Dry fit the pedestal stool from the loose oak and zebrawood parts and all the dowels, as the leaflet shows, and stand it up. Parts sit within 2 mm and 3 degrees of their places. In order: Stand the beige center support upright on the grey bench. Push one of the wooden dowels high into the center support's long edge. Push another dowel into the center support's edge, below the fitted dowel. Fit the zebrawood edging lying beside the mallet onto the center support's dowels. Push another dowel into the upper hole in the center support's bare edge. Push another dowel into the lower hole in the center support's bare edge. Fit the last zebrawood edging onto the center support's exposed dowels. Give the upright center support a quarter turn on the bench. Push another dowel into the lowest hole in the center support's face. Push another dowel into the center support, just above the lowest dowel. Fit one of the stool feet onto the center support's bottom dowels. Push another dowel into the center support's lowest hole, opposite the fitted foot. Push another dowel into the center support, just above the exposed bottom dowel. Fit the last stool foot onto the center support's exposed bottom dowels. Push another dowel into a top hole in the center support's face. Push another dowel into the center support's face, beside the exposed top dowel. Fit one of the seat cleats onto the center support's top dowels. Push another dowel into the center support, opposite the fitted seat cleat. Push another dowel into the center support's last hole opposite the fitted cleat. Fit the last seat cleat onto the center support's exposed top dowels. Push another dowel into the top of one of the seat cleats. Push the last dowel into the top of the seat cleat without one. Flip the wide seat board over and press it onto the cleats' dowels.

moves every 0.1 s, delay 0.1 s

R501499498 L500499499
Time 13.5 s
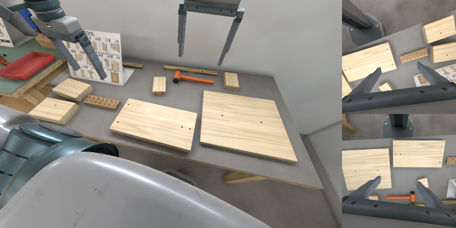C556 R524557347500600500408500539128e595503301 L419572348500600500408500539128e356502290 E523555

R500497498 L501497499
R501492498e499494501 L501492498e500493502
R500485499e499486501 L501484498e500485502
R501476499e499478501 L500476498e500477502
R501470498e498473501 L500469498e501472501
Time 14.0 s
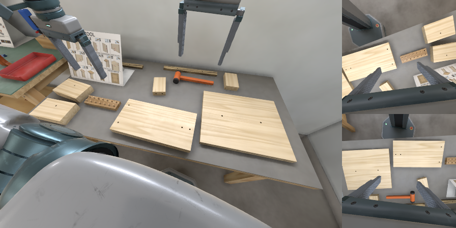C556 R524556347500600500408500539128e595503300 L419572348500600500408500539128e356502290 E523555

R501465498e497471500 L500465499e502470501
R500467498e497472500 L501466499e502471501
R500471499e498474501 L501471499e501474502
R500474499e498475501 L500474498e500475502
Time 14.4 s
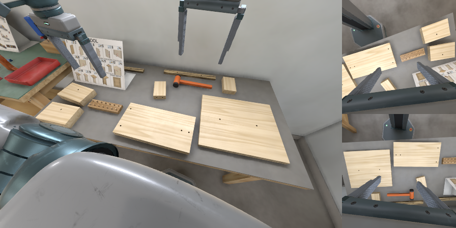C556 R524555347500600500408500539128e594503300 L419570348500600500408500539128e357501290 E523555

R501474499e499475501 L500474499e500475502
R501474498e499475501 L500473499e500475502
R501472498e499475501 L501472498e501474502
R501472498e499475501 L501473498e500474502
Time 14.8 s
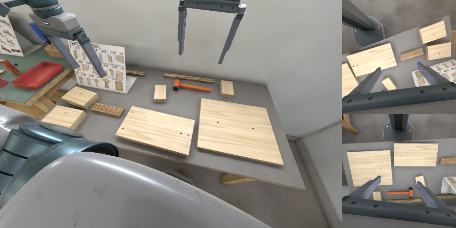C556 R524555347500600500408500539128e594502300 L419570348500600500408500539128e357502290 E523555

R501473499e499475502 L501473498e500474502
R500474499e499475502 L500474499e500474502
R500477499e499476502 L500477499e500475503
R500483498e500481502 L500482498e499481503
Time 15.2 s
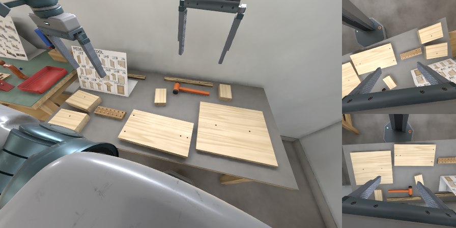C556 R524555347500600500408500539128e594503300 L419570348500600500408500539128e357502290 E523555

L501490498
R501496498
hold
hold
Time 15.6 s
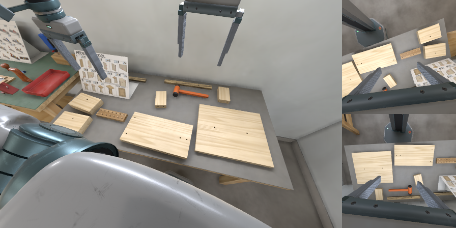C556 R524557347500600500408500539128e595504301 L419572348500600500408500539128e356503291 E523555

hold
hold
B495502503
B484507511
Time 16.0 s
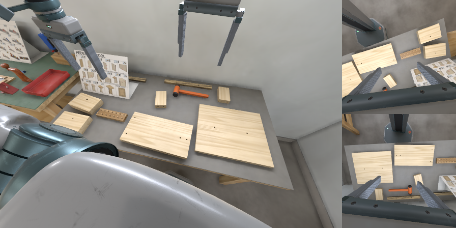C556 R524557347500600500408500539128e595503301 L419572348500600500408500539128e356503291 E523555

B471514520
B459519529
B450522534
B446523537
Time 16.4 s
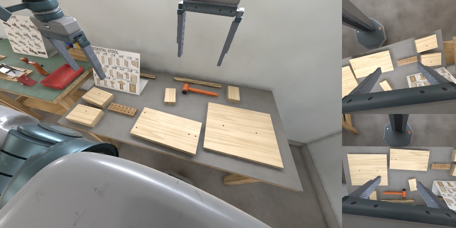C556 R523557346500600499408500539128e597503300 L419572347500600500408500539128e358503292 E523555

B448523536
B455520532
B465516525
B477510516
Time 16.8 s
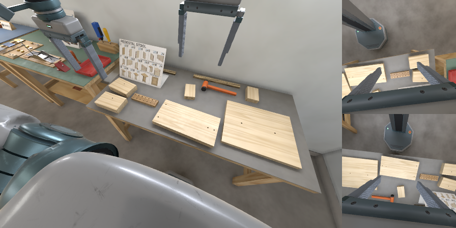C556 R525556347501600500408501539128e599503302 L420572348500600500408500539128e360503294 E524555

hold
hold
hold
hold
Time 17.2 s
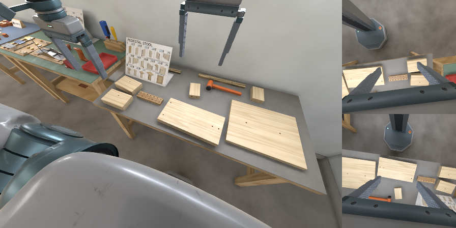C556 R525557347500600500408500539128e595504301 L420572348500600500408500539128e357502291 E523555

hold
hold
L499498497
hold
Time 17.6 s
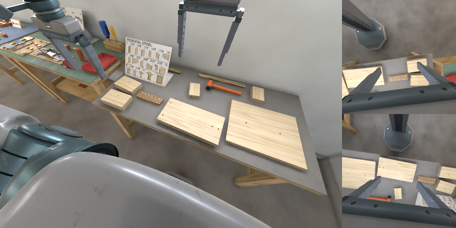C556 R524557346500600500408500539128e595503301 L419572348500600500408500539128e357503290 E523555

hold
hold
hold
hold
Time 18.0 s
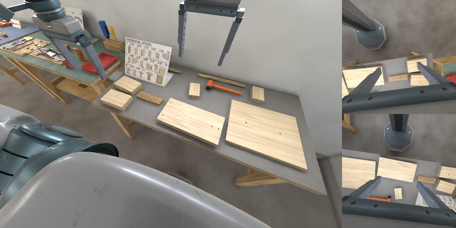C556 R524557347500600500408500539128e595503300 L419572348500600500408500539128e356502290 E523555

R500499498 E497500
E479497
E450492
E423488
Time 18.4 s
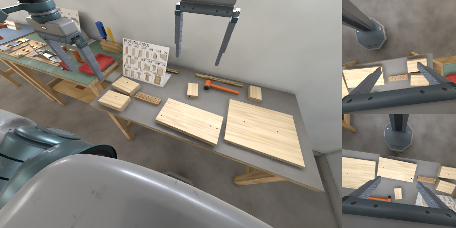C556 R520557348500600500406500535128e592504305 L415572344500600500407500536128e354503284 E521555

E414486
E429489
hold
hold
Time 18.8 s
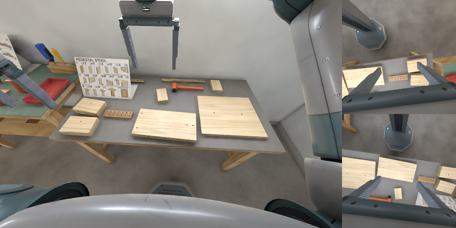C553 R482558347500600500400500504128e564505329 L383573310500600500400500504128e345504234 E502552

hold
hold
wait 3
R502514506501500500472 L500510513505503500460
R504530513503500500500 L498521528511507500460
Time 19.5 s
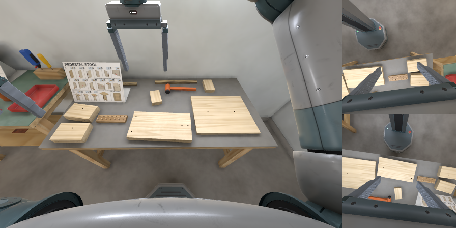C552 R477558346500600500400500500128e560505332 L380573305500600500400500500128e345504228 E500552

R505546521504501500500 L496532541516511500460
R505553526505501500500 L496535546518513501465
R505557527506501500500 L497534545518515501500
R505557526506501500500 L499531542518516501500
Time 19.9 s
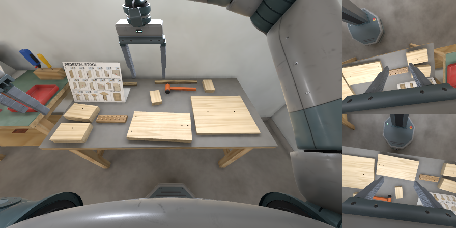C552 R478571352501600503400501500100e561512335 L379582317501599514400500510060e340514231 E500552

R506557526506501500500e503530510 L501529538518517501500
R506558527506501500500e502530509 L502527534518517502500
R506558527506500500500 L503525530517517502500
R506558527506500500500 L505523527517518502500
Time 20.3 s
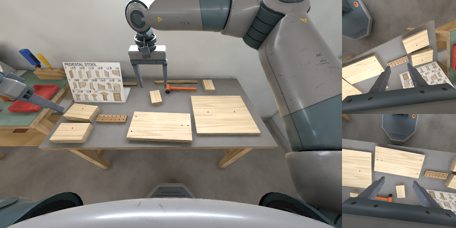C552 R479590362501600510400501501100e563522338 L378593330505594533404495528060e336526232 E500552

R505558527506501501500 L507521524516518502500
R505558527506501501500 L508520520516518502500
R505558527506501500500 L510518516515518502500
R505558527506501500500 L511517513515519502500
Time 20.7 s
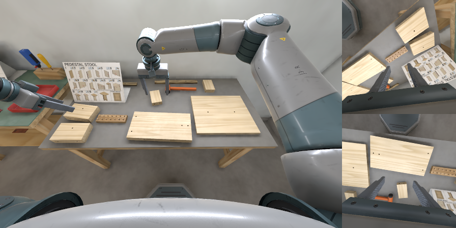C552 R481610371501599516400500502100e563533341 L380601339511587548412486545060e336530231 E500552

R505558527506501500500 L512516510515519501500
R506558527507500500500 L513515507515519501500
R506557528507500500500 L515514503515519501500
R506557527506500500500 L516514500515519501500
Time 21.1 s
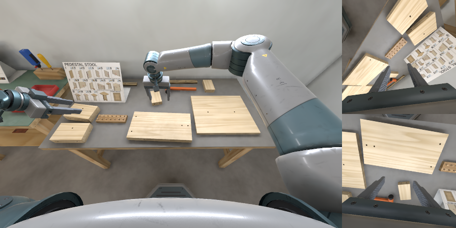C552 R482630381501598522400501503100e561546342 L384607343522578558424476561060e336529229 E500552

R505553525506501501500 L516514497515518501500
R504547522505501501500 L515513496514517501500
R503531515 L510508496511512501500
R502515507503500500500 L506503497
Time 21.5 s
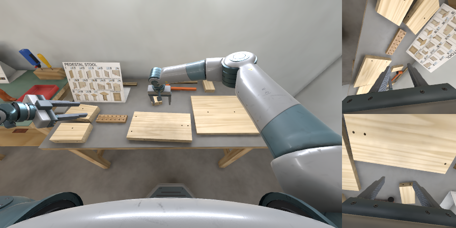C552 R483649389501596528400500504100e559558342 L389612343534568565439464570060e336529228 E500552

hold
R501500499501500500500
hold
hold
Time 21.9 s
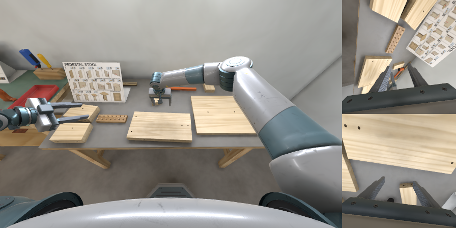C552 R484653391501595530400500504100e558560342 L390613343537565566443460572060e336529228 E500552

hold
R501498499
R502497498 L503498498
hold
hold
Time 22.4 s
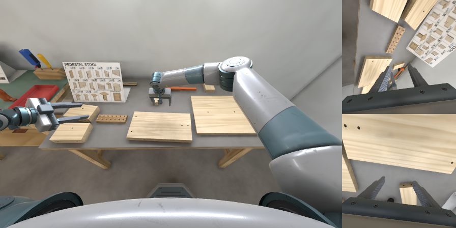C552 R484653391501595530400500504100e558560342 L390613343537565566443460572060e336529228 E500552

hold
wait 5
Le501495506
Le502490508
Le503486511
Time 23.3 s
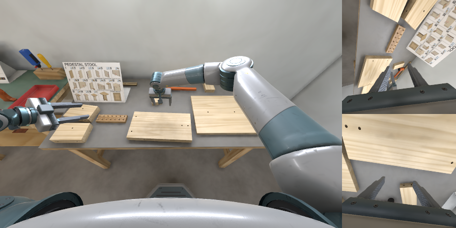C552 R484653391501595530400500504100e559560342 L390613342537565566443460572060e336528228 E500552

Le503485510
Le504484512
Le504485512
Le504486512
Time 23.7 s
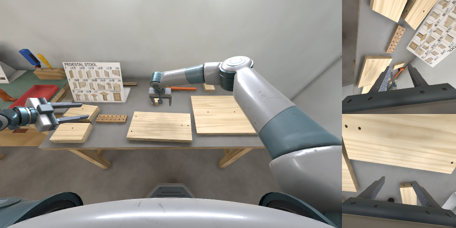C552 R484653391501595530400500504100e558560342 L390613342537565566443460572060e338522231 E500552

Le504487512
hold
R501509497 L505502498504504501500
R500523495 L510507496509510501500
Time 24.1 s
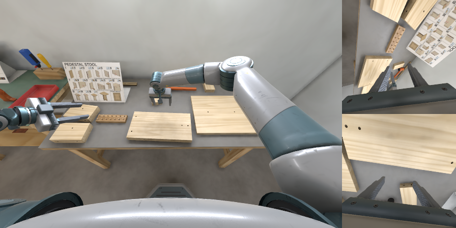C552 R484652391501595530400500504100e559560342 L390613342537565566443460572060e339517234 E500552

R500535491 L514512491513515501500
R499539489 L516514487515517501500
R500531484 L517514483516517501500
R500521475500499500500 L516514480517517501500
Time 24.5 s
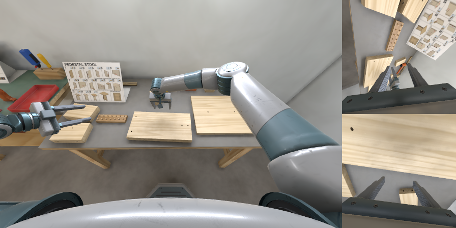C552 R483662389501596530400500504100e557566342 L393616341546557568453450573060e340516240 E500552

R499509465 L515514478517516501500
R499504456500498500500 L515515477518516502500
R497503445499497500500 L514517476518515502500
R496504438498495500500e503499500 L514519474519515502500
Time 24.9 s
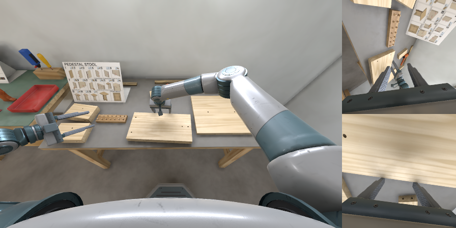C552 R484667382501595531400500504100e559568341 L398621334558545568468436570060e337524240 E500552

R496504440 L514520471519514502500
R497504445497496500500 L514522470519513502500
R499504454 L515524470520512503500
R500503462 L516526470520512503500
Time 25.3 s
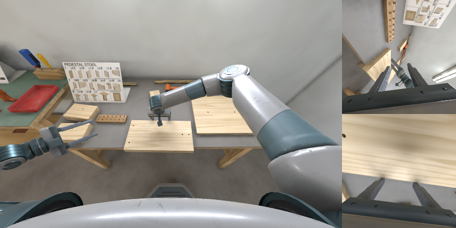C552 R482667366500595532400499500100e560567341 L402628326568531566480421558060e335536239 E500552

R500501475 L517526471520512503500
R500498488 L517526471519511503500
R500487498 L518527471519510503500
R501472505 L520529471519510503500
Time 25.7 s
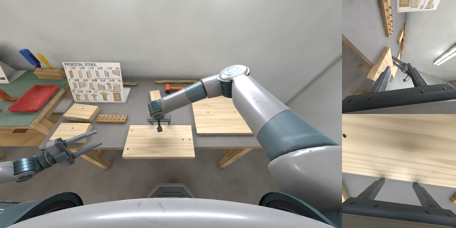C552 R482667358499595531400499499100e560568341 L407637317576519562490409540060e333551239 E500552

R501456506 L523530470520510503500
R501449505 L526531469520510503500
R501446503 L528530468520510503500
R501446501 L528528469519510503500
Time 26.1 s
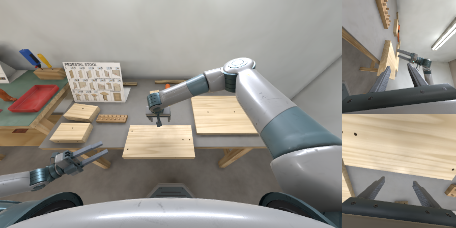C552 R482656360499595530400499499100e562560342 L414648307582508556497402519060e335567237 E500552

R501457499 L524529478515507502500
L520532490
R501490499 L516534500
L514535505
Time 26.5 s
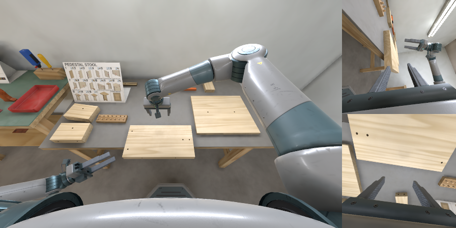C552 R482641360499595530400499499100e564550343 L422658299587500549500400501060e338583235 E500552

L511528505
L507516503
hold
hold
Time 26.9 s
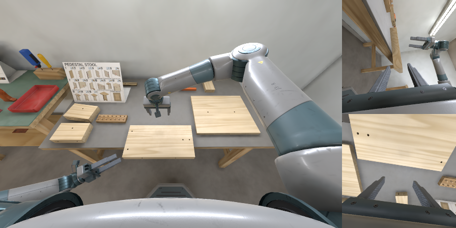C552 R482640360499596529400500499100e564550343 L426668301587499549499400500060e342594235 E500552

hold
hold
hold
hold
L500499499
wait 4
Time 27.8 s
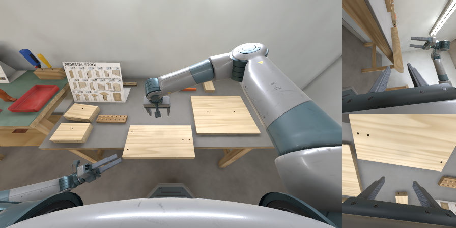C552 R482640360499596529400500499100e563550343 L426668301587500549500400500060e342594235 E500552

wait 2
R504494499499507501475 L512499506500501500500
R507490499498514502500 L523499512
R510486499497519503500 L533499517
R511484499497521503500 L536499519
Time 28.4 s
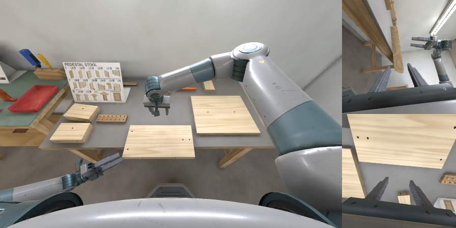C552 R483639360501596528400499508075e564549343 L430668303587500548500400500060e343595236 E500552

R512484498497522503500 L537499519
R511483498497523503500 L537499519
R511484498497523503500 L536498519
R510484498497521503500 L535498518
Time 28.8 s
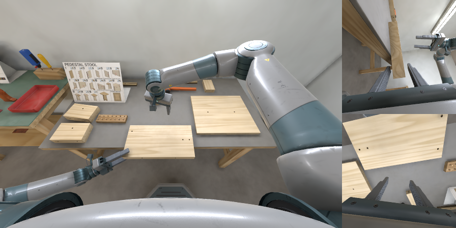C552 R487634360504597524406496533075e566548343 L442668310588500548500400500060e346602238 E500552

R507489499498515502500 L525498513
R505494498
hold
hold
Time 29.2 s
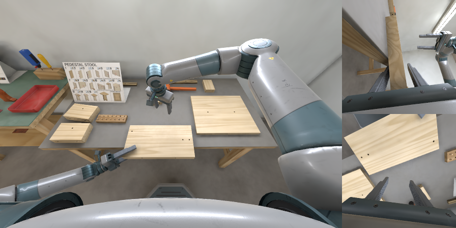C552 R488630360506598521413495548075e568547342 L450668314588500548500400500060e349607240 E500552

hold
R501499499
R502496499499504501500 L501500499500500500460
R505491499498511502500 L501500499500500500460
R508487499497518503500 L501495500497500500460
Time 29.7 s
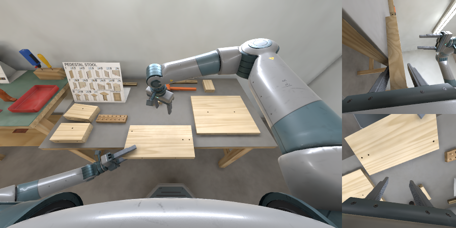C552 R489630359506598521413495549075e568546342 L450668314587500548500400500059e349607240 E500552

R510485498497521504500 L501486502491500500465
R511484498497522504500 L501478504485500500500
R511483498497522504500 L501473506481500500500
R511483498496523503500e509491498 L501472507480500500500
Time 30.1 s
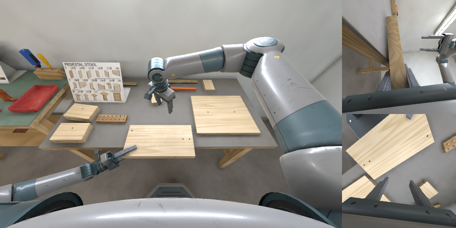C552 R491626359506599516426494567075e571545342 L450666315588503548500400507035e347604240 E500552

R511484498496523503500 L501472508480500500500
R510483499497523503500 L501473509480500500500
R510484498497522504500 L501473511480500500500
R510483498497522504500 L501474512480500500500
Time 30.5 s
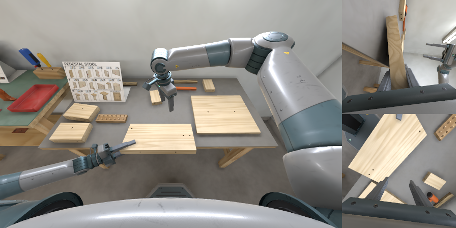C552 R495620359506599510447494584075e575541341 L450656318588514546500404529035e342592244 E500552

R511484498496522504500 L501473513480500500500
R511483498496523503500 L501474514480499500500
R510484498496523503500 L501476515481499500500
R510484498497522503500 L501477516481499500500
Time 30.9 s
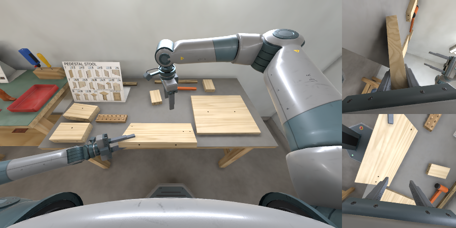C552 R498614359503600505471496596075e579540340 L450648322588524541500414551035e339582249 E500552

R509484498497521503500 L500478518481499500500
R508487498498517503500 L500479519481499500500
R505492498498511502500 L500480520481499500500e503482523
R503496498 L500481521482499500500e504486522
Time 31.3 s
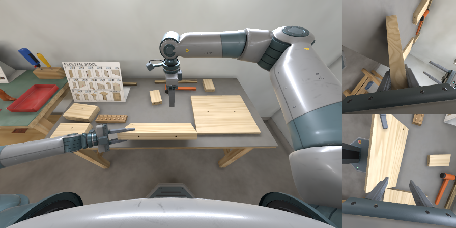C552 R500609358501600501495499600075e583538339 L450642328588533535500427569035e338573256 E500552

L500483522482499500500
L500484523481500500500
L500486524481499500500
L500487524481500500500
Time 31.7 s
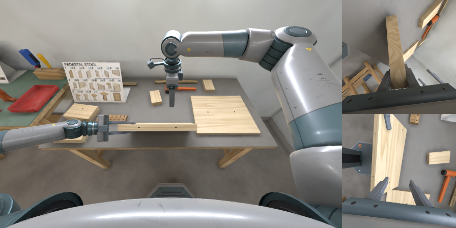C552 R501609358500600500500500600075e584538339 L449638335588540527500444583035e339568264 E500552

R501499499 L500488524482499500500
L501490525482499500500
L501491525482499500500
L501493526482499500500
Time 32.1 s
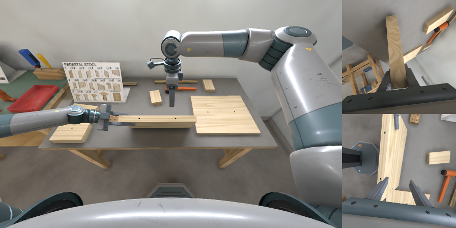C552 R500609358500600500499500600075e584538339 L449634343588545517500465594035e341564274 E500552

L501495526482499500500
L501496526482499500500
L501498526482499500500
L501498521486499500500
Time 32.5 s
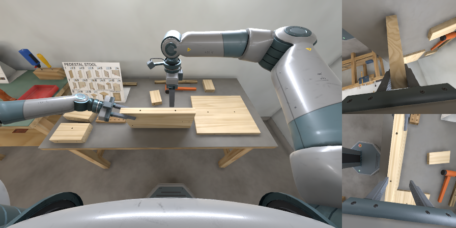C552 R500609358500600500499500600075e584538339 L449633352588547506500487599035e347561286 E500552

L502498512492499500500
hold
hold
hold
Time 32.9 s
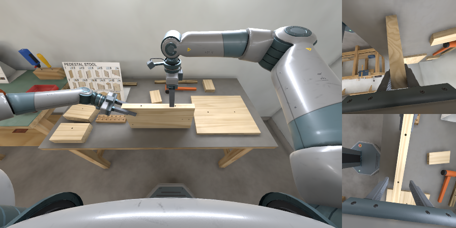C552 R500609358500600500499500600075e584538339 L449633357588548500500501600035e351561292 E500552

L501498501
hold
hold
hold
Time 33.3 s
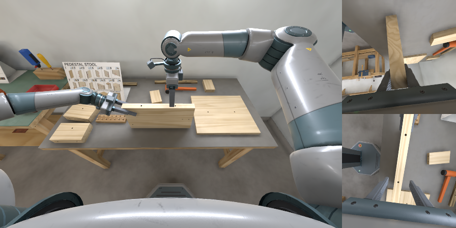C552 R501609358500600500499500600075e584538339 L449633357588548500500501600035e351561293 E500552

R502499499
hold
hold
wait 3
R501513498
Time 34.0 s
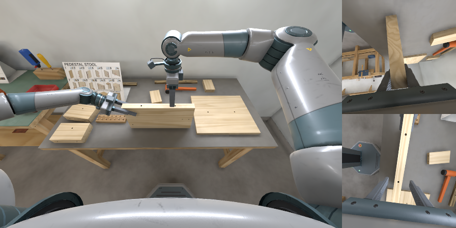C552 R501609358500600500499500600075e584538339 L449633358588548500500501600035e351561293 E500552

R500527498
R500540498
R500545499501500500500
R501548499
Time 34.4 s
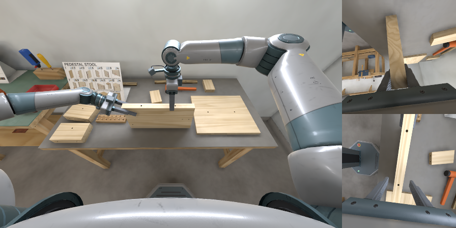C552 R501618358500600499499501600075e584542339 L449633358588548500500501600035e351561293 E500552

R501551499
R501552499
R501553499
R501551499
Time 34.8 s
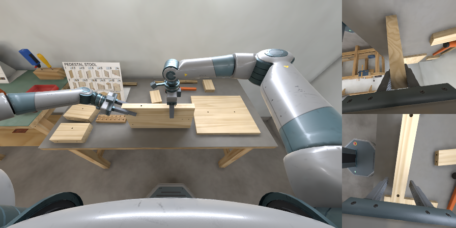C552 R501636358500600500499500600075e583553340 L449633358588548500500501600035e351561293 E500552

R501547499
R501532498
hold
R501504499
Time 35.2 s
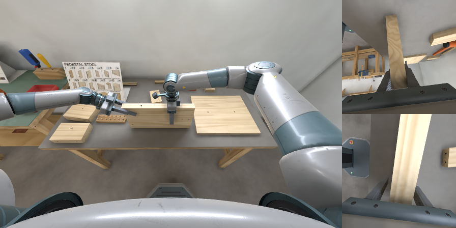C552 R501650358500600500499500600075e582563340 L449633357588548500500501600035e351561293 E500552

hold
hold
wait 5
R500499499500500500460
R500499499500500500460
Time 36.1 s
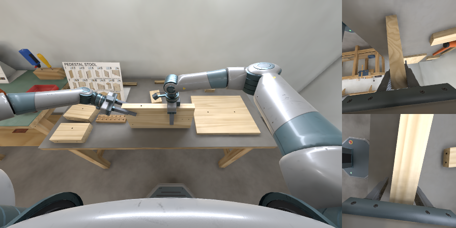C552 R501651358500600500499500600075e582564340 L449633358588548500500501600035e351561293 E500552

R500499499500500500460
R501499499500500500490
R501498500500499500490
R501498500501499500490
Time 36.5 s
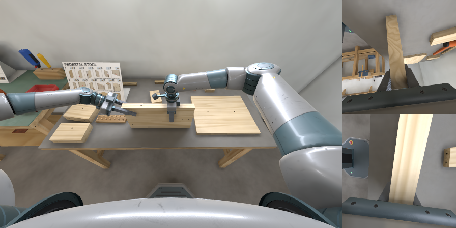C552 R500651358500600500500500600035e581564340 L449633358588548500500500600035e351561293 E500552

R501496499 L502495500
R501491499e499492501 L502490500
R501486499501499501500 L503483500501499501500
R501481499501499503500 L504476500501499503500
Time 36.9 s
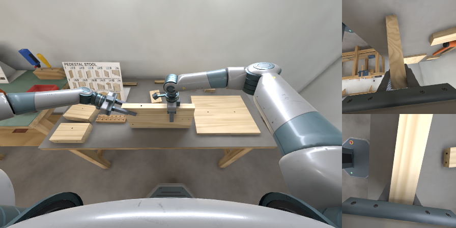C552 R501651358500600500500500600035e582563339 L449633357588548500500501600035e351561292 E500552

R501478499501500506500 L506467499501499506500
R500474499501499510500 L508459499501499510500
R495473500500499514500 L507452501500499514500
R489473501500500517500 L504448502500499516500e509445508
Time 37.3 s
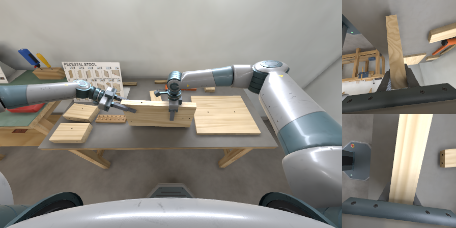C552 R501646358493600500500500600035e587561338 L450625357584554500500500600035e350553292 E500552

R480475502500500518500 L498448503500500518500e512443508
R472476503501500519500 L493448504501500518500
R466477504501499519500 L489449504501500518500e512455503
R462478504501499519500 L486451504501499518500e513460503
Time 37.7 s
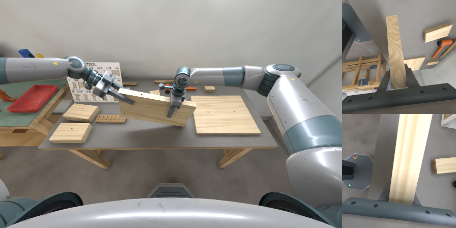C552 R495639359472596500500500600035e595564335 L450609359571571499500501600035e353534294 E500552

R460480504501499520500 L487453504501499519500
R461481504501499520500 L489456504501499519500e518466508
R464483504501500520500 L493459504501500519500e521469511
R467485504501500519500 L498463505501500519500
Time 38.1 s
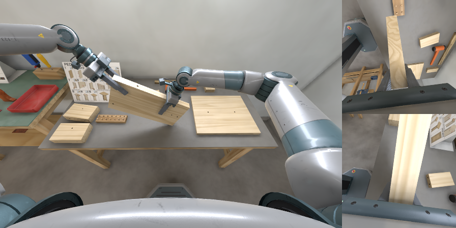C552 R481634360450587499500500600035e596570334 L445594360552585500500501600035e358519294 E500552

R473487504500500519500 L505466504501500519500
R481488503500500519500 L515469503500500519500
R492490502501500519500 L526473502501500518500
R502492500501500518500 L535477501501500517500
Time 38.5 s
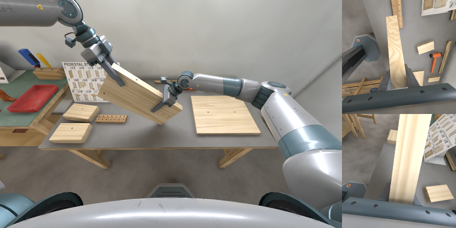C552 R471631362431573499499500600035e597580331 L445584362531595500500501600035e368507299 E500552

R506494499501500514500 L533482499501500514500
R506495499 L523488499
hold
hold
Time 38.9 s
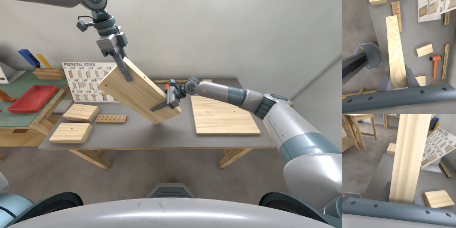C552 R471630363419558500500500600035e602589325 L454578363513599500500500600035e382495305 E500552

hold
hold
B500501500
B499510500
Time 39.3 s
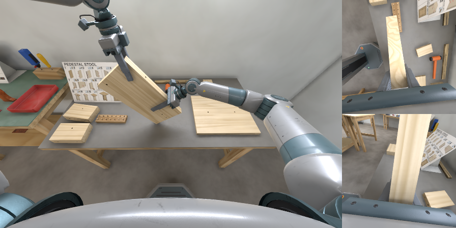C552 R472629363419558500500500600035e603589325 L455578363513599500500500600035e384495306 E500552

B499524500
B498537500
B498541500
B498535501
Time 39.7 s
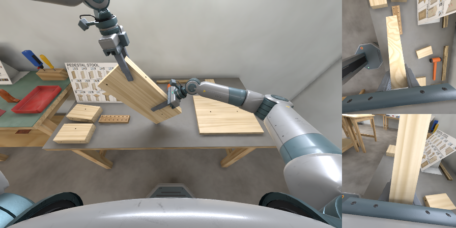C552 R471629363418558500500500600035e601589325 L454578363512599500500500600035e381495306 E500552

B499520501
hold
hold
hold
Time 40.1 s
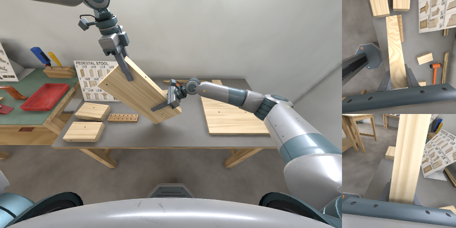C552 R473630363419559500500500600035e606589325 L456579363514599500500500600035e387495306 E500552

hold
hold
hold
hold
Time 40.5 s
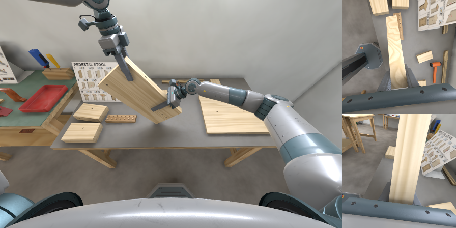C552 R471629363419558500500500600035e603589325 L454578363513599500500500600035e383495306 E500552

hold
hold
hold
hold
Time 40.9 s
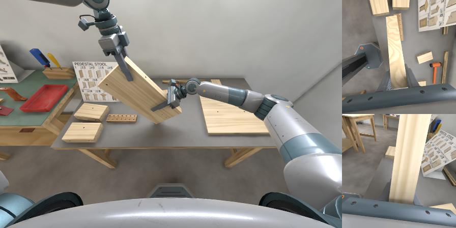C552 R472630363419558500500500600035e603589325 L454578363513599500500500600035e384495306 E500552

hold
R501500498500500500500 L500499498500500500500
R502504498 L501503498
R502507498 L501506498
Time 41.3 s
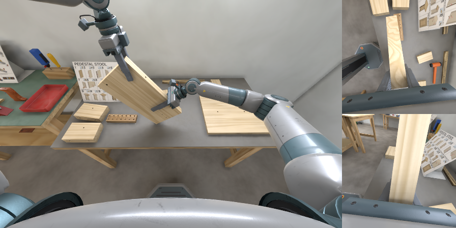C552 R472630363419558500500500600035e603589325 L455579363513599500500500600035e384495306 E500552

R501507498 L501505498
R501503498 L501502498
L501502497500500500525
hold
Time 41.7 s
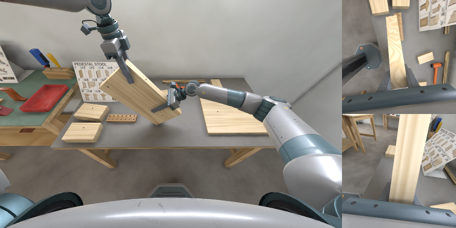C552 R472633363419558500500500600035e603591324 L454582363513599500500500600035e384497307 E500552

hold
hold
hold
hold
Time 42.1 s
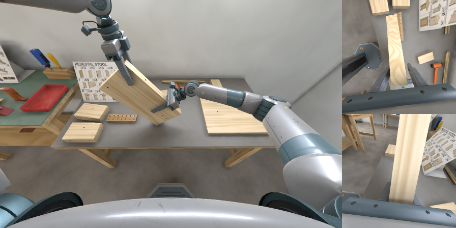C552 R471633363419559500500500600035e602591325 L455582363513599500500500600060e384497307 E500552

R504497498500500502500 L501496498
R511497498500500508500 L499482498
R520498498500500514500 L497466498
R528500498500500520500 L496453498
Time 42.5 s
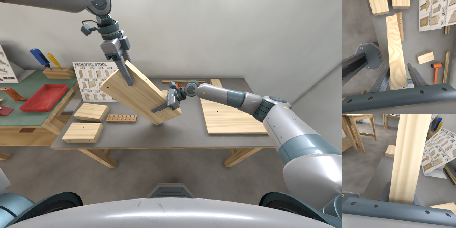C552 R472633363418558500500500600035e603592324 L454581363513599500500500600060e384497307 E500552

R531502498500501522500 L495448498
R530505499499501521500 L494447498500501501500
R527507500499501519500 L491452499500503501500
R525509500499501517500 L485474498500510501500
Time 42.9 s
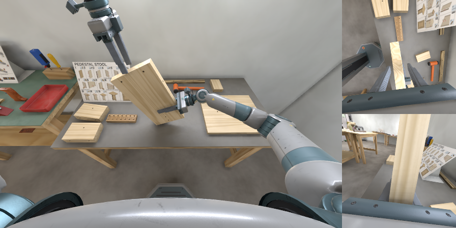C552 R481633363406535499498499600035e611608311 L452565363513599500500500600060e383492303 E500552

R523510499499502517500 L479499498500517501500
R521511499499502515500 L475521498500522502500
R517511499500501513500 L475530499500524502460e488521507
R512509499500501509500 L475533498499524502460e488521507
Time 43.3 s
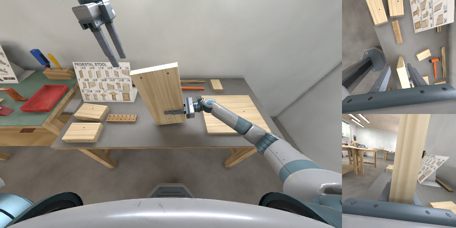C552 R490636364401512499499499600035e610623298 L446561363512599498516500599060e380493302 E500552

R507507499500500505500 L474533498499524502470
R504506498500501503500 L474534498500524502500
R503506498500500502500 L475532498500523502500
R501504498 L482523498500517502500
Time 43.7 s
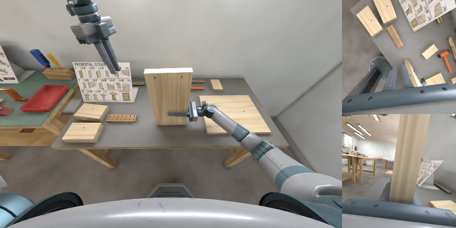C552 R495639364400498499499500600035e607630292 L438573363508599494543502590016e375501303 E500552

R499503498
hold
R499502498500500498500
hold
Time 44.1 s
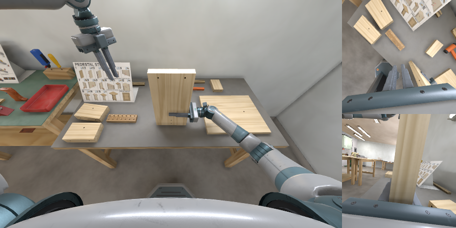C552 R496640364400497500500500600035e606631291 L434579363506600493556503583016e373504304 E500552

hold
hold
hold
R499504499500499499535 L496504500499507501500
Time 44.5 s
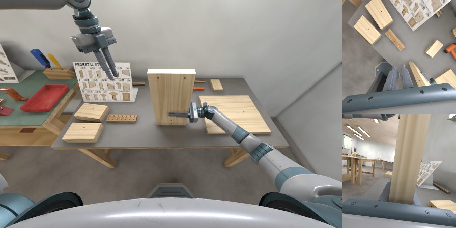C552 R496640364400497500500500600035e607631291 L434579363506600493556503583016e373504304 E500552

L492509500498514503500
L489513501498520505500
R502499498 L488514500498523506500
R515497498 L488514500498524506500
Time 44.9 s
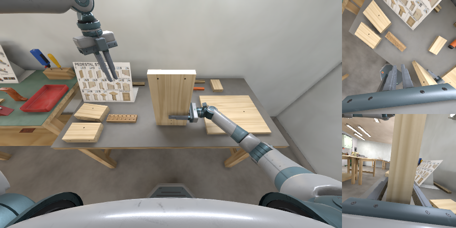C552 R496641364400497500500500600070e606631291 L431582364501600490568507573016e374506306 E500552

R530495498 L488515500498524506500
R543494498 L488515501498524506500
R550493498 L488515502498524506500e508506510
R552492499 L488515501497523506500e508505509
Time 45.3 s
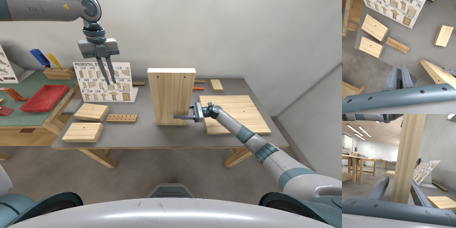C552 R505640364400498500500500600070e611629290 L427587364491599489585513551016e375509309 E500552

R553491499 L487515502497523506500
R552489499500500499500 L487514502497523506500
R550484499500500496500 L487515502498524506500
R542473498501500491500 L487515502498524505500
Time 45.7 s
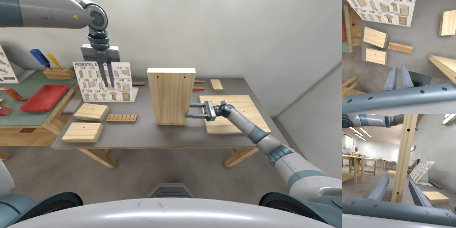C552 R523637364400498500500500600070e620625286 L422592365482598489594521526016e377510311 E500552

R534462498501500485500e542454503 L487515502498524505500
R525454499501500481500 L487514502498524505500
R519452499501500479460 L487514502498524506500
R513455500501500479460 L487515503498523506500
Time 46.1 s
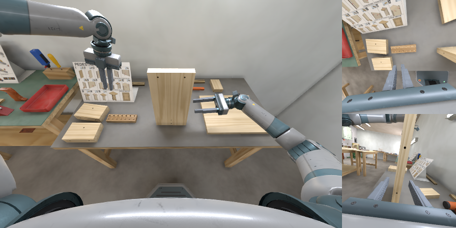C552 R534625364401515500500499600070e633611285 L418597366473596493596527499016e377513313 E500552

R508458500500500480460 L487515503498523506500
R506456500500500480462 L487515503497523506500e502505504
R506452500499500480500 L488514503497524506500
R508450500499500480500 L489513503497524506500
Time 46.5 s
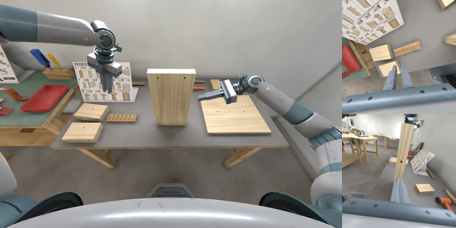C552 R537610364408538500500499600000e642594290 L414603368465594498590533472016e377515313 E500552

R508454499499500482500 L491511502498524506500
R506468499500500487500 L492510501498523506500
R503482499 L494509501498523506500
L496508500497523506500
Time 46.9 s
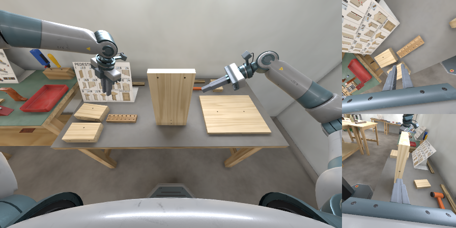C552 R539597364417555500500500600000e644579296 L411607369459591505576538448016e377516314 E500552

L497507500497524507500e496512502
L498506500497523507500e496513502
L498505499497522507500
L498503499498515505500
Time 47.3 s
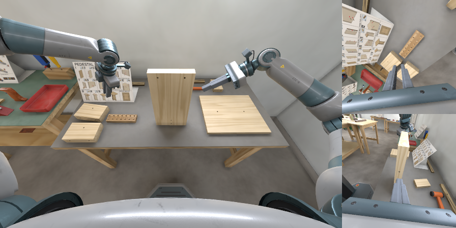C552 R539596364417556500500500600000e643578297 L410609369455588514556541428016e375519314 E500552

hold
L499500499500503500500
L500499499500501500500
hold
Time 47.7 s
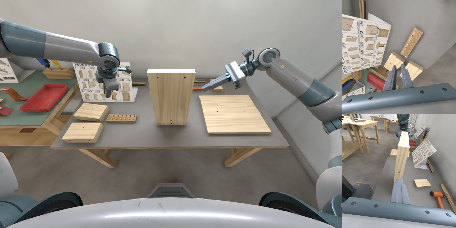C552 R539596364417556500500500600000e643578297 L410610369454587518547541422016e375520314 E500552

hold
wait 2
R498499498
hold
hold
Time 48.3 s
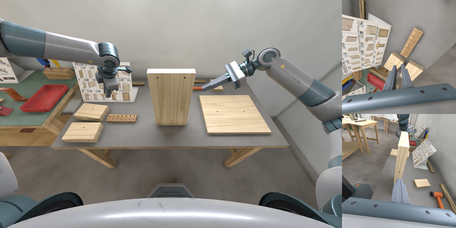C552 R539596364417556500500500600000e643578297 L410610369453587518547541422016e375520314 E500552

hold
hold
L499501499499508502500
L498503499498515504500
L498505499498521506500
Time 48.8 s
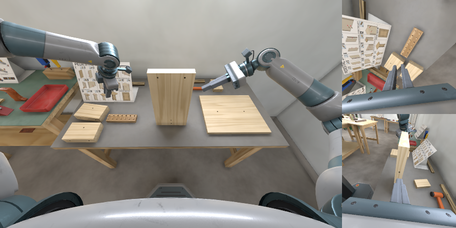C552 R539596364417556500500500600000e643578297 L410610369453587518545541421016e375520314 E500552

L499505500497523507500e494508499
L500505500497523507500e492514499
L500506500497523507500
L500507500497523507500
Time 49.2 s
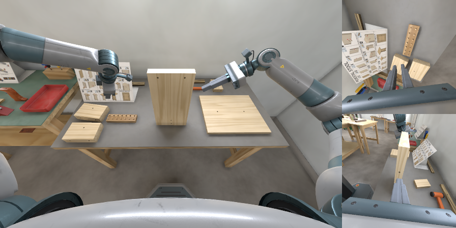C552 R539596364417556500500500600000e643578297 L410612369453584527521541411016e373522313 E500552

L500508500497523507500
L503510501497524507500e492514498
L505512502497523507500e493518500
L508517502496523507500
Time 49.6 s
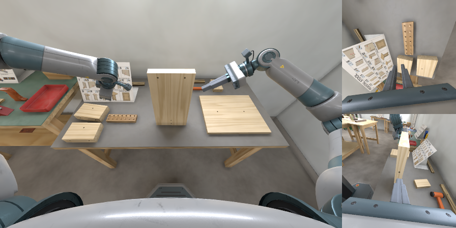C552 R539596364417556500500500600000e643578297 L410615370455581537493538408016e370525312 E500552

L509520503496523506500
L512523503496523506500
L515525504496523506500e500523506
L516527504495523507500e502525508
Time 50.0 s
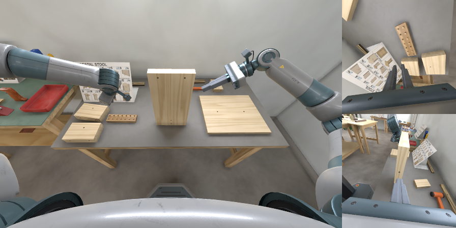C552 R539596364417556500500500600000e643578297 L413621371459580544466532411016e369530312 E500552

L516528504495523507500
L516528505495523507500
L516528504496523506500e502526505
L517528504496524506500e501525504
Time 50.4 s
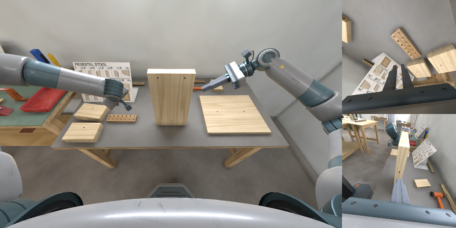C552 R539596364417556500500500600000e644578297 L418631373465580550441523422016e370537315 E500552

L516529503495524506500
L516528504495524506500e506517506
L517528504495523506500e503523504
L517529503496523506500e503522504
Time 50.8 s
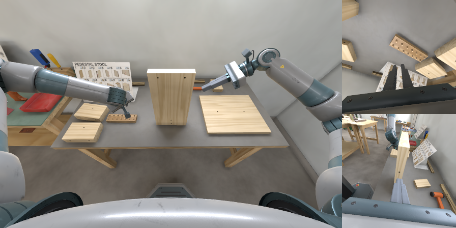C552 R539596364417556500500500600000e644578297 L424640375473580553421514440016e371544317 E500552

L516529503496523506500e506520505
L516527503496523506500e505518505
L515525503496521506500e503522502
L510518501497515504500
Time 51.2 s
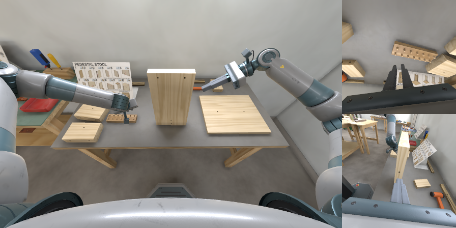C552 R539596364417556500500500600000e644578297 L430650376482582555407504463016e372550318 E500552

hold
hold
hold
L500499499500500500500
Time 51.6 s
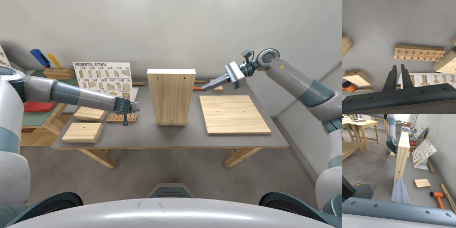C552 R539596364417556500500500600000e644578297 L432655377486582555403500475016e372555318 E500552

hold
R495501499
R487505499500499500500
R479508498 L500499499
R475510498
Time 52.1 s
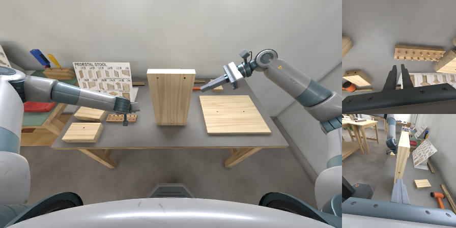C552 R537597364417556500499500600000e643578298 L432655377486583555403500475016e372555318 E500552

R478508498
R486505499
hold
hold
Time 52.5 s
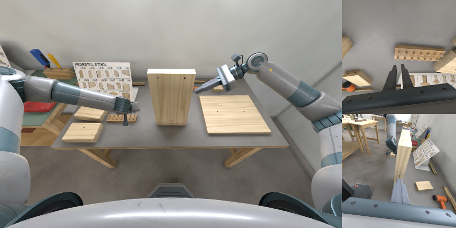C552 R531600364417556499499500600000e640581300 L432655377486583555403500475016e373555318 E500552

hold
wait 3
L499508499
L499516500
L499521500
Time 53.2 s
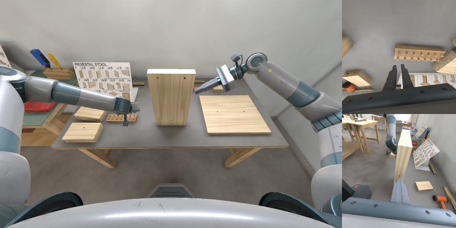C552 R530600364417556499499500600000e639581301 L432657377486583555403500475016e372555318 E500552

L500519500
L500517499
L500515498
L500510499
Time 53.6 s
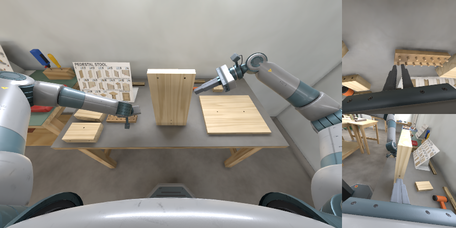C552 R530600364417556499499500600000e640581301 L432663377486583555403500475016e374560319 E500552

hold
hold
L500499499
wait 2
L500499499500500500484
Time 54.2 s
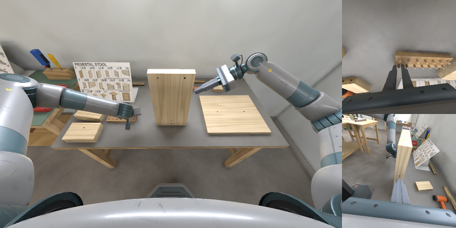C552 R530600364417556499499500600000e640581301 L432666377486583555403500475016e374562319 E500552

hold
hold
hold
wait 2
L499491499
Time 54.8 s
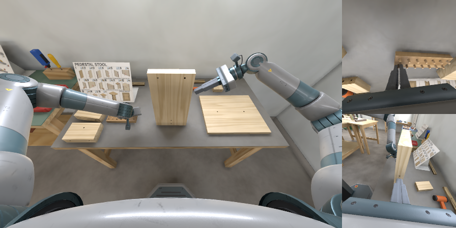C552 R530600364417556499499500600000e640581301 L432666377486583555403500475006e374562319 E500552

L499477499
L501465498499498498500
L503460496495495494500
L506462494492492490500
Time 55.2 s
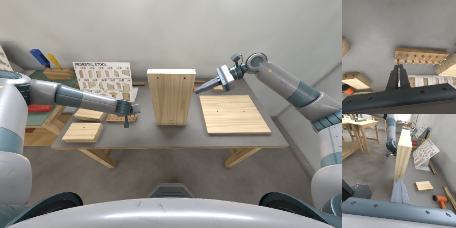C552 R530600364417556499499500600000e640581301 L432658377486583554403501474006e373559318 E500552

Re498502502 L507468493489490487500e491474493
Re498502502 L509474492488488485500e492478493
L510476492488487484500
L510476492487487483500
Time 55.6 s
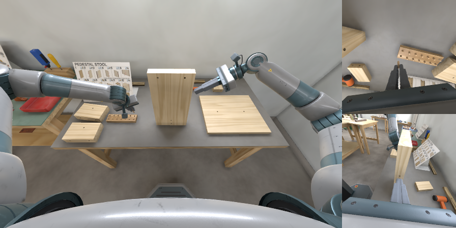C552 R530600364417556499499500600000e639581301 L435648375493590543408511462006e369550316 E500552

L510475493487488483500
L510476492487488483500
L510475492488488483500
L511475492488487484500
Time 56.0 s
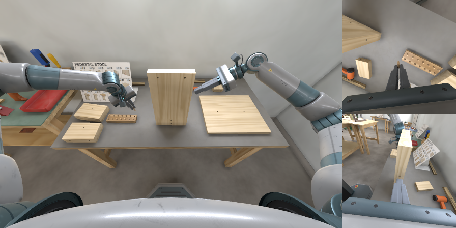C552 R530600364417556499499500600000e639581301 L438640372506596529418521447006e366545312 E500552

L511475492487487484500
L511475493487488484500
L511474493487488483500
L510474493488488483500
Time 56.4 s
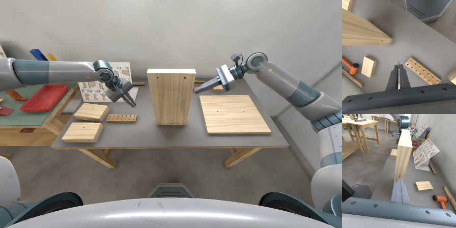C552 R530600364417556499499500600000e639581301 L442632370521596517431526432006e363544309 E500552

L511474493488487483500e493499492
Re499497502 L511474493488487484500e494500493
L511473494487487484500
L511472494487488484500
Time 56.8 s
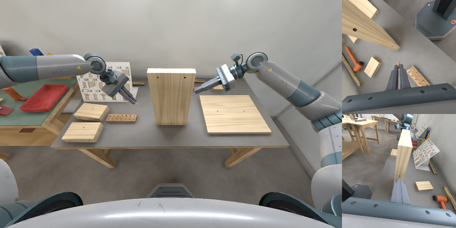C552 R530600364417556499499500600000e640581301 L445623368537593508448527419006e360543306 E500552

L511473494487488483500
L511473493488488483500
L510473494488487483500
L511472494488487483500
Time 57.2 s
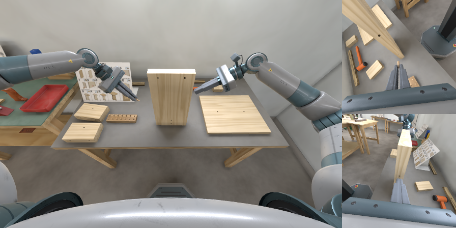C552 R530600364417556499499500600000e640580301 L449615366553585501465523409006e357545303 E500552

L510472495487488483500
L511471495487488483500
L510471495488488484500
L512472495488487484500e494505492
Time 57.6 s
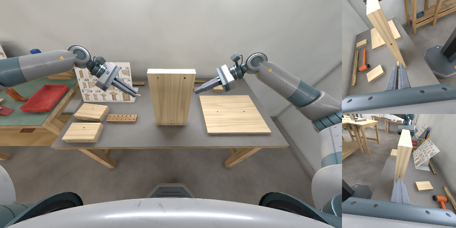C552 R530600364417556499499500600000e640580301 L453606365569573498483514402006e354548299 E500552

L515474495488487484500e494506492
L521481496489489485500e499508499
L529492497492492489500e506508508
L529501498
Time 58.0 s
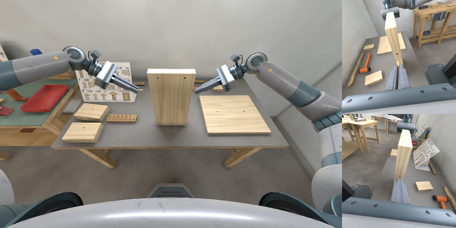C552 R530600364417556499499500600000e640580301 L458598364580560500498502400006e352550296 E500552

L520504498498498497500
L509502499
hold
hold
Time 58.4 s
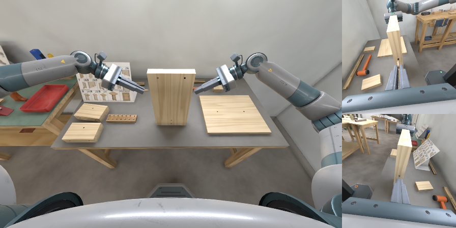C552 R530600364417556499499500600000e640580301 L464599364583556500501499400006e353551298 E500552

hold
hold
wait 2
R495499498500501499500 L505499498
R492499497 L509499498501501500500
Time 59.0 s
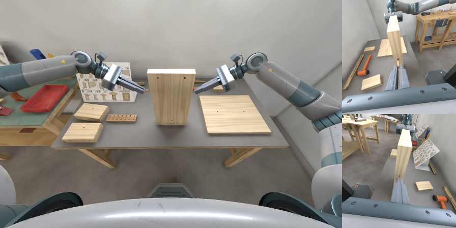C552 R530600364417556499499500600000e640580301 L464599364583556500501499400006e354551299 E500552

R491499497500501499500 L511499498
R494500498 L510499499
R496500498 L509499499
L508499498
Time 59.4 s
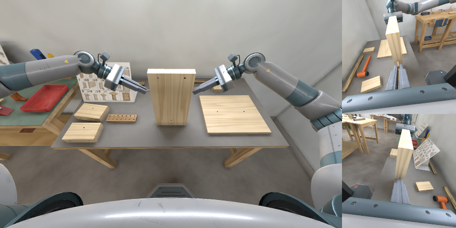C552 R528600364418557500500500600000e639580302 L468599364583556500500500400006e355551300 E500552

L506499498
R499499499 L504498498500500500500
hold
hold
R497499499 L506498498
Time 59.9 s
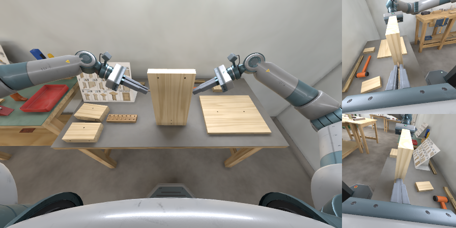C552 R528600364418557500500500600000e639580302 L469599364582557500500500400006e356551301 E500552

L508498498
R499499499 L506498498
R501499499 L503498498500500499510
L502498498
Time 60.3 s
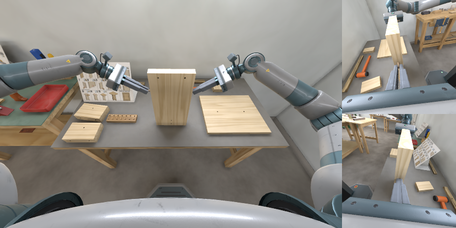C552 R528600364418557500500500600000e639580302 L469599364582557500500500400006e356551301 E500552

hold
hold
L498499499
L494500499
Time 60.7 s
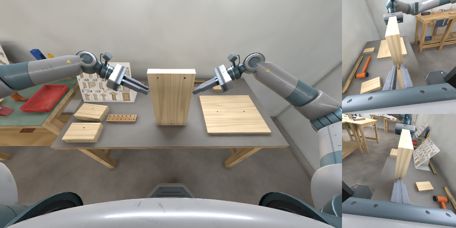C552 R528600364418557500500500600000e639580302 L470599364583556500500500400016e356551301 E500552

L490501499
L487501499
L486501499
L490500499
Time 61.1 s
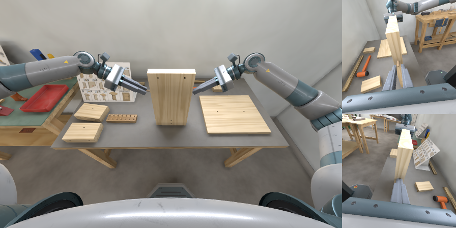C552 R528600364418557500500500600000e639580302 L467599364583556500500500400016e355552300 E500552

L494500499
hold
hold
hold
L500499499500500501484
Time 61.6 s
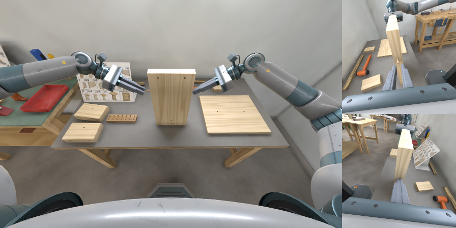C552 R528600364418557500500500600000e639580302 L464600364583556500500500400016e354552298 E500552

hold
hold
hold
L503499499
L506499499
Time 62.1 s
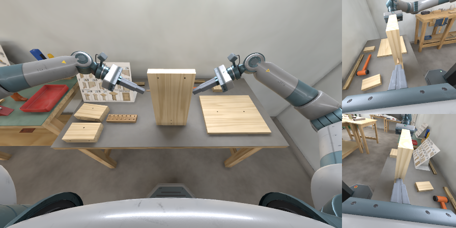C552 R528600364418557500500500600000e639580302 L464600364582557500500500400000e354552299 E500552

R499499499 L510499498
R496499498 L513499498
R493500498 L514500498
R491500497e495502505 L518500497e509498511
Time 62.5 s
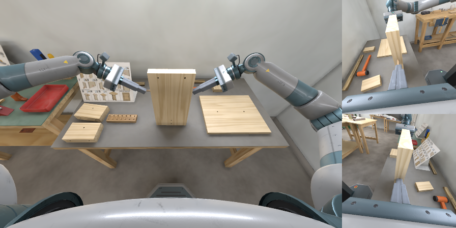C552 R528600364418557500500500600000e639580302 L466600364582557500500500400000e355552300 E500552

R488500497 L521500497e509499512
R485500497e493502507 L523500497500501499500e511498513
R484500497e492504508 L522500497
Re492506508 L520500496
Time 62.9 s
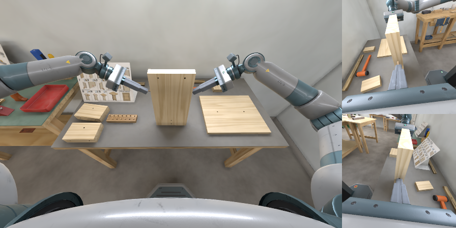C552 R528600364418558501501500600000e639580302 L469600364582558501501500400000e356551301 E500552

hold
hold
hold
hold
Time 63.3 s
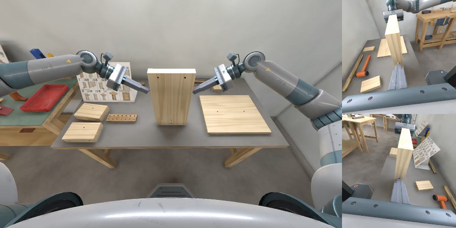C552 R528600364419558501501500600000e639579302 L469599364582558501501500400000e356550302 E500552

R488500497 L513500497
R493500497 L508500497
R497500498 L504499498
R503500498 L497499498
R515501498 L484499499
R527505499 L470501499501501500516
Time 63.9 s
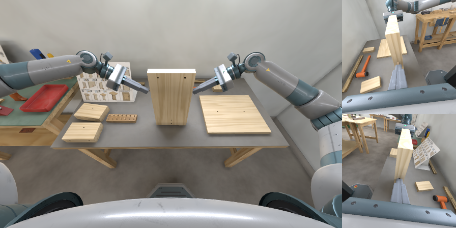C552 R528600364418557500500500600000e639580302 L469599363582557500500500400000e356550301 E500552

R529520499 L464507499504504504500
R522537499 L467514498507507509500e496497495
R513551499 L476520499510510513500e503492504
R508556500 L483524500512511516500
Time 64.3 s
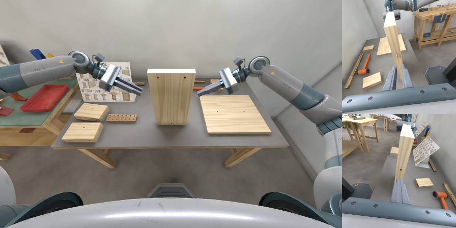C552 R536605364418557500500500600000e643582297 L459602364580560499496503400016e353552298 E500552

R505555499 L487526500513512517500
R504551498 L488526499513513517500
R503549498 L488525499513513517500
R502549499 L488525500513513517500
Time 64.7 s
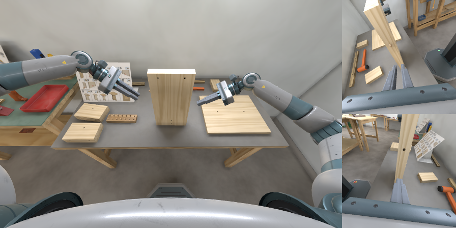C552 R538624364417556500500500600000e642590293 L454611364568574498481515403016e354549299 E500552

R497548499 L488525500513513517500
R491545499 L489525501512512517500
R480536499 L489524501512512517500
R475527499 L488524501513512517500e509492510
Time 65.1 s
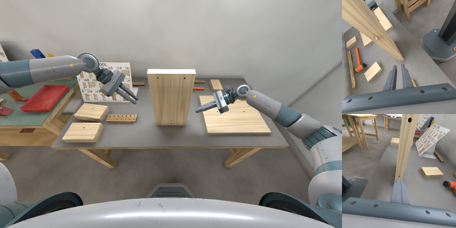C552 R537641364417556500500500600000e639597292 L450619364552585501463524410016e357547302 E500552

R478515499 L488524501513513516500e509493510
L488523501513513516500
L488523502513513517500
L488523502513512517500
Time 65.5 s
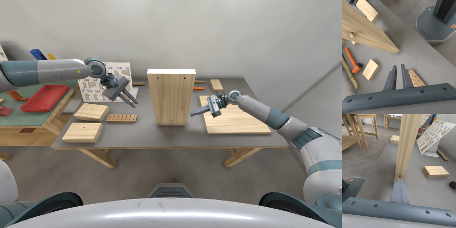C552 R530648364418557500500500600000e635602294 L446628365536593508446528421016e359545305 E500552

L489523502513512517500
L488522502513512516500
L488522502513513517500
R500499499 L488522503513513517500
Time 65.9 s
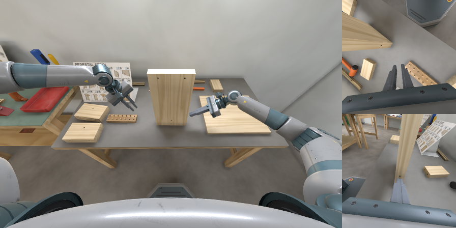C552 R530648364418557500500500600000e634602294 L442636366520596518430527434016e362545308 E500552

L489522503513513517500
L489521503513512516500e512505512
L489521503513512516500e512507512
L489520503513512516500
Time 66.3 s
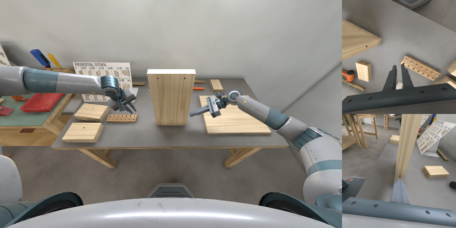C552 R530648364418557500500500600000e634602294 L438644367505595530416520449016e365547311 E500552

L489520502513512517500
L490520503513513517500
L490520503512512516500
L491518503512512515500
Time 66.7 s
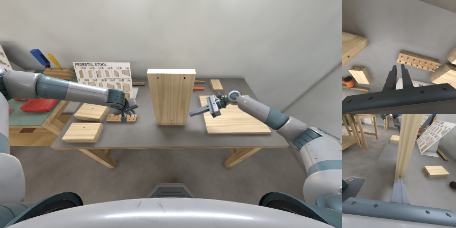C552 R530648364418557500500500600000e635601294 L434650368492589544407510464016e368550315 E500552

L494512501508508510500
L496506500505504506500
hold
hold
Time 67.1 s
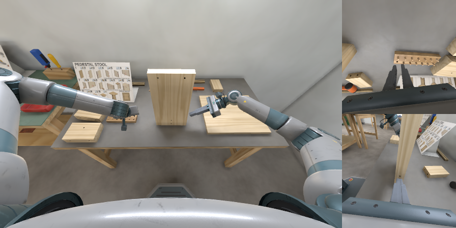C552 R530648364418557500500500600000e635601294 L432655369486583554403500475016e371555317 E500552

L500499499
hold
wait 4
L500507499
L500516499
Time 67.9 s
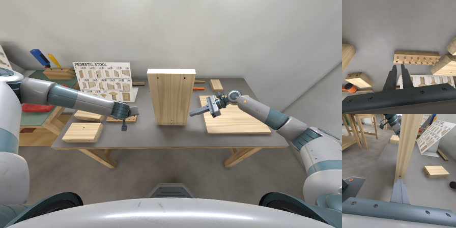C552 R530648364418557500500500600000e634602294 L432655369485582555403500475016e371555317 E500552

L500521499
L500520499
L500517499
L500515498e500515499
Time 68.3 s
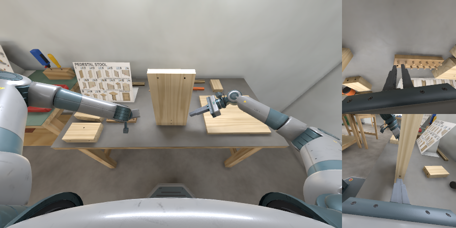C552 R530648364418557500500500600000e634602294 L432662369485582555403500475016e372559318 E500552

L499510499
hold
hold
L500499499
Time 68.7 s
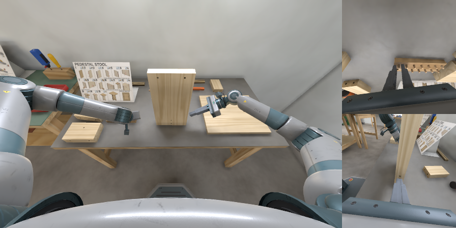C552 R530648364418557500500500600000e635601294 L432665369485582555403500475016e372563317 E500552

hold
hold
L500499499500500500484
hold
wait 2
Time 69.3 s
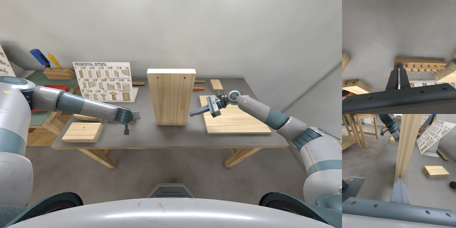C552 R530648364418557500500500600000e635601294 L432665369485582555403500475006e372563317 E500552

L500491499
L500477499
L501467499498498497500
L503467498495495493500
L506476496491492489500
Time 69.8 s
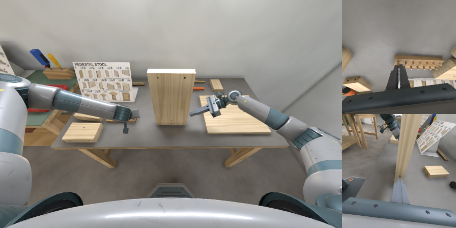C552 R530648364418557500500500600000e635601294 L432660369486583555403500474006e371560316 E500552

L508486496489490487500
L509492496488488485500
L510495495488488484500
L510496495488487483500
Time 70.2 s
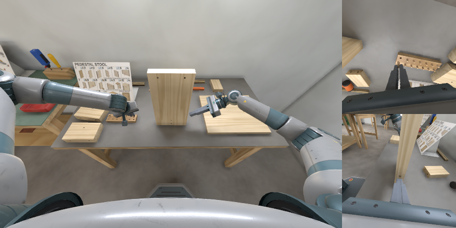C552 R530648364418557500500500600000e635601294 L434654368492590544407510464006e368554314 E500552

L510496495488488483500
L510496496487488483500e494496495
Re499498503 L510496496487488484500
L510495496487487484500
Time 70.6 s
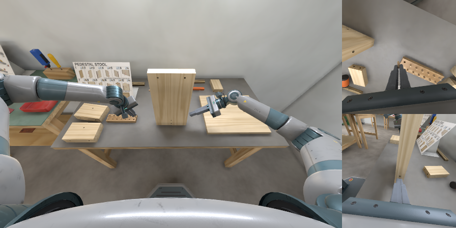C552 R530647364418557500500500600000e635601294 L438653367505595530417520449006e365553312 E500552

L511495495488487484500
L511495495488487483500
L511495496488488483500
L510494497488488483500
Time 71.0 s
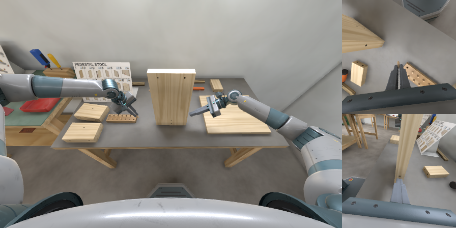C552 R530648364418557500500500600000e635601294 L441652366519597518430526433006e363553310 E500552

L510494497488488484500
L511494496488488484500
L511494496488487484500
L511493497487487483500
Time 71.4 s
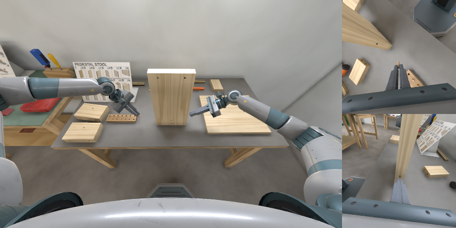C552 R530648364418557500500500600000e635601294 L445650365535593508445527421006e361556307 E500552

L511493497487487483500
L511493498488488483500
L511493498488488483500
L511493497488488484500
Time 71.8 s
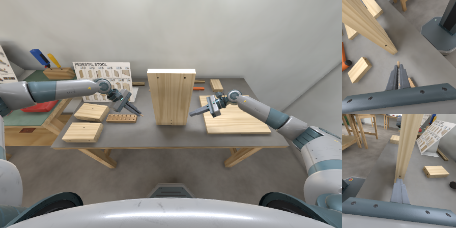C552 R530648364418557500500500600000e635601294 L449648364552586501463523410006e359561305 E500552

L510492498488487484500
L510491499488487484500
L510491499488487483500
L512492499488488483500
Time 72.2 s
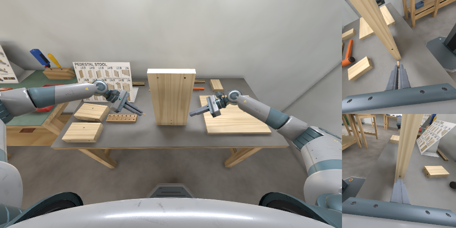C552 R530648364418557500500500600000e635601294 L452646364567575498481515403006e357567302 E500552

L515494499488488483500
L521499499489489486500e504519499
L528506499492492490500e510517507
L529508499
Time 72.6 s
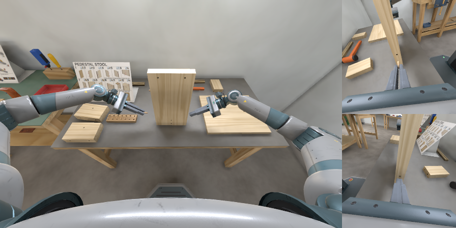C552 R530648364418557500500500600000e635601294 L457644364580560499496504400006e357573299 E500552

L520506499
L509502499500499499500
hold
hold
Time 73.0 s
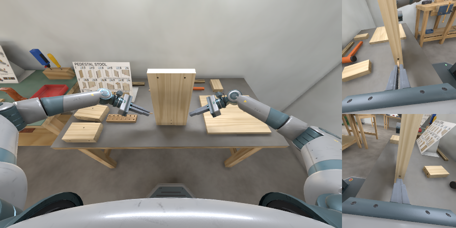C552 R530648364418557500500500600000e635601294 L464646364582557500500500400006e359576301 E500552

hold
hold
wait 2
R496499499 L505499498
R492499500 L509499498
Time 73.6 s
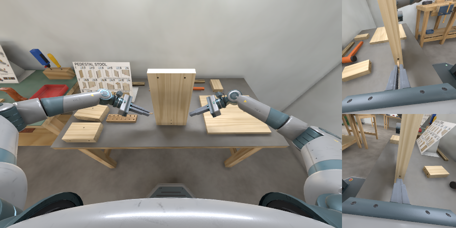C552 R530647364418557500500500600000e635601294 L464646364583556500500500400006e359576301 E500552

R491499500 L512499498
R494499499 L511499499
R497499499 L509499499
R498499499 L508499499
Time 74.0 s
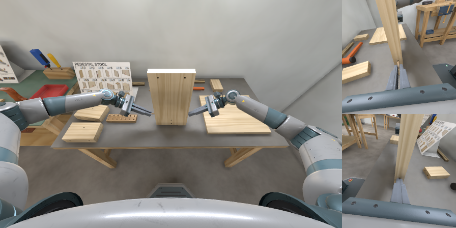C552 R528648364418557500500500600000e634601295 L467646363583556500500500400006e361576302 E500552

R498499499
hold
hold
R497500499 L506499498
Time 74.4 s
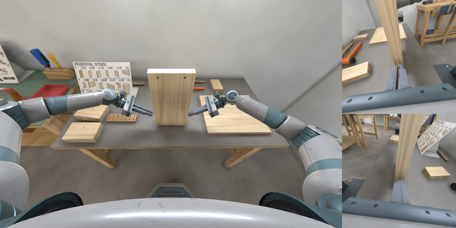C552 R528648364418557500500500600000e634601295 L469647364582557500501500400006e361576303 E500552

L507499498
R499499499 L505499498
R501499499 L502499499500500500510
hold
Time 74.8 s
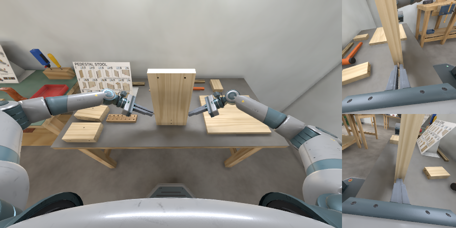C552 R528648364418557500500500600000e634601295 L469647364582557501501500400006e362576304 E500552

L501499499
hold
L498499498
L494499499
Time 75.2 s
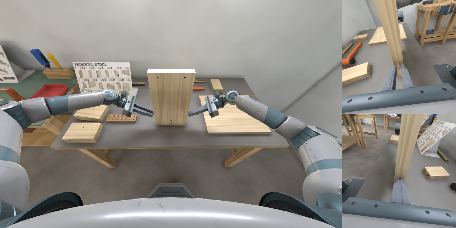C552 R528647364418557500500500600000e634601295 L470647364582557501501500400016e362576304 E500552

L490500499
L487501499
L486502499
L490501499
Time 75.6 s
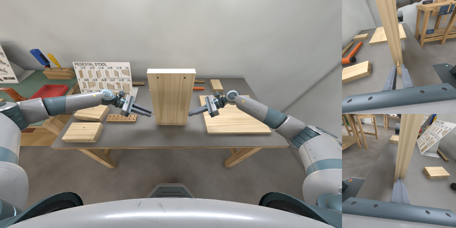C552 R528648364418557500500500600000e634601295 L466647363582557501501500400016e360577302 E500552

hold
hold
hold
L500499499500500500484
hold
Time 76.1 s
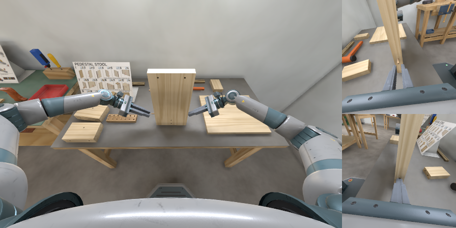C552 R528648364418557500500500600000e634601295 L465647363582557501501500400016e359577301 E500552

hold
hold
L502499499
L506499499
R499499499 L510499499
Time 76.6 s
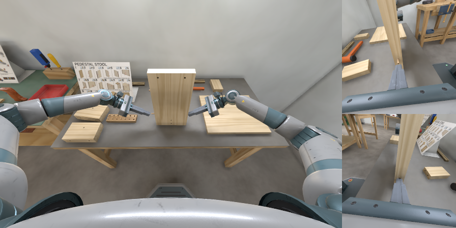C552 R528648364418557500500500600000e634601295 L465647363582557501501500400000e360577301 E500552

R496500499 L513499499
R493500498 L514500498
R491500498 L518500498
R488500498 L521500498
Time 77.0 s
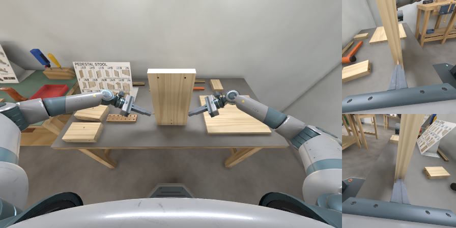C552 R528648364418557500500500600000e634601295 L467647364582557501501500400000e361577302 E500552

R485500497 L523500497
R484501497 L523500497
hold
hold
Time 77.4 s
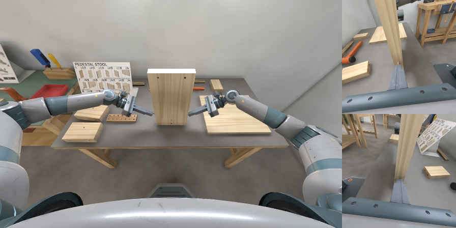C552 R528648364418558501501500600000e634601296 L469647364582558501502500400000e361577304 E500552

hold
L519500497
R486500497 L516500497
R490500498 L512500498e507504506
R495500498 L507500498e505503504
R499499499 L502500499e503503502
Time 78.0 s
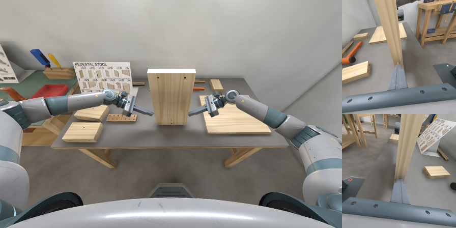C552 R528648364418558500500500600000e634601296 L469647364582558501501500400000e362577304 E500552

R509499499 L492499499e499502498
R523499500500500500500 L478499499
R540500504499501496540 L467491500498500499540
R550501511498503491540 L465478501495499499540
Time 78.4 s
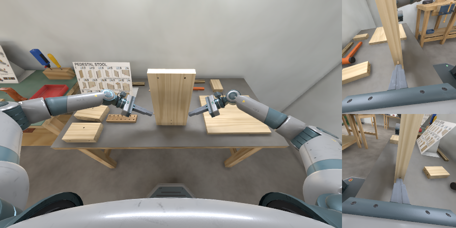C552 R530648364418557500500500600000e635601294 L467648363582557500500500400000e361577302 E500552

R556502519497505486540 L471461503491499498540
R560504525496507482519 L478448505487498498532
R562505527496508479500 L484438506484497498500e497471505
R564504529496509478500 L487433506483497498500e499469507
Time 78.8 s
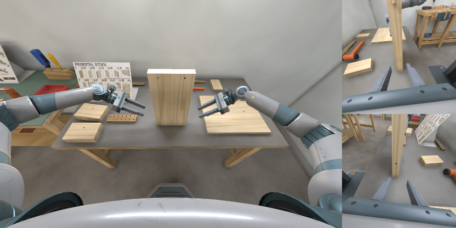C552 R548649369426567502505503600055e639594294 L457638365583555497502491400059e357572299 E500552

R563503528496508478500 L489431506482498498500e502468509
R561502527496508478500 L491431507482498498500
R559502526496508479500 L497432509481498498500
R558502526496508479500 L503432511480499498500
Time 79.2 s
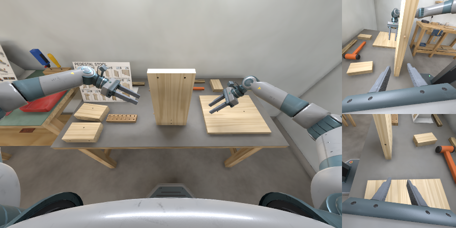C552 R568650379445583504515505599055e640586298 L452615367585552489505471404059e356561301 E500552

R559502526496508479500 L510433512479500498500
R561502526496508478500 L517434513478500498500e529477533
R564502527496508477500 L522436514478500498500e534476534
R565501527496508477500 L525436515478501497500e539478536
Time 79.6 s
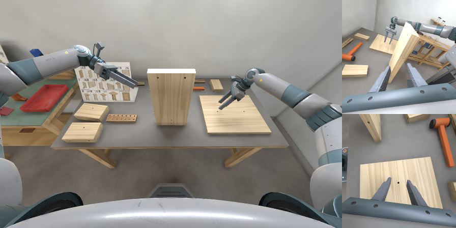C552 R588651388466594504526505597055e637580304 L455593371586546478505449414059e362553308 E500552

R563500526496508478500 L526437515478501497500e541480534
R559499525497507479500 L527438514478501498500e544480534
R547499520498506483500 L527441509477501498500
R528499511499504489500 L528446502477502499500
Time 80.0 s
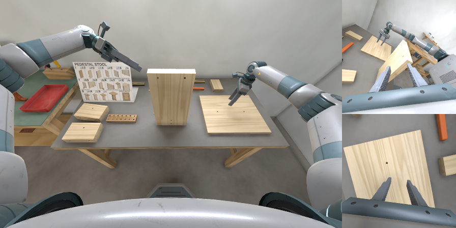C552 R609652397490600501535502594055e630575312 L463572377587537467503429430059e374545319 E500552

R512499504 L528452493477502499500
R503499500500500497500 L528458486477503499500
L527463479477503499500
L527468475477503500500
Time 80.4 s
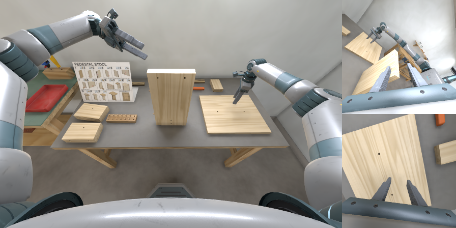C552 R617652400500600500539500592055e627574315 L472555376586526456502412452059e384541325 E500552

L527471473477503500500
L528472471477503500500e507497504
L527472471477503500500e506496503
L527473471477503500500
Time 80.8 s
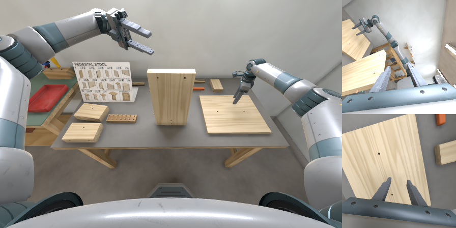C552 R617652400500600500538500592055e627574316 L482545368585513448500403477059e386539326 E500552

L521478477482503500500
R499498499 L512486485489502500500
L504493493
hold
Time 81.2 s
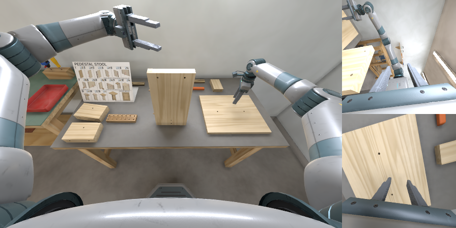C552 R616652400500600500538500592055e626574316 L489538361583501444500400498059e387538327 E500552

hold
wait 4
L498500498
hold
hold
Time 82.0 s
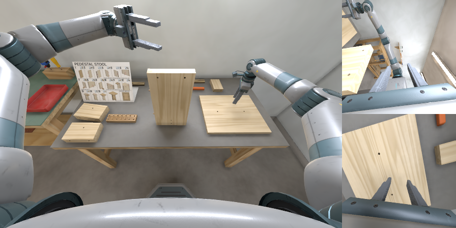C552 R616652400500600500538500592055e626573316 L490537360583501444500400500059e387538327 E500552

hold
L500499498
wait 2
B505499506
B513496515
B523493526
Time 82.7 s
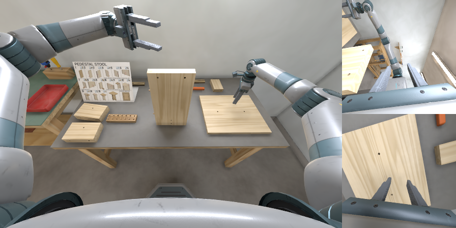C552 R617652401500600500538500592055e626574316 L490537360583501444500400499059e386538327 E500552

B531491536
B539490545
B544489551
B547489555
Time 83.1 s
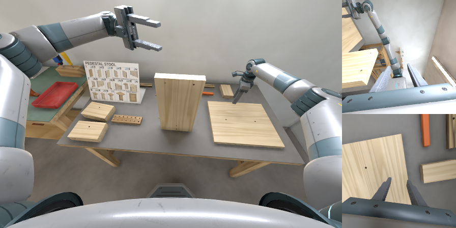C552 R616652401500600500538500592055e626574317 L490538361583501444501400500059e387538327 E500552

B548488556
B547488556
B545489553
B540490547
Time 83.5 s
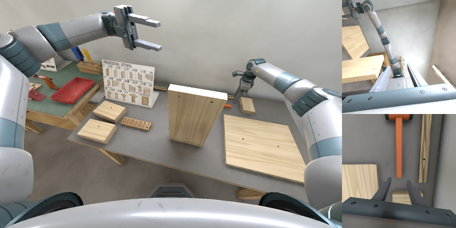C552 R616652400500600500538500592055e626573316 L490538360583501444500400500059e386538326 E500552

B534491540
B526493531
B517496520
B507498509
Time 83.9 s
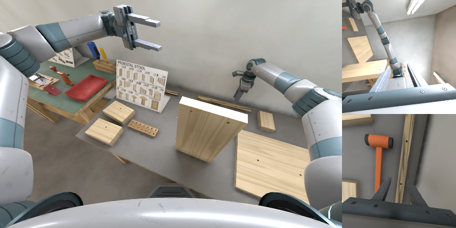C553 R616652400500600500538500593055e627573315 L490538360583500444500400500059e386538325 E500552

hold
hold
hold
hold
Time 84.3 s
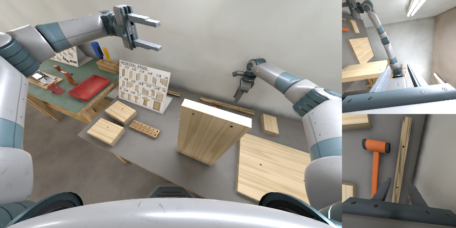C552 R617651400501600500538500592055e627573316 L490537360583501444500400499059e386538327 E500552

hold
hold
hold
hold
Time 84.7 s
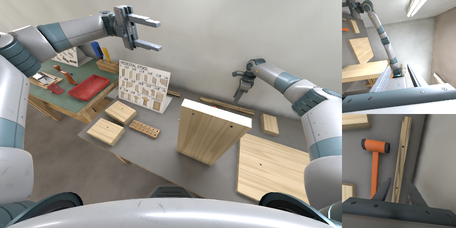C552 R616652400500600500538500592055e626573315 L490538360583501444500400500059e387538326 E500552

hold
R499499499
hold
hold
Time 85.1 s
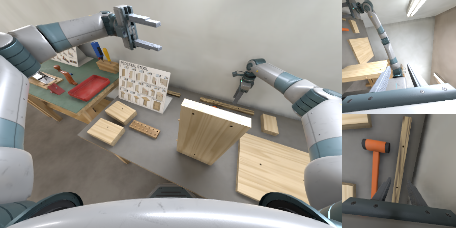C552 R616652400500600500538500592055e627573316 L490537360583501444500400500059e386538327 E500552

hold
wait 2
R501514498
R503528496
R504539496
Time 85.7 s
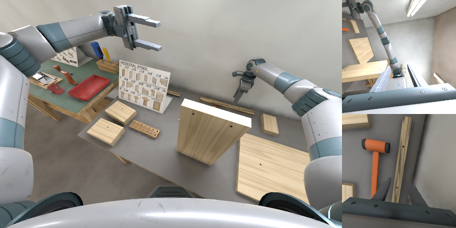C552 R617653400500600500538500592055e626574316 L490537360583501444500400500059e386538327 E500552

R504538497
R502536497
R501531497
R500522498
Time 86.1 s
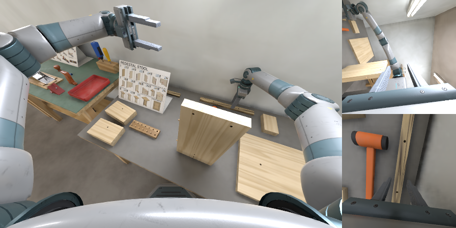C552 R618666400500600500538500592055e624580316 L490537360583501444500400500059e386538326 E500552

hold
hold
hold
hold
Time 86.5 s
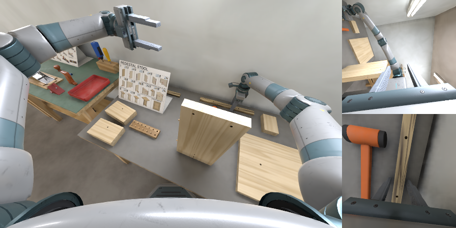C552 R618672399500600500538500592055e622583316 L490537360583501444500400500059e386538326 E500552

hold
R499498499
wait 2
R499498499500500500460
R499498499500500500460
R499498499500500500460
R499498499500499500490
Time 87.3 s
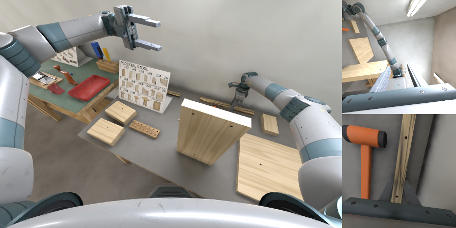C552 R618671400500600500538500592034e622583316 L490537360583501444500400500059e386538326 E500552

R499490499500499500490
R499476498500500500490
R498463498500501501500
R495455496500502502500 L499499498
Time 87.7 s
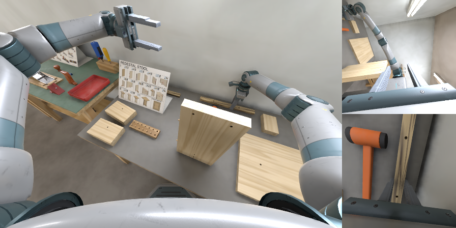C552 R618668399501600500538500593035e623582316 L490537360583501444500400500059e386538326 E500552

R486452491498504505500
R475451485495507508500
R464450479493510511500
R456450475492512513500
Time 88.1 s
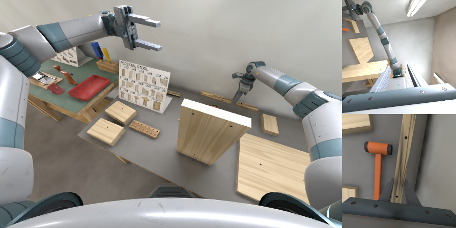C552 R613653397495600497543505590035e628575314 L490537360583501444500400500059e386538327 E500552

R452450472491513514500
R450450471491513515500
R450450471490513516500
R450450472490514516500
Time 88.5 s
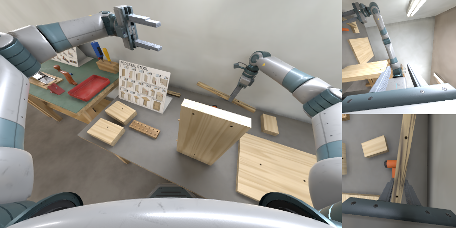C552 R598636388479597490554520582035e632571312 L490537360583501444500400500059e386538326 E500552

R450449472490514516500
R450449473490514516500
R450447475491513516500
R450446477491513517500
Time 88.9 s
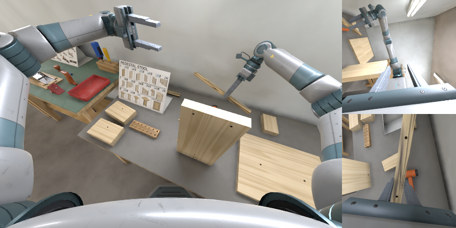C552 R581620379461591485561538569035e635569309 L490538360583501444500400500059e386538327 E500552

R451445481491513517500
R451443484490513518500
R451441488491512518500
R451440490491511519500
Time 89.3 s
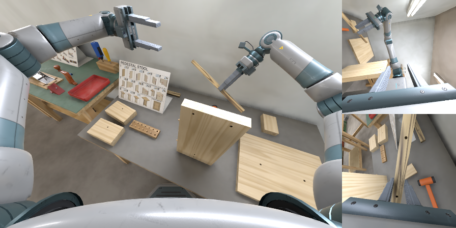C552 R566603373442580483562556555035e637567308 L490537360583501444500400500059e387538327 E500552

R452439492492511519500
R453439493492511519500
R453440492492511518500e497496504
R453440492491511518500
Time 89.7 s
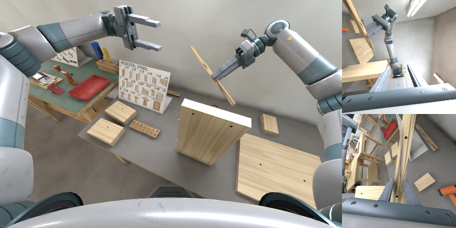C552 R550583371425565485555573541035e636566308 L490538360583501444500400500059e387538327 E500552

R453441490491511519500
R452443487491510519500
R451447481491509519500
R450452474491508520500
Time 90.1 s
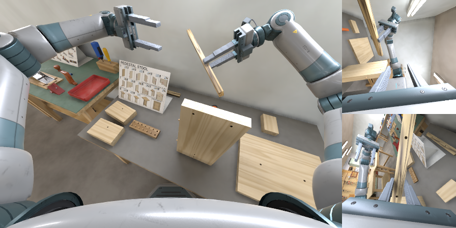C552 R534564368412546489543587526035e636565309 L490537360583501444500400500059e387538327 E500552

R449457468491508520500
R449461464491507520500
R450464461491506519500
R450466460491505519500
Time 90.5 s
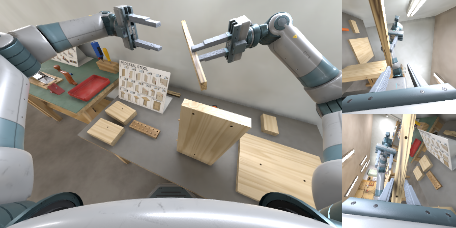C552 R517550358403525494524596513035e637568308 L490537360583501444500400500059e387538327 E500552

R452467461491505518500
R456470464492504517500
R466476472494503513500
R479486482497502508500
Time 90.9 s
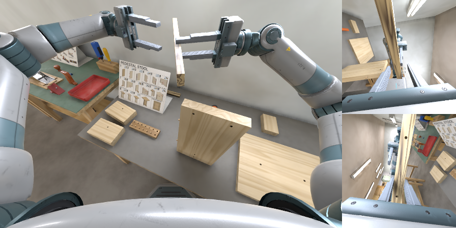C552 R502539346400505498505600502035e636571308 L490537360583501444500400500059e387538327 E500552

R491493492499501504500
hold
hold
hold
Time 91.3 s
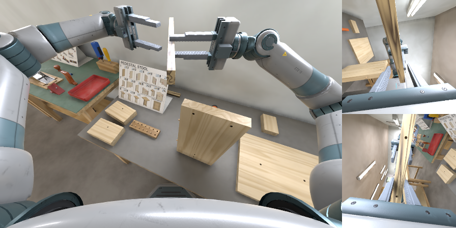C552 R498537343400500499500600500035e635572309 L490537360583501444500400500059e387538327 E500552

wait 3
R500499498
hold
hold
R499499498 B497501496
B488504485
B475508469
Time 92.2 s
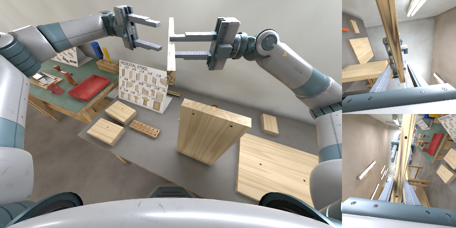C552 R498537343400500499500600500035e635572308 L490538360583500444500400500059e387538326 E500552

B462513453
B452517441
B446520433
B444521430
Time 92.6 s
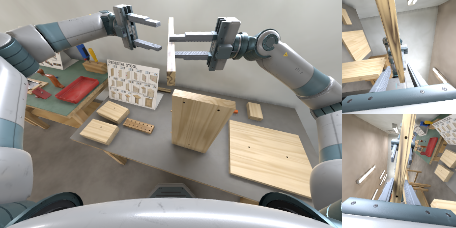C553 R498537342400500499500600500035e635571307 L490537359583501444500400500059e386538325 E500552

B446520431
B451518437
B459515448
B469511461
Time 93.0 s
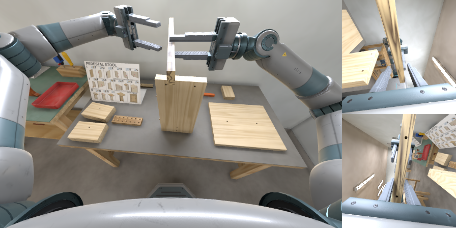C552 R498537343400500499500600500035e635572310 L490537361582501443501400499059e387538328 E500552

B482506477
hold
hold
hold
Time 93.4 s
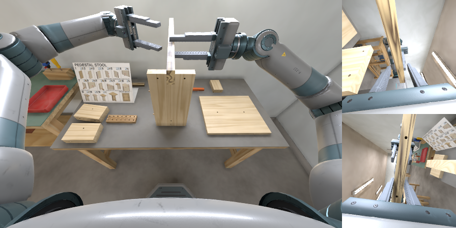C552 R498537344400500500500600500035e635572311 L490537361583501444500400499059e387538329 E500552

hold
hold
hold
hold
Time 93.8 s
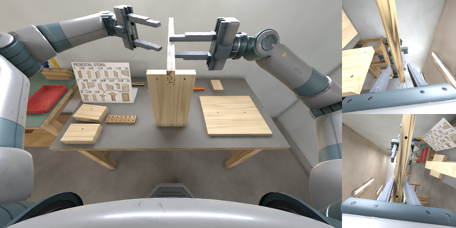C552 R498537343400500499500600500035e635572308 L490537360583501444500400500059e387538326 E500552

hold
hold
hold
hold
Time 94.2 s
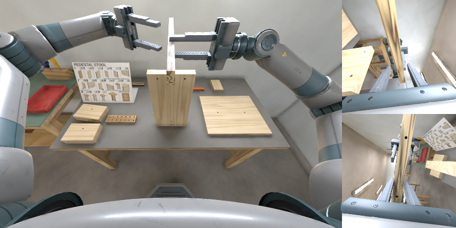C552 R498537343400500499500600500035e635572309 L490538361583501444500400500059e387538327 E500552

hold
hold
hold
L510500493
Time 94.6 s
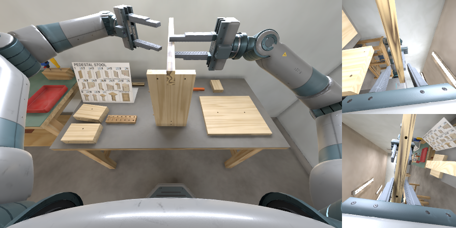C552 R498537343400500499500600500035e635572309 L490537360583501444500400500059e387538327 E500552

L520500487499500499500
L528500481
L528500480
L520499485
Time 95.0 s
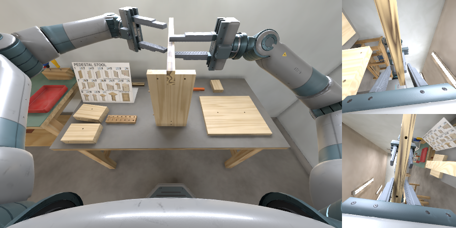C552 R498537343400500499500600500035e635572309 L496538357583499443500400500059e387539327 E500552

hold
hold
R499499499
hold
hold
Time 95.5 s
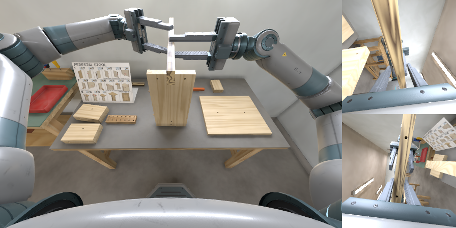C552 R498537343400500499500600500035e635572309 L500538354583499444500400501059e388539327 E500552

L500499498500500500460
L500499498500500500460
L500499498500500500460
L499499499500500500490
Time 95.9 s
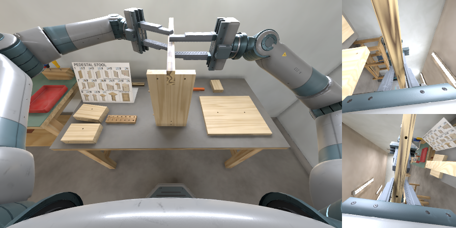C552 R498537343400500499500600500035e635572309 L500538354583499444500400501034e388539327 E500552

L499499499500500500490
L499499499500500500490
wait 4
R500499498500500500520
hold
hold
L500499498
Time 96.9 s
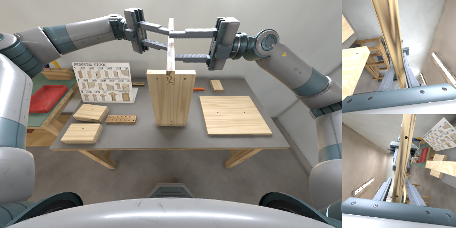C552 R498537343400500499500600499055e635572309 L500538354583499444500400501035e388539327 E500552

R508500498
R523500498
R534504496504499499500
R538513492510497497500
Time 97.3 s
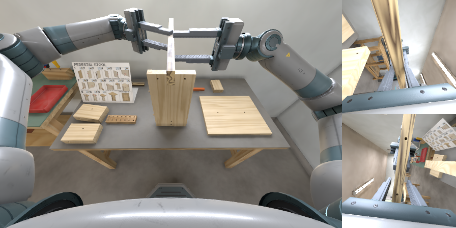C552 R502538343400500499500600500055e637573307 L500538354583499444500400501035e388539327 E500552

R532521487516495495500 L492502497504500500500
R525526485520493494500 L477509495510500500500
R519529484521493494500 L460516493516500500500e477496486
R517530485522493494500 L449521491520501500500e471496481
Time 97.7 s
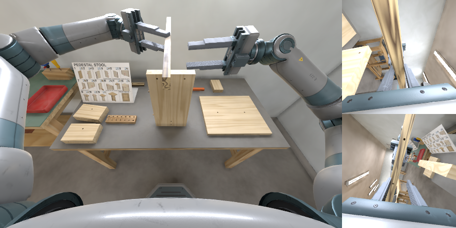C552 R513544339400506495505598518055e641577299 L496540354583503444500400494035e386539326 E500552

R516531486522493493500 L444523491522502500500e468498477
R518533489522492493500 L443524490523502501500
R519536493522492493500 L445525491524502501500
R520538498522493493500 L448526492524501501500
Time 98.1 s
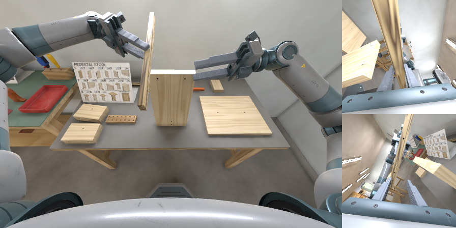C552 R519555336402515489509590542055e644582294 L478548351582518446500405469035e375538319 E500552

R520540502522493493500 L453529493523501500500
R521542505522493493500 L460532494523501500500
R522545509522493493500 L468537495523501500500
R522546511522493493500 L476540496523501500500e481508481
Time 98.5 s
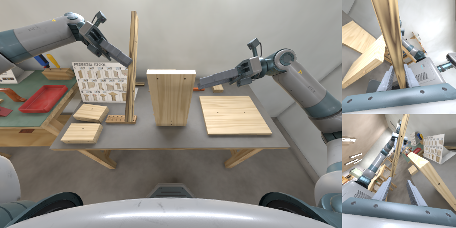C552 R526569337404525487511575565055e645586290 L463558349581532452500417444035e364540310 E500552

R522547514522493493460 L483544497523501500500e484511484
R520547515522493493460 L489546498523501500500e485512484
R518548517522494493460 L493547499523501500500
R515549519522494492484 L496547499523500500500
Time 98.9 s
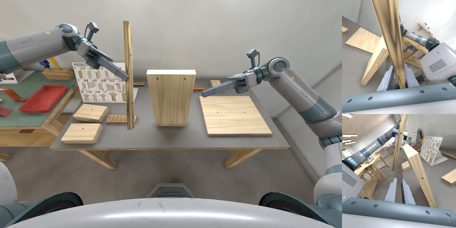C552 R533585342407536487510555583004e645590288 L457573349581544461499435424035e357544303 E500552

R513550521522494492500 L498546500523500499500
R510550524522493492500 L500545500523499499500
R507550526522493492500 L501544501523499499500
R504551528522494492500 L503542502523499499500
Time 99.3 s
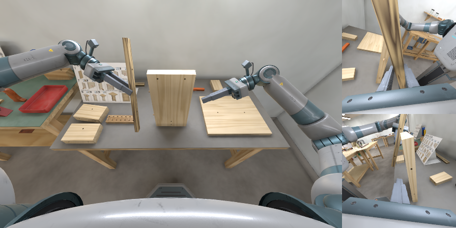C552 R537602349412546491507532595000e643595287 L457589349581552475499458409035e353550297 E500552

R501550527522494493500 L504541502524499499500e491514486
R496547526521495493500 L506539502523499499500
R487538521517496494500 L507539502522499499500
R477525514511497496500 L509538502518499499500
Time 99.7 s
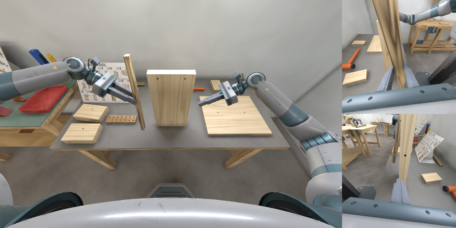C552 R537619359416554497501507600000e638601290 L458604350582556491499484401035e349555292 E500552

R475513507 L511536501513499499500
R482504503503500499500 L512533500508499500500
L511525499
L508514499502500500500
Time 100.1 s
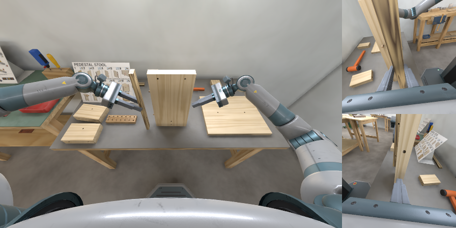C552 R530624362417556499499500600000e633604293 L462616351583556500500499400035e349560290 E500552

hold
R501499498500500500500
L500499499
hold
R500499499
hold
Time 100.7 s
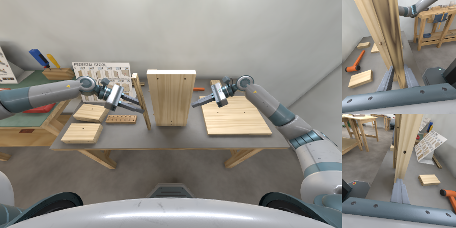C552 R530624362417556500500500600000e633604293 L463619351583556500500500400035e349562291 E500552

hold
R501499500 L501498500
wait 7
L503500507
L506502516
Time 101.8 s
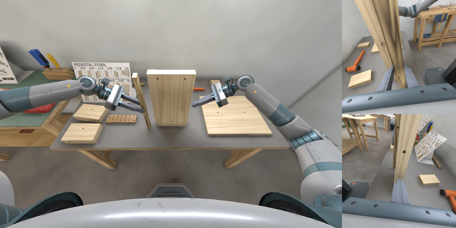C552 R530623362417556500500500600000e633604293 L463618351583556500500500400035e349562291 E500552

L509503524
L510504525e517504523
L508505520e514502519
L505506512
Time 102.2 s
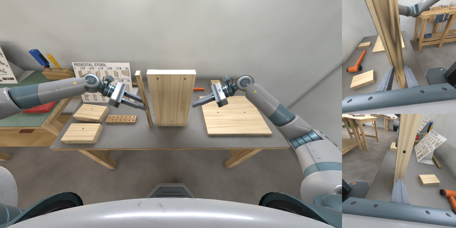C552 R530624362417556500500500600000e633604293 L466620358583556500500500400035e353564297 E500552

L502504505
hold
L500500500
hold
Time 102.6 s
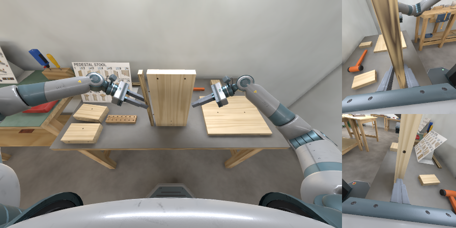C552 R530623362417556500500500600000e633604293 L467621361583556500500500400035e355564299 E500552

hold
R495499498 L503499500
R491499498 L507498499
R489499498 L510498499
R492500498 L511498498
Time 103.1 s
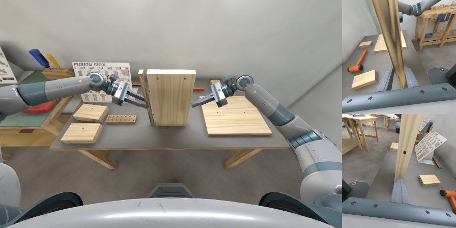C552 R529623362417556500500500600000e633604294 L467621361582557500500500400035e356564300 E500552

R494499498 L511499498
R494499498 L511499498
R494499498500500500500 L510499498
hold
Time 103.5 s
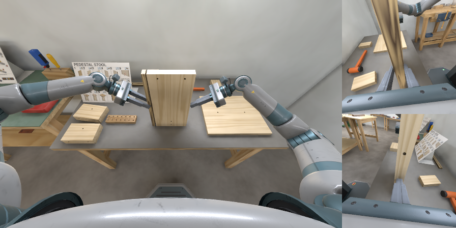C552 R528623361418557500500500600000e632605294 L470621361582557500500500400035e357563301 E500552

hold
hold
R497499498 L505498498
R500498499 L502498498500500499514
R501498499 L501498498
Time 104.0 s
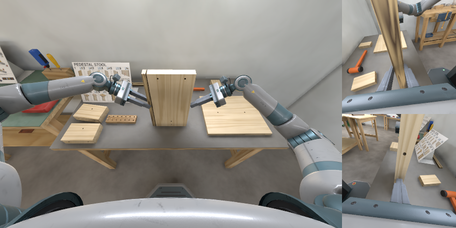C552 R528623361418557500500500600000e632604294 L470621361582557500500500400035e357563301 E500552

hold
hold
L497500500
L487504500
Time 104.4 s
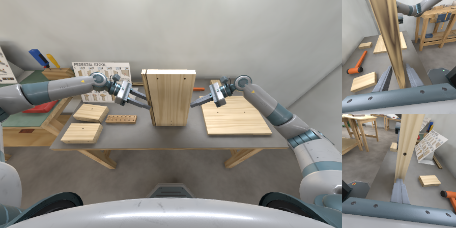C552 R528623362418557500500500600000e632605294 L471621361583556500500500400049e357564301 E500552

L477507499
L478506499
L487503498
hold
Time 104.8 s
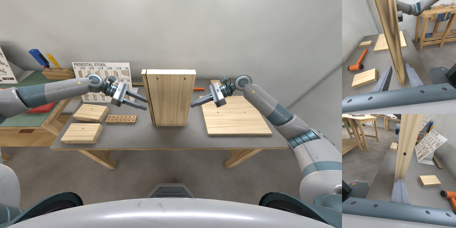C552 R528623362418557500500500600000e632605294 L465623361583556500500500400049e355565298 E500552

hold
hold
L500499499500500501460
L500499499500500500460
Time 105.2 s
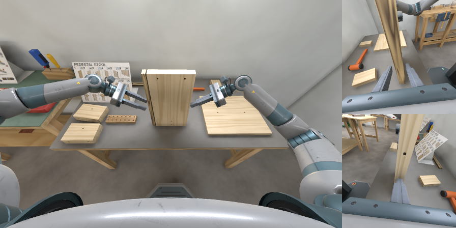C552 R528623362418557500500500600000e632605294 L464623361583556500500500400048e354565298 E500552

L500499499500500500466
hold
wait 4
L504499499
R499499499 L509499499
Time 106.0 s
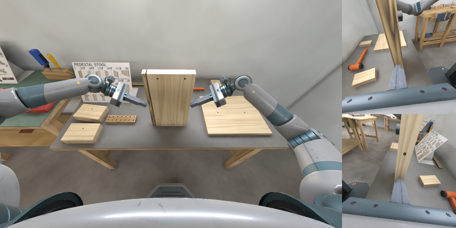C552 R528623362418557500500500600000e632605294 L464623361583556500500500400000e354565298 E500552

R496500499 L513499498
R492500498 L515500498
R489500497 L515500497
R484499496 L520499496
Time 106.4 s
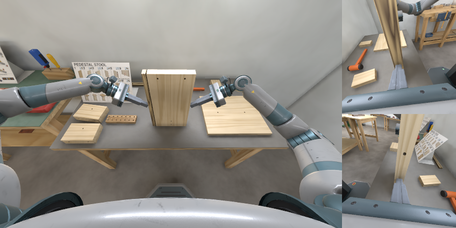C552 R528624362418557500500500600000e632605295 L466623361582557500501500400000e355565299 E500552

R480500496 L524499496
R477499496 L527499496
R476499495
R476499495 L525498495
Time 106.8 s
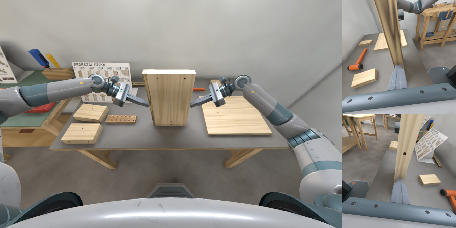C552 R527624362419559501501500600000e632604295 L467624362582558501502500400000e356565300 E500552

hold
hold
hold
R482499496 L518499496
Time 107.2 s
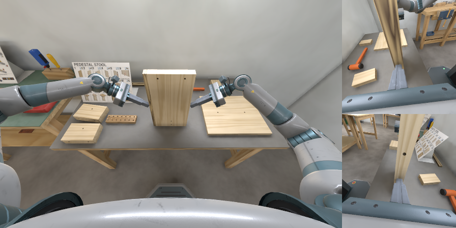C552 R528624362420559501501500600000e632604295 L467623362581559501502500400000e356564300 E500552

R489498497 L512498496e506503507
R496498497 L505498497
R504498498 L496498498
R516495498 L483495499501501499500
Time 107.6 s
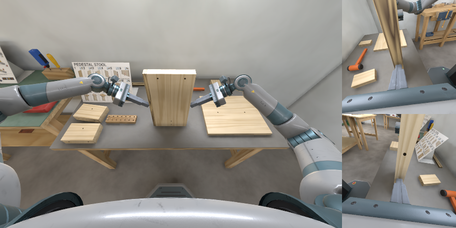C552 R528623361418558500500500600000e632604295 L467623361582557500501500400000e356564300 E500552

R528491495500500501518 L470494500501502501516
R527487481499500501500 L466497500504504505500
R517484464498500500500 L469504500507508510500
R500481450497500500500 L476510502510510514500
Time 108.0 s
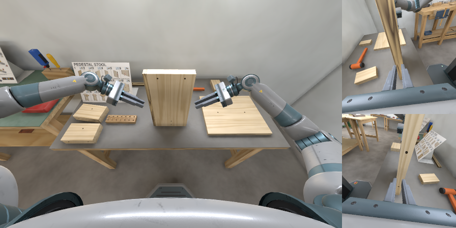C552 R535621358418557500500501600018e636602291 L459622361581559499498502400016e353564296 E500552

R486478445 L481514503512512516500
R473474446 L485516503512512516500
R464470452 L486517503512512517500
R456466460 L486516504512512517500
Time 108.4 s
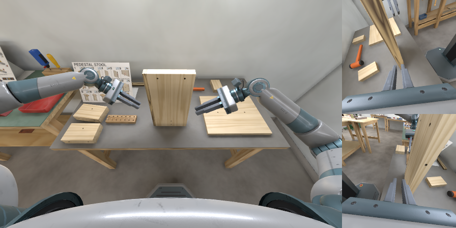C552 R530613341418557499501503600018e643599284 L452627363569572498483514402016e353560298 E500552

R452465468501499501500 L486515504513512517500e509486513
R452466475502499501500e477497534 L486515504513512517500
R457469481503499501500 L486515504512512517500
R470478488 L486515504512512517500
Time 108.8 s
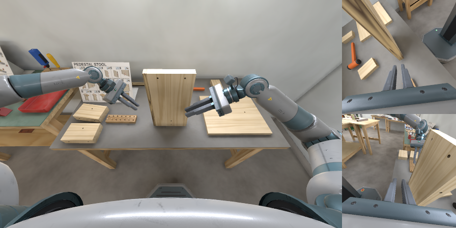C552 R515602331418557499500501600018e639598291 L448633364554584501466522409016e356556301 E500552

L485515504512512517500
L486514505513512517500
L486514505512512517500
L487514505512512517500
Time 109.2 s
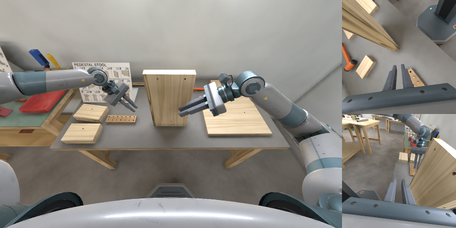C552 R509599329418557500500500600018e634598298 L443638366537593507449527418016e358553304 E500552

L485514505512512517500
L486513506513512517500
L486513506513512517500
L486512506512512517500
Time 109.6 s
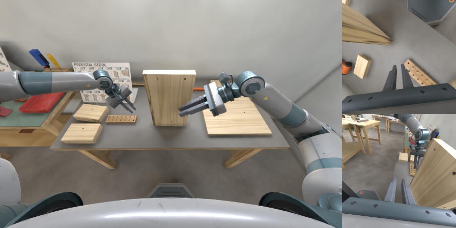C552 R509599329417556500500500600018e634598298 L438643368520597516433526430016e360552307 E500552

L486512506512512517500
L486512506512512516500
L486512506512512516500
L486512506512512516500
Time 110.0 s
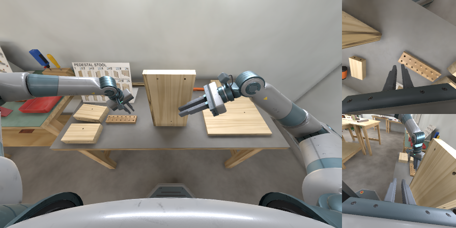C552 R509599329417556500500500600018e634598297 L433648371505596528420520444016e362552309 E500552

L486512506513512517500
L487511506513512517500
L487510506513512517500
L488509507512511516500
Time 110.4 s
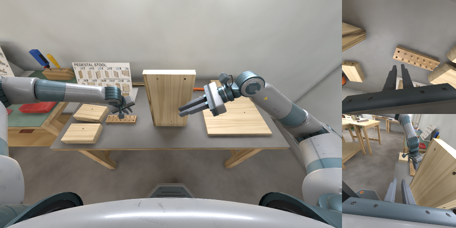C552 R509599329417556500500500600018e634598298 L428652373492591542410511459016e364554311 E500552

L489509506511510515500
L492506504508507511500
hold
hold
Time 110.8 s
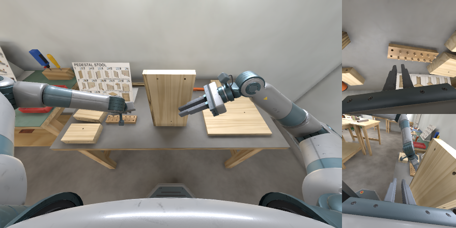C552 R509599329417556500500500600018e634598297 L425655375483583553405500469016e366558313 E500552

R500499498
hold
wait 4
L500508499
L500516499e505508504
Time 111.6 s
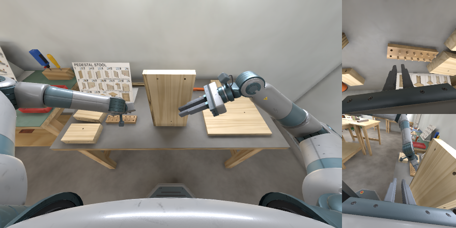C552 R509599329417556500500500600018e634598297 L425655375483583554405500470016e367558313 E500552

L499521498
L500519499
L500517498
L500515499
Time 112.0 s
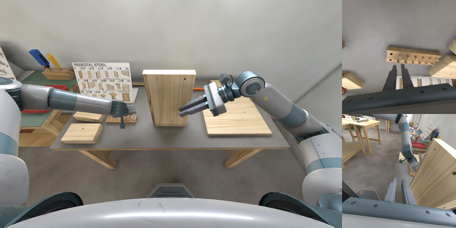C552 R509599329417556500500500600018e634598297 L425661375483583554405500470016e368561314 E500552

L500510499
hold
hold
L500499499
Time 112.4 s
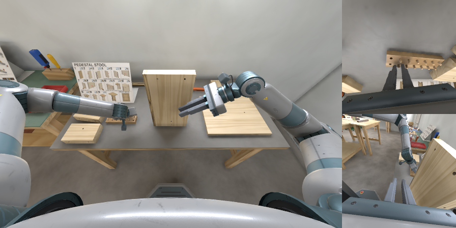C552 R509599329417556500500500600018e634598297 L425665375483583554405500470016e369564314 E500552

hold
hold
L500499499500500500484
hold
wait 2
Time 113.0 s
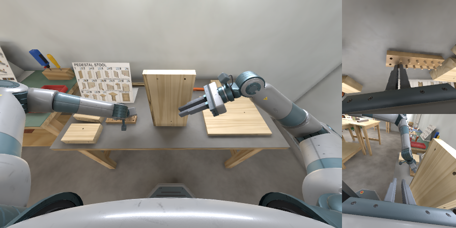C552 R509599329417556500500500600018e634598297 L425665375483583554405500470006e369564314 E500552

L500491499
L500476499
L502463495499499497500
L505459486496496493500
L508461477494494488500e483476485
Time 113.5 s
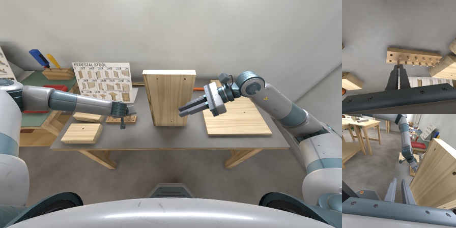C552 R509599329417556500500500600018e634598297 L425660375483583553405500469006e367561313 E500552

L511467470492491484500e481479482
L513470467491490482500e479482479
Re499499501 L514472465489489481500e479485477
L515473464489489480500e479488475
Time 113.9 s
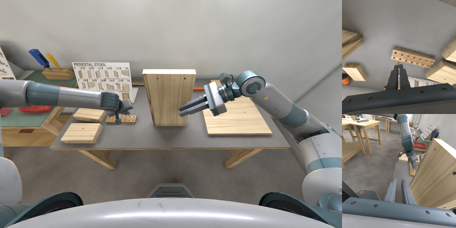C552 R509598329417556500500500600018e634597298 L428647366492589546409513461006e361553307 E500552

L515474463489489480500e479489474
L516473464489489480500
L516473466489489480500
L517473468489489480500
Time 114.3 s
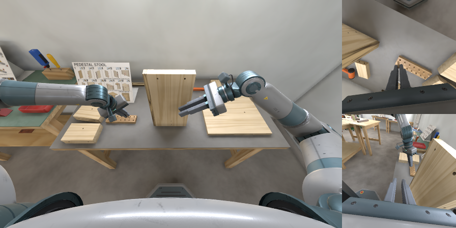C552 R509599329417556500500500600018e634597298 L433639355508593535419527447006e354549298 E500552

L517475469488490480500
L518475471488490481500
L520476473487490481500
L521476475487490481500
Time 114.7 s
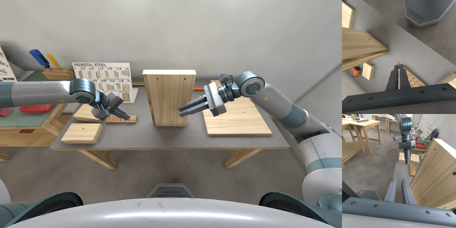C552 R509599329417556500500500600018e634598298 L438631344526593525434535434006e348548290 E500552

L521476476487490482500
L522477478487490482500
L523477479486490482500
L526477480486490482500
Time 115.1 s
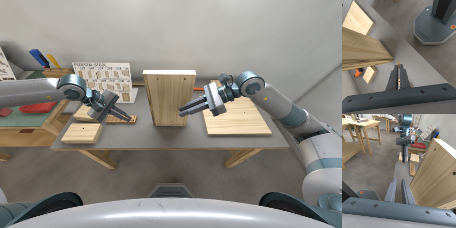C552 R509599329417556500500500600018e634598298 L445623337542589515450537421006e345548284 E500552

L530476482486490482500e498501496
L536475484486489482500e503499504
L544475488485489483500
L552475491484489484500
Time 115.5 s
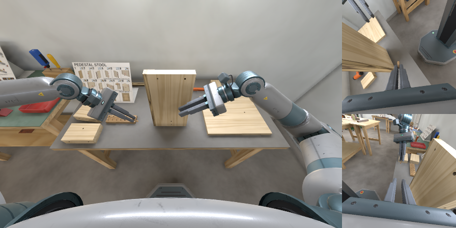C552 R509599329417556500500500600018e634598298 L455615331559581508468532411006e344548282 E500552

L560476495484489485500
L566475497484489485500e525499541
L569475499484489485500e530497545
L567475499485489485500e530496542
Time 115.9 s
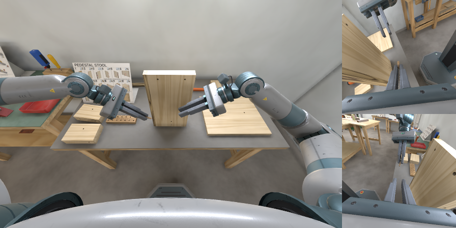C552 R509599329417556500500500600018e634598298 L474608329571570502485518403006e349548292 E500552

L562476499485489486500
L548482499488491489500
L529488499
hold
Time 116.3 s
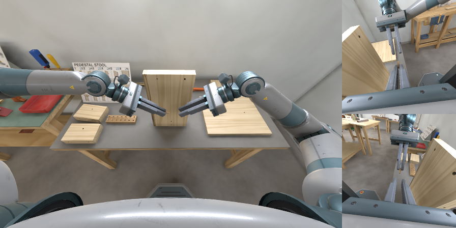C552 R509599329417556500500500600018e634598298 L494600329581559500499502400006e359546305 E500552

hold
L500499498
hold
hold
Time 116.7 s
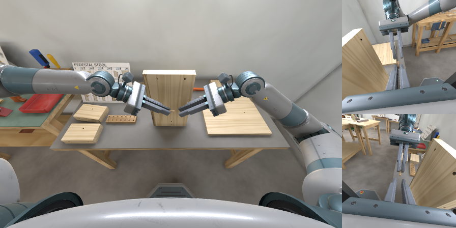C552 R509599329417556500500500600018e634598298 L497599329583556500501500400006e361546307 E500552

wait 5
L500500499
hold
hold
R493498499
R486498499
R480498500
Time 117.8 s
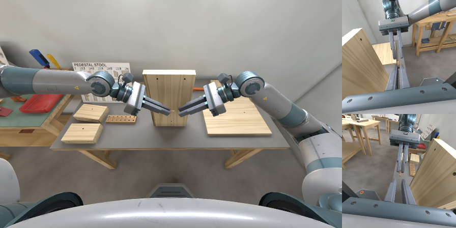C552 R508599329417556500500500600018e634598298 L497599329582557500501500400006e361546307 E500552

R479498500
R485498500
hold
hold
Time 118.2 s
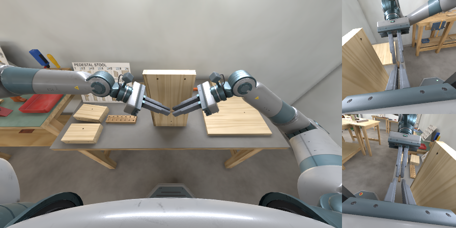C552 R502598329417556500499500600018e629599303 L497599329583556500501500400006e361546307 E500552

hold
R500499498500500500482
hold
R500499499
hold
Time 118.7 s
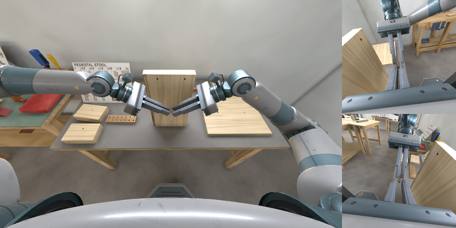C552 R502598329417556500500500600018e628599303 L497599329583556500501500400006e361546307 E500552

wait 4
L500500499500500500512
hold
hold
hold
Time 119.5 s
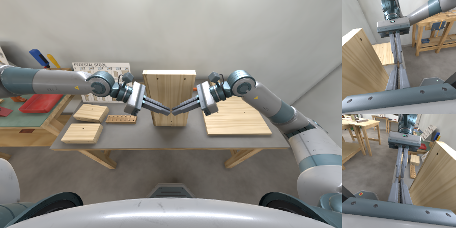C552 R502598329418557500499500600006e628599303 L497599329583556500501500400006e361547307 E500552

hold
hold
R505499499 L494499499
R514499500 L482498499
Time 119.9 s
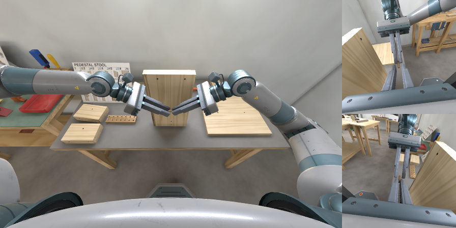C552 R502598329417556500499500600006e628599303 L497599329583556500501500400018e361547307 E500552

R525497503 L468497503
R534494508499499500500 L456495509501500501500
R543492516 L449492516501501502500
R550490524498499500500 L444491521
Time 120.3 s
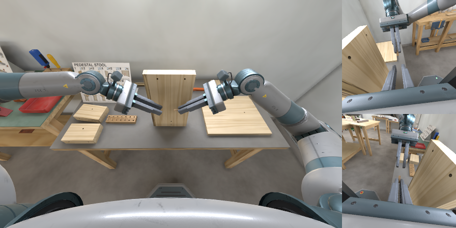C552 R510597331417556499499500600006e633597299 L486598331582557501501500400018e354549300 E500552

R555491530e515490487 L445492524500501502500e480503469
R555493535499499500500e517486487 L450494523
R552497539e511489492 L457496528500500501482
R547499543 L463498537500500500500
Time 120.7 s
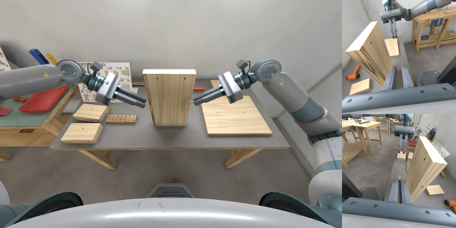C552 R528594342417556497498502600006e641593293 L468595339581558500500501400018e347550288 E500552

R538502544501501500500 L471502547500500499500
R527503544502502499500 L481504554500500498500
R510506536502502499500 L497508548
R490510524 L515511533500499499500
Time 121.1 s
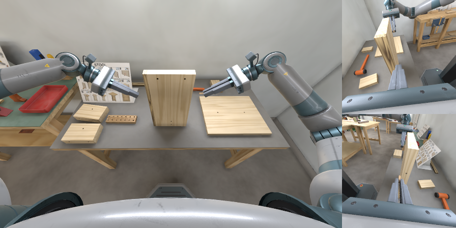C552 R540595357417556498499501600006e642590293 L459596355582557500499500400000e347553289 E500552

R481511513 L522511517
L517507506
R493502500501501500500
hold
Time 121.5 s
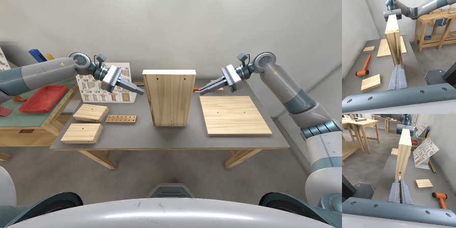C552 R536599361418557499499501600006e637592297 L464600361582557500500500400000e353555297 E500552

hold
hold
hold
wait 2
R495499499 L505498498
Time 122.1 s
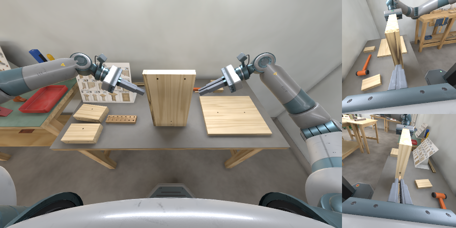C552 R535599361418557500500500600006e637593297 L465600361582557500500500400000e353555297 E500552

R491500500 L509498498500500499500
R489500500 L509498499
R490500499 L507499499
R491499499
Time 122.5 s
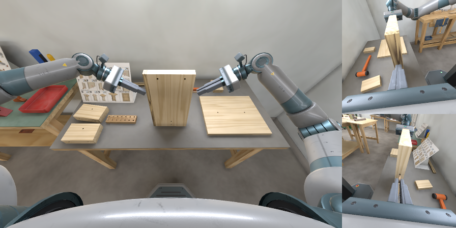C552 R533599362418557500500500600006e636593299 L467600361583556500500500400000e353555298 E500552

R492499498 L503499498
R494499498
hold
hold
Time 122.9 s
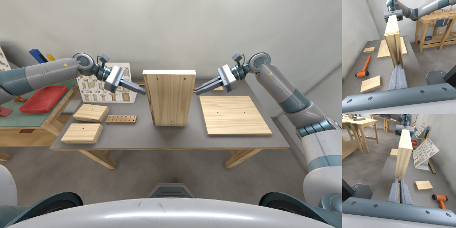C552 R531598362418557500500500600006e635593300 L467600361583556501501500400000e354556299 E500552

hold
R495500499 L504499498
R494500499
R496500499 L502499498
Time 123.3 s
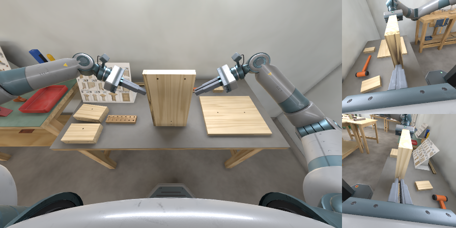C552 R530599362418557500500500600006e635593300 L467600362583556501501500400000e354556298 E500552

R499500499500500500510 L500499499
hold
R500500499
hold
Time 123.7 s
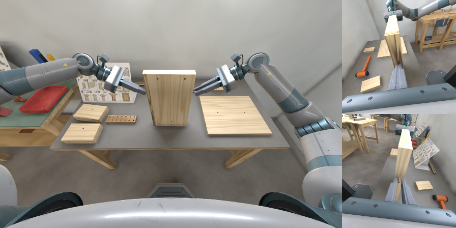C552 R530599362418557500500500600016e634593300 L467600361583556500500500400000e354556298 E500552

R502499498
R506499498
R510500499
R514501499
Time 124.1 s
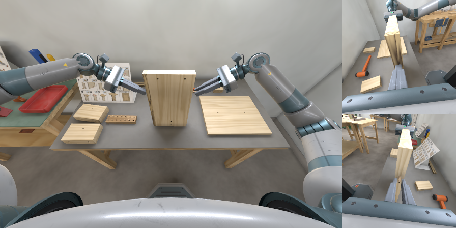C552 R531599361418557500500500600016e635593300 L467600361583556500500500400000e354556298 E500552

R514502499
R510501499
R505500499
hold
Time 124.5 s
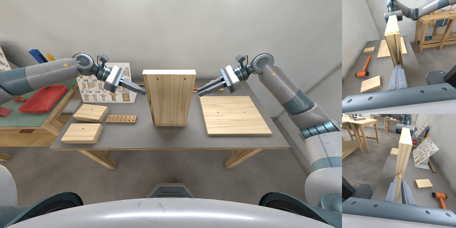C552 R535600362418557500500500600016e637593298 L467600361583556500500500400000e354556298 E500552

hold
R500499499500500500484
hold
hold
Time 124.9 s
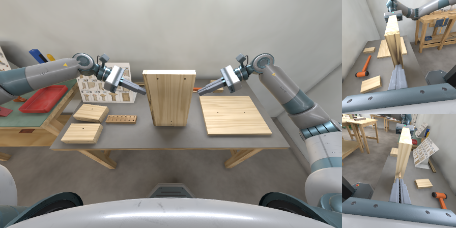C552 R535600362418557500500500600000e637593298 L467600361583556500500500400000e354556298 E500552

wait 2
R497499499
R493499499
R488499498 L503499498
R486499498 L506500498
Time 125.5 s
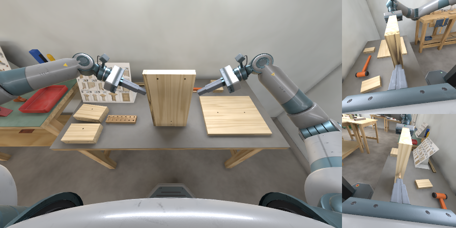C552 R534600362418557500500500600000e636593298 L467600361583556500500500400000e354556298 E500552

R484500498 L508500498
R481500497 L511500497
R479500497 L514500497
R477500497 L517500496
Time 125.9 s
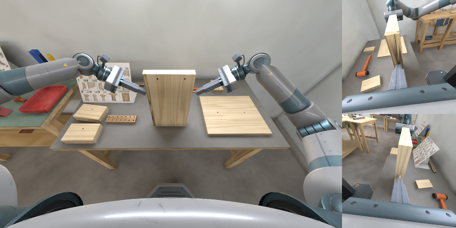C552 R531600362418558500500500600000e635593300 L467600362582557501501500400000e354555299 E500552

R479500497
L517499496
hold
hold
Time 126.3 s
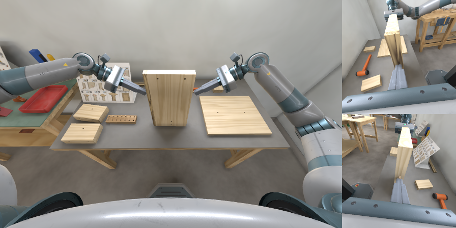C552 R530600362419559501501500600000e634593301 L467600362582557501501500400000e354555299 E500552

hold
R487500497 L513499497
R492500498 L508499497
R497499498 L504499497
R503499499 L498499498e500500500
R516499499 L485500498500501500500
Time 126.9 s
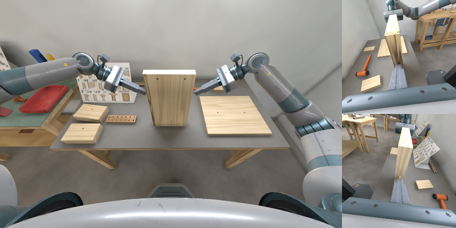C552 R530600362419558500500500600000e634593300 L467600361582557501501500400000e354555298 E500552

R528501497500500501518 L472502499501501502516
R529510487500500501500 L467510499503504507500
R519519475 L470518499506506512500
R504529464500500501500 L478524500508508516500
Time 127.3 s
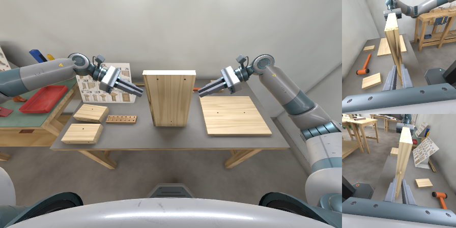C552 R537601361418557500500500600018e638593296 L460601361581559500499501400016e352555295 E500552

R492536458 L482527500509508519500
R483541457500500501500 L484527501509509520500
R478544459 L484527500509509520500
R476542465 L484527501509509520500
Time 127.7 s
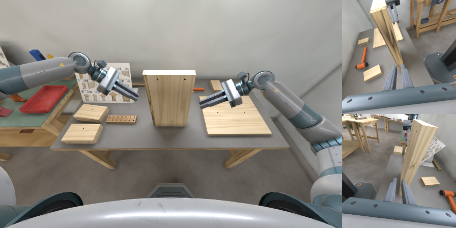C552 R536612349417556500500500600018e643598285 L454610362568573499489509401016e353553297 E500552

R476540472 L484527500509508520500e510489513
R473540477 L484527501509508520500e511488513
R469542478e487527496 L483526501509508520500
R464544478 L483526501509509520500
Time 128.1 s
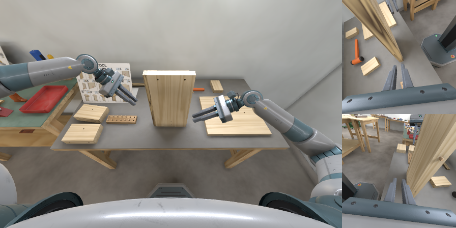C552 R528626339417556500500500600018e642605279 L448620362550587501476516404016e355550301 E500552

R460542479 L484524502509509520500
R460540481500500499500 L484525502509509520500
R463535484 L483525502509509520500
R475522489 L483524502509509520500
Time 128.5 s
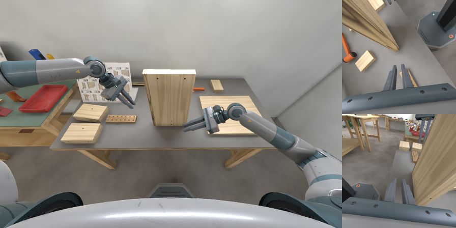C552 R515640332417556500500500600018e636614278 L443628363529595507462518409016e359546305 E500552

L484524502509509520500
R497503497 L484524502509508520500
L484523502509508520500
L484523502509508519500
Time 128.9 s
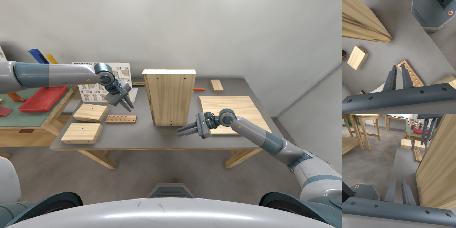C552 R509646329417556500500500600018e632619278 L437636364508599515449517416016e363545309 E500552

L484523502509509519500
L484522503509509520500
L485522503509509520500
L484521503509509520500
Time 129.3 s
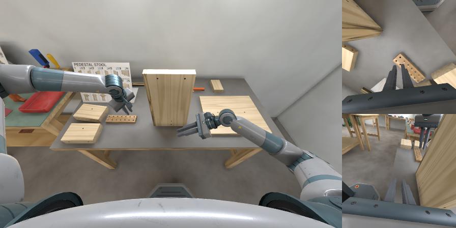C552 R509646329417556500500500600018e632619278 L432644365488596525438512423016e368547314 E500552

L485521503509509519500e522511518
L485520503509509519500
L486519503508508518500
L491512502506505513500
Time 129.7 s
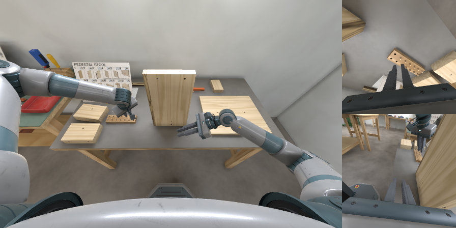C552 R509646329417556500500500600018e632619278 L426652366471589536428504431016e375551320 E500552

L495505501
L498501499
hold
hold
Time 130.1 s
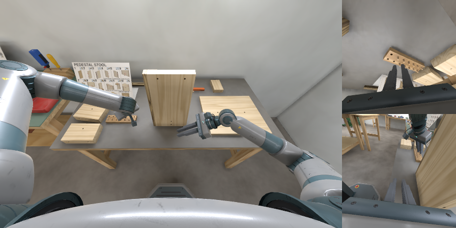C552 R509646329417556500500500600018e632619278 L424655367463583542425500434016e379554323 E500552

hold
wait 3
L500507500
L500515500
L500520500
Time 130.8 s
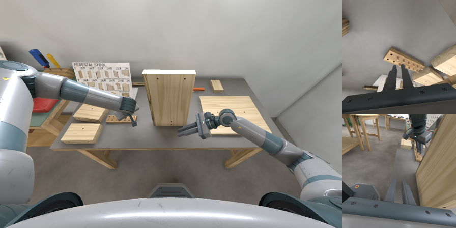C552 R509646329417556500500500600018e632619278 L424656367463583542425500434016e379554323 E500552

L500519499
L499517499
L499515499
hold
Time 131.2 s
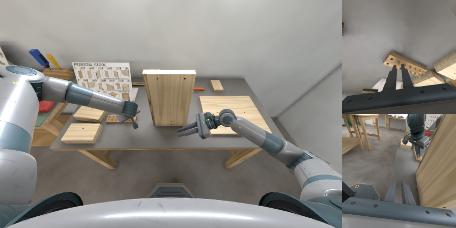C552 R509646329417556500500500600018e632619278 L424662367463583542425500434016e380559324 E500552

L500505499
hold
hold
hold
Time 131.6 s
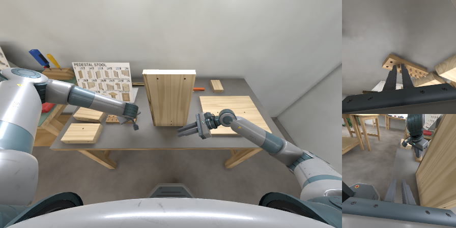C552 R509646329417556500500500600018e632619278 L424665367463583542425499434016e381561324 E500552

L500499499500500500484
hold
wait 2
L500497499
L500484499
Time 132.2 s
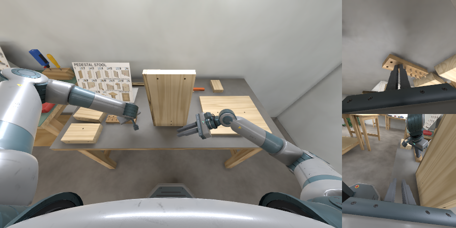C552 R509646329417556500500500600018e632619278 L424665367463583542425499434006e381561324 E500552

L500472498500500499500
L505470493498498494500
L510478485496495489500e486483491
L516491479494492485500
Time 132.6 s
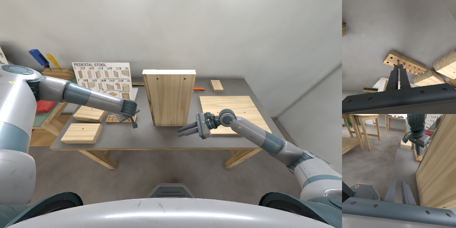C552 R509646329417556500500500600018e632619278 L424659367464584542425501434006e378557323 E500552

L518502475493491482500
L520508474492490481500
L520510473492490480500
L521510474492490480500
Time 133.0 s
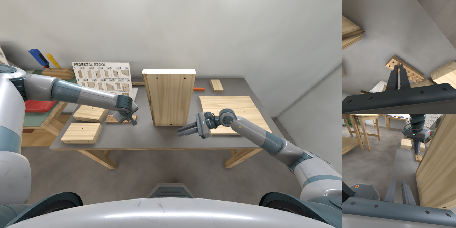C552 R509646329417556500500500600018e632619278 L430657360477592532433509427006e373555319 E500552

L522510473492491480500
L523508474492491480500
L524506473491491479500
L526502473491490479500
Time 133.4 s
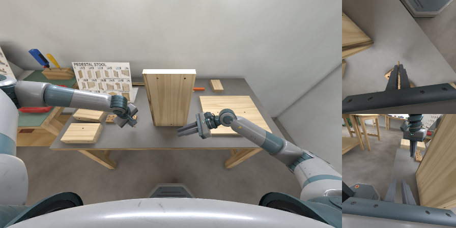C552 R509646329417556500500500600018e632619278 L437661351495597522444516419006e367559313 E500552

L528499473492490479500e485508483
L531495473492491480500
L533492472492491480500
L536489472492491479500
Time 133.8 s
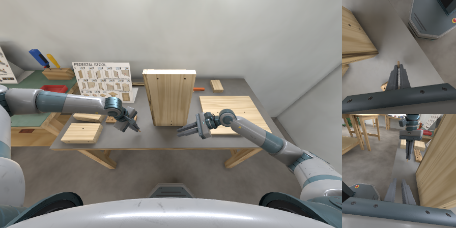C552 R509646329417556500500500600018e632619278 L446662342517598513458519411006e362562307 E500552

L537486473492491479500
L539484475491492479500
L541484478491492479500
L543484481491492479500e499511496
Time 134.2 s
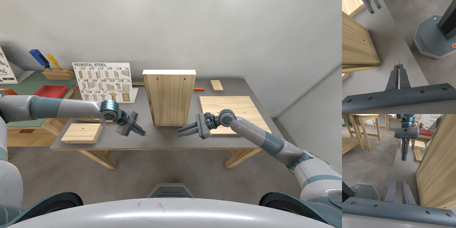C552 R509647329417556500500500600018e632619278 L459658334538592507472519406006e358566303 E500552

L544485485491492479500
L546485490491492480500
L547485494491492480500
L549485498491492479500
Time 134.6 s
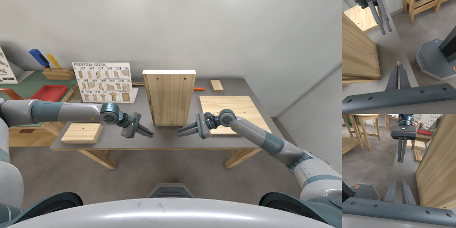C552 R509646329417556500500500600018e632619278 L473653328558581502485513402006e358570302 E500552

L549486501491492479500e513522508
L548486503492492479500e515522509
L545487503492493481500
L531491502495495487500
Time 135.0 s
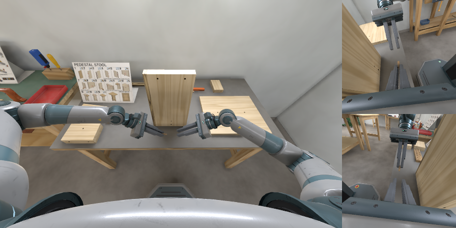C552 R509646329417556500500500600018e632619278 L489648329575566500496505400006e362577304 E500552

hold
hold
hold
L501499498
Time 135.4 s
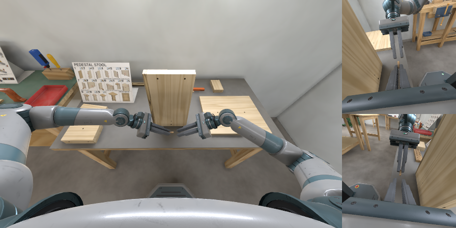C552 R509646329417556500500500600018e632619278 L497646329582557501501501400006e364581305 E500552

hold
hold
L500499499
hold
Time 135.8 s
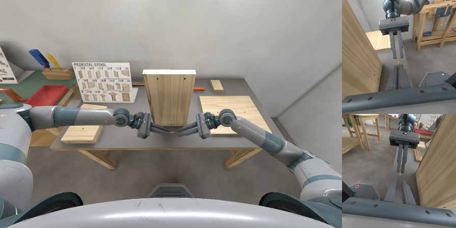C552 R509646329417556500500500600018e632619278 L497646329582557501501501400006e365581306 E500552

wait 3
R493499499
R486499500500499500500
R480498500
R480498500
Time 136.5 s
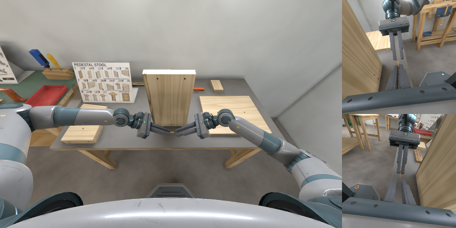C552 R506646329417556500500500600018e630620279 L497646329582557501501501400006e364581306 E500552

R486498499
R492499499
hold
hold
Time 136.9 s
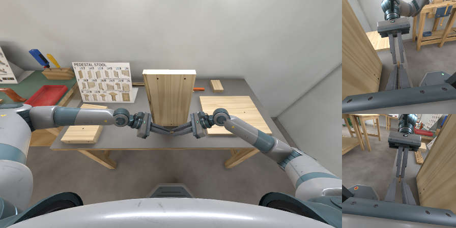C552 R502646329418557499499500600018e627622282 L497646329582557501501501400006e365581305 E500552

hold
R500499499500500500482
hold
hold
hold
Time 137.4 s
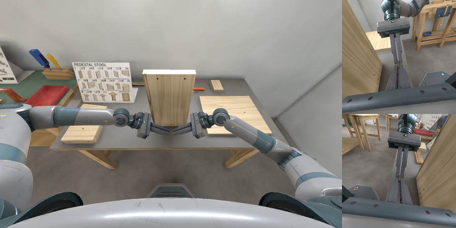C552 R502646330418557499499500600007e626622282 L497646329582557501501500400006e365581305 E500552

hold
hold
L500500499500500500512
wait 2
L501499499
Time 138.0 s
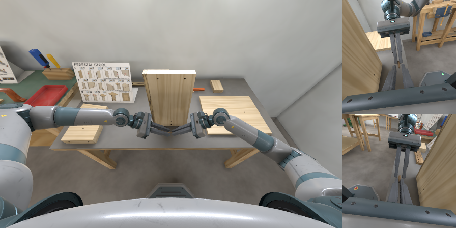C552 R502646329417556499499500600006e626622282 L497646329582557501500500400018e365581305 E500552

R505499500 L494499499
R514499500 L482499499499500500500
R525499504 L470502502498501500500
R535498509 L463505505496503500500
R543497516 L458507509495505500500
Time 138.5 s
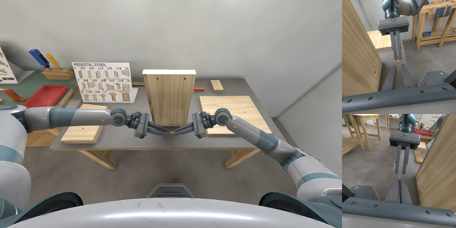C552 R505646330418557499499500600006e629620281 L492647330582557500500499400018e361580302 E500552

R551498522499500499500 L453508513494505500500
R555498530 L447508519496504500500
R554498535 L443507524
R550498541 L446502533500500500482
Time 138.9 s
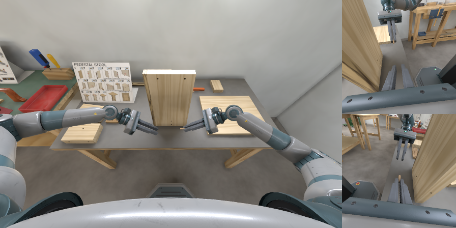C552 R521646337418557499499501600006e637614278 L477649334582557492495493400018e356583294 E500552

R545497544 L453494543502498500500e495495495
R537495545501501500500 L467487553504497500500e502494506
R527494543 L480483558506496499500e508495515
R511497535 L498487550506496499500
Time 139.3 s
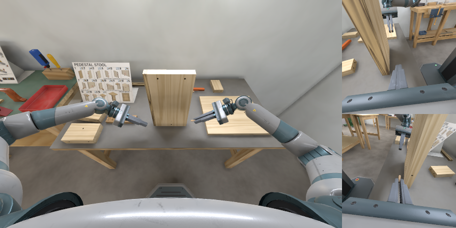C552 R537645351418557499499501600006e638610281 L461649347582557494496495400000e353582290 E500552

R492504525501500500500 L515496534
R482507514 L522502518
R485506506 L517504507
L508502502
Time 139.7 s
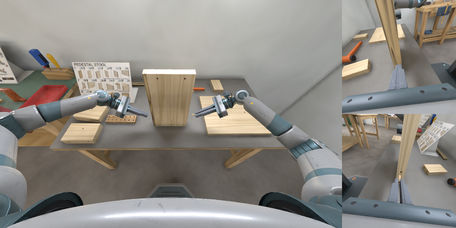C552 R537645361418557499499501600006e633610287 L463646361583556499499499400000e358582296 E500552

hold
R499499498
hold
hold
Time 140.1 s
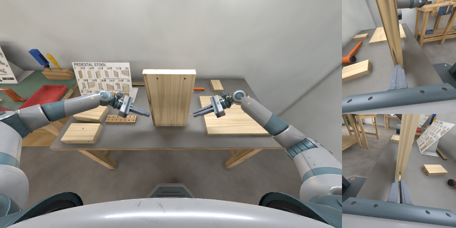C552 R535646362418557500499500600006e632611288 L465647362583556500500500400000e359583298 E500552

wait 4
R496499499 L504499499
R492499499 L508499498500499501500
R489499499 L509499498
R490499499
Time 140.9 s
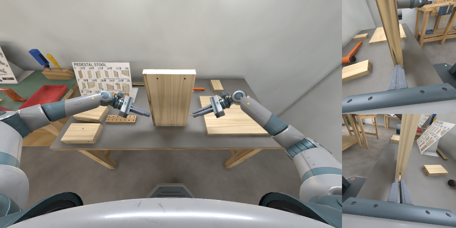C552 R534646362418557499499500600006e632611288 L466647362583556500500500400000e359583298 E500552

R491499499501501501500 L504499499
R492499499
L502499499
R497499499500500500500 L502499499
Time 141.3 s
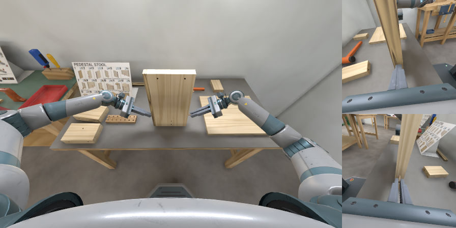C552 R531646362417556500500500600006e631612288 L467647361582557500501500400000e360583299 E500552

hold
hold
hold
R495499498 L503499499
R494499498 L504499499
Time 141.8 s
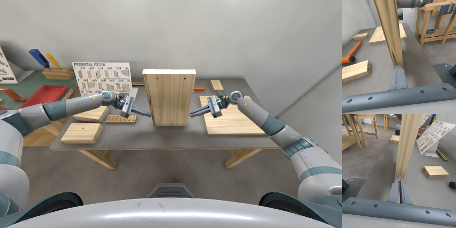C552 R531646362418557500500500600006e631612289 L467647361582557500501500400000e360583299 E500552

R495499499 L502498499
R498499499500499501510 L500498499
R499499499
hold
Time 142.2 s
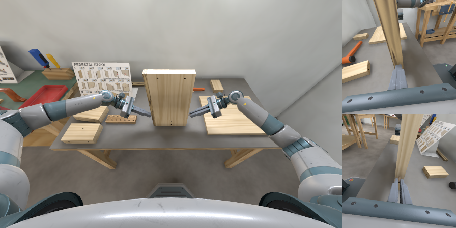C552 R530646362418557500500500600011e630612289 L467647361582557500501500400000e359583299 E500552

hold
R502499499
R506500499
R510501499
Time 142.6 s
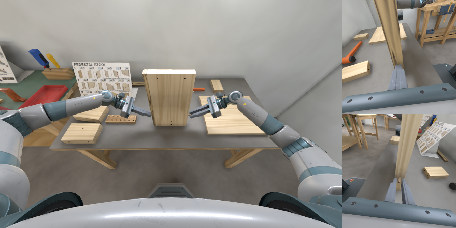C552 R530646362417556500499500600016e630613289 L467647361582557500501500400000e360583299 E500552

R514501499
R514501499
R510501499
hold
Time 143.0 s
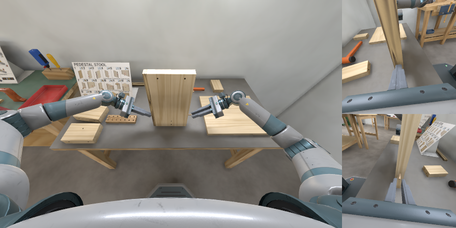C552 R534647362417556500500500600016e632612287 L467647361582557500501500400000e359583299 E500552

hold
R501499499
R501499499500500499484
L500499499
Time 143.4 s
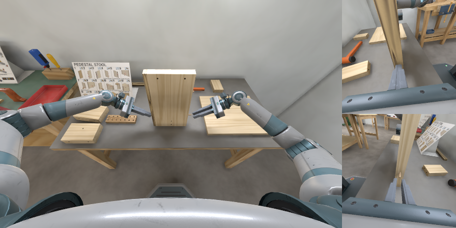C552 R535647362417556500499500600016e632612287 L467647361582557500501500400000e360583299 E500552

hold
hold
R499499499
R496499499
R492499499
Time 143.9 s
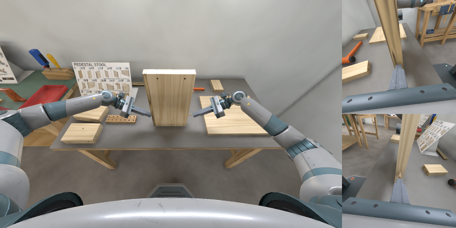C552 R535647362418557500499500600000e632612287 L467647361582557500501500400000e359583299 E500552

R488499498 L503499499
R486499498 L505499498
R484499498 L508500498
R481500498500500501500 L511500497
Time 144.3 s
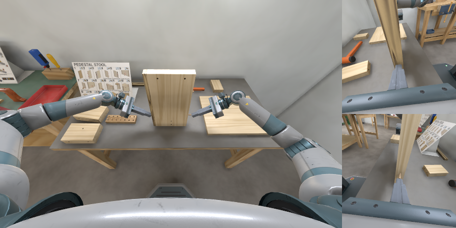C552 R533647362418557500500500600000e631612288 L467647361582557501501500400000e359583299 E500552

R478500497 L514499497
R477500497 L516499497
R478500497
L517498497
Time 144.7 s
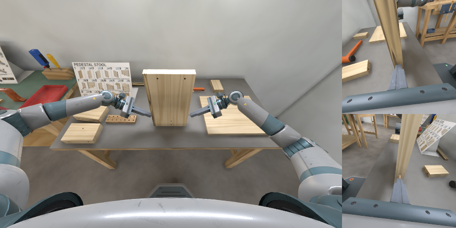C552 R531647362418558500500500600000e630612289 L467648361581558501502500400000e359582299 E500552

hold
L517498497
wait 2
R487500497 L512498497
R491500498 L508497498
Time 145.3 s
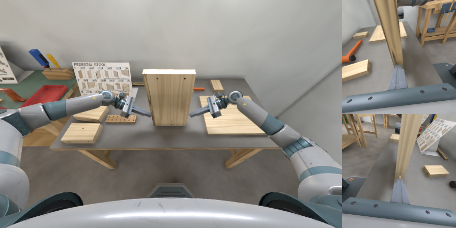C552 R530647362419558500500500600000e630612289 L467648362581559501502500400000e359582299 E500552

R496499498 L503497498
R502499499 L497498499
R515499499 L484498499
R528496500501500501540 L470497500500500501540
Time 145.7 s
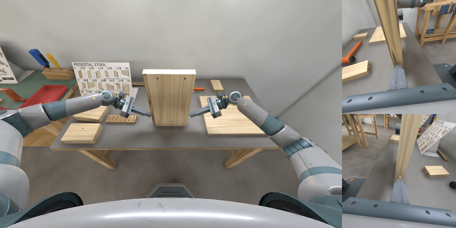C552 R530647361418557500500500600000e630613289 L467647361582557500501500400000e359583299 E500552

R533484502504502499540 L457493500499499507540
R528469504508503498540 L452487500497498512540e485470492
R518453507512505497519 L450483502496497518525
R509442510515505496500 L449480502495496521500
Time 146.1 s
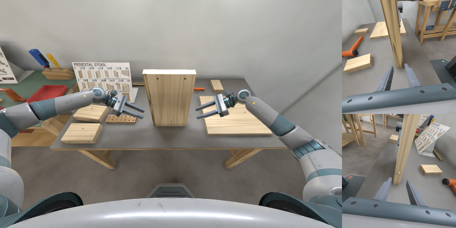C552 R540641363418557505502494600059e636609285 L453645362577564500502498400053e355579295 E500552

R503436511516506496500 L449479503495496523500
R501432511516506496500 L448478502494496523500
R500432510516506496500 L448478502494496523500
R499432510517506496500 L448478502494496523500
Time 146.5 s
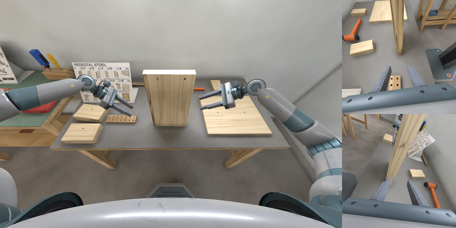C552 R542621367422559521508476597059e642601284 L436639363559581499508493401055e351566294 E500552

R499431511517506496500 L448477502494496523500e502470507
R498431511517506496500 L448476502494496524500e503471507
R498431510516505497500 L448476502494496524500e505472510
R498431510516505497500 L448475501494496524500e507475510
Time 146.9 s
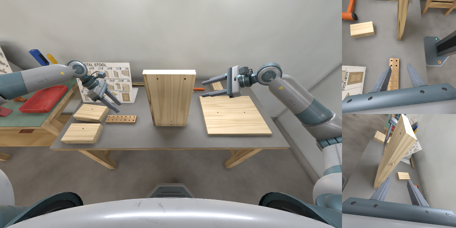C552 R541598371427557538513458590059e645592287 L419631364536593496515489402055e351556294 E500552

R498431510516505497500 L448475501494496524500e508478511
R497431510516505497500 L448475501494496524500e509477511
R496430510516505497500 L448475501494496524500
R495430510517506498500 L448474501494497523500
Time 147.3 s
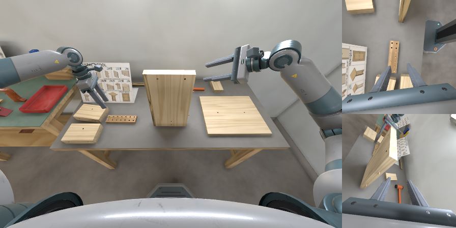C552 R540575374432552552516442580059e644584293 L401623364511599490523488403055e352548296 E500552

R495429510517506498500 L448473501494497523500
R495430510517505498500 L448472501494496523500
R495429510517505498500 L448472501494496524500
R494431511517505498500 L448472501494496524500
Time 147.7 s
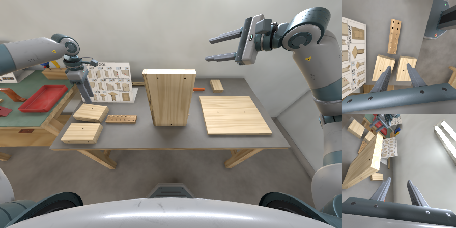C552 R539551378437543565519427566059e641576301 L384614365486598484531489406055e355541299 E500552

R495435510517505498500 L449472501494496524500e516481516
R495443508515505498500 L449471500494496524500e517476515
R497461505510503499500 L449470501494497524500e518476515
R499479501 L449469500494497524500
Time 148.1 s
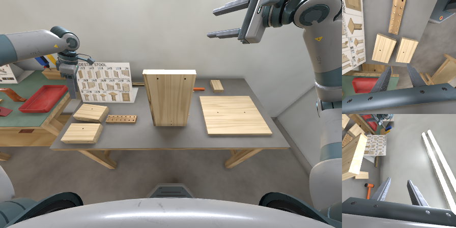C552 R537531382442531575520416550059e636568309 L366605365462589476538492408055e359535303 E500552

L449469501494497524500
L450469501494496524500
L452470501495496523500
L455472501495497521500
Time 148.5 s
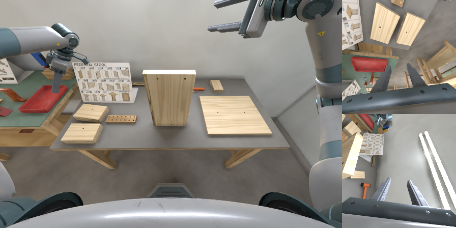C552 R537528382442529576520415548059e635565311 L349595366441574468544496410055e363530306 E500552

L469480500496498515500
hold
L495495499
hold
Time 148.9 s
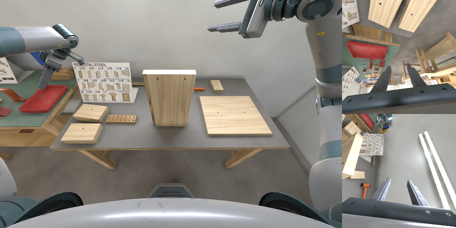C552 R537528382442529576520415548059e635566311 L339589366431563463547500412055e366529309 E500552

hold
hold
B502501496
B509503486
B518505472
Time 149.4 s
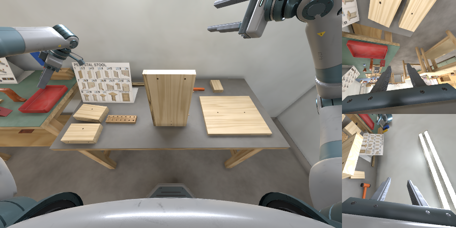C552 R537528382442529576520415548059e635566311 L339589366431562464547500412055e366529309 E500552

B527508458
R501502504 B535510445
B542512435
B546512429
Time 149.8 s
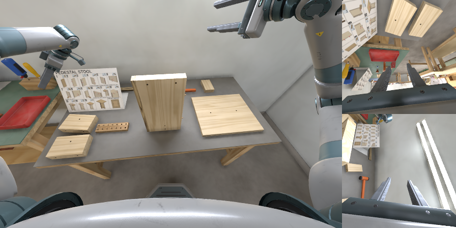C552 R537528383442529576520415548059e635566312 L339589367431562464546500411055e367529310 E500552

B547512427
B546512428
B543512431
B539511438
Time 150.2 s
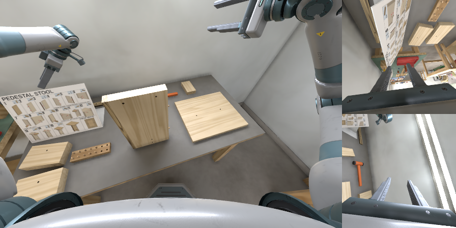C552 R537528382442530576520415548059e635566310 L339590366431562463547500412055e367529309 E500552

B532509449
B524507463
B514504477
hold
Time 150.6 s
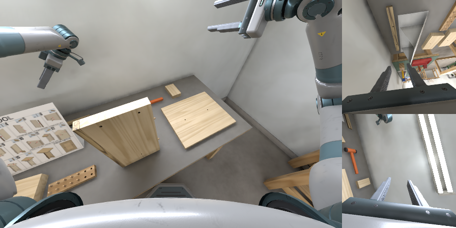C553 R537528382442530576520415548059e635565309 L339589366431562463547500412055e366529308 E500552

hold
hold
hold
hold
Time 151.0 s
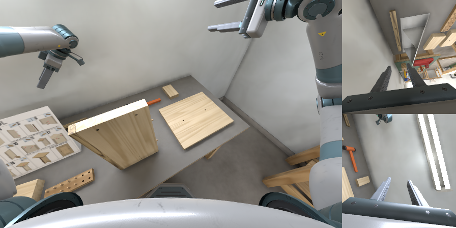C552 R537528382442529576520414548059e635565311 L339589366431562464547500412055e366529309 E500552

hold
hold
hold
hold
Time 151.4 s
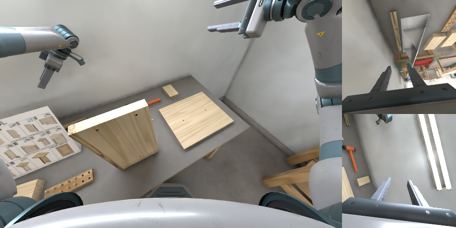C552 R537528382442530576520415548059e635566310 L339589366431562463547500412055e366529309 E500552

hold
hold
L500514498
L499530497500499500500
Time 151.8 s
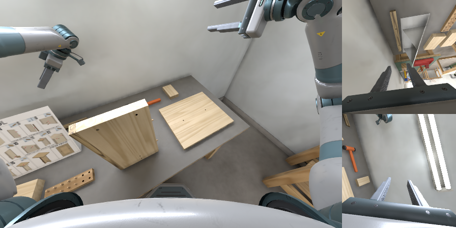C552 R537528382442529576520415548059e635566311 L339589366431562464547500412055e366529309 E500552

L498547495
L497556496500498500500
L497561495
L497562495500498500500
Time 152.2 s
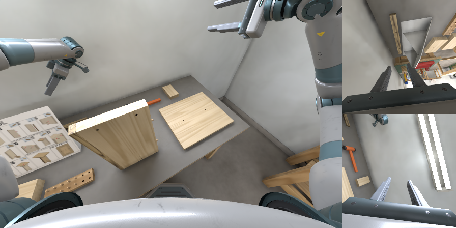C552 R537528382442529576520415548059e635566311 L338602365431562462548500412055e366536311 E500552

L496561495
L495560494501499500500
L492555493501499500500
L491551492
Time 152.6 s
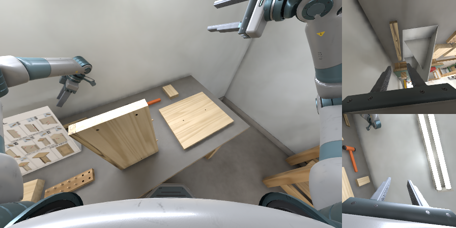C552 R537528382442529576520415548059e635566311 L337623364432562461549499413055e367547313 E500552

L488546492
L487544491
L486543491
L486543490
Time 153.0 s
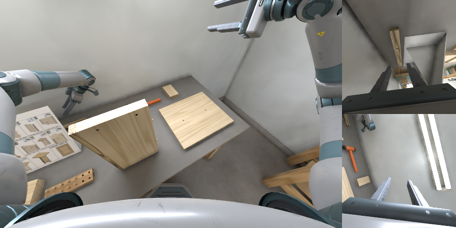C552 R537528382442529576520415548059e635566311 L333640362432562460550500414055e368556314 E500552

L486542491
L487539492
L491526494
L496513496
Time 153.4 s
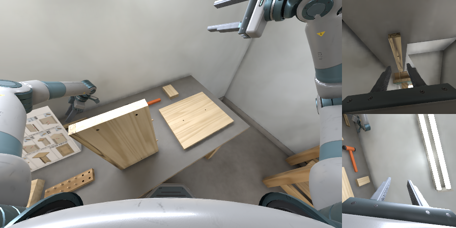C552 R537528382442529576520415548059e635566311 L328655359432562460550500414055e370565314 E500552

L499503498
hold
hold
hold
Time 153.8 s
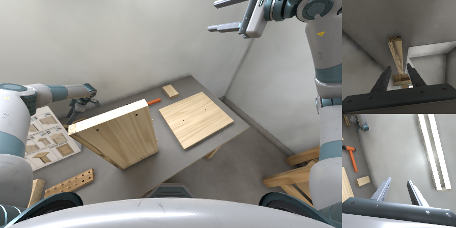C552 R537528382442529576520415548059e635566311 L327658358432562461550500413055e370568314 E500552

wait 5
L501498499
hold
hold
L496506495500500500493
L491514492500501500500
L486520490
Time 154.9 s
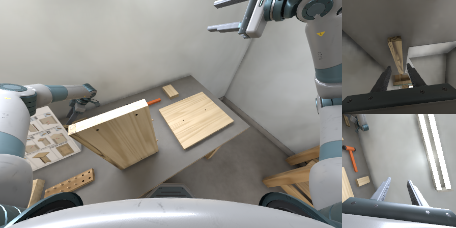C552 R537528382442529576520415548059e635566311 L326659358432562461550500413055e370568314 E500552

L485521490
L486520491e501520495
L487519491
L491513493
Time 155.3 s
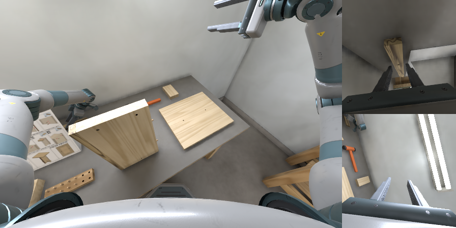C552 R537528382442529576520415548059e635566311 L322666355432562461549500413048e369573313 E500552

hold
hold
hold
hold
hold
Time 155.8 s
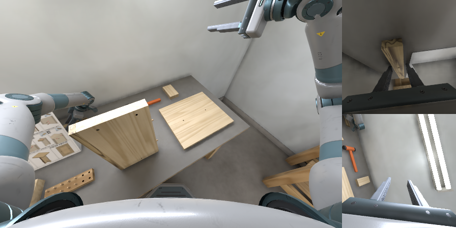C552 R537528382442529576520415548059e635566311 L320669354432562461549500413048e369576311 E500552

hold
L501498499500500500460
L501498499500500500460
L501498499500500500465
hold
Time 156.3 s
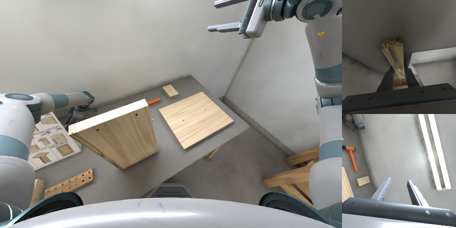C552 R537528382442529576520415548059e635566311 L320669354432562461549500413035e369576311 E500552

L504492501
L509482506
L515471510
L518464512
L519459511
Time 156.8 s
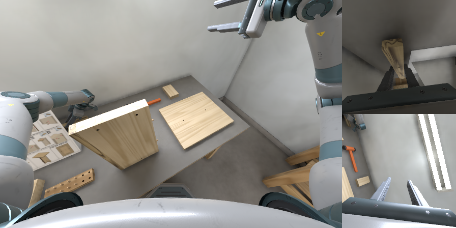C552 R537528382442529576520415548059e635566311 L322665356432563462549500413035e369573312 E500552

L519455511
L520453510
L520452509
L516461507
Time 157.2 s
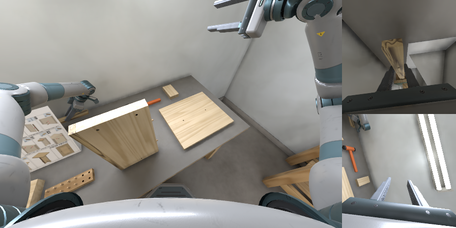C552 R537528382442529576520415548059e635566311 L328651360432563462549500413035e368564313 E500552

L510475504
hold
hold
hold
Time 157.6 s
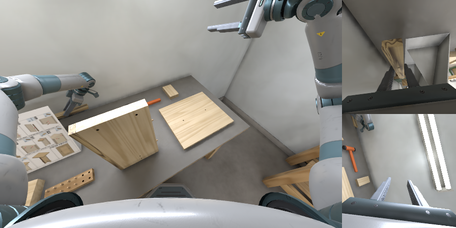C552 R537528382442529576520415548059e635566311 L332642362432563462549500413035e367559313 E500552

hold
hold
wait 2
L505481501
L511463504
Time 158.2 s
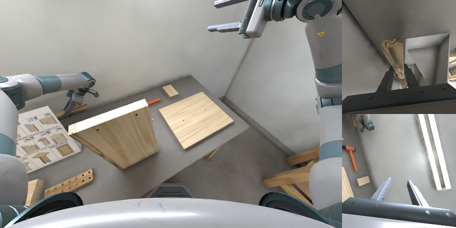C552 R537528382442529576520415548059e635566311 L333642362432563462549500413035e367559313 E500552

L516445507500500501500
L517437507
L515433506
L512431505
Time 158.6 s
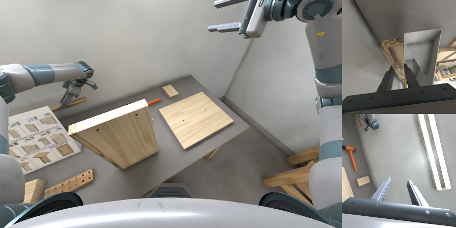C552 R537528382442529576520415548059e635566311 L337625365432562462549500413035e367552313 E500552

L510430504
L512431503500501500500e505462499
L522437503502504497500e505457497
L536446504504507493500e503458493
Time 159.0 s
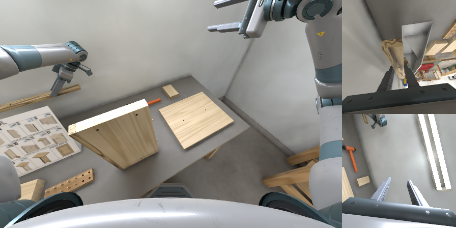C552 R537528382442529576520415548059e635566311 L341602366432563463548500413035e366540311 E500552

L549457504506511489500e501460490
L557467504508513487500e500464488
L562474504509514486500e499471488
L564476504509514485500e499477489
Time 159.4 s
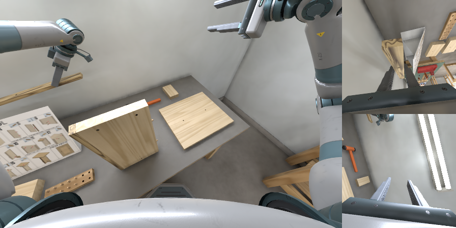C552 R537528382442529576520415548059e635566311 L356589369436574477537502407035e366526307 E500552

L565476504509515484500
L565476504509515484500
L566476504509515484500
L566475504509515485500
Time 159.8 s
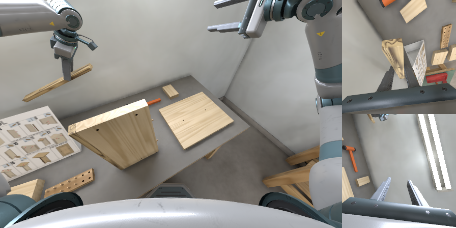C552 R537528382442529576520415548059e635566311 L378581370449586496521508403035e364519303 E500552

L566475504510515484500
L567475504510515484500e502490497
L567474504510515484500e503490498
L567474504510515484500e505490500
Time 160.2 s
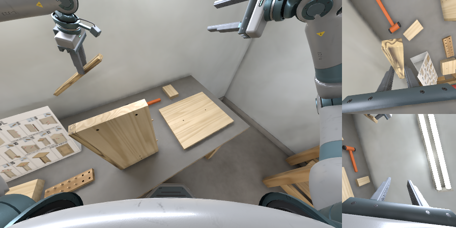C552 R537528382442529576520415548059e635566311 L399573372466593513506516402035e364515301 E500552

L567474504510515485500e505493502
L568473504510515484500e506494503
L568472503510515484500e506500507
L568472503510515484500
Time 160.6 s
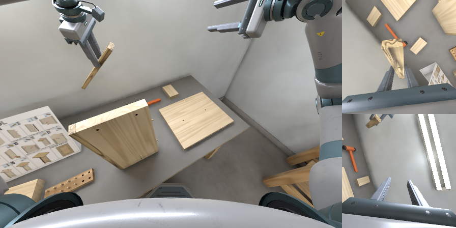C552 R537528382442529576520415548059e635566311 L422565374486595529493528404035e365512301 E500552

L568472503510515484500
L568472503510515484500
L568471502510515484500
L568471502510515484500e510502511
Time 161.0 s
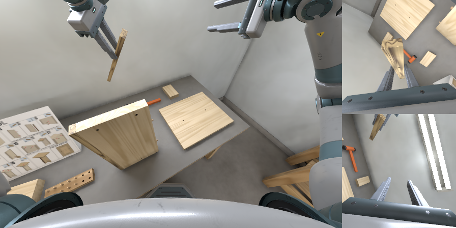C552 R537528382442529576520415548059e635566311 L444556375509591539483540410035e367513303 E500552

L568471501510516484500e510502511
L568470501511516483500e511503512
L568470501511515483500e513505515
L568469501511515483500e514508517
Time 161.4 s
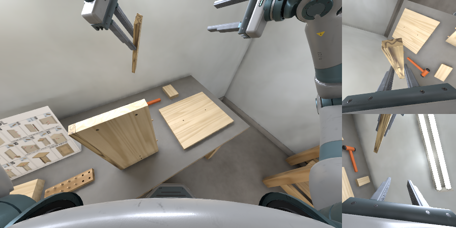C552 R537528382442529576520415548059e634566311 L466546376533583546476554419035e371512307 E500552

L568469501510515484500e517508519
L567469500510515484500e518510520
L567468500510515483500e520511521
L566468499510515483500e521513522
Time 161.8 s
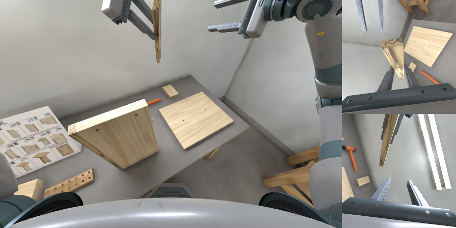C552 R537528382442529576520415548059e634566311 L489537376555570546473567431035e376514312 E500552

L566467499511515483500e524514523
L565468499511515483500e526516524
L561469498510514484500e528516524
L554473498509513486500e527516522
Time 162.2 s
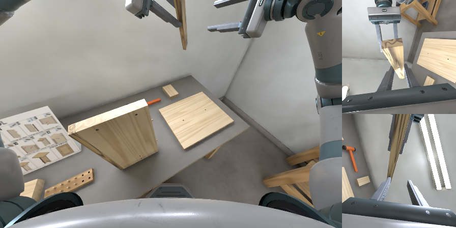C552 R537528382442529576520415548059e634565311 L511527376574552542476579444035e384517319 E500552

L536480498506509490500
L518489499
L505494499
hold
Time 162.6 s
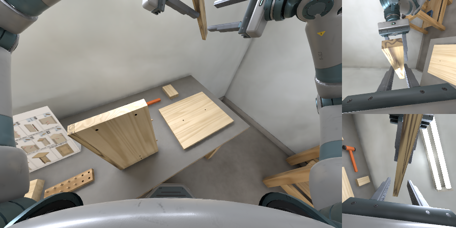C552 R537528382442529576520415548059e634565311 L522521376583542537479585451035e390521325 E500552

hold
L499499498501500499500
hold
hold
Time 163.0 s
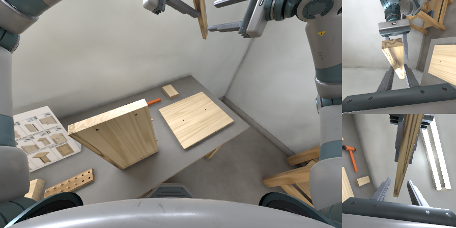C552 R537528382442529576520415548059e634565311 L523521376583542537479585451035e391521325 E500552

L499498499
hold
B499500501
L499498498501500499500 B495498508
B486495521
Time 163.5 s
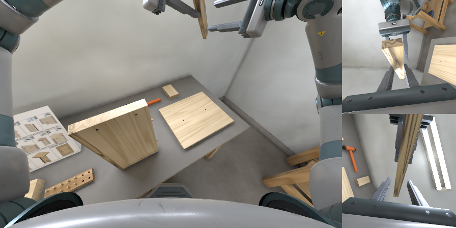C552 R537528382442529576520415548059e634565310 L523521376583541537479585451035e391521325 E500552

B476491536
B467488550
B460485560
L499498497 B456483568
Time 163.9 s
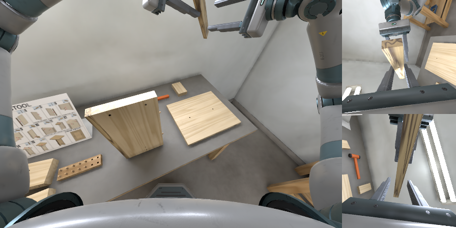C553 R537528381442529576520415548059e636565309 L523521375583541537480585452035e392521328 E500552

B453482572
B453481573
B455482570
B460484563
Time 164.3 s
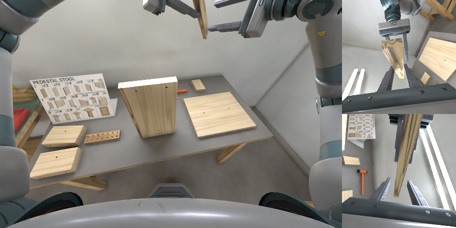C552 R537528382442529576520415548059e636565310 L523521376583541537480585452035e393521330 E500552

B466487553
B474490541
B483494527
B493498512
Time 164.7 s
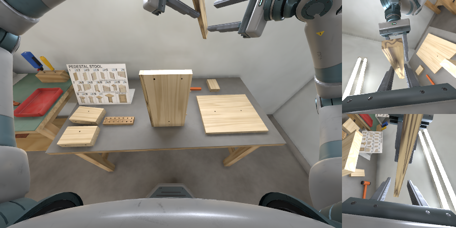C552 R537528383442529576520415548059e635566312 L523521377583541538480585452035e391522328 E500552

hold
hold
hold
hold
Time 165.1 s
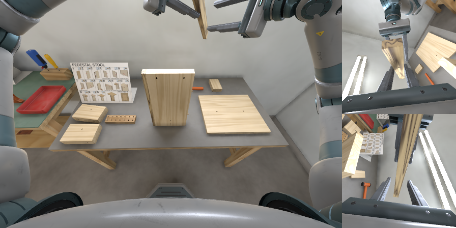C552 R537528382442530576520415548059e634566310 L523521377583541537480585451035e391521324 E500552

hold
hold
hold
hold
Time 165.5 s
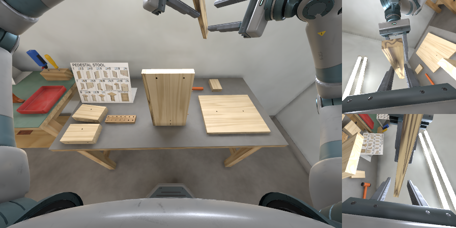C552 R537528382442529576520415548059e634565311 L523521376583541537480585452035e390521325 E500552

hold
hold
hold
hold
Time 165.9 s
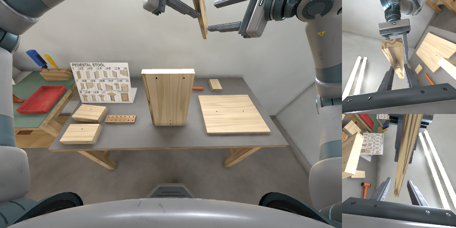C552 R537528382442529576520415548059e634565311 L523521376583541537480585452035e390521325 E500552

L499499499
hold
hold
hold
hold
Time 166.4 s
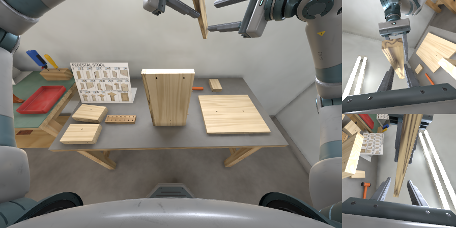C552 R537528382442529576520415548059e634565311 L523521376583541537480585452035e390521325 E500552

hold
hold
R498499498 L498499498
hold
hold
L498498498
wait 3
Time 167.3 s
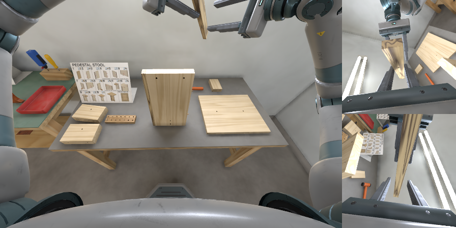C552 R536528382442529576520415548059e634565311 L522521376583541537480585452035e390521325 E500552

R493502508
R486505517500501500500
R480508525
R480508526
R485506518
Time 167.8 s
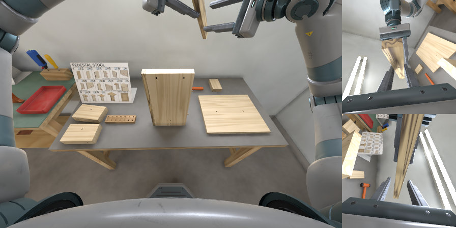C552 R533530387443529576520415548059e630567314 L522521376583541537480585452035e390521325 E500552

hold
L500498497
hold
hold
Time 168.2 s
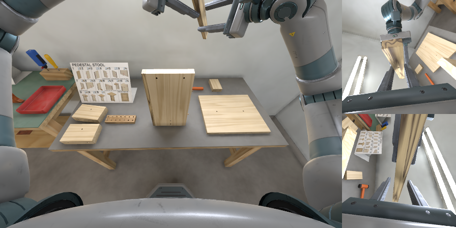C552 R530531391443529577520415548059e627568317 L522521376583541537480585452035e390521325 E500552

hold
R499499499500500500460
R499499499500500500460
R499499498500500500460
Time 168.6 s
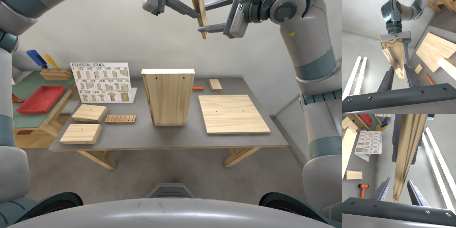C552 R530531391443529577521415548055e627568317 L522521376583541537480585452035e390521325 E500552

R499499498500500500490
R499499498500500499490
R499499498500500499490
hold
hold
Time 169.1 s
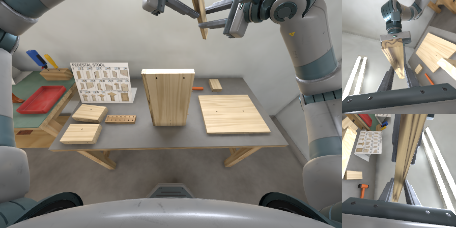C552 R530531391443530577520415548035e627568317 L522521376583541537480585451035e390521325 E500552

hold
hold
L500498499500500500520
hold
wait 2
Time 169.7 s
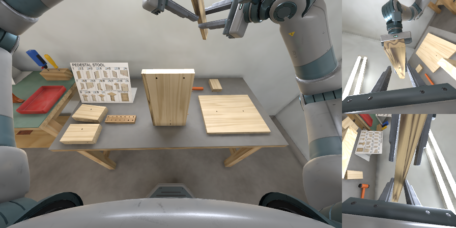C552 R529532391443530576520415548035e627567317 L522521376583541537480585451055e390521325 E500552

L492497495
L479491489
L464490482498500499500
L453496477493501498500
R501507495497499501500 L446508474487502497500
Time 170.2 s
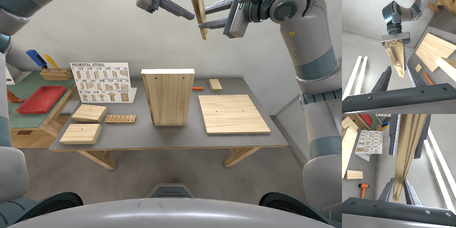C552 R529531391443530576520415548035e626567317 L517519374583541537480585451055e385521322 E500552

R506523491491496501500 L443519473482502496500
R511539486485494502500 L442527473479502496500e456532473
R515550482481492503500 L444533474479502497500e458532471
R516554479480491503500 L446539477479501498500
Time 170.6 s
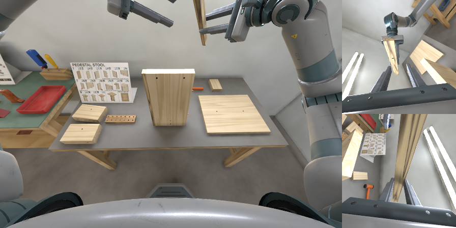C552 R531538389440536572519419556035e630569315 L499523366586543529483576437055e371530314 E500552

R516556477479491503500 L448544480480500499500
R514557477479491503500 L449548484481499499500
R513557477479492503500 L451551486481499500500
R511556476480493503500 L452553487482498501460
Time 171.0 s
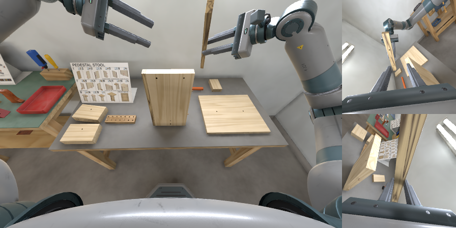C552 R536557383432548555515436575035e636576306 L481537359587546519485560422055e358540303 E500552

R510554476481493503500 L453552487482498501460
R508554473481493503500 L454553487483498501460e478522468
R506555470480493504500 L456554489483498501485e480519469
R504557467479493504500 L461557492484497501500
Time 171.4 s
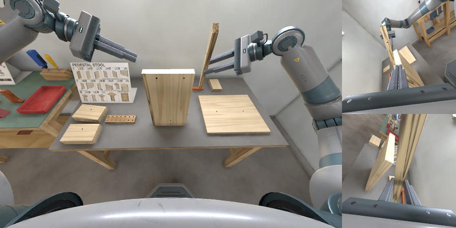C552 R540576375426556537510455589035e640583299 L465555355586549511487543411000e349550292 E500552

R500557464479493505500 L469561496484496501500
R497556462479493505500 L480565500485496502500
R496555461479494505500 L490567505487495502500
R494552464481494504500 L497569509489495503500
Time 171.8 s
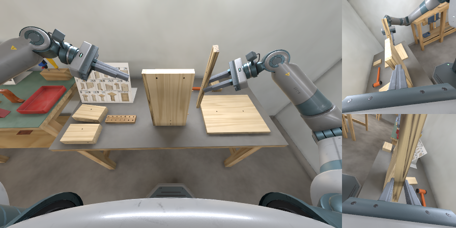C552 R540595364421559516504478598035e642590292 L454575354586551505490525404000e345556284 E500552

R493546471485495503500 L501569511490495503500e508521511
R490539480490497502500 L503569511490495503500e510519514
R488534488494498501500 L504569512490495502500
R489525493 L506566511491495502500
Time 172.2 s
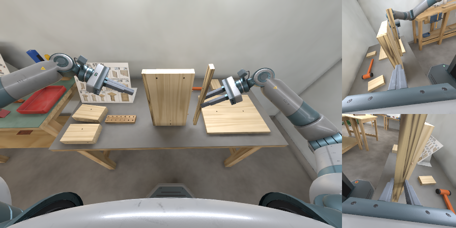C552 R538611354418557501499497600035e642597288 L453598357584554503495512401000e346563286 E500552

R493515496 L510560510492495502500
L518547507493496502500
L527530504
L527515502
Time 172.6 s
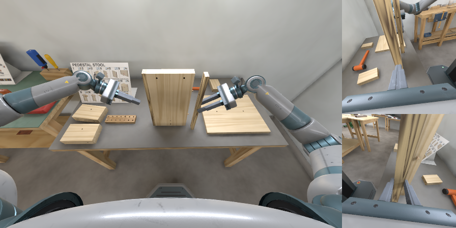C552 R535618352418557498498500600035e640601287 L457619361583556501500502400000e351571291 E500552

L519505501500499501500
hold
hold
hold
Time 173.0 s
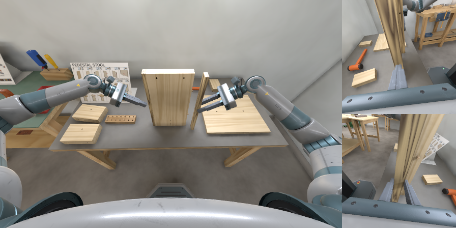C552 R535619352418557499498500600035e640601287 L463623362583556501501500400000e354573295 E500552

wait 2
R501498500
R501498500
R501498500
hold
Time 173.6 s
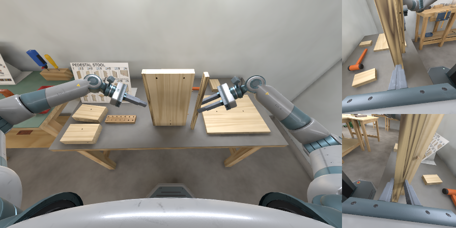C552 R535618353418557499498500600035e640601287 L464623362583556501502500400000e354573296 E500552

hold
L501499499
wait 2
L500499499
R500499500
R497501508
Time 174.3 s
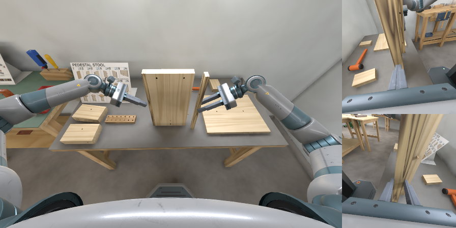C552 R535618353418557499498500600035e640601287 L464623362583556501502500400000e354573296 E500552

R494502516
R491503523499500501500
R490504525
R492505520
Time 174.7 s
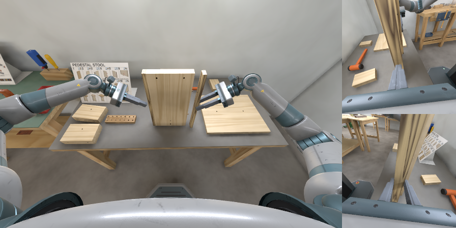C552 R533619358417556498498500600035e637602291 L464623362582557501502500400000e354573296 E500552

R495506513
R498504506501501500500
hold
hold
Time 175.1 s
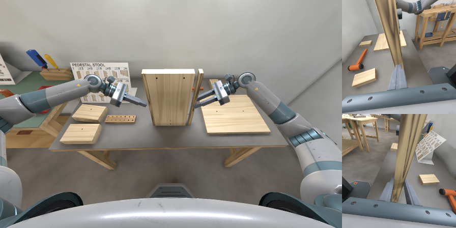C552 R532621363417556498498501600035e633603295 L464623362583556501502500400000e354573295 E500552

hold
hold
R497499499 L505499499
R493499499 L510499499
R490499499 L511499499
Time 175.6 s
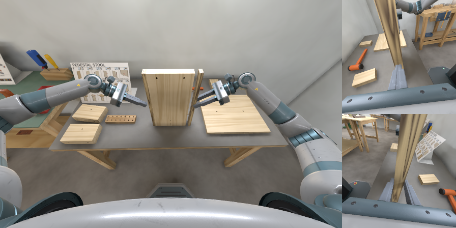C552 R532621363417556498498501600035e633603295 L464623362583556501502500400000e354573296 E500552

R489499499 L509499499
R489499498 L507499499
R489499497 L507499498
R490499498
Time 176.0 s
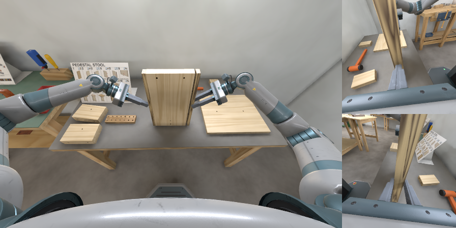C552 R529621363418557499499500600035e632604296 L466623362582557502502500400000e355573297 E500552

hold
R491499498
hold
hold
R496499498 L504499498
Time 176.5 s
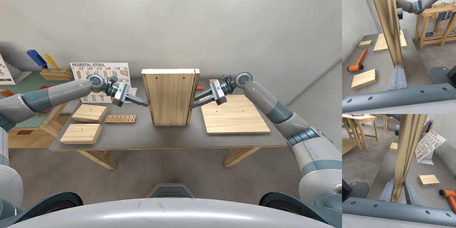C552 R528621363418557499499500600035e631604296 L466623362582557502502500400000e355573297 E500552

R499499498500499501514 L501499499
R500499499 L500499499
R501499499 L500499499
hold
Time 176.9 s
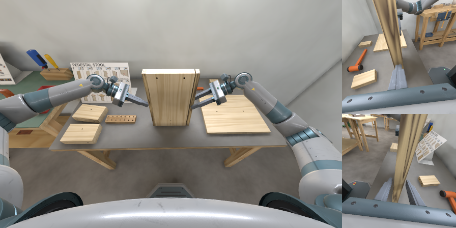C552 R528621363418557498498500600049e631604296 L466623362582557501502500400000e356574297 E500552

R504499499
R514503499
R524506499
R522506499
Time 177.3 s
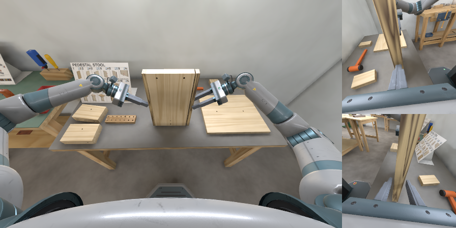C552 R530622363417556498498500600049e632604296 L466623362583556501502500400000e355574297 E500552

R514503499
hold
hold
hold
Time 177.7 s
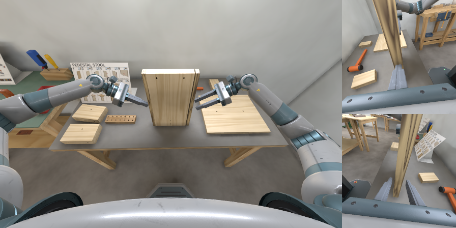C552 R535623363417556498498500600049e634603293 L466623362583556501502500400000e355574297 E500552

R500499499500500500460
R500499499500500500460
R500499499500500500466
hold
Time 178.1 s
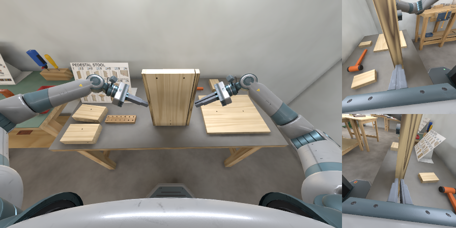C552 R535623363417556498498500600000e634603293 L466623362583556501502500400000e355574297 E500552

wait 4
R496499499
R491499499
R487499498 L504499499
R485500498 L508500498e504498506
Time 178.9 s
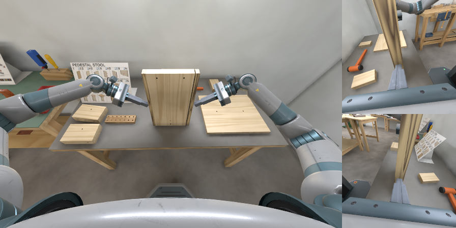C552 R533623363417556498498500600000e633604294 L466623362583556501502500400000e355574297 E500552

R485500497 L512500498
R481500496 L516499497
R477500496 L521500496
R474500496 L524500495
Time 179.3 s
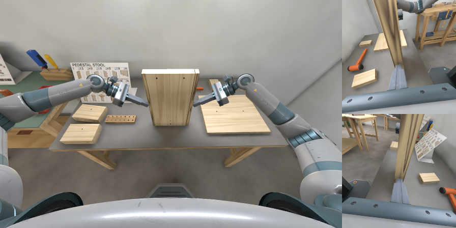C552 R531624363418558499499500600000e633604294 L466624362582558502502500400000e355572297 E500552

L525499495
R476499495
hold
hold
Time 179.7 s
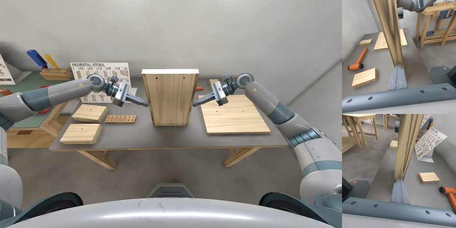C552 R531624363419559499499500600000e632604295 L466624362581559503503501400000e355572297 E500552

hold
R483499496 L519499496
R490499497 L512498496
R497499498 L505498497
R505498499 L497498498
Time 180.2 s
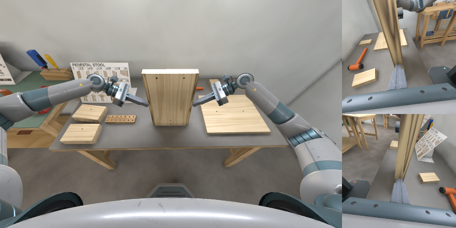C552 R531623363419558499499500600000e632603295 L466624362581558502503500400000e355572297 E500552

R518494499 L485495499
R531488500500500501540 L471494499500501500516
R535474499500500498540 L464498500502502505500
R530459498500499495540 L466504501505505511500
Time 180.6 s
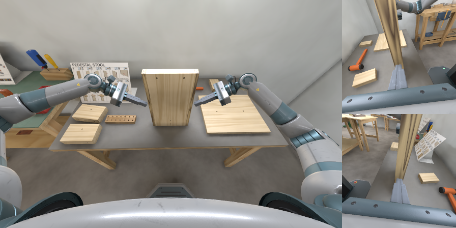C552 R535622363418557498498500600009e634603293 L462623362582557501501500400000e354572295 E500552

R524445498499498493531 L472511502507507516500
R520438498499498492500 L477516503507508519500
R518434498499497491500 L480517504508508520500e507484514
R516432498499497490500 L481518504508508520500
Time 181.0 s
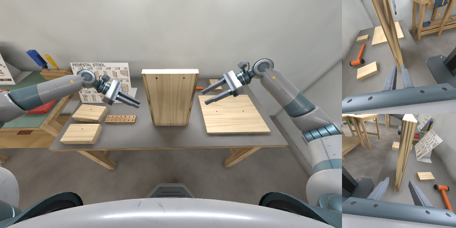C552 R545607363421562497497501600070e639592296 L452625363573568500494507400016e352569295 E500552

R513431498499497490500 L481517504509509520500
R508431498499498490500 L481517503508509521500
R497433500499498491500 L481517504509509521500
R484436502500498491500 L481517505508508521500
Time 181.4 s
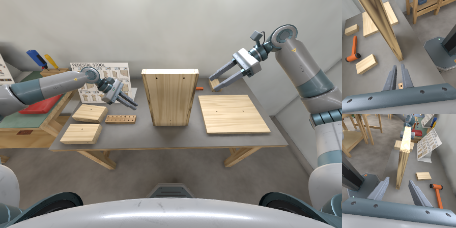C552 R549584363429570494494503600070e637578304 L446632364556583501482513403016e354564298 E500552

R468442504500499492500 L481516505508508520500
R456449505500499493500 L481516505508508520500
R448456506500500494500 L480516505509509520500
R443462505501500494500 L480515505509509520500
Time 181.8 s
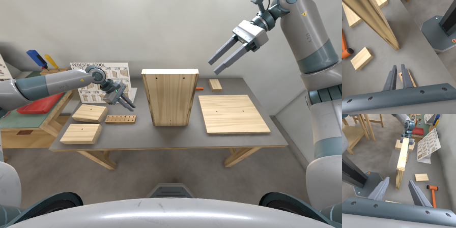C552 R541564364436577492493504600070e628564317 L439638366535594505469516406016e357561302 E500552

R439471502502501493500 L481514505509509520500
R436481499502502492500 L480514505508508520500e512495514
R434494495503503491500 L480514506508508521500e513495515
R434504492503503490500 L481513507509508521500e512496514
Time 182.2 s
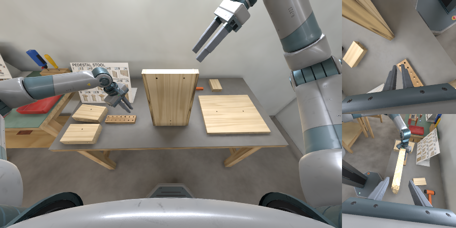C552 R521554366443582493494504600070e612552329 L433643368514598512456517412016e360560305 E500552

R439511490503503491500 L481513506509509520500
R446513490503503492500 L482513506509509520500
R464509493502502495500 L481512506508508520500
L482512506508508520500
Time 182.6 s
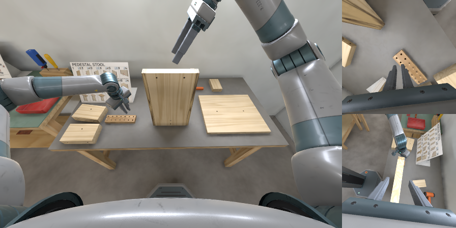C552 R500556363452588498497501600070e596546336 L426647370493597521444514419016e364559309 E500552

L482512506509508520500
L483511507509509520500
L484510506509508520500
L485509506508508519500
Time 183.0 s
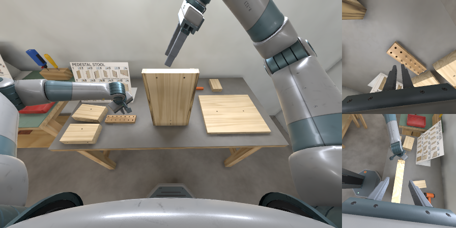C552 R496557362454589499498500600070e591545337 L420652373474591532434507425016e368560313 E500552

R500499498 L489506504505505513500
L494503502503503507500
L498500500
hold
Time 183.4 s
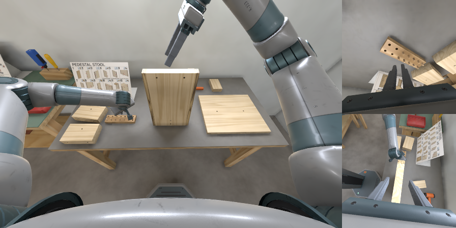C552 R496557362454589499498500600070e592545337 L416654375462583540428500431016e371563316 E500552

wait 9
R501499498
hold
hold
R501511499
R501523499
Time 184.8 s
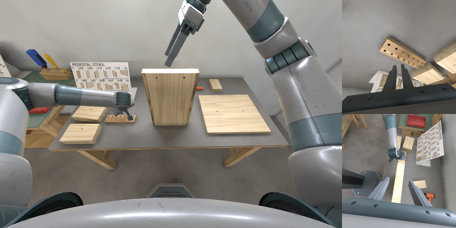C552 R496557362454589499498500600070e592545337 L416655375461583541428500431016e371563316 E500552

R502534499500501500500
R501536499
R501537499
R501536498
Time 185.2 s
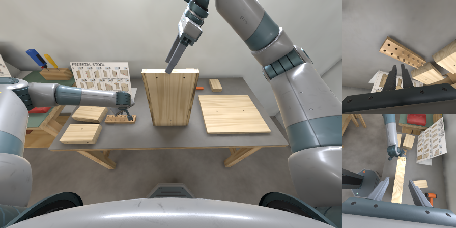C552 R496566362454589499499500600070e594551337 L416655375461583541428500431016e371563316 E500552

R501536498
R501534499
R501525499500500499500
hold
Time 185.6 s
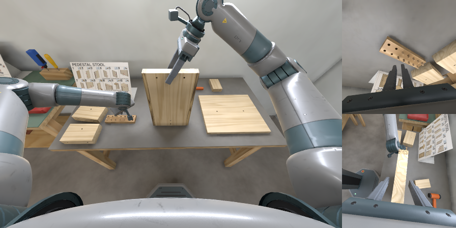C552 R496579362454589499499500600070e596560336 L416655375461583541428500431016e371563316 E500552

hold
hold
hold
R501499499501500500460
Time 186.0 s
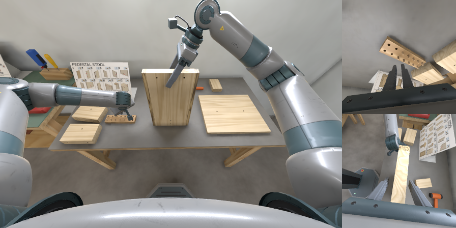C552 R496582362455589499499500600070e596561336 L416655375461583541428500431016e371563316 E500552

R501499499501500500460
R501499499500500500460
R501499498500500500465
hold
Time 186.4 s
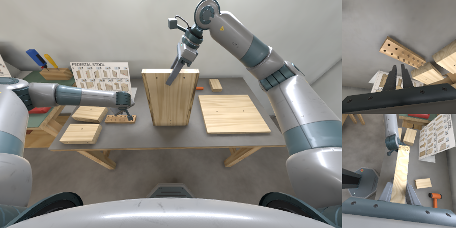C552 R496582362455589500499500600035e596561335 L416655375461583541428500431016e371563316 E500552

hold
R500496499
R500490499
R500487499500504501500
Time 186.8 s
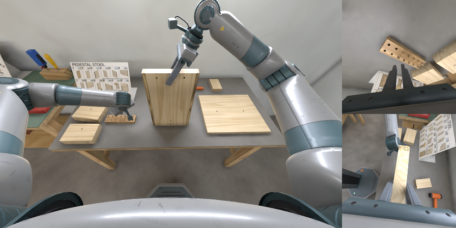C552 R496582362455589500499500600035e596561335 L416655375461583541428500431016e371563316 E500552

R500485499500509501500
R500485499501516501500
R501485499501520500500
R502488499501522500500
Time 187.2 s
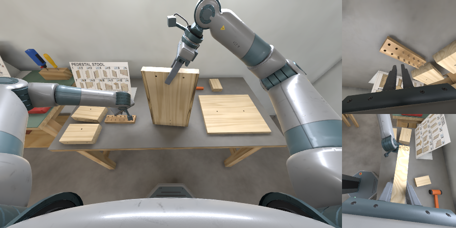C553 R495581362455589505512500599035e597560335 L416655374461583541428500431016e371563315 E500552

R505484499500523500500
R505485500500522501500
R504485500500523501500
R503489499501523501500
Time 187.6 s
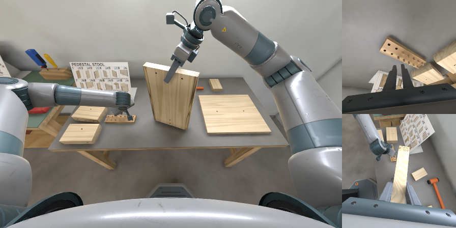C553 R496579363459589517538500592035e597557335 L416655374461583541428500431016e371563315 E500552

R503491498500523500500
R503492498500522500500
R503492498500522500500
R503491499501523500500
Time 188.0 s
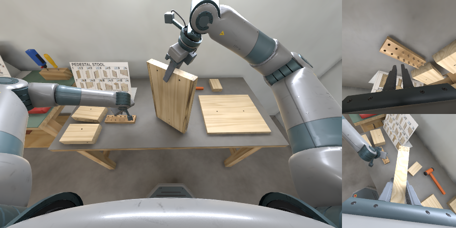C552 R496579364465589528562500578035e596554335 L416655374461583541428500431016e371563315 E500552

R503492498501523500500
R504492497500523500500
R504491497500523500500
R504491497500523500500e489480503
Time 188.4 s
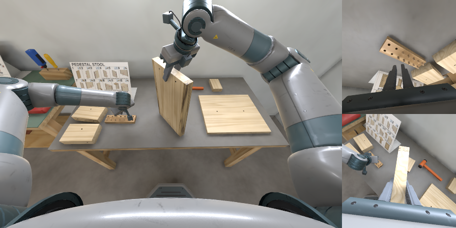C552 R497579364474589537582500557035e593552336 L416655374461583541428500431016e371563315 E500552

R503498498501524500500e490473502
R504491497501525500500e492466501
R504490496501524500500e490463500
R505487495500524500500e488461499
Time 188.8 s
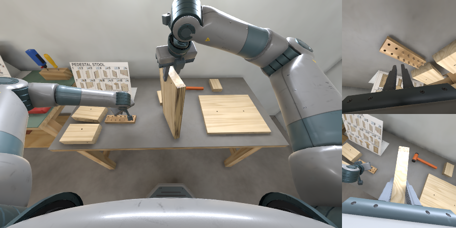C553 R498580364485589543595500531034e589545337 L416655374461583541428500431016e371563315 E500552

R504490496500523499500e486463499
R504493497501519499500e488468498
R503503498501513499500e491476498
R503499496501507499500
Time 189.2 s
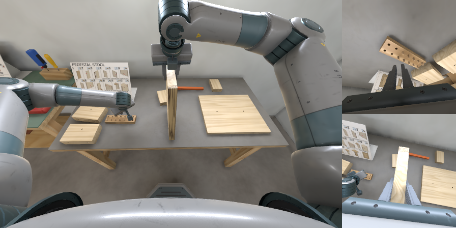C552 R499580364497589545600500506035e584534337 L416655374461583541428500431016e371563315 E500552

R502500496500503500500
R503498496e500500500
Re501501500
hold
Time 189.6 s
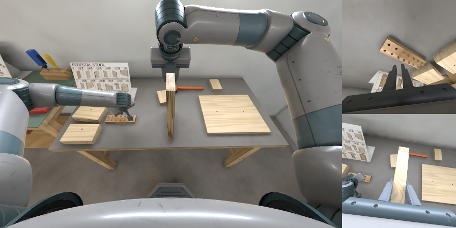C552 R499581364499589546600500502035e583531337 L416655374461583541428500431016e371563316 E500552

hold
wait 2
R501504499499500499535
hold
hold
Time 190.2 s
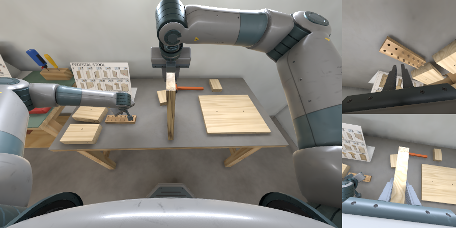C552 R499581364499589546600500502039e584530337 L416655375461583541428500431016e371563316 E500552

R501502499
R501493499
R502478498e500486497 L501498499
R501464498e500477495
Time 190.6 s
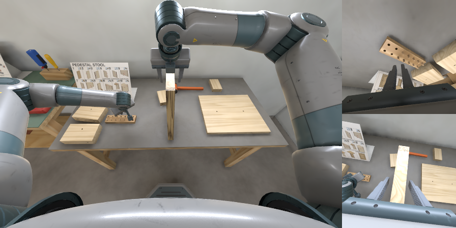C552 R499582365500589545600499502070e583531338 L416655375461583541428500431016e371563316 E500552

R501456498e501469492
R502455499501500501500e503462488
R505455502501499501500e507462486
R514462508502495503500
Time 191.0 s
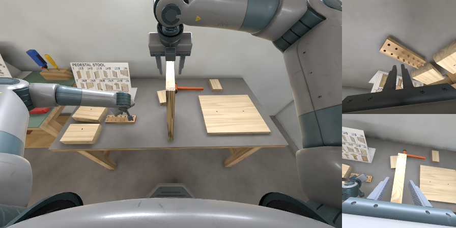C552 R499570365500589545600500502070e583521335 L416655375461583541428500431016e371563316 E500552

R527474518503489507500
R539486526505484510500
R547493531506482512500
R548495532507481512460
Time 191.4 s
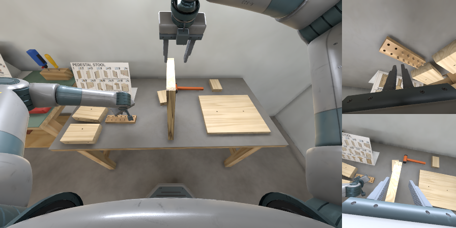C552 R506560370490588547599505512070e596518331 L416655375461583541428500431016e372563316 E500552

R546497530507481512460
R542501526507480511460
R536507522507480510470
R527510515506484508500
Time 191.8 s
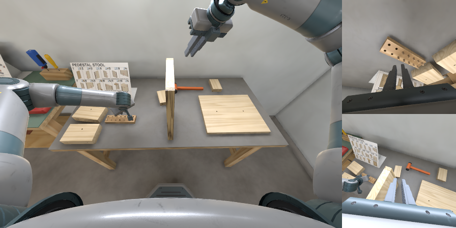C552 R520559380467581548592517534016e619531322 L416655375461583541428500431016e371563316 E500552

R515507509504490505500
R506503503
hold
hold
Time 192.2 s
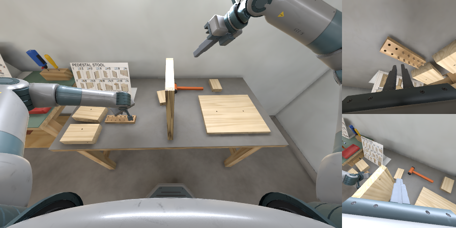C552 R527562385454576547585521548000e628540316 L415655375461583541428500431016e371563316 E500552

hold
hold
hold
hold
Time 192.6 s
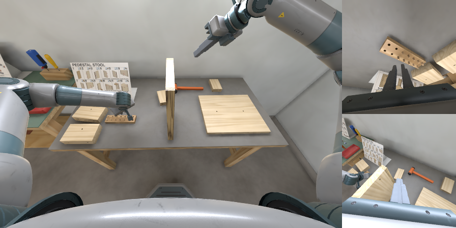C552 R527562385454576547585521548000e629540316 L415655375461583541428500431016e371563316 E500552

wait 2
L500507499
L499515498
L499520498
L499520498
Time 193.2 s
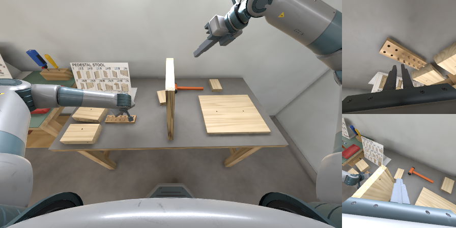C552 R527562385454576547585521548000e629540316 L415658375461583541428500431016e371564316 E500552

L500518499
L500515499
L500510499
hold
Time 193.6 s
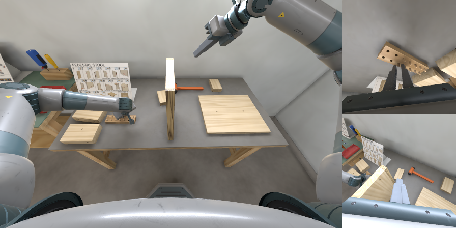C552 R527562385454576547585521548000e629540316 L415664374461583541428500431016e372568316 E500552

hold
L500499499
hold
hold
L500499499500500500484
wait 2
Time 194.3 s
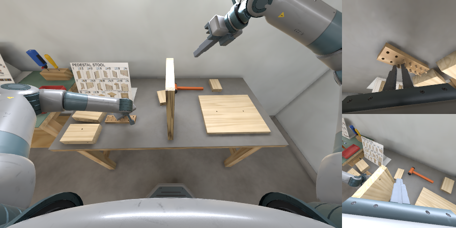C552 R527562385454576547585521548000e629540316 L415665375461583541428500431006e373569316 E500552

hold
R499507497501497500500 L500491499
R497523493502493500500 L501478499
R495540490503488499500e510525494 L505469498499499497500
R494553487504484499500 L512471496497497493500
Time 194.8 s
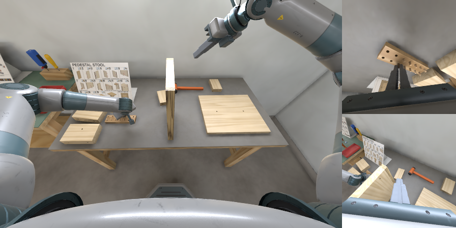C552 R527565384453575546584521551000e630542316 L415663375461583541428500431006e372568316 E500552

R493560485504482499500 L518481494494494488500
R493564485504481500500 L524494493492493484500e497492499
R492564485504481500500 L526502492492492481500
R493564485504481500500 L528506492492492480500
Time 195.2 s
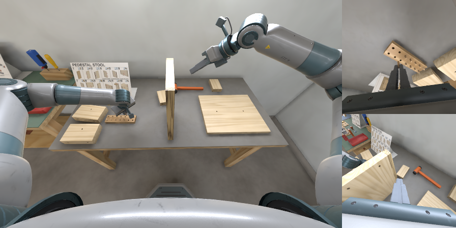C552 R524584380446574540572517567000e633554313 L420655373469589535432504427006e370563315 E500552

R493564484504481500500 L529506491492491480500
R493564484504481500500e502534492 L529506491492491480500
R493564484505481500500 L529506492492491479500
R493563484505481499500 L529506492492492479500
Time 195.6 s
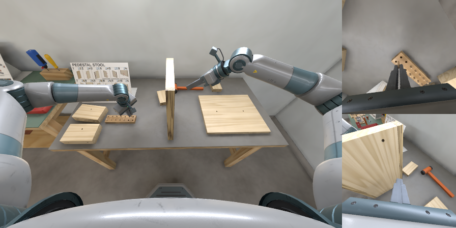C552 R522605375438573530556514582000e635566310 L430658371487596524441512420006e369564314 E500552

R493564484505481499500 L529506492492492479500
R493563484504481499500 L529505492492492480500
R494564484504481500500 L529504492492491480500
R494564484504481500500 L529504493492491480500
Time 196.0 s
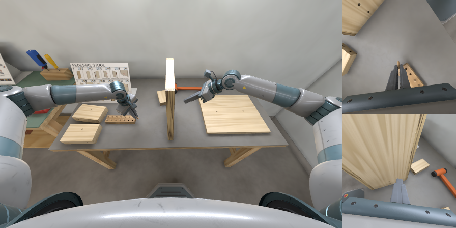C552 R520627370433572519536509593000e634578308 L439660368508599514453516413006e367568312 E500552

R495564484505481500500e486532500 L530504493492491480500
R494564484505481499500 L529504493492492480500
R491561485505482499500 L529503493492492479500
R487556487504485499500 L529503493492492479500
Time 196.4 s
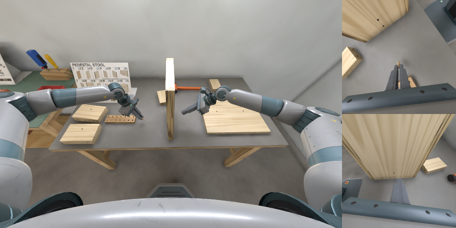C552 R518649365430571507515504599000e630588307 L449662366529595506466517407006e366573310 E500552

R480547489503488499500 L529503493492491480500
R473535492 L529502493492491480500
R475522495 L529501494492491480500
R483511498501499500500 L528501494492491480500e503525492
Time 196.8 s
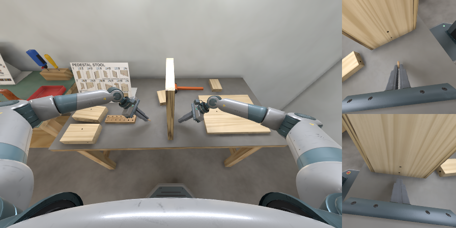C552 R512666362430572499499500600000e623598309 L459663364550586502479514403006e366580307 E500552

L528501494492492480500e504525492
L528501494492491480500
R500499499500500500500 L530502495492491480500
L533504496493491481500
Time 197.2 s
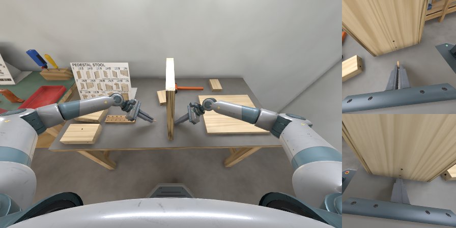C552 R508669362430572499498500600000e619600310 L469664362568573499491508401006e366588304 E500552

L536507496494493484500
L538511497496495489500
L532510498
L520507499499499497500
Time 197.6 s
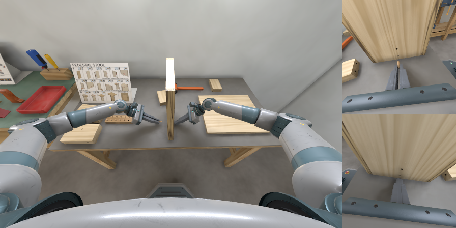C552 R508669362430572499498500600000e619600310 L480666361581559501501501400006e371599302 E500552

hold
L502500499
hold
hold
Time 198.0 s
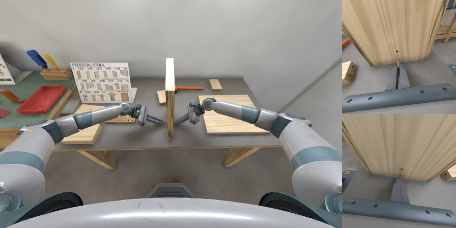C552 R508669362430572499498500600000e619600310 L485668361583556501502500400006e373602302 E500552

hold
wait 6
R495499499 L503499498
R491499498 L507499498
R490499498 L510499498501501500500
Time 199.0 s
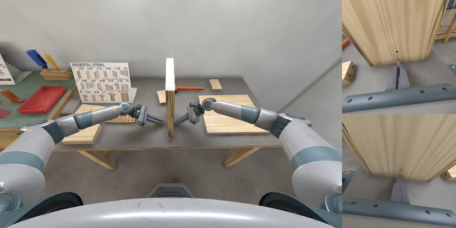C552 R507669362430572499498500600000e619600310 L485668361583556501502500400006e374602302 E500552

R492499498 L510499498
L509499499
R497499498 L509499499
hold
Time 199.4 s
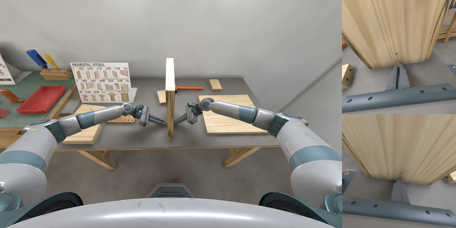C552 R505669361430572499498500600000e617601311 L488669361583556501501500400006e375602303 E500552

hold
hold
R497499498 L505498498
R497499498500500500500 L507498498
R498499499 L505498499500500500500
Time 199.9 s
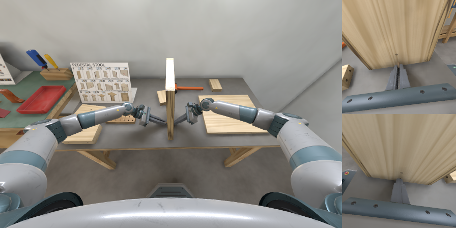C552 R505669361430572499499500600000e617601311 L489669361582557501501500400006e376602304 E500552

R500499499 L502498499500500500510
R501499499
hold
hold
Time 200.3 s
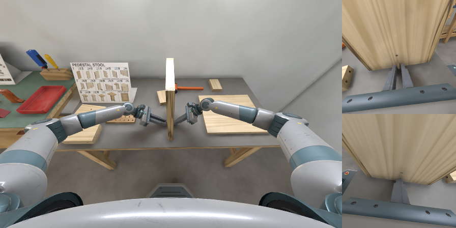C552 R505669361430572499498500600000e617601311 L490668361582557501501500400016e376602304 E500552

L498499499500500501500
L494500499500500506500
R500499499 L490500499500500511500
L486500499500500515500e498468518
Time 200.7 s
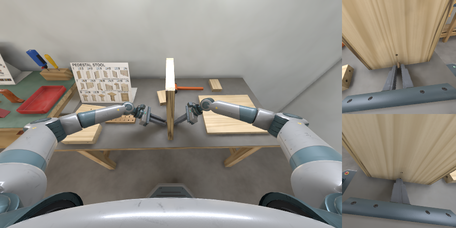C552 R505669361430572499499500600000e618601311 L489669361580559501501500400016e376601305 E500552

L485500499500500516500e499467519
L489499499500500512500e501476514
Le502488508
hold
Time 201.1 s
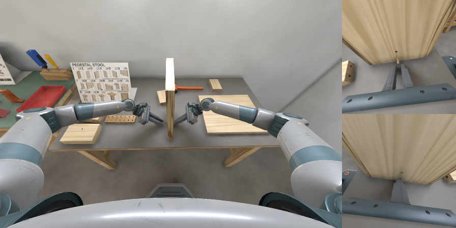C552 R505669361430572499499500600000e617601311 L485669361570571501501500400016e375591310 E500552

hold
hold
L500499499500500500484
hold
hold
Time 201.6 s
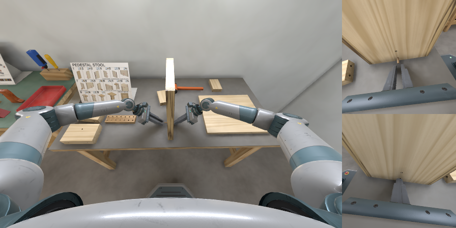C552 R505669361430572499499500600000e617601311 L484669361569572501501500400002e375590311 E500552

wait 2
L504499499
L508499499
R497499499 L513499498
R493499498 L515500498
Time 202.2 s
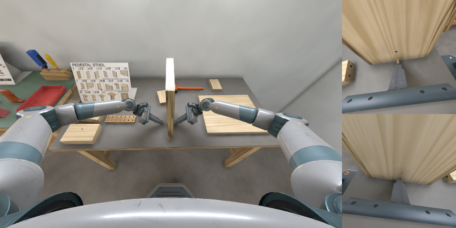C552 R505669361430572499499500600000e618601311 L485669361569572501501500400000e375590311 E500552

R490500498 L517500498
R488500497 L520500498
R487500497 L519500497
hold
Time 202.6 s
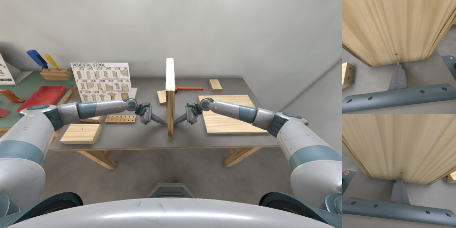C552 R505669362431573499499500600000e617600312 L488669361569573501502500400000e377590313 E500552

L515501497
R487500497500500502500
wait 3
R494500498 L507501498
R502498499 L499499499
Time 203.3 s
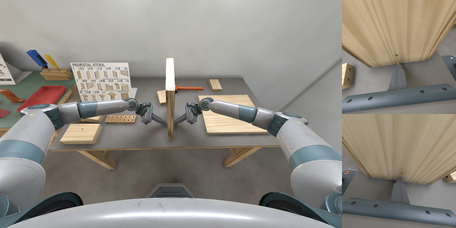C552 R505669362432573499499500600000e617600312 L488669361568573502502500400000e377590313 E500552

R511490499 L488491499
R520480499 L477481499500501499516
R526472499500500502500 L467475498501502502500
R524471498500500505500 L463475498503503506500e479474493
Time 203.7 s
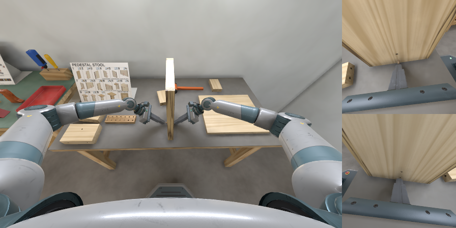C552 R507667361431572499499500600000e620599310 L485667361569572501501500400000e375589311 E500552

R518477498500500509500 L463483499505506511500
R512483499500500512500 L465491500506508516500
R504488500500500514500 L467497501507510518500
R496492500500500513500 L467499501508510520500
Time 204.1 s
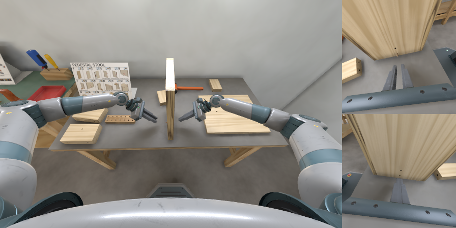C552 R514659361425566499499500600000e627597306 L473660361562579501495505400016e369580310 E500552

R483500499500500509500 L466499501508510520500
R473506499500500505500 L467498501508510520500
R476508498 L466498502508510520500
L467498502508510520500
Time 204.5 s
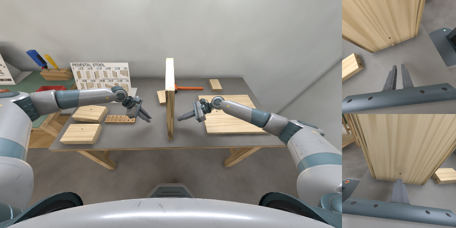C552 R510658361418557499499500600000e625603303 L462660362543590503482512402016e368573311 E500552

L467498503508510520500e505480509
Re499498503 L467497502508510520500
L467496503508510520500
L467496503508510520500
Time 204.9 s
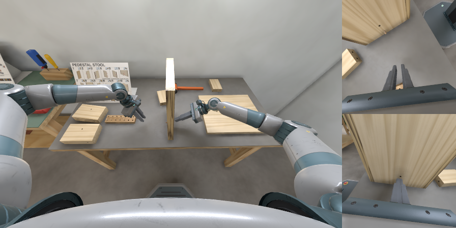C552 R507659361418557499499500600000e623604304 L451660363522597508468515407016e368566313 E500552

R500499500 L467496503508510520500
L467497503508510520500
L467495503508510520500
L467495503508510520500
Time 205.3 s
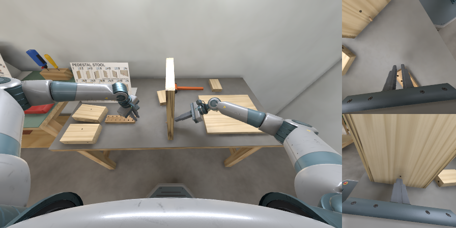C552 R507659361418557499499500600000e623603305 L440659364501599516454514413016e369561315 E500552

L467495503508510520500
L467494504508510520500
L467494504508510521500e506493506
L468494504508510520500e507494506
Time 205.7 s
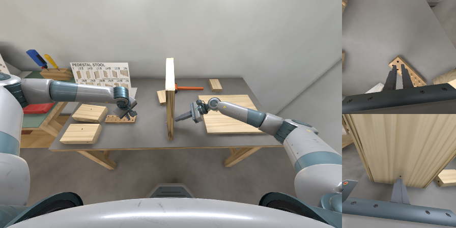C552 R507659361418557499499500600000e623603305 L428657365481595526441510420016e370559316 E500552

L469493504508510520500
L471494503508509518500
L480495502506506513500
L489497500
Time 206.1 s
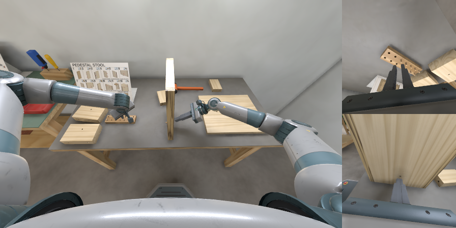C552 R507660361418557499499500600000e623604305 L418656367465586537430502428016e371557317 E500552

L496498499501501503500
hold
hold
hold
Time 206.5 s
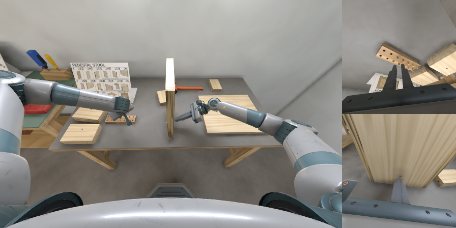C552 R507660361418557499499500600000e623604305 L415655367460582540428500430016e371558317 E500552

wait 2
L501507500
L501515500
L501520499
L501519499
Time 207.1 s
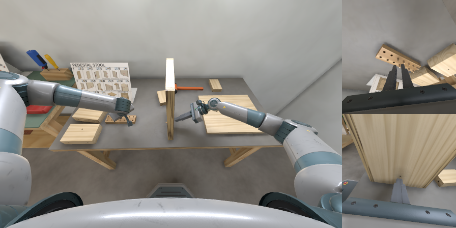C552 R507660361418557499499500600000e623604305 L415658367460582540428500430016e372559317 E500552

L500517499
L500515499
L500510499
L500505499
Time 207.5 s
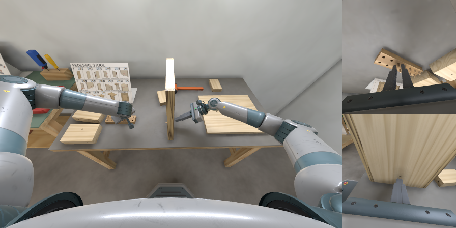C552 R507660361418557499499500600000e623603305 L415664367460582540429500430016e373563318 E500552

hold
hold
hold
L500499499500500500484
hold
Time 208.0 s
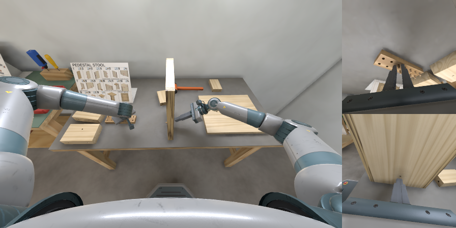C552 R507660361418557499499500600000e623603305 L415665367460582540428500430016e374564318 E500552

hold
hold
L500491499
L501476499
L505468498499499496500
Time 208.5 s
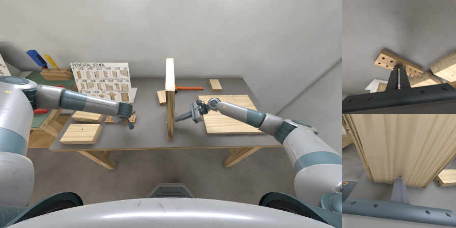C552 R507660361418557499499500600000e623603305 L415664367460582540428500430006e373564318 E500552

L512470497496496491500
L520480496494493485500
L526491495492492482500e494491496
L529498495492491480500e495497496
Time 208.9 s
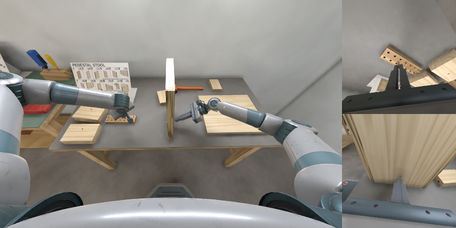C552 R507660361418557499499500600000e623604305 L420655367468588535432504427006e370558316 E500552

L531501495491491479500e495499496
L531501495491491478500
L531502495491491478500
L531502495492491478500
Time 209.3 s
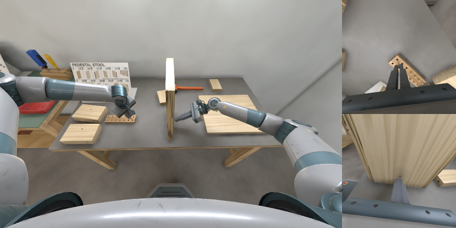C552 R507659361418557499499500600000e623603305 L430655365487596523442511419006e369557315 E500552

L531501495492491478500
L531500495492491478500
L531500495491491478500
L532499496491491478500
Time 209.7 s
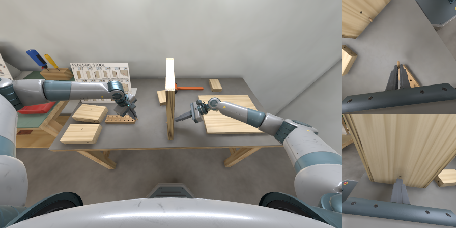C552 R507659361418557499499500600000e623603305 L440656364509599513455516412006e366560312 E500552

L532499496491491478500
L531499496492491478500
L531499496492491478500
L531498497492491478500
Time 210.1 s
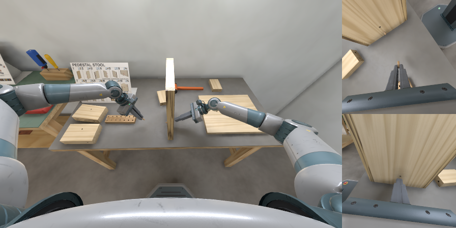C552 R507659361418557499499500600000e623603305 L451656362533594505468516406006e365565310 E500552

L531497497492491478500e499521494
L531497497492491479500e500520495
L530497497492491479500
L530497497491491479500
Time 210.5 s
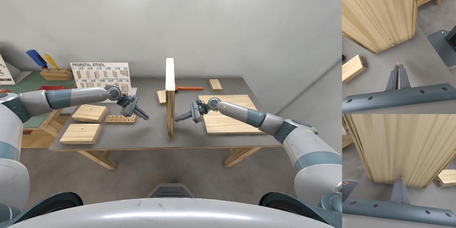C552 R507659361418557499499500600000e623603305 L461656362554584501482513402006e364571308 E500552

L530496497491491478500
L532497498491491478500
L535499498492491478500
L537503498493492482500
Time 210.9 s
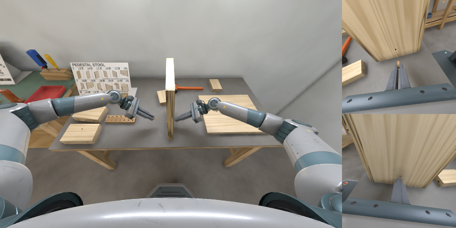C552 R507659361418557499499500600000e623603305 L471655361573568499494505400006e364580305 E500552

L539508498496494488500
L533509499498497493500
L522506499
hold
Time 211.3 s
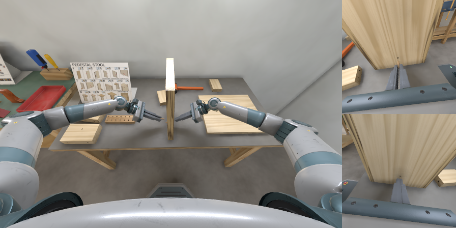C552 R507659361418557499499500600000e623603305 L483658361582557501501500400006e369591305 E500552

hold
hold
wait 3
R496499499 L505500499
R492499499 L509500499
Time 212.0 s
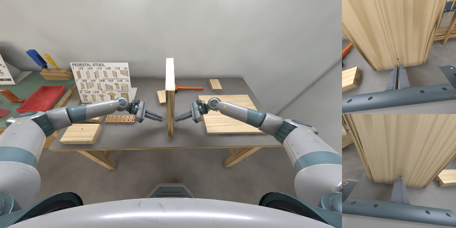C552 R507659361418557499499500600000e623603305 L485658361582557501501500400006e370592305 E500552

R492499499 L511500499
R494500499 L510499499
R496500498 L509499499
L508499499
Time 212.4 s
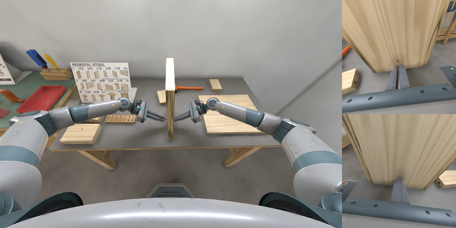C552 R505659361418557499499500600000e622604306 L488658361583556501501500400006e372592307 E500552

R498499498 L506499499
hold
hold
hold
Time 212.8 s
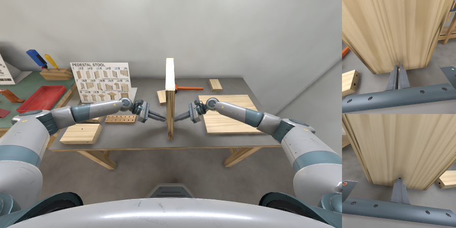C552 R504659361418557499499500600000e622604306 L489659361582557501501500400006e373592308 E500552

R497499498 L505499498
L506498498
R498499498 L505498499
R500499499 L502498499500500500510
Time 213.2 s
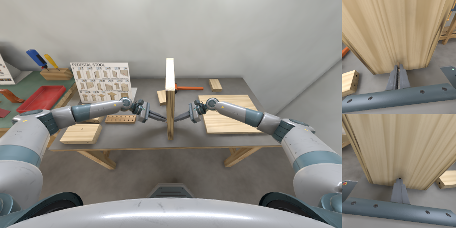C552 R504659361418557499499500600000e622604306 L490659361582557501501500400006e373592308 E500552

R501499499 L501498499
hold
hold
L498499499
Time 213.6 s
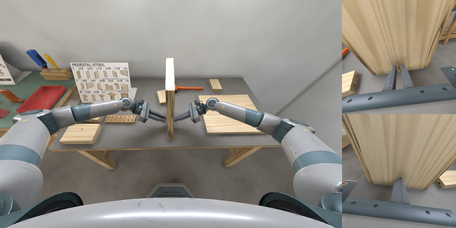C552 R504659361418557499499500600000e622604306 L490658361582557501501500400016e373592308 E500552

L495500499
L490500499
L487501499
L486501499e495500495
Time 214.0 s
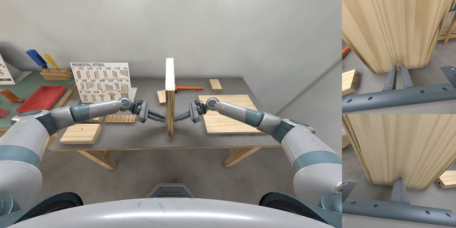C552 R504659361418557499499500600000e622604306 L488659361582557501501500400016e372592307 E500552

L490501499e497500497
Le499500499
hold
hold
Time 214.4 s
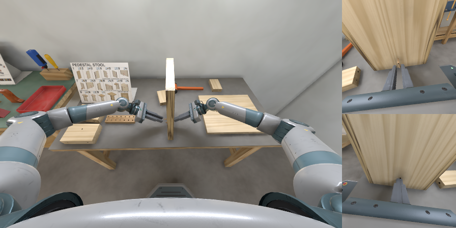C552 R504660361418557499499500600000e622604306 L485659361582557501501500400016e370592306 E500552

L500499499500500500484
hold
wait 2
L501499499
L504499499
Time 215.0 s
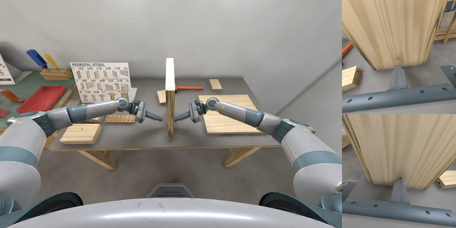C552 R504659361418557499499500600000e622604306 L485659361582557501501500400000e370592306 E500552

R499499499 L508499499
R497499498 L512499498
R493499498 L515500498
R491499497 L518500498
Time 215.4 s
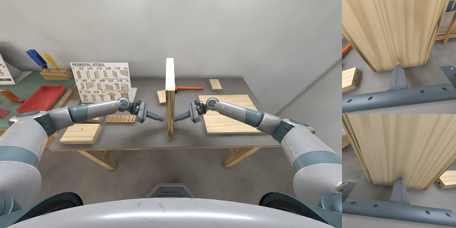C552 R504659361418557499499500600000e622604306 L486659361582557501501500400000e371592306 E500552

R488500497 L521500497
R487500497 L519500497
hold
hold
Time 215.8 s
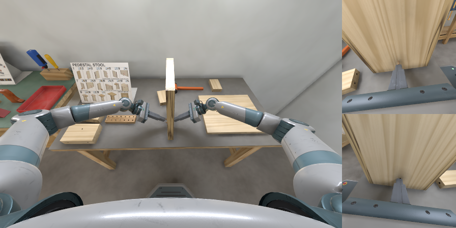C552 R504660362418558499499500600000e622603306 L489659361582558502502500400000e372592308 E500552

hold
R494499498 L507500498
R502497498 L499498498
R512488499 L488489499
R523476498500500501540 L477478499500500499540
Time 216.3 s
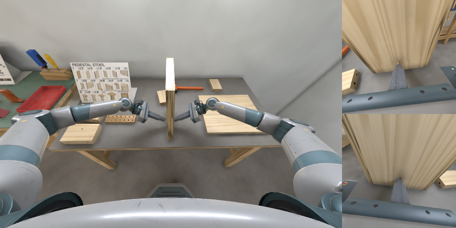C552 R504659361418557499499500600000e622603306 L489659361582557501501500400000e372592307 E500552

R529464497501501500540 L471466499498500500540e480478492
R528456494501500499540 L473459498494499501540
R523448491500500498540 L482451499487498502531
R519441487500500497540 L491444500482497503500
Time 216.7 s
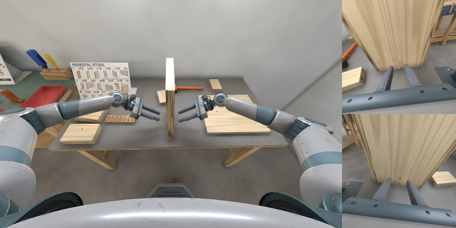C552 R513648360418557500499499600069e629598303 L480648361582557500502496400054e366586305 E500552

R517436485500500497522 L497438500478496504500
R516434483500499497500e521459497 L499436499477495504500
R516433483499499497500 L500435499476495505500
R516432482499499497500 L500435499476496505500
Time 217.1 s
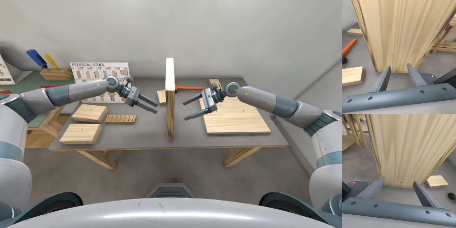C552 R519627356420560500500499600103e637586301 L478628361580559489508472404058e365574308 E500552

R516433482500499496500 L500435499476496505500e512462518
R516433483500499496500 L500435499476496504500e513463517
R515433483500499496500 L500435499476495504500
R515433483 L500435499476495504500
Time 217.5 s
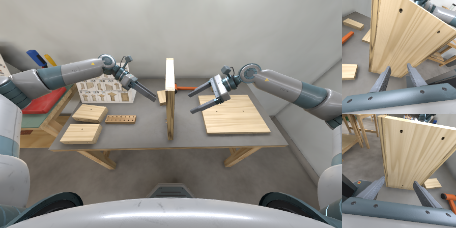C552 R524605350423564500499500600103e643572299 L478607361577559477515447416058e368561314 E500552

R515433482500499497500 L499434499477496504500
R516433482500500496500 L500434499477496504500
R515433482500499496500e505464498 L500434499477496504500
R515433483500499496500 L500434499476495505500
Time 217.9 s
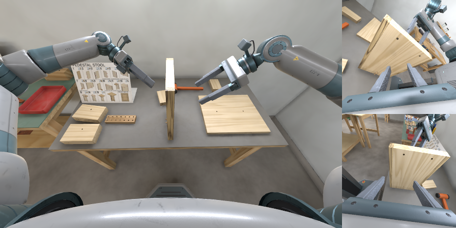C552 R530583345426567500499499600103e646561298 L478586362576555466523428435058e372550318 E500552

R515433483499499497500 L500434499476495505500e520469512
R515433483499500497500 L500434500476495504500e521470512
R514437484500500497500 L500434500476496504500e522470510
R512445485500499497500 L500433500477496504500
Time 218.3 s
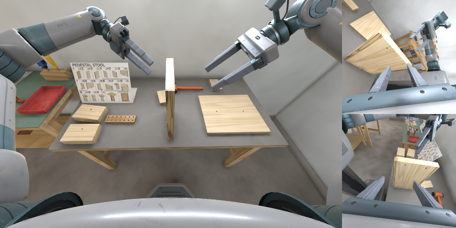C552 R535561340429570499499500600103e647549297 L478564362576548456530414459058e377540321 E500552

R508463489 L500433500477496504500
R504480494 L500433500477496504500
L500436500477496504500
R500498499500500500500 L500442500479496504500
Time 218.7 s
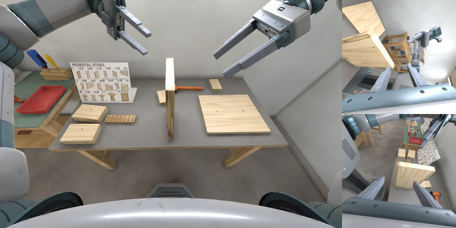C552 R538548337430572499498500600103e647542297 L478541363576539448536408485058e384530324 E500552

L500460499486497502500
hold
L499492498
L499498498499500500500
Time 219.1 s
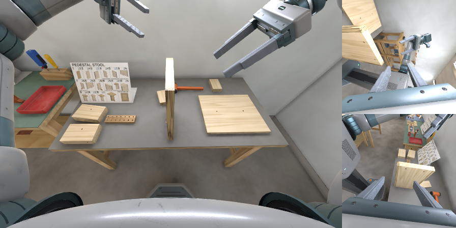C552 R538548337430571499498500600103e647541297 L478529363577533445539408500058e388525325 E500552

hold
L500500499
hold
hold
B503500500
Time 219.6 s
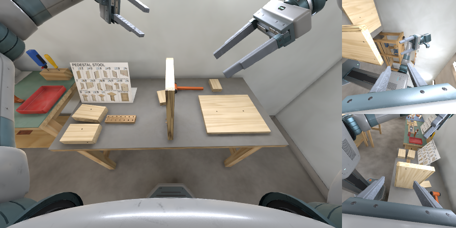C552 R538548337430571499498500600103e647541297 L478529363577532445539408501058e389525325 E500552

B511500501
B522500501
B532500501
B540500502
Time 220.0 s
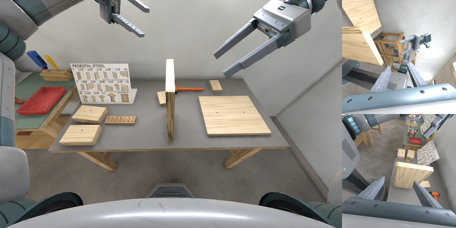C552 R538548337430571499498499600103e647542299 L478528363577533445539408500058e389525327 E500552

B545501502
B546501502
B543500502
B538500502
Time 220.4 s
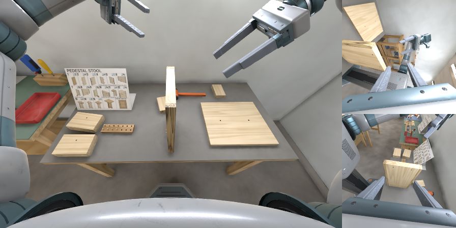C552 R538549337430571498498500600103e647541296 L478529363577532445539408501058e389525325 E500552

B529500501
B518500500
B507500500
hold
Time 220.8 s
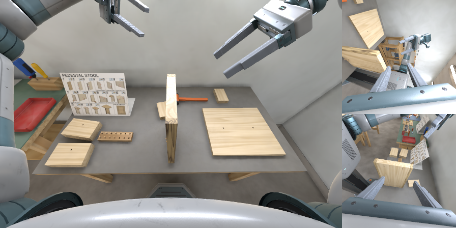C553 R538548336430572498498500600103e647541295 L478529362577532445539408501058e388525323 E500552

hold
hold
hold
hold
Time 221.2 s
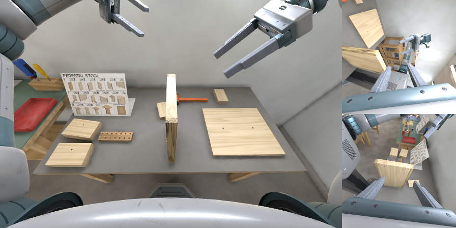C552 R538548337430572499498500600103e647541297 L478528363577532445539408501058e389525326 E500552

hold
hold
hold
hold
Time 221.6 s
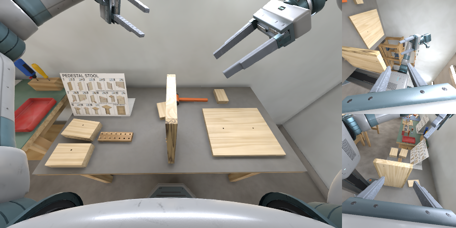C552 R538548337430571499498500600103e647541297 L478529363577532445539408501058e389525325 E500552

hold
R501501501500501500500
R506511510499505499500
R513522521498510498500
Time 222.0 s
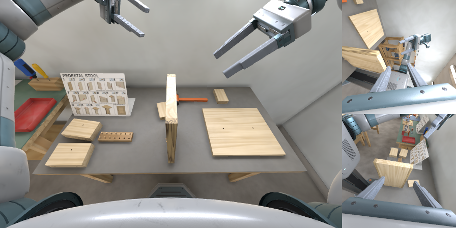C552 R538548337430571499498500600103e647541297 L478529363577532445539408501058e389525325 E500552

R520534532497515497500
R525541539497518497500
R527545542497519496500
R528546543497520496500
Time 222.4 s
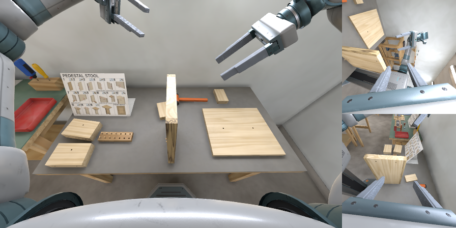C552 R543558346432573506512503599103e649545294 L478529363577532445539408501058e389525325 E500552

R528545543497520496500
R528545543497520496500 L499499498
R529545542497520495500e500511501
R529546543497520495500e499509502
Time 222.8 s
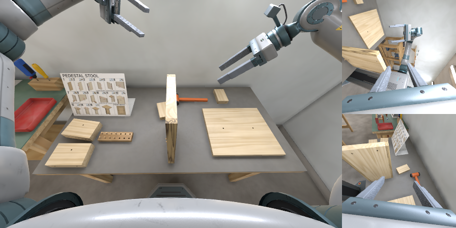C552 R553573361438577518534506594103e651550292 L478529363577532445539408501058e389525325 E500552

R529546543497520495500
R528545543497520496500
R528545542497520496500
R529545542497520496500
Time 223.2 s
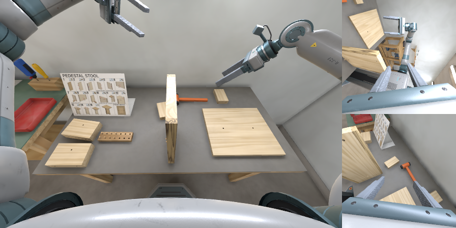C552 R562589376447580527555508583103e650553292 L478529363577532445539408501058e389525325 E500552

R529545542497521496500
R529545542497521496500
R529545542497521495500
R529545542497520495500
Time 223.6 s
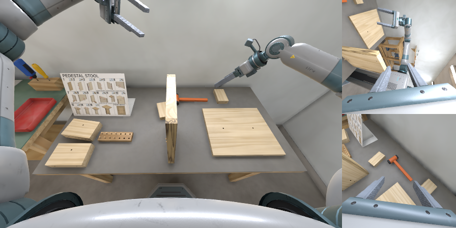C552 R572605390458584535573509568103e648558296 L478529363577532445539408501058e389525325 E500552

R529545542497520495500e481512523
R529545542497520496500e478512526
R529544542497520496500e476511527
R529544541497520496500e473515528
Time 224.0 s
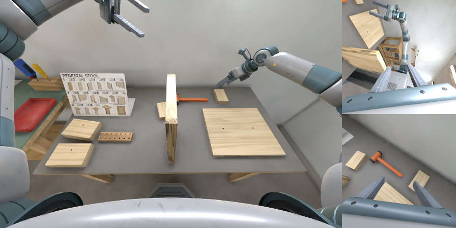C552 R582621404470587539587507549103e642562302 L478529363577532445539408501058e389525325 E500552

R529544541498520495500e469516531
R529544541498520495500
R528544541498520495500
R528544540497520496500
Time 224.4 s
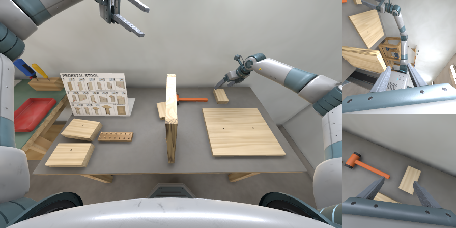C552 R593636418483590540596505528103e634567311 L478529363577532445539408501058e389525325 E500552

R526541537497519496500
R523535533498517496500
R515522522499512497500
hold
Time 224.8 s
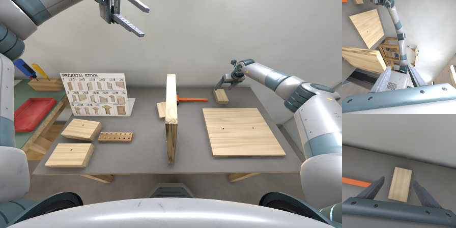C552 R602651431496592539600502507103e619573322 L478529363577532445539408501058e389525325 E500552

hold
hold
hold
R499499499
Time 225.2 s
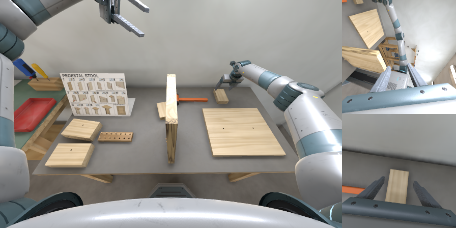C552 R604654434499592538600500501103e614574324 L478529362577532445539408501058e389525325 E500552

hold
hold
hold
R498498498
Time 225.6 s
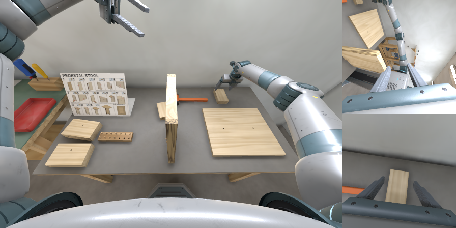C552 R604654434499592539600500501103e614574324 L478529363577532445539408501058e389525325 E500552

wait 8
R500498498
hold
R501498498
hold
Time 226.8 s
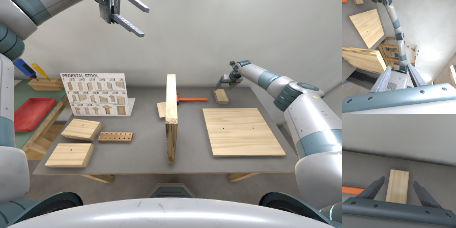C552 R603653434499592539600500501103e614574324 L478529363577532445539408501058e389525325 E500552

hold
hold
R499509498
R499519497501499499500
R499528497
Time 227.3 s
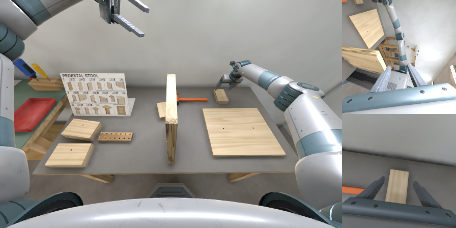C552 R604654434499592539600500501103e614574324 L478529363577532445539408501058e389525325 E500552

R500529498
R500530498500500500500
R499528498
R499520498
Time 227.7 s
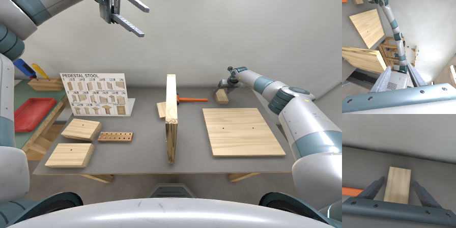C552 R604664434499592539600500502103e611580325 L478529363577532445539408501058e389525325 E500552

hold
hold
hold
hold
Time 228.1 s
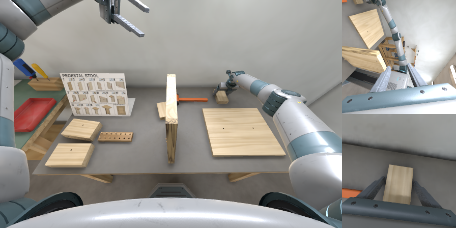C552 R604669434499592539600500502103e608583325 L478529363577532445539408501058e389525325 E500552

R500498498500500500460
R500498498500500500460
R500498498500500500460
R500498498500500500490
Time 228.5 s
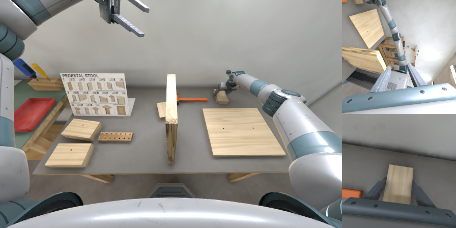C552 R604669434500592539600500502083e608583325 L478529363577532445539408501058e389525325 E500552

R500490498500500500490
R499477498500500500490
R498462497500501500500
R496454494500502500500
R491450487499505501500
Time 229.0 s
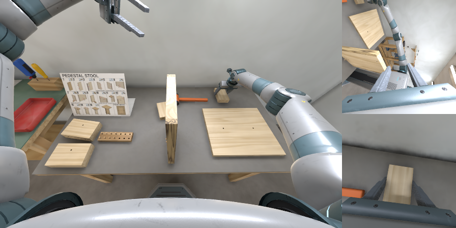C552 R604664434500592539600500502083e611580324 L478529362577532445539408501058e388525324 E500552

R484448479498510501500
R478447471496514502500
R473447465496517502500
R470448461495518502500
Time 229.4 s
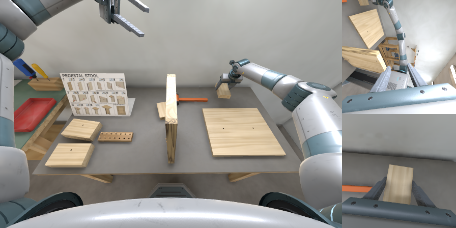C552 R599648428503593537600500492083e620570321 L478529362577532445539408501058e388525325 E500552

R469449460495519502500
R469449460495519502500
R468449460495519502500
R466449461495519502500e496473505
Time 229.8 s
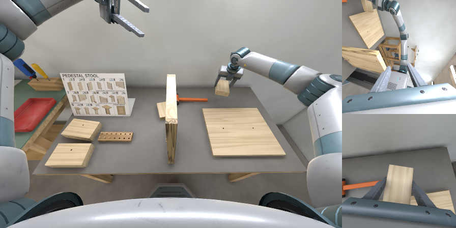C552 R590631416508594532596502471083e625562319 L478529363577532445539408501058e389525325 E500552

R464449463495519503500
R462449466495519503500
R460449467495519503500
R458449469496519503500
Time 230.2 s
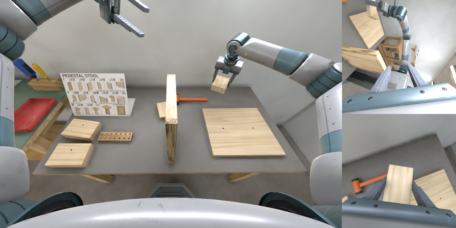C552 R579615404511596525587503451083e625553320 L478529363577532445539408501058e389525325 E500552

R456449470496518503500
R456449471496518503500
R456449471496517503500e474472514
R456449471497518503500e472459512
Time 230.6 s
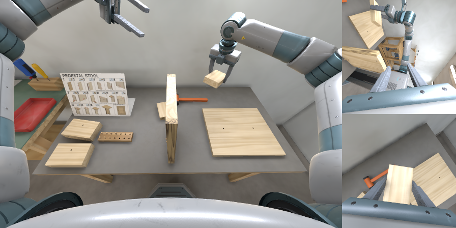C552 R565599394513597519575503433083e619545324 L478529363577532445539408501058e389525325 E500552

R455450470497518503500e472449508
R454451469497518504500e471449506
R454451468497518504500e471448502
R454453467497518505500e471453501
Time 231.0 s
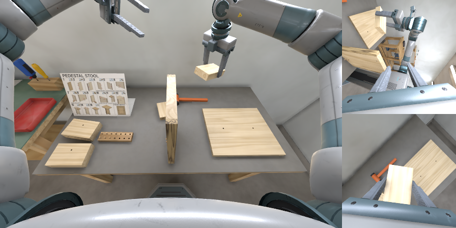C552 R551583385513598513559503419083e610530327 L478529363577532445539408501058e389525325 E500552

R454454466497518505500e469450498
R453456465497517505500e470456497
R453456465497517505500e469462498
R452457465497517505500e469462495
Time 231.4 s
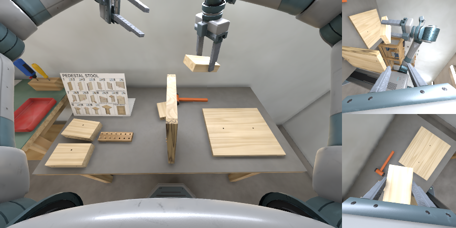C552 R536568374510599508541503409083e602514326 L478529363577532445539408501058e389525325 E500552

R452457465497518505500e468460492
R452457465498518505500e467454486
R453457464498518505500e467454483
R455458466498517505500e468456481
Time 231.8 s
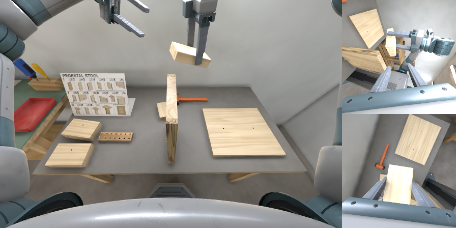C552 R520554363506600503522502402083e592500323 L478529363577532445539408501058e389525325 E500552

R459462468498516505500e469459480
R468470476498512504500e476471484
R481482485499507503500e485484491
hold
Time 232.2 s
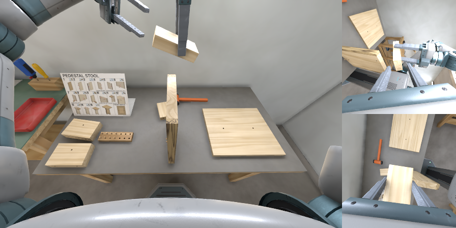C552 R506542353501600500503500400083e582485316 L478529363577532445539408501058e389525325 E500552

hold
hold
hold
hold
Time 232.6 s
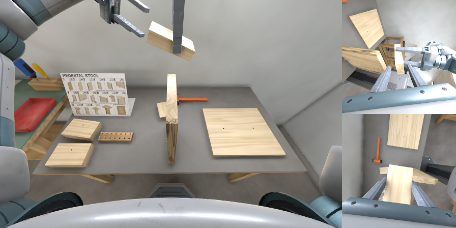C552 R504540351500600500501499400083e580483315 L478529363577532445539408501058e389525325 E500552

hold
R502498498
hold
hold
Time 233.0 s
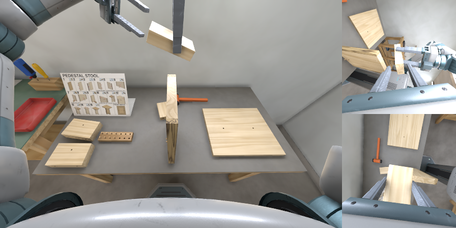C552 R504540351500600500501500400083e580483315 L478529363577532445539408501058e389525325 E500552

hold
hold
B499500500
B491500500
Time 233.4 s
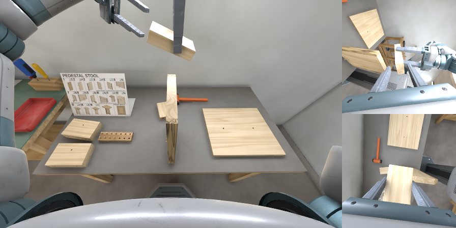C552 R504540351500600500501500400083e581483315 L478529363577532445539408501058e389525325 E500552

B477500500
B462500500
B451500501
B445500501
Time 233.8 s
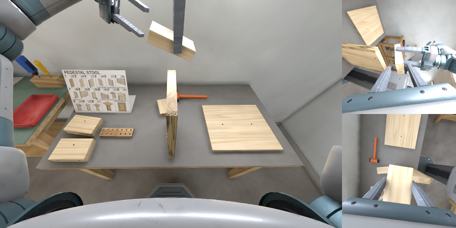C553 R504541350500600499501499400083e581483315 L478529361577532444539408501058e389525325 E500552

B447500501
B455500500
B469499500
B485500500
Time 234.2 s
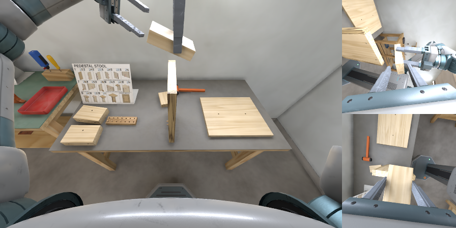C552 R504540352500600500501500400083e581484319 L478528363577533445539408500058e389525329 E500552

hold
hold
hold
hold
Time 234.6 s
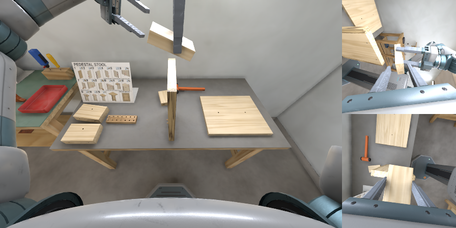C553 R504541352500600499501499400083e580484315 L478529363577532445539408501058e390525324 E500552

hold
hold
hold
hold
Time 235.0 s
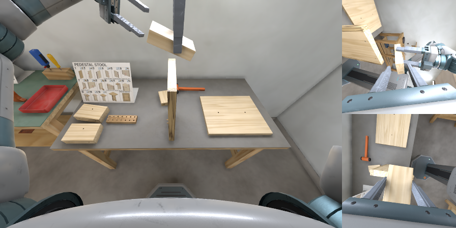C552 R504540351500600500501500400083e581483316 L478528363577532445539408501058e389525325 E500552

hold
hold
hold
hold
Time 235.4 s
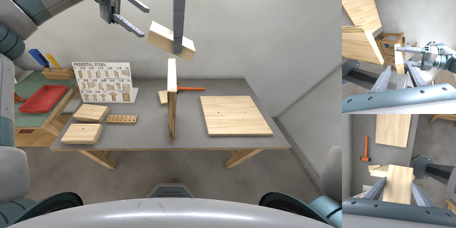C552 R504540351500600499501499400083e581483315 L478529363577532445539408501058e389525325 E500552

hold
hold
hold
hold
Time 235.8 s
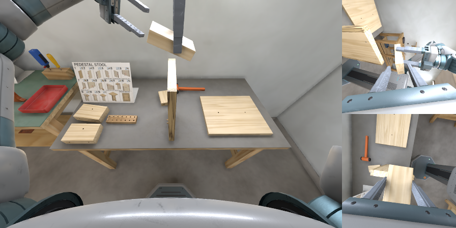C552 R504540351500600500501500400083e581483315 L478529363577532445539408501058e389525325 E500552

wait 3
L502499498
hold
hold
L513503491
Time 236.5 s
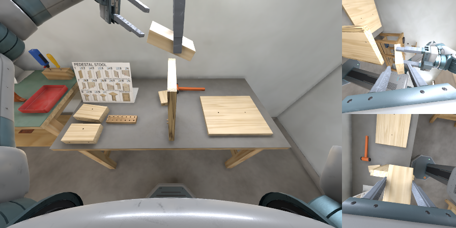C552 R504540351500600500501500400083e581483315 L478529363577532445539408501058e389525325 E500552

L524507485
L532510480500501500500
L533510479
L532510478
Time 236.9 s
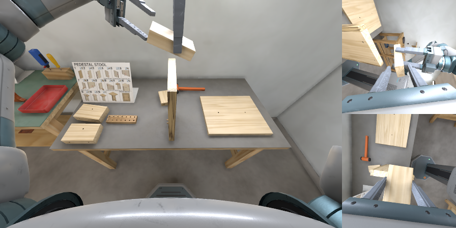C552 R504540351500600500501500400083e581483315 L484531359577532444539408501058e389526325 E500552

L530510478
L529510477
L527510478
L520507484e502501501
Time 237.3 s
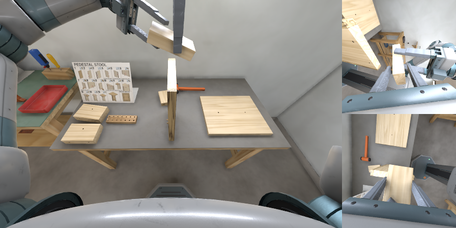C552 R504540351500600500501500400083e581483315 L494535353576532444539408501058e389527325 E500552

hold
hold
hold
hold
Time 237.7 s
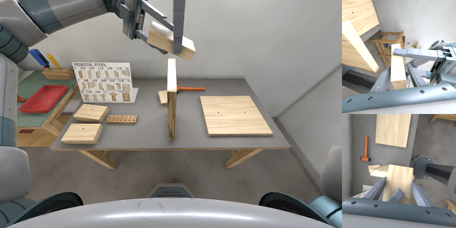C552 R504540351500600500501500400083e581483315 L499537349576532444539408501058e389527326 E500552

hold
L501499498
L501499498500500500460
L501499498500500500460
L501499498500500500462
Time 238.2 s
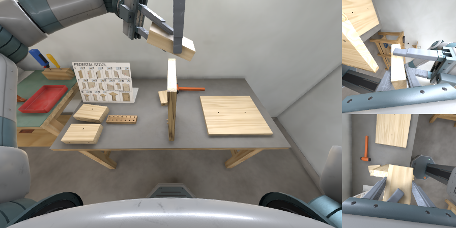C552 R504540351500600499501499400083e581483315 L499537349576532444539408501034e389527325 E500552

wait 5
R501500499500500500520
hold
hold
hold
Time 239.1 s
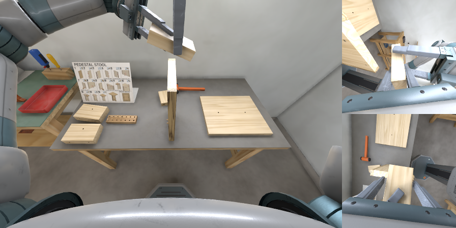C552 R504540351500600499501499400103e580484315 L499537349576532444539408501034e389527325 E500552

R501490498
R501475498e492487490
R502466499501498500500e491481485
R506467502503494501500e496484486
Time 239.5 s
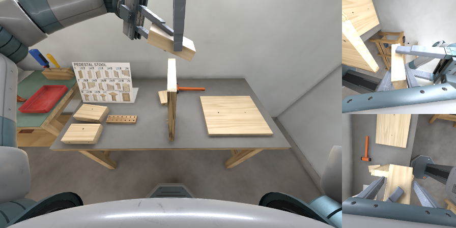C552 R504536351500600499501499400103e580482314 L499537349576532444539408501034e389527325 E500552

R511483505506488501500 L492502498503500499500
R517504509508483501500 L478511499508499498500
R521521511509480502500 L462519500513498497500
R521529512509479502500 L449525500517498496500
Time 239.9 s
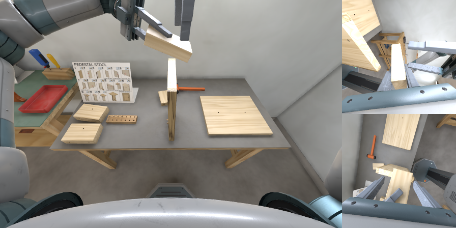C552 R508532354499600506515506401103e582478310 L495539349577534446538408496034e387528325 E500552

R520531511509478502500 L441528500520498495500e452515468
R520531510509478502500e537530510 L439529499521498495500e452517465
R521531510509478502500e538533510 L442533500522498495500
R521531510510478502500 L448538501523499496500
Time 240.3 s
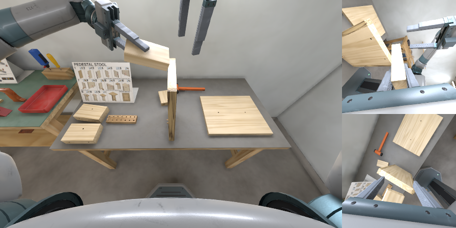C552 R515542358494599515539516409103e594485312 L476548349581541457533409476034e371532314 E500552

R522531511510478502500 L458546502523500497500
R521531511509478502500 L469553504523501497500
R521531510509478502500 L480560505523502498500
R520531510509478502500 L489565506523503498500e487528487
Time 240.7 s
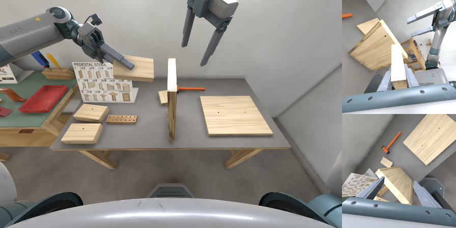C552 R521553362487596523560527425103e607496314 L462565351583547469530417453034e358541303 E500552

R519531509510478502500 L494567507523504499500e491527491
R517530508510479502500 L497568507523504499500
R514530506510479502500 L497568507523504499500
R512529505511479502500 L499568506523504499500
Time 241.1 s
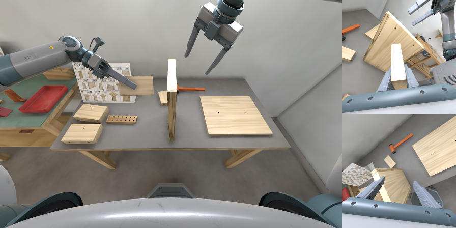C552 R527564366478593529576535446103e619507313 L459588353582553479526432431034e354551299 E500552

R510528504511479503500 L500567506523505498500e498530495
R508528503511479503500 L502567506523506498500e502531499
R506528502511479503460 L505566506522508499500e505531502
R505528501512479503460 L507565505522508499500e507533503
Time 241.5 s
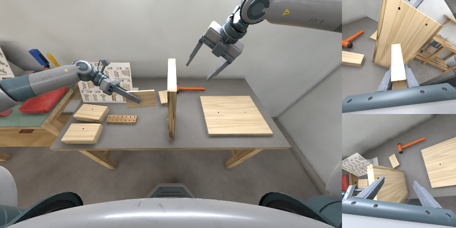C552 R530574368467588534585543471103e629518310 L460611356582555488520452414034e353561296 E500552

R504523500510483502460 L507553504518507499500e507528503
R503513499506490501460 L504532501512504499500
R501504499503496501460
R500500498501499500471
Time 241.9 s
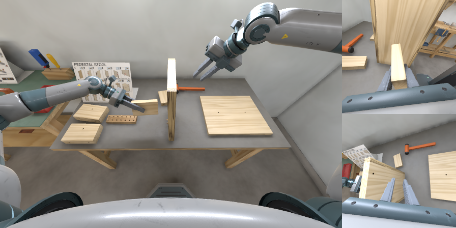C552 R531581368459584536588547491018e635527307 L461627357582556492512469406034e354570296 E500552

hold
R501499499500500500500
hold
hold
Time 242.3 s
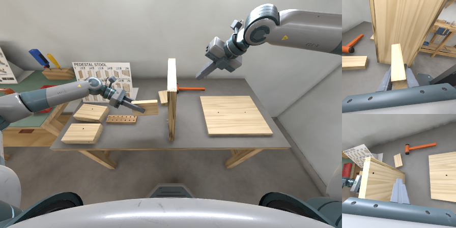C552 R531581368459584536588547491000e636528307 L461628357582557493513470405034e354570296 E500552

hold
R500499498 L500498499500500500500
hold
hold
L501499499
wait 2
R500499500 L500498500
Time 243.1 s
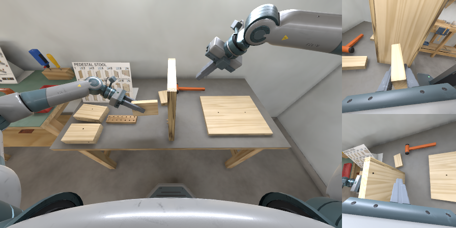C552 R531581368459584536588547491000e636528307 L461628357582557493513470405034e354570297 E500552

L500498500
hold
hold
hold
R502509499504493501500 L503519501507503499500
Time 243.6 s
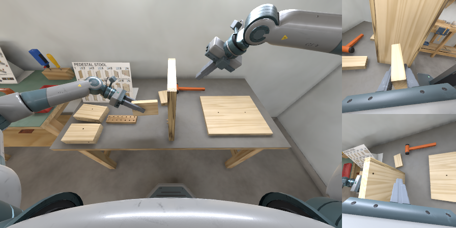C552 R531581368459584536588547491000e636528307 L461628357582557493513470405034e355570297 E500552

R503518499508486502500 L506541503514506499500
R505526500510481503500 L508558504519508499500
R505527500511480503500e518528487 L510561504521508499500
R505527500512480503500 L510556503518507499500
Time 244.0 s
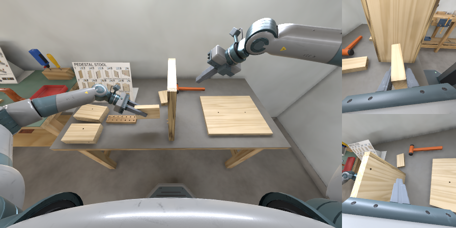C552 R532587369452580536587549508000e639533305 L463641359582557496506484401034e357577297 E500552

R504527499512479503500 L510548502513505499500
R503527498512479503500 L512539500508503500500
R504527499512479503500 L512532500e514519507
R504528498512479503500 L510520500502501500500e511512506
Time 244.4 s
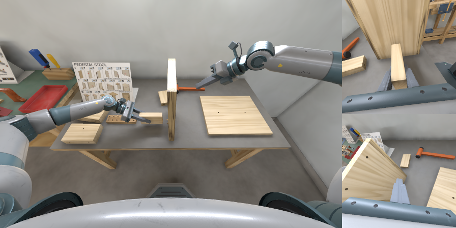C552 R533597369441573533580549535000e644543301 L467657360582557499500499400034e361588298 E500552

R504529498512480503500 Le506506504
R501531497512480502500 L502502499
R499533496512480502500
R496537495513479502500
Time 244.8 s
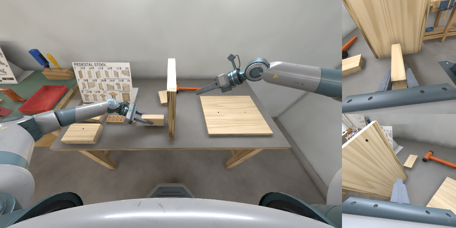C552 R534607368431567528567544559000e647552298 L469661360582557499499500400034e363591299 E500552

R493542494513479502500 L499498499
R489547493514480501500e492534506
R485550491514480501500
R483552490515481501500
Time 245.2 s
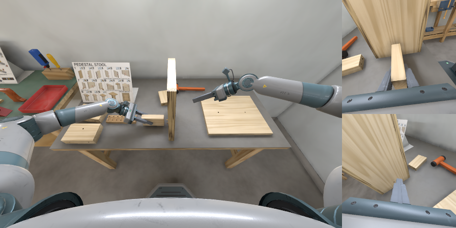C552 R531621367424562520550535579000e646563298 L468661360582557499499500400034e363591299 E500552

R482554490514481501500
R482555490514481501500
R482555490514480501500
R482556489515480501500
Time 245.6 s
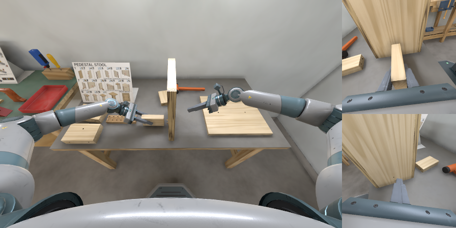C552 R525640364420559512530522593000e641577300 L468661360582557499499500400034e363591299 E500552

R482555489515481500500
R478551490514483500500
R474544491512485500500
R469531494508489500500e472525513
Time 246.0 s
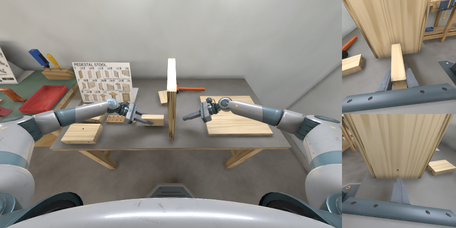C552 R519658361418557503508506599000e634592301 L468661360582557499499500400034e363591299 E500552

R468518496505494500500e475515515
R476507498e483506513
hold
hold
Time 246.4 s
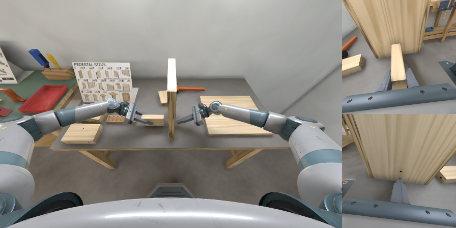C552 R509664360417556500501500600000e626599305 L468662360582557499499500400034e363591299 E500552

hold
hold
hold
R500499499
L500498499
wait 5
L505502499
L509505499
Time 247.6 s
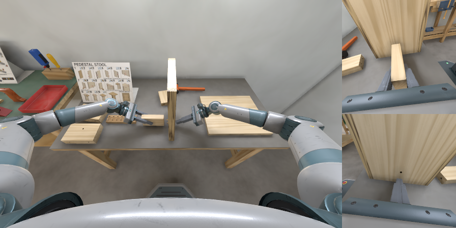C552 R509664360418557501501500600000e626598306 L468661360582557499499500400034e363591299 E500552

L509508499500499499500
L506507499
hold
hold
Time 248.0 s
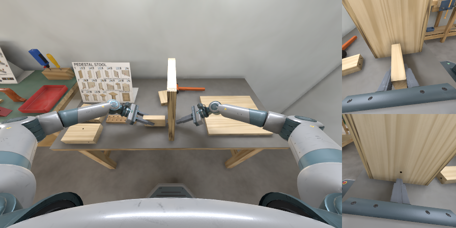C552 R509664360418557501501500600000e625598306 L471664360583556500500500400034e365592299 E500552

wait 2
L500500499
R499499499 L501500499
R495499499 L504499499
R491499499 L507498499
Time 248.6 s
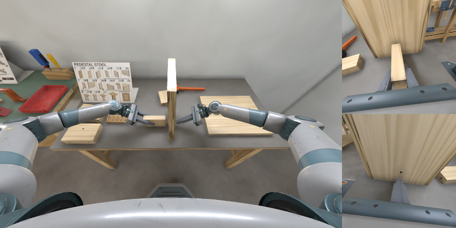C552 R509664360418557501501500600000e625598306 L471664360583556500500500400034e365593299 E500552

R490499499 L510498498
R491499499 L511498498
R493499499 L511498498
R494499498 L511498499
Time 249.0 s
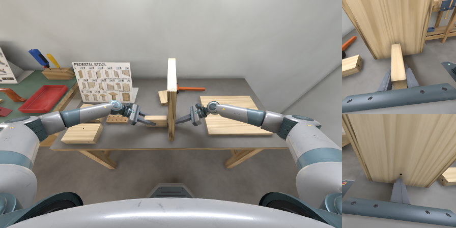C552 R506664360418557501501500600000e624599307 L474664360583556500500500400034e366593300 E500552

R493498498
L509499499
R493498498501499501500
hold
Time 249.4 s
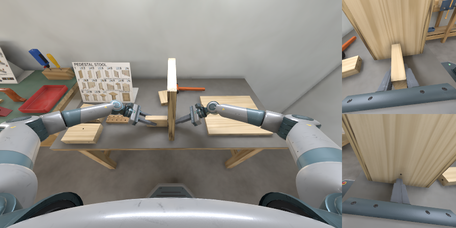C552 R506664360418557501501500600000e624598308 L474664360583556500500500400034e366593301 E500552

hold
hold
R497498499 L504498499
R500498499 L501498500500500500514
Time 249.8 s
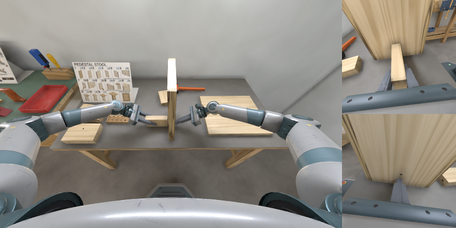C552 R506665360418557501501500600000e624598308 L474664360583556500500500400034e366593301 E500552

L500498500
hold
hold
L497498499
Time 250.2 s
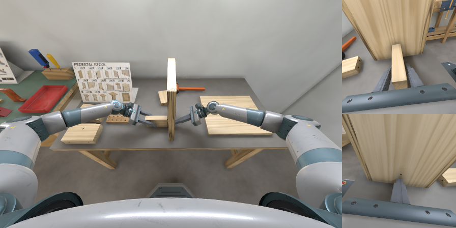C552 R506664360418557500500500600000e624599307 L474664360583556500500500400048e366593301 E500552

L489496499
L480493499
L472491499
L470490499
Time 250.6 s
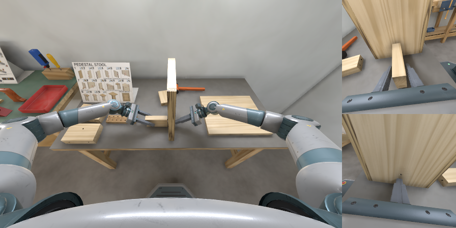C552 R506664360417556500500500600000e624599307 L470663360583556500500500400048e365592299 E500552

L469490500
L469490500e489490492
L469490499
L471490499
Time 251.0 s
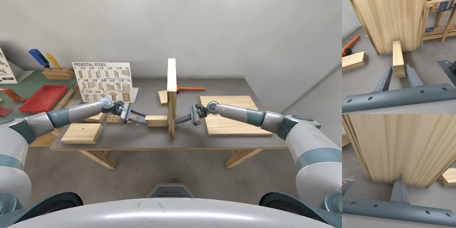C552 R506664360418557500500500600000e624599307 L460660360583556500500500400048e360590295 E500552

L479493499
hold
hold
hold
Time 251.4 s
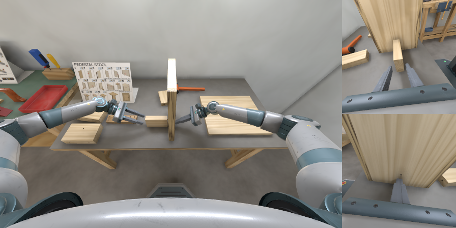C552 R506664360418557500500500600000e624599307 L453658360583556500500500400048e357587292 E500552

hold
L500499499501500500460
L500499499501500500460
L500499499500500500466
hold
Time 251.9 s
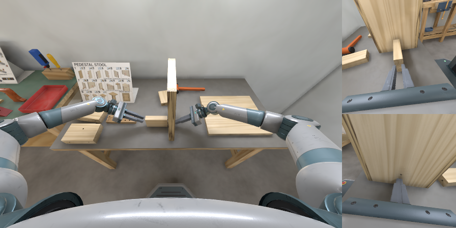C552 R506664360418557500500500600000e624599307 L453658360583556500500500400006e357587292 E500552

L501499499
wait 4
L501499499
hold
hold
L503505499
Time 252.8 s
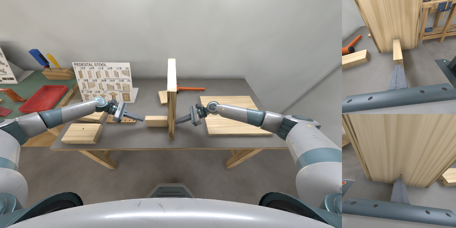C552 R506664360418557500500500600000e624599307 L453658360583556500500500400000e357587292 E500552

L505511499
L506516499
L508517499
R496499499 L511512499
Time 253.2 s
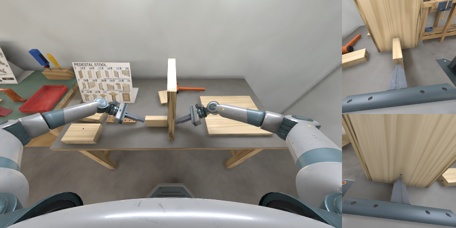C552 R506664360418557500500500600000e624599307 L454661360583556500500500400000e358589293 E500552

R492499498 L514507498
R487499498 L516502497
R483499497 L522499497
R479499496 L527499496
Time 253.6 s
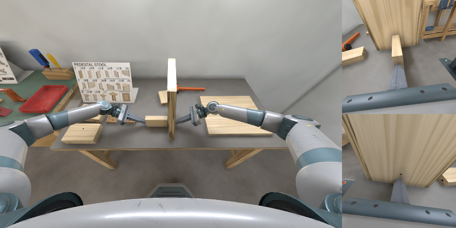C552 R506665360418557501501500600000e624599307 L456665360582557500501500400000e360591294 E500552

R474498495 L531499496
R470498495 L535498495
R466497495 L538498495500502498500
R465497494 L537497494
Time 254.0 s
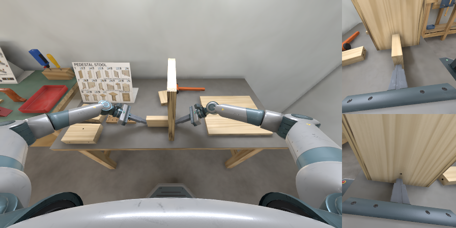C552 R506666360419559501502500600000e623598308 L458665360581558501501500400000e360591294 E500552

L536497495
R500499499500500500500 L500499499500500500510
L500499499500500500505
hold
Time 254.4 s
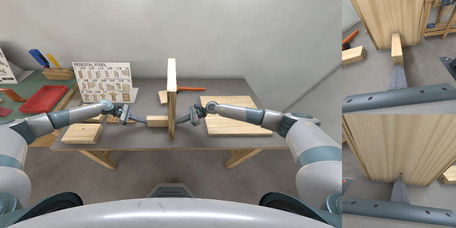C552 R506665360420560502502500600000e623597309 L458665360580560501501500400000e360590295 E500552

hold
hold
R501496498 L498496500
R504492498 L495493501
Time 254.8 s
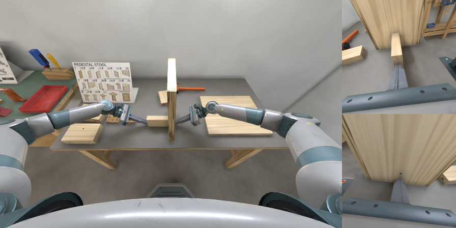C552 R506666360420560502502500600000e623597309 L458666360580560501501500400000e360590295 E500552

R513484498 L486486501
R523477497500500500518 L478478500501500500516
R527472490 L471475500502502503500
R527471479 L470476500503503507500
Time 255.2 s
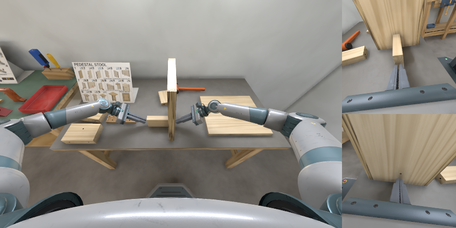C552 R510662360420560502502500600015e627595307 L454662360580560501502500400016e358588293 E500552

R519475461499499501500 L473485501504506512500
R511480446499498502500 L478493503506507516500
R502483435e526487476 L482499504507508519500
R497483432499499502500e523486478 L483501505508508520500
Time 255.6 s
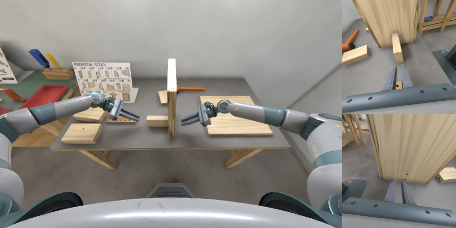C552 R517654350420560501502500600018e637589300 L445656361573568500496505400016e354581292 E500552

R491484431499499503500e518487483 L483501505508509521500
R486485432500499503500e513493486 L482501505508509520500
R481487436 L482501505508509521500e506480515
R480489443501499502500 L482500506508508520500e506480514
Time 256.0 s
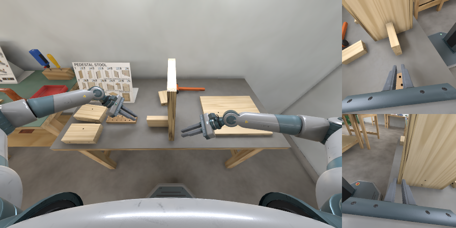C552 R515649328418558501501500600018e644584294 L439657363555583501484511402016e355574296 E500552

R485493461500499502500 L482500506508508520500
R492496479 L482500506508509520500
L482499507508509521500
L482499507508509521500
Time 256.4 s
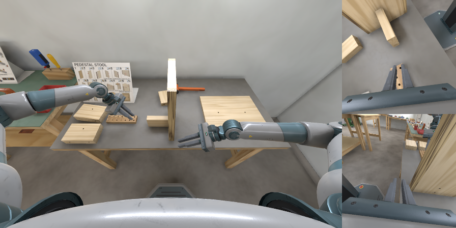C552 R510646313417556500500500600018e645587291 L433658365535593505472515405016e356568300 E500552

R499499499 L481499506508508521500
L482498506508508520500
L481498506508508520500
L481497507508509520500
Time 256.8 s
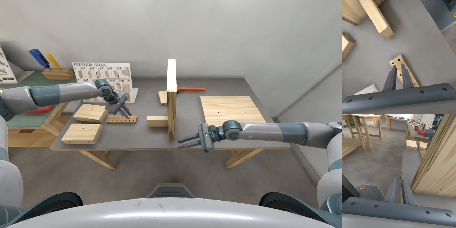C552 R509646312417556500500500600018e645587291 L427658367513599511459516410016e359564304 E500552

L482497507508509520500
L482496508508509520500
L482497507508508520500
L482496507508508521500e514495515
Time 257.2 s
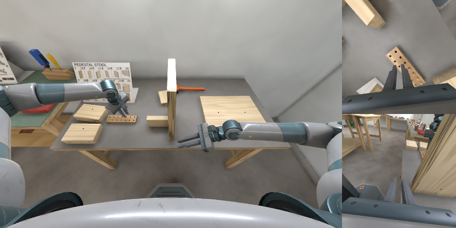C552 R509646313417556500500500600018e644587291 L420657370492598520446513417016e362562308 E500552

L482496507508508521500
L483495508508508520500
L483495507508508520500
L484495507508508518500
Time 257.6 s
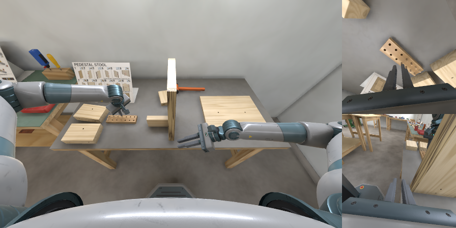C552 R509646313417556500500500600018e644587291 L414656373472591530436506423016e366561312 E500552

L489496504505506513500
L494497502503503507500
hold
hold
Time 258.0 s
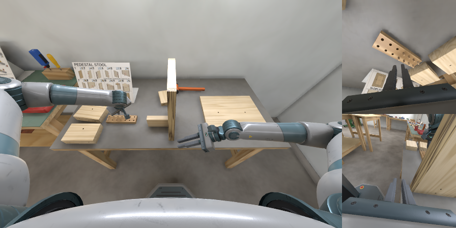C552 R509646313417556500500500600018e644587291 L410655375461583538430500428016e368561314 E500552

hold
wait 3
L499508498
L498516498
L498521497
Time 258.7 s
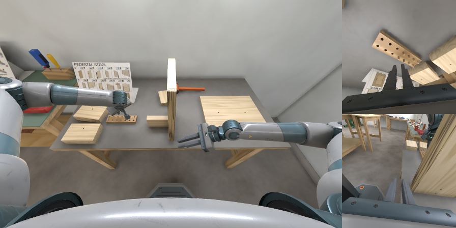C552 R509646313417556500500500600018e644587291 L410655375460583539430500428016e369561314 E500552

L499520498
L500517499
L500515498
L500510499
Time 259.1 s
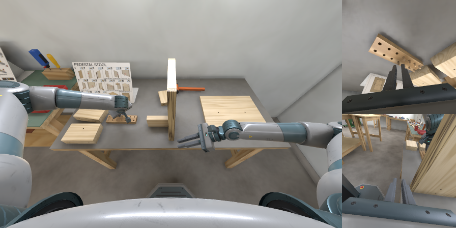C552 R509646313417556500500500600018e645587291 L410662374460583539430500428016e370566315 E500552

hold
L500501499
hold
hold
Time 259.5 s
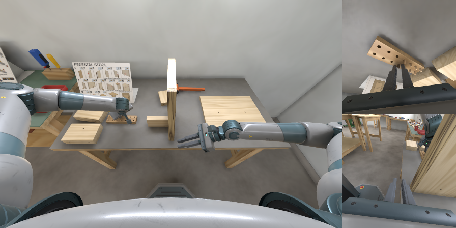C552 R509646313417556500500500600018e644587291 L410665374460583539430500428016e370567315 E500552

L500499499500500500484
hold
hold
hold
L500491499
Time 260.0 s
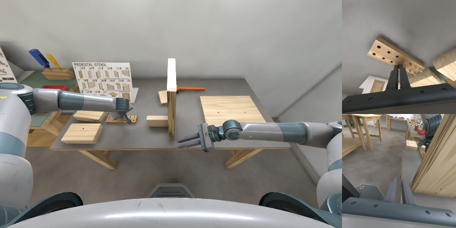C552 R509646313417556500500500600018e644587291 L410665374460583539430500428006e370567315 E500552

L500478499
L505468494499499498500
L514467486497497493500e495480498
L527475476495495488500
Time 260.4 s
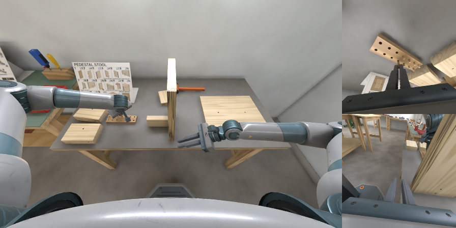C552 R509646313417556500500500600018e645587291 L411658373461584538431501428006e369564314 E500552

L537484468494493484500
L543492463492493482500
L545495461492492480500
L546496461491492479500
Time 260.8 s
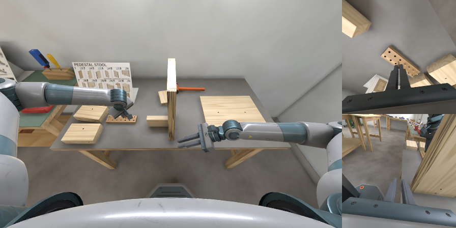C552 R509646313417556500500500600018e644587291 L422653364474592530437507423006e367561313 E500552

L545496462491492479500
L544497464491492479500
L542497467492492479500e495507493
L541497469492492479500e492507491
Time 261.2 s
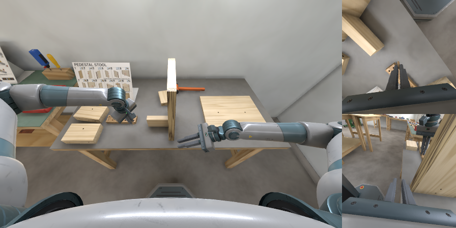C552 R509646313417556500500500600018e644587291 L437652351494598519447513416006e365563311 E500552

L540497471492492479500e493508491
L538497472491492479500
L537497473491492479500
L538497474492492479500
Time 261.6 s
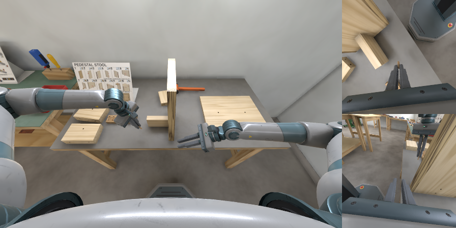C552 R509646313417556500500500600018e644587291 L451651342516598510459516410006e362565308 E500552

L539496474492492480500
L539496474492491480500
L539495473492492479500
L540495473492492479500e495517489
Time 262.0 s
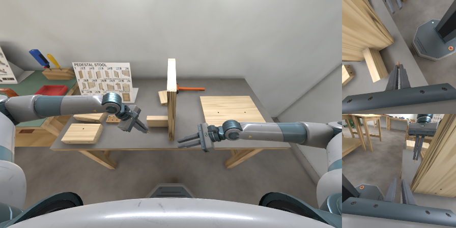C552 R509646313417556500500500600018e644587291 L464650334537593504472516405006e360570304 E500552

L541495474492492479500
L541494474492492479500
L542494473491492479500
L541494473492492479500
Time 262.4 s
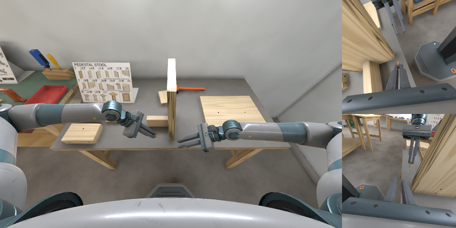C552 R509646313417556500500500600018e644587291 L477649325558581500484512402006e359577301 E500552

L541494473492492479500
L541493473492492480500
L540493474492492480500e506532489
L532494479493493484500e505526491
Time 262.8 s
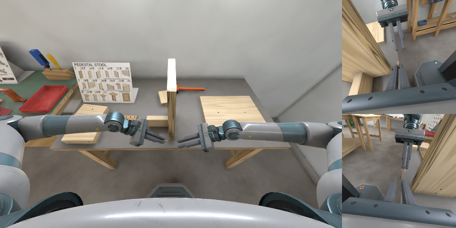C552 R509646313417556500500500600018e644587291 L491647317575566499495504400006e359586297 E500552

L519496487496496490500
hold
hold
hold
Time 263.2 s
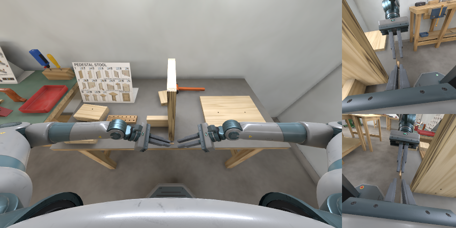C552 R509646313417556500500500600018e644587292 L498646313582557500500500400006e360593294 E500552

hold
hold
L500500498
hold
hold
L500500499
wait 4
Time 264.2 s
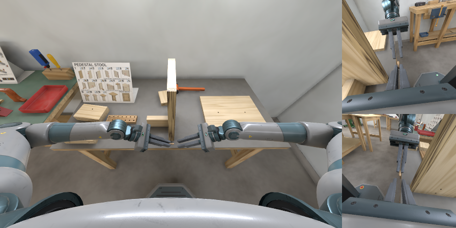C552 R509646313417556500500500600018e644587291 L498646312582557500500500400006e361593294 E500552

hold
R493499498
R486499498
R480500498
R480500498
R485500499
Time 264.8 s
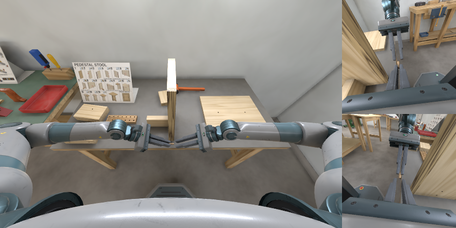C552 R506646313417556500500500600018e642589293 L498646313582557500500500400006e360593294 E500552

R492499499501500500500
hold
hold
hold
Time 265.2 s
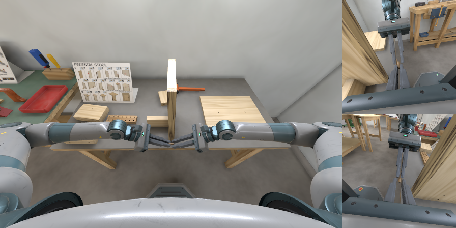C552 R502646312417556500500500600018e640592295 L498646312582557500500500400006e361593294 E500552

R500499499500500500482
hold
hold
hold
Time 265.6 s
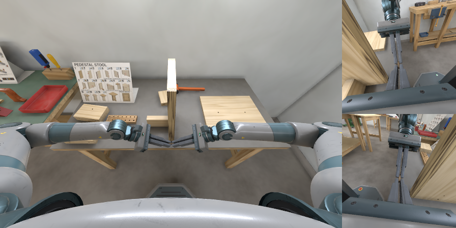C552 R502646313417556500500500600006e640592295 L498646312582557500500500400006e361593294 E500552

hold
hold
L500499500500499500512
hold
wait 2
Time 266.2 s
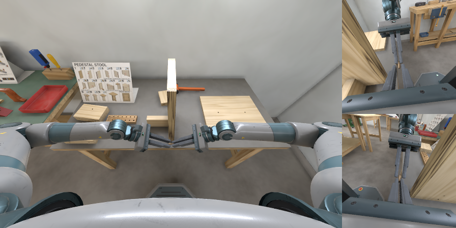C552 R502646312417556500500500600006e640592295 L498646313582557500501500400018e361593294 E500552

R504500500 L493499499
R513500501 L481500500
R522503508500501498500 L467501507501500501500
R527507519499501496500 L458504518501501503500
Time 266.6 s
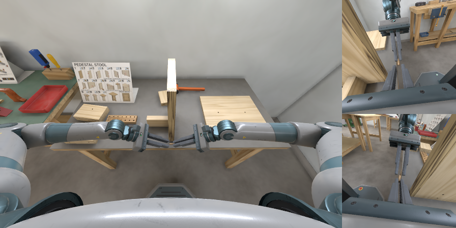C552 R504646313417556500500500600006e640591294 L494646313582557500501500400018e359592293 E500552

R528513533498502495500 L452507529501501505500
R527519546498502495500 L449510538501501506500
R525524553 L446511542501501507500
R520526556 L444512542501501507500
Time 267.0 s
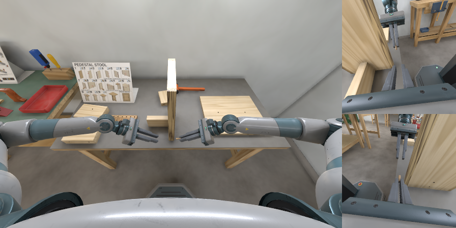C552 R514651324420560500502502600006e643585294 L478649323579561500500501400018e352583288 E500552

R517526558 L443513541501500507482
R514523560501500502500 L444515541501500507500e495493495
R509521559502500503500 L449518544500500506500e501498503
R504520557502500504500 L456521550500500505500e508502513
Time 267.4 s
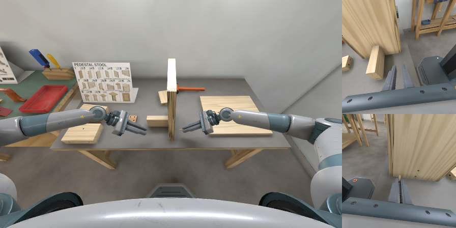C552 R519660344420560500501502600006e639589297 L459654337574567500499502400018e349579284 E500552

R494520547502500504500 L468525553499500505500e517512522
R482519531 L482528553499499504500e524516530
R479515516 L499528544
R484509506 L516526529500499503500
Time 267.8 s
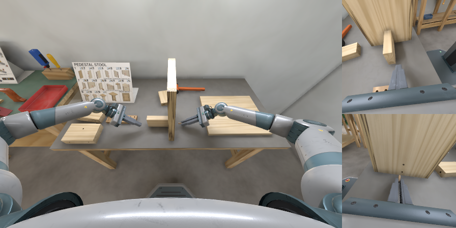C552 R517667359417556500500501600006e630598301 L449663354571570499499500400000e353582290 E500552

R493503501 L522519515
R499500499501500500500 L518510505
hold
L503500500
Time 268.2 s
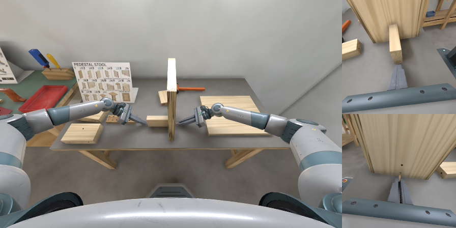C552 R514668360417556501501500600006e627600303 L454669360570572499499500400000e360586297 E500552

hold
hold
hold
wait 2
R495498500500499500500 L504499499
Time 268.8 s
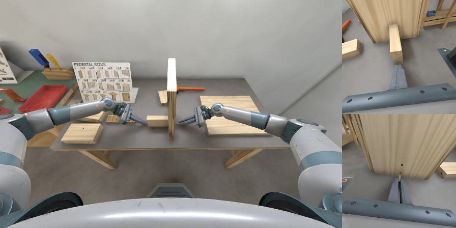C552 R514668360417556501501500600006e627600303 L455669360570572500500500400000e360586298 E500552

R491498501 L508499499500499500500
R489498501 L509498499
R490499500 L507499499
R491499499 L504499498
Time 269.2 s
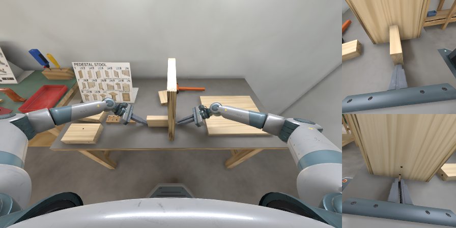C552 R511668360417556500500500600006e625601305 L457669360570572500500500400000e361587298 E500552

R492499499 L503499498
hold
R496500499
hold
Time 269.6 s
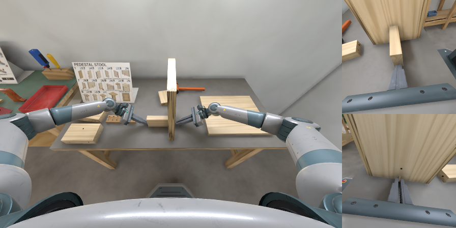C552 R509668360418557500500500600006e624601306 L458669360569572500501500400000e361587299 E500552

hold
R494500498 L503499499
R492500498 L504499499
R494500498 L502499499
R497500499500499500510 L500499499
R498500499
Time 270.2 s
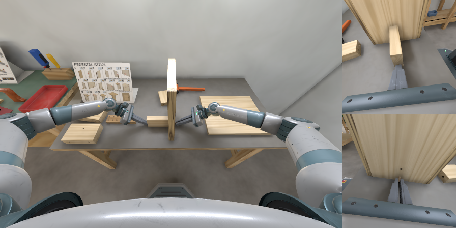C552 R509668360418557500500500600006e624600306 L458669360569572501501500400000e361586299 E500552

hold
R501499499
R502499499e499496503
R506499499500500495500e501486508
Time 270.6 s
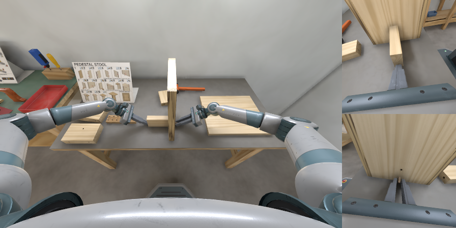C552 R508668360418557499499500600016e623601306 L458669360570572500500500400000e361587298 E500552

R511500499500500489500
R515500499500500485500
R516500499500500484500
R512499499500500488500
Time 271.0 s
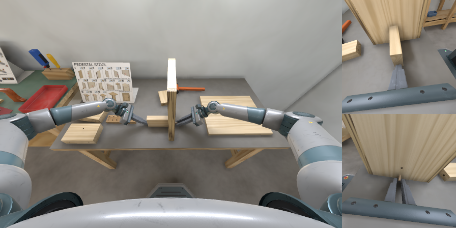C552 R511668360423564499499500600016e624594310 L458669360570572500501500400000e361587298 E500552

R507499499
hold
hold
hold
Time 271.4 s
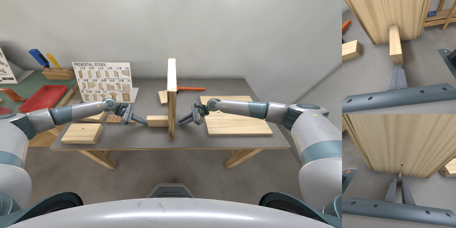C552 R514668360430572500499500600016e625588313 L458669360570572500501500400000e361587298 E500552

R500499499500500500484
hold
hold
hold
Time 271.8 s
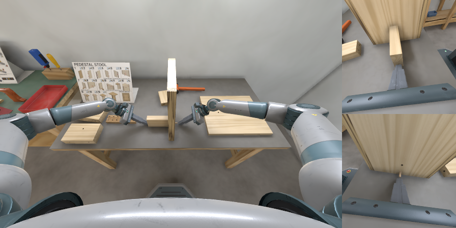C552 R514669360430572499499500600000e624588313 L458669360570572500501500400000e361587298 E500552

R499499499
R496499499
R492499499
R488499499 L503499499
R486499499 L506500499
R483499498 L510500498
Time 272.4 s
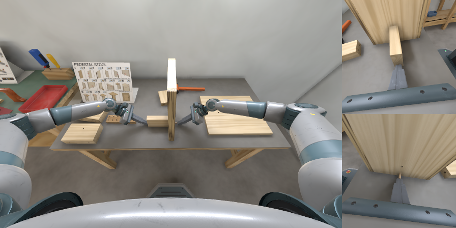C552 R512669360430572499499500600000e623588314 L458669360570572500501500400000e361587298 E500552

R479500498 L513500498
R481500498
hold
hold
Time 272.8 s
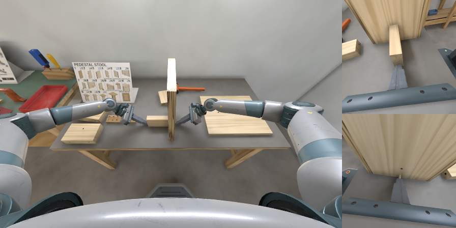C552 R510668360431573500500500600000e622588316 L458669360568573501501500400000e361586299 E500552

hold
R493500498 L506498499
R501498499 L499495500
R512489499 L488486500
R522479498500500501518 L477477499500501499516
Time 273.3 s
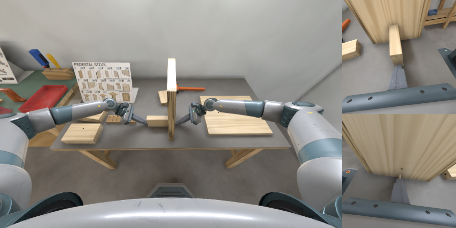C552 R510668360431573499499500600000e622588315 L458669360569573501501500400000e361586299 E500552

R528472489500500502500 L468474499502502504500
R525471477500499503500 L469476499504505509500
R515475458500498505500e530488476 L472484500506508515500
R504478444500497507500 L475492501507509518500
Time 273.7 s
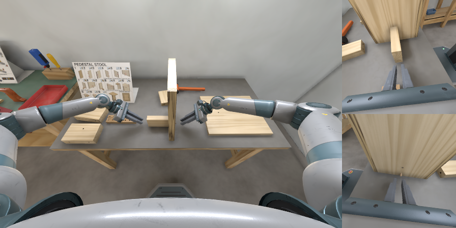C552 R518661357430571499499500600018e630584310 L449662360567575500498502400016e357581295 E500552

R496480434500498508500 L477497502508510520500
R493479431500498509500 L478499502508510521500e504478513
R488478431499500509500 L478499502508510522500
R483478433499501509500 L478498502508510522500
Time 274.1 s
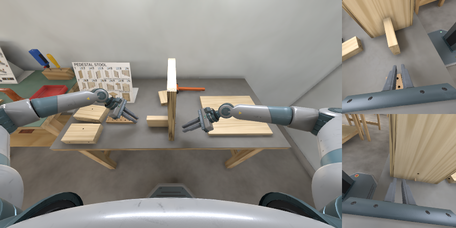C552 R518654338424565498497499600018e640582301 L441660361549587501486509401016e356574298 E500552

R477480438499502508500 L478498503508510522500
R476482446499502507500 L478497503508510521500
R482487463 L478497503508510521500
R490492480 L478496503508510521500
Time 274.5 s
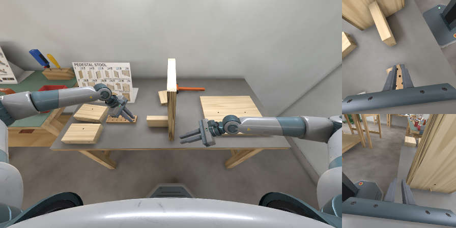C552 R512648318419558500499500600018e644583294 L433660362527596505472513405016e357568302 E500552

R496497493500500501500 L478496504509510522500
L477496504509510522500
L478495504508510522500
L478495503508510521500
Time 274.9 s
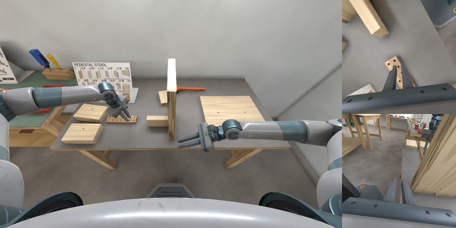C552 R509646313418557500500500600018e644585293 L426659363503599513458513410016e360565305 E500552

L478494504508510521500e511492513
L478494504508510521500
L478493505508510521500
L479494504508510522500
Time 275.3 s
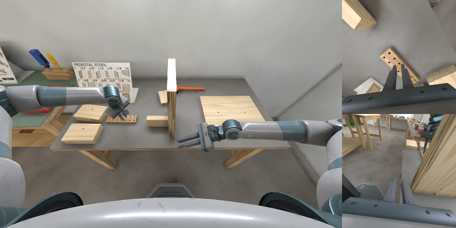C552 R509646313418557500500500600018e644585293 L418657365482596523445510417016e362562308 E500552

L479493504509510521500
L481494503508509520500
L487495502506506514500
L493497501
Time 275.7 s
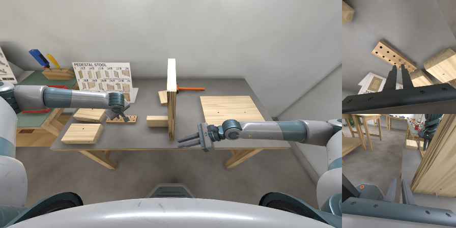C552 R509646313418557500500500600018e644585293 L411656366463586535434503425016e365562311 E500552

hold
hold
hold
hold
hold
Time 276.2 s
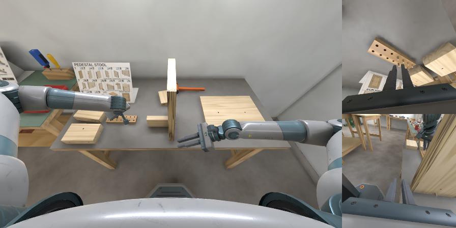C552 R509646313418557500500500600018e644585293 L409655367459583538432500427016e366562312 E500552

hold
L500507499
L499515499
L499520499
L499519499
L500517499500501500500
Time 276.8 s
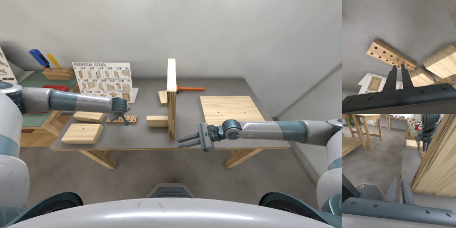C552 R509646313418557500500500600018e644585293 L409659367458583538432500426016e367565313 E500552

L500515499
L500510499
hold
hold
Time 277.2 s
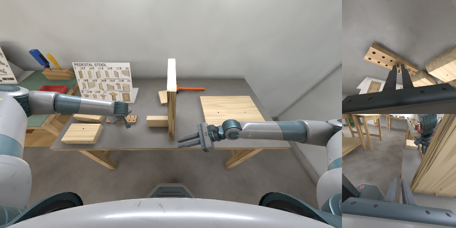C552 R509646313418557500500500600018e644585293 L409665367459583538432500427016e368568313 E500552

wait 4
L500498500
hold
hold
hold
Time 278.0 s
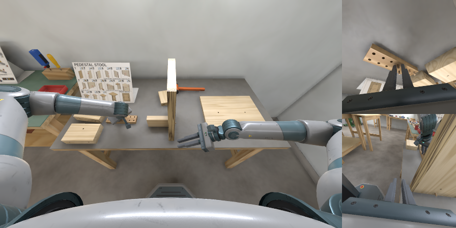C552 R509646313418557500500500600018e644585293 L409665367459583538432500427016e368568313 E500552

L500499499500500500484
hold
hold
hold
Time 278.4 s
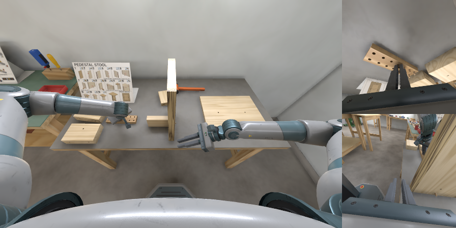C552 R509646313418557500500500600018e644585293 L409665367459583538432500427006e368568313 E500552

L500497499
L500485499
L502472498500499499500
L510467493498498495500
L519471486496496490500
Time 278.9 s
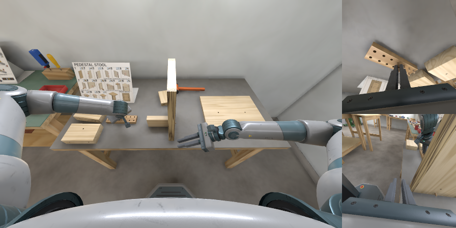C552 R509646313418557500500500600018e644585293 L410661367459583538432500427006e367566312 E500552

L530481479494494485500e497489498
Re499497503 L537490475493493482500e497493498
R500499499 L540496473492492481500
L541499472492492480500
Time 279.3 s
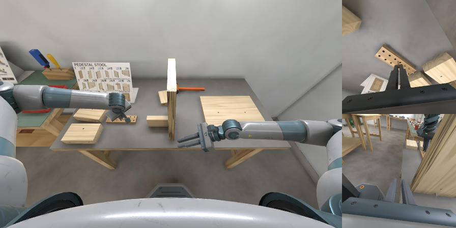C552 R509646313418557500500500600018e644585293 L418654362469590532436506423006e365561311 E500552

L541499472492492480500
L542498473492492479500
L543497473492492479500
L542497473491492479500
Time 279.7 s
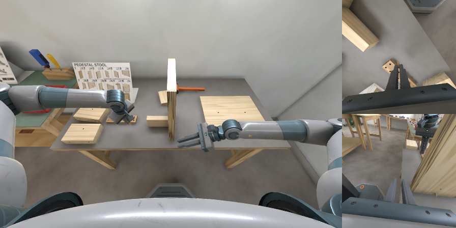C552 R509646313418557500500500600018e644584293 L432654353488597521446512417006e364563310 E500552

L542497473492492479500
L542496473492492479500e494509492
L542496472492492479500e494508492
L543495473492493479500
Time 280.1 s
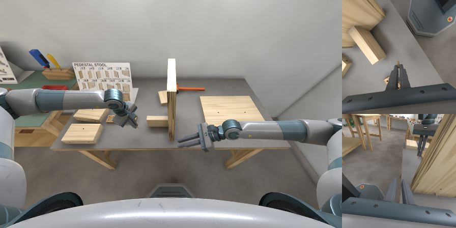C552 R509646313418557500500500600018e644584293 L446653344510599512458515411006e362566307 E500552

L542496473492493479500
L542495474492492479500
L542495474492492479500
L542494474492492479500
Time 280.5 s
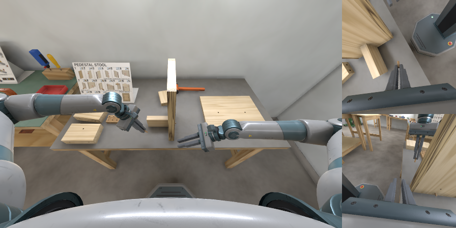C552 R509646313418557500500500600018e644584293 L460652335532595505469515406006e360570304 E500552

L542494474492492479500
L541493474492492479500
L541493474492492479500e500521491
L541493474492492480500
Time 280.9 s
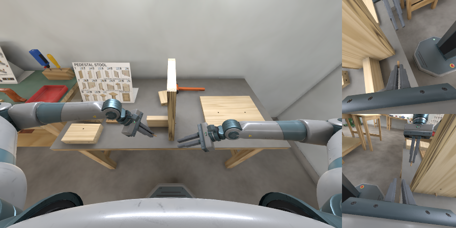C552 R509646313418557500500500600018e644584293 L474650327553585500482512402006e359577301 E500552

L541493475492492480500
L541492475493492479500
L540492475493492479500
L536493477493493481500
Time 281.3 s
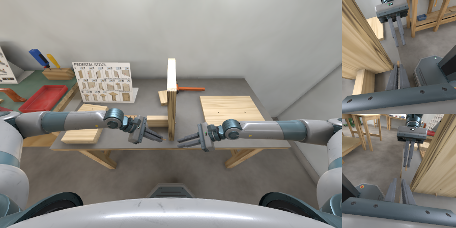C552 R509646313418557500500500600018e644584293 L488648319571570499493506400006e359585298 E500552

L525494484495495487500
L514497491
L505498496499499497500
hold
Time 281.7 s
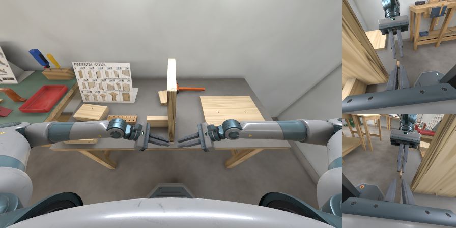C552 R509646313418557500500500600018e644584293 L497646313582557500500500400006e361593294 E500552

hold
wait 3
L500500499
hold
hold
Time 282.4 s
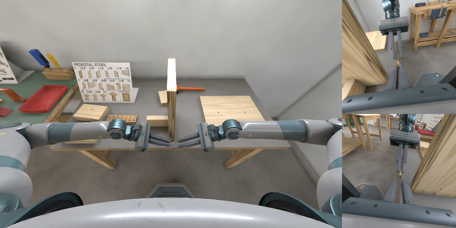C552 R509646313418557500500500600018e644584293 L498646313583556500500500400006e360594294 E500552

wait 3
R493499499
R486499498
R480498498
R480498499
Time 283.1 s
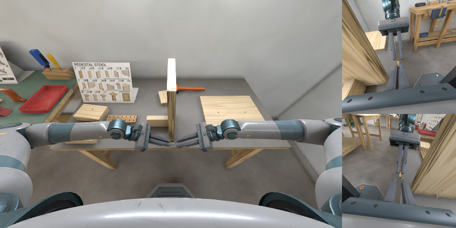C552 R507646313418557499499500600018e643585294 L498646313583556500500500400006e360594294 E500552

R485498499
R492499499
hold
hold
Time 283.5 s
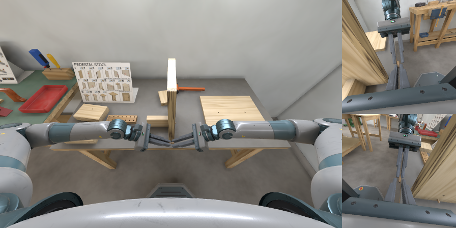C552 R502646313418557500500500600018e639589297 L498646313583556500500500400006e361594294 E500552

hold
R500499499500500500482
hold
hold
hold
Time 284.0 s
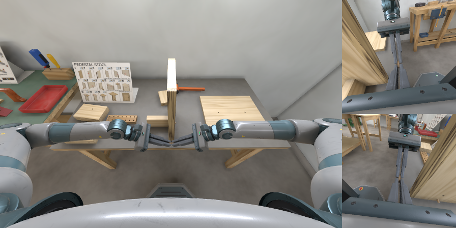C552 R502646313418557500500500600006e639590297 L498646313583556500500500400006e361594294 E500552

hold
L500500499
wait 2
L500499499501500500512
hold
L500499499
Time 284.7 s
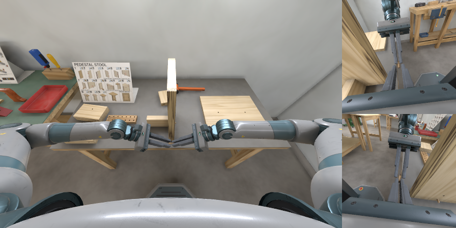C552 R502646313418557500500500600006e639590297 L498646313583556500500500400018e361594294 E500552

hold
R504500500 L493500500
R513500501 L481500501e488483494
R521502508501500498500 L469501508500500501500
R527505518502501496500e511478497 L461502519500501502500
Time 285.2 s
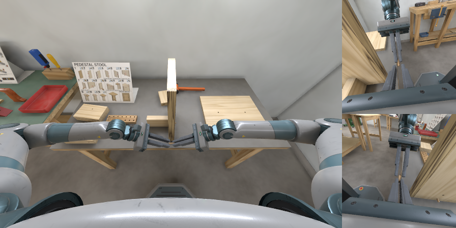C552 R504646313418557499499500600006e640588296 L496646313583556500500500400018e359592293 E500552

R529508531502501494500e507476503 L456504531500503502500
R528509545502502494500e502478508 L453504541500503502500
R524507554 L450502544500503502500
R520505560 L447499543
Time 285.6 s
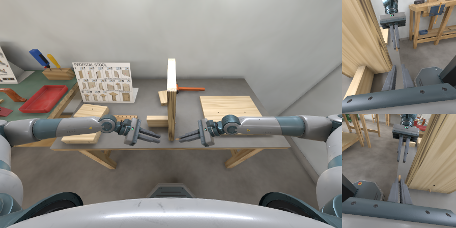C552 R513648322421561502501498600006e643581296 L482648322581558498498500400018e353583290 E500552

R516506561500500501500 L445496541500502501482
R513507562500499503500 L444495540
R509511559499499505500 L447499542501500500500
R503513556499499505500 L453506546501498499500
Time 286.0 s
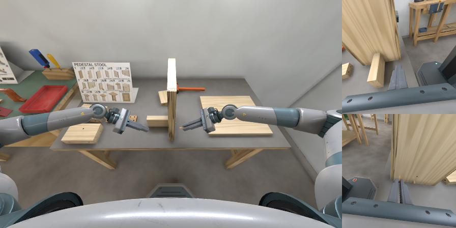C552 R519651342421561501500499600006e641582299 L464647336580559496496500400000e349580285 E500552

R494515545499500505500 L464516550500497498500
R482516530 L479524551500496497500
R479514515 L497528542
R485508506 L515526528501497499500
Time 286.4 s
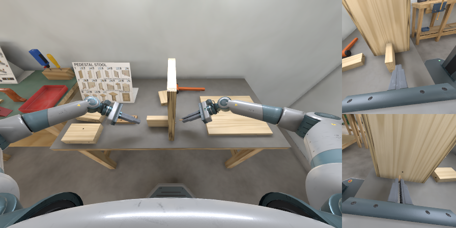C552 R518656358418557499499500600006e633591304 L450652352582557498498500400000e351584286 E500552

L522519513
R499500498 L518511505
hold
hold
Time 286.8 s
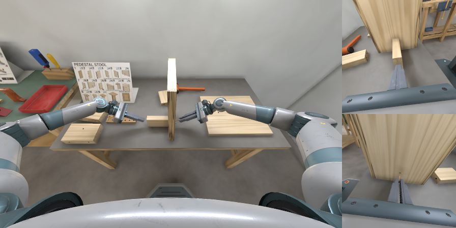C552 R514658360417557500500500600006e630592306 L455659359583556500500500400000e357590291 E500552

hold
hold
hold
hold
L501498499
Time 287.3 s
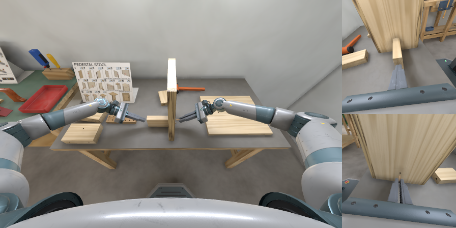C552 R514658360417556500500500600006e630592306 L455659360582557501500501400000e358590292 E500552

hold
L501498499
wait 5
R496499500 L504499499
R491499500 L508499499499500500500e505499507
R489499500 L509499499
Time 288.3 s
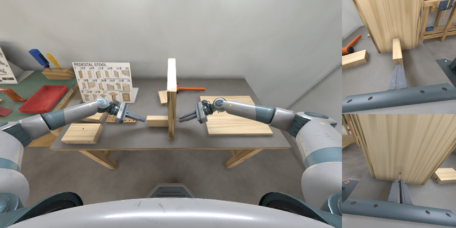C552 R513658360417556500500500600006e629593306 L456659360582557501500501400000e358590292 E500552

R490500499 L507499500
R492500499
R493499499 L503499499
R495499499
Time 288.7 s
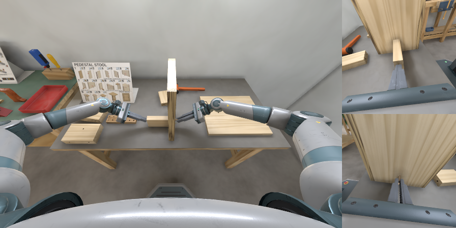C552 R510659360417556500500500600006e627593308 L458659360582557500500500400000e359590293 E500552

R496499499
hold
hold
hold
hold
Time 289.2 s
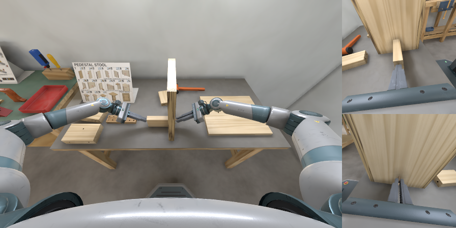C552 R509658360418557500500500600006e627593308 L458659360582557500501500400000e359590293 E500552

R496499499 L503499498
R494499499
R496499499 L502499499
R498498499500499501510 L500499499
L499499499
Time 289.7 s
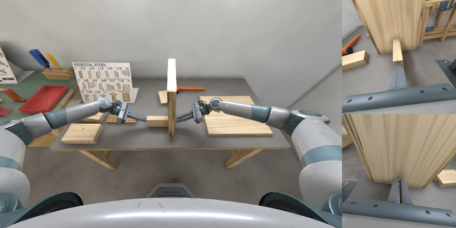C552 R509659360418557500500500600006e626593309 L458659360582557500501500400000e359590293 E500552

hold
hold
R502499499
R506500499
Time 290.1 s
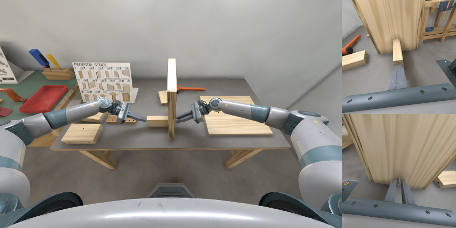C552 R508658360417556499499500600016e626594309 L458659360582557500500500400000e359590293 E500552

R511500499
R514501499
R514501499e506498496
R510501499
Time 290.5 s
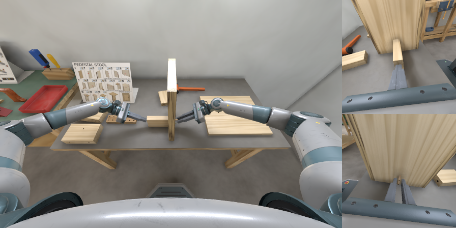C552 R511659360417556499499500600016e628594307 L458659360582557500500500400000e359590293 E500552

hold
hold
R501499499
R501499499500500500483
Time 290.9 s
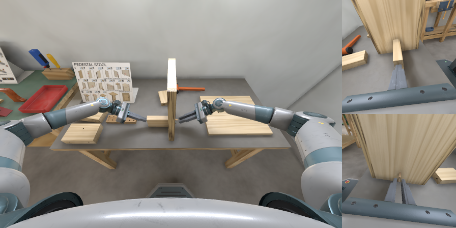C552 R513659360417556499499500600016e629593306 L458659360582557500500500400000e359590293 E500552

hold
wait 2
R499499499
R496499499
R492499499 L501499499
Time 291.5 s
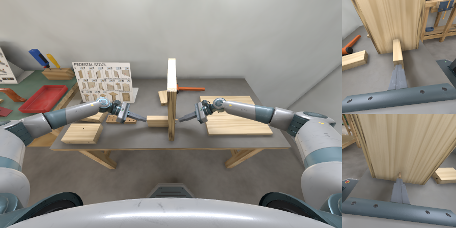C552 R514659360417556499499500600000e629593306 L458659360582557500500500400000e359590293 E500552

R488500499 L504499499
R486500499 L507499498
R482500498 L510500498
R479500498 L513500498
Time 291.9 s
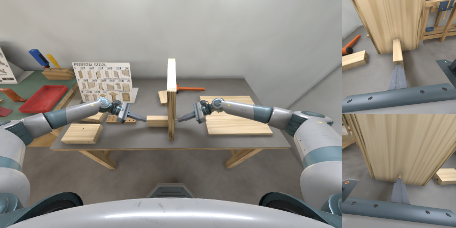C552 R511659360417556499499500600000e627593308 L458659360582557500501500400000e358590293 E500552

R481501497
hold
hold
R493500498 L506498498
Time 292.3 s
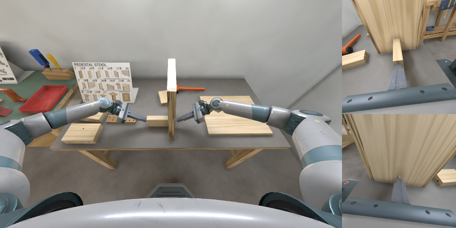C552 R510659360418557500500500600000e627592309 L458659360582558501501500400000e358590294 E500552

R501498499 L498496499
R512490499 L488488499
R522479499500500500540 L478477499500500499540
R529467499498501499540 L475464497501500500540
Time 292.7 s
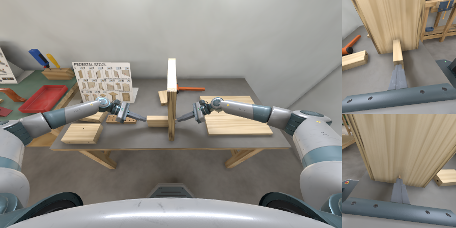C552 R511658360417556499499500600000e627593308 L456658360582557500500499400002e358589293 E500552

R527458498494502499540 L480456493501500501540
R519450499488503498522 L491447489500500502540e484469492
R510443500482503497500 L499440487500500502540e485465494
R504438501478504496500 L505435484500501503523
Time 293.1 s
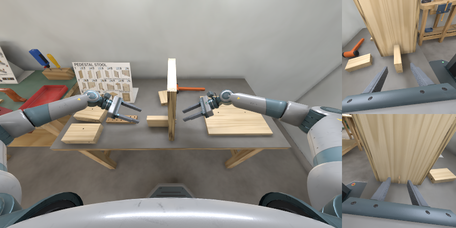C552 R520644360418558497502509600058e634584306 L450643358582558501501500400094e352582289 E500552

R501437500477504495500e494458520 L507434483500501503500
R500436499476504495500 L508433482500501503500
R500435499476504495500 L508433482499500504500
R501435499476504495500 L509433482499500504500
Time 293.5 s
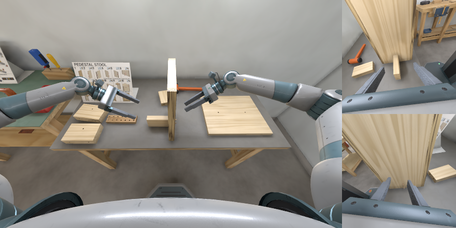C552 R520623361421560485508534594058e634571311 L453621353579561501501500400103e347569286 E500552

R501435499477505495500 L509432482500500504500
R501435499477505495500 L509433482500501503500
R500435499477505496500e485466515 L508433482500501503500e500471504
R500434500476504496500e483466515 L508433482500501503500e501470505
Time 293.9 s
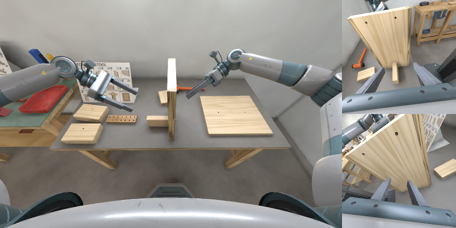C552 R520601361423558473516558580058e630559316 L455599347576565501501500400103e345560285 E500552

R500434500476504496500 L508433482500500503500
R501434500476504495500 L508433482500500503500
R501434499476504495500 L508433482500500503500
R500434499477505495500 L509433482500501504500
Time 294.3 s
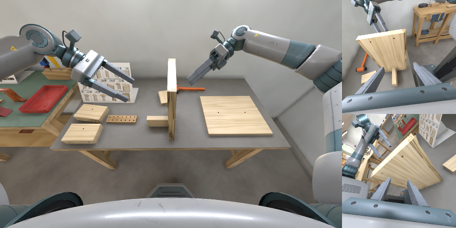C552 R520580361425553461523576560058e625548320 L458577342574568501501500400103e346550286 E500552

R500434499477505496500e479470511 L509434482500501504500e510468514
R500434500477505496500 L509438484e512467513
R500434500476504496500 L507445485500500503500
R500433500476504495500 L505462489
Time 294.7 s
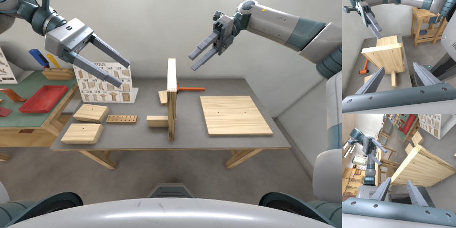C552 R520558362425546452531588536058e620537323 L460555337571571501501500400103e348539289 E500552

R500433500477504495500
R500436501478504496500
R499442500480504496500
R500460499486503498500
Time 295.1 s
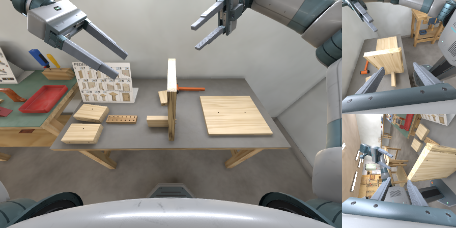C552 R520536362425536445537592510058e613529326 L461548335569572501501500400103e350534290 E500552

R500478498
hold
R501498498499500500500
hold
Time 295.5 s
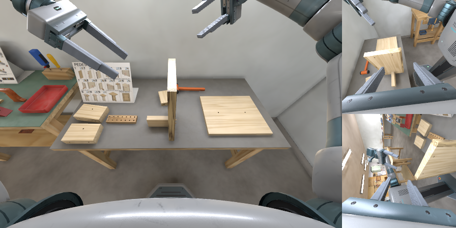C552 R520529362424532443539592501058e610525326 L461548335570572501501500400103e350534290 E500552

hold
hold
B503500500
B513499500
B525498501
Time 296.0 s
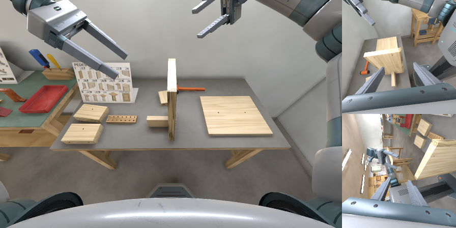C552 R520529362424532443539592500058e610526327 L461548335570572501501501400103e350534291 E500552

B535498501
B537498501
B533498500
B521498500
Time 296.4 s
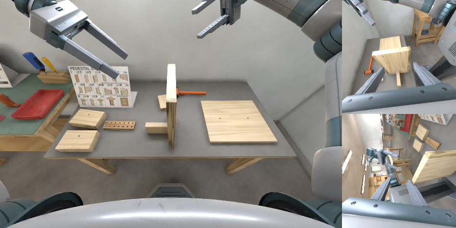C553 R520530363424532443539592500058e609526324 L461549335570572500501500400103e350534288 E500552

R501494490 B508499500
hold
hold
hold
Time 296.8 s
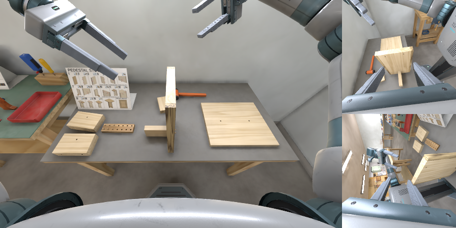C552 R520528361424532443539592501058e611525326 L461548334570572501501501400103e350534290 E500552

hold
hold
hold
L501498496500500500500
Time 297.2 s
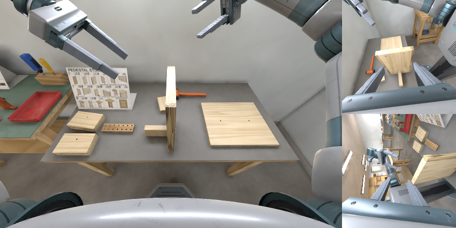C552 R520529363424532443539592500058e610526326 L461549335570572500501500400103e350534290 E500552

hold
hold
hold
L500514511497494502500
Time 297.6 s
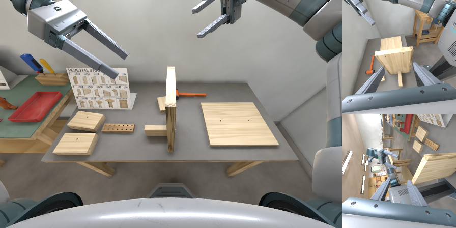C552 R520529362424532443539592500058e610525327 L461548335570572501501500400103e350534291 E500552

L499528521495489504500
L497542530493483506500
L496548535491481507500
L496551537491479507500
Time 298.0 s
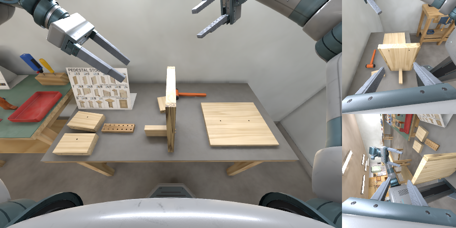C552 R520529362424532443539592500058e610525326 L460558342566575505514494401103e351536292 E500552

L496552538491479507500e510507516
R501499498 L496553538491479508500e512505518
L496552538491479508500e514505520
R501499498 L497551537491479508500e517506523
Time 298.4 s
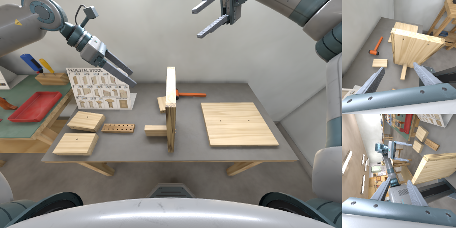C552 R520529362424532443539592500058e610525326 L459576355558581510537485408103e353539296 E500552

L499549538491479508500e520506526
L502547539491479508500
L506544541492479508500
L510541542492479508500
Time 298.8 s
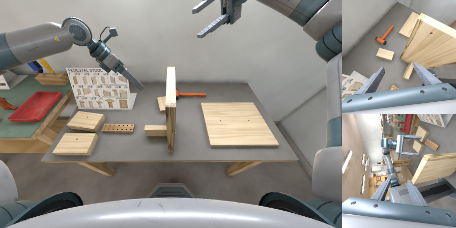C552 R520529362424532443539592500058e610525326 L459593368548587513559480422103e359540304 E500552

L514537543492478508500
L517534544492478508500
L519533544493478508500
L520533541493479508500
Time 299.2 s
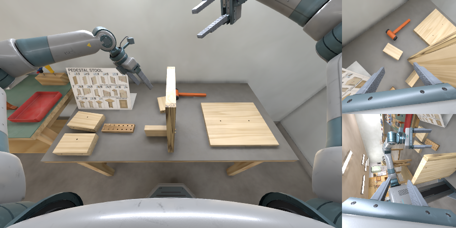C552 R520529362424532443539592500058e610525326 L463606383536592514578479441103e371542316 E500552

L521534538493479508500e554505535
L521536532493478508500e556506533
L521539526493478508500e555508529
L521541518493478508500e551514524
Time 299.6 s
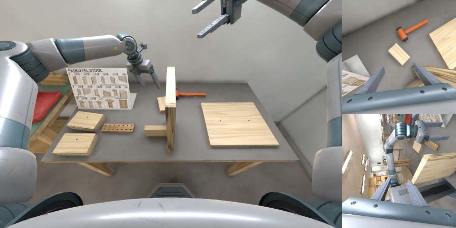C552 R520529362424532443539592500058e610525326 L469618395524596513592482464103e388543328 E500552

L521544511493478507500e552518523
L522546506493478507500
L522547503494478507500
L522548501494478508500
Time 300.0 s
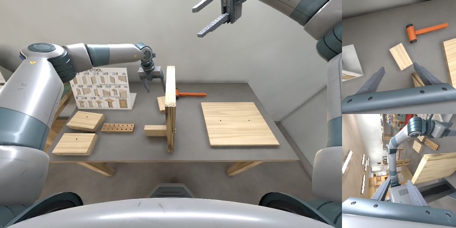C552 R520528362424532443539592500058e610525326 L476632400513599508599488490103e404547336 E500552

L522547500494479508500
L521547499493479507500
L519543498494481506500
L513530498496487504500
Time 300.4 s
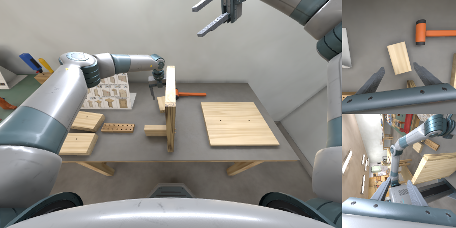C552 R520528362424532443539592500058e609525326 L484648400503600502599497515103e421556340 E500552

L507515498
L502503499500497501500
hold
L499499499
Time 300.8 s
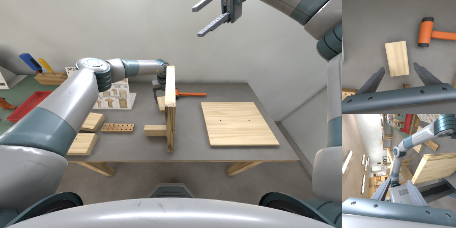C552 R520528362424532443539592500058e609525326 L486654400500600499597500524103e430561341 E500552

hold
hold
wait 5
L498499498
hold
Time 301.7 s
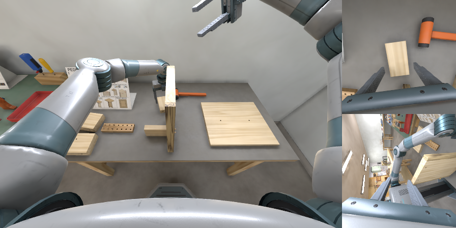C552 R520528362424532443539592500058e610525326 L486654400500600500597500525103e430561341 E500552

hold
L498499499
hold
L499499499
hold
L499504499500501500500
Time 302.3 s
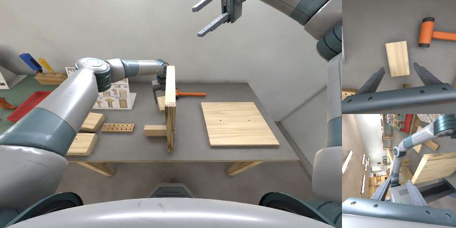C552 R520528362424532443539592500058e610525326 L486654400500600500597500525103e429561341 E500552

L498514499
L498524499501502500500
L498529499
L499530499
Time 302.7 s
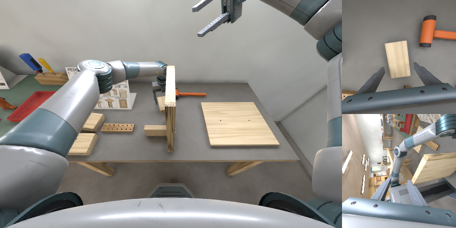C552 R520528362424532443539592500058e609525326 L486658400500600500597500523103e430563341 E500552

L500530498
L499524498
L499515498
hold
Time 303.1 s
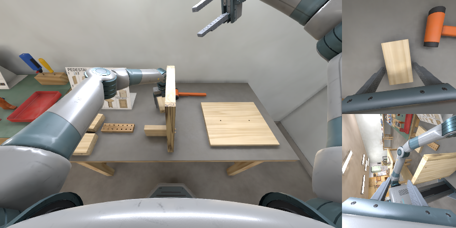C552 R520528362424532443539592500058e609525326 L486668400500600500597500523103e432570340 E500552

hold
hold
hold
L500499499500500500460
L499499499500500500460
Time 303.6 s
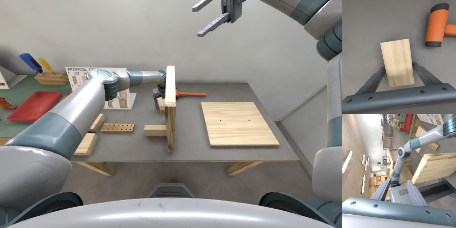C552 R520528362424532443539592500058e610525326 L485670400500600500597500523103e433571340 E500552

L500499499500500500460
L499499499500500500490
L499491499500500500490
L499478499500500500490
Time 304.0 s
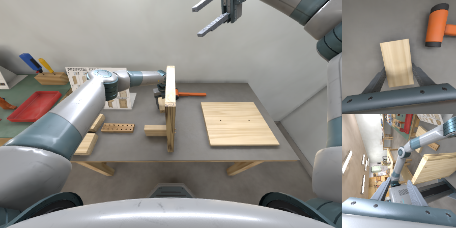C552 R520528362424532443539592500058e610525326 L486670400500600500597500523083e433571340 E500552

L499463499
L498455500501501499500
L495449502502505498500
L491445504503510497500
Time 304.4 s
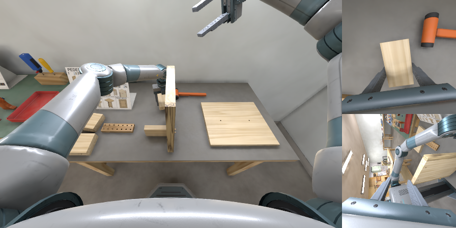C552 R520528362424532443539592500058e609525326 L485659400500600501598500522083e430565340 E500552

L487440507504515496500
L484437509505519495500
L482436509506521495500
L482436509506521495500e472470494
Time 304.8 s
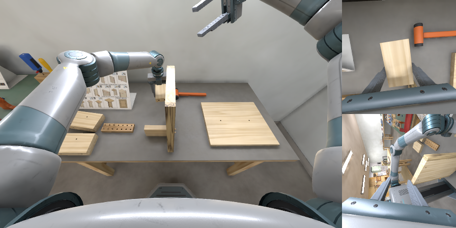C552 R520528362424532443539592500058e610525326 L481640403505600505600495504083e421554340 E500552

L484435508506521495500e475469493
L487434506506522495500
L490432503506522495500
L494431499506522496500
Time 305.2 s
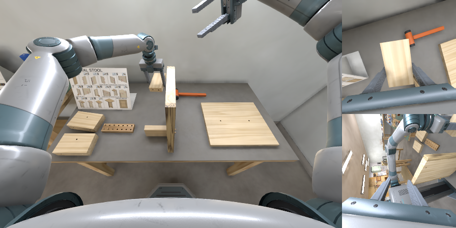C552 R520529362424532443539592500058e610525326 L476620406513599510597489479083e411544337 E500552

L498431495506521496500
L502431492506521496500
L503431490505521497500
L504431490505521497500
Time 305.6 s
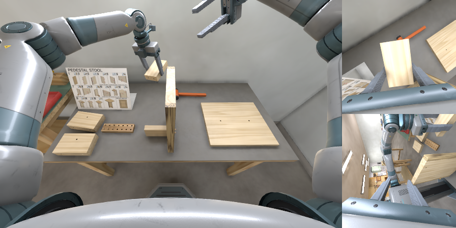C552 R520529362424532443539592500058e610525326 L476597405520597512588487455083e404535334 E500552

L505431490505520497500
L505431489506520497500
L506433486506521497500
L507435481506522497500
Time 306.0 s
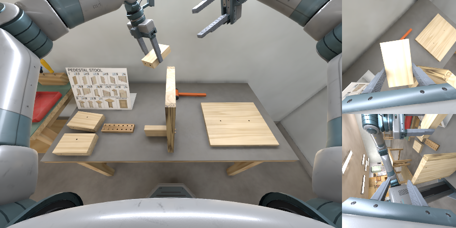C552 R520529362424532443539592500058e610525326 L478575402526596512574488434083e403526331 E500552

L510442473505522497500e500477493
L513451464505522498500e497480492
L516461455505522498500e493485492
L519469447505523498500e490490492
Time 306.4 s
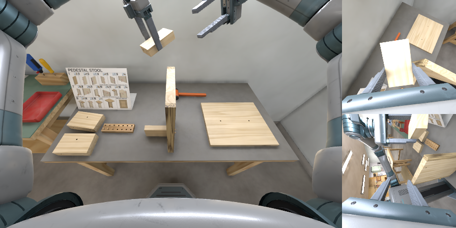C552 R520529362424532443539592500058e610525326 L481556393532594511555491417083e402518329 E500552

L520476442504523498500e490494493
L521479438504523498500e491495494
L522481437503523498500e493496495
L522481436503523498500e496495496
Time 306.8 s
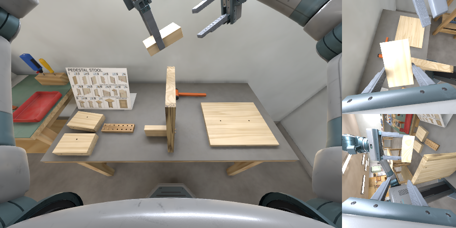C552 R520529362424532443539592500058e610525326 L488548374536593507531496405083e397514325 E500552

L521482438503522498500e498495497
L519483443503520498500e501495498
L515487455502516499500e503496500
L509491473501510499500
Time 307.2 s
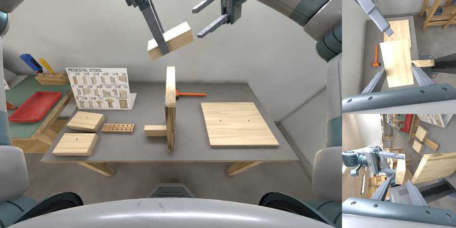C552 R520529362424532443539592500058e610525326 L495543355538592502506500400083e396511324 E500552

L504496488
hold
L500499498
hold
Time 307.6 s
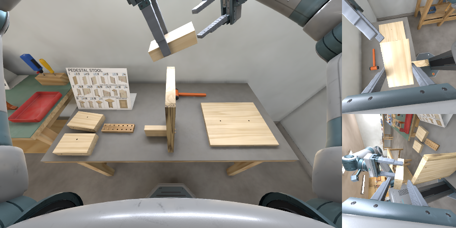C552 R520529362424532443539592500058e610525326 L497542351539592500500500400083e396511324 E500552

hold
hold
L500498498
hold
L500498498
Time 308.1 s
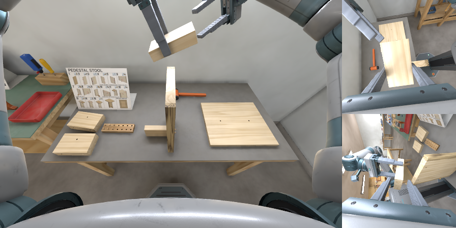C552 R520529362424532443539592500058e610525326 L497542350539592500500500400083e396511324 E500552

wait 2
B496501500
B483502500
B468504500
B460505500
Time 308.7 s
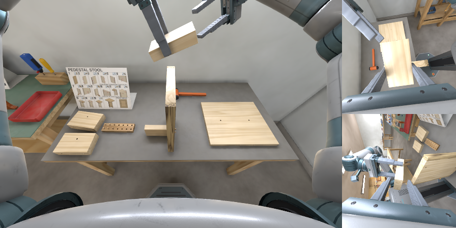C553 R520529362424532443539592500058e610525324 L497542350539592499500499400083e396510322 E500552

B462505499
B473503499
hold
hold
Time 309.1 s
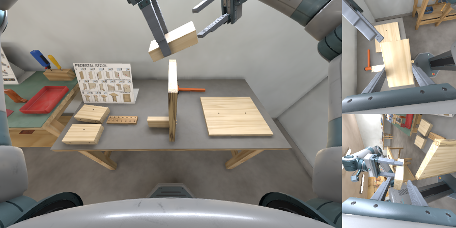C552 R520528362424533444539592501058e610526329 L497541350539592501500501400083e397511327 E500552

hold
hold
hold
hold
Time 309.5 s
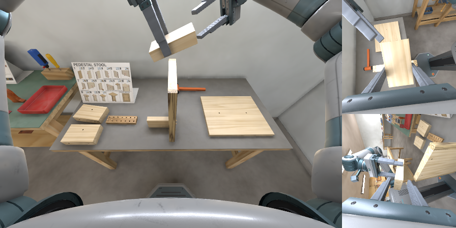C553 R520530362424532443539592499058e609525324 L497543350539592499500499400083e397511322 E500552

hold
hold
hold
hold
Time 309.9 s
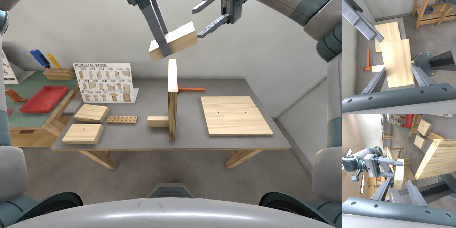C552 R520529362424532443539592500058e610526327 L497541350539592500500500400083e396511324 E500552

hold
hold
hold
hold
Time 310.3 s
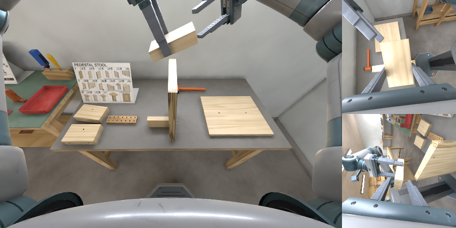C552 R520529362424532443539592500058e610525326 L497542350539592500500500400083e396511323 E500552

hold
hold
hold
hold
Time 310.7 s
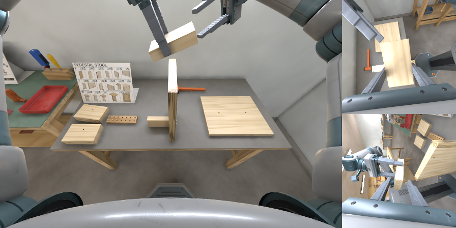C552 R520529362424532443539592500058e610525326 L497542350539592500500500400083e397511324 E500552

hold
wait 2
R499499498
hold
hold
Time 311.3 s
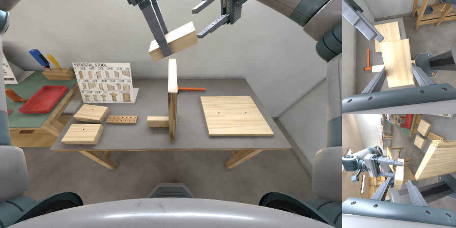C552 R520529362424532443539592500058e610525326 L497542350539592500500500400083e396511324 E500552

R499499498
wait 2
R490503491
R481506484500500499500
R474509478
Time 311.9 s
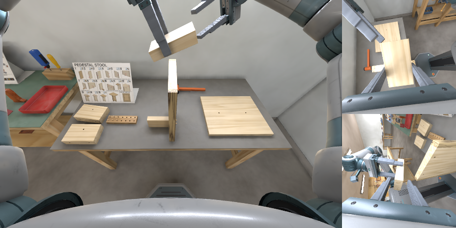C552 R518529361424532443539592500058e610525326 L497542350539592500500500400083e396511324 E500552

R472510477
R472510478
R473510479
R474510479
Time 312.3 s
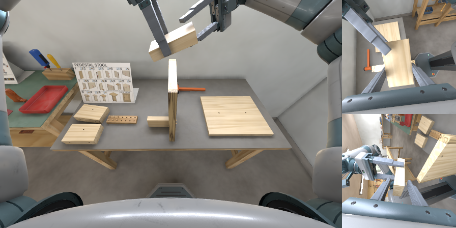C552 R509533354425533443540592500058e611527325 L497542350539592500500500400083e397511324 E500552

R475510480
R482507485
hold
hold
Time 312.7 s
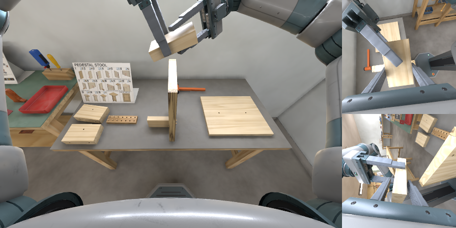C552 R502536348425533443540592500058e611528326 L497542350539592500500500400083e397511324 E500552

hold
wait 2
R500499499500500500460
R500499498500500499460
R500499498500500500460
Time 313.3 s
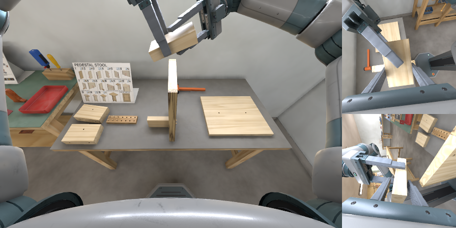C552 R502536348424533443540592500054e611528326 L497542350539592500500500400083e397511324 E500552

R499499498500500500490
R499499498500500500490
R500499499500500499490
hold
hold
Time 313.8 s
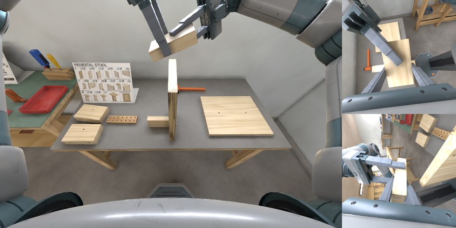C552 R502536348424533443540592500034e611528326 L497542350539592500500500400083e396511324 E500552

hold
L499499499500500501500
hold
hold
L500499498500500501520
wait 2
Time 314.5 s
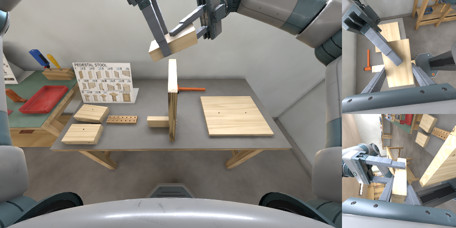C552 R502537348425533443540592500034e611528326 L497542350539592500500500400100e396511324 E500552

R499498498
L498497498500500500500
L493485499
L486473499
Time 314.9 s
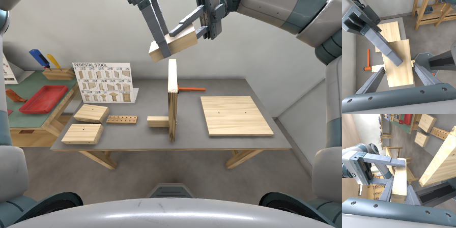C552 R502537348425533443541591500034e611527326 L497541350539592500500500400103e397511324 E500552

L479475499500500499500
R502499497501500501500 L473489499500500497500
R515506496506500502500e513503493 L471516500500500496500
R529514495512499503500e525506486 L471540501499500494500
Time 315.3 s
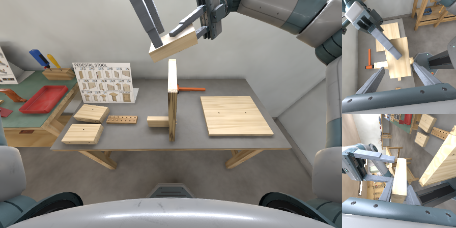C552 R502537348425533443540592501034e611528326 L490535350540592500500500400103e393509321 E500552

R544521494518498504500e536508478 L472556501499500494500
R552525493521498505500 L473561501499500494500
R554528493523497505500 L473562500499499494500
R552530493523497505500 L473562500499499494500e461548483
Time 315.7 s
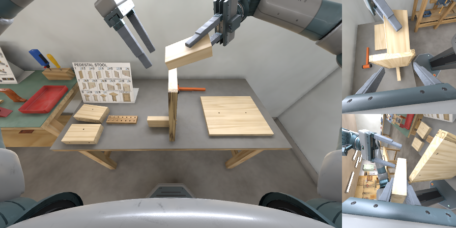C552 R516544347424541450536591520034e623529319 L481553351547588499500499400103e380523318 E500552

R547536494523497505500 L473562500499500494500e464546481
R541542496523497505500 L473563501500500493500e467546479
R533550499523496504500 L473563502500500493500e469545477
R526557501522496504500 L474563502500499493500
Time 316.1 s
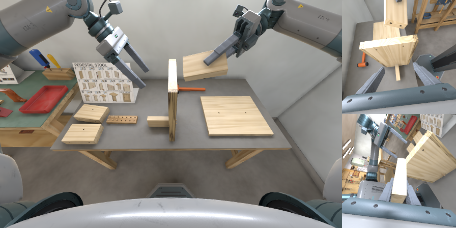C552 R532557345422548460529584545034e636536309 L472574352553585498500498400103e367538312 E500552

R519563503522496503500 L475563502500499492500
R515566503522496503500 L475564503500500492500
R513566505522496503500e513529486 L476564503500500491500
R511566505522496504500 L477563503500500491460
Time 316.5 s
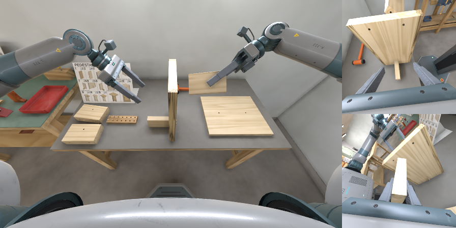C552 R538578347422554469524571566034e644546302 L464596353561579498500498400103e357553303 E500552

R508567507521495504500 L478564503500499491460
R505568507521495503500 L478564503500499491460
R501567509521495503500e501529496 L480565504501499492460
R498567510522495503500e499529498 L482565505501499492460e496532484
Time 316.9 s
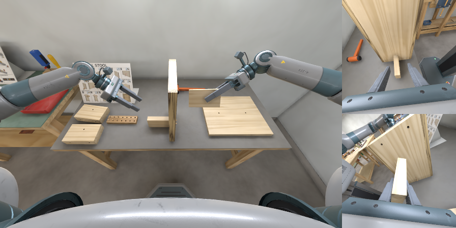C552 R541602350421557479517554583034e647557297 L456618355569572498500497400063e352567294 E500552

R496566511521495503500e496530500 L485565505501500492460e501534489
R495566511521495503500e494533501 L486566505501500492460e504535491
R494566511521495503500 L488567506501500492464e508538494
R493566512521494503500 L490566506502499492500e511540495
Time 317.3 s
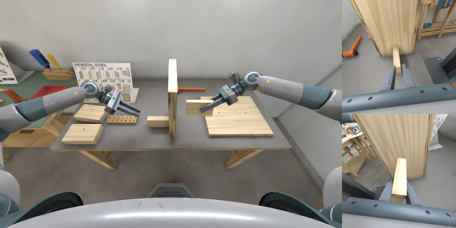C552 R539624354420558488509532594034e647567297 L451640357576565499500498400023e351578289 E500552

R493565512521494503500 L495563506502499492500e515540499
R493563511520495503500 L501556505502499493500
R493557508517496502500 L514540503501500495500
R491548506512497502500 L523523501
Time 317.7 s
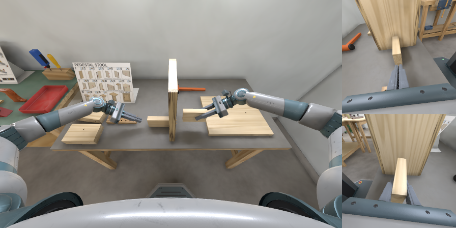C552 R537646358418557496502509600034e643579297 L450660359582558500500500400000e356591288 E500552

R489539503507498501500 L522509500
R488532501504499501500
R491520500
hold
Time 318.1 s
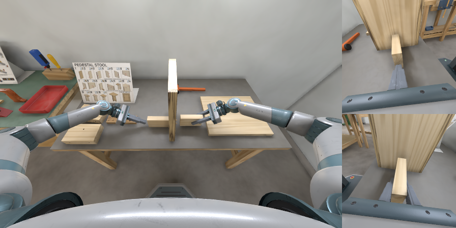C552 R533660359417556499499501600034e639589297 L456664359582557500500500400000e359596290 E500552

hold
hold
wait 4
R501498500 L500500500
hold
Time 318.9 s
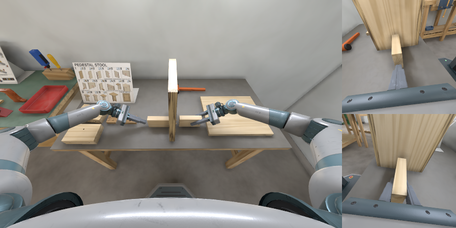C552 R533662359417556500500500600034e638591298 L456664359582557500500500400000e360596290 E500552

hold
R500498499
hold
hold
R500498499
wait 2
R495501499
R491505499
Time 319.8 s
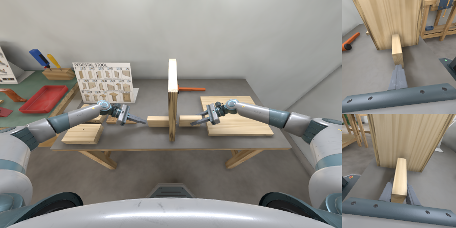C552 R533661360417556500500500600034e638591298 L456665359582557500500500400000e360596291 E500552

R490507499
R494507499
hold
R500501499
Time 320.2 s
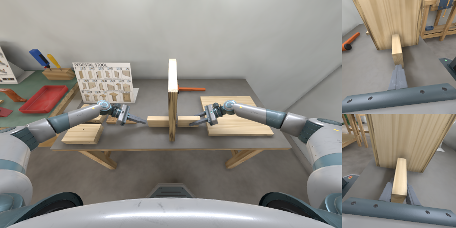C552 R530664359417556499499500600034e636593299 L456665359582557500500500400000e360596291 E500552

hold
hold
R497500498 L506498499
R494498498 L510498498500499499500
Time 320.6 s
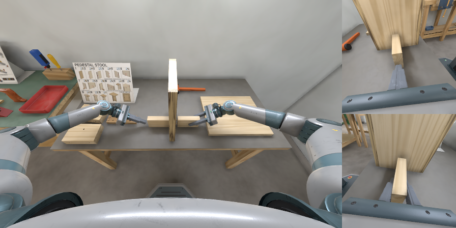C552 R530664360417556500500500600034e636593299 L456665359582557500500500400000e360596291 E500552

R491498498 L512498498
R489498498 L509499498
R488498498 L507499498
R488498498 L506499498
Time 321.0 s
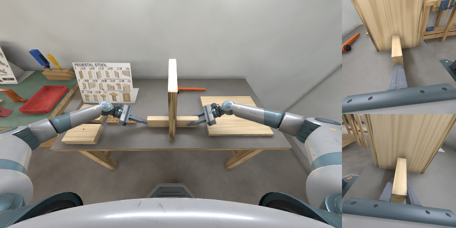C552 R528664359417556500500500600034e635593300 L459664359583556501501500400000e360597291 E500552

hold
R489498499
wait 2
R494498499 L503498499
R498498499500500501514 L500498499
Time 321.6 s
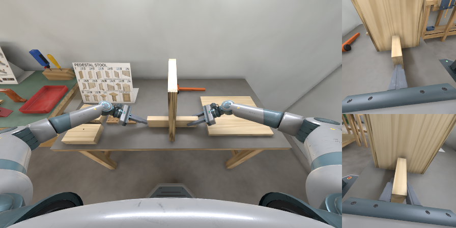C552 R527664360418557500500500600034e634593300 L459664359582557501501500400000e360596291 E500552

R499498499
L499499500
L499499500
R503498499
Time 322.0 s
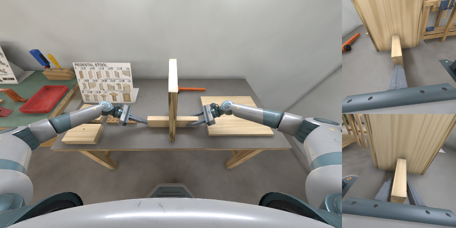C552 R527663359417556500500500600048e635594300 L459664359583556501501500400000e360597291 E500552

R511496499e504494499
R520494499e508492495
R528492499
R531491499
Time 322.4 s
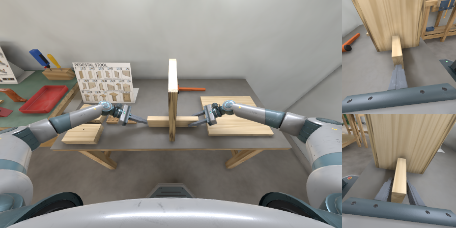C552 R529663359417556500500500600048e636592299 L459664359583556501501500400000e360597291 E500552

R531491499
R531491499
R531491499
R530491500
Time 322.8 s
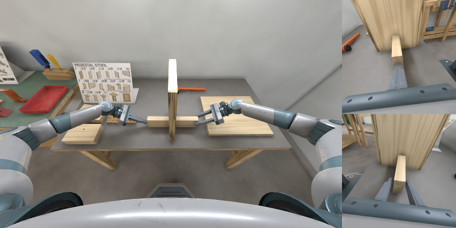C552 R540660359417556500500500600048e641590295 L459664359583556501501500400000e360597291 E500552

R521493499
hold
hold
hold
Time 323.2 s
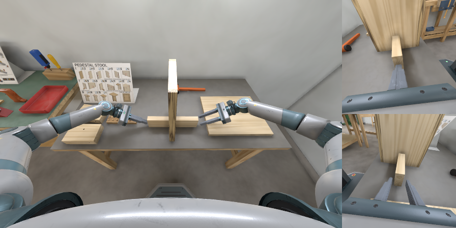C552 R548658360417556500500500600048e644588292 L459664359583556501501500400000e360597291 E500552

R500499500500500499460
R500499499500500499460
R500499499500500500466
hold
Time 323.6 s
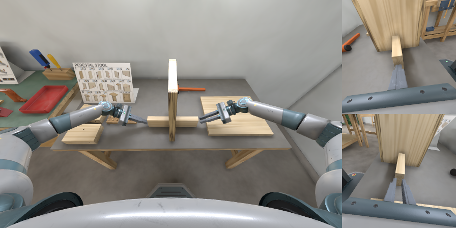C552 R548658360417556500500500600006e644588292 L459665359583556501501500400000e360597291 E500552

hold
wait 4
R499500499
hold
hold
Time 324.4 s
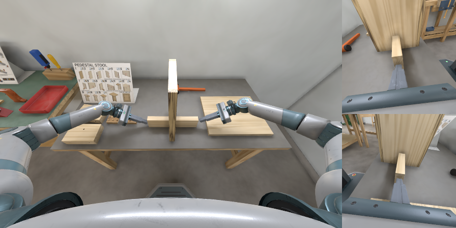C552 R548658360417556500500500600000e644588292 L459664359583556501501500400000e360597291 E500552

hold
R498505499
R496511499
R494516499
R493517500 L501499499
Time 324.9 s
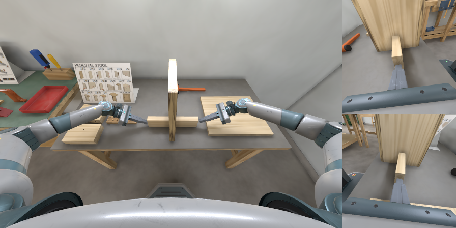C552 R547660360417556500500500600000e643589292 L459664359583556501501500400000e360597291 E500552

R490512499 L504499498
R486506498 L509500498
R483502497 L512500498
R477500497 L517500497
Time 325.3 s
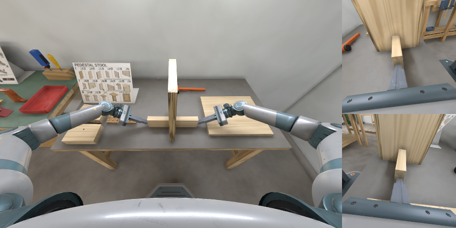C552 R545665360417556500500500600000e641592293 L459665359583556501501500400000e360597291 E500552

R472499496 L521499496
R468499495 L526499496
R464498495 L530498496
R461498495 L534499495
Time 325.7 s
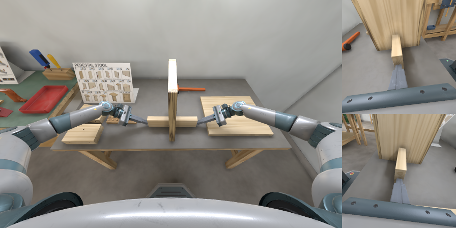C552 R544666360419558501501500600000e641591293 L459665359581558502502500400000e360596291 E500552

R462497495 L535498494
hold
R500499499500500500510 L500499499500500500500
R500499499500500500505
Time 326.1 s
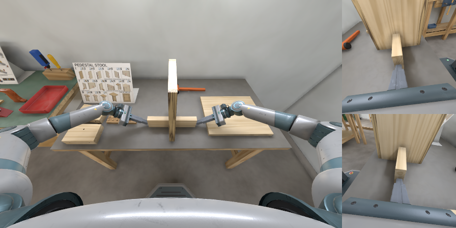C552 R543666360420560502502500600000e641591294 L459665359580560502503500400000e360595291 E500552

hold
hold
hold
R500496500 L498498499
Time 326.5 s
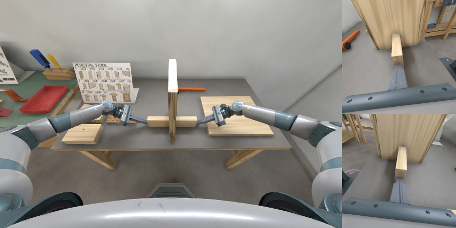C552 R543666360420560501502500600000e641591294 L459666359580560502503500400000e360595292 E500552

R503493500 L495495499
R512485500 L486488499
R520477499 L478480500500500500516
R523469498 L470475500501501503500
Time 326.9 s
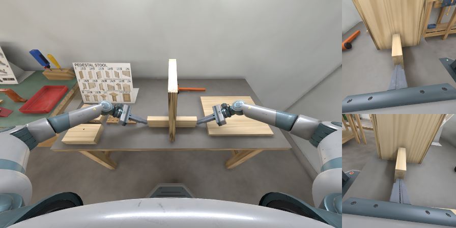C552 R544664360420560501502500600000e642590293 L458664359580559502503500400000e359595291 E500552

R519462496500500501500 L468476501503503507500
R505454494 L470484502505505512500
R490446491500499501500 L475493503506507516500
R480442489500499501500e507475502 L477499505507508519500
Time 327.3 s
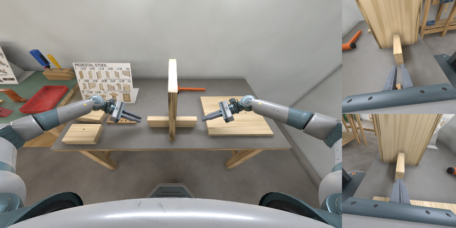C552 R551653359419559502502500600000e647584289 L448657360576564502500503400016e354588289 E500552

R475440488e506474503 L478501505507508520500
R475439488500499501500e504474505 L479501505507508521500
R474439487500499502500e503476505 L478501505507508521500
R474439487 L479500506507509521500
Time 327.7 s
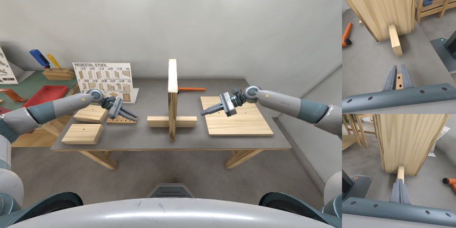C552 R543633356419559501502500600000e650575289 L440658362561580501490509401016e354581292 E500552

R474440487 L478501506507509520500
R474439488500499501500 L478500506507508520500
R474439488500499502500 L478500506508508521500
R474439488 L478500506508508521500
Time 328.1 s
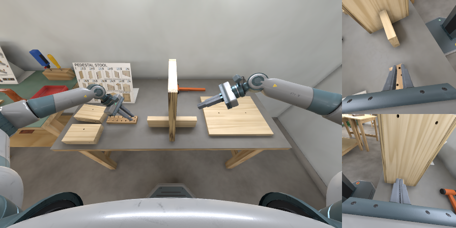C552 R535613352418558501501500600000e650567291 L433658364541591503477514404016e355576295 E500552

R474439487e494475514 L478499507508508521500e507486514
R474438487500499501500e492473515 L478499507507508521500e507489513
R474440487500499502500e491473516 L478498507507508521500e508490513
R471446488 L478498506507508520500e508493512
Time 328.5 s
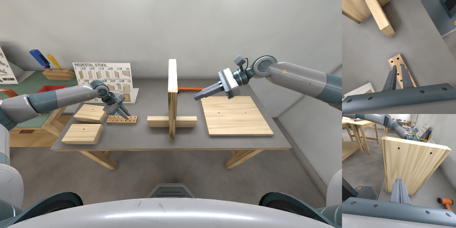C552 R526593348418557501501500600000e649558295 L425658366519598509465515408016e356572299 E500552

R468455489 L478497507507508520500
R464473492 L478497507508508521500
R465489495 L478497507508508521500
R474499497 L478497507508508521500
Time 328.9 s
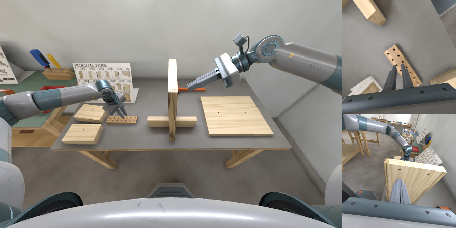C552 R516578345417556500500500600000e644551302 L418658369497599516453513413016e359570303 E500552

L478496507507508520500
R496500499 L479495508507508520500
L479494508507508521500
L480495507507508520500
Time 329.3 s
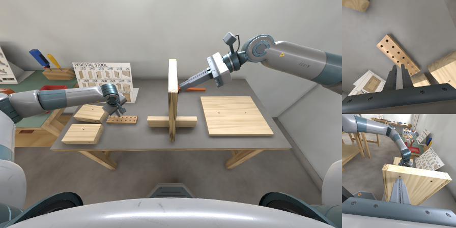C552 R509577344417556500500500600000e641550306 L411657371476594526442508419016e361569305 E500552

L481495507507508519500
L487497505505506513500
L493497502
hold
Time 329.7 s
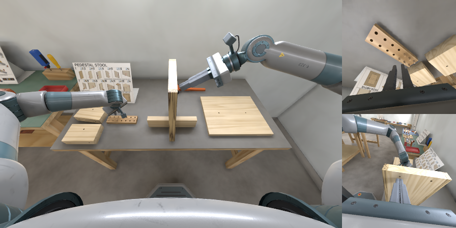C552 R509578345417556500500500600000e641550306 L404655374460584536434501425016e363569307 E500552

hold
hold
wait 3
L499508498
L499516497
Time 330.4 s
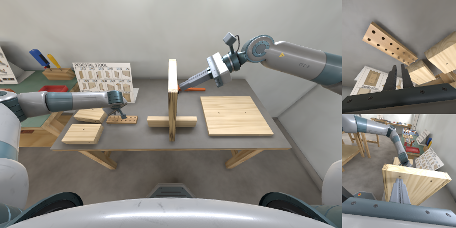C552 R509578345417556500500500600000e641550306 L404655374459583537434500425016e363570308 E500552

L499520497
L499518498
L500517498
L500515499
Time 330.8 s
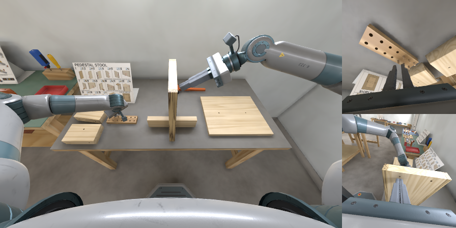C552 R509578345417556500500500600000e641550306 L403661374459583537434500425016e364572308 E500552

L500510499
hold
hold
hold
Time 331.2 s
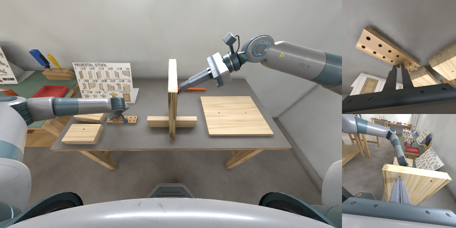C552 R509578345417556500500500600000e641550306 L403665374458583537434500425016e365575308 E500552

hold
L500499499500500500484
hold
hold
hold
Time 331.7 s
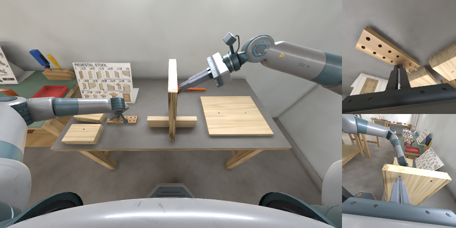C552 R509578345417556500500500600000e641550306 L403665374459583537434500425006e365575308 E500552

L501491499
L501476499
L505463497499499498500
L512456494498497493500
L521455490495495488500e495476500
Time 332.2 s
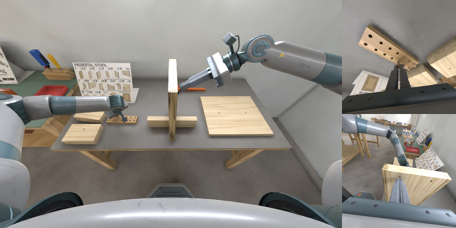C552 R509578345417556500500500600000e641550306 L404659373459583537434500425006e364572307 E500552

L529457487493493483500e494475499
L536460484492492480500
L538461483492491479500
L539461482492492478500
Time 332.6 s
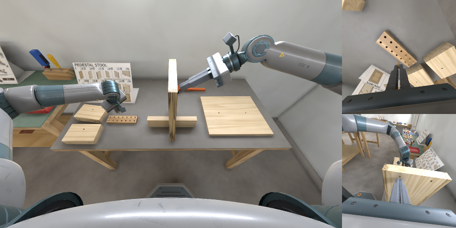C552 R509577345417556500500500600000e641550306 L412645370471591529440506421006e361564306 E500552

L539460483491492478500
L540460483491492478500
L540460483491492478500
L540459483491491478500
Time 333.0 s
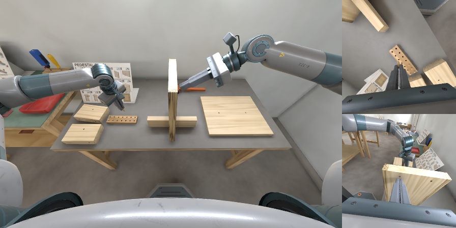C552 R509577345417556500500500600000e641550306 L425632365492598518450512414006e359559305 E500552

L540459483491491477500
L540458483491491477500
L540458484492492477500
L540458484492492478500
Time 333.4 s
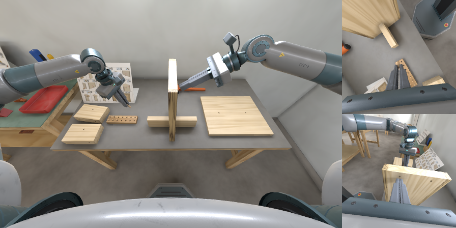C552 R509577345417556500500500600000e641550306 L438619359516598509462515408006e358557304 E500552

L540457484491492478500e497496497
L540457484491492478500e497496497
L539456484491492477500
L539456484492492477500
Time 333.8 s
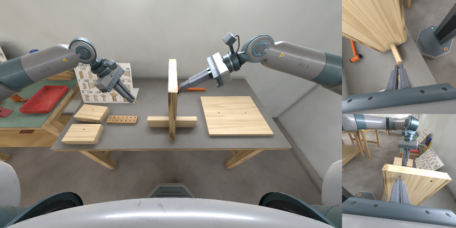C552 R509578345417556500500500600000e641550306 L451605354539592503475514404006e357555302 E500552

L538455485492492477500
L538455485492492478500
L538455485491492478500
L540457485491492478500
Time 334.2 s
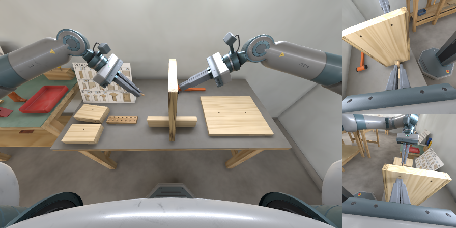C552 R509577345417556500500500600000e641550306 L464590350561579500487509401006e356555301 E500552

L542459486492492478500
L544469488494493482500e506506507
L544484491495495487500e511506513
L536497495e512505515
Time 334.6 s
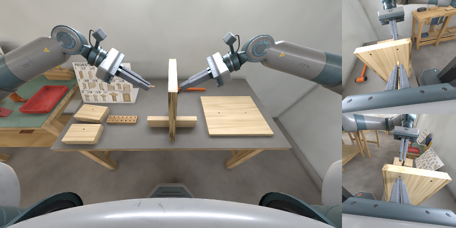C552 R509577345417556500500500600000e641550306 L478577345578562500498502400006e356557301 E500552

L522501497499499496500
hold
hold
hold
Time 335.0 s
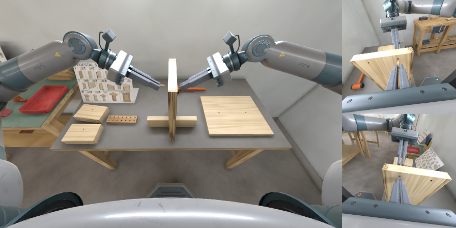C552 R509577345417555500500500600000e640550306 L487576344582557500500499400006e359558305 E500552

L500500499
hold
hold
hold
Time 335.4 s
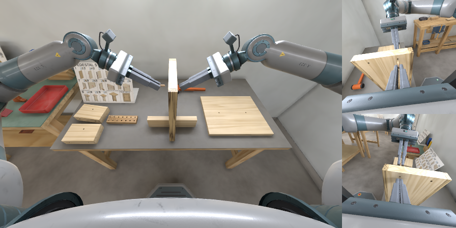C552 R509577345417556500500500600000e641550306 L487576344582557500500500400006e359558305 E500552

L501500499
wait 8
L499498498
hold
hold
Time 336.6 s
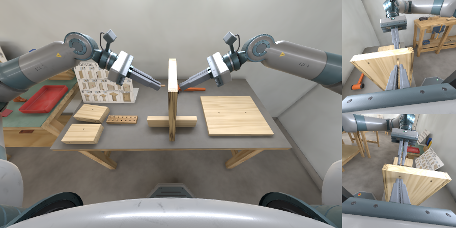C552 R509577345417556500500500600000e641550306 L488577344582557500500500400006e359558305 E500552

hold
hold
R496500498 L504499498
R492501497500500499500 L508499498
R492501497 L511499498
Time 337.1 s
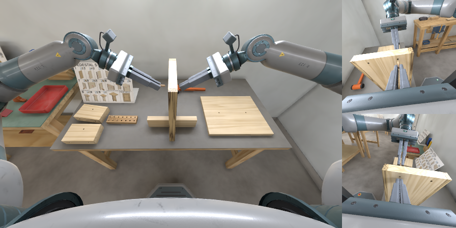C552 R509577345417556500500500600000e640550306 L488576344582557500500500400006e359558305 E500552

R494500498 L510499499
R496499499 L509499499
R497499498 L508499498
hold
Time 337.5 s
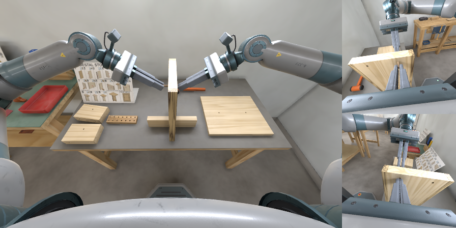C552 R507578344417556500500500600000e639550307 L491576344582557500500500400006e361558307 E500552

L503498498
L502498498500501499500
R498499498
hold
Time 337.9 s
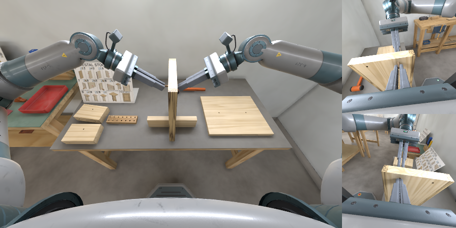C552 R507578344417556500500500600000e639549307 L492577344582557500500500400006e362557308 E500552

hold
R497499498 L504498497
R496499498 L506498497
R498499498 L504498497
R500499498 L501497498500501500510
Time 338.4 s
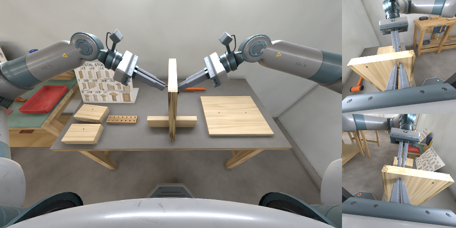C552 R507578344418557500500500600000e639549307 L492577344582557500500500400006e362558308 E500552

hold
hold
L500497498500500499500
hold
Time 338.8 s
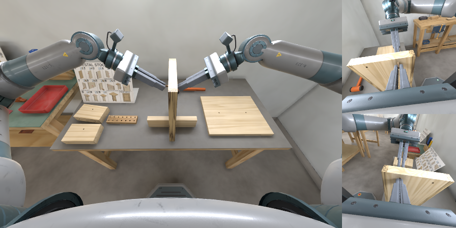C552 R507578344417556500500500600000e639550307 L492576344582557500500500400015e363557309 E500552

hold
L499500499
L495501499
L490501498
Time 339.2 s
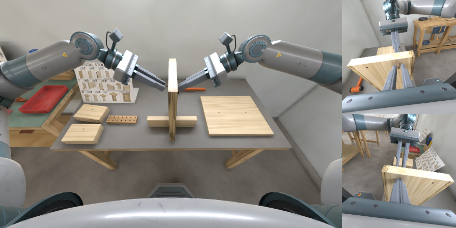C552 R507578344417556500500500600000e639550307 L492576344582557500500500400016e362558308 E500552

L486502498
L486502498
L490501499
L495500499
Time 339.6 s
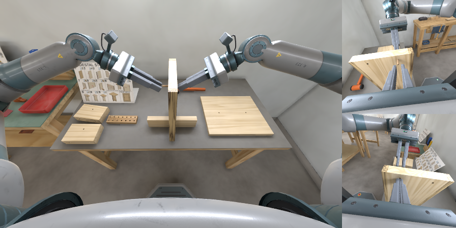C552 R507578344417556500500500600000e639550307 L488577344582557500500500400016e360559306 E500552

hold
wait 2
L500499498500500500484
hold
hold
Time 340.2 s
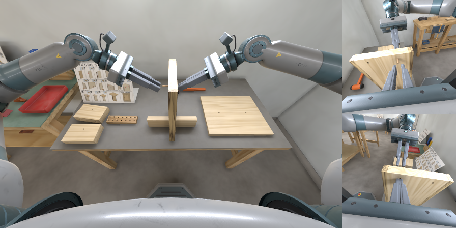C552 R507578344417556500500500600000e639550307 L487577344582557500500500400016e359559305 E500552

L500499499
L502499499
L506499499
R498499498 L510499499
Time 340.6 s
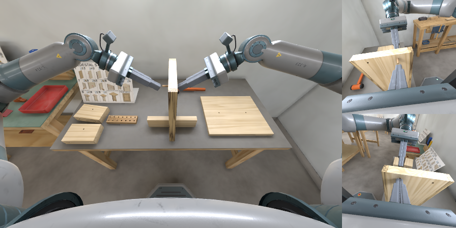C552 R507578344417556500500500600000e639550307 L488577344582557500500499400000e359559305 E500552

R495499498 L514500498
R492499498 L515500497
R488500497 L518500497
R487500497 L518500497
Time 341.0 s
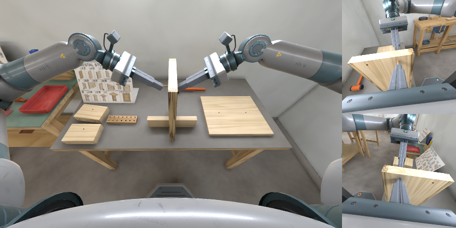C552 R507578344418557500500500600000e639549308 L490577344582557500500499400000e361559307 E500552

hold
L513500497
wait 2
R494499498e496500504 L505500498
R502499499 L496500498
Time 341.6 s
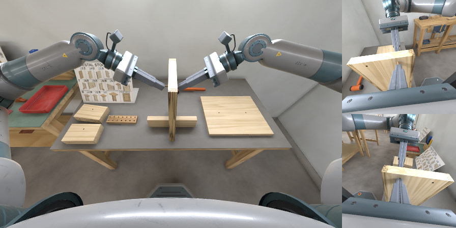C552 R507578344418558501501500600000e639549308 L492577344582558500500499400000e362558308 E500552

R514499500 L482500499
R525498504 L467502499501501501516
R529496517 L457511501503502506500e481498478
R524494532 L455522503505504512500
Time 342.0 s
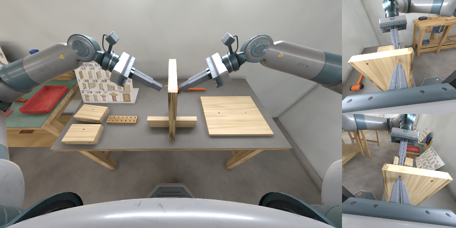C552 R510578345418557500500500600000e641550305 L487578344582557500500500400012e359559305 E500552

R515495541 L457533507506506517500
R509494544 L459539509507507520500
R505494544e483499520 L460541510507508521500
R503494543 L460541508508508522500
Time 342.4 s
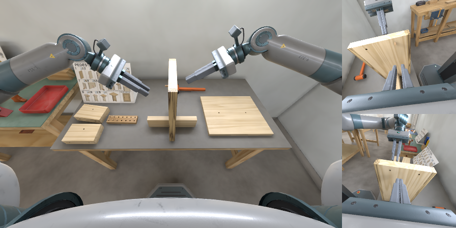C552 R517576357417556500500500600000e640552307 L473587346572569499494506400016e355558300 E500552

R498496539 L460540508508508523500
R492499534 L460540508508508523500
R482505524 L461540510508508523500
R475509513 L461540510508508523500
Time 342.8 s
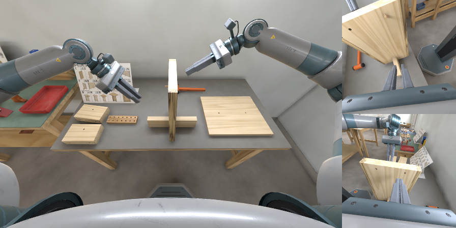C552 R517575371417556499499500600000e634552313 L459601349552585500482511402016e355557301 E500552

R478508504 L460540510509508523500
L460539510509508522500e503500504
R496500499 L460538509509508522500
L460537510508508522500
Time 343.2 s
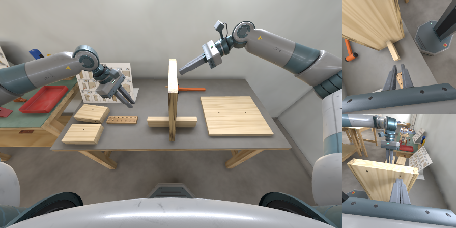C552 R510578374417556500500500600000e628553318 L446615353529595505469514406016e356557301 E500552

L460537510508508523500
L460538511508507523500
L460537511509507523500
L460536511509508522500
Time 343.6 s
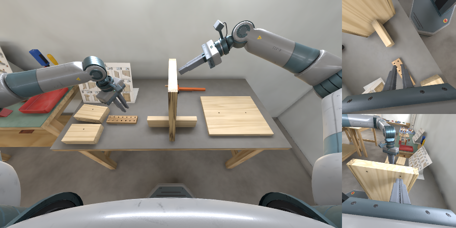C552 R510578374417556500500500600000e628553318 L433628357505599512457513411016e357558303 E500552

L460535511509508522500
L460535511508508522500
L461535511508508523500e508513507
L461535511508508523500
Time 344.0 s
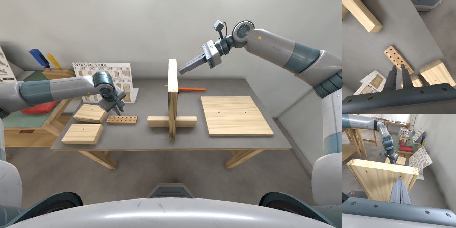C552 R510578374417556500500500600000e628553318 L419640361482596522446509416016e358562303 E500552

L462534511509508522500
L465531510508507520500
L476521507506505514500
hold
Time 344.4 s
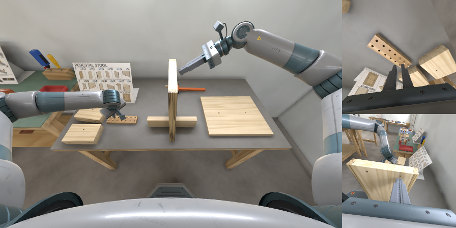C552 R510578374417556500500500600000e628553318 L406652365461586533438502422016e360568305 E500552

hold
hold
L500499499
hold
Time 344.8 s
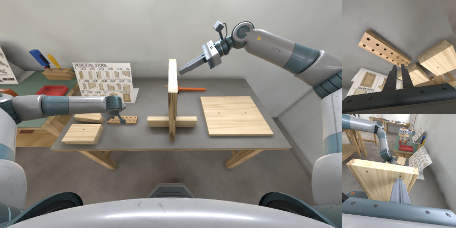C552 R510578374417556500500500600000e628553318 L403655366457582536436500423016e361570305 E500552

hold
hold
L500499499
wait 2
L500508499
L500516500
L500520500
L500519500
L501517499
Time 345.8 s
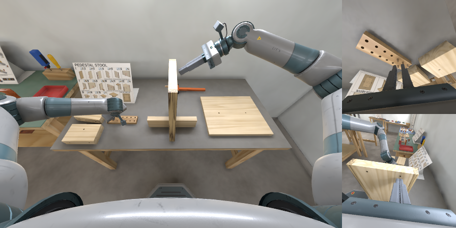C552 R510578374417556500500500600000e628553318 L403659366456582536436500423016e362572305 E500552

L501515499
L501510499
hold
hold
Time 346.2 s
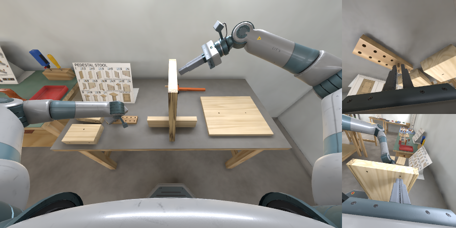C552 R510578374417556500500500600000e628553318 L403665366457582536436500423016e363575306 E500552

hold
hold
L500499499500500500484
hold
hold
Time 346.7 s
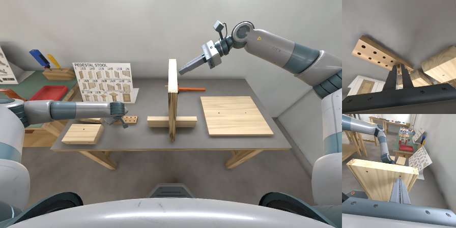C552 R510578374417556500500500600000e628553318 L403665366457582536436500423006e363575306 E500552

hold
L500491499
L500476499
L505463500499499497500
R500499498 L513456500497498493500
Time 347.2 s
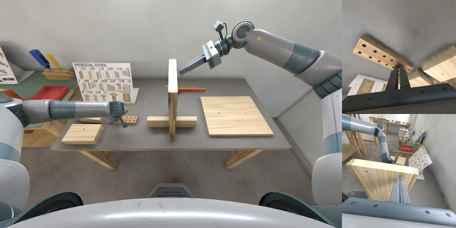C552 R510578374417556500500500600000e628553318 L403663366457582536436500423006e362574305 E500552

L522455501495495488500
L530458501494494483500e499476504
L535460501493492480500
L538461502492492478500
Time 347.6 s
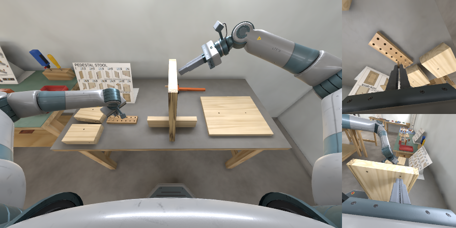C552 R510578374417556500500500600000e628553318 L409649366465588531439504421006e361566305 E500552

L539460502492492478500
L540460502492493478500
L540460502492493478500
L540460502492492478500
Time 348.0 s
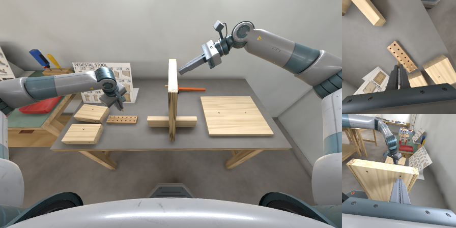C552 R510578374417556500500500600000e628553318 L422636367486597521449511415006e361560306 E500552

L540459503492492477500
L540459502492492477500
L540458502492492477500
L540458502492492478500
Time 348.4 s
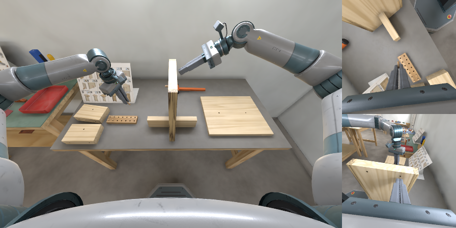C552 R510578374417556500500500600000e628553318 L435622368510599511460514409006e362557308 E500552

L539457503492492478500e507496507
L540457503492492478500e506496507
Re499499501 L539457504492492478500
L539457503492492478500
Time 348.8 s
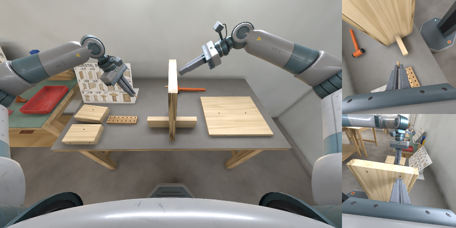C552 R510579374417556500500500600000e628553318 L448609370534594504473514405006e363556309 E500552

L539455504492493477500
L539456503492492477500
L539456504492492477500
L538455504492492478500
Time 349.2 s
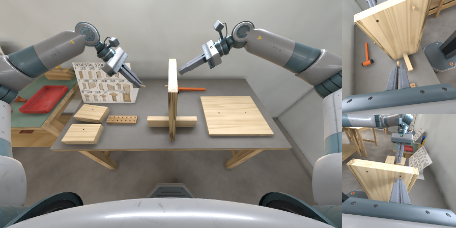C552 R510578374417556500500500600000e628552318 L461594371556583500484510402006e365555311 E500552

L539456504493492478500
L542459504493492478500
L544469503494494481500
L544484502495496487500
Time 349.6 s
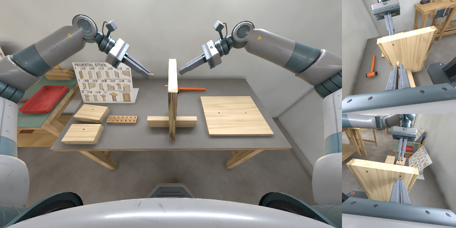C552 R510578374417556500500500600000e628552318 L474580373575566499496504400006e367558313 E500552

L536496501497497493500
L523501500
hold
L502500498501500499500
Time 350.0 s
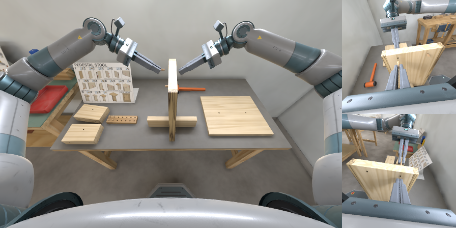C552 R510578374417556500500500600000e628552317 L487577374582557500500499400006e372561317 E500552

hold
hold
hold
hold
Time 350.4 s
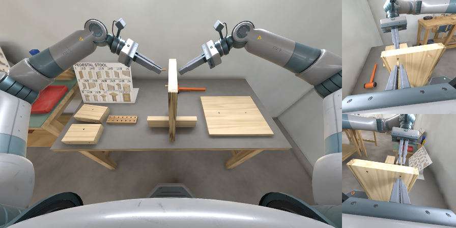C552 R510578374417556500500500600000e628552318 L487577374583556500500500400006e372561317 E500552

hold
R496499499 L505499498
R492499499 L509499498
R492500499 L511499498
R494500499 L510499498
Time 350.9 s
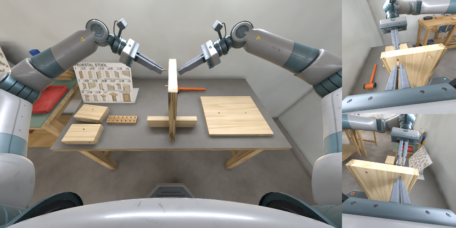C552 R508578374417556500500500600000e628552318 L489577374583556500500500400006e373561318 E500552

R496499498 L509499498
R497499498 L508499498
R498499498 L506499499
hold
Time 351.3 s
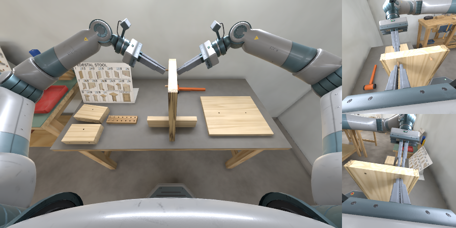C552 R507578374417556500500500600000e627552319 L492577374582557500500500400006e374561319 E500552

hold
hold
R497499498 L504498498
L506498498
R498499498 L504498498
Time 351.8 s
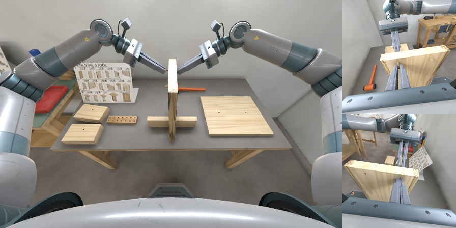C552 R507578374417556500500500600000e627552319 L492577374582557500500500400006e375561319 E500552

R500499498 L501498498500500500510
R501499498 L500498498
hold
hold
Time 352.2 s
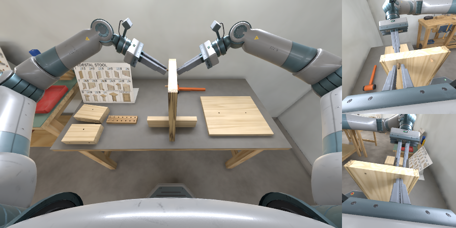C552 R507578374417556500500500600000e627552319 L493577374582557500500500400016e375561320 E500552

L498499499
L495500499
L490501499
L487502499
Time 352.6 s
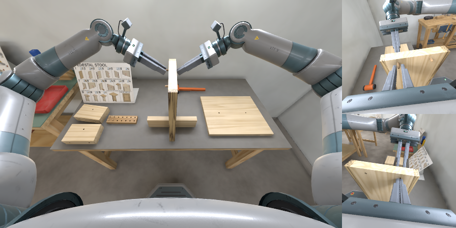C552 R507578374417556500500500600000e627552319 L492577374582557500500500400016e375561319 E500552

L486502498
L490501498
L494500499
R500499499 Le501498501
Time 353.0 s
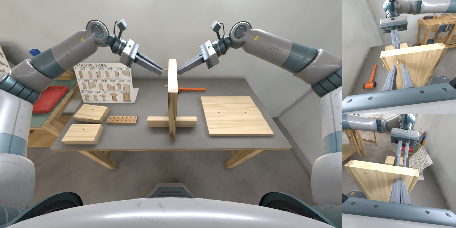C552 R507578374417556500500500600000e627552319 L488578374582557500500500400016e372562317 E500552

hold
hold
L500499498500500500484
L500499498
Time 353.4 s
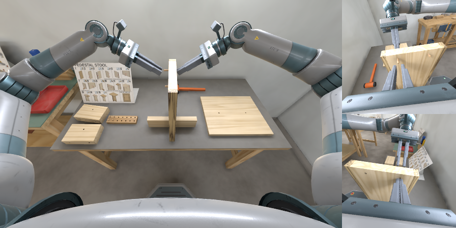C552 R507578374417556500500500600000e627552319 L487578374582557500500500400016e372561317 E500552

hold
hold
L501499499
L504499499
L508499499
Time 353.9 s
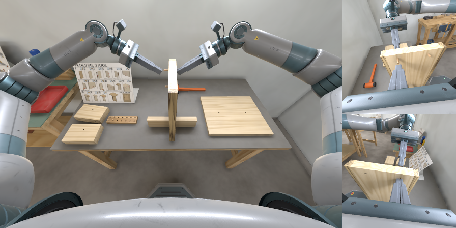C552 R507578374417556500500500600000e627552319 L488578374582557500500500400000e372561317 E500552

R497499498 L512500498
R494499498 L515500498
R490499498 L517500497
R487500497500500500500 L520500497
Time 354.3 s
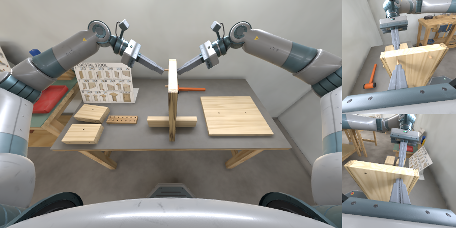C552 R507578374418557500500500600000e627552319 L490578374582557500500500400000e373561318 E500552

R486500497 L518501497
hold
hold
hold
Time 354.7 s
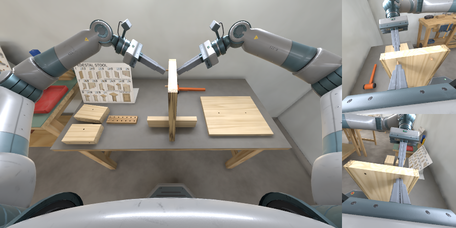C552 R507578374418558500501500600000e626552319 L492578374582557501501500400000e374561319 E500552

R488500497 L512501497
R494500497 L506501498
R502499498 L497500498
R514498497 L484500498
R527496495500500500540 L472498498502501499540
R535489486500500498540 L469490494506504499540
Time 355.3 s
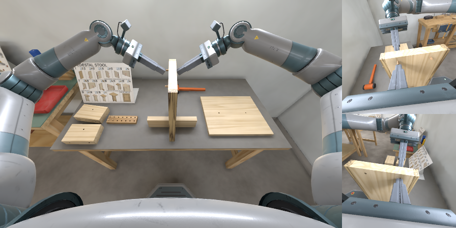C552 R508578374418557500500500600000e627552318 L490578374582557500500500400000e374561318 E500552

R535482475500500497540 L475482488512507499540
R532474464500499495540 L485476485516509498536
R530469458500499494540e525476473 L493473483519510498500
R527468457500499494540 L497472482520511498500e493495494
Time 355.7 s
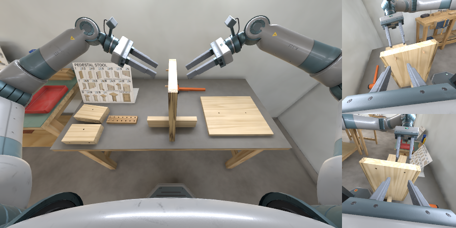C552 R519574368419559500500500600077e636550311 L482574371583556501494511401069e368561313 E500552

R525470459500500494540 L499472482520511498500e493494494
R523472461500500494500 L499472482520511497500
R522472461499499494500 L499473482519511497500
R523470459499499494500 L499472482520511497500
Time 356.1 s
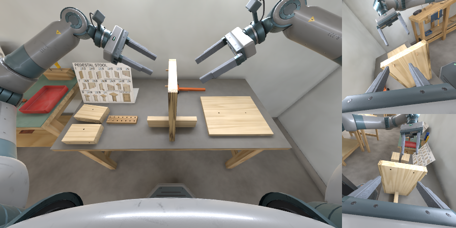C552 R528563354424565501500499600128e643541302 L481565366585553503483533407069e365560311 E500552

R525468457499499494500 L500472482520511498500
R525468457500499494500 L500472482520511498500
R523472460500500495500 L500472481520511498500
R516481473500500496500 L499472481520511498500
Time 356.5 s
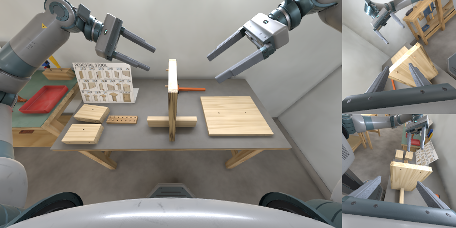C552 R536553341428570500500500600128e649536293 L481555360587550505473554420069e363559309 E500552

R508490485 L499472482520511497500
R502496495 L499472482519511497500
L499473482519511497500
L499472482520511498500
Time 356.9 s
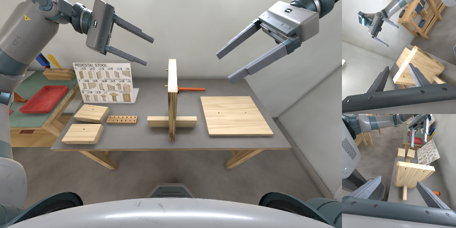C552 R540549334431572500500500600128e651534289 L481546355588547505466572439069e362558309 E500552

L500471481520511498500e499495500
L500471480520511498500
L500472480520511498500
L499472481520511497500
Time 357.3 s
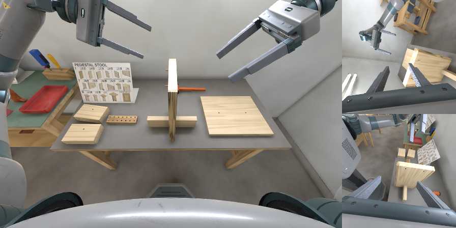C552 R540548334431572500500500600128e651533289 L481537349590544504461584462069e362556308 E500552

L499472481520511497500
L499473482519511498500
L499475483518510498500
L500482487512507498500
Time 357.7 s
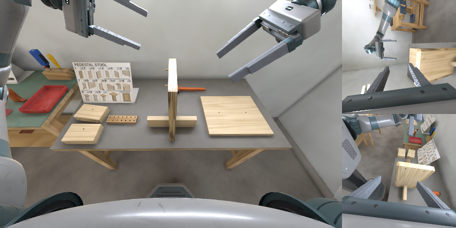C552 R540548334431572500500500600128e651533289 L480527343591540502460591487069e362554309 E500552

L500490492506504499500
hold
hold
hold
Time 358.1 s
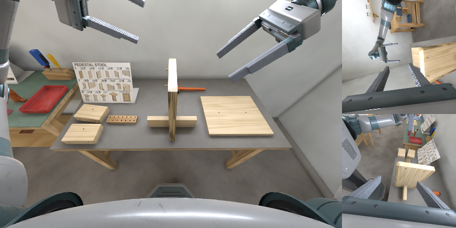C552 R540548334431572500500500600128e650533289 L480523340592539501461592499069e363554310 E500552

hold
B500506500
B500516500
B500528500
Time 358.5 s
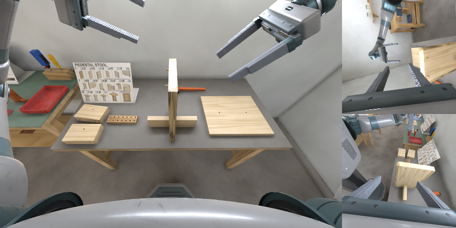C552 R540548334430572500500500600128e650533289 L480523340592539500461592499069e363554310 E500552

B500538500
L493500499 B500548501
B500556501
B501562500
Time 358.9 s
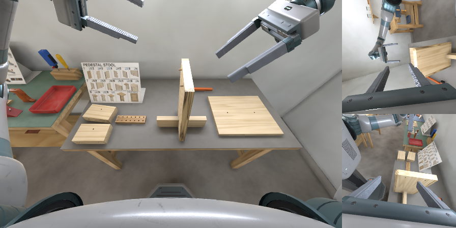C552 R539548334431572500500500600128e653533290 L480523340592539501461592499069e365554310 E500552

B501565500
B500567501
B500567501
B500565501
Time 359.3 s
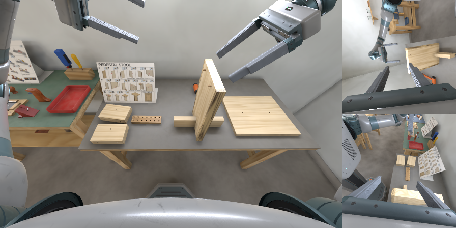C552 R540548334431572500500500600128e654533289 L480523340592539500461592499069e367554310 E500552

B500560501
B500553500
B501545500
B501536500
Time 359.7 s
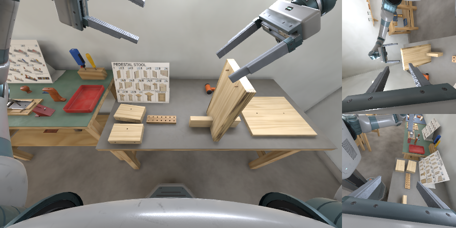C552 R540548334431572500500500600128e654533289 L480523340592539500461592499069e367554310 E500552

B500525500
B500514500
hold
hold
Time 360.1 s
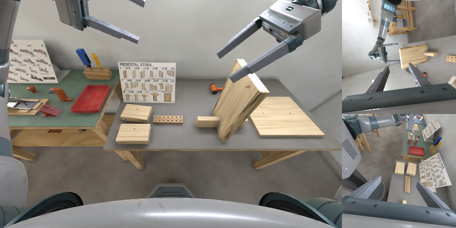C552 R541548334431572500500500600128e652533289 L481523340592539500461592499069e365554310 E500552

hold
hold
hold
hold
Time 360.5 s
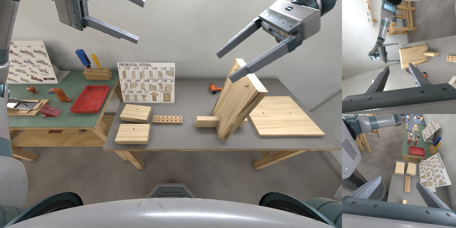C552 R540548334431572500500500600128e650533289 L480523340592539500461592499069e363554310 E500552

hold
hold
hold
R486510496500500498500
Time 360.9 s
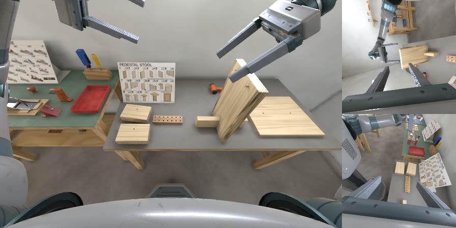C552 R540548334431572500500500600128e651533289 L480523340592539500461592499069e363554310 E500552

R471521493500500495500
R457533489499500493500
R450538488499500492500
R447541487499500492500e467491540
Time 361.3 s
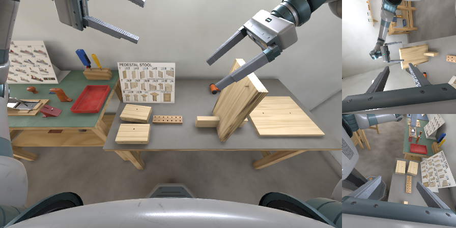C552 R531555333435576499500501600128e647532294 L480523340592539500461592499069e363554310 E500552

R446542486499500492500e461487542
R446542486500500491500e456486544
R446541486500500491500
R446541486500500491500
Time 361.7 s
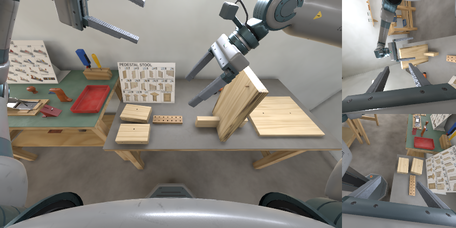C552 R513570328443582499500502600128e635528308 L480523340592539500461592499069e363554310 E500552

R446541487499500492500
R446542488499501492500
R447543490500501492500e431497540
R448544492500500492500e429500536
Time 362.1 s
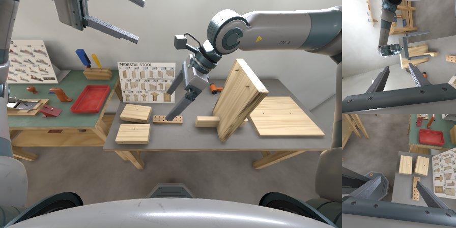C552 R495584324452587498501503600128e615526323 L480523340592539500461592499069e364554310 E500552

R448544495500500493500
R449545497500500493500
R449546500501500494500
R450547502501500494500
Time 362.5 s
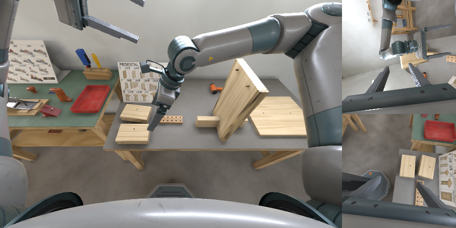C552 R477599323460592497501504600128e591526335 L480523340592539500461592499069e364554310 E500552

R451548504501500494500
R454549507501500495500e438526512
R457551511501500496500e442529508
R462553516501500497500
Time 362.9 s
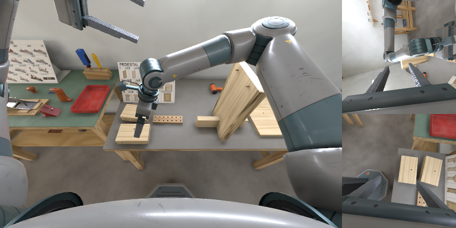C552 R461616324466594497501503600128e568534341 L480523340592539500461592499069e364554310 E500552

R465555521502500498500
R469556525502500498500
R473557527
R476553527502500499500
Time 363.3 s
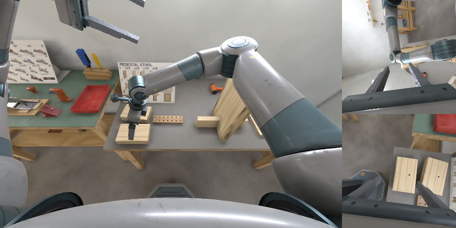C552 R449634331470595498500502600128e552545342 L481523340592539500461592499069e364554310 E500552

R479547524
R486532517502501500500
hold
hold
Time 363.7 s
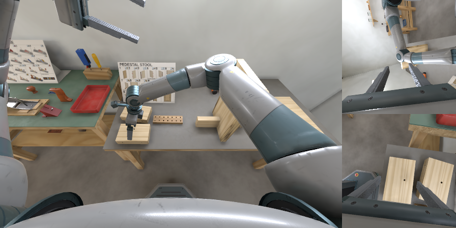C552 R442649338471596499500501600128e543558341 L481523340592539500461592499069e364554310 E500552

hold
R502499500501500500500
hold
hold
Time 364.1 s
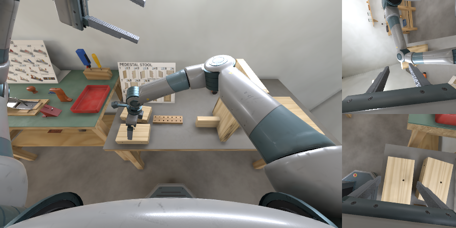C552 R442650339471596500501500600128e542558341 L481523340592539500461592499069e364554310 E500552

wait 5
R502499499
hold
hold
hold
R500508498
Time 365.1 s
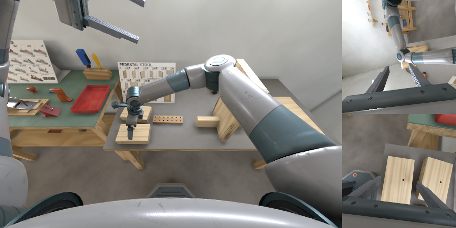C552 R442650339471596500501500600128e543558341 L481523340592539500461592499069e364554310 E500552

R499517498500499501500
R499525498
R500526499e495516498
R501527499e494518497
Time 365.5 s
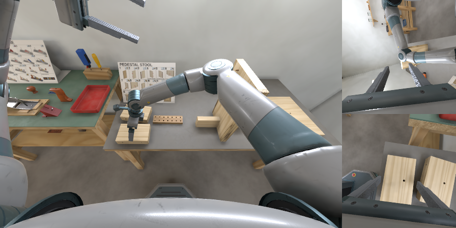C552 R442656339470595500500500600128e542562340 L481523340592539500461592499069e364554310 E500552

R501526499
R501526499
R501525499
R501518499
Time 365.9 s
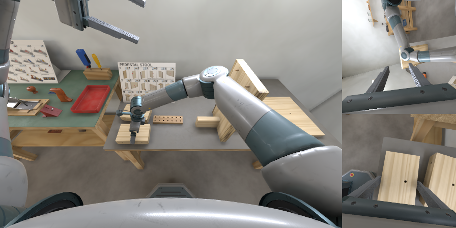C552 R442665339470595500500500600128e541567339 L481523340592539500461592499069e364554310 E500552

R501509499
hold
hold
hold
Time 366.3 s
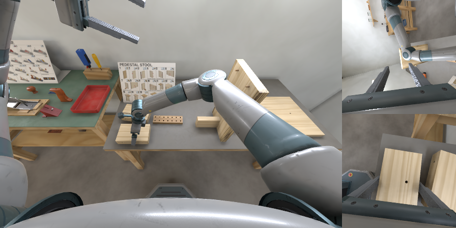C552 R442669339470595500500500600128e540571339 L481523340592539500461592499069e364554310 E500552

hold
R501499499500500500460
R501499499500500500460
R501499499500500500490
R501499499500500500490
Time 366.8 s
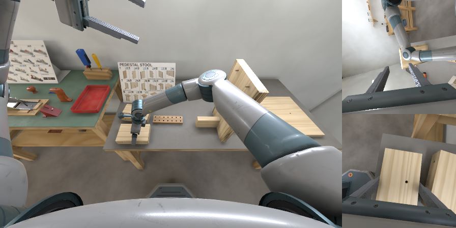C552 R442669339470595500500500600122e540571339 L481523340592539500461592499069e364554310 E500552

R501491499500500500490
R501477499
R501462500
R501452503501498500500
R506446510501495499500
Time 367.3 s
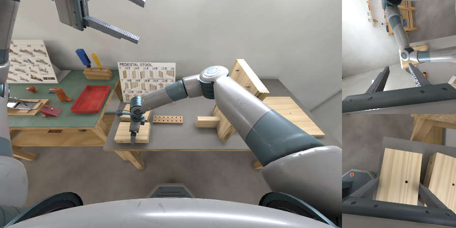C552 R442662339471596500500500600122e541567339 L481523340592539500461592499069e364554309 E500552

R509443519502490499500
R514441528503486498500
R516441534503483498500
R518441537504482498500
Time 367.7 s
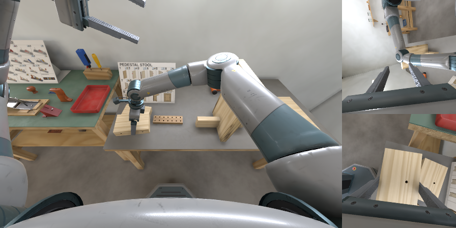C552 R445644345473596498488498599122e544556341 L481523340592539500461592499069e364554310 E500552

R518441538504482498500
R520441537504481498500
R522441536504481498500
R526441531503480499500
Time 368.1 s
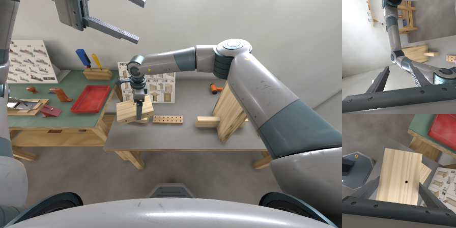C552 R451626358477597497466495594122e548547341 L481523340592539500461592499069e364554309 E500552

R531441526503479501500
R537442520503479502500e527477499
R542443514502479503500e533478498
R545444510501479503500e535480497
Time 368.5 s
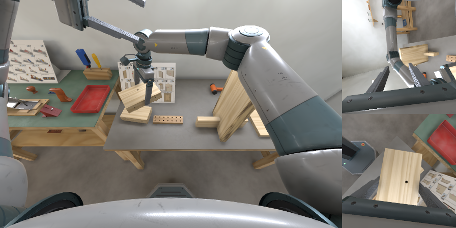C552 R461607367477597494444492583122e555538341 L481523340592539500461592499069e364553309 E500552

R547445507501478504500e537482496
R547446506501478504500e535484495
R548446506501478504500e531486495
R547445504501478504500e528485494
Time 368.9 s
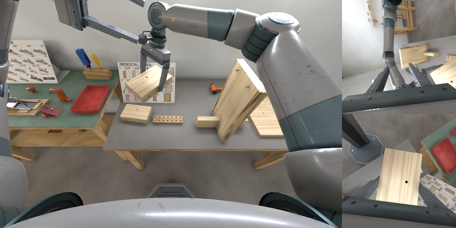C552 R476589370475596489425488565122e568531340 L481523340592539500461592499069e364554309 E500552

R546444502501478504500e525484493
R541442496501478505500e523483492
R536440488501478507500e522483492
R528438479501478509500e522483491
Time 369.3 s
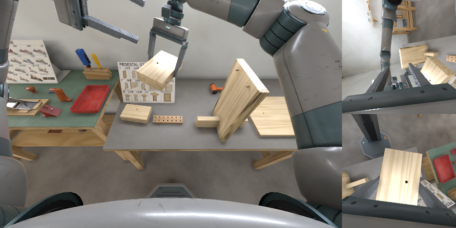C552 R490572371474595484411483543122e577526337 L480523340592539500461592499069e364554309 E500552

R522438470501479510500e521484491
R517438465500480511500e518485491
R514438461500480511500e515485491
R512441461500481511500e512487492
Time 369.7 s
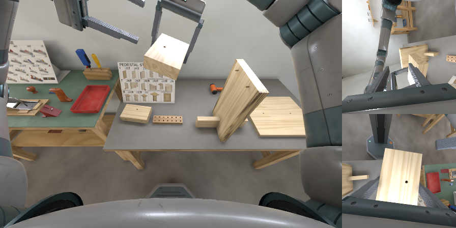C552 R497552362468592478406472520122e586520334 L480523340592539500461592499069e363554309 E500552

R510444464500482511500e508487493
R508456471500486508500
R505473482
R502487491500497502500
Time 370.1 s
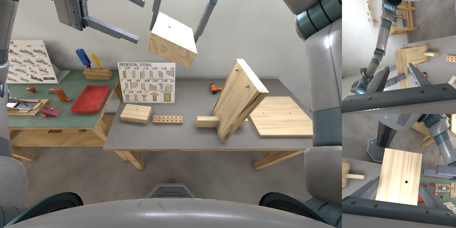C552 R500535351463589472408462501122e590515331 L480523340592539500461592499069e363554309 E500552

R501495497
hold
R501497499499500501500
R502497498
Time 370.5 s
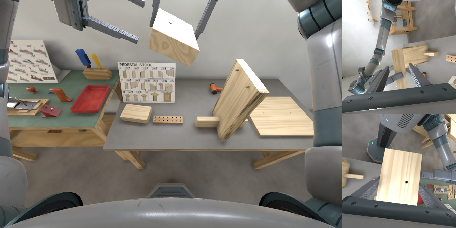C552 R501534350463588471408461500122e590514331 L480523340592539500461592499069e364554309 E500552

hold
B500494500
B500484500
B500472500
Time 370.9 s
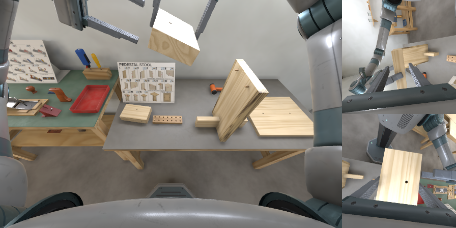C552 R501534350463588470408461500122e591515331 L480523340592539500461592499069e364554309 E500552

B500462499
B500452499
B499444499
B499438499
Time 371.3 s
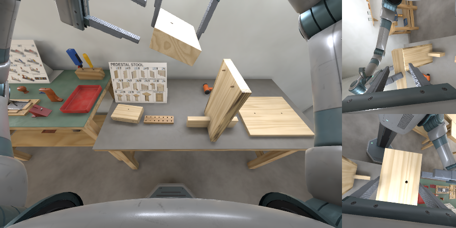C552 R502534350462588470408461500122e589515331 L481523340592539500461592499069e362553310 E500552

B500435499
B500433499
B500433499
B499435498
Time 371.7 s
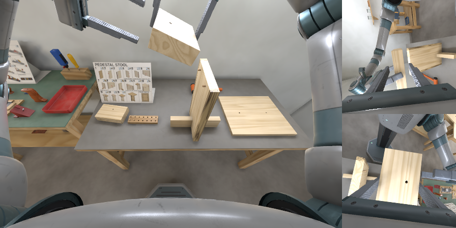C552 R501534350463588470408461500122e587515331 L480523340592539500461592499069e360554309 E500552

R501497498 B499439498
B500446499
B500454499
B500463499
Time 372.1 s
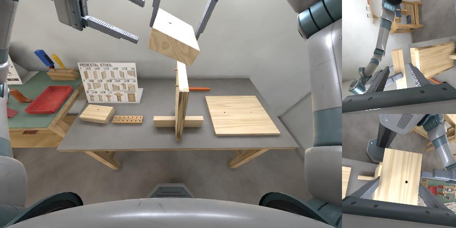C552 R500534350462588471408460500122e586515331 L480523340592539500461592499069e360554310 E500552

B500474500
B500485500
hold
hold
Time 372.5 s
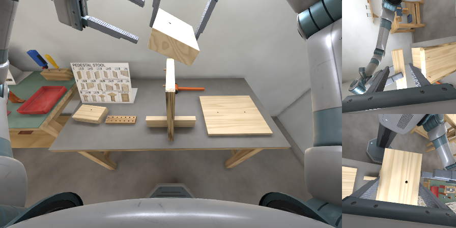C552 R500534350462588470408460500122e588515331 L480523340592539500461592499069e362554309 E500552

hold
hold
hold
hold
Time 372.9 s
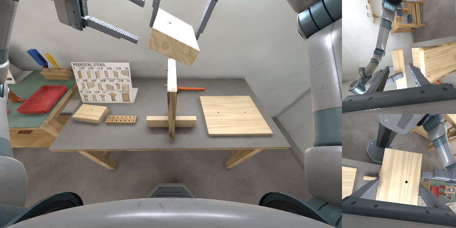C552 R501534350463588470408461500122e591515331 L480523340592539500461592499069e364554309 E500552

hold
hold
hold
hold
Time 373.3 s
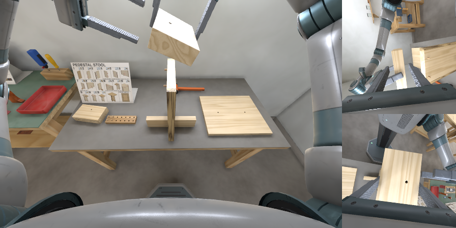C552 R501534350462588470408461500122e590515331 L480523340592539500461592499069e363554309 E500552

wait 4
R502497498 L502499498
R502497497
L503499498
hold
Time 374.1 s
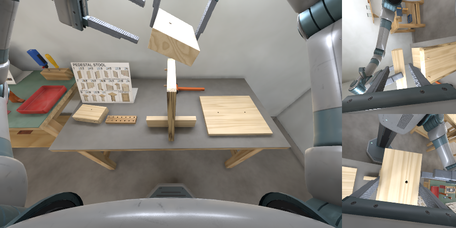C552 R501534350463588470408461500122e590515331 L481523340592539500461592499069e364554309 E500552

hold
L501499498
hold
L508502498
L520507498
L531511498501501500500
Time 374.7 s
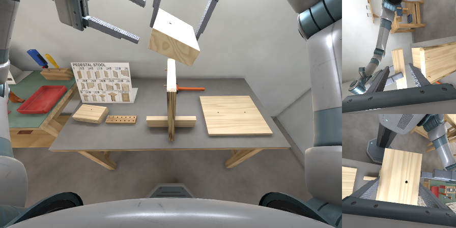C552 R501534350463588470408461500122e591515331 L481523340592539501461592499069e364554310 E500552

L537514499
L538514499501501500500
L537514498
L536514498
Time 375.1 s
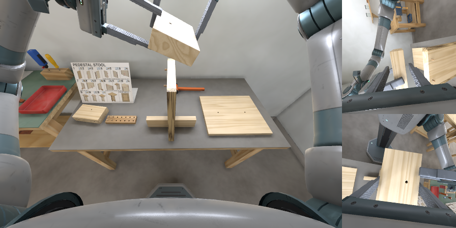C552 R501534350463588470408461500122e590515331 L492528340592539500461592501069e369555315 E500552

L536514498
L529511498e518501513
L519506498e509500507
L508502498e505498503
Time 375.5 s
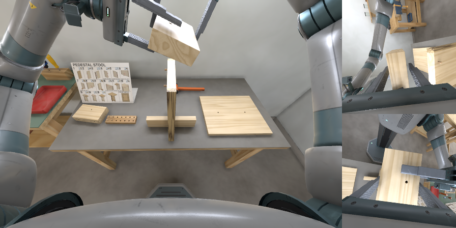C552 R501534350463588470408461500122e590515331 L503533340592539500461592501069e376556320 E500552

Le502500501
hold
hold
hold
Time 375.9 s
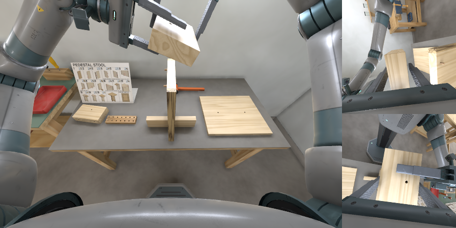C552 R501534350463588470408461500122e590515331 L505534340592539500461592501069e377556321 E500552

hold
L501499498500500500460
L501499498500500500460
L501499498500500500460
L501499498500500500490
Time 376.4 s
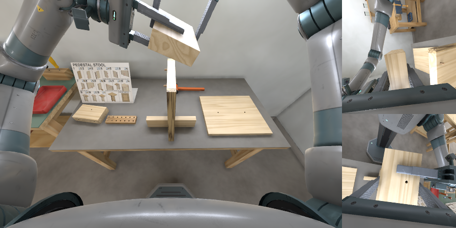C552 R501534350463588470408461500122e590515331 L505534340592539500461592501045e377556321 E500552

L501499498500500500490
L501499498500500500490
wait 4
R501499498500500500510
hold
hold
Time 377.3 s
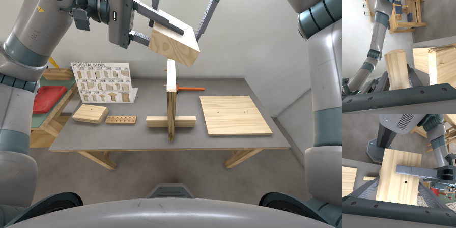C552 R501534350463588470408461500128e590515331 L505534340592540499460592500045e377556321 E500552

hold
R504493501 L500496499
R509479505
R515468509500501501500e495481494
R519464512499503501500e498474489
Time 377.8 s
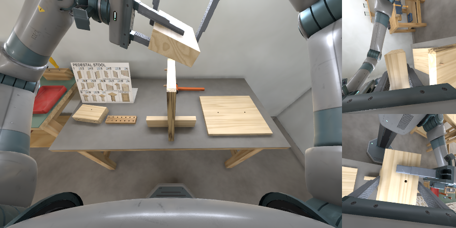C552 R502532350463588470408461500128e590514330 L505534340592540499460592500045e377556321 E500552

R518480510497507502500e507485491 L493501500501500497500
R513507505494513503500e522507495 L481508504501500493500
R508533500491517504500e534528499 L468516509501499489500
R504547498489520505500e540538500 L459522512501499486500
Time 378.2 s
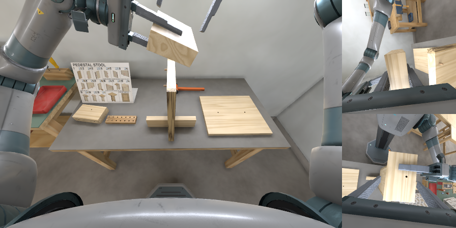C552 R507524354459586470409459508128e592508328 L503535340593537499463593500045e375558320 E500552

R503549498489520505500 L458523512501499485500
R504546497489520505500 L461521510501500486500
R506541498488520505500e534541495 L462520509500500486500
R508536499488520505500 L460522511500500485500
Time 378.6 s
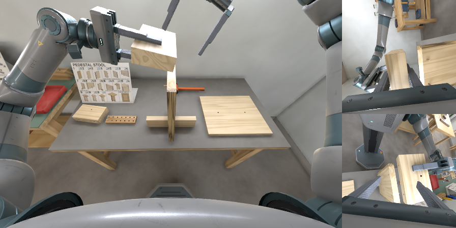C552 R508541354448580471416457533128e606521326 L490543344598521500479598500045e365576306 E500552

R509531501488520505500 L461525511500499485500
R510525503488520505500 L468528510501500487500
R510521504488520504500 L481528506501500491500
R512518504487520504500 L496528503
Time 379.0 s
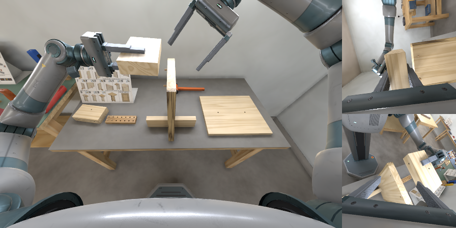C552 R511552355437573474429459558128e617532323 L476551349600505501495600500045e360592294 E500552

R512517505487520504460 L505522500500500497500
R512517504487520504460
R510518504487519504460 L504504498501500499500
R508519503487519503460
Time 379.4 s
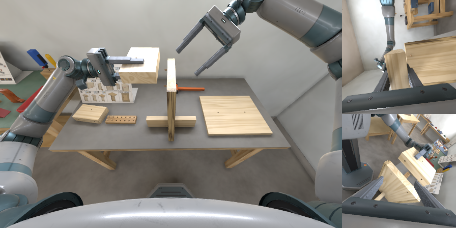C552 R514558357428566479447467578095e626538319 L475560350600500501500600499045e362600290 E500552

R505521502487519503460
R504522501487520503460e518510485
R503523500487520502460
R503523500487520502482
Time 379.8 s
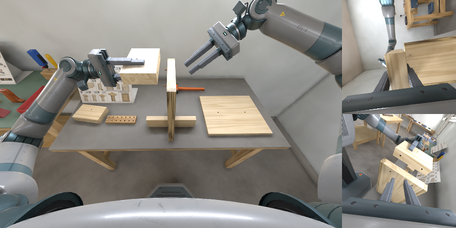C552 R516565359422561486467479592018e632543314 L476560350600500501500600499045e362600290 E500552

R500524499487519502500
R495524499487519502500
R486520500489516502500
R476513499492511501500
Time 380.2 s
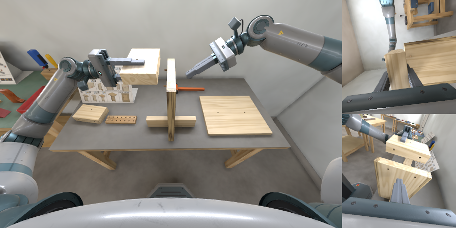C552 R516574359419558495489493599000e637545309 L476561350600501501499600499045e362600290 E500552

R474506499496506501500
hold
R492499498
hold
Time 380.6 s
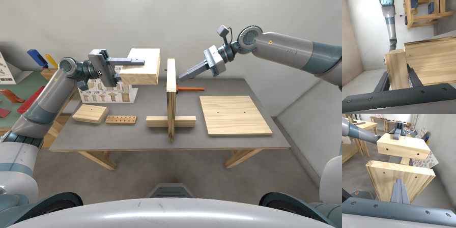C552 R509578359418557499499500600000e635545311 L476561350600500501500600499045e362600290 E500552

hold
hold
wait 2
R500499499
R499499500
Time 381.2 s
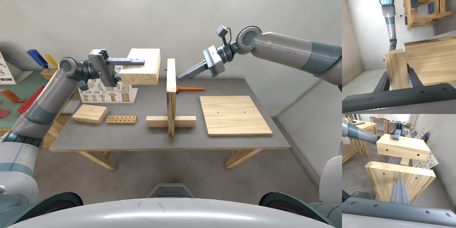C552 R508578359417556500500500600000e635545312 L476561350600500501500600499045e362600290 E500552

hold
hold
hold
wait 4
R498499498 L502510499
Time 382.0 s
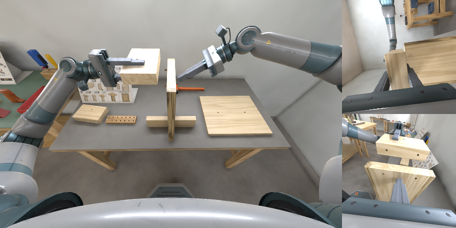C552 R508578359417556499500500600000e634545312 L476560350600500501500600499045e362600290 E500552

R496499498 L503524499
R495499498 L504534499e505519490
R495499498 L504535499
R496499498 L508526499
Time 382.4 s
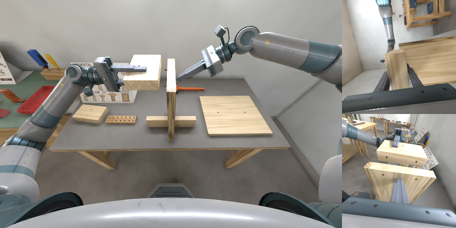C552 R507578359417556499499500600000e634545313 L477569350600500501500600499045e363604288 E500552

R497499498 L512517498
R497499498 L514507498
R497499498 L514501498
R495499498 L513498498
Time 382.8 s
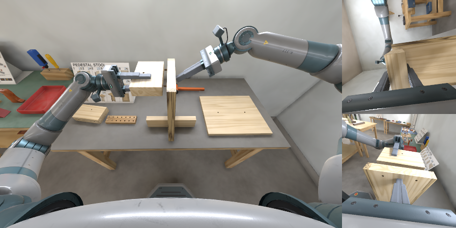C552 R506578359418557499500500600000e633545313 L480575350600500501500600499045e365608287 E500552

R494499498 L511498498
R493499497 L509498497
hold
hold
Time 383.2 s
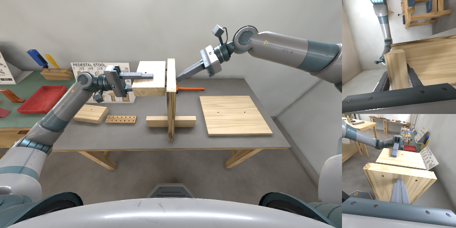C552 R506578359418557500500500600000e633544313 L482575350600500502500600500045e366608288 E500552

L507498497
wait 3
R496499498 L504498497
R500499498 L501498498501501499514
hold
L500498498
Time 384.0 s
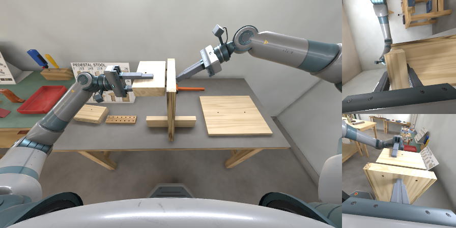C552 R506577359418557500500500600000e633544313 L482575350600500502500600500049e366608288 E500552

hold
L497500500
L489500503
L480499507
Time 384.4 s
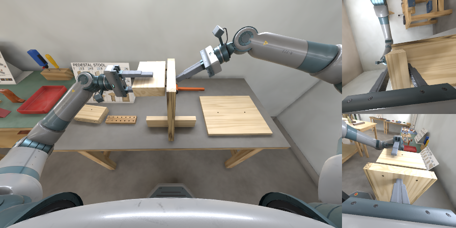C552 R506578359417556500500500600000e633545313 L482575350600499501501600501059e366609288 E500552

L472499510
L469499512
L468499512e493493498
Re499498501 L468499512
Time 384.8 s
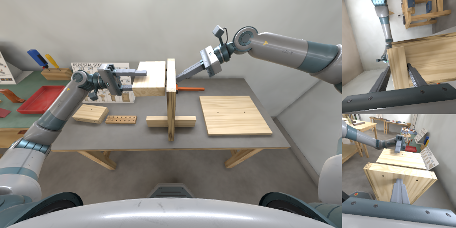C552 R506578359417556500500500600000e633545313 L474575353600499501501600501059e365608286 E500552

L469499512
L471499511
L479499508
hold
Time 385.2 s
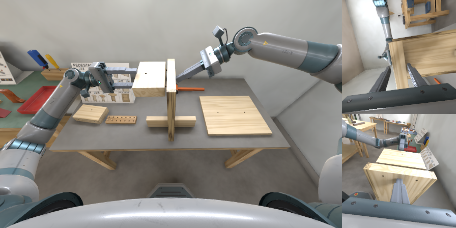C552 R506578359417556500500500600000e633545313 L463575358600499501501600501059e362606285 E500552

hold
hold
L500498499500500500460
L500499499500500500460
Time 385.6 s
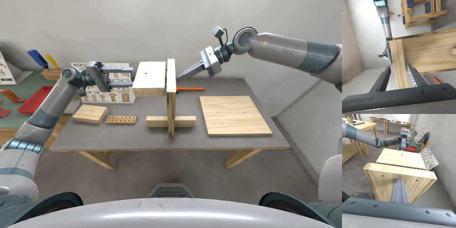C552 R506578359417556500500500600000e633545313 L461575359600499501501600501059e362605285 E500552

L500499499500500500460
L501499498500500500477
hold
hold
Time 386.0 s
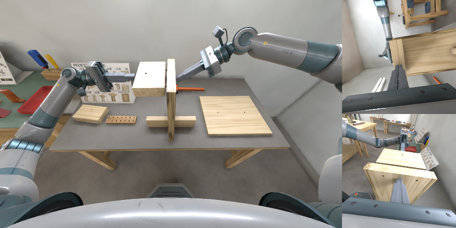C552 R506578359417556500500500600000e633545313 L460575359600499501501600501000e362605285 E500552

L500499499
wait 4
L500499499
hold
hold
L504499499
R500499499 L509499499
R497499499 L513499499
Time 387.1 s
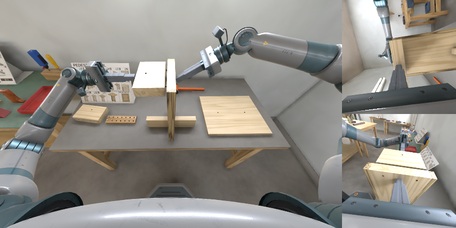C552 R506578359417556500500500600000e633545313 L461575359600499501501600501000e362606285 E500552

R493499498 L514500498
R490500498 L514500498
R486500496 L518501497
R482500496 L522501496
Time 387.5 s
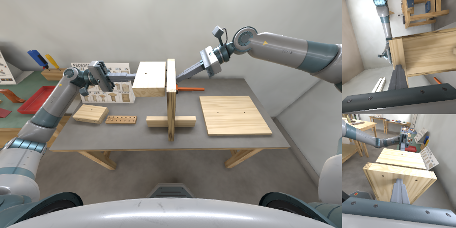C552 R506578359418557500500500600000e633544314 L463575359600499501501600501000e363606286 E500552

R478500495 L525501496
R475500495 L528502495
R472500495 L530502495
R471499495 L529502495
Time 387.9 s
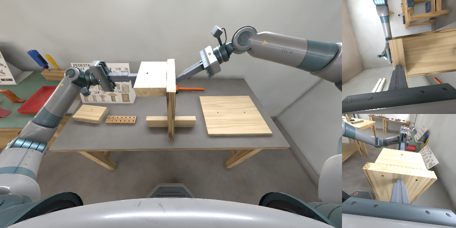C552 R505578359419558500501500600000e632544314 L464575359600499501501600501000e364606287 E500552

R500499499500500500510 L500499499
R500499498500500500505
hold
R499500499500500501500
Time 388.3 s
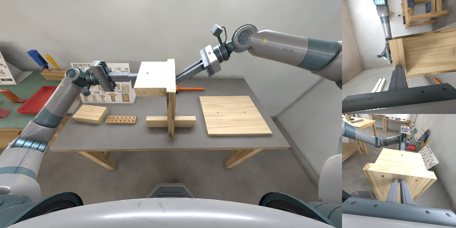C552 R506578359419559500501500600002e632543314 L465575359600499500501600500000e364607287 E500552

R499499499
L499499498
R501498498 L497500497
R505497498 L492501497
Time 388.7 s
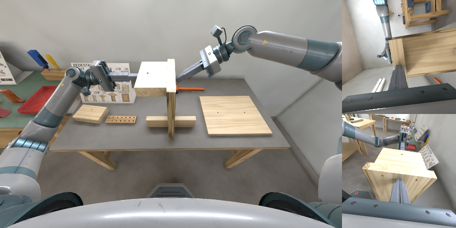C552 R506579360419559500501500600000e632543314 L465575359600500501500600501000e364607287 E500552

R517494498 L480498498500499500500
R526488497500500500518 L470498499500498502516
R526480492 L466505501499495507500
R516472486500500501500 L468516504498492513500
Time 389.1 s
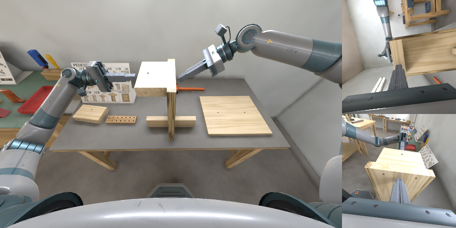C552 R510577359419559500501500600004e635544311 L459575359600500502500600500012e362606284 E500552

R504466480500499501500 L473527506497489517500
R495463477500499502500e502482495 L476532507497487519500e474471480
R491462476 L478534507497486519500e476471481
R490462476500499502500 L478534507497486520500e478471482
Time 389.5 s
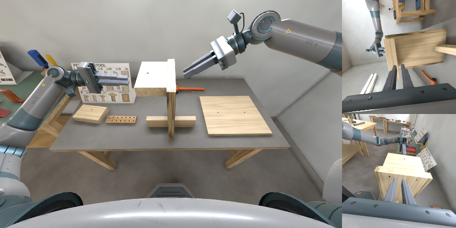C552 R513567354418558500500500600018e638540307 L450582361598517512484599497016e353598278 E500552

R489461474 L478535506497487520500e481473485
R490464476500499502500 L478535507497487520500
R493475483 L477534507497487520500
R497487492 L477533507497486520500
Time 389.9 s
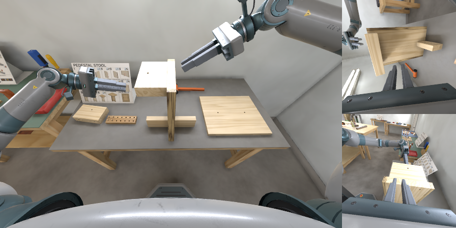C552 R509554346417556500500500600018e638533306 L442594364589539526463592489016e346589272 E500552

L477534506497486520500
L477533506497486519500
L477533505497487519500
R501499498 L476533505497487520500
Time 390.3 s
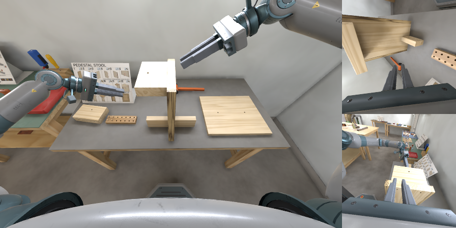C552 R509551345417556499499500600018e638532306 L435606366573558537446581478016e343582269 E500552

L475533505497486520500
L475533505497486520500
L475532505497486520500
L475532505497487520500
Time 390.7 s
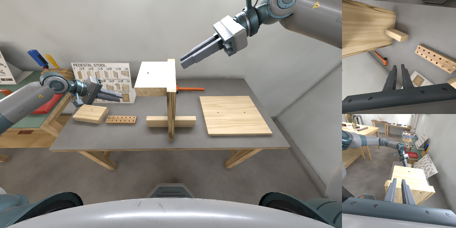C552 R509551345417556499499500600018e638532306 L426617368552574544434567466016e343580270 E500552

L475531505497486520500
L474530505497486520500
L475530504497486520500
L474530503497486520500
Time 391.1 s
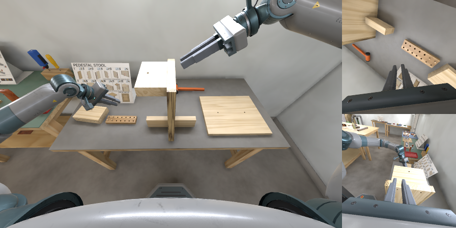C552 R509551345417556499499500600018e638532306 L418628370526584547427549453016e345583274 E500552

L474530503497486520500
L474529503497487520500
L474529503497487520500
L475529502497487520500
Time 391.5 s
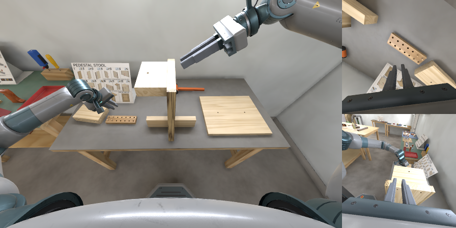C552 R509551345417556499499500600018e638532306 L409639372499589546426531440016e350587280 E500552

L474529502497486520500
L475528501497486520500
L475527501497486519500
L479523501497488517500
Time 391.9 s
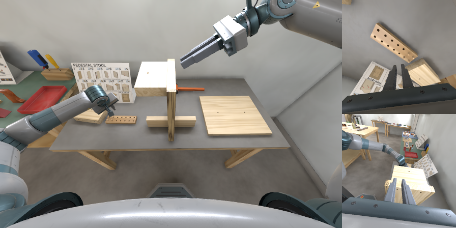C552 R509551344417556499499500600018e638532306 L400649373473587541432512428016e356594287 E500552

L486515500498492512500
hold
hold
hold
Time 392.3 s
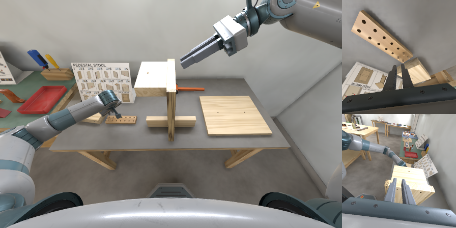C552 R509551344417556499499500600018e638532306 L394655373455583534439500421016e362598292 E500552

hold
hold
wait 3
L500507499
L500515499
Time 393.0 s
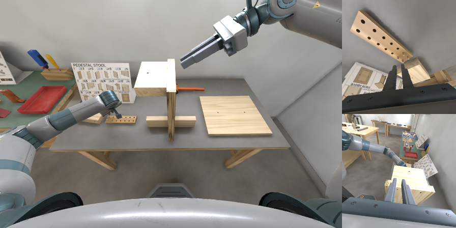C552 R509551344417556499499500600018e638532306 L394655373455582534439500421016e362598292 E500552

L500520499
L500519499
L500517499
L500515499
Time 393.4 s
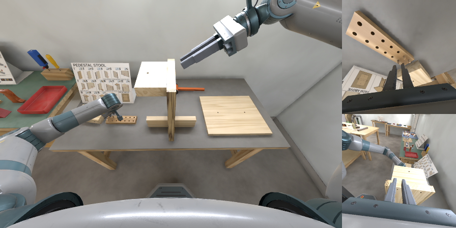C552 R509551344417556499499500600018e638532306 L394661373455582534439500421016e363600292 E500552

L500510499
hold
hold
hold
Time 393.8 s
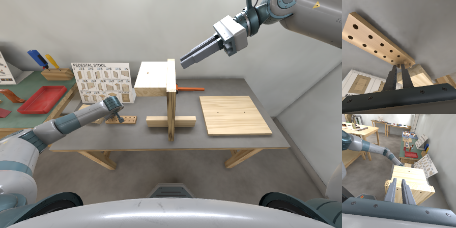C552 R509551344417556499499500600018e638532306 L394665373455582534439500421016e363602291 E500552

L500499499
hold
L500499499500500500484
hold
hold
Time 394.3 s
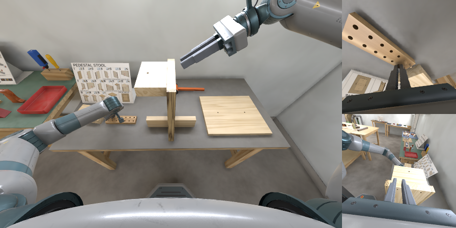C552 R509551344417556499499500600018e638532306 L394665373455582534439500421006e363602291 E500552

hold
L500491499
L500477499
L502462499500500498500
L506453498499500495500
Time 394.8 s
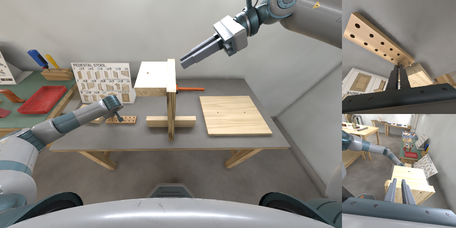C552 R509551344417556499499500600018e638532306 L394661373455582535439500421006e363601291 E500552

L513448496497499490500
L520444494495498484500
L525440492494497480500
L528437491493497478500e493470510
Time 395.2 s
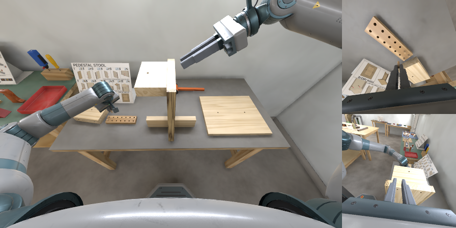C552 R509551344417556499499500600018e638532306 L399644372465588531440505420006e360594293 E500552

L530436491493497477500e492461512
L530435491493497477500e492456512
L531434490493497477500e493458510
L531434490493497477500e495460509
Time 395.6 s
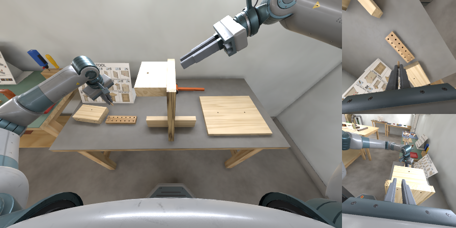C552 R509551344417556499499500600018e638532306 L408623370488596524445514417006e357582296 E500552

L533435489493497477500
L535437487492497478500e500468510
L539439484492497479500e502472510
L542441482492496481500e505473513
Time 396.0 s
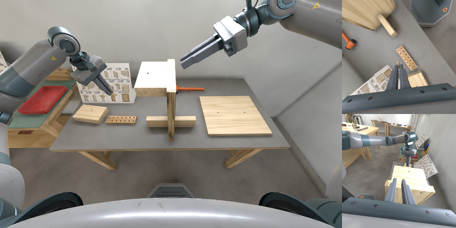C552 R509551344417556499499500600018e638532306 L419602366512598516453520414006e356570299 E500552

L545443480492496482500e509481515
L546445479492496483500
L547446478492496483500
L547447477492496483500
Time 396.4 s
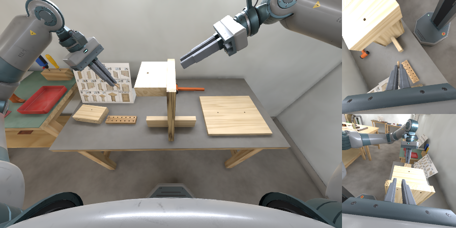C552 R509551344417556499499500600018e638532306 L434583360531595508461521410006e358562303 E500552

L549448477492496483500
L550449478492495483500
L554453479491494482500
L558459480491493482500
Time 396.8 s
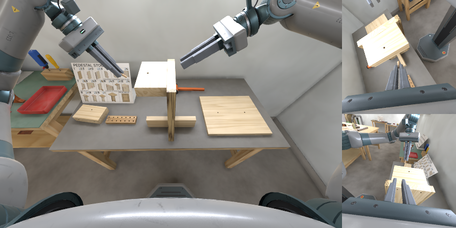C552 R509551344417556499499500600018e638532306 L450567353548587503470519406006e363558309 E500552

L563467483490492481500
L565475485490490481500
L567482487489489481500
L567486489489489481500
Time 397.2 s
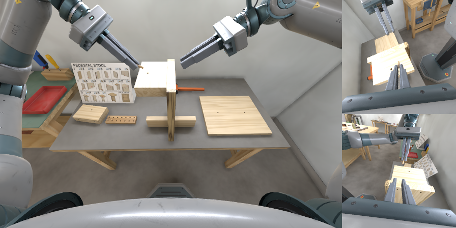C552 R509551344417556499499500600018e638532306 L471556348565576499484513402006e369558315 E500552

L565488490489489481500e520516514
L561489491490490482500
L548491492492492486500
hold
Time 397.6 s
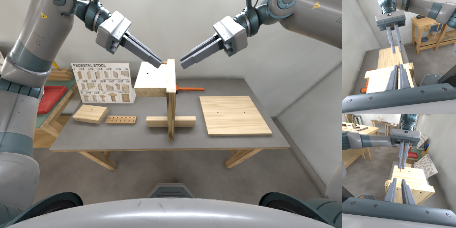C552 R509552344417556499499500600018e638532306 L492552345579561500498503400006e375562320 E500552

L512497497498497496500
hold
L500499499
hold
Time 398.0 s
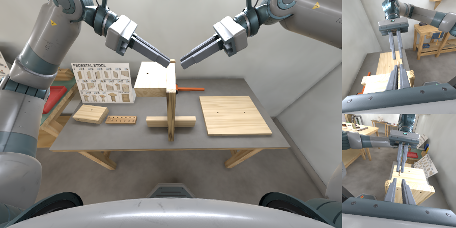C552 R509552344417556499499500600018e638532306 L497551344582557501501500400006e378564321 E500552

hold
hold
L499500499
hold
L499500499
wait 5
R492499499
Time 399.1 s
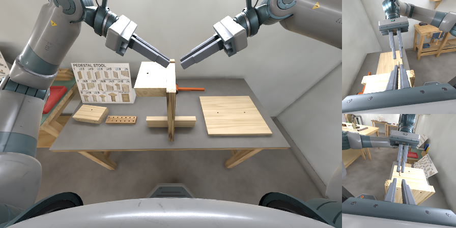C552 R509552344417556499499500600018e638532306 L497552344582557501501500400006e378564321 E500552

R486498499
R480498498501499499500
R479498498
R485499498
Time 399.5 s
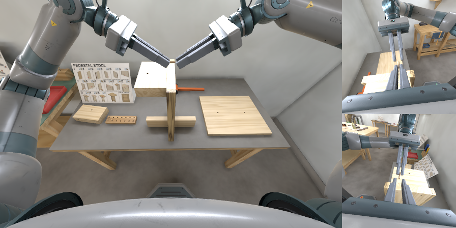C552 R504551344417556499499500600018e636531308 L497552344582557501501500400006e378564321 E500552

R492499499500500500500
R498499499
hold
hold
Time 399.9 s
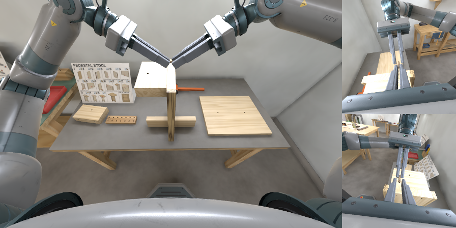C552 R501551344417556499498500600018e633529310 L497552344582557501501500400006e378564321 E500552

hold
R500499499500500500482
hold
R500499498
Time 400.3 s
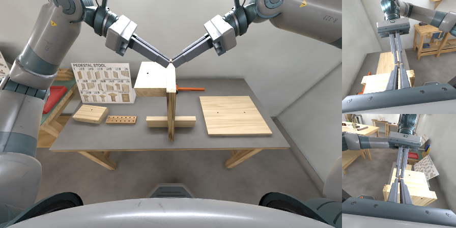C552 R501551344417556499498500600007e633529310 L497552344582557501501500400006e378564321 E500552

hold
hold
hold
L500500499501500500512
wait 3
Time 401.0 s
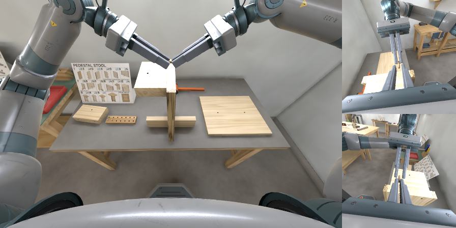C552 R501551344417556499498500600006e633529310 L497552344582557501501500400018e378565321 E500552

R504500499 L493499498
R512501499 L481499499
R519507499 L467502501
R524515498 L456507503501500500500
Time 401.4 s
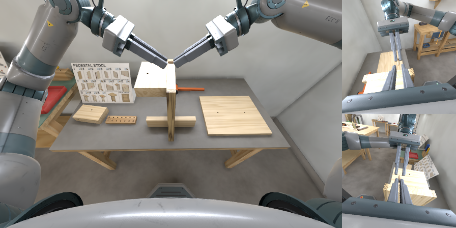C552 R504552344417556499499500600006e634530309 L494552344582557501501501400018e376565320 E500552

R525524498 L449511505502500501500
R525530499 L443514507502501501500
R524533499e515520486 L442513506502501501500
R523534499e514519486 L446511503
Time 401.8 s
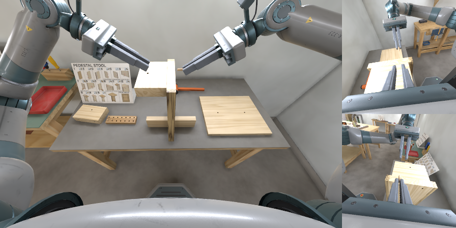C552 R512560344417556499498500600006e640536305 L477556347582557502501502400018e366568311 E500552

R520534499e514517486 L451515498500500500482
R515533499500501499500e509517491 L455523494
R503530499e503515499 L462536492499500500500
R487526499e492510511 L473545491498500500500
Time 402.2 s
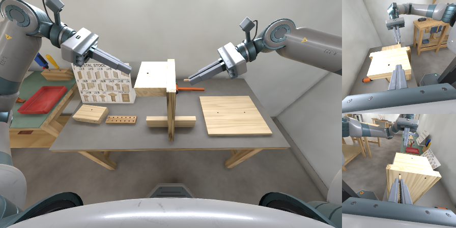C552 R518571345417556499499500600006e645542300 L460562346582557502501503400000e356572298 E500552

R480518499500500500500e490505514 L490546492
R485510499 L510538494498500500500
L518525496
L517513497
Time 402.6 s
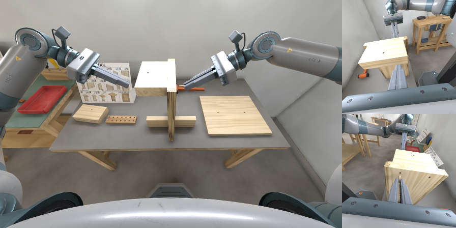C552 R514577345417556499499500600006e644544303 L458576344583556501501501400000e351578289 E500552

R501499498
hold
hold
hold
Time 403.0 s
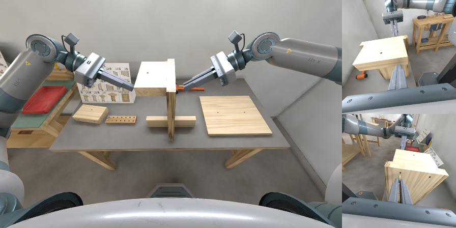C552 R513577344417556499499500600006e643544303 L460578344582557501501500400000e352580290 E500552

hold
hold
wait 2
R496498499 L504498500
R492498500 L508497501
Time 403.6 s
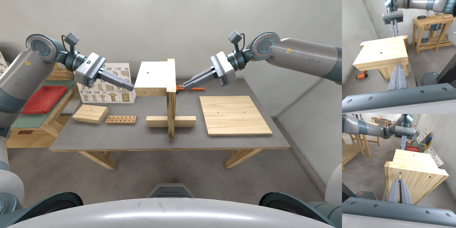C552 R513577344417556499499500600006e643544303 L460578344582557501501500400000e352580290 E500552

R490498500 L509498501
R491499500 L507499500
R491499499
R492499498 L503499498
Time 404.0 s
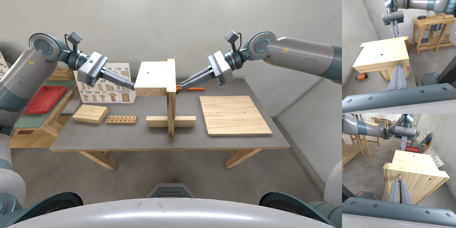C552 R510577345417556499499500600006e641544305 L463578345582557501501500400000e354580292 E500552

hold
R497499499
hold
hold
R495499499 L504500498
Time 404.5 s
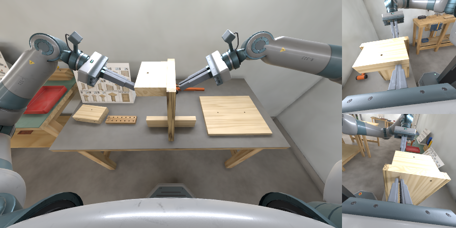C552 R509576345418557499499500600006e640543306 L463578345582557501501500400000e354580292 E500552

R494500499
R496499499 L502499499
R499499499500500500510 L500499499
hold
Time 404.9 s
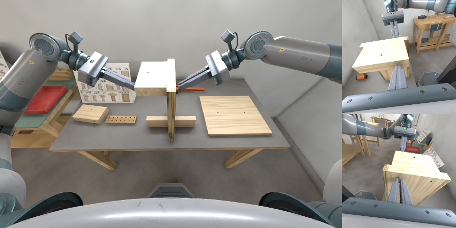C552 R508576345418557499499500600009e640543307 L463578345582557501501500400000e354580292 E500552

hold
hold
R502499499
R506500499
R510501499
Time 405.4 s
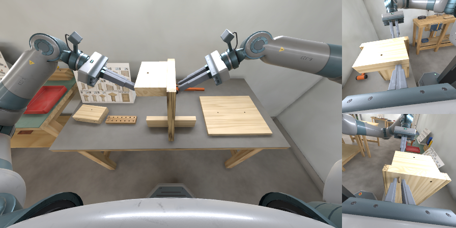C552 R508576345418557499499500600016e639543307 L463578344582557501501500400000e354580292 E500552

R514502499
R515502498
R511501498
hold
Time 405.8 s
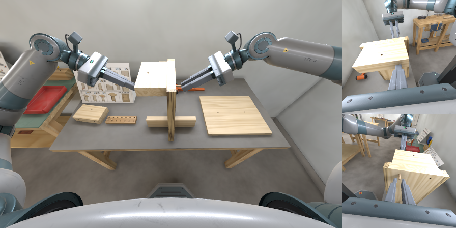C552 R512577345418557499499500600016e642544304 L463578344582557501501500400000e354580292 E500552

hold
hold
R500500499500500500484
hold
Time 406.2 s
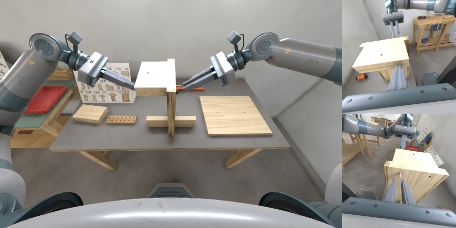C552 R513577345418557499499500600016e643545303 L463578344582557501501500400000e354580292 E500552

hold
R500499499
hold
R496499499
R492499499 L501499499
R488499498 L503499499
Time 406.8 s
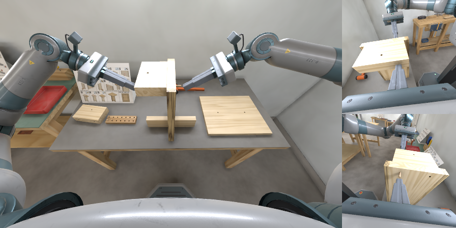C552 R513577345418557499499500600000e642545303 L463578344582557501501500400000e354580292 E500552

R486499498 L507500498
R484500497 L510500498
R480500497 L513500497500501499500
R482500497 L514500497
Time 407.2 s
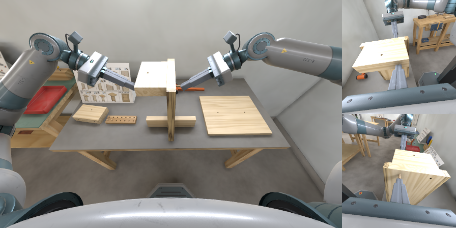C552 R510577345418557499499500600000e641544305 L463578345582557501501500400000e354580292 E500552

hold
hold
hold
R494500498e498499503 L507500498
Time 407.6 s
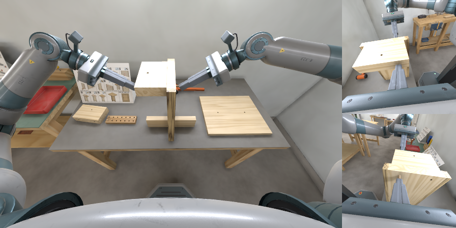C552 R509577345418558500500500600000e640543306 L463578345582558501501500400000e354580293 E500552

R503499499 L498500499
R515499499 L485501499500501499500
R527497499501500501518 L471504500501501501516
R527488498 L463513501503502507500
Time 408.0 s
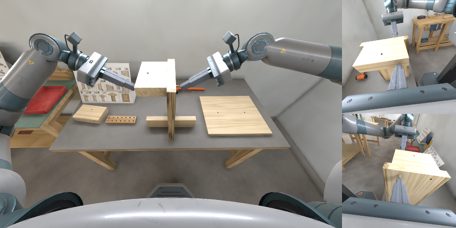C552 R511578345418557499499500600000e641543305 L461578345582557500500500400000e354580291 E500552

R517476498 L462525503505504513500
R502467498 L465535506506506518500
R492462500 L467540509506507521500
R486461500 L469541510507507522500
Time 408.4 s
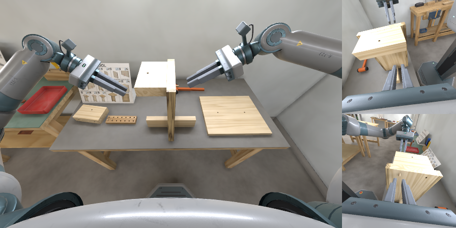C552 R516570345418557500499499600018e644543301 L448587346573568500495505400016e350578288 E500552

R484459500e487477512 L470540509507507523500
R484458498e485475512 L470540508508507523500
R484459498 L470539508508507523500
R489471498 L470540508508507523500
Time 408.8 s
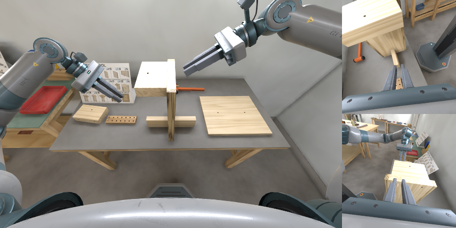C552 R511557345418557500499500600018e641535304 L438601350554584501484511402016e351577289 E500552

R494484499 L470539509507507522500
L470539510507507522500
L470538510507507522500
L470538510508507523500
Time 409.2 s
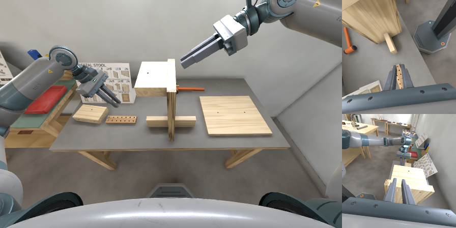C552 R509551345418557500499500600018e638531306 L428614353532595504473513405016e352577291 E500552

L470537510508507523500
R500499498 L469537510508507523500
L469536510507507522500
L469536510507507522500
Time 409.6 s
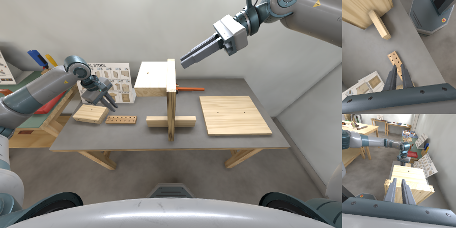C552 R509551345418557500499500600018e638531306 L418627357507599511462513408016e353579292 E500552

L470535510507507522500
L470535511508507522500
L470534511508507522500
L470534511508507522500
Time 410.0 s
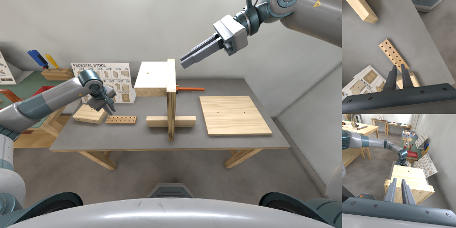C552 R509551345418557500499500600018e638531306 L407639361483597519452509413016e355582292 E500552

L470534511508508522500
L471533510507507522500
L473530510507507520500
L482521506505505514500
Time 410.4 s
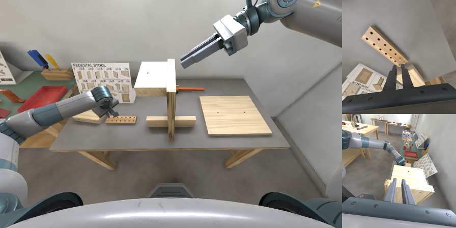C552 R509551345418557500499500600018e638531306 L398651364462588529443503418016e356587292 E500552

L490510503503503508500
hold
hold
hold
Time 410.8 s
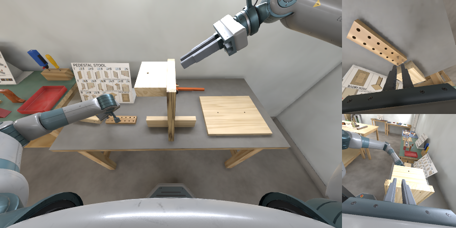C552 R509551345418557500499500600018e638531306 L394655366455583534440500420016e357589292 E500552

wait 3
L501508499
L501516499
L501521498
L501519499
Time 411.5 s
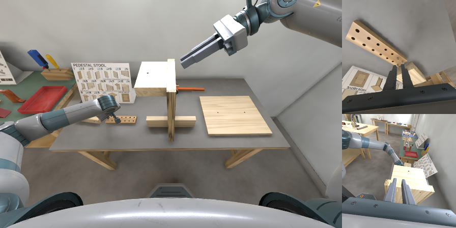C552 R509551345418557500499500600018e638531306 L394657366455583533440499420016e358591292 E500552

L500516499
L500515499
L500510499
hold
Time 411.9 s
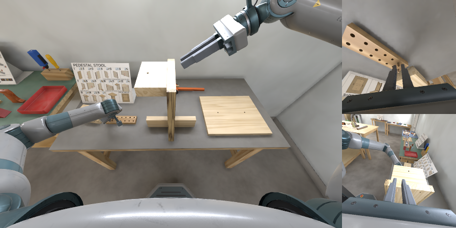C552 R509551345418557500499500600018e638531306 L394664366455583533440500420016e359593291 E500552

hold
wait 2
L500499499
L500499499500500500484
hold
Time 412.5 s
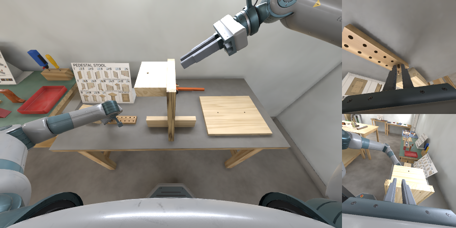C552 R509551345418557500499500600018e638531306 L394665366455583533440500420016e359594291 E500552

hold
hold
L500491499
L500476499
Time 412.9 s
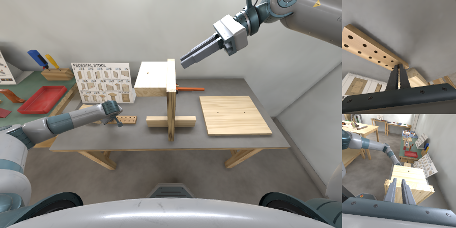C552 R509551345418557500499500600018e638531306 L394665366455583533440500420006e359594291 E500552

L503461498500499498500
L507452496499499495500
L514446494499499490500
L521442491498498485500
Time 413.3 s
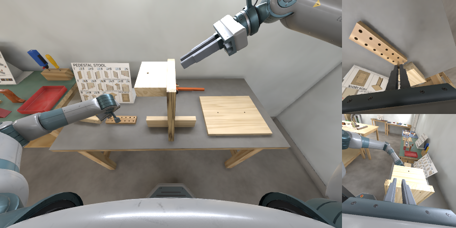C552 R509551345418557500499500600018e638531306 L395653365457584533440501420006e357590291 E500552

L526437489497498481500
L529435488496498479500
L530434488496498478500
L530434488496498478500
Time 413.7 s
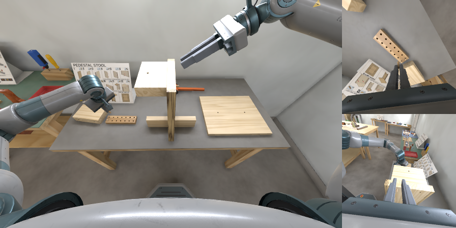C552 R509551345418557500499500600018e638531306 L404633362475592530444511418006e353581291 E500552

L531434487496497478500e494474502
L533435486496497478500
L536436484495497479500
L539437482495497479500
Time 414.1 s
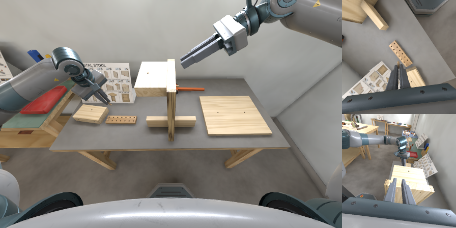C552 R509551345418557500499500600018e638531306 L414611358498597526450521416006e351572291 E500552

L542439481494497480500
L545441479493497481500
L547443478492497482500
L548444477492497482500
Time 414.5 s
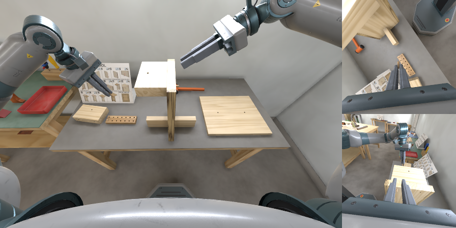C552 R509551345418557500499500600018e638531306 L428591352519596520459526413006e352566295 E500552

L548444477492497482500
L547444477492497482500
L549445478492496482500
L552447480491496481500e518485522
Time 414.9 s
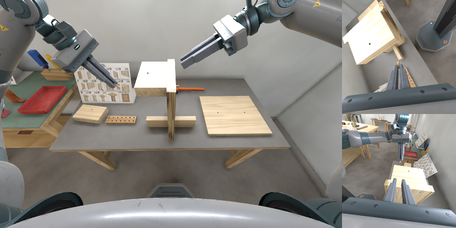C552 R509551345418557500499500600018e638531306 L443573345537592513467526409006e357561302 E500552

L556454484490495480500
L559462490489494480500
L562472496488492480500
L563480501488491480500
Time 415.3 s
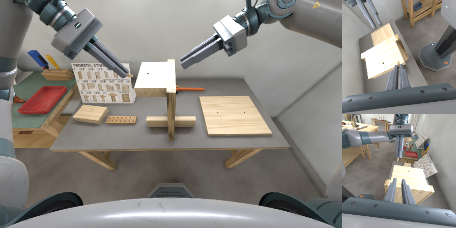C552 R509552345418557500499500600018e638531306 L462559341556583506479521405006e364557310 E500552

L563486505488491480500
L562489507488491480500
L561490508488491480500
L558491507488491481500
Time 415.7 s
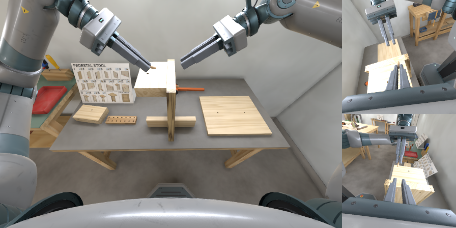C552 R509552345418557500499500600018e638531306 L483554342572569501492510401006e373561318 E500552

L546492506490493485500
L528495503494495490500
hold
hold
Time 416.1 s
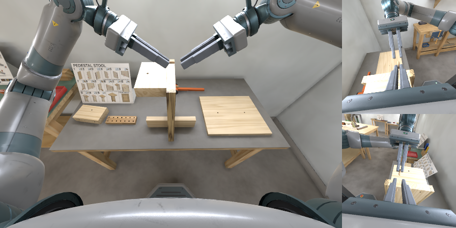C552 R509552345418557500499500600018e638531306 L497552344582557500501500400006e380567322 E500552

hold
hold
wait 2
L500499499
hold
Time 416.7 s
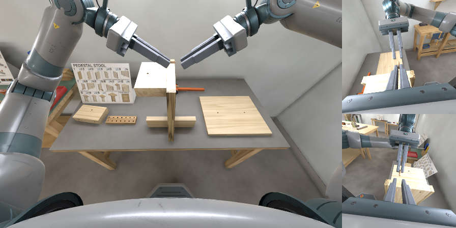C552 R509552345418557500499500600018e638531306 L497552345583556501501500400006e380568322 E500552

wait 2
R493499499
R486499498
R480499498
R479498498499499500500
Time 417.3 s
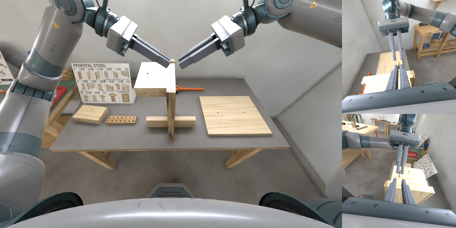C552 R506552345418557500499500600018e637531307 L497552345583556501501500400006e380568322 E500552

R485498498
hold
hold
hold
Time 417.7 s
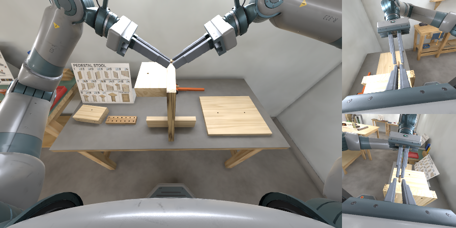C552 R502551344418557498498501600018e633530310 L497552345583556501501500400006e380568322 E500552

R500499498501500500482
hold
R499500498500500500500
hold
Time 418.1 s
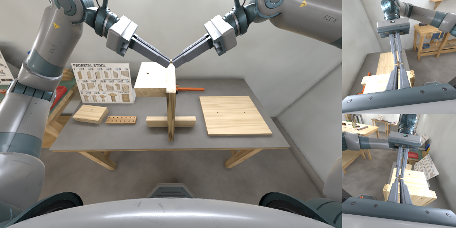C552 R502551344418557499499500600006e633529310 L497552344583556501501500400006e380568322 E500552

hold
R500499498
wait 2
L500499499500500500512
hold
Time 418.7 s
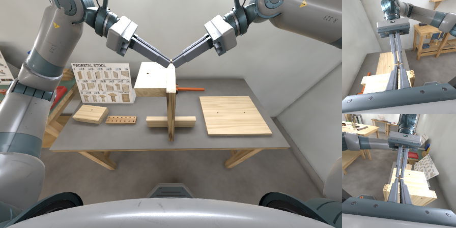C552 R502551344418557499499500600006e633530310 L497552345583556501501499400011e380568322 E500552

hold
hold
R504500500 L493499499
R512501501 L482499500501500500500
R519505507 L469499505
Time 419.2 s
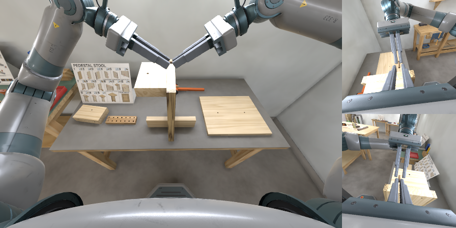C552 R502552344418557498498500600006e633530310 L496552345583556500501499400018e380568322 E500552

R522511515 L461499512501500500500
R522518526 L455500521502500500500
R521525535 L450501529502500500500
R520528538500501500500e499521505 L449505531502500501500
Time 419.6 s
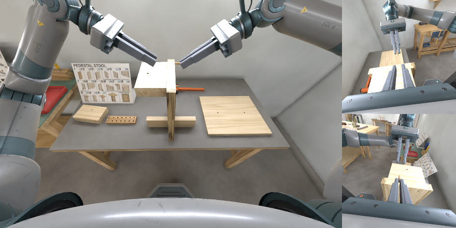C552 R510556351417556498498500600006e636534308 L484552350583556502501501400018e373569317 E500552

R517527536e498517505 L450509529502500501500
R517525533 L454515525501500501482
R517524533 L457519522501500500500
R514525533 L461526523500500500500
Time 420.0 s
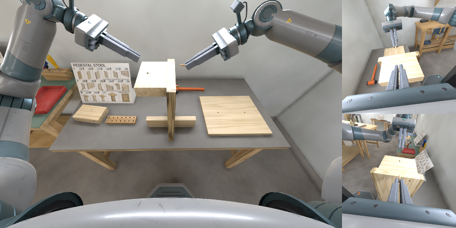C552 R516564363417556499499501600006e636540309 L467555359582557502501503400000e367571311 E500552

R509526532 L465535527499500500500
R499525525501501500500 L473541530
R486523516 L483545530498500501500
R481517508 L498541524
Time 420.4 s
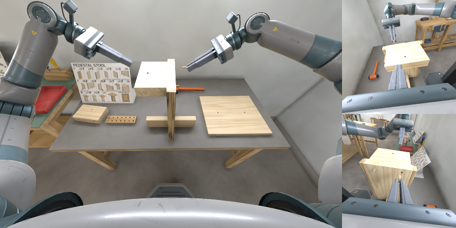C552 R518573373417556499499501600006e634546313 L456566369583556501500502400000e365576307 E500552

R485509502 L514532515
L520521507
L516510502
hold
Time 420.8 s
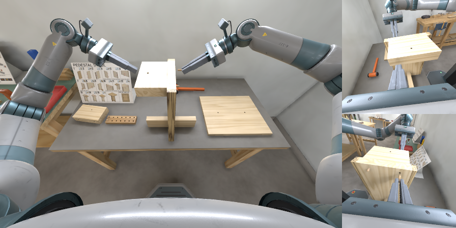C552 R513577374417556500500500600006e631548316 L459577374582557500500500400000e368581309 E500552

hold
hold
hold
hold
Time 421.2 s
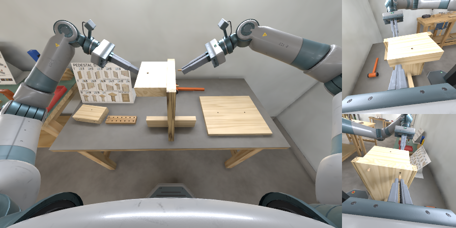C552 R513577374417556500500500600006e630548316 L460578374582557501500501400000e369582309 E500552

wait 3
R496499499 L505499498499500500500
R491499499500499500500 L508499498499499499500
R489499499 L509499498
R489499499 L506499498
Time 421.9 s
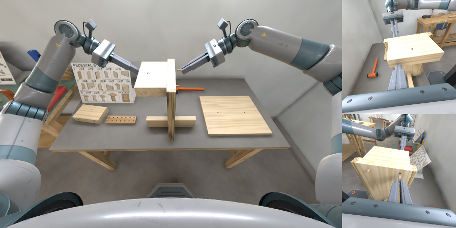C552 R512577375417556500499500600006e630548316 L461578374582557500501500400000e369582310 E500552

R491499498 L504499498500500500500
R492499498 L503499498
R495499498
hold
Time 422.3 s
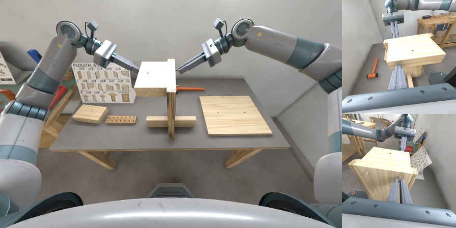C552 R509577374417556499499500600006e628548318 L463578374583556501501500400000e370582310 E500552

R497499499500500500500
hold
hold
R495499498 L504500498
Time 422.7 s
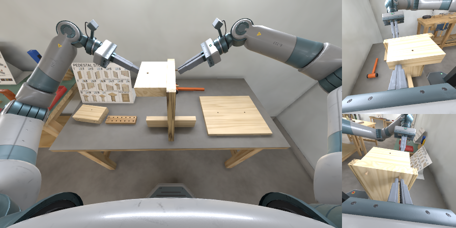C552 R509577374418557499499500600006e627547318 L463578374582557501501500400000e370582310 E500552

R494499498e496497503
R496498499 L502499498
R499498499500500500510 L500499499
R501498499
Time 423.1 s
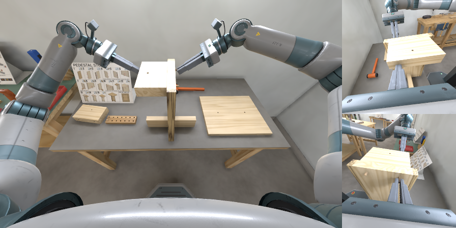C552 R508577374418557499499500600011e627546318 L463578374582557501501500400000e370582310 E500552

R503499499 L500499499
R507500499
R510501499
R514502498
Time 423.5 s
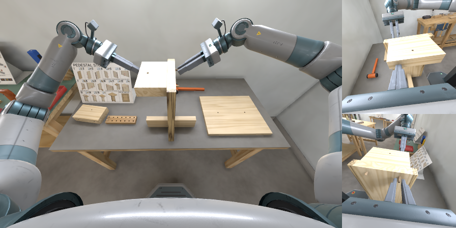C552 R509577374418557499499500600016e627546318 L463578374583556501501500400000e370582310 E500552

R514501498
R511500498
hold
R502500499
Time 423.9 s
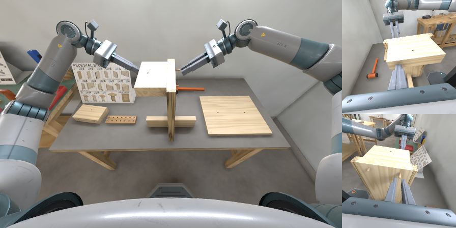C552 R513577374418557499499500600016e630547316 L463578374583556501501500400000e370582310 E500552

hold
R500499499500500500484
hold
hold
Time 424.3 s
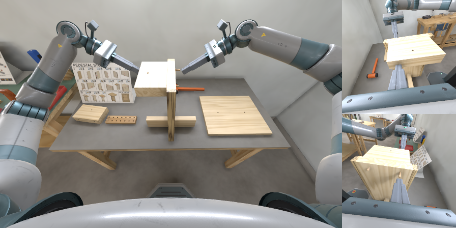C552 R513578374418557499499500600000e630547316 L463578374583556501501500400000e370582310 E500552

hold
hold
R496499499
R492499499
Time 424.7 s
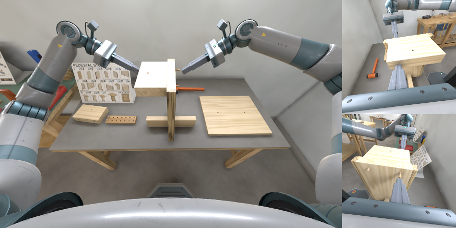C552 R513577374418557499499500600000e630547316 L463578374583556501501500400000e370582310 E500552

R488500498 L503499498
R486500498 L506499498
R482500497 L510500497
R480500497 L513500497
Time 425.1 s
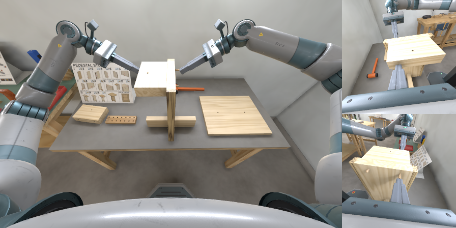C552 R510577375418557499499500600000e629547317 L463578374582557501502500400000e369582310 E500552

R482500497 L514500497
hold
hold
hold
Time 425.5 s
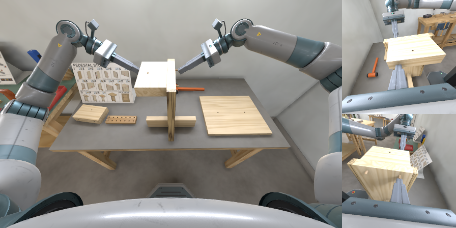C552 R509577375418558499500500600000e628546318 L463578374582558501502499400000e370582310 E500552

R494500498 L507500498
R503500498 L498499499
R516499498 L486500499
R528498498499501501540 L471502499500501500540
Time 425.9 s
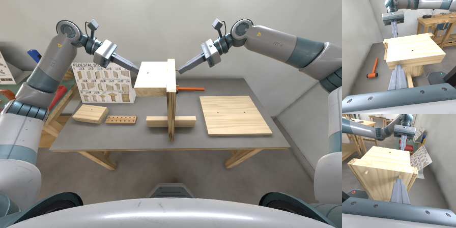C552 R509577374418557499499500600000e628547318 L463578374582557501501500400000e370582310 E500552

R532490496494503502540 L458510499501501504540
R525483493488506502540 L452519500501501507540
R515477492484509502530e507489493 L449529501501502511540
R507474491481510502500e504484495 L446537502501502514540
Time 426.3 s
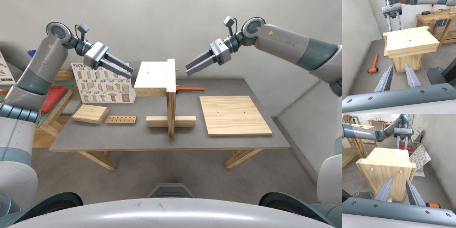C552 R518574373417556498503508600063e632548314 L449582374580561500500500400056e365581306 E500552

R502472491481511502500 L444541502501502516540
R501473490480511502500 L444542502501502516540
R500471490480511502500 L444541502501502517517
R501472490480510502500 L444541502501502517500
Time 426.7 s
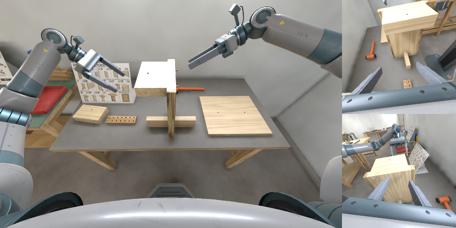C552 R520566371415553497515530594069e635542311 L431596375568573499498501400128e361580301 E500552

R501472490480510502500 L444541502501502517500
R501472491480511502500 L443541502501503517500
R501472491480511503500 L444541502502503516500
R501472491480511503500 L443541502502503517500
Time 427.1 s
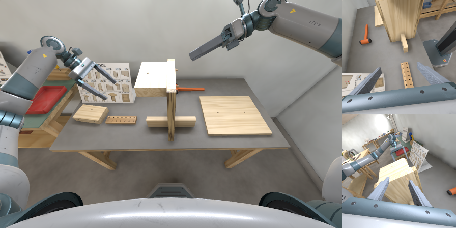C552 R520557368414550495526552582069e635537310 L412610376554584498494501400128e358578298 E500552

R501472490480511503500 L443541502502502517500
R501471490481511502500 L443540503501502517500
R501472490481510502500e501483494 L444540503501502517500
R501472491480510502500 L443540503501502517500
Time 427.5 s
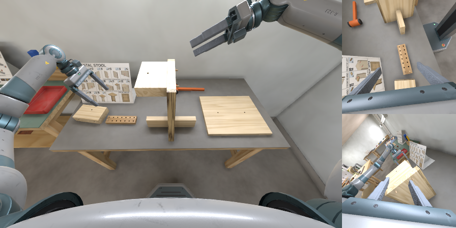C552 R520547365412547495533569564069e637533308 L393624377537593498491502400128e356578296 E500552

R501472491480511502500 L443540502502502517500
R501472491480511502500 L443539502502502516500
R501472491480511502500 L443539502502502516500
R501472491480511503500 L444538503501502516500
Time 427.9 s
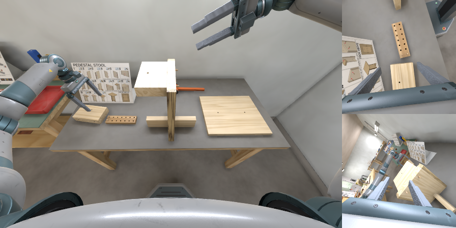C552 R520538363410544496538583541069e638527305 L374637379520598499488501401128e355578294 E500552

R501472491481511503500 L447536503501502516500
R502472491481510502500 L454531503501502514500
R502473491481510502500 L469520501501502510500
R502474492482509502500 L485510500
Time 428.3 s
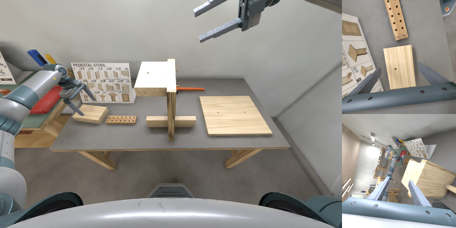C552 R520529360409541498540590516069e639522301 L356649380503600499486499401128e356580295 E500552

R501482494487507502500
R501490496 L500499500501500501500
hold
hold
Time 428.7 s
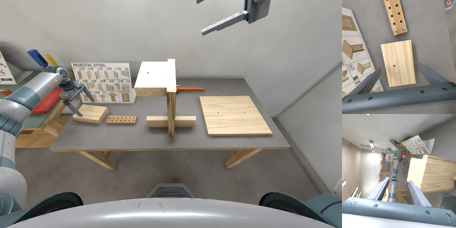C552 R520524359408539499539592500069e639519299 L354651380500600499485500401128e356581295 E500552

hold
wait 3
R501499498 L502498498
hold
hold
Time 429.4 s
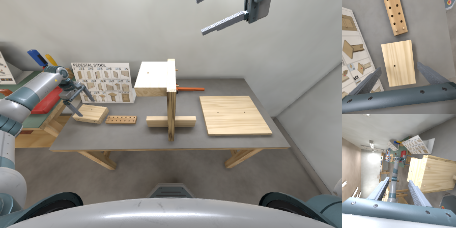C552 R520524359408539499539592500069e639519299 L354651380500600500485500401128e356580294 E500552

L501498499
hold
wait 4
L499508499
L498518498
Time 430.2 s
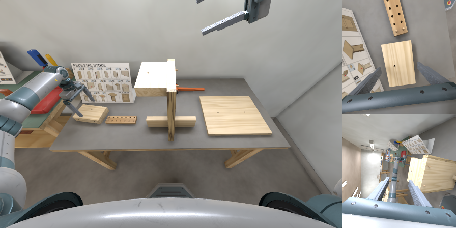C552 R520524359408539499539592500069e640519299 L354651380500600500485500401128e356580294 E500552

L499525498
R501499499 L499527498
L500527499
L500526499
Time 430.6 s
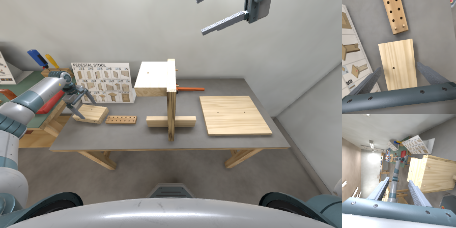C552 R520524359408539499539592500069e640519299 L354659380500600499485500401128e357583295 E500552

L501526499
L501525499
L501517499
L500509499501499501500
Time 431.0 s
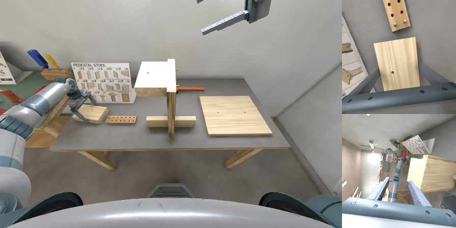C552 R520523359408539499539592500069e640519299 L354668380501600499485500401128e359587295 E500552

hold
hold
L501498499500500500500
hold
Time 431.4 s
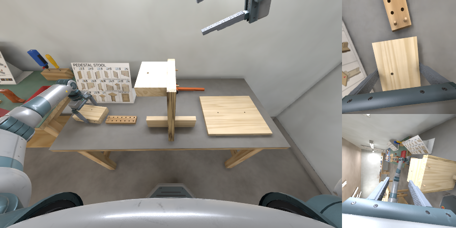C552 R520523359408539499539592500069e640519299 L354670380500600500486500401128e359588295 E500552

hold
L501499499500500500460
L501499499500500500460
L501499499500500500460
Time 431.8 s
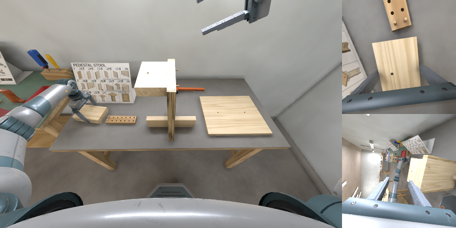C552 R520524359408539499539592500069e640519299 L354670380500600500486500401122e359588295 E500552

L501499499500500500490
L501491499500500500490
L501477499500500500490
L502463499
L504452498501501499500
L513446496502502497500
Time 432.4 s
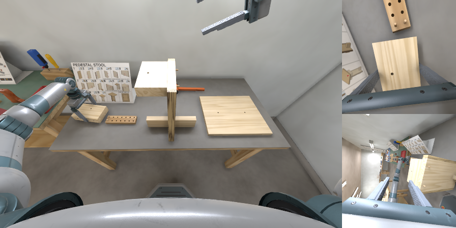C552 R520524359408539499539592500069e640519299 L354665379500600499485499401122e359586294 E500552

L525445494502503495500
L537445492503505492500
L545446491503506491500
L549446490503506490500
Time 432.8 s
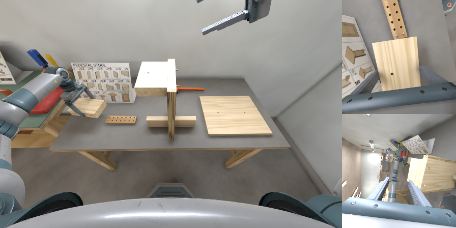C552 R521523358408539499539592500069e640519299 L361649378505600502483502402122e354580291 E500552

L551446489503507489500
L551445489503507489500
L552446489503507489500
L552446489504507489500
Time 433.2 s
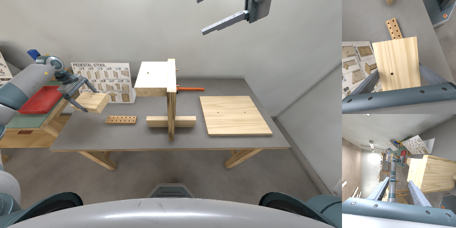C552 R520523359408539499539592500069e640519299 L377632375517599505476509403122e351576288 E500552

L551446489504507489500
L550445489504509490500
L550445489505510491500
L550445490506512492500
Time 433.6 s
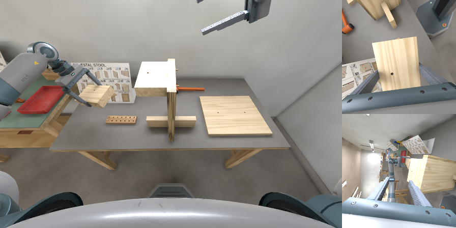C552 R520523359408539499539592500069e640519299 L393616372528596507469516406122e350573288 E500552

L550445490507514493500
L549444490508516494500
L549444489509517495500
L548444489509517495500
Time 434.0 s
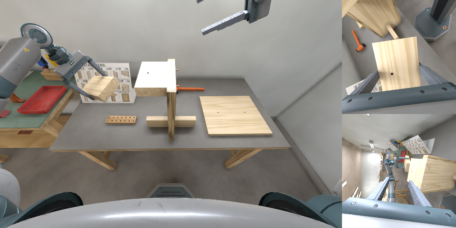C552 R520524359408539499539592500069e640519299 L409598369537593509457525413122e351570292 E500552

L548444489509517496500
L548444489509517496500
L547445489510517496500
L547446488509517496500e519481526
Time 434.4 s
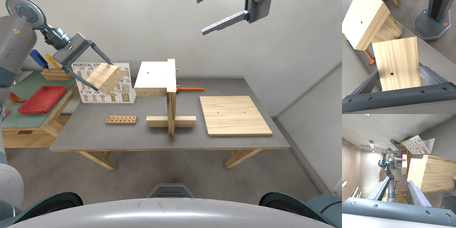C552 R520524359408539499539592500069e640519299 L425581366543590510443536426122e356566299 E500552

L548447488509517496500e518474524
L550449487508517497500e520470525
Re498497501 L552452486508517498500
L555457485507517500500
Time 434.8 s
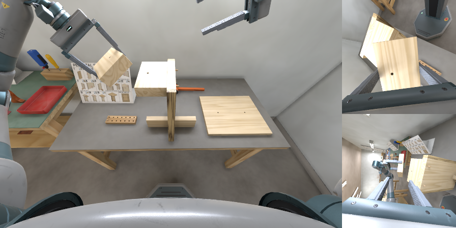C552 R520524359408539499539592500069e640519299 L441564362548587510431545443122e362558307 E500552

L558462485506517501500e535468531
L560467484506516503500e536466529
L561470484506516504500e542466530
L561471483506516505500e545462528
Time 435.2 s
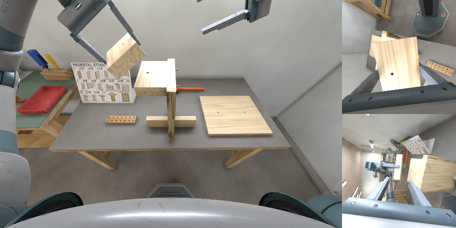C552 R520523359408539499539592500069e639517298 L460551358549587507421547461122e372547318 E500552

L561472483505516505500e545460524
L560473484505516505500e550462523
L560472484505516505500e555465522
L558474484505515504500e553465517
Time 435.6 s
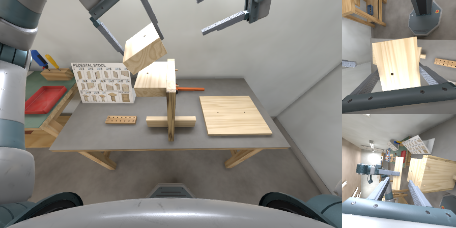C552 R520524358408539499539592500069e639518298 L480543353544590503412544480122e388534326 E500552

L554475485504514504500e547461510
L541480488503510503500e536468505
L523486492502506501500e521481502
hold
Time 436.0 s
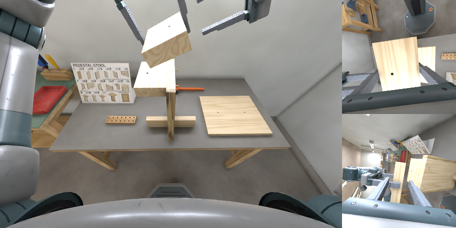C552 R520524358408539499539592500069e639518298 L498536349539592500408539497122e404521331 E500552

L499496498501501499500
hold
hold
hold
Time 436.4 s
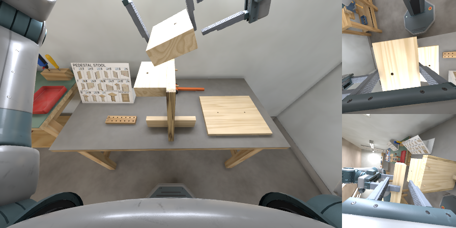C552 R520524358408539499539592500069e639518298 L501535348539592500408539499122e406520331 E500552

hold
hold
L498497498
hold
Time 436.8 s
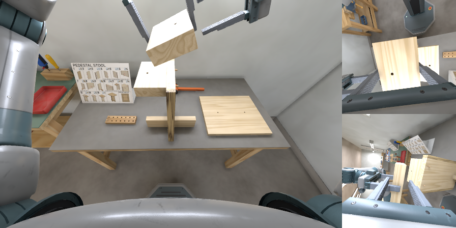C552 R520524358408539499539592500069e639518298 L501535348539592500408539499122e406520331 E500552

hold
L498497498
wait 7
R497499498 L498497498
hold
hold
hold
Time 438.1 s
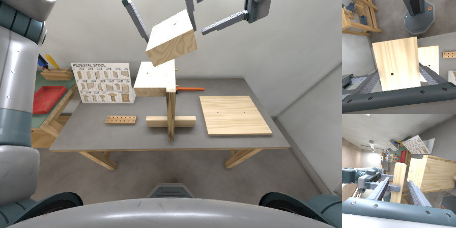C552 R520524358408539499539592500069e639518298 L501535348539592500408539499122e406520331 E500552

hold
R486504498501500500500
R474509498
R464513498
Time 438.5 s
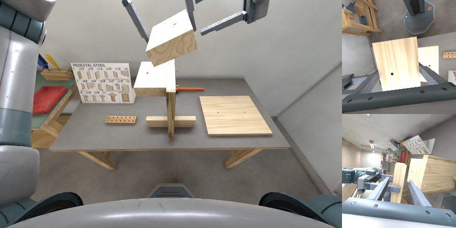C552 R518524358408539499539592501069e638518299 L501535348539592500408539499122e405520331 E500552

R462514498501500499500
R462513497
R464513497 L498496498
R465513497
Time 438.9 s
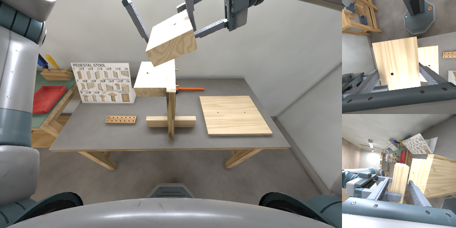C552 R506529358408539499539592501069e634517304 L501535348539592500408539499122e406520331 E500552

R467513498
R476509498
hold
hold
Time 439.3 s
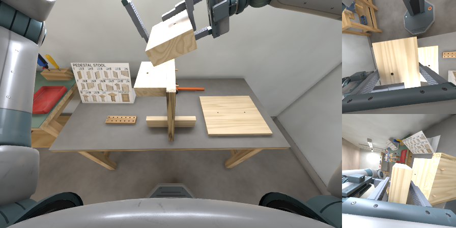C552 R496534358408539499539592501069e628516309 L500535348539592500408539499122e406520331 E500552

hold
hold
hold
hold
R499499499
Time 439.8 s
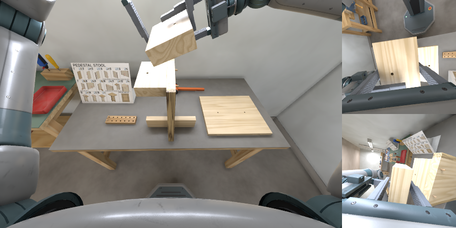C552 R496534358408539499539592501069e627516310 L500535348539592500408539499122e406520331 E500552

hold
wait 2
R499499499500500500460
R499499499500500500460
R499499498500500500460
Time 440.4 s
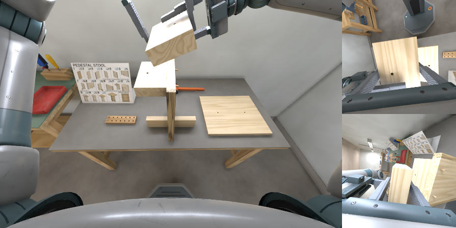C552 R496534358408539499539592501049e627516310 L500535348539592500408539499122e406520331 E500552

R500499498500500500490 L499499498
R500499498501500500490 L499497498
R499498498501500500490
R499498498
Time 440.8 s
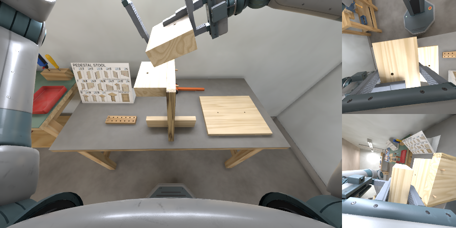C552 R496534358408539499539592501045e627516310 L501535348539592501408539499122e406520331 E500552

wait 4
L499499498500500500510
hold
hold
hold
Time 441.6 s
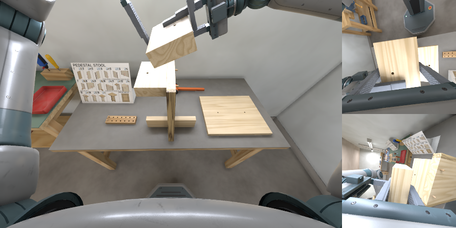C552 R496534358408540500540592502045e627516310 L500535348539592501408539499128e406520331 E500552

L496492498
L491479498
L484466498499499500500e496479491
L479459499499498499500e490471485
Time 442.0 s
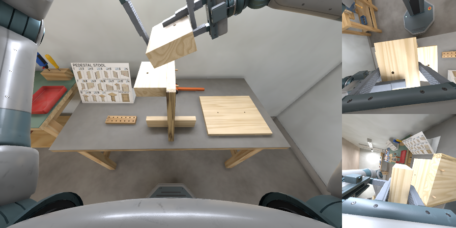C552 R496534358408540500540592503045e627516310 L499533348539592500408539499128e405518330 E500552

R506501500499500503500 L473469499496495498500e482478484
R518509504499500507500 L469490500493490496500
R530517509498500512500 L466512502490486495500
R539523513498500515500 L466525504488483494500
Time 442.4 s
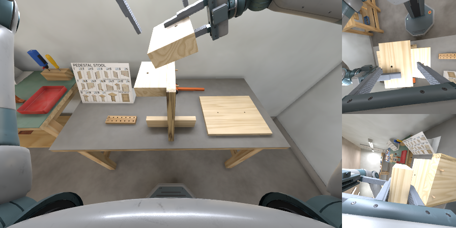C552 R498535359407537500537593503045e629519310 L492523348541591499409540493128e400511326 E500552

R540523513498500516500e526558490 L467529505487482494500
R538521511499500514500e522551488 L467530503486482494500
R536520509499500514500 L468529502486482494500
R538522510499500515500 L468528501487483493500
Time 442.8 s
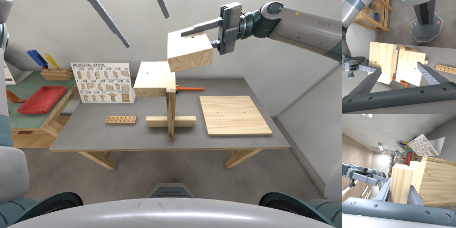C552 R511543363402521499521598501045e639538305 L481532350548588495416544469128e386521322 E500552

R536525511499500515500 L470526502487483493500
R530528510499500513500 L472525504486483493500
R517528507499500509500 L475523504486483494500
R503528503499500506500 L476521503486483494500
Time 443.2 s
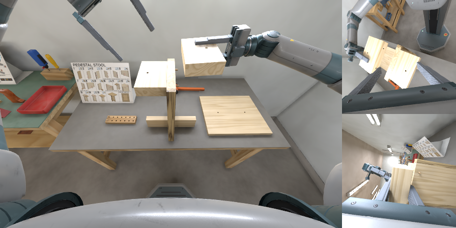C552 R523551367400505499505600501045e644554302 L471541351556583492428544446128e374531317 E500552

R495521500 L477519502486483494500
R494512498 L478518502486482493500
R496503498 L479518503486483493460
L481519503487483493460
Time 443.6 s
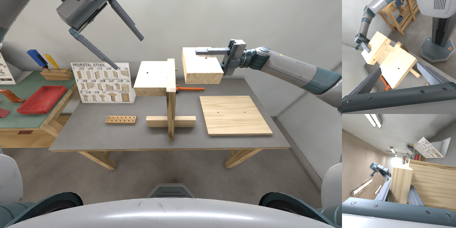C552 R524560368400500499500600501045e643561301 L463548353564577491444538426128e365539310 E500552

L482521504487483493460
L484523504486483493460
L486526504486483493460
L487529504485483493460
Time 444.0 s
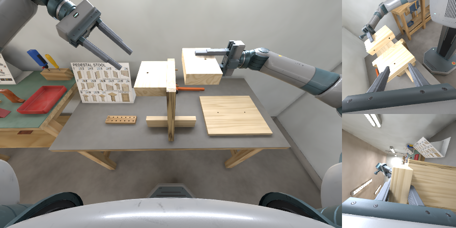C552 R523560369400500499500600501045e643561302 L457555355571570493463529412051e357546303 E500552

L489531505486484493460
L491534505485484493500
L495535505486484493500
L500536505486484493500
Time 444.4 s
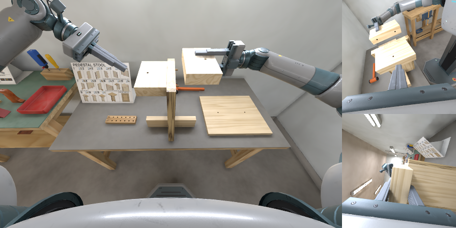C552 R523560369400500499500600501045e643561302 L454566357578563496483515403000e352553296 E500552

L509530504488487495500
L520520502492491496500
L524509500496495498500
L518503499
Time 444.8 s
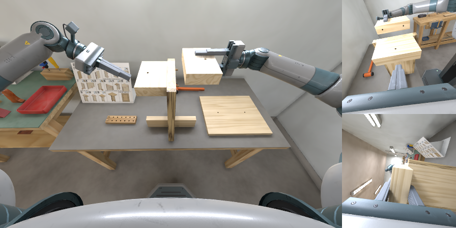C552 R523560369400501499501600501045e643561302 L456576359582557500499501400000e350559293 E500552

hold
hold
hold
hold
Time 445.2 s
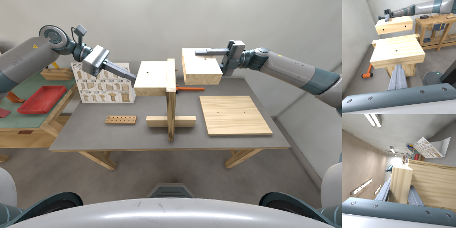C552 R523560369400500499500600501045e643561302 L460577359582557501501500400000e351560294 E500552

L500499499
hold
L501499500
hold
hold
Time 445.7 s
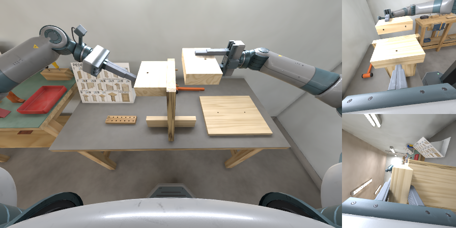C552 R523560369400500499500600501045e643561302 L460577359583556501501500400000e351560294 E500552

L501499499
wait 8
L500499498
hold
hold
R498511499 L501499498
R496524499498500501500 L503499498
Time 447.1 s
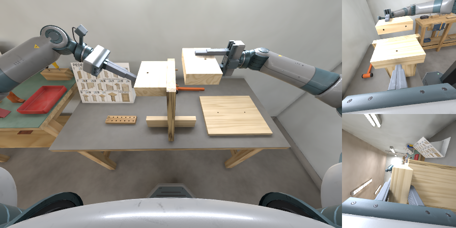C552 R523560369400500499500600501045e643561302 L460577359583556501501500400000e351560295 E500552

R494535499 L505499498
R494535500e493517505 L506499498
R491527499e492514506
R488516498e492509507 L503499498
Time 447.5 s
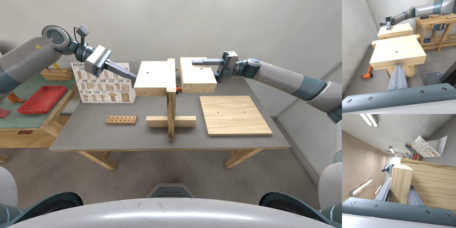C552 R522572369400500499500600500045e642567302 L462578359583556501501500400000e352560295 E500552

R486507497 L503499498
R487501498 L504499498
R488499498 L505499498
R488499498 L505499498
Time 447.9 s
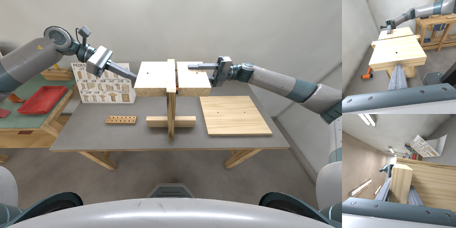C552 R518575369400500499500600500045e640569304 L463578359582557501501500400000e352560296 E500552

R488499498499500500500
L506499498
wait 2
R494499498 L502499498
R498498498499500500514 L499499498
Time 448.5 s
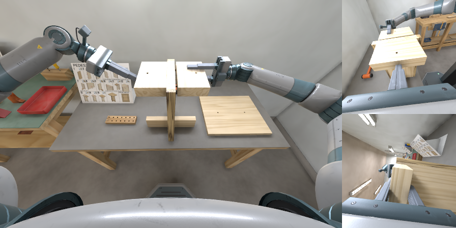C552 R517575369400500498500600500045e639570305 L463578359582557501502500400000e352560296 E500552

hold
R500499499 L498499499
R502500499
R504500498
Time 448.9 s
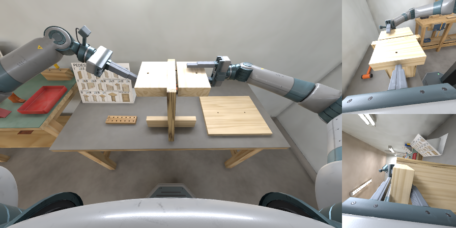C552 R517575369400500498500600499059e639570305 L463578359583556501501500400000e352560296 E500552

R512500494
R521500490
R529499487
R532499485500501500500
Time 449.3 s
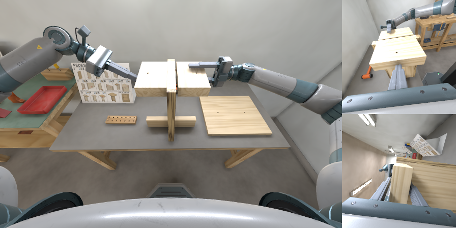C552 R520575368400500498500600499059e641569303 L462578359583556501501500400000e352560296 E500552

R533499484
R533499485
R532499485
R530499486
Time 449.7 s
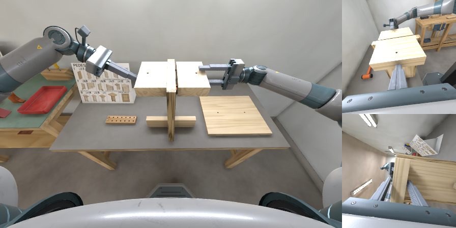C552 R530575363400500500500600499059e648569294 L462578359583556501501500400000e352560296 E500552

R522499489
hold
hold
hold
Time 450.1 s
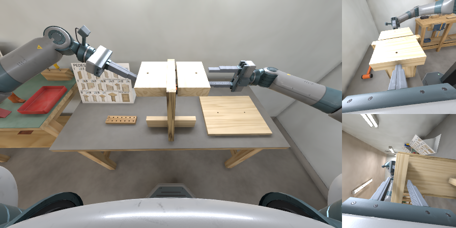C552 R539575360400500500500600499059e652568288 L462578359583556501501500400000e352560296 E500552

hold
R499499499500500500460
R500499499500500500460
R500499499500500500460
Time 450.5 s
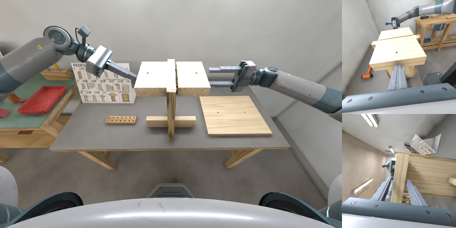C552 R539575360400500499500600499042e652568288 L462578359583556501501500400000e352560296 E500552

R500499499500500500481
hold
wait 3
R495499499e498498504
R491499499e497498506
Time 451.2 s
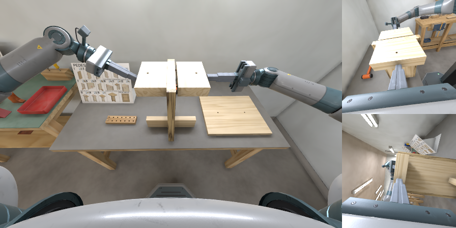C552 R539575360400500499500600499000e652568288 L462578359583556501501500400000e352560296 E500552

R487499498 L503500498
R486500498 L507500498
R485500497 L510500498
R481500497 L513500497
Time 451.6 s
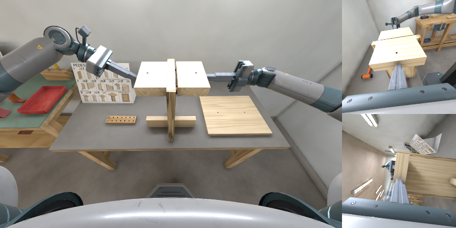C552 R536575360400499499499600499000e651567290 L463578359582557501501500400000e352560296 E500552

R477500497 L517500497
R473501497 L520501496e509498512
R470501496 L524501496
R468502496 L527501495
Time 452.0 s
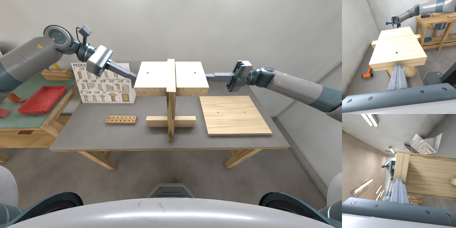C552 R535575360400499499499600499000e651567290 L463578359582558502502500400000e352560297 E500552

R468502496
R500499499500500500500 L500499499500500500510
L500500500500500500505
hold
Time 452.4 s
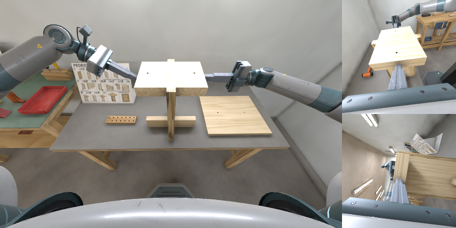C552 R534575360400499499499600499000e650568291 L463578359581559502503500400008e352558297 E500552

hold
L500499498
hold
R500500500 L498499499
R501500500 L496498499
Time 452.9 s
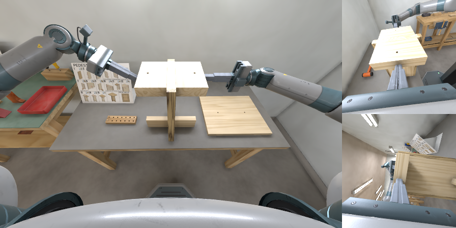C552 R535575360400499499499600499000e651568290 L463578359581559502503500400000e352559296 E500552

R511498500 L485496499
R524494499501499500540 L472494498500500501516
R530496500505495499540 L463502499502502505500
R526501501510490498540 L460514499503504510500
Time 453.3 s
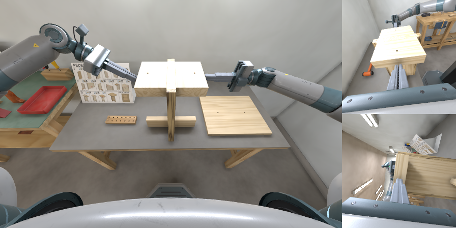C552 R538575360400499499499600499006e651567289 L459578359581559502503500400016e351558294 E500552

R517508502514486497540 L461528501505506516500
R510512503516484497540 L464537502505506520500
R506513503516484497525 L466541502506507522500
R505513503516483497500 L467542501506507522500e501495502
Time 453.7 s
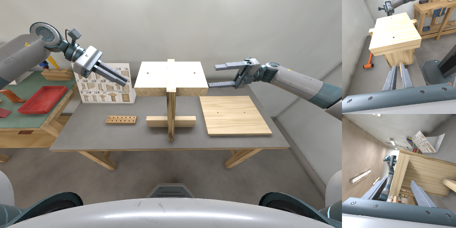C552 R545576361401503486501599512086e649568293 L446585360571570501497505400016e349558292 E500552

R505514502517483497500 L467542500507507522500
R505514502517483496500 L467542501507507522500
R505515503517483496500 L466542501507507523500
R505515503517484496500 L466541502506507523500
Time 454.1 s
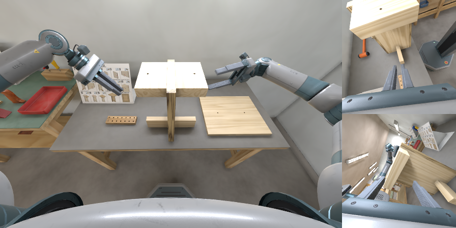C552 R547582362406510469500595531100e641569303 L435600360552585502487510401016e349557292 E500552

R505515504517483497500 L466540502506507523500
R506515503517483497500 L467539503506507522500
R506515504516483496500 L467539502506507522500
R506515504516484496500 L466539503507507522500
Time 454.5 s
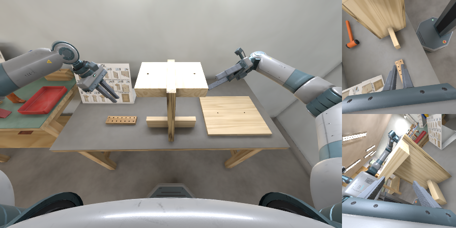C552 R549587364414521454495587549100e632569313 L423614361529596505476512404016e350558292 E500552

R506515504517484496500 L466539502507507522500
R507515504517483496500 L466539503507507522500
R507516505517483496500 L467538503506507523500e504507506
R507516506517483496500e472490521 L467537503506507523500
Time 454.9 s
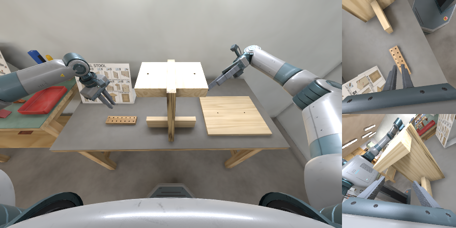C552 R551593366424534445488576563100e624567320 L412627362505599511465512407016e350561293 E500552

R507516506517483497500e474488519 L466537503507507522500
R508516506517483496500 L466536503507507522500
R508515506517483496500 L467536503507507522500
R508515506517483496500 L467536503506507522500
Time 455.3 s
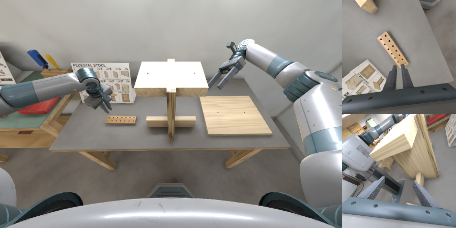C552 R553598368437548439477564574100e616563326 L401639364481596519455508411016e351563294 E500552

R508516507517483497500e482484511 L468534504506507522500
R507516507517484497500 L470533504506507521500
R506511506513488497500 L478523503505505516500
L488513500503503509500
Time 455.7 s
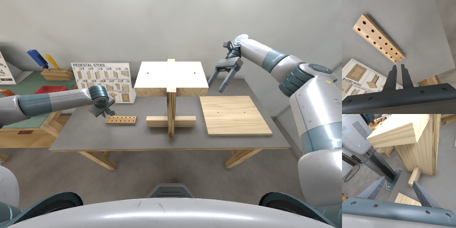C552 R556603371451562439464550579100e611558329 L390652365459587527447502415016e353569295 E500552

hold
hold
hold
hold
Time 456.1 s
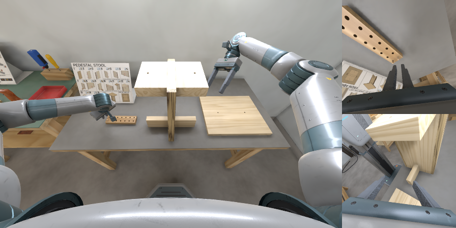C552 R557605372456567440460545580100e610557330 L387655366454583531444500417016e354571296 E500552

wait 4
L499507499
L499515499
L499520499
L499518499
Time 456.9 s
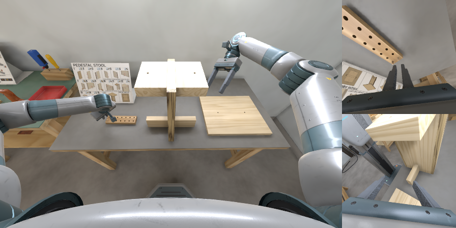C552 R557605372456567440460545580100e610557330 L386657366454583531444500417016e354572296 E500552

L500517499
L500514499
L501510499
hold
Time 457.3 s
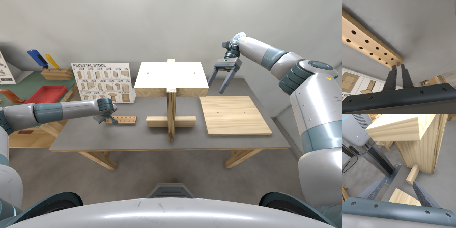C552 R557605372456567440460545580100e610557330 L386664366453583531444499417016e355575296 E500552

hold
hold
hold
L500499499500500500484
hold
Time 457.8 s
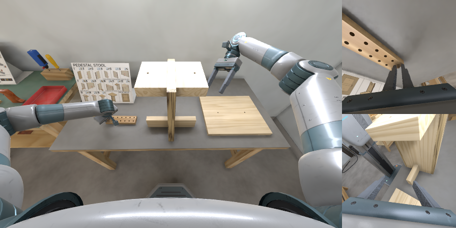C552 R557605372456567440460545580100e610557330 L386665365454583531444500417016e356576296 E500552

hold
hold
R501502500503497500500 L500490500
R504507503508492499500e493491504 L500476500
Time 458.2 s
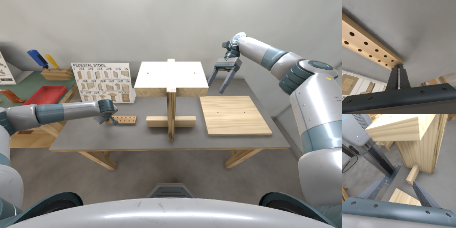C552 R557605372456567440460545580100e610557330 L386665365454583530444499417006e356576296 E500552

R506511506512488498500e491487506 L504461501501502500500
R507513508515485497500 L510452502501504500500
R508514509517484496500 L517446504501507499500e497476503
R508515509518483496500 L526442507501510499500
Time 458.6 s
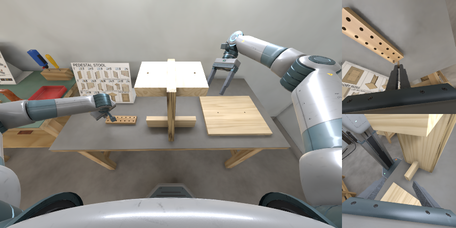C552 R558609374465575444450535579100e609553330 L388653366455583533442500419006e354571295 E500552

R508515510518483496500 L532439509501513498500
R508515510517483497500 L536438509501514498500
R508514510517484497500 L537437510501515498500
R507514511517484497500 L537437510501515498500
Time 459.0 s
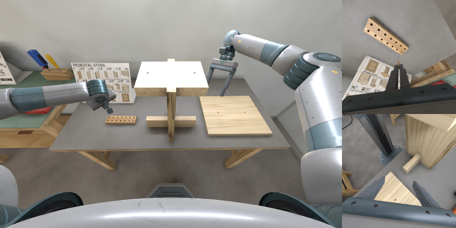C552 R561614378478587455436522574100e610551330 L398633369462583540431503428006e353562297 E500552

R507514511517484497500 L537437510501515498500
R507514511517483497500 L537437509501514498500
R507514511517483496500 L538437508501514498500e511470514
R507513512517483496500 L538438508501513499500e512468515
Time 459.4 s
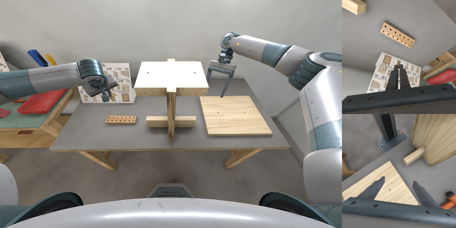C552 R563619382489595470424511563100e613550328 L411612373471584546420505441006e355554300 E500552

R506513512517484497500 L540439507501512499500
R506513512517484497500 L542441504501510499500
R506512512517484497500e513507492 L545441502501508499500
R506512512517483497500e513508492 L546443500
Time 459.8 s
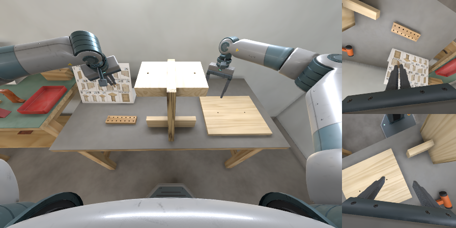C552 R565624386497599487413503549100e617550326 L424592375479584551412507452006e360543305 E500552

R506512512517483497500e514511490 L547445498500504500500
R505512512517483497500e513509491 L548446497500503500500
R505512512517484497500e514507490 L550447497500504500500e539458522
R504512512517484497500 L552450496500504500500e541455518
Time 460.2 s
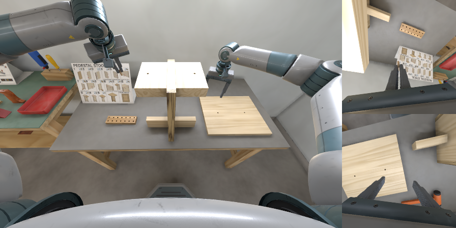C552 R567629391501600507405499531100e622553323 L440574376482584552410507456006e370533314 E500552

R504511512518484497500 L555454494501506500500e543457516
R504510512518483497500 L560462491501509501500e544458514
R504511512517483497500 L565472489501513501500e545461512
R503510511516484497500 L568480487500515502500e546469513
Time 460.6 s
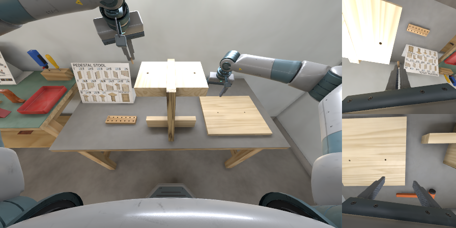C552 R568633395501596527401498512100e627555319 L458560374485583554407507464006e384517320 E500552

R502508509513487498500 L570487486500517502500e547479514
R500504505509492498500 L570491485500518502500
L571492485500518501500
L571492484500518501500
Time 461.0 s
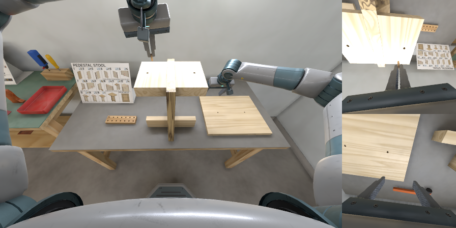C552 R569635398499592540400500498100e631558315 L482555370493583556402504482006e400508324 E500552

L571492483501518501500
L571492483501518501500
L569495484501518502500
L566499485501517502500
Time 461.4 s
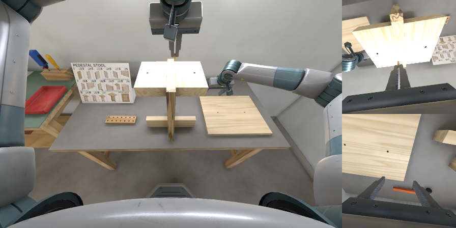C552 R568635398499591541400500498100e631558315 L506553365503583556400502502006e417505328 E500552

L555509487501515501500
L536522490500510500500
L518525494
L506518497
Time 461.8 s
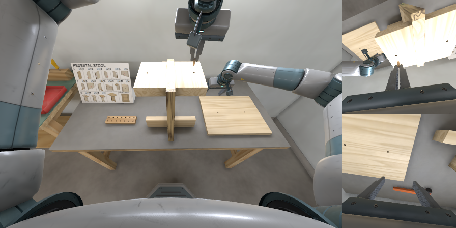C552 R568635398499591541400500498100e631558315 L523557361510583555402500518006e431505331 E500552

hold
L499502498500501500500
hold
hold
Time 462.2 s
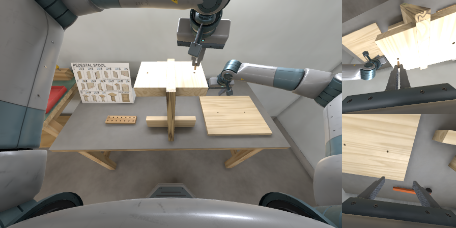C552 R568635398499591541400500498100e631558315 L524560361511583555402500519006e433508332 E500552

L499499499
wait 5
L498499499
L497499499
hold
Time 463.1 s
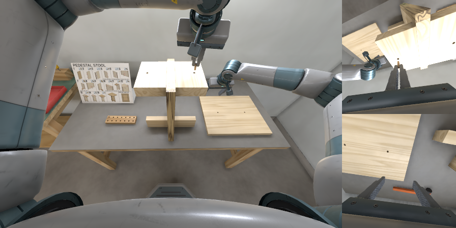C552 R568635398499591541400500498100e631558315 L524560361511583555402500519006e433508332 E500552

hold
hold
hold
L499504498
L499508498
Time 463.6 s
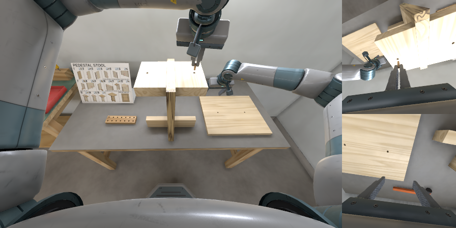C552 R568635398499591541400500498100e631558315 L524560361511583555402500519006e432508332 E500552

L499510498
L499509499
L499508499
L499507499
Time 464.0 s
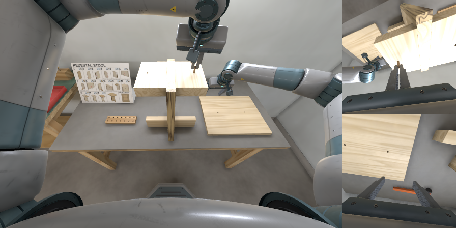C552 R568635398499591541400500498100e631558315 L524563361511583555402500519006e432510333 E500552

L499505498
L498503498
hold
hold
L498504498
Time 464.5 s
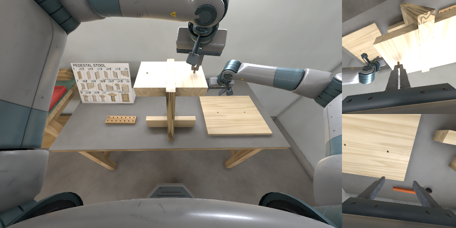C552 R568635398499591541400500498100e631558315 L524565361511582556402500519006e432511334 E500552

L498506498
L498504498
L498501498499500500510
hold
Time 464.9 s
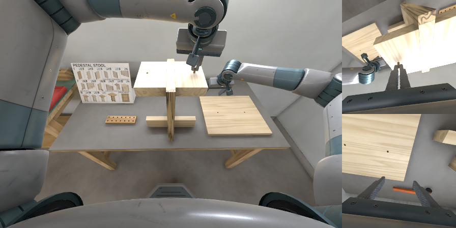C552 R568635399499591541400500498100e631558315 L524565361511582556402501519006e432511334 E500552

hold
hold
L499496498
L499488498
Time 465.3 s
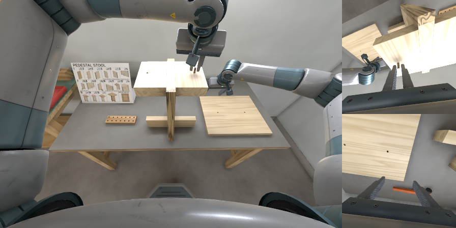C552 R568635398499591541400500498100e631558315 L524565361511583555402501519016e432511334 E500552

L499480499
L498479498495500501500
L498485498489500502500
L498494498484500504500
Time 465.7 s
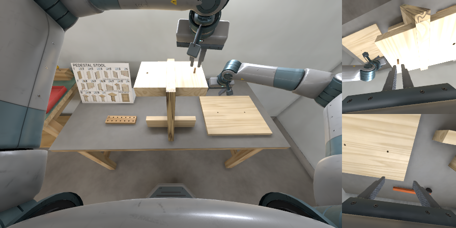C552 R568635398499591541400500498100e631558315 L524560361511584553402500519016e432509333 E500552

L499500497481500504500
L499503497479500504500
L499503496478500504500
L498503496479500504500
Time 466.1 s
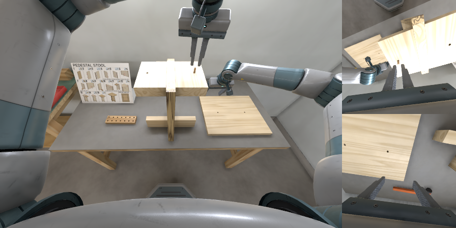C552 R568635398499591541400500498100e631558315 L524560360506594533402500519016e435510333 E500552

L498503496481500504500
L499502496487500502500
L499500497493500501500
hold
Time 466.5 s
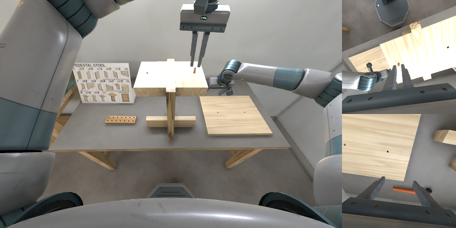C552 R568635398499591541400500498100e631558314 L524561360503599513402500519016e440513334 E500552

L499499498500500500484
hold
hold
L499499499500500500500
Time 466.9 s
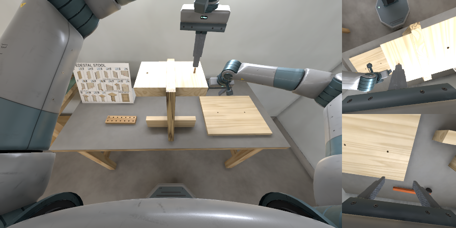C552 R568635398499591541400500498100e631558315 L524561359503599512402500519000e441513335 E500552

L498500499
L498504499
L498509499
L499513499e500507503
L499516499e499507503
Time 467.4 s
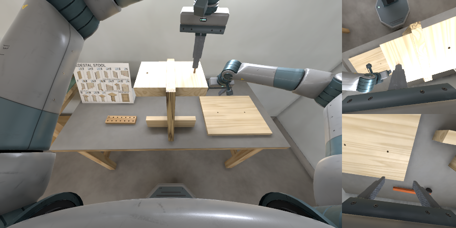C552 R568635398499591541400500498100e631558315 L524563360503599512402500519000e440514335 E500552

L499517499
L499521499
L498519499
hold
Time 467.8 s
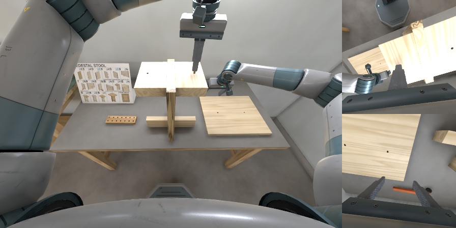C552 R568636399499591541400500498100e631558315 L524566360503599513402501519000e440515336 E500552

hold
hold
L498501499
L498488499
L497475499
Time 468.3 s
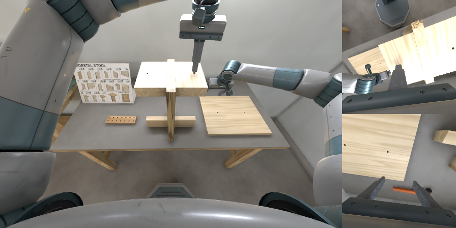C552 R568636399499591541400500498100e631558315 L524566360503599513402501519000e439516336 E500552

L494464499500499500516
L480466498501498500500
L464476500502497500500
L448487504503496500500
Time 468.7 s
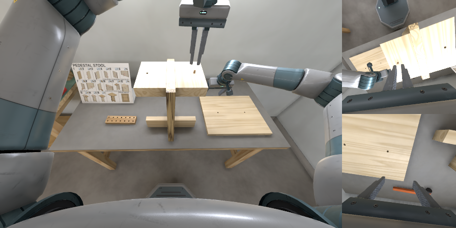C552 R568635398499591541400500498100e631558314 L522558360502599512402500518016e439511334 E500552

L437495506503495500500
L432499507503494500500
L431501506502494499500
L432500505502494499500e439499484
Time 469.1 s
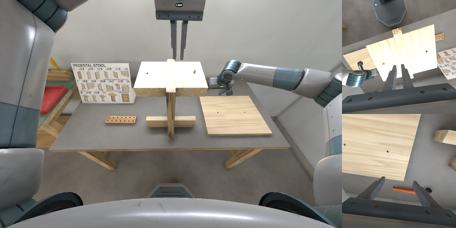C552 R568635398499591541400500498100e631558315 L503555362502599516401500513016e422510332 E500552

L432500505502494500500e438493477
L431500505503494500500e441495475
L431500505503493500500e444504477
L431503505503493500500e446511478
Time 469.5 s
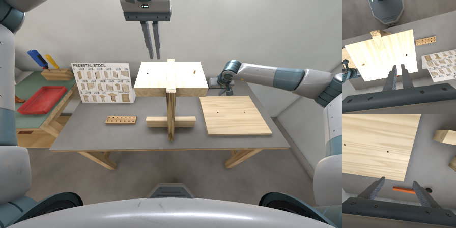C552 R568635398499591541400500498100e631558314 L481555364502598519400501506016e401509325 E500552

L432505505503493500500e448514477
L434515504503493500500e450518476
L439525502503493500500e453524477
L447538500503492501500
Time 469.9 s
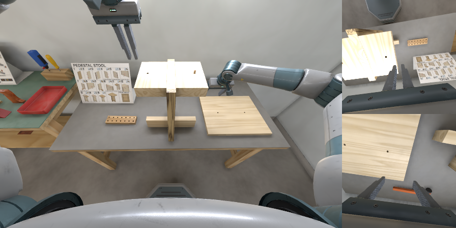C552 R569636398499591541400500498100e631558315 L459557366501597523400501498016e383513317 E500552

L455547498503492501500
L461554497503492502500
L465557497503492502500
L467558496503492501500
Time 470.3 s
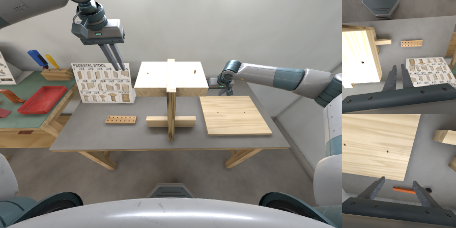C552 R569635398499591541400500498100e631558315 L442572366498597526401501489016e370523310 E500552

L467559496503492501500e477531485
L466559497503491501500
L466558499503489502500
L464557501504487503500
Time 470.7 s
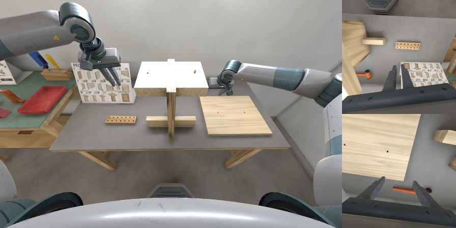C552 R569635398499591541400500498100e631558315 L431592365494596529402500480016e361534305 E500552

L463556503505484504500
L461556505507482504500
L461555506507481504500
L460554507508480505500
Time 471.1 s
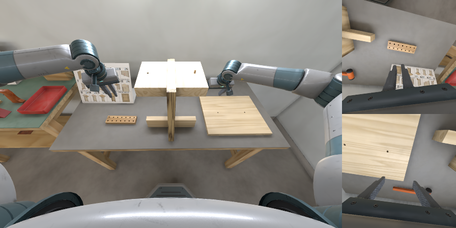C552 R569635399499591541400500498100e631558315 L419611367485594532407498463016e356544301 E500552

L459553508508479505500e498525498
L459553508508479505500
L459554508508479505500
L459554507507479505500
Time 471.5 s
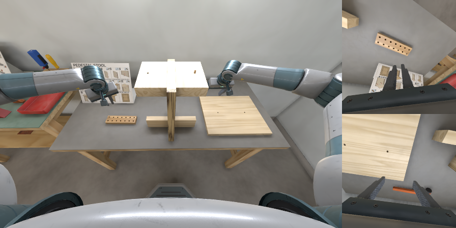C552 R569635399499591541400500498100e632558315 L405629370472590535419497442016e354553299 E500552

L460553507507479505500
L462549506507481505500
L467543505507483504500
L478528503505489503500
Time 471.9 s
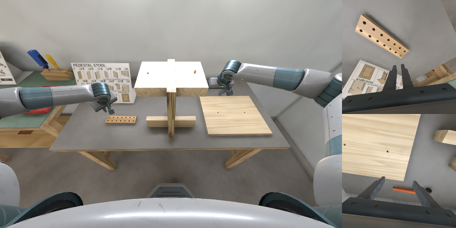C552 R569635398499591541400500498100e632558315 L392648372459585533435498424016e356563300 E500552

L489514501
hold
hold
hold
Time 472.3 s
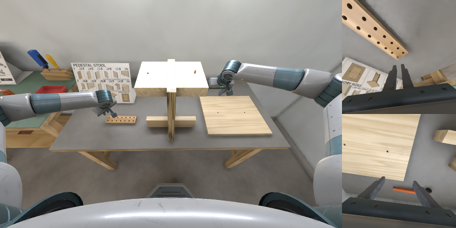C552 R569635398499591541400500498100e632558315 L386655373454583532443500418016e357567300 E500552

hold
hold
L502499500
hold
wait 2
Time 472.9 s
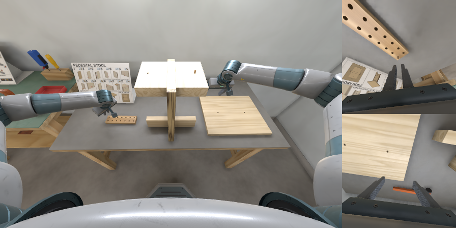C552 R569635398499591541400500498100e632558315 L386655373454582532443500418016e357567301 E500552

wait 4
L500507499
L501515499
L501520498
L501519498
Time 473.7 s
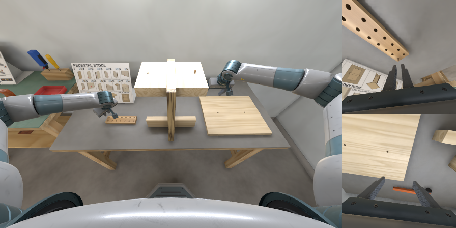C552 R569635399499591541400500498100e631558315 L386658373454582532443500418016e357568301 E500552

L501517499
L500514499
L500510499
hold
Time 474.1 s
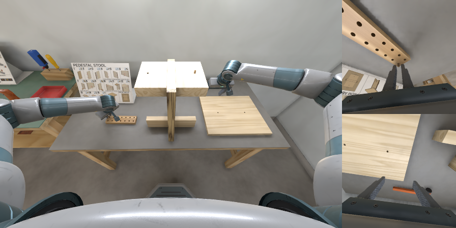C552 R569635398499591541400500498100e631558315 L387664373453582532443500418016e359572302 E500552

hold
hold
hold
L500499499500499500484
hold
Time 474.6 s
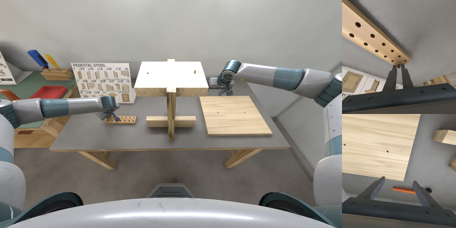C552 R569635398499591541400500498100e631558315 L387665373454582532443500418016e359572302 E500552

hold
hold
L501491499
L501476499e497487500
L503461499501501499500e494479498
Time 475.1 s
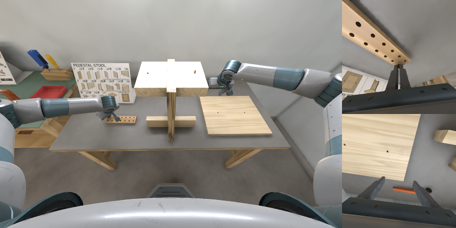C552 R569635398499591541400500498100e631558315 L387665373453583532444500417006e359572302 E500552

L507451497500502499500
L515446495500504498500
L522441493500505496500
L527438492500506495500
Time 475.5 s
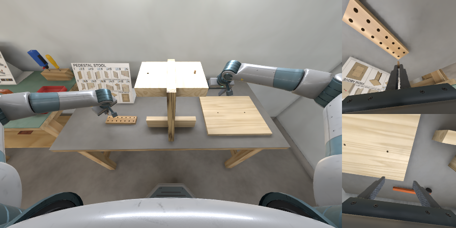C552 R569636398499591541400500498100e632558315 L389651373455583533442501419006e356565300 E500552

L529435491500506495500
L530435491500507495500
L531435491501507495500
Re498500502 L532436491500507495500e502471503
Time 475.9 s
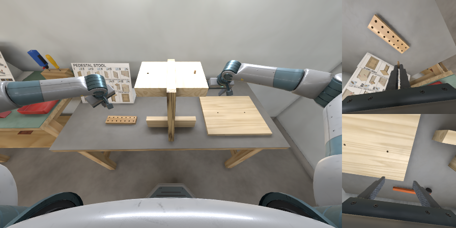C552 R569636399499591541400500498100e631558315 L398630370463585537436505423006e354556298 E500552

L533436491500507496500e505470506
L535437492500507496500e510468510
L538438493501507497500
L540439494501507498500
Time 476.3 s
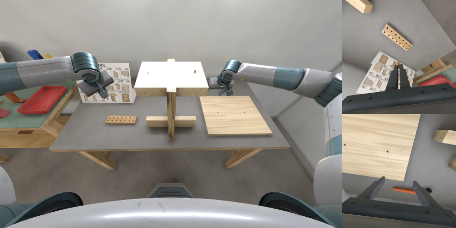C552 R569635399499591541400500498100e631558315 L409608368470587540430509429006e354546299 E500552

L542440494501508499500
L543441495501508500500
L544442495501508500500
L545444494501509501500
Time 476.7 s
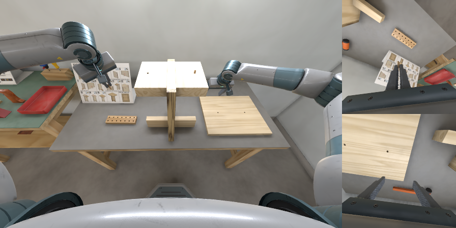C552 R569635399499591541400500498100e631558315 L422589366476587544424511436006e360536305 E500552

L548447494501510501500e532457518
L552451493501512503500e536451516
L556455493501515504500e540453516
L560460492501517505500
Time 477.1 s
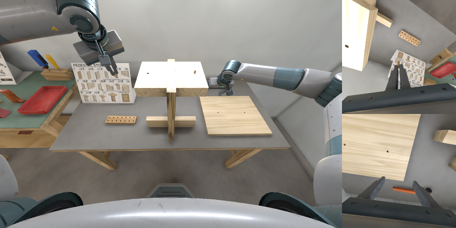C552 R569636398499591541400500498100e631558315 L438571365479586547417511445006e371522311 E500552

L563464491501519506500e546465518
L564469491501519506500e548460513
L564474491501520507500e550462511
L554488492501517506500e541476511
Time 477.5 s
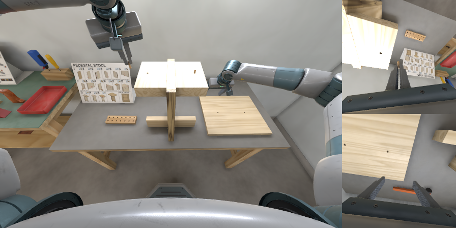C552 R569635398499591541400500498100e631558315 L459558362484584552407505463006e386508316 E500552

L537508494501512504500e528496513
L519519496501507501500e514507511
L507517498
hold
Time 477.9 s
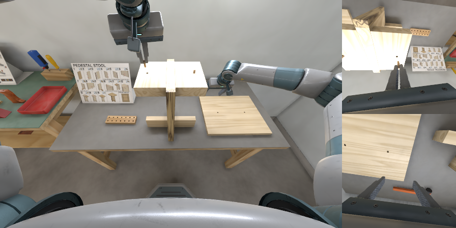C552 R568635399499591541400500498100e631558315 L473558361487583555402500478006e396503320 E500552

hold
hold
hold
hold
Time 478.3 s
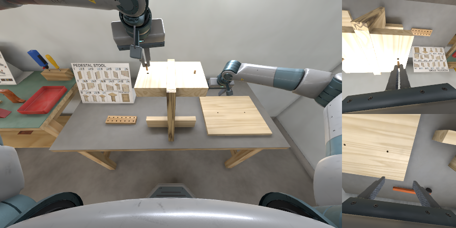C552 R569636398499591541400500498100e631558315 L474560361489583555402500479006e397504321 E500552

hold
L498500499
hold
L498500499
hold
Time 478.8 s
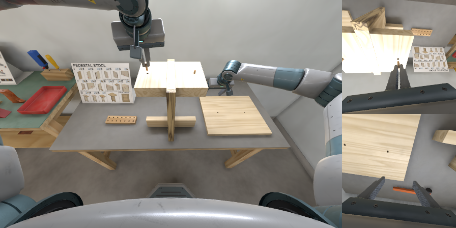C552 R569636398499591541400500498100e631558315 L474561361489583555402500479006e397504321 E500552

hold
hold
L499499498
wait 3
L499503499
L499508499
L499510499
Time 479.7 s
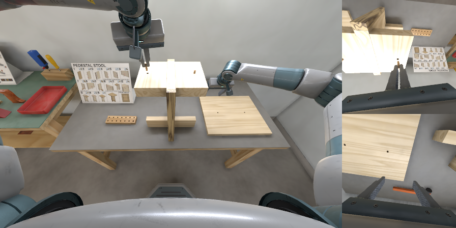C552 R568636398499591541400500498100e631558315 L474561361489583555402500479006e397504321 E500552

L500509499
L500508498
L500507498
L499505498
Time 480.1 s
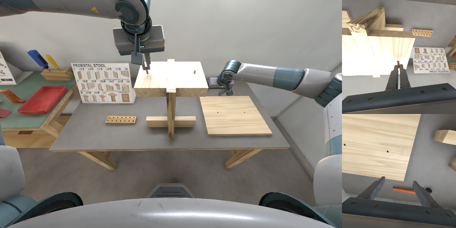C552 R569636398499591541400500498100e631558315 L474564361488583555402500479006e397506322 E500552

hold
hold
hold
L499504498
L499506498
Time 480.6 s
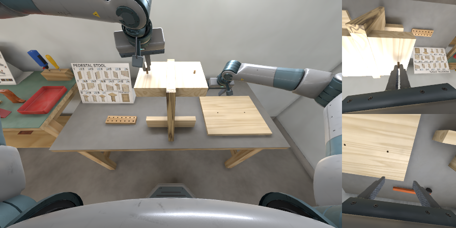C552 R568636398499591541400500498100e631558315 L474565361489582556402501479006e397507322 E500552

L499504499
L499501499499500500510
hold
hold
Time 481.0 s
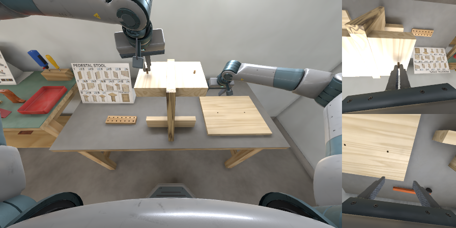C552 R569636399499591541400500498100e631558315 L474566361488582556402501479011e397507322 E500552

hold
L499497498
L499488498
L499480498499500500500
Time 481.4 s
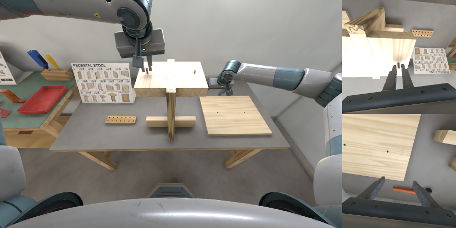C552 R568636398499591541400500498100e631558315 L474566361488583555402500479016e397507322 E500552

L499479498495500499500
L500485498489500498500
L499494497484500497500
L500500497481500496500
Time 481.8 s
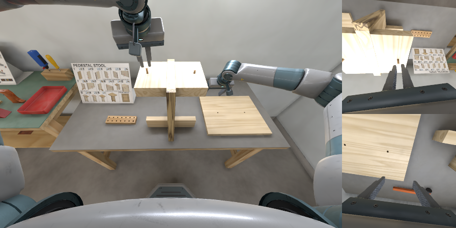C552 R569636399499591541400500498100e631558315 L474560361489585551402500479016e396505321 E500552

L499503497479500495500
L500504497478500495500
L500503496479500495500
L500502496481501496500e505511507
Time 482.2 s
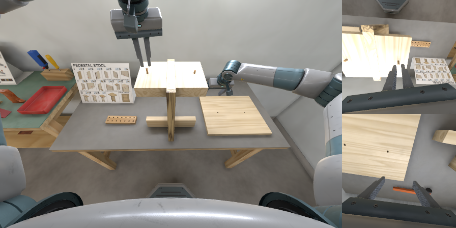C552 R568636398499591541400500498100e631558315 L474561360494595529402500479016e396508322 E500552

L500502497487501497500e504507505
hold
hold
L499499498500499500484
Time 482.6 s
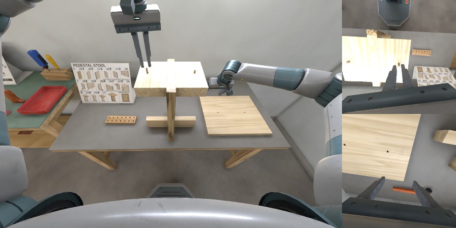C552 R569635398499591541400500498100e631558314 L474562359497599512402500480016e397510324 E500552

hold
L499499499500500500500
hold
L499500499
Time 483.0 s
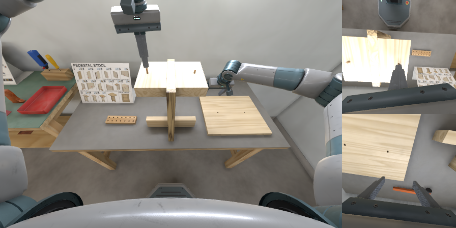C552 R569635398499591541400500498100e631558315 L474562359497599512402500479000e397510324 E500552

L499504499
L499509499
L499513499
L499516498
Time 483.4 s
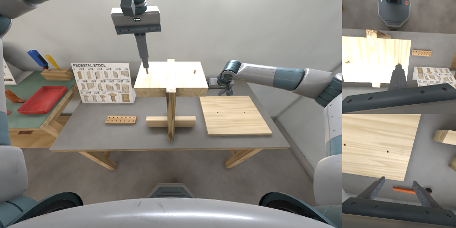C552 R569635398499591541400500498100e631558315 L474563359497599512402500479000e396511324 E500552

L499517498
L499521498
L499519498
hold
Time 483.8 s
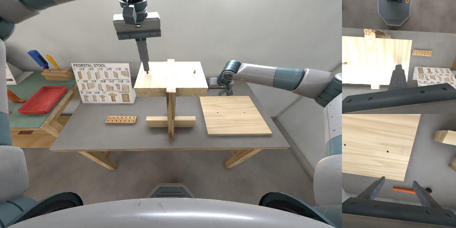C552 R569636399499591541400500498100e631558315 L474566360498599513402500479000e396513325 E500552

hold
hold
R500499500 L500500499
L499487498
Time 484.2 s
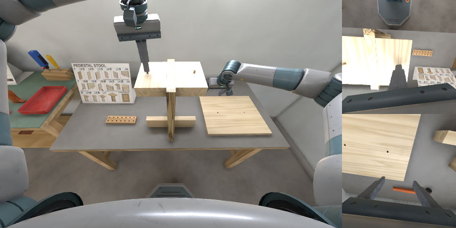C552 R568636399499591541400500498100e631558316 L474567360498599513402501479000e395514325 E500552

R500498500 L498473498498499500500
L497463496498497499540
L495468488494493498540
L491480481490488496540e494493494
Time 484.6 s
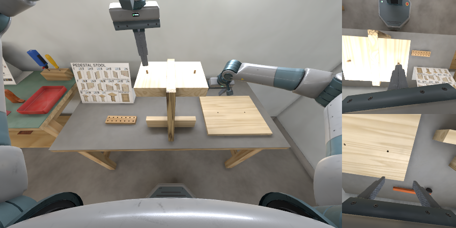C552 R569635398499591541400500498100e631558314 L474559359498599510403500477015e397510323 E500552

L488491478487484494522
L486498477485482493500
L487501477485482493500
L487501476484482494500
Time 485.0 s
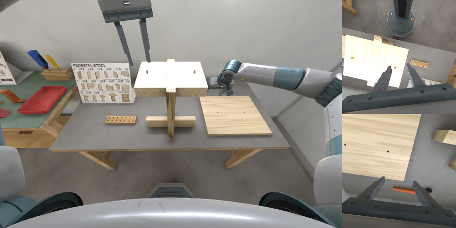C552 R569635399499591541400500498100e631558315 L470555352504600496408502460052e393509321 E500552

L488501476484482494500
L488500475484482494500
L488501476485482493500
L488501476485482493500
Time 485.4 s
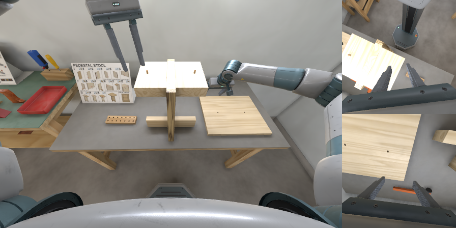C552 R569635398499591541400500498100e631558315 L466556344513597480419499442052e386513319 E500552

L488501477485482493500e474513487
L488500477484482494500
L488499477484482494500
L489499477484482493500
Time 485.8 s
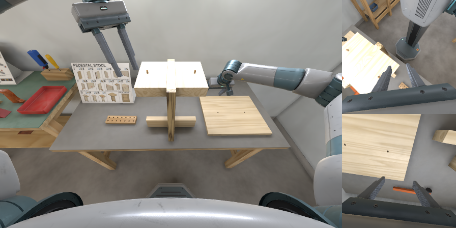C552 R569635398499591541400500498100e631558315 L463556337526591468433493426052e377517314 E500552

L489500478485482493500
R500499499 L489500479485482493500
L489500479485482494500
L489499479484482494500
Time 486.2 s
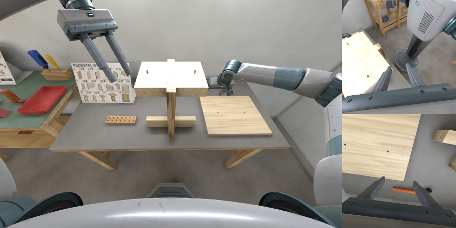C552 R569635399499591541400500498100e632558315 L459557330541582460449484416052e367523308 E500552

L490500479484482493500
L490503480484482493500
L491507482485482493500e472519470
L493510485486482493500
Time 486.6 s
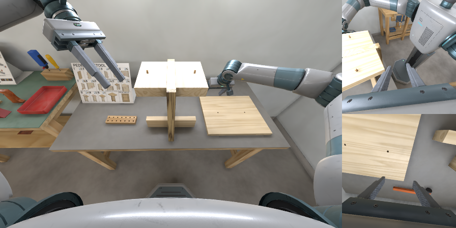C552 R569635399499591541400500498100e632558315 L456557324556571456465472410052e357529299 E500552

L496509490490487495500
L498505494
hold
hold
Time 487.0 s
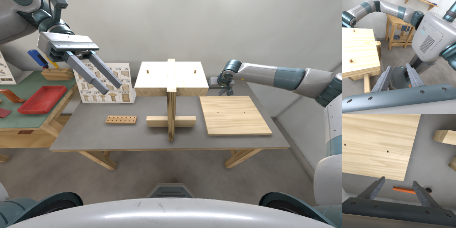C552 R569635399499591541400500498100e632558315 L454560321565563458476464410052e351534291 E500552

L501499499
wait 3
L501499498
hold
hold
L501499499
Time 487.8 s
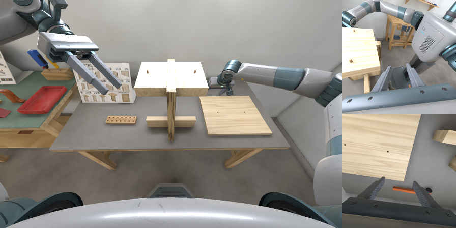C552 R569635399499591541400500498100e632558315 L454560321565563457476464410052e350534291 E500552

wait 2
L499507496495494498500
L498517492490488495500
L497526491487484493500
L497531491486482492500
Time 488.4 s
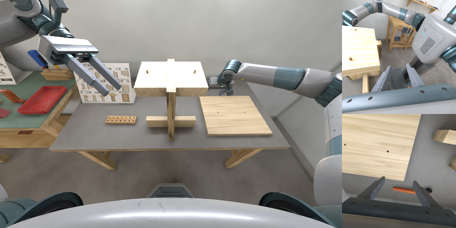C552 R569635399499591541400500498100e631558315 L454562320569559458480460411052e348536288 E500552

L498533492486482492500
L498534493485481492500
L498534494486481492500
L498535495486481493500
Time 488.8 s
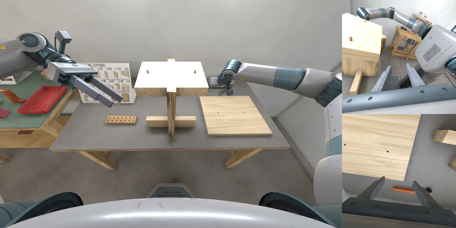C552 R569635399499591541400500498100e632558315 L454573317582546465494447416052e342546277 E500552

L498535494486482493500
L498535495486482493500
L497535495486481492500
L497535495486481492500
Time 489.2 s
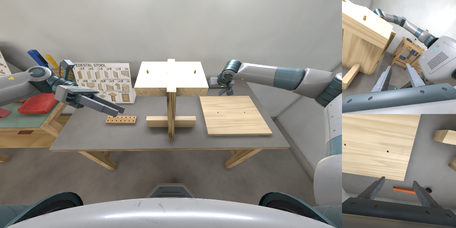C552 R569635399499591541400500498100e632558315 L453585316591533477506433426052e337553266 E500552

L496536495486481492500
L496536495486482493500
L495538495485482493500
L494539495485482493500
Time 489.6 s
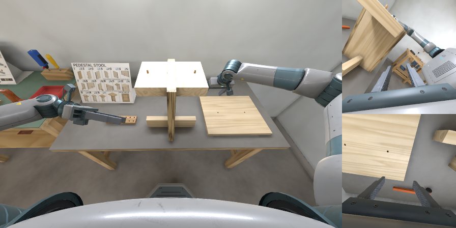C552 R569635399499591541400500498100e632558315 L452597315597522493513421440052e335557256 E500552

L493541493485482492500
L492542492485482492500
L490544491485483491500
L489546491485483491500
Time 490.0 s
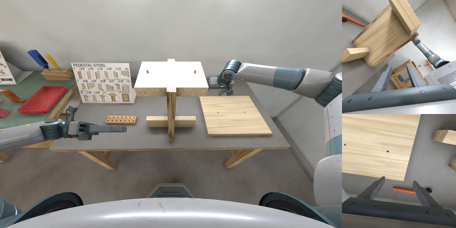C552 R569635399499591541400500498100e632558315 L449610313599512510516411458052e334560250 E500552

L487548490485483491500e502514503
L487549489485483491500
L486549489485483491500
L486550488485484490500
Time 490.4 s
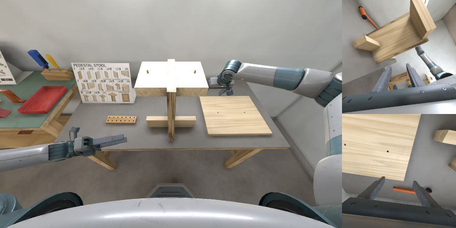C552 R569635399499591541400500498100e632558315 L445626310596504528511403477052e335565249 E500552

L486549489485484491500
L487545490487485491500
L491532493491489494500
hold
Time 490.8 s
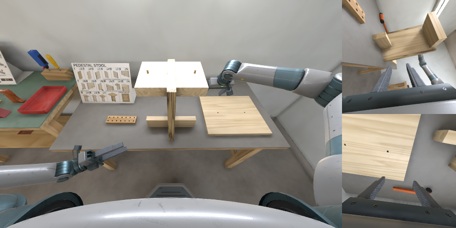C552 R569635399499591541400500498100e632558315 L441642307589500545502400496052e337574252 E500552

L499505498
hold
hold
L500499499
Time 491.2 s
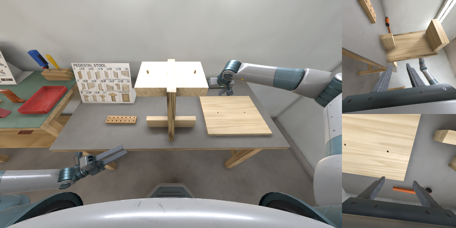C552 R569635399499591541400500498100e632558315 L439647306587499549500400500052e337577253 E500552

hold
R501499499
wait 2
B500498500
B501491500
B502482500
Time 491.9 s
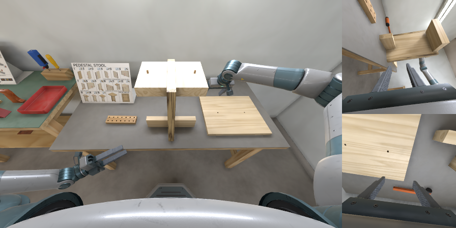C552 R569635399500591541400501498100e632558315 L439647306587499549499400500052e337577252 E500552

R504500499500500501500 B502472500
R505501500 B503462500
R503500499 B504453500
B505447500
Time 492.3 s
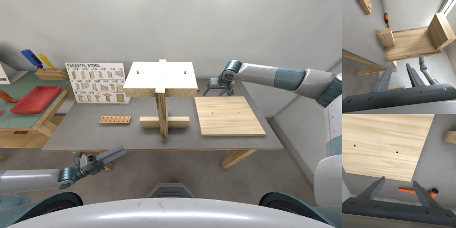C552 R570635399499591541400500498100e631558315 L440647306587499549500400500052e336577252 E500552

B505441500
B506437501
B506433501
B506431500
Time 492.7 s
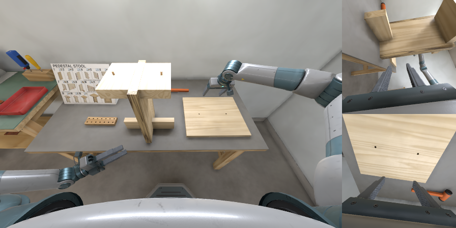C552 R569635399499591541400500498100e629558314 L439647306587499549500400500052e334577252 E500552

B506430500
B506431500
B506433500
B506438500
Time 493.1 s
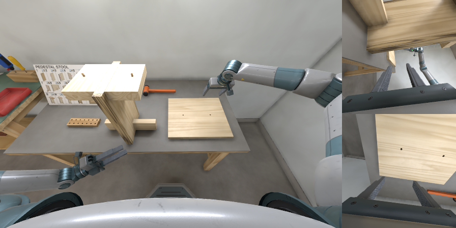C552 R569635399499591541400500498100e628558315 L439647306587500549500400500052e333577252 E500552

B505443500
B504449500
B504456500
B503465500
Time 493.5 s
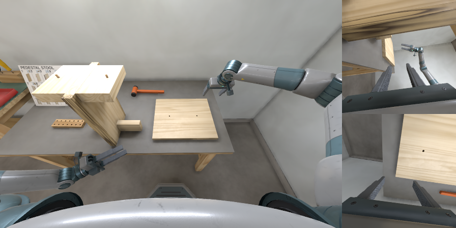C552 R569636399499591541400500498100e629558315 L439647306587500549500400500052e334577252 E500552

B502474500
B502484500
B501493500
hold
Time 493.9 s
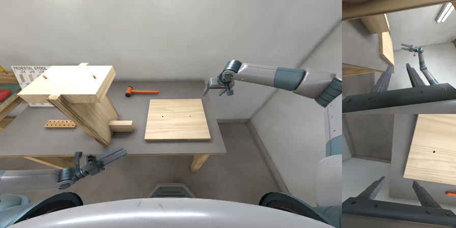C552 R569636399499591541400499498100e630558315 L439647306587500549500400500052e336577252 E500552

hold
hold
hold
hold
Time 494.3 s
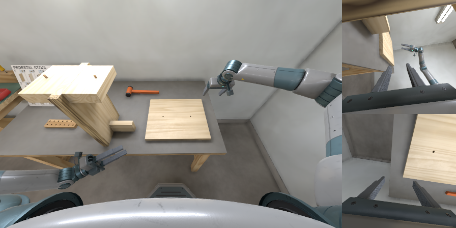C552 R569635399499591541400500498100e632558315 L439647306587499549500400500052e338577253 E500552

R486504507
R470508515
R454513523
R448515527
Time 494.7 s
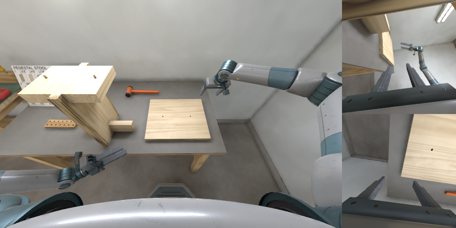C552 R563637402499591540400500498100e628559318 L439647306587500549500400500052e337577253 E500552

R445516528
R445516527
R450514525
R453512524
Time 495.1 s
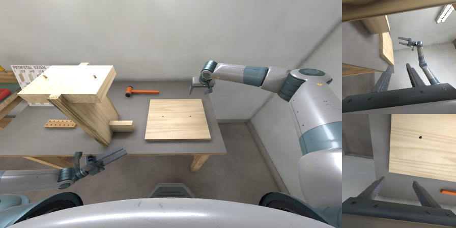C552 R545643411499592540400500498100e612563329 L439647306587499549500400500052e337577252 E500552

R453513524
R450515526
R446516528
R445515529
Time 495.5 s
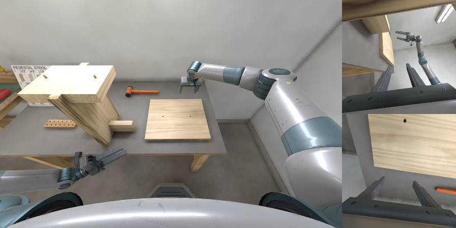C552 R529648420499592540400500498100e594567336 L439647305587499549500400500052e337577252 E500552

R447514526
R454513523
R469508515
hold
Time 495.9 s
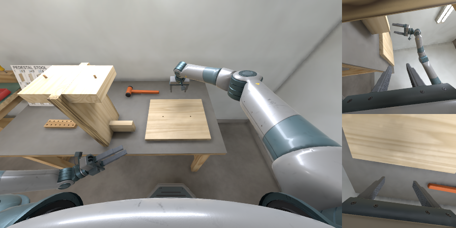C552 R512653429499592540400500498100e571571340 L440647305587499549500400500052e338577252 E500552

hold
hold
hold
hold
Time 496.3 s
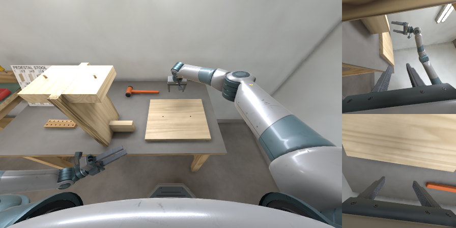C552 R510654430499591540400500498100e566572340 L440647305587500549500400500052e338577252 E500552

hold
hold
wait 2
R501513496500501500500
R500527493
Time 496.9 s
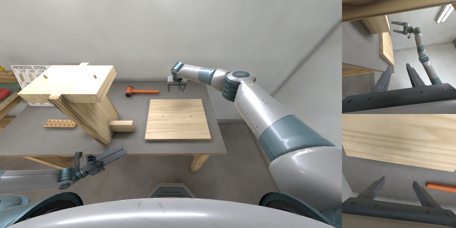C552 R510654430499591541400500498100e566573340 L440647305587499549500400500052e338577252 E500552

R500538489
R500538488
R501530482501500500500
R501520475
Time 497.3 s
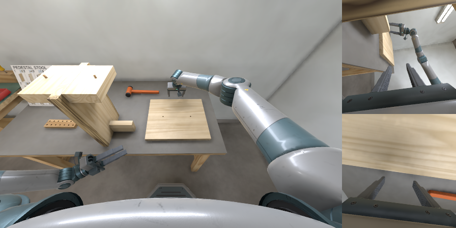C552 R509666427500592540400500499100e565578339 L440647305587499549500400500052e338577252 E500552

R501509464
R501503456
R501503446
R501503443
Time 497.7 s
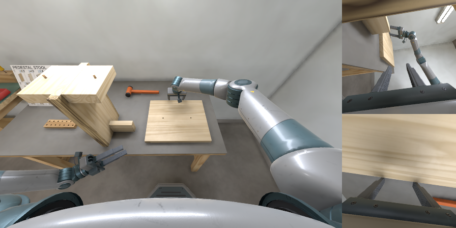C552 R510669417500590543400500499100e572580337 L440647305587499549500400500052e338577251 E500552

R501504455
hold
hold
R500506490
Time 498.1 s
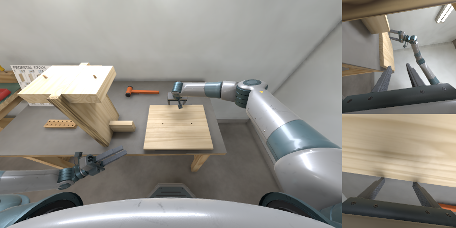C552 R510668407499590543400500499100e580579337 L439647305587499549500400500052e337577252 E500552

hold
hold
R500506495
R499506496 B498499500
R498506499 B496498500
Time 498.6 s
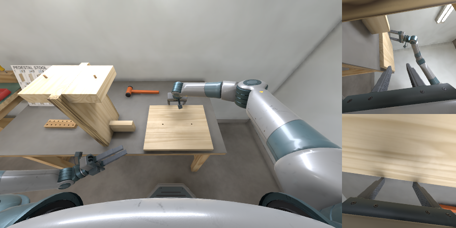C552 R510668406499590543400500499100e580579337 L439647306587499549500400500052e338577252 E500552

R497506501 B494496500
R495506503 B492495500
R495506505 B490495500
R494506506 B489494500
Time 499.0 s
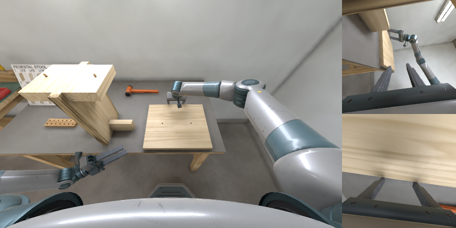C552 R509668409500590543400500499100e578579337 L440647305587499549500400500052e338577252 E500552

R493506507 B488493500
R492506509 B487492500
R492506509 B487492500
R492505510 B487492500
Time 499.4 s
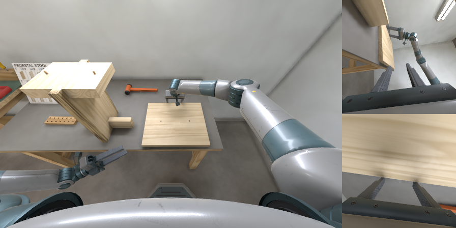C552 R506668413500590543400500499100e573580338 L440647305587499549500400500052e338577252 E500552

R492505510 B486492500
R493505510 B486492501
R493505509 B488493501
R493505508498500500500 B489494500
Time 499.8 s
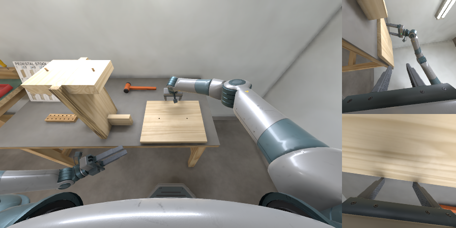C552 R503668419500591542400500499100e566580339 L440647305587499549500400500052e338577252 E500552

R493505507 B490495500
R495505506 B492495500
R496505503 B494496500
R497505501 B496497500
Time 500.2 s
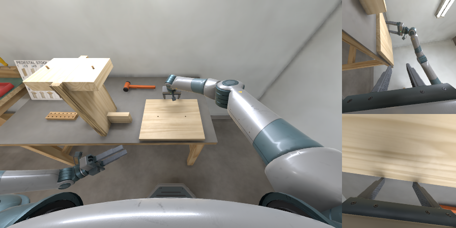C552 R500668424500591542400500499100e559581339 L440647306587499549500400500052e338577253 E500552

R499504499
hold
hold
hold
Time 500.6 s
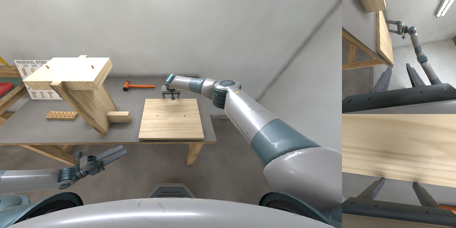C552 R499669425499591542400500499100e557581339 L440647306587499549500400500052e338577253 E500552

hold
hold
R501499483500500500500 L502499508
R501499467 L504499517
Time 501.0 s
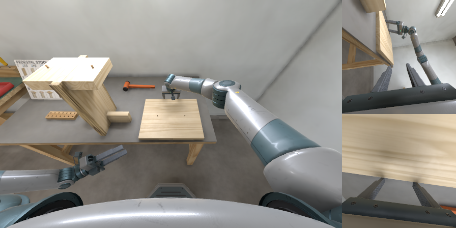C552 R499669425500591542400500499100e557581338 L440647306587499549500400500052e338577252 E500552

R501500451 L504499516
R500502440 L503499508500501501500
R499504435
R499506434
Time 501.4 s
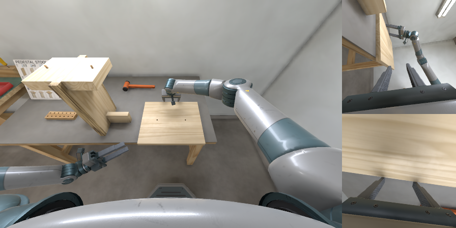C552 R500667412500590544400500500099e567579338 L440647310587500549500400500052e338578253 E500552

R499508435
R500508436
R500509442
R500509448
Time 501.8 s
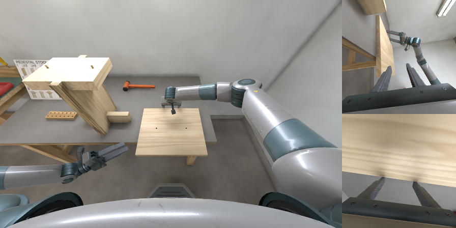C552 R500667396499589546400500499100e576579338 L440647310587500548500400500052e338577254 E500552

R500510455
R500509463
R500505478494499500500
R501498495
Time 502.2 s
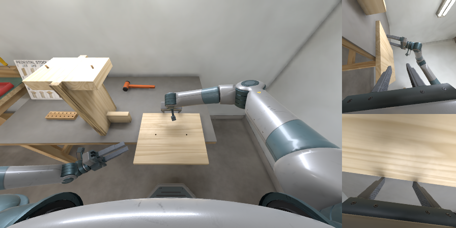C552 R500667385499590545400499500099e579580337 L440647310587500549500400500052e338578254 E500552

R501483502
R502467503497501500500
R508461495494505502500
R515469484490509504500
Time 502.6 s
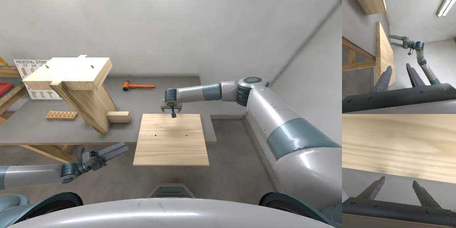C552 R500661385499591541400499500100e580577338 L440647310587500549500400500052e338577254 E500552

R521483475486513506500 L501499499
R523493471485515508500
R524500468484516508500
R524502467484516508460
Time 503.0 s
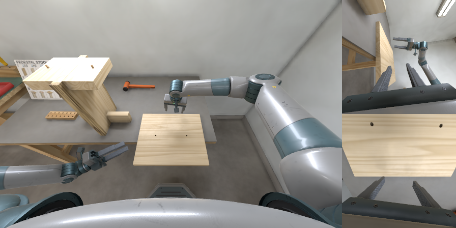C552 R506656377497596527401493515100e587573337 L440647310587500549500400500052e338577254 E500552

R523502467484517508460
R523502467484517508460
R523502467484517508485
R524501468484516508500
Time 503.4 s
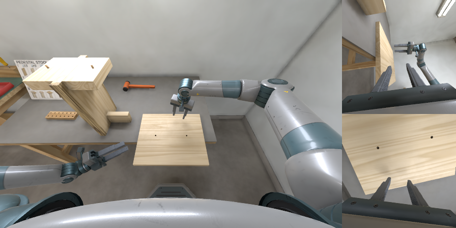C552 R514657367492599510407489536052e598575333 L440647310587500549500400500052e338577254 E500552

R523501468484516508500
R522501469484516508500
R520500471484516508500
R518499472483516508500
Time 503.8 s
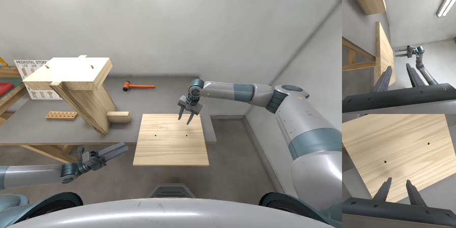C552 R521657357483598494417489554052e609578327 L440647310587500549500400500052e338577254 E500552

R516498474483516509500
R515497477484516509500
R513497479484516509500
R511496481484516508500
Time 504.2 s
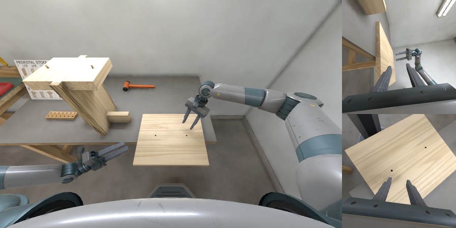C552 R526657348471594480430493571052e618582321 L440647310587500549500400500052e338577254 E500552

R510496483484516508500
R509495485485515508500
R507496490489511506500
R504498494
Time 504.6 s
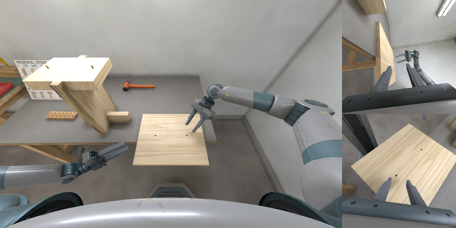C552 R529655343459586471444501583052e625584314 L440647310587500549500400500052e338577254 E500552

hold
hold
R500499499
hold
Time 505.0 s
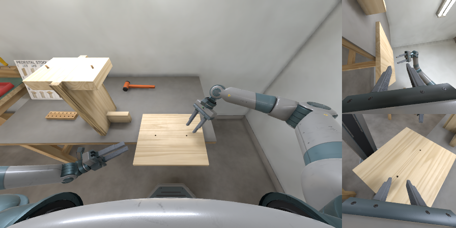C552 R530655342456584469446503584052e627585312 L440647311587500549500400500052e338577254 E500552

hold
hold
hold
L501500499
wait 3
R503498494495505503500
R506496490490510506500
R509495486485515508500
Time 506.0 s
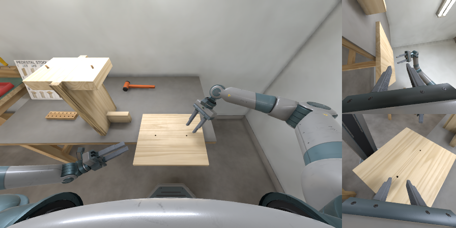C552 R530655342455584468447504585052e627585312 L440647310587500549500400500052e338578254 E500552

R510495485484516508500
R509494486484516508500
R509495486484516508500
R509494486484516509500 L501499500
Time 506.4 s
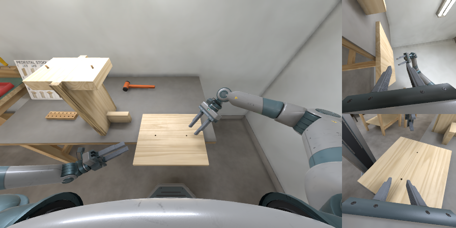C552 R533654338443573464462515591052e633588305 L440647310587500549500400500052e338578255 E500552

R509494487484516509500
R509494487484516509500
R509494487484516509500
R510494487484516509500
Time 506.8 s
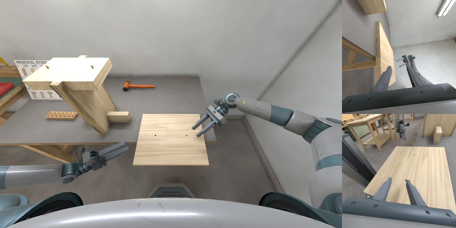C552 R535652333429560463477530593052e639591297 L440647311587500549500400500052e338578255 E500552

R510494487484516508500
R509494488484516508500
R510494488484516508500
R510495488484516509500 L500499499
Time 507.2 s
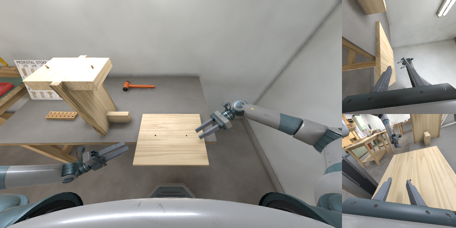C552 R539650330418547468490545589052e644593288 L440647311587500549500400500052e338578255 E500552

R510495488484516509500
R510496489484516509500
R510497489484516509500
R511497489484516508500
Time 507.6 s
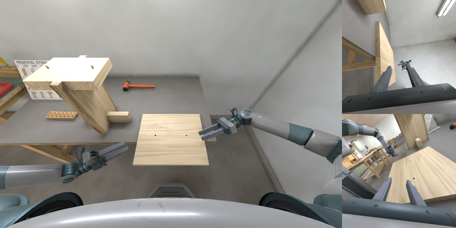C552 R542649326408533476501561580052e649594278 L440647311587500549500400500052e338578255 E500552

R511497489484516508500
R512497489484516508500
R512497489484516509500
R512498490484516509500
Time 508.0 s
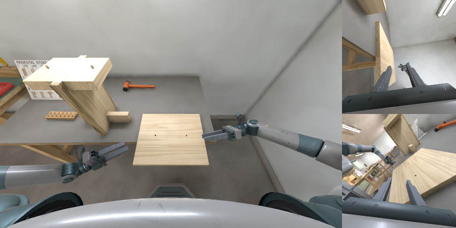C552 R545648323403521489508575566052e653593268 L440647311587500549500400500052e338578255 E500552

R512498490483516509500
R512498490484516508500
R512498489484516508500e509491477
R512498490484516508500e508491477
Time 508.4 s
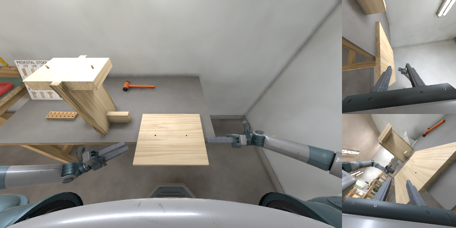C552 R549647320401510504511587548052e656592259 L440647311587500549500400500052e338578255 E500552

R513498490484516508500
R513499490484516508500
R514499490484516508500
R513499490484516509500
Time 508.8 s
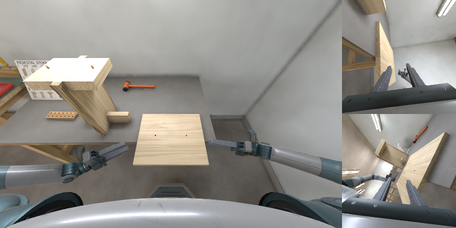C552 R554647317402504522510595529052e659589251 L440647311587500549500400500052e338578255 E500552

R513499490484516509500
R513500491484516508500
R513500491485514507500
R510500494490510505500
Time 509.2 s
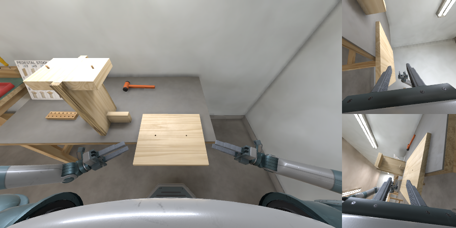C552 R558647314408500539504600509052e661586244 L440647311587500549500400500052e338578255 E500552

R505500496
hold
hold
hold
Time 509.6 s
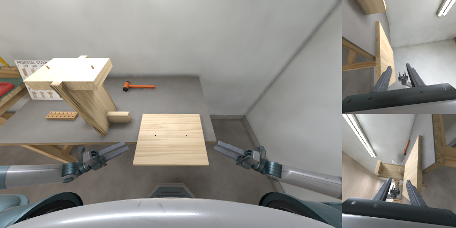C552 R560647312412500547500600500052e662585241 L440647311587500549500400500052e338578255 E500552

hold
hold
hold
L499499499
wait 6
R498515499 L501516500
R497531499500501500500 L501532500
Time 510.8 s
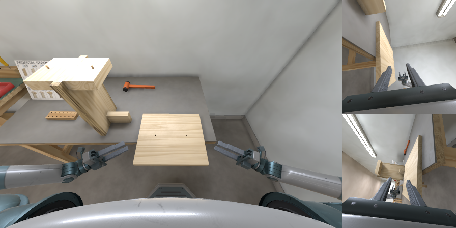C552 R560647312412500547500600500052e662585241 L440647311587500549500400500052e338578255 E500552

R496546500 L502547501
R495550501 L502550502
R489545504500501500500e481540506 L508545505500500500500e519537522
R482536508 L516536508
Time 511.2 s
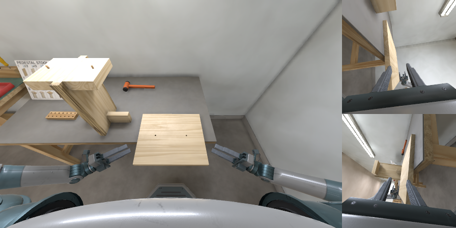C552 R559660312412500547500600500052e658595241 L440660312588500548500400500052e342587260 E500552

R475522513 L525522512
R470511516 L530511516
R468503517 L533503517
R466500518 L534500517
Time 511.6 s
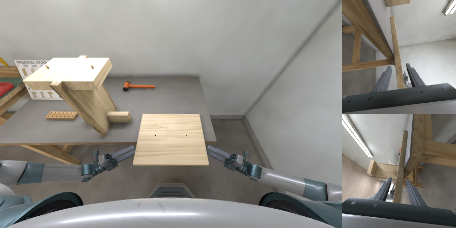C552 R552669316412500548500600500052e652606244 L447669315588499548500400500052e348597266 E500552

R466499518 L534500517
R468499517 L532499517
R478499512 L522499512e510508513
R488499505 L512499506
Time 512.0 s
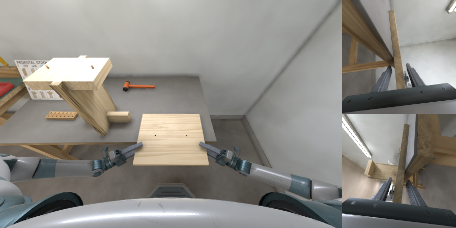C552 R541669322412500548500600500052e647613247 L458670321588500548500400500052e352602270 E500552

R496499501
L501499499
hold
hold
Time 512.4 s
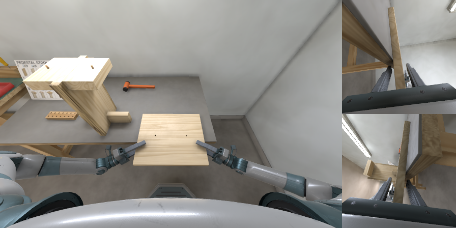C552 R538669324412500548500600500052e646615248 L461670323588500548500400500052e353603273 E500552

R500499499500500500460 L500499499500500500460
R500499499500500500460 L500499499500500500460
R500499499500500500460 L500499499500500500460
R500499499500500500490 L500500499500500500490
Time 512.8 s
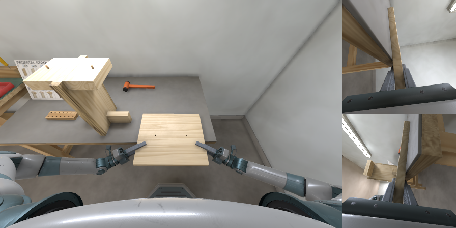C552 R538670324412500548500600500024e646615248 L461669323588500548500400500024e353603272 E500552

R500496499500500500490 L500497499500500500490
R500490499500500500490 L500491499500500500490
R500484499 L500485499
R500478499 L500479499
R500479499 L500480499
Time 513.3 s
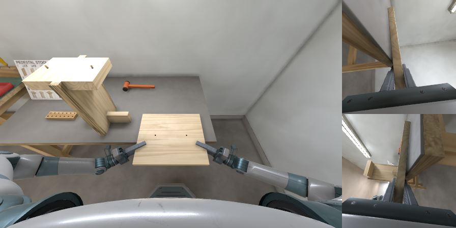C552 R538667323412502548500600497024e647614247 L461668322587501548500400503024e352602271 E500552

R500482499 L500484499
L500488499
hold
hold
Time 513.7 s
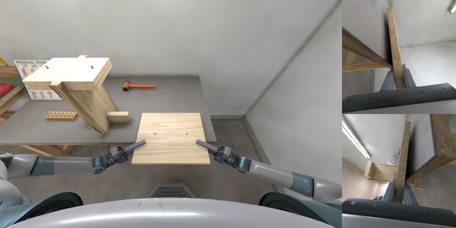C552 R538663323412502548501600497024e649611247 L461664322587502548500400503024e350599270 E500552

L500496499
B499500500
B490500500
B476500500
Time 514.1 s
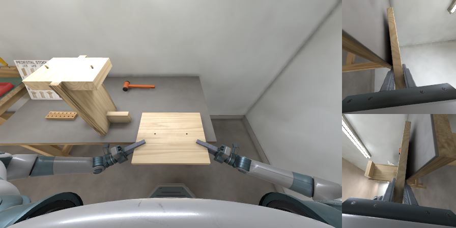C552 R538663323412502548501600497024e649611247 L461664322587502548500400503024e350598270 E500552

B463500501
B460500501
B468500501
B484500500
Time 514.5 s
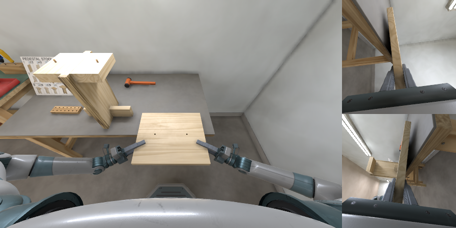C552 R538663323412502548501600498024e649611250 L461663322587501548500400502024e350598273 E500552

L500500507503501499500
hold
hold
hold
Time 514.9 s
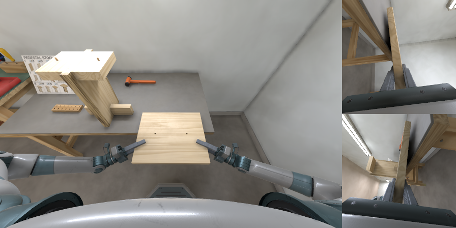C553 R538664323412502548501600497024e649611246 L461664323588502548500400503024e350598269 E500552

hold
hold
hold
hold
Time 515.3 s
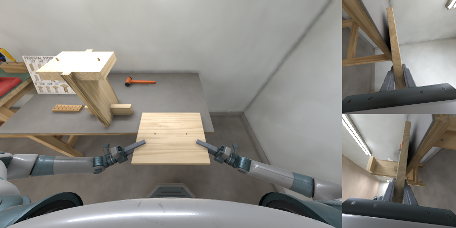C552 R538663323412502548501600497024e649611247 L461664323588501548500400502024e350598271 E500552

L500496499
hold
hold
hold
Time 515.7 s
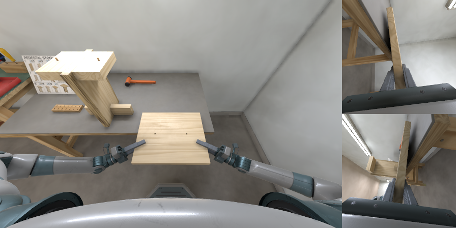C552 R538663323412502548501600497024e649611247 L461664323588501548500400502024e350598270 E500552

R500487499502500500500 L500487499503500500500
R500478499505500500500 L500477499505500500500
R500469499507500501500 L500469499508500500500
R501466498511500501500 L500465498510500500500
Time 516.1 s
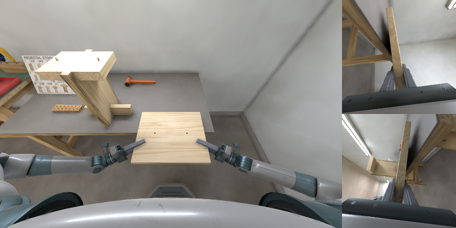C552 R538660323412502548501600497024e650609246 L461660322588502548501400502025e349597269 E500552

R500459498514500501500 L500459498514500499500
R500451499518499501500 L500451499517500499500e492486494
R500445499522499501500 L500445499522500499500e492485495
R500442498525499502500 L500441498525500499500e492485495
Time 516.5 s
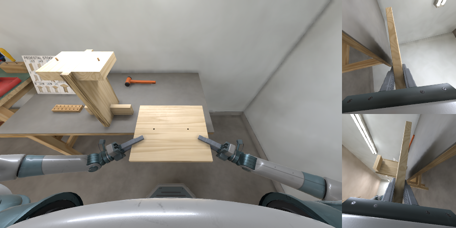C552 R538647323412496548501599510025e652606244 L461647322588496548501401489025e346592267 E500552

R500440497527499502500 L500440498527501499500e493486495
R500439497527499502500 L500439497527501499500e493486495
R500436498527499501500 L500436497527501499500e494485496
R500434497527499501500 L500434497527501499500e493483496
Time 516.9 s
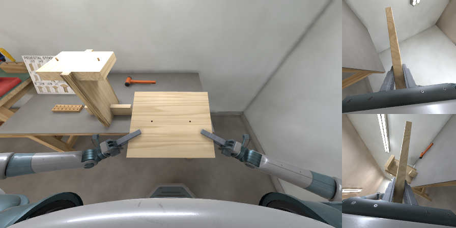C552 R538628323413483545501593537024e654603243 L461629323588483545502407462025e343587264 E500552

R500433497527499501500 L500433497527501499500e493482497
R500433496527499501500 L501434496527501499500e494483498
R499434497527499501500 L501435496527501499500e495484499
R499435496527499501500 L501436496527500499500e496485500
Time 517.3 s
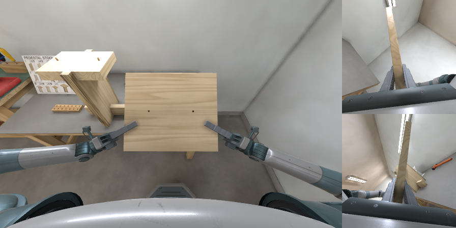C552 R538607323412471538500579562024e656599243 L461607322588471538502422438025e340580262 E500552

R499437496526499501500 L500437496526500499500
R499439496526499501500e502493515 L501439496526500500500
R499441496526500500500 L501440497526500500500
R499442497526500500500 L501442497526500500500
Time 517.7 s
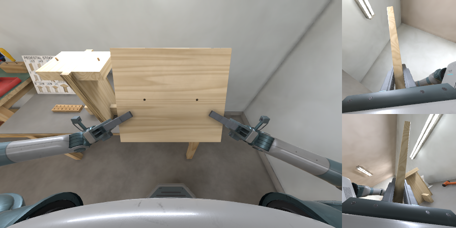C552 R538587322412460527499558582024e657596246 L461588321588461528501443418024e339575261 E500552

R499444497525499500500 L501444497526499500500
R499444497525499500500 L501445497526499500500
R499446496525500500500 L501446497526499500500
R499448496524500501500 L501448497525499500500e501488510
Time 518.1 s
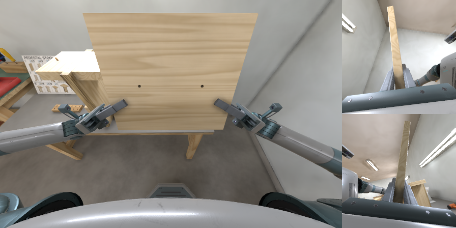C552 R538570322412454514499531595024e657594251 L461570321588455516501469405024e338571262 E500552

R499450496524500501500 L501449497525499500500
R500451497524500501500e495498526 L501451498525499499500
R500452498524500501500 L501453498525499499500
R499454498523500501500 L501454498524499499500
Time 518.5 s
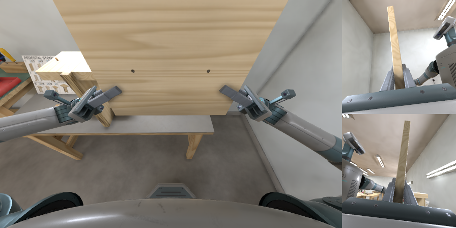C552 R538554321412452500499503600024e656594259 L461554320588453502501497400024e338567265 E500552

R499456498523500501500 L501456498524499499500
R499457498523500501500 L501457499524500499500
R499459498523500501500 L501459499523500499500
R500461499522499501500e489495534 L501460500523499499500
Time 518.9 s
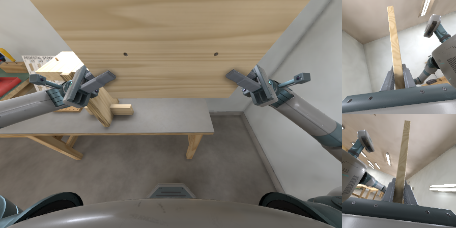C552 R538540321412454486499474596024e653593268 L461541320588455488501527404024e339565269 E500552

R500463499522499501500e489493534 L501463500523500499500
R500464500522499501500e487492536 L501464500523500499500e506489521
R499466500521499501500e486492535 L500466500522500498500e508489521
R499467500521499501500e485491535 L500467500521500498500
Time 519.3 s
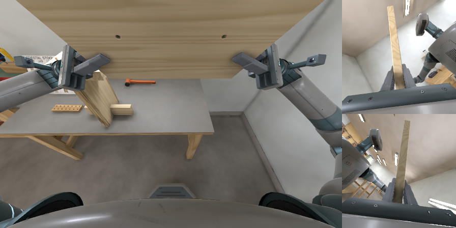C552 R538529322412460473499447585024e649590279 L461530321589460476501553415024e341561275 E500552

R499469500521499501500e484489535 L500469501520500498500
R500471501521499501500e484488534 L501470501521500498500
R500473502521499501500 L501472502520500498500
R500475502521499501500 L501474503520500498500
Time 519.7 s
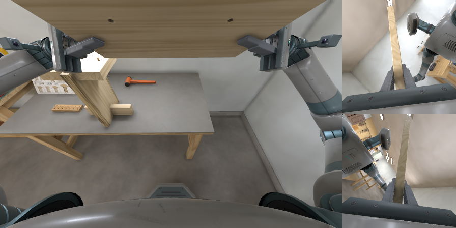C552 R538520322412469463499426567024e645586291 L461521321589469466501574433024e344557282 E500552

R500476502521499501500 L500476503520500498500
R500478503521499501500 L500478503520500498500
R500480503521499501500 L500480504520500498500e512488522
R500483504520499501500 L500482504519500498500
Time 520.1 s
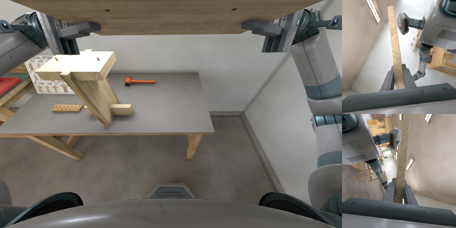C552 R538514324413480456498410543024e639581301 L461515323589479459501590457024e347554288 E500552

R500488502513499501500 L500487503512501498500
L501491500
hold
hold
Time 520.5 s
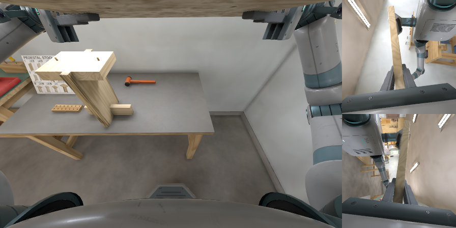C552 R538511325413488453499404527024e635577307 L461512325589487456501596472024e350550293 E500552

hold
hold
R500494500506499500500e495494507 L500493501505501498500
R500492503514499500500e490487514 L500491504513500498500
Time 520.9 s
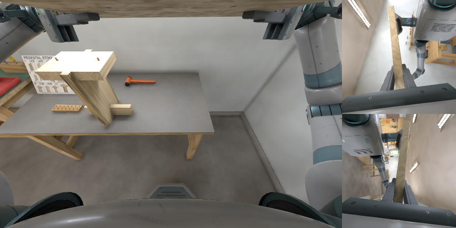C552 R538511325413488453499404527024e634577308 L461512325589487456501596473024e350550293 E500552

R500491505519499500500 L500491506518500498500
R501494506518499500500 L500492506517500498500
R501495504512499501500 L500494504511500498500
hold
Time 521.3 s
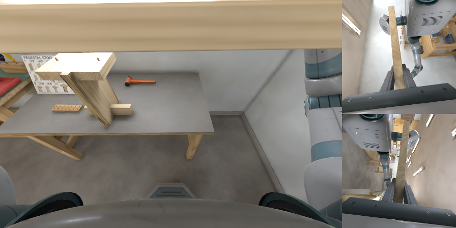C552 R538509328413499451499400504024e631572312 L461511327589498454500600496024e353548296 E500552

hold
L500495497497501498500
hold
hold
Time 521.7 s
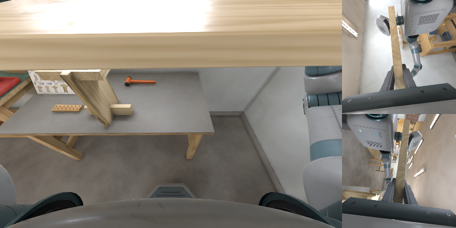C552 R538509328413501451499400500024e630571314 L461510328589500454500600500024e354547298 E500552

hold
B501502500
B503507500
B506515500
B509524500
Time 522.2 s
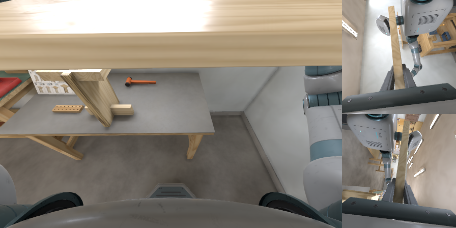C552 R538509328413501451499400500024e629571314 L461510328589500454500600500024e353547298 E500552

B512532500
B514539501
L496496498 B517546501
B519551500
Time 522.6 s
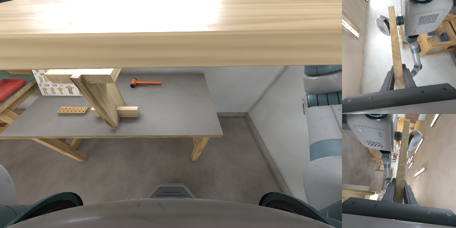C552 R537509329413501451499400500024e632571313 L461510328589500454500600499024e356547297 E500552

B521556500
B523560501
B524564501
B525566501
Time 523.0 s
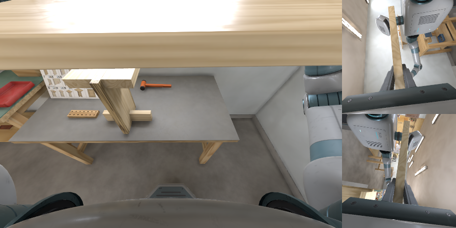C552 R538509328413501451499400500024e633571313 L461510328589500454500600500024e357547297 E500552

R498496497 B525567501
B526567501
B525566500
B524564500
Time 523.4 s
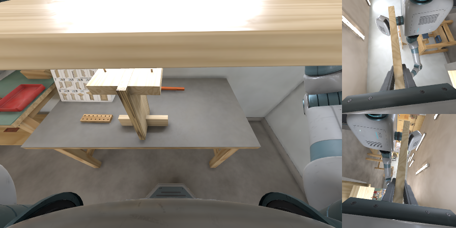C552 R538509328413501451499400500024e634571312 L461510328589499454500600500024e358547296 E500552

B523561501
B522557501
B520552501
B517546500
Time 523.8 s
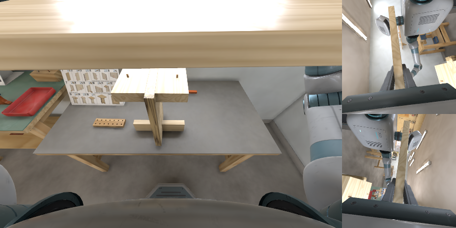C552 R538509328413501451499400500024e633571312 L461510328589499454500600499024e357547296 E500552

B515540500
B512533500
B509525500
B506516500
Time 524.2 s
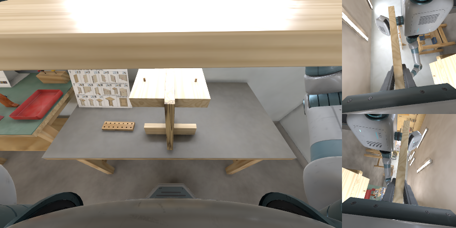C552 R538509328413501451499400500024e632571313 L461510327589499454500600499024e356547297 E500552

B504508500
hold
hold
hold
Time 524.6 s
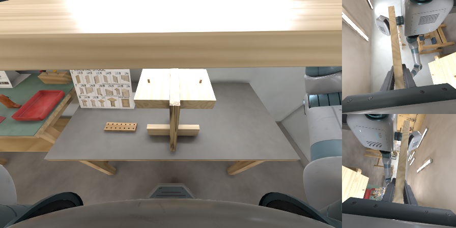C552 R538509328413501451499400500024e630571313 L462510328589500454500600500024e354547298 E500552

R499496497498499500500
hold
R499497498
hold
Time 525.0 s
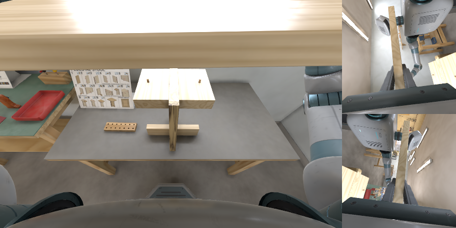C552 R538509328413501451499400500024e630570314 L461510328589499454501600500024e354547298 E500552

hold
hold
hold
hold
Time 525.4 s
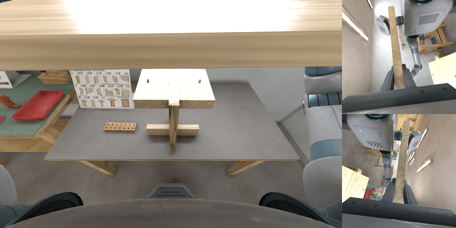C552 R538509328413501451499400500024e630571314 L461510328589500454500600500024e354547298 E500552

R501510507500500500500 L501510507499500499500
R502524517 L502523518499501499500
R504538527499501500500 L504537529
R505545533 L505543536
R505548535497501501500e492525499 L505546537496501500500e521530523
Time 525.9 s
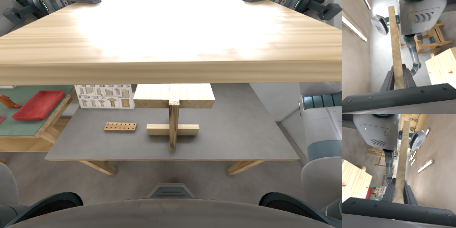C552 R538516333413502451499400497024e629574314 L462517333588501453500600502024e356550301 E500552

R505549534e491523500 L505547536e526538524
R504548533e489521501 L504547535497501500500e529543526
R504548532498501500500e487520503 L504547535e532544525
R504546529e487519503 L504545531e533543522
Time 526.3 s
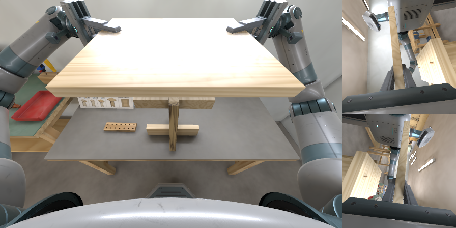C552 R540534345412501452500400497024e626582313 L463534346588501452499600502024e363561308 E500552

R504544524497501500500e488518502 L504543526e528538517
R503539515e491518499 L503538516496500499500e521531510
R501533506e494516497 L501532507e515527505
R500520500e496511497 L500520501e509519502
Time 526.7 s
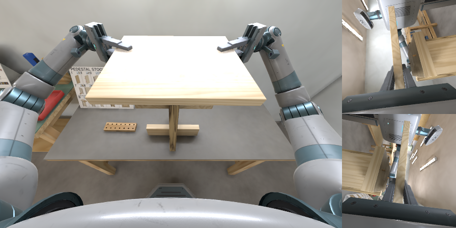C553 R541550355412501453500400497024e622588313 L464550356587502452499600502024e371573313 E500552

Re497506499 Le507511502
R500500498497500500500
hold
hold
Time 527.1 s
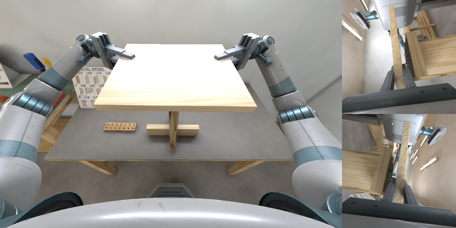C552 R541556356412501453500400498024e622591312 L464557357587501451499600502024e373578313 E500552

hold
R500496497497500500500
L500495497
L500494497
L500493497
hold
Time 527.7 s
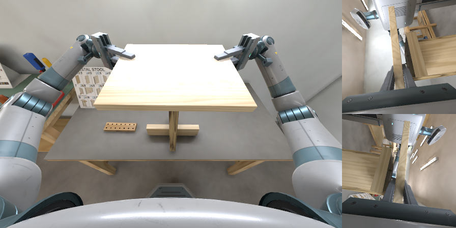C552 R541556356412501453500400498024e622591312 L464557357587501451499600501024e373578313 E500552

hold
hold
R499503497 L499502496
R499510497496500500500 L499509496496500499500e504514498
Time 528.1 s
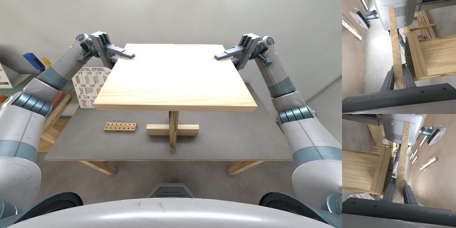C552 R541556356412500453501400498024e621592312 L464556357587502452499600501024e373577313 E500552

R499514497 L498513495e506520498
R499514497 L499513496e507520498
R500511497496500499500 L499511496496500498500e506517499
R500508497 L500508497e505512499
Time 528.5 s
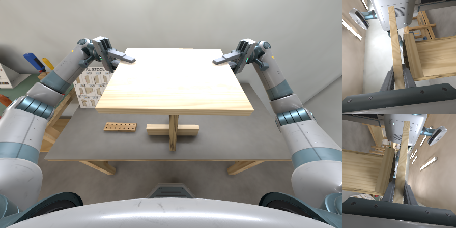C552 R540561355412500452501400499024e621594311 L464561356588502452498600500024e373582312 E500552

R500506497 L500506497e505508501
R500505498 L500503498e505506501
L500502498e504505501
R500502497 L500501497e504504502
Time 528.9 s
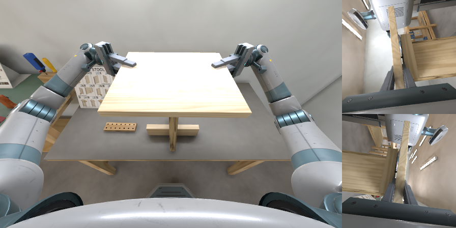C552 R540564355412499453500400501024e621596310 L464564356588500452499600499024e373584311 E500552

Le503503501
hold
hold
hold
R501498498500500500500 L500496498499500499500
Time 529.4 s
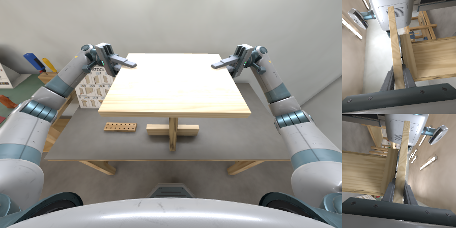C552 R540565355412499453500400501024e621596310 L464565356588500452499600499024e373585311 E500552

R501499499501500500518 L501496500502500499518
hold
R501499499
hold
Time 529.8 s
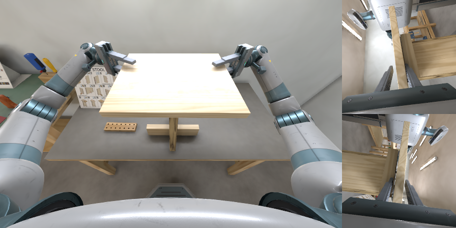C552 R541565356412499453501400500042e621596311 L464564357588501452500600501042e374584313 E500552

R500500498 L500501497
R501500487 L499500486e497509494
R502499474 L498500473e493517487
R503499464 L497499462
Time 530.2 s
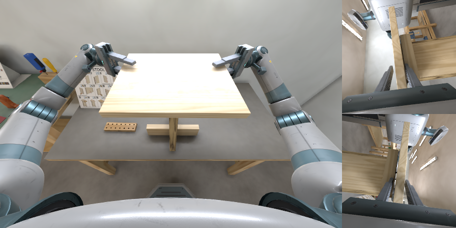C552 R541565354412499453500400501042e622596310 L464564355588500452500600500042e374585312 E500552

R503499461e521507476 L496499459
R503501464 L496500462
R503502470 L497503469e489512482
R502506481 L498507480e498515489
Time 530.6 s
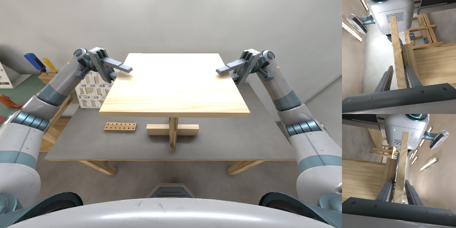C552 R542565343412500453500400500042e629599303 L463564343588500452500600501042e367590304 E500552

R501510490 L499510490e504517494
R500513496 L500512496
R500514498 L500513498500501500500
R500515499 L500513498
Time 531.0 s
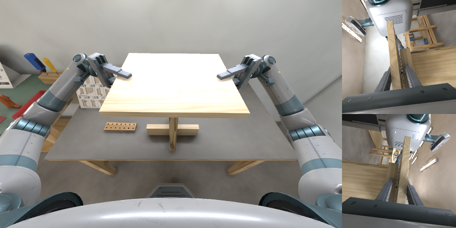C552 R542568339412499453501400500043e631601298 L463568339588500452500600500042e367595300 E500552

R500516499 L500514498
R500514499 L500512498
L500510499
hold
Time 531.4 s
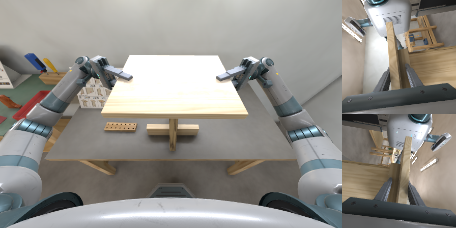C552 R542570340412500453500400500049e631602299 L463570340587500451500600500047e367597301 E500552

hold
hold
L500509499500500500505
hold
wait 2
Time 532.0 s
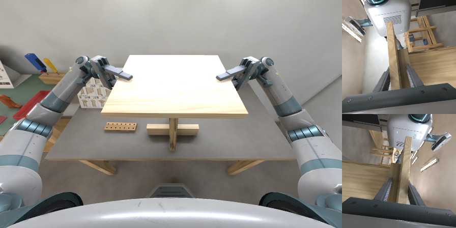C552 R542570340412500453500400500049e631602299 L463570340587500451500600500048e368596301 E500552

R500510499 L500507499
R500504499 L500501499
R500498499 L499495499
R504493499 L496490499
R510490498 L489487499
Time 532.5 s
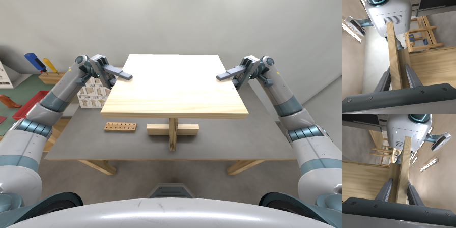C552 R542569340412500453500400500044e631602299 L463569340587500451500600500043e367596301 E500552

R525490498e510489496 L476488498
R538493497e515487491 L463492497
R548497497 L453497497
R551499497 L449499498e484489487
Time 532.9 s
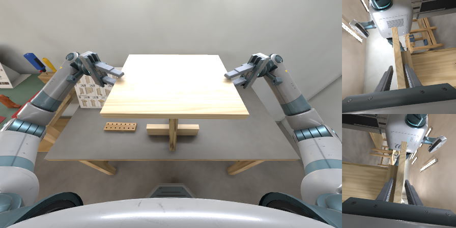C552 R551567339412500453500400500042e634599296 L454566339588500452500600500042e364594298 E500552

R550499498 L449500500e485489488
R546500499 L454500500e488490490
R532500499 L468499499
R517499498
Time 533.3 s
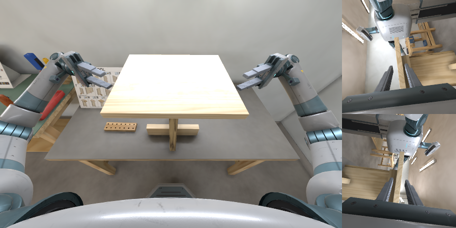C552 R567567339412499453500400501042e640596292 L438566340588500452500600500042e358590293 E500552

L495500498
hold
R500500499
hold
hold
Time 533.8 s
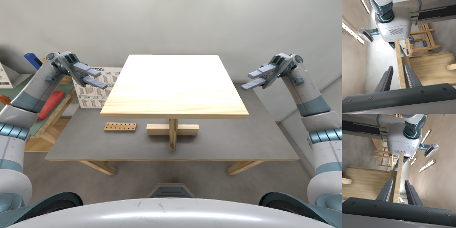C552 R570567339412499453500400500042e641595291 L435566339587500451500600500042e358590292 E500552

hold
R499500499 L500501500
L500502500
hold
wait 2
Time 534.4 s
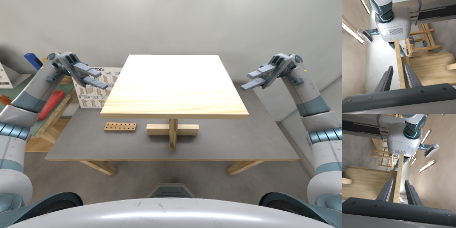C552 R570567339412499453500400500042e641595291 L435567340587500451500600500042e358590292 E500552

hold
hold
hold
hold
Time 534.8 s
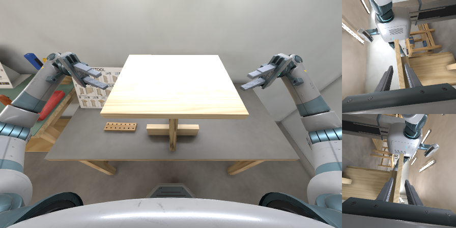C552 R570567339412499453500400500042e641595291 L435567340587500451500600500042e358590292 E500552

hold
hold
hold
hold
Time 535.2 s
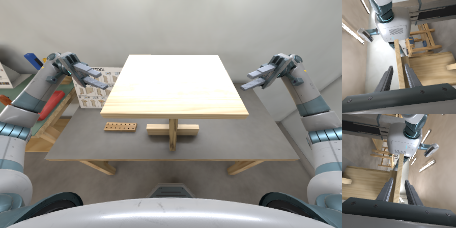C552 R570567339412499453500400500042e641595291 L435567340587500451500600500042e358590292 E500552

done
